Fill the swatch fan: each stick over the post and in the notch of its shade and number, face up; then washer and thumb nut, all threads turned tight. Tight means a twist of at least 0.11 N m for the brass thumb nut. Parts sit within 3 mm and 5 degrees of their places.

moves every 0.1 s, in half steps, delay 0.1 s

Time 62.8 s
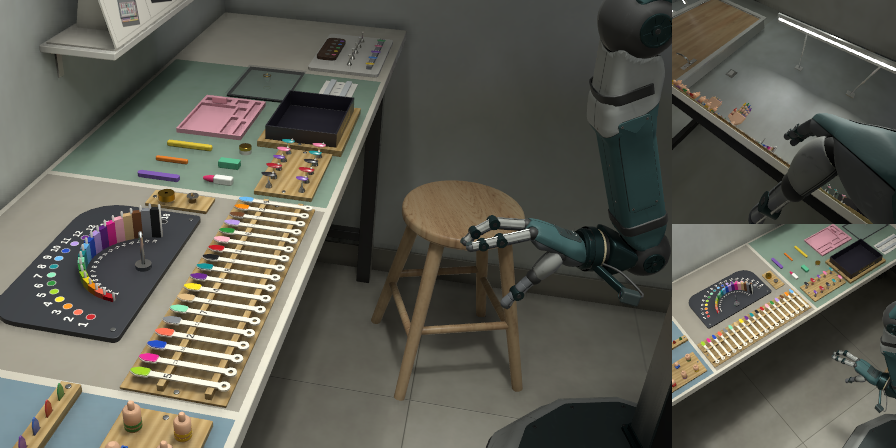C531 R560660484417554484445416501096t515488623i521606624m504606625e595570493

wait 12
R499516503495502491500
R499530504493502484500
R500538506488504477500
R501544508485506473500
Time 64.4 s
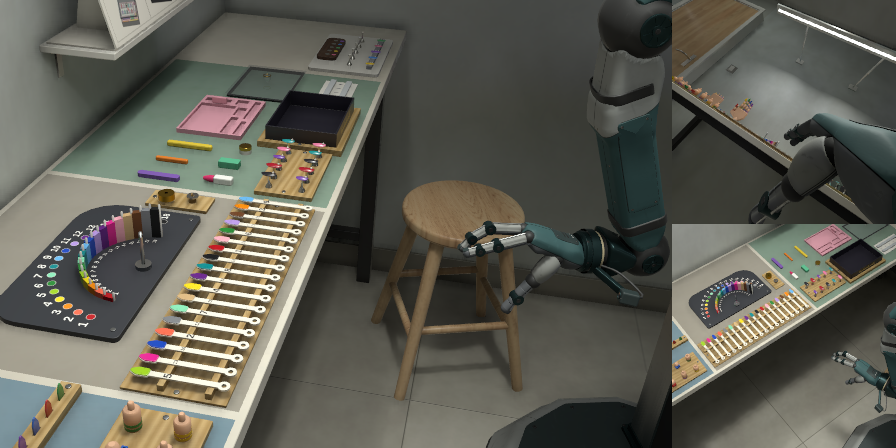C531 R560663484421558483440420503096t515488623i521606624m504606625e596570494

R499542509488506475500
R498536507488506477500
R497520505493504485500
hold
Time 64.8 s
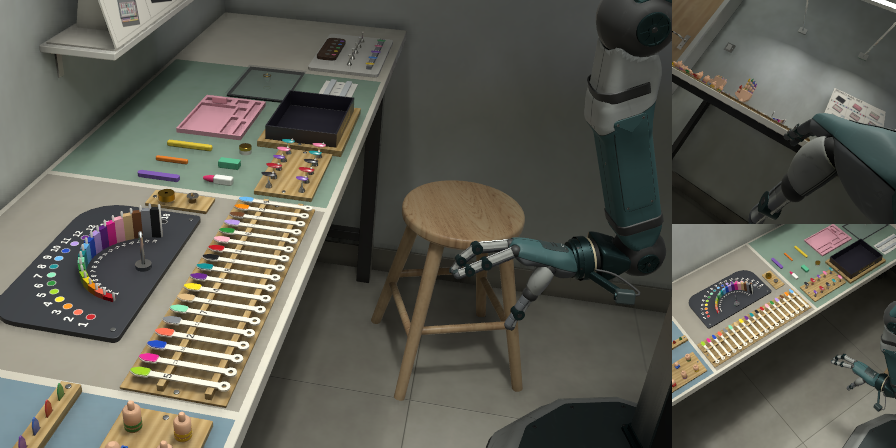C531 R561673486433571479426434515096t515488623i521606624m504606625e595570495

hold
hold
R500500500
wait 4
R472500499501500489500
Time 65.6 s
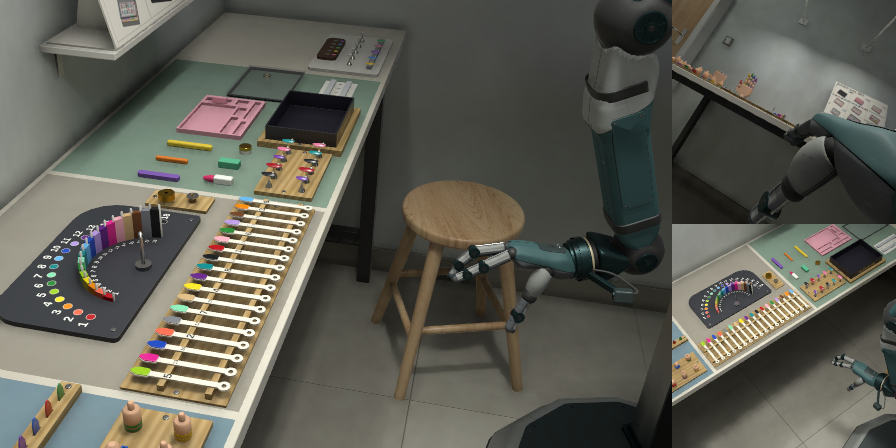C531 R561674486433571479426435515096t515488623i521606624m504606625e594570495

R453500497501500483500
R463500497500500487500
hold
hold
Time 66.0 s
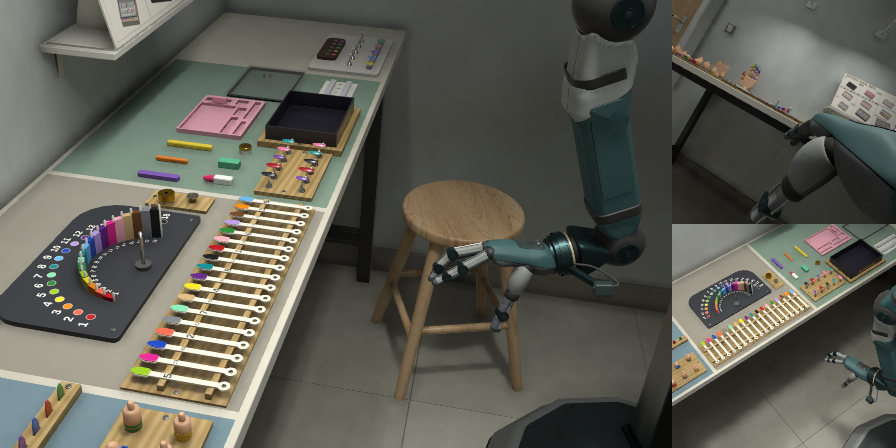C531 R554674486440577479420441515096t515488623i521606624m504606625e587566494

hold
hold
hold
hold
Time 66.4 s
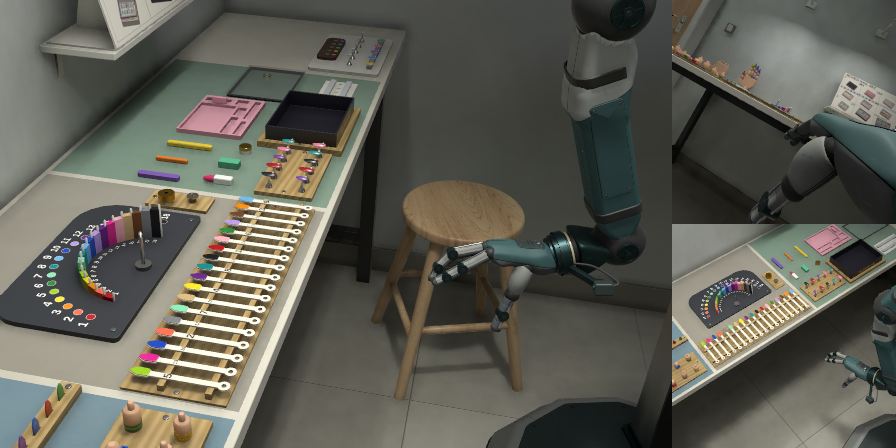C531 R554674486440577479420441515096t515488623i521606624m504606625e586565494

hold
R498500501
R496498499
hold
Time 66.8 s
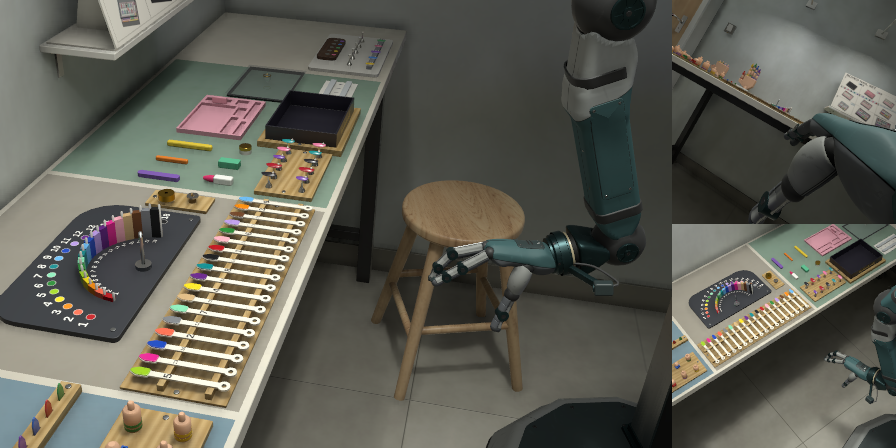C531 R554674486440577479420441515096t515488623i521606624m504606625e586565494

R503500501
hold
hold
hold
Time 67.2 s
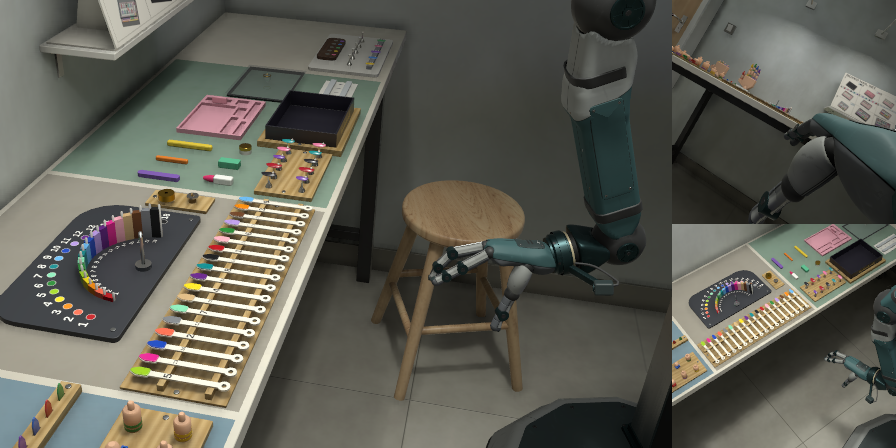C531 R554674486439577479420441515096t515488623i521606624m504606625e586565494

hold
hold
R497500499
R494498500
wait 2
R500500500
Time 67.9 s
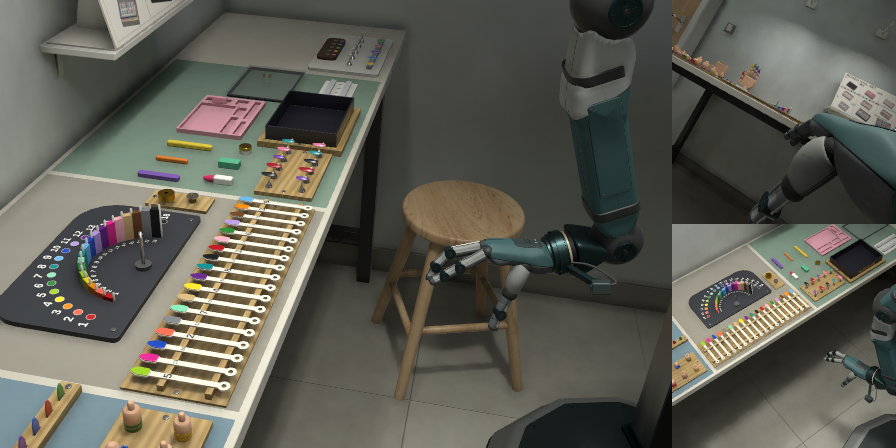C531 R553674486440577479420441515096t515488623i521606624m504606625e586565494

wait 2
R499498498496502499500
R499498498489502499500
R499498498487504500500
R501498497487504498500
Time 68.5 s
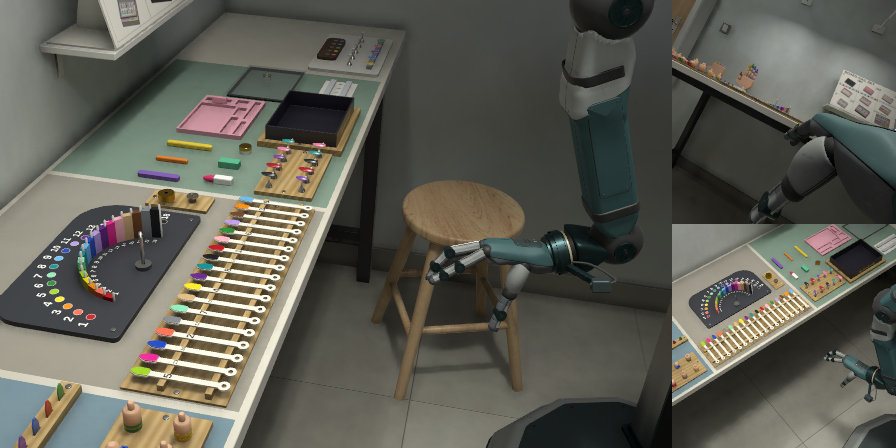C531 R553673485439576476420443519096t515488623i521606624m504606625e586565494

R501496497487504498500
R499496498487504500500
hold
hold
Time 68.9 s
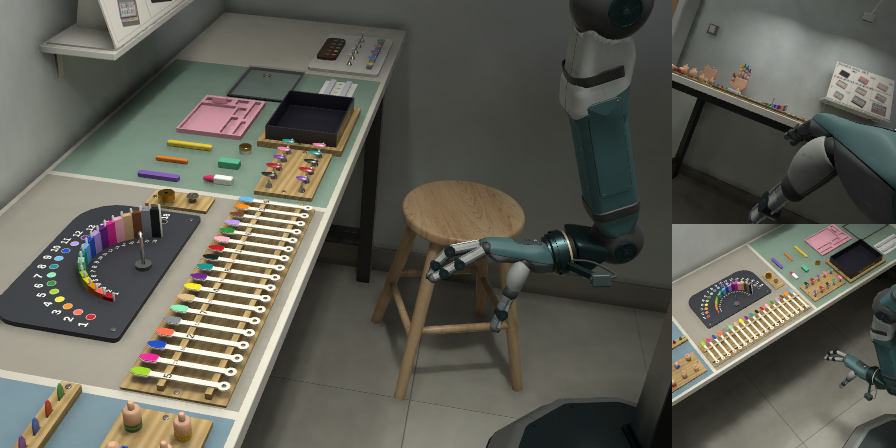C531 R553673485439574471421445526096t515488623i521606624m504606625e586565494

R500500500500500500500
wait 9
R500498500494502500500
R499498498489502499500
hold
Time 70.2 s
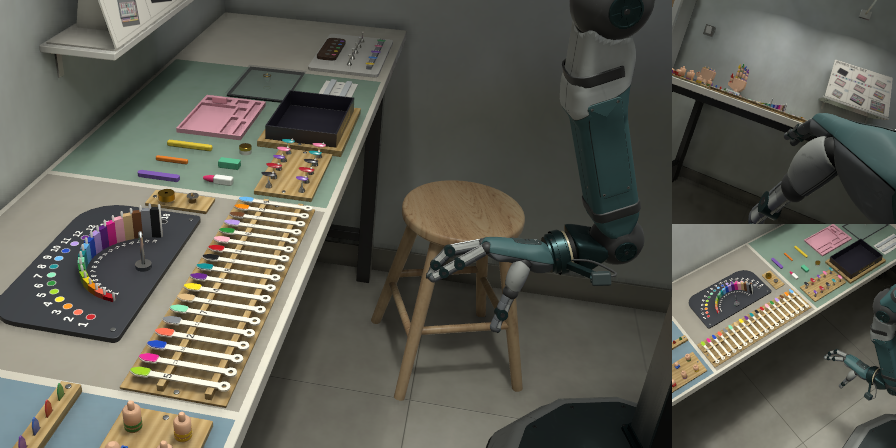C531 R553672484439573469421446528096t515488623i521606624m504606625e586565494

hold
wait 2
R500498500
hold
hold
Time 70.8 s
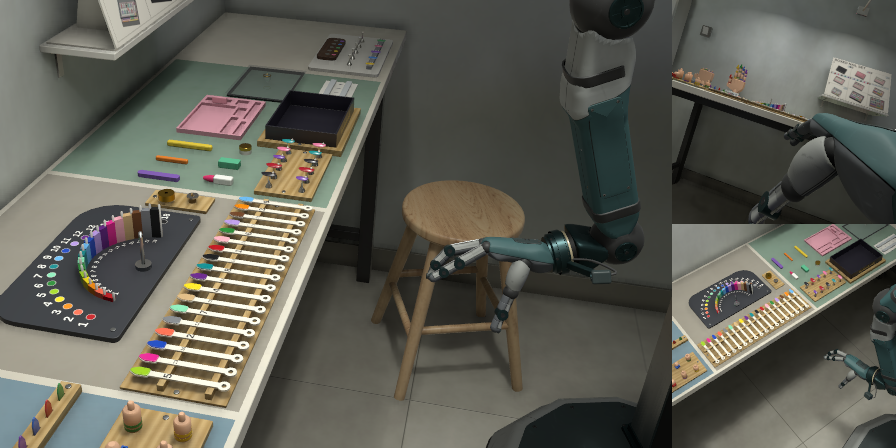C531 R553672484439573468421447529096t515488623i521606624m504606625e586565494

hold
R499496503499502496500
R497488503497502490500
R493478504495504485500
R492470507493506479500
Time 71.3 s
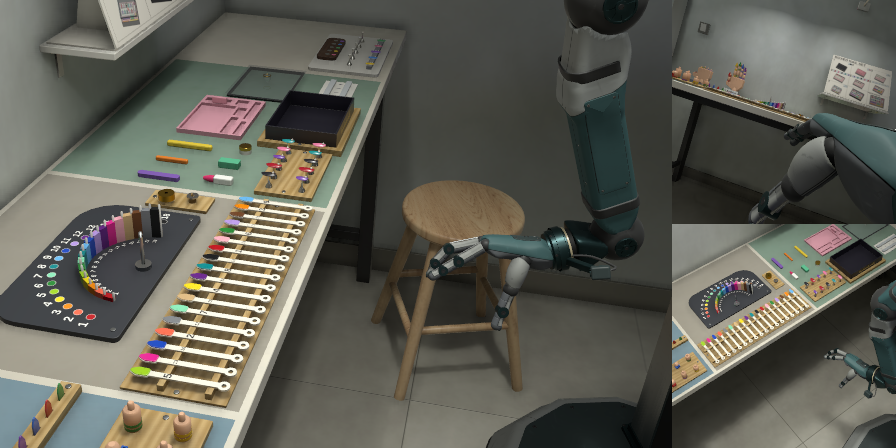C531 R553671484441574468419450531096t515488623i521606624m504606625e582563494

R490464509493508473500
R490460509492508469500
R490458508492508469500
R490462508493508471500
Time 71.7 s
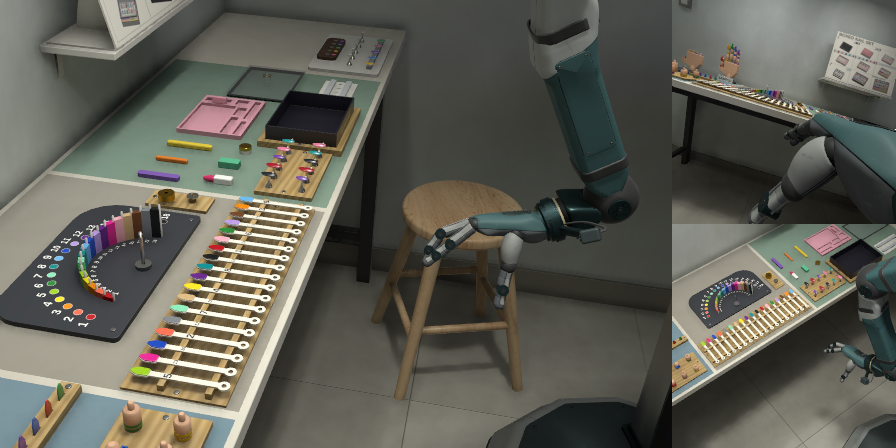C531 R551663486457583466413470538096t515488623i521606624m504606625e564545495

R492470507495508478500
R496480506496506487500
R499490503498502492500
hold
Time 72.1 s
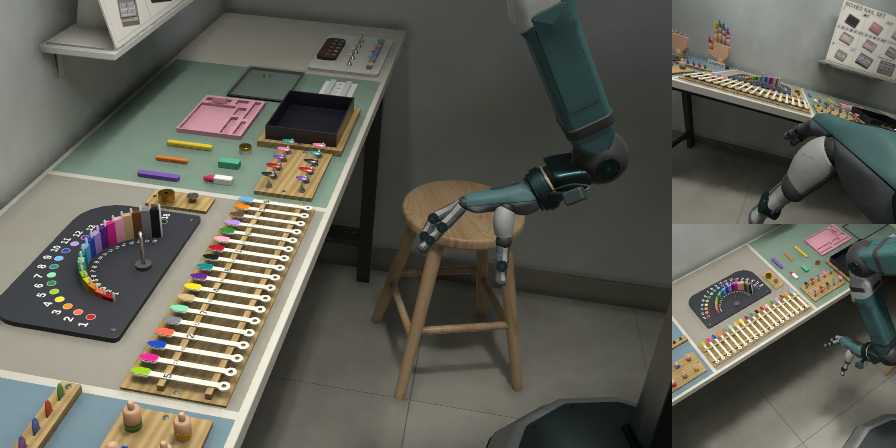C531 R551657488467587464411484543096t515488623i521606624m504606625e558537496

R500500500500500500500
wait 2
Ri499500500m500493500
Ri497500500m500467494
Ri495500500m501444473
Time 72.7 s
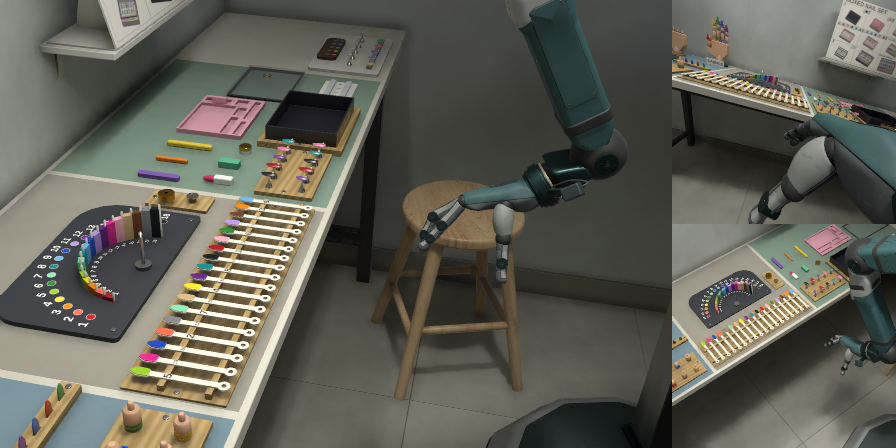C531 R550657488468588464411485544096t515488623i521606624m504605625e558536496

Ri495500500m502448456
Rm502471460
Rm501491477
Rm500497491
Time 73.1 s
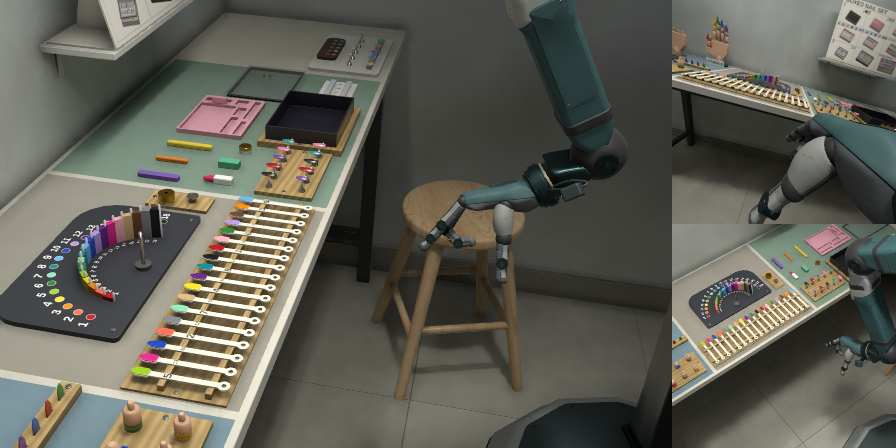C531 R550657488468588464411485544072t515488623i516605624m506545586e558536496

Rm500499494
hold
R500498500499500498500t500508502i500486502
R497490503498502492500t500512501i500484500
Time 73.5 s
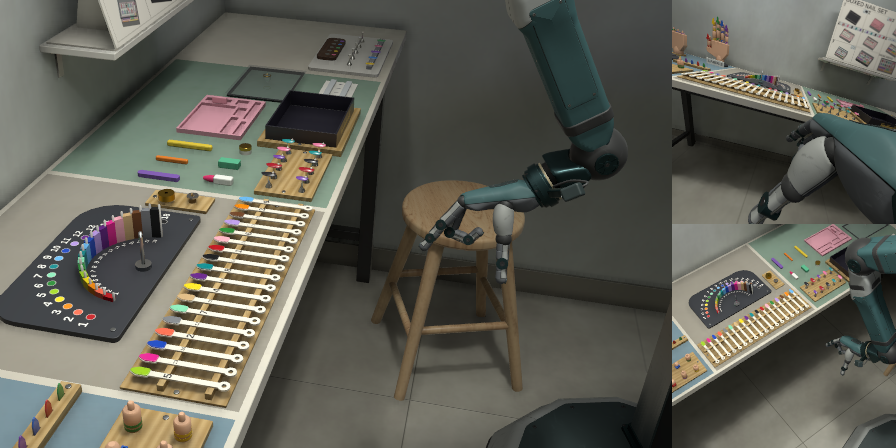C531 R550657488468588464411485544072t515488623i515605624m506543575e558536496

R494478506495506485500t500512501i500488500
R489460510493510471500t500510499i500496499
R485446511491514461500t500506501i500492500
R483438514489518453500t500501500i500499500
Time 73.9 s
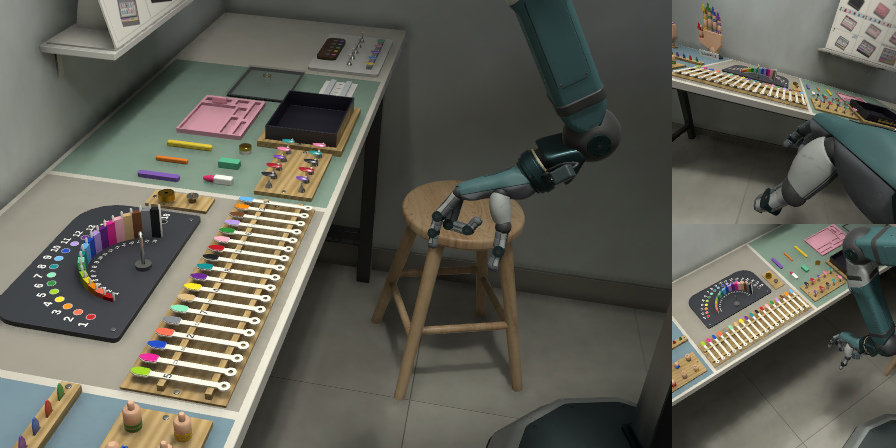C531 R549651489480590462413501549049t515502624i515590624m506543574e550520498

R486434515488522449500t500501499
R487432517490522449500t499501498
R485434518492522450500
R485436518492522450500
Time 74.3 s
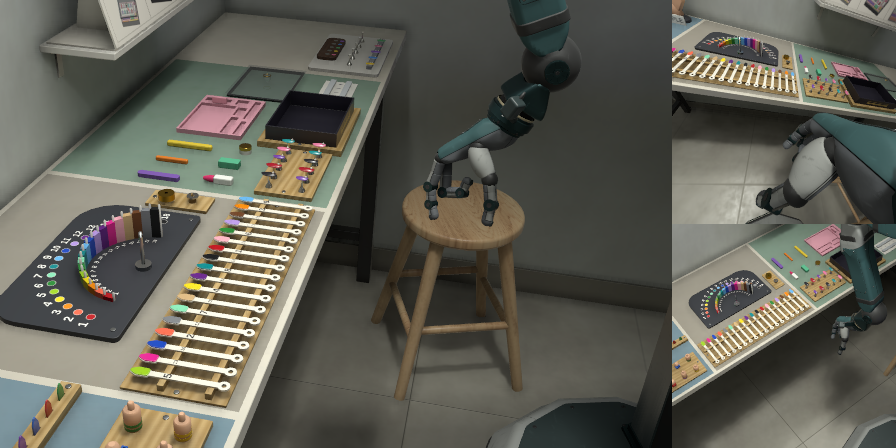C531 R547638492502590457426531560047t515504624i515589624m506543574e546498500

R486440515493520454500t501500500
R487448513496518461500t501500500
R489460512496514470500
R492474509497510478500
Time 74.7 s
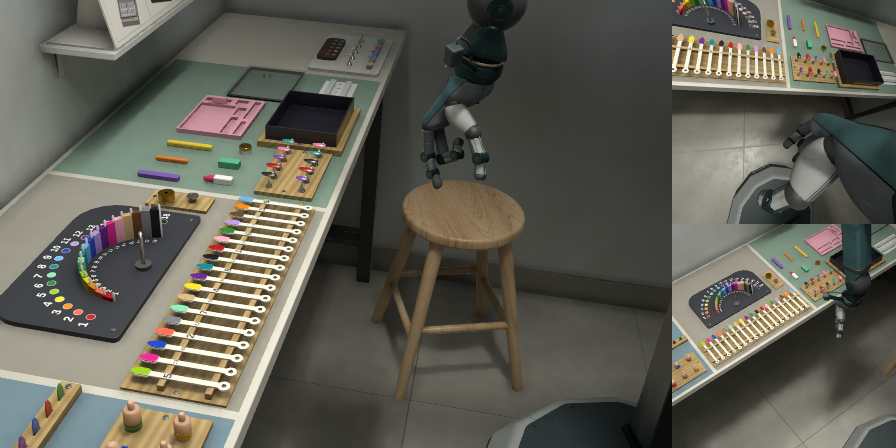C531 R545625495525583450452556568047t515504623i515589624m506543574e548476504

R497484503499506485500
hold
R500498500
hold
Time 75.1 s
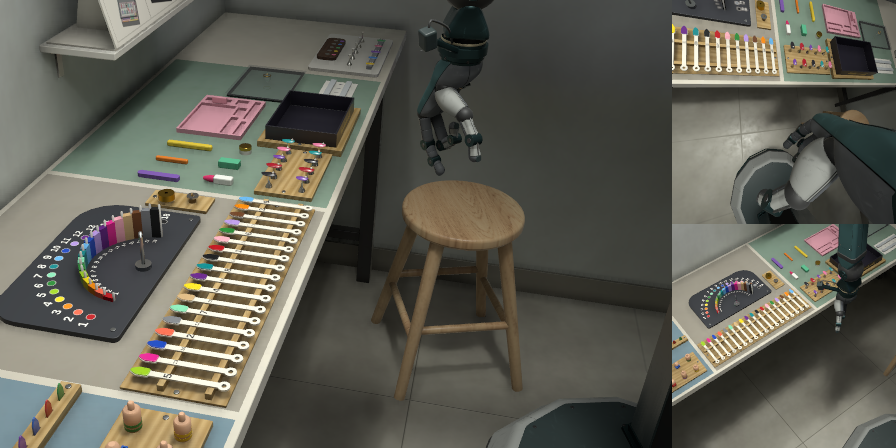C531 R545621495530580448460560569047t516505623i515589624m506543574e548474504

hold
R500504500
R500514500e500514500
R500530500e500530500
R500540500e500540500
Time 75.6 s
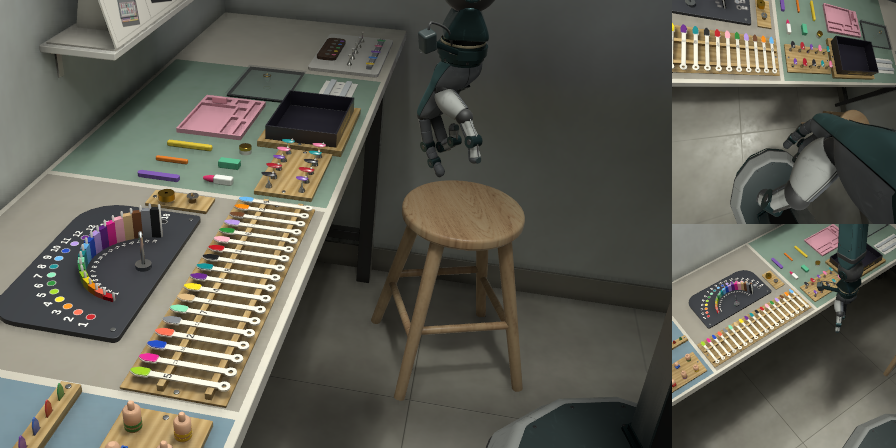C531 R545623495530580448460560569047t516505623i515589624m506543574e548475504

R500540500e500540500
R500532500e500532500
hold
hold
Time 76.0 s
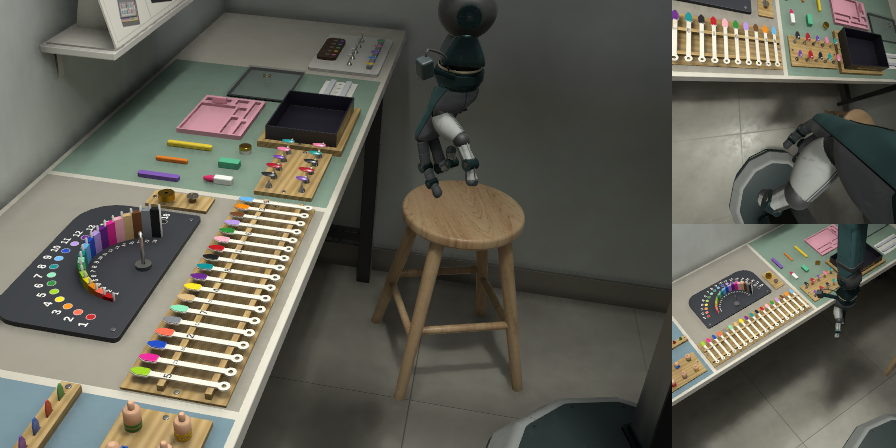C531 R545632495530580448460560569047t516505623i515589624m506543574e548484504

hold
R500502500
hold
hold
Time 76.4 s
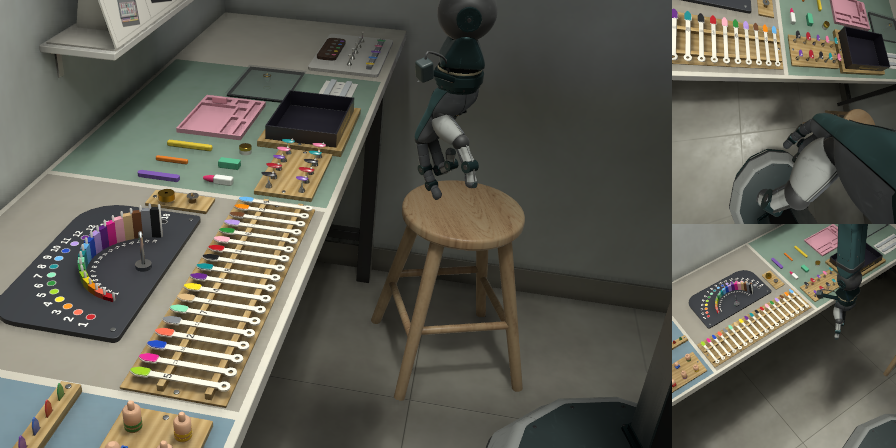C531 R545631495530580448460560569047t516505623i515589624m506543574e548484504

B506500500
B516500500
B528500500
B539500500
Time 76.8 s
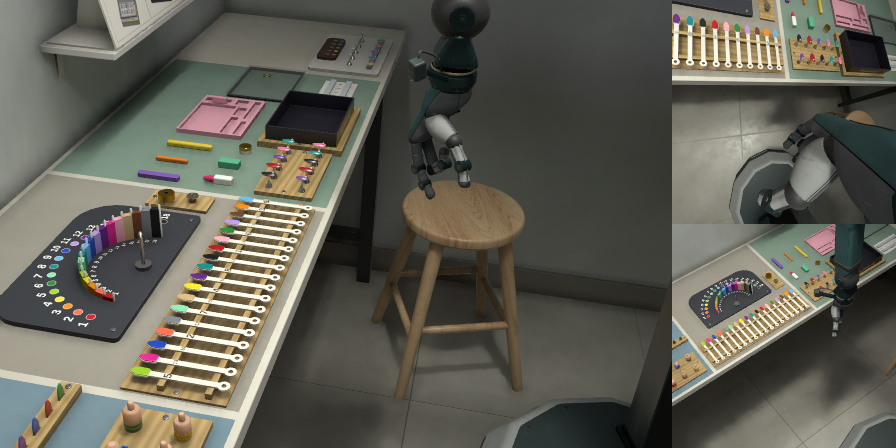C531 R541631495530580448460560569047t516505623i515589624m506543574e545484504

B549500500
B556500500
B562500500
B564500500
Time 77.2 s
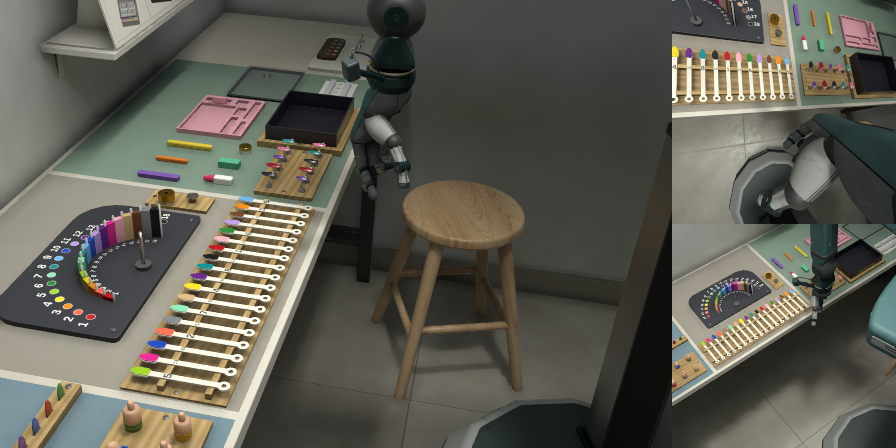C531 R518631493530580448460560569047t516505623i515589624m506543574e525484502

B564500500
B562500501
B557500501
B549500500
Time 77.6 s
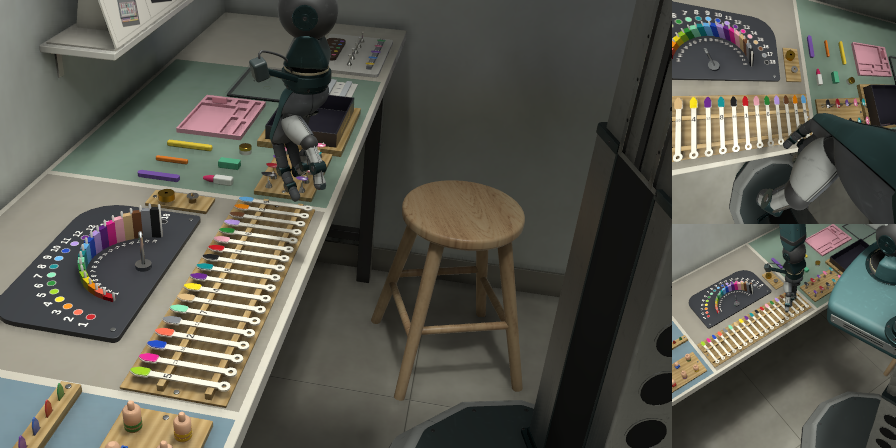C531 R491632491530580448460560569047t516505623i515589624m506543574e497484500

B539500500
B528500500
B517500500
hold
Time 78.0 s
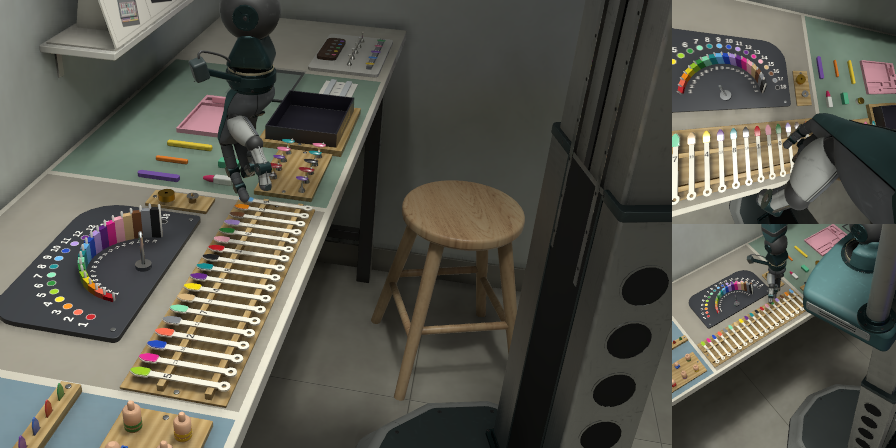C531 R475632490530580448460560569047t516505623i515589624m506543574e480484498

hold
hold
hold
hold
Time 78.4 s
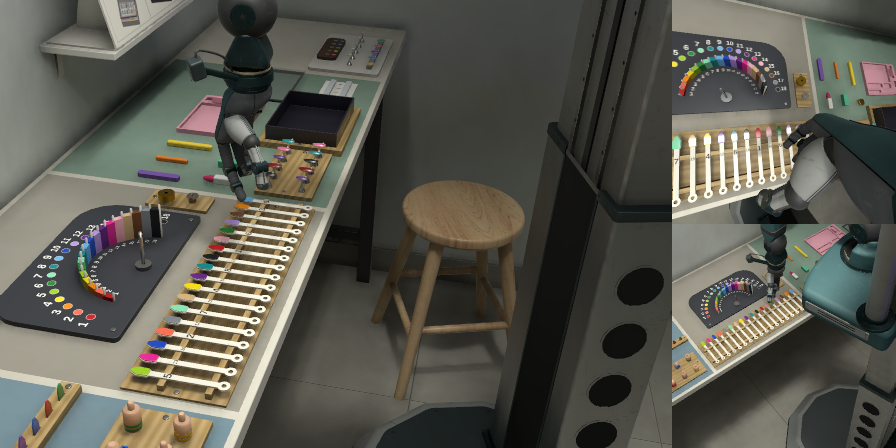C531 R475631490530580448460560569047t516505623i515589624m506543574e478484498

hold
hold
Rt501501501i504498501m500494498
Rt513517501i506485501m500498491
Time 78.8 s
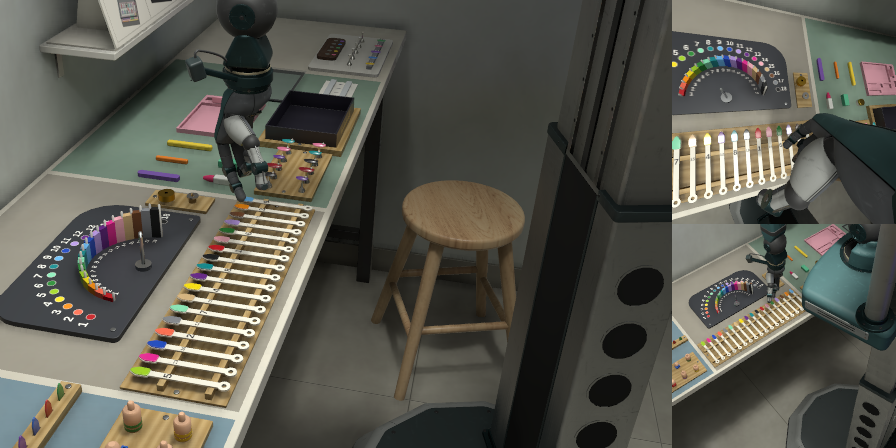C531 R475631489530580448460560569047t516505623i515589624m506543574e478484498

Rt513522502i507491503m500498490
Rt513524500i504484500
Rt511523498i501484498
Rt509521496i499481497
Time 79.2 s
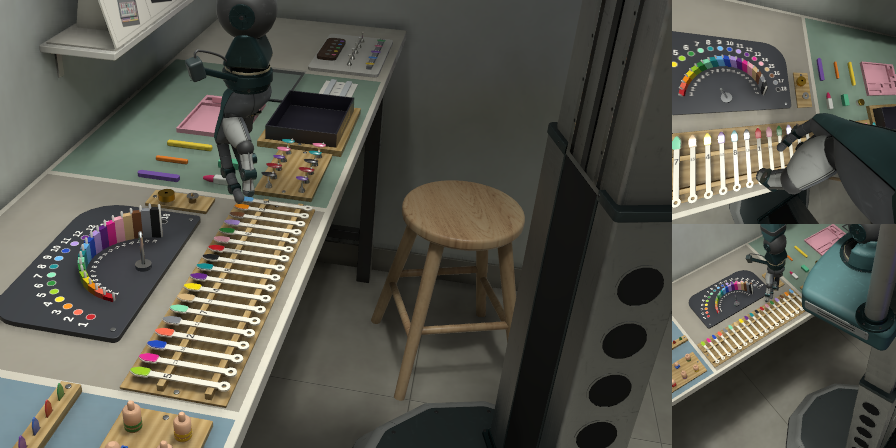C531 R475631489530580448460560569016t530527625i523574626m506540564e478484498

Rt509515496i499485497
Rt508509497i499486497
Rt508503498i499486496
Ri499489497
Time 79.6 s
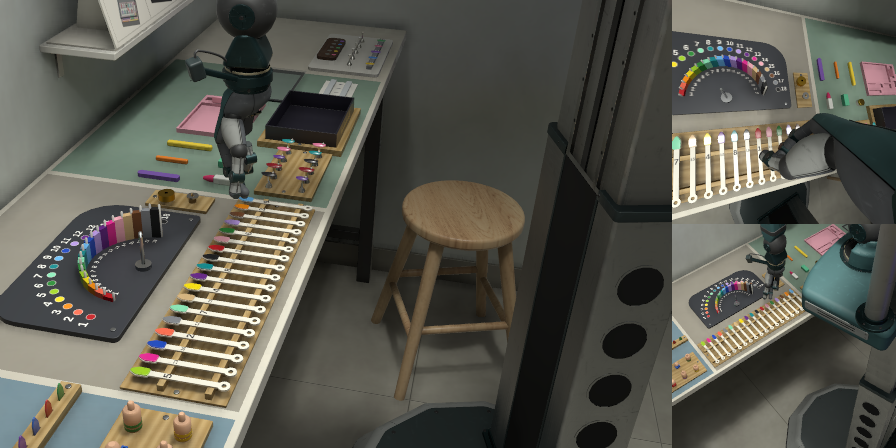C531 R475631489530580448460560569000t541544621i521554623m506540564e478484498

hold
hold
R502506499500490500500i500499499
R503512497501476502500
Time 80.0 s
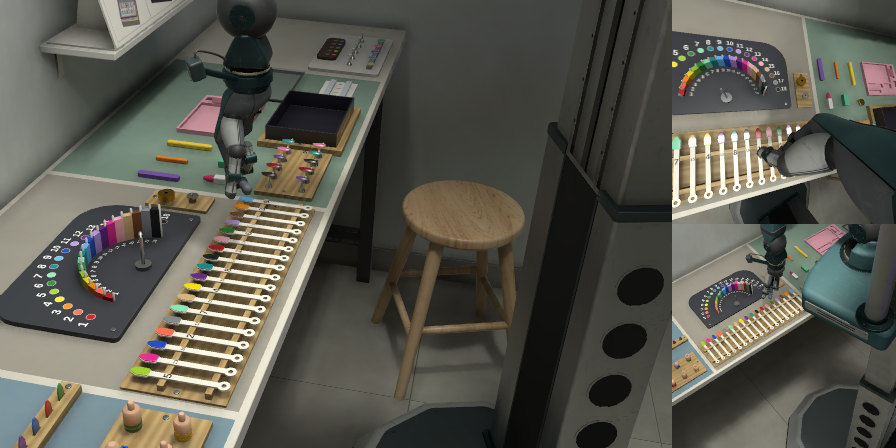C531 R475632489531580448459560569000t545545620i521545620m506540564e478484498

R505518496501460504500
R509524495501448504500
R510528492502444506500
R510530492502444506500
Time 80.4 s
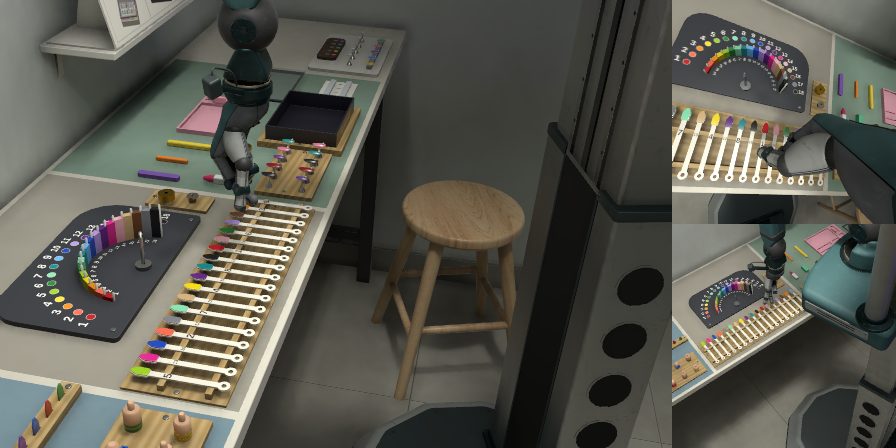C531 R477637489545581463435558549000t545545620i521545619m506540564e477489497

R510534492501448504500
R510540492501454504500
R509544495501466504500
R508544498501478502500
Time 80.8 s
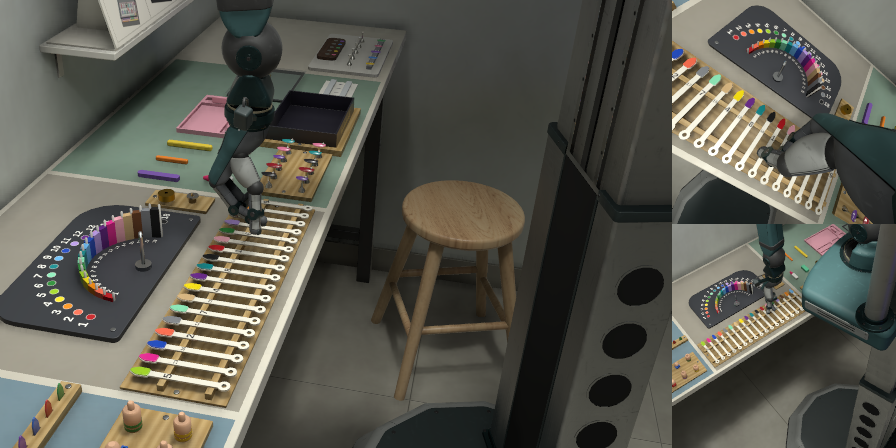C531 R479644488552583480421556526000t545545620i521545619m506540564e476495495

R506534498501490502500
R504522499
R502510499
R500504500500500500500
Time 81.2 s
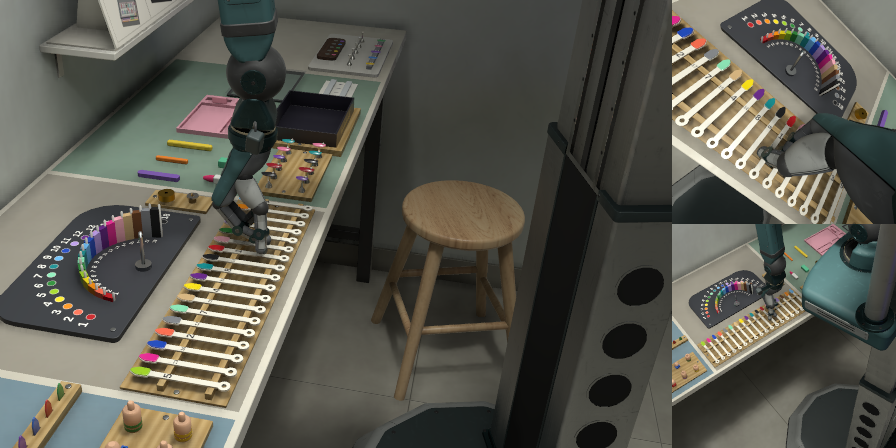C531 R481651488553584484419555521000t545545620i521545619m506540564e476503494

R500500500
hold
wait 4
R498508501
R498516501
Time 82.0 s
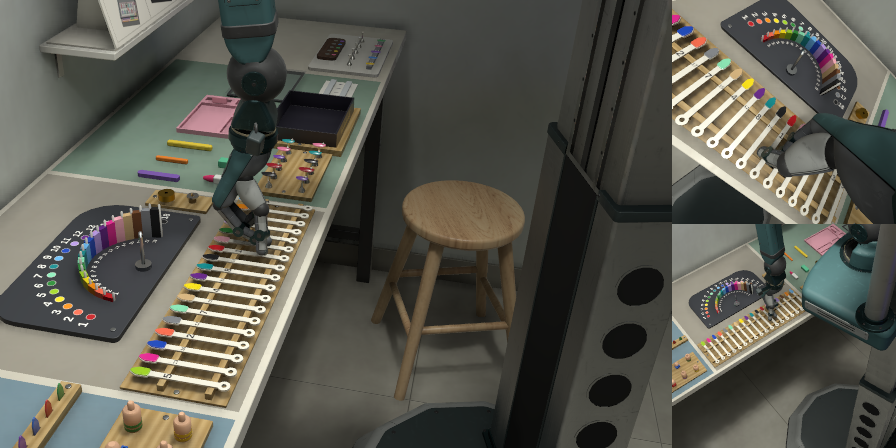C531 R481651488553584484419555521000t545545620i521545619m506540564e476503494

R500516500
R502512499
R500510500
R500508500
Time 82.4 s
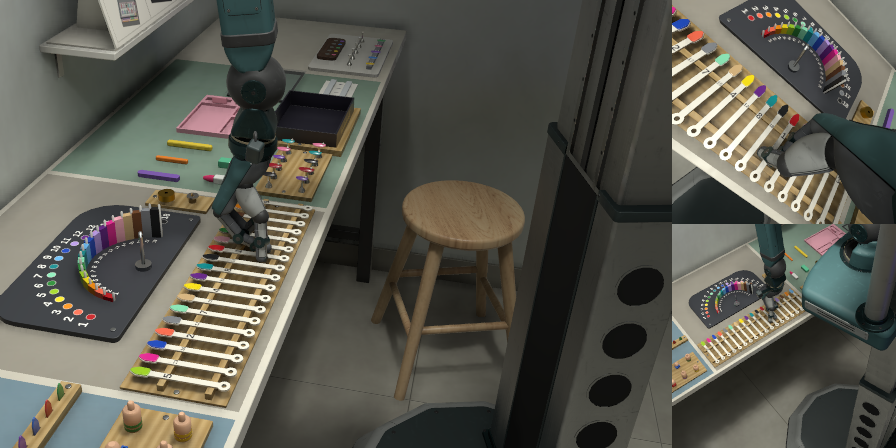C531 R481654488553583484419555521000t545545620i521545619m506540564e476507494

R501506502
hold
R500500500
hold
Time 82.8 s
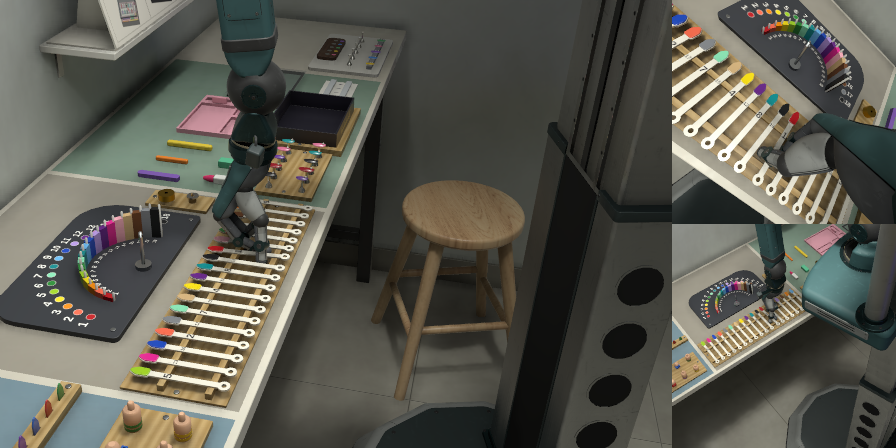C531 R480655488553584484419555521000t545545620i521545619m506540564e476508494

Rt497502500
hold
Rt497502500
Rt497502500
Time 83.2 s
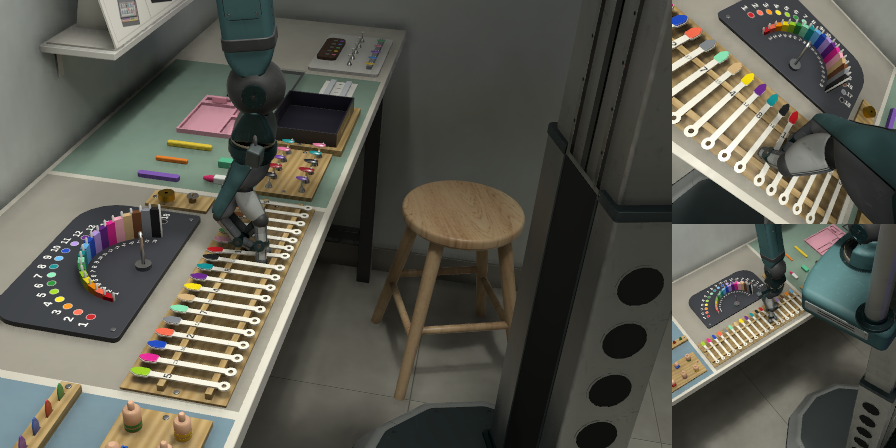C531 R480655488553584484419555521000t543546620i521545619m506540564e476508494

Rt497501500
hold
Rt497500500
hold
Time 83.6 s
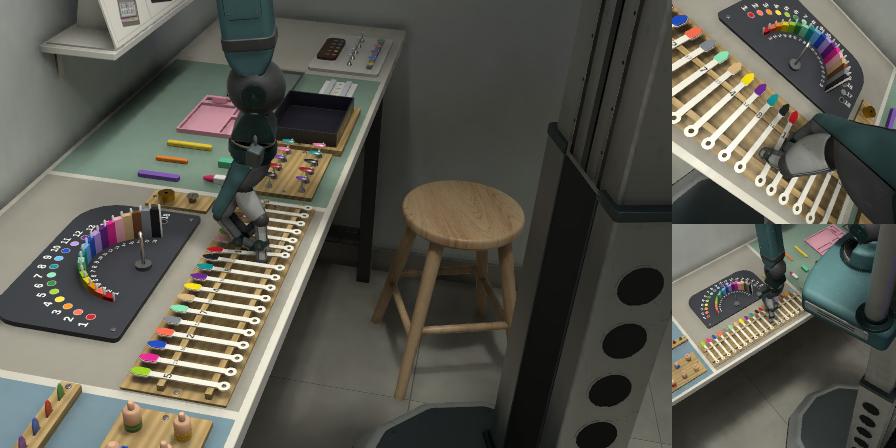C531 R480655488553584484419555521000t542546620i521545619m506540564e476508494

hold
Rt498501500
hold
hold
R500486500
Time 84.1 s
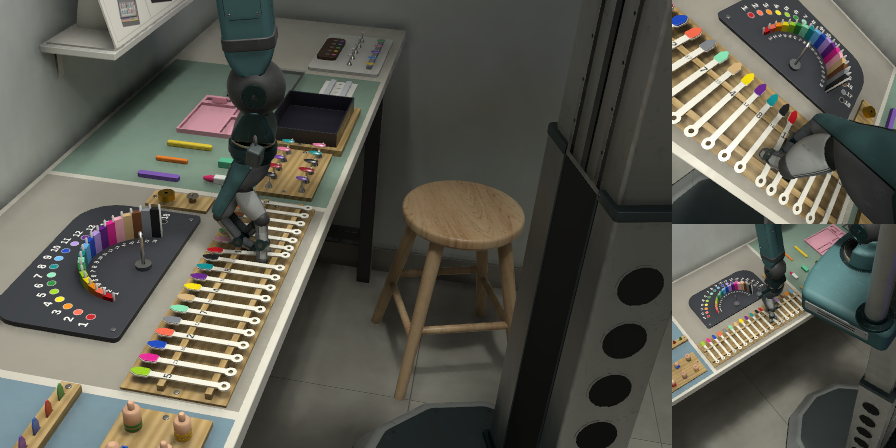C531 R480655488553584484419555521000t541545620i521545619m506540564e476508494

R498466501500498500500
R488442495500490500500
R478426490501480497500
R458432480501464497500
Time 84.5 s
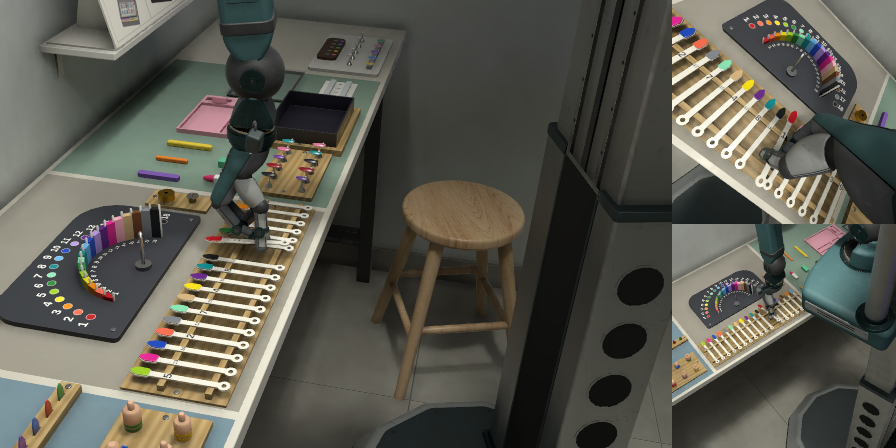C531 R479648488553584486418555519000t541545620i521545619m506540564e476500493

R439448474503450497500
R431468470503442497500
R431482470503442495500
R431492470503442495500
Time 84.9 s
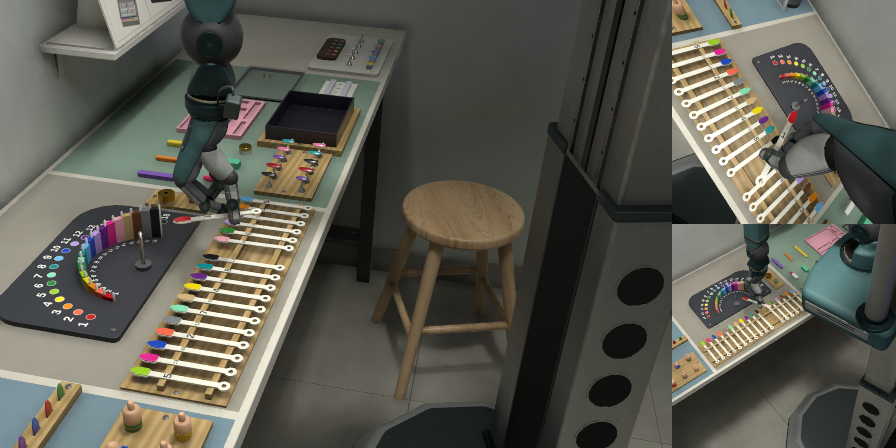C531 R468637483556583506418556491000t541545620i521545619m506540564e477490487

R432496472501442497500
R432500472501442497500
R433504469501444497500
R434508471501446497500
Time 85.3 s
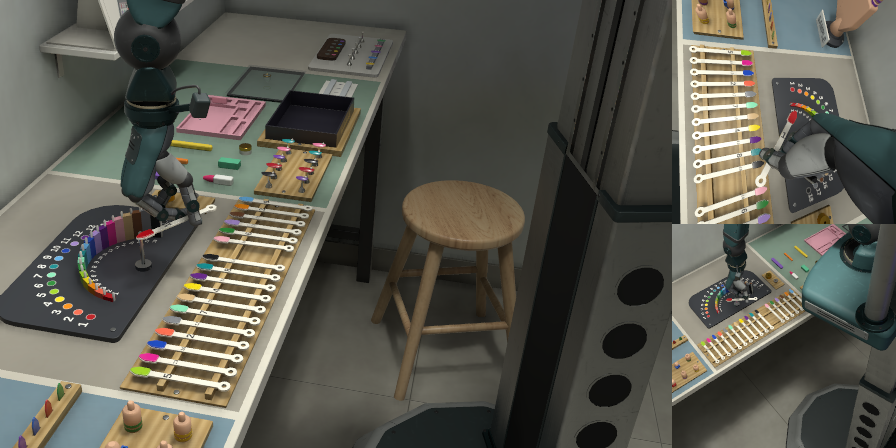C531 R453636478550581531431559458000t541545620i521545619m506540564e477494481

R434512473500450500500
R442516477500460500500
R452520482500472500500
R467520488500486500500
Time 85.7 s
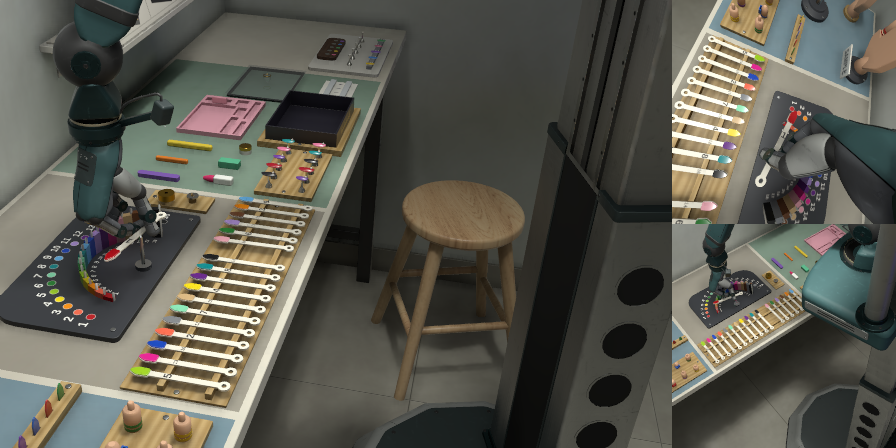C531 R438638473536580548452560436000t541545620i521545619m506540564e478504477

R481516494500494500500
hold
hold
hold
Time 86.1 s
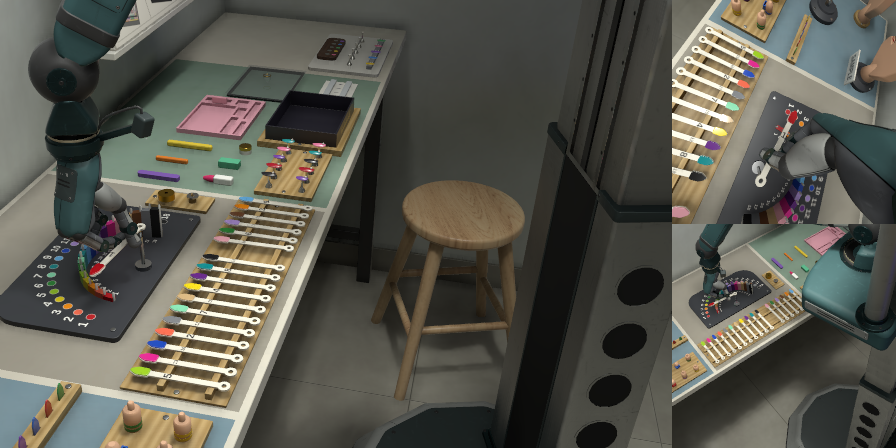C531 R434641471533580551457560433000t541545620i521545619m506540564e478512476

hold
hold
R500500500
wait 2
R498504501
R498506501
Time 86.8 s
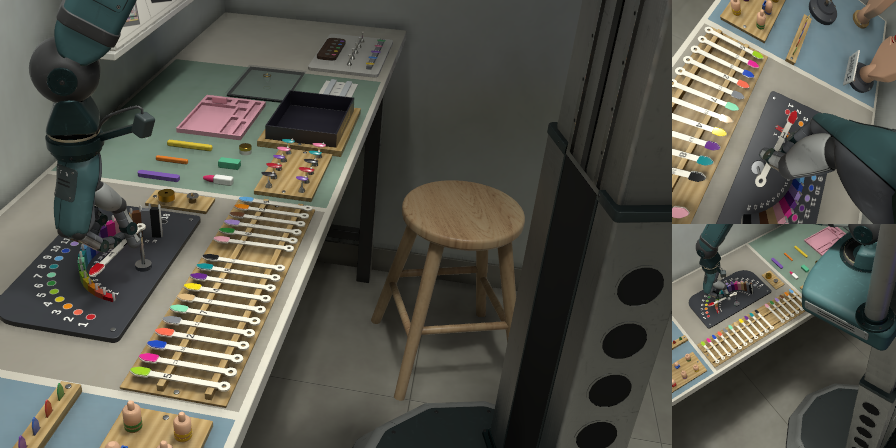C531 R433642471533580550456560433000t541545620i521545619m506540564e478512476

R498508501
R500508500
R501506502
hold
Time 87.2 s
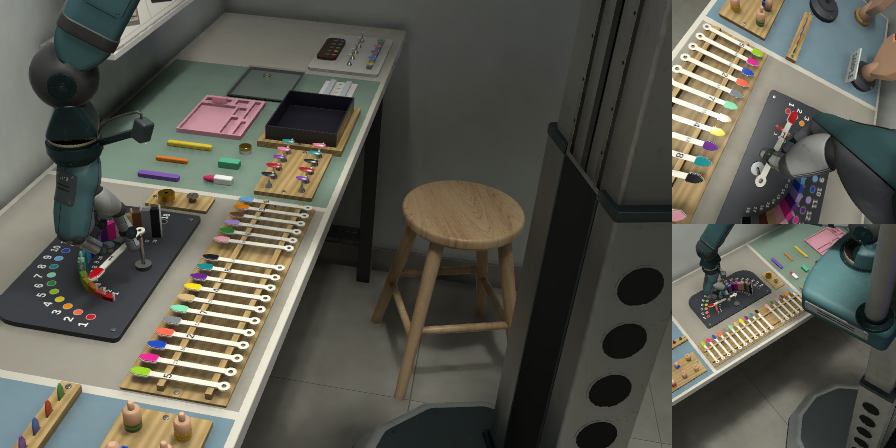C531 R433643471533580550456560433000t541545620i521545619m506540564e478514476

R500502500
R500504500
hold
hold
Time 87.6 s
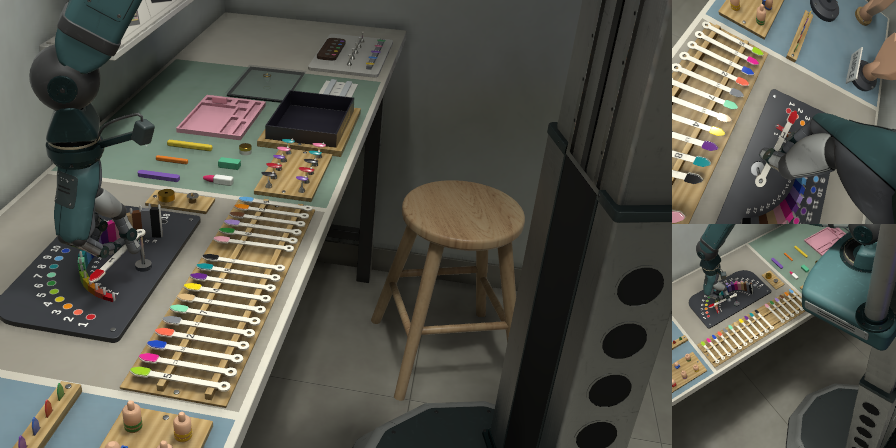C531 R433644471533580550456560433000t541545620i521545619m506540564e479515476

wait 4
R500508500
R500516500
R502526499
R500532500
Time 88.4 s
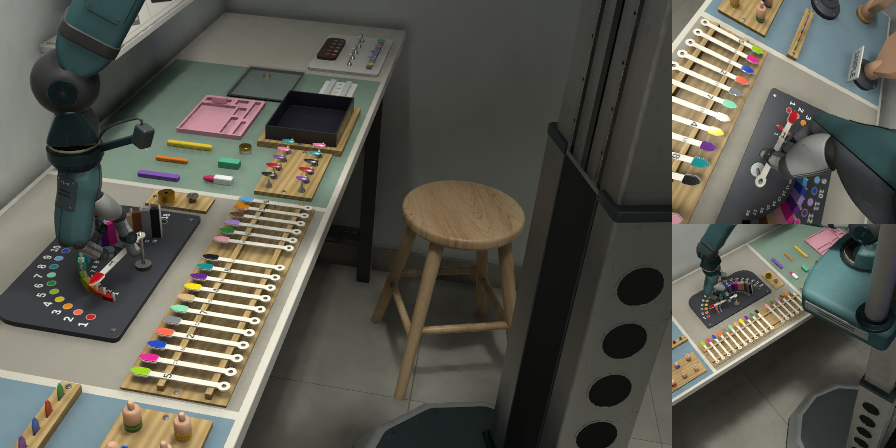C531 R433645471533580550456560433000t541545620i521545619m506540564e479516476

R500530500
R500524500
R500516500
R503512501
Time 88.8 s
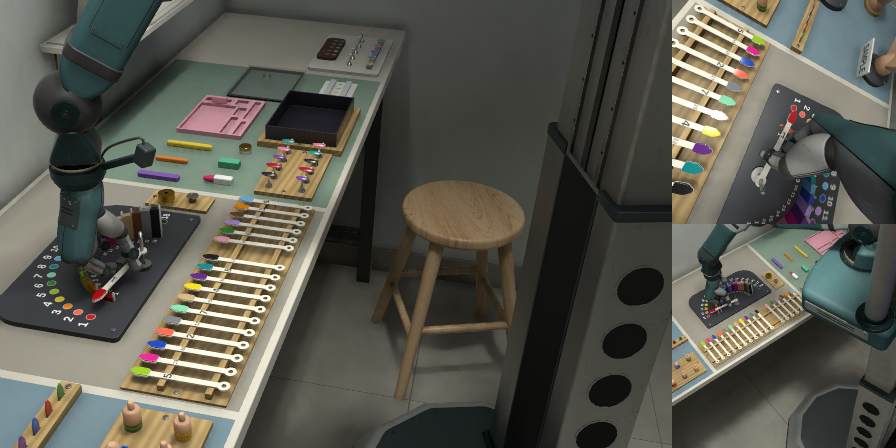C531 R433651471533580550457560433000t541545620i521545619m506540564e480524477

R500504500
hold
R500500500
hold
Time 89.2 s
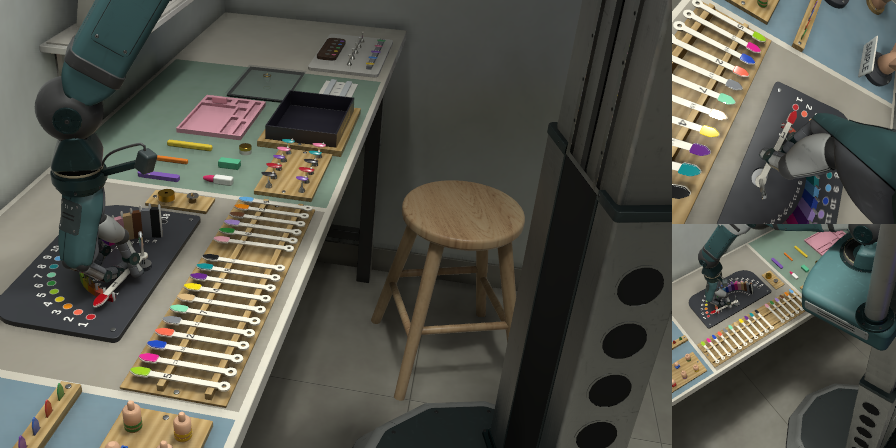C531 R433653471533580550456560433000t541545620i521545619m506540564e481525477

Rt501501500
hold
hold
Rt501500499
hold
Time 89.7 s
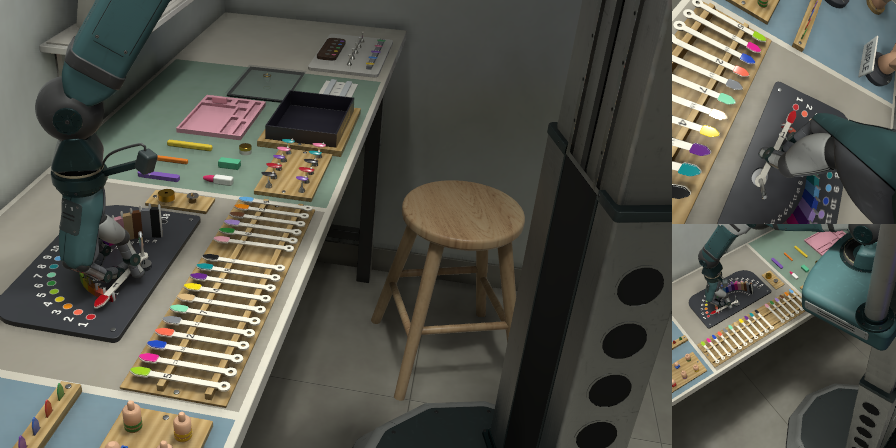C531 R433653471533580550456560433000t543546620i521545619m506540564e481526477

hold
Rt501501500
Rt501501500
Rt501501500
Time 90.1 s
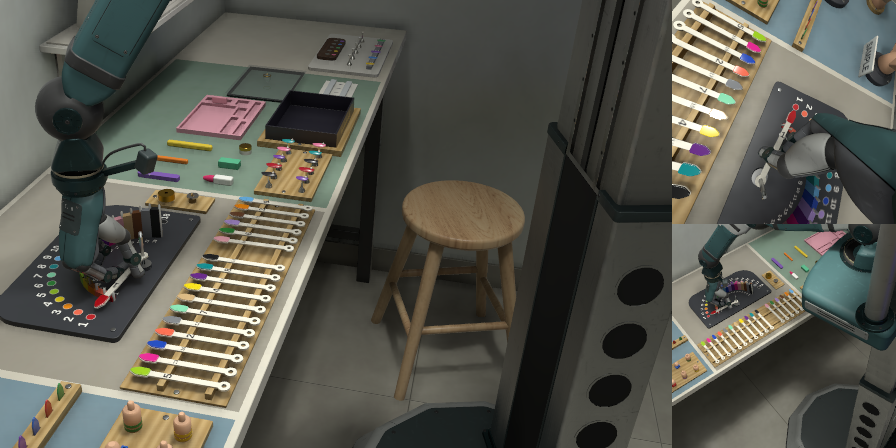C531 R433653471533580550456560433000t544546619i521545619m506540564e481526477

Rt501500499
Rt501500499
hold
Rt501500500
hold
R498500501
R496500501
hold
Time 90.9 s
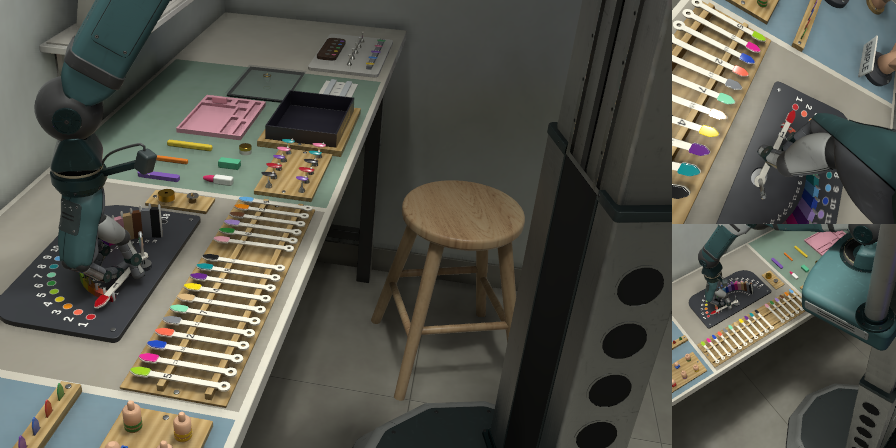C531 R433653471533580550456560433000t546546618i521545619m506540564e481526477

hold
hold
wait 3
R500478500
R502456499500502500500
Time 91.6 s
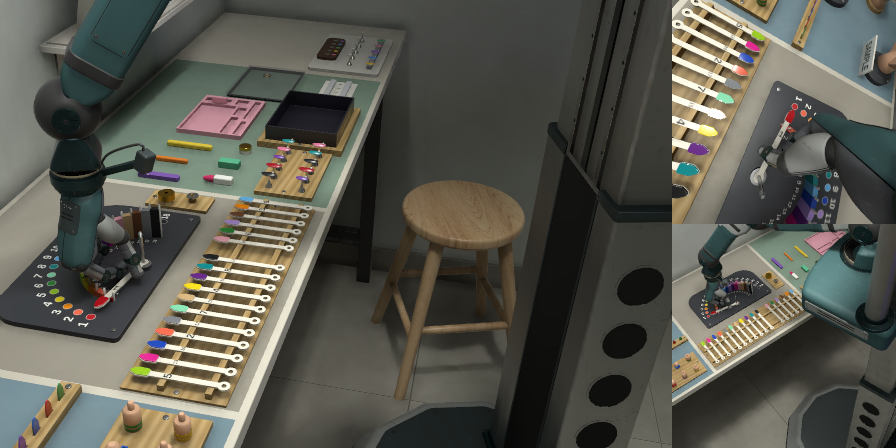C531 R433653471533580550456560433000t546546619i521545619m506540564e481526477

R511438490501514502500
R525432479501530502500
R538452469499544503500
R549482463499554503500
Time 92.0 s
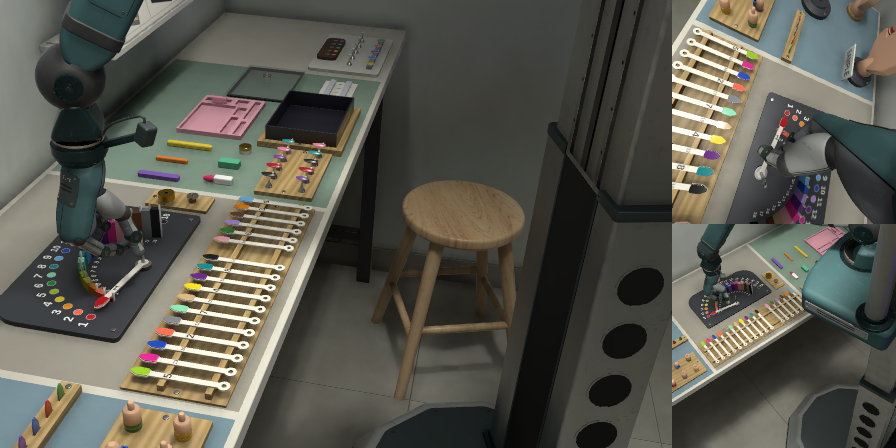C531 R436641469537581546448559438000t546546619i521545619m506540564e478510475

R550502460498560501500
R550506460496560501500
R553508462497558503500
R555510461497560503500
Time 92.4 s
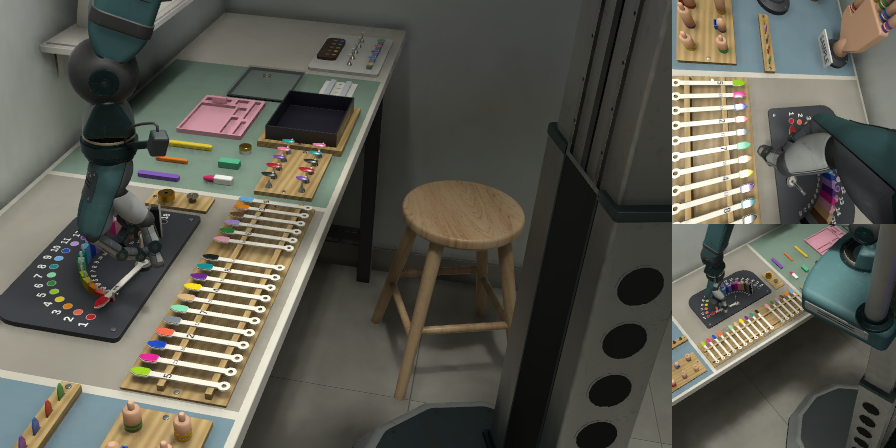C531 R448640459552582522424557468000t546546619i521545619m506540564e479500469

R556512459495560504500
R558516460494558502500
R558522460494552502500
R553526462496544501500
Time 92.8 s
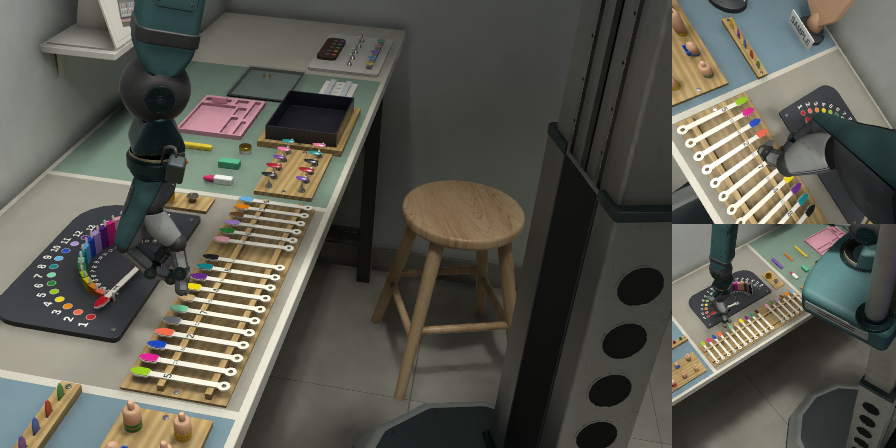C531 R459642450555584499416555498000t546546619i521545619m506540564e481499464

R544530467496532499500
R534530474498520501500
R522524482498510501500
R512518492
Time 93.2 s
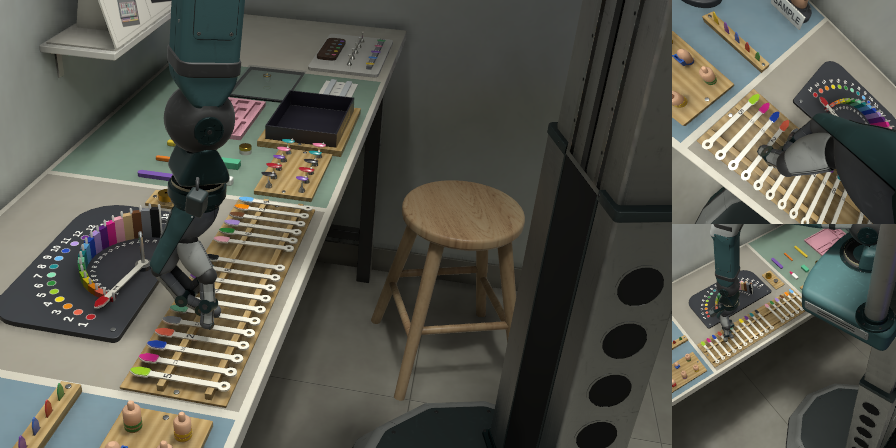C531 R469648442552584483418555517000t546546619i521545619m506540564e483503458

R505508496
hold
R500500500
hold
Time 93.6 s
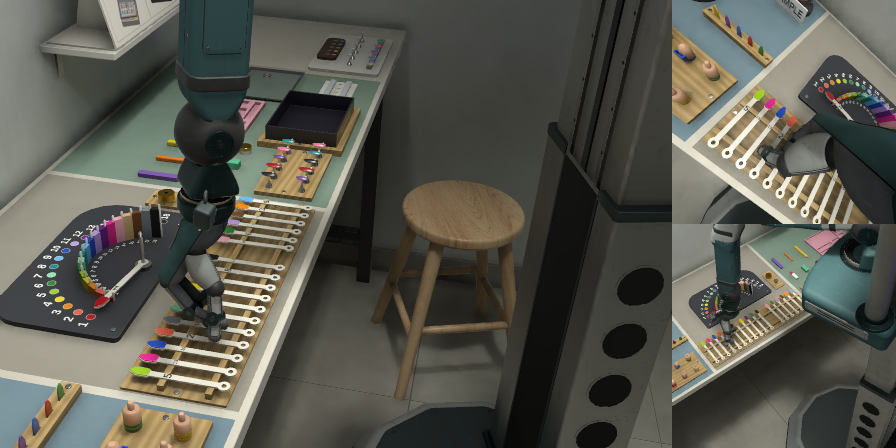C531 R471651441552584482418555519000t546546619i521545619m506540564e484505456

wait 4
R500508500
R499518498
R500516500
R501510502
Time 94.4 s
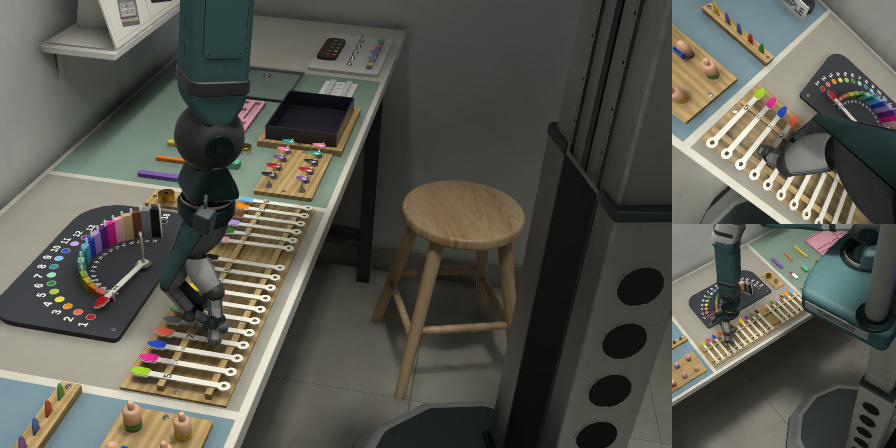C531 R471653441552584482418555519000t546546619i521545619m506540564e484507456

R501510502
R501510502
R500506500
hold
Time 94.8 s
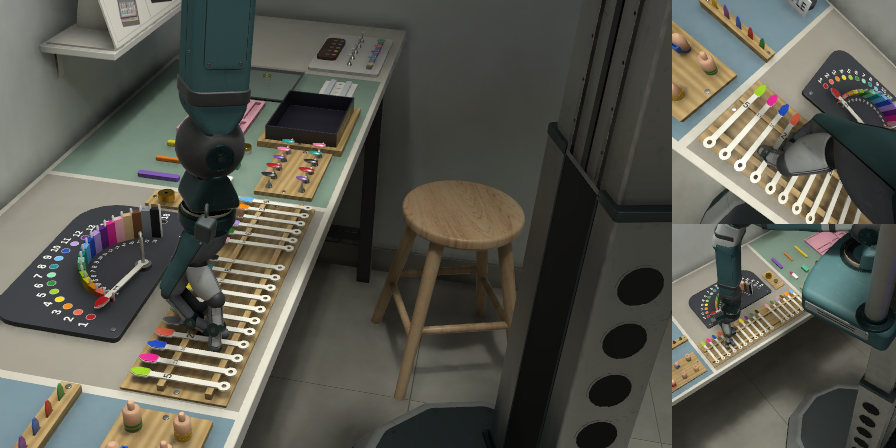C531 R471655441552584482418555518000t546546619i521545619m506540564e484509457

hold
hold
Rt497501500
hold
hold
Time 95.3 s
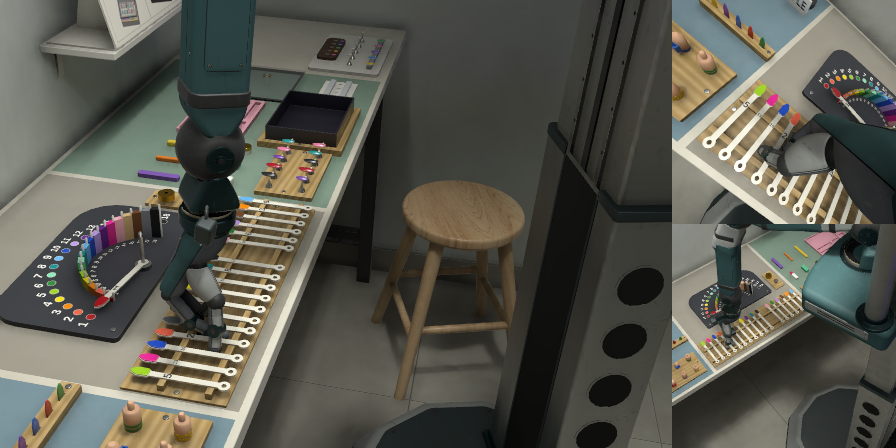C531 R471655441552584482418555518000t545547619i521545619m506540564e484510456

Rt497500501
Rt497501501
Rt497502500
Rt497502500
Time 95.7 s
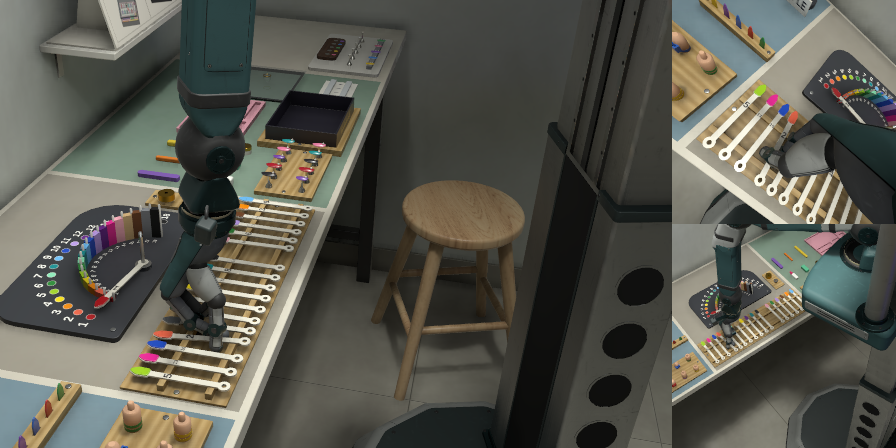C531 R471655441552584482418555518000t542547619i521545619m506540564e484510456

Rt497501500
hold
Rt498500500
Rt498499501
hold
R500498500
R500488500
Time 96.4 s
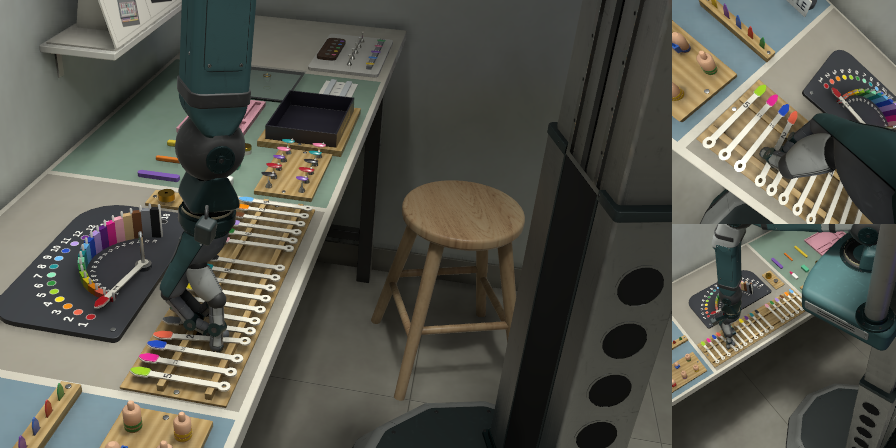C531 R471655441552584482418555518000t542546620i521545619m506540564e484509456

R499472503
R494450506500494500500
R487432511502486499500
R469430521504472499500
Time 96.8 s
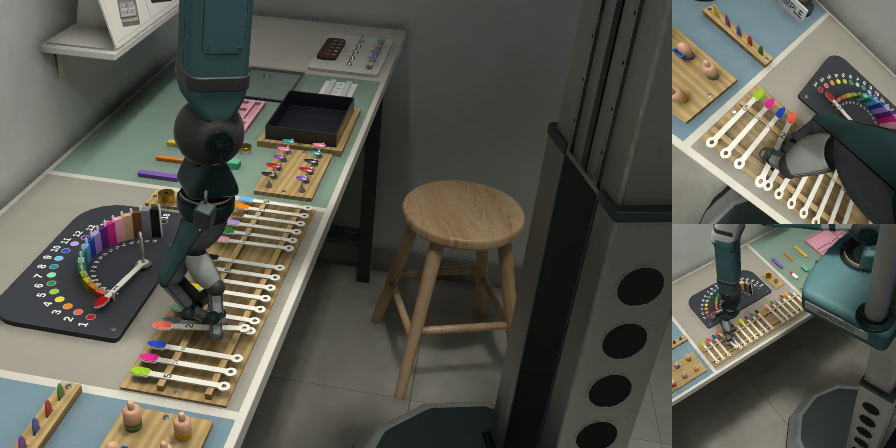C531 R470647442552584483418554516000t541546620i521545619m506540564e483499458

R452442534506458498500
R442462542507450496500
R440478543507446496500
R440490543505446496500
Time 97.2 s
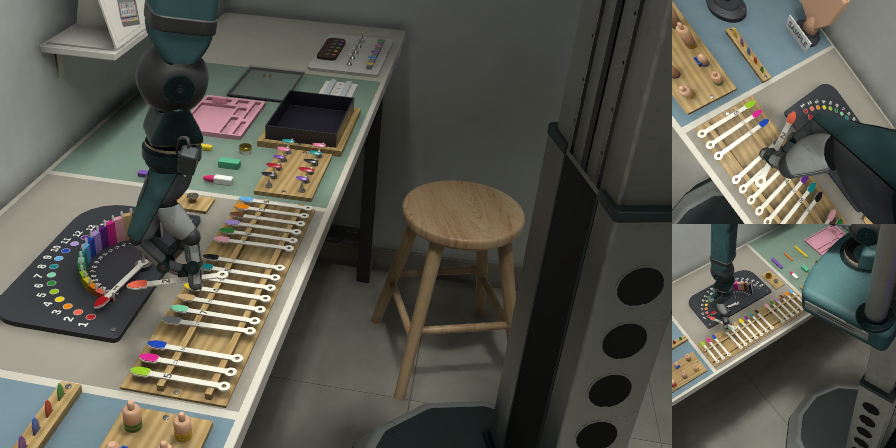C531 R459636450555583504417556492000t541546620i521545619m506540564e481494465

R443496544505446496500
R443502546503446497500
R442504546503446497500
R443508544503450497500
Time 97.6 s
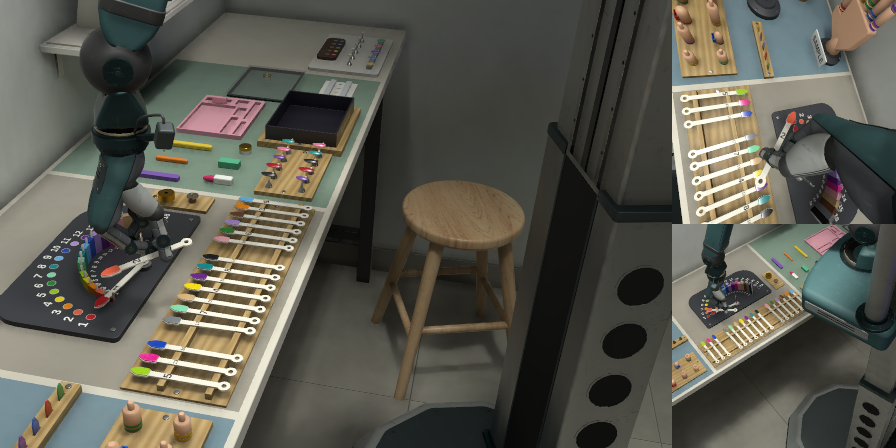C531 R448636459552581526427558465000t541546620i521545619m506540564e479497470

R447512543501456497500
R455518536502468499500
R465520528500478500500
R477518520500488500500
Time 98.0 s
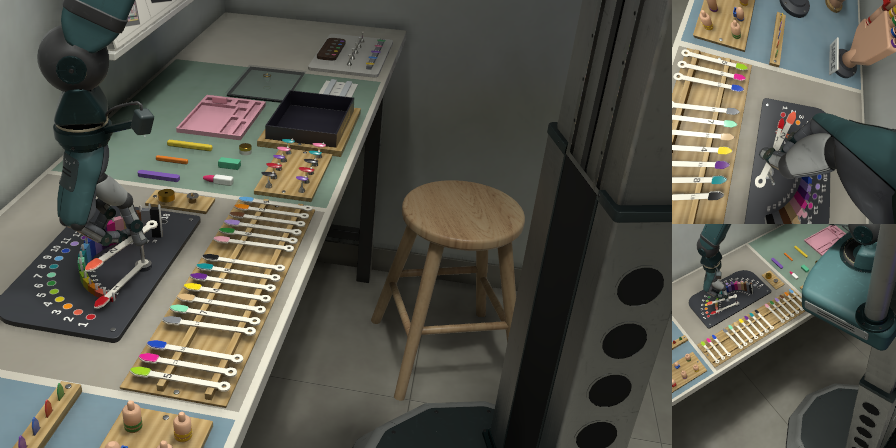C531 R436638469543580542443560444000t541546620i521545619m506540564e478507476

R487512511
R495508504
R498502501
hold
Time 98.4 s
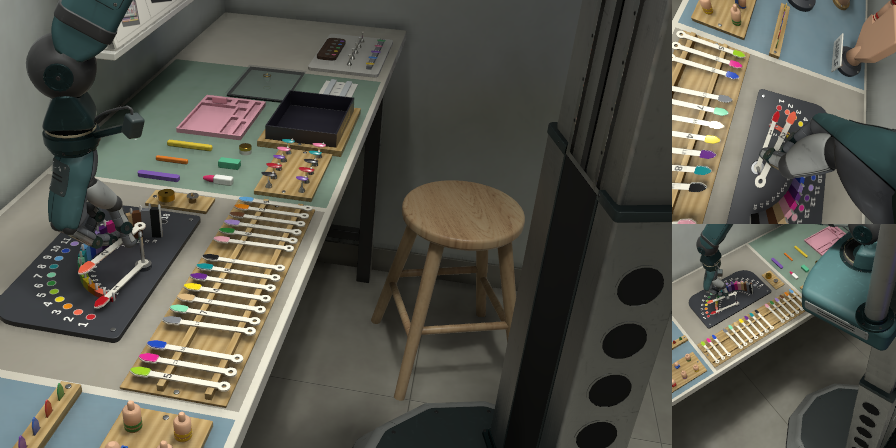C531 R433641472541580544446560441000t541546620i521545619m506540564e478512478

hold
R500504500
R497506499
R498508501
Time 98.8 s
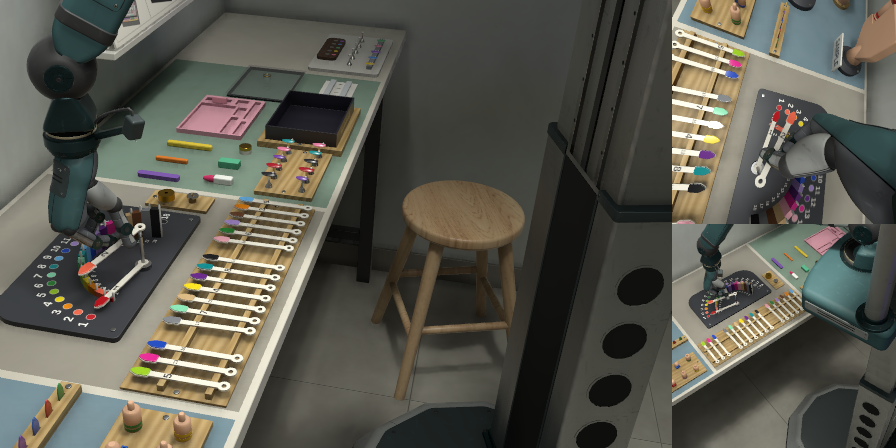C531 R433642472541580544446560441000t541546620i521545619m506540564e478513478

R500506500
R501504502
R500504500
R500504500
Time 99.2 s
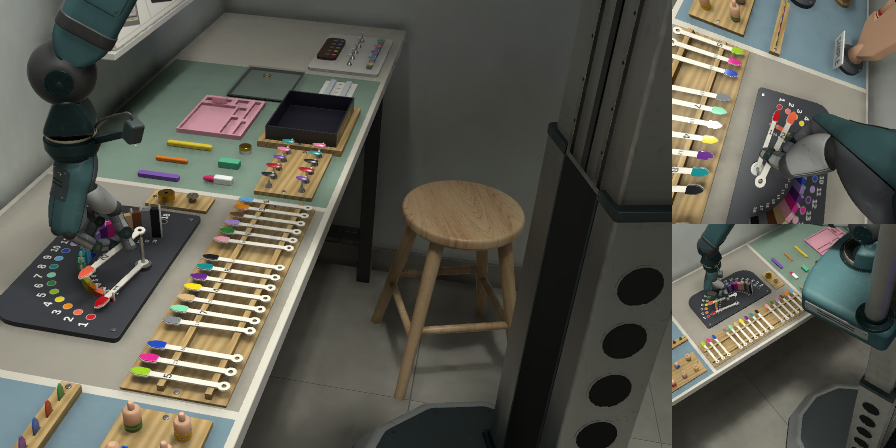C531 R432643472541580544446560441000t541546620i521545619m506540564e478515478

R500504500
hold
hold
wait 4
R500506500
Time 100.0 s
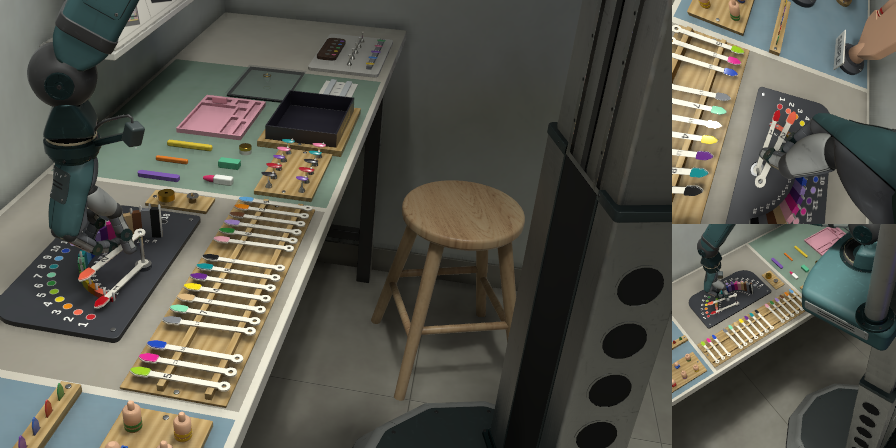C531 R432644472541580544446560441000t541546620i521545619m506540564e478515478

R500514500
R500524500
R500530500
R500530500
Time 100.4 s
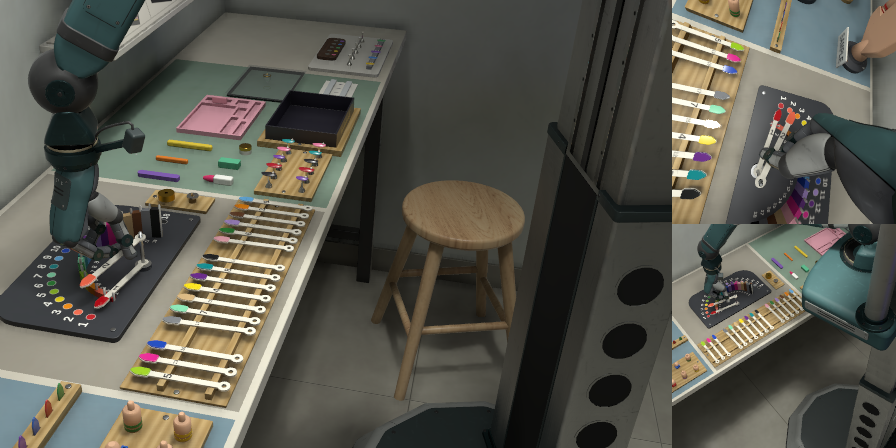C531 R432647472541580544446560441000t541546620i521544619m506540564e479521478

R500524500
R500518500t498501500
R499512503
R499506503
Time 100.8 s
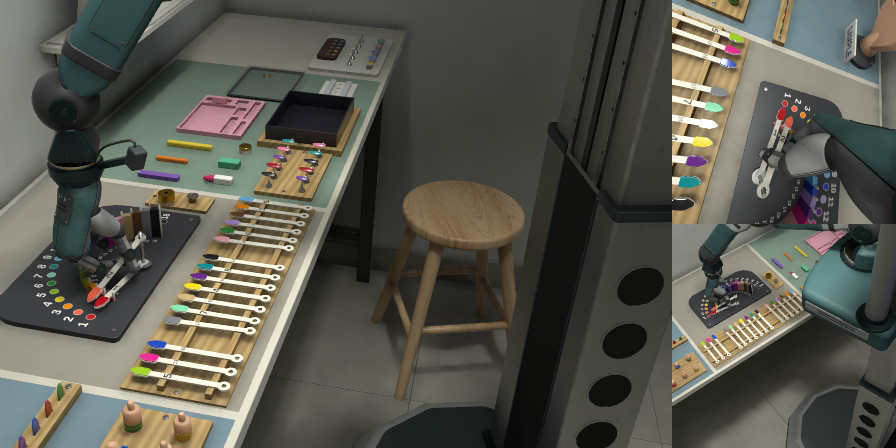C531 R433651472541580544446560441000t543544620i521544619m506540564e480525478

Rt497502500
hold
Rt498502500
Rt501502499
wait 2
Rt500502499
Rt501501500
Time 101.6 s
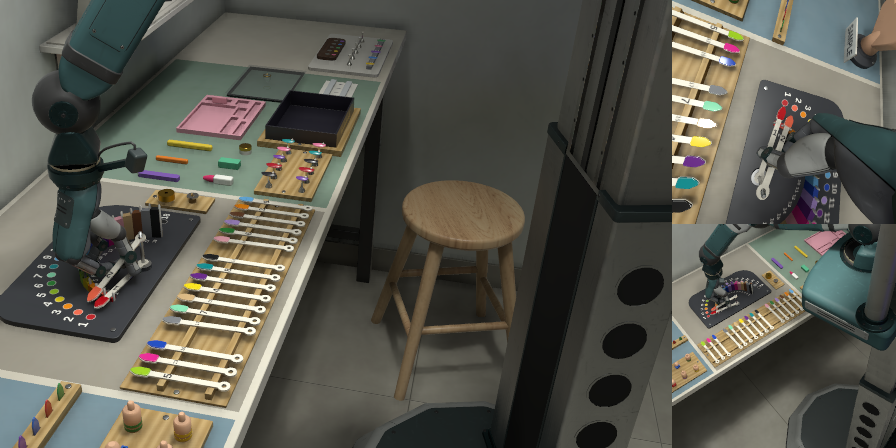C531 R432652472541580544446560441000t546545619i521545619m506540564e481525478

Rt501501500
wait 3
Rt499500500
hold
hold
Rt498500500
Rt497500500
Rt497500501
Rt497500501
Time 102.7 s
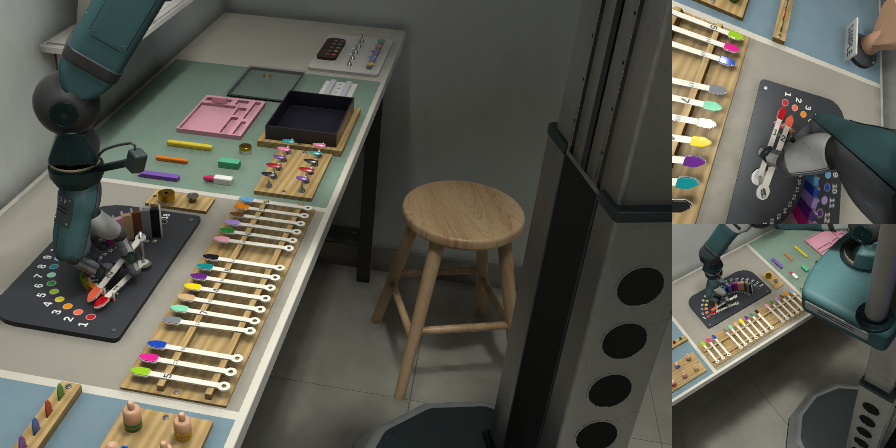C531 R433652472541580544446560441000t545545619i521545619m506540564e481526478

hold
Rt499501500
Rt504497500
Rt510496498
Rt513495498
Rt509497498
Rt497500501
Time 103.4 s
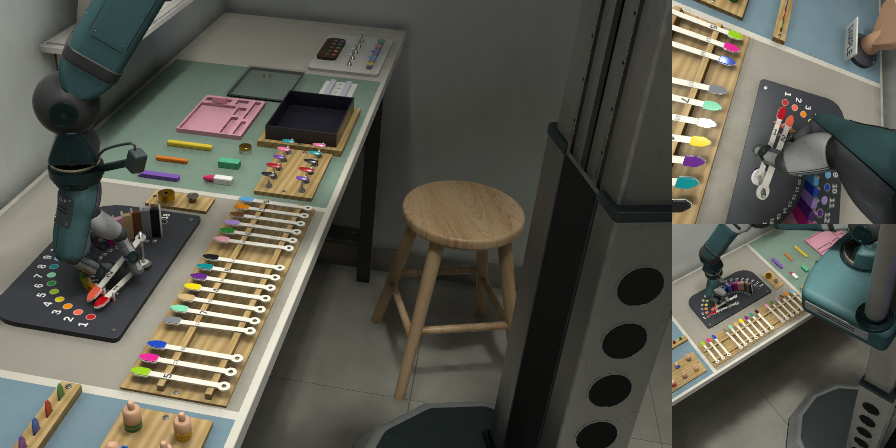C531 R432652472541580544446560441000t554542618i521545619m506540564e481526478

Rt490502502
Rt489502503
hold
Rt497501501
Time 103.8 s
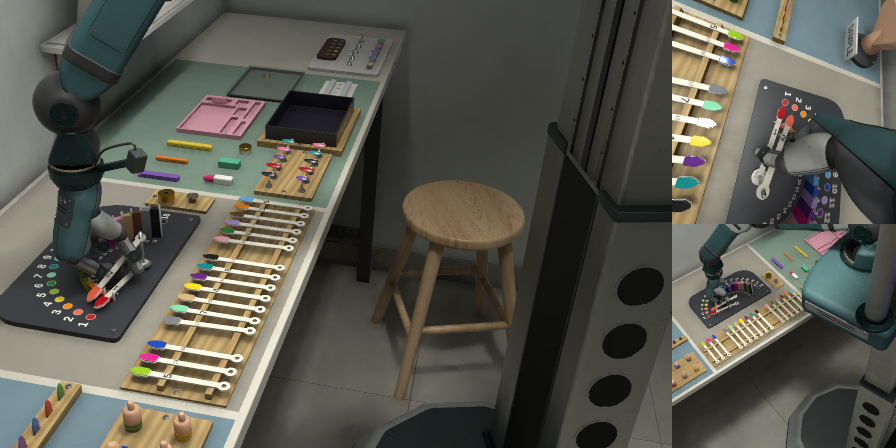C531 R432652472541580544446560441000t548542619i521545619m506540564e481526478

Rt497502500
Rt500504497
Rt500504497
Rt500505497
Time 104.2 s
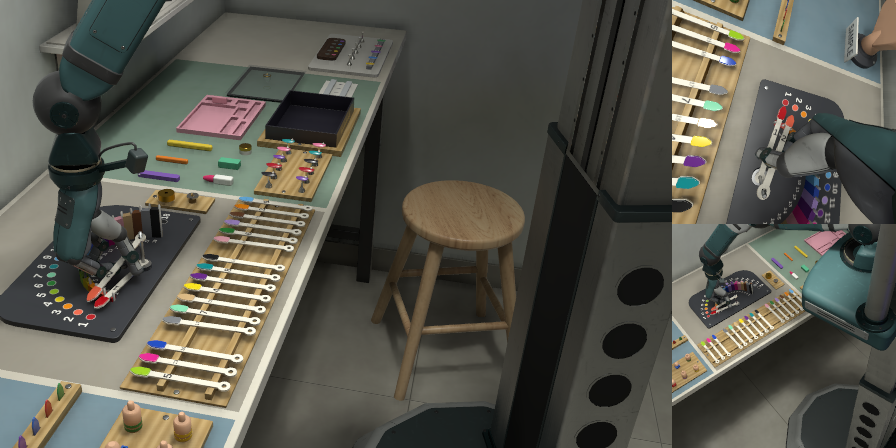C531 R433652472541580544446560441000t546543620i521545619m506540564e481525478

Rt500503498
R498500501t501501500
R496500501t501499502
hold
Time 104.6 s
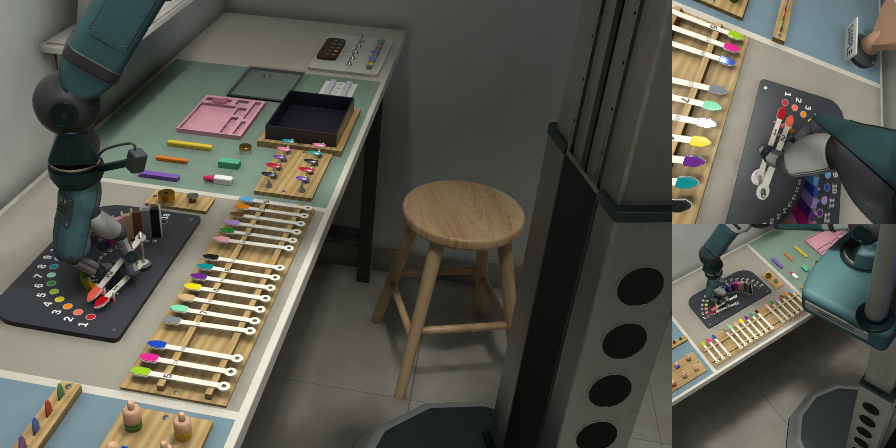C531 R432652472541580544446560441000t547547617i521545619m506540564e481526478

Rt501499502
R501500502t501500500
Rt500501498
Rt501496499
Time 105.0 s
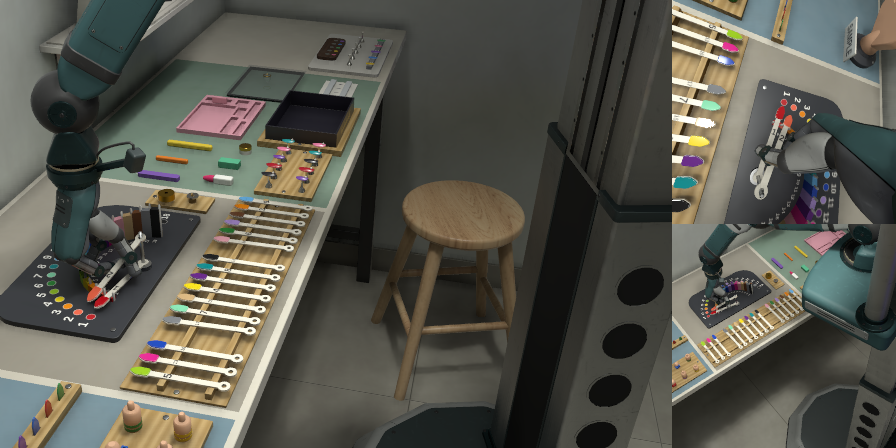C531 R432652472541580544446560441000t549545619i521545619m506540564e481526478

Rt501493499
Rt501495499
Rt495499502
Rt495502503
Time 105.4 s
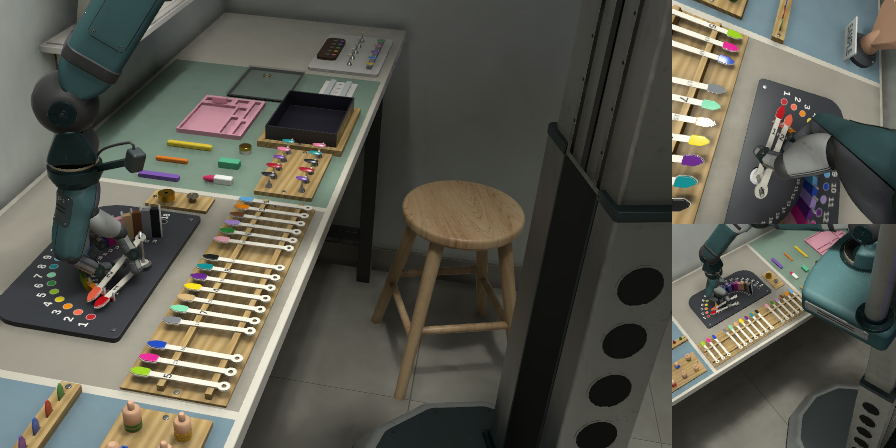C531 R432652472541580544446560441000t550540617i521545619m506540564e481526478

hold
Rt496505501
Rt498510497
Rt499513495
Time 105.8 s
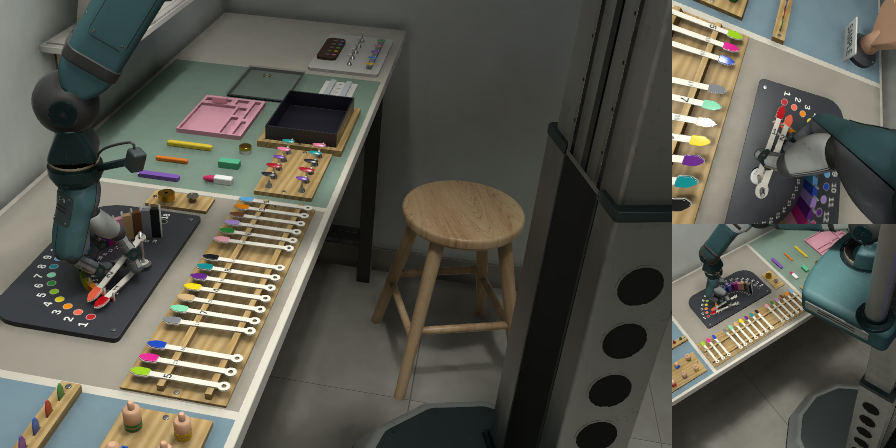C531 R432652472541580544446560441000t547541620i521545619m506540564e481526478

Rt498512495
Rt499509495
Rt500503498
Rt501497501
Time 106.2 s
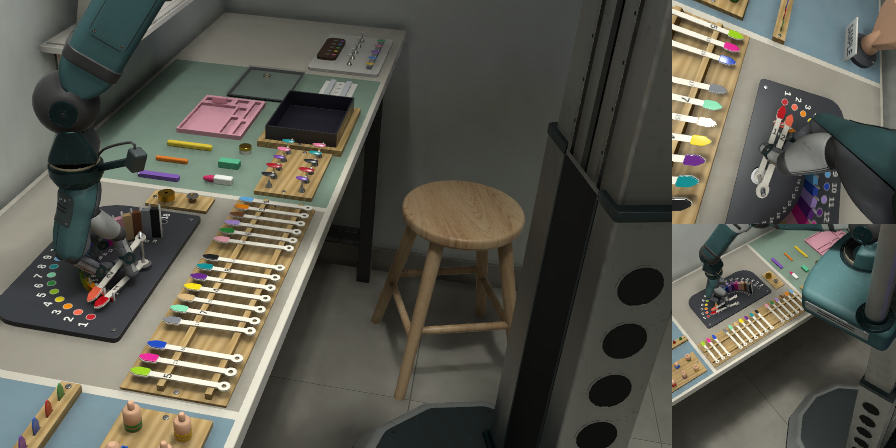C531 R432652472541580544446560441000t547551616i521545619m506540564e481526478

Rt502492503
Rt502489504
Rt502489503
hold
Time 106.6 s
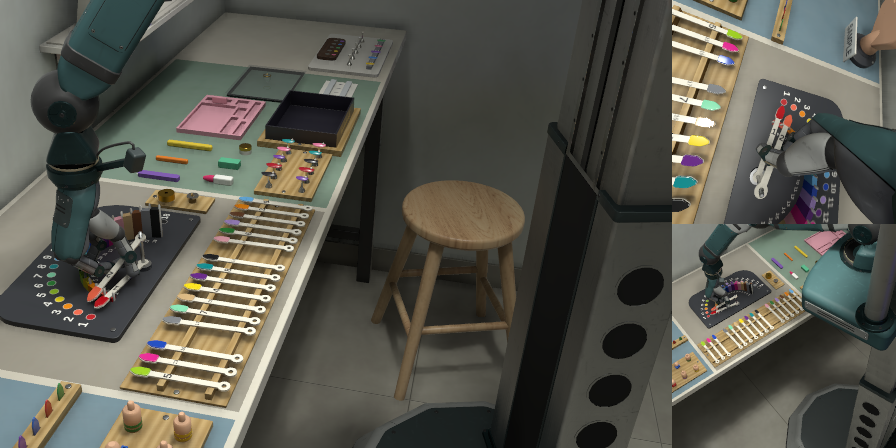C531 R432652472541580544446560441000t550544618i521545619m506540564e481526478

Rt500499500
Rt495503501
Rt495503502
hold
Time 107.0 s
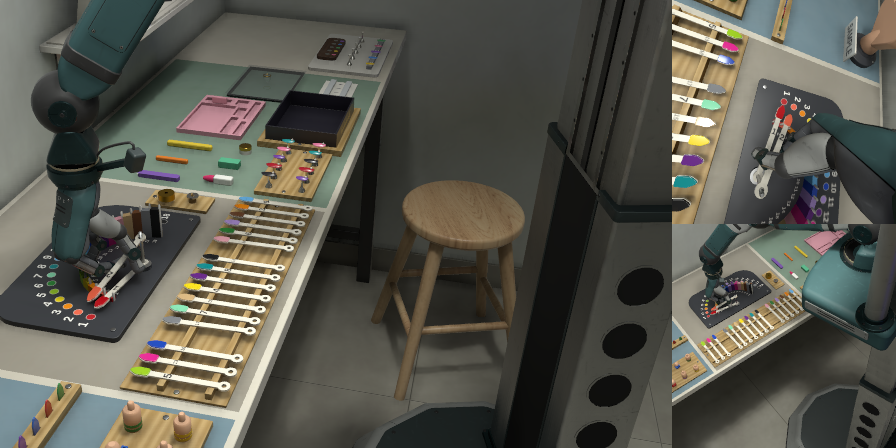C531 R432652472541580544446560441000t549539620i521545619m506540564e481526478

Rt495502501
Rt496504499
Rt499506498
Rt500507497
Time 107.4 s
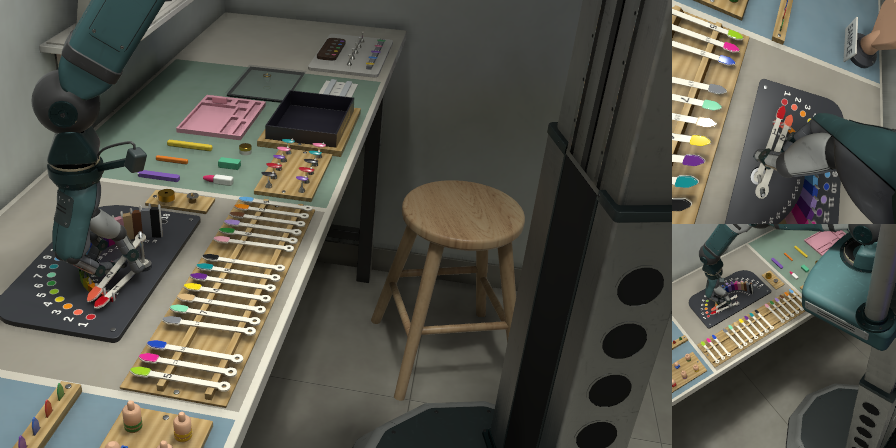C531 R432652472541580544446560441000t546540621i521545619m506540564e481526478

hold
Rt500505498
Rt500503499
Rt501500500
Rt501498501
Rt501496502
Rt501496502
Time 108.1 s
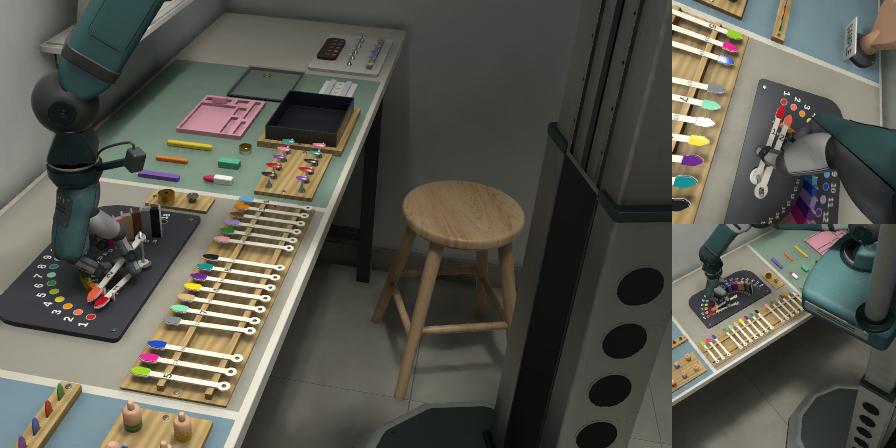C531 R432652472541580544446560441000t549543619i521545619m506540564e481526478

hold
Rt501500499
Rt500502498
Rt495501500
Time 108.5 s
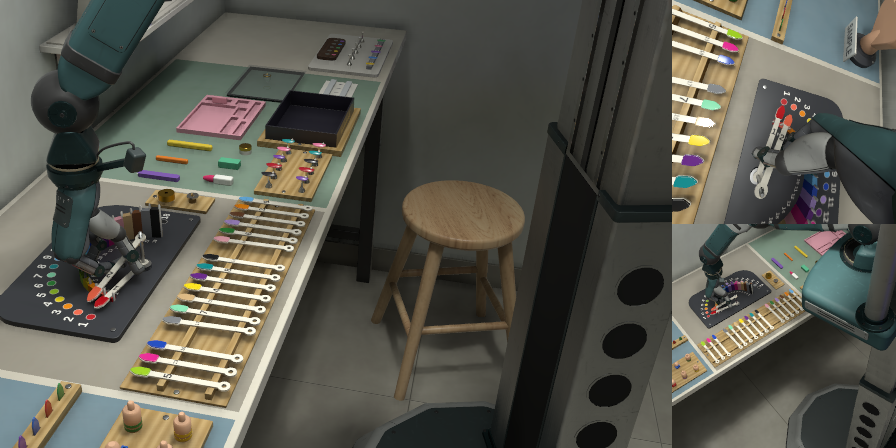C531 R432652472541580544446560441000t550540620i521545619m506540564e481526478

hold
Rt495500502
Rt494499502
Rt497499502
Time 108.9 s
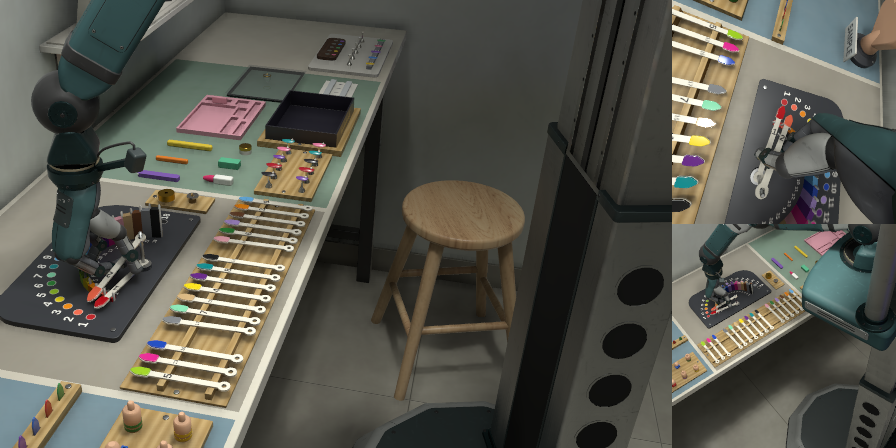C531 R432652472541580544446560441000t546541621i521545619m506540564e481526478

Rt501499501
Rt501500501
Rt500502500
Rt500503498
Rt500505497
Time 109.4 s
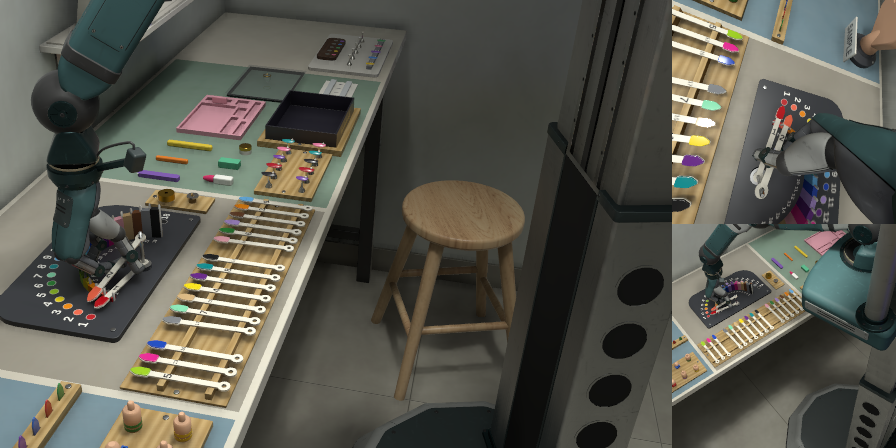C531 R432652472541580544446560441000t548540621i521545619m506540564e481526478

Rt500505496
hold
Rt500501498
Rt501498501
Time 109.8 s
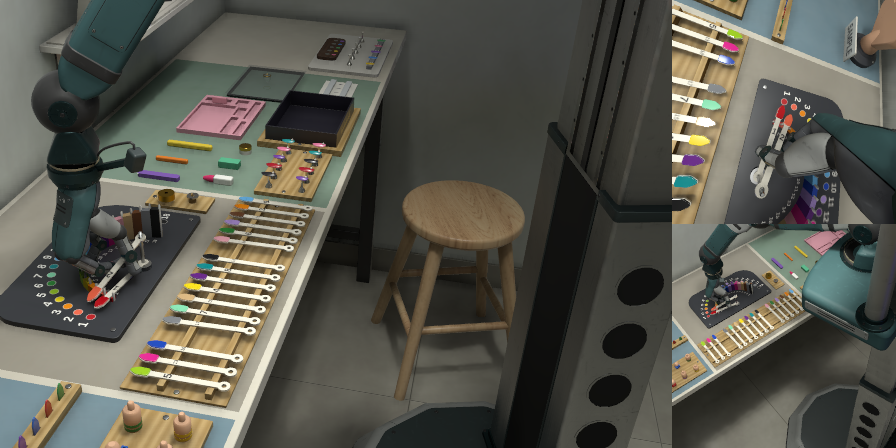C531 R432652472541580544446560441000t548544618i521545619m506540564e481526478

Rt502495503
hold
Rt498497503
Rt495500502
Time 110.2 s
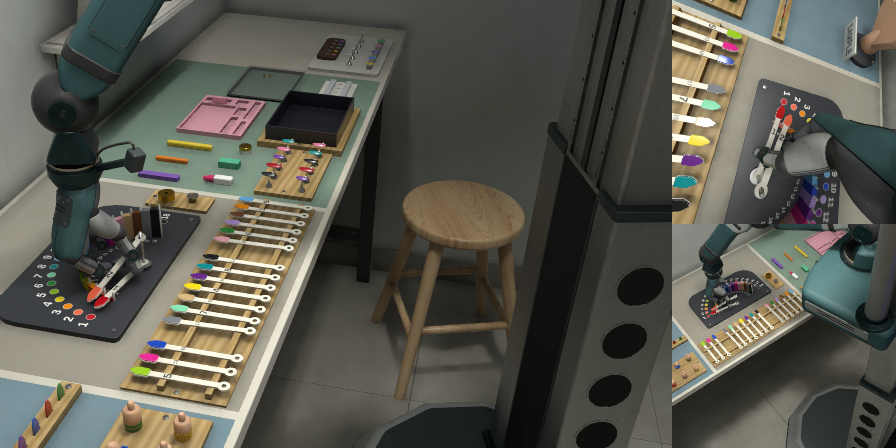C531 R432652472541580544446560441000t550540620i521545619m506540564e481526478

Rt495501501
Rt493503499
Rt496503498
Rt499504497
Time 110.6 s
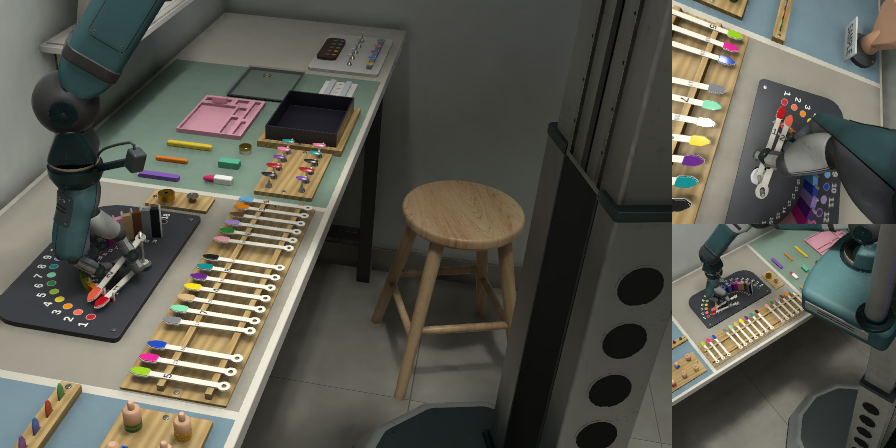C531 R432652472541580544446560441000t547540621i521545619m506540564e481526478

Rt500504497
Rt500501500
Rt502499502
hold
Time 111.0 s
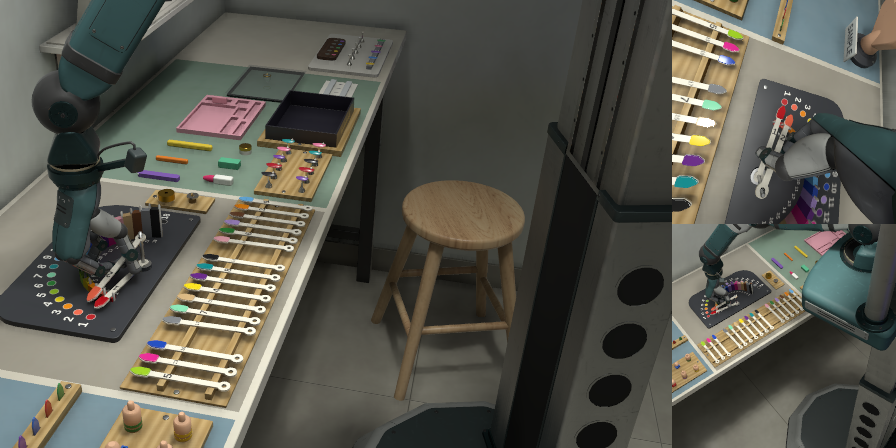C531 R432652472541580544446560441000t547542618i521545619m506540564e481526478

Rt502500501
Rt502501500
Rt502501499
Rt502501499
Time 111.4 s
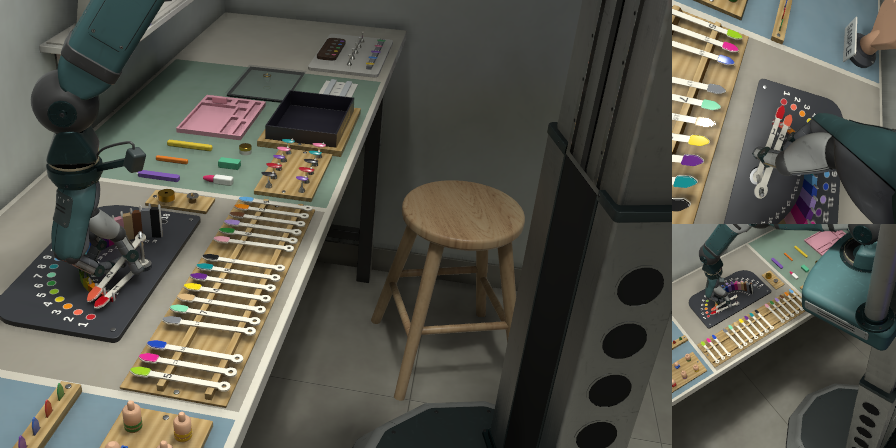C531 R432652472541580544446560441000t550541620i521545619m506540564e481526478

Rt496500501
Rt491499502
Rt490499503
Rt493500502
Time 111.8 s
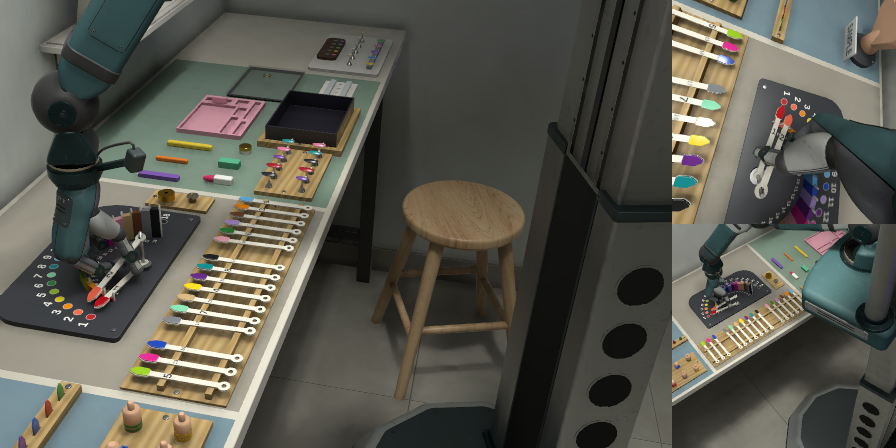C531 R432652472541580544446560441000t548541620i521545619m506540564e481526478

Rt498500501
Rt503500499
hold
hold
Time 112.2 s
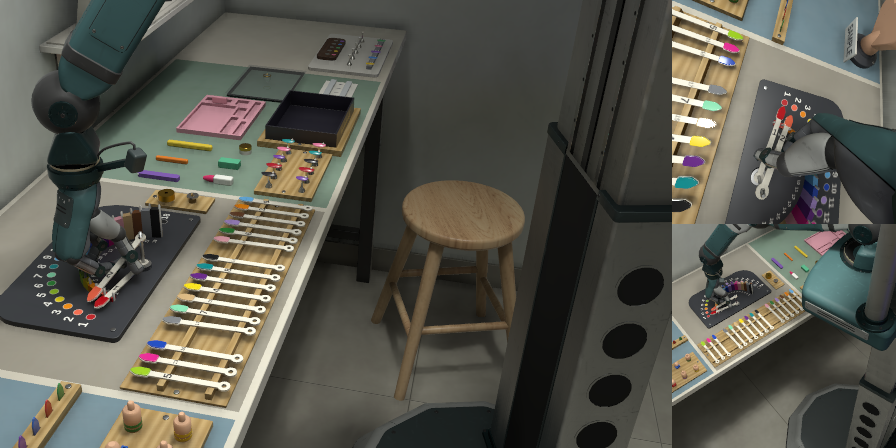C531 R432652472541580544446560441000t548540621i521545619m506540564e481526478

Rt502501499
hold
Rt502501499
hold
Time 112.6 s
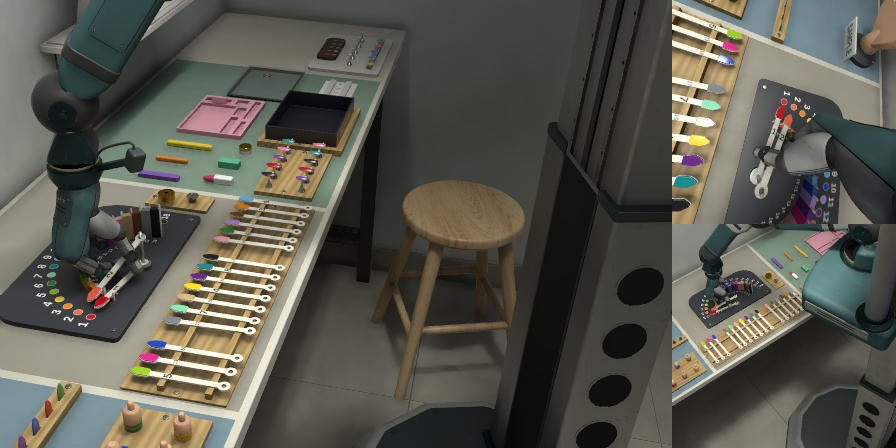C531 R432652472541580544446560441000t550541620i521545619m506540564e481526478

Rt494500502
Rt490500503
hold
Rt495500501
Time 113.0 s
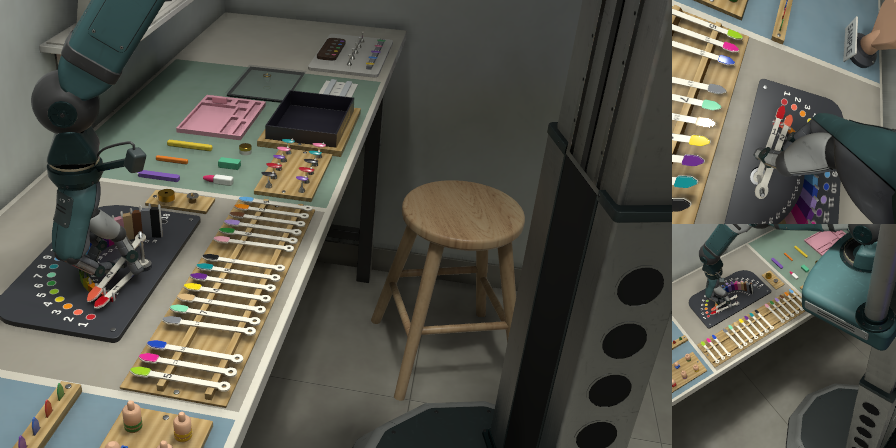C531 R432652472541580544446560441000t546541621i521545619m506540564e481526478

Rt499500500
Rt502500499
hold
Rt502501500
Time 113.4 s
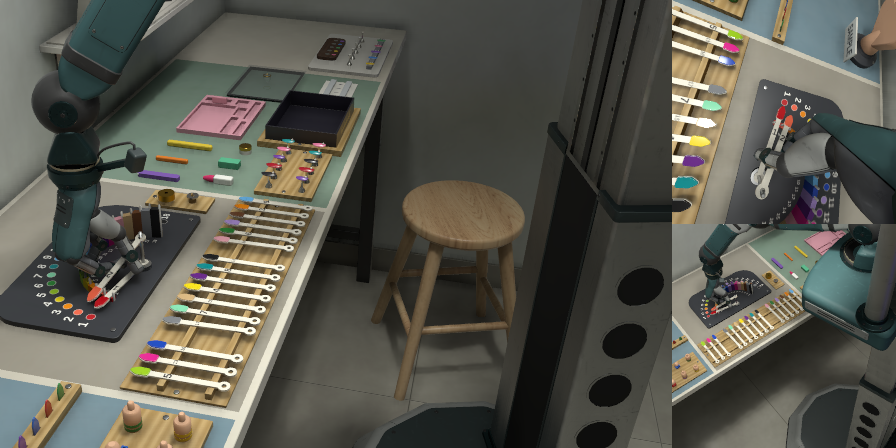C531 R432652472541580544446560441000t547540621i521545619m506540564e481526478

Rt502501500
hold
Rt502500499
Rt502500500
Rt501499500
Rt493499503
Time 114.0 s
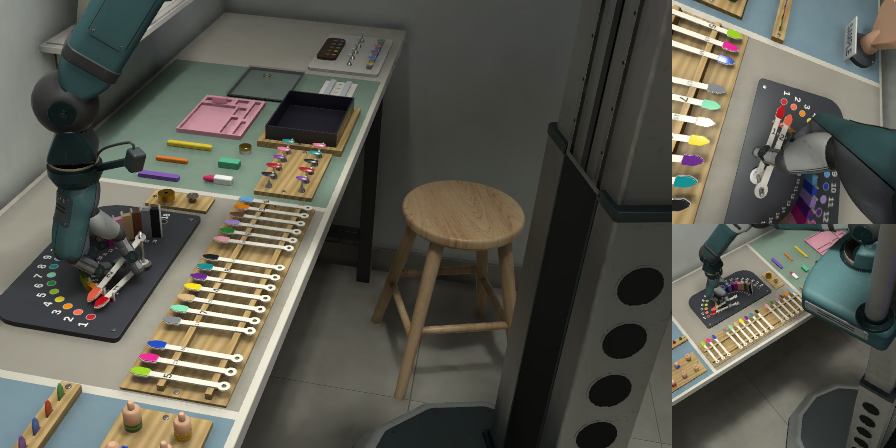C531 R432652472541580544446560441000t551540620i521545619m506540564e481526478

Rt489500503
Rt489500503
hold
Rt497500500
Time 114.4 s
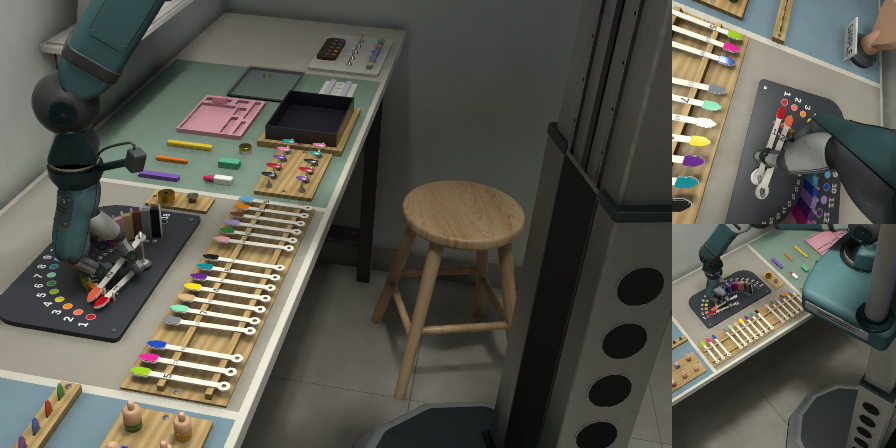C531 R432652472541580544446560441000t545539623i521545619m506540564e481526478

Rt502501499
hold
hold
R498498501t500501500
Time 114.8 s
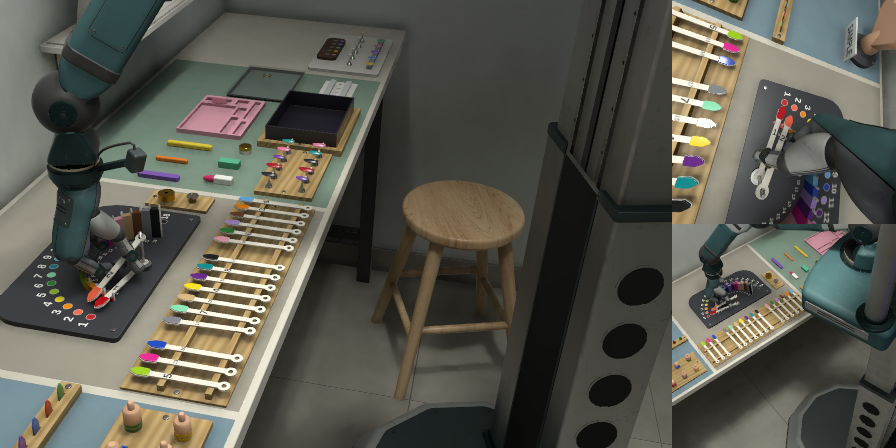C531 R432652472541580544446560441000t548539622i521545619m506540564e481526478

R498496501t501500500
R498492501
R501488502t501500500
R501486502t496499501
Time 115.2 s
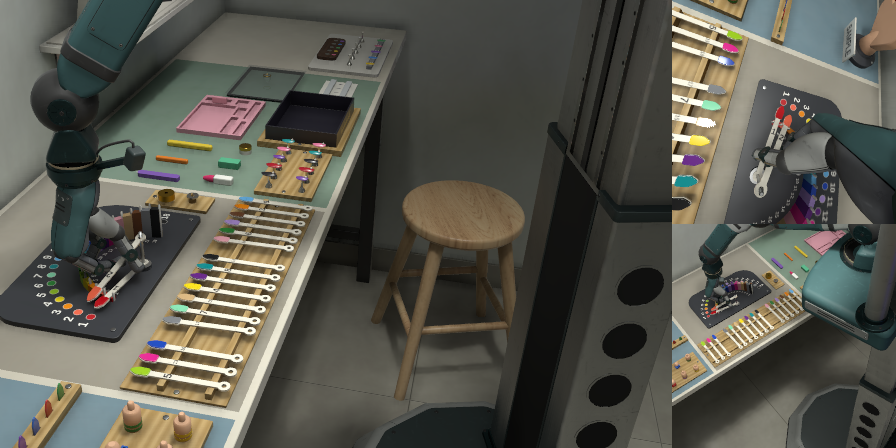C531 R432651472541580544446560441000t549539622i521545619m506540564e480525478

R500486500500498500500t491500502
R500488500t490500502
R498490501t493500502
R498494501t500499500
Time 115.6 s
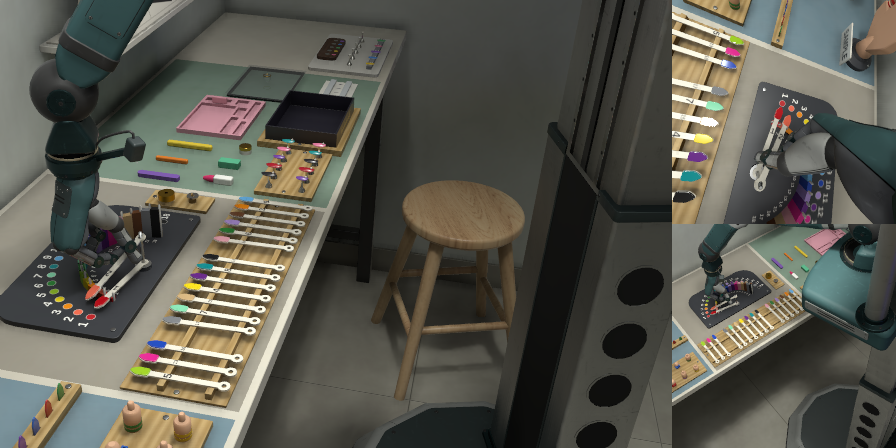C531 R432648473540580545446560441000t543539623i521545619m506540564e479521478

R500496500t502500500
Rt501500500
Rt501499500
hold
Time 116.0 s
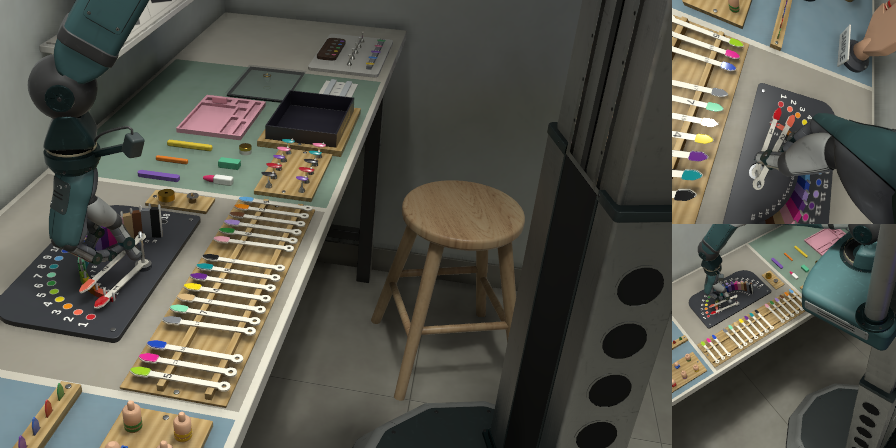C531 R432647472540580545446560441000t543538623i521545619m506540564e479520478

Rt496499501
Rt494500501
Rt497507497
Rt502512493
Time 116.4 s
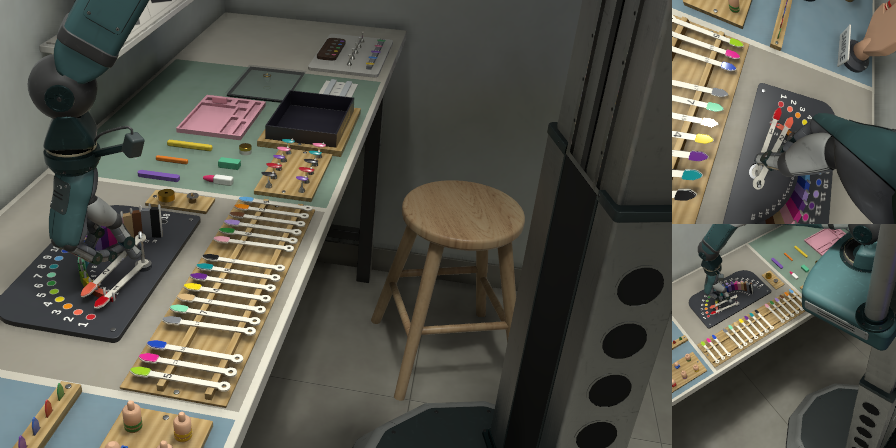C531 R432647472540580545446560441000t541538624i521545619m506540564e479520478

Rt499512493i499501501
Rt498513491
Rt499508493
Rt500502498
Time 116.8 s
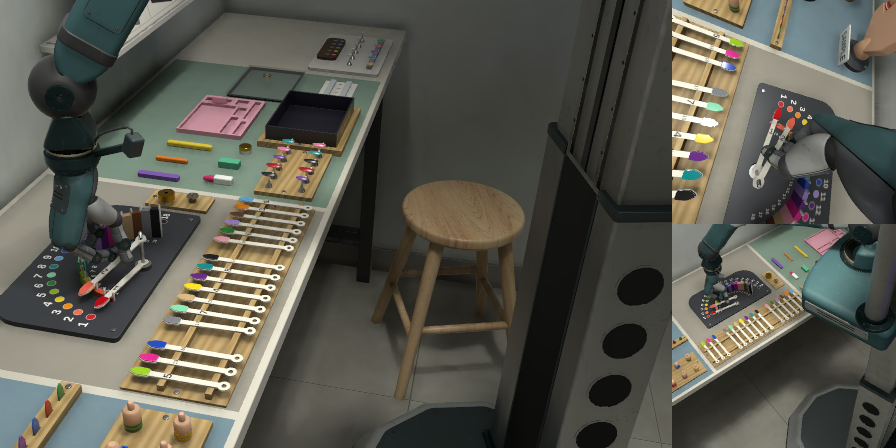C531 R432647473540580545446560441000t541550617i520546620m506540564e479520478

Rt502493505i501499500
Rt504491506
Rt503493505
Ri500500499
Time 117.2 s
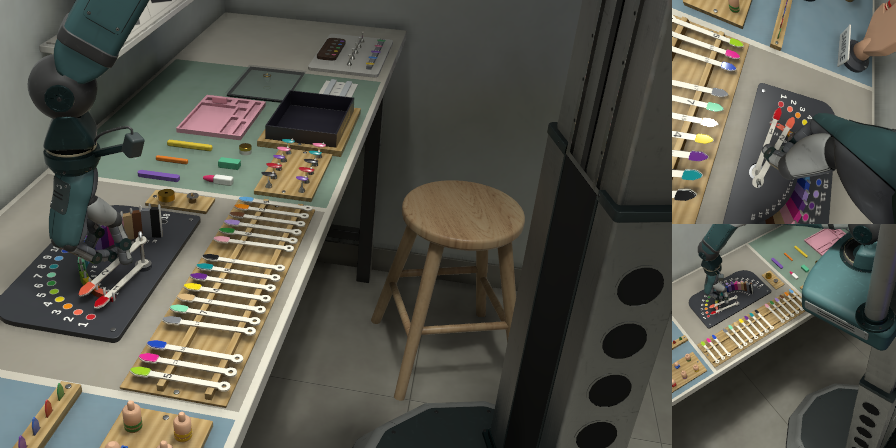C531 R432647472540580545446560441000t543548617i520545620m506540564e479520478

hold
hold
hold
hold
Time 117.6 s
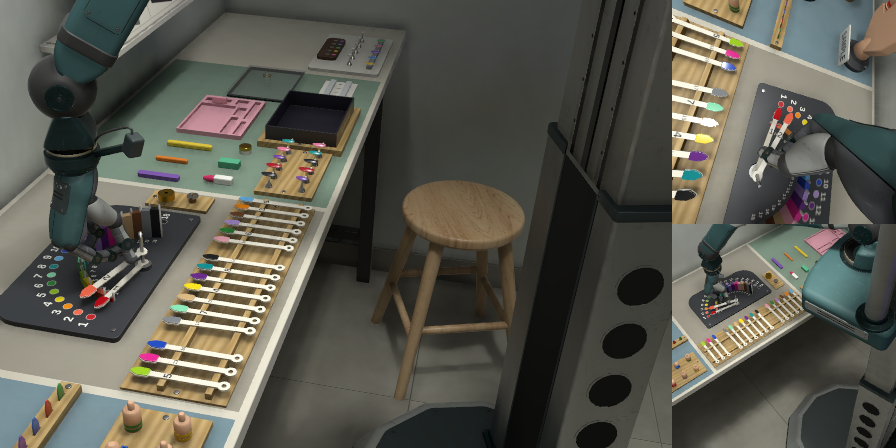C531 R432647472540580545446560441000t544545620i520545619m506540564e479520478

hold
R501502502500502500500
R501504504500504500500
R501504504500504500500
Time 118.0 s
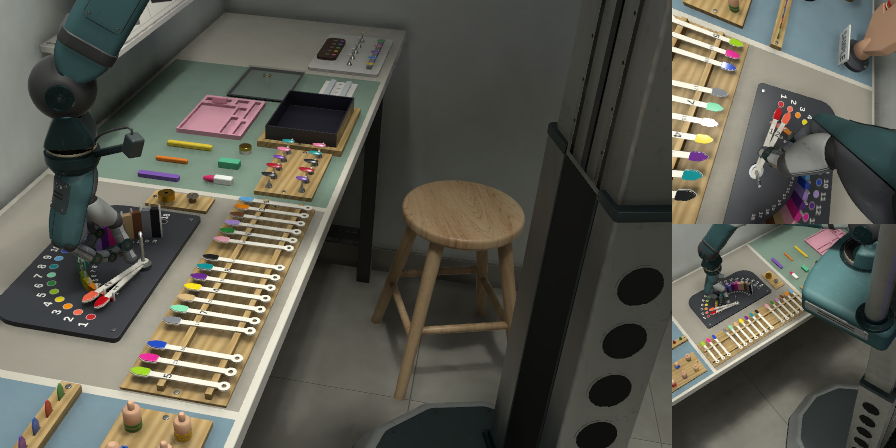C531 R432648473541580544446560441000t544545620i520545619m506540564e479520478

R501504502500504500500
R501502502500504500500
R501502502
hold
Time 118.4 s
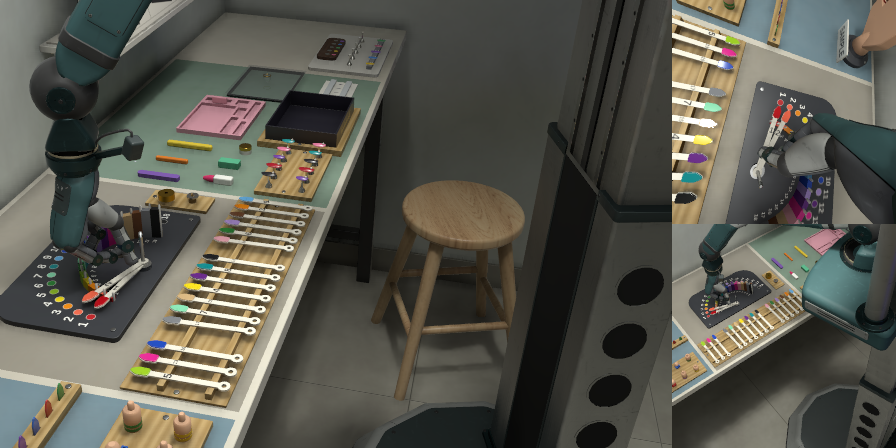C531 R432648473542580543444560443000t544545620i520545619m506540564e479521479

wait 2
Rt497501500
hold
Rt497501500
Rt497501500
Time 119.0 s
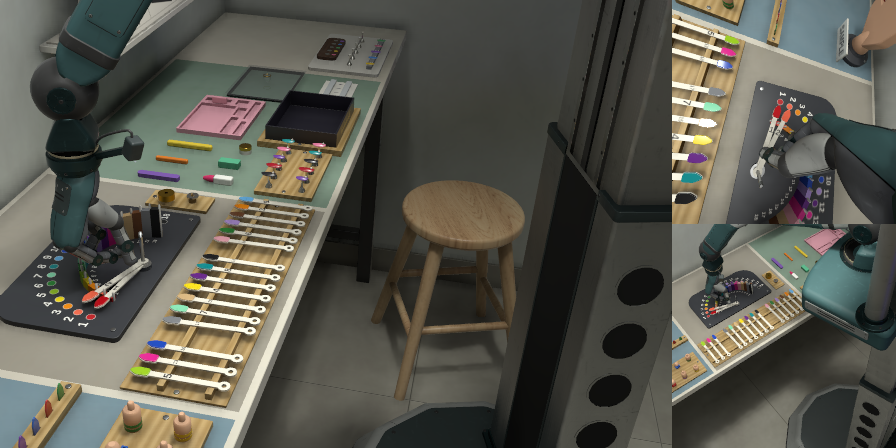C531 R432648473542580543444560443000t542546620i520545619m506540564e479521479

Rt497501500
hold
Rt497500500
hold
hold
hold
Rt500501500
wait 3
Rt500499500
hold
hold
Rt501500500
Rt500501500
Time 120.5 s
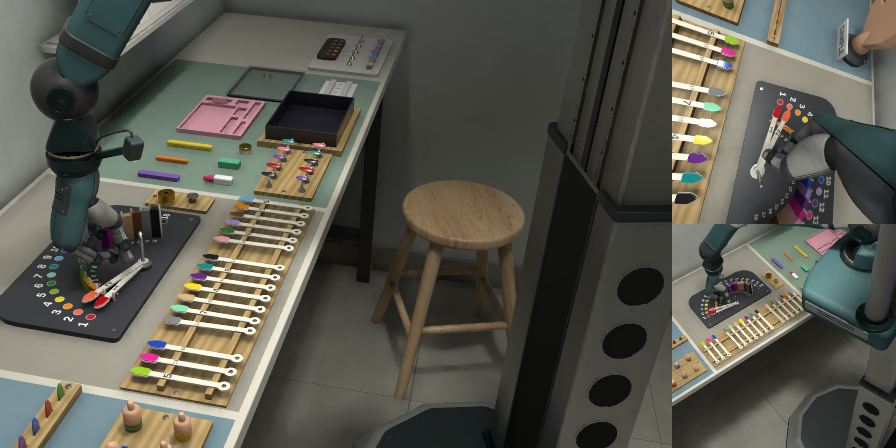C531 R432648473542580543444560443000t537548620i520545619m506540564e479521479

hold
hold
Rt500499500
hold
hold
Rt500501500
hold
Rt500501500
hold
Rt500499500
Rt500498501
hold
hold
Rt500499500
Rt500499500
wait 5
R501480502500502500500t507500499
R506462506500506500500
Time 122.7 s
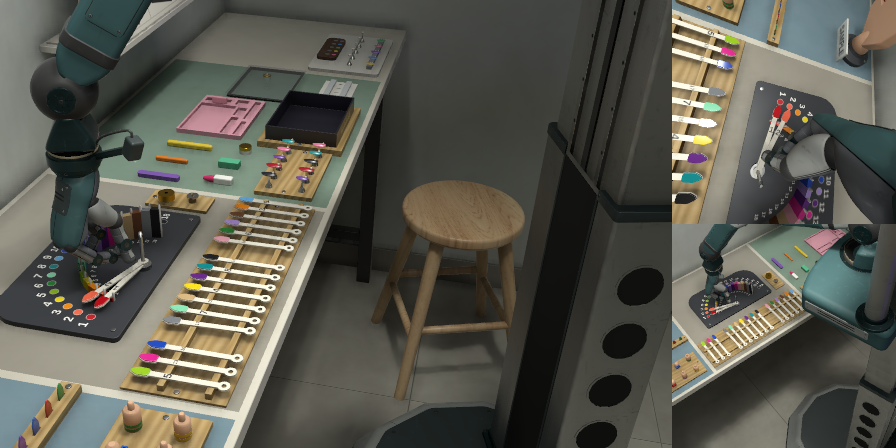C531 R432648473542580543444560443000t537545621i520545619m506540564e479519479

R528454527500520500500t507500499
R553458548500534500500
R571474563499544503500t501500500
R579494569499550503500
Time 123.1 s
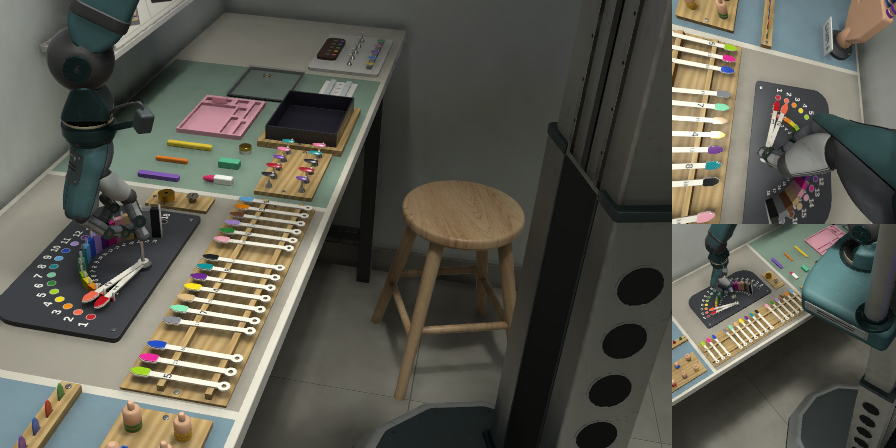C531 R440639480548581534434559454000t545545620i520545619m506540564e476502484

R582506570498552501500
R582508570498552501500
R582508572499552503500
R584512571499550503500
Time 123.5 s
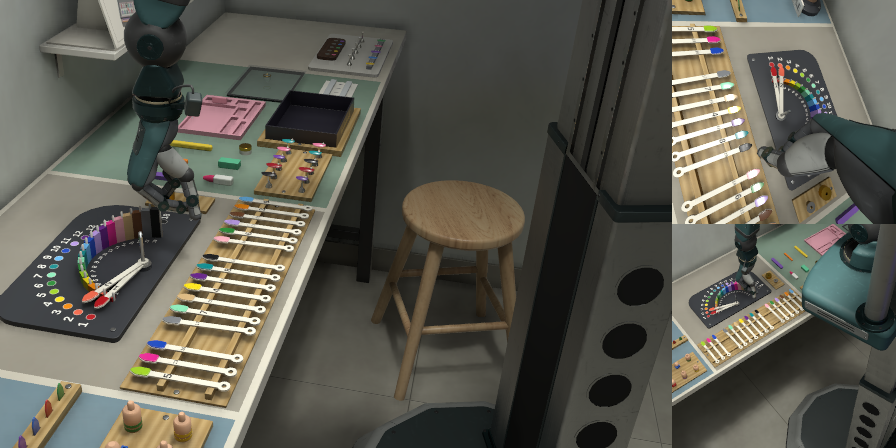C531 R458640495556582513420557483000t545545620i520545619m506540564e477496497

R584516569499548503500
R581518568499544503500
R572522561500536500500
R561526552500526500500
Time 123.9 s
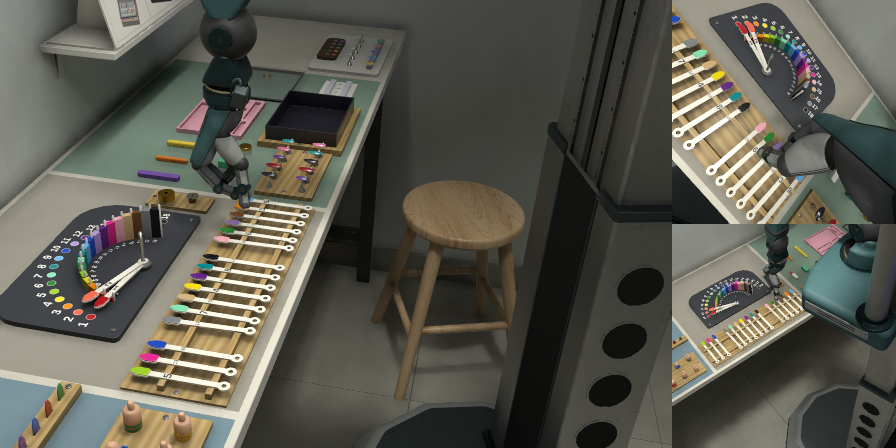C531 R474643507555583495417556509000t545545620i520545619m506540564e478496509

R549528541500518500500
R537526530501510502500
R523522520
R512514511500500500500
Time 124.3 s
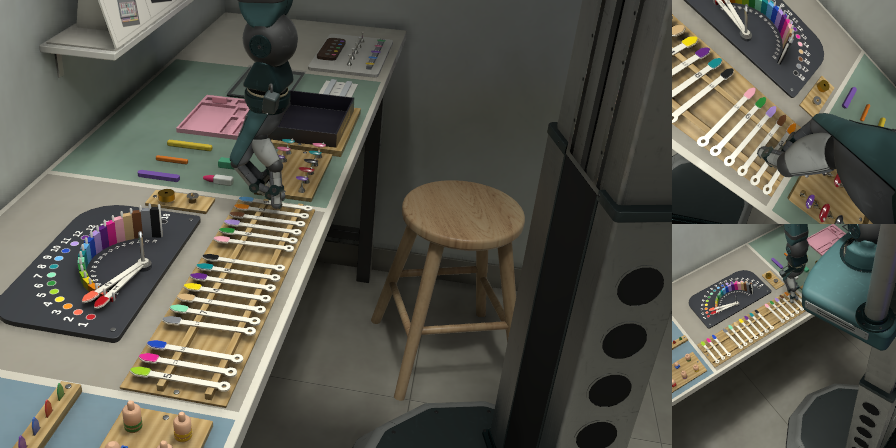C531 R486650516553583486419555522000t545545620i520545619m506540564e481502521

R506506506
hold
R500500500
hold
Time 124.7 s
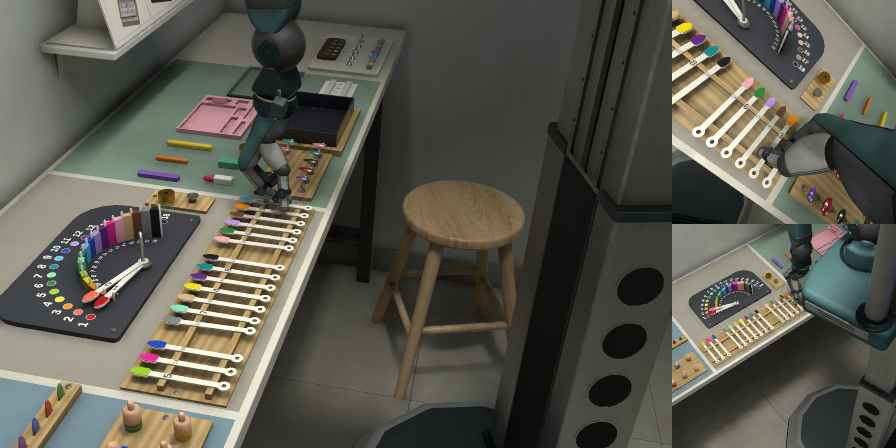C531 R487651517554583486420555522000t545545620i520545619m506540564e482503522

hold
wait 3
R500508500
R499516498
R500516500
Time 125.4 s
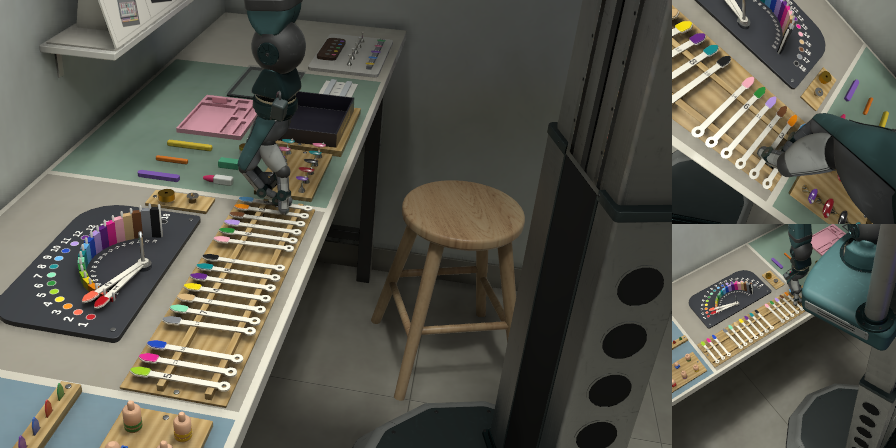C531 R487652517554583486420555522000t545545620i520545619m506540564e482504522

R501512502
R501510502
R500508500
R500506500
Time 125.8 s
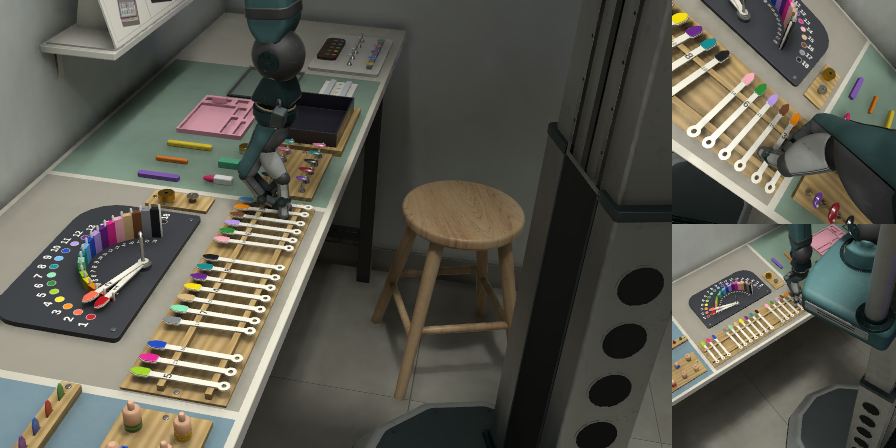C531 R487655518554583486420555522000t545545620i520545619m506540564e482507522

hold
hold
hold
Rt497502500
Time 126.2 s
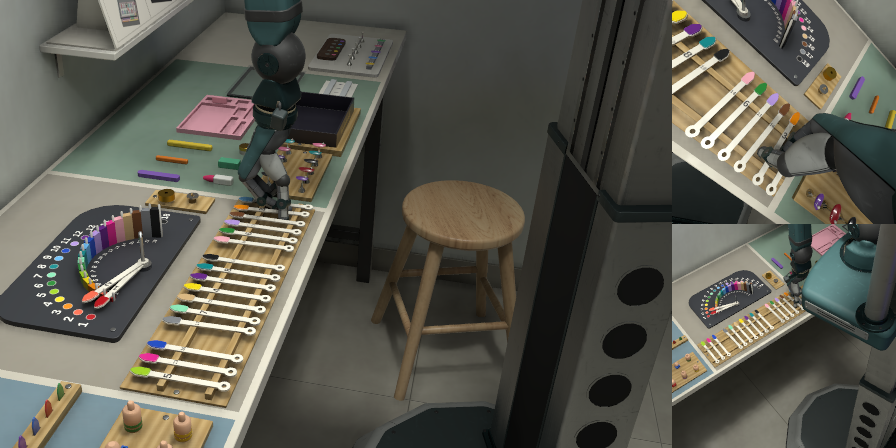C531 R487655518554583486420555522000t545545620i520545619m506540564e482507522

hold
hold
Rt497501500i500499500
hold
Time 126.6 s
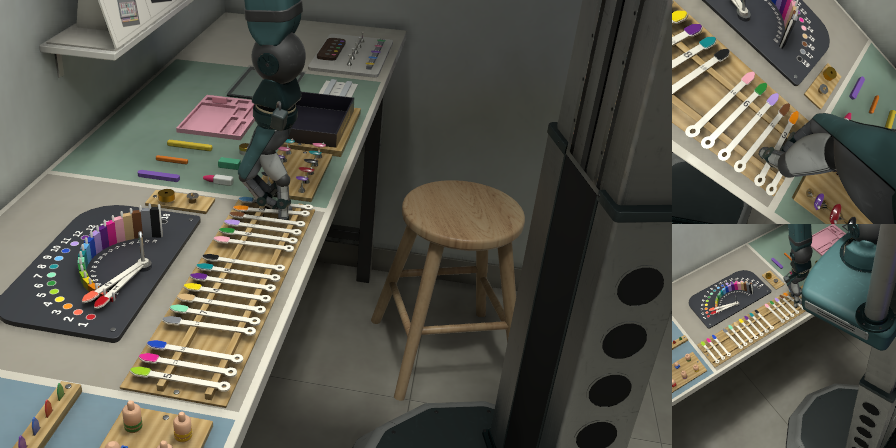C531 R487655517554583486420555522000t543546620i520545619m506540564e482507522

Rt497501500
Rt497501500
hold
Rt498501500
hold
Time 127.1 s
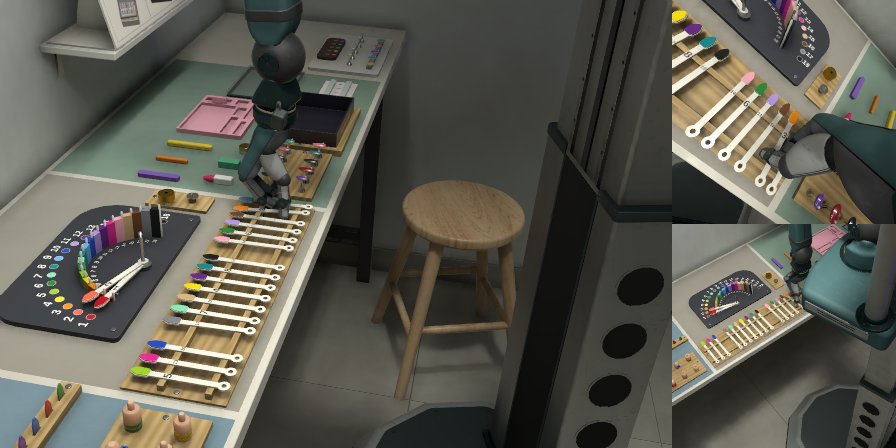C531 R487655517554583486420555522000t541546620i520545619m506540564e482507522

hold
R500486500
R499470498
R491450492500496500500
R482434485499490498500
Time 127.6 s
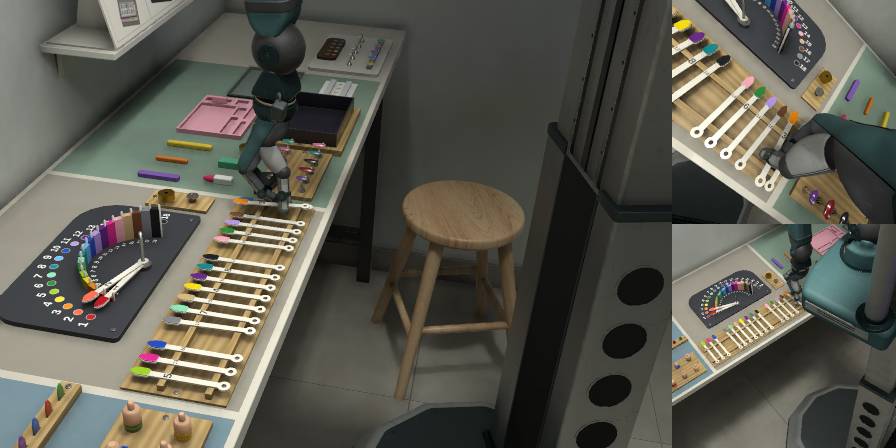C531 R487651517554583487419555521000t541546620i520545620m506540564e482504522

R462434468499480498500
R442446452499470498500
R430464441499464496500
R424476436501460496500
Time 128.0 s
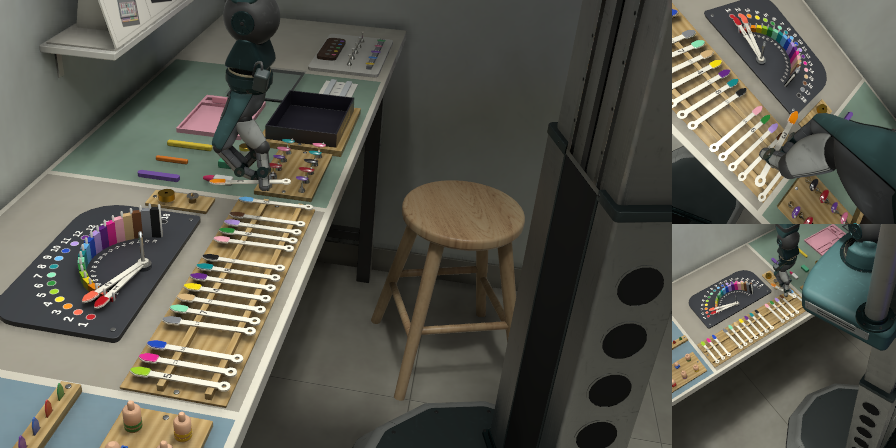C531 R477638510556583496417556507000t541546620i520545620m506540564e480491513

R422486435501458496500
R422494435501458497500
R424500434499460498500
R424502434501460497500
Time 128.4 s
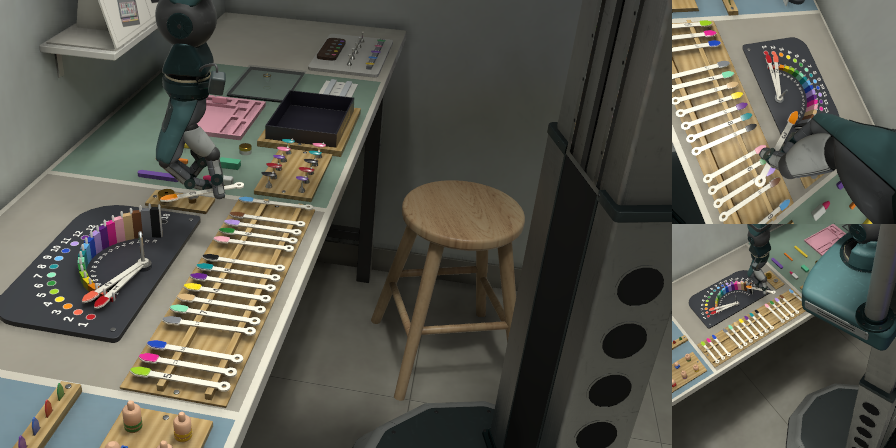C531 R460635496556581515421558481000t541546620i520545620m506540564e477491498

R424504434499460498500
R424506436499464498500
R430510441500468500500
R439514448500474500500
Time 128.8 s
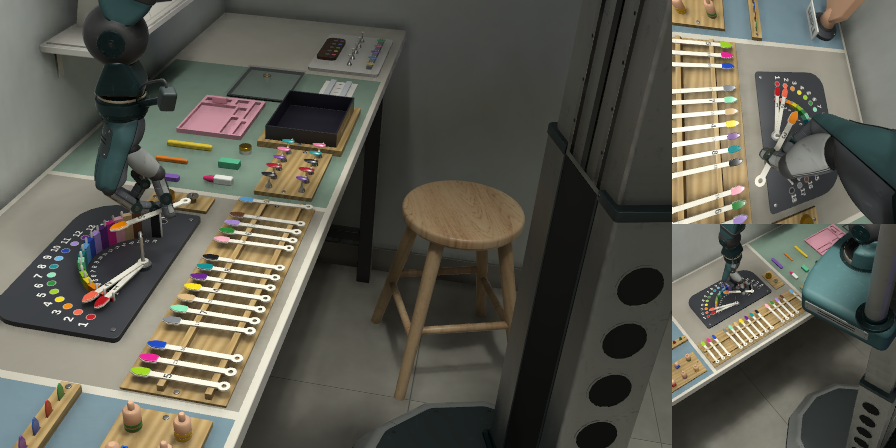C531 R443636482552580530431560460000t541546620i520545620m506540564e476498486

R451516459500482500500
R462518468500488500500
R475516481
R486512488
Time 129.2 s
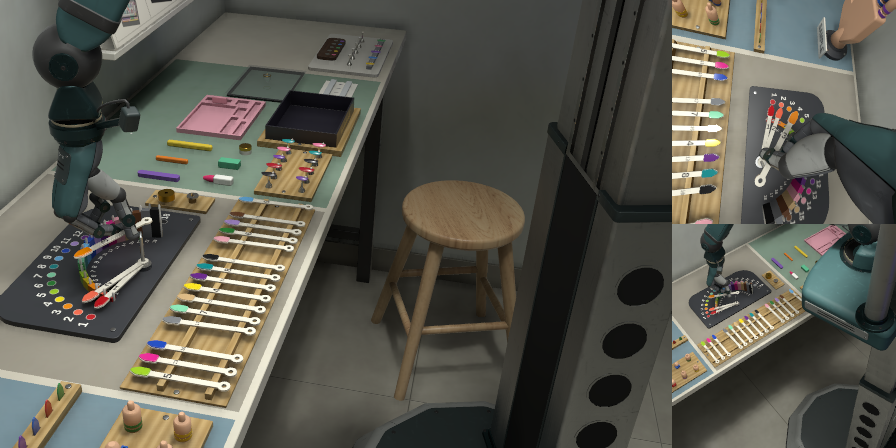C531 R433640474548580537437561451000t541546620i520545620m506540564e477510480

hold
hold
hold
R498506501500496500500
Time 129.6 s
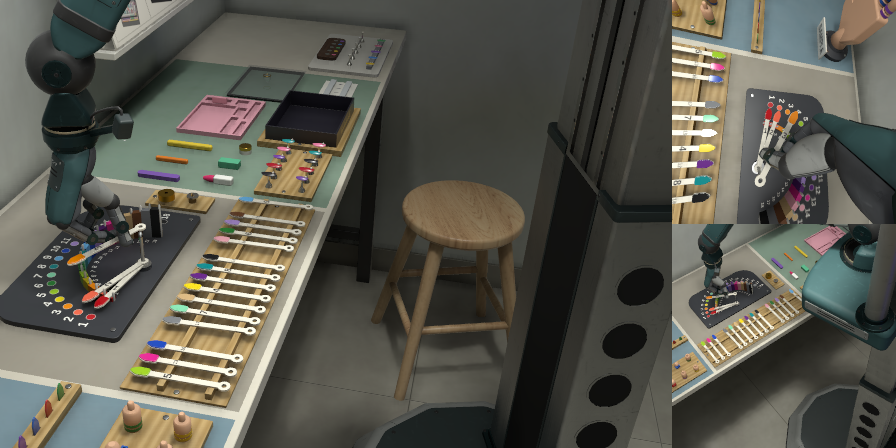C531 R432641473548580537437560451000t541546620i520545620m506540564e478513479

R498510501500494500500
R500510500500496500500
R498506501
R499506503
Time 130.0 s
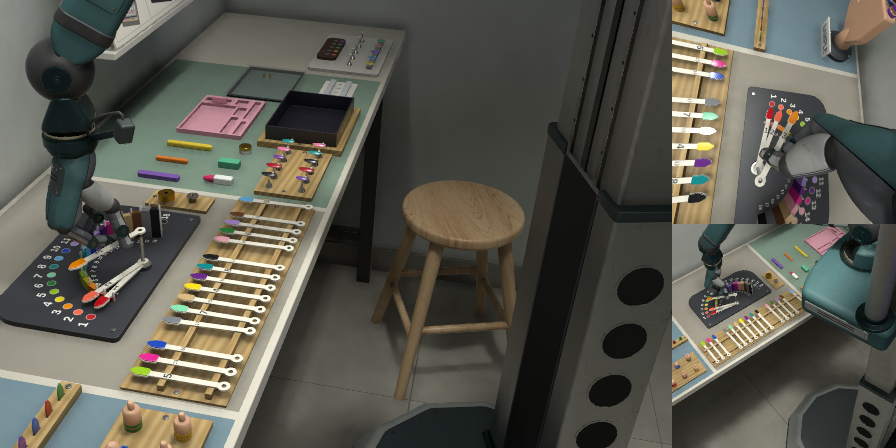C531 R432643473547580538438560449000t541546620i520545620m506540564e478515479

hold
R502504499
R502504499
hold
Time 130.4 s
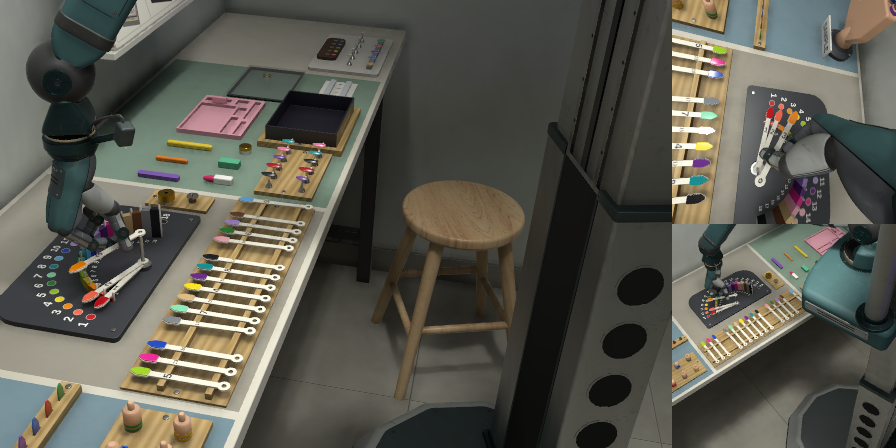C531 R432644473547580538438560449000t541546620i520545619m506540564e478516479

hold
hold
hold
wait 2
R500506500
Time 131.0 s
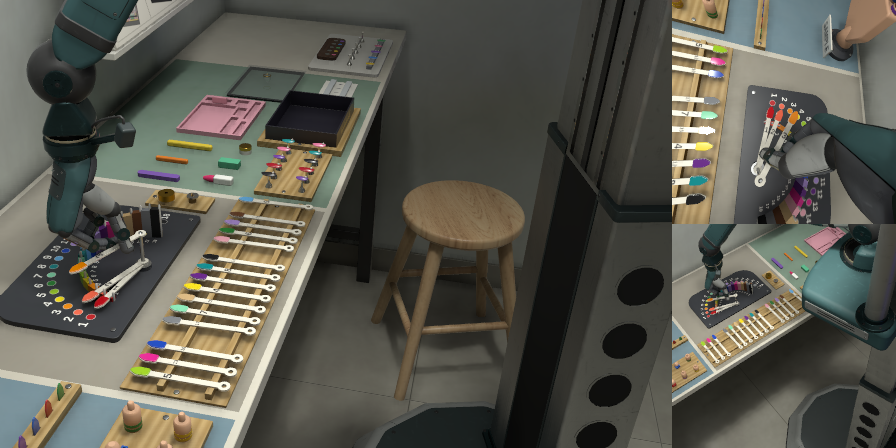C531 R432644474547580538438560449000t541546620i520545619m506540564e478516479

R500514500500498500500
R500522500
R500526500
R500524500
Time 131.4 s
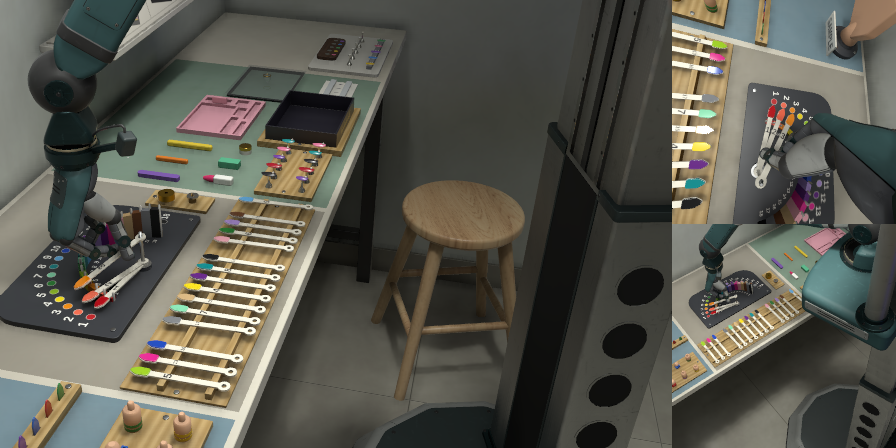C531 R432648473546580539439560449000t541546620i520545619m506540564e479520479

R501520502
R500514500
R500510500
hold
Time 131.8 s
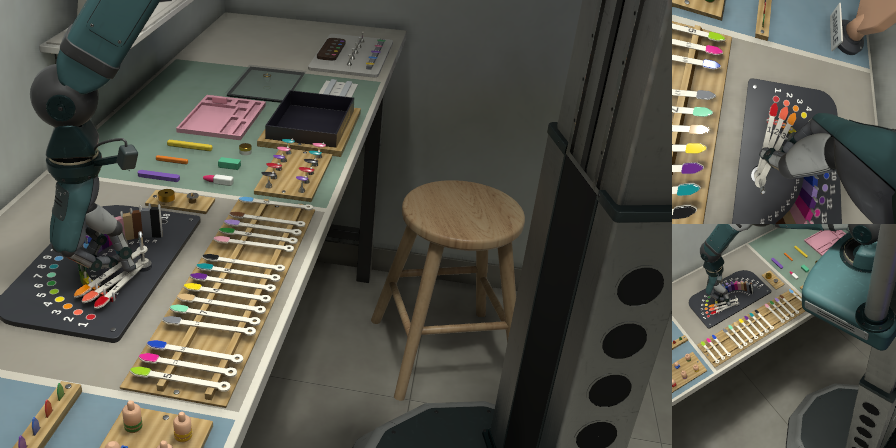C531 R432651473547580539439560449000t541546620i520545619m506540564e480525480

hold
hold
Rt501501500
hold
hold
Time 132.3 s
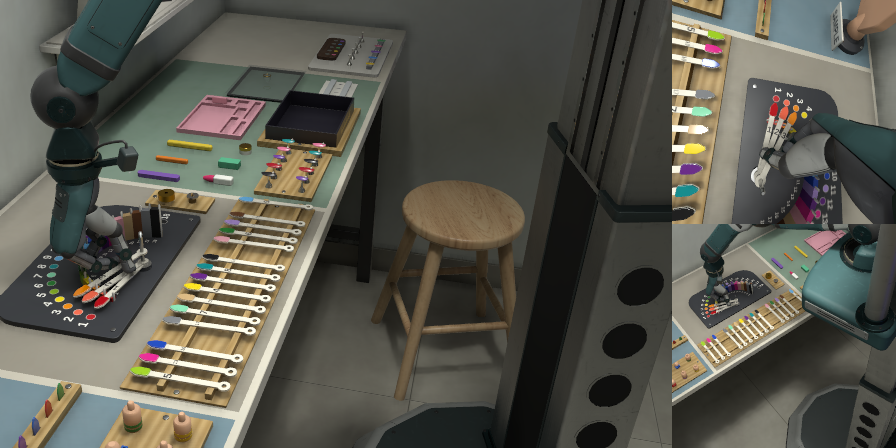C531 R432652474546580539439560449000t542546620i520545619m506540564e480526480

Rt500501499
Rt501500499
hold
hold
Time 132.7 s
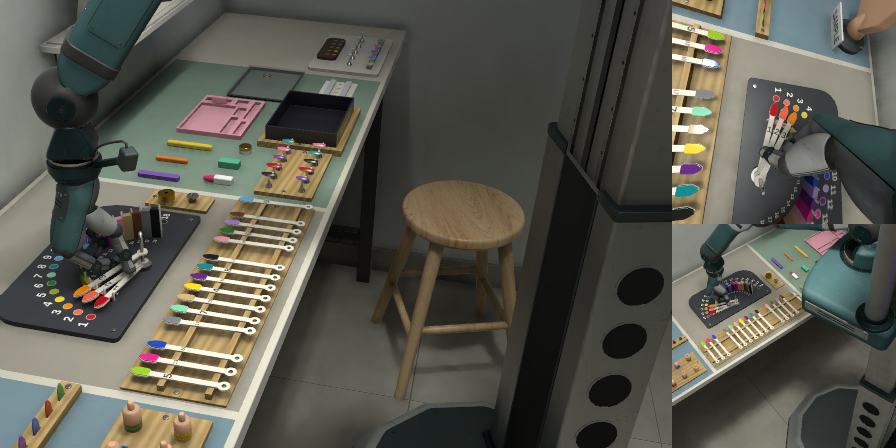C531 R432652474546580539439560449000t543546619i520545619m506540564e480526480

Rt501500500
hold
Rt501500500
Rt501500499
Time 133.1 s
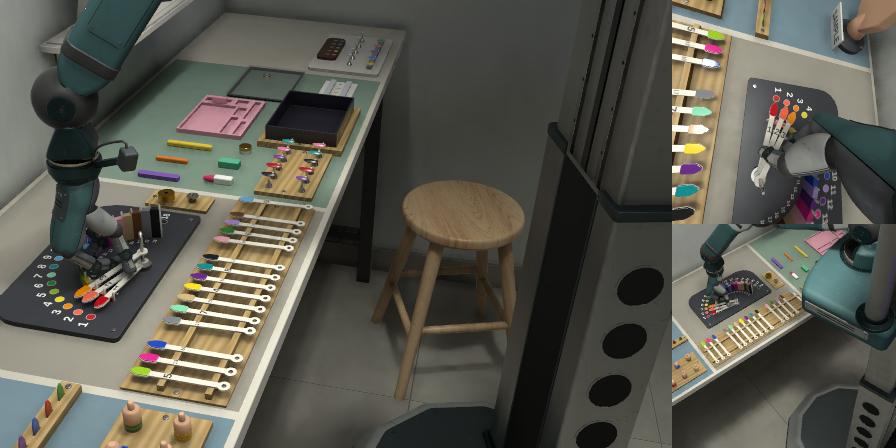C531 R432652474546580539439560449000t545546618i520545619m506540564e480526480

Rt501500499
hold
R498500501
R497500503
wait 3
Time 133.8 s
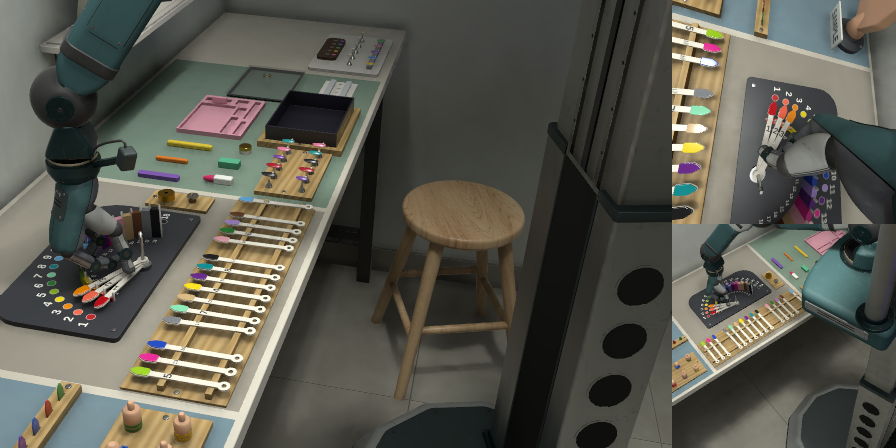C531 R431652474546580539439560449000t546546618i520545619m506540564e480526480

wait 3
R500480500
R504460499500502500500
R518442496501514502500
R538436494501528502500
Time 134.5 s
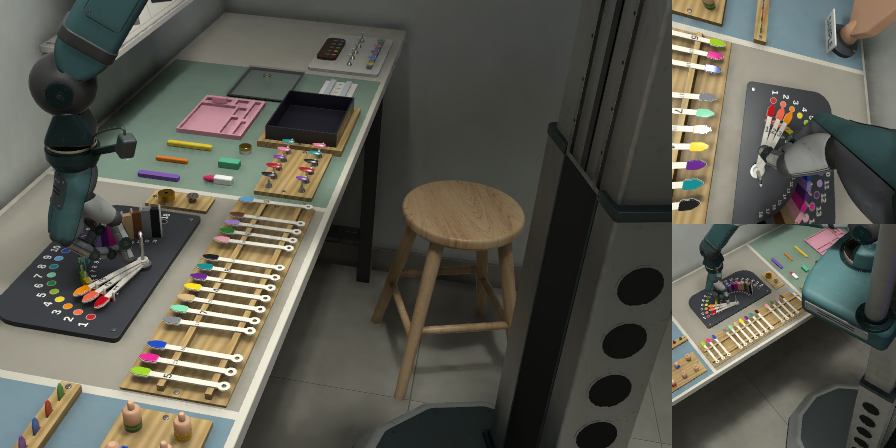C531 R432646474547580538438560450000t546546618i520545619m506540564e479520480

R558458490499542503500
R574488488499554503500
R578504489499558503500
R580510488497558503500
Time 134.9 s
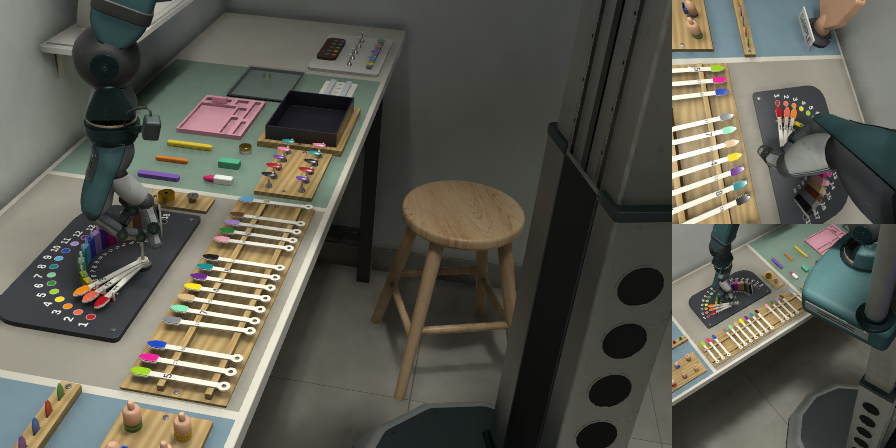C531 R448640470555582516421557478000t546546618i520545619m506540564e477500478

R582514486497556503500
R582518486496554501500
R578522487496548501500
R570528490496540501500
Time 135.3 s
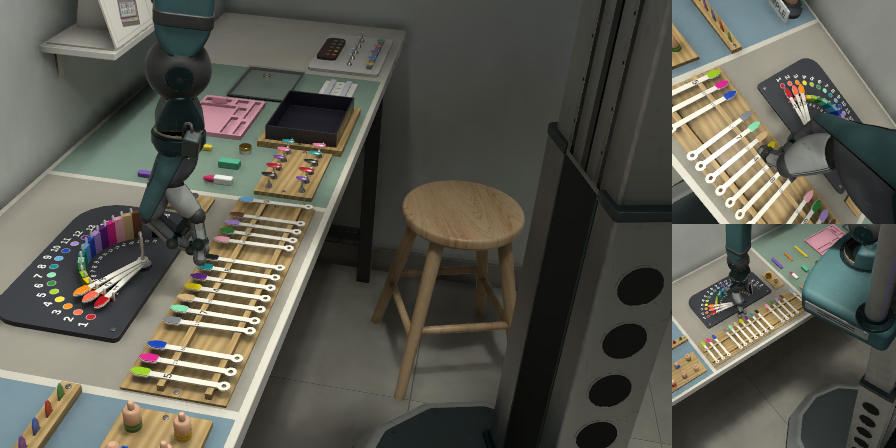C531 R464643467555583494417556506000t546546618i520544619m506540564e478497476

R556532490498526501500
R539532491498514501500
R526526496500506500500
R512516498500502500500
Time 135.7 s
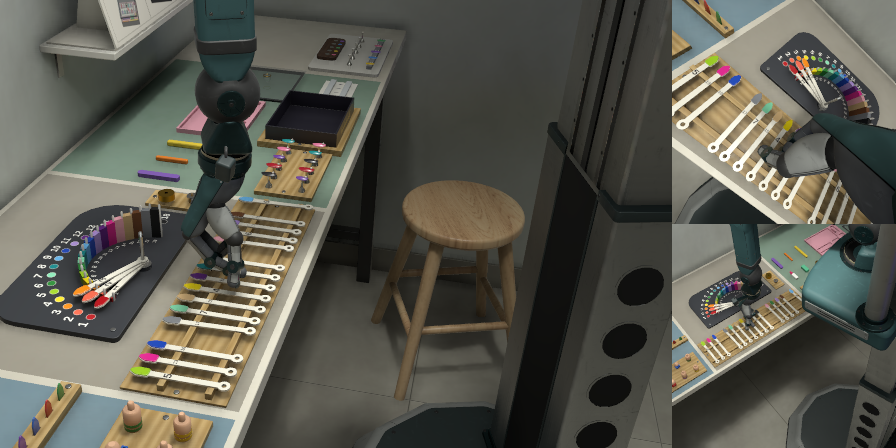C531 R474649465553583483419555520000t546546618i520544619m506540564e478501473

R506508500
hold
R500500500
hold
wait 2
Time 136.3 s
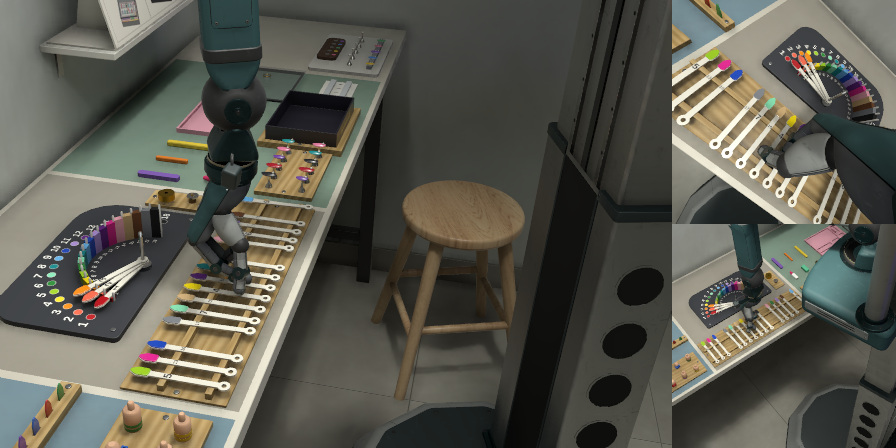C531 R476651465553583483419555520000t546546618i520544619m506540564e478503473

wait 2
R499510498
R499518498
R500516500
R501510502
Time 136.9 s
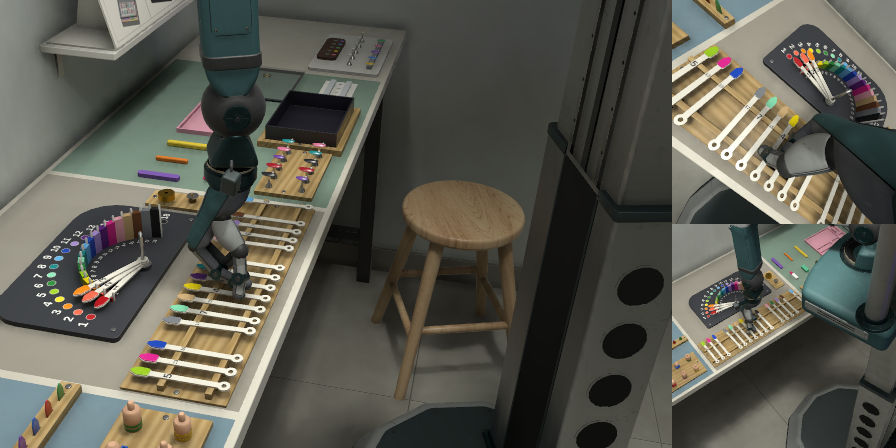C531 R475653464553583483419555520000t546546618i520544619m506540564e478505473

R501508502
R501510502
hold
R500502500
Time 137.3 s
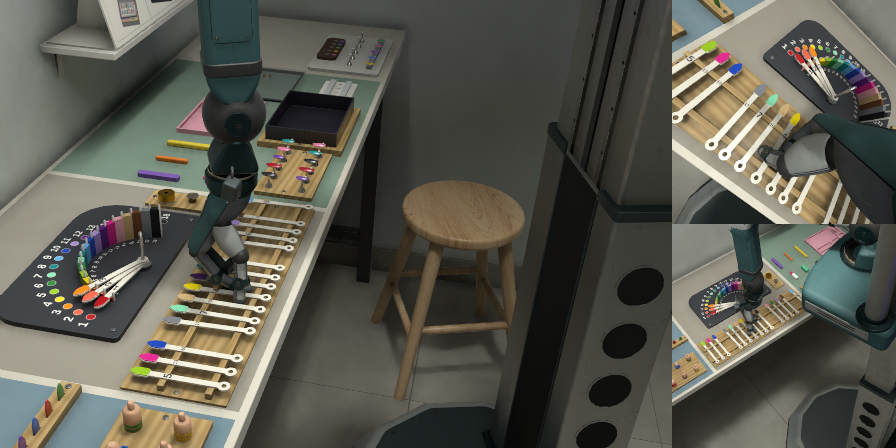C531 R476655465553583483419555520000t546546618i520544619m506540564e479508473

hold
hold
Rt497502500
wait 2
Rt497501501
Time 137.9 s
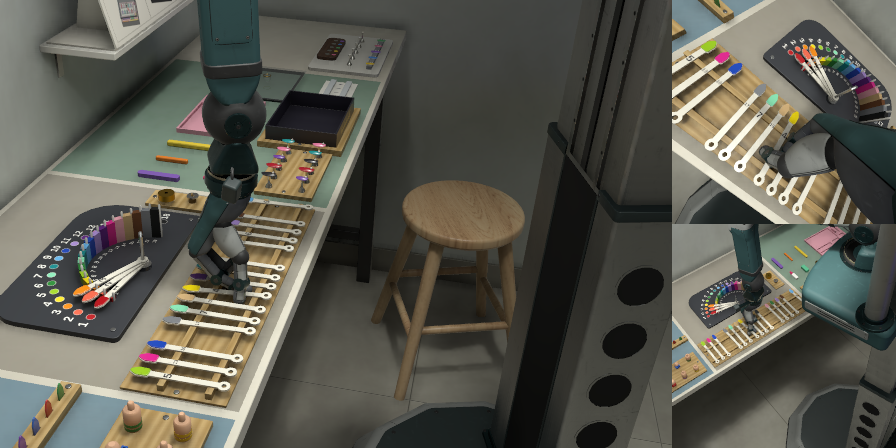C531 R476655465553583483419555520000t543547618i520544619m506540564e479508473

Rt497502500
hold
Rt497502500
hold
Rt498500501
hold
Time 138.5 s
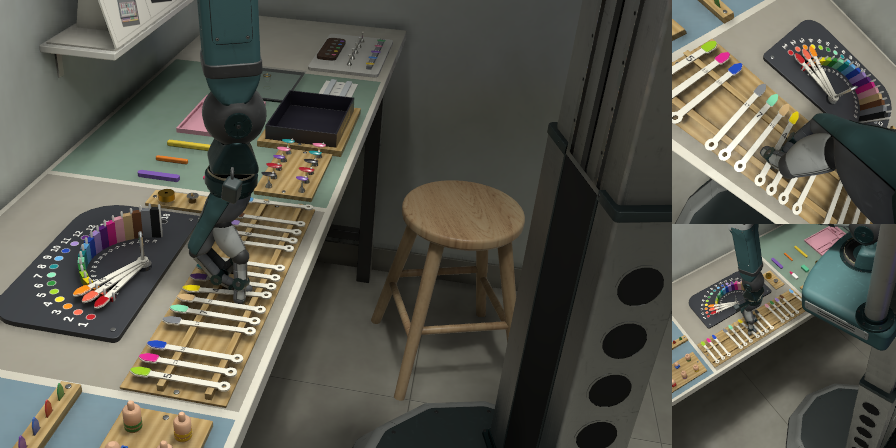C531 R475655465553583483419555520000t542547619i520545619m506540564e479508473

Rt498500501
hold
R500500500
R500488500
R498474501
R494450502500496500500
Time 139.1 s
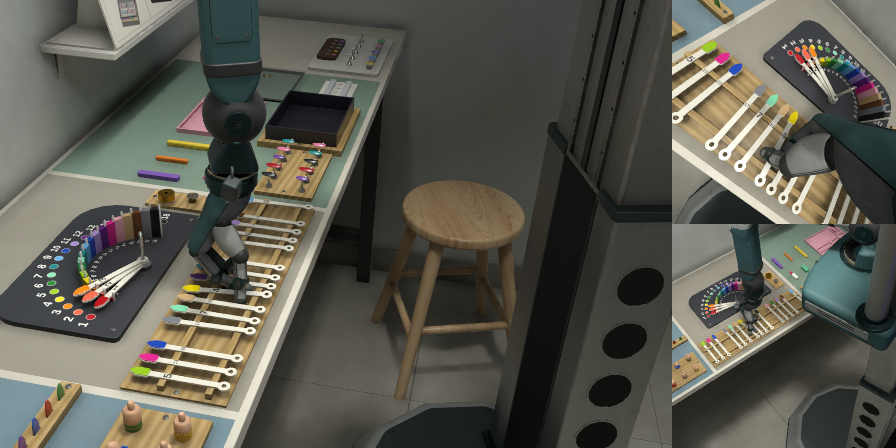C531 R476654465553583483419555520000t542547620i520544619m506540564e478507473

R484432503502490499500
R460430507501478497500
R439440512503466497500
R418458514503456497500
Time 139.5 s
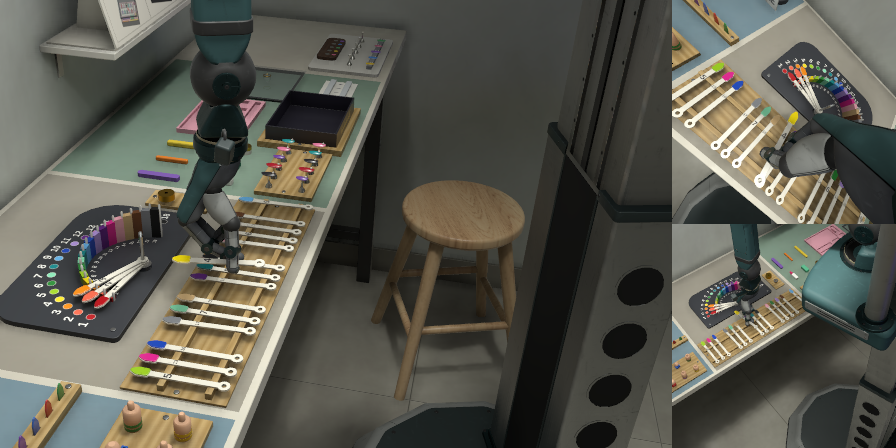C531 R471642466554583488418555513000t541547620i520544619m506540564e478495474

R408476515504452494500
R406492516504450494500
R407502518503450495500
R413508516501456497500
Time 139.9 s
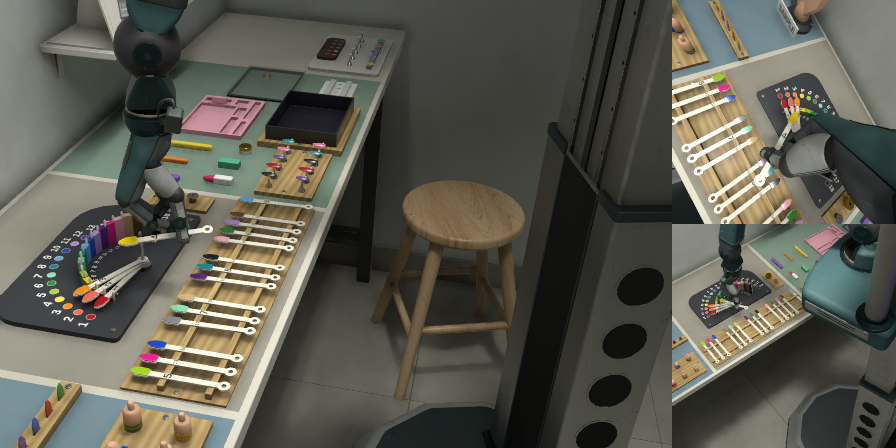C531 R450636470557581513421558482000t541547620i520544619m506540564e477497478

R423512515501462497500
R441518513500472500500
R457520510500484500500
R472518505500492500500
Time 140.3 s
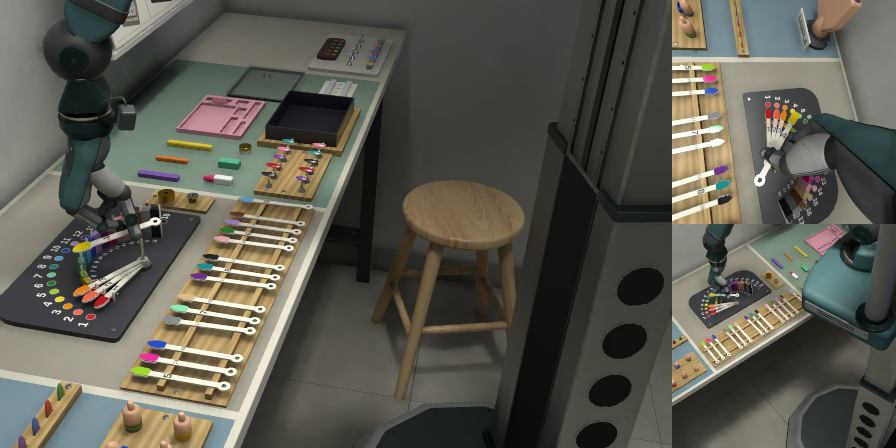C531 R436638473554580527428560464000t541547620i520544619m506540564e477506480

R484514503
R492508502
hold
hold
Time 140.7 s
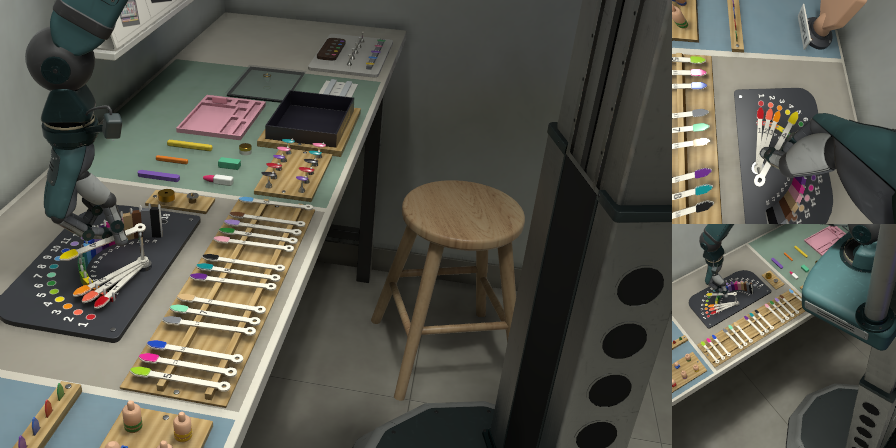C531 R431641474553580529430560462000t541547620i520544619m506540564e478513481

hold
R500502500500496500500
R499506498500492500500
R500506500
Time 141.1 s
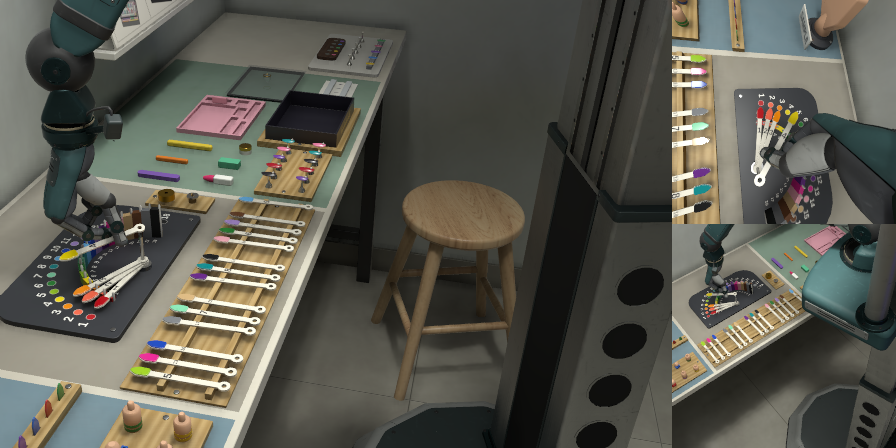C531 R431642474552580530431560460000t541547620i520544619m506540564e478514481

R498506501
R498504501
R501504502
R503504501
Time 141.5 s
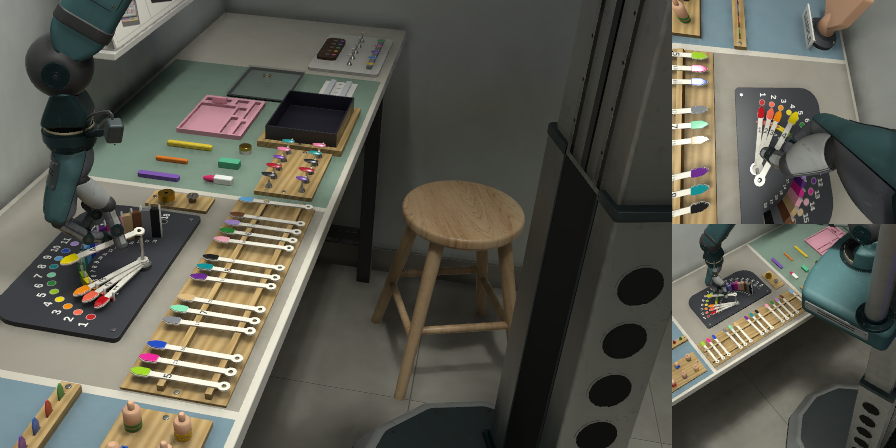C531 R431643475552580531431560459000t541547620i520544619m506540564e478515481

R500504500
hold
hold
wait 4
R502506499
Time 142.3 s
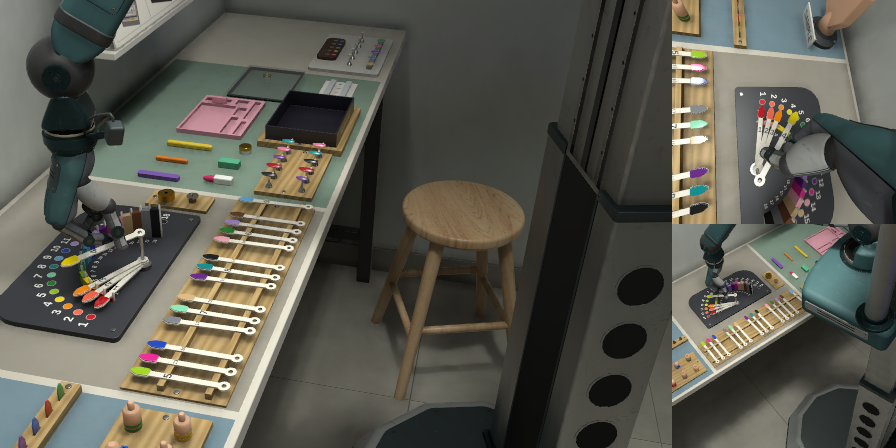C531 R431643475552580531431560459000t541547620i520544619m506540564e478516481

R502514499
R500522500
R498526501
R501526502
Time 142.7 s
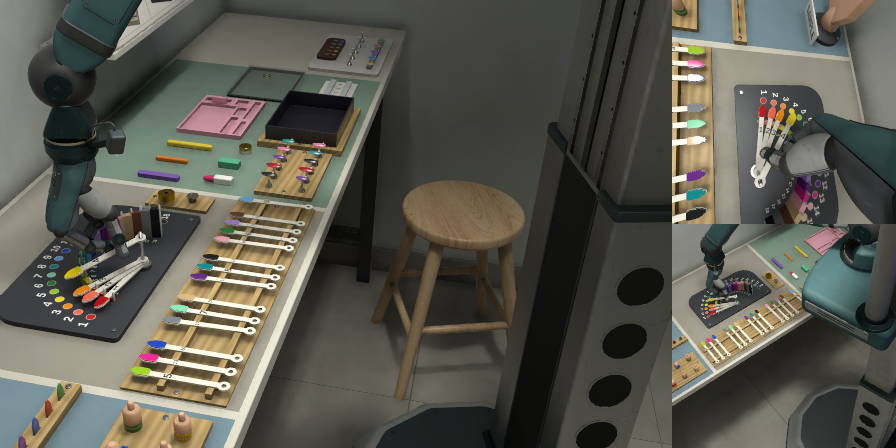C531 R431647475552580531431560459000t541547620i520544619m506540564e479519481

R500520500
R500516500
R500512500
hold
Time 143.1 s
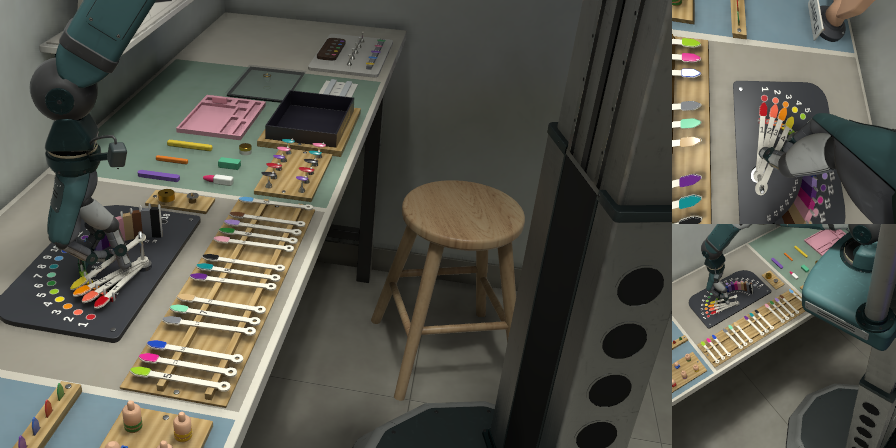C531 R431650474552580531431560460000t543546620i520543618m506540564e480524481

R501504502
hold
Rt498501500
Rt501501500
hold
Rt501501499
hold
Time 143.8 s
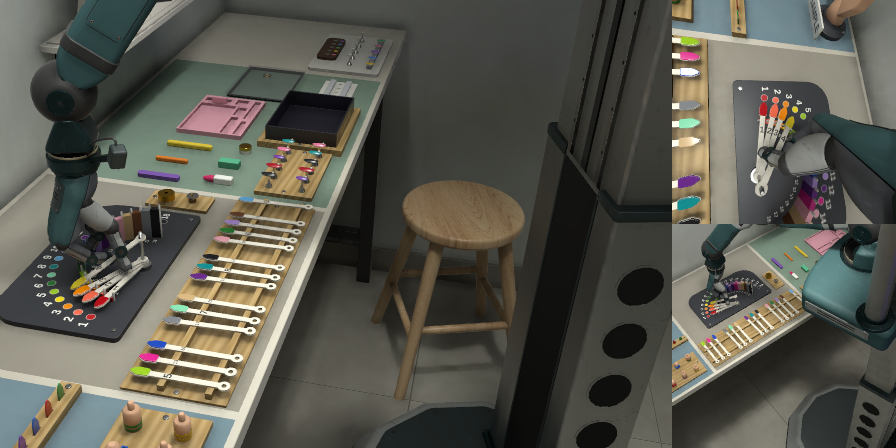C531 R431651475552580530431560460000t545546620i520543619m506540564e480525481

Rt501501499
Ri500499500
hold
Rt501501500i500501500
Ri500501500
hold
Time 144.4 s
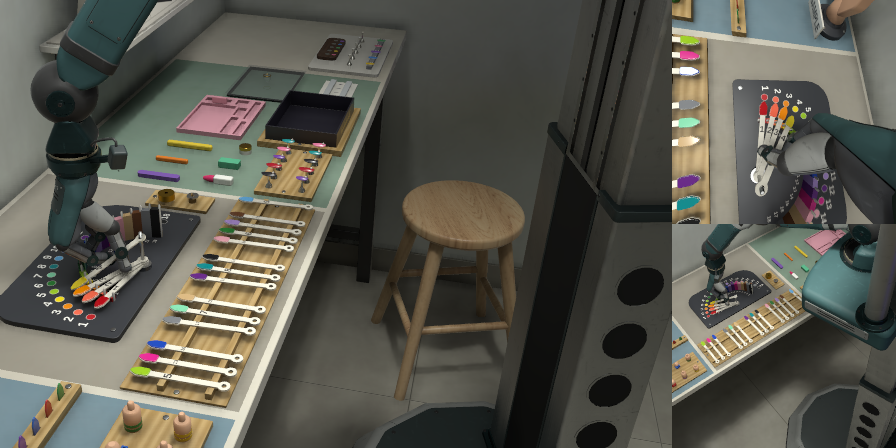C531 R431651475552580531431560460000t546547619i520543619m506540564e480525481

Rt501500499
hold
Rt501500499
Rt510501497
R499498503500504500500
R497498505500506500500
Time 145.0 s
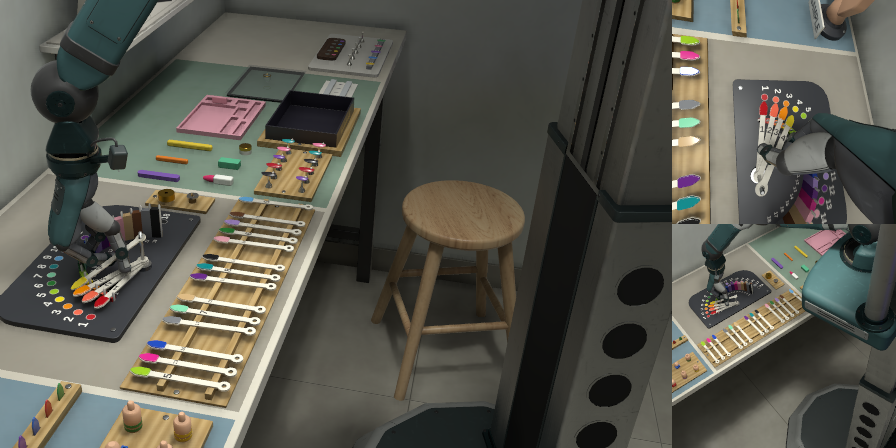C531 R431651475552580530431560460000t552547617i520544619m506540564e480525481

R497498505
hold
hold
hold
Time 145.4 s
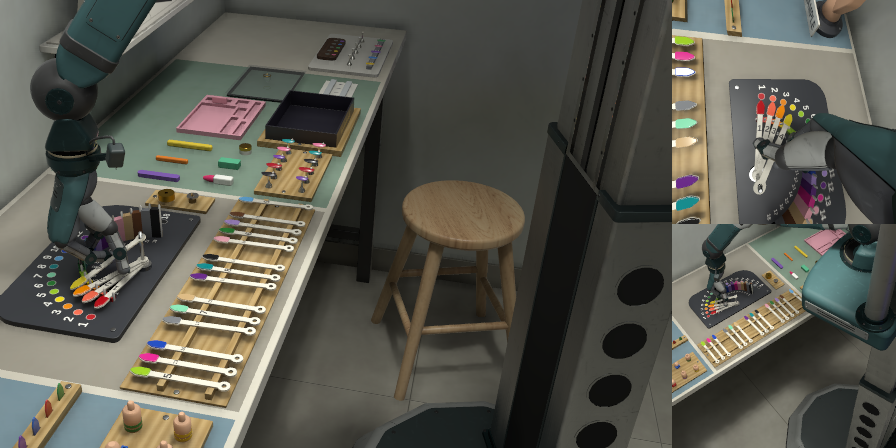C531 R431651475553580529430560461000t557548615i520544619m506540564e480525482

R500498500
R500496500
R500492500
R500488500
R500488500
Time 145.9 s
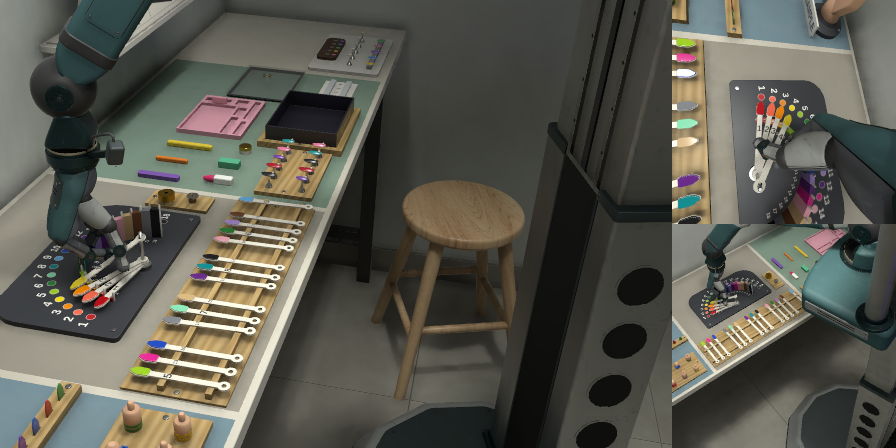C531 R431649475552580529430560461000t557548615i520544619m506540564e480524482

R502492499
R500494500
R500496500
hold
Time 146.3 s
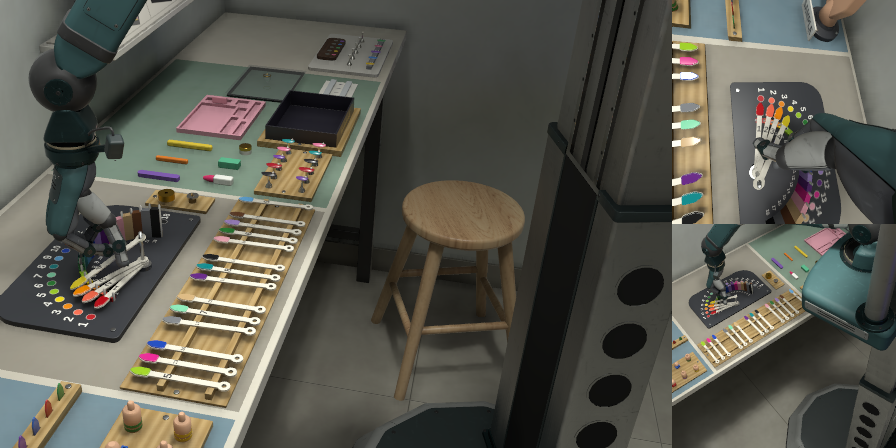C531 R431648475553580529430560461000t557548615i520544619m506540564e479521482

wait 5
Rt487497504
hold
hold
hold
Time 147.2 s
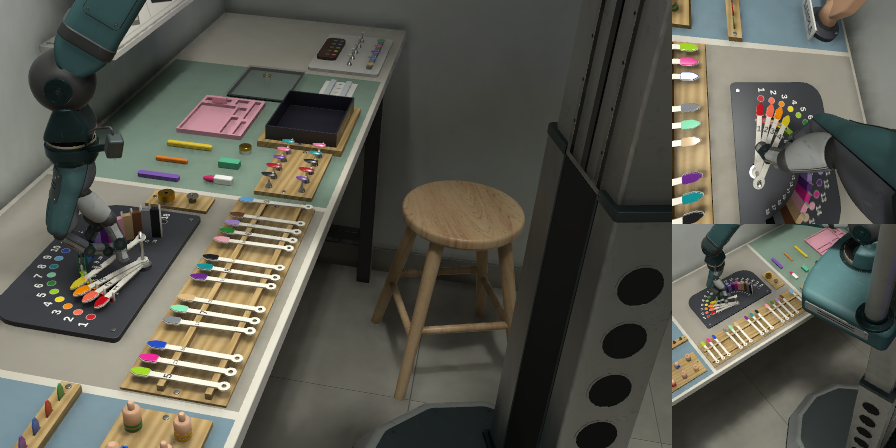C531 R431648475553580529430560461000t548546618i520544619m506540564e479521482

hold
hold
Rt500501499
hold
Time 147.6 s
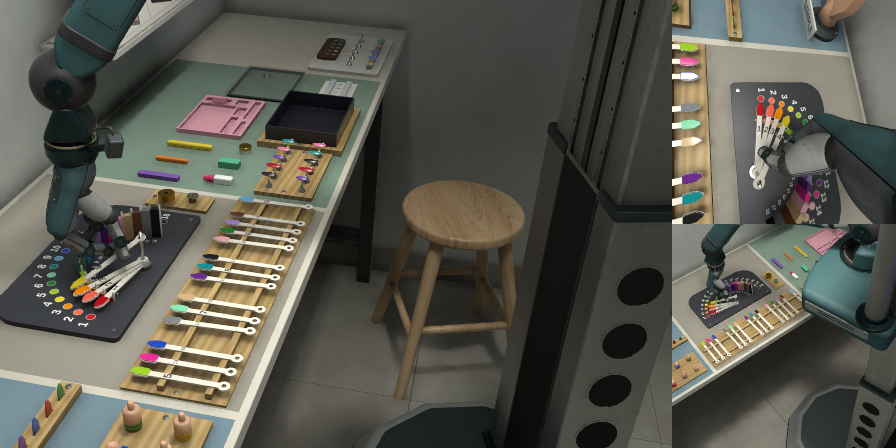C531 R431648475553580529430560461000t545545619i520544619m506540564e479521482

Rt501500500
Rt500499501
hold
hold
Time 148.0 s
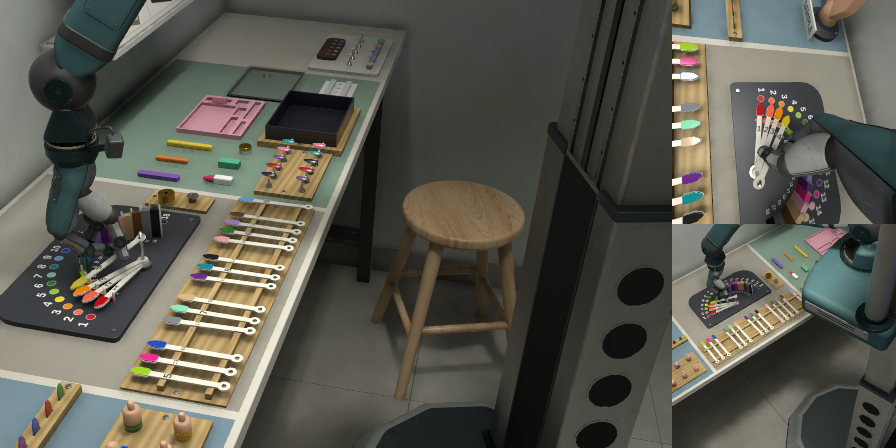C531 R431648475553580529430560461000t545545619i520544619m506540564e479521482

R502500499t500501500
hold
R502498499
Rt500499500
Rt500499500
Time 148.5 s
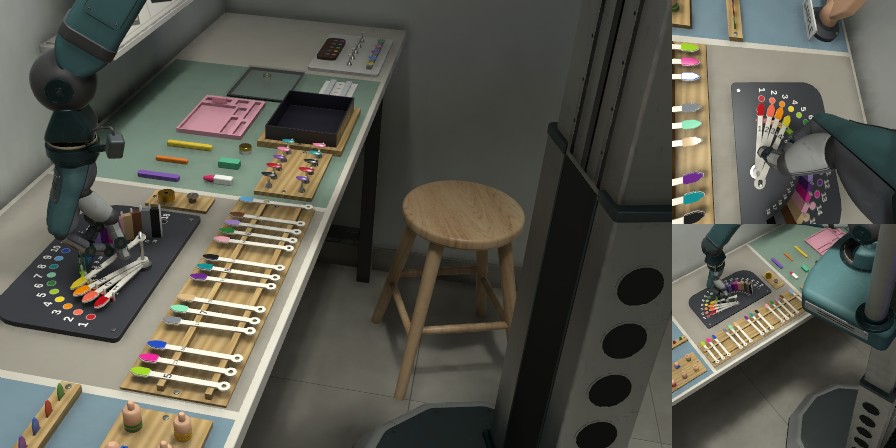C531 R431647475553580529430560461000t545546619i520544619m506540564e479521482

hold
Rt497502500
hold
Rt497502500
Rt497501500
Rt497502500
hold
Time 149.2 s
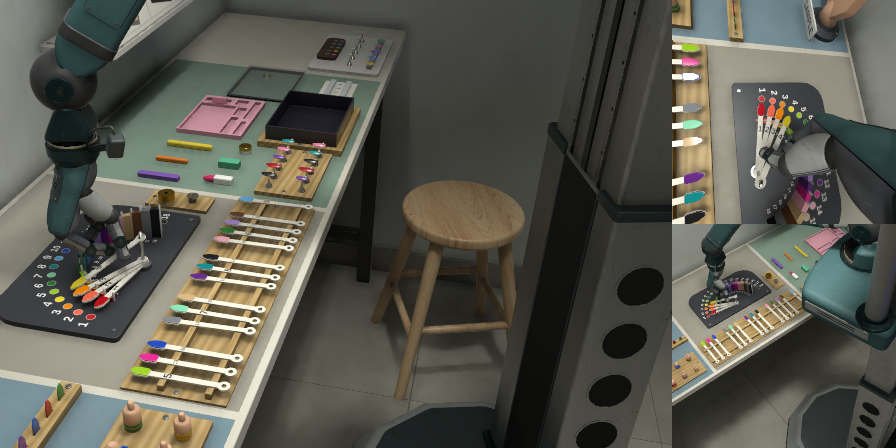C531 R431647475553580529430560461000t542546619i520544619m506540564e479521481

Rt497503500
hold
Rt498502500
Rt499501500
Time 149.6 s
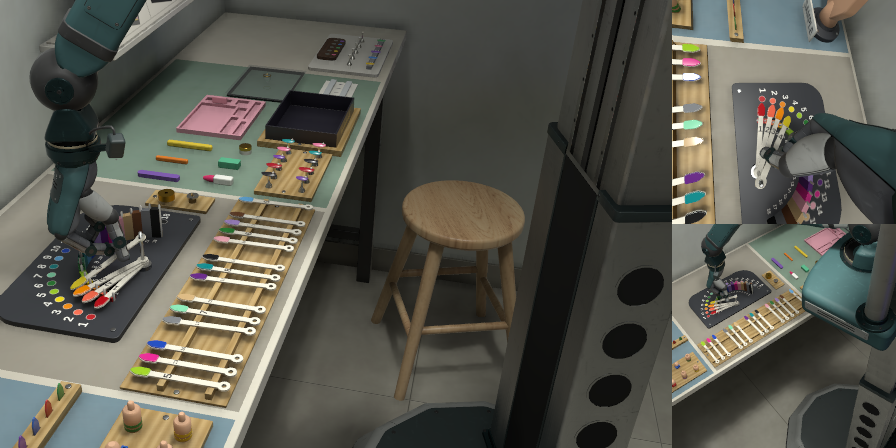C531 R431647475553580529430560461000t541547620i520544619m506540564e479521481

hold
hold
R499502498
R501502497
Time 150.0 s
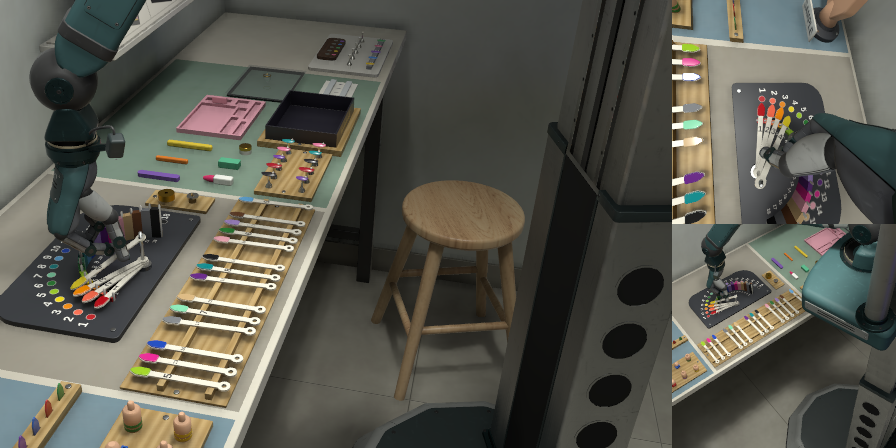C531 R431647475553580529430560461000t542547620i520544619m506540564e479521481

R501500497
hold
R499498498
R499496498
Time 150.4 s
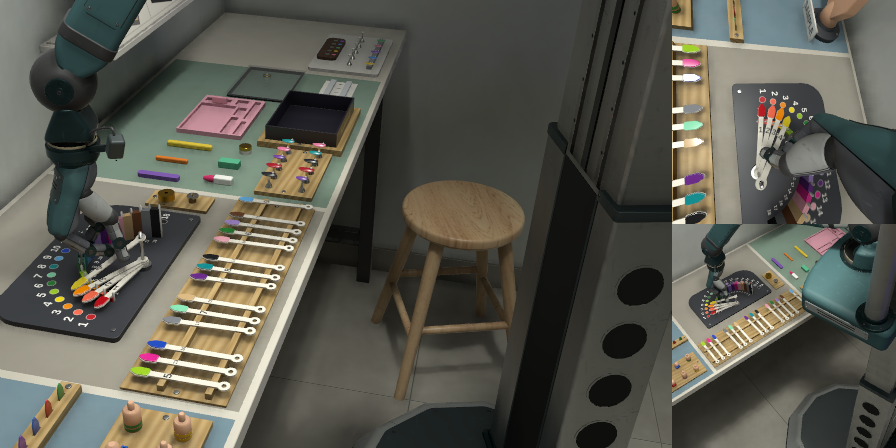C531 R431647475553580529430560461000t542547620i520544619m506540564e479521481

R499494498
R497494499
R498494501
R500494500
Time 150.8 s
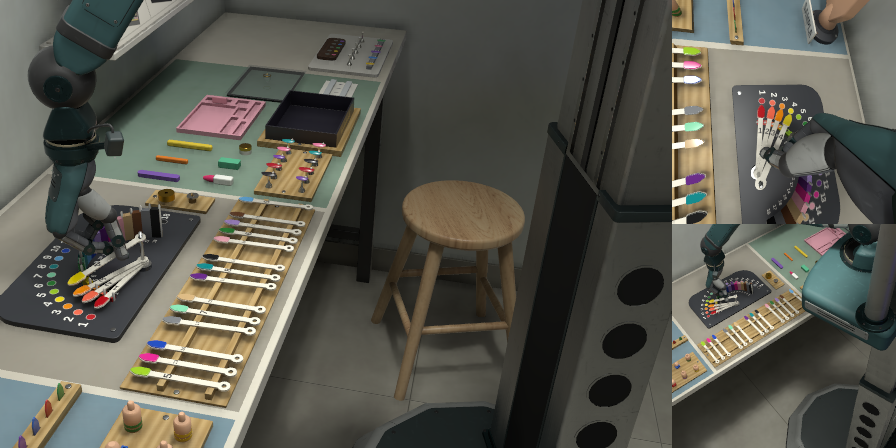C531 R431646474553580529430560461000t541547620i520544619m506540564e479520481

hold
hold
hold
R498504501501502491500
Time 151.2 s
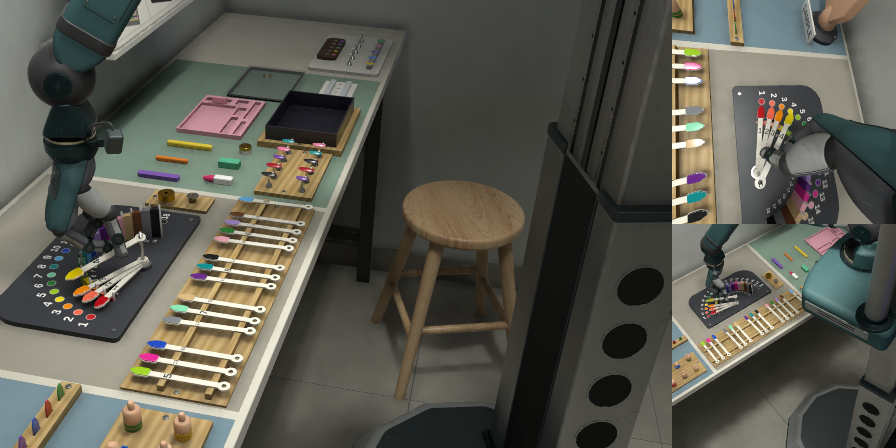C531 R431646474553580529430560461000t541547620i520544619m506540564e478519481

R498508501501504485500
R498510501503504482500
R498508501503504482500
R501506502
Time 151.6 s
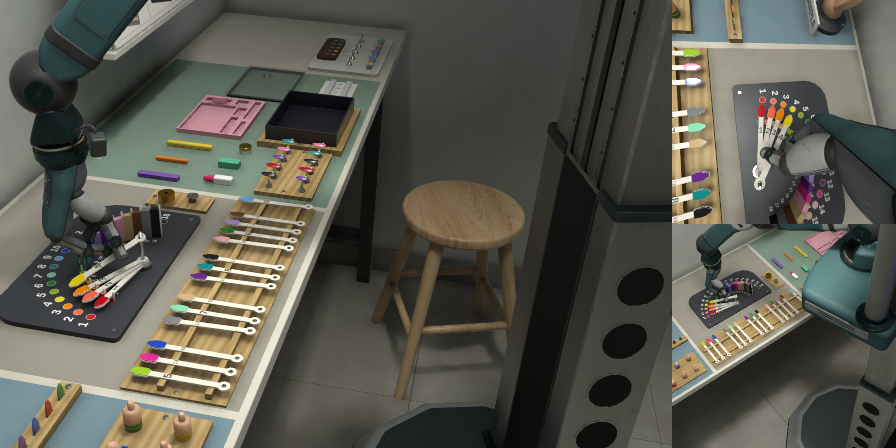C531 R431647474562573529436568464000t541547620i520544619m506540564e481528481

R503504501
R500504500
hold
R502504499
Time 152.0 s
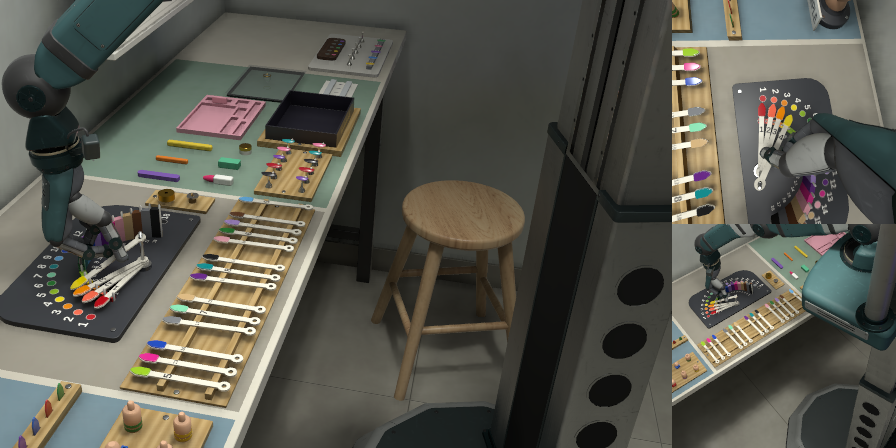C531 R431648475564571529438570465000t541547620i520544619m506540564e484536482

hold
hold
hold
R500502500
R500504500
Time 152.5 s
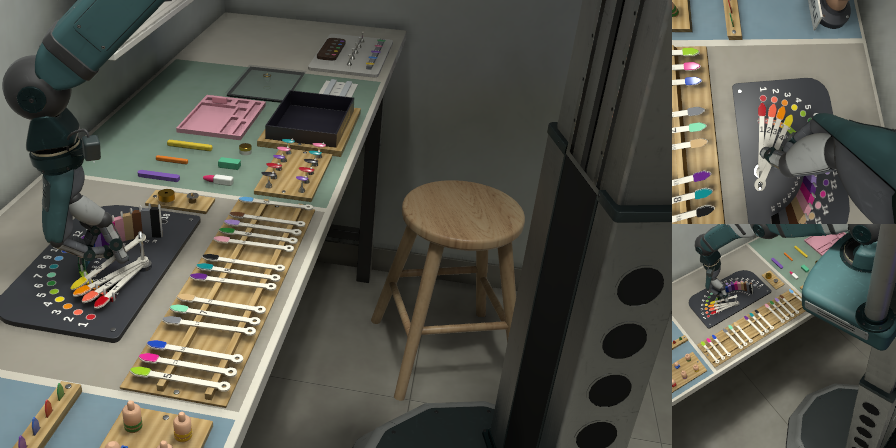C531 R431648475564571529438570465000t541547620i520544619m506540564e484536482

hold
hold
hold
R499500498499500503500
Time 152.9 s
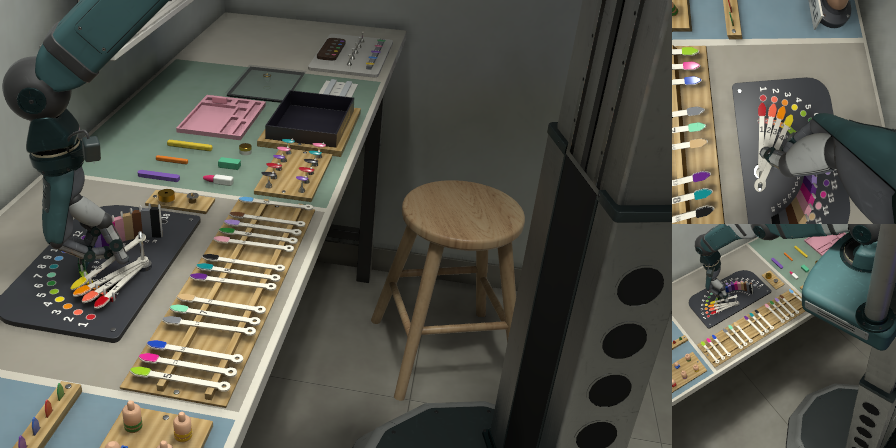C531 R431648475564571529438570465000t542547620i520543618m506540564e484537482

R499498498500498506500
R499496498499498509500
R499494498498498513500
R499494498499498515500
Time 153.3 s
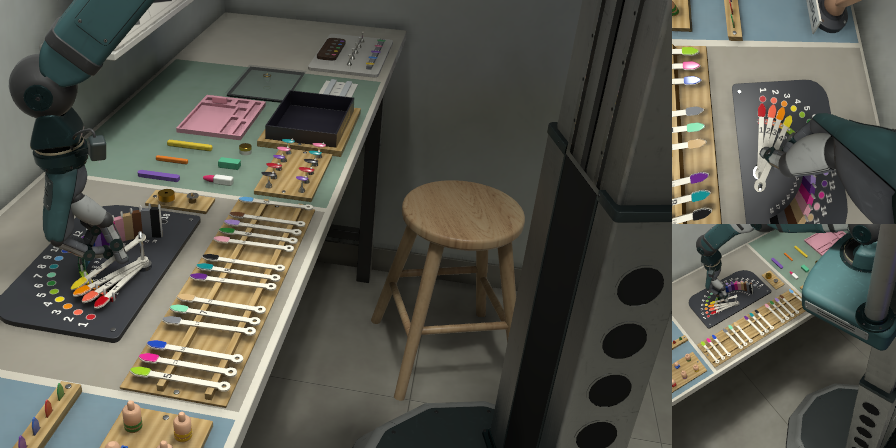C531 R431648474560575529435566463000t542547620i520543618m506540564e482531482

R500494500499498515500
R500494500499498515500
R500494500498498513500
R501494497499498511500
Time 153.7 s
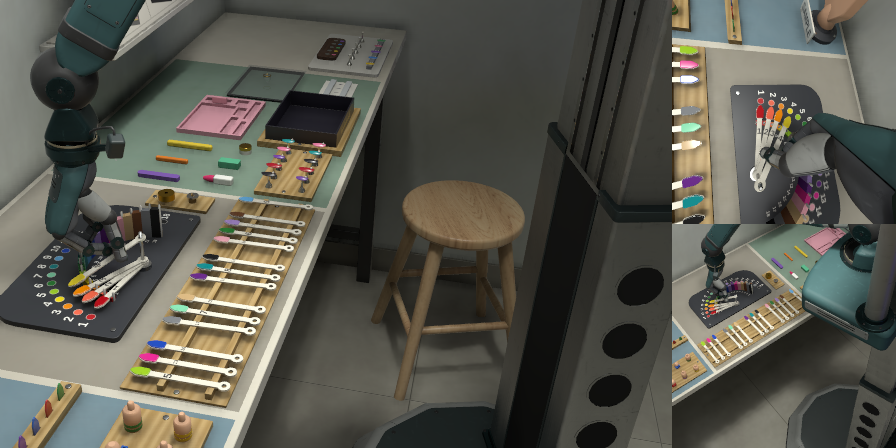C531 R431647474549582529428557461000t542547620i520543619m506540564e478518481

R502496499499498509500
R500498500
hold
hold
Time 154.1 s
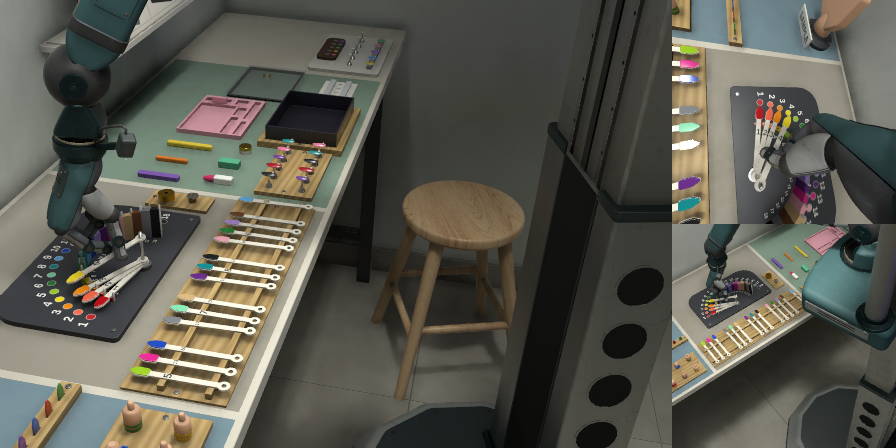C531 R431646474546584529426554460000t542547620i520544619m506540564e478515481

R500498500499500504500
R500496500499502509500
R500496500497502511500
R500496500499500511500
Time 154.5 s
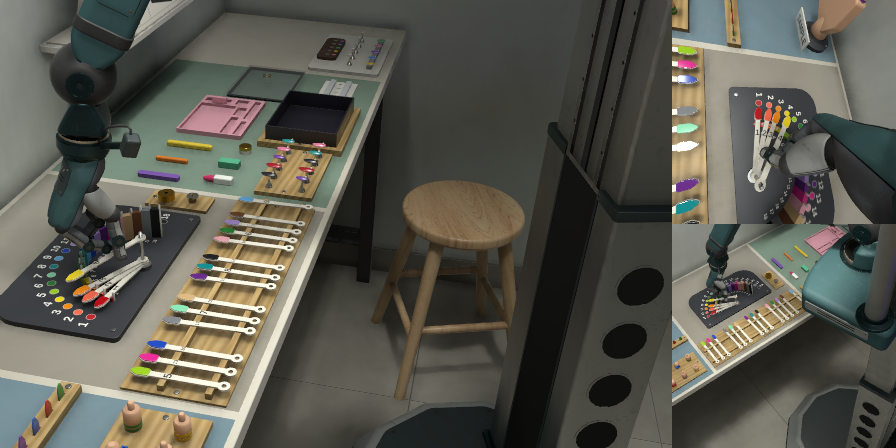C531 R431646474542586528423551460000t542547620i520544619m506540564e478513481

R502496499499498509500
R502498499499498509500
hold
R500502500
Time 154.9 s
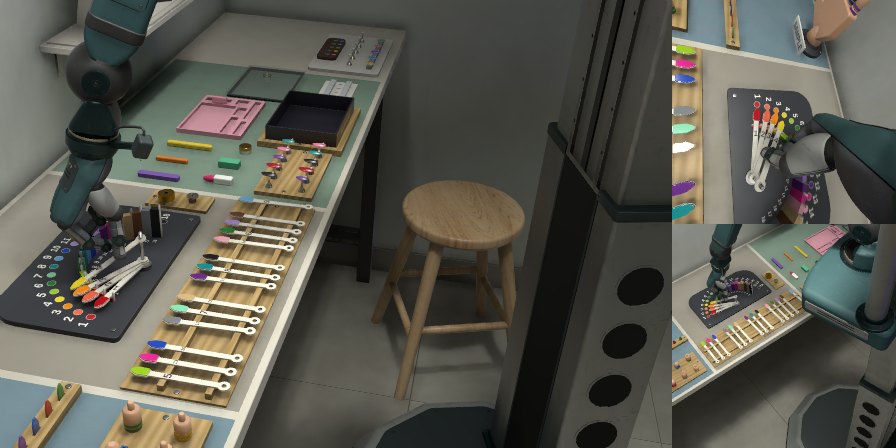C531 R431646474536589528420545459000t541548620i520544619m506540564e477510481

hold
hold
R501502502500500494500
R501504502503502489500
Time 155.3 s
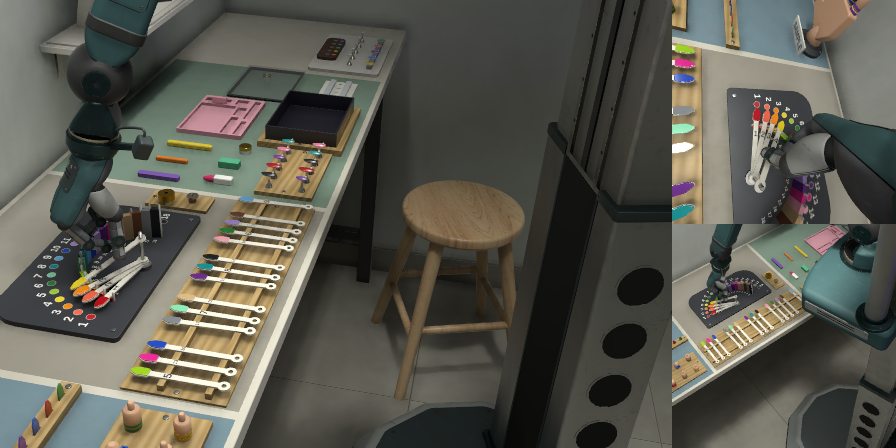C531 R431646474537589528421545459000t541548620i520544619m506540564e477510481

R501506502501502485500
R498506501501500485500
R498506501501500485500
R500508500502500487500
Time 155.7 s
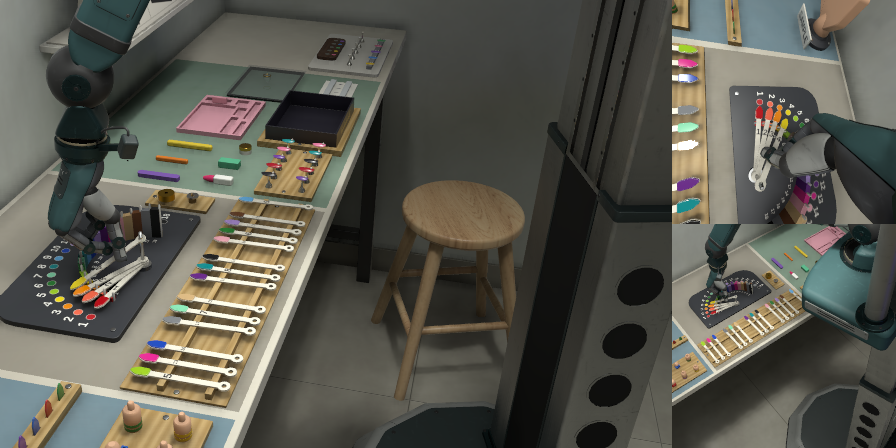C531 R431647474546584529426554460000t541548620i520544619m506540564e478515481

R500510500501500489500t499501500
R500510500501500491500
R498506501
R500506500
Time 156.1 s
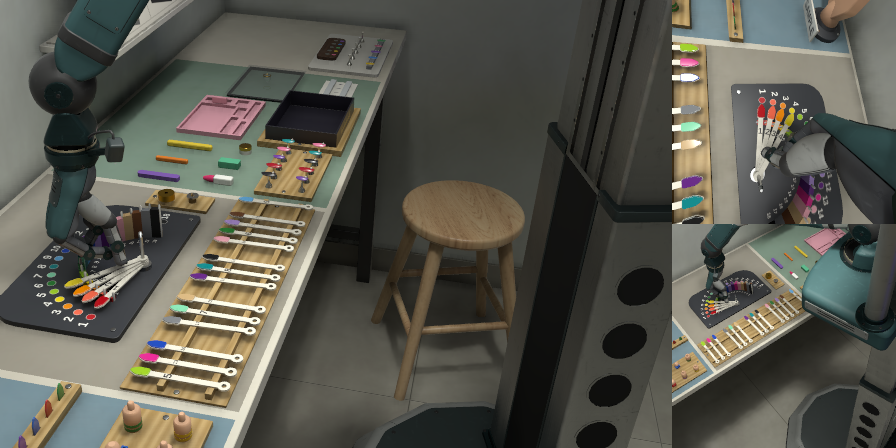C531 R431649474553580529430560461000t540549620i520544619m506540564e479523481

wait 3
Rt500498500
hold
hold
Rt500497501
Rt500498501
hold
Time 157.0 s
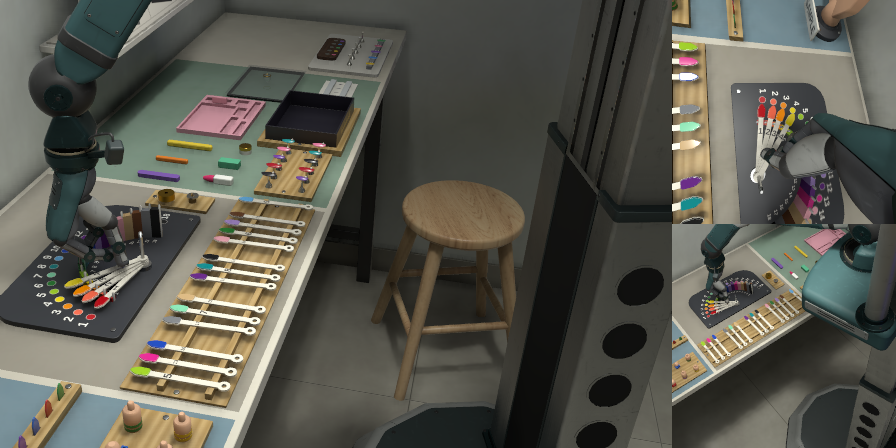C531 R431649474553580529430560461000t540545620i520544619m506540564e479523481

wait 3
R500484500t505500499
R503466497500502500500
R516450478500512500500
R534450455501524502500
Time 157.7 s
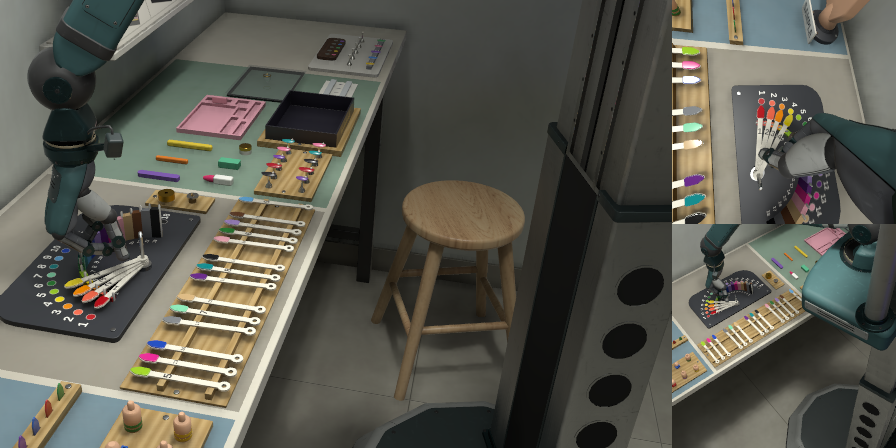C531 R431646474553580529430560462000t543545620i520544619m506540564e478518481

R546468435499532503500
R554492426499538503500
R557504423499542503500
R557508423497542503500
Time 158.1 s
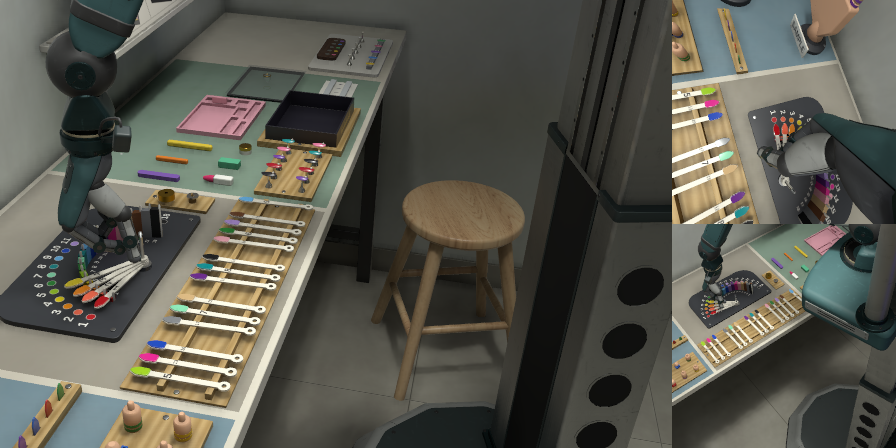C531 R441639461556581516422558478000t545545620i520544619m506540564e478504473

R555510423497540503500
R557512423496540501500
R557516423496538501500
R554520426496534501500
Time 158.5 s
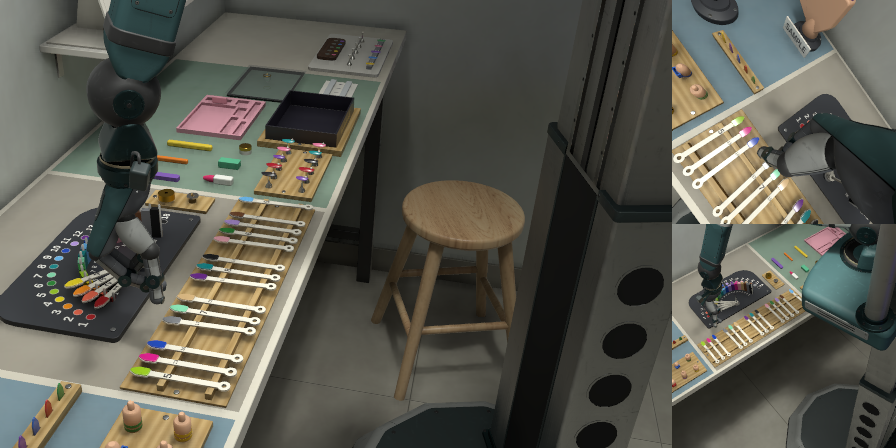C531 R453641443556583496417556502000t545545620i520544619m506540564e482501461

R548524436496526501500
R540526447498520501500
R531526458498514501500
R521526468
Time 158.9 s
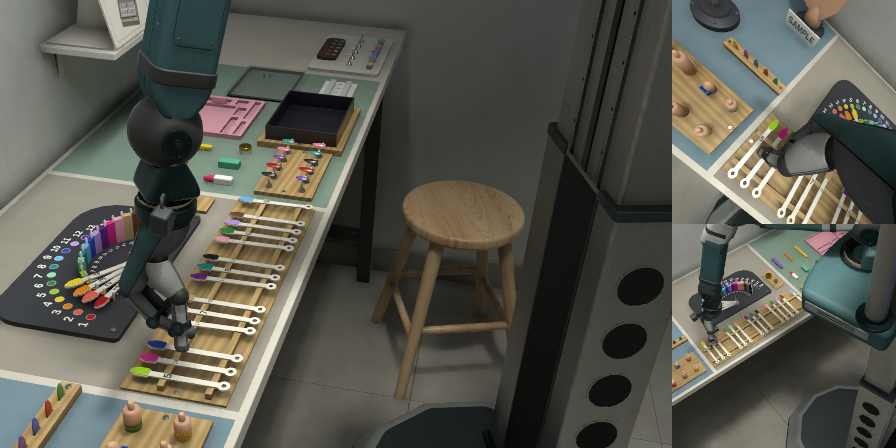C531 R464647427553583482419556518000t545545620i520544619m506540564e488505449

R514520479500502500500
R509514489
hold
hold
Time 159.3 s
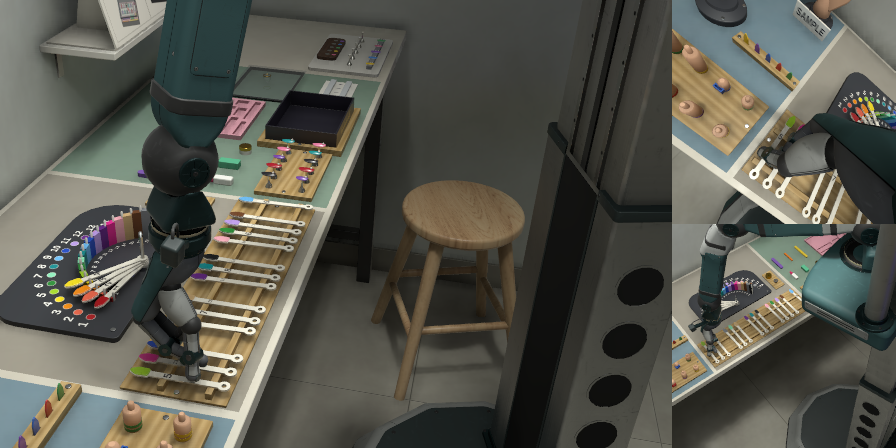C531 R467651423553582481420556520000t545545620i520544619m506540564e489509447

hold
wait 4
R500506500
R499514498
R500518500
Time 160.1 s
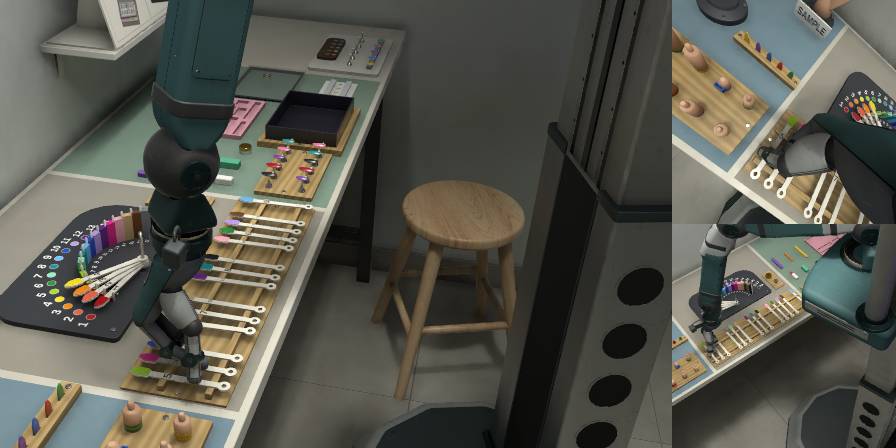C531 R467651423553583481420556519000t545545620i520544619m506540564e489509447

R500518500
R500514500
R500508500
hold
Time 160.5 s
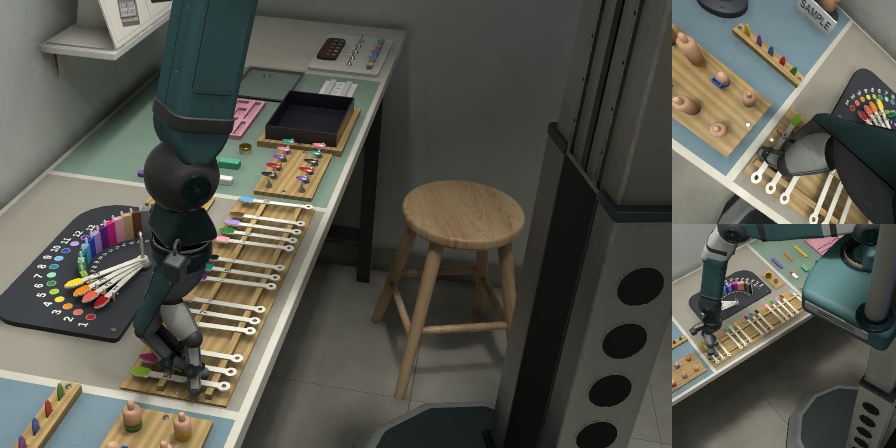C531 R467655423553582481420556519000t545545620i520544619m506540564e490513447

hold
Rt497502500
hold
Rt497502500
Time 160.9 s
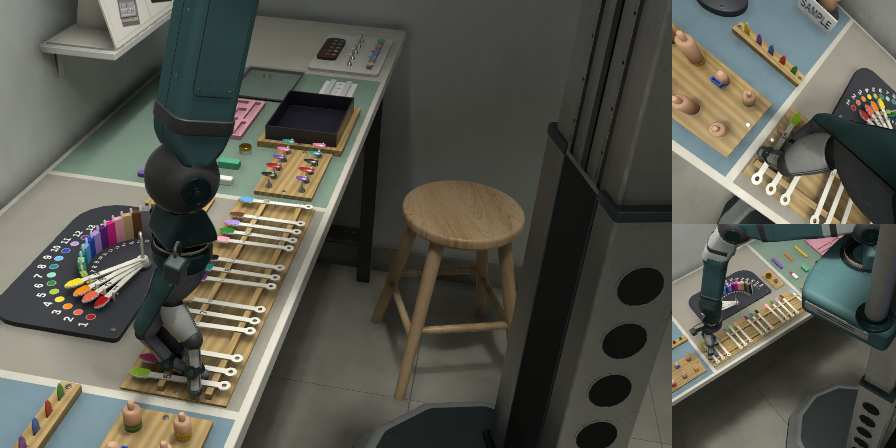C531 R467655423553582481420556519000t544545620i520544619m506540564e490513447

Rt497501500
Rt497501500
hold
Rt497500500
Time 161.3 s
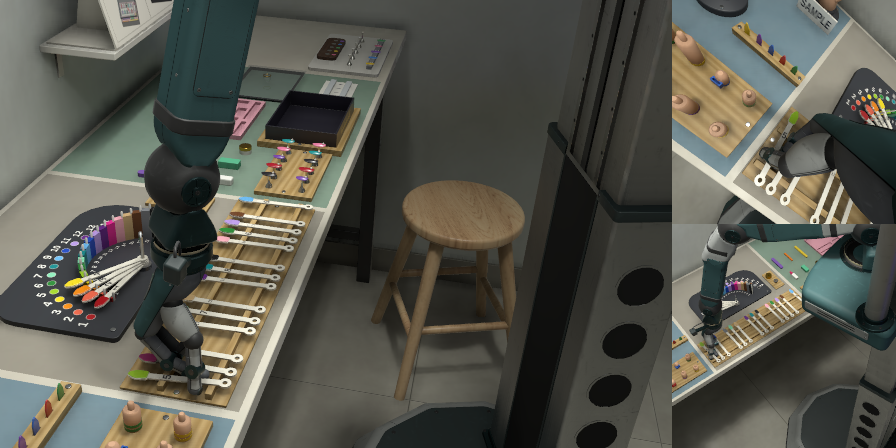C531 R467655423553583481420556519000t542546620i520544619m506540564e490513447

hold
hold
R500486500t498501500
R501470502
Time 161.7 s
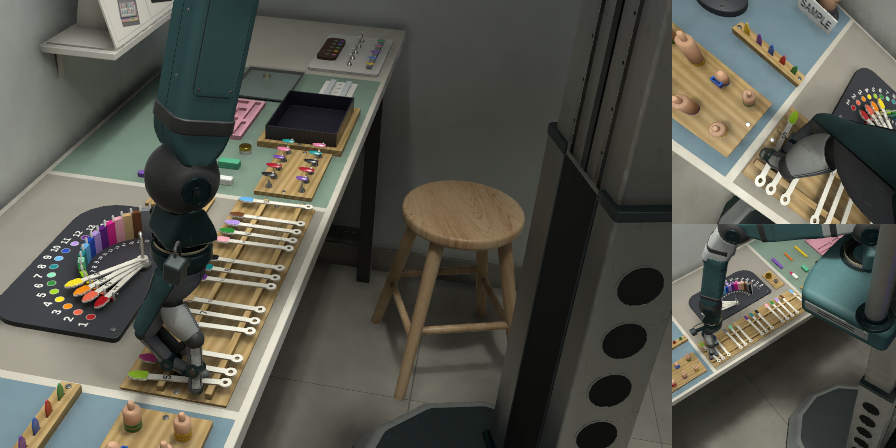C531 R467655423553583481420556519000t541545620i520544619m506540564e490513447

R494446508500498500500
R484428522502492499500
R468430544502484499500
R455444563504476499500
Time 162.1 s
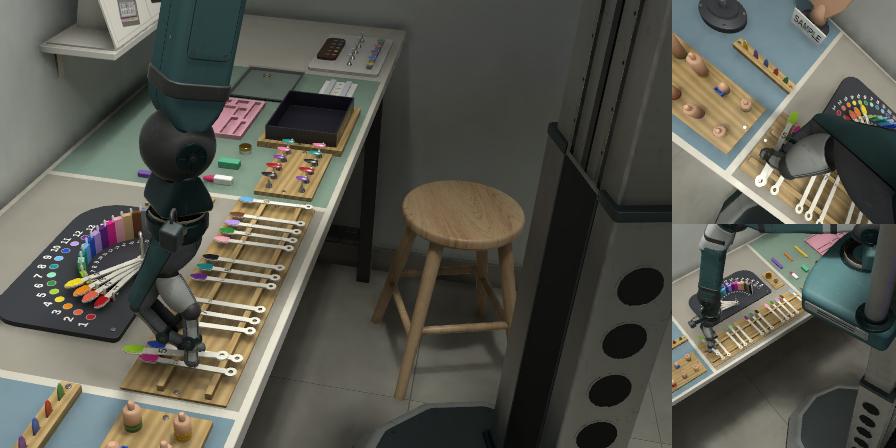C531 R465645425553583482419556518000t541546620i520544619m506540564e488502449

R448464574505470496500
R442480580505468496500
R441490584503468497500
R441496584503468497500
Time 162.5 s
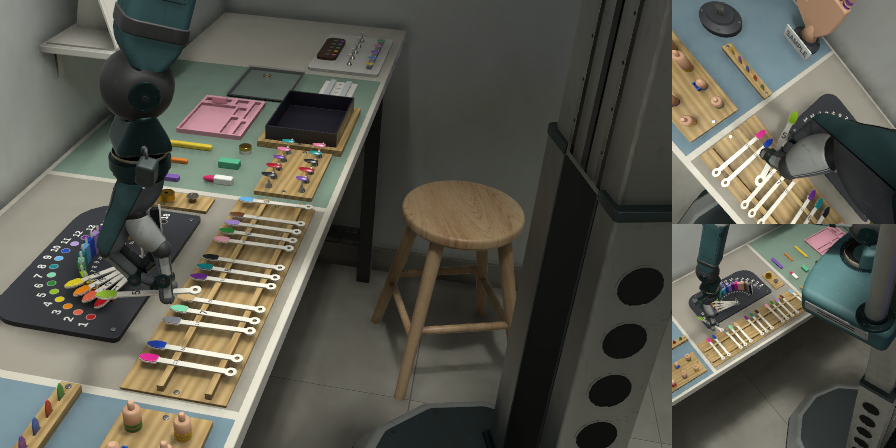C531 R455636441557582496418557502000t541546620i520544619m506540564e483496460

R441502584503470497500
R443506584501470497500
R448510578501472497500
R451512571501478497500
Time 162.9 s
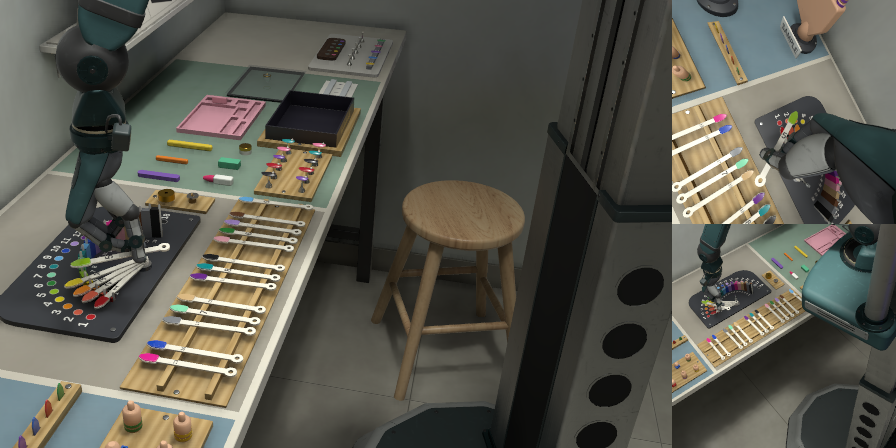C531 R442636460558581511421559485000t541546620i520544619m506540564e478501473

R460516559499484498500
R471518545500490500500
R480516530500494500500
R489512516
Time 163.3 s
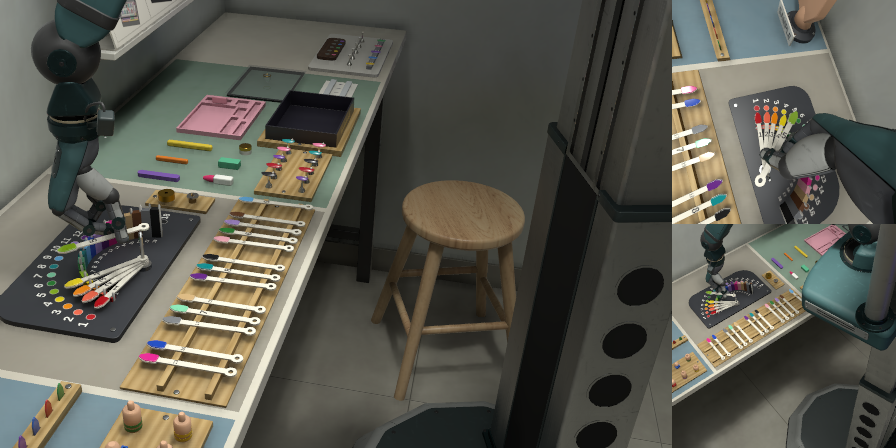C531 R433639473557580519424560475000t541546620i520544619m506540564e477510481

R496508508
hold
hold
hold
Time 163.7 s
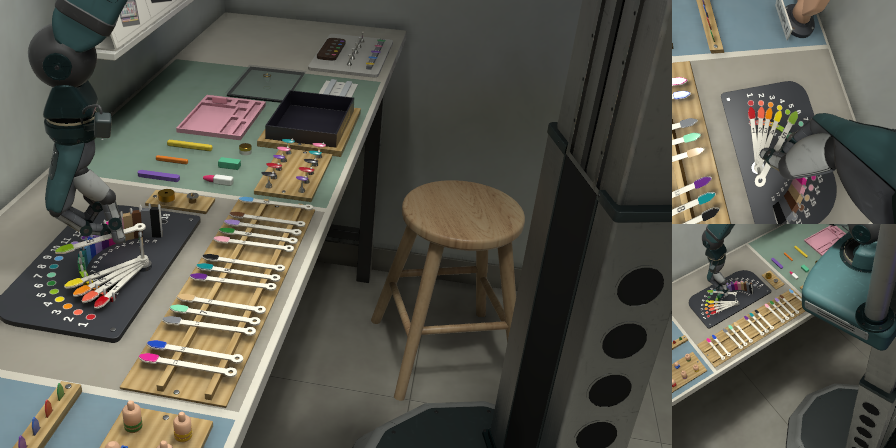C531 R432641476557580520425560474000t541546620i520544619m506540564e477513483

R497504499500498500500
R497506499500496500500
R500508500
R501506502
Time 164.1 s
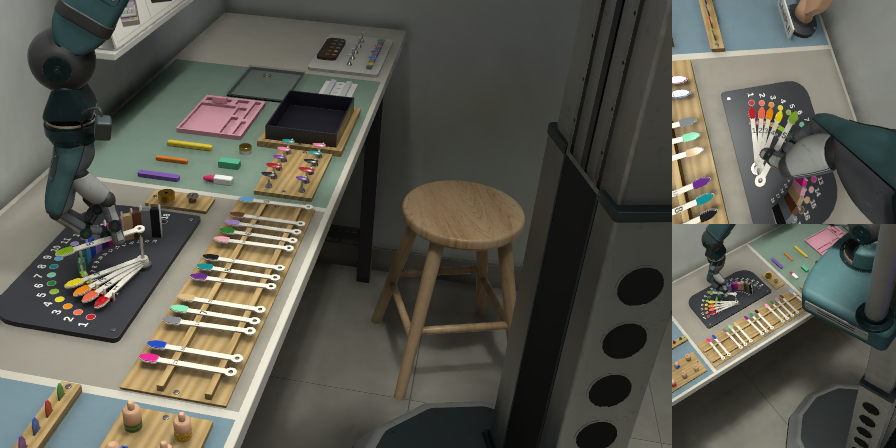C531 R431642476557580521425560473000t541546620i520544619m506540564e477514483

R501504502
R500504500
R500504500
R500504500
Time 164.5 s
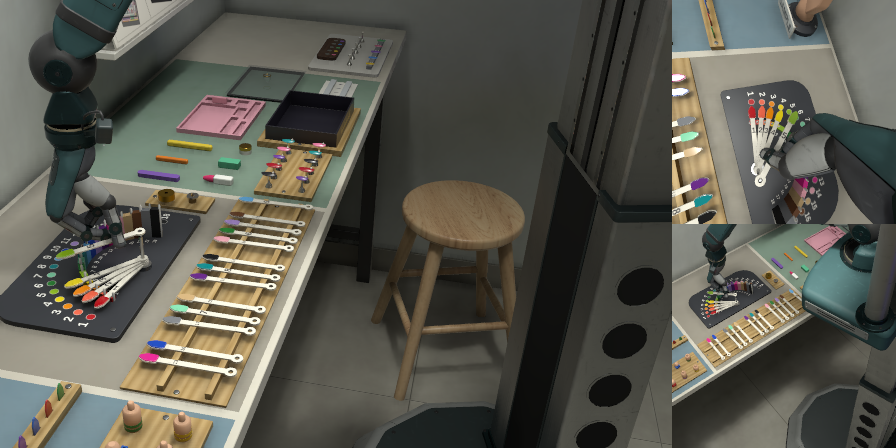C531 R431643476557580521425560473000t541546620i520544619m506540564e478515483

hold
hold
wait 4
R500502500
R500504500
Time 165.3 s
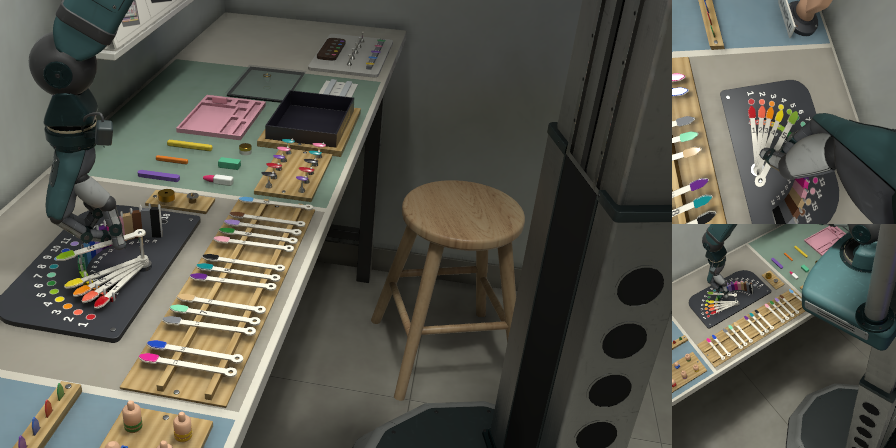C531 R431643476557580521425560473000t541546620i520544619m506540564e478516483

R500506500
R500508500
R500512500
R500514500
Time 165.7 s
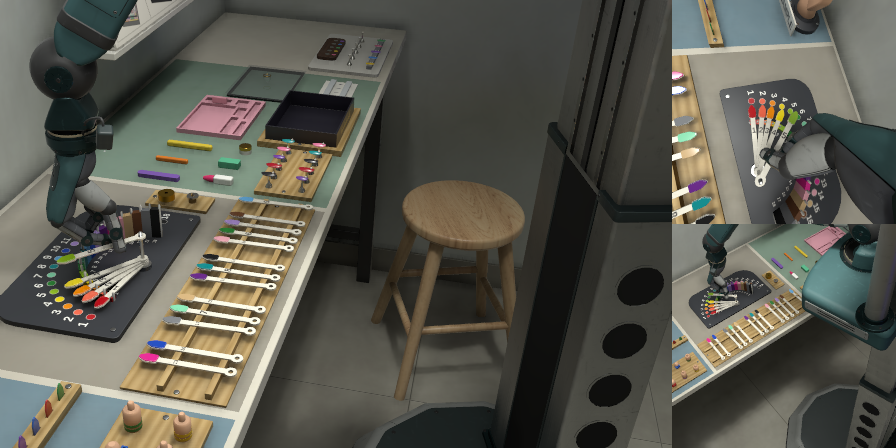C531 R431645476557580521425560473000t541546620i520544619m506540564e478517483

R503520501
R500524500
R500520500
R500512500
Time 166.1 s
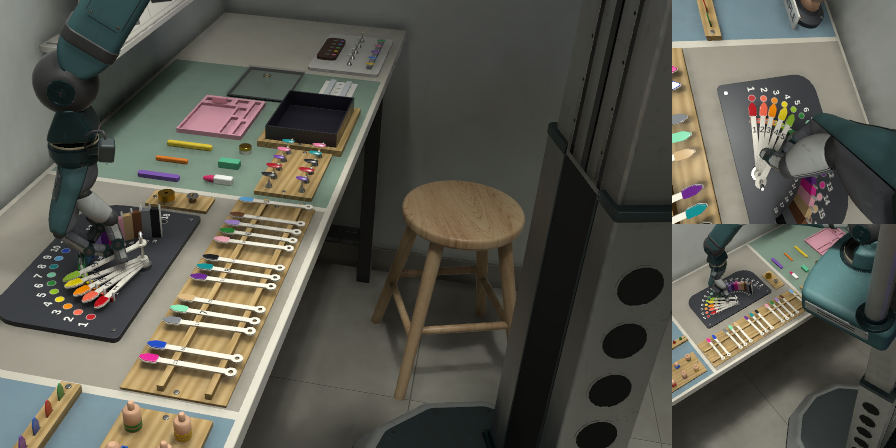C531 R431649476557580521425561473000t541546620i520544619m506540564e479522483

hold
R500502500
hold
hold
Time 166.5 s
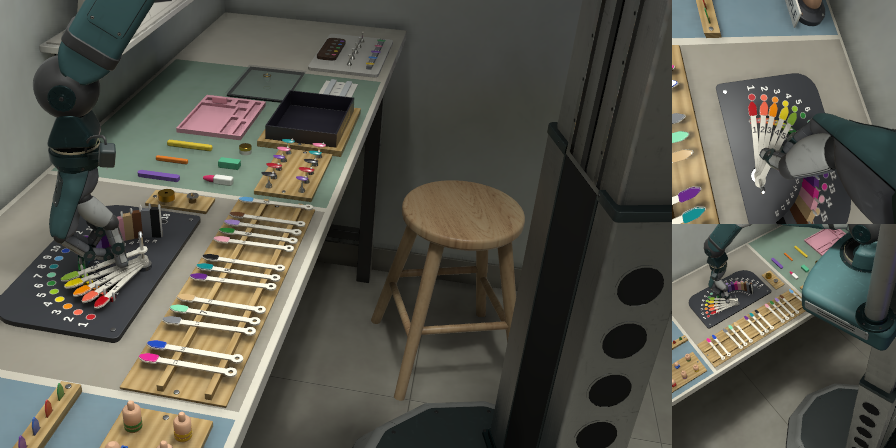C531 R431651476557580521425560473000t541546620i520544619m506540564e480524483

Rt501501499
hold
hold
hold
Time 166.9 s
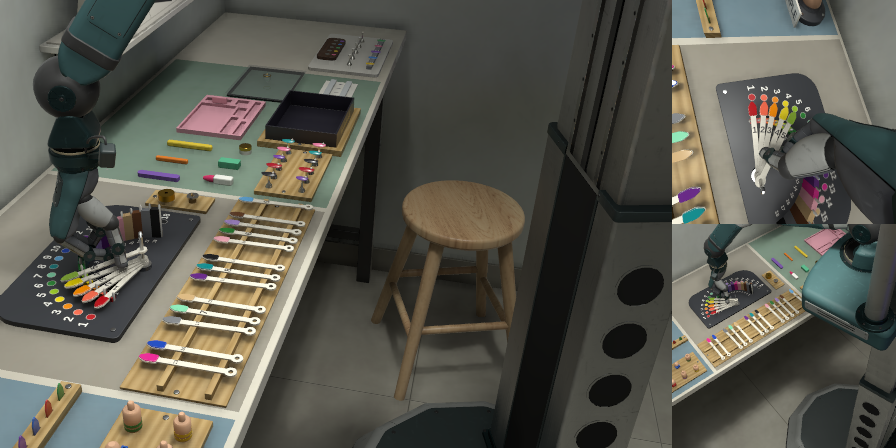C531 R431651476557580521425560473000t542546619i520544619m506540564e480525483

Rt501500500
hold
Rt501501500
hold
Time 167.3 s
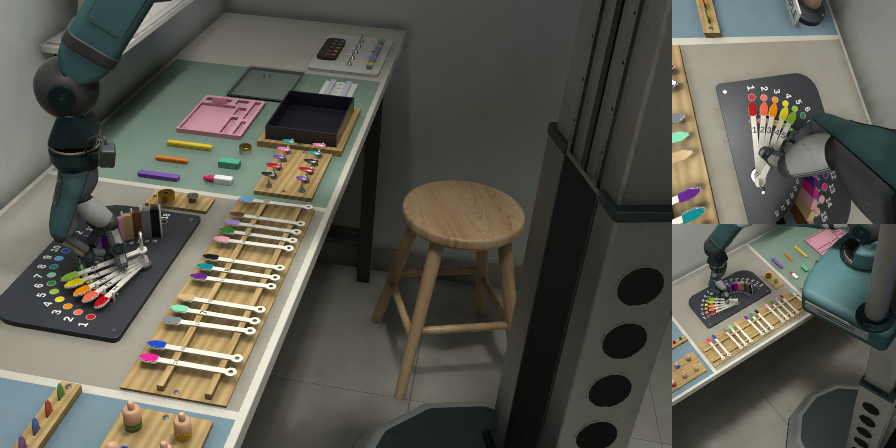C531 R431651476557580521425560473000t543546619i520544619m506540564e480525483

Rt501501499
hold
Rt501500500
Rt501500500
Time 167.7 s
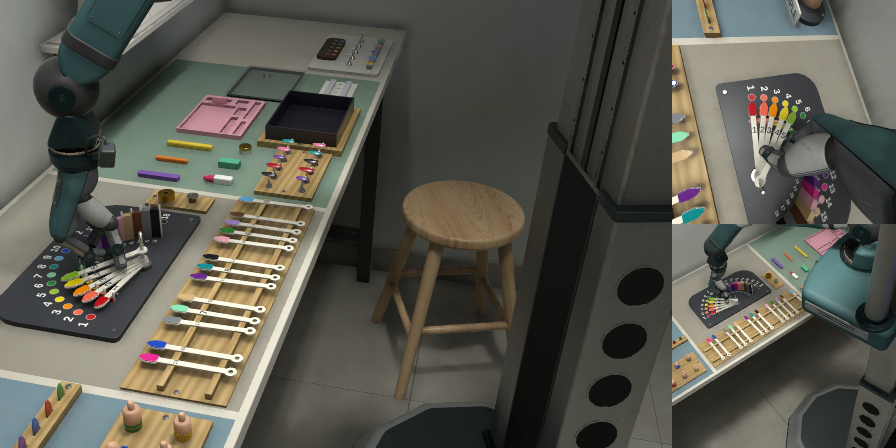C531 R431651476557580521425560473000t545547619i520544619m506540564e480525483

Rt502500500
R501500502
R499500503
hold
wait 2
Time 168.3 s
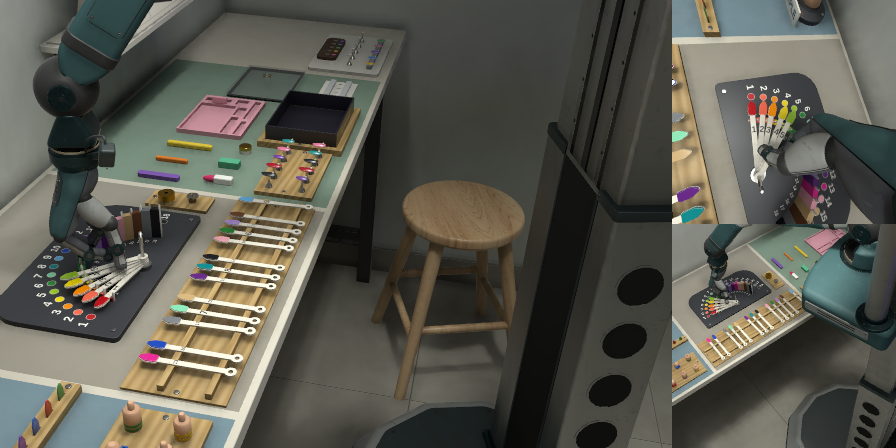C531 R431651476557580521425560473000t546547618i520544619m506540564e480525483

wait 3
R500480500
R505458503500502500500
R528446514501510502500
R555446526501520502500
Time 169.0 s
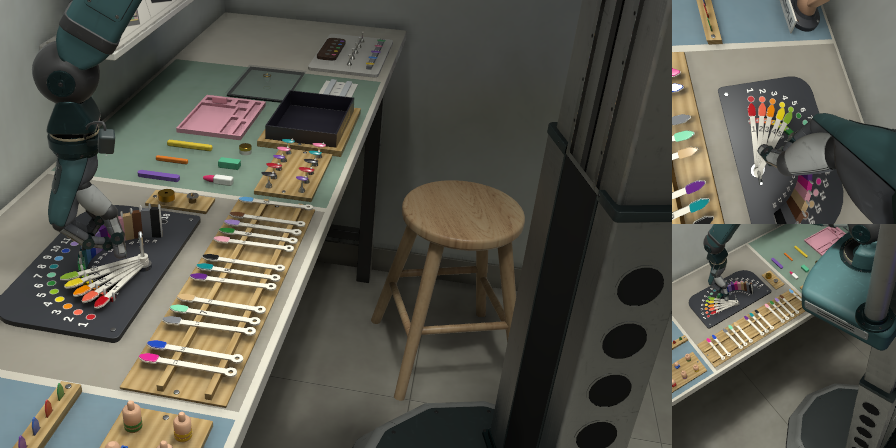C531 R433643477557580519424560475000t546547618i520544619m506540564e477513484

R578466540499530503500
R593492545499536503500
R600506547498538501500
R598512548498538501500
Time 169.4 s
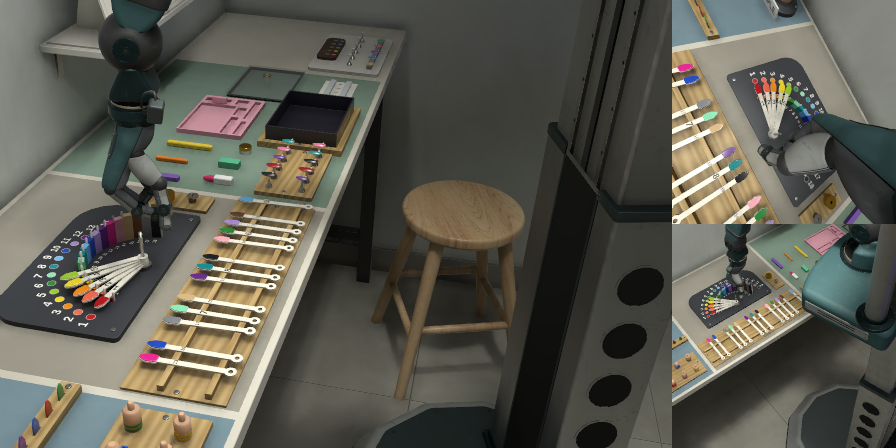C531 R450639485557582506419557492000t546547618i520544619m506540564e476499488

R597516546499536503500
R596520544499532503500
R585522540499526503500
R573528535500522500500
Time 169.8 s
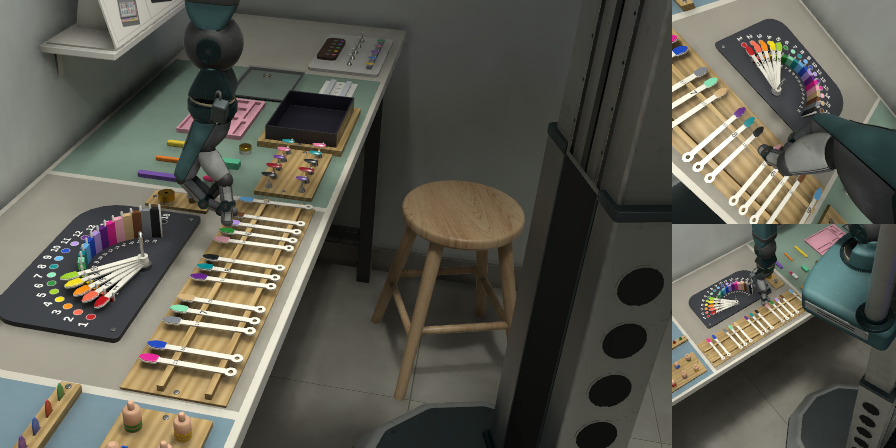C531 R470643494555583491418556513000t546547618i520544619m506540564e476496497

R557530526500514500500
R542530518500508500500
R527524512
R515516508
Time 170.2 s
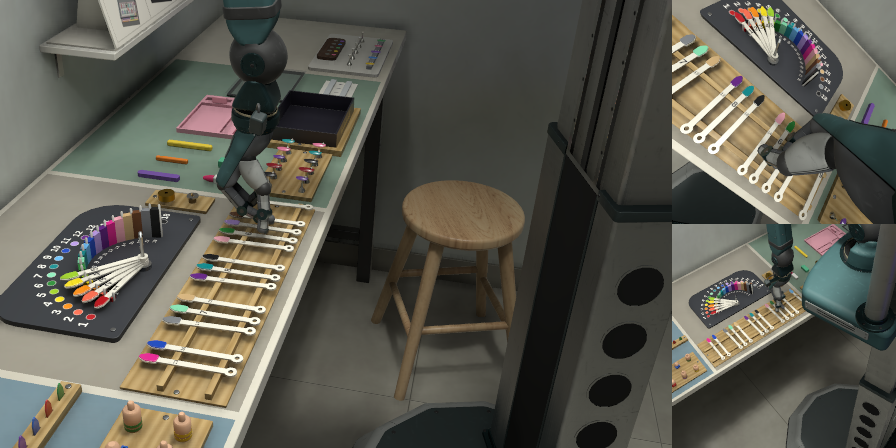C531 R482649499554583485420556521000t546547618i520544619m506540564e477501504

hold
hold
hold
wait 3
R500508500
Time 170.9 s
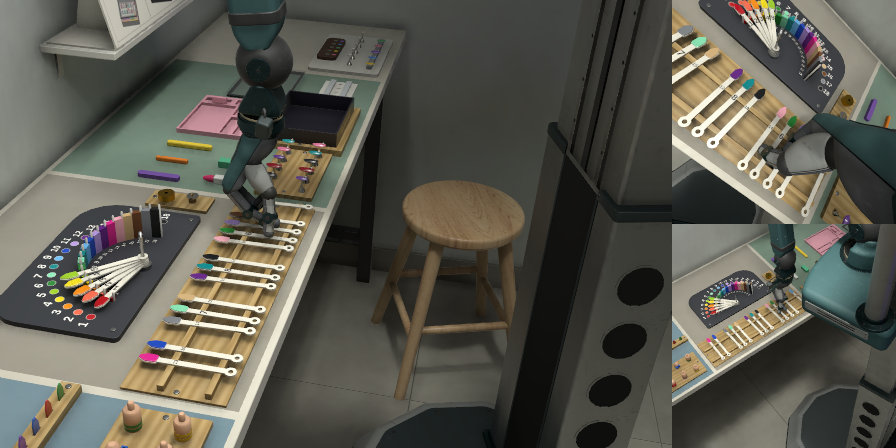C531 R483651500554583485420556521000t546547618i520544619m506540564e477503505

R500514500
R500512500
R500508500
hold
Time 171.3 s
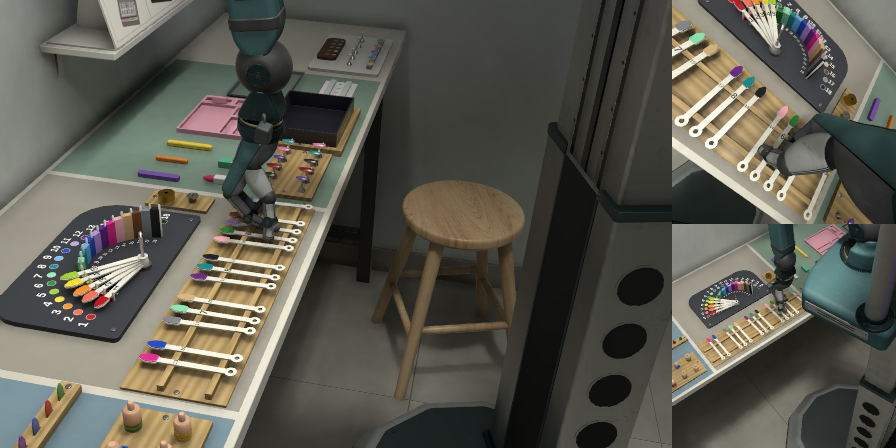C531 R483653500554583485420556521000t546547618i520544619m506540564e477505505

R499502496
R498500494
hold
R499500498
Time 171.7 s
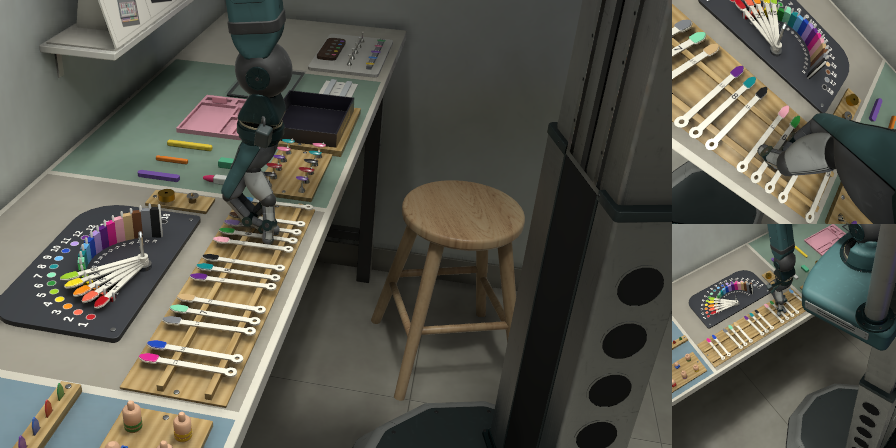C531 R483653499554583485420556521000t546547618i520544619m506540564e477506504

hold
hold
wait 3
R501500504
R502500506
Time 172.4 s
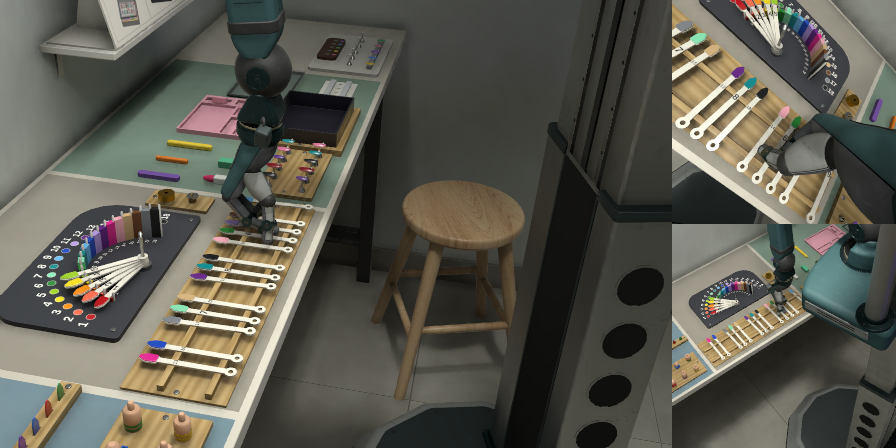C531 R482653499554583485419556521000t546547618i520544619m506540564e477506504

R502502506
R501504502
R500508500
R500510500
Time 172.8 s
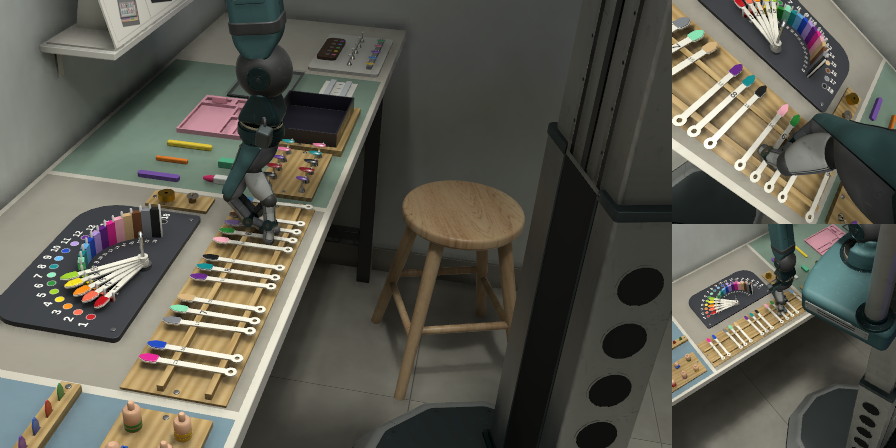C531 R483654499554583485420556521000t546547618i520544619m506540564e477506505

hold
R500502500
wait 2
Rt497500501
hold
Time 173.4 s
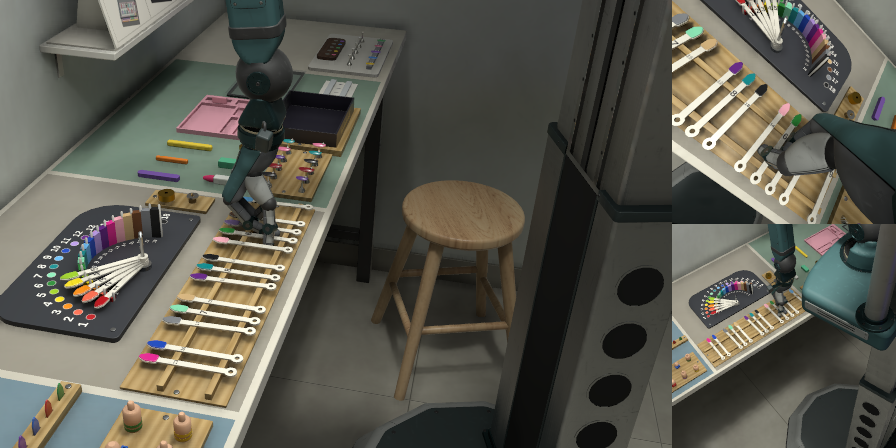C531 R483655499554583485420556521000t546547618i520544619m506540564e477507505

hold
Rt497500501
Rt497499501
Rt497498501
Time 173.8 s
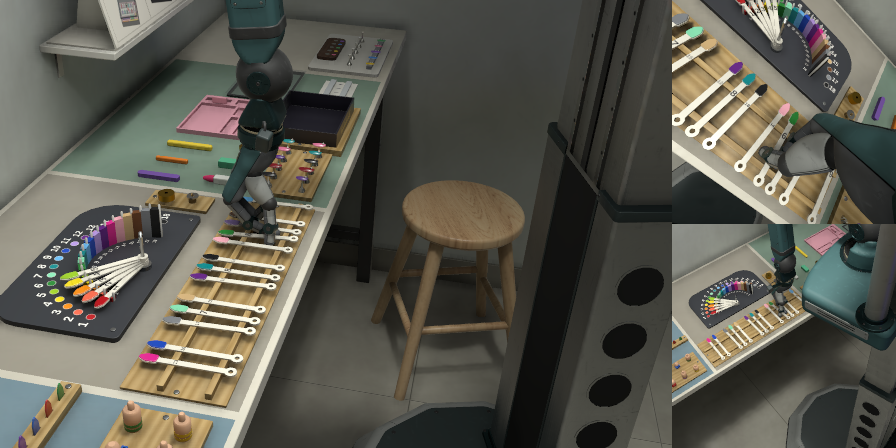C531 R483655499554583485419556521000t543546619i520544619m506540564e477507505

Rt497498501
Rt497500500
Rt497502500
Rt497503499
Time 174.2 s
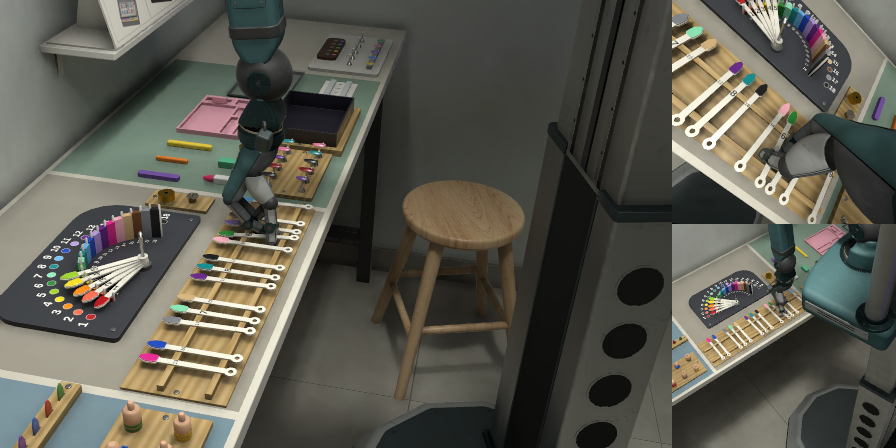C531 R483655499554583485419556521000t541545620i520544619m506540564e477507505

hold
Rt498501500
R500498500
R500486500
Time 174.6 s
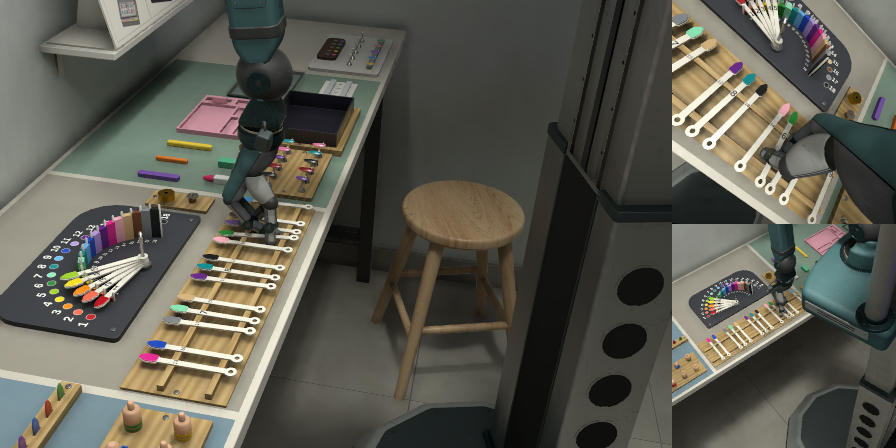C531 R483655499554583485419556521000t541546619i520544619m506540564e477507505

R498468501
R488442495500496500500
R473424488500492500500
R446430476499486498500
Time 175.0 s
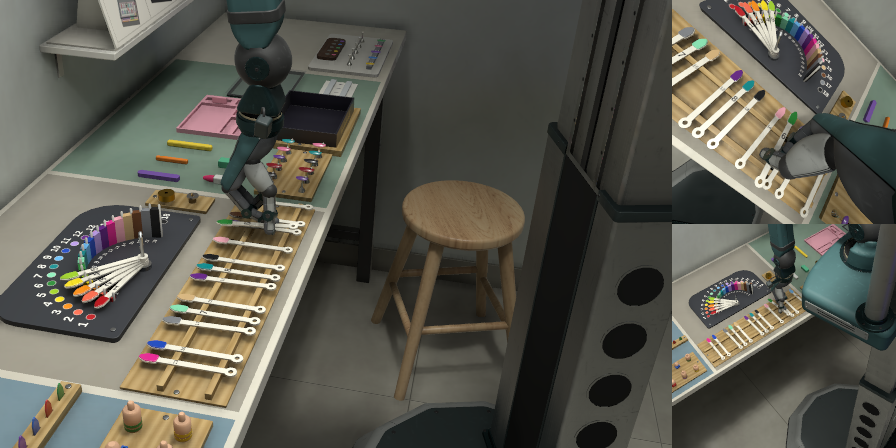C531 R482648499553583486419555520000t541546620i520544619m506540564e477500504

R421446465501480496500
R406468457500476494500
R401484454501474496500
R401496454501474496500
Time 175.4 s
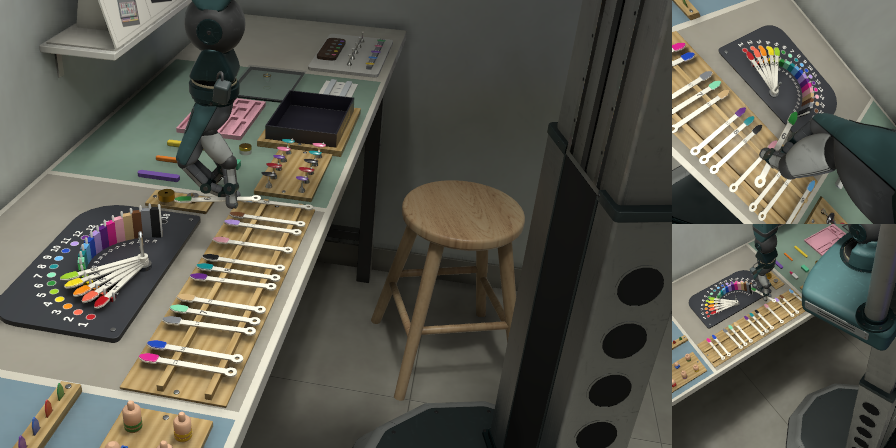C531 R464636491557582495418557507000t541546620i520544619m506540564e477491494

R401502454501476496500
R404508456501478497500
R411512460500480500500
R429516469500484500500
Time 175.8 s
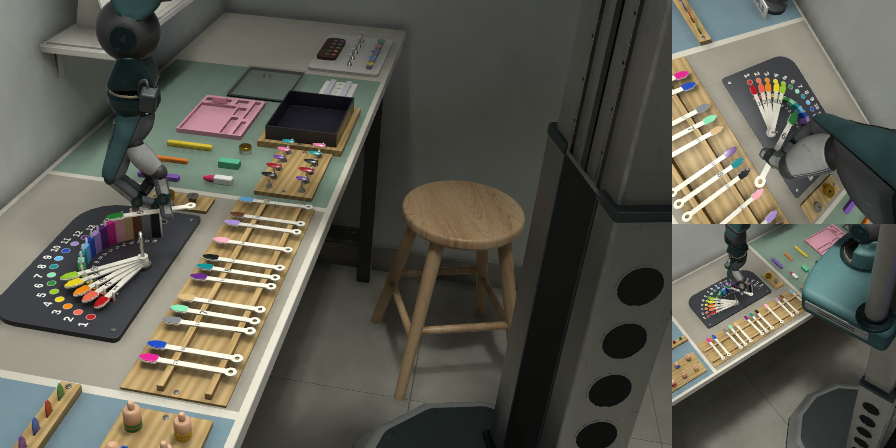C531 R445636483560580505420560494000t541546620i520544619m506540564e476498488

R446520478500490500500
R465518484
R480514490
R491508497
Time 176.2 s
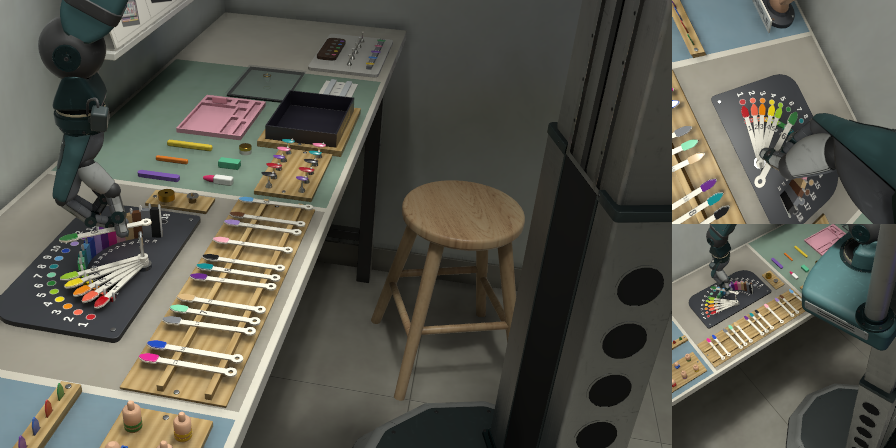C531 R432640477560580510421561487000t541546620i520544619m506540564e477512484

hold
hold
hold
R498504501500498500500
R497508499500496500500
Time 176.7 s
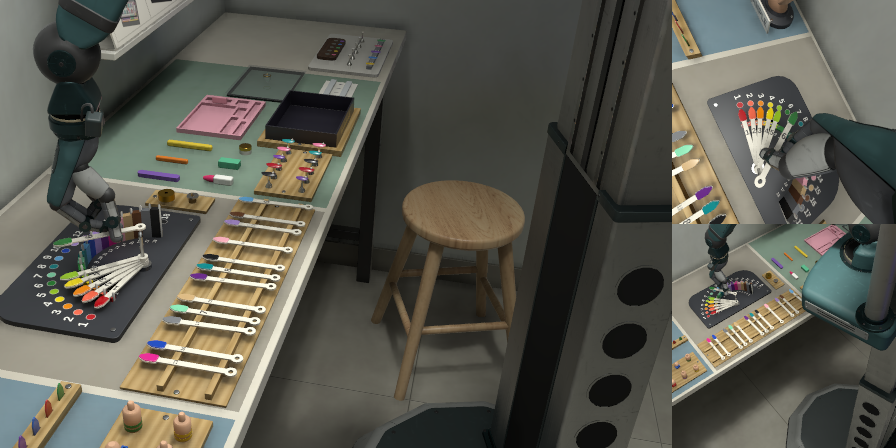C531 R431641477559580510421560487000t541546620i520544619m506540564e477512484

R498508501
R501506502
R501504502
R500504500
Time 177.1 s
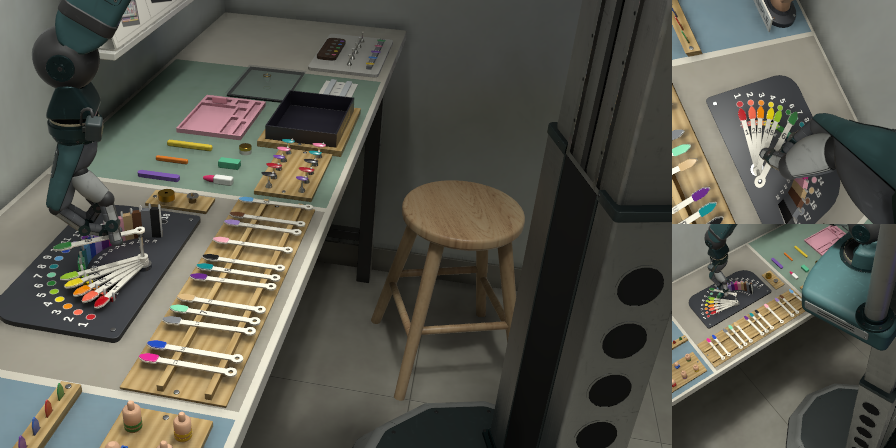C531 R431643477559580511421560486000t541546620i520544619m506540564e477514484

R500504500
hold
R500502500
hold
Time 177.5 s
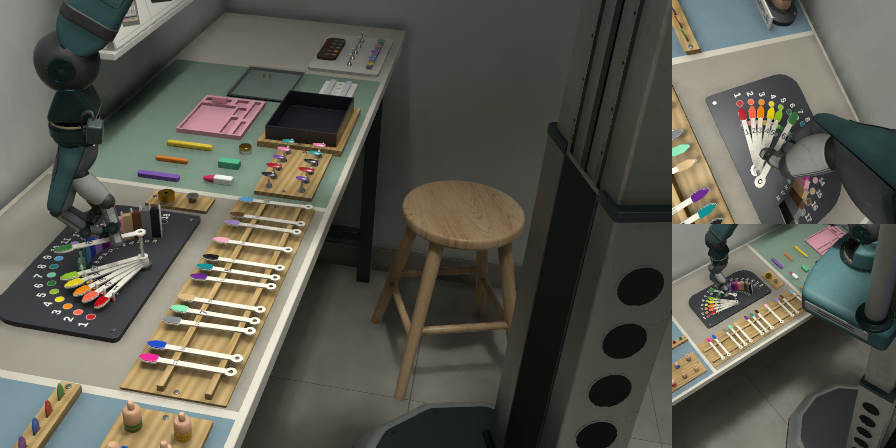C531 R431643477559580511421560486000t541546620i520544619m506540564e477515484

hold
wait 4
R500502500
R500504500
R500506500
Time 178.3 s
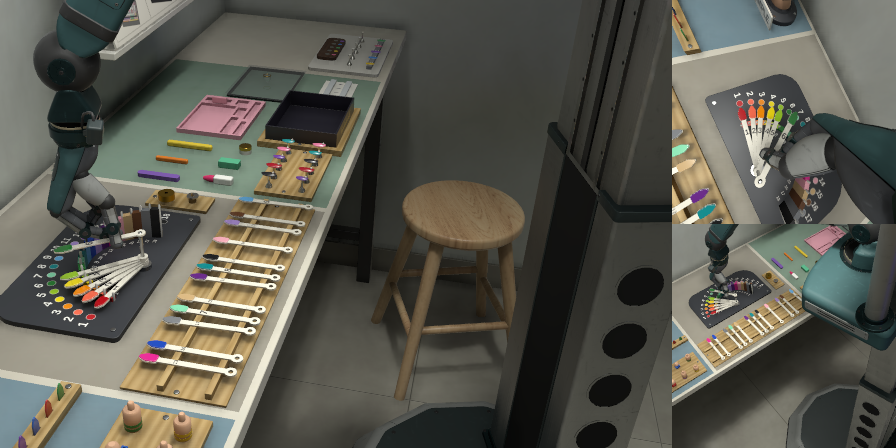C531 R431644477559580511421560486000t541546620i520544619m506540564e478516484

R501508502
R501510502
R500512500
R500518500
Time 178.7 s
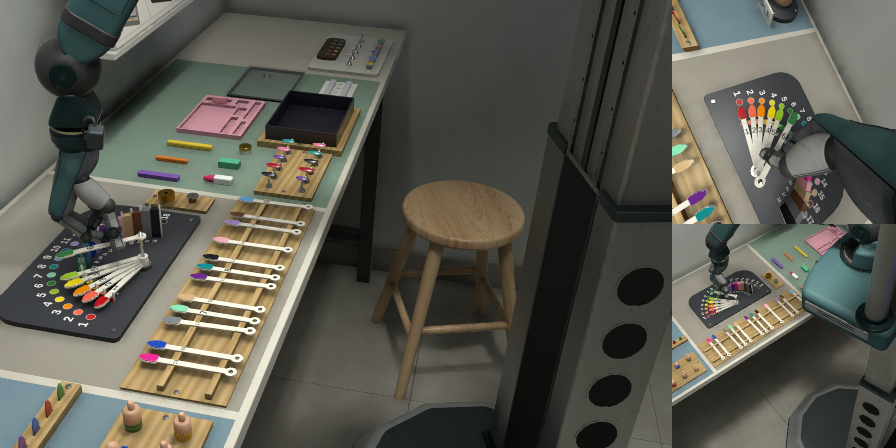C531 R431645477559580511421560486000t541546620i520544619m506540564e478518485

R500520500
R500516500
R500510500
R500504500
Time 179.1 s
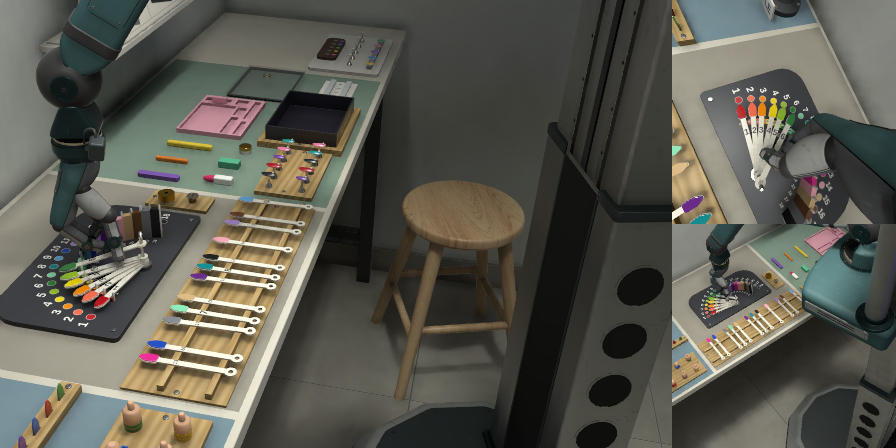C531 R431649477559580511421560486000t541546620i520544619m506540564e479522485

hold
hold
R500500500
Rt501501500
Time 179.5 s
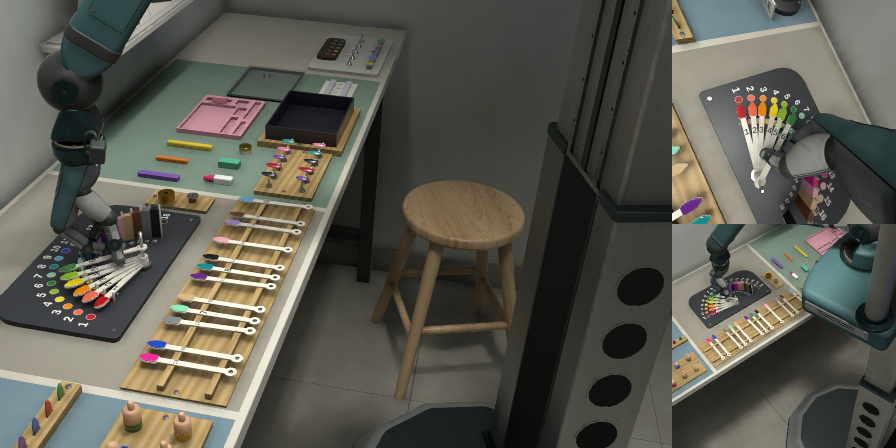C531 R431650477559580511421560486000t541546620i520544619m506540564e479523485

hold
hold
hold
Rt501500499
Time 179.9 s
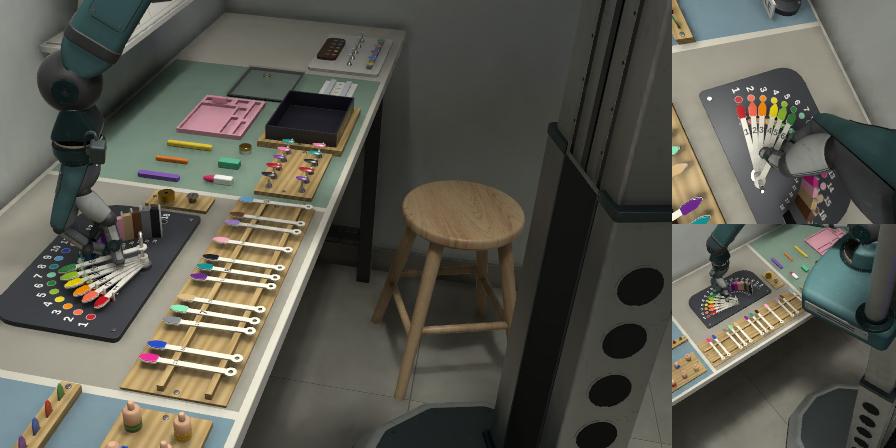C531 R431650477559580511421560486000t543546620i520544619m506540564e479523485

hold
Rt501500500
hold
Rt501500500
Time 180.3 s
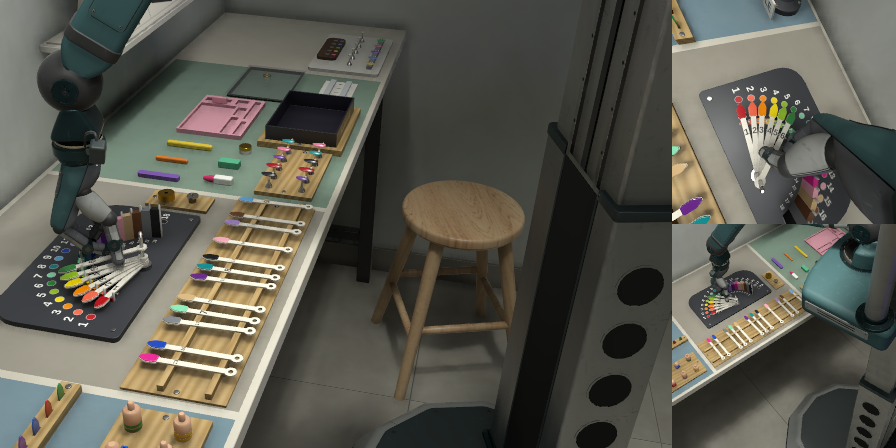C531 R431650477559580511421560486000t544546619i520544619m506540564e479523485

Rt501500500
Rt501500500
Rt501500500
Rt501500500
hold
R499500503
hold
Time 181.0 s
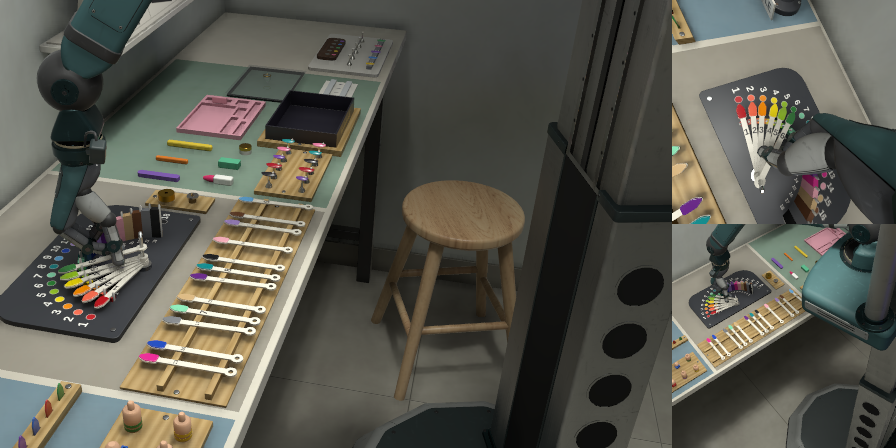C531 R431650477559580511421560486000t545546619i520544619m506540564e479523485

hold
hold
hold
R500482500
R504464499500502500500
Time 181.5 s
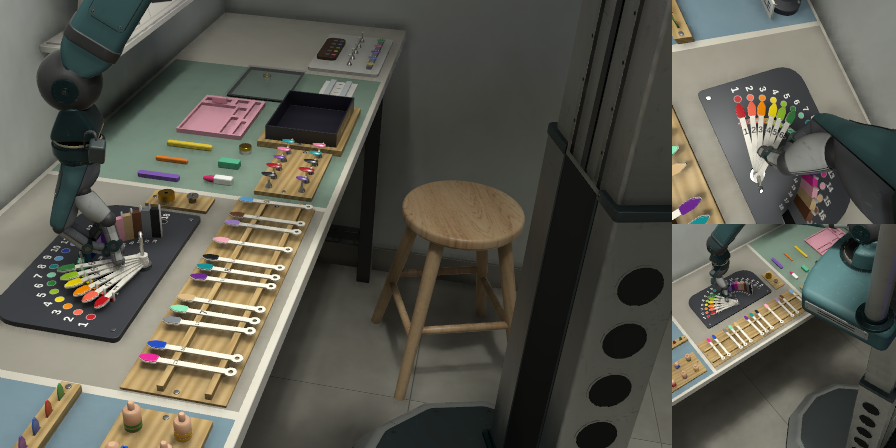C531 R431650478559580511421560486000t546546619i520544619m506540564e479523485

R520450489500508500500
R541446476501514502500
R563466462499520504500
R580492455499526503500
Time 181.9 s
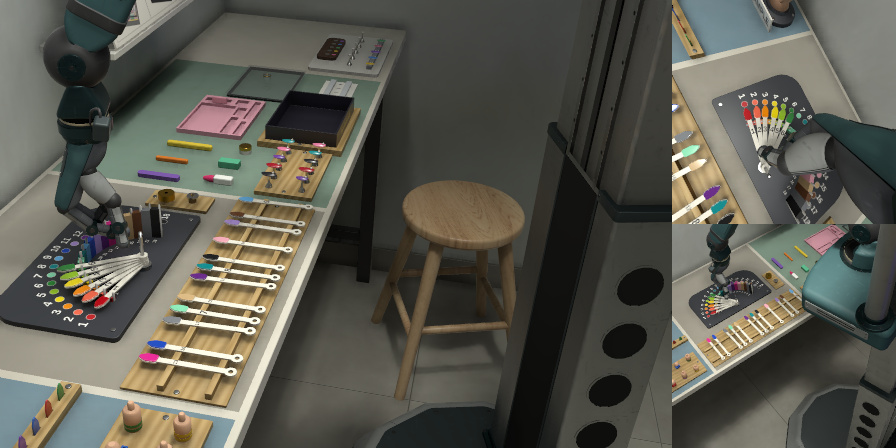C531 R435640475559581507420559490000t546546619i520544619m506540564e477508483

R586508453499528503500
R584512454497528503500
R582516454497528503500
R578520456497524503500
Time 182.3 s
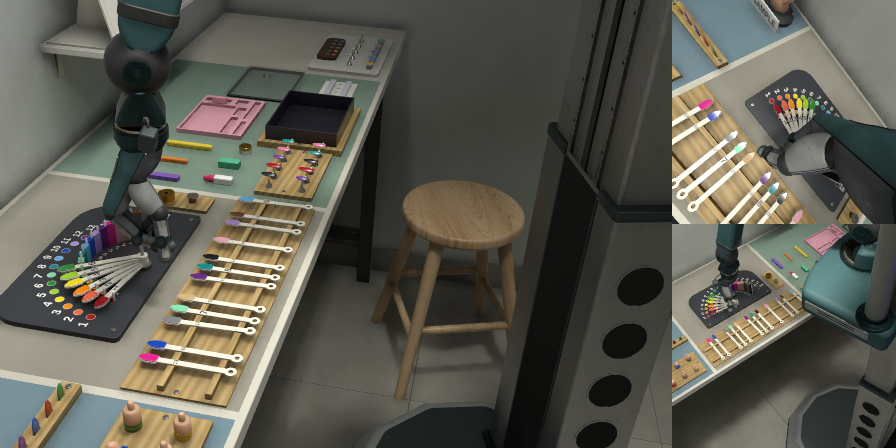C531 R453641465556582495418556506000t546546619i520544619m506540564e478498475

R569524461498520501500
R557528469498514501500
R543530476498508501500
R530528482498506501500
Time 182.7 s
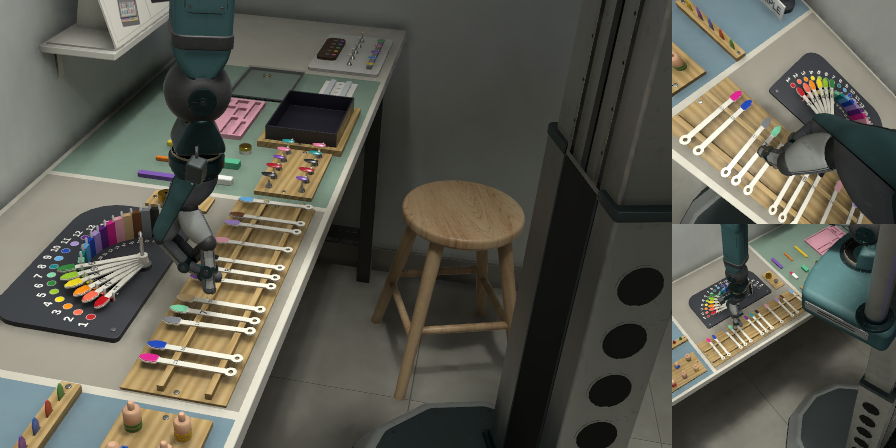C531 R468646456553583485419555517000t546546619i520544619m506540564e480499467

R519522487
R511514494
R506506498
R502502499
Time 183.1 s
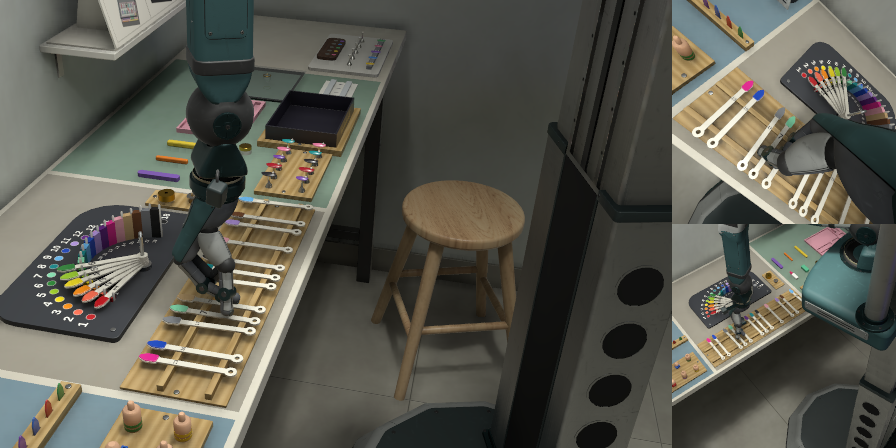C531 R473651453553583483419555519000t546546619i520544619m506540564e481504464

hold
hold
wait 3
R498508501
R500514500
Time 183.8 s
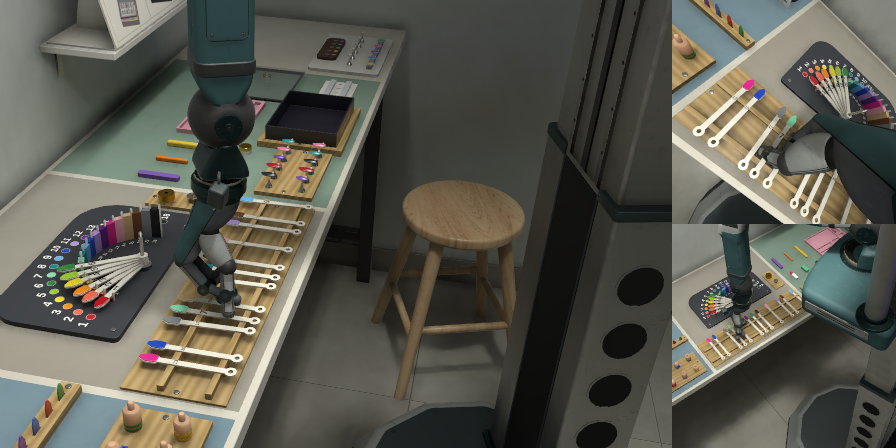C531 R473651453553583483419555519000t546546619i520544619m506540564e481504464

R500512500
R499508498
R499504498
R499502496
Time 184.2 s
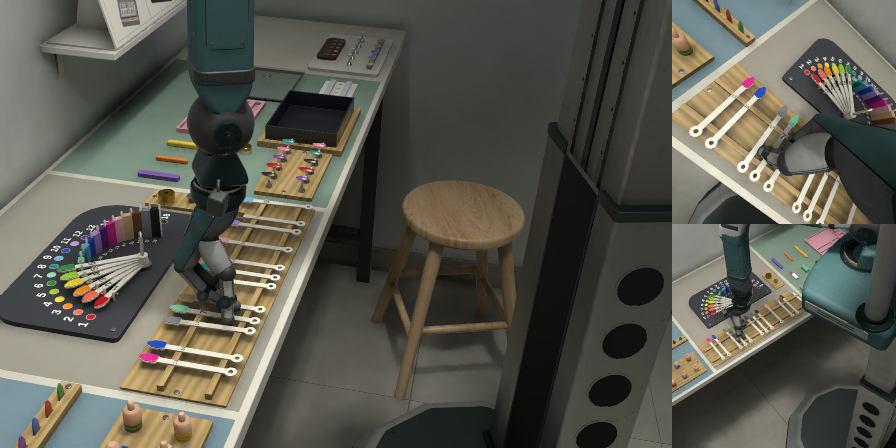C531 R473653453553583483419555519000t546546619i520544619m506540564e481506464

R498500494
hold
R499500498
hold
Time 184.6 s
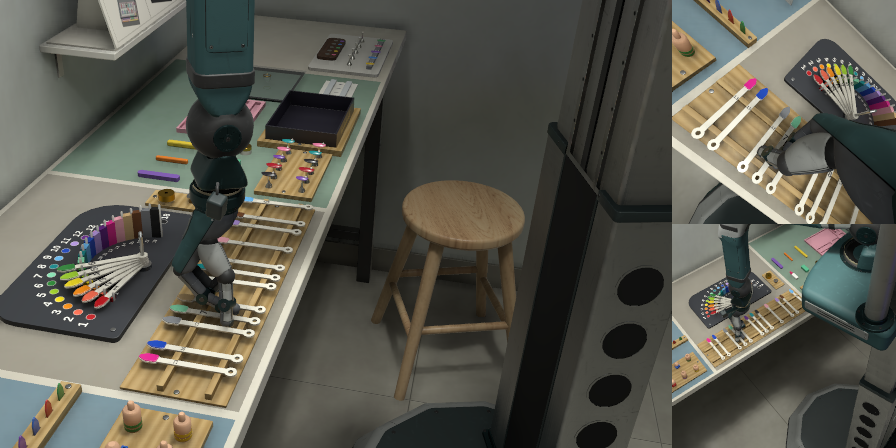C531 R473654452553583483419555519000t546546619i520544619m506540564e481507463

hold
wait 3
R501500504
R502500506
R502502506
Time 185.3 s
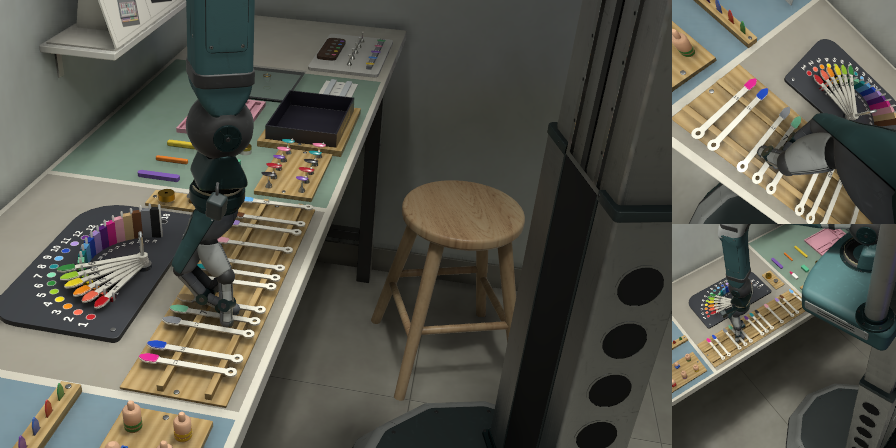C531 R473654452553583483419555519000t546546619i520544619m506540564e481507463

R501504502
R500508500
R500510500
hold
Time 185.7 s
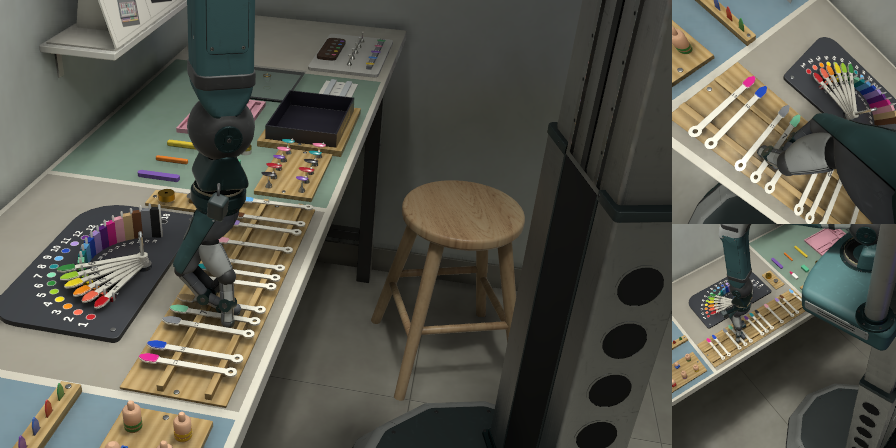C531 R473655452553583483419555519000t546546619i520544619m506540564e481508464

hold
hold
Rt497500500
hold
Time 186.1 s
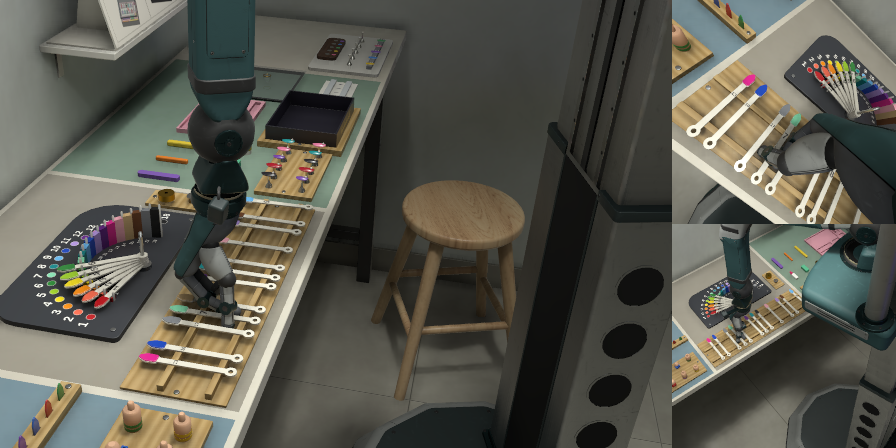C531 R473655452553583483419555519000t546546619i520544619m506540564e481509464

hold
Rt497501500
Rt497502500
Rt497503500
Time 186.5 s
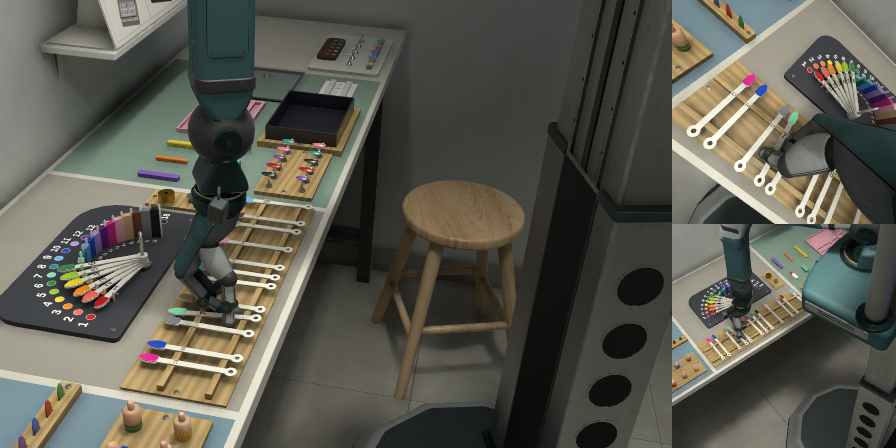C531 R473655452553583483419555519000t543546619i520544619m506540564e481509464

Rt497503500
hold
hold
R500488500t498501500
R499472503
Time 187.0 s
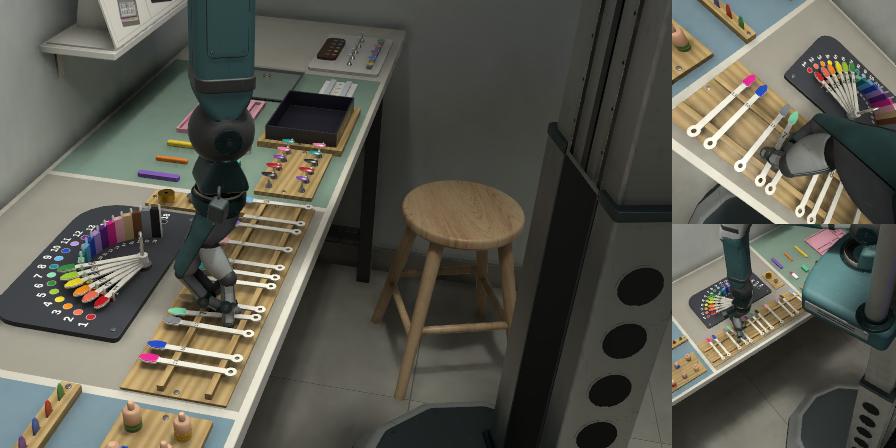C531 R473655452553583483419555519000t541547620i520544619m506540564e481508464

R493448504500498500500
R482428510501496497500
R461428523501492497500
R440442536503488497500
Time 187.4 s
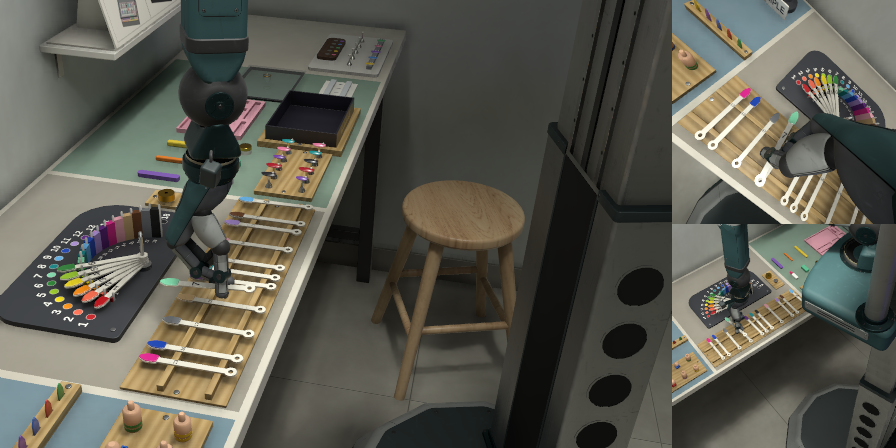C531 R470643454553583484419555518000t541547620i520544619m506540564e481498465

R424462546503486495500
R416480551503484495500
R412494554503482495500
R414502553503482495500
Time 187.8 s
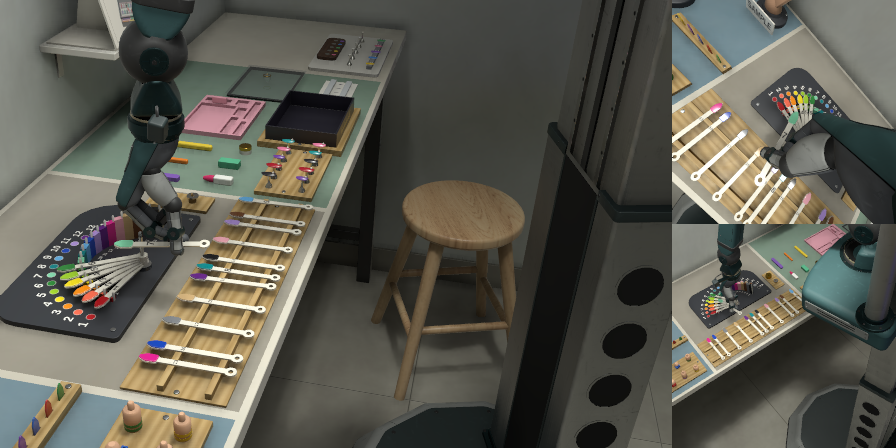C531 R454636465557582492419558510000t541547620i520544619m506540564e479493474

R419508549501486496500
R428512544501488497500
R444516535500490500500
R458520526500494500500
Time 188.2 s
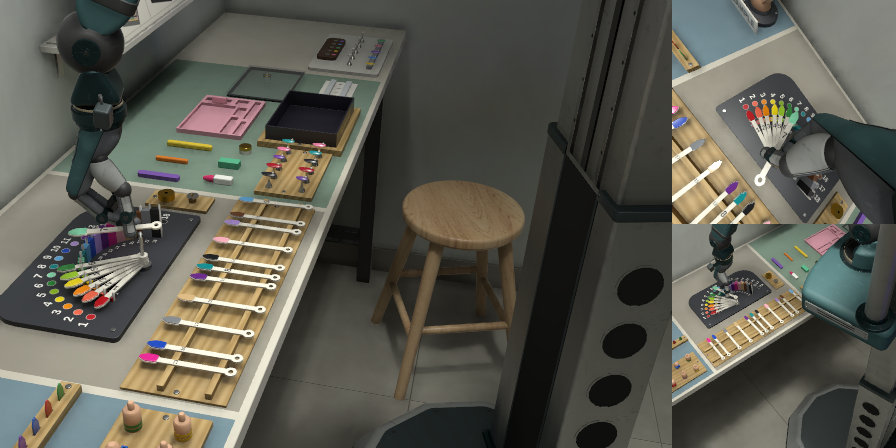C531 R437637475560580499420560501000t541547620i520544619m506540564e477503483

R472518518
R484514509
R492508502
R498504501
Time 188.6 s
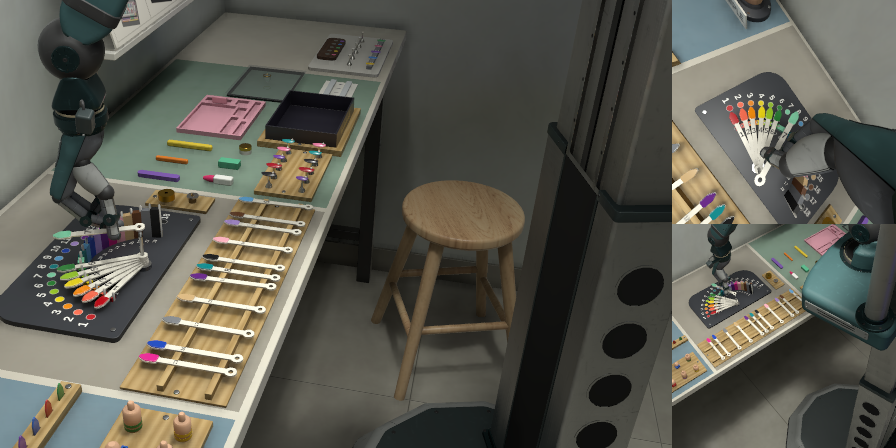C531 R432641478560580500420560500000t541547620i520544619m506540564e477512486

hold
hold
R500502500500494500500
R500504500500492500500
R500506500500494500500
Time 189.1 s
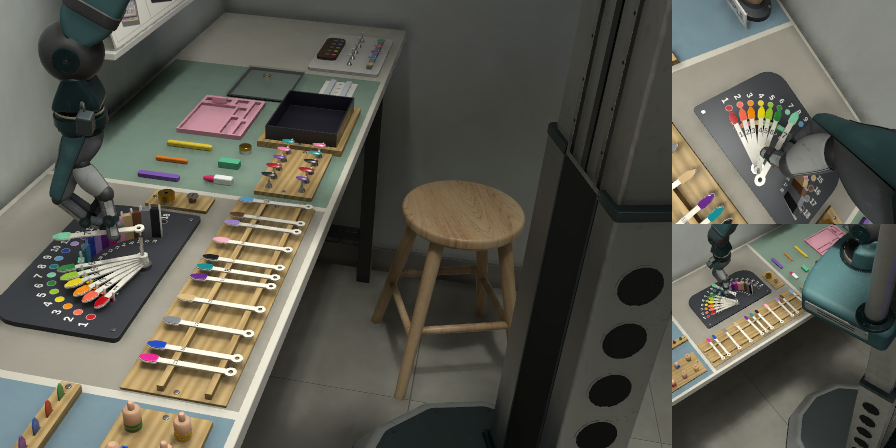C531 R432641479560580501420560499000t541547620i520544619m506540564e477512486

R500506500
R500506500
R500504500
R500504500
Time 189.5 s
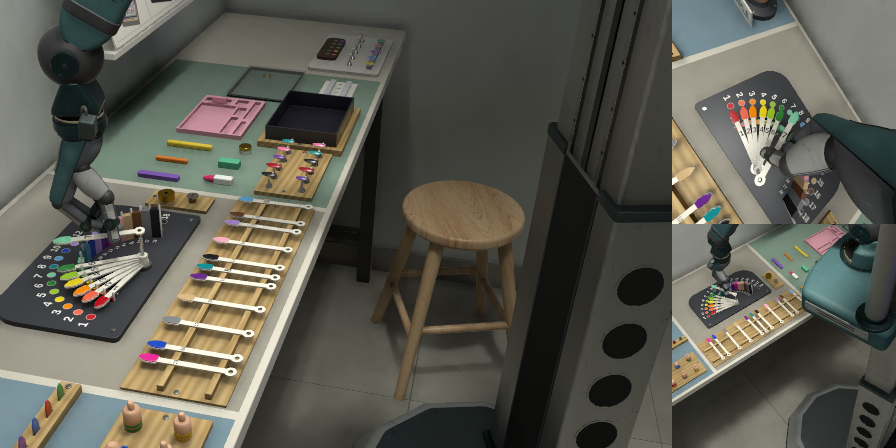C531 R431643479560580503420560497000t541547620i520544619m506540564e477514486

hold
hold
hold
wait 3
R500504500
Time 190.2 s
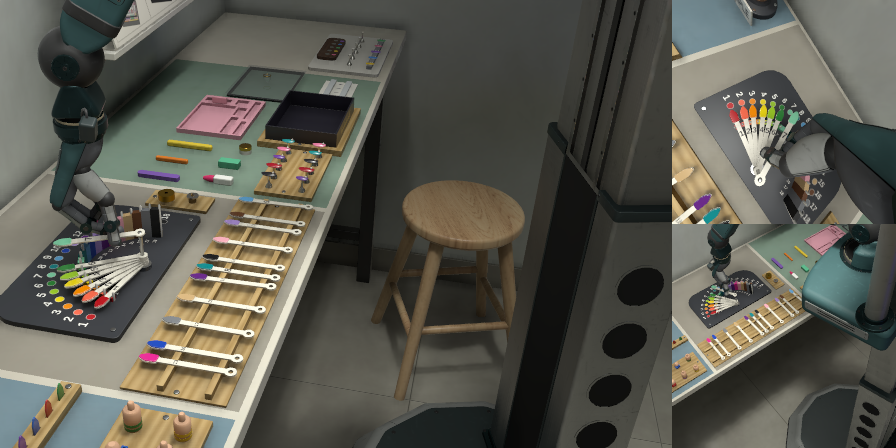C531 R431643479560580503420560497000t541547620i520544619m506540564e477514486

R503506501
R503506501
R500506500500502500500
R500506500
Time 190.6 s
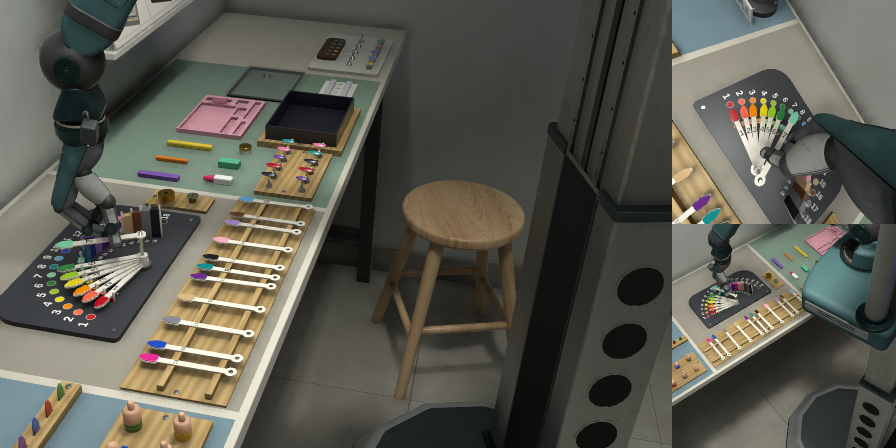C531 R432644479560580502420560497000t541547620i520544619m506540564e477515486

R500504500
R500502500
hold
hold
R500504500
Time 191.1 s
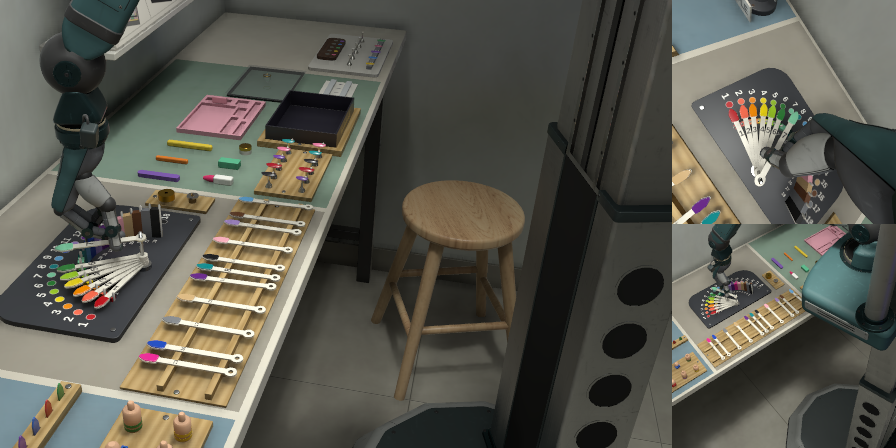C531 R432645479560580502420560497000t541547620i520544619m506540564e478516486

R500510500
R500516500
R500518500
R500514500
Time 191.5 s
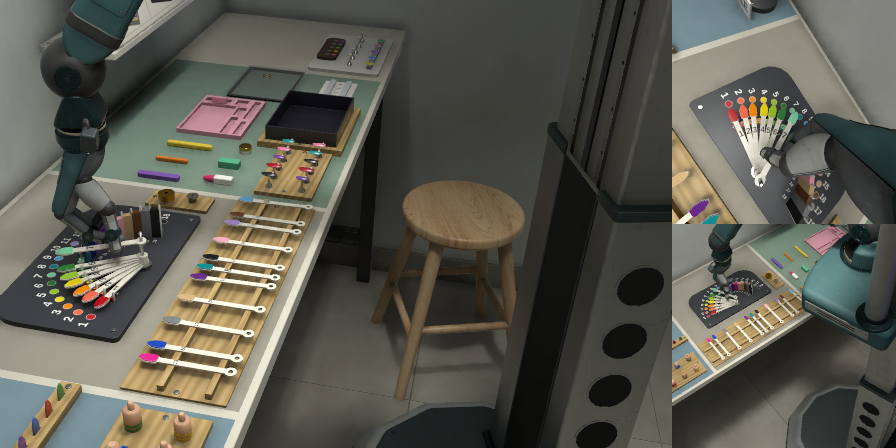C531 R432647479560580502420560497000t541547620i520544619m506540564e478519486

R500508500
hold
hold
hold
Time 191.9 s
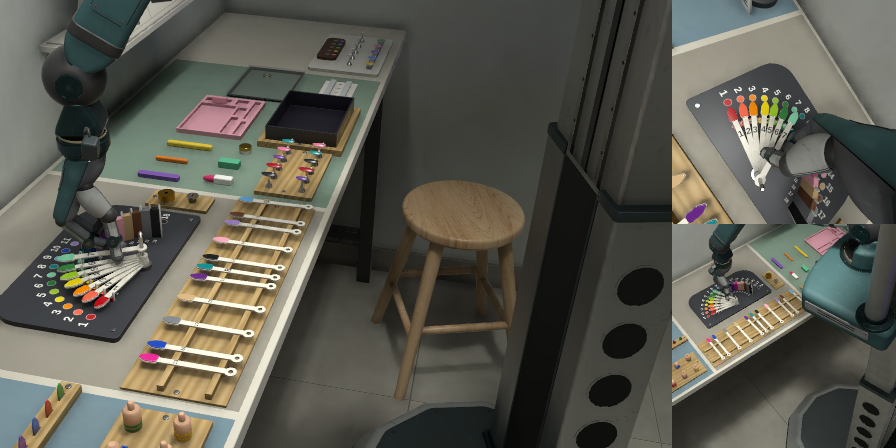C531 R432649479560580502420560497000t541547620i520544619m506540564e479521486

Rt501501499
hold
hold
hold
hold
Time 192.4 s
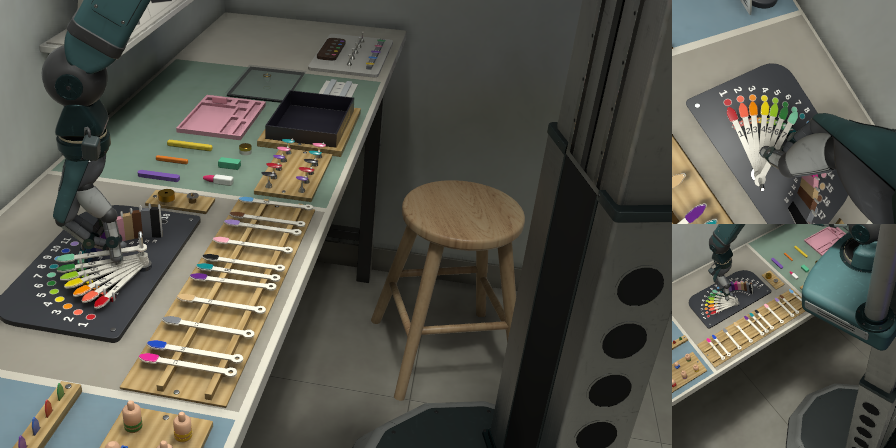C531 R432649479560580502420560497000t543548619i520544619m506540564e478521486

Rt501500500
hold
hold
Rt501500500
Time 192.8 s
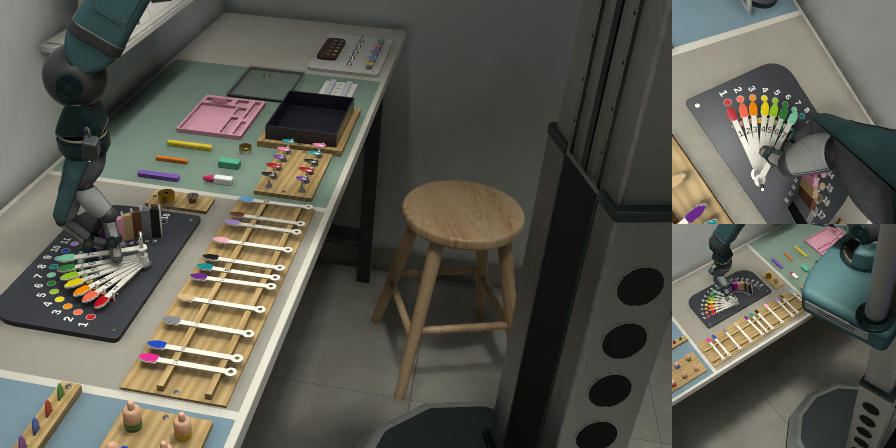C531 R432649479560580502420560497000t543547619i520544619m506540564e478521486

Rt501500500
Rt501500500
Rt501500499
Rt501500499
R501500502
R499500504t501500500
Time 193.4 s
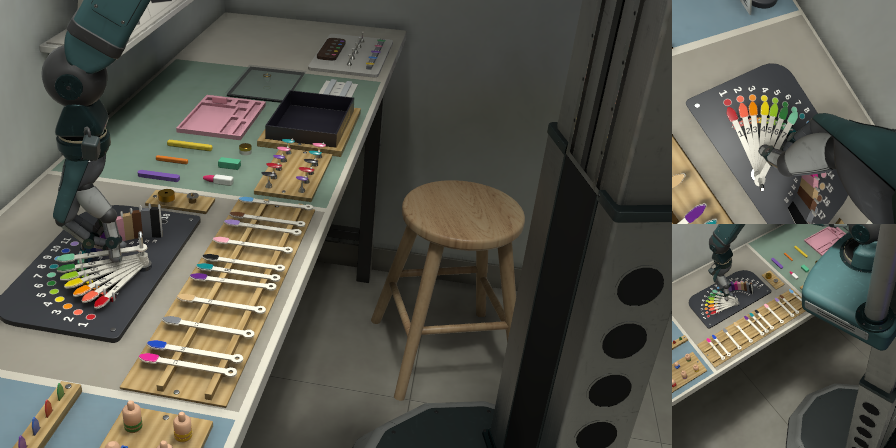C531 R432649479560580502420560497000t545548618i520544619m506540564e478521486

hold
hold
hold
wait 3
R500480500
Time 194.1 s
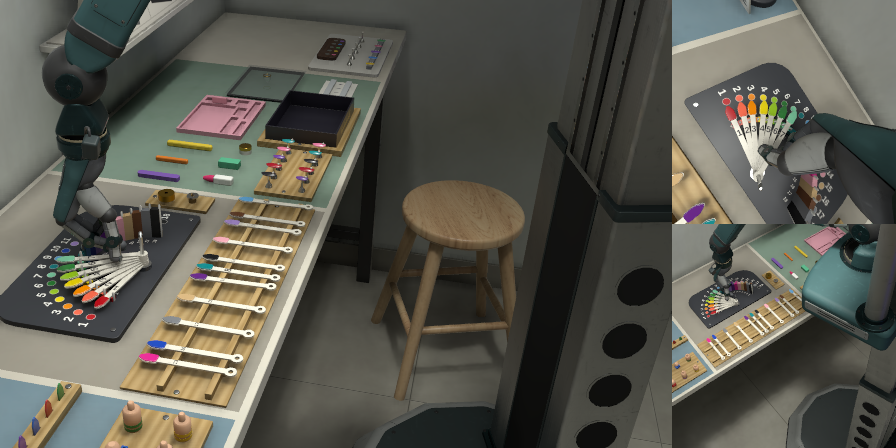C531 R432649479560580502420560497000t546547618i520544619m506540564e478521486

R506460500
R535450497501506502500
R568454497499514503500
R593474495499520504500
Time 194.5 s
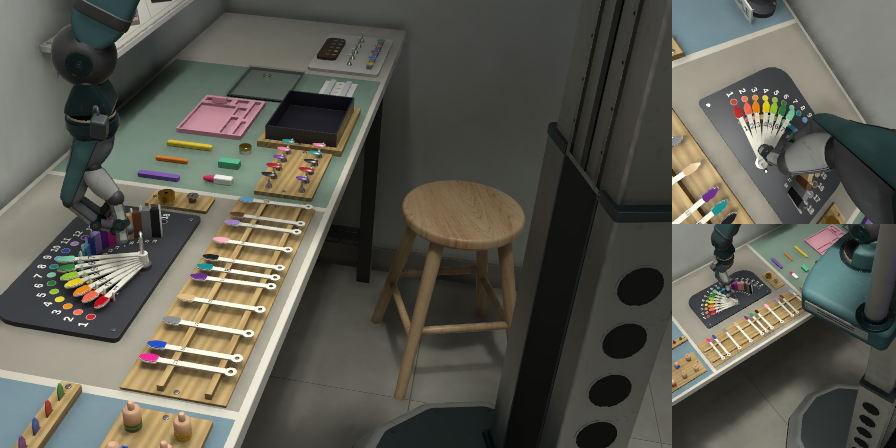C531 R437641479559581500419559500000t546547618i520544619m506540564e477510486

R606500495499522504500
R608514496499522503500
R606520495499522503500
R597524496499518503500
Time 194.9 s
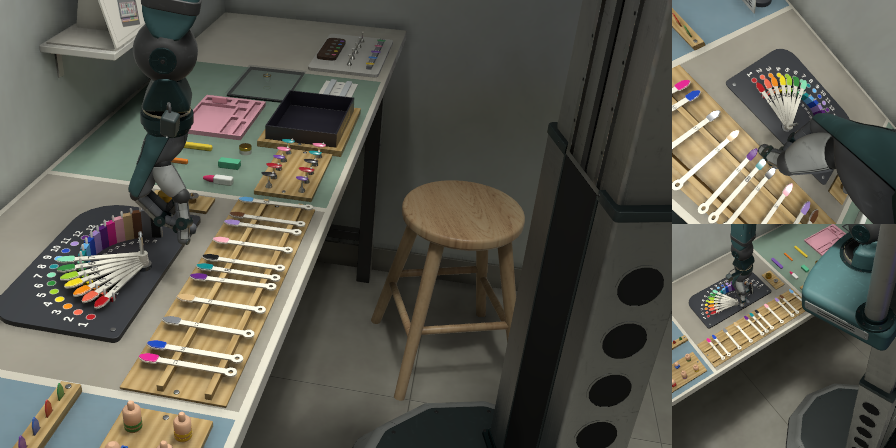C531 R459641477555583490418556513000t546547618i520544619m506540564e477497485

R583530496498514501500
R562532497500508500500
R544532498500504500500
R527526498500502500500
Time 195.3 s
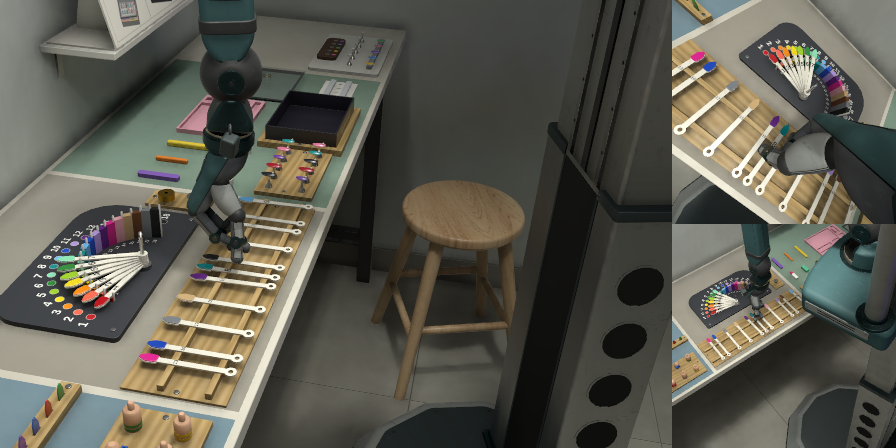C531 R475648476553583484419555520000t546547618i520544619m506540564e477499483

R515518499
R506510500
hold
hold
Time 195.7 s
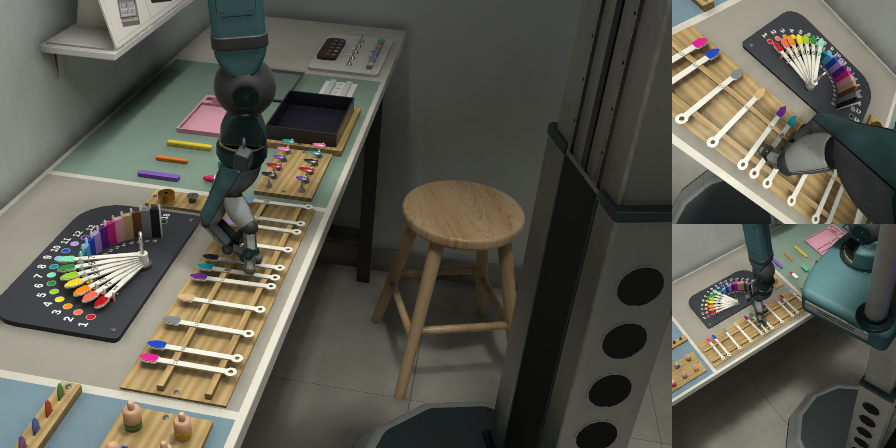C531 R478651476553583484419555520000t546547618i520544619m506540564e477503483

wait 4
R500506500
R500512500
R500512500
R500508500
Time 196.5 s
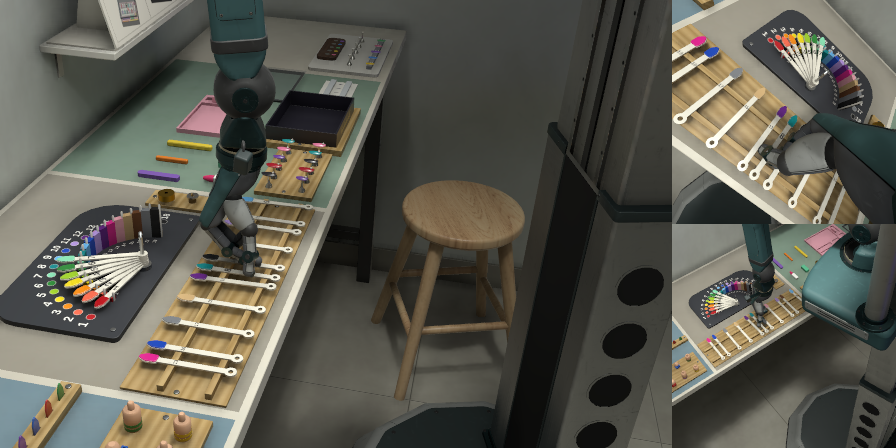C531 R478652476553583484419555520000t546547618i520544619m506540564e477505483

R499504498
R499502496
R498500494
R498500494
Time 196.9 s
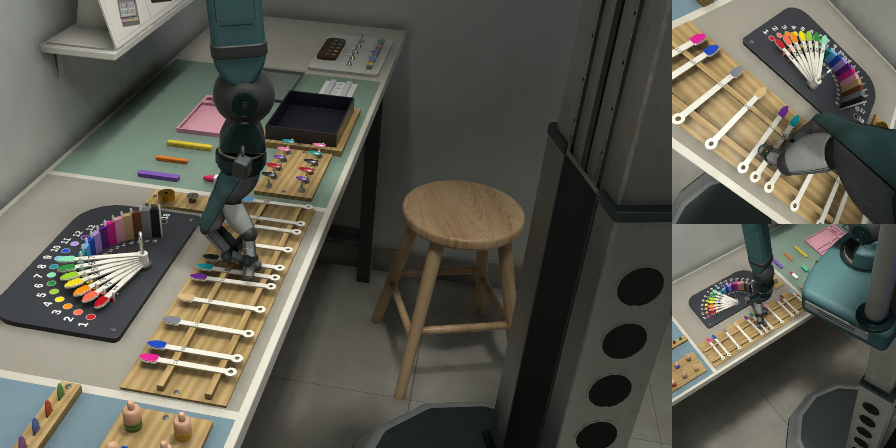C531 R478653476553583484419555520000t546547618i520544619m506540564e477506482

hold
hold
hold
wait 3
R503500503
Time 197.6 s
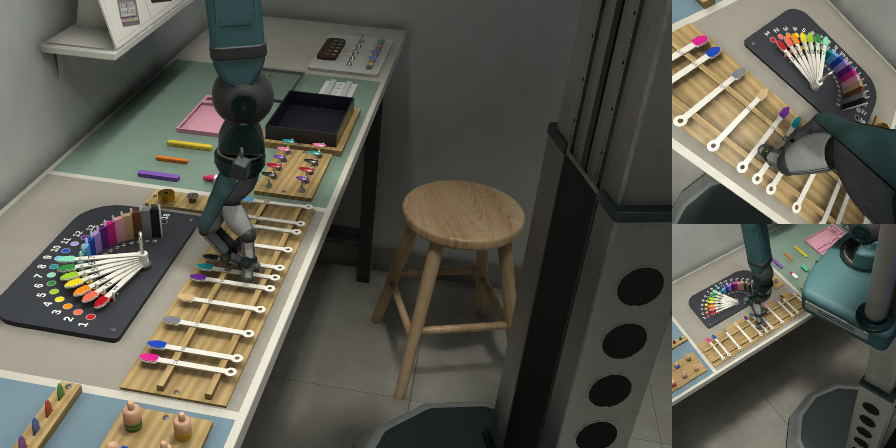C531 R477653475553583484419555520000t546547618i520544619m506540564e477506482

R504500507
R502502506
R499506503
R500508500
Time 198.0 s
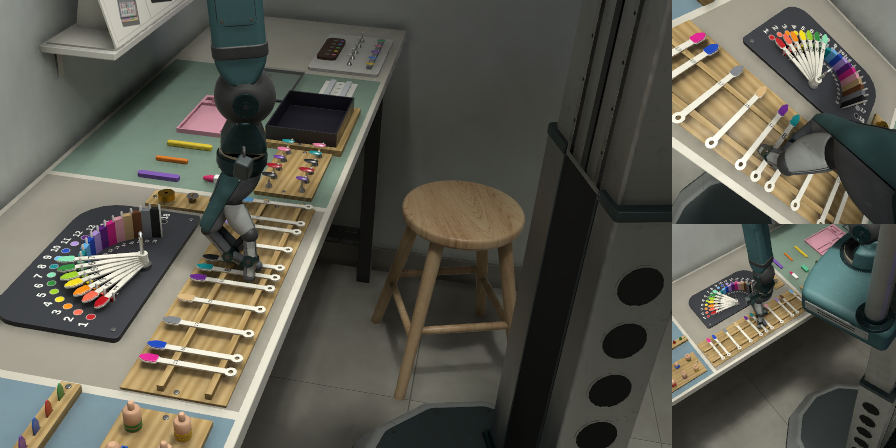C531 R478654476553583484419555520000t546547618i520544619m506540564e477506482

R500510500
hold
hold
hold
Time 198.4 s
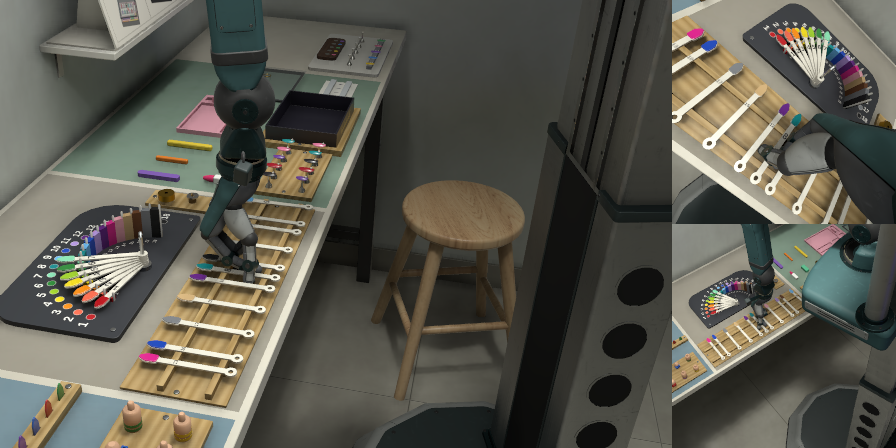C531 R478655476553583484419555520000t546547618i520544619m506540564e477508482

Rt497499501
hold
hold
Rt497500501
Rt497499501
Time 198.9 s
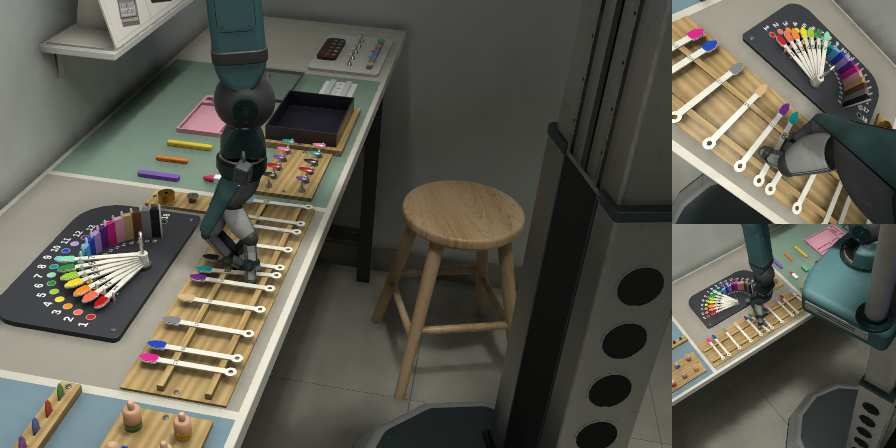C531 R478655476553583484419555520000t544546619i520544619m506540564e477508482

hold
Rt497499501
hold
Rt497500500
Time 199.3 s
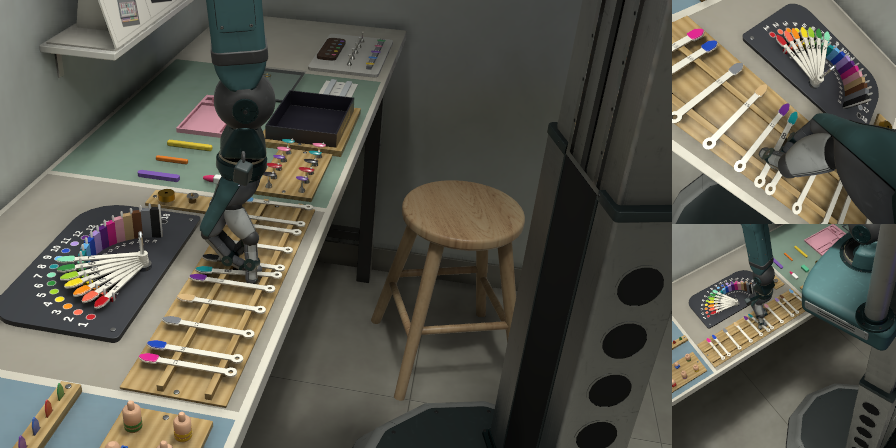C531 R478655476553583484419555520000t542545620i520544619m506540564e477508482

Rt497501500
hold
hold
R500488500
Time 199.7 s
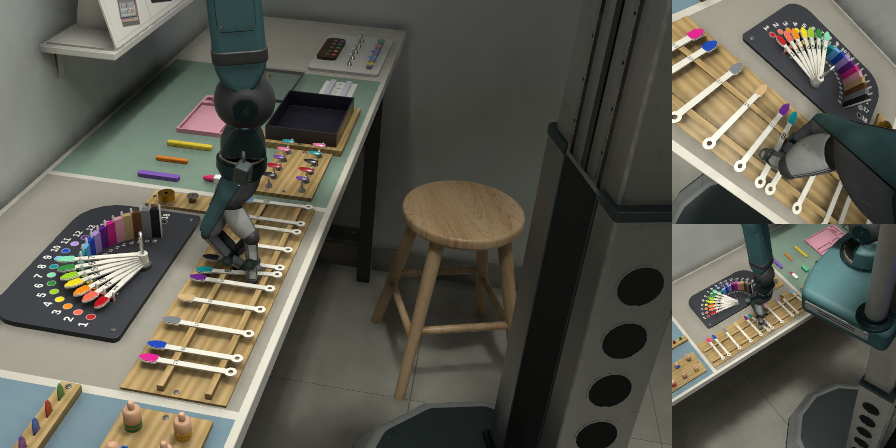C531 R478655476553583484419555520000t541545620i520544619m506540564e477508482

R500472500
R494450500
R482432502
R459430503501498497500
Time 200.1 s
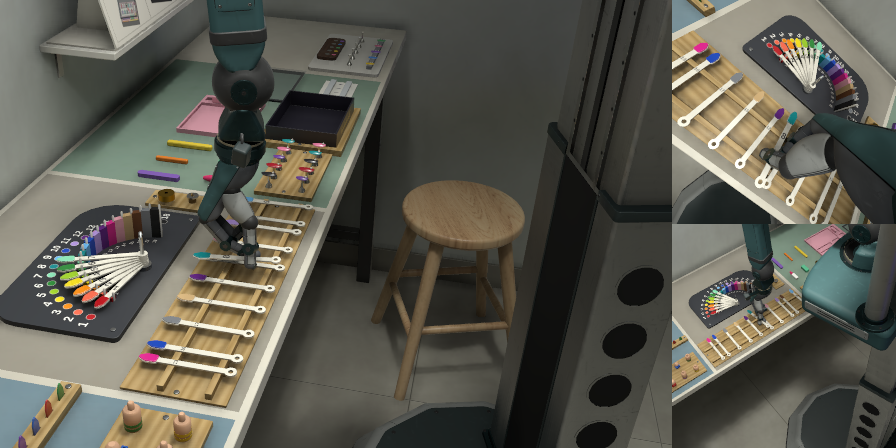C531 R477647476553583484419555520000t541545620i520544619m506540564e477502483

R436438504501494496500
R416458506501494496500
R404478508501494496500
R402494509501494496500
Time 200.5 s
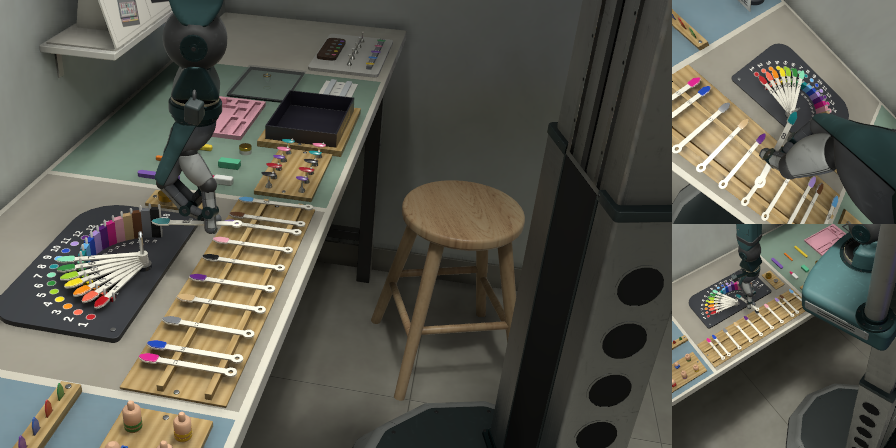C531 R462636477555582486420557518000t541546620i520544619m506540564e477491484

R401502507501494496500
R410508506501494496500
R420512507501494497500
R437518506
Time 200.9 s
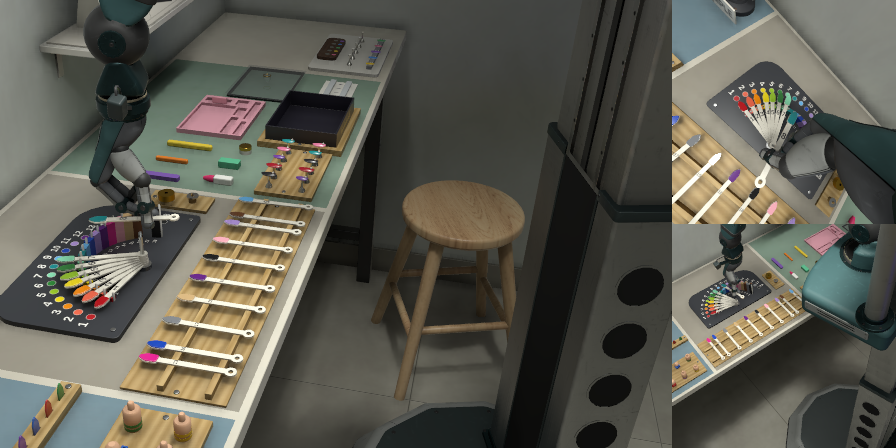C531 R442637479559580489421560514000t541546620i520544619m506540564e476498486

R453520503500498500500
R471518501
R484514501
R492508502
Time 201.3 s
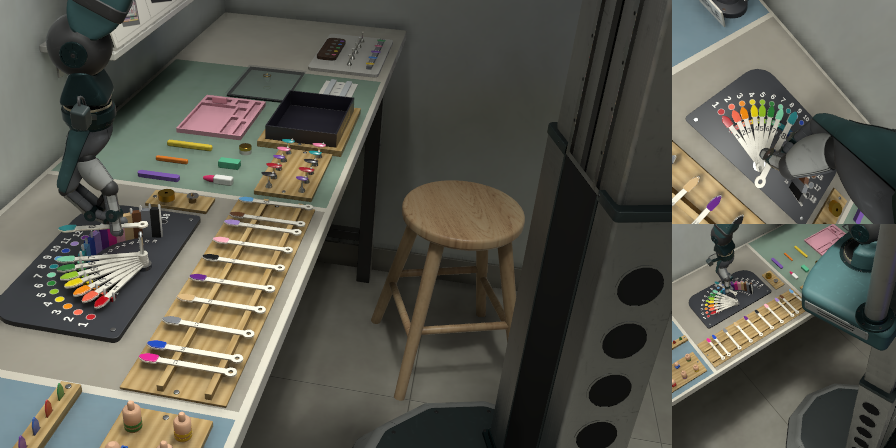C531 R433641479560580490422561513000t541546620i520544619m506540564e477509487

hold
R500500500
hold
hold
R498504501
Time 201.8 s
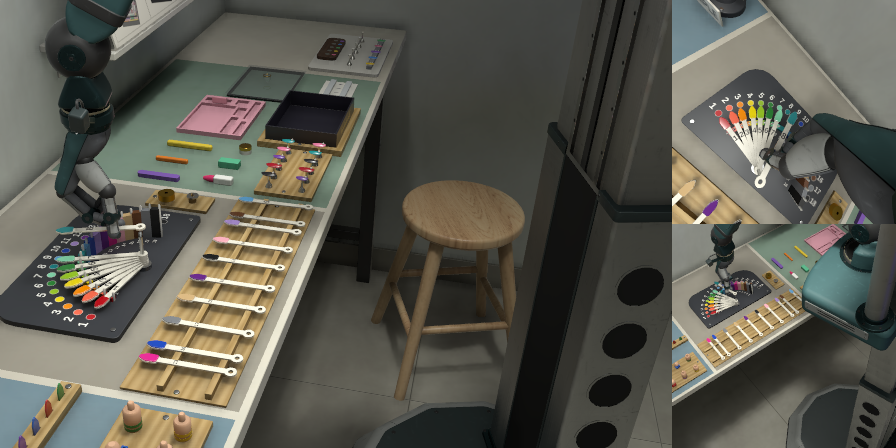C531 R432641480559580490421560513000t541546620i520544619m506540564e477511488

R498506501
R500506500
R500506500
R500506500
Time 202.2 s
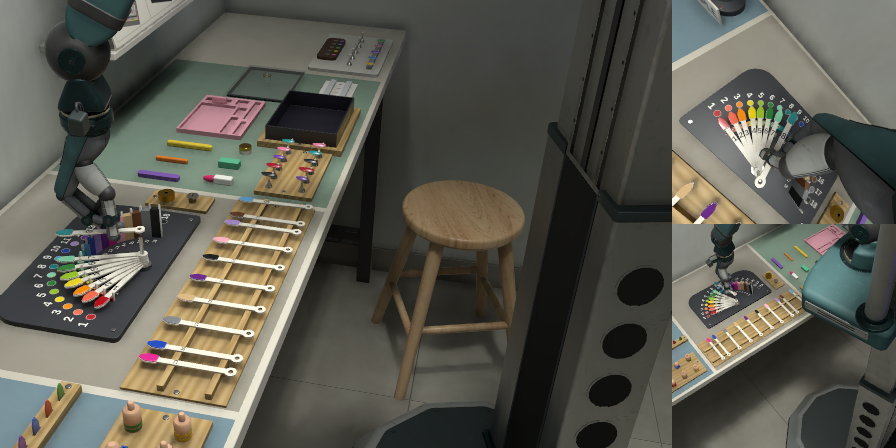C531 R432642480559580490421560513000t541546620i520544619m506540564e477512488

hold
R500504500
R500504500
hold
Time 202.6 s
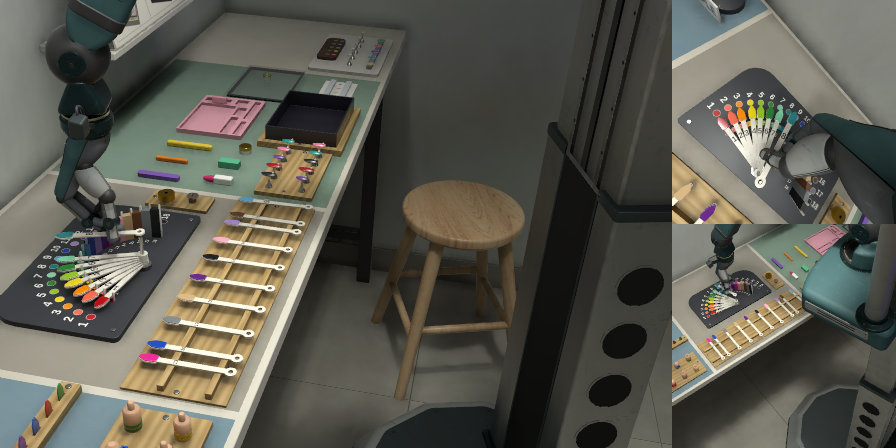C531 R432643480559580490421560513000t541546620i520544619m506540564e477513488

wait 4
R502502499
R502506499
R501508502
R501506502
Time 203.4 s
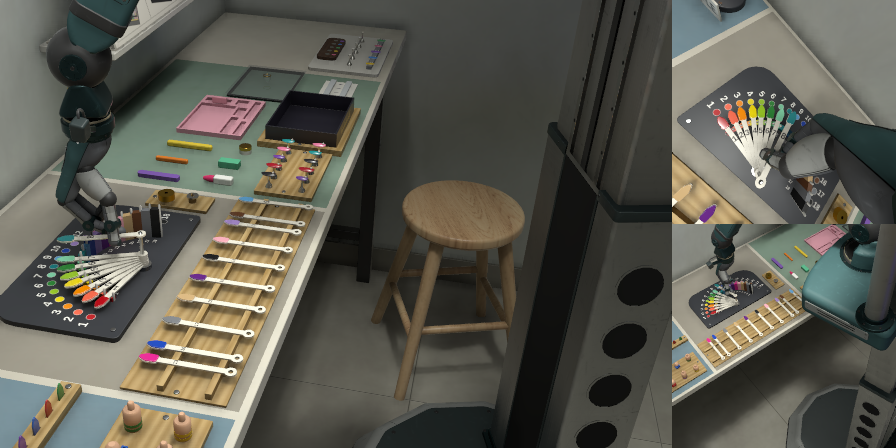C531 R432644480559580490421560513000t541545620i520544619m506540564e477514488

R500508500
R500510500
R500512500
R500514500
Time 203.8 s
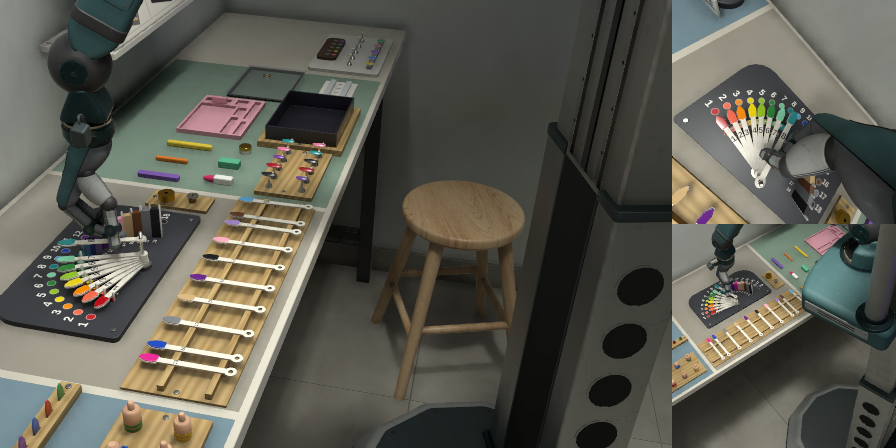C531 R432646480559580490421560513000t541546620i520544619m506540564e477516488

R500512500
R500508500
hold
hold
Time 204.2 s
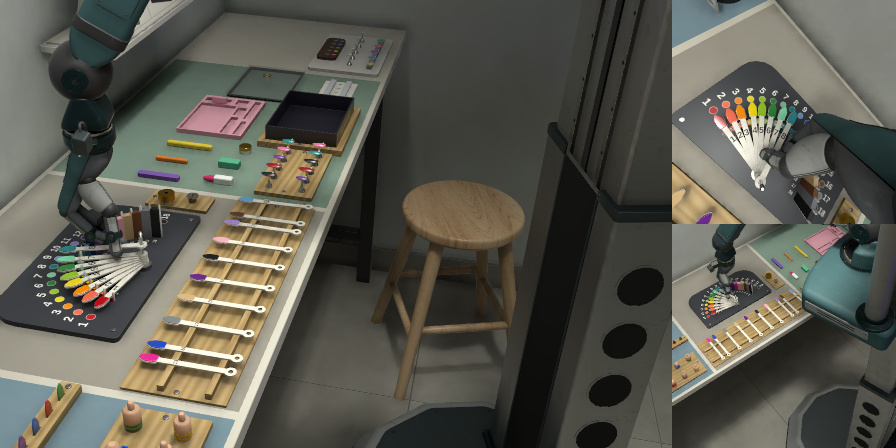C531 R432649480559580490421560513000t541546620i520544619m506540564e478519488

R500500500
hold
Rt501501500
hold
hold
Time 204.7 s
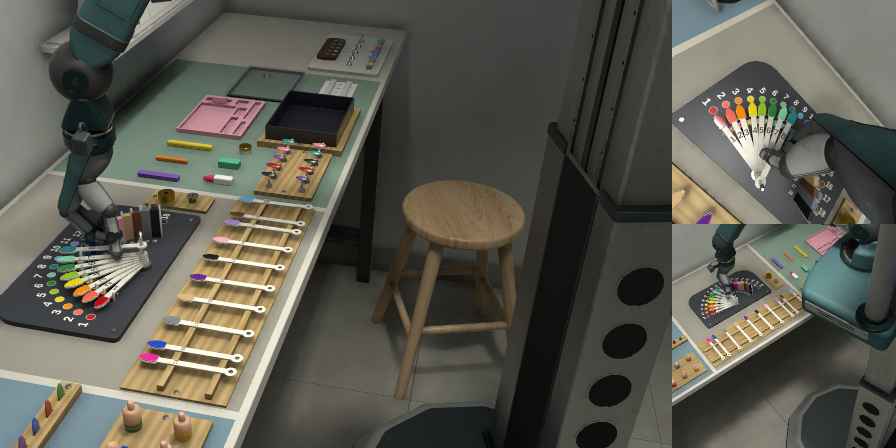C531 R432649480559580490421560513000t541546620i520544619m506540564e478519488

hold
Rt501500500
hold
hold
Rt501500499
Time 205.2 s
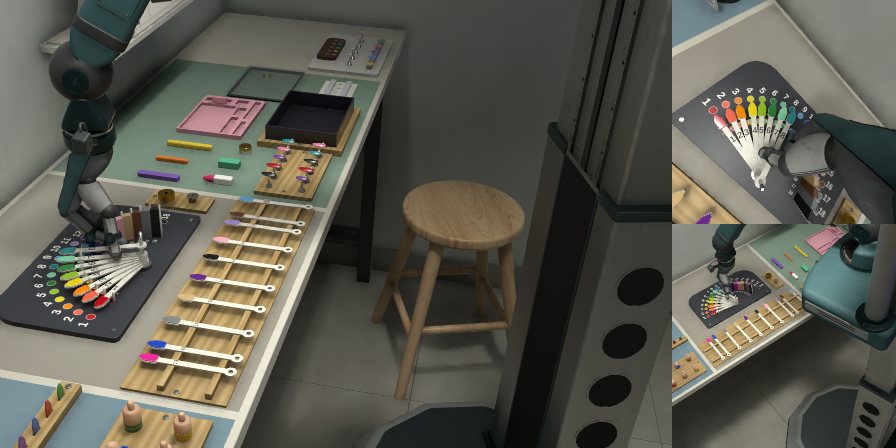C531 R432649480559580490421560513000t544546620i520544619m506540564e478519488

Rt502500499
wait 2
R501500502
hold
R499500503
hold
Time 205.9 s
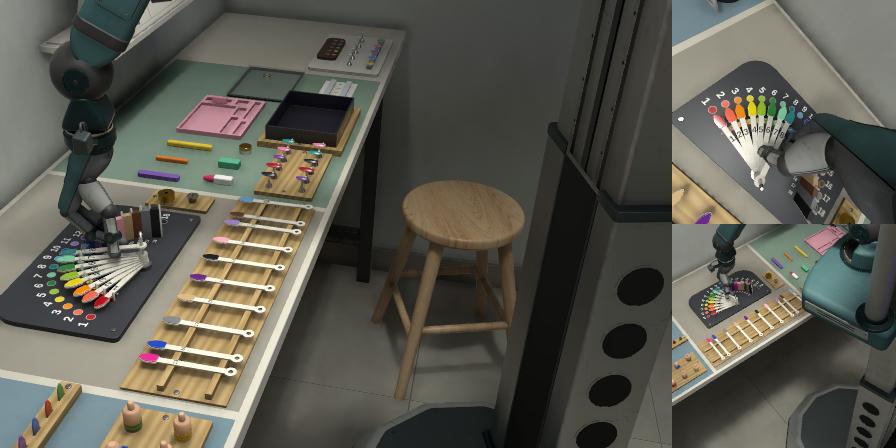C531 R432649480559580490421560513000t545546619i520544619m506540564e478519488

hold
hold
R503480501
R508460506
R531452524500504500500
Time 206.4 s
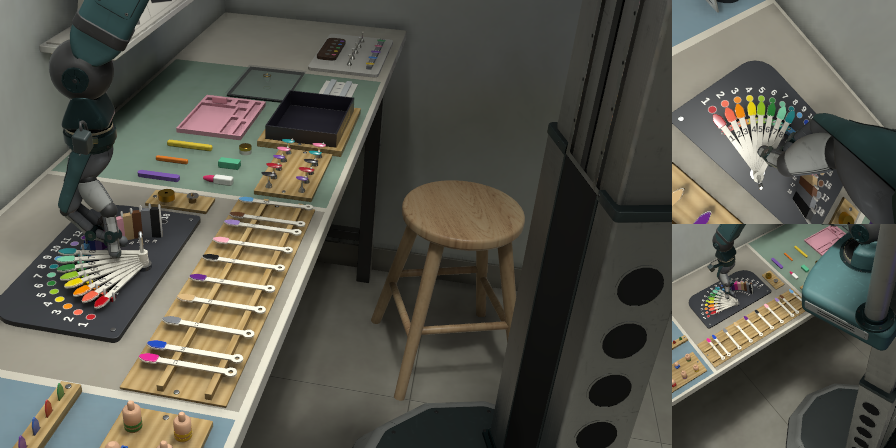C531 R432647480559580490421560513000t545546619i520544619m506540564e478517488

R559458544501506502500
R576476559501508502500
R584496563501508502500
R586506564501508502500
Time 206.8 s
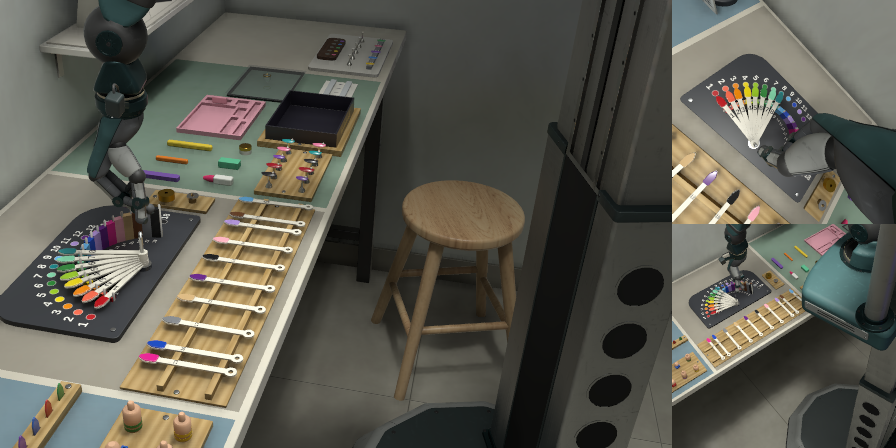C531 R443639489557581488421559516000t545546619i520544619m506540564e476501493

R586508564501508502500
R587508566501508502500
R586512564501508502500
R584516565501508502500
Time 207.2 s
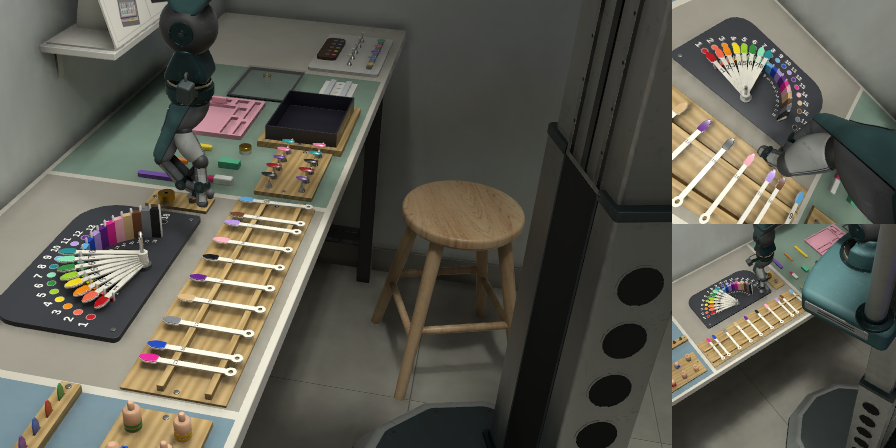C531 R462640503555582485421557522000t545546619i520544619m506540564e477495505

R584520563500508500500
R575522555500506500500
R564524548501504502500
R550528538
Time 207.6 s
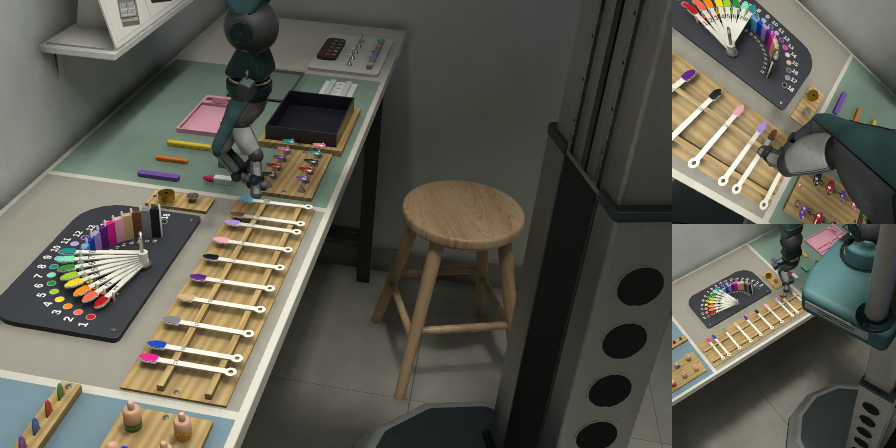C531 R479645516553583482421556527000t545546619i520544619m506540564e481497519

R537526528500502500500
R523520518
R514514512500500500500
R508508506
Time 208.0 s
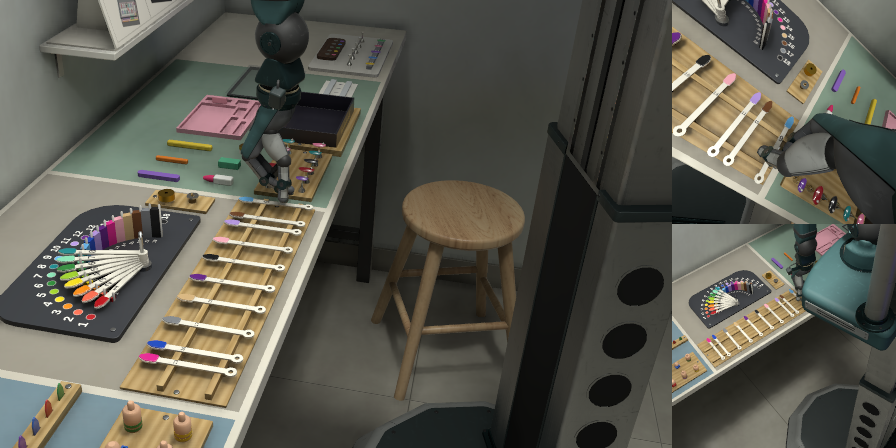C531 R488650522552583482422555528000t545546619i520544619m506540564e484502527

hold
hold
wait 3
R498506501
R498514501
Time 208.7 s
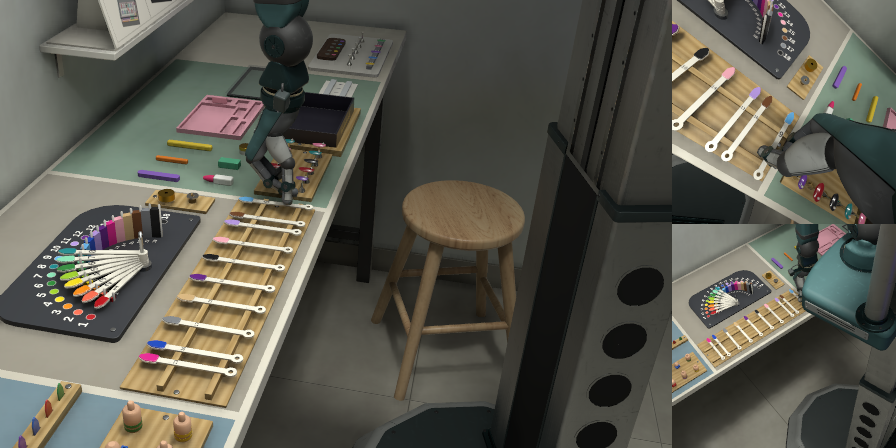C531 R488651523552583482422555528000t545546619i520544619m506540564e484503528

R500518500
R502518499
R500514500
R499508503
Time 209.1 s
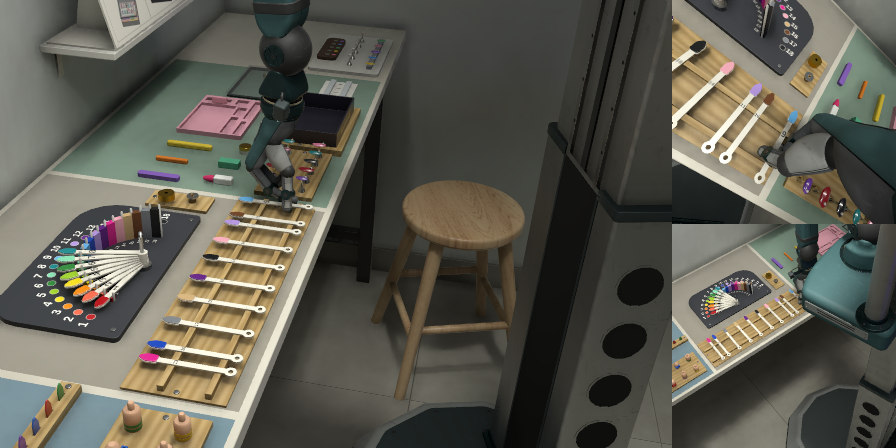C531 R488655523552583482422555528000t545546619i520544619m506540564e484507528

hold
hold
hold
Rt497501500
hold
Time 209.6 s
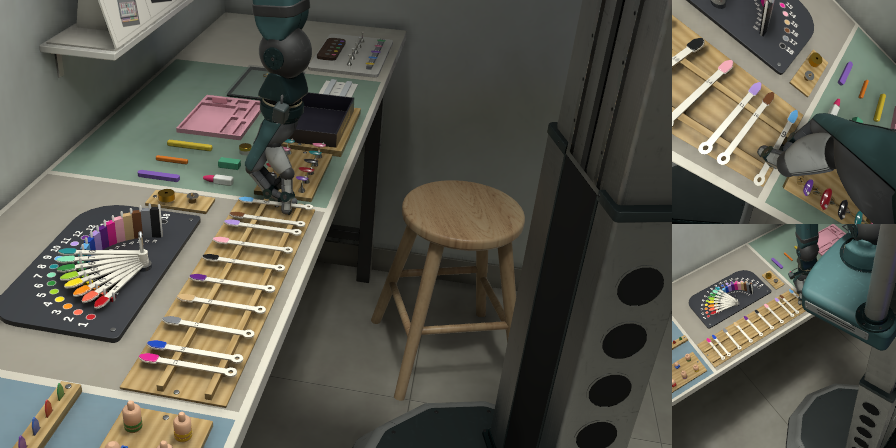C531 R488655523552583482422555528000t545546619i520544619m506540564e484508528

hold
Rt497501501
Rt497501500
hold
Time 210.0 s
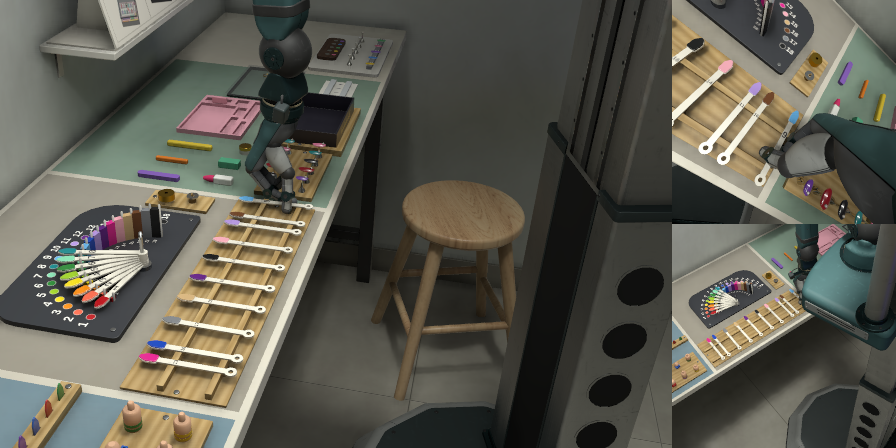C531 R488655523552583482422555528000t543547619i520544619m506540564e484508528

Rt497501500
hold
hold
R502488499
R499472498
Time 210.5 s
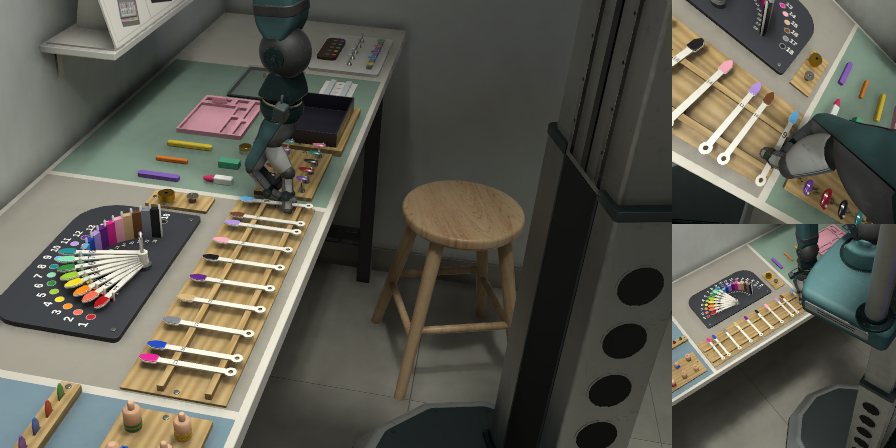C531 R489654523552583482422555528000t541547619i520544619m506540564e484507528

R492450494
R481432487
R461434471
R443446455497500497500
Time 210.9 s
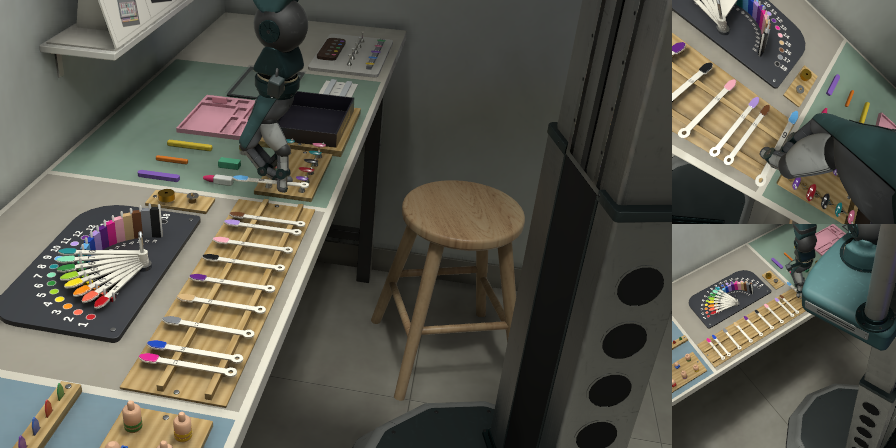C531 R485643521552584482421555528000t541547619i520544619m506540564e484497527

R430462447
R424476443499500496500
R421486439
R419492438499498498500
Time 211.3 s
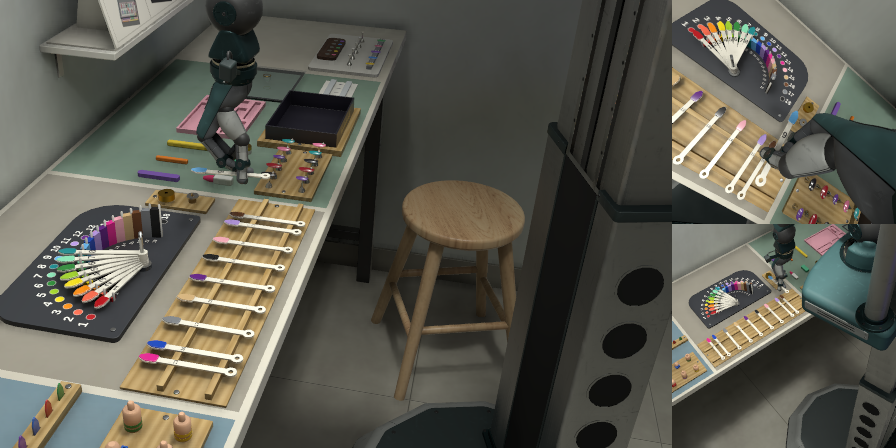C531 R470636509554582481423557527000t541547619i520544619m506540564e480489514

R421498439499500498500
R419502440499500498500
R421504439499500498500
R424508441499500498500
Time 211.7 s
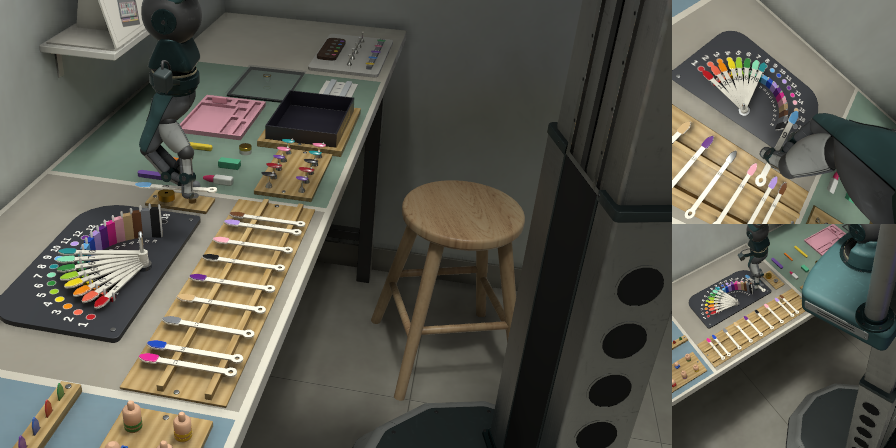C531 R453636496556581481423559526000t541547619i520544619m506540564e477492501

R428510446499500498500
R436514452
R448516462500500500500
R461518471
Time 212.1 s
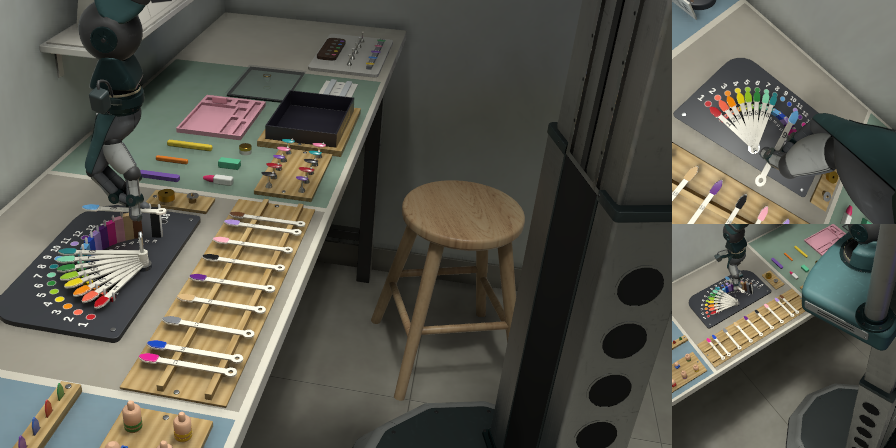C531 R437639484557580480425560526000t541547619i520544619m506540564e476504491

R474516479
R486512488
R492506496
hold
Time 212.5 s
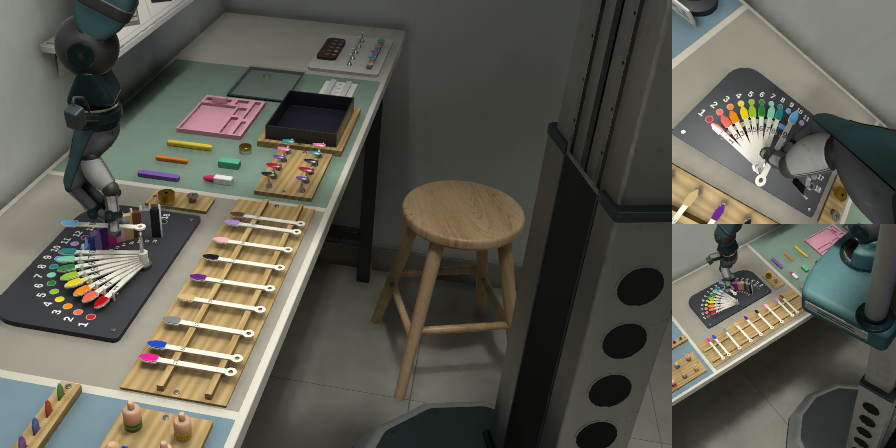C531 R433641481557580480425560526000t541547619i520544619m506540564e476509489

hold
hold
R500504500500498500500
R499506503500496500500
R501508502
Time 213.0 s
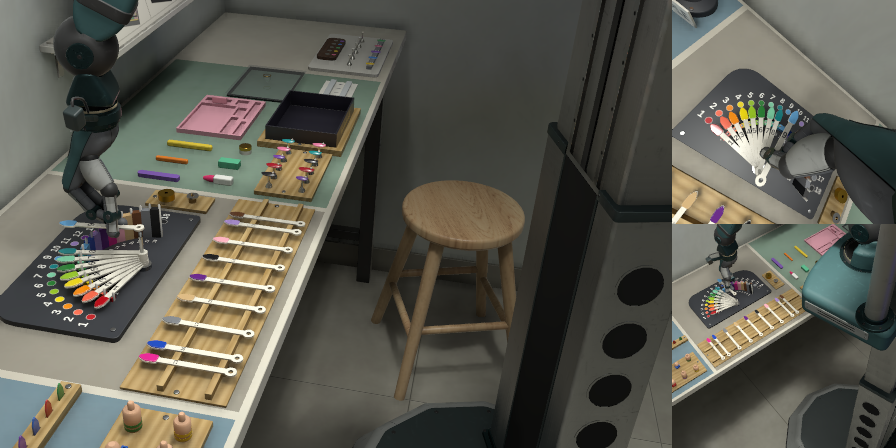C531 R433642481557580481424560525000t541547619i520544619m506540564e477510489

R501506502
R500506500
R500504500
R500504500
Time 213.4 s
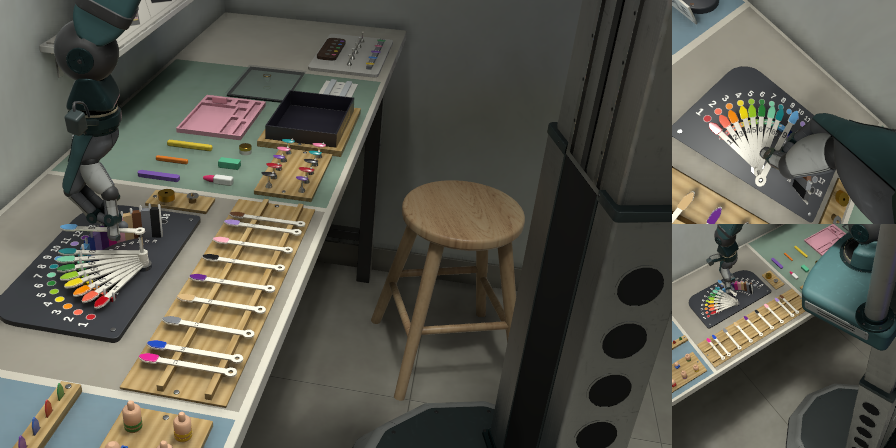C531 R433643481557580481424560525000t541547619i520544619m506540564e477511489

hold
R500502500
hold
hold
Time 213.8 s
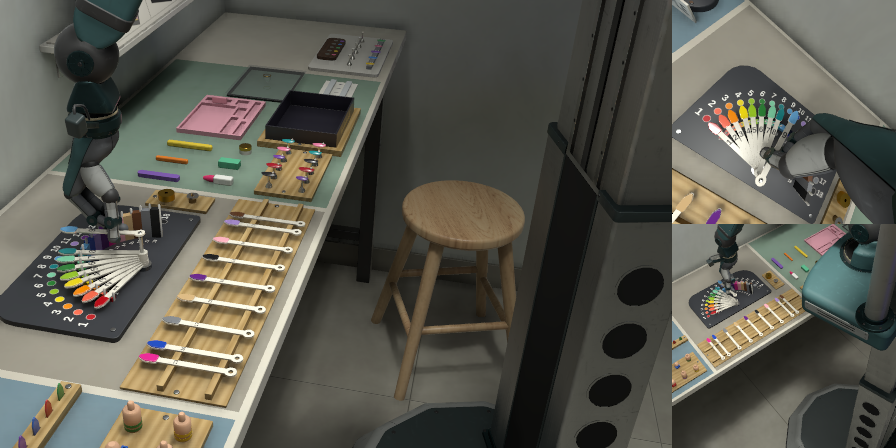C531 R433644481557580481424560525000t541547619i520544619m506540564e477512489

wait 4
R500502500
R502504499
R502506499
R500506500
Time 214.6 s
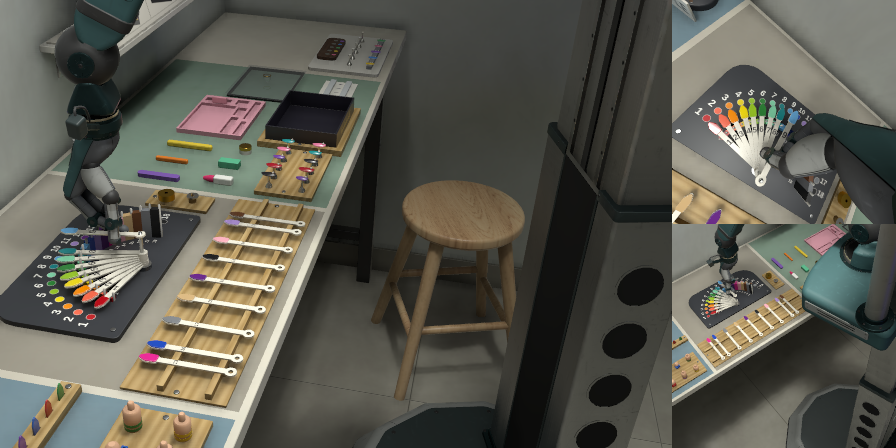C531 R433644481557580481424560525000t541547619i520544619m506540564e477513489

R500508500
R501510502
R501512502
R500512500
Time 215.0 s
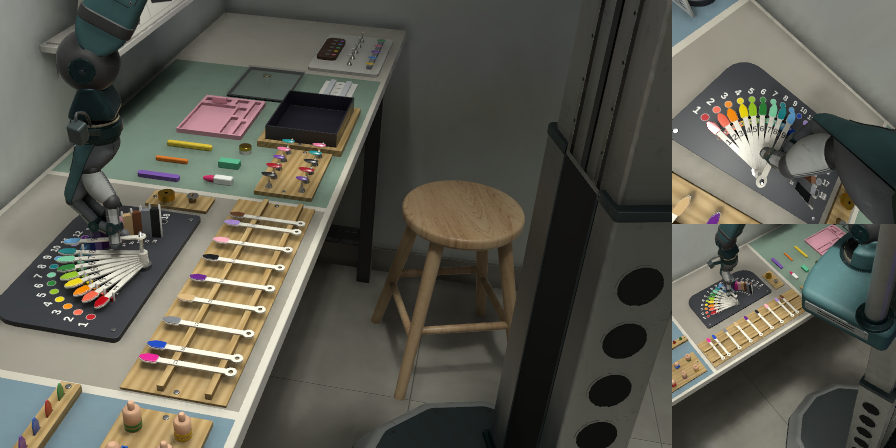C531 R433646481557580481424560525000t541547619i520544619m506540564e477515489

R500510500
R500506500
hold
hold
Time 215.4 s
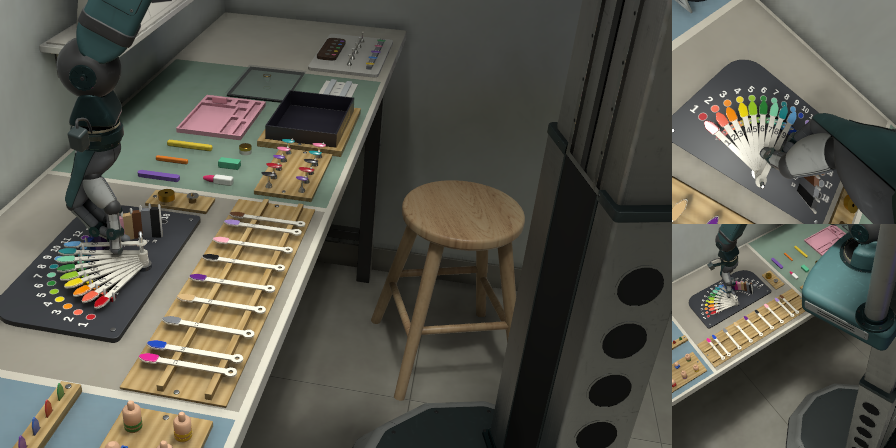C531 R433648481557580481424560525000t541547619i520544619m506540564e477517489

R500500500t501500500
hold
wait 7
Rt495501500
Rt497501500
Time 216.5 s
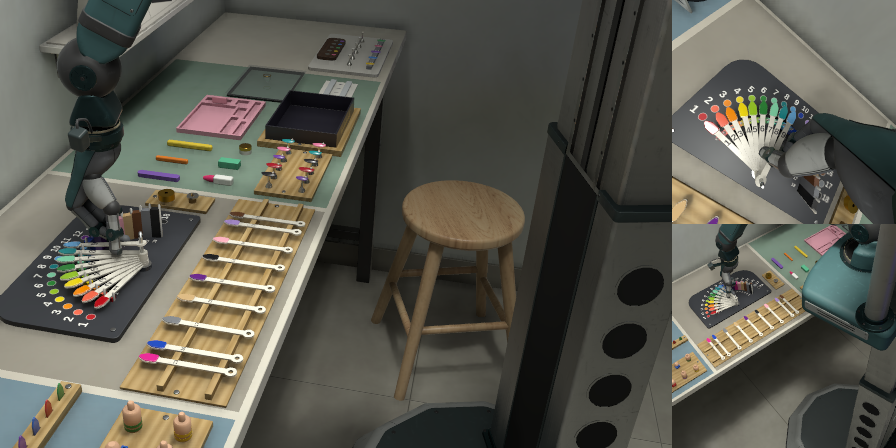C531 R433648481557580481424560525000t543546619i520544619m506540564e477517489

Rt500501499
Rt500501499
Rt500502499
Rt500501500
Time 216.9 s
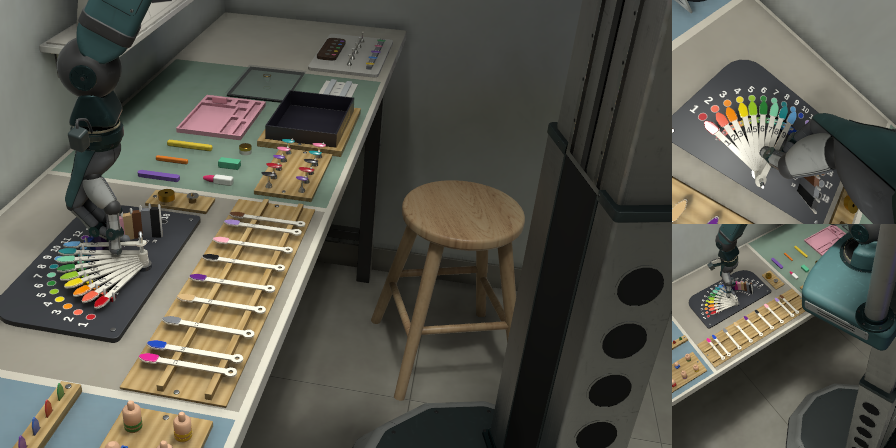C531 R433648481557580481424560525000t542547619i520544619m506540564e477517489

Rt503496501
Rt514491499
Rt515488499
Rt510497498
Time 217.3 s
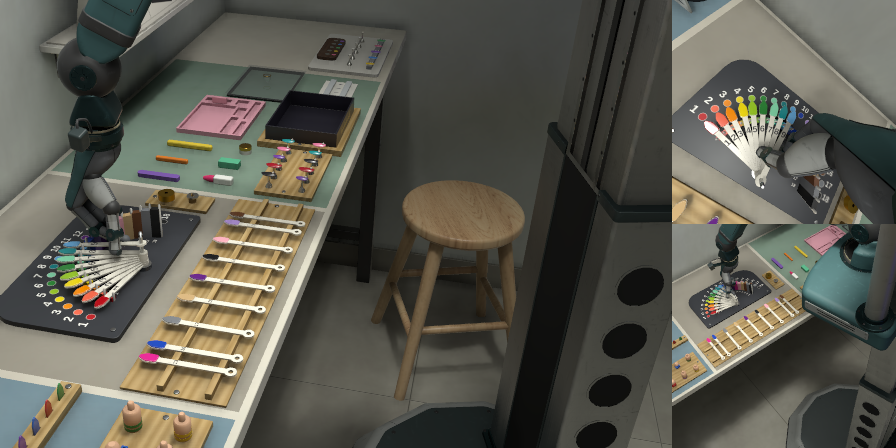C531 R433648481557580481424560525000t550542619i520544619m506540564e477517489

Rt500503499
Rt495505500
hold
Rt497502500
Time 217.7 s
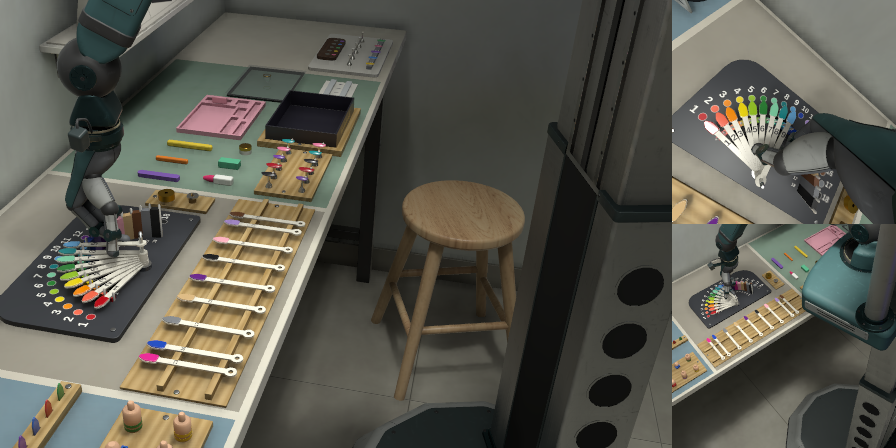C531 R433648481557580481424560525000t553542618i520544619m506540564e477517489

Rt499501500
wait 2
R501500502
hold
R499500503
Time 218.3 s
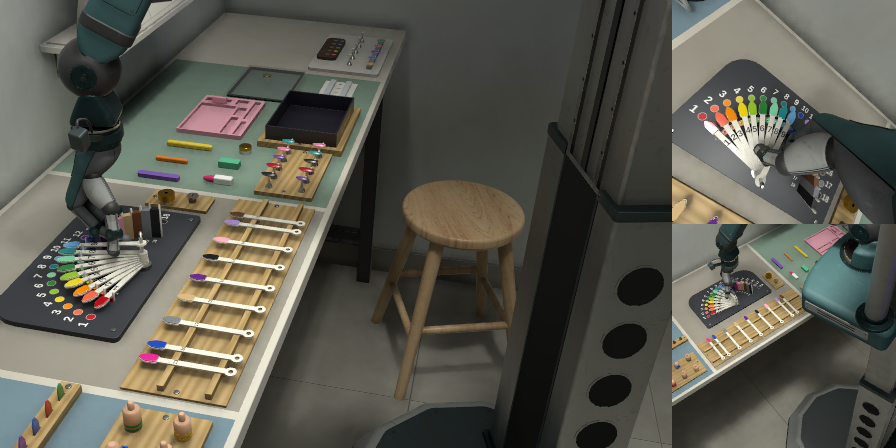C531 R433648481557580481424560525000t551543618i520544619m506540564e477517489

Rt498500501
Rt496500502
Rt495500502
hold
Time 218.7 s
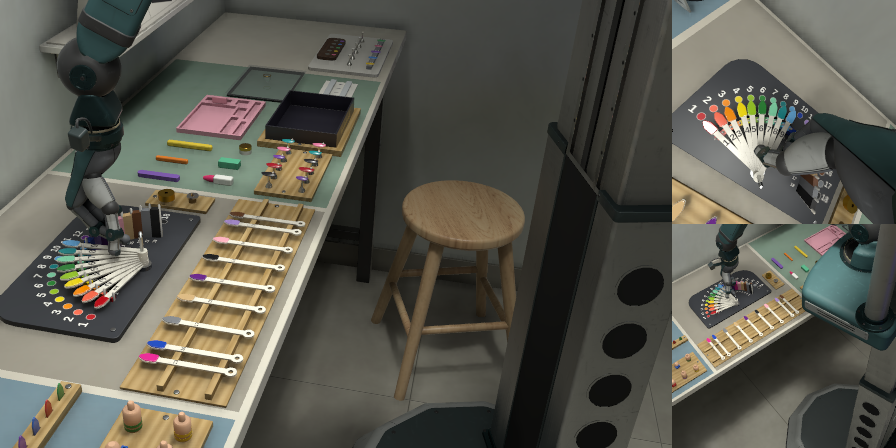C531 R433648481557580481424560525000t548543619i520544619m506540564e477517489

Rt497500501
R500496500
R502480499
R506464494
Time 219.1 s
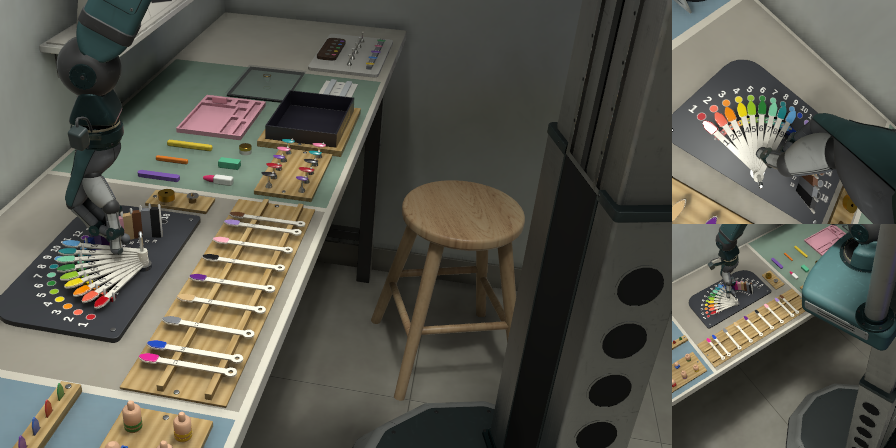C531 R433647481557580481424560525000t545543620i520544619m506540564e477517489

R525456469
R546460441501502502500
R561478423499506504500
R568498417499506504500
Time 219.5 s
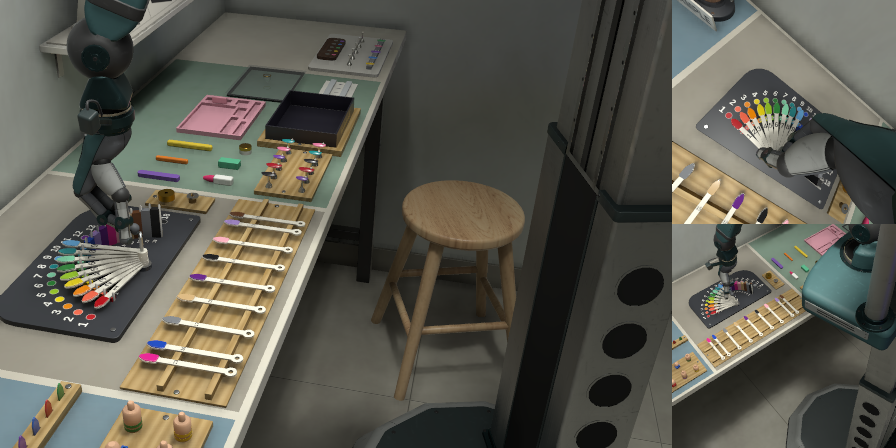C531 R440639473555581481423559526000t545543620i520544619m506540564e476504485

R568508417499504503500
R566512418499506503500
R568516417499506503500
R566518419497504503500
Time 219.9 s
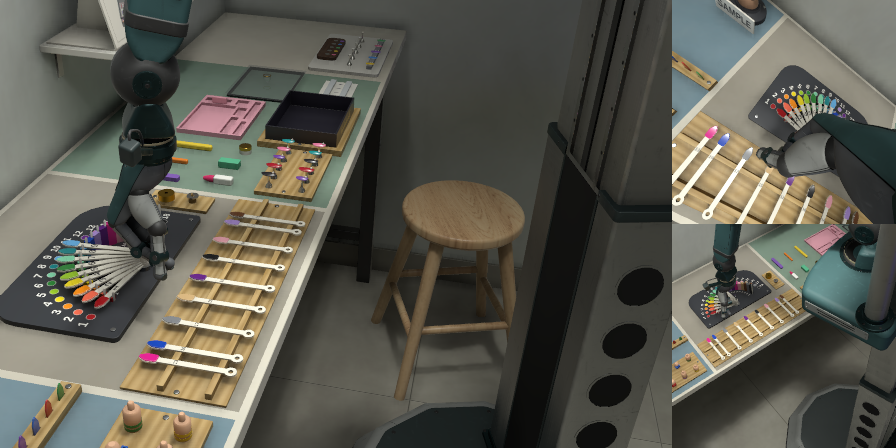C531 R454641454552582477423557528000t545543620i520544619m506540564e479499471

R559524428
R549528438498504501500
R539530452
R529528465498502501500
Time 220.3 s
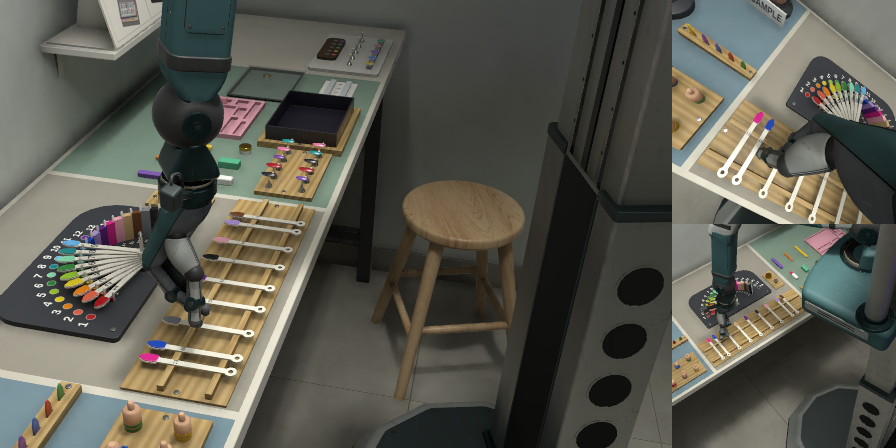C531 R466647440551582475423557529000t545543620i520544619m506540564e483501458

R518522477
R508514487
R504508494
hold
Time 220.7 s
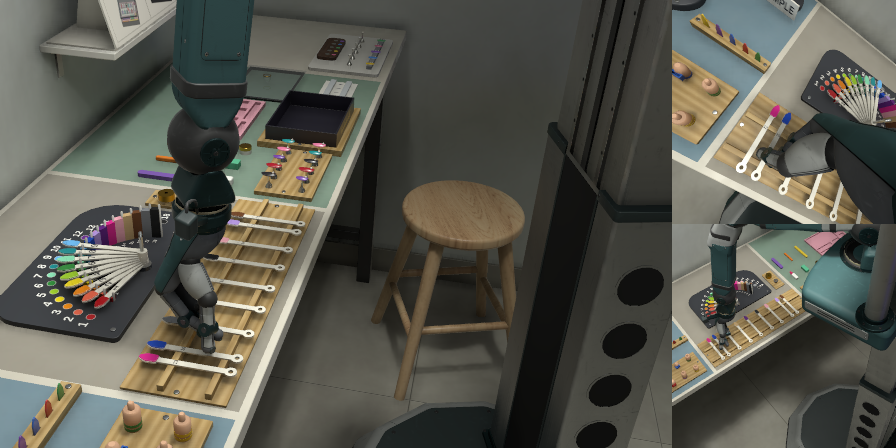C531 R470651435550582474423556529000t545543620i520544619m506540564e486506453

hold
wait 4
R500508500500496500500
R500514500500494500500
R500518500500494500500
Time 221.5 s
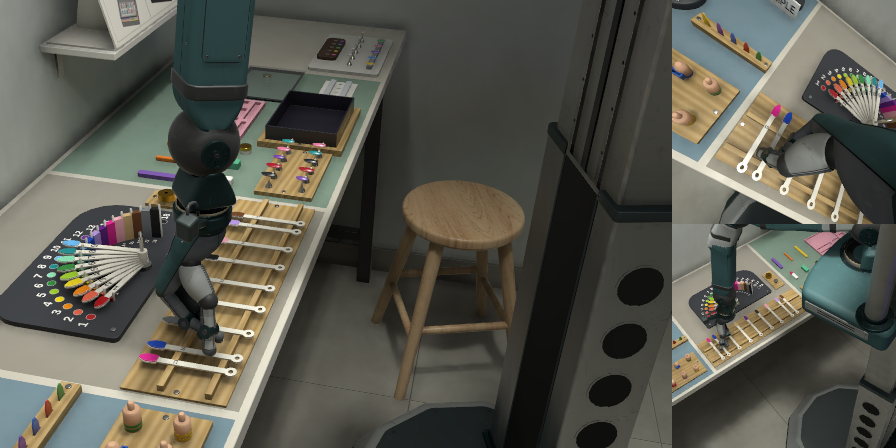C531 R470652435551582475422556528000t545543620i520544619m506540564e486507453

R500518500
R500514500
R500508500
hold
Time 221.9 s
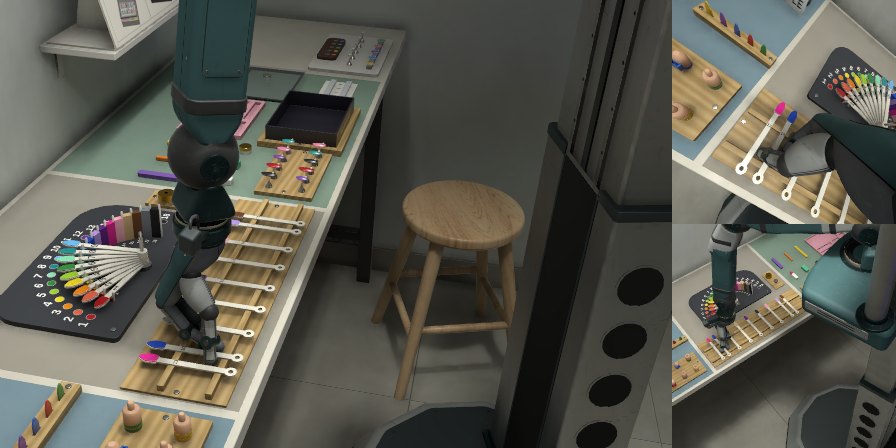C531 R470655435551582476422556526000t545543620i520544619m506540564e486511453

hold
hold
Rt497503499
hold
hold
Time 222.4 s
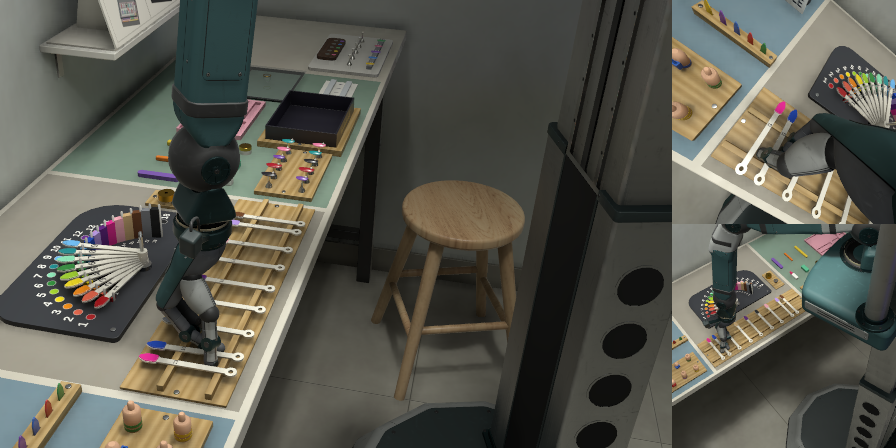C531 R470656435551582476422556526000t544544620i520544619m506540564e486511453

Rt497502500
hold
hold
Rt497502500
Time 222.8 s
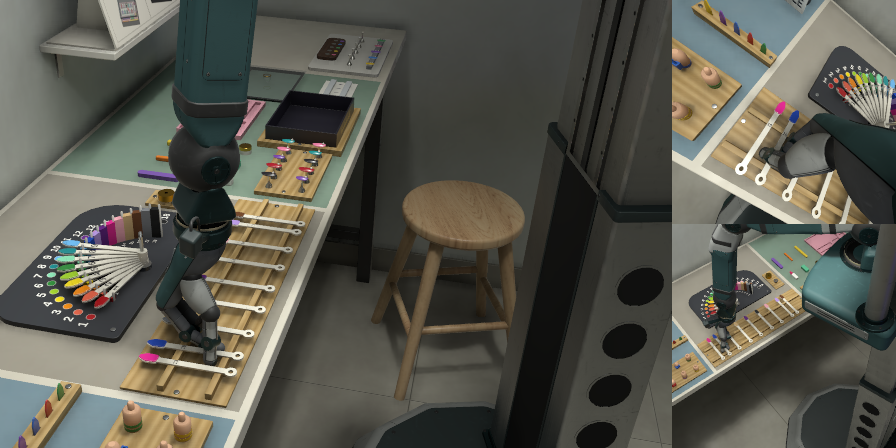C531 R470656435551582476422556526000t542546620i520544619m506540564e486511453

hold
hold
R500488500t498501500
R499472503
R494448508
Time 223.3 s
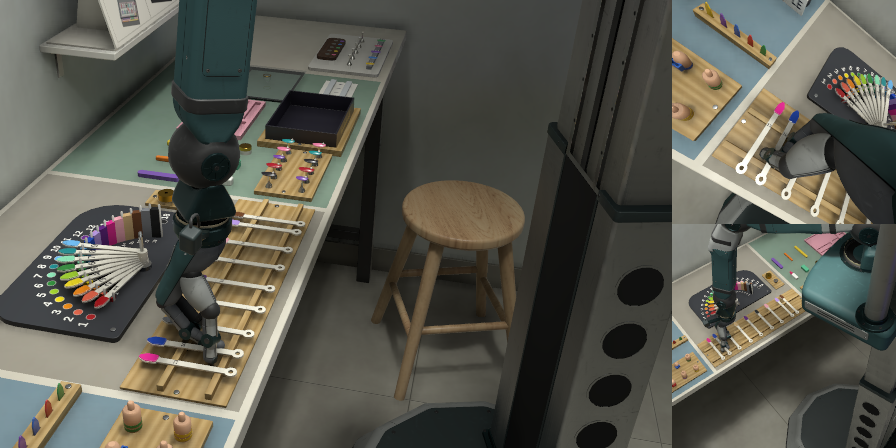C531 R470654435551582476422556526000t541546620i520544619m506540564e486510453

R487432517500502500500
R472432537501504497500
R457442556503504497500
R446458568503506497500
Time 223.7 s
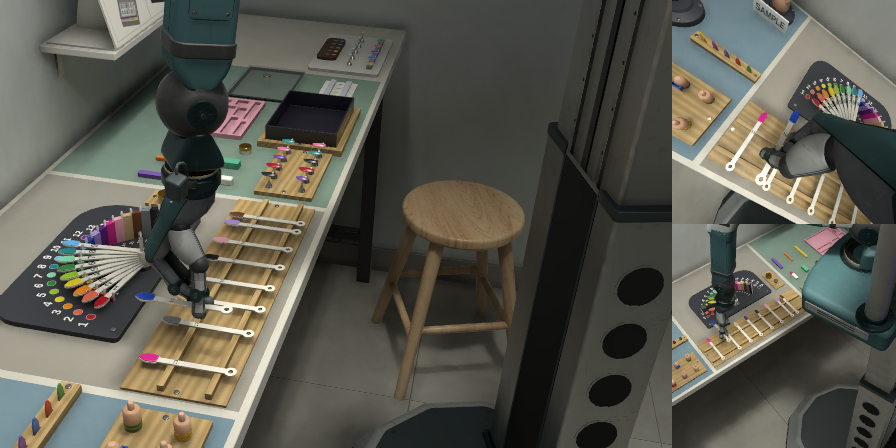C531 R465640441551582475422556528000t541546620i520544619m506540564e484497457

R443476576503506495500
R439490579503506495500
R438496579501506497500
R438502581501506497500
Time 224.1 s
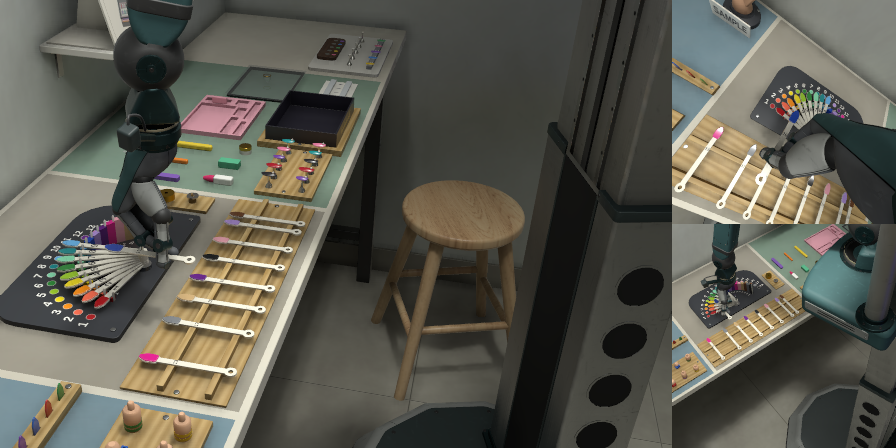C531 R453635457552581474426558533000t541546620i520544619m506540564e479493470

R440506581501506496500
R444510573501506497500
R452514564499506498500
R460516553
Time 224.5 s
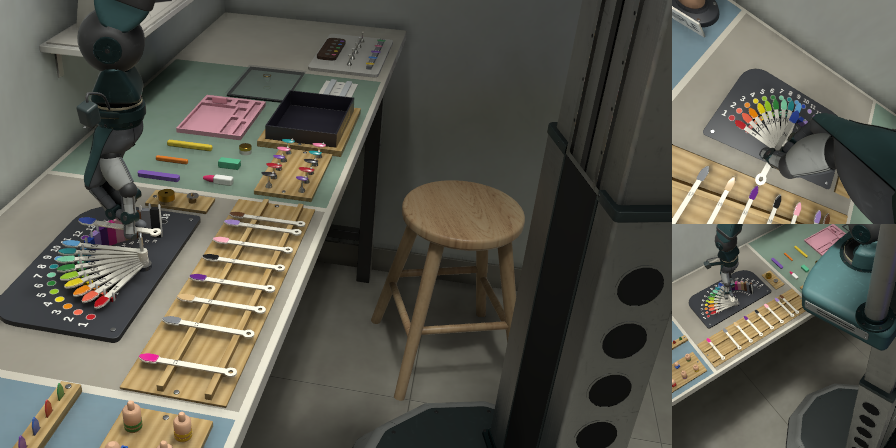C531 R440637474553580472429560537000t541546620i520544619m506540564e477499483

R469518540500502500500
R481518525
R490514514
R494506506
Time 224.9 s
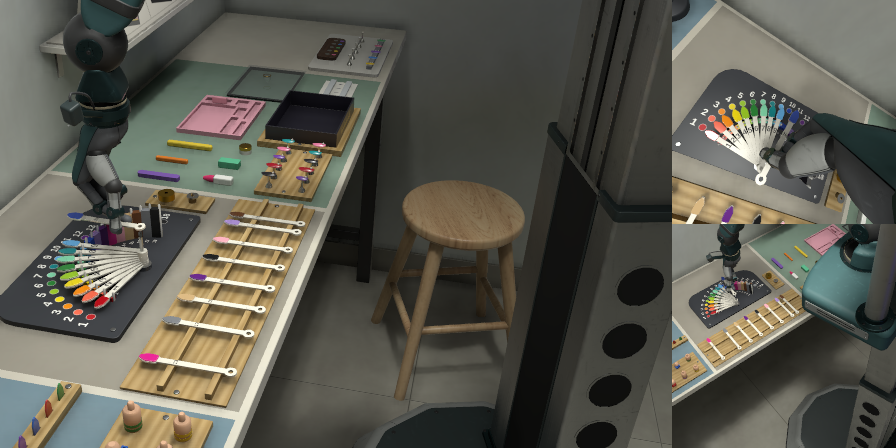C531 R434641481553580471430560538000t541546620i520544619m506540564e476507490

hold
hold
hold
R500502500500498500500
R500506500500496500500
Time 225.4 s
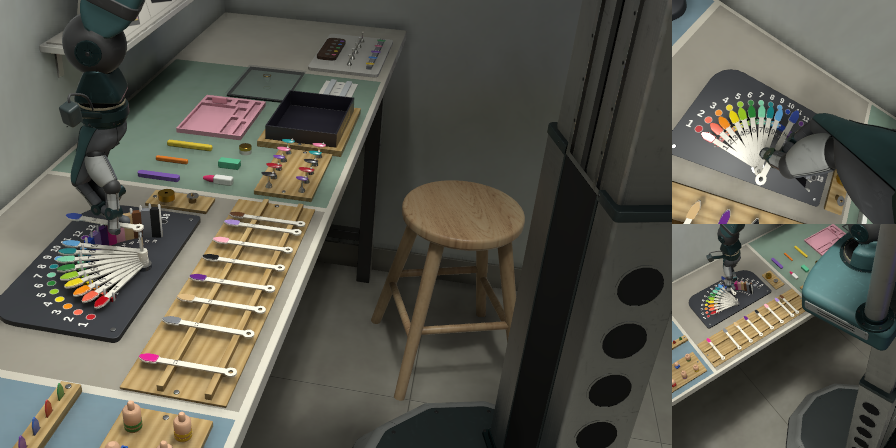C531 R434641482553580472430560538000t541546620i520544619m506540564e476508490

R502506499500496500500
R502506499
hold
R501504502
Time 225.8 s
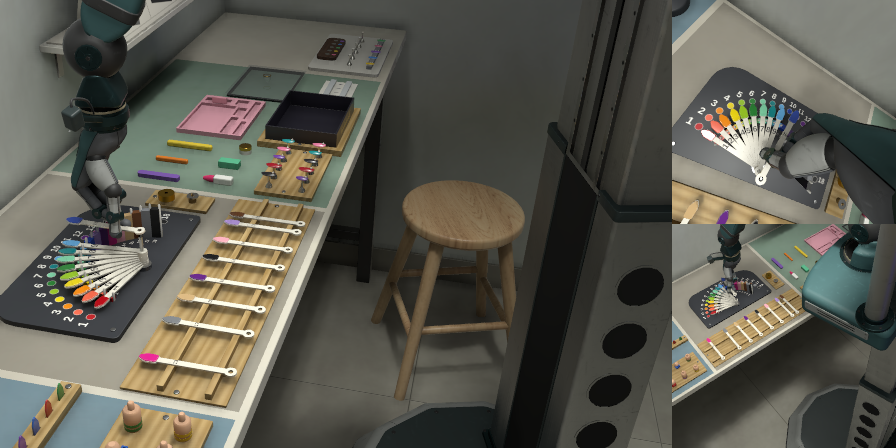C531 R434643482554580473429560536000t541546620i520544619m506540564e476509490

R500504500
R500504500
hold
hold
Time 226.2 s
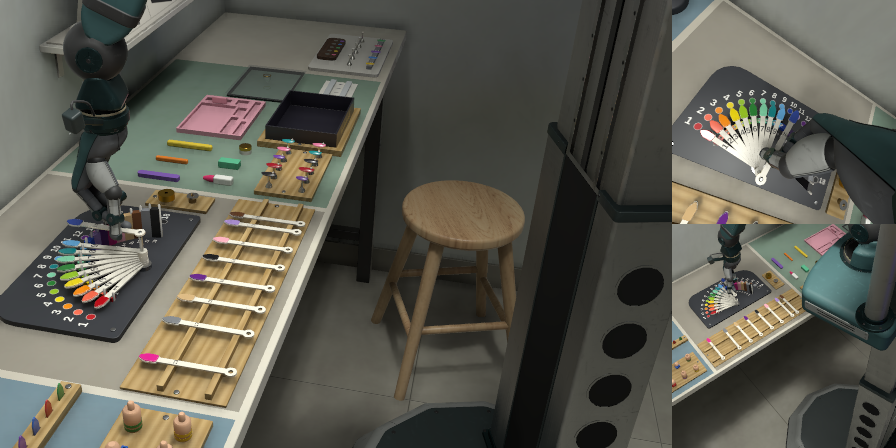C531 R434643482554580473429560536000t541546620i520544619m506540564e477510490

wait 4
R500502500
R500504500
R500506500
R500508500
R500508500
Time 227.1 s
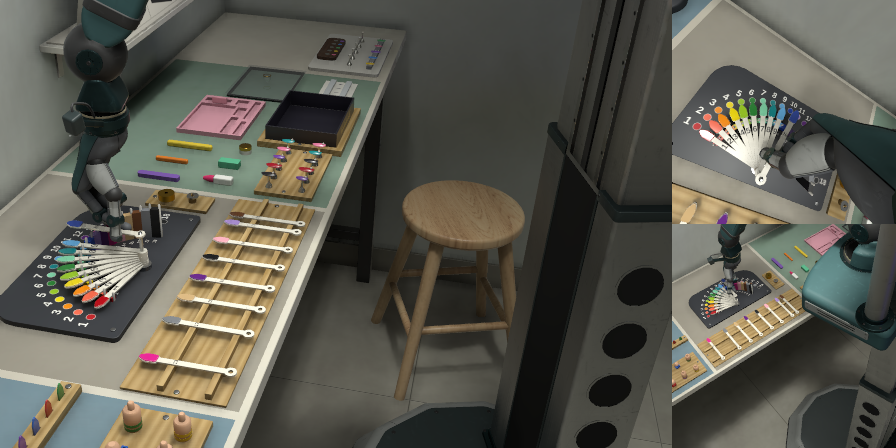C531 R434644482554580473429560536000t541546620i520544619m506540564e477511490

R500508500
R500510500
R500512500
R500510500
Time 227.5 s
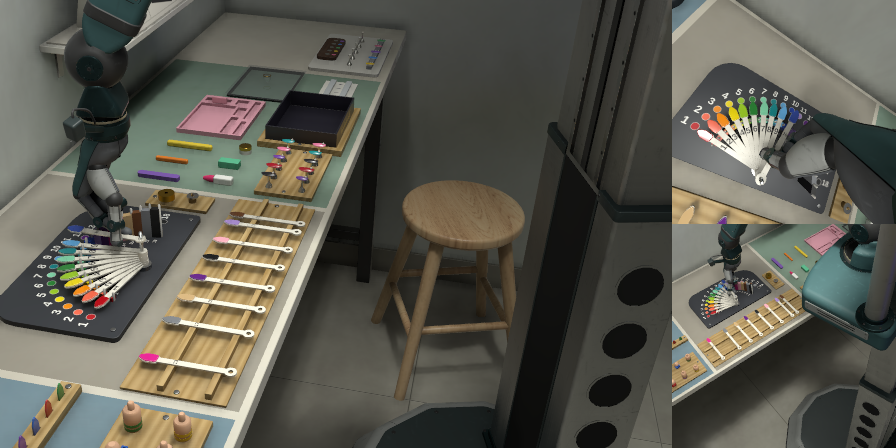C531 R434646482554580473429560536000t541546620i520544619m506540564e477513490

R500506500
hold
hold
R500500500
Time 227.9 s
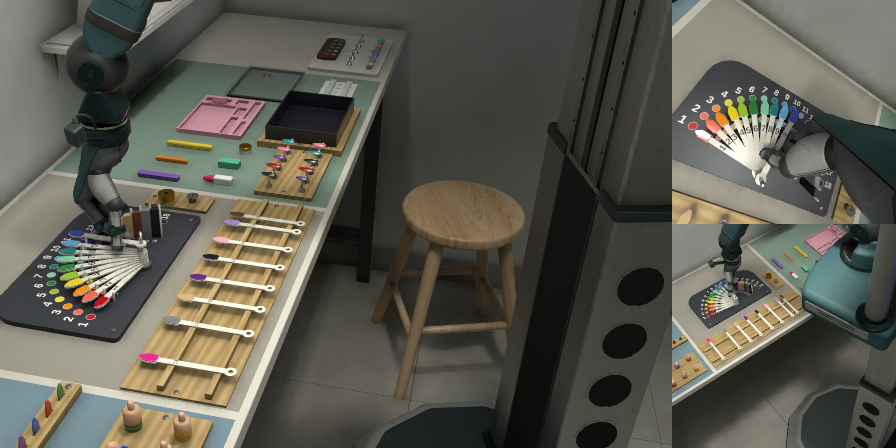C531 R434648482554580473429560536000t541546620i520544619m506540564e477515490

hold
Rt501501500
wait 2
Rt501501499
hold
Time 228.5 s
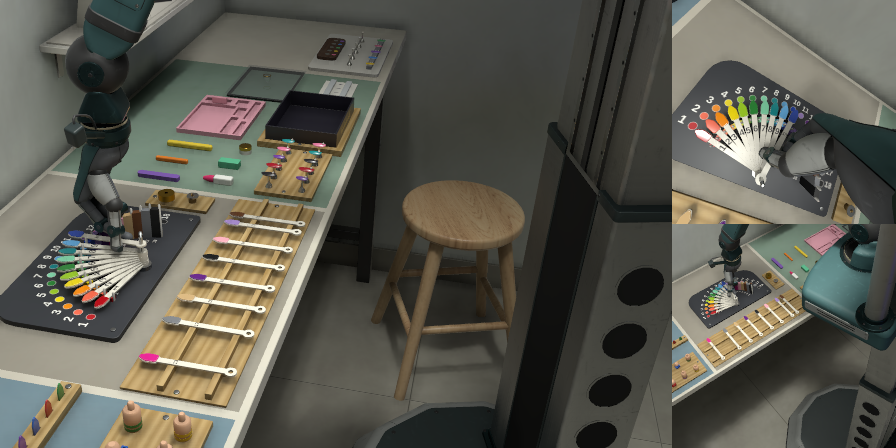C531 R434648482554580473429560536000t543546620i520544619m506540564e477515490

Rt501500499
hold
Rt501500500
Rt501500500
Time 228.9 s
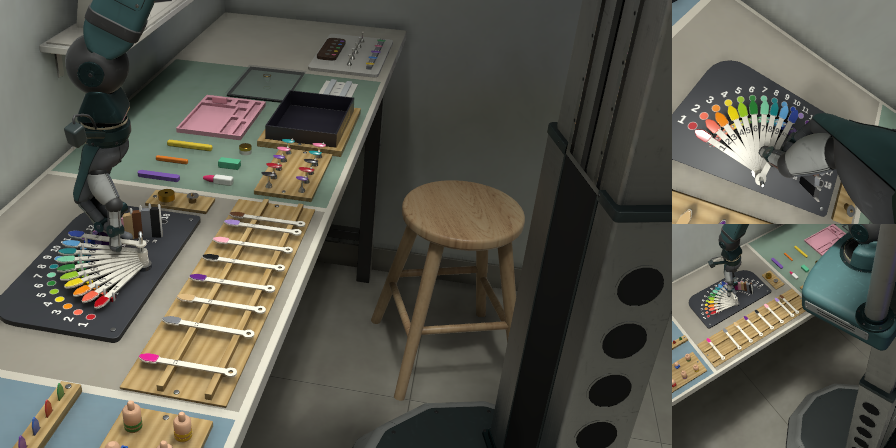C531 R434648482554580473429560536000t544547619i520544619m506540564e477515490

hold
Rt501501500
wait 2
R501500502
R501500504
hold
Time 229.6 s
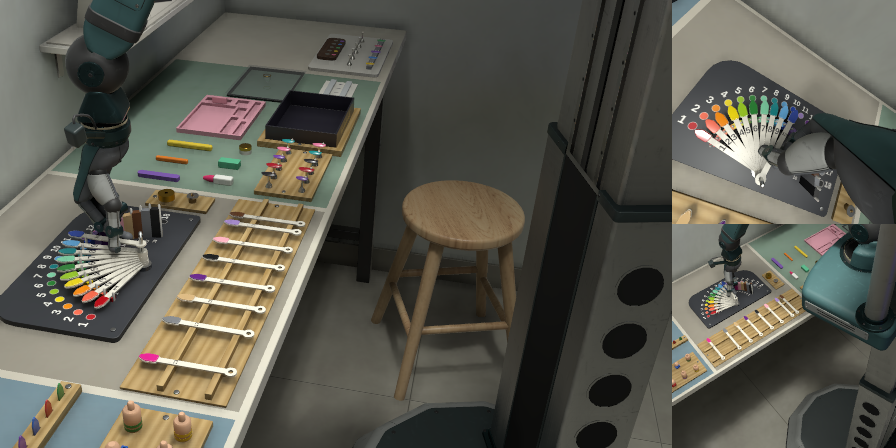C531 R434648482554580473429560536000t545547619i520544619m506540564e477515490

hold
hold
R502482499
R508464504500498500500
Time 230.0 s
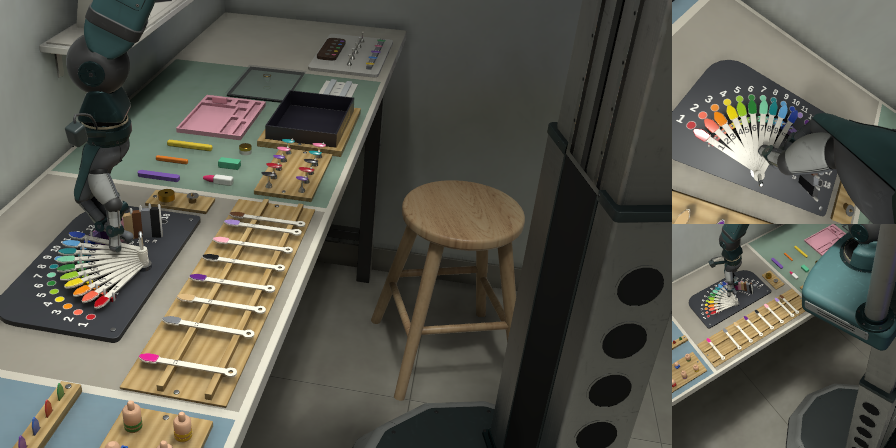C531 R434648482554580473429560536000t545547619i520544619m506540564e477515490

R535456516500494500500
R562460528501492502500
R581480537501490504500
R591500540501488502500
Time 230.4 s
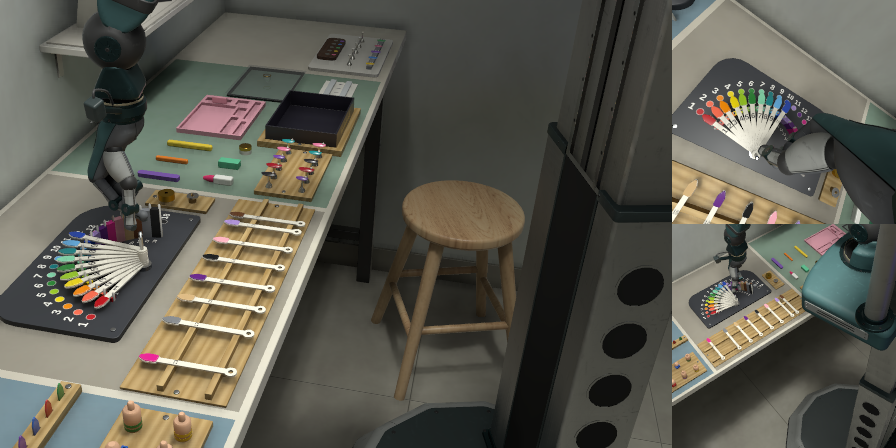C531 R441640486554581475427559534000t545547619i520544619m506540564e476502492

R593510541501488502500
R591512542501488502500
R591514542501490502500
R589518540501490502500
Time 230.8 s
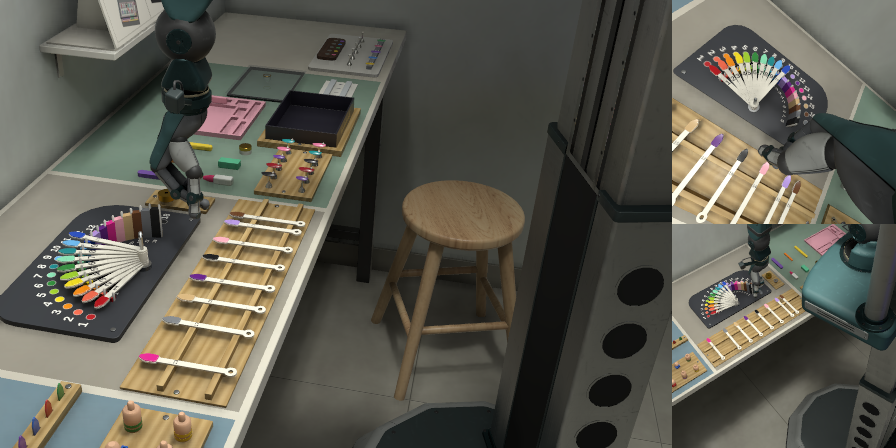C531 R464641496553582480422557527000t545547619i520544619m506540564e477495501

R578524533501492502500
R566528529501494502500
R550530524500496500500
R537528517500498500500
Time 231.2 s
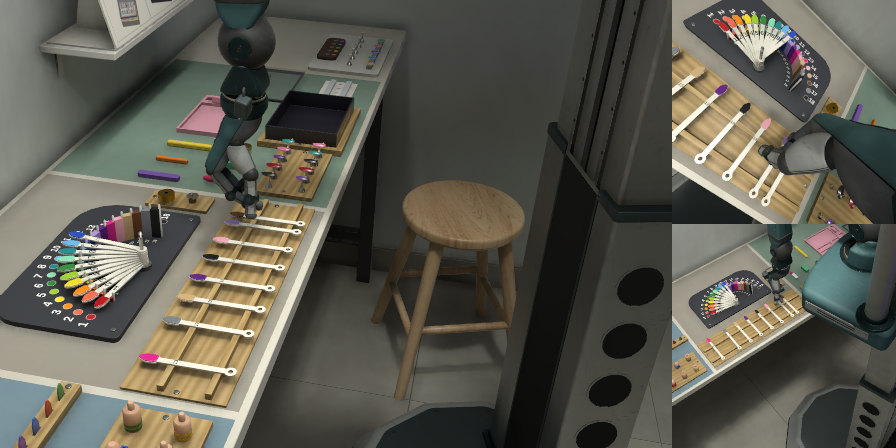C531 R478646502553583484420555523000t545547619i520544619m506540564e478498507

R522522510500498500500
R512516505
R505508503
hold
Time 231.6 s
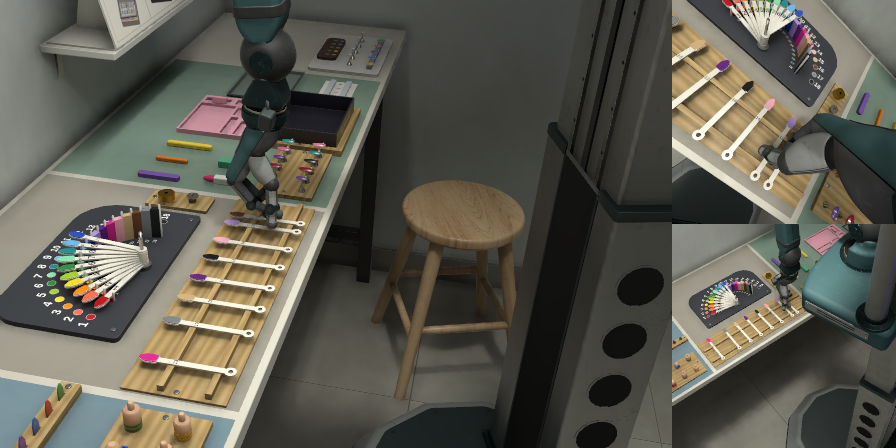C531 R484651505553583485420555522000t545547619i520544619m506540564e478503511

hold
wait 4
R500506500
R500514500
R500518500
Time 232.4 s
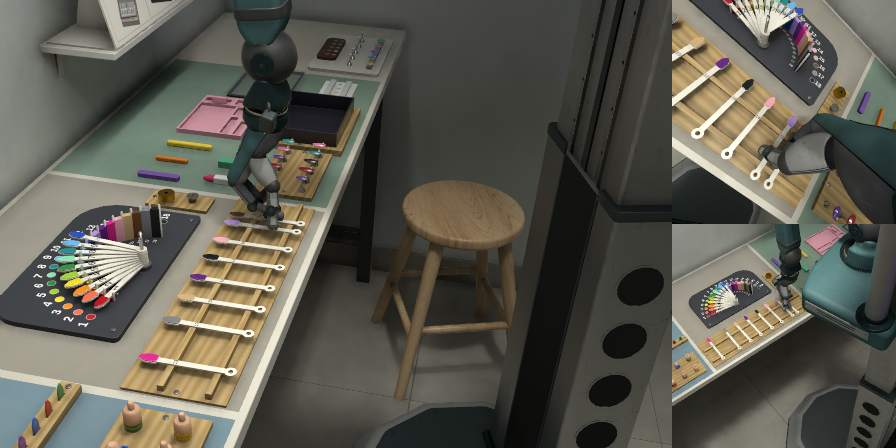C531 R484651505553583485420555522000t545547619i520544619m506540564e478504511

R500518500
R501514502
R500508500
R500504500
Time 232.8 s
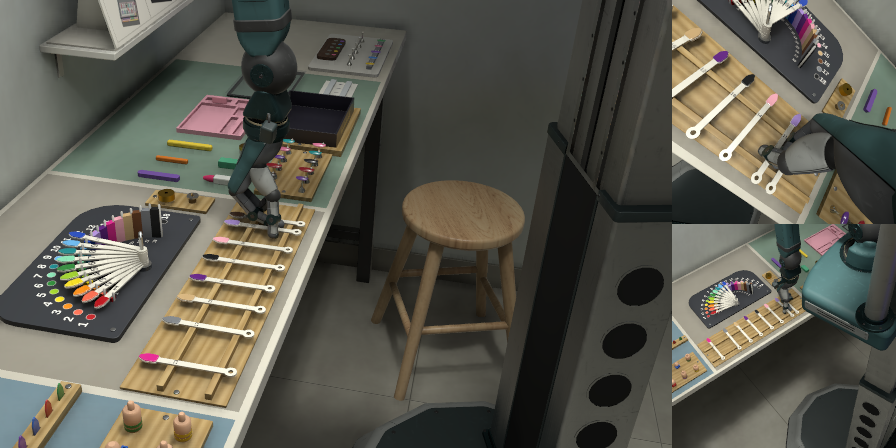C531 R484655505553583485420556522000t545547619i520544619m506540564e478507511

hold
hold
Rt497499501
hold
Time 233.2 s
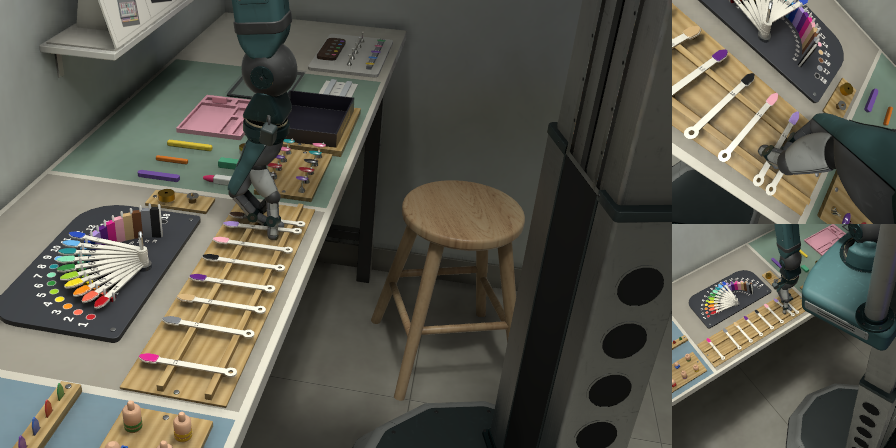C531 R484656505553583485420555522000t545547619i520544619m506540564e478508511

hold
Rt497499501
hold
Rt497499500
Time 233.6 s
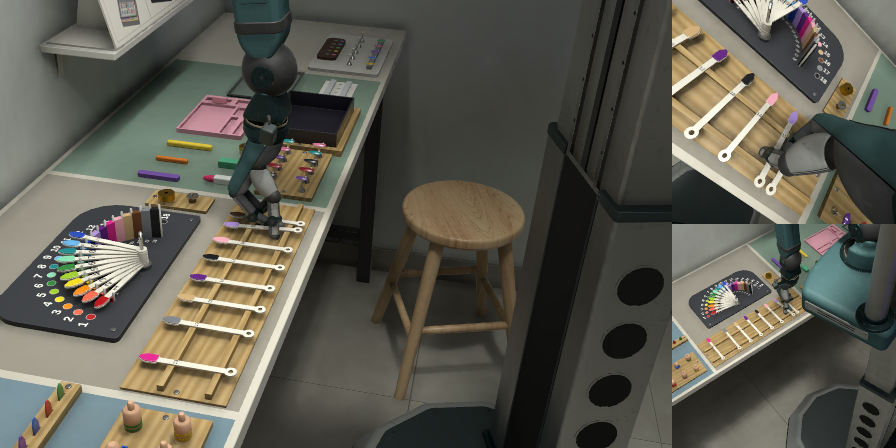C531 R484656505553583485420555522000t543546620i520544619m506540564e478508511

Rt497499500
hold
Rt497501500
hold
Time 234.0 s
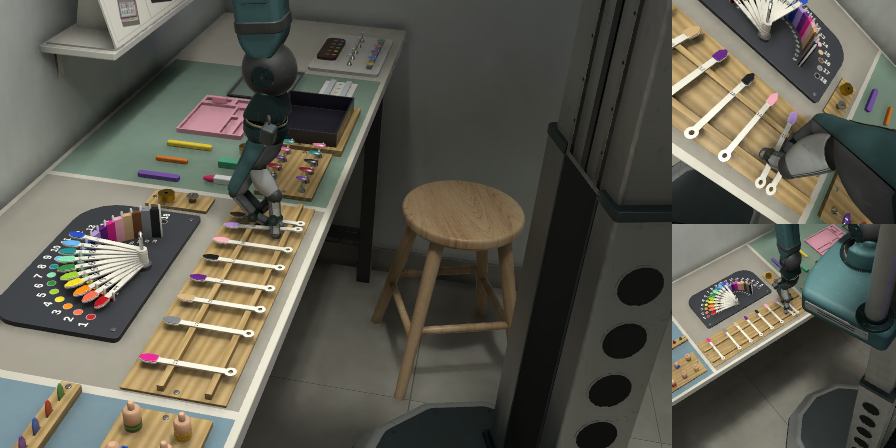C531 R484656505553583485420555522000t541545620i520544619m506540564e478508511

hold
R500486500
R497466499
R488442495500504500500
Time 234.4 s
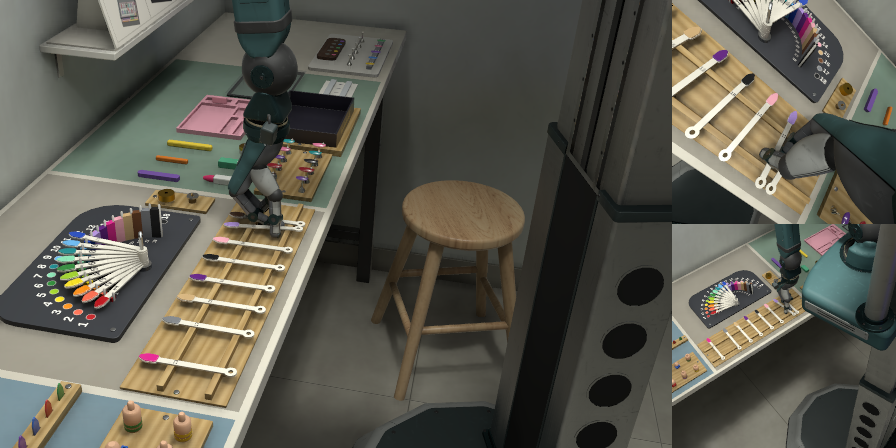C531 R484654505553583485420555522000t541546620i520544619m506540564e478507511

R475426489499506498500
R451430478499512498500
R426444467497518497500
R410466462498522494500
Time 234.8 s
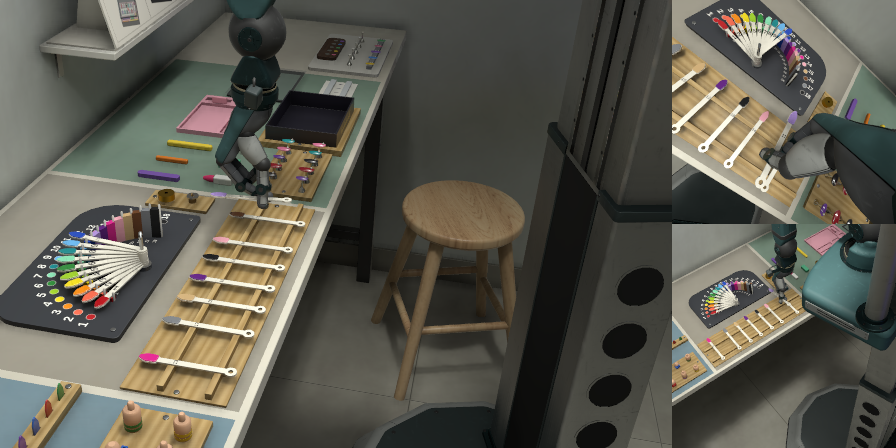C531 R478640503552583482421556526000t541546620i520544619m506540564e478493508

R403484460499524496500
R402494458499524496500
R404500456499524496500
R409508458499522498500
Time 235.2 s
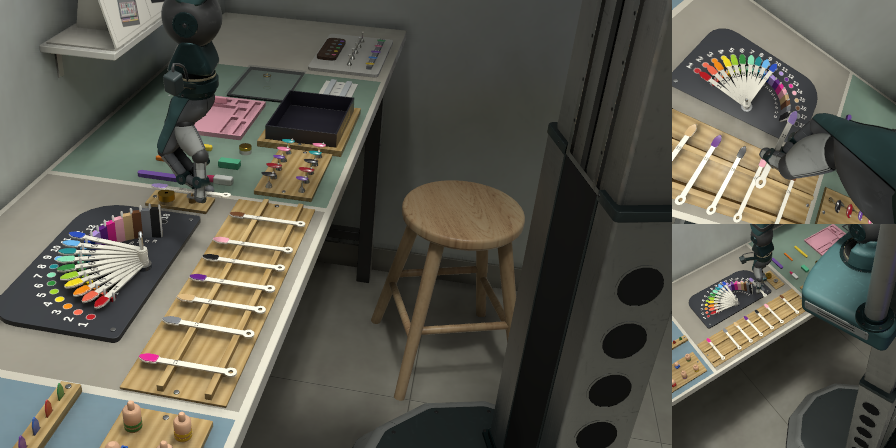C531 R458636494551581471429559538000t541546620i520544619m506540564e477491499

R415514465499518498500
R429518470499514498500
R448520477500510500500
R468520485
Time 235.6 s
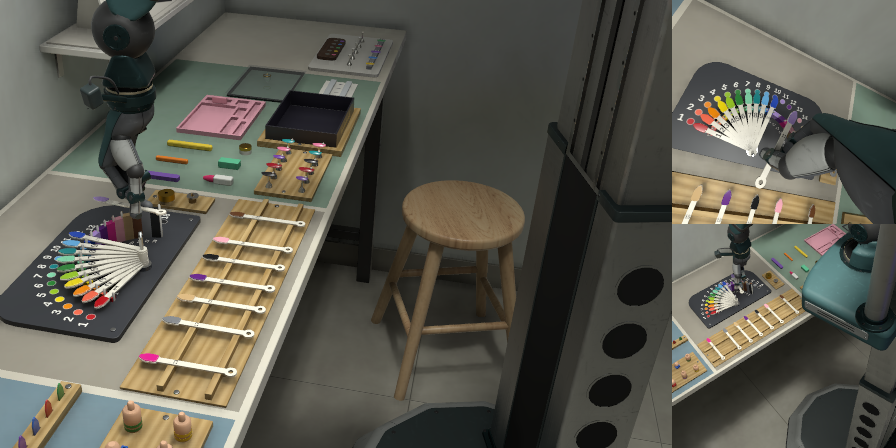C531 R438639484549579464437561548000t541546620i520544619m506540564e476503492

R482516491
R492508496
hold
hold
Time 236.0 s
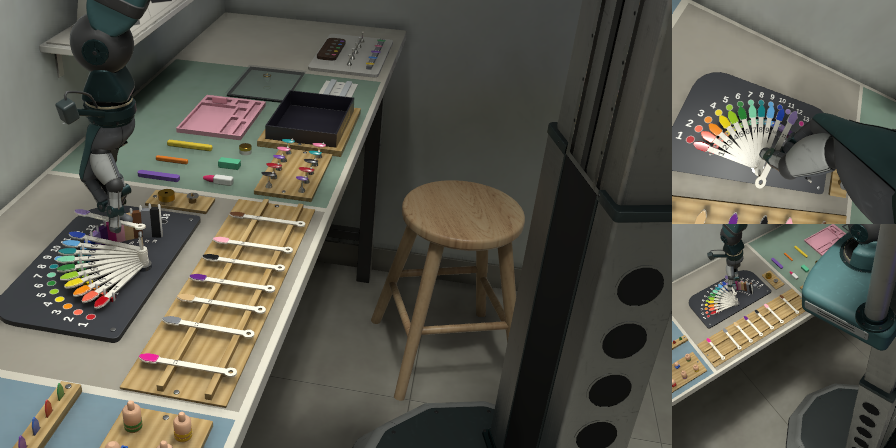C531 R435641483548580463437560549000t541546620i520544619m506540564e476507491

hold
R500504500
R498508501
R501510502
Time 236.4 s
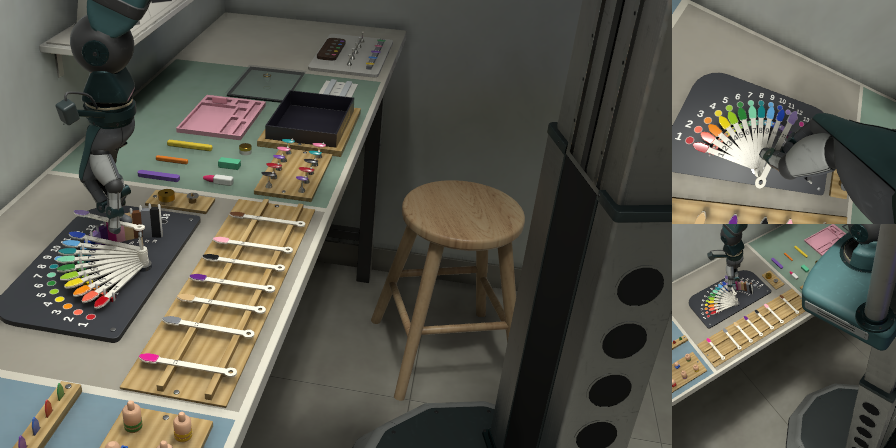C531 R434642483548580463437560549000t541546620i520544619m506540564e476508491

R503508501
hold
R500504500
hold
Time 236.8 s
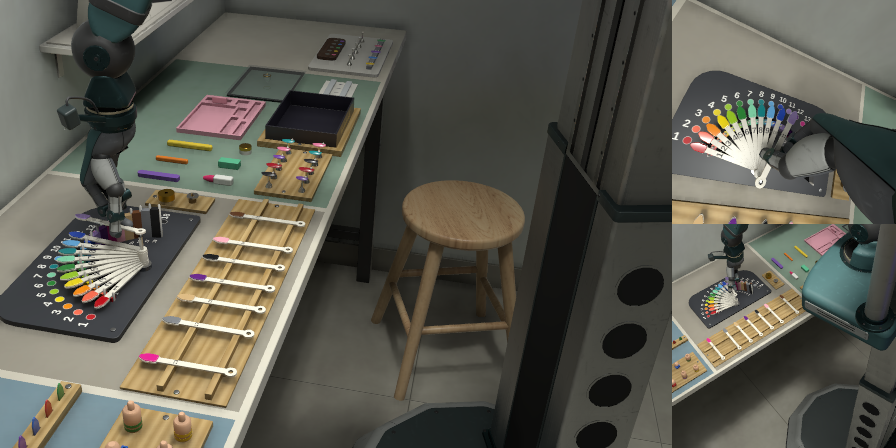C531 R435643483548580463437560549000t541546620i520544619m506540564e476509491

R500504500
hold
hold
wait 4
R500502500500502500500
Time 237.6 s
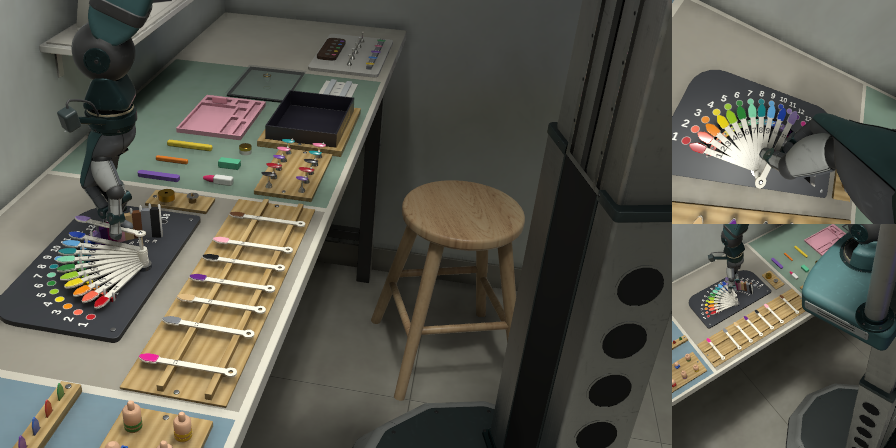C531 R435644483548580463437560549000t541546620i520544619m506540564e476510491

R501504502
R501506502500502500500
R500506500
R500508500
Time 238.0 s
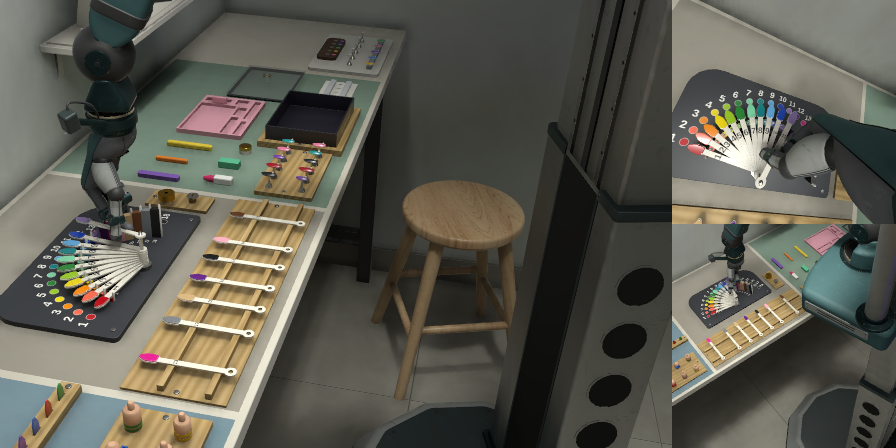C531 R434645483547580463438560550000t541546620i520544619m506540564e477510492

R500508500
R500508500
R500506500
hold
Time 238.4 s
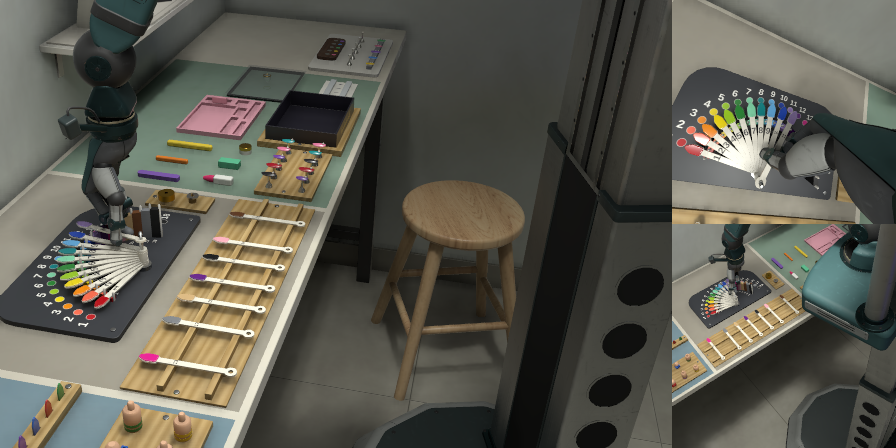C531 R435647483547580462438560550000t541546620i520544619m506540564e477512491

hold
hold
Rt501501500
hold
hold
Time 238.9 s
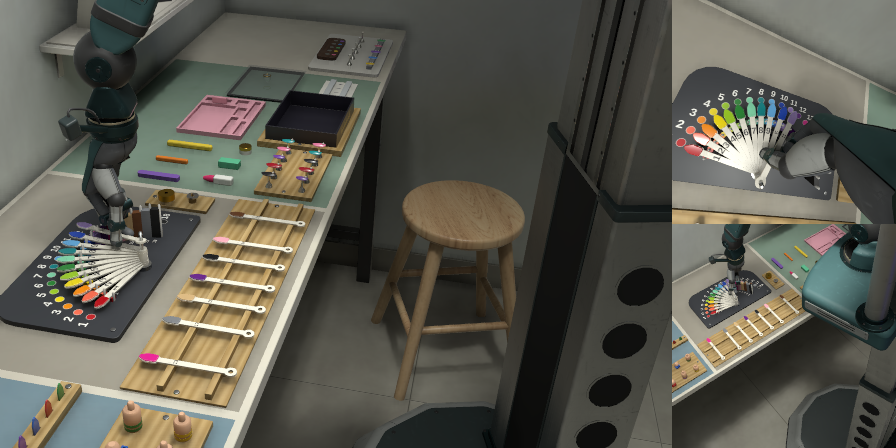C531 R435647483547580462438560550000t542546620i520544619m506540564e477513491

hold
Rt501500499
hold
hold
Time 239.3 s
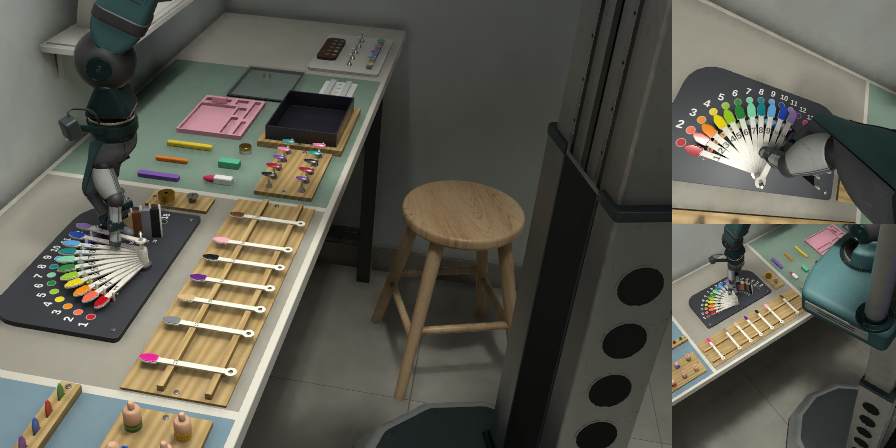C531 R435647483547580462438560550000t544546619i520544619m506540564e477513491

Rt501500499
hold
Rt501500500
Rt501500500
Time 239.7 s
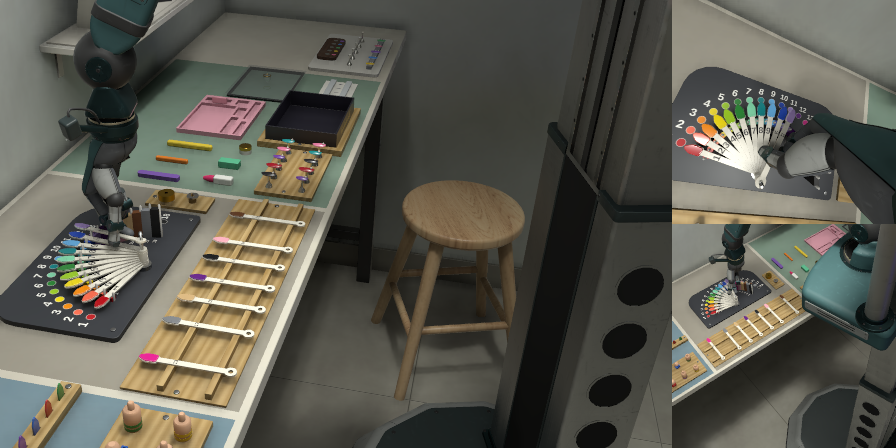C531 R435647483547580462438560550000t545546618i520544619m506540564e477513491

hold
hold
R501500502
R501500504
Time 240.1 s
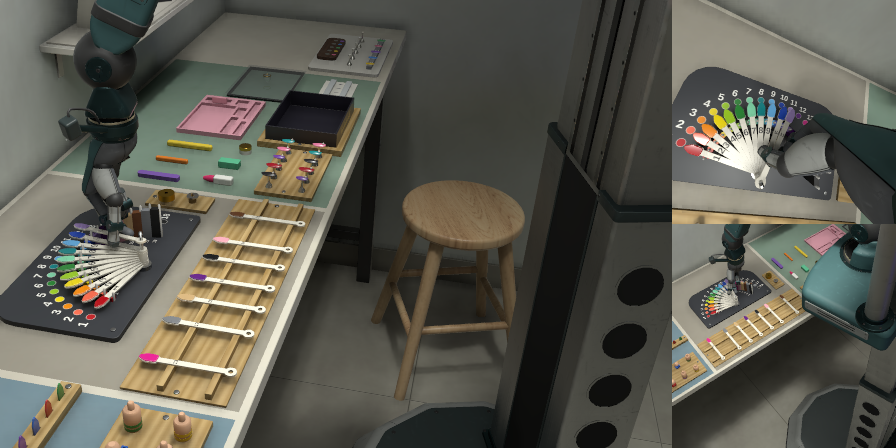C531 R435647483547580462438560550000t545546618i520544619m506540564e477513491

hold
hold
hold
hold
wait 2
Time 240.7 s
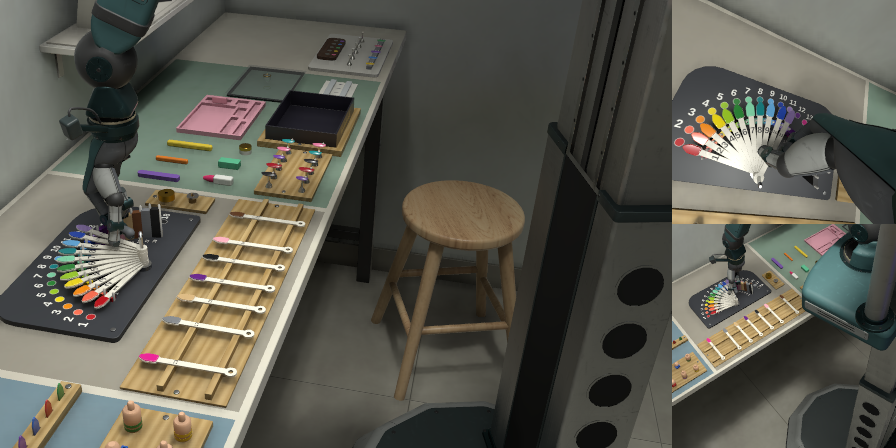C531 R435647483547580462438560550000t545546618i520544619m506540564e477512492

R504482499
R511464496500498500500
R537460486501490502500
R568468476499484504500
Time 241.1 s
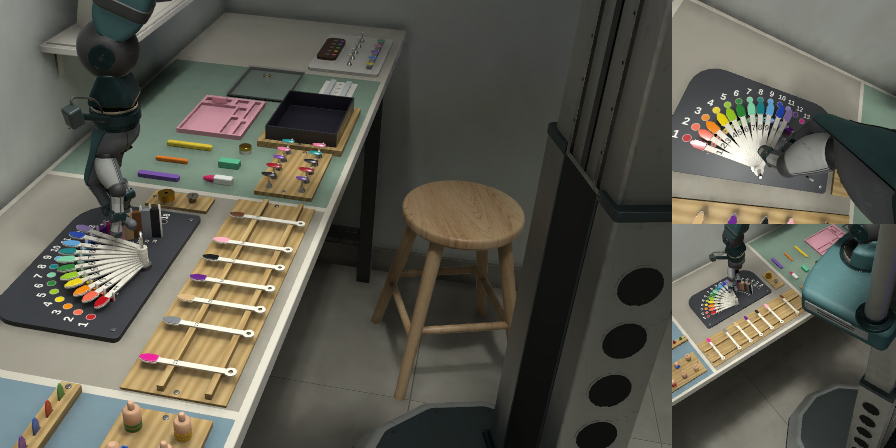C531 R437642483547580463437560549000t545546618i520544619m506540564e476508492

R589486469499480504500
R596504466501478504500
R596514466501478504500
R593520468501480502500
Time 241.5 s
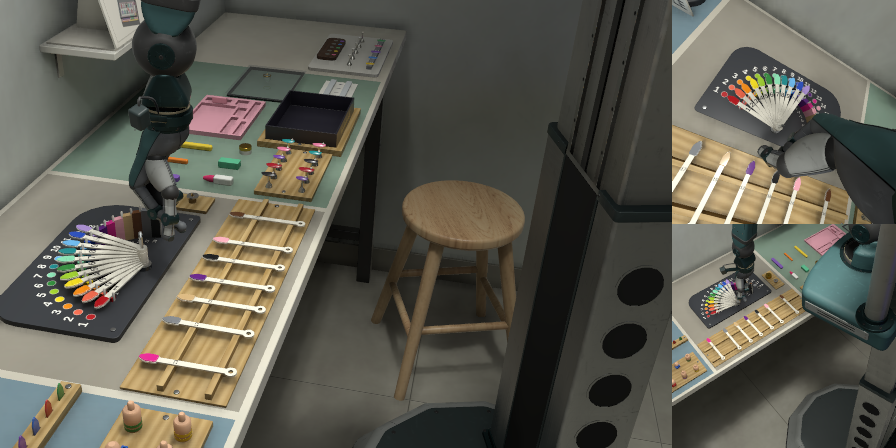C531 R456640476549582471427557538000t545546618i520544619m506540564e477496487

R581526471501484502500
R568530476501488502500
R553532483501492502500
R538530488500496500500
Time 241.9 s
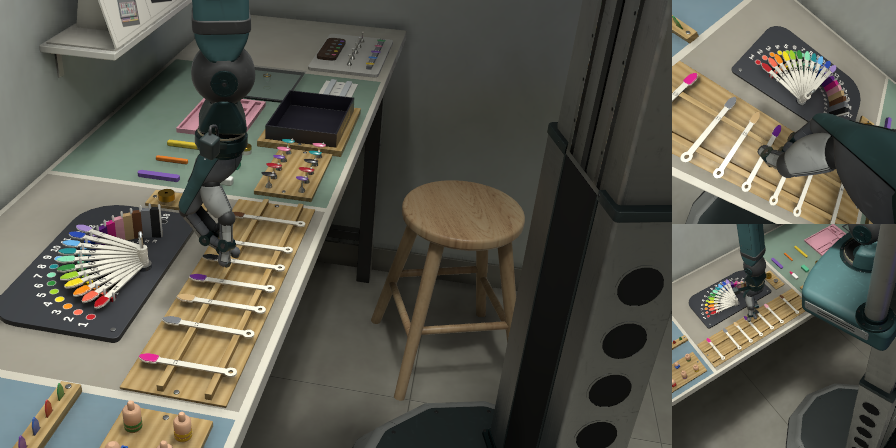C531 R473646471551583476423556530000t545546618i520544619m506540564e477498480

R523524493500498500500
R511516494
R506508498
hold
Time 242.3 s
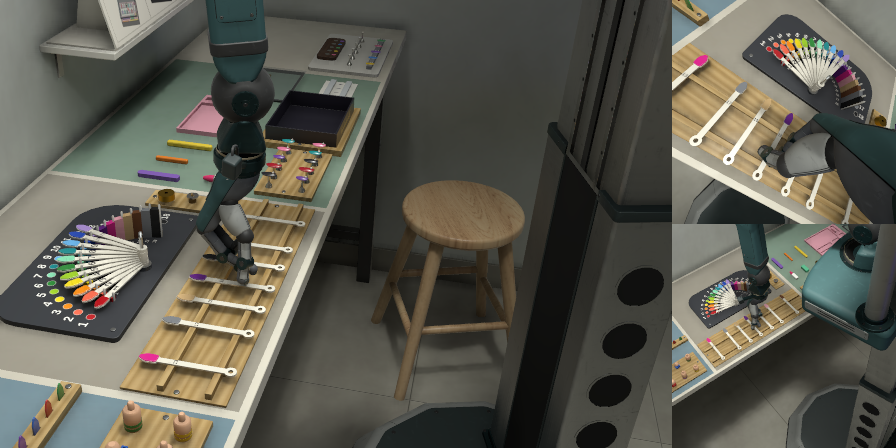C531 R477651469551583477422556529000t545546618i520544619m506540564e477503477

hold
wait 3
R500506500
R500514500
R500518500
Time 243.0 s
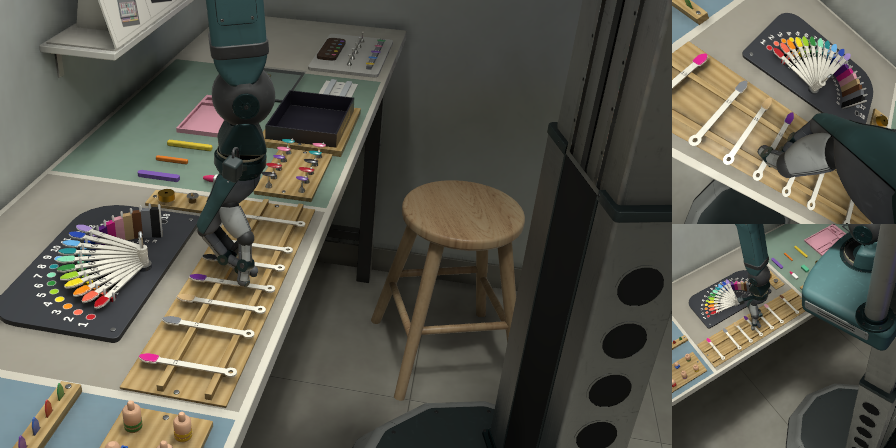C531 R477652469551583477422556529000t545546618i520544619m506540564e477504477

R500518500
R500514500
R500508500
R500504500
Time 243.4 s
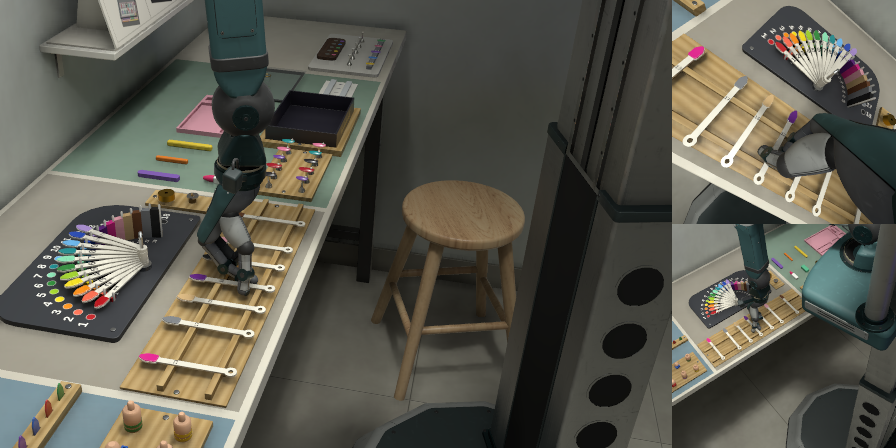C531 R477655469551583477422556529000t545546618i520544619m506540564e478507477

hold
hold
Rt497502500
hold
hold
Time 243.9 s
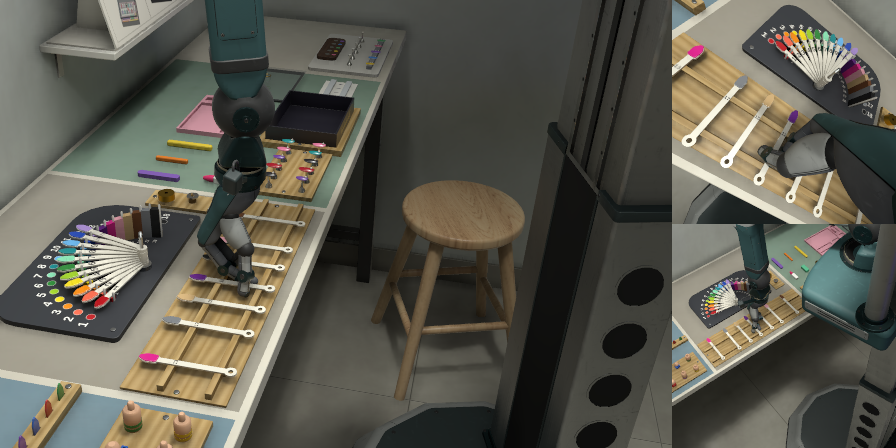C531 R477656469551583477422556529000t545546618i520544619m506540564e478508477

Rt497501500
Rt497502500
Rt497503500
Rt497502500
hold
Rt498500501
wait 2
R501488502
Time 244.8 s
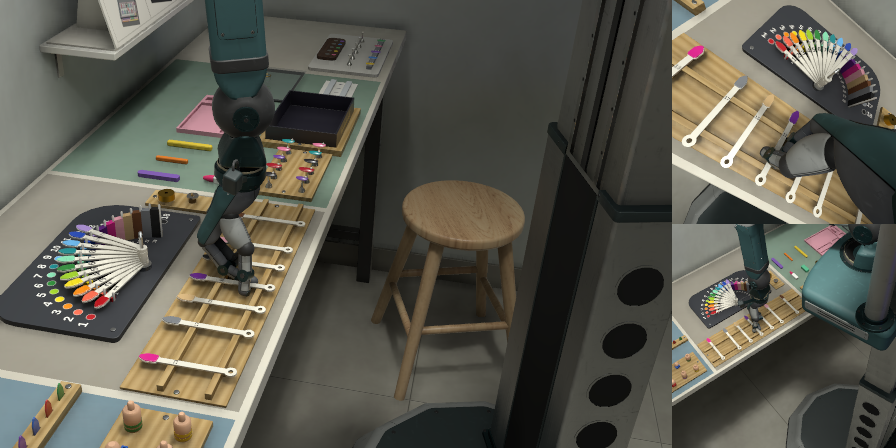C531 R477655469551583477422556529000t542547619i520544619m506540564e478508477

R501474502
R494452502500502500500
R485434505500504500500
R466430511499512498500
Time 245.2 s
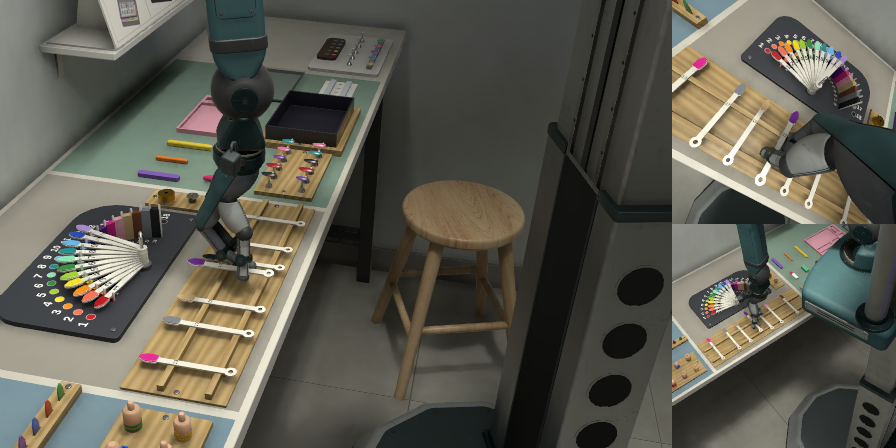C531 R476648470550583476422555529000t542547620i520544619m506540564e477502478

R445436520501520496500
R425456529500526494500
R414476532500530494500
R410492534501530496500
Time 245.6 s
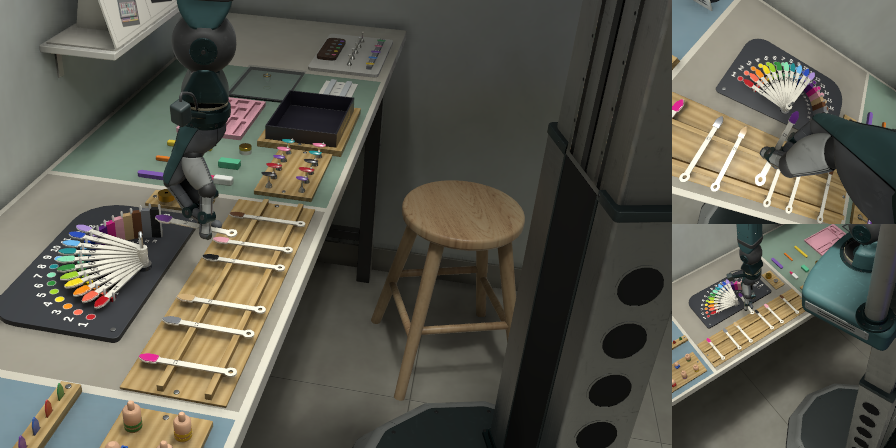C531 R463636474548582468430558542000t542547620i520544619m506540564e477490483

R411502531501530496500
R419508529499526496500
R428512525499522498500
R444518521499516498500
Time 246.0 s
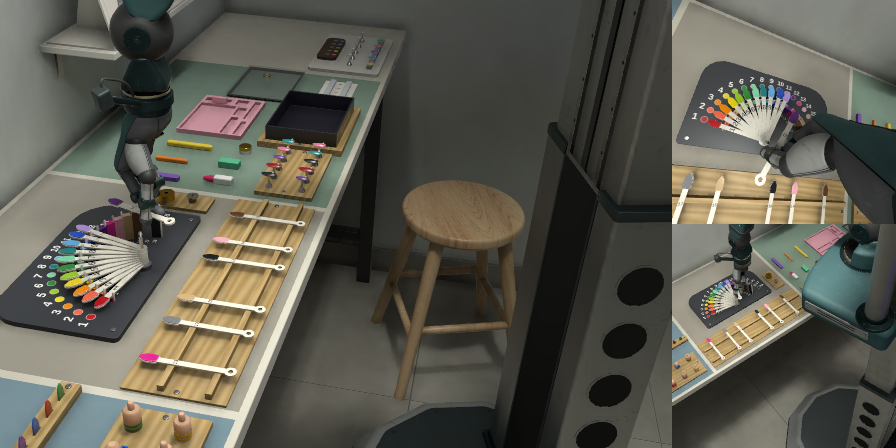C531 R445637480543580459442560555000t542547620i520544619m506540564e476495489

R459522516500510500500
R473520509
R485514505
hold
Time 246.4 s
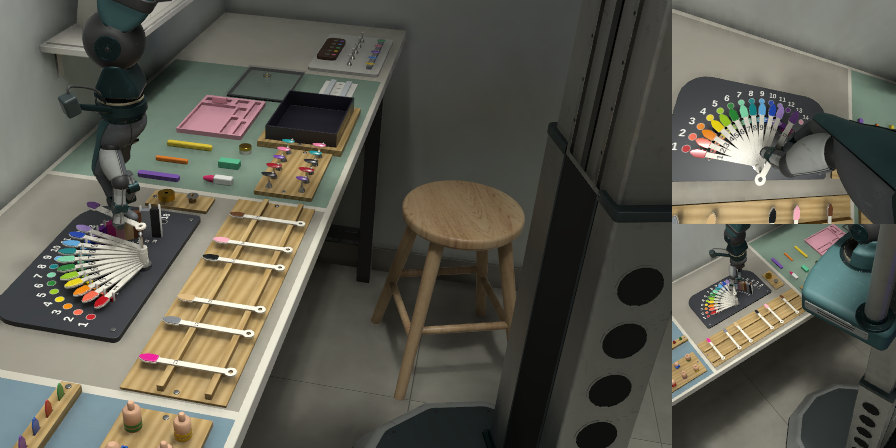C531 R436641483541580456446560559000t542547620i520544619m506540564e476504492

hold
R500500500
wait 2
R500502500500498500500
R498504501500494500500
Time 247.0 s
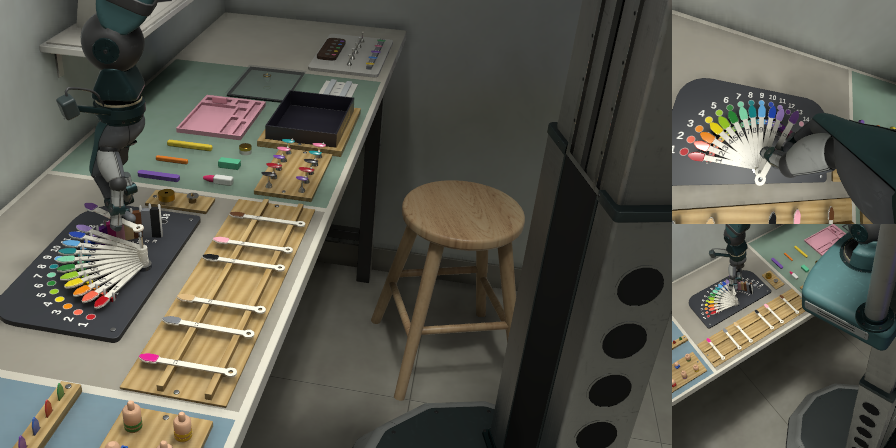C531 R436641483541580456446560559000t542547620i520544619m506540564e476505492

R501506502
R501506502
R502506499
R502504499
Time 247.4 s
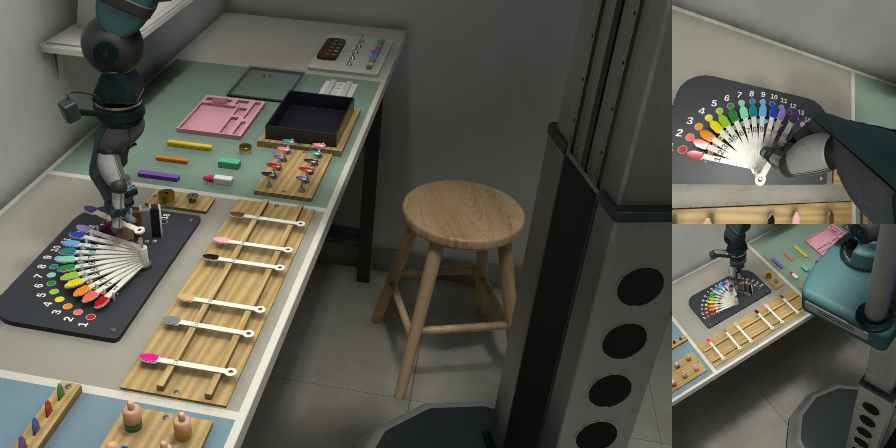C531 R436642484542580457444560557000t542547620i520544619m506540564e476506492

R500504500
hold
hold
hold
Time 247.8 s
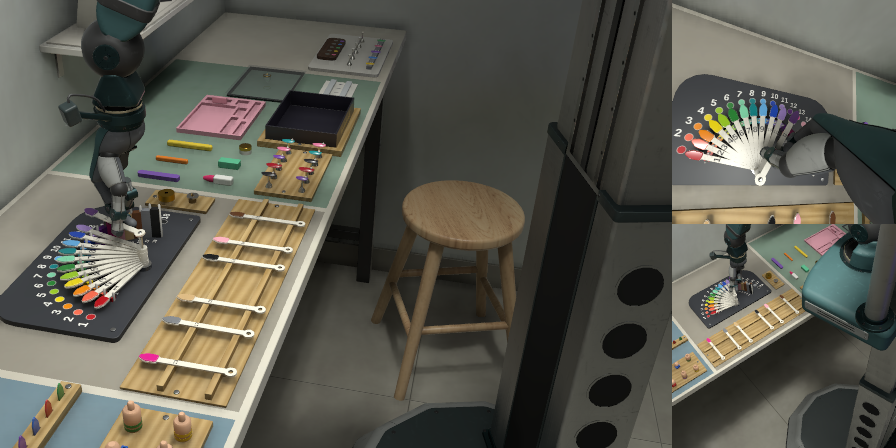C531 R436643483542580457444560557000t542547620i520544619m506540564e476507492

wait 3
R500502500
R500506500
R500508500
R500506500
R500504500
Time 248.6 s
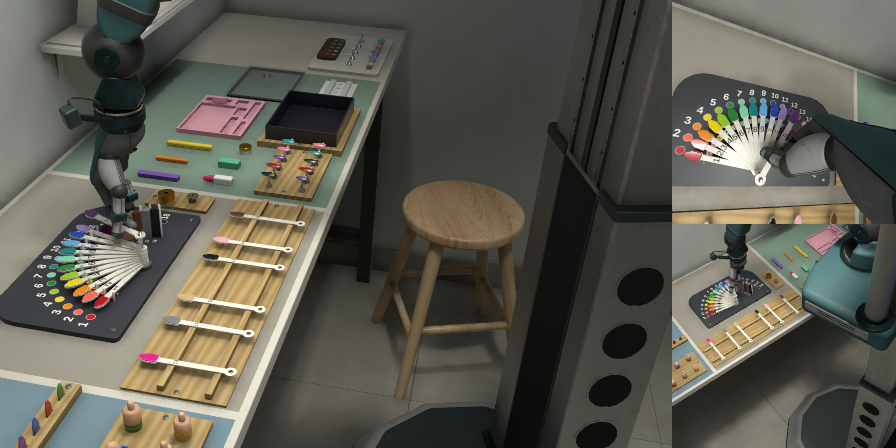C531 R436644483542580457444560557000t542547620i520544619m506540564e476508492

R500504500
hold
hold
hold
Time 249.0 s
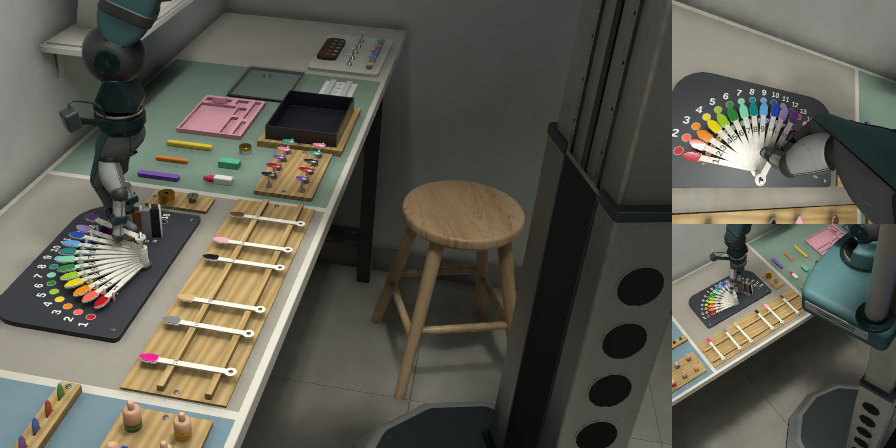C531 R436645483542580457444560557000t542547620i520544619m506540564e476509492

R500502500
R500506500
R500508500
R500506500
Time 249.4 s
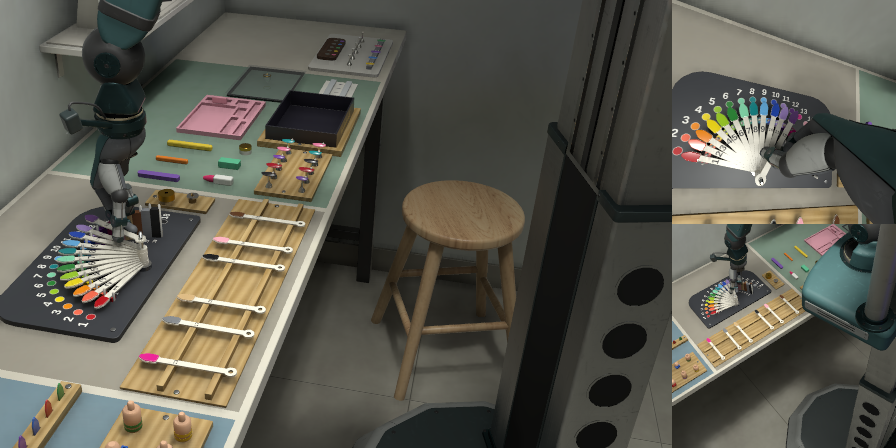C531 R436646483542580457444560557000t542547620i520544619m506540564e476510492

hold
hold
hold
Rt501501500
hold
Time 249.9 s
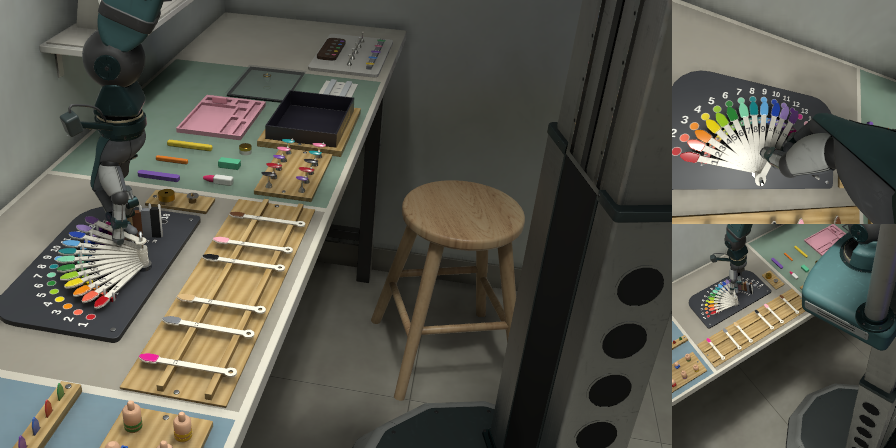C531 R436647483542580457444560557000t542547620i520544619m506540564e477511492

hold
hold
Rt500499500
hold
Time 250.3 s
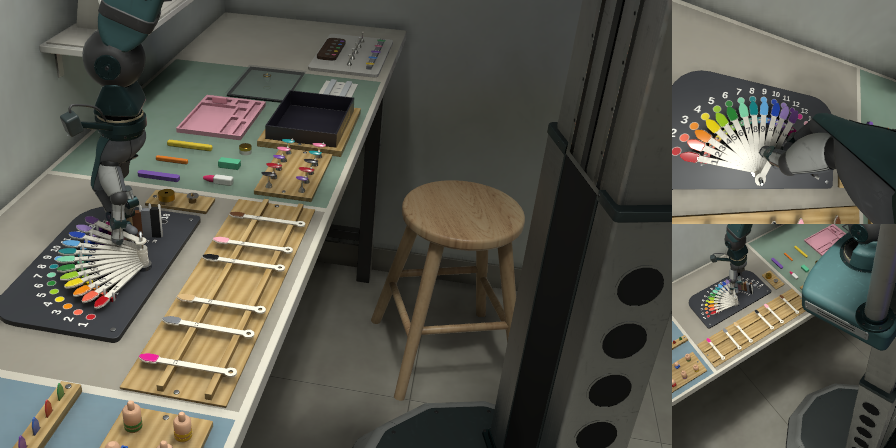C531 R436647483542580457444560557000t543548620i520544619m506540564e477510492

hold
hold
Rt501500500
hold
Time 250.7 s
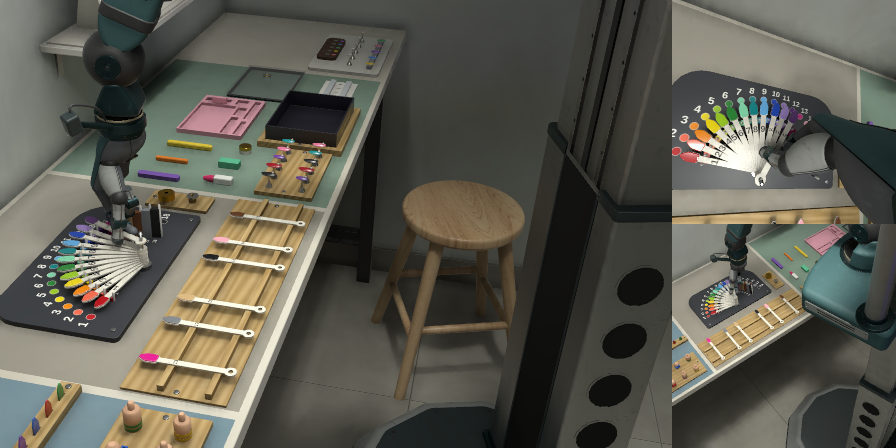C531 R436647483542580457444560557000t543547620i520544619m506540564e477510492

Rt501500500
Rt501500499
R500500500t502500499
R501500502
Rt501500500
R503500501
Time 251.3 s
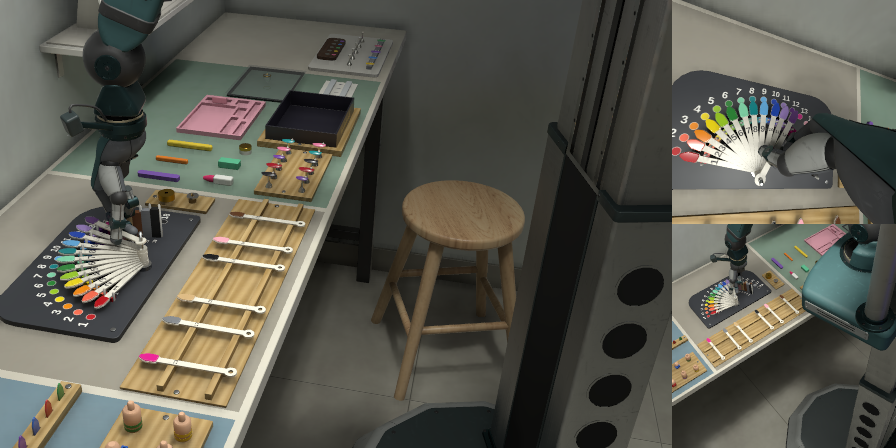C531 R436647484542580457444560557000t546547619i520544619m506540564e477510492

hold
hold
hold
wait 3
R501484497
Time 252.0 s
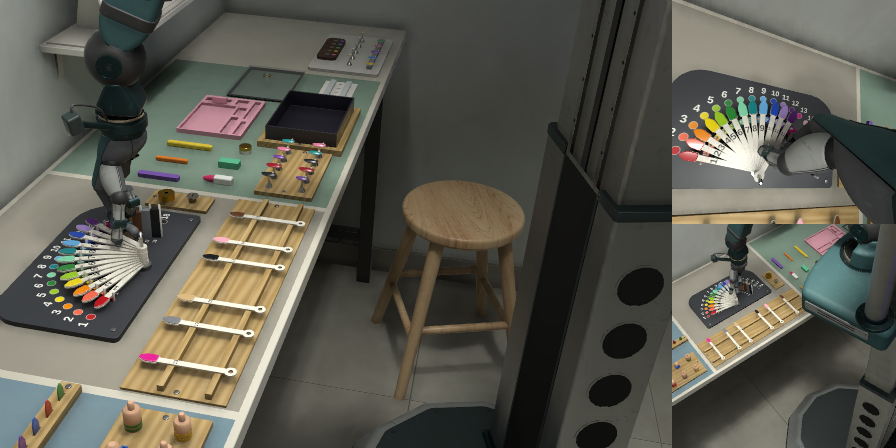C531 R436647484542580457444560557000t546547619i520544619m506540564e476510492

R505468490500498500500
R520462466500492500500
R535466440501484502500
R543482421501480502500
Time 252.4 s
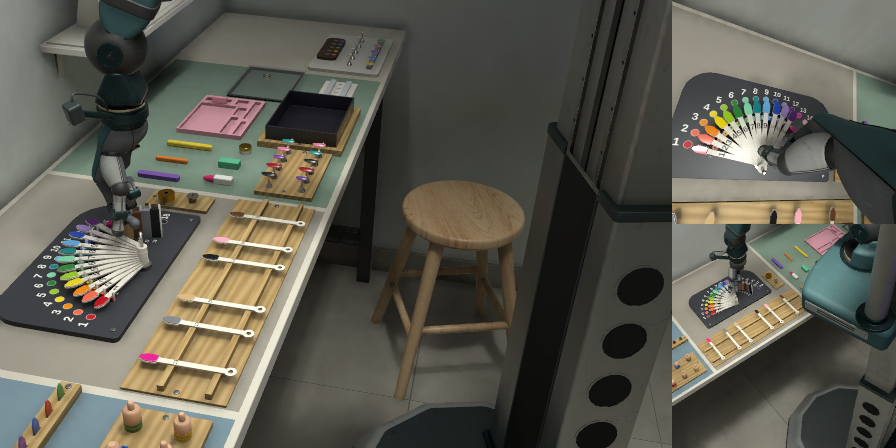C531 R438641481543580458442560556000t546547619i520544619m506540564e476504490

R548500415499480503500
R550508414499480503500
R550508414499480503500
R550508414499480503500
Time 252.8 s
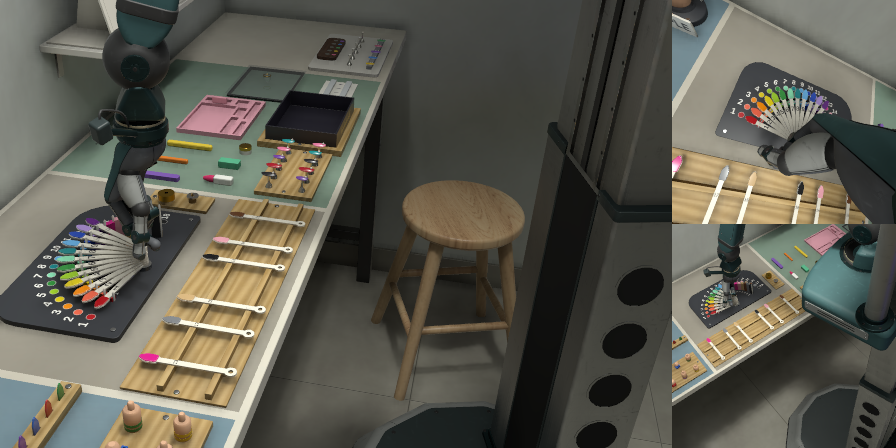C531 R448640463547581465433558546000t546547619i520544619m506540564e478498477

R548512415499480503500
R546516416499482503500
R545520420499484503500
R543524431499486503500
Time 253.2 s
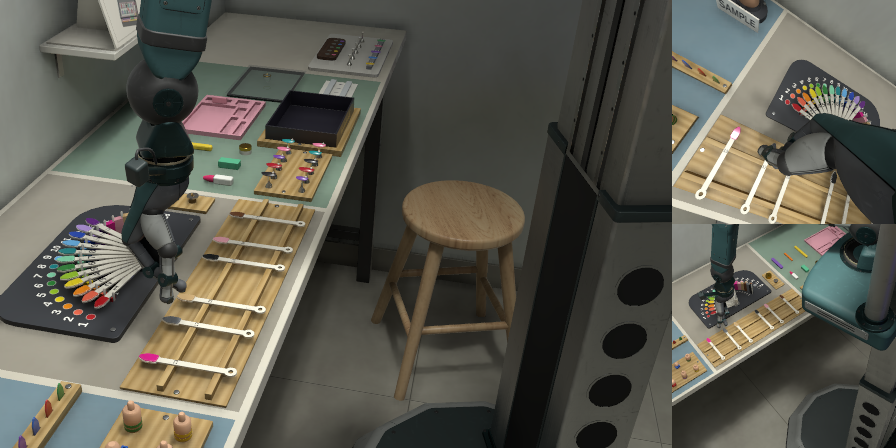C531 R459642445550582471426557535000t546547619i520544619m506540564e482499462

R534526443499490503500
R525526454499494503500
R519524467
R512518479500498500500
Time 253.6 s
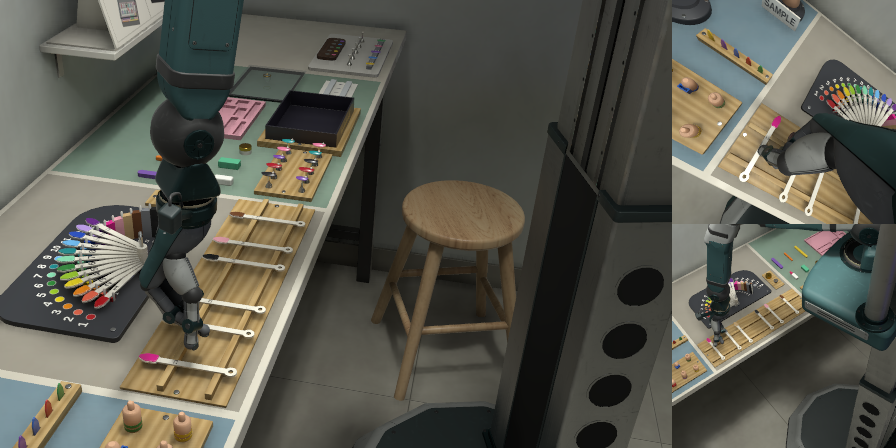C531 R467648432551582475422556528000t546547619i520544619m506540564e486504452

R507512489
R503506495
hold
hold
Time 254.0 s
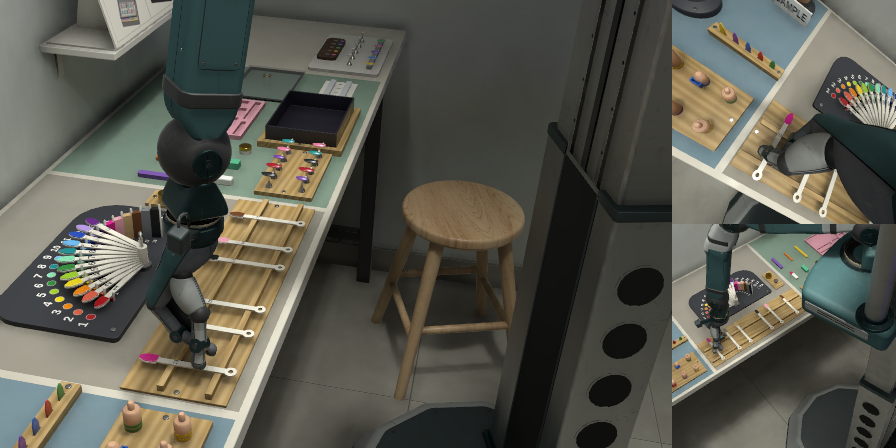C531 R469651429551582475422557527000t546547619i520544619m506540564e487507450

hold
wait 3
R500508500
R500514500
R500518500
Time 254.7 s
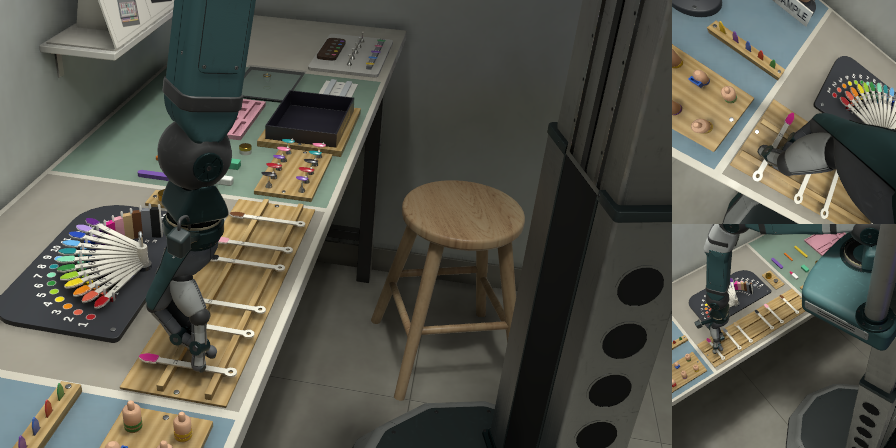C531 R469652429551582475422557528000t546547619i520544619m506540564e488508450

R500518500
R500514500
R500508500
hold
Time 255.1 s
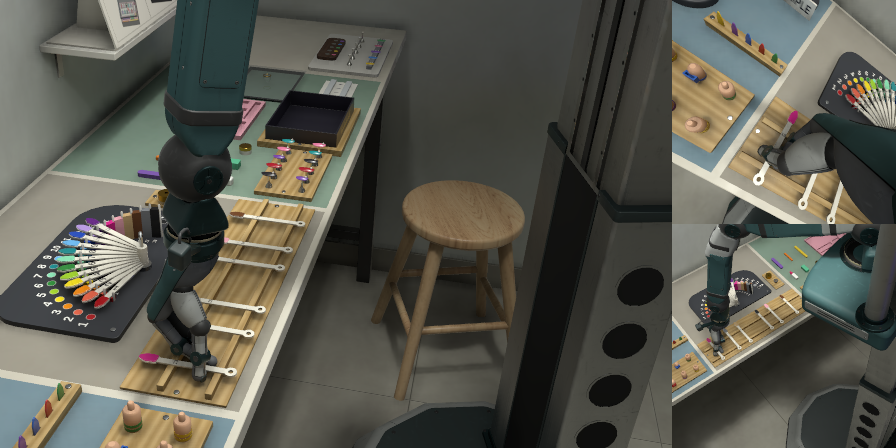C531 R469655429551582475422557527000t546547619i520544619m506540564e488512450

hold
R501500502
hold
R500500500
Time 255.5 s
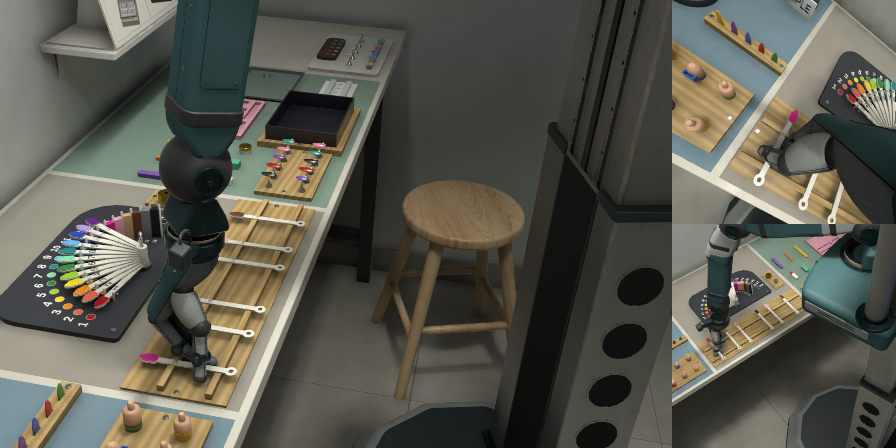C531 R469656429551582475422557528000t546547619i520544619m506540564e488512450

Rt497499501
hold
hold
Rt497499501
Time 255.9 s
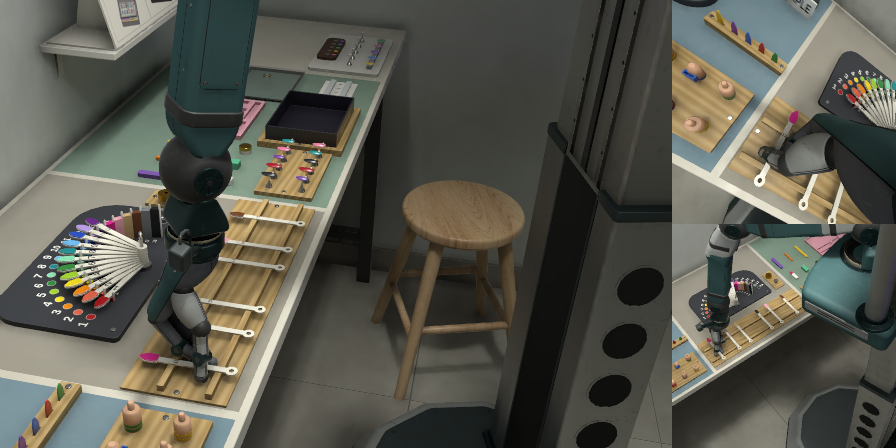C531 R469656429551582475422557527000t543546620i520544619m506540564e488512450

Rt497499501
hold
Rt497500500
Rt497500500
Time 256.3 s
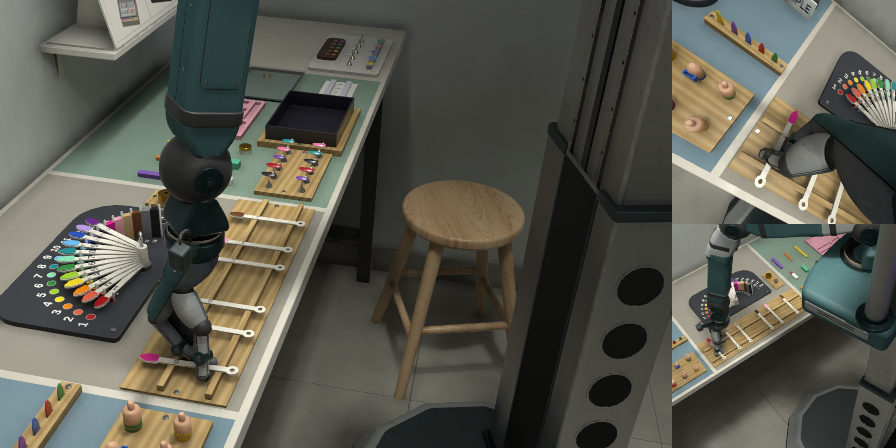C531 R469656429551582475422557527000t542545620i520544619m506540564e488512450

hold
hold
R500486500
R501468502500502500500
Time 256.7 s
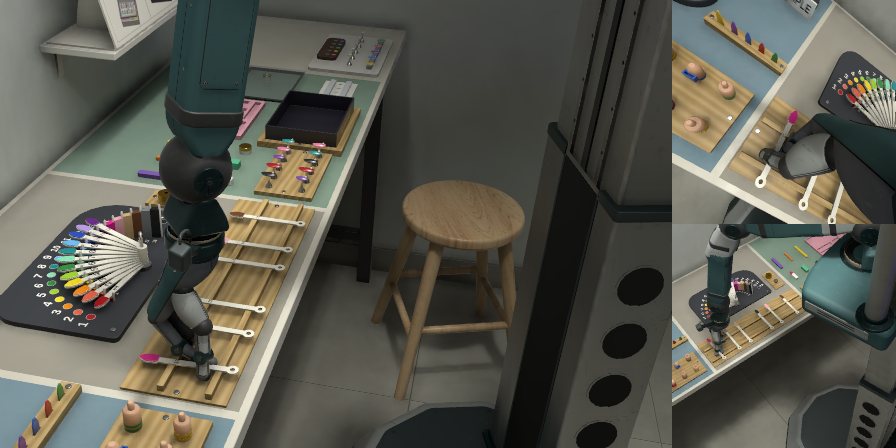C531 R469655429551582475422557528000t541545620i520544619m506540564e488512450

R495446510500504500500
R487428523500508500500
R473430547501516497500
R462444571501524496500
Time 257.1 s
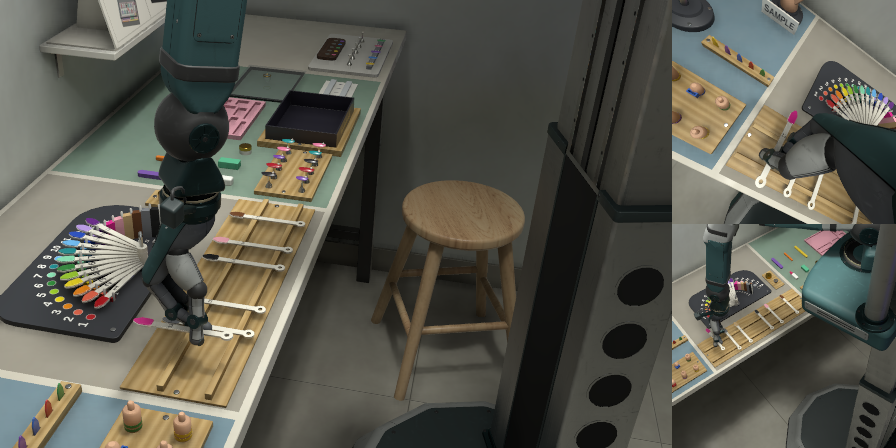C531 R466643432549582472424556531000t541545620i520544619m506540564e486501452

R454464584501528496500
R451480590501530496500
R450490592501532496500
R448496593501532496500
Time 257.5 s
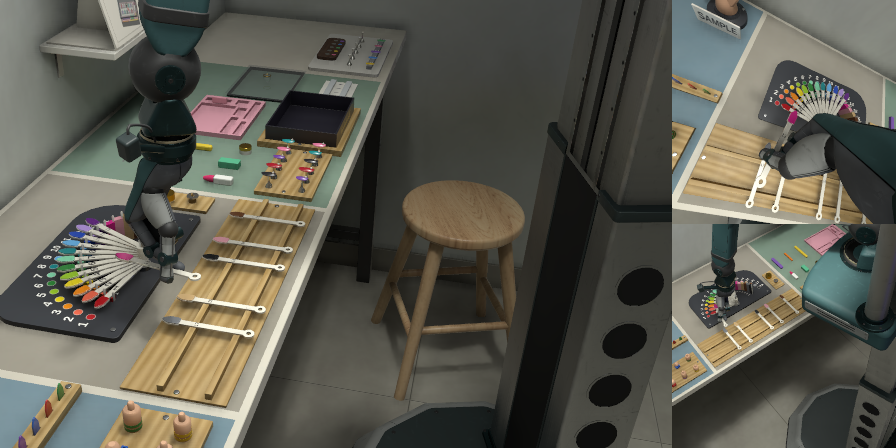C531 R456636450545581463434558548000t541545620i520544619m506540564e481493465

R448502593501530496500
R450506592501530496500
R455510586501526497500
R458514579499522498500
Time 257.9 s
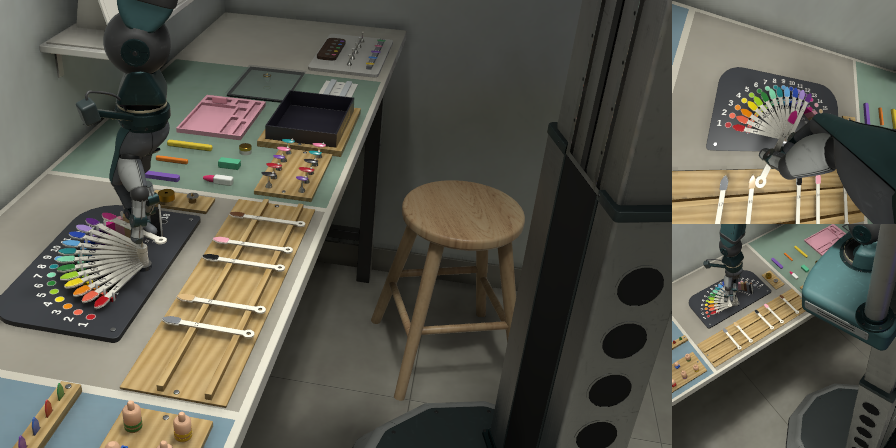C531 R445636470538580453449560562000t541545620i520544619m506540564e477495481

R466518564499516498500
R474520549500510500500
R483518531500506500500
R490512516
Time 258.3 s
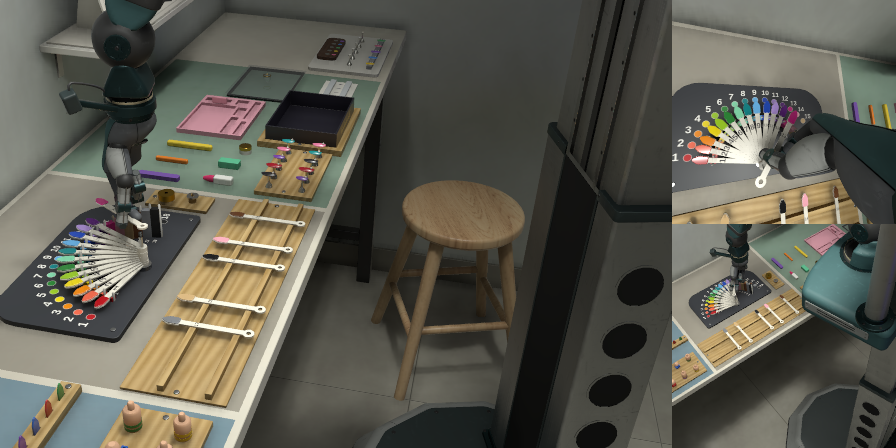C531 R438640483533580450456560567000t541545620i520544619m506540564e476501491

R496508508
R499502503
hold
hold
R500502500
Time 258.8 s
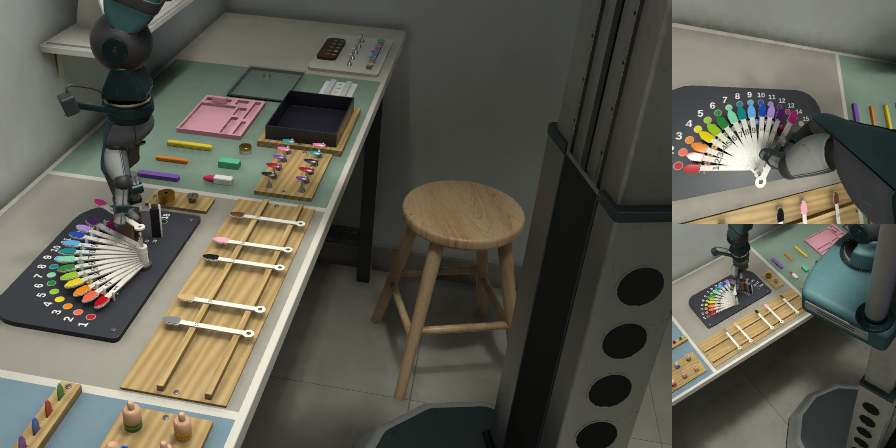C531 R437641484533580450457560567000t541545620i520544619m506540564e476504493

R498506501500502500500
R501508502
R501506502
R500504500
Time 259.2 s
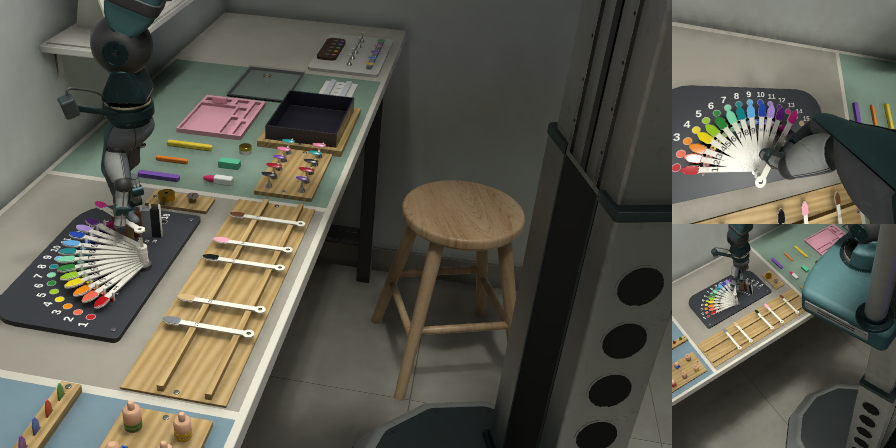C531 R437643484533580449457560567000t541545620i520544619m506540564e476505493

R502504499
R500504500
R500504500
hold
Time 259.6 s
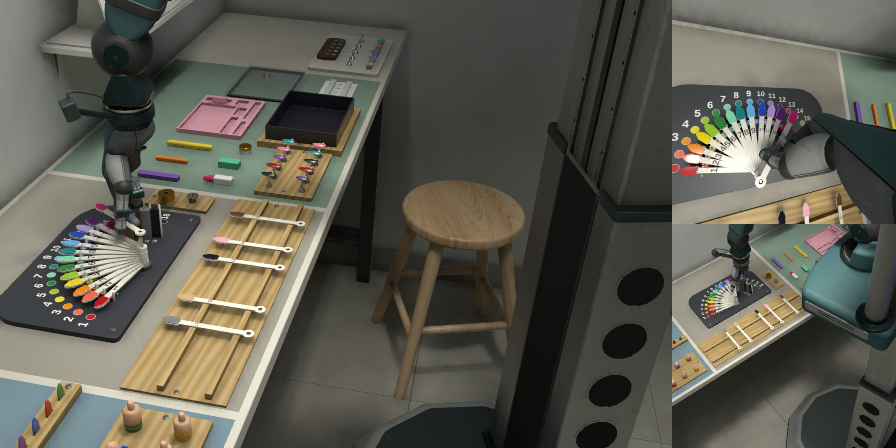C531 R437644484533580449457560567000t541545620i520544619m506540564e476506493

hold
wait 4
R500502500500502500500
R500504500
R500506500
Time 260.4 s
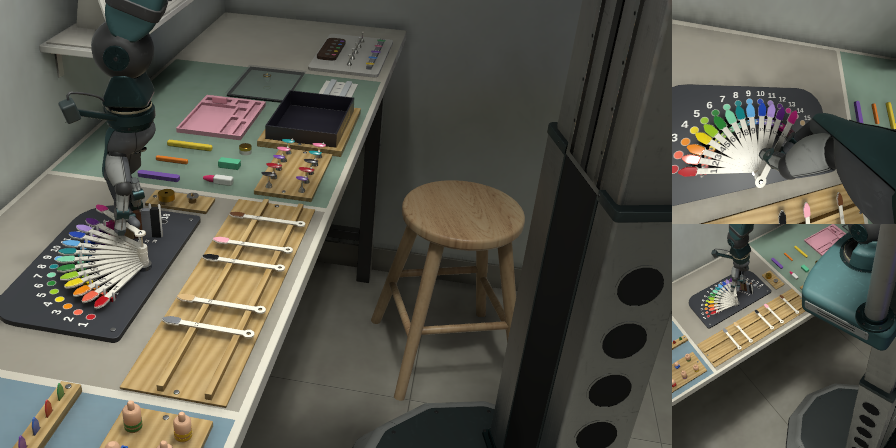C531 R437644484532580449458560568000t541545620i520544619m506540564e476506493

R500508500
hold
R500504500
R500504500
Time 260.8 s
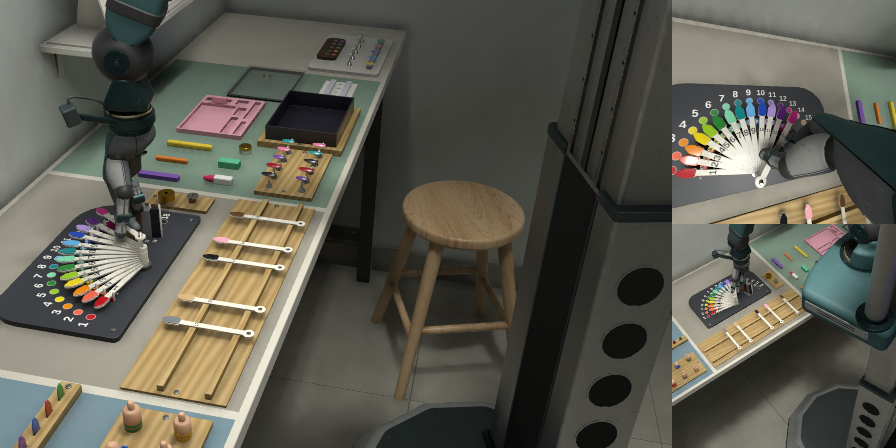C531 R437645484532580449458560568000t541545620i520544619m506540564e476508493

hold
R500502500
hold
hold
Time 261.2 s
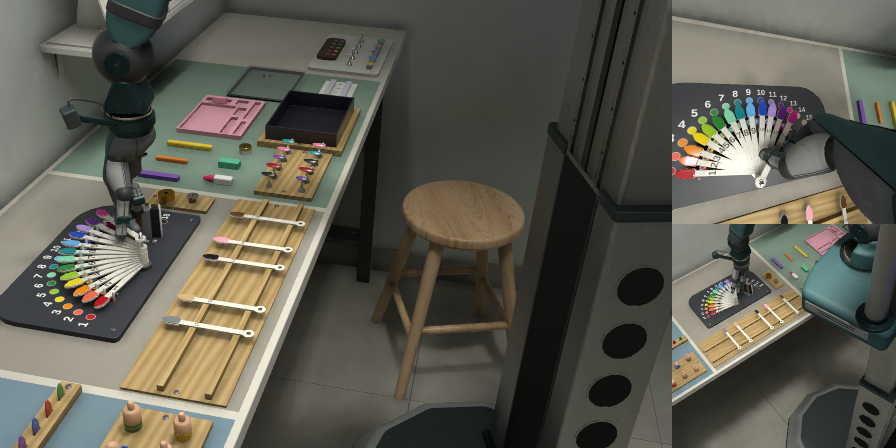C531 R437646484532580449458560568000t541545620i520544619m506540564e476508493

hold
Rt501500500
hold
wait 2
Rt501500500
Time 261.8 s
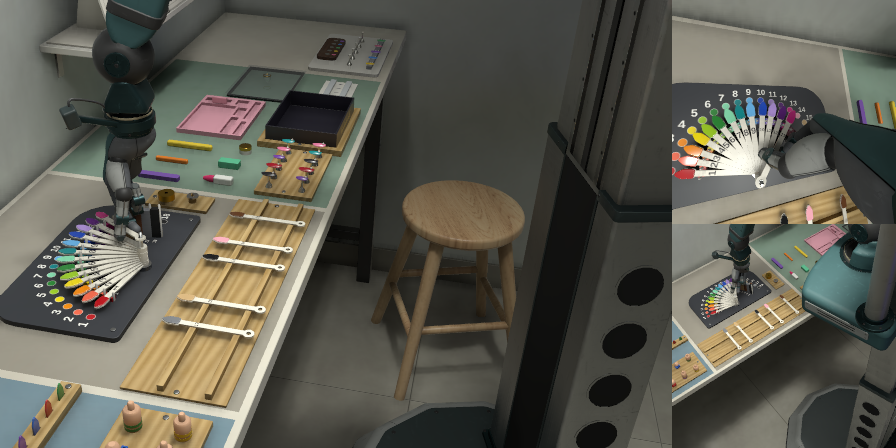C531 R437646484532580449458560568000t543545620i520544619m506540564e476508493

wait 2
Rt501500500
Rt501500500
Rt501500500
Rt501500500
hold
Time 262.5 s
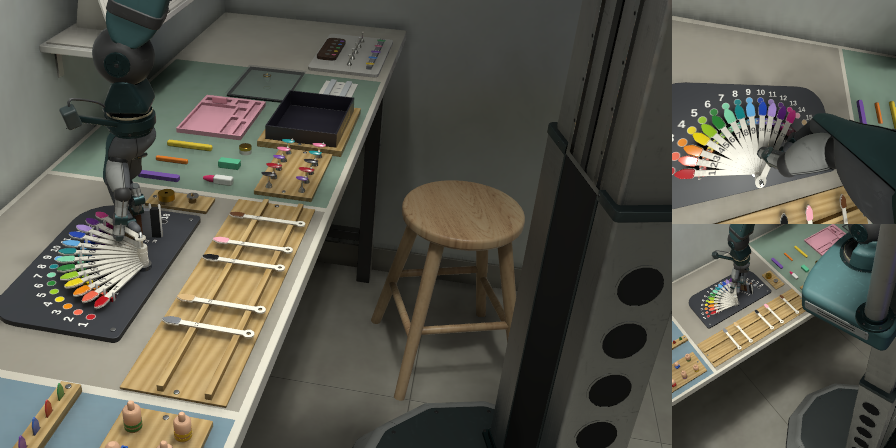C531 R437646484532580449458560568000t545544620i520544619m506540564e476508493

hold
R503500501
R503498503
hold
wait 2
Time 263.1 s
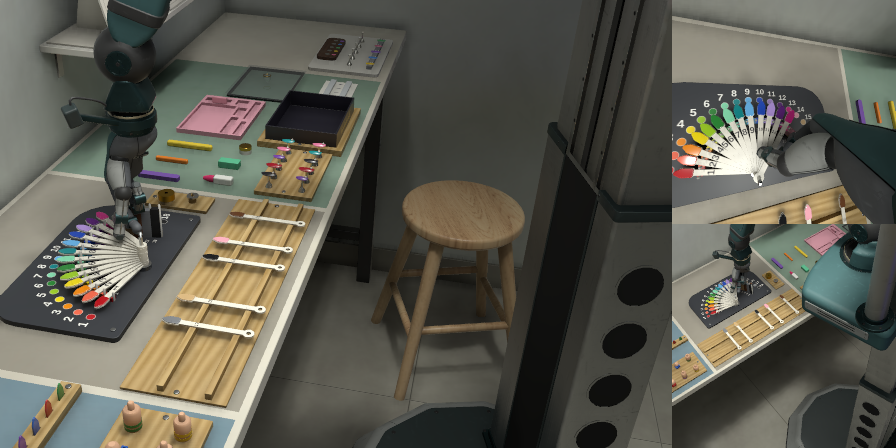C531 R437646484532580449458560568000t545544620i520544619m506540564e476508493

R504484501
R513466502500494500500
R542466507501480502500
R573476512501464504500
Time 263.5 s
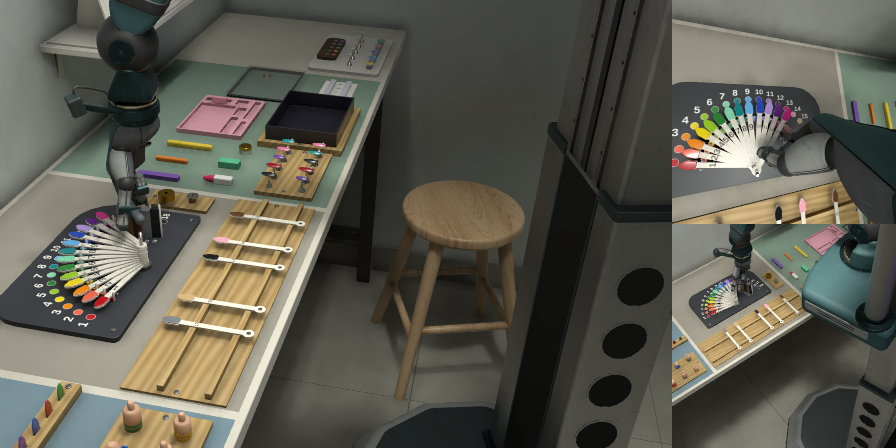C531 R440641485534580450455560566000t545544620i520544619m506540564e476504493

R591492514501456504500
R598506516501454504500
R598516516501454504500
R595520515503458503500
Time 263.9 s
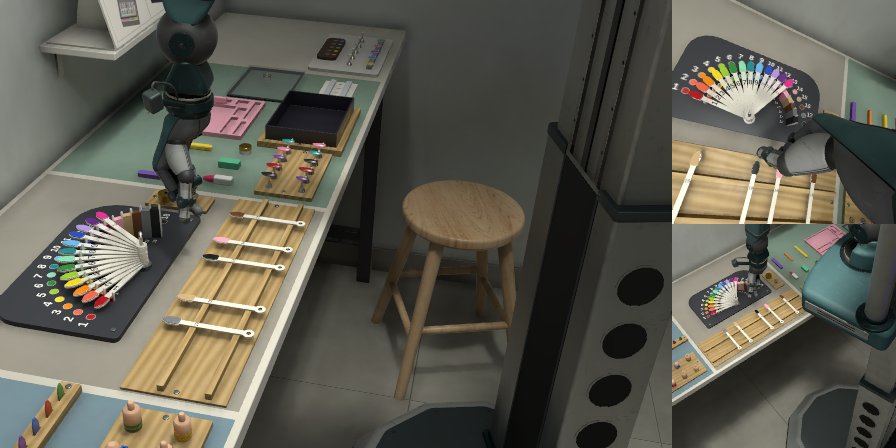C531 R463641489546582466432557546000t545544620i520544619m506540564e477495496

R584524513503466501500
R571528511503474501500
R553532508501482502500
R538532507500490500500
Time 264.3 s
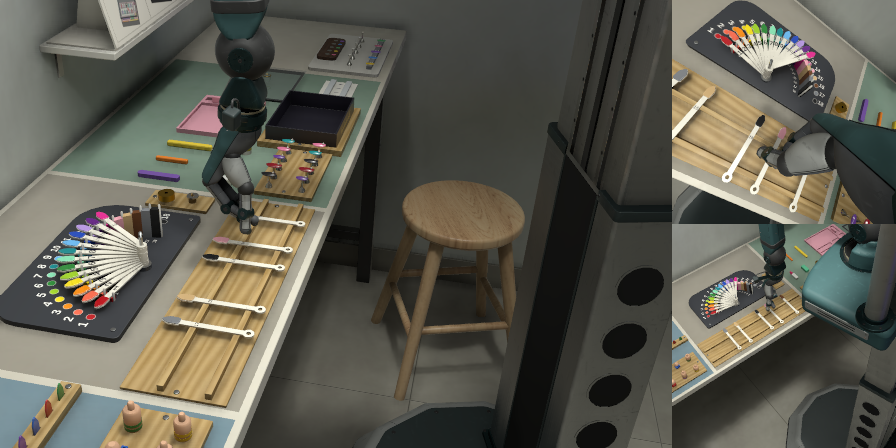C531 R478646492550583476423556532000t545544620i520544619m506540564e476498498

R523524505
R513516502
R506508500500500500500
hold
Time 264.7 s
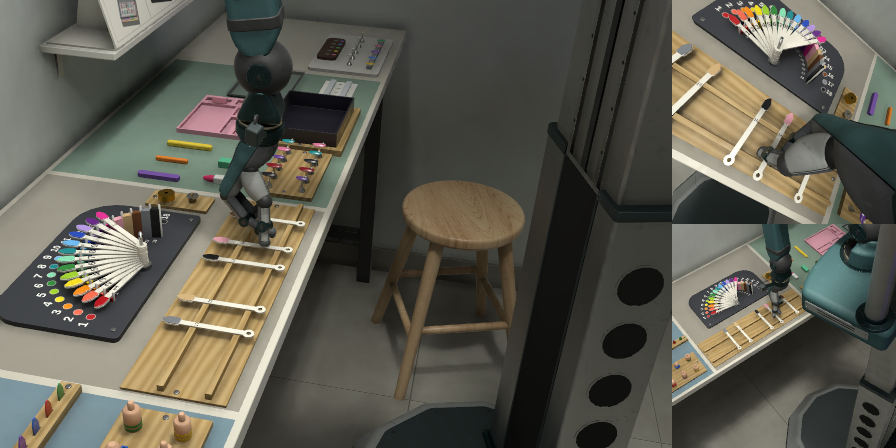C531 R482651493551583478422556530000t545544620i520544619m506540564e476503499

hold
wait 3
R500508500
R501514502
R501516502
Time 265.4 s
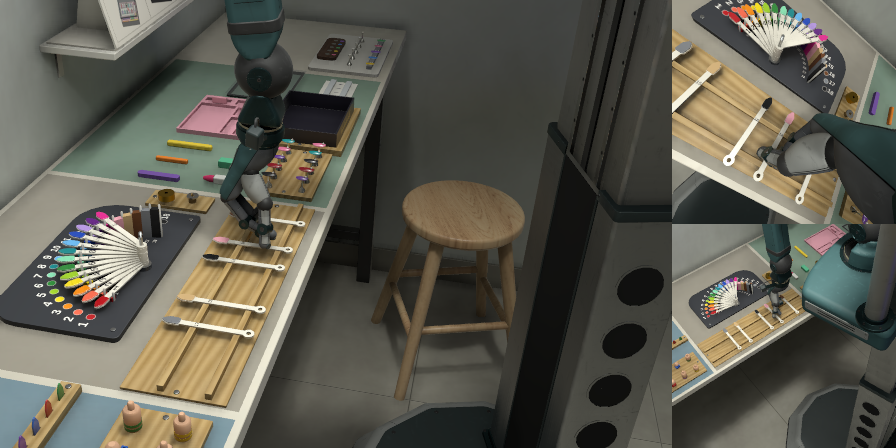C531 R482652493551583478422556530000t545544620i520544619m506540564e476504499

R500518500
R500514500
R500508500
hold
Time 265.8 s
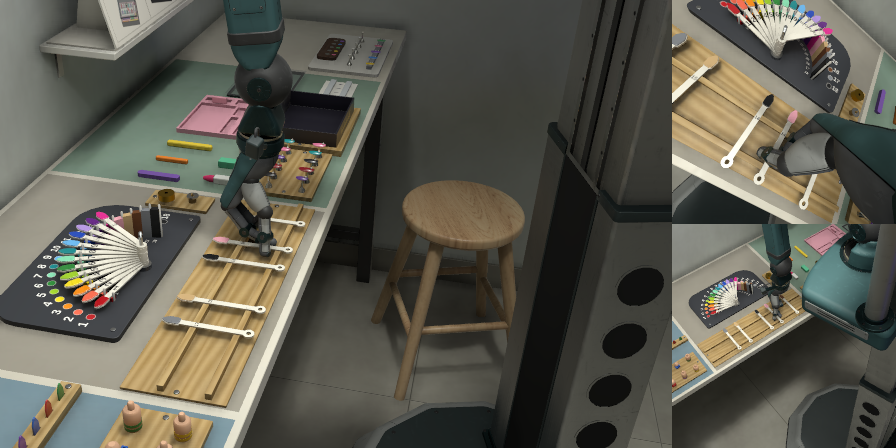C531 R482655493551583478422556530000t545544620i520544619m506540564e477507499

hold
hold
Rt497502500
hold
hold
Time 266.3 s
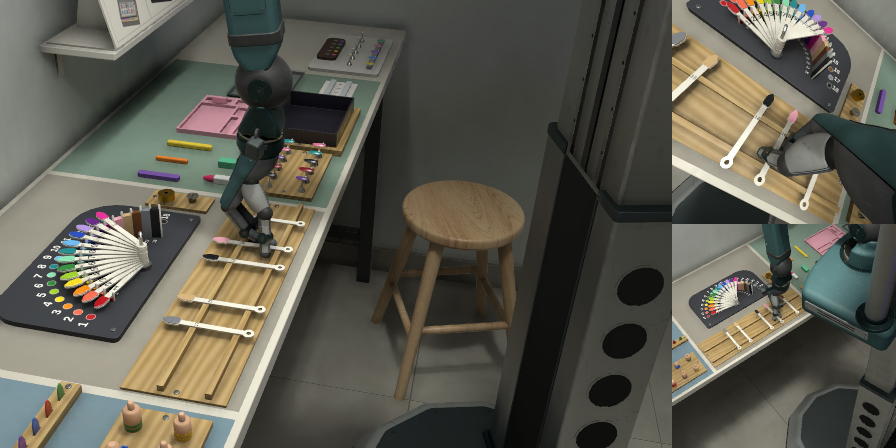C531 R482655493551583478422555530000t544545620i520544619m506540564e477508499

Rt497501500
Rt497500500
hold
Rt497500500
Rt497501500
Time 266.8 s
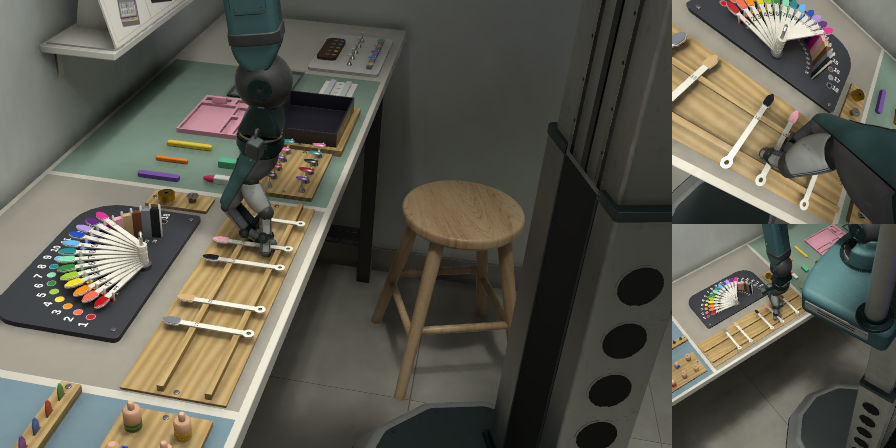C531 R482655493551583478422555530000t542545620i520544619m506540564e477508499

Rt497502500
hold
hold
R500488500
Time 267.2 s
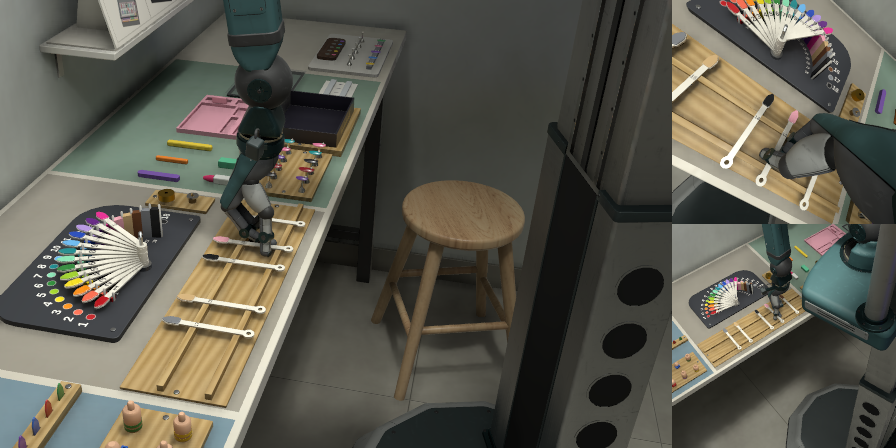C531 R482655493551583478422555530000t541546620i520544619m506540564e477508499

R500474500
R496450499500504500500
R485432499499508498500
R462430493499522498500
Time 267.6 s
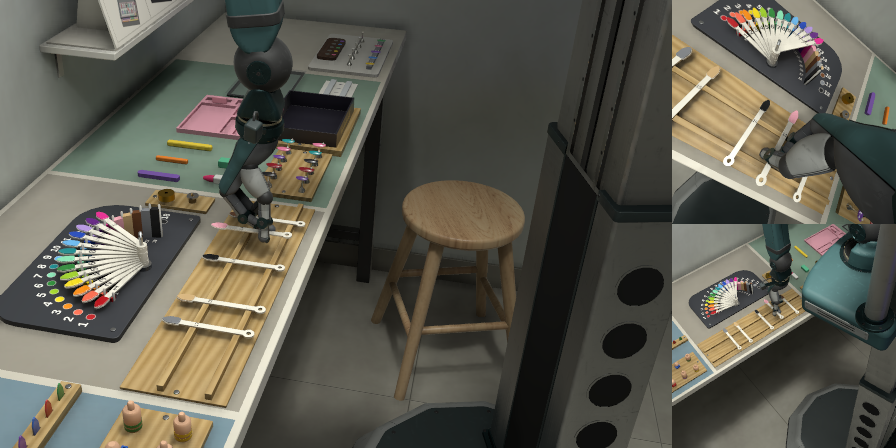C531 R481647493550583477423555531000t541546620i520544619m506540564e476502499

R438438491497534497500
R422458488497544497500
R413478484496550495500
R408492484498552494500
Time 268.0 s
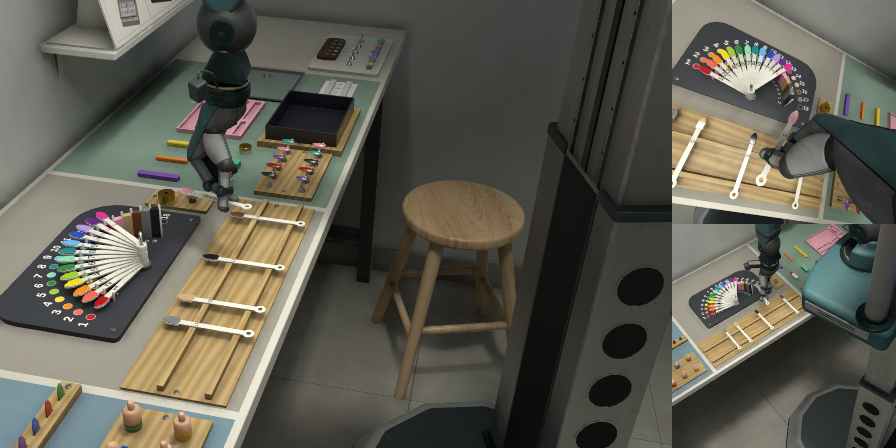C531 R465636489542581460438558553000t541546620i520544619m506540564e477489497

R409502486499552496500
R415508486499546498500
R426514486499538498500
R439518488499528498500
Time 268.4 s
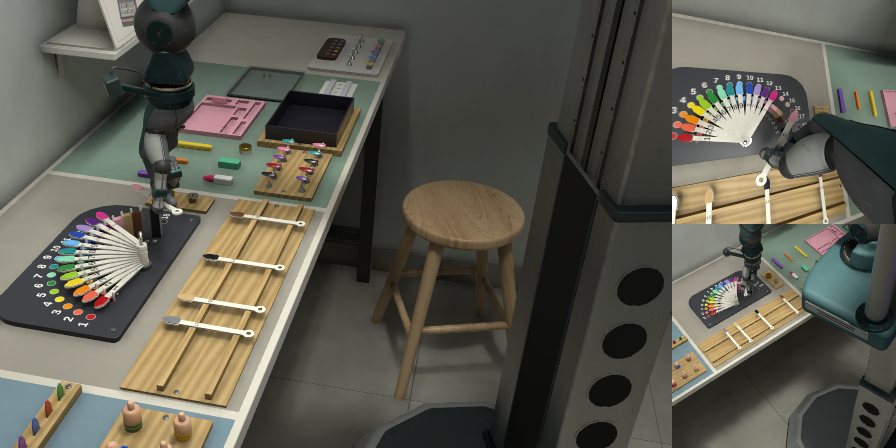C531 R446637486529580447462560570000t541546620i520544619m506540564e476495494

R455520492500518500500
R473518494
R487514498500502500500
R494508500
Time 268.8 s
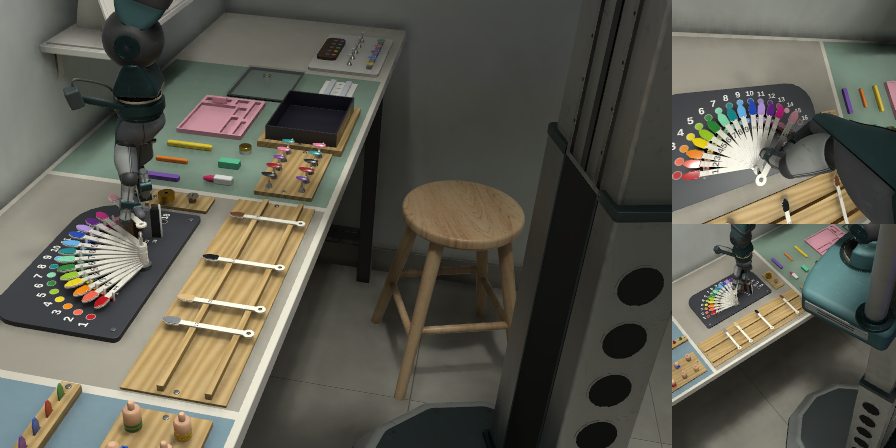C531 R439641484525580445468560573000t541546620i520544619m506540564e476501493

hold
R500500500
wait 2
R500504500
R500506500500496500500
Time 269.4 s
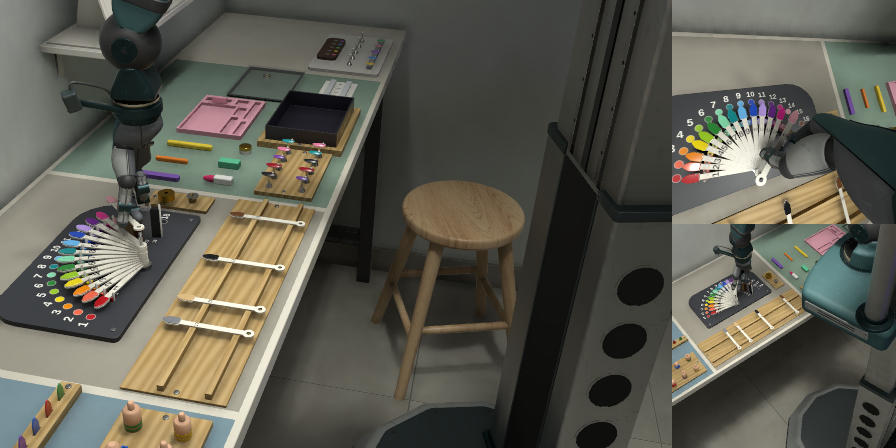C531 R438641484525580445468560573000t541546620i520544619m506540564e476502493

R500508500
R500506500
R502504499
R502504499
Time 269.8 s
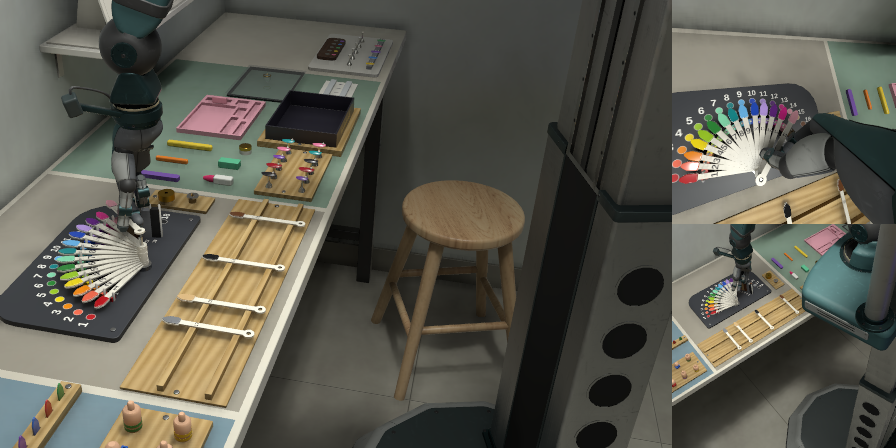C531 R438643484526580445467560572000t541546620i520544619m506540564e476504493

R500504500
R498504501
hold
hold
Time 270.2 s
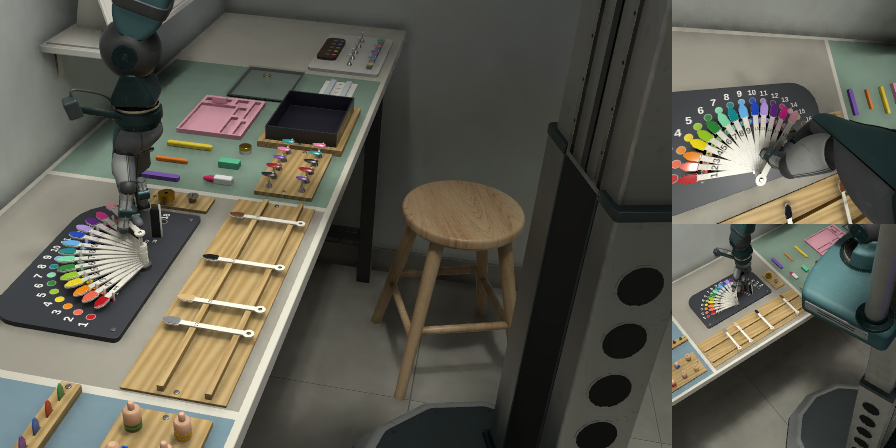C531 R438644484526580445467560572000t541546620i520544619m506540564e476505493

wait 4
R500502500
R500504500
R502506499
R500506500
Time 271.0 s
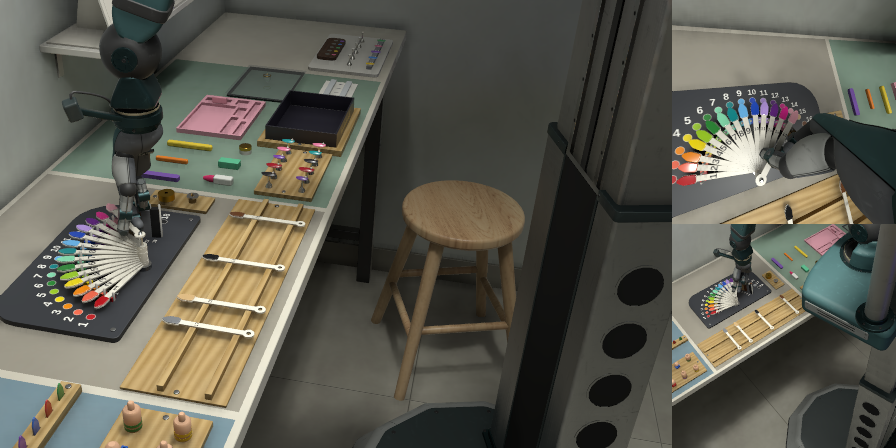C531 R438644484526580445467560572000t541546620i520544619m506540564e476505493

R500504500
R501502502
hold
R500500500
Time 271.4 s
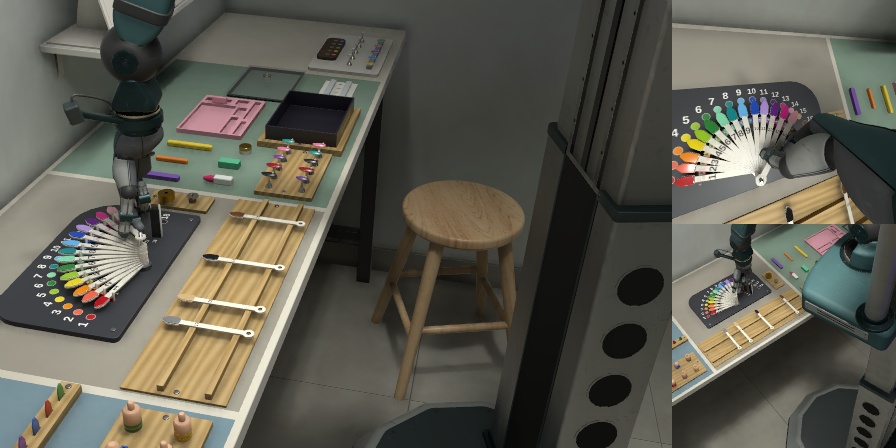C531 R438645484526580445467560572000t541546620i520544619m506540564e476506493

hold
hold
Rt501501500
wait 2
Rt500501499
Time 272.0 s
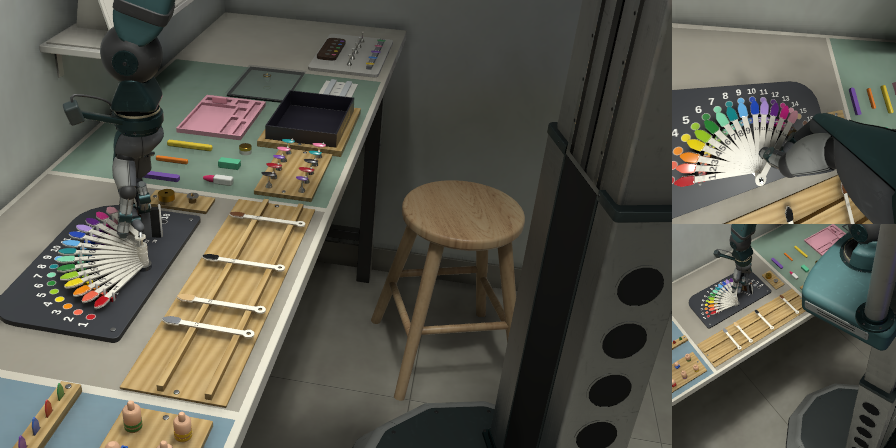C531 R438645484526580445467560572000t543546620i520544619m506540564e476506493

Rt501501499
hold
Rt501500500
Rt501500500
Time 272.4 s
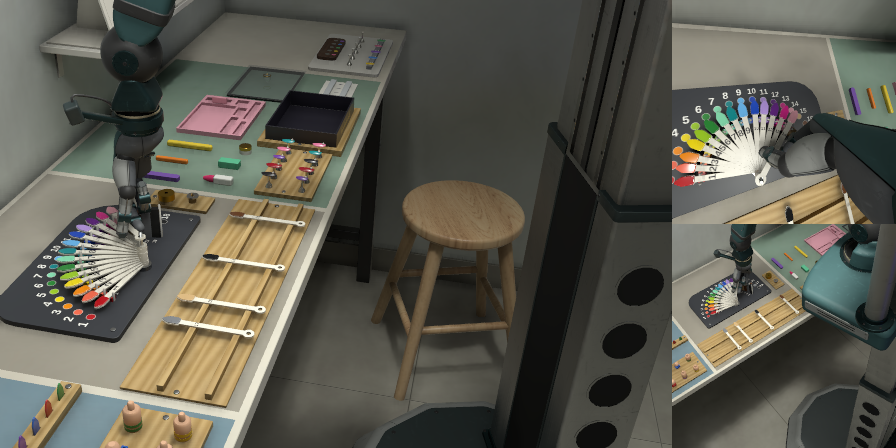C531 R439645484526580445467560572000t544547619i520544619m506540564e476506493

Rt501500500
Rt501500500
Rt501500500
Rt501500500
hold
R501500502
R503500501
R503500501
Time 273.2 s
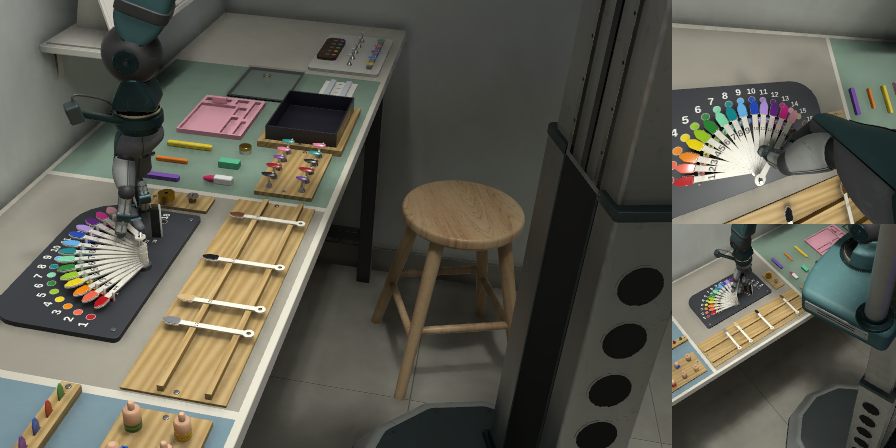C531 R439645484526580445467560572000t546546619i520544619m506540564e476506493

hold
hold
hold
R503482497500498500500
R510468492501492502500
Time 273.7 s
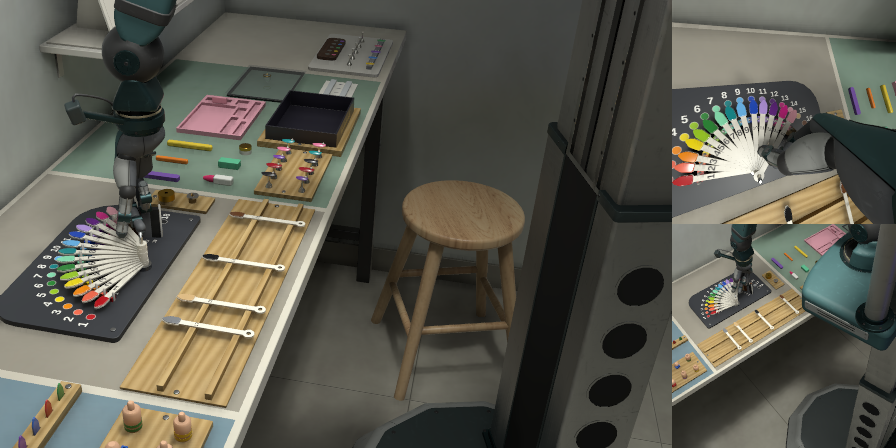C531 R439645484526580445467560572000t546546619i520544619m506540564e476506493

R533468472501476502500
R560478453501458504500
R573494440500448506500
R577508439501444504500
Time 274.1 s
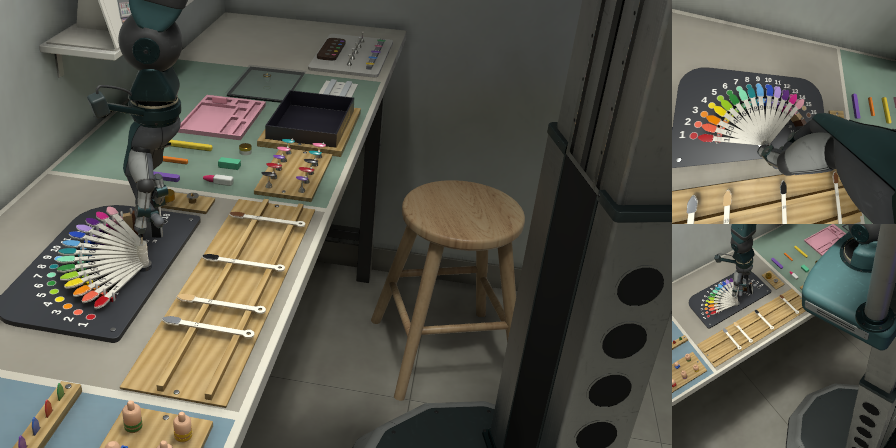C531 R448639477535581452449559563000t546546619i520544619m506540564e476497489

R577516439501446504500
R575518440501450504500
R567524447501460504500
R557530456501470502500
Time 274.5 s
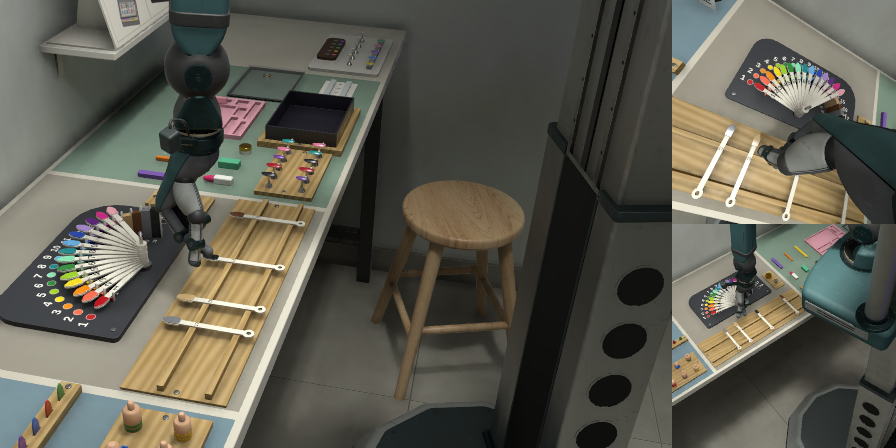C531 R465643465548582470427557539000t546546619i520544619m506540564e478496477

R544532467501480502500
R530530477501490502500
R518524486500496500500
R510516491
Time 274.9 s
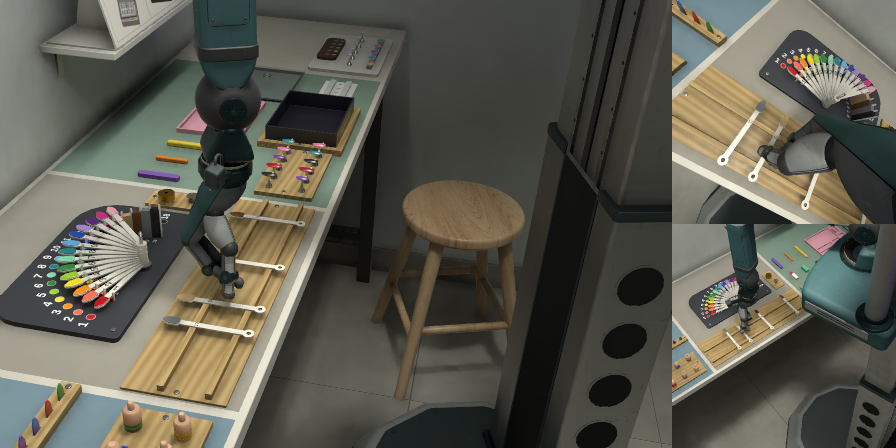C531 R474650459550583476422556529000t546546619i520544619m506540564e479502469

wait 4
R500500500
hold
hold
R500506500
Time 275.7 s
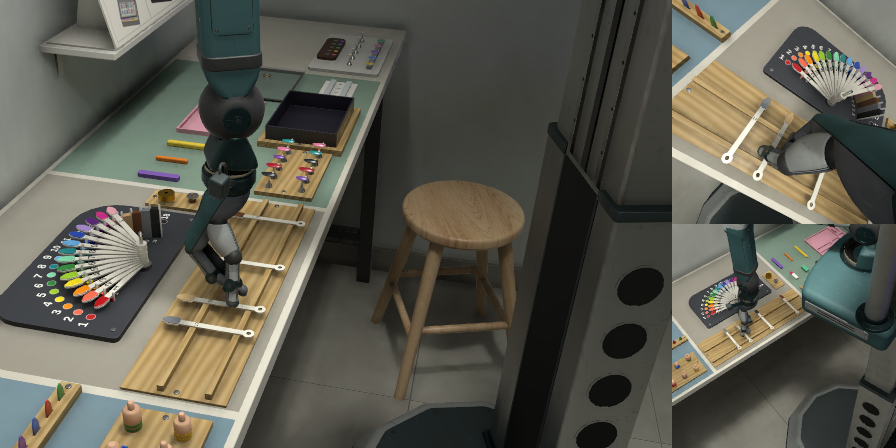C531 R475651458551583476422556529000t546546619i520544619m506540564e480504468

R500514500
R500518500
R501518502
R500514500
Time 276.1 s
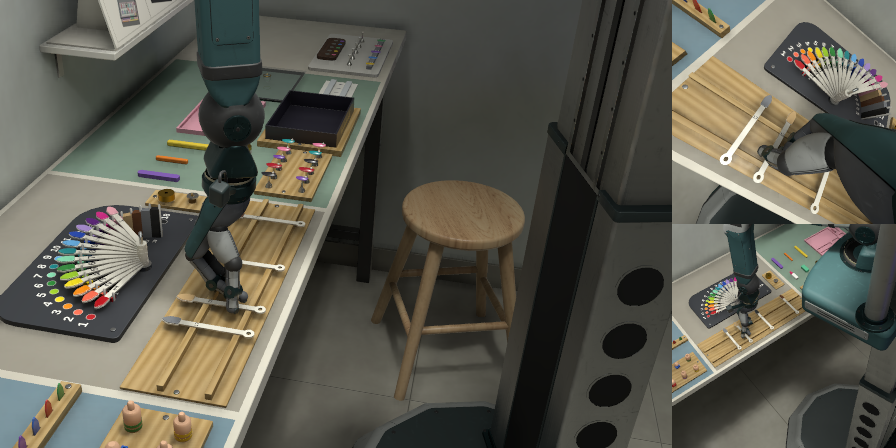C531 R475654458551583476422556529000t546546619i520544619m506540564e480507468

R500510500
hold
hold
hold
Rt497500500
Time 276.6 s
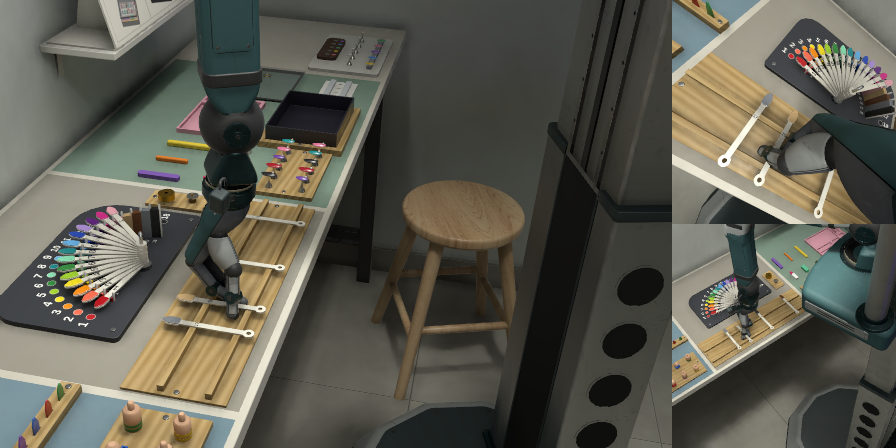C531 R475656458551583476422556529000t546546619i520544619m506540564e480508468

hold
hold
Rt497500500
Rt497501500
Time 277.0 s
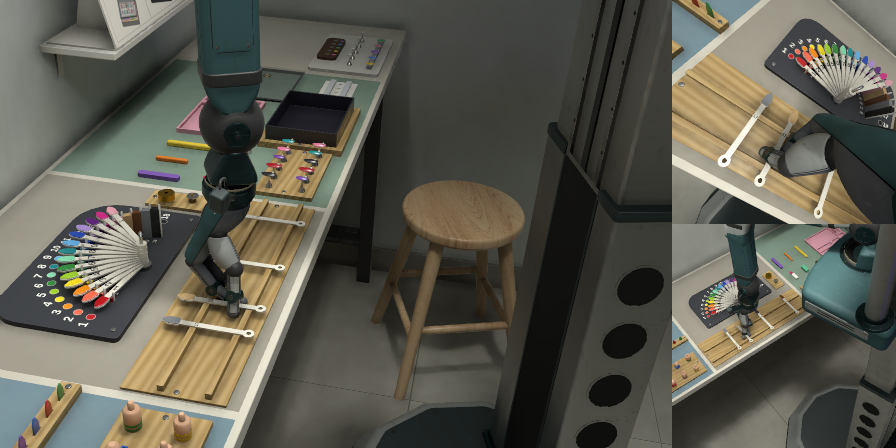C531 R475656458551583476422556529000t543546619i520544619m506540564e480508468

hold
Rt497502500
Rt497501501
hold
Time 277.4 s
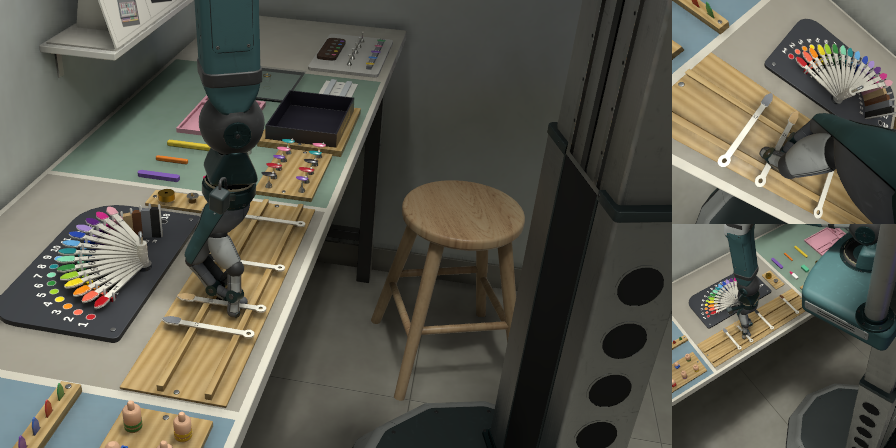C531 R475656458551583476422556529000t542547619i520544619m506540564e480508468

Rt498501501
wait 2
R500486500
R501470502
R496446506500506500500
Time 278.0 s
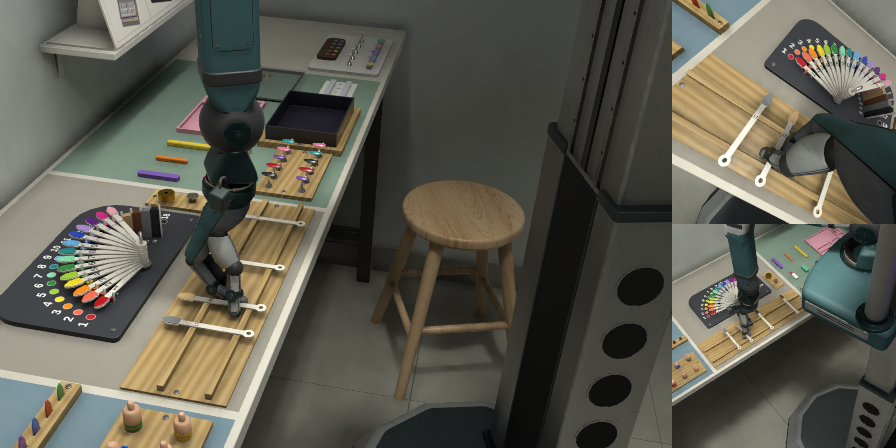C531 R475655458550583476422556529000t542547620i520544619m506540564e480507468

R483426514500514500500
R465428528499530498500
R450442541498544494500
R441464551500552494500
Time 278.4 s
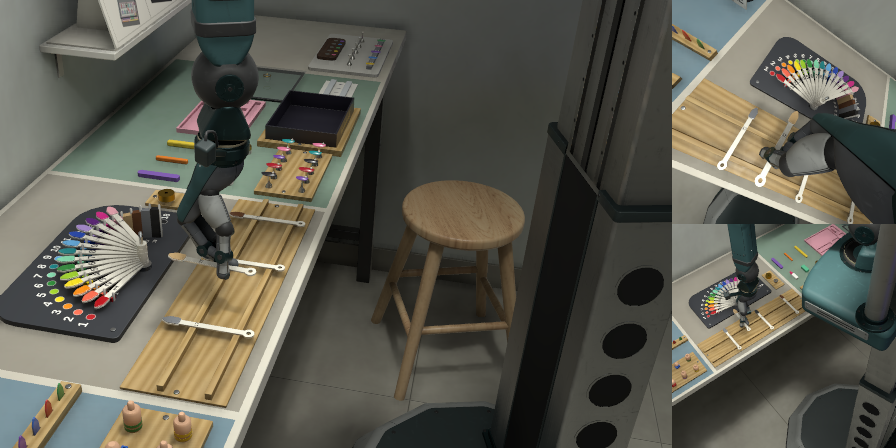C531 R471641461547583470426556538000t542547620i520544619m506540564e479494472

R435482553498556494500
R435494553498556494500
R437500552499556496500
R439508551499552496500
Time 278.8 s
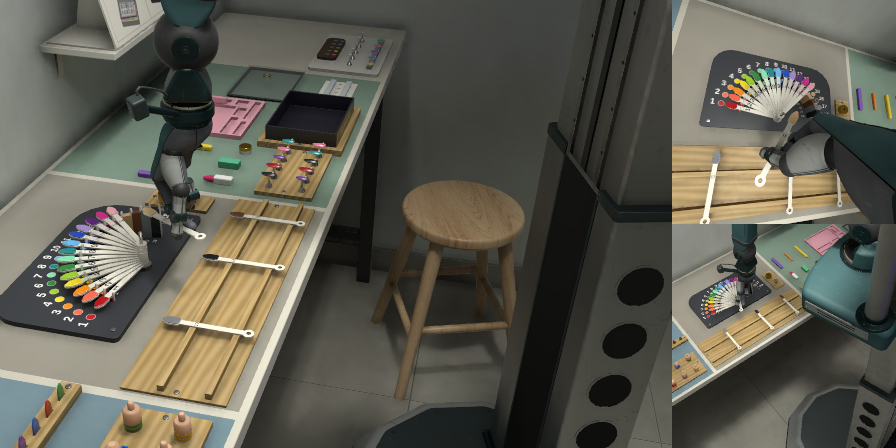C531 R457636471534581452450559563000t542547620i520544619m506540564e477491483

R442514548499546496500
R450518541499536498500
R462520531499524498500
R475520519500512500500
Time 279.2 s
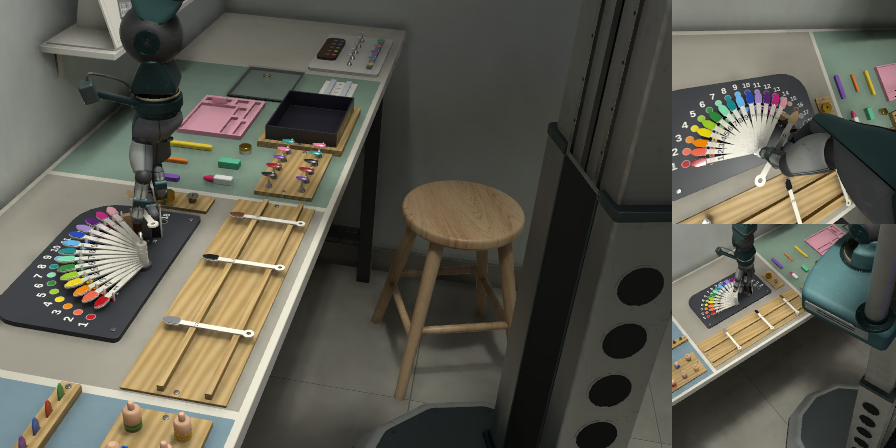C531 R444638481518580443476560576000t542547620i520544619m506540564e476496491

R487516511
R493508504500502500500
R496502501
hold
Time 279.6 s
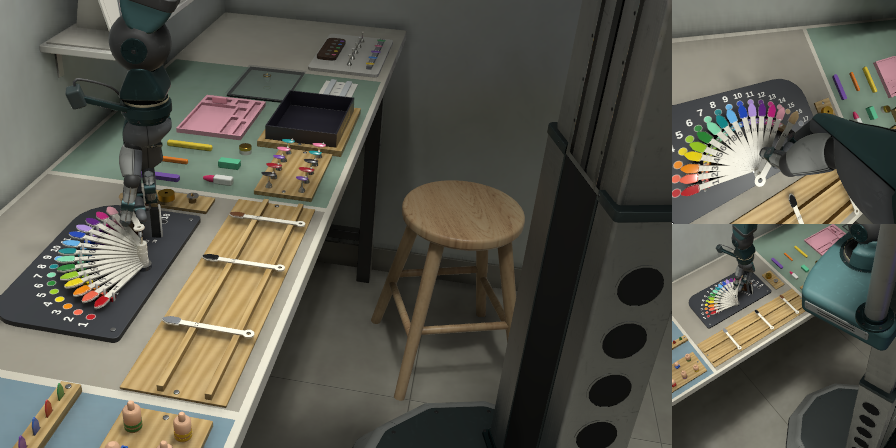C531 R439641484515580442481560577000t542547620i520544619m506540564e476501493

hold
R500502500501496502500
R501504502501494502500
R503506501500496500500
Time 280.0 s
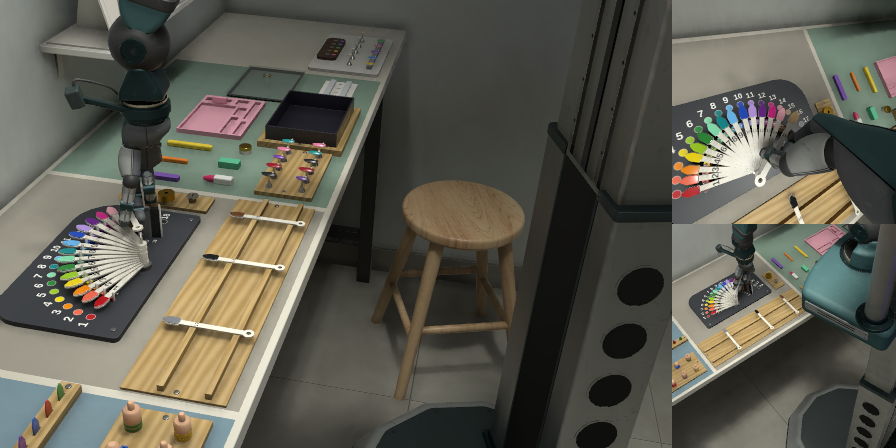C531 R439642484515580442480560577000t542547620i520544619m506540564e476501493

R502506499
R502506499
R500504500
R500504500
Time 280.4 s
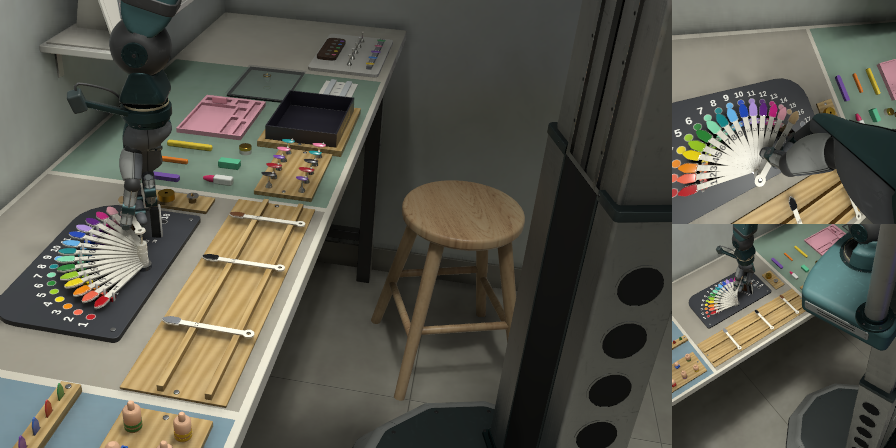C531 R440643484516580442479560577000t542547620i520544619m506540564e476503493

hold
R498502501
R498500501
hold
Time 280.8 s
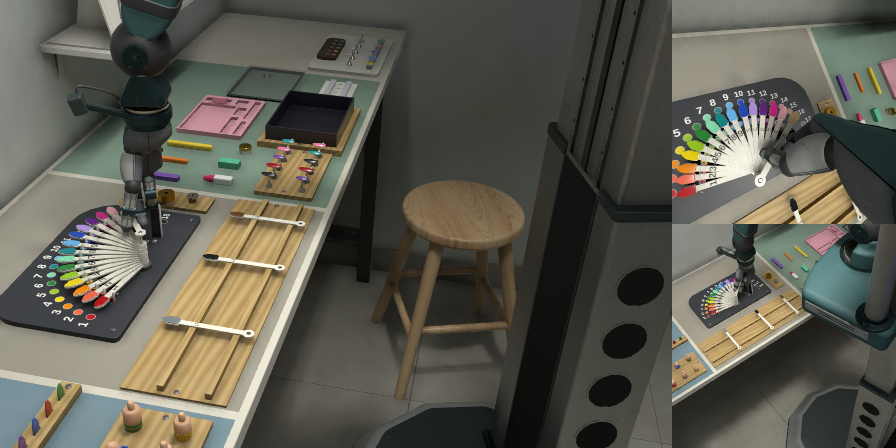C531 R440644484516580442479560577000t542547620i520544619m506540564e476503493

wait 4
R500502500
R500504500
R500504500
R502504499
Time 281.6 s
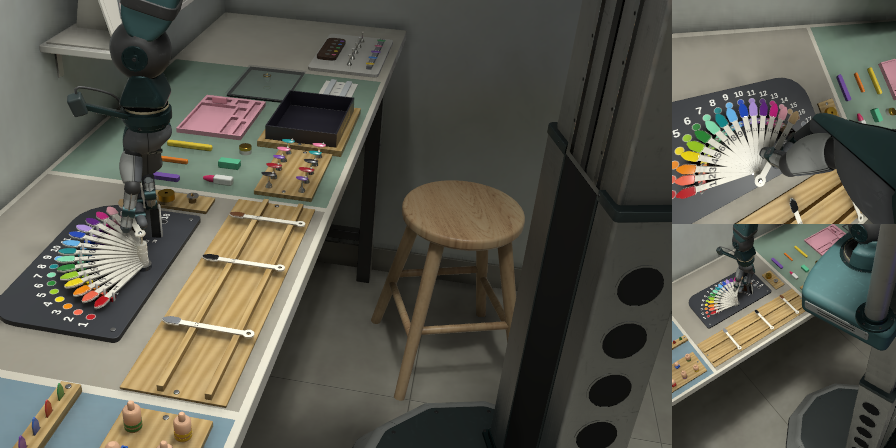C531 R440644484516580442478560577000t542547620i520544619m506540564e476504493

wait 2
R500500500
hold
Rt501501500
hold
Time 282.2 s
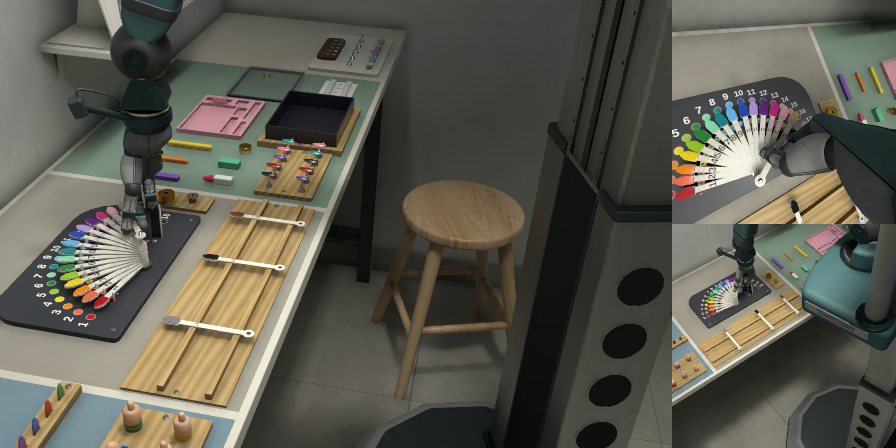C531 R440645484516580442479560577000t542547620i520544619m506540564e476504493

hold
Rt501500499
hold
hold
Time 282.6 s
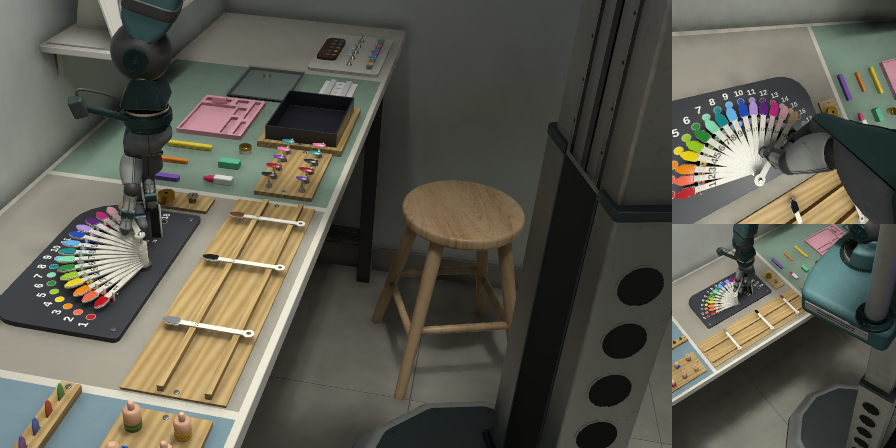C531 R440645484516580442479560577000t544547620i520544619m506540564e476504493

Rt501500500
Rt501501500
hold
hold
hold
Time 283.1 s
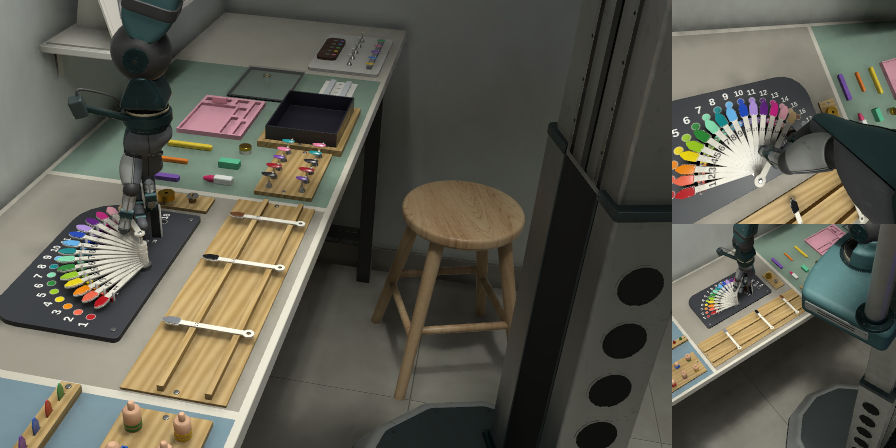C531 R440645484516580442479560577000t545548619i520544619m506540564e476504493

R503500501
hold
hold
R500498500
hold
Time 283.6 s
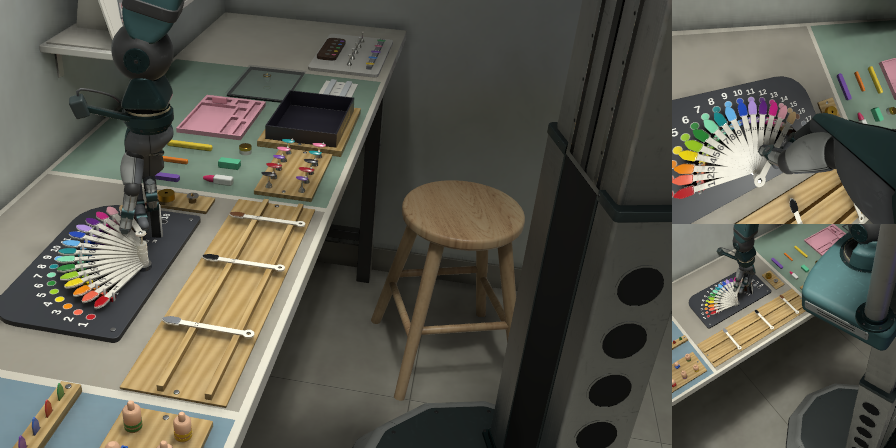C531 R440645485516580442479560577000t545548619i520544619m506540564e476504493

hold
hold
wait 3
R501496502
R503490501
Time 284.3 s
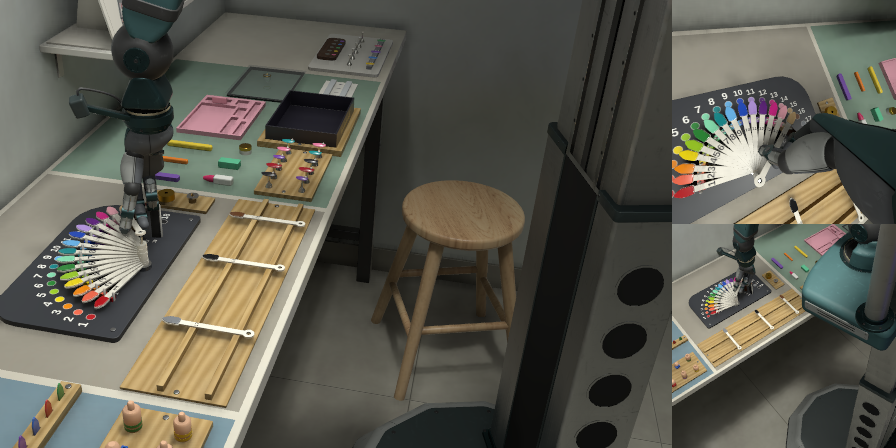C531 R440644485516580442479560577000t545548619i520544619m506540564e476504493

R503484497
R506480492
R510486484
R511492475
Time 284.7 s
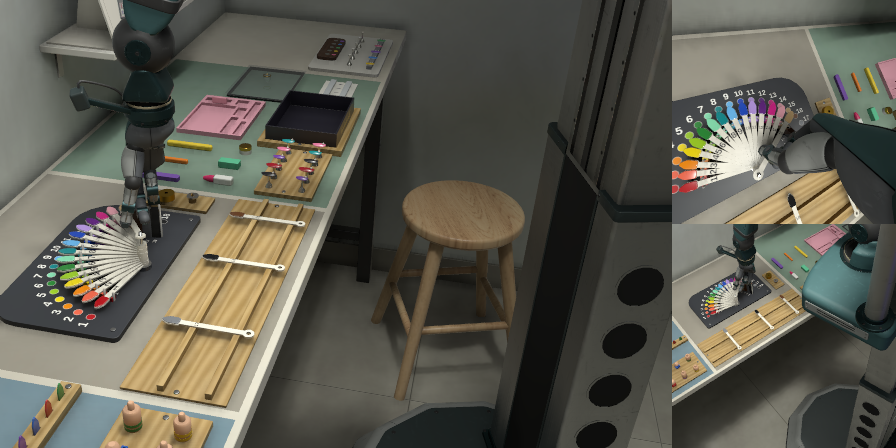C531 R441641483516580442478560577000t545548619i520544619m506540564e476500492

R510500473
R510506478
R506514487
R503518497
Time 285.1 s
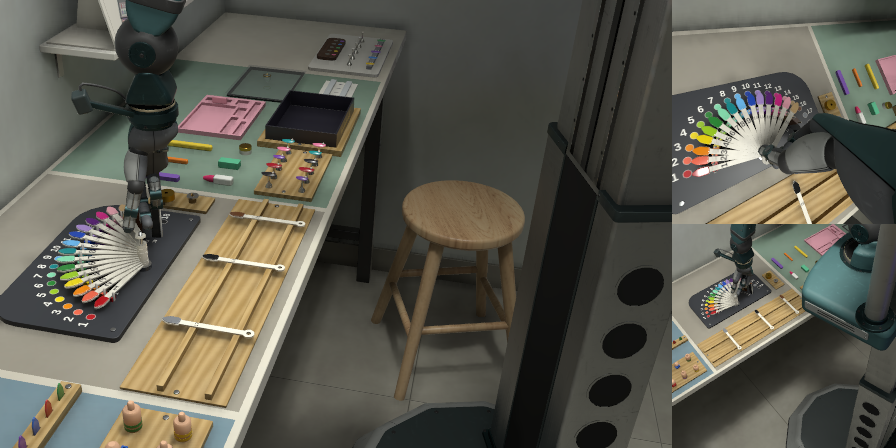C531 R443641479516580442478560577000t545548619i520544619m506540564e476499489

R500514500
R498508501
R500504500
hold
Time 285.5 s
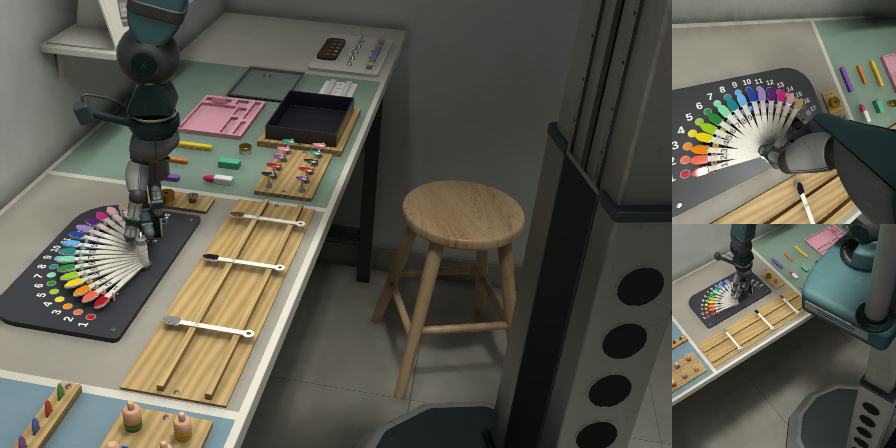C531 R443644478516580442479560577000t545548619i520544619m506540564e476502489

hold
R500496500
R500490500
R500484500
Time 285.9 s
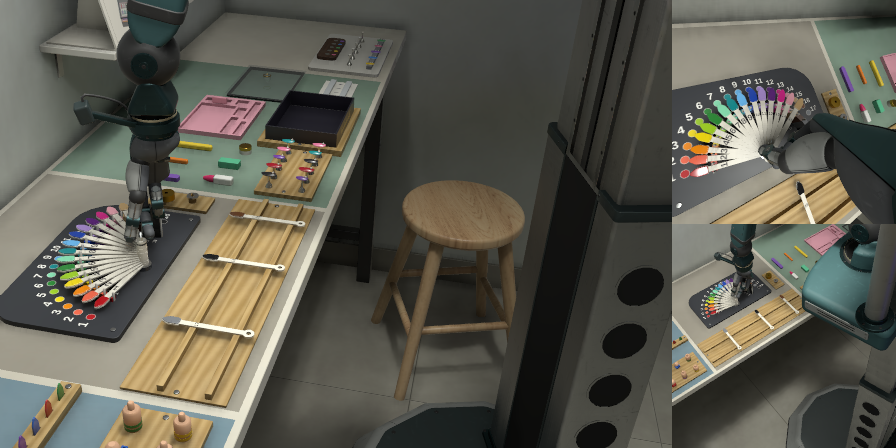C531 R443643478516580442479560577000t545548619i520544619m506540564e476501489

R500482500
R500486500
R500492500
R500496500
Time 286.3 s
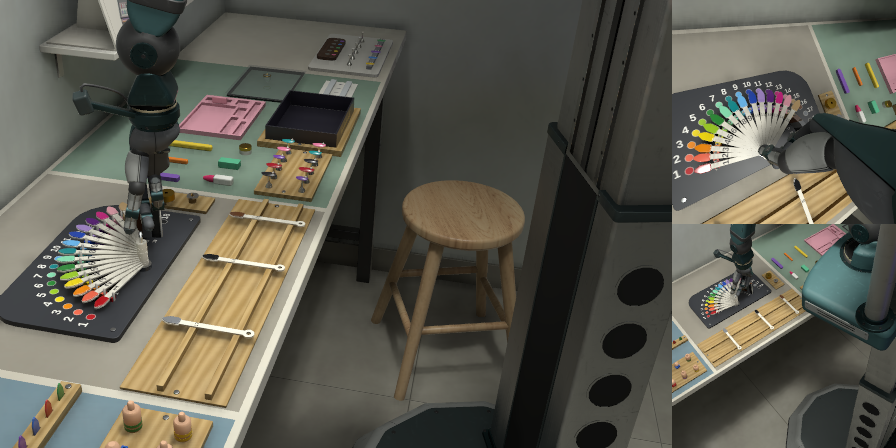C531 R443640478516580442478560577000t545548619i520544619m506540564e476499489

R500498500
hold
hold
R509492508500492500500
R520488517500482500500
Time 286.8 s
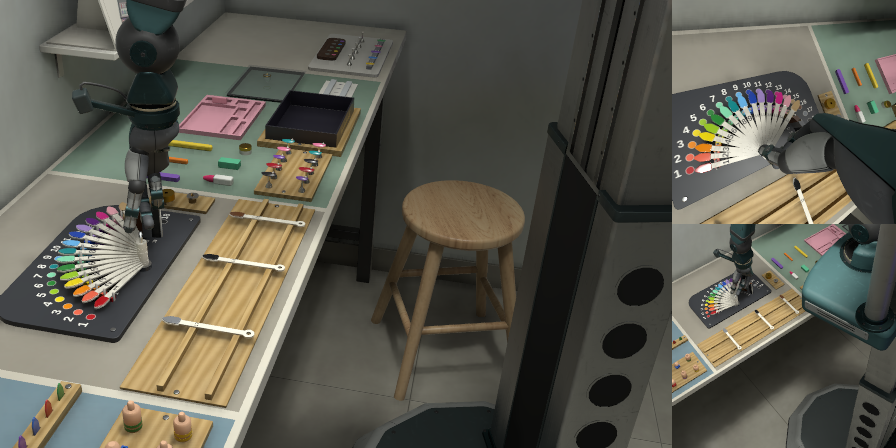C531 R444640478517580442478560577000t545548619i520544619m506540564e476498489

R542494533501470502500
R560502548501458504500
R568506554501450504500
R572508554501448502500
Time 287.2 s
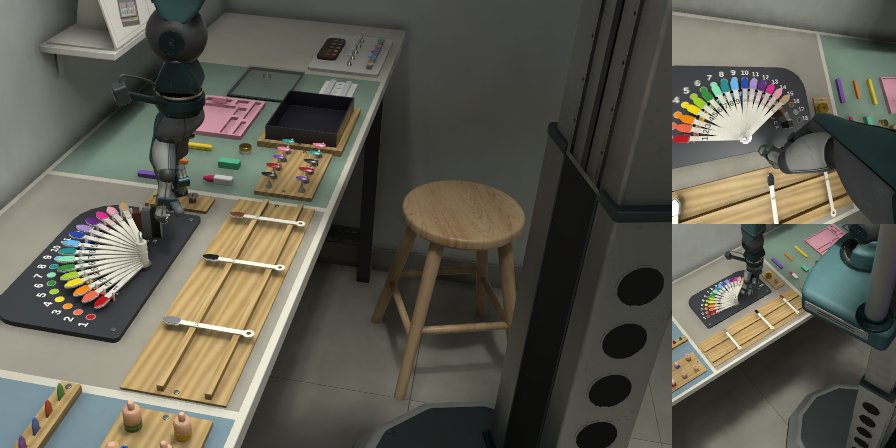C531 R454639487529581448458559569000t545548619i520544619m506540564e476495494

R572510554503448501500
R572512554503448503500
R572516552503452503500
R569520549503458501500
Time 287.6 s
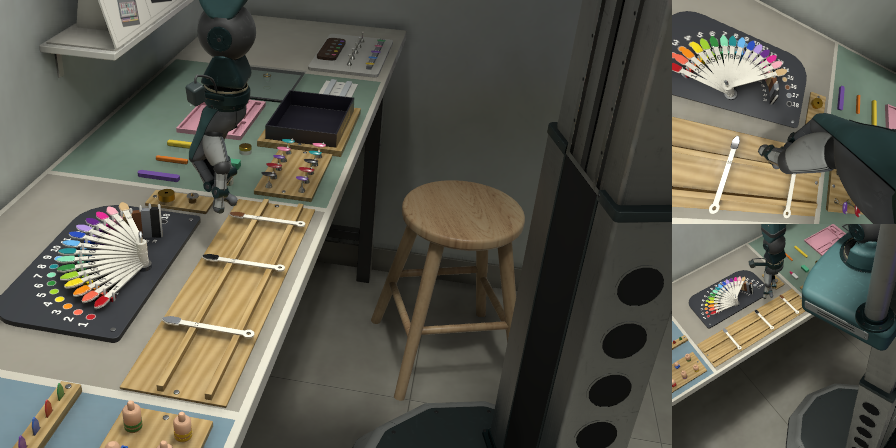C531 R470641499544582465433557548000t545548619i520544619m506540564e477494504

R558524542503466501500
R547528535503474501500
R538528527502484499500
R528526520502492499500
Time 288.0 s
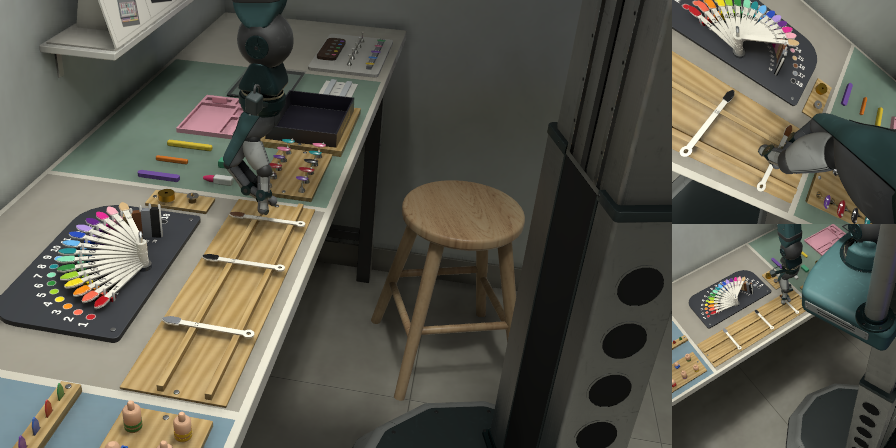C531 R483647508551583477423555532000t545548619i520544619m506540564e479498513

R517520513500496500500
R509512508
R503506503
hold
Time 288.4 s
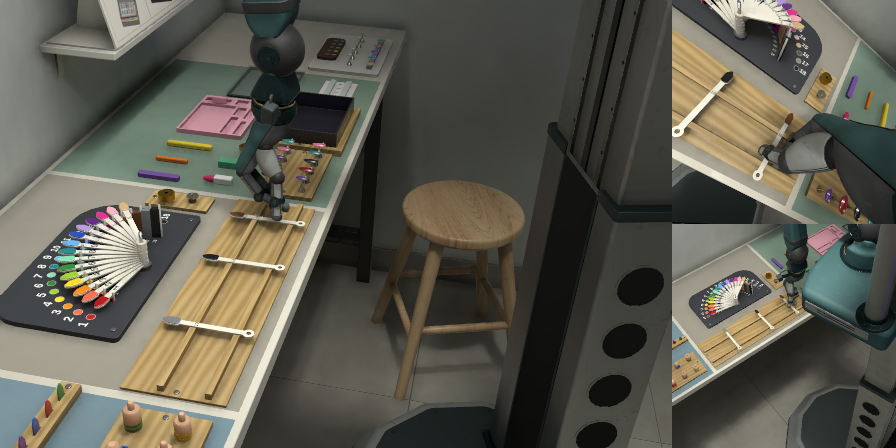C531 R486651511551583479423556531000t545548619i520544619m506540564e480503517

R500500500
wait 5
R500506500
R500514500
R500518500
R500518500
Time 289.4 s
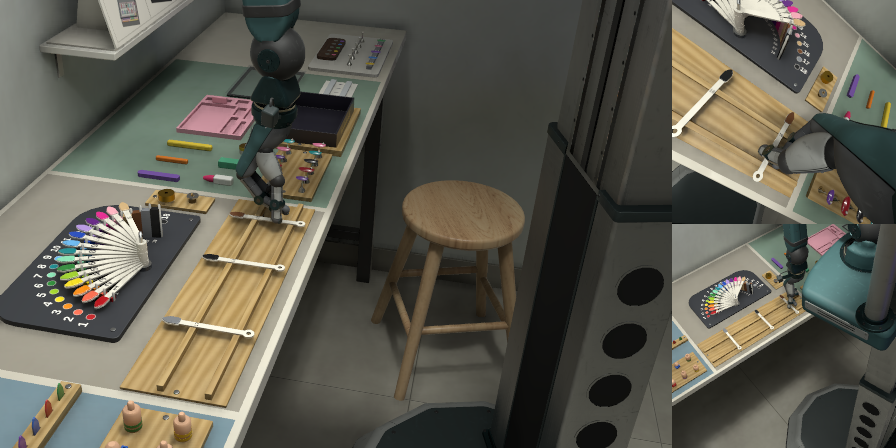C531 R486652511551583479423555531000t545548619i520544619m506540564e480505517

R500514500
R500508500
hold
hold
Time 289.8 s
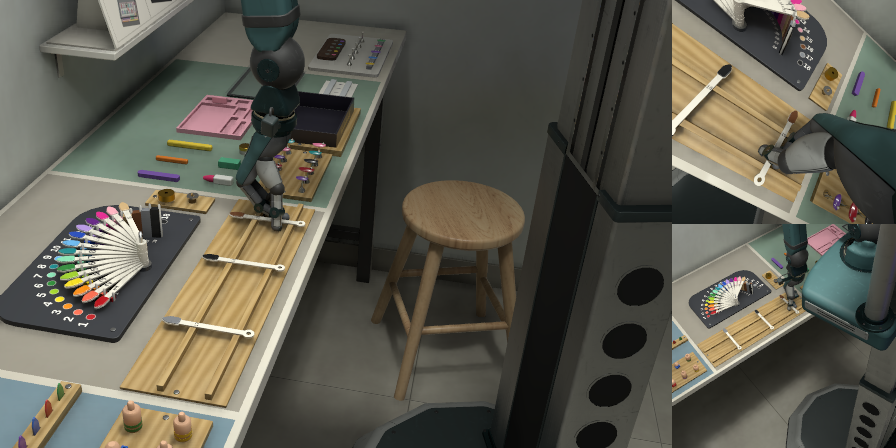C531 R486655511551583479423556531000t545548619i520544619m506540564e480508517

hold
Rt497499500
hold
hold
Rt497499500
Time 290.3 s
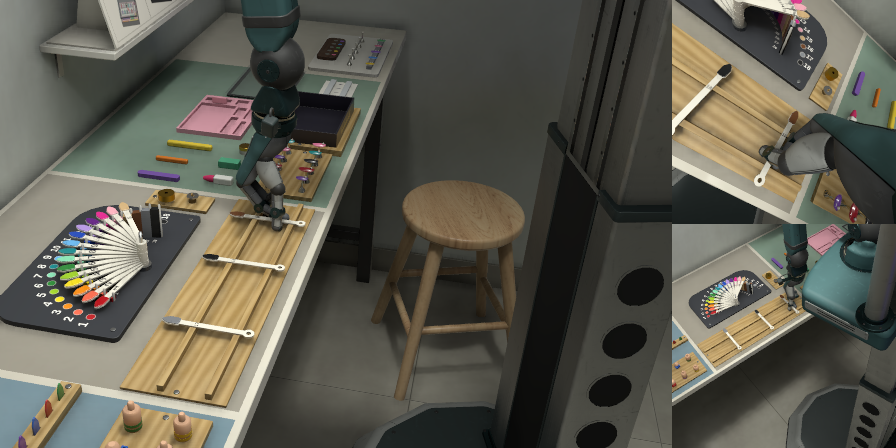C531 R486655511551583479423555531000t543547619i520544619m506540564e480508517

hold
hold
Rt497500501
hold
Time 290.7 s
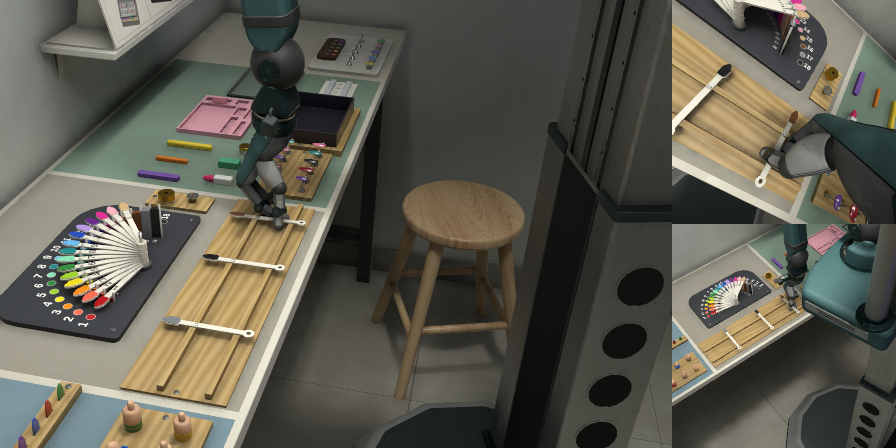C531 R486655511551583479423555531000t542546619i520544619m506540564e480508517

Rt497501501
hold
hold
R500488500
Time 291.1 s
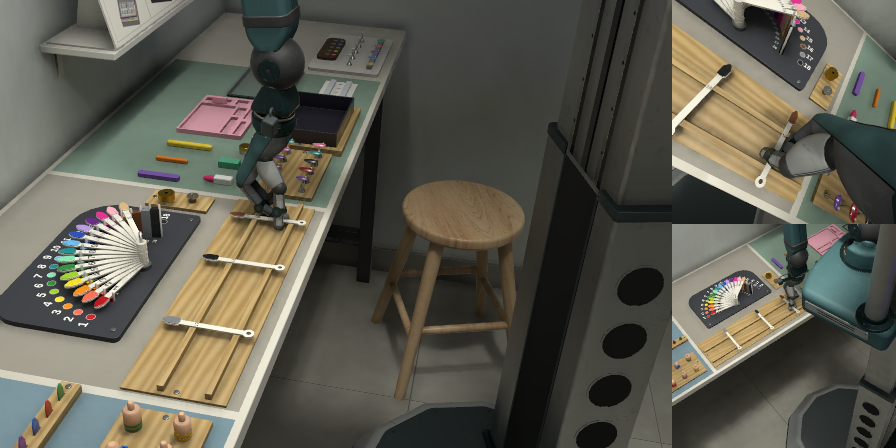C531 R486655511551583479423555531000t541547620i520544619m506540564e480508517

R500472500
R494448496500506500500
R482430491500514500500
R462430481497528499500
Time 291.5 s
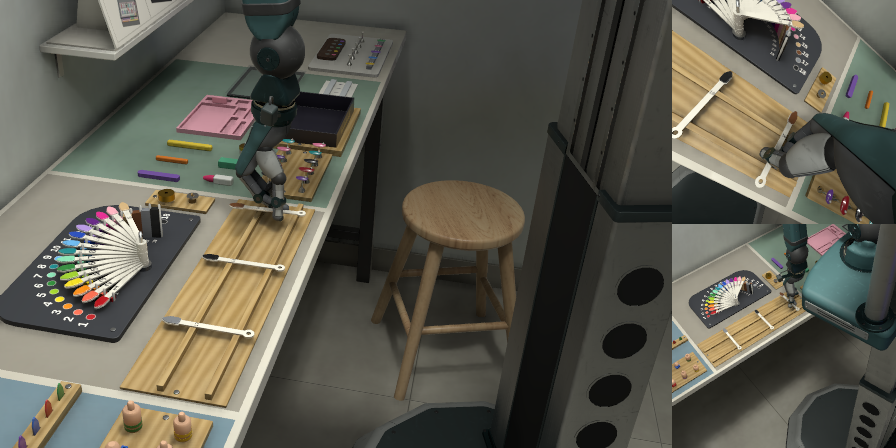C531 R485649510551583478423555532000t541547620i520544619m506540564e480501517

R446442471497544497500
R436462464497552497500
R433480463497554497500
R433490461497554497500
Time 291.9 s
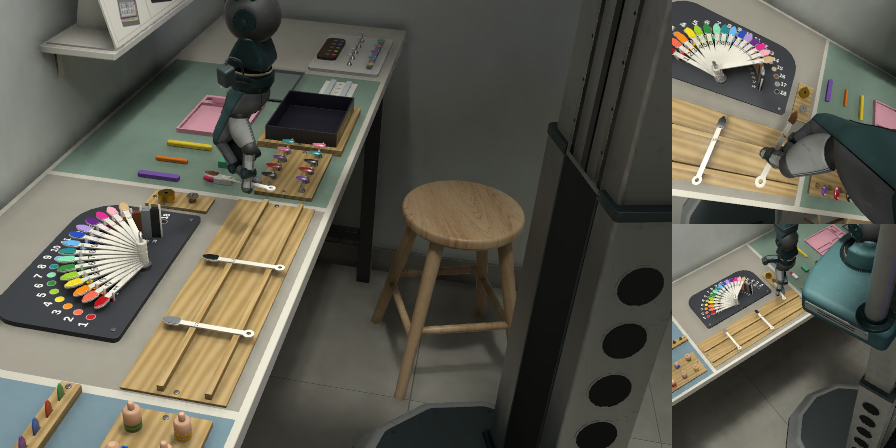C531 R475637504543582462436557552000t541547620i520544619m506540564e479489510

R433496461497554497500
R433502461497556497500
R433506461497554499500
R433508461499550498500
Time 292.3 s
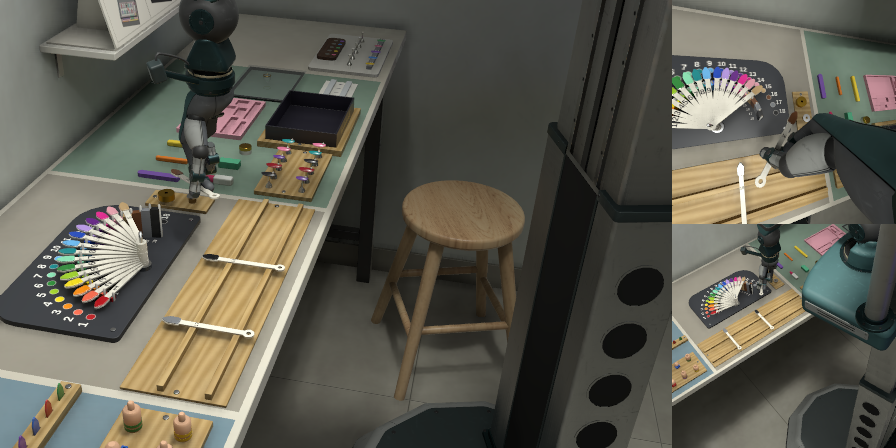C531 R457636494523580445467560573000t541547620i520544619m506540564e477491500

R437512462499546498500
R447518467500534500500
R460520475500522500500
R474516483
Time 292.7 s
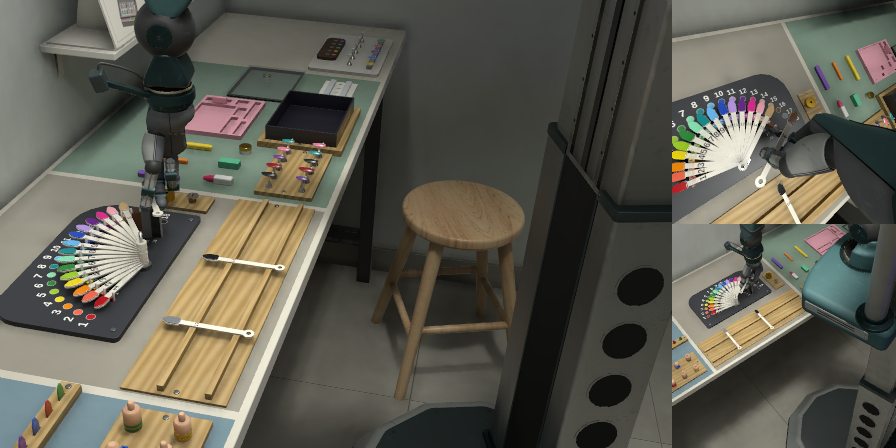C531 R445638487508580440489560579000t541547620i520544619m506540564e476496495

R484514490500504500500
hold
hold
hold
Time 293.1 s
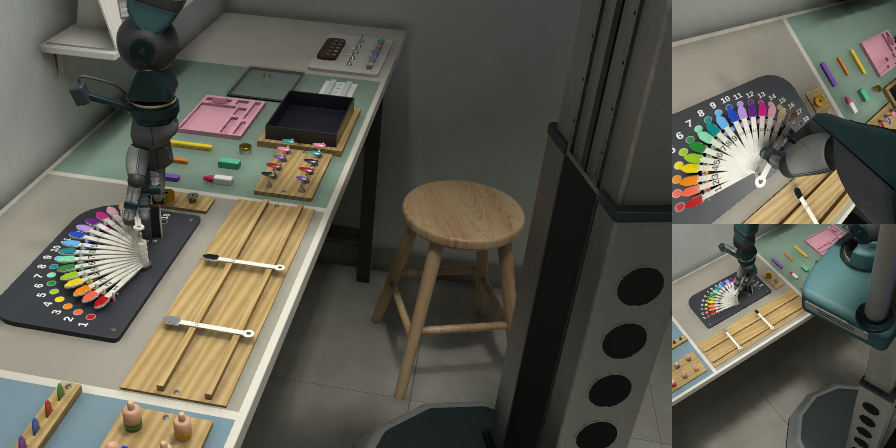C531 R441641484505580440494560580000t541547620i520544619m506540564e476500493

R501504502
R499508503500498500500
R501510502
R500508500
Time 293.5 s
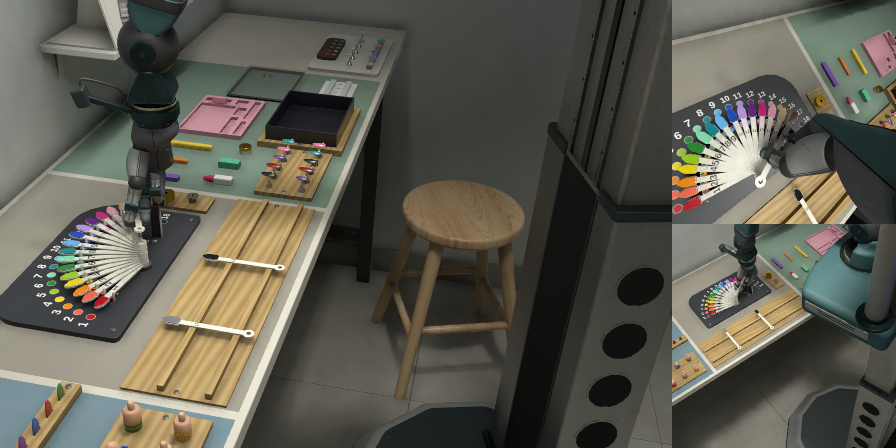C531 R441643484505580440493560580000t541547620i520544619m506540564e476501493

hold
R502504499
R502504499
R500504500
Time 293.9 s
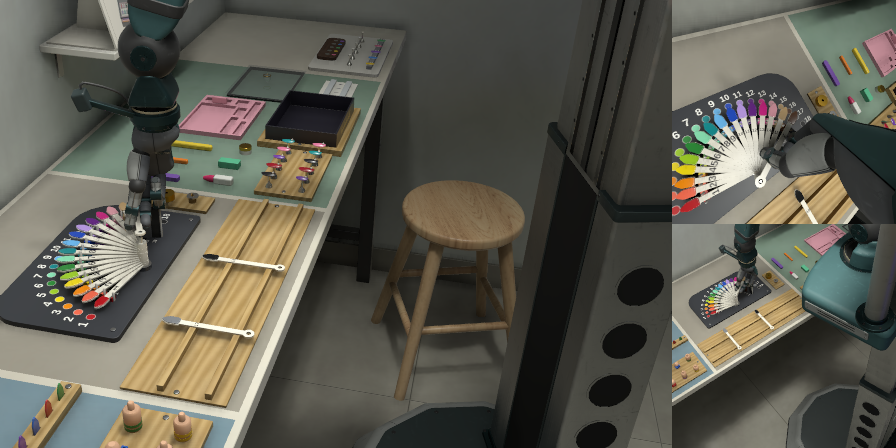C531 R441644484506580440493560580000t541547620i520544619m506540564e476502493

hold
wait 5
Rt501501500
hold
Rt501500500
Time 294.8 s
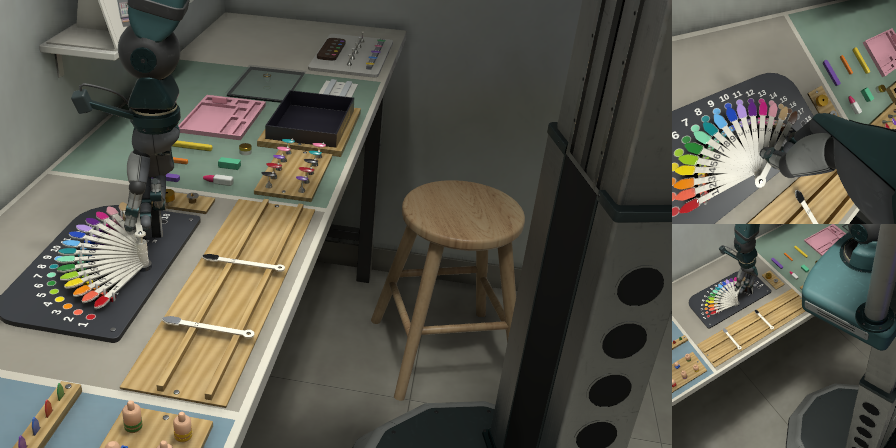C531 R441644484505580440493560580000t542547620i520544619m506540564e476503493

hold
Rt501500499
hold
hold
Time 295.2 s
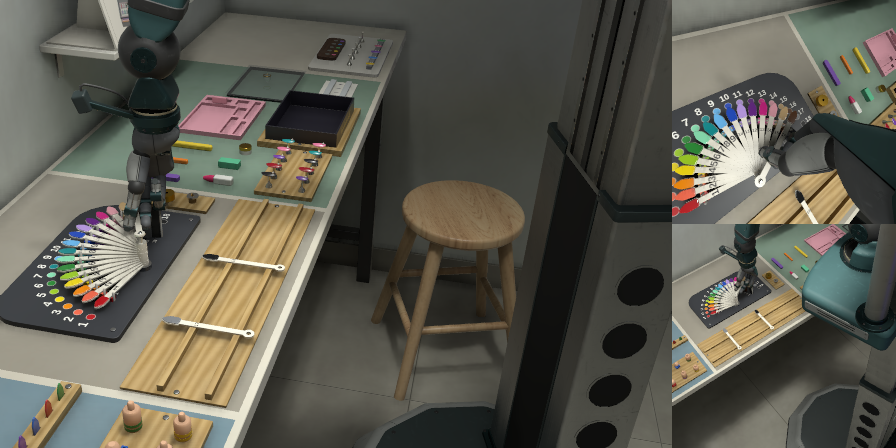C531 R441644484505580440493560580000t543547620i520544619m506540564e476503493

Rt501500499
hold
Rt501500500
Rt501500500
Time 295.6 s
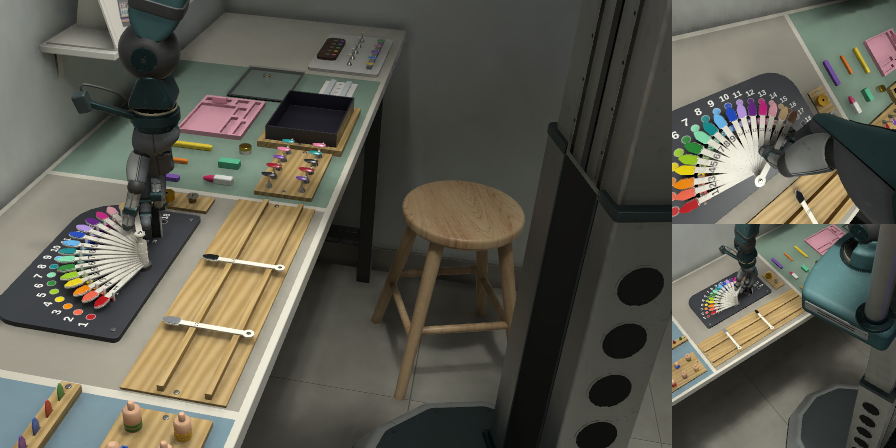C531 R441644484505580440493560580000t545547619i520544619m506540564e476503493

hold
hold
R503500501
hold
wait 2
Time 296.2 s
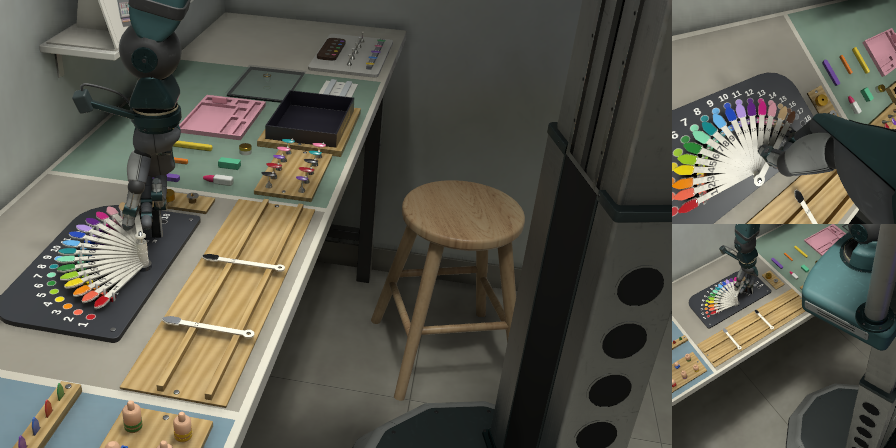C531 R441644484505580440493560580000t546547618i520544619m506540564e476503493

hold
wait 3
R504484494500494500500
R510468486500486500500
R523472467501470502500
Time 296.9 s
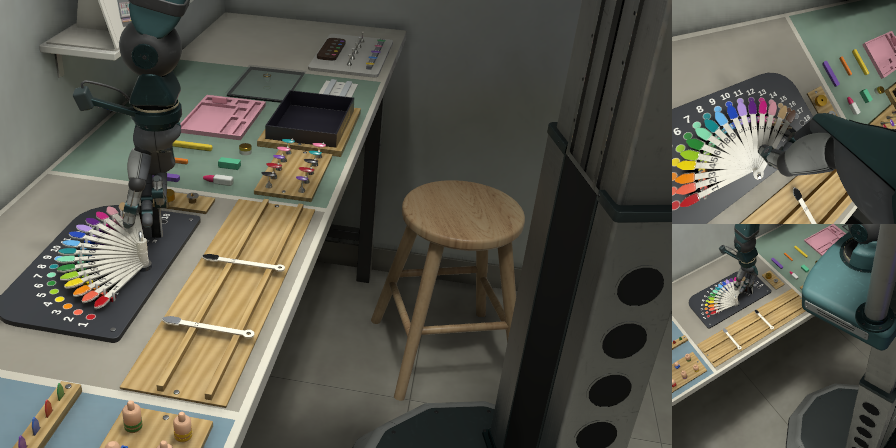C531 R442641483508580440489560579000t546547618i520544619m506540564e476499492

R538486450501454502500
R543498438501446502500
R544504435501442502500
R547508436501442502500
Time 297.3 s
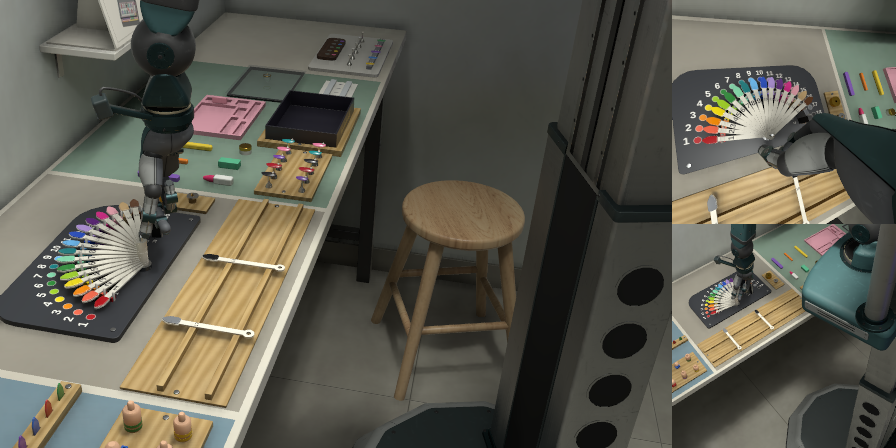C531 R451639473526580446463560571000t546547618i520544619m506540564e477496486

R547510436501444502500
R548514434501444502500
R549518431500446500500
R547522436500452500500
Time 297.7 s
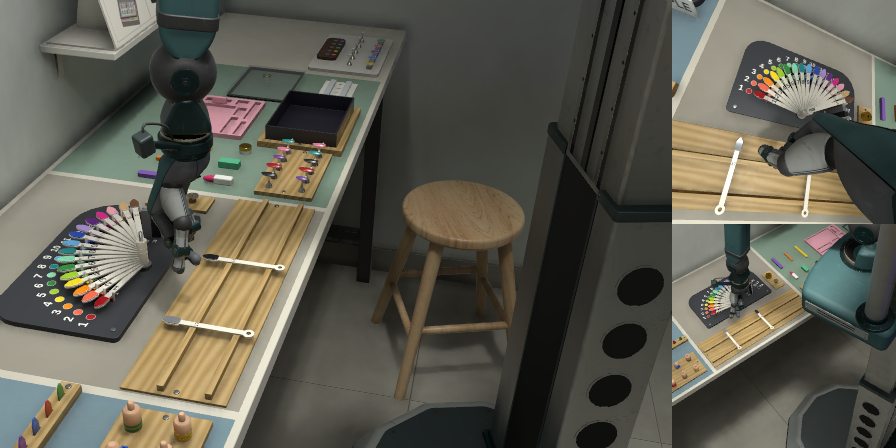C531 R462642459545581462436559549000t546547618i520544619m506540564e478496474

R542526442501462502500
R532530456501474502500
R525530469500484500500
R517524480
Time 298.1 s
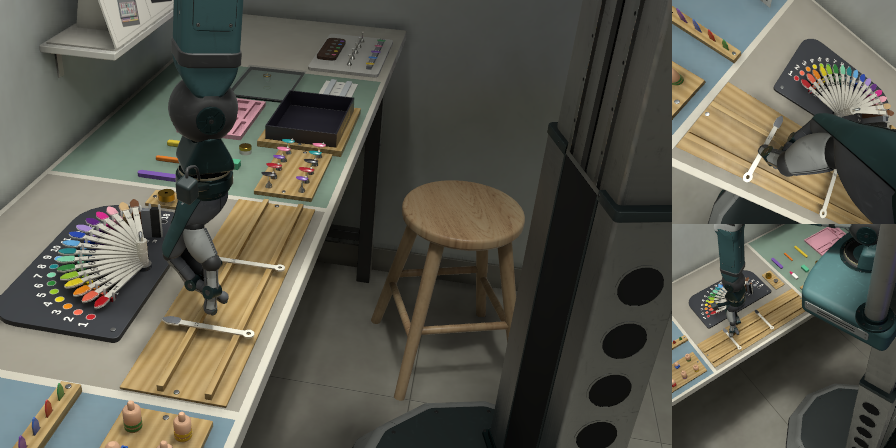C531 R471648448553581475425558531000t546547618i520544619m506540564e481501462

R509516489
hold
hold
R500500500
hold
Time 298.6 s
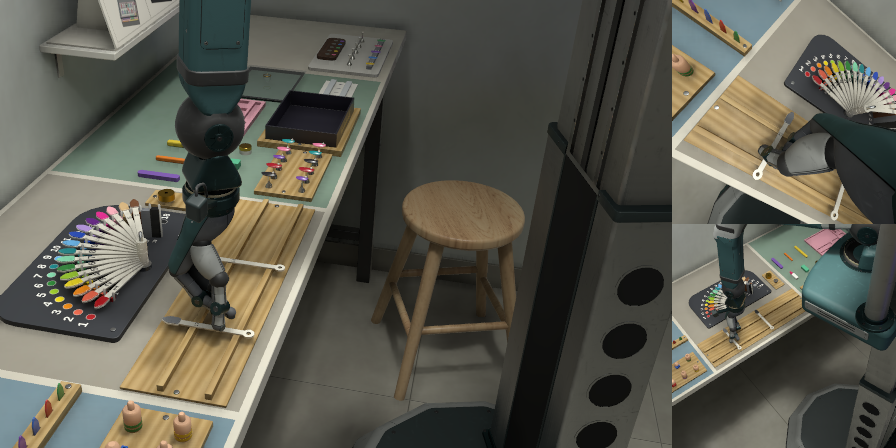C531 R472651446553581476425558530000t546547618i520544619m506540564e483505460

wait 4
R500508500
R500514500
R500518500
R500516500
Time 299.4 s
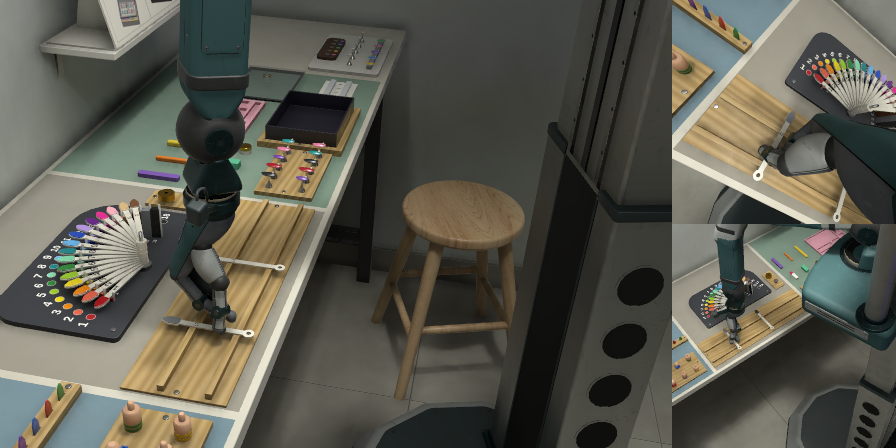C531 R472653446553581476425559530000t546547618i520544619m506540564e483507460

R500514500
R498508501
R500504500
hold
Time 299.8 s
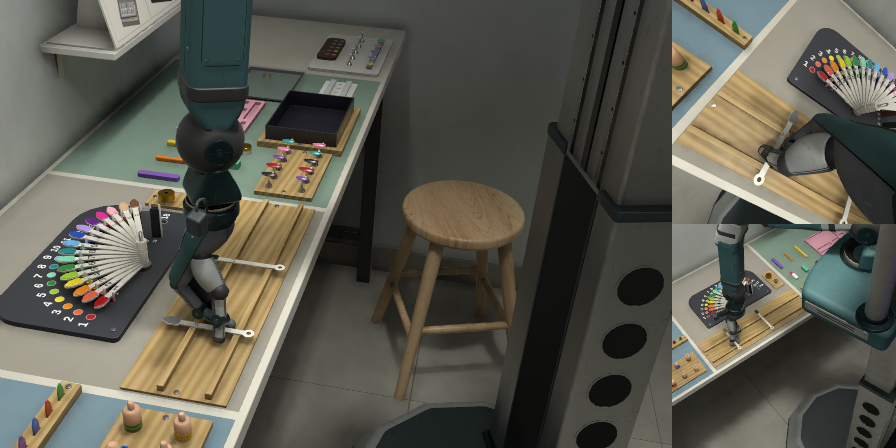C531 R472655446553581476425559530000t546547618i520544619m506540564e483509460

hold
hold
Rt497500501
hold
hold
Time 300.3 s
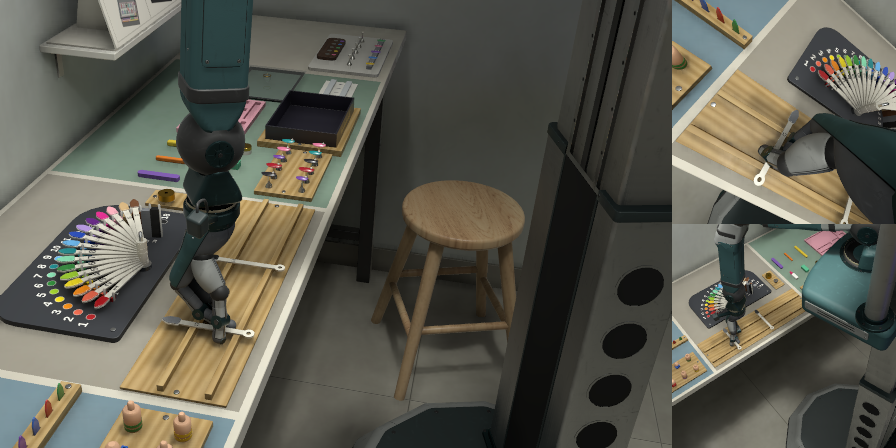C531 R472656446553581476425558530000t545547619i520544619m506540564e483510460

Rt497499501
Rt497498501
hold
Rt497499501
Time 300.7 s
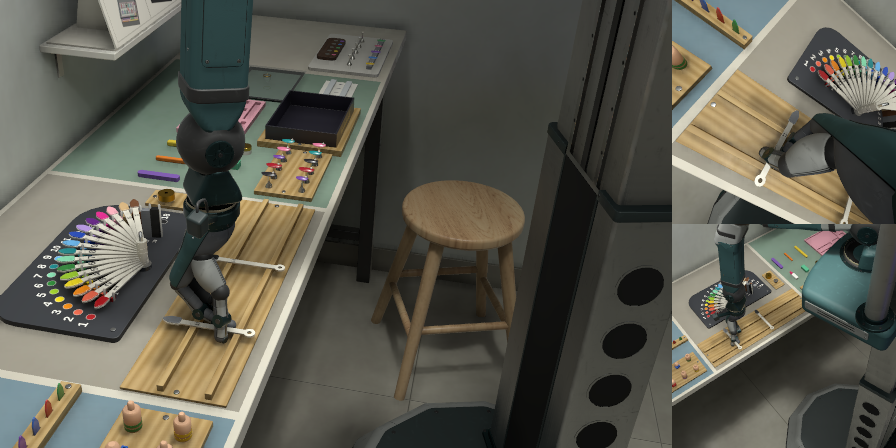C531 R472656446553581476425558530000t542546620i520544619m506540564e483510460

Rt497501500
Rt497503500
hold
hold
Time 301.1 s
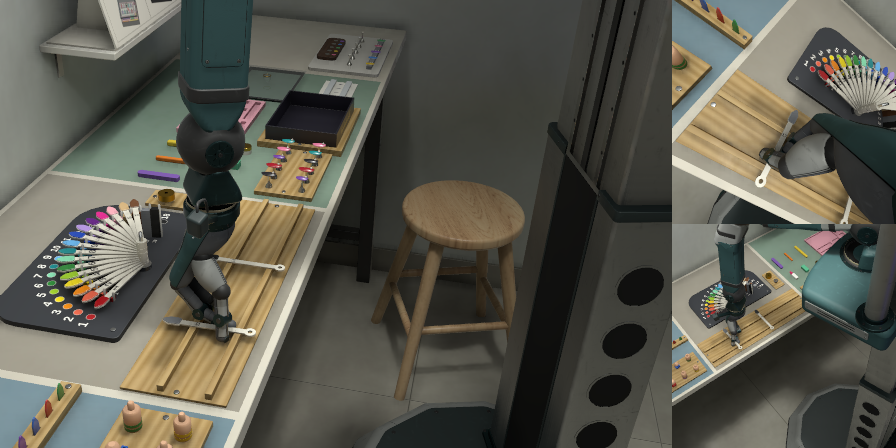C531 R472656446553581476425558530000t541546620i520544619m506540564e483510460

R500486500
R499466503
R492442509500508500500
R486426521500520500500
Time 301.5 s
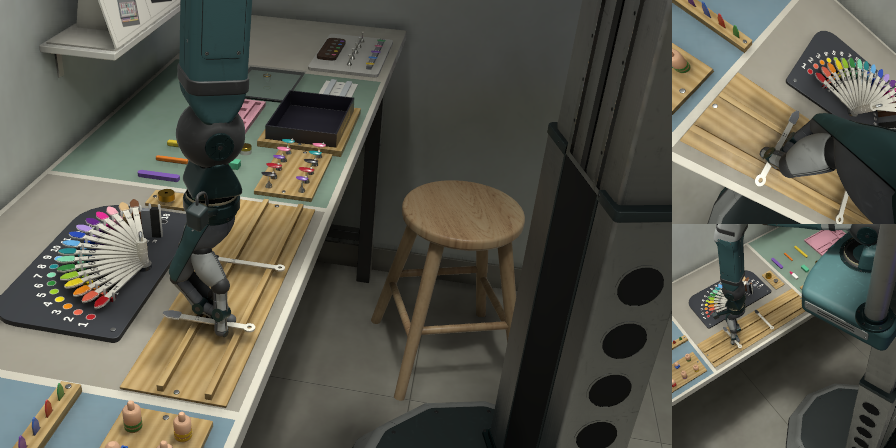C531 R472652446553581476425558530000t541547620i520544619m506540564e483506460

R474430538499536498500
R464446552499550498500
R460466557499558498500
R460482559499558496500
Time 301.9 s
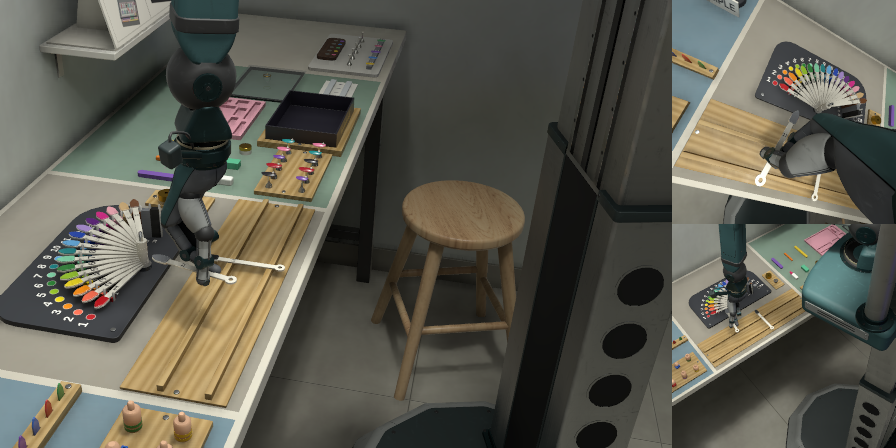C531 R467638453545581463435559548000t541547620i520544619m506540564e481492467

R460492557499558496500
R460498557499558498500
R460502557499558498500
R460504557499556498500
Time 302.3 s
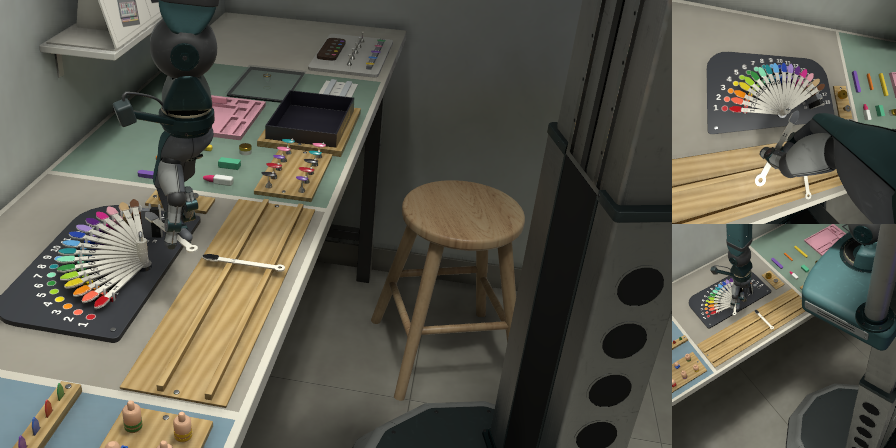C531 R457635465526580446463560571000t541547620i520544619m506540564e478491478

R460508557499554498500
R461510555499550498500
R465516547500540500500
R471520539500530500500
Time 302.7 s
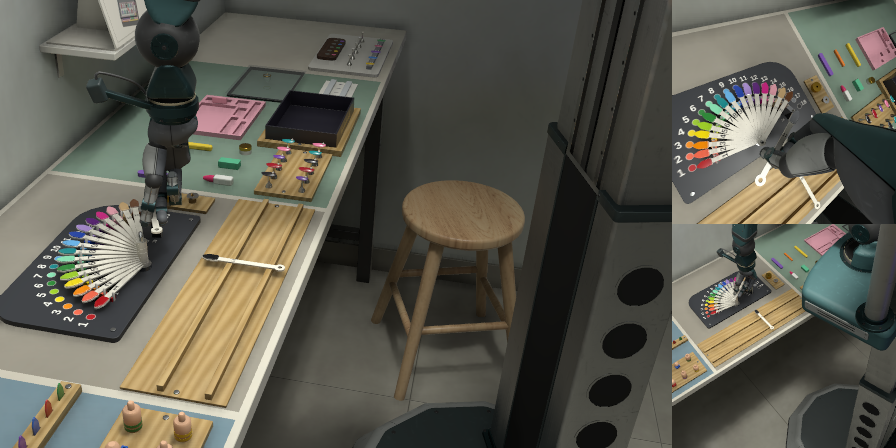C531 R447637477504580440495560580000t541547620i520544619m506540564e477493487

R481520527500516500500
R489514516500506500500
R494508506
hold
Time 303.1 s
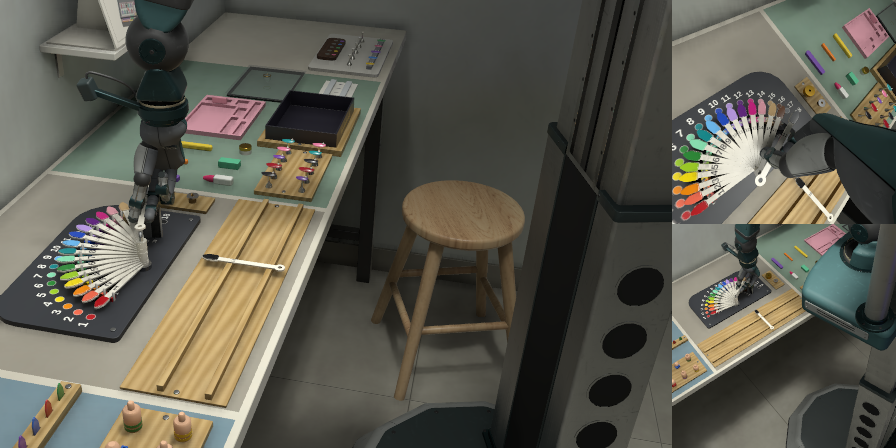C531 R442641483495580440507560580000t541547620i520544619m506540564e476498492

hold
hold
R503504501500498500500
R503506501500496500500
R501506502
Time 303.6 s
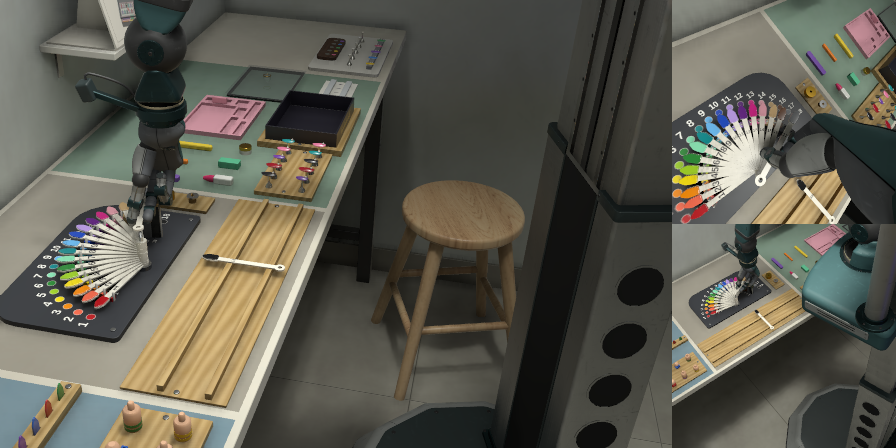C531 R442642484495580440507560580000t541547620i520544619m506540564e476499492

R500506500
R502506499
R500504500
R500504500
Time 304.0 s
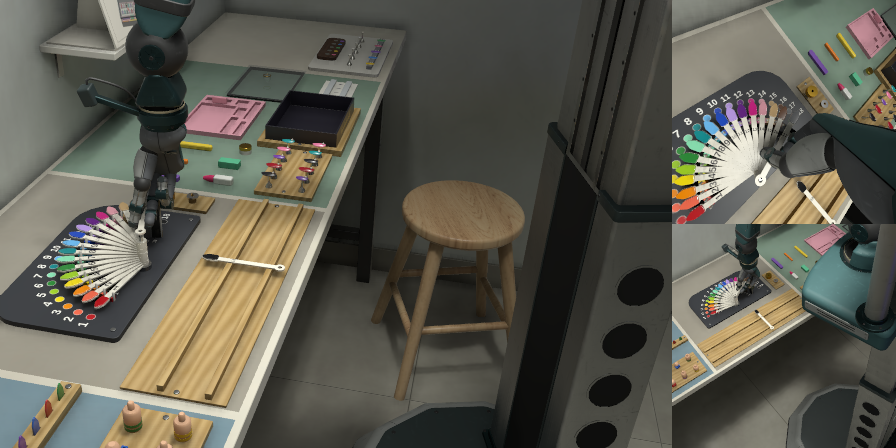C531 R443643484496580440506560580000t541547620i520544619m506540564e476501492

R500504500
hold
hold
hold
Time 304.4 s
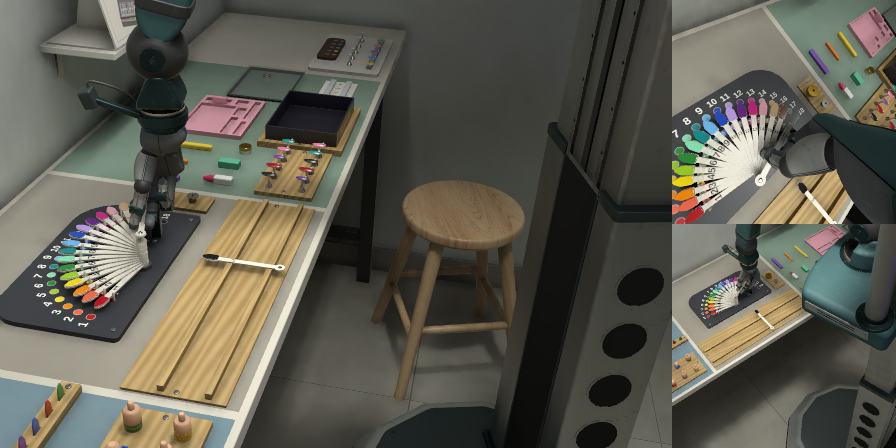C531 R442644484496580440506560580000t541547620i520544619m506540564e476501492

hold
hold
R498500501
R498502501500498500500
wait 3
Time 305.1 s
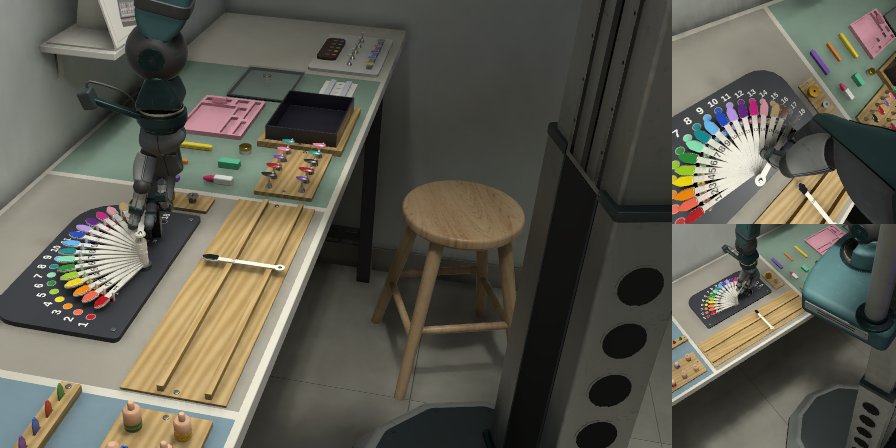C531 R442644484497580440505560580000t541547620i520544619m506540564e476501492

Rt501501500
hold
hold
Rt501501499
hold
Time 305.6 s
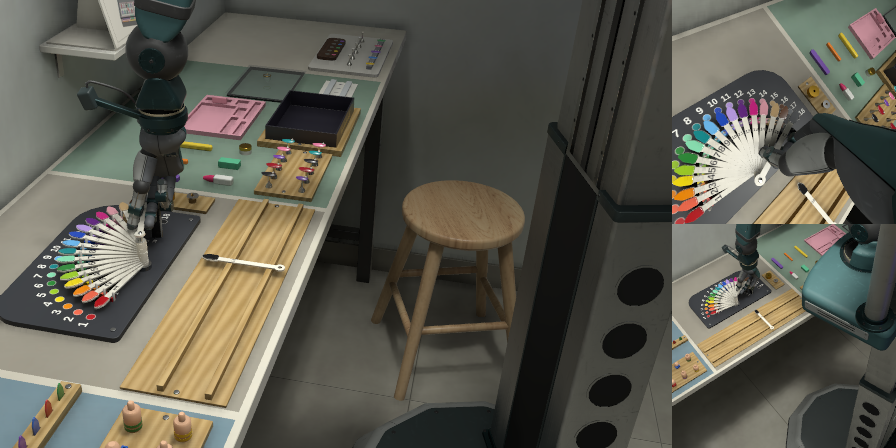C531 R442644484497580440505560580000t543547620i520544619m506540564e476501492

hold
Rt501500500
hold
Rt501501500
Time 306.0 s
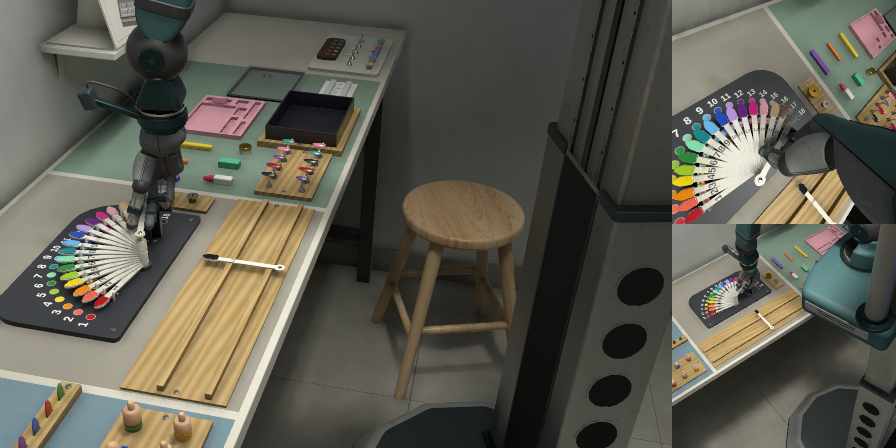C531 R442644484497580440505560580000t544547619i520544619m506540564e476502492

Rt501501499
Rt501501499
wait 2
R502500499
hold
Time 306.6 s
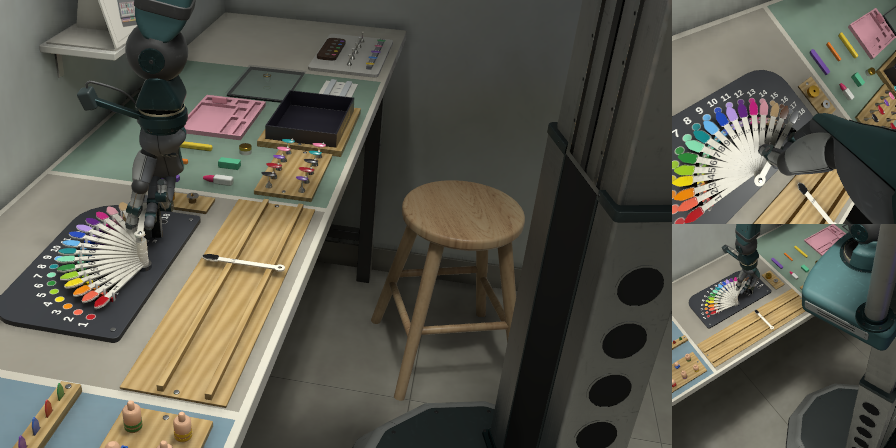C531 R442644484497580440505560580000t545548619i520544619m506540564e476502492

R503500501
hold
hold
hold
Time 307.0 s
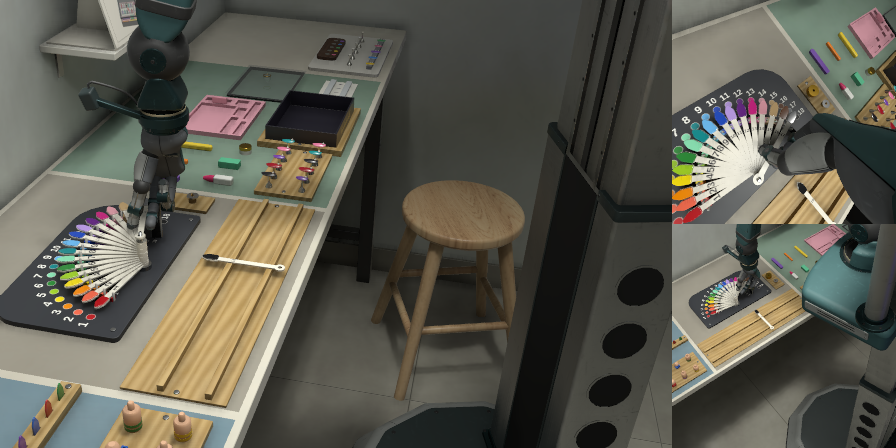C531 R443644484497580440505560580000t546548619i520544619m506540564e476501492

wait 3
R500496500
R501492497
R503488491
R503490482
R505494475
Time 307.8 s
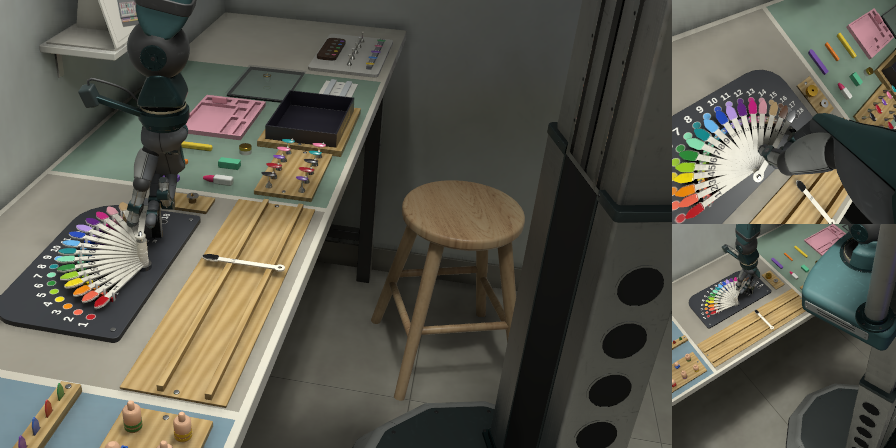C531 R443642483496580440505560580000t546548619i520544619m506540564e476500491

R504498473
R501502479
R501504483500498500500
R501506491
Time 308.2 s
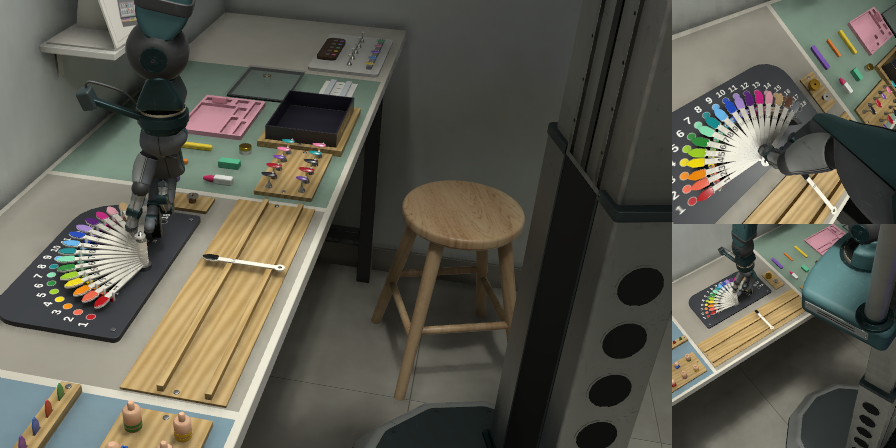C531 R444642478497580440505560580000t546548619i520544619m506540564e476499488

R499506498
hold
hold
hold
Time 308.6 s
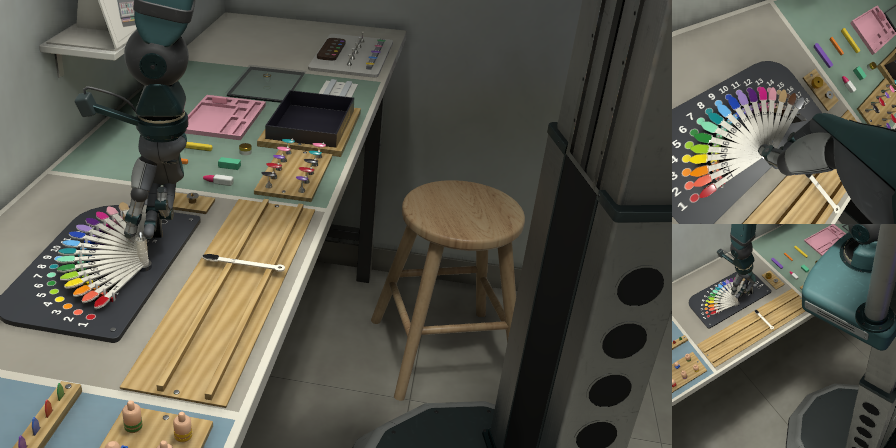C531 R444643477497580440504560580000t546548619i520544619m506540564e476500487

R500494500
R500486500
R500486500
R500488500
hold
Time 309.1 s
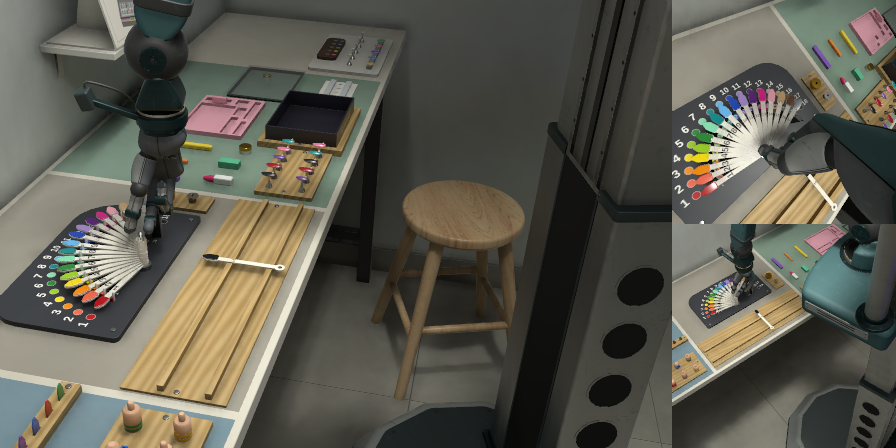C531 R444641477497580440504560580000t546548619i520544619m506540564e476498487

hold
hold
R507494502500492500500
R516488503500482500500
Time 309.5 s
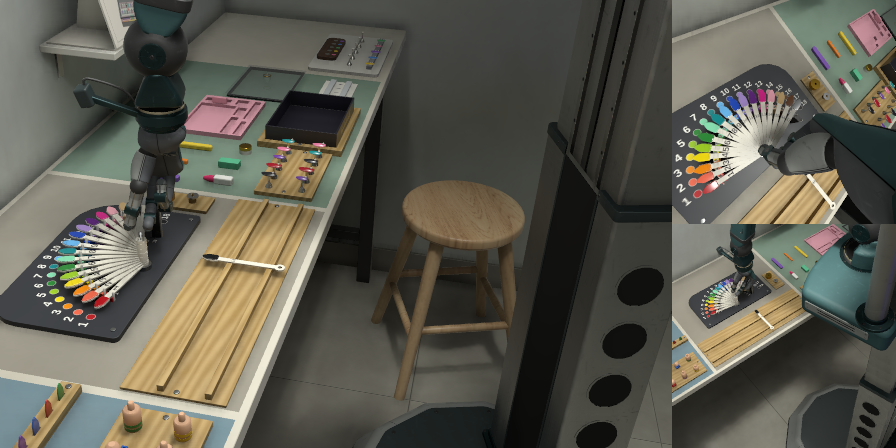C531 R444640477497580440504560580000t546548619i520544619m506540564e476497487

R527492504501468502500
R535498505501456502500
R540502506501450502500
R542506505500448500500
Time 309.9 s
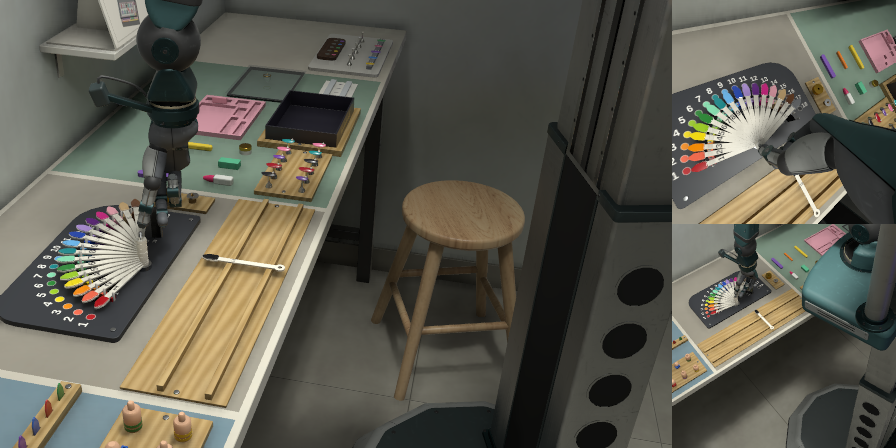C531 R451639478513580441482560578000t546548619i520544619m506540564e477494488

R543508503500446500500
R543508503501446502500
R544508505501448502500
R546510504500448500500
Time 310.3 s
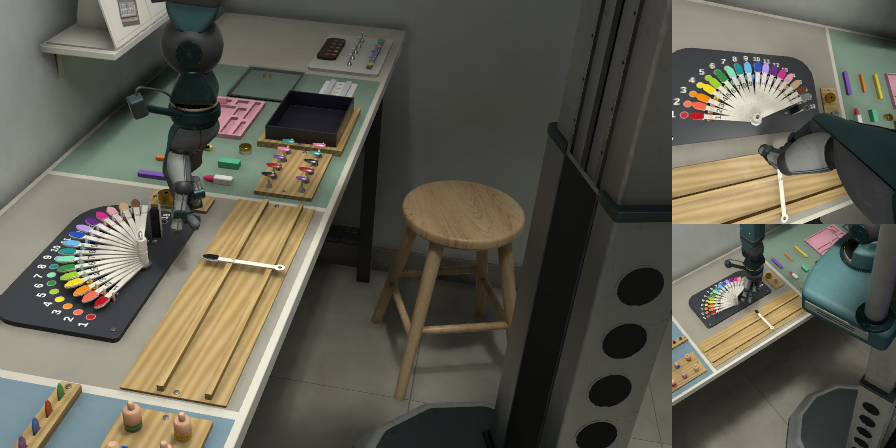C531 R460640479532580450455559567000t546548619i520544619m506540564e477494489

R547512503500448500500
R546516504501450502500
R545520502501456502500
R540524502500464500500
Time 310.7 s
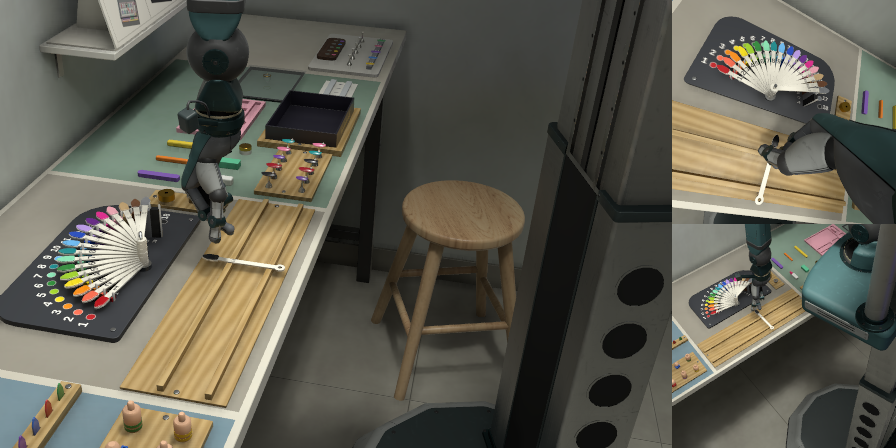C531 R471643481549581468431558542000t546548619i520544619m506540564e476497489

R537530503500474500500
R528530503500484500500
R518524503500492500500
R511516501
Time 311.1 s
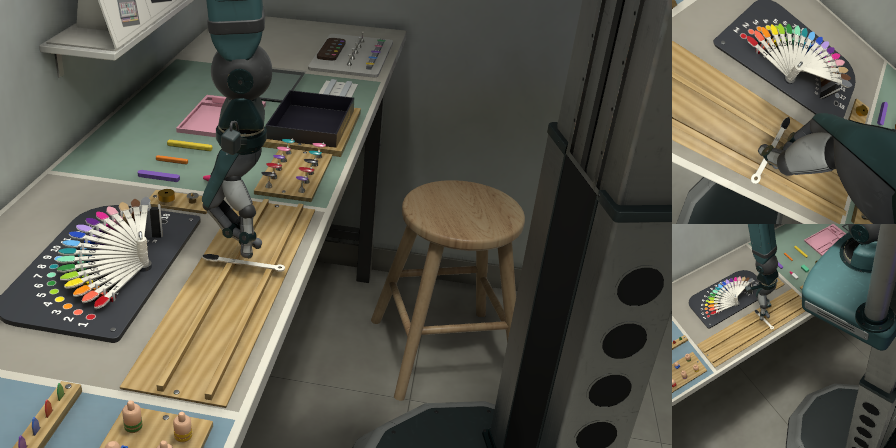C531 R479649482554581477424558530000t546548619i520544619m506540564e476502488

hold
hold
hold
hold
hold
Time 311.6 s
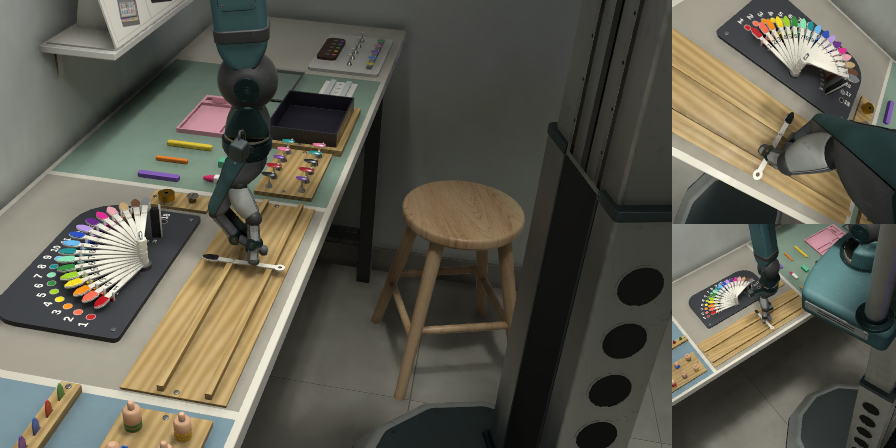C531 R480651482554581478424558530000t546548619i520544619m506540564e476503488

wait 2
R500506500
R500514500
R500518500
R500518500
R500514500
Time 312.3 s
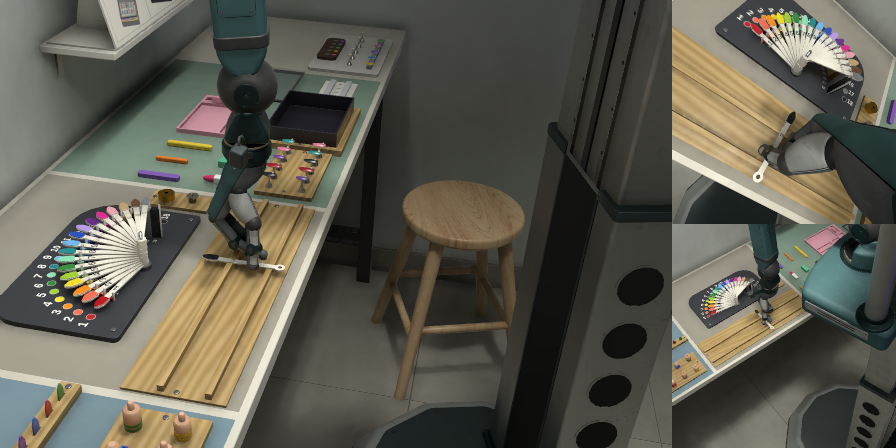C531 R480654482554581478424558530000t546548619i520544619m506540564e476507488

R500508500
hold
R501502502
hold
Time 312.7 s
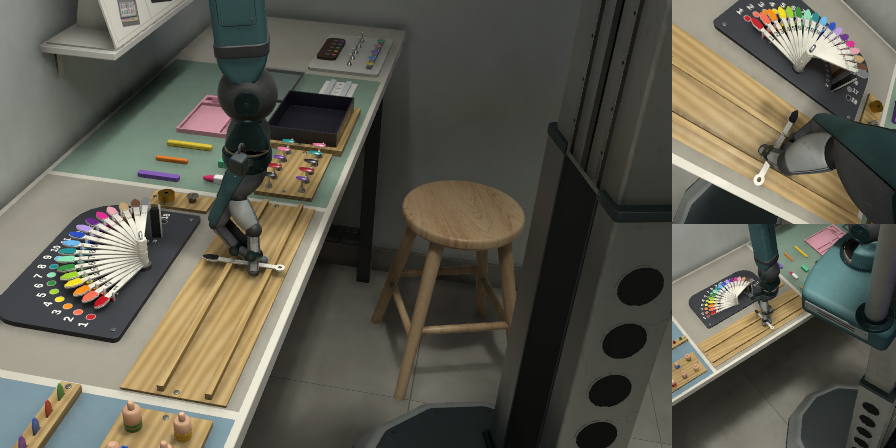C531 R480655482554581478424558530000t546548619i520544619m506540564e476508488

R500500500
hold
Rt497498501
hold
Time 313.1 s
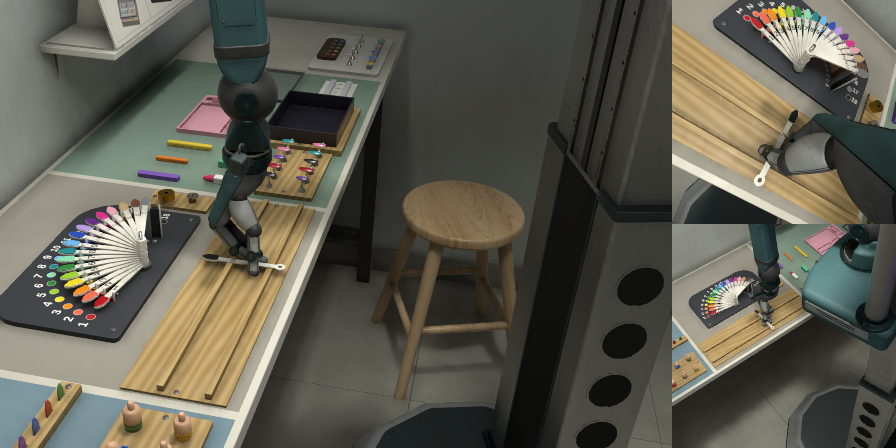C531 R480656482554581478424558530000t546548619i520544619m506540564e476508488

Rt497499501
Rt497500501
hold
Rt497500501
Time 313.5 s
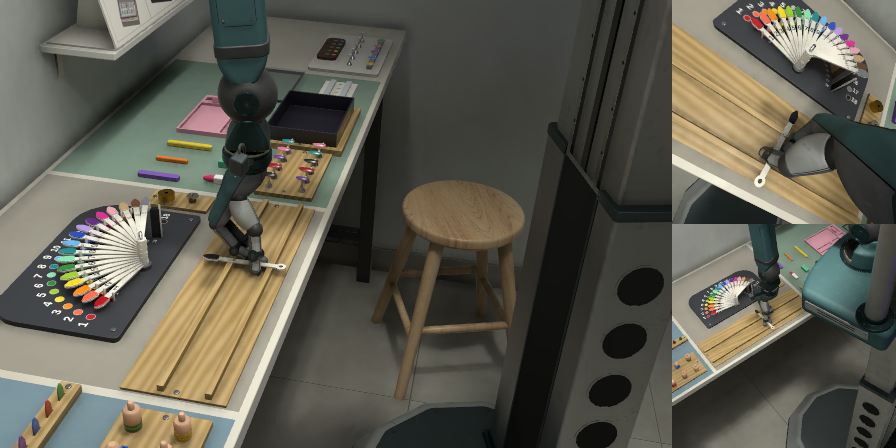C531 R480656482554581478424558530000t543546620i520544619m506540564e476508488

Rt497499501
hold
hold
hold
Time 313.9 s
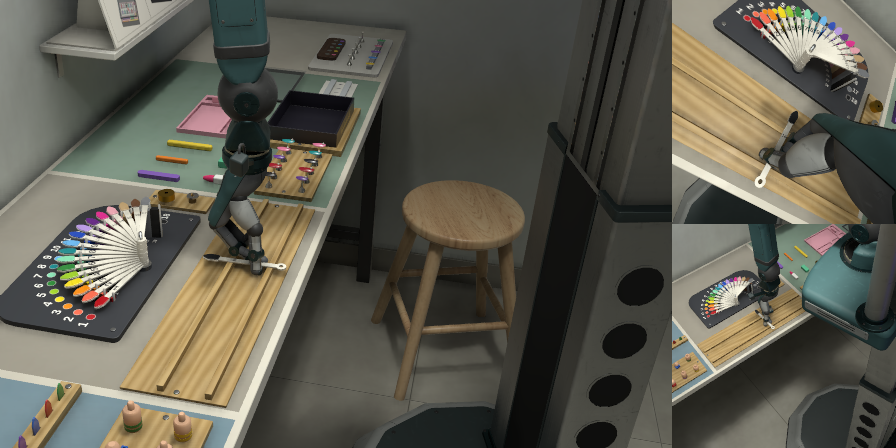C531 R480656482554581478424558530000t542545620i520544619m506540564e476508488

R500486500
R500470500500502500500
R494444500500508500500
R484426503500518500500
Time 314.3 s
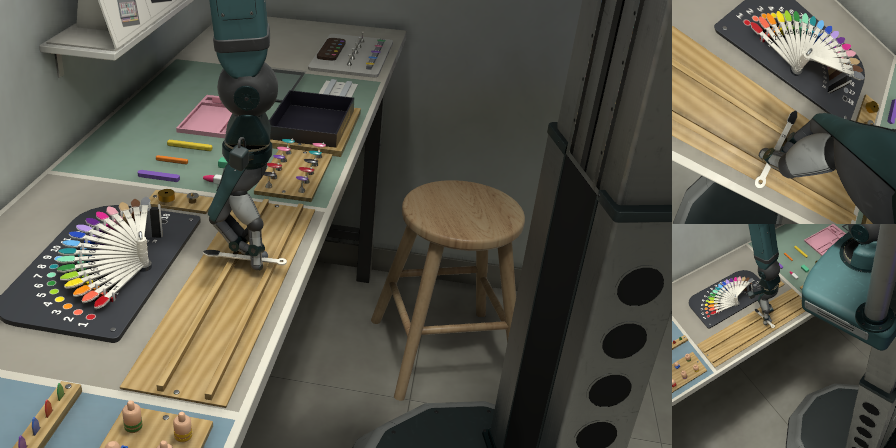C531 R480652482553581477424558530000t541545621i520544619m506540564e476505488

R472432505499536498500
R464448505499550498500
R458466507499556498500
R458480505499556498500
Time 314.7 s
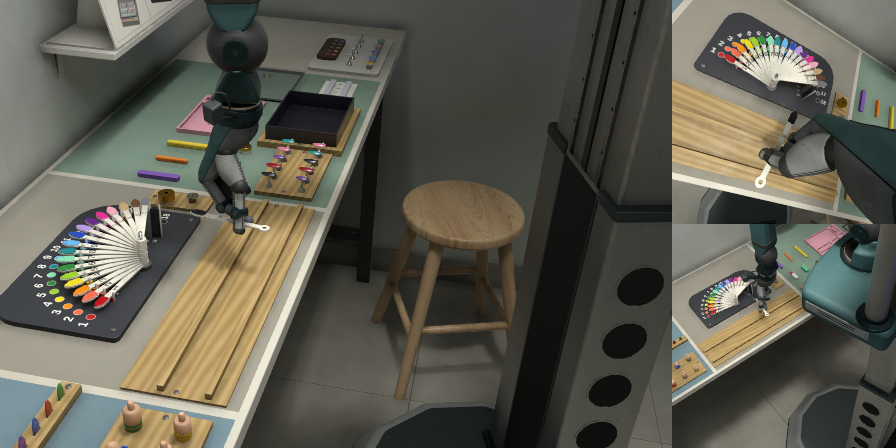C531 R474639482546581464434558547000t541545621i520544619m506540564e477491490

R458490505499556498500
R459496505499556498500
R461498504499556498500
R461500504500554500500
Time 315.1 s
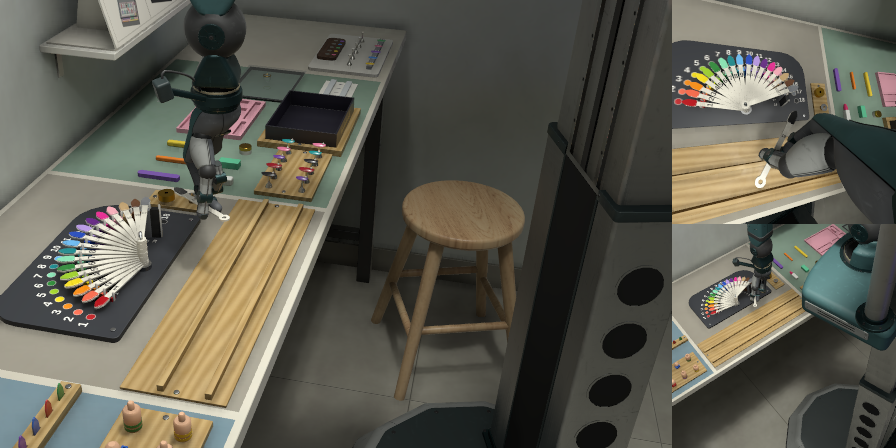C531 R464636482528580447461560570000t541545621i520544619m506540564e477489492

R459502503500556500500
R459504503500556500500
R457506504500552500500
R458510501500548500500
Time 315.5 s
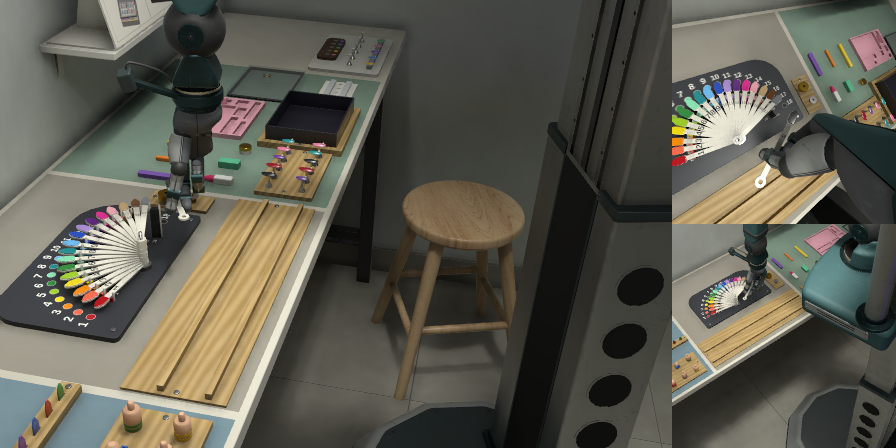C531 R454636483505580440493560580000t541545621i520544619m506540564e477491492

R462516500499540498500
R466518500500530500500
R477518501500516500500
R485516501500506500500
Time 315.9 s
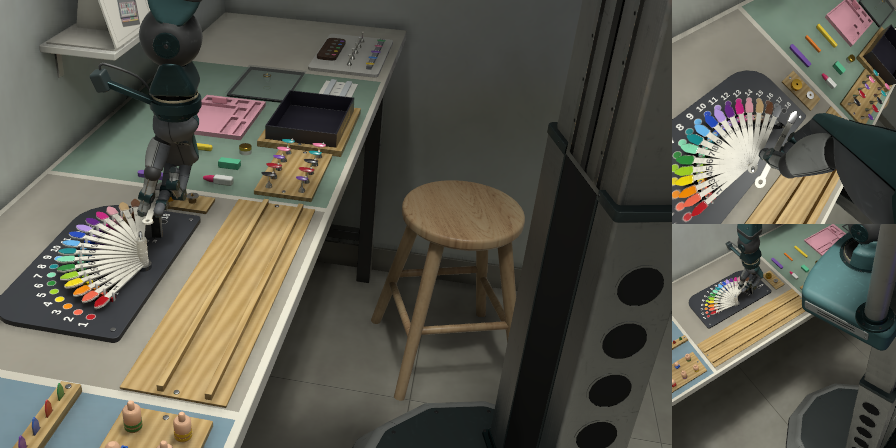C531 R445639483487580441517560578000t541545621i520544619m506540564e476495491

hold
R498502501
hold
hold
R501504502500502500500
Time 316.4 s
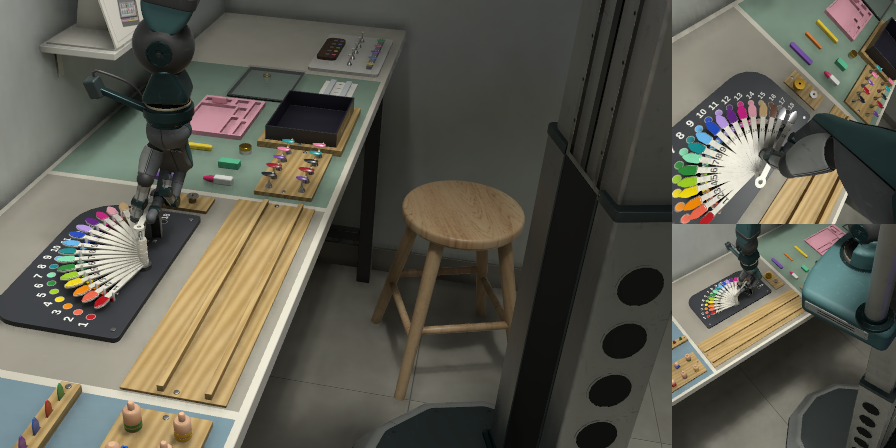C531 R443641483485580442520560577000t541545621i520544619m506540564e476498491

R501506502500504500500
R503506501
R502506499
R502506499
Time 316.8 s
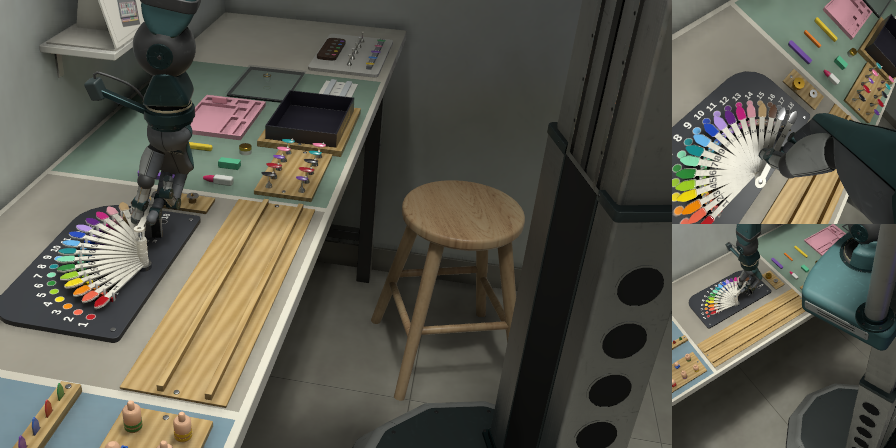C531 R443642484484580442521560577000t541545621i520544619m506540564e476499491

R500504500
R500504500
R500504500
hold
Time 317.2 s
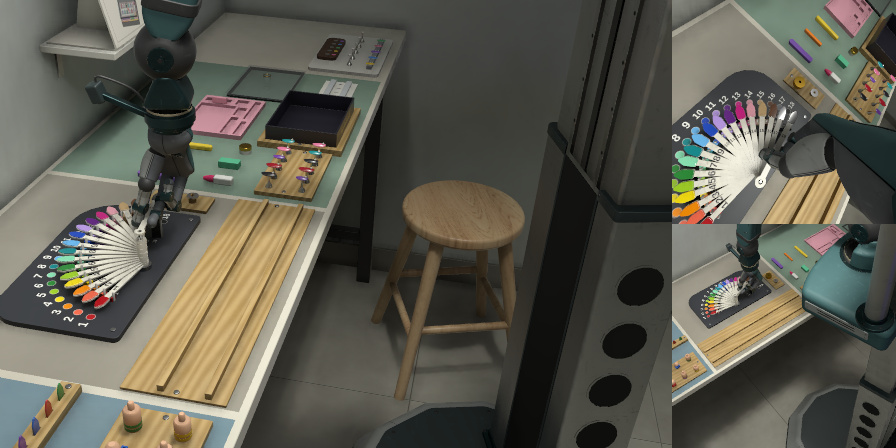C531 R443643483484580442521560577000t541545621i520544619m506540564e476500491

hold
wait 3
Rt501500500
hold
hold
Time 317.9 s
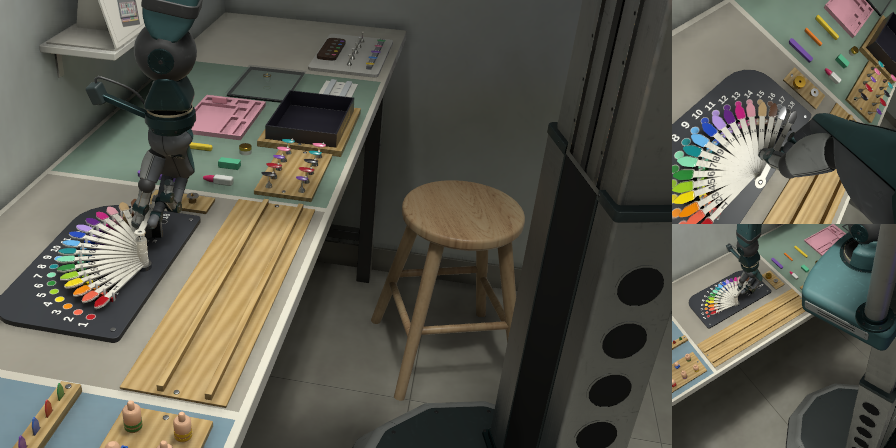C531 R443643483484580442521560577000t542545620i520544619m506540564e476500491

Rt501500500
hold
hold
Rt501500499
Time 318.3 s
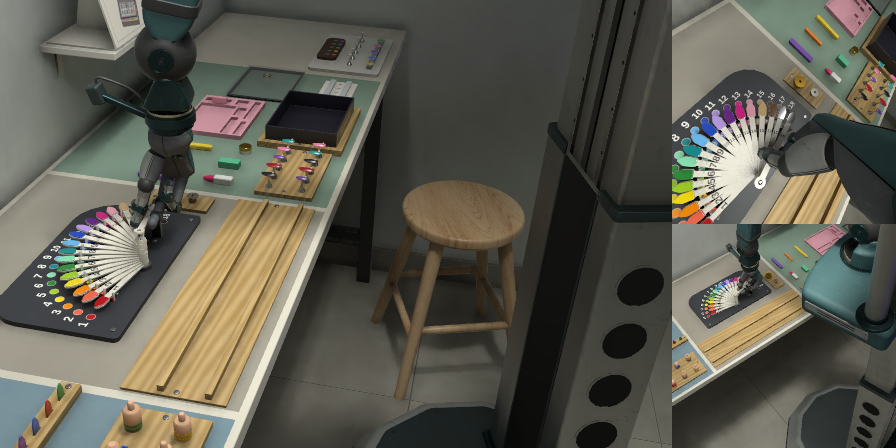C531 R443643483484580442521560577000t544545620i520544619m506540564e476500491

hold
Rt501500500
Rt501500500
Rt501500500
hold
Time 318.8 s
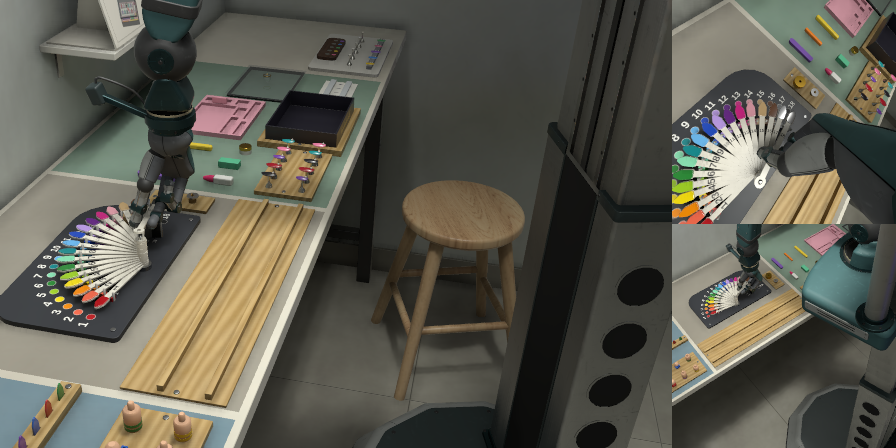C531 R443644483484580442521560577000t545545620i520544619m506540564e476500491

hold
R503500501
R504500501
hold
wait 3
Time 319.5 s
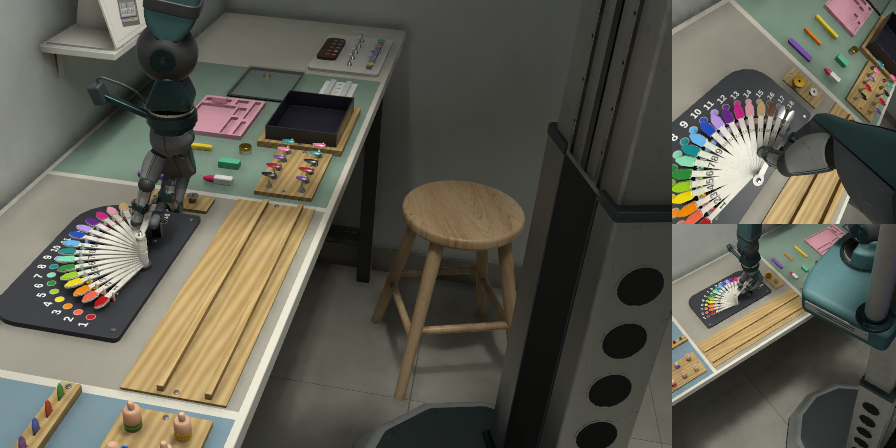C531 R444644484484580442521560577000t545545620i520544619m506540564e476500491

hold
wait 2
R500496500
R501492497
R501490489
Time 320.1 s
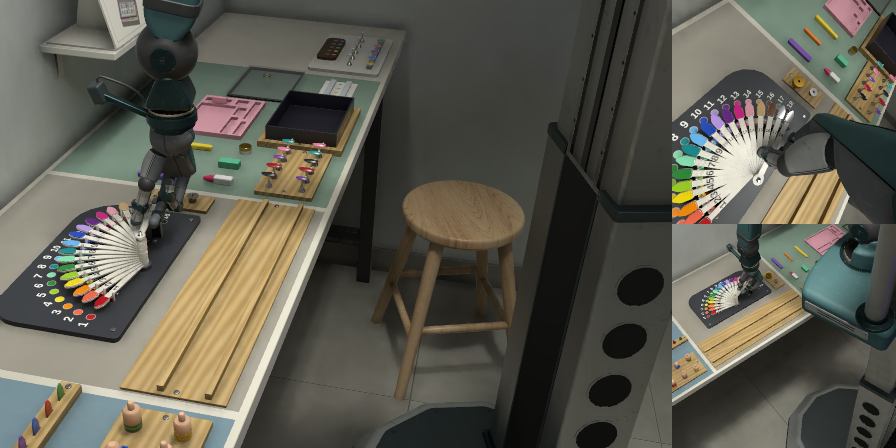C531 R444643484484580442521560577000t545545620i520544619m506540564e476500491

R500492481500496500500
R498496475500494500500
R497498472500494500500
R496500476
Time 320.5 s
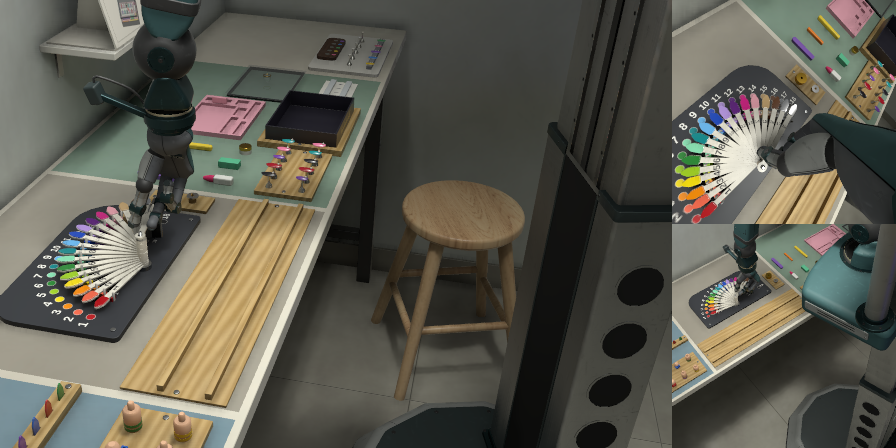C531 R444642479486580442519560578000t545545620i520544619m506540564e476498488

R498504486500498500500
R500506494
R501506497
R500504500
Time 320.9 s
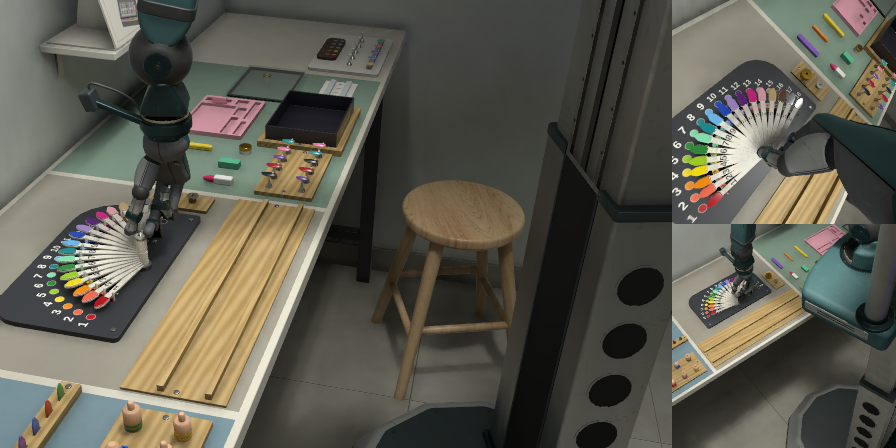C531 R444642476487580441518560578000t545545620i520544619m506540564e476499486

R500502500
hold
hold
R500482500
R500466500
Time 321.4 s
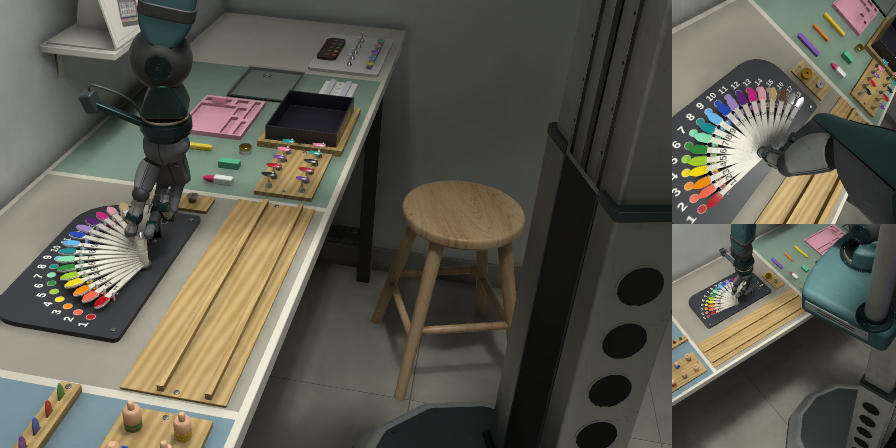C531 R444643476487580441518560578000t545545620i520544619m506540564e476500486

R500462500
R500468500
R500482500
R500494500
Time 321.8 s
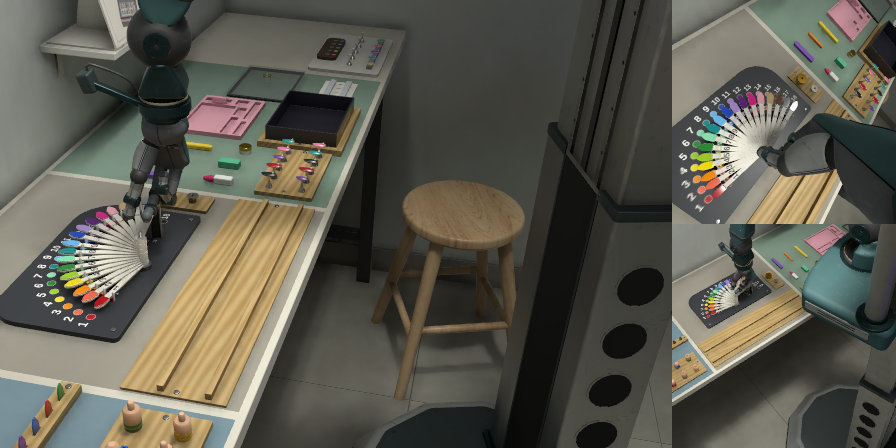C531 R444636476487580441518560578000t545545620i520544619m506540564e477493486

hold
hold
R501502510499492504500t493487503i500514503m500503510
R504502524499484511500t484480500i497530494
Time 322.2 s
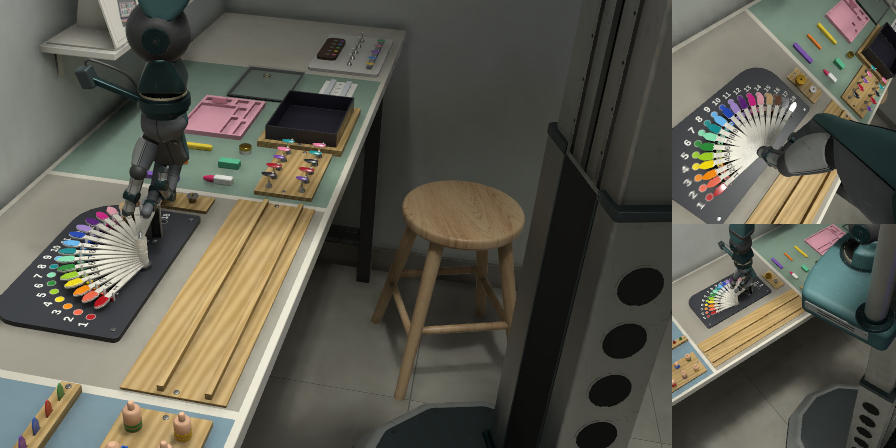C531 R444635476487580441518560578000t545545620i520544619m506540564e477492486

R505500542502472518500t476476492i495532488
R506500557504462524500t477480486i496521488
R507502565509456529500t485487487i499503493
R508502569514454529500t494501492i501493498
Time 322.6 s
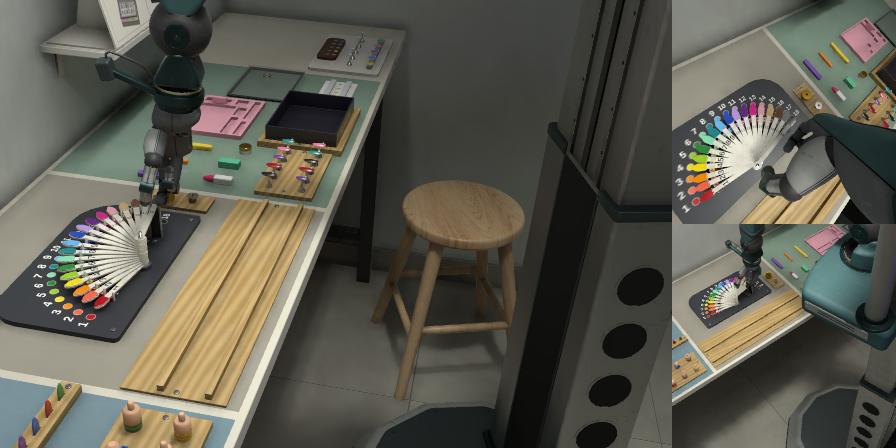C531 R445635484489579440494560580021t523523615i517575609m506543574e477491493

R510500570520454529500t499507497i501495500
R510500570524454528500t500505499i500495500
R510502568528456527500t500504499
R510504568531458525500
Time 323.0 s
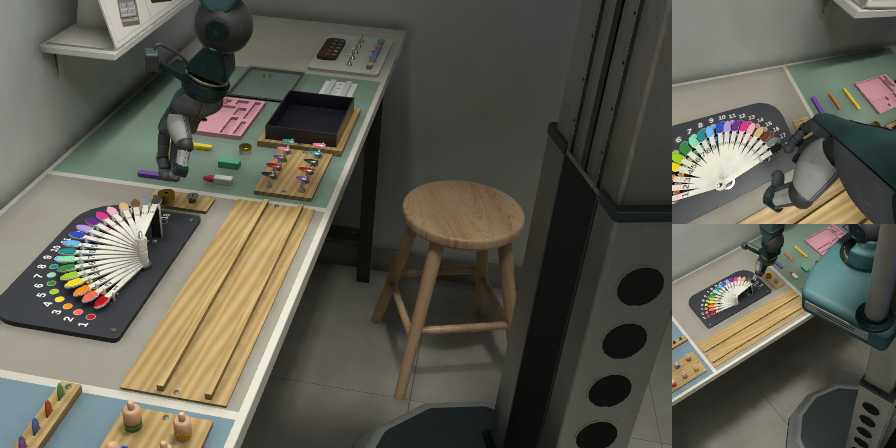C531 R446635500491585448454543578018t517524607i517570608m506543574e478492504

R510512568535460524500
R509524566538462521500t500499499i501498499
R508542558535470516500t500502499i501494498m500500498
R507556548527478512500t500499500i500498499m500501500
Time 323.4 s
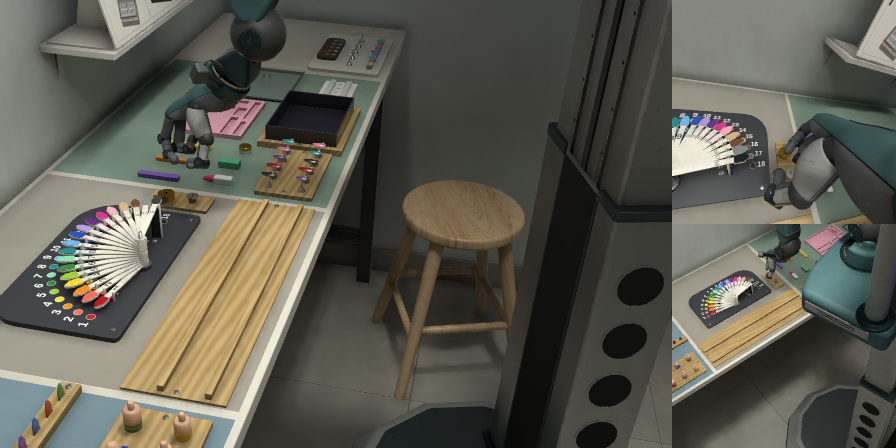C531 R448638515489594468426514566015t517525606i517567608m506543574e479498514

R506556532517488507500t500504499i500497499m500500498
R504550518508496504500t500500501i499504501m500500502
R503536510503500501500
R502522506
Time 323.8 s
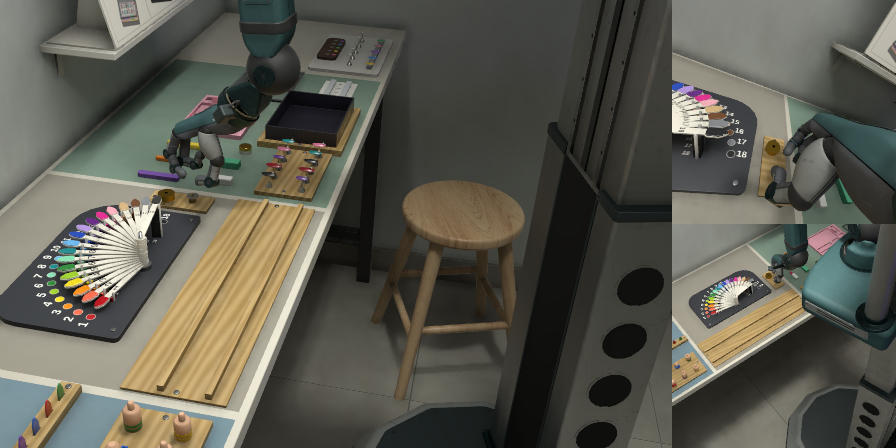C531 R449650522486597480419500559011t517528605i518564606m506543573e481512519

R501510502
R501504502
hold
hold
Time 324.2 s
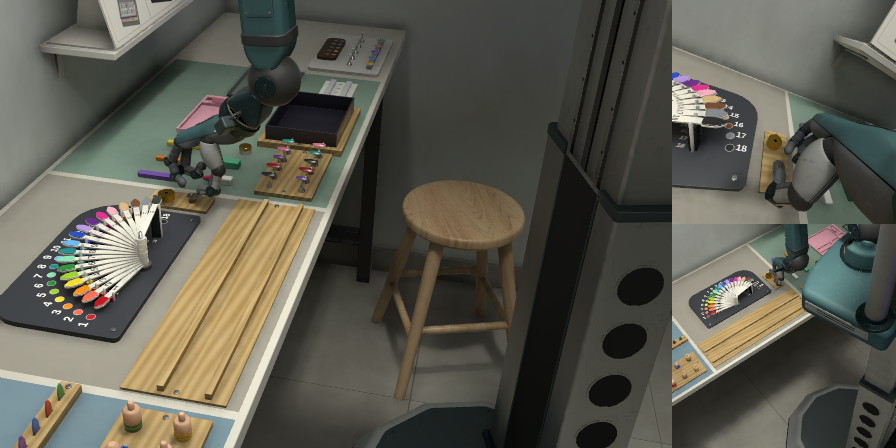C531 R449653523486597481419500559014t517527606i517568607m506543575e482515519

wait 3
R500504500
R499508498
R501510497
R502510499
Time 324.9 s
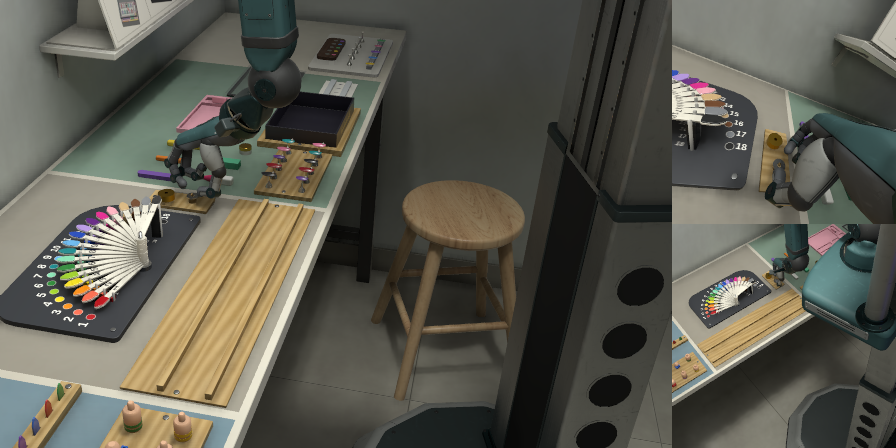C531 R449654523486597481419500559014t517527606i517568607m506543575e482516519

R501508502
hold
R500502500
hold
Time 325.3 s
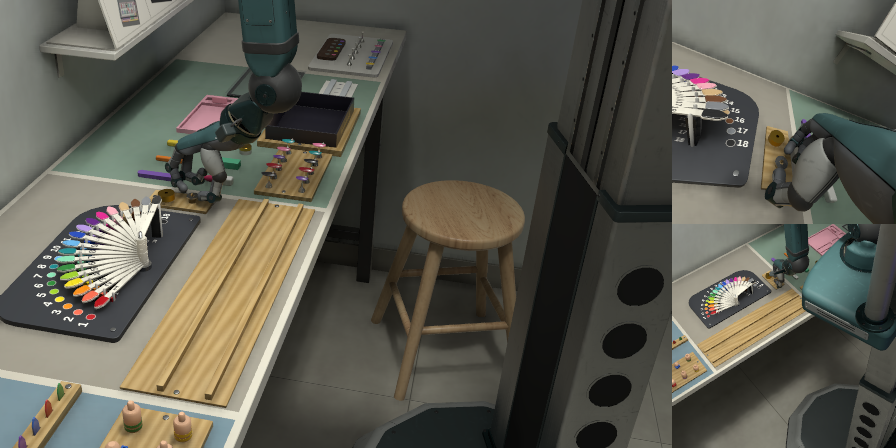C531 R449656523486597481420500559014t517527606i517568607m506543575e482517519

hold
hold
Rt501505500i501495500
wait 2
Rt500502500i500495500
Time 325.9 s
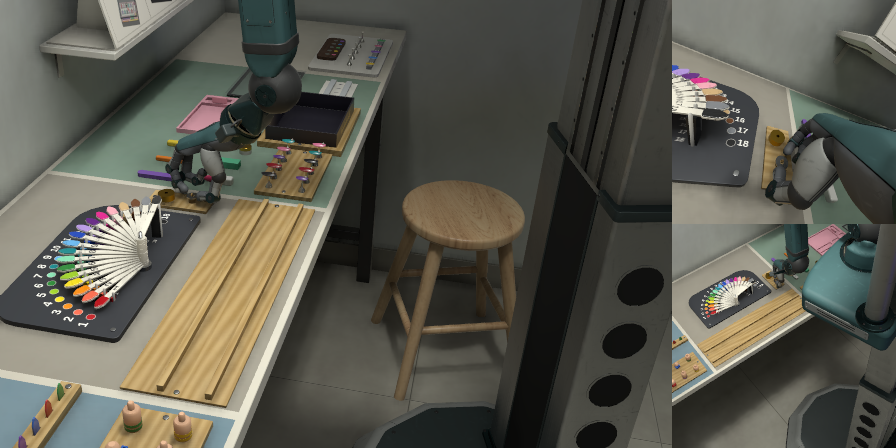C531 R449656523486597481419500559009t518530606i518565608m506543575e482518519

Ri500495500
Rt499497500
Rt500496500i501495500
Rt500500499i500499499m500500499
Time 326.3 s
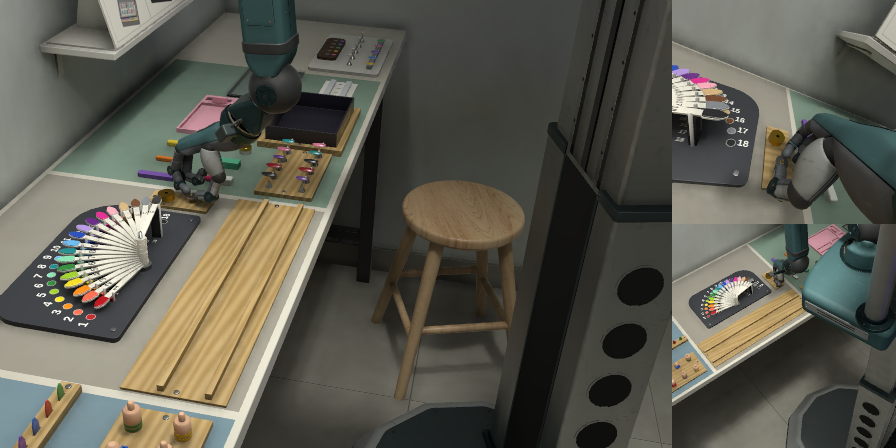C531 R449656523486597481419500559005t517531606i518560608m506543574e482518519

Rt501504499i501497498m500500497
hold
Rt500503499m500500497
Rm500500497
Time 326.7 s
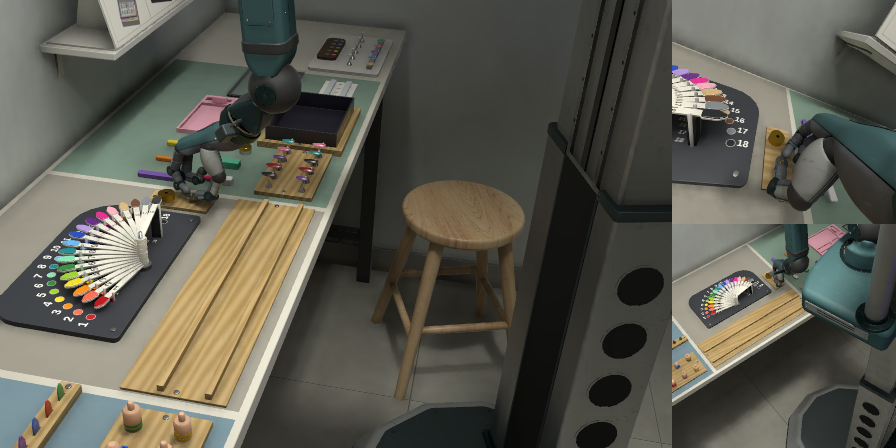C531 R449656523486597481420500559005t518532606i519560608m506543572e482518519

Ri500496498m500500497
Rm500500497
Rm500500497
Rm500500497
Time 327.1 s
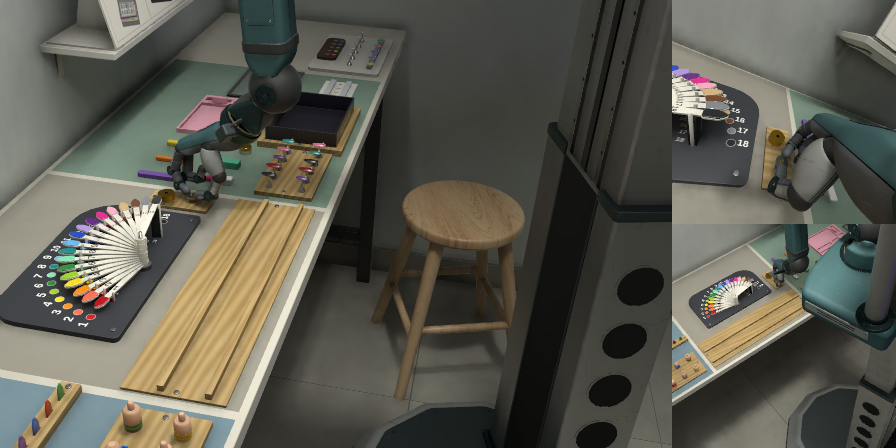C531 R449656523486597481419500559004t518532606i518560608m506543569e482518519

hold
R500496500m500501498
R500486500
R499468498
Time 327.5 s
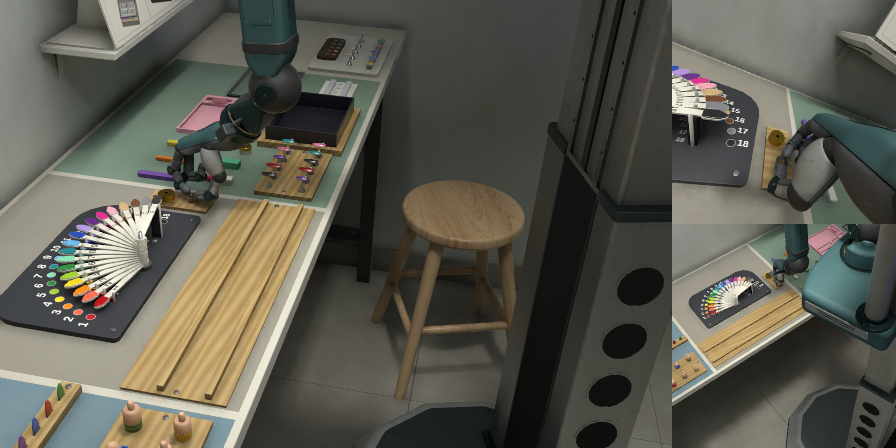C531 R449656523486597481419500559005t518532606i518560608m506543566e482517519

R499448498500498500500
R496436482502494499500
R488430458502486499500
R482442432503478497500
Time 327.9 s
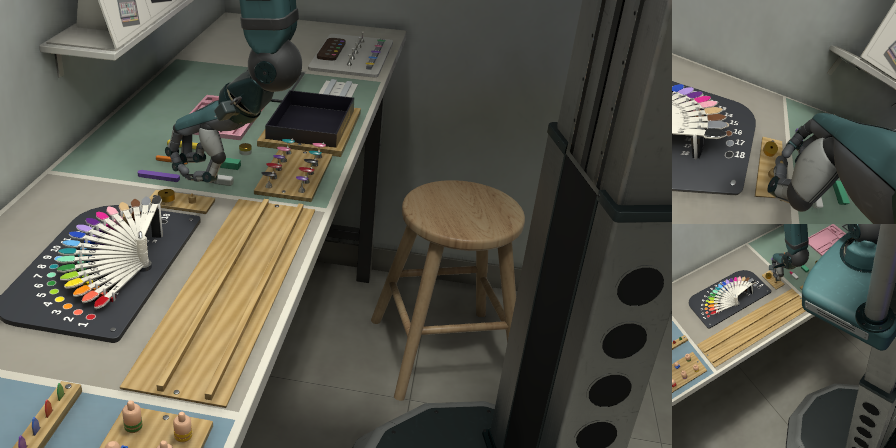C531 R449644520487597481418500557005t518532606i518560608m506544565e480503516

R478464408503472497500
R474484395503468497500
R475496390505466496500
R475502392506466498500
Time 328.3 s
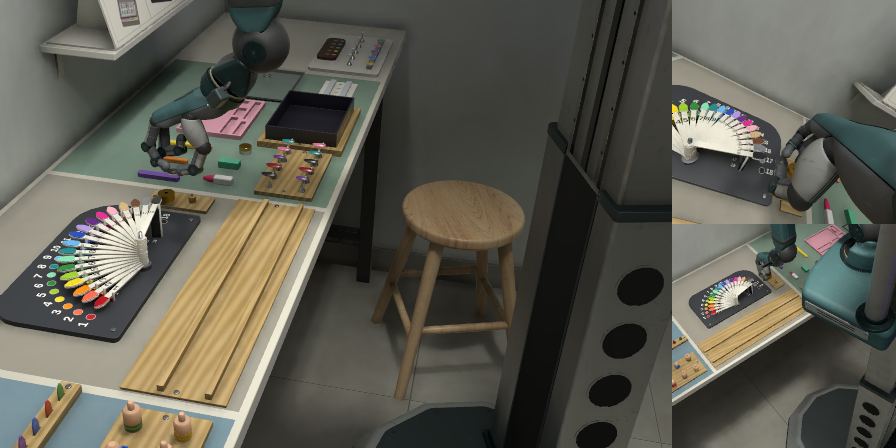C531 R445637504492598482409500540005t518532606i518560608m506544565e477498505

R477506398504468499500
R479510410504474499500
R485516429502480499500
R491520453502486499500
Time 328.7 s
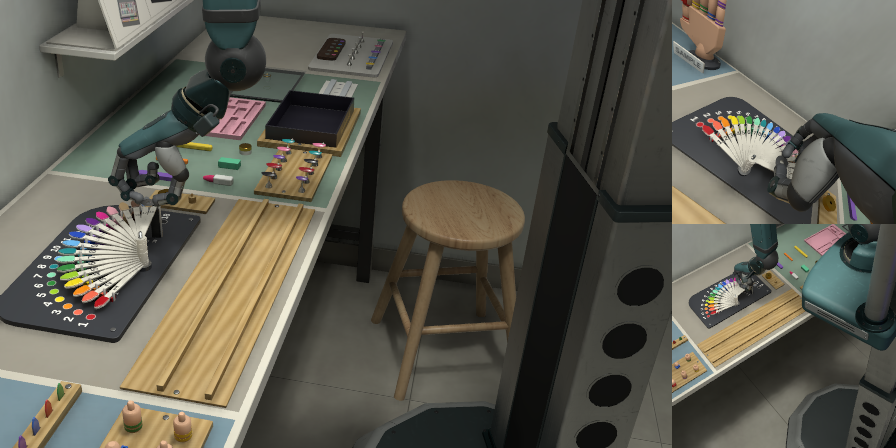C531 R440638483497599484402500518005t518532606i518560608m506544565e476499490

R496520474
R499516490501498502500
R501508496
R499502498500500500500
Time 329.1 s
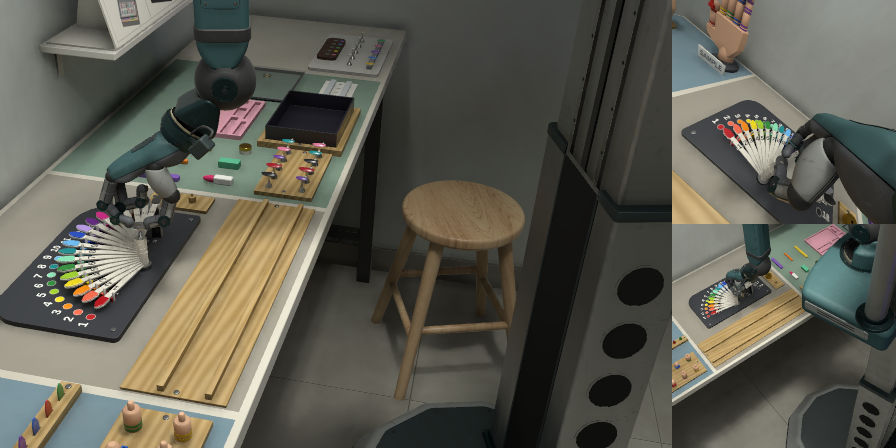C531 R439642477498599485401500512005t518532606i518560608m506544565e476503485

hold
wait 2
R500500500
R500504500
R500506500
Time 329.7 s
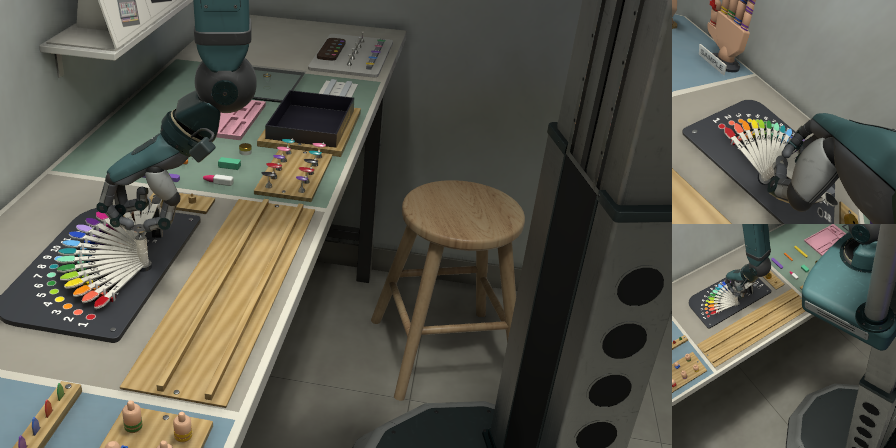C531 R439643477499599485401500512005t518532606i518560608m506544565e476503485

R500508500
R502508499
R502508499
R500508500
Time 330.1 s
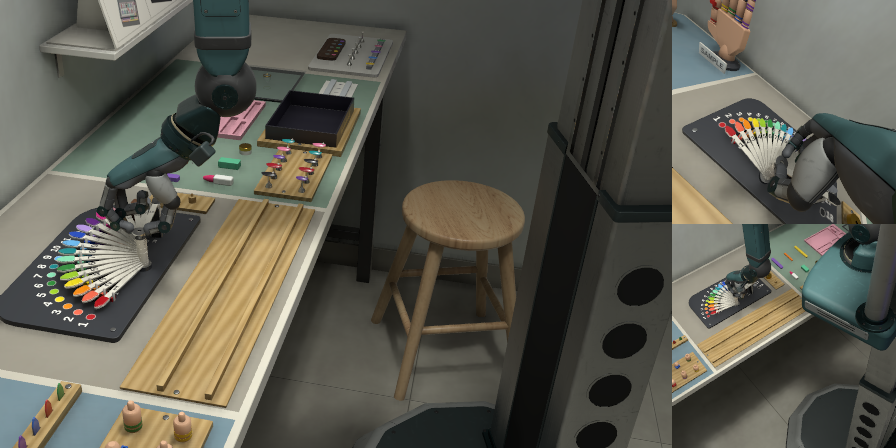C531 R439644477498599485401500511005t518532606i518560607m506544565e476505485

hold
hold
hold
R500500500t500501499i500498500
Rt500501500i500499500
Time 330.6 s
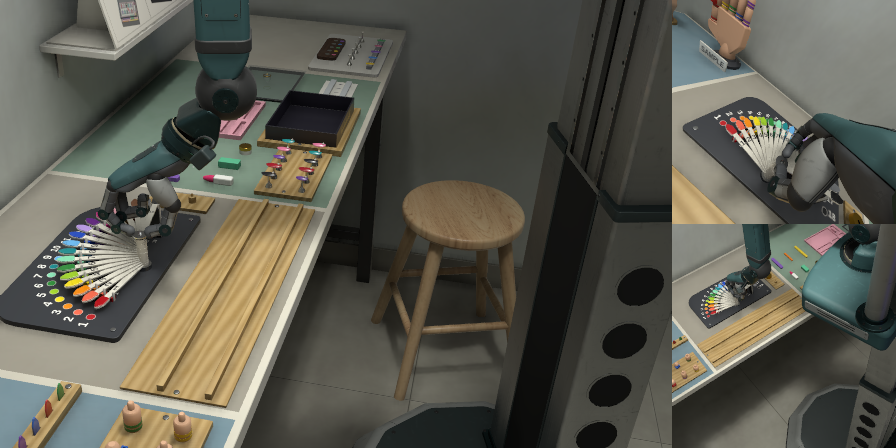C531 R439645477499599485401500511005t518532606i518560607m506544565e476506485

Rt500498500i500502500
Rt500495501i500504499
Rt500495500i500505500
Ri499505500m500499504
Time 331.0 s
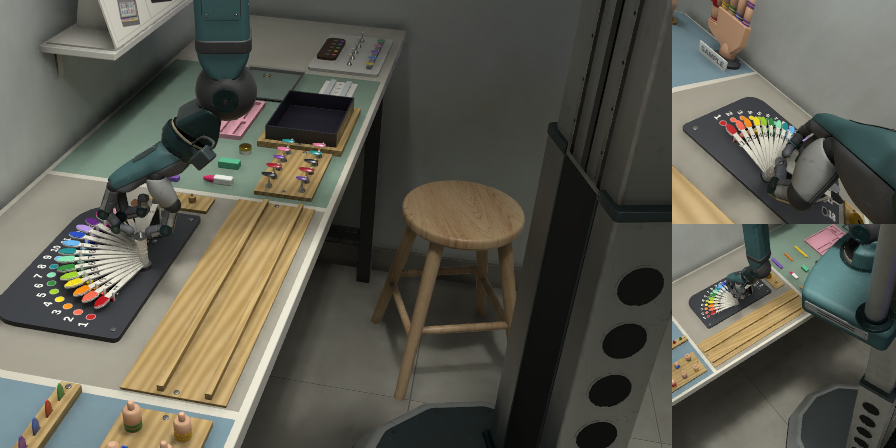C531 R439645477499599485401500511007t518530607i518562607m506544565e476506485

Rm500500506
Rm500499507
Rm500500505
Rm500500504
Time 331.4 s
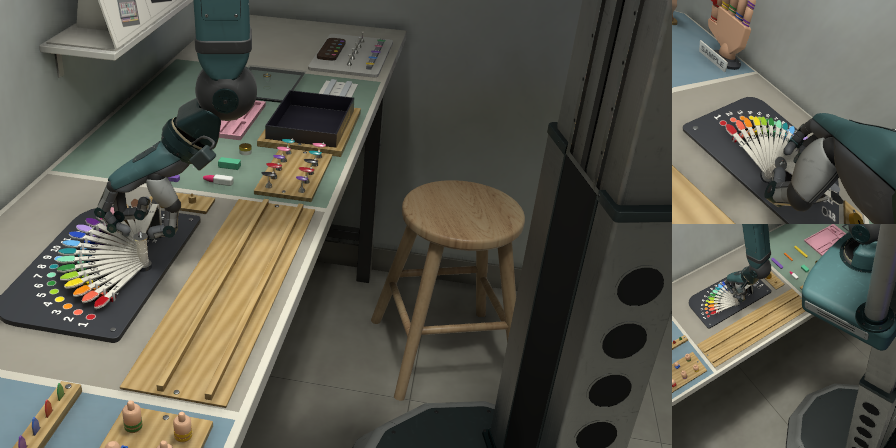C531 R439645477499599485401500511013t518527607i517566608m506544570e476506485

hold
hold
R500486500
R500474500502498499500
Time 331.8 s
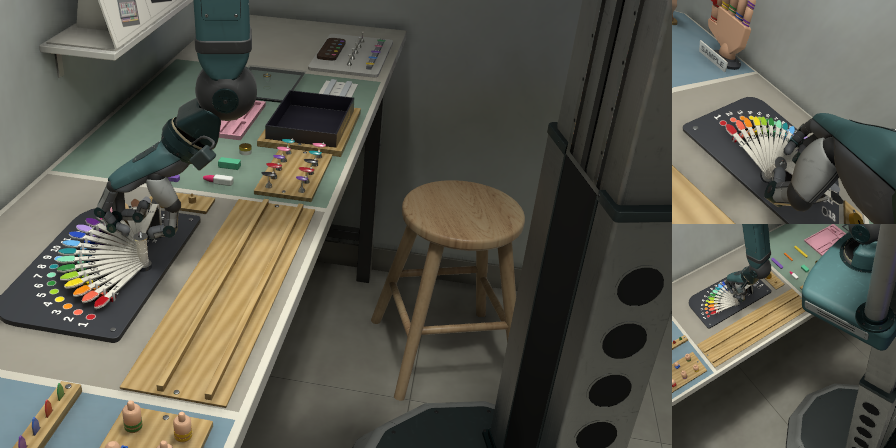C531 R439645477499599485401500511013t518527607i517567608m506543574e476506485

R499472498506490500500
R499474498513482500500
R501478497516476499500
R499484496516478499500
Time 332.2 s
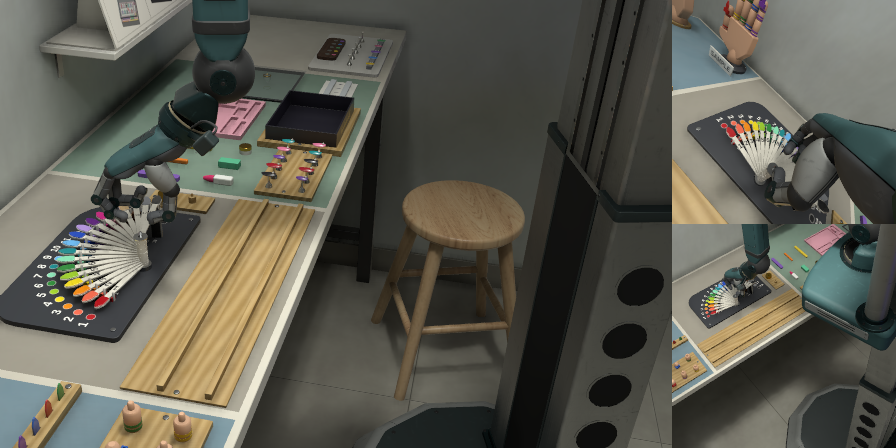C531 R439639477499600492400500502013t518527607i517567608m506543574e476500485

R499490498513484500500
R499492498508488499500
hold
hold
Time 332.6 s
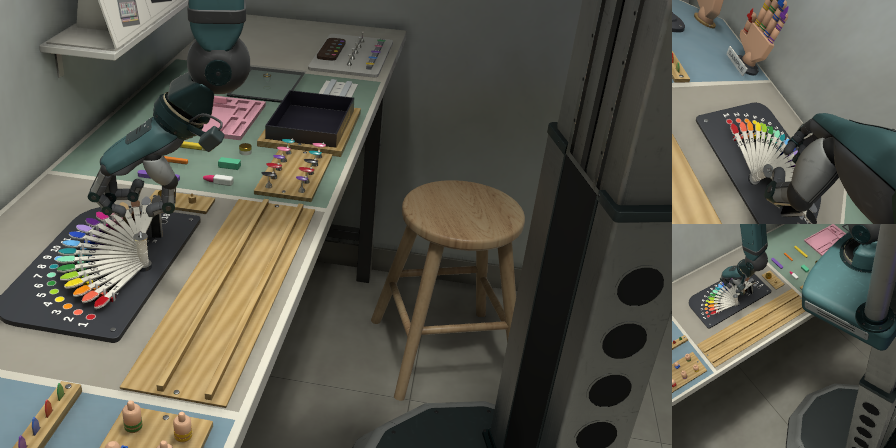C531 R439637476500600500400500490013t518527607i517567608m506543574e477497484

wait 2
Rt500498504i499504506
Rt500488513i497516515
Rt499473517i497530516
Rt499467513i500533509
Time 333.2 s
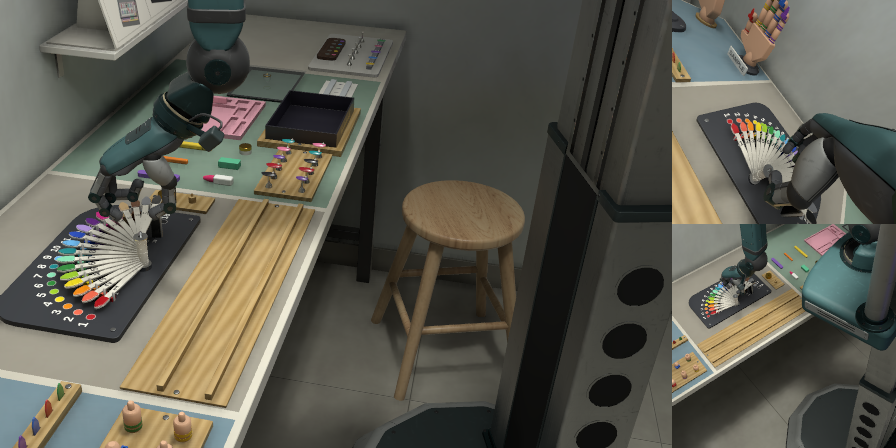C531 R439637476501600500400501490025t518521615i515577619m506544574e477496484

Rt499474505
Rt498486500i501509499
Rt498494498
Rt499497499
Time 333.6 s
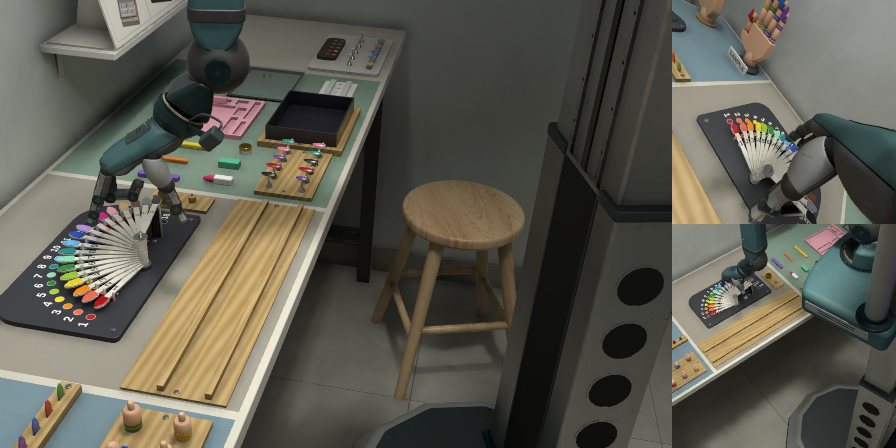C531 R439637476501600500400501490069t516490624i515605624m506544574e477496484

R501500504t500508501i500495502
R501500515500504500500t500516501i500489501
R501500529500508500500i500489501
R499500555498514501500t500511500i500488500
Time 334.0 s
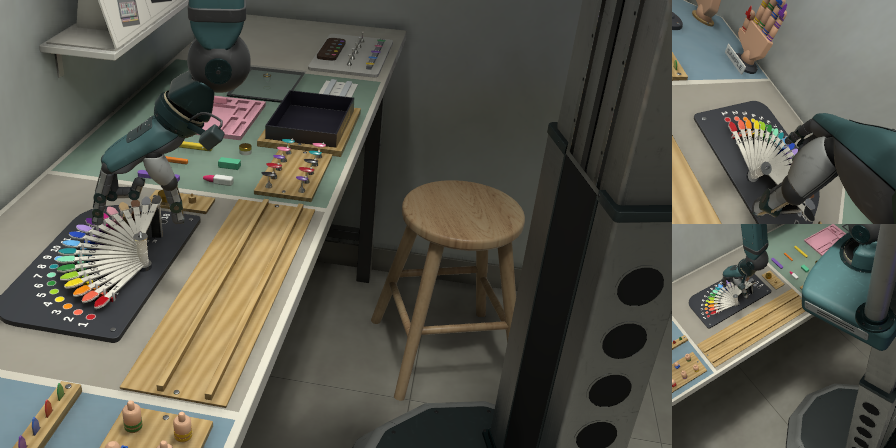C531 R439637478501600500400501492055t515500625i515597626m506544574e477496485

R499500580498520501500t500512500i500488500
R500500597500524500500t500514500i500487500
R500500603500524500500t500513500i500488500
R501506605500524500500t500510500i500488500
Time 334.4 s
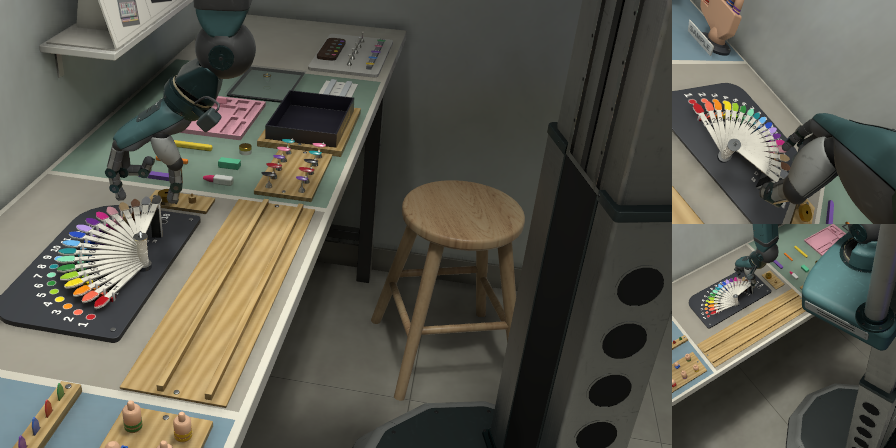C531 R439637496500600499400500508033t515514625i515582625m506544574e476496495

R502514602500524500500t500502500i500495500
R503522592500520500500t501515497i502484497m500500498
R501528575503516501500t500502499i500495499m501500500
R501532554503510501500t501515496i502483496m500500498
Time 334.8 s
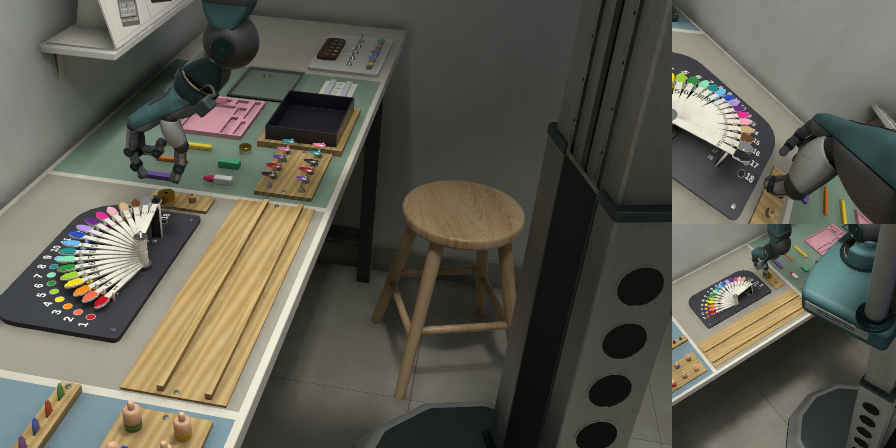C531 R439640515500600498403500524016t516525624i516568624m506544573e478499509

R500534540502506499500t499495501i499505501m500500501
R502526525i499506502
R502518512
R500508506t500496501
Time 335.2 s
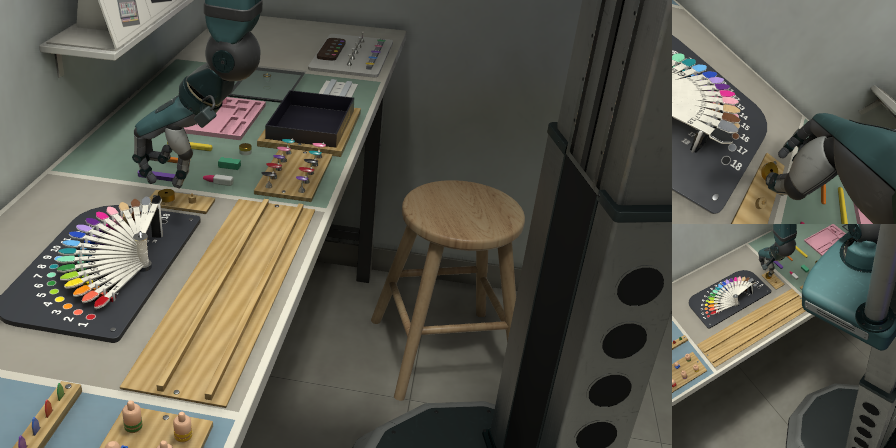C531 R439647523500600499404501528017t515524624i516570625m506544574e479506515

hold
hold
R502500499500500500500
R500500500
R500500500
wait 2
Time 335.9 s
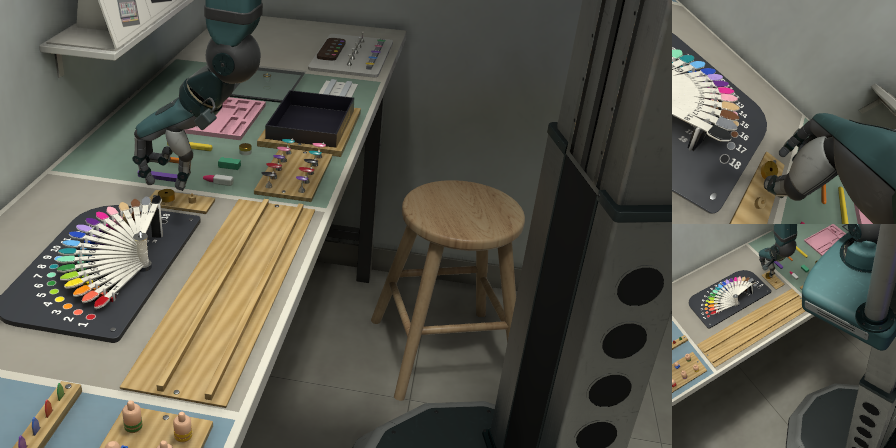C531 R439648523500600500404500528021t515522624i515571626m506544574e480508515

hold
R500508500
R500516500
R500520500
R500520500
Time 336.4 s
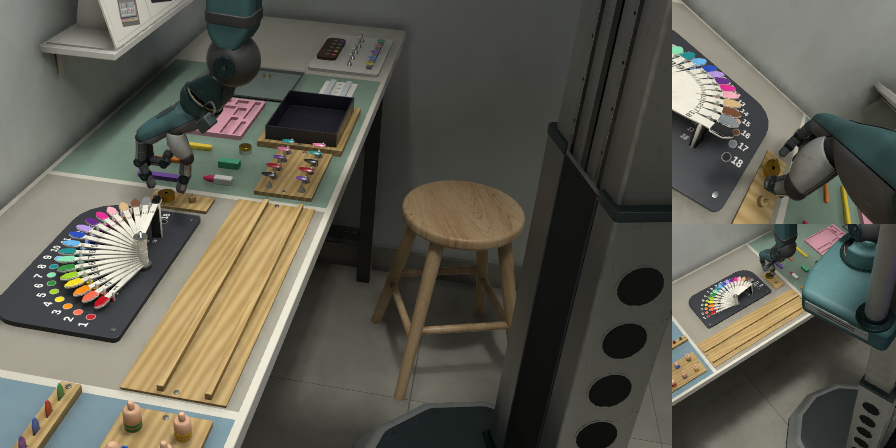C531 R439649523500600500404501528021t515522624i515571626m506544574e480509515

R502518499
R498510501
hold
hold
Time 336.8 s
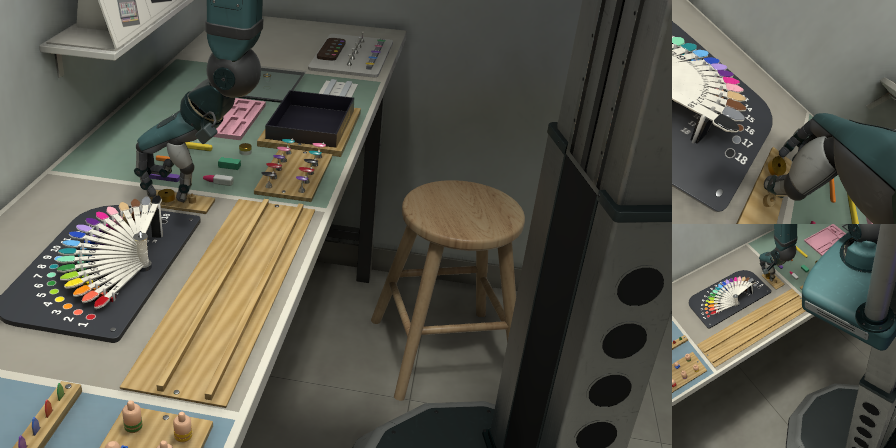C531 R439653523500600500404500528021t515522624i515571626m506544574e480513515

hold
Rt500506500i500494500
hold
Rt500506500i500494500
Rt500505500i500493500
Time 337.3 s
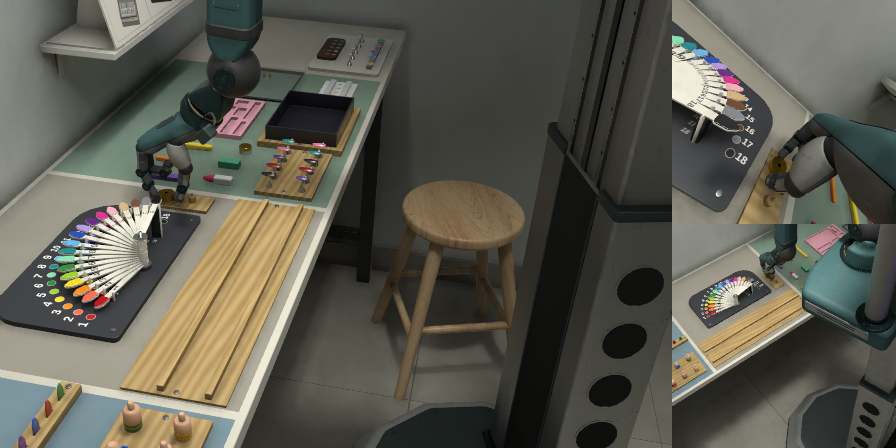C531 R439653523500600500404500528013t515527625i515566626m506544574e480513515

Rt500505500i500494500
Rt500503499i500496499
Rt501507498i501493497m500500498
Rt501510497i502489496m500500497
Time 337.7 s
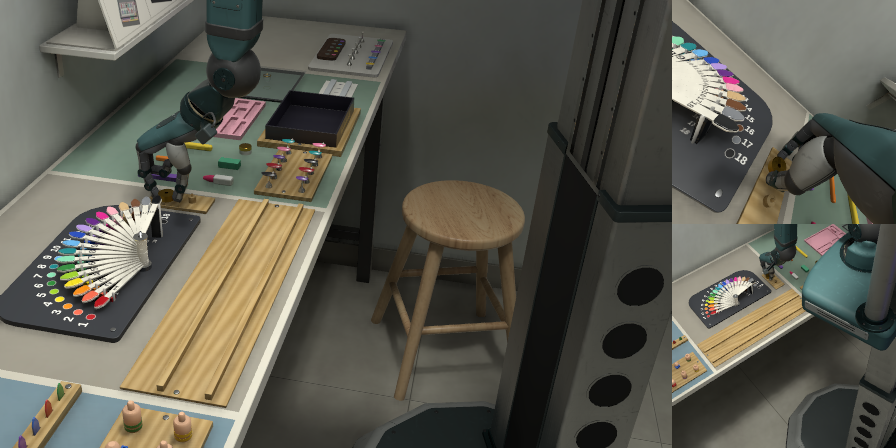C531 R439653523500600500404500528011t515528625i515564626m506544574e480513515

Rt501511497
Rt501512497m500500497
Rm500500497
Rt501511497m500500497
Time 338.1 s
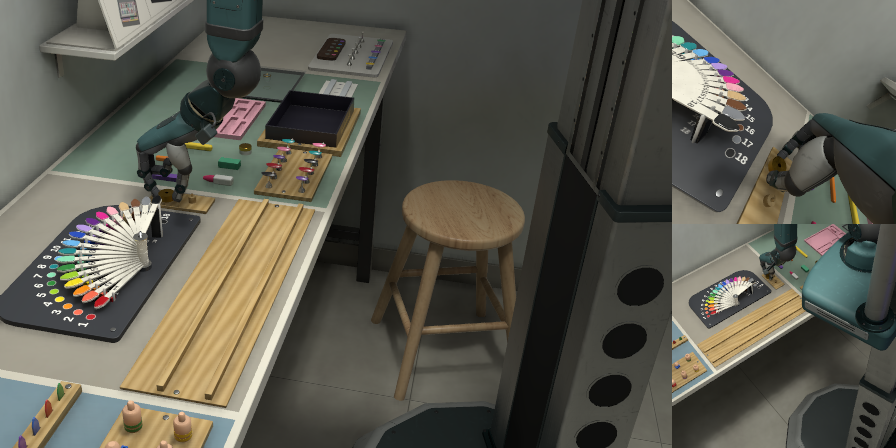C531 R439653523500600500404500528010t515529624i516563625m506544570e480513515

Rm500500497
R501494502
R501482502m500500497
R501462497
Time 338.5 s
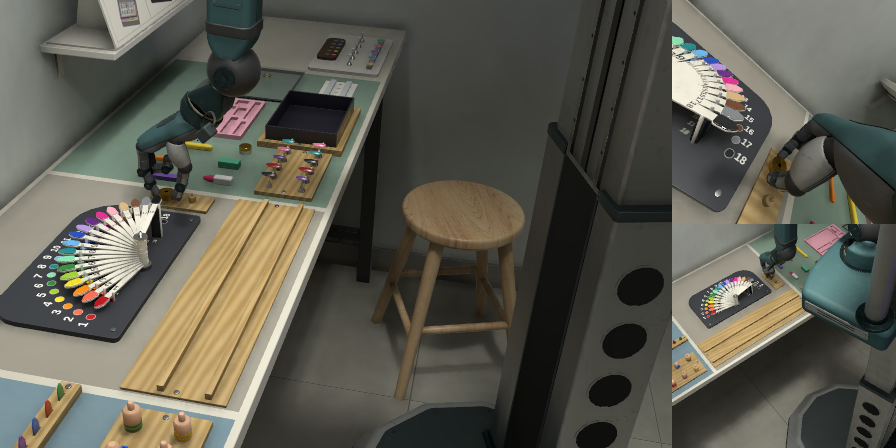C531 R439652523500600500404500528010t515529624i516563625m507544567e480513515

R501440496m500500497
R500426481500496500500
R498422454500488500500
R498438429500482500500m500501498
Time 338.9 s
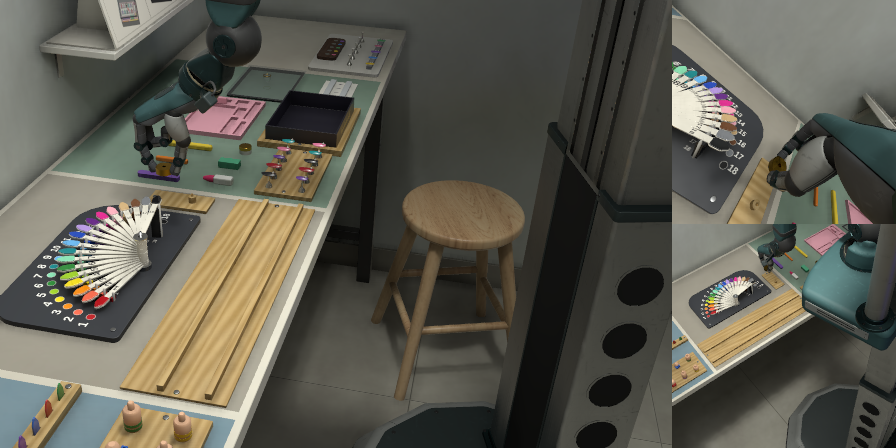C531 R439639520500600500403500525010t515529624i516563625m507544564e479501514

R499466408500480500500
R499486395499476498500
R499496393499476498500
R499502395500476500500
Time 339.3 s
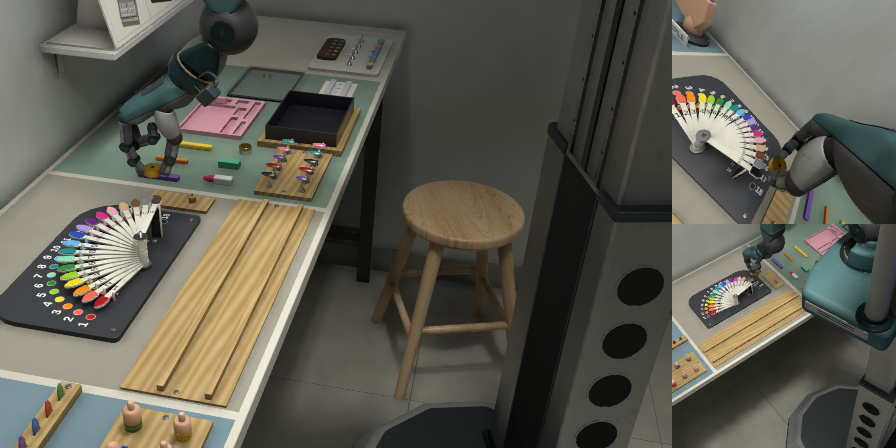C531 R439632498500600501400500507010t515529624i516563625m507545562e477491499

R499506399498478501500
R501510411498482501500
R500516430500484500500
R499518452500490500500
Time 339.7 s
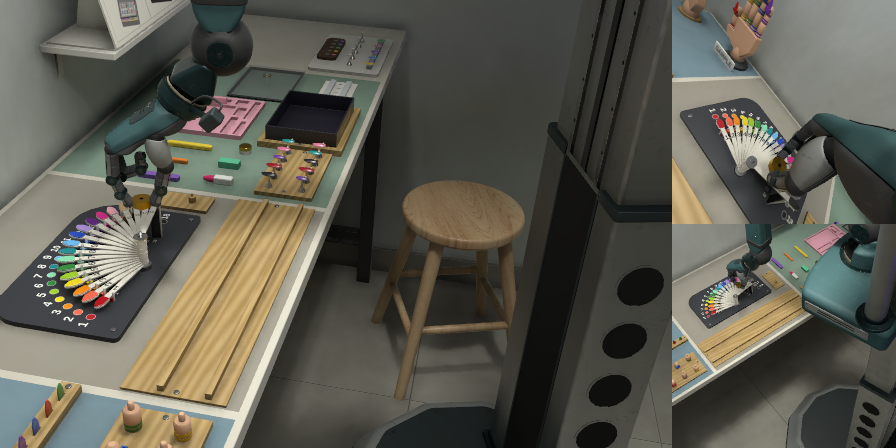C531 R439634481500600500400500494010t515529624i516563625m507545562e477493488

R500520475498496501500
R503514489
R501506496
hold
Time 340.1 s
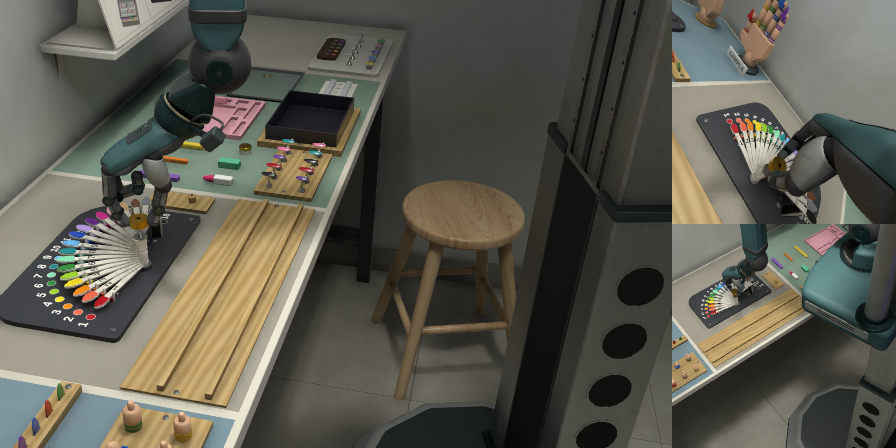C531 R439637476500600500400500491010t515529624i516563625m507545562e477497484

hold
Rt503511497
R500500500
hold
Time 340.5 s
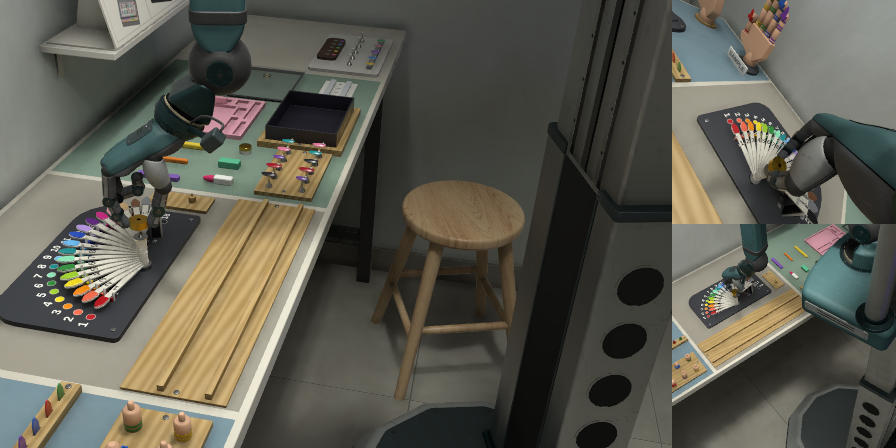C531 R439637476500600500400500491010t515529624i516564625m507545562e477497484

R499504498
R499506498
R500506500
R500506500
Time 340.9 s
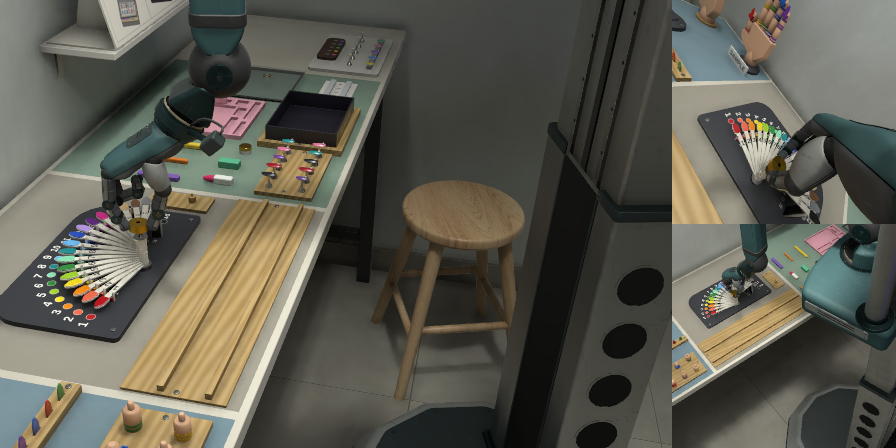C531 R439638476500600500400500490010t516529624i516564625m507545562e477498484

R500504500
R500504500
Rt500510497
hold
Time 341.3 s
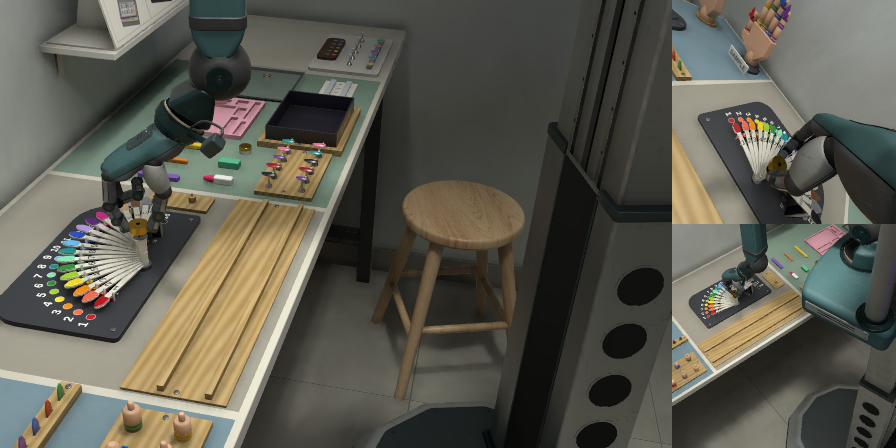C531 R439639476500600500400500490010t516529624i516564625m507545562e477499484

hold
hold
R501500502
R501496502
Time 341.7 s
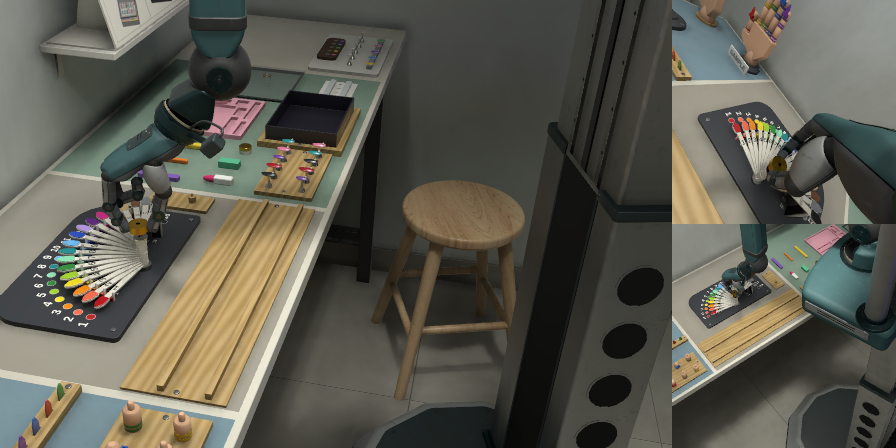C531 R439639476500600500400500490010t516529624i516564625m507545562e477498484

R501496502
hold
R500496500
hold
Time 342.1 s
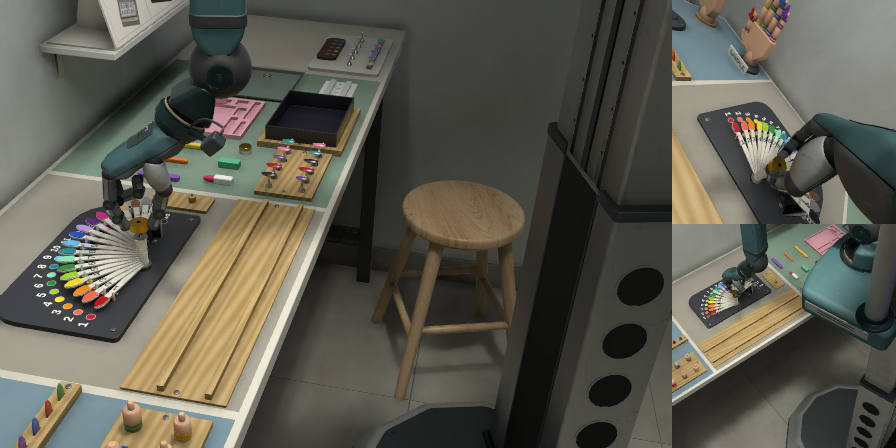C531 R439638476500600500400500491010t515529624i516564625m507545562e477498484

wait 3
R503502501
hold
R500502500
R500504500
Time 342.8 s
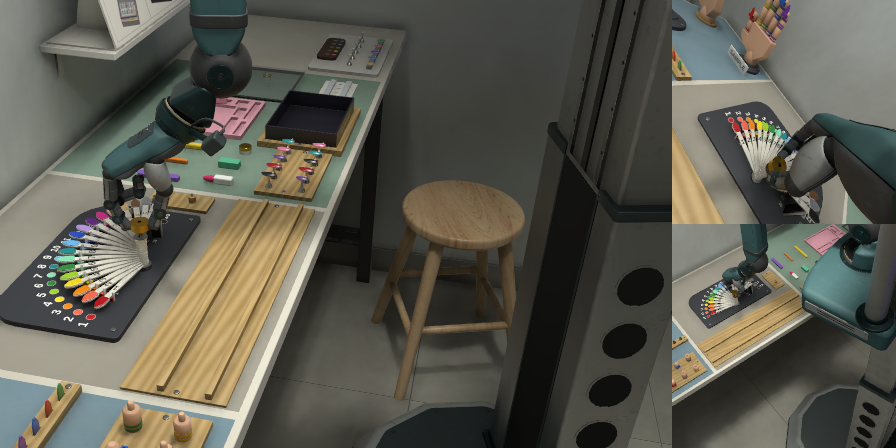C531 R439638476500600500400500491010t515529624i516564625m507545562e477498484

R500504500
R500504500
hold
R500502500
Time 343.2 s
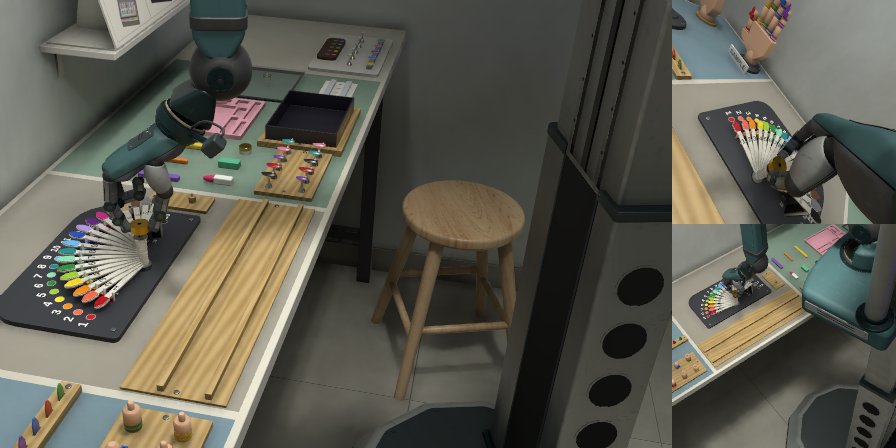C531 R439639476500600500400500491010t515529624i516564625m507545562e477499484

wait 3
Rt501505499i500495499
Rt500501500i500500501
Rt500498500i500502500
Rt500496500i500504500
Rt500493500i500507499m500500502
Rm500498507
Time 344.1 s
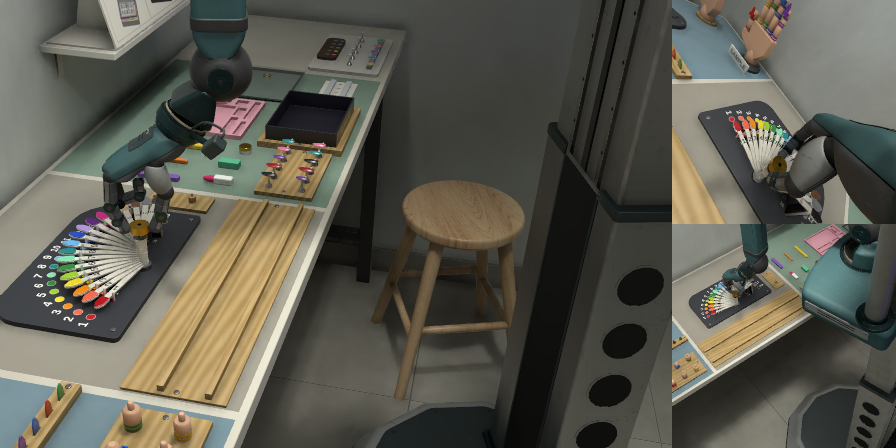C531 R439639476500600500400500491014t515527624i516566626m507545562e477499484

Ri500504500m500499509
Rt500499500i500501500m500499507
Rm500500505
Rm500500503
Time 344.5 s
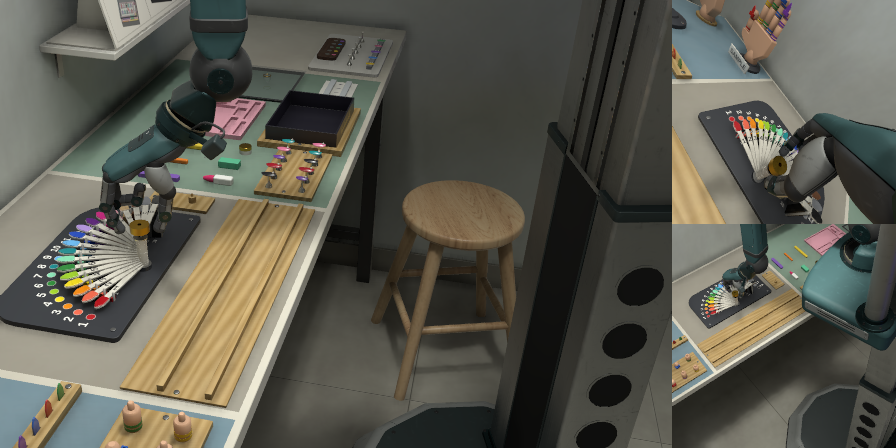C531 R439639476500600500400500491021t515522624i515572625m507543571e477499484

hold
hold
R507500508m500500501
R516500522500504500500
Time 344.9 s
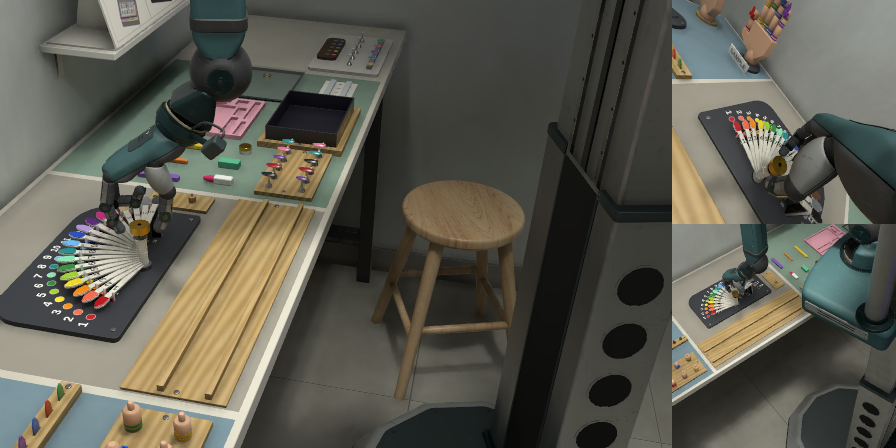C531 R439639476500600500400500491021t515522624i515572625m507543573e477499484

R523498526500506500500
R530500520
R531500511
R532500500
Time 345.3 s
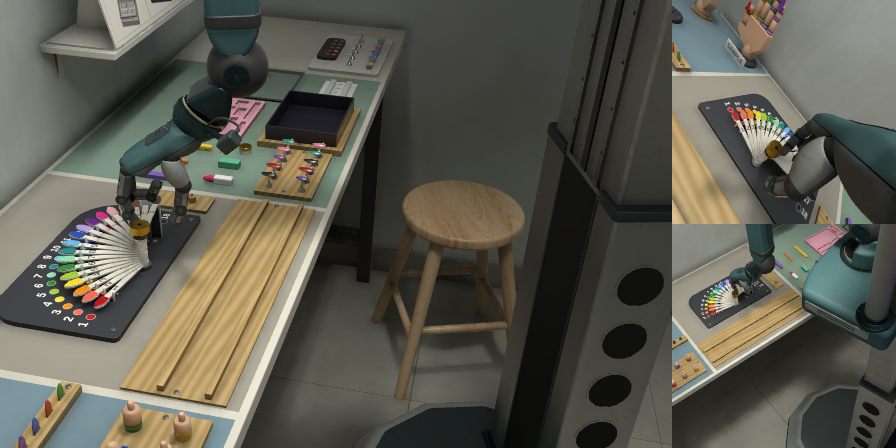C531 R445639481500600500400500493022t515522624i515575626m507543574e476499486

R530500490499498498500i500496500
R522502478500494500500i500495500
R512502471500492500500i501495500
R500502466500492500500
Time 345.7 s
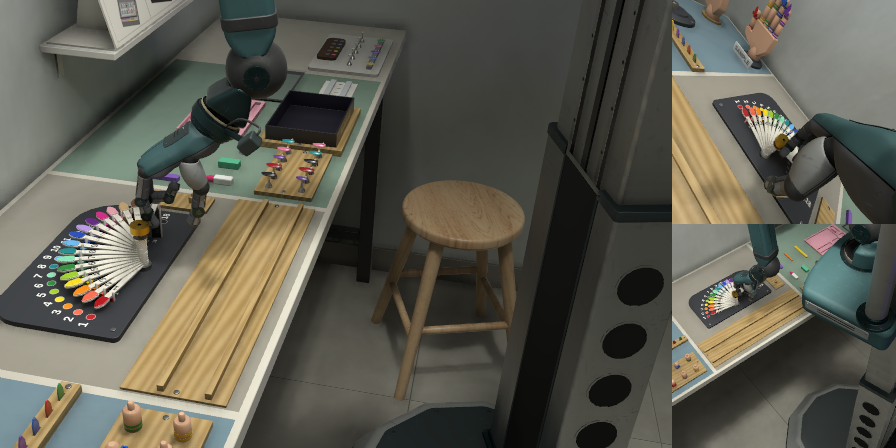C531 R450639479500600500400500491020t515522624i514570625m507543574e476498485

R486502469500492500500
R475500476i501503500
R470500487
R465500497i500507500
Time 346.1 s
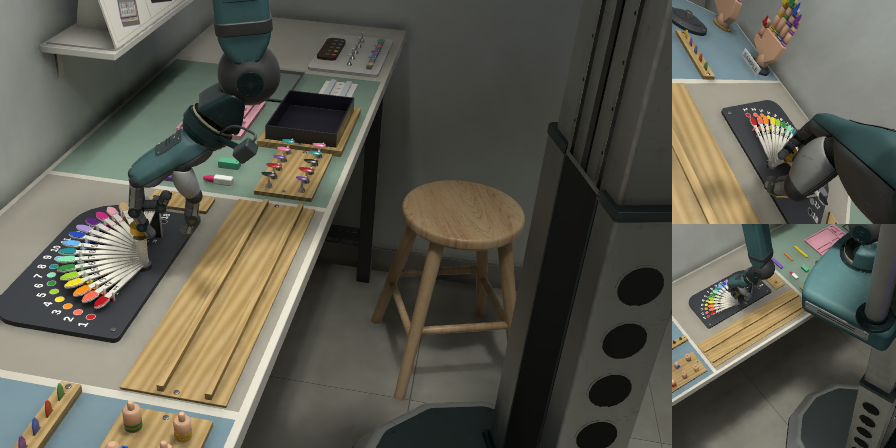C531 R447639473500600500401500487017t515522624i516565624m507543574e477499481

R469500508500502500500i499509501
R475500521500506500500i498509501
R487500530500508500500i498507501
R500500532500508500500
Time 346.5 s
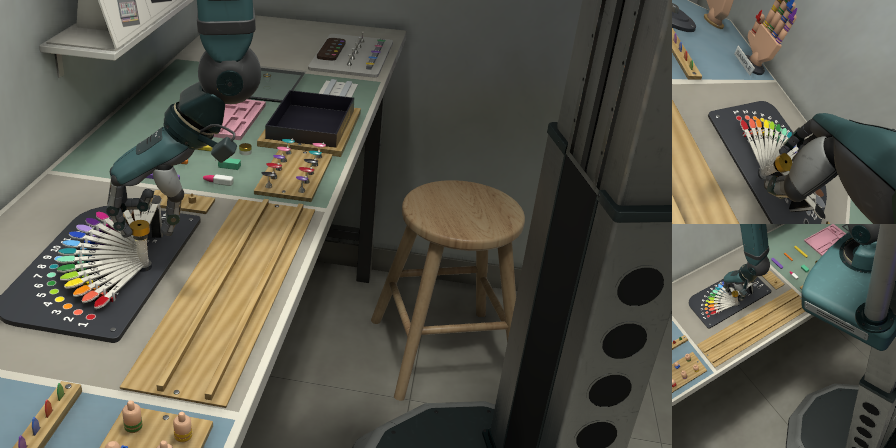C531 R442639476500600500401500489022t515522624i516575625m507543574e477499483

R511500528500506500500i499499500
R519500521500504500500i500497500
R527500512i500496500
R530500503
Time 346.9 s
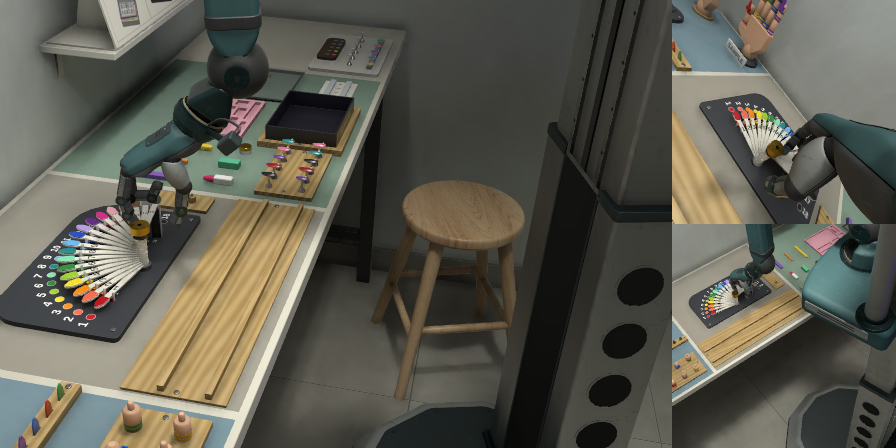C531 R445639481500600500400500494023t515522624i514576626m507543574e476499486

R529500491500496500500i501494499
R520500479500494500500
R512502471500492500500
R500502466500492500500i501499500
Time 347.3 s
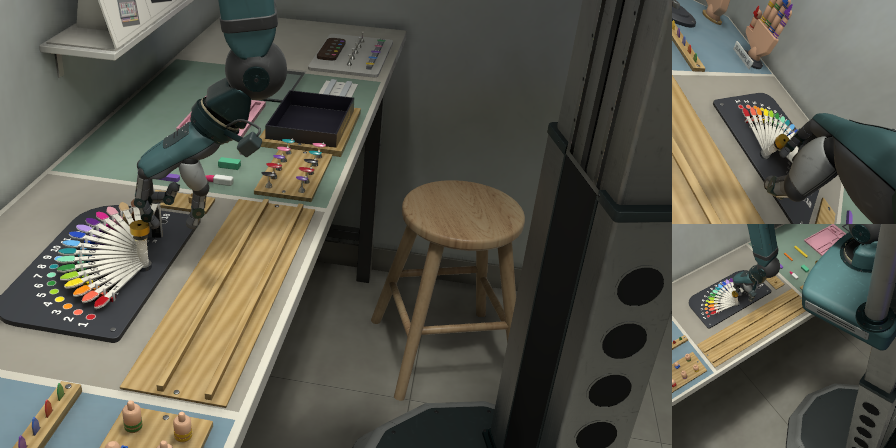C531 R450639479500600500400500491020t515522624i515570625m507543574e476499485

R486502471499494498500i501501501
R475500476499496498500i501503501
R470500487i500505501
R465500497i499506501
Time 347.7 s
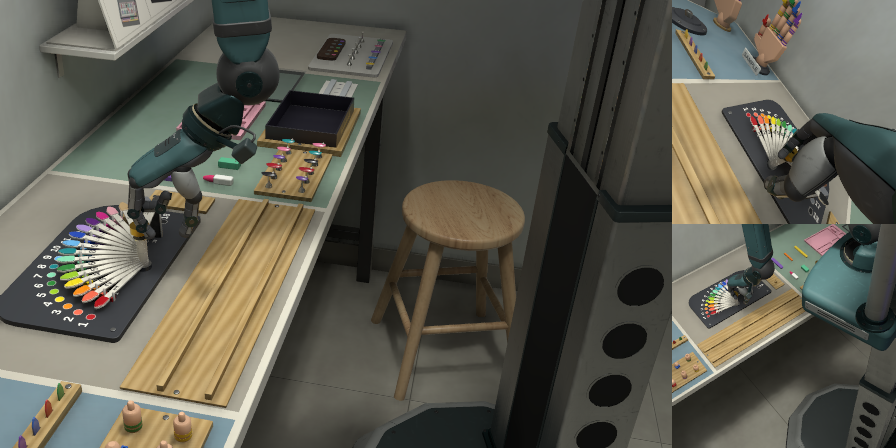C531 R447640473501600500401501487018t515522624i517566625m507543574e477499481

R470500510501502502500i499507501
R475500521500506500500i498508501
R487500530500508500500i498507501
R498500532500508500500
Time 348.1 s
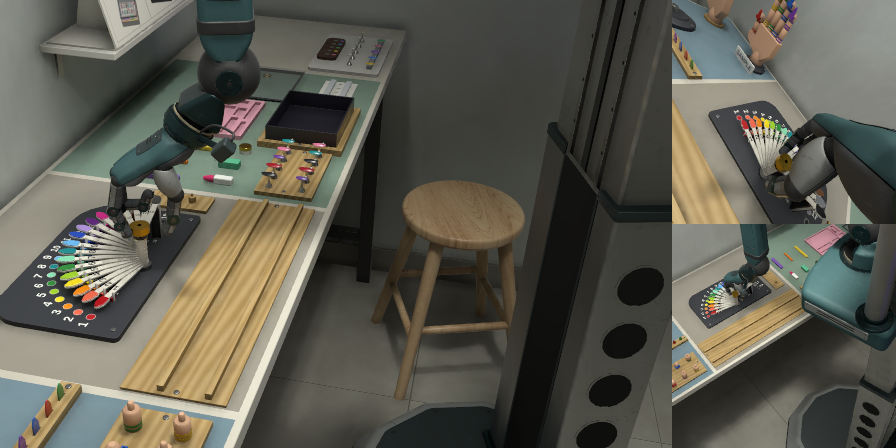C531 R442640476500600500401500490022t515522624i516575626m507543574e477499483

R511500528500506500500i499499500
R521500520500504500500i500496499
R527500512
R530500503i501496499
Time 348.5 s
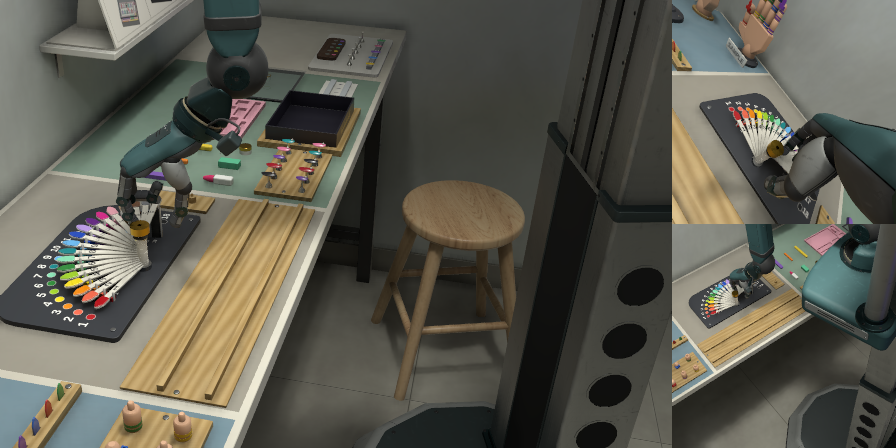C531 R445640481500600500400500494023t515522624i514576626m507543574e476499486

R529500491500496500500i501495499
R522500478500494500500i501494500
R512502471500492500500i502495500
R498502467500492500500
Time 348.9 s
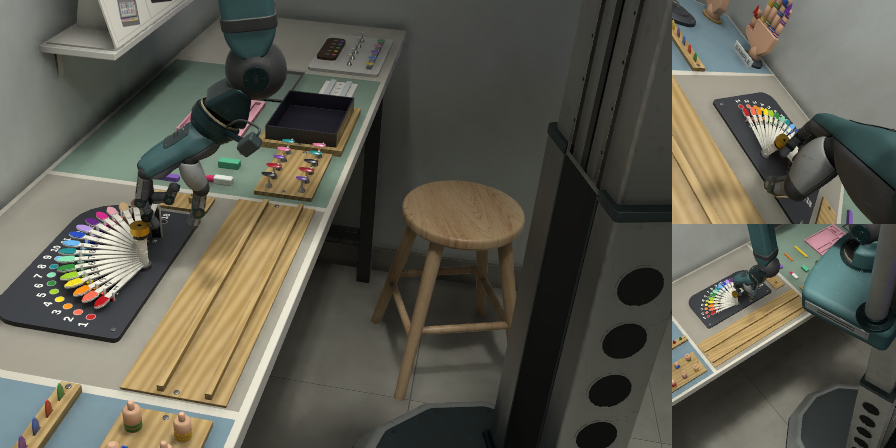C531 R450639479500600500400500491020t515522624i515570625m507543574e476499485

R486502469500492500500
R477500476i500503501
R470500487i500505501
R465500497i499506501
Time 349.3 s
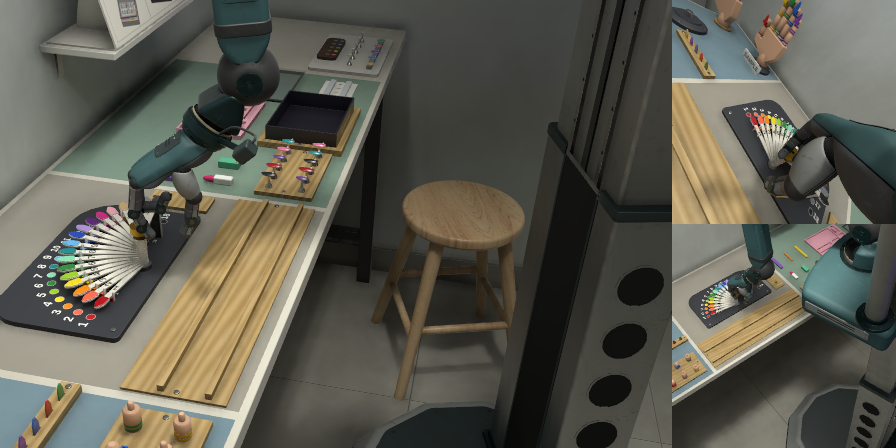C531 R447640474500600500401500487018t515522624i516566625m507543574e477499481

R469500508500504500500i499508501
R475500521500506500500i498508501
R487500530500506500500i498507500
R500500532500508500500i498503500
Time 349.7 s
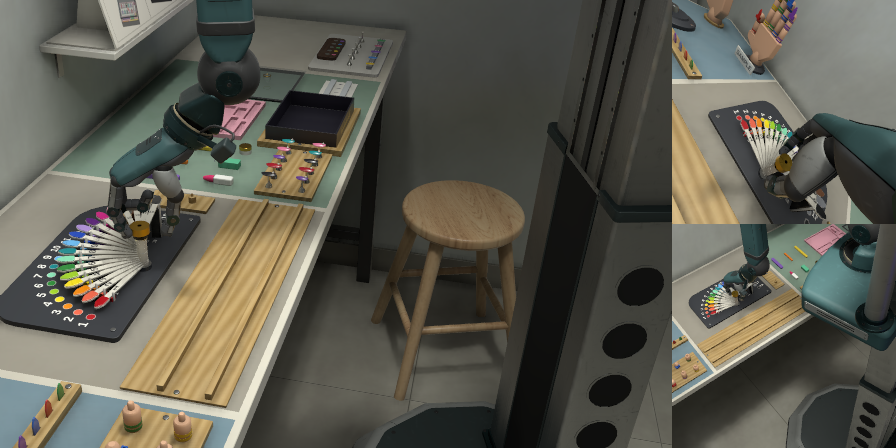C531 R442640476500600500401500489022t515522624i516574626m507543574e477499483

R511500528i499500500
R521500520500504500500i500498500
R527500512i500496500
R530500503i501496499
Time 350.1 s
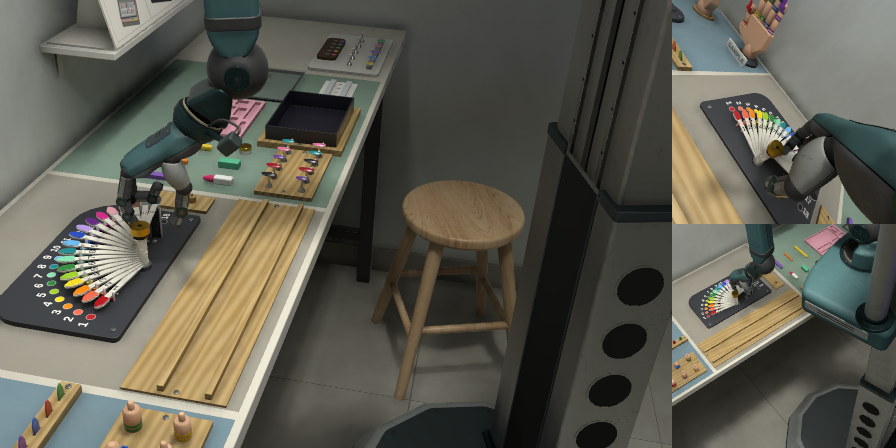C531 R445640481500600500400500494023t515522624i514577626m507543574e476499486

R529502491500496500500i501494499
R522502478500494500500i501493499
R512500471500492500500i502495500
R498500467500492500500
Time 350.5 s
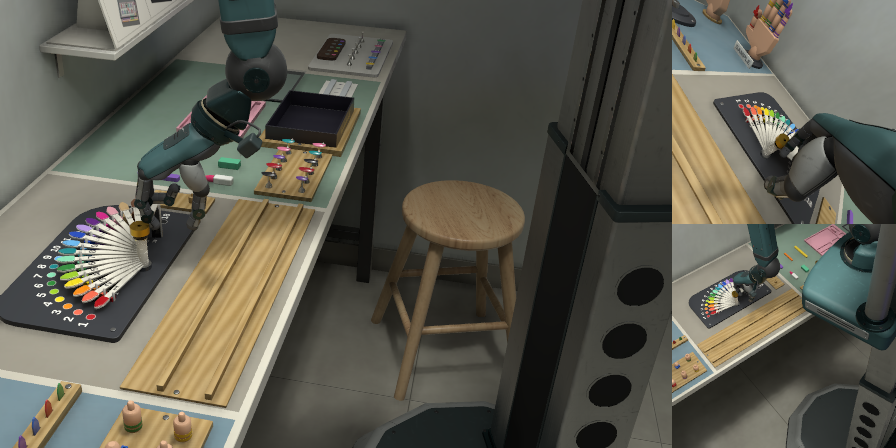C531 R450640478500600500400500490019t515522624i515569625m507543574e477499484

R486502469500494500500
R475502476500494500500i500503501
R470502487i500505501
R468500498500500500500i499507501
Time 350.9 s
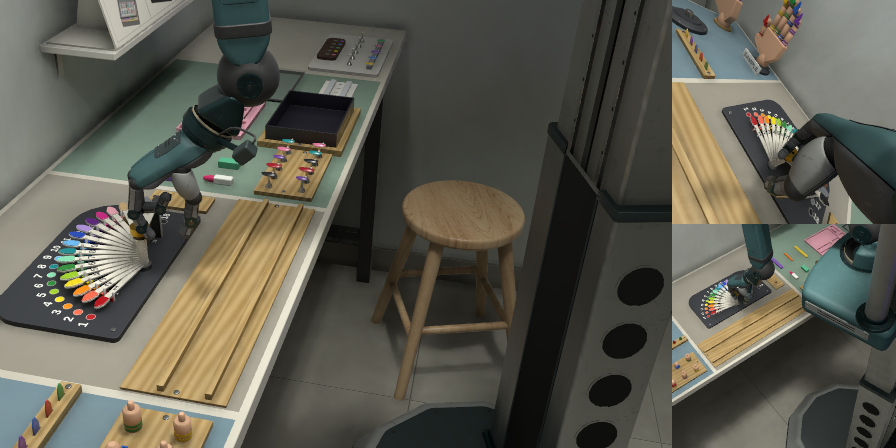C531 R447640474500600500401500487018t515522624i516565625m507543574e477499481

R467500509500504500500i499508501
R466500519500506500500i498508501
R474500523500506500500i498507500
Ri499502500
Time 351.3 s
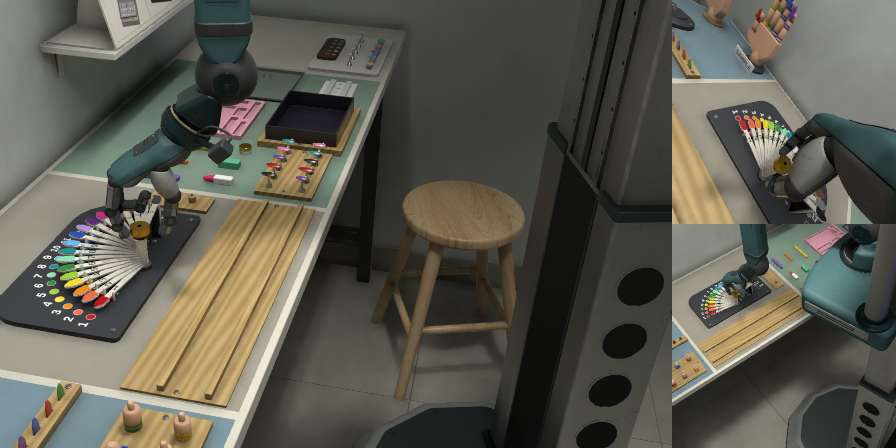C531 R441640476500600500401500489021t515522624i515574626m507543574e477500483

R497500503i500498500
hold
hold
hold
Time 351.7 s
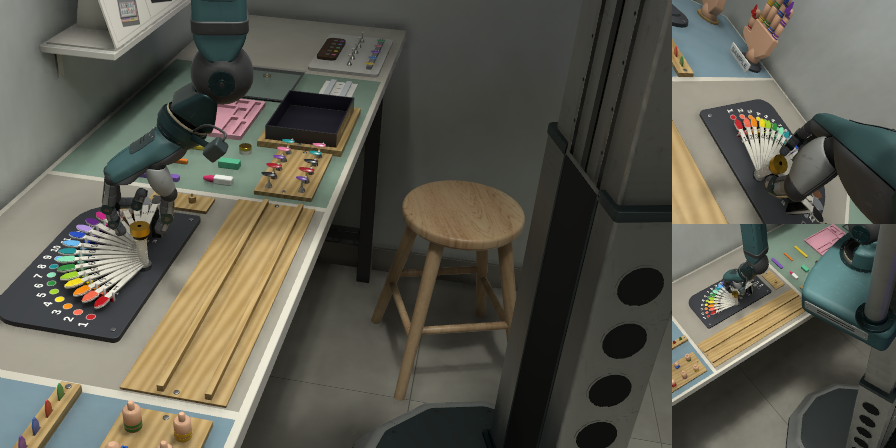C531 R440640476500600500400500490021t515522624i515573626m507543574e477500484

hold
R510500511500504500500
R519500525500506500500
R525500525500506500500
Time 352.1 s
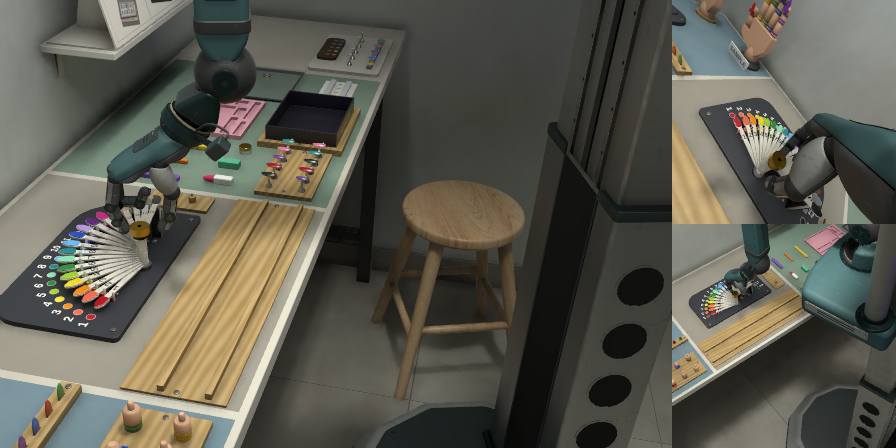C531 R441640478500600500400500492021t515522624i515573626m507543574e476500485

R528500516
R531500505i500498499
R530500494500498500500
R526502483500496500500i501496499
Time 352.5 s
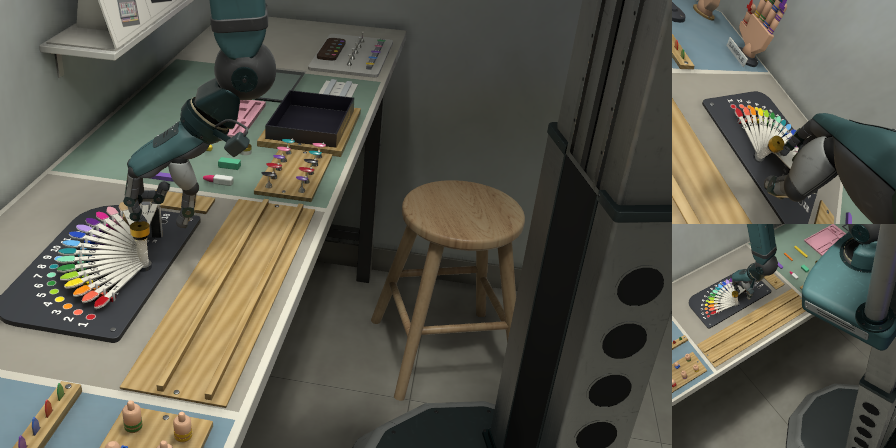C531 R447640481500600500400500494022t515522624i514575626m507543574e476499487

R519500475500492500500
R506502467502492499500
R493502465500492500500
R481502473500494500500
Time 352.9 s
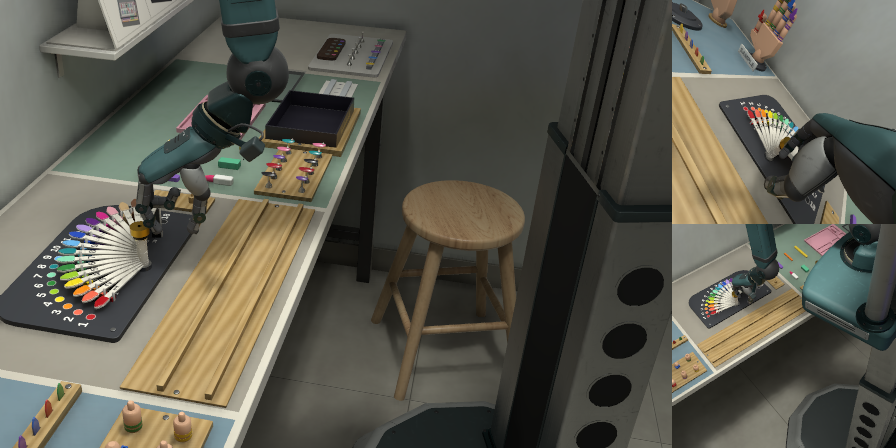C531 R450640476500600500401500489019t515522624i515567624m507543574e477499484

R473502481499496498500i500504501
R468502492i500506502
R465500503500502500500i499508502
R465500516500504500500i499508501
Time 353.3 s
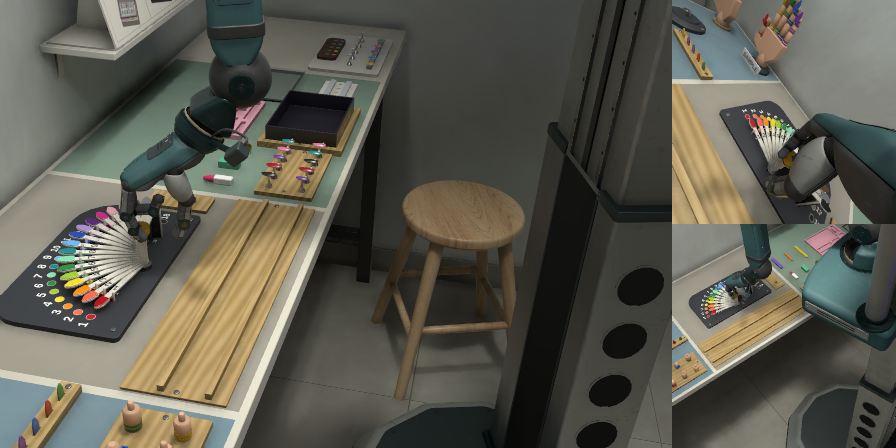C531 R444640473500600500401500487019t515522624i517569625m507543574e477500481

R470500523500506500500
R480500517
Ri499499500
R498500501i499497500
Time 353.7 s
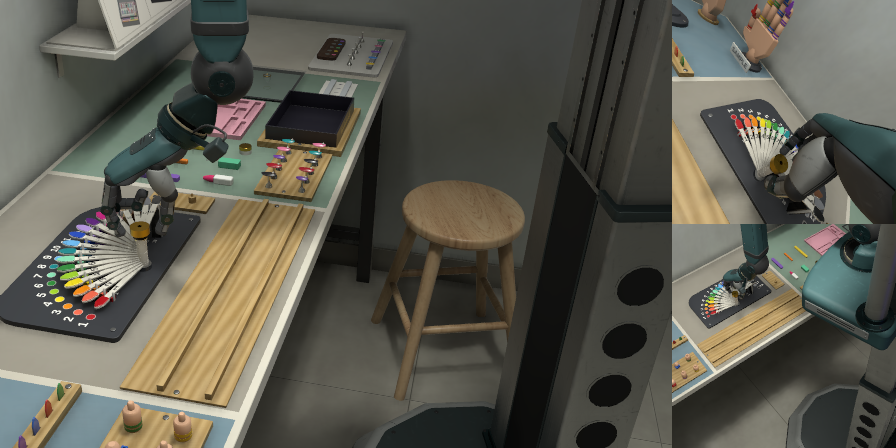C531 R440640476500600500400500490022t515522624i515575626m507543574e477500484

Ri500497500
hold
hold
Rt500504501i500494500
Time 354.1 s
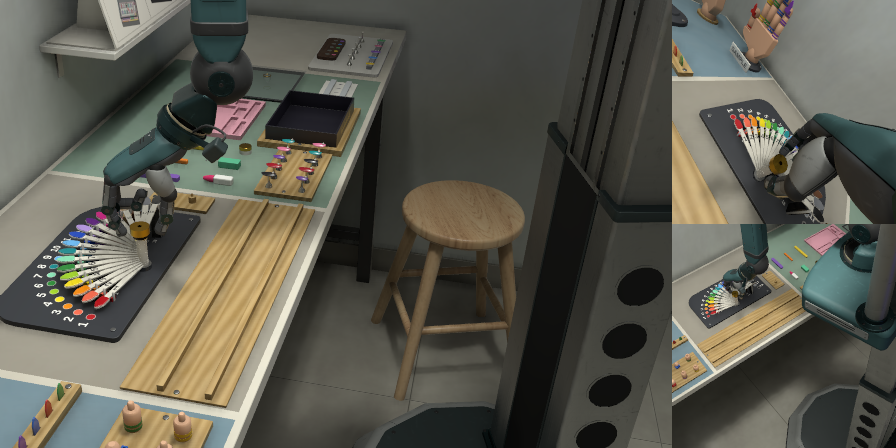C531 R440640477500600500400500490021t515522624i515572626m507543574e477500484

hold
Rt500504500i500493499
Rt500506500i500493500
Rt500506500i500498500
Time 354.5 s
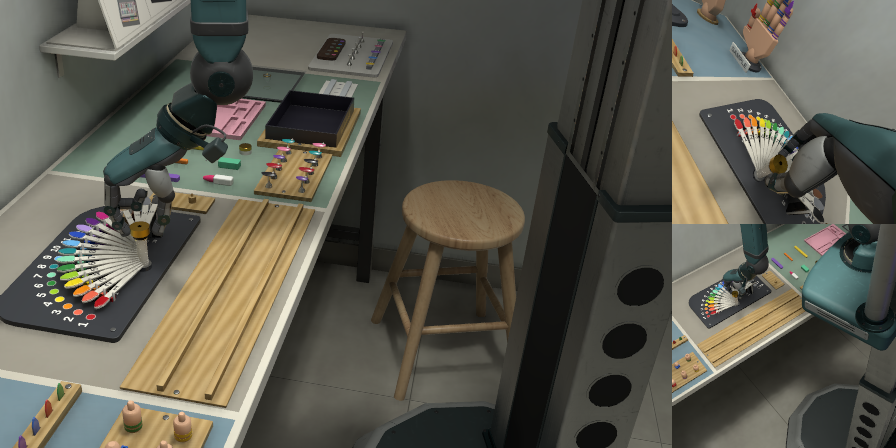C531 R440640476500600500400500490014t515526625i515567626m507543574e477500484

Rt500505500
Rt500501499i500495499
Rt500505498i501489497m500500499
Rt501510497i502484496m500500497
Rt502514496i503483495
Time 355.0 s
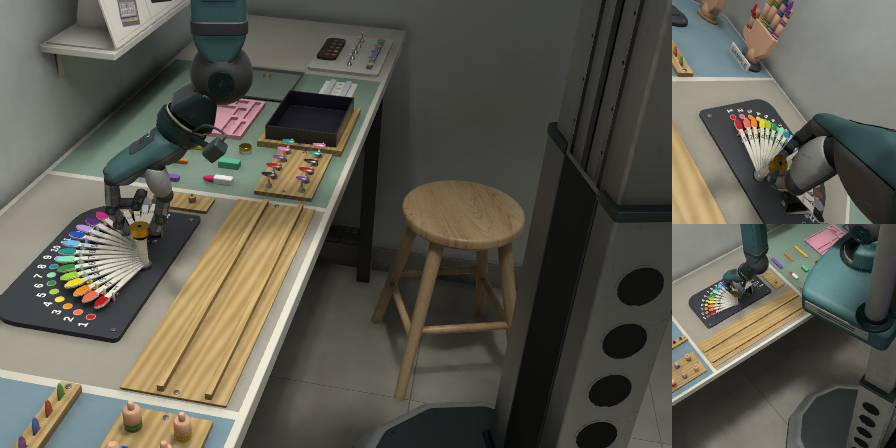C531 R440640476500600500400500490010t515529624i515565626m507543574e477500484

Rm500500497
Rm500500497
Rm500500497
Rm500500497
Rm500500497
hold
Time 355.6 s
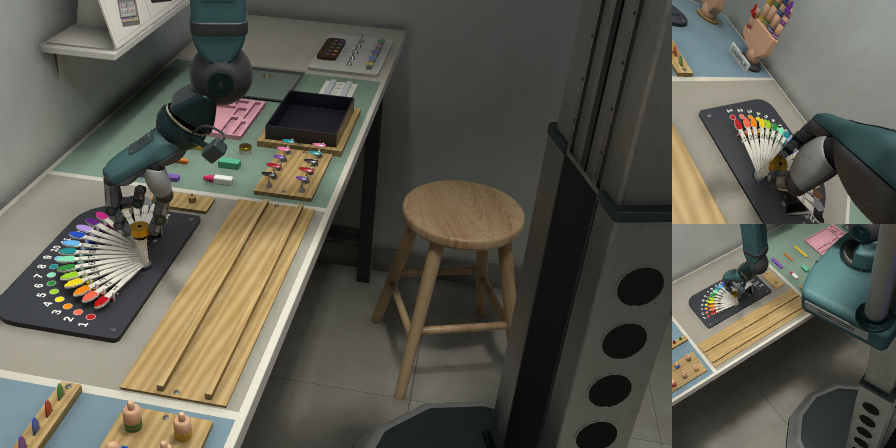C531 R439640476500600500400500490009t515530624i516564626m507543568e477500484

Rm500500497
hold
hold
Rm500501498
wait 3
Rt501507498i501493498m500500501
Rt500496500i500504500m500500503
Rt498495500i501505500
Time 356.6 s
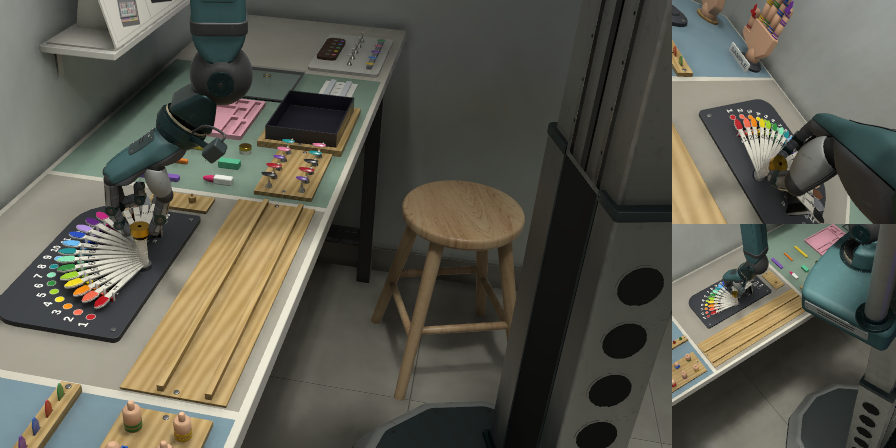C531 R439640476500600500400500490010t515530624i516564626m507545563e477500484

Rt493497500i507502500m500500503
Rt488502500i512497500m500500502
Rt486506500i514493500m500500502
Rt490508500i509492500m500500502
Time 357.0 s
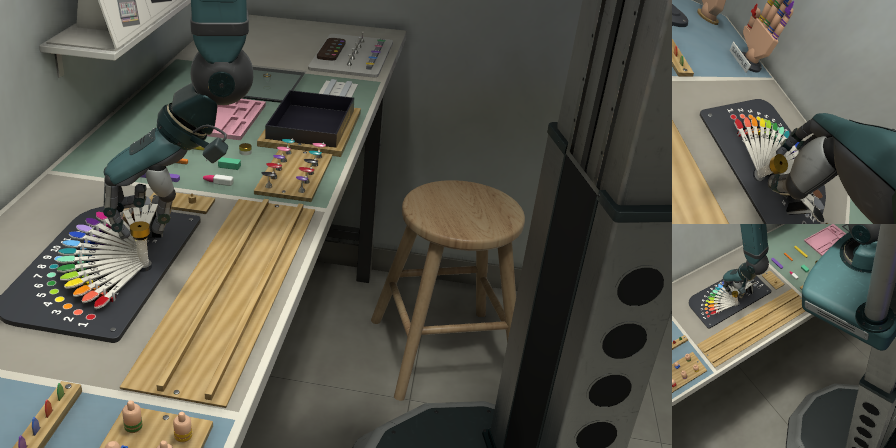C531 R440640476500600500400500490014t509526624i522567626m507544567e477500484

Rt499510500i502491499
Rt508513499i495488497
Rt512514498i492486496m500500501
Rt512508499i493489497
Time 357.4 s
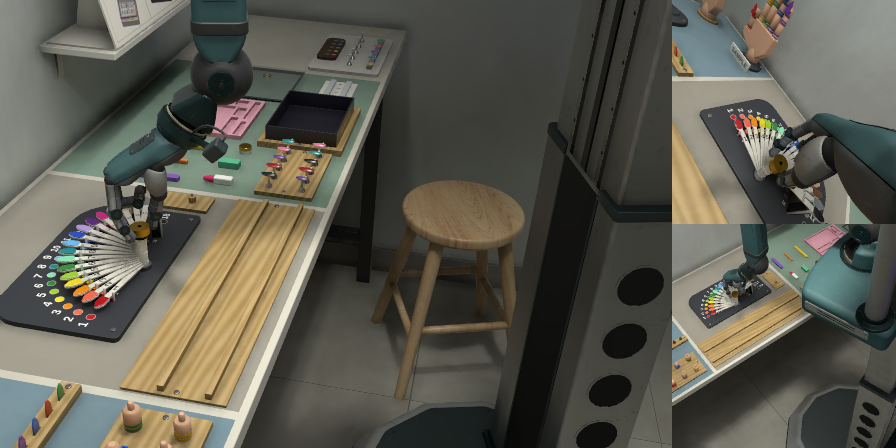C531 R440640476500600500400500490000t502536624i530558626m507544569e477500484

Ri494490496
Rt512508498i494490495
Rt512510497i494489495m500500501
Rt513511496i494489495
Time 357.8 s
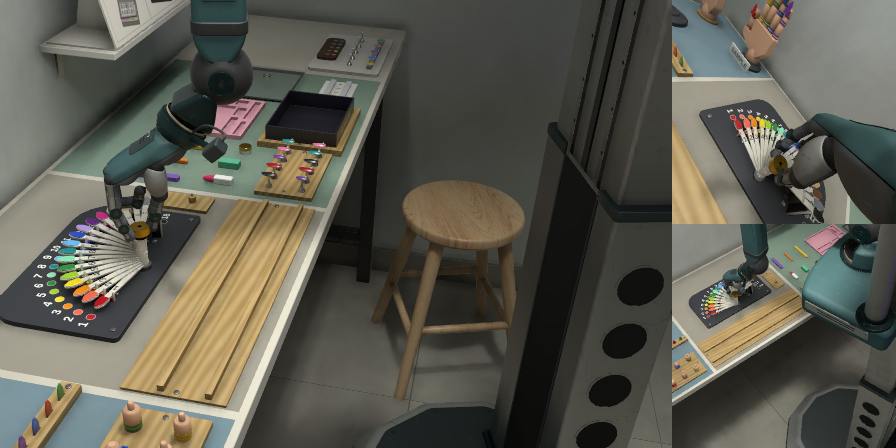C531 R440640476500600500400500490003t505534625i526560626m507544569e477500484

Rt512512495i494488495
Rt512513495i495487495
Rt510514495i496485495
Rt508515495
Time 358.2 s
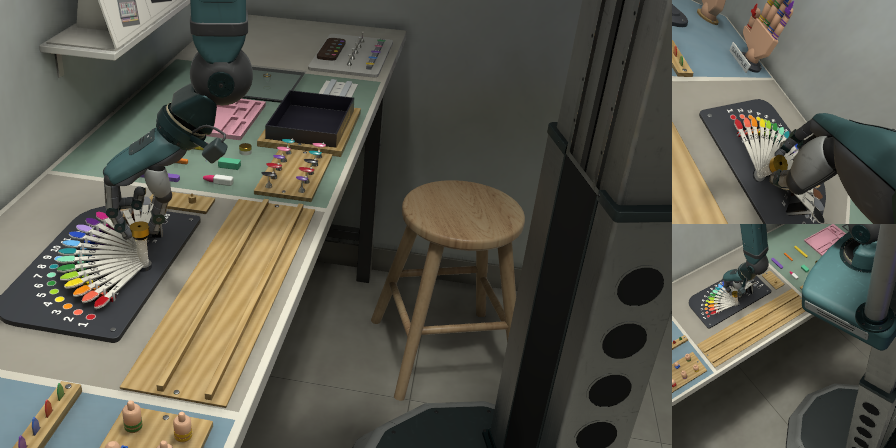C531 R440640476500600500400500490008t512531624i519564626m507544570e477500484

Rt503499500i498501500
Rt501495500i498504500
Ri499504500
Rt496496500i504502500
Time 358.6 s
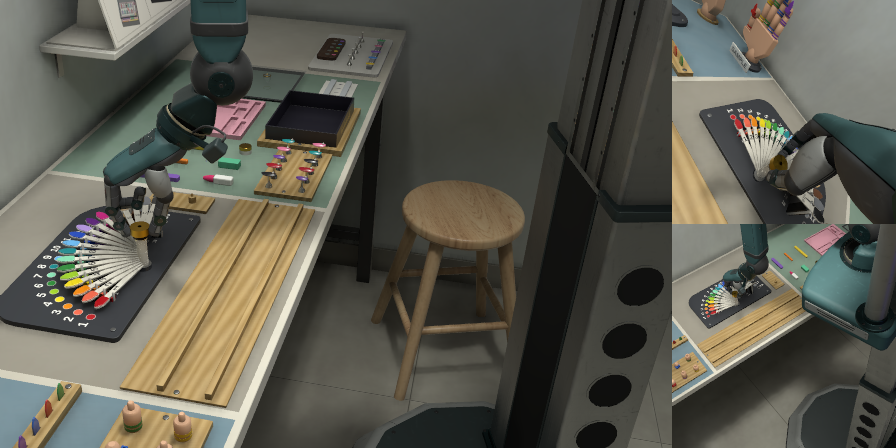C531 R440640476500600500400500490011t516529624i515566626m507544570e477500484

Rt489500500i510499500
Rt484505500i514495500
Rt486508500i513493500
Rt494510499i506491499
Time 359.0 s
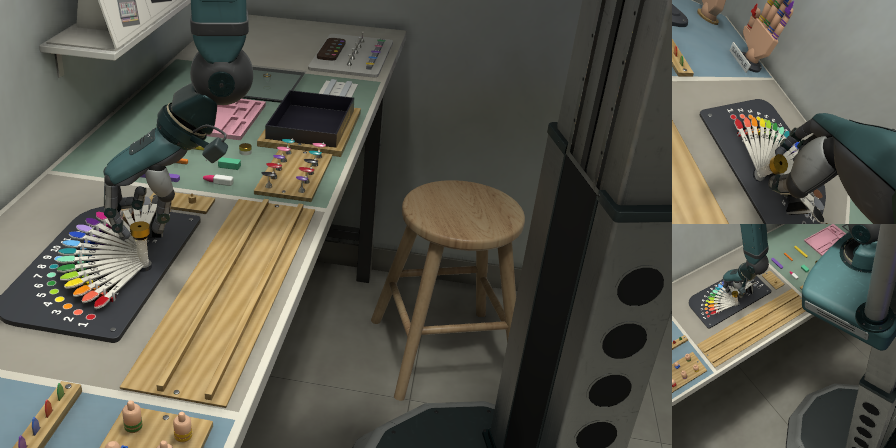C531 R440640476500600500400500490014t506527625i524567626m507544570e477500484

Rt505512499i498488498
Rt511514498i493485496
Rt513509499i493489496
hold
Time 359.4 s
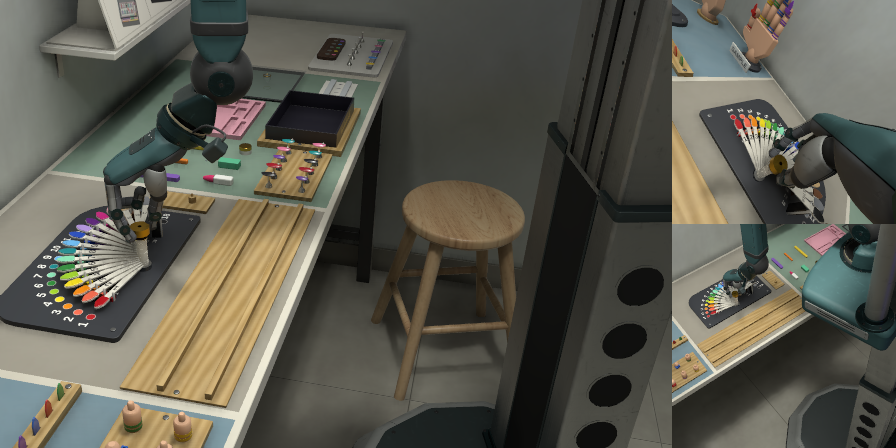C531 R440640476500600500400500490000t502536624i529558626m507544570e477500484

Rt512508498i493490495
Rt512509497
Rt513510496i493488495
Rt513511496i494488495
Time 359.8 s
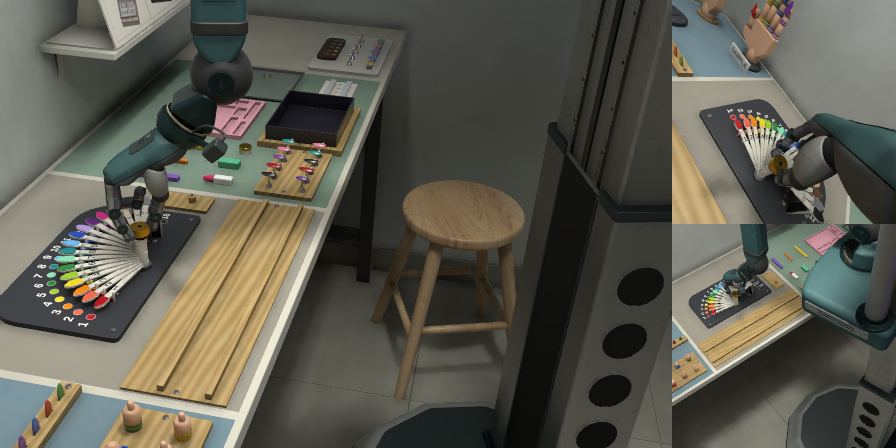C531 R440640476500600500400500490004t505534624i525561626m507544570e477500484

Rt513513496i494487495
Ri495486495
Rt510515495
Rt505499500i497500500
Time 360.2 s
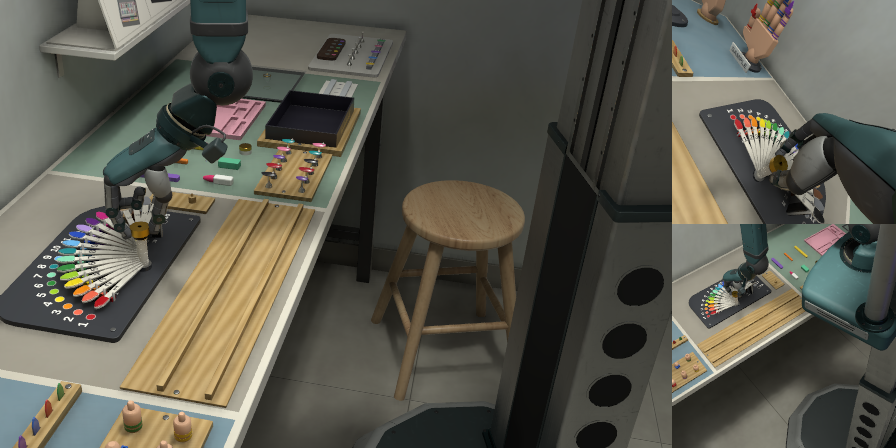C531 R440640476500600500400500490009t512531625i519564626m507544570e477500484

Rt503497500i498502500
Rt502495500i499504500
Rt498496499i501502499
Rt492499499i508500499
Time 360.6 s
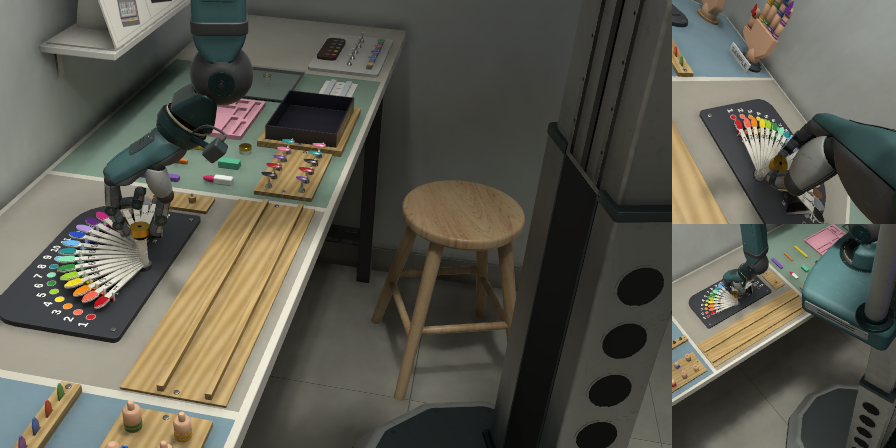C531 R440640476500600500400500490013t516528625i515567626m507544570e477500484

Rt486504500i513496500
Rt484507500i514493500
Rt490508500i508492500
Rt500511499i500490498
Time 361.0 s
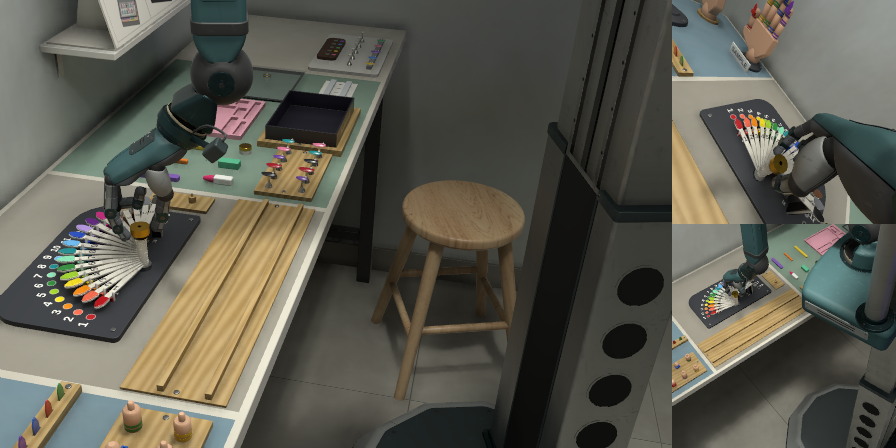C531 R440640476500600500400500490011t503529624i527565626m507544570e477500484

Rt509514499i494487497
Rt512514498i493485496
Rt513509499i494489497
Ri494489496
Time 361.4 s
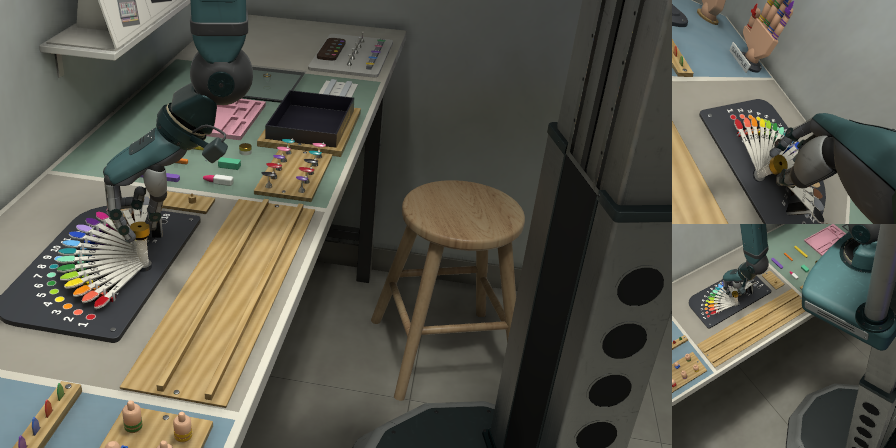C531 R440640476500600500400500490001t502536624i529559626m507544570e477500484

Rt512509498i493489495
Rt513510497i493488495
Rt513511496i493488495
Rt514512496i494487495
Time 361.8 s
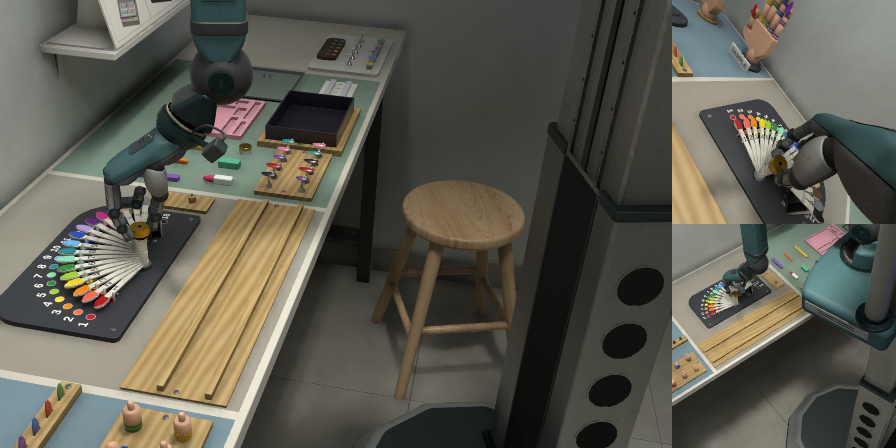C531 R440640476500600500400500490004t505533625i525561626m507544570e477500484

Rt513514495i495486495
hold
Rt510516495i499484495
Rt503498499i498501499
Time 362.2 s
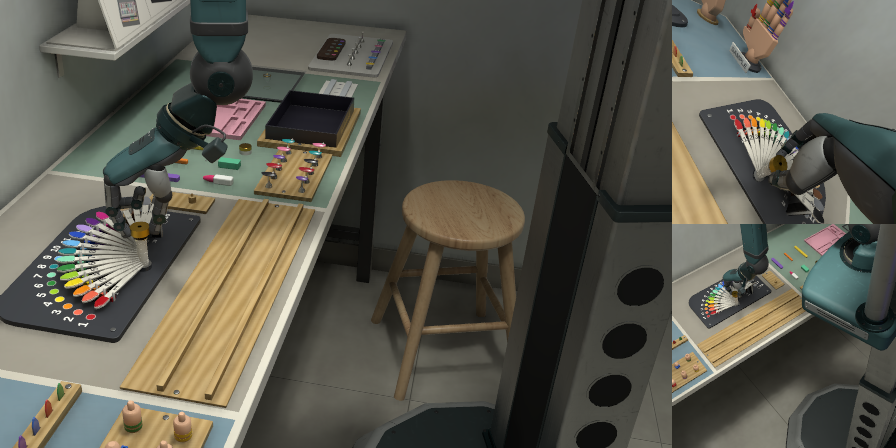C531 R440640476500600500400500490009t513530625i517565626m507544570e477500484

Rt502495500i499504500
Rt500495500
Rt495497500i505501500
Rt488501500i511498500
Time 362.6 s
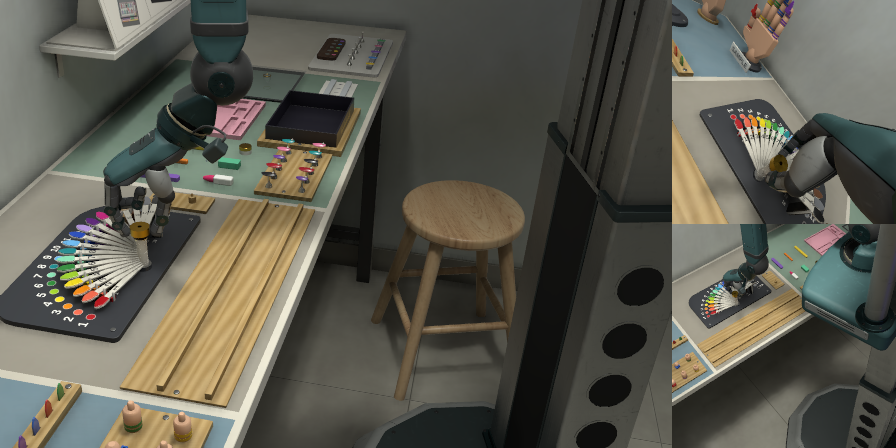C531 R440640476500600500400500490015t516527624i515568626m507544570e477500484

Rt484506500i515494500
Rt487508500i511492500
Rt496510500i504491499
Rt506513499i496488497
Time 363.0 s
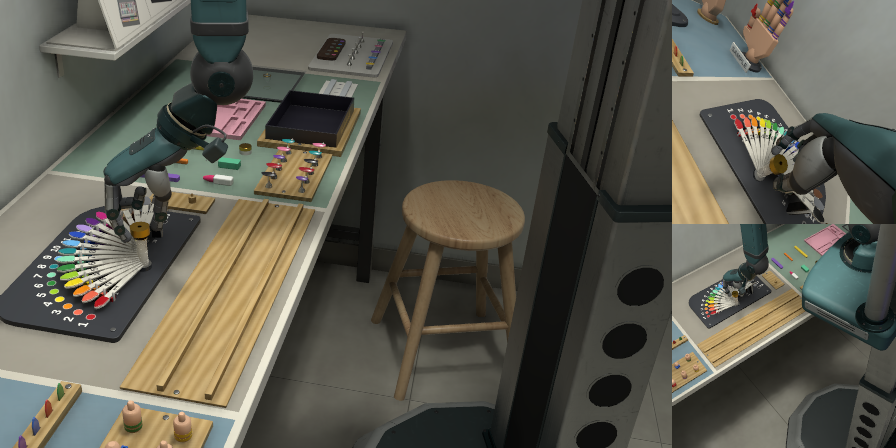C531 R440640476500600500400500490009t501530625i530563626m507544570e477500484

Rt512515498i493486496
Rt513509499i494489497
Ri494490496
Rt513508498i494490496
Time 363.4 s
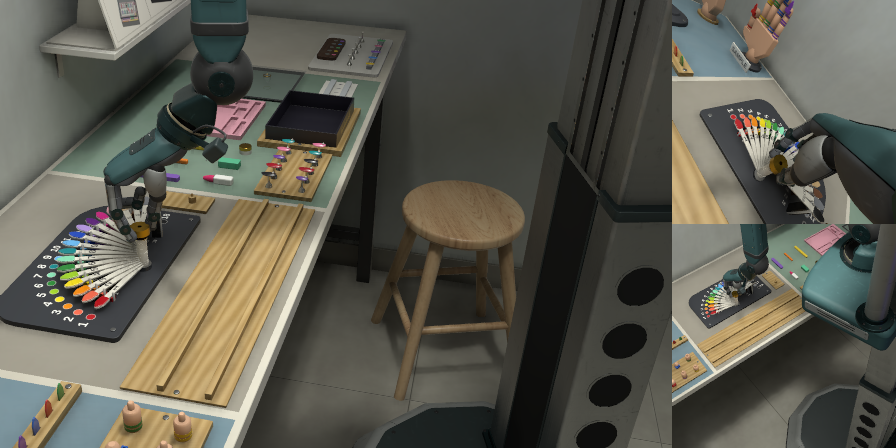C531 R440640476500600500400500490000t502537624i529558626m507544570e477500484

Rt513509497i493489495
Rt514510496i493489495
Rt514511496i493489495
Rt515512496i494488495
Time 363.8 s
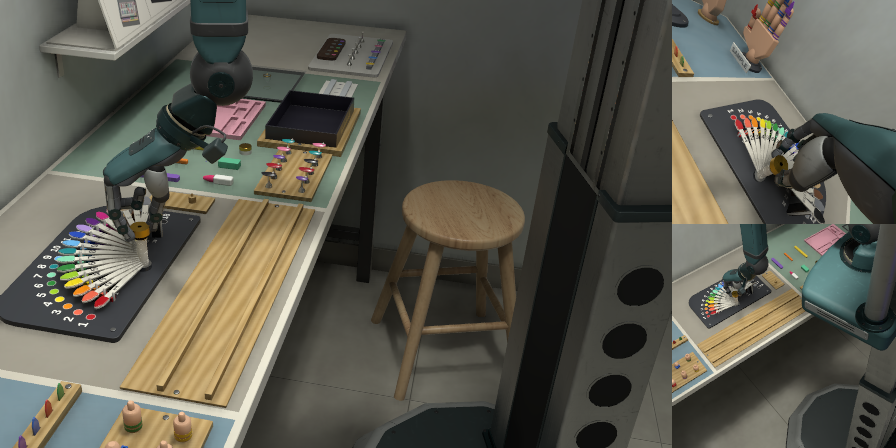C531 R440640476500600500401500490004t504534624i524560626m507544570e477500484

Rt515513496
Rt515514496
Rt511498500i496502500
Rt511495501i496505500
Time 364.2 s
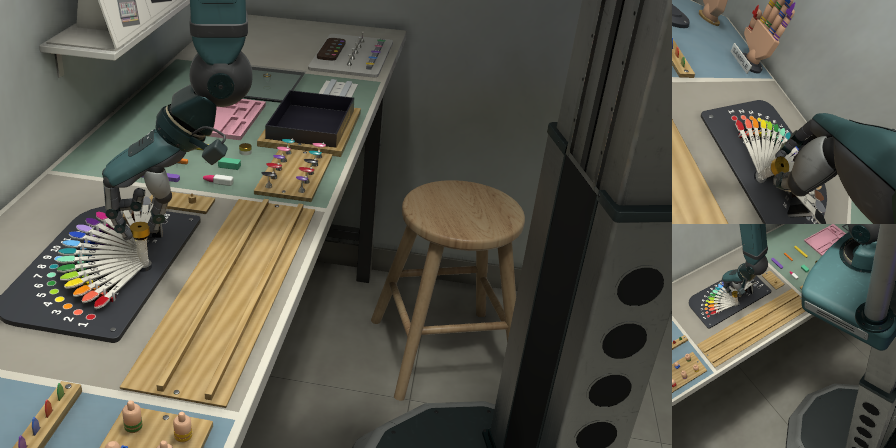C531 R439641476500600500401500490007t505531623i518562626m507544570e477500483

Rt511495501i497506500
Rt500497500i502503500
Rt491500500i509500500
Rt485504500i514496500
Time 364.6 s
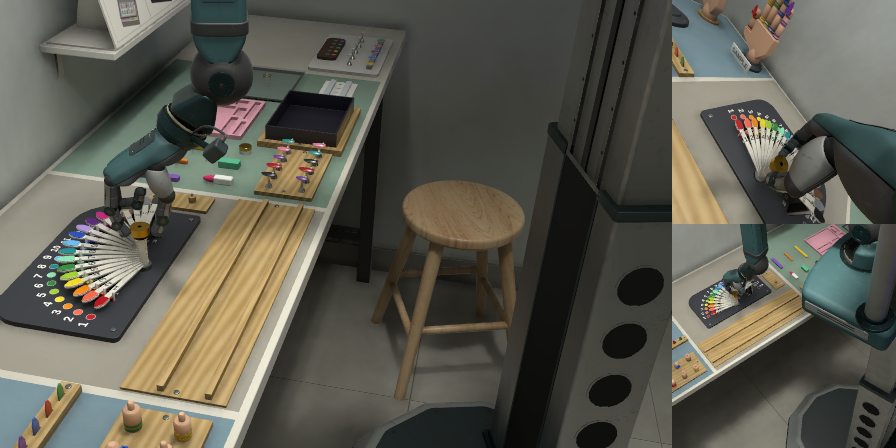C531 R440640476500600500401500490015t516526624i515568626m507544570e477500484

Rt485507500i514493500
Rt492509499i507492499
Rt503511499i499489498
Rt510514498i493486496
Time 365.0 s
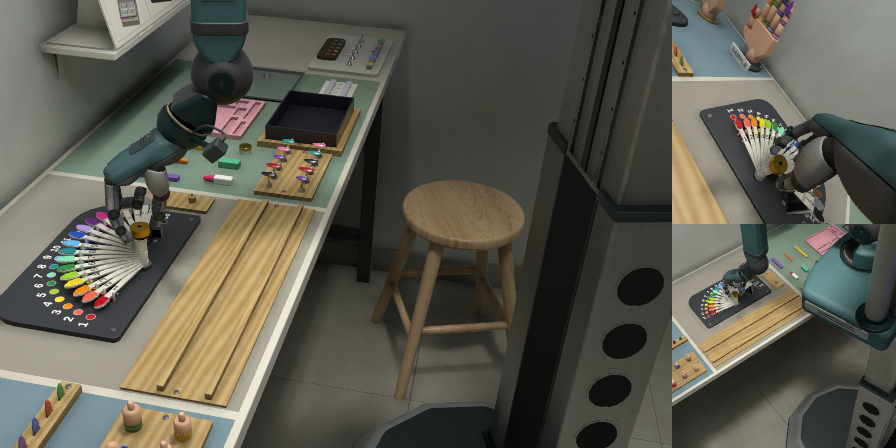C531 R440640476500600500400500490007t499532624i531562626m507544570e477500484

Rt511513498i492485496
Rt512508499i494489496
Ri494489496
Rt513509498i494489496
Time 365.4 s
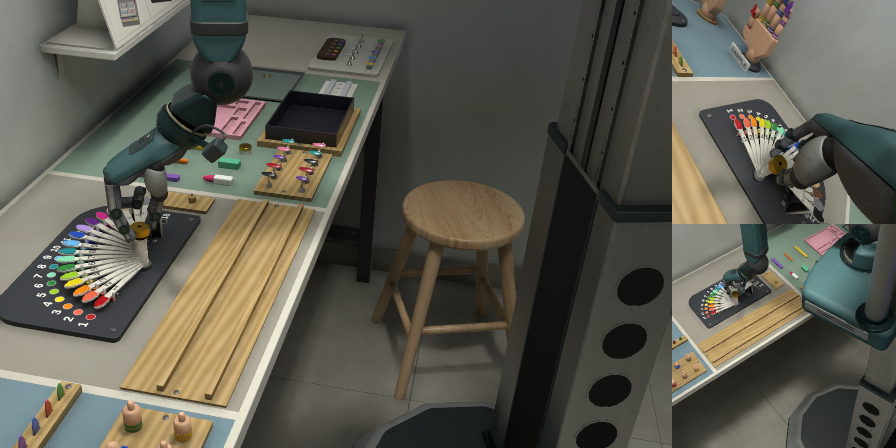C531 R440640476500600500400500490001t503535624i528559626m507544570e477500484

Rt513510497i493489495
Rt514510496i493489495
Rt515511496i493488495
Rt515512496
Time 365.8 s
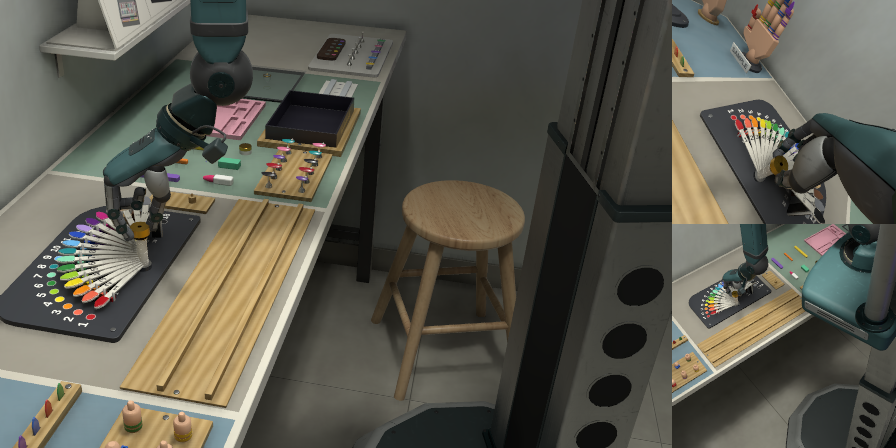C531 R440640476500600500401500490004t504534623i522561626m507544570e477500484

Rt515513496i496487495
Rt516514496
Rt512508498i498491497
Rt512499500i498500499
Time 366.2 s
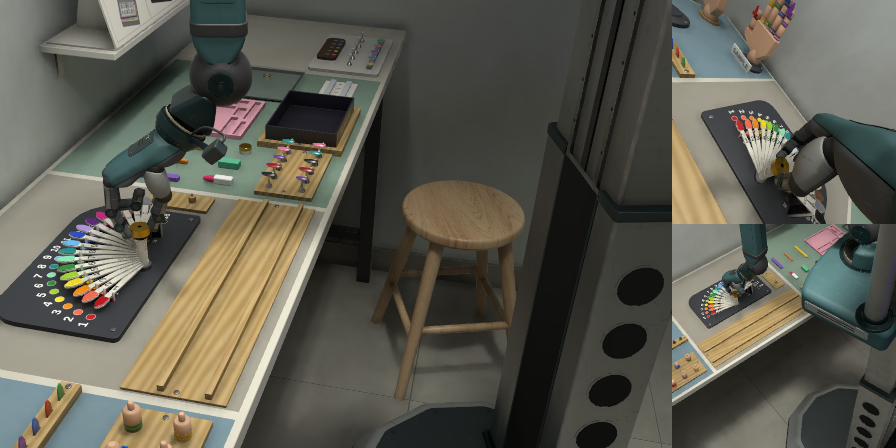C531 R439641475500600500401500489007t504532623i517563626m507544570e477500483

Rt513494501i498506500
Rt511495501
hold
Rt499498500i500501500
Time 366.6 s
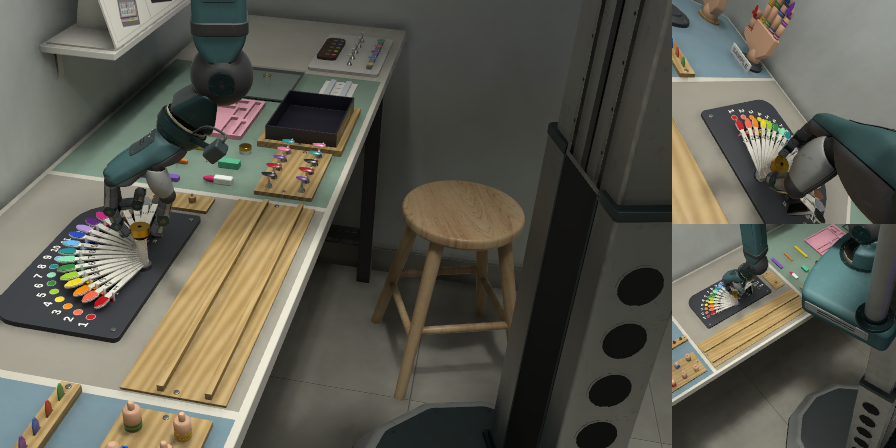C531 R440640476500600500401500490015t516526624i515568626m507544570e477500484

Ri501500500
Rt500501500i500499500
Rt500500501i500500499m500500502
Rm499500502
Ri500501500m499500502
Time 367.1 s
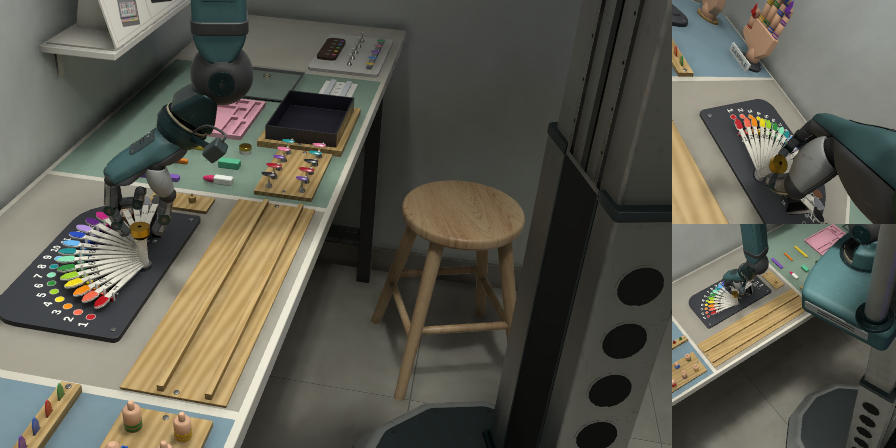C531 R440640476500600500400500490016t515526624i515568625m507544571e477500484

R500496500t500491500i500509501m499500502
R500490500
R500478500
R502462499m500499501
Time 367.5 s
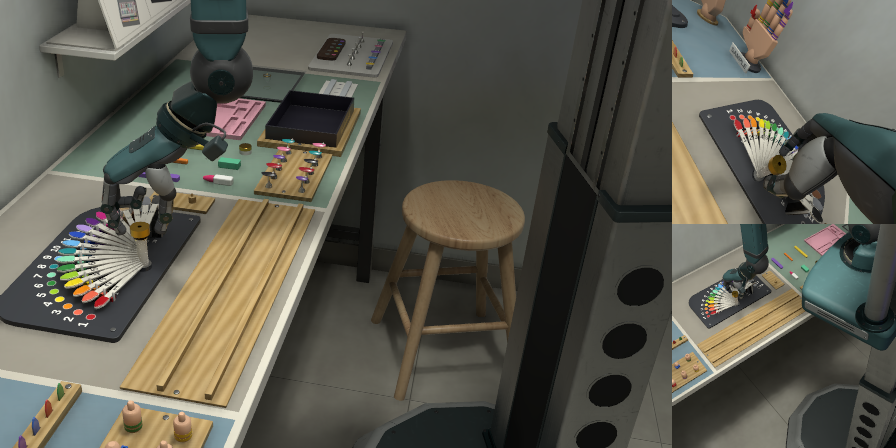C531 R440639476500600500400500490025t515520625i515575626m506544573e477499484

R510448499
R527440498500498500500
R547440495
R567444493500496500500
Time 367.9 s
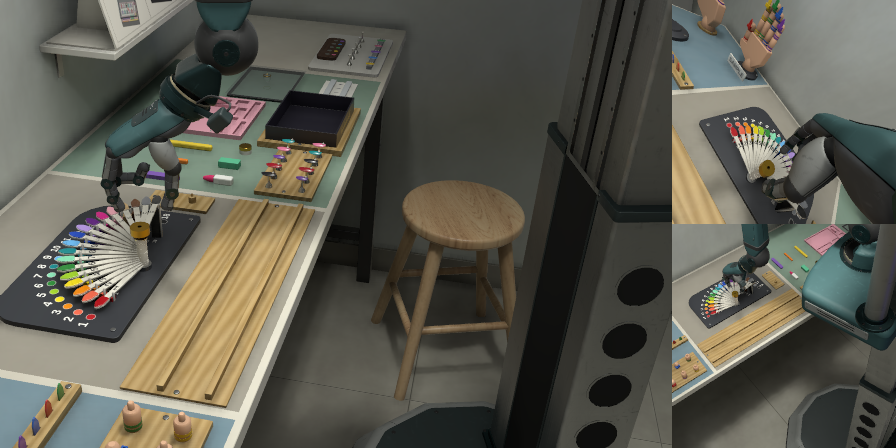C531 R442629476500600500401500490028t515517624i515577626m506543574e478488484

R575454490
R569466492499496498500
R553478493
R534486495
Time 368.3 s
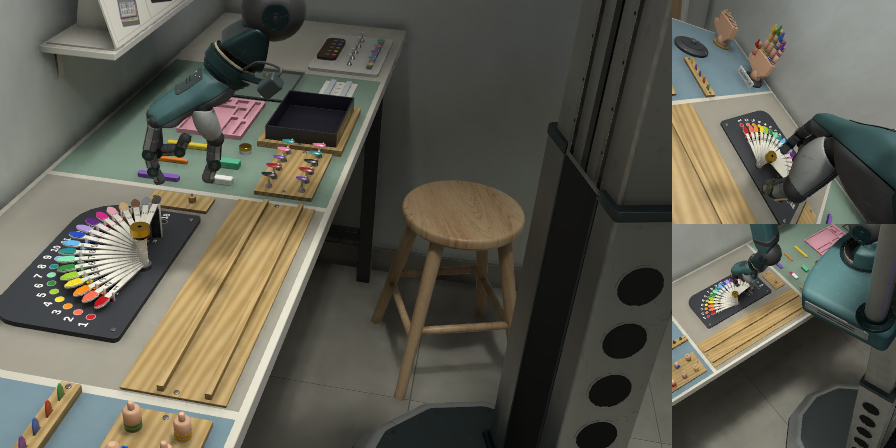C531 R458618475500600500401500487029t515517624i515577626m506543574e481477481

R520492498500498500500
hold
hold
hold
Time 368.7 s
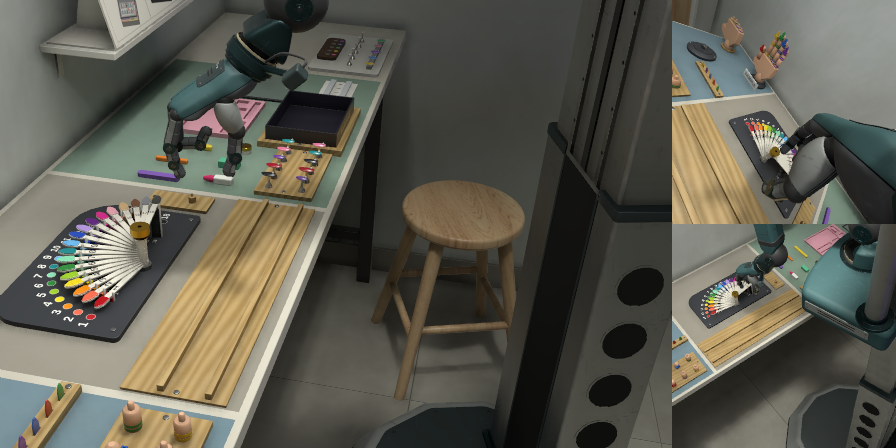C531 R462616474499600500401499486029t515517624i515577626m506543574e481476481

hold
hold
hold
hold
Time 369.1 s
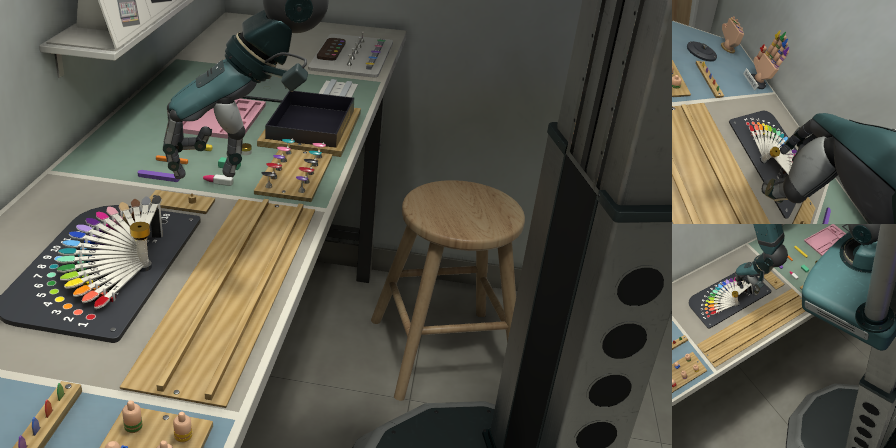C531 R462617474500600500401500486029t515517624i515577626m506543574e481476481

hold
hold
hold
hold
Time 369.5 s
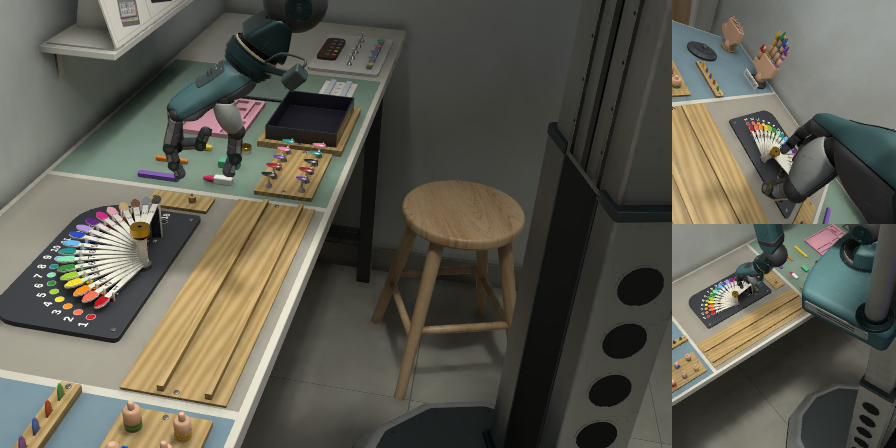C531 R462617474500600500401500486029t515517624i515577626m506543574e481476481

done
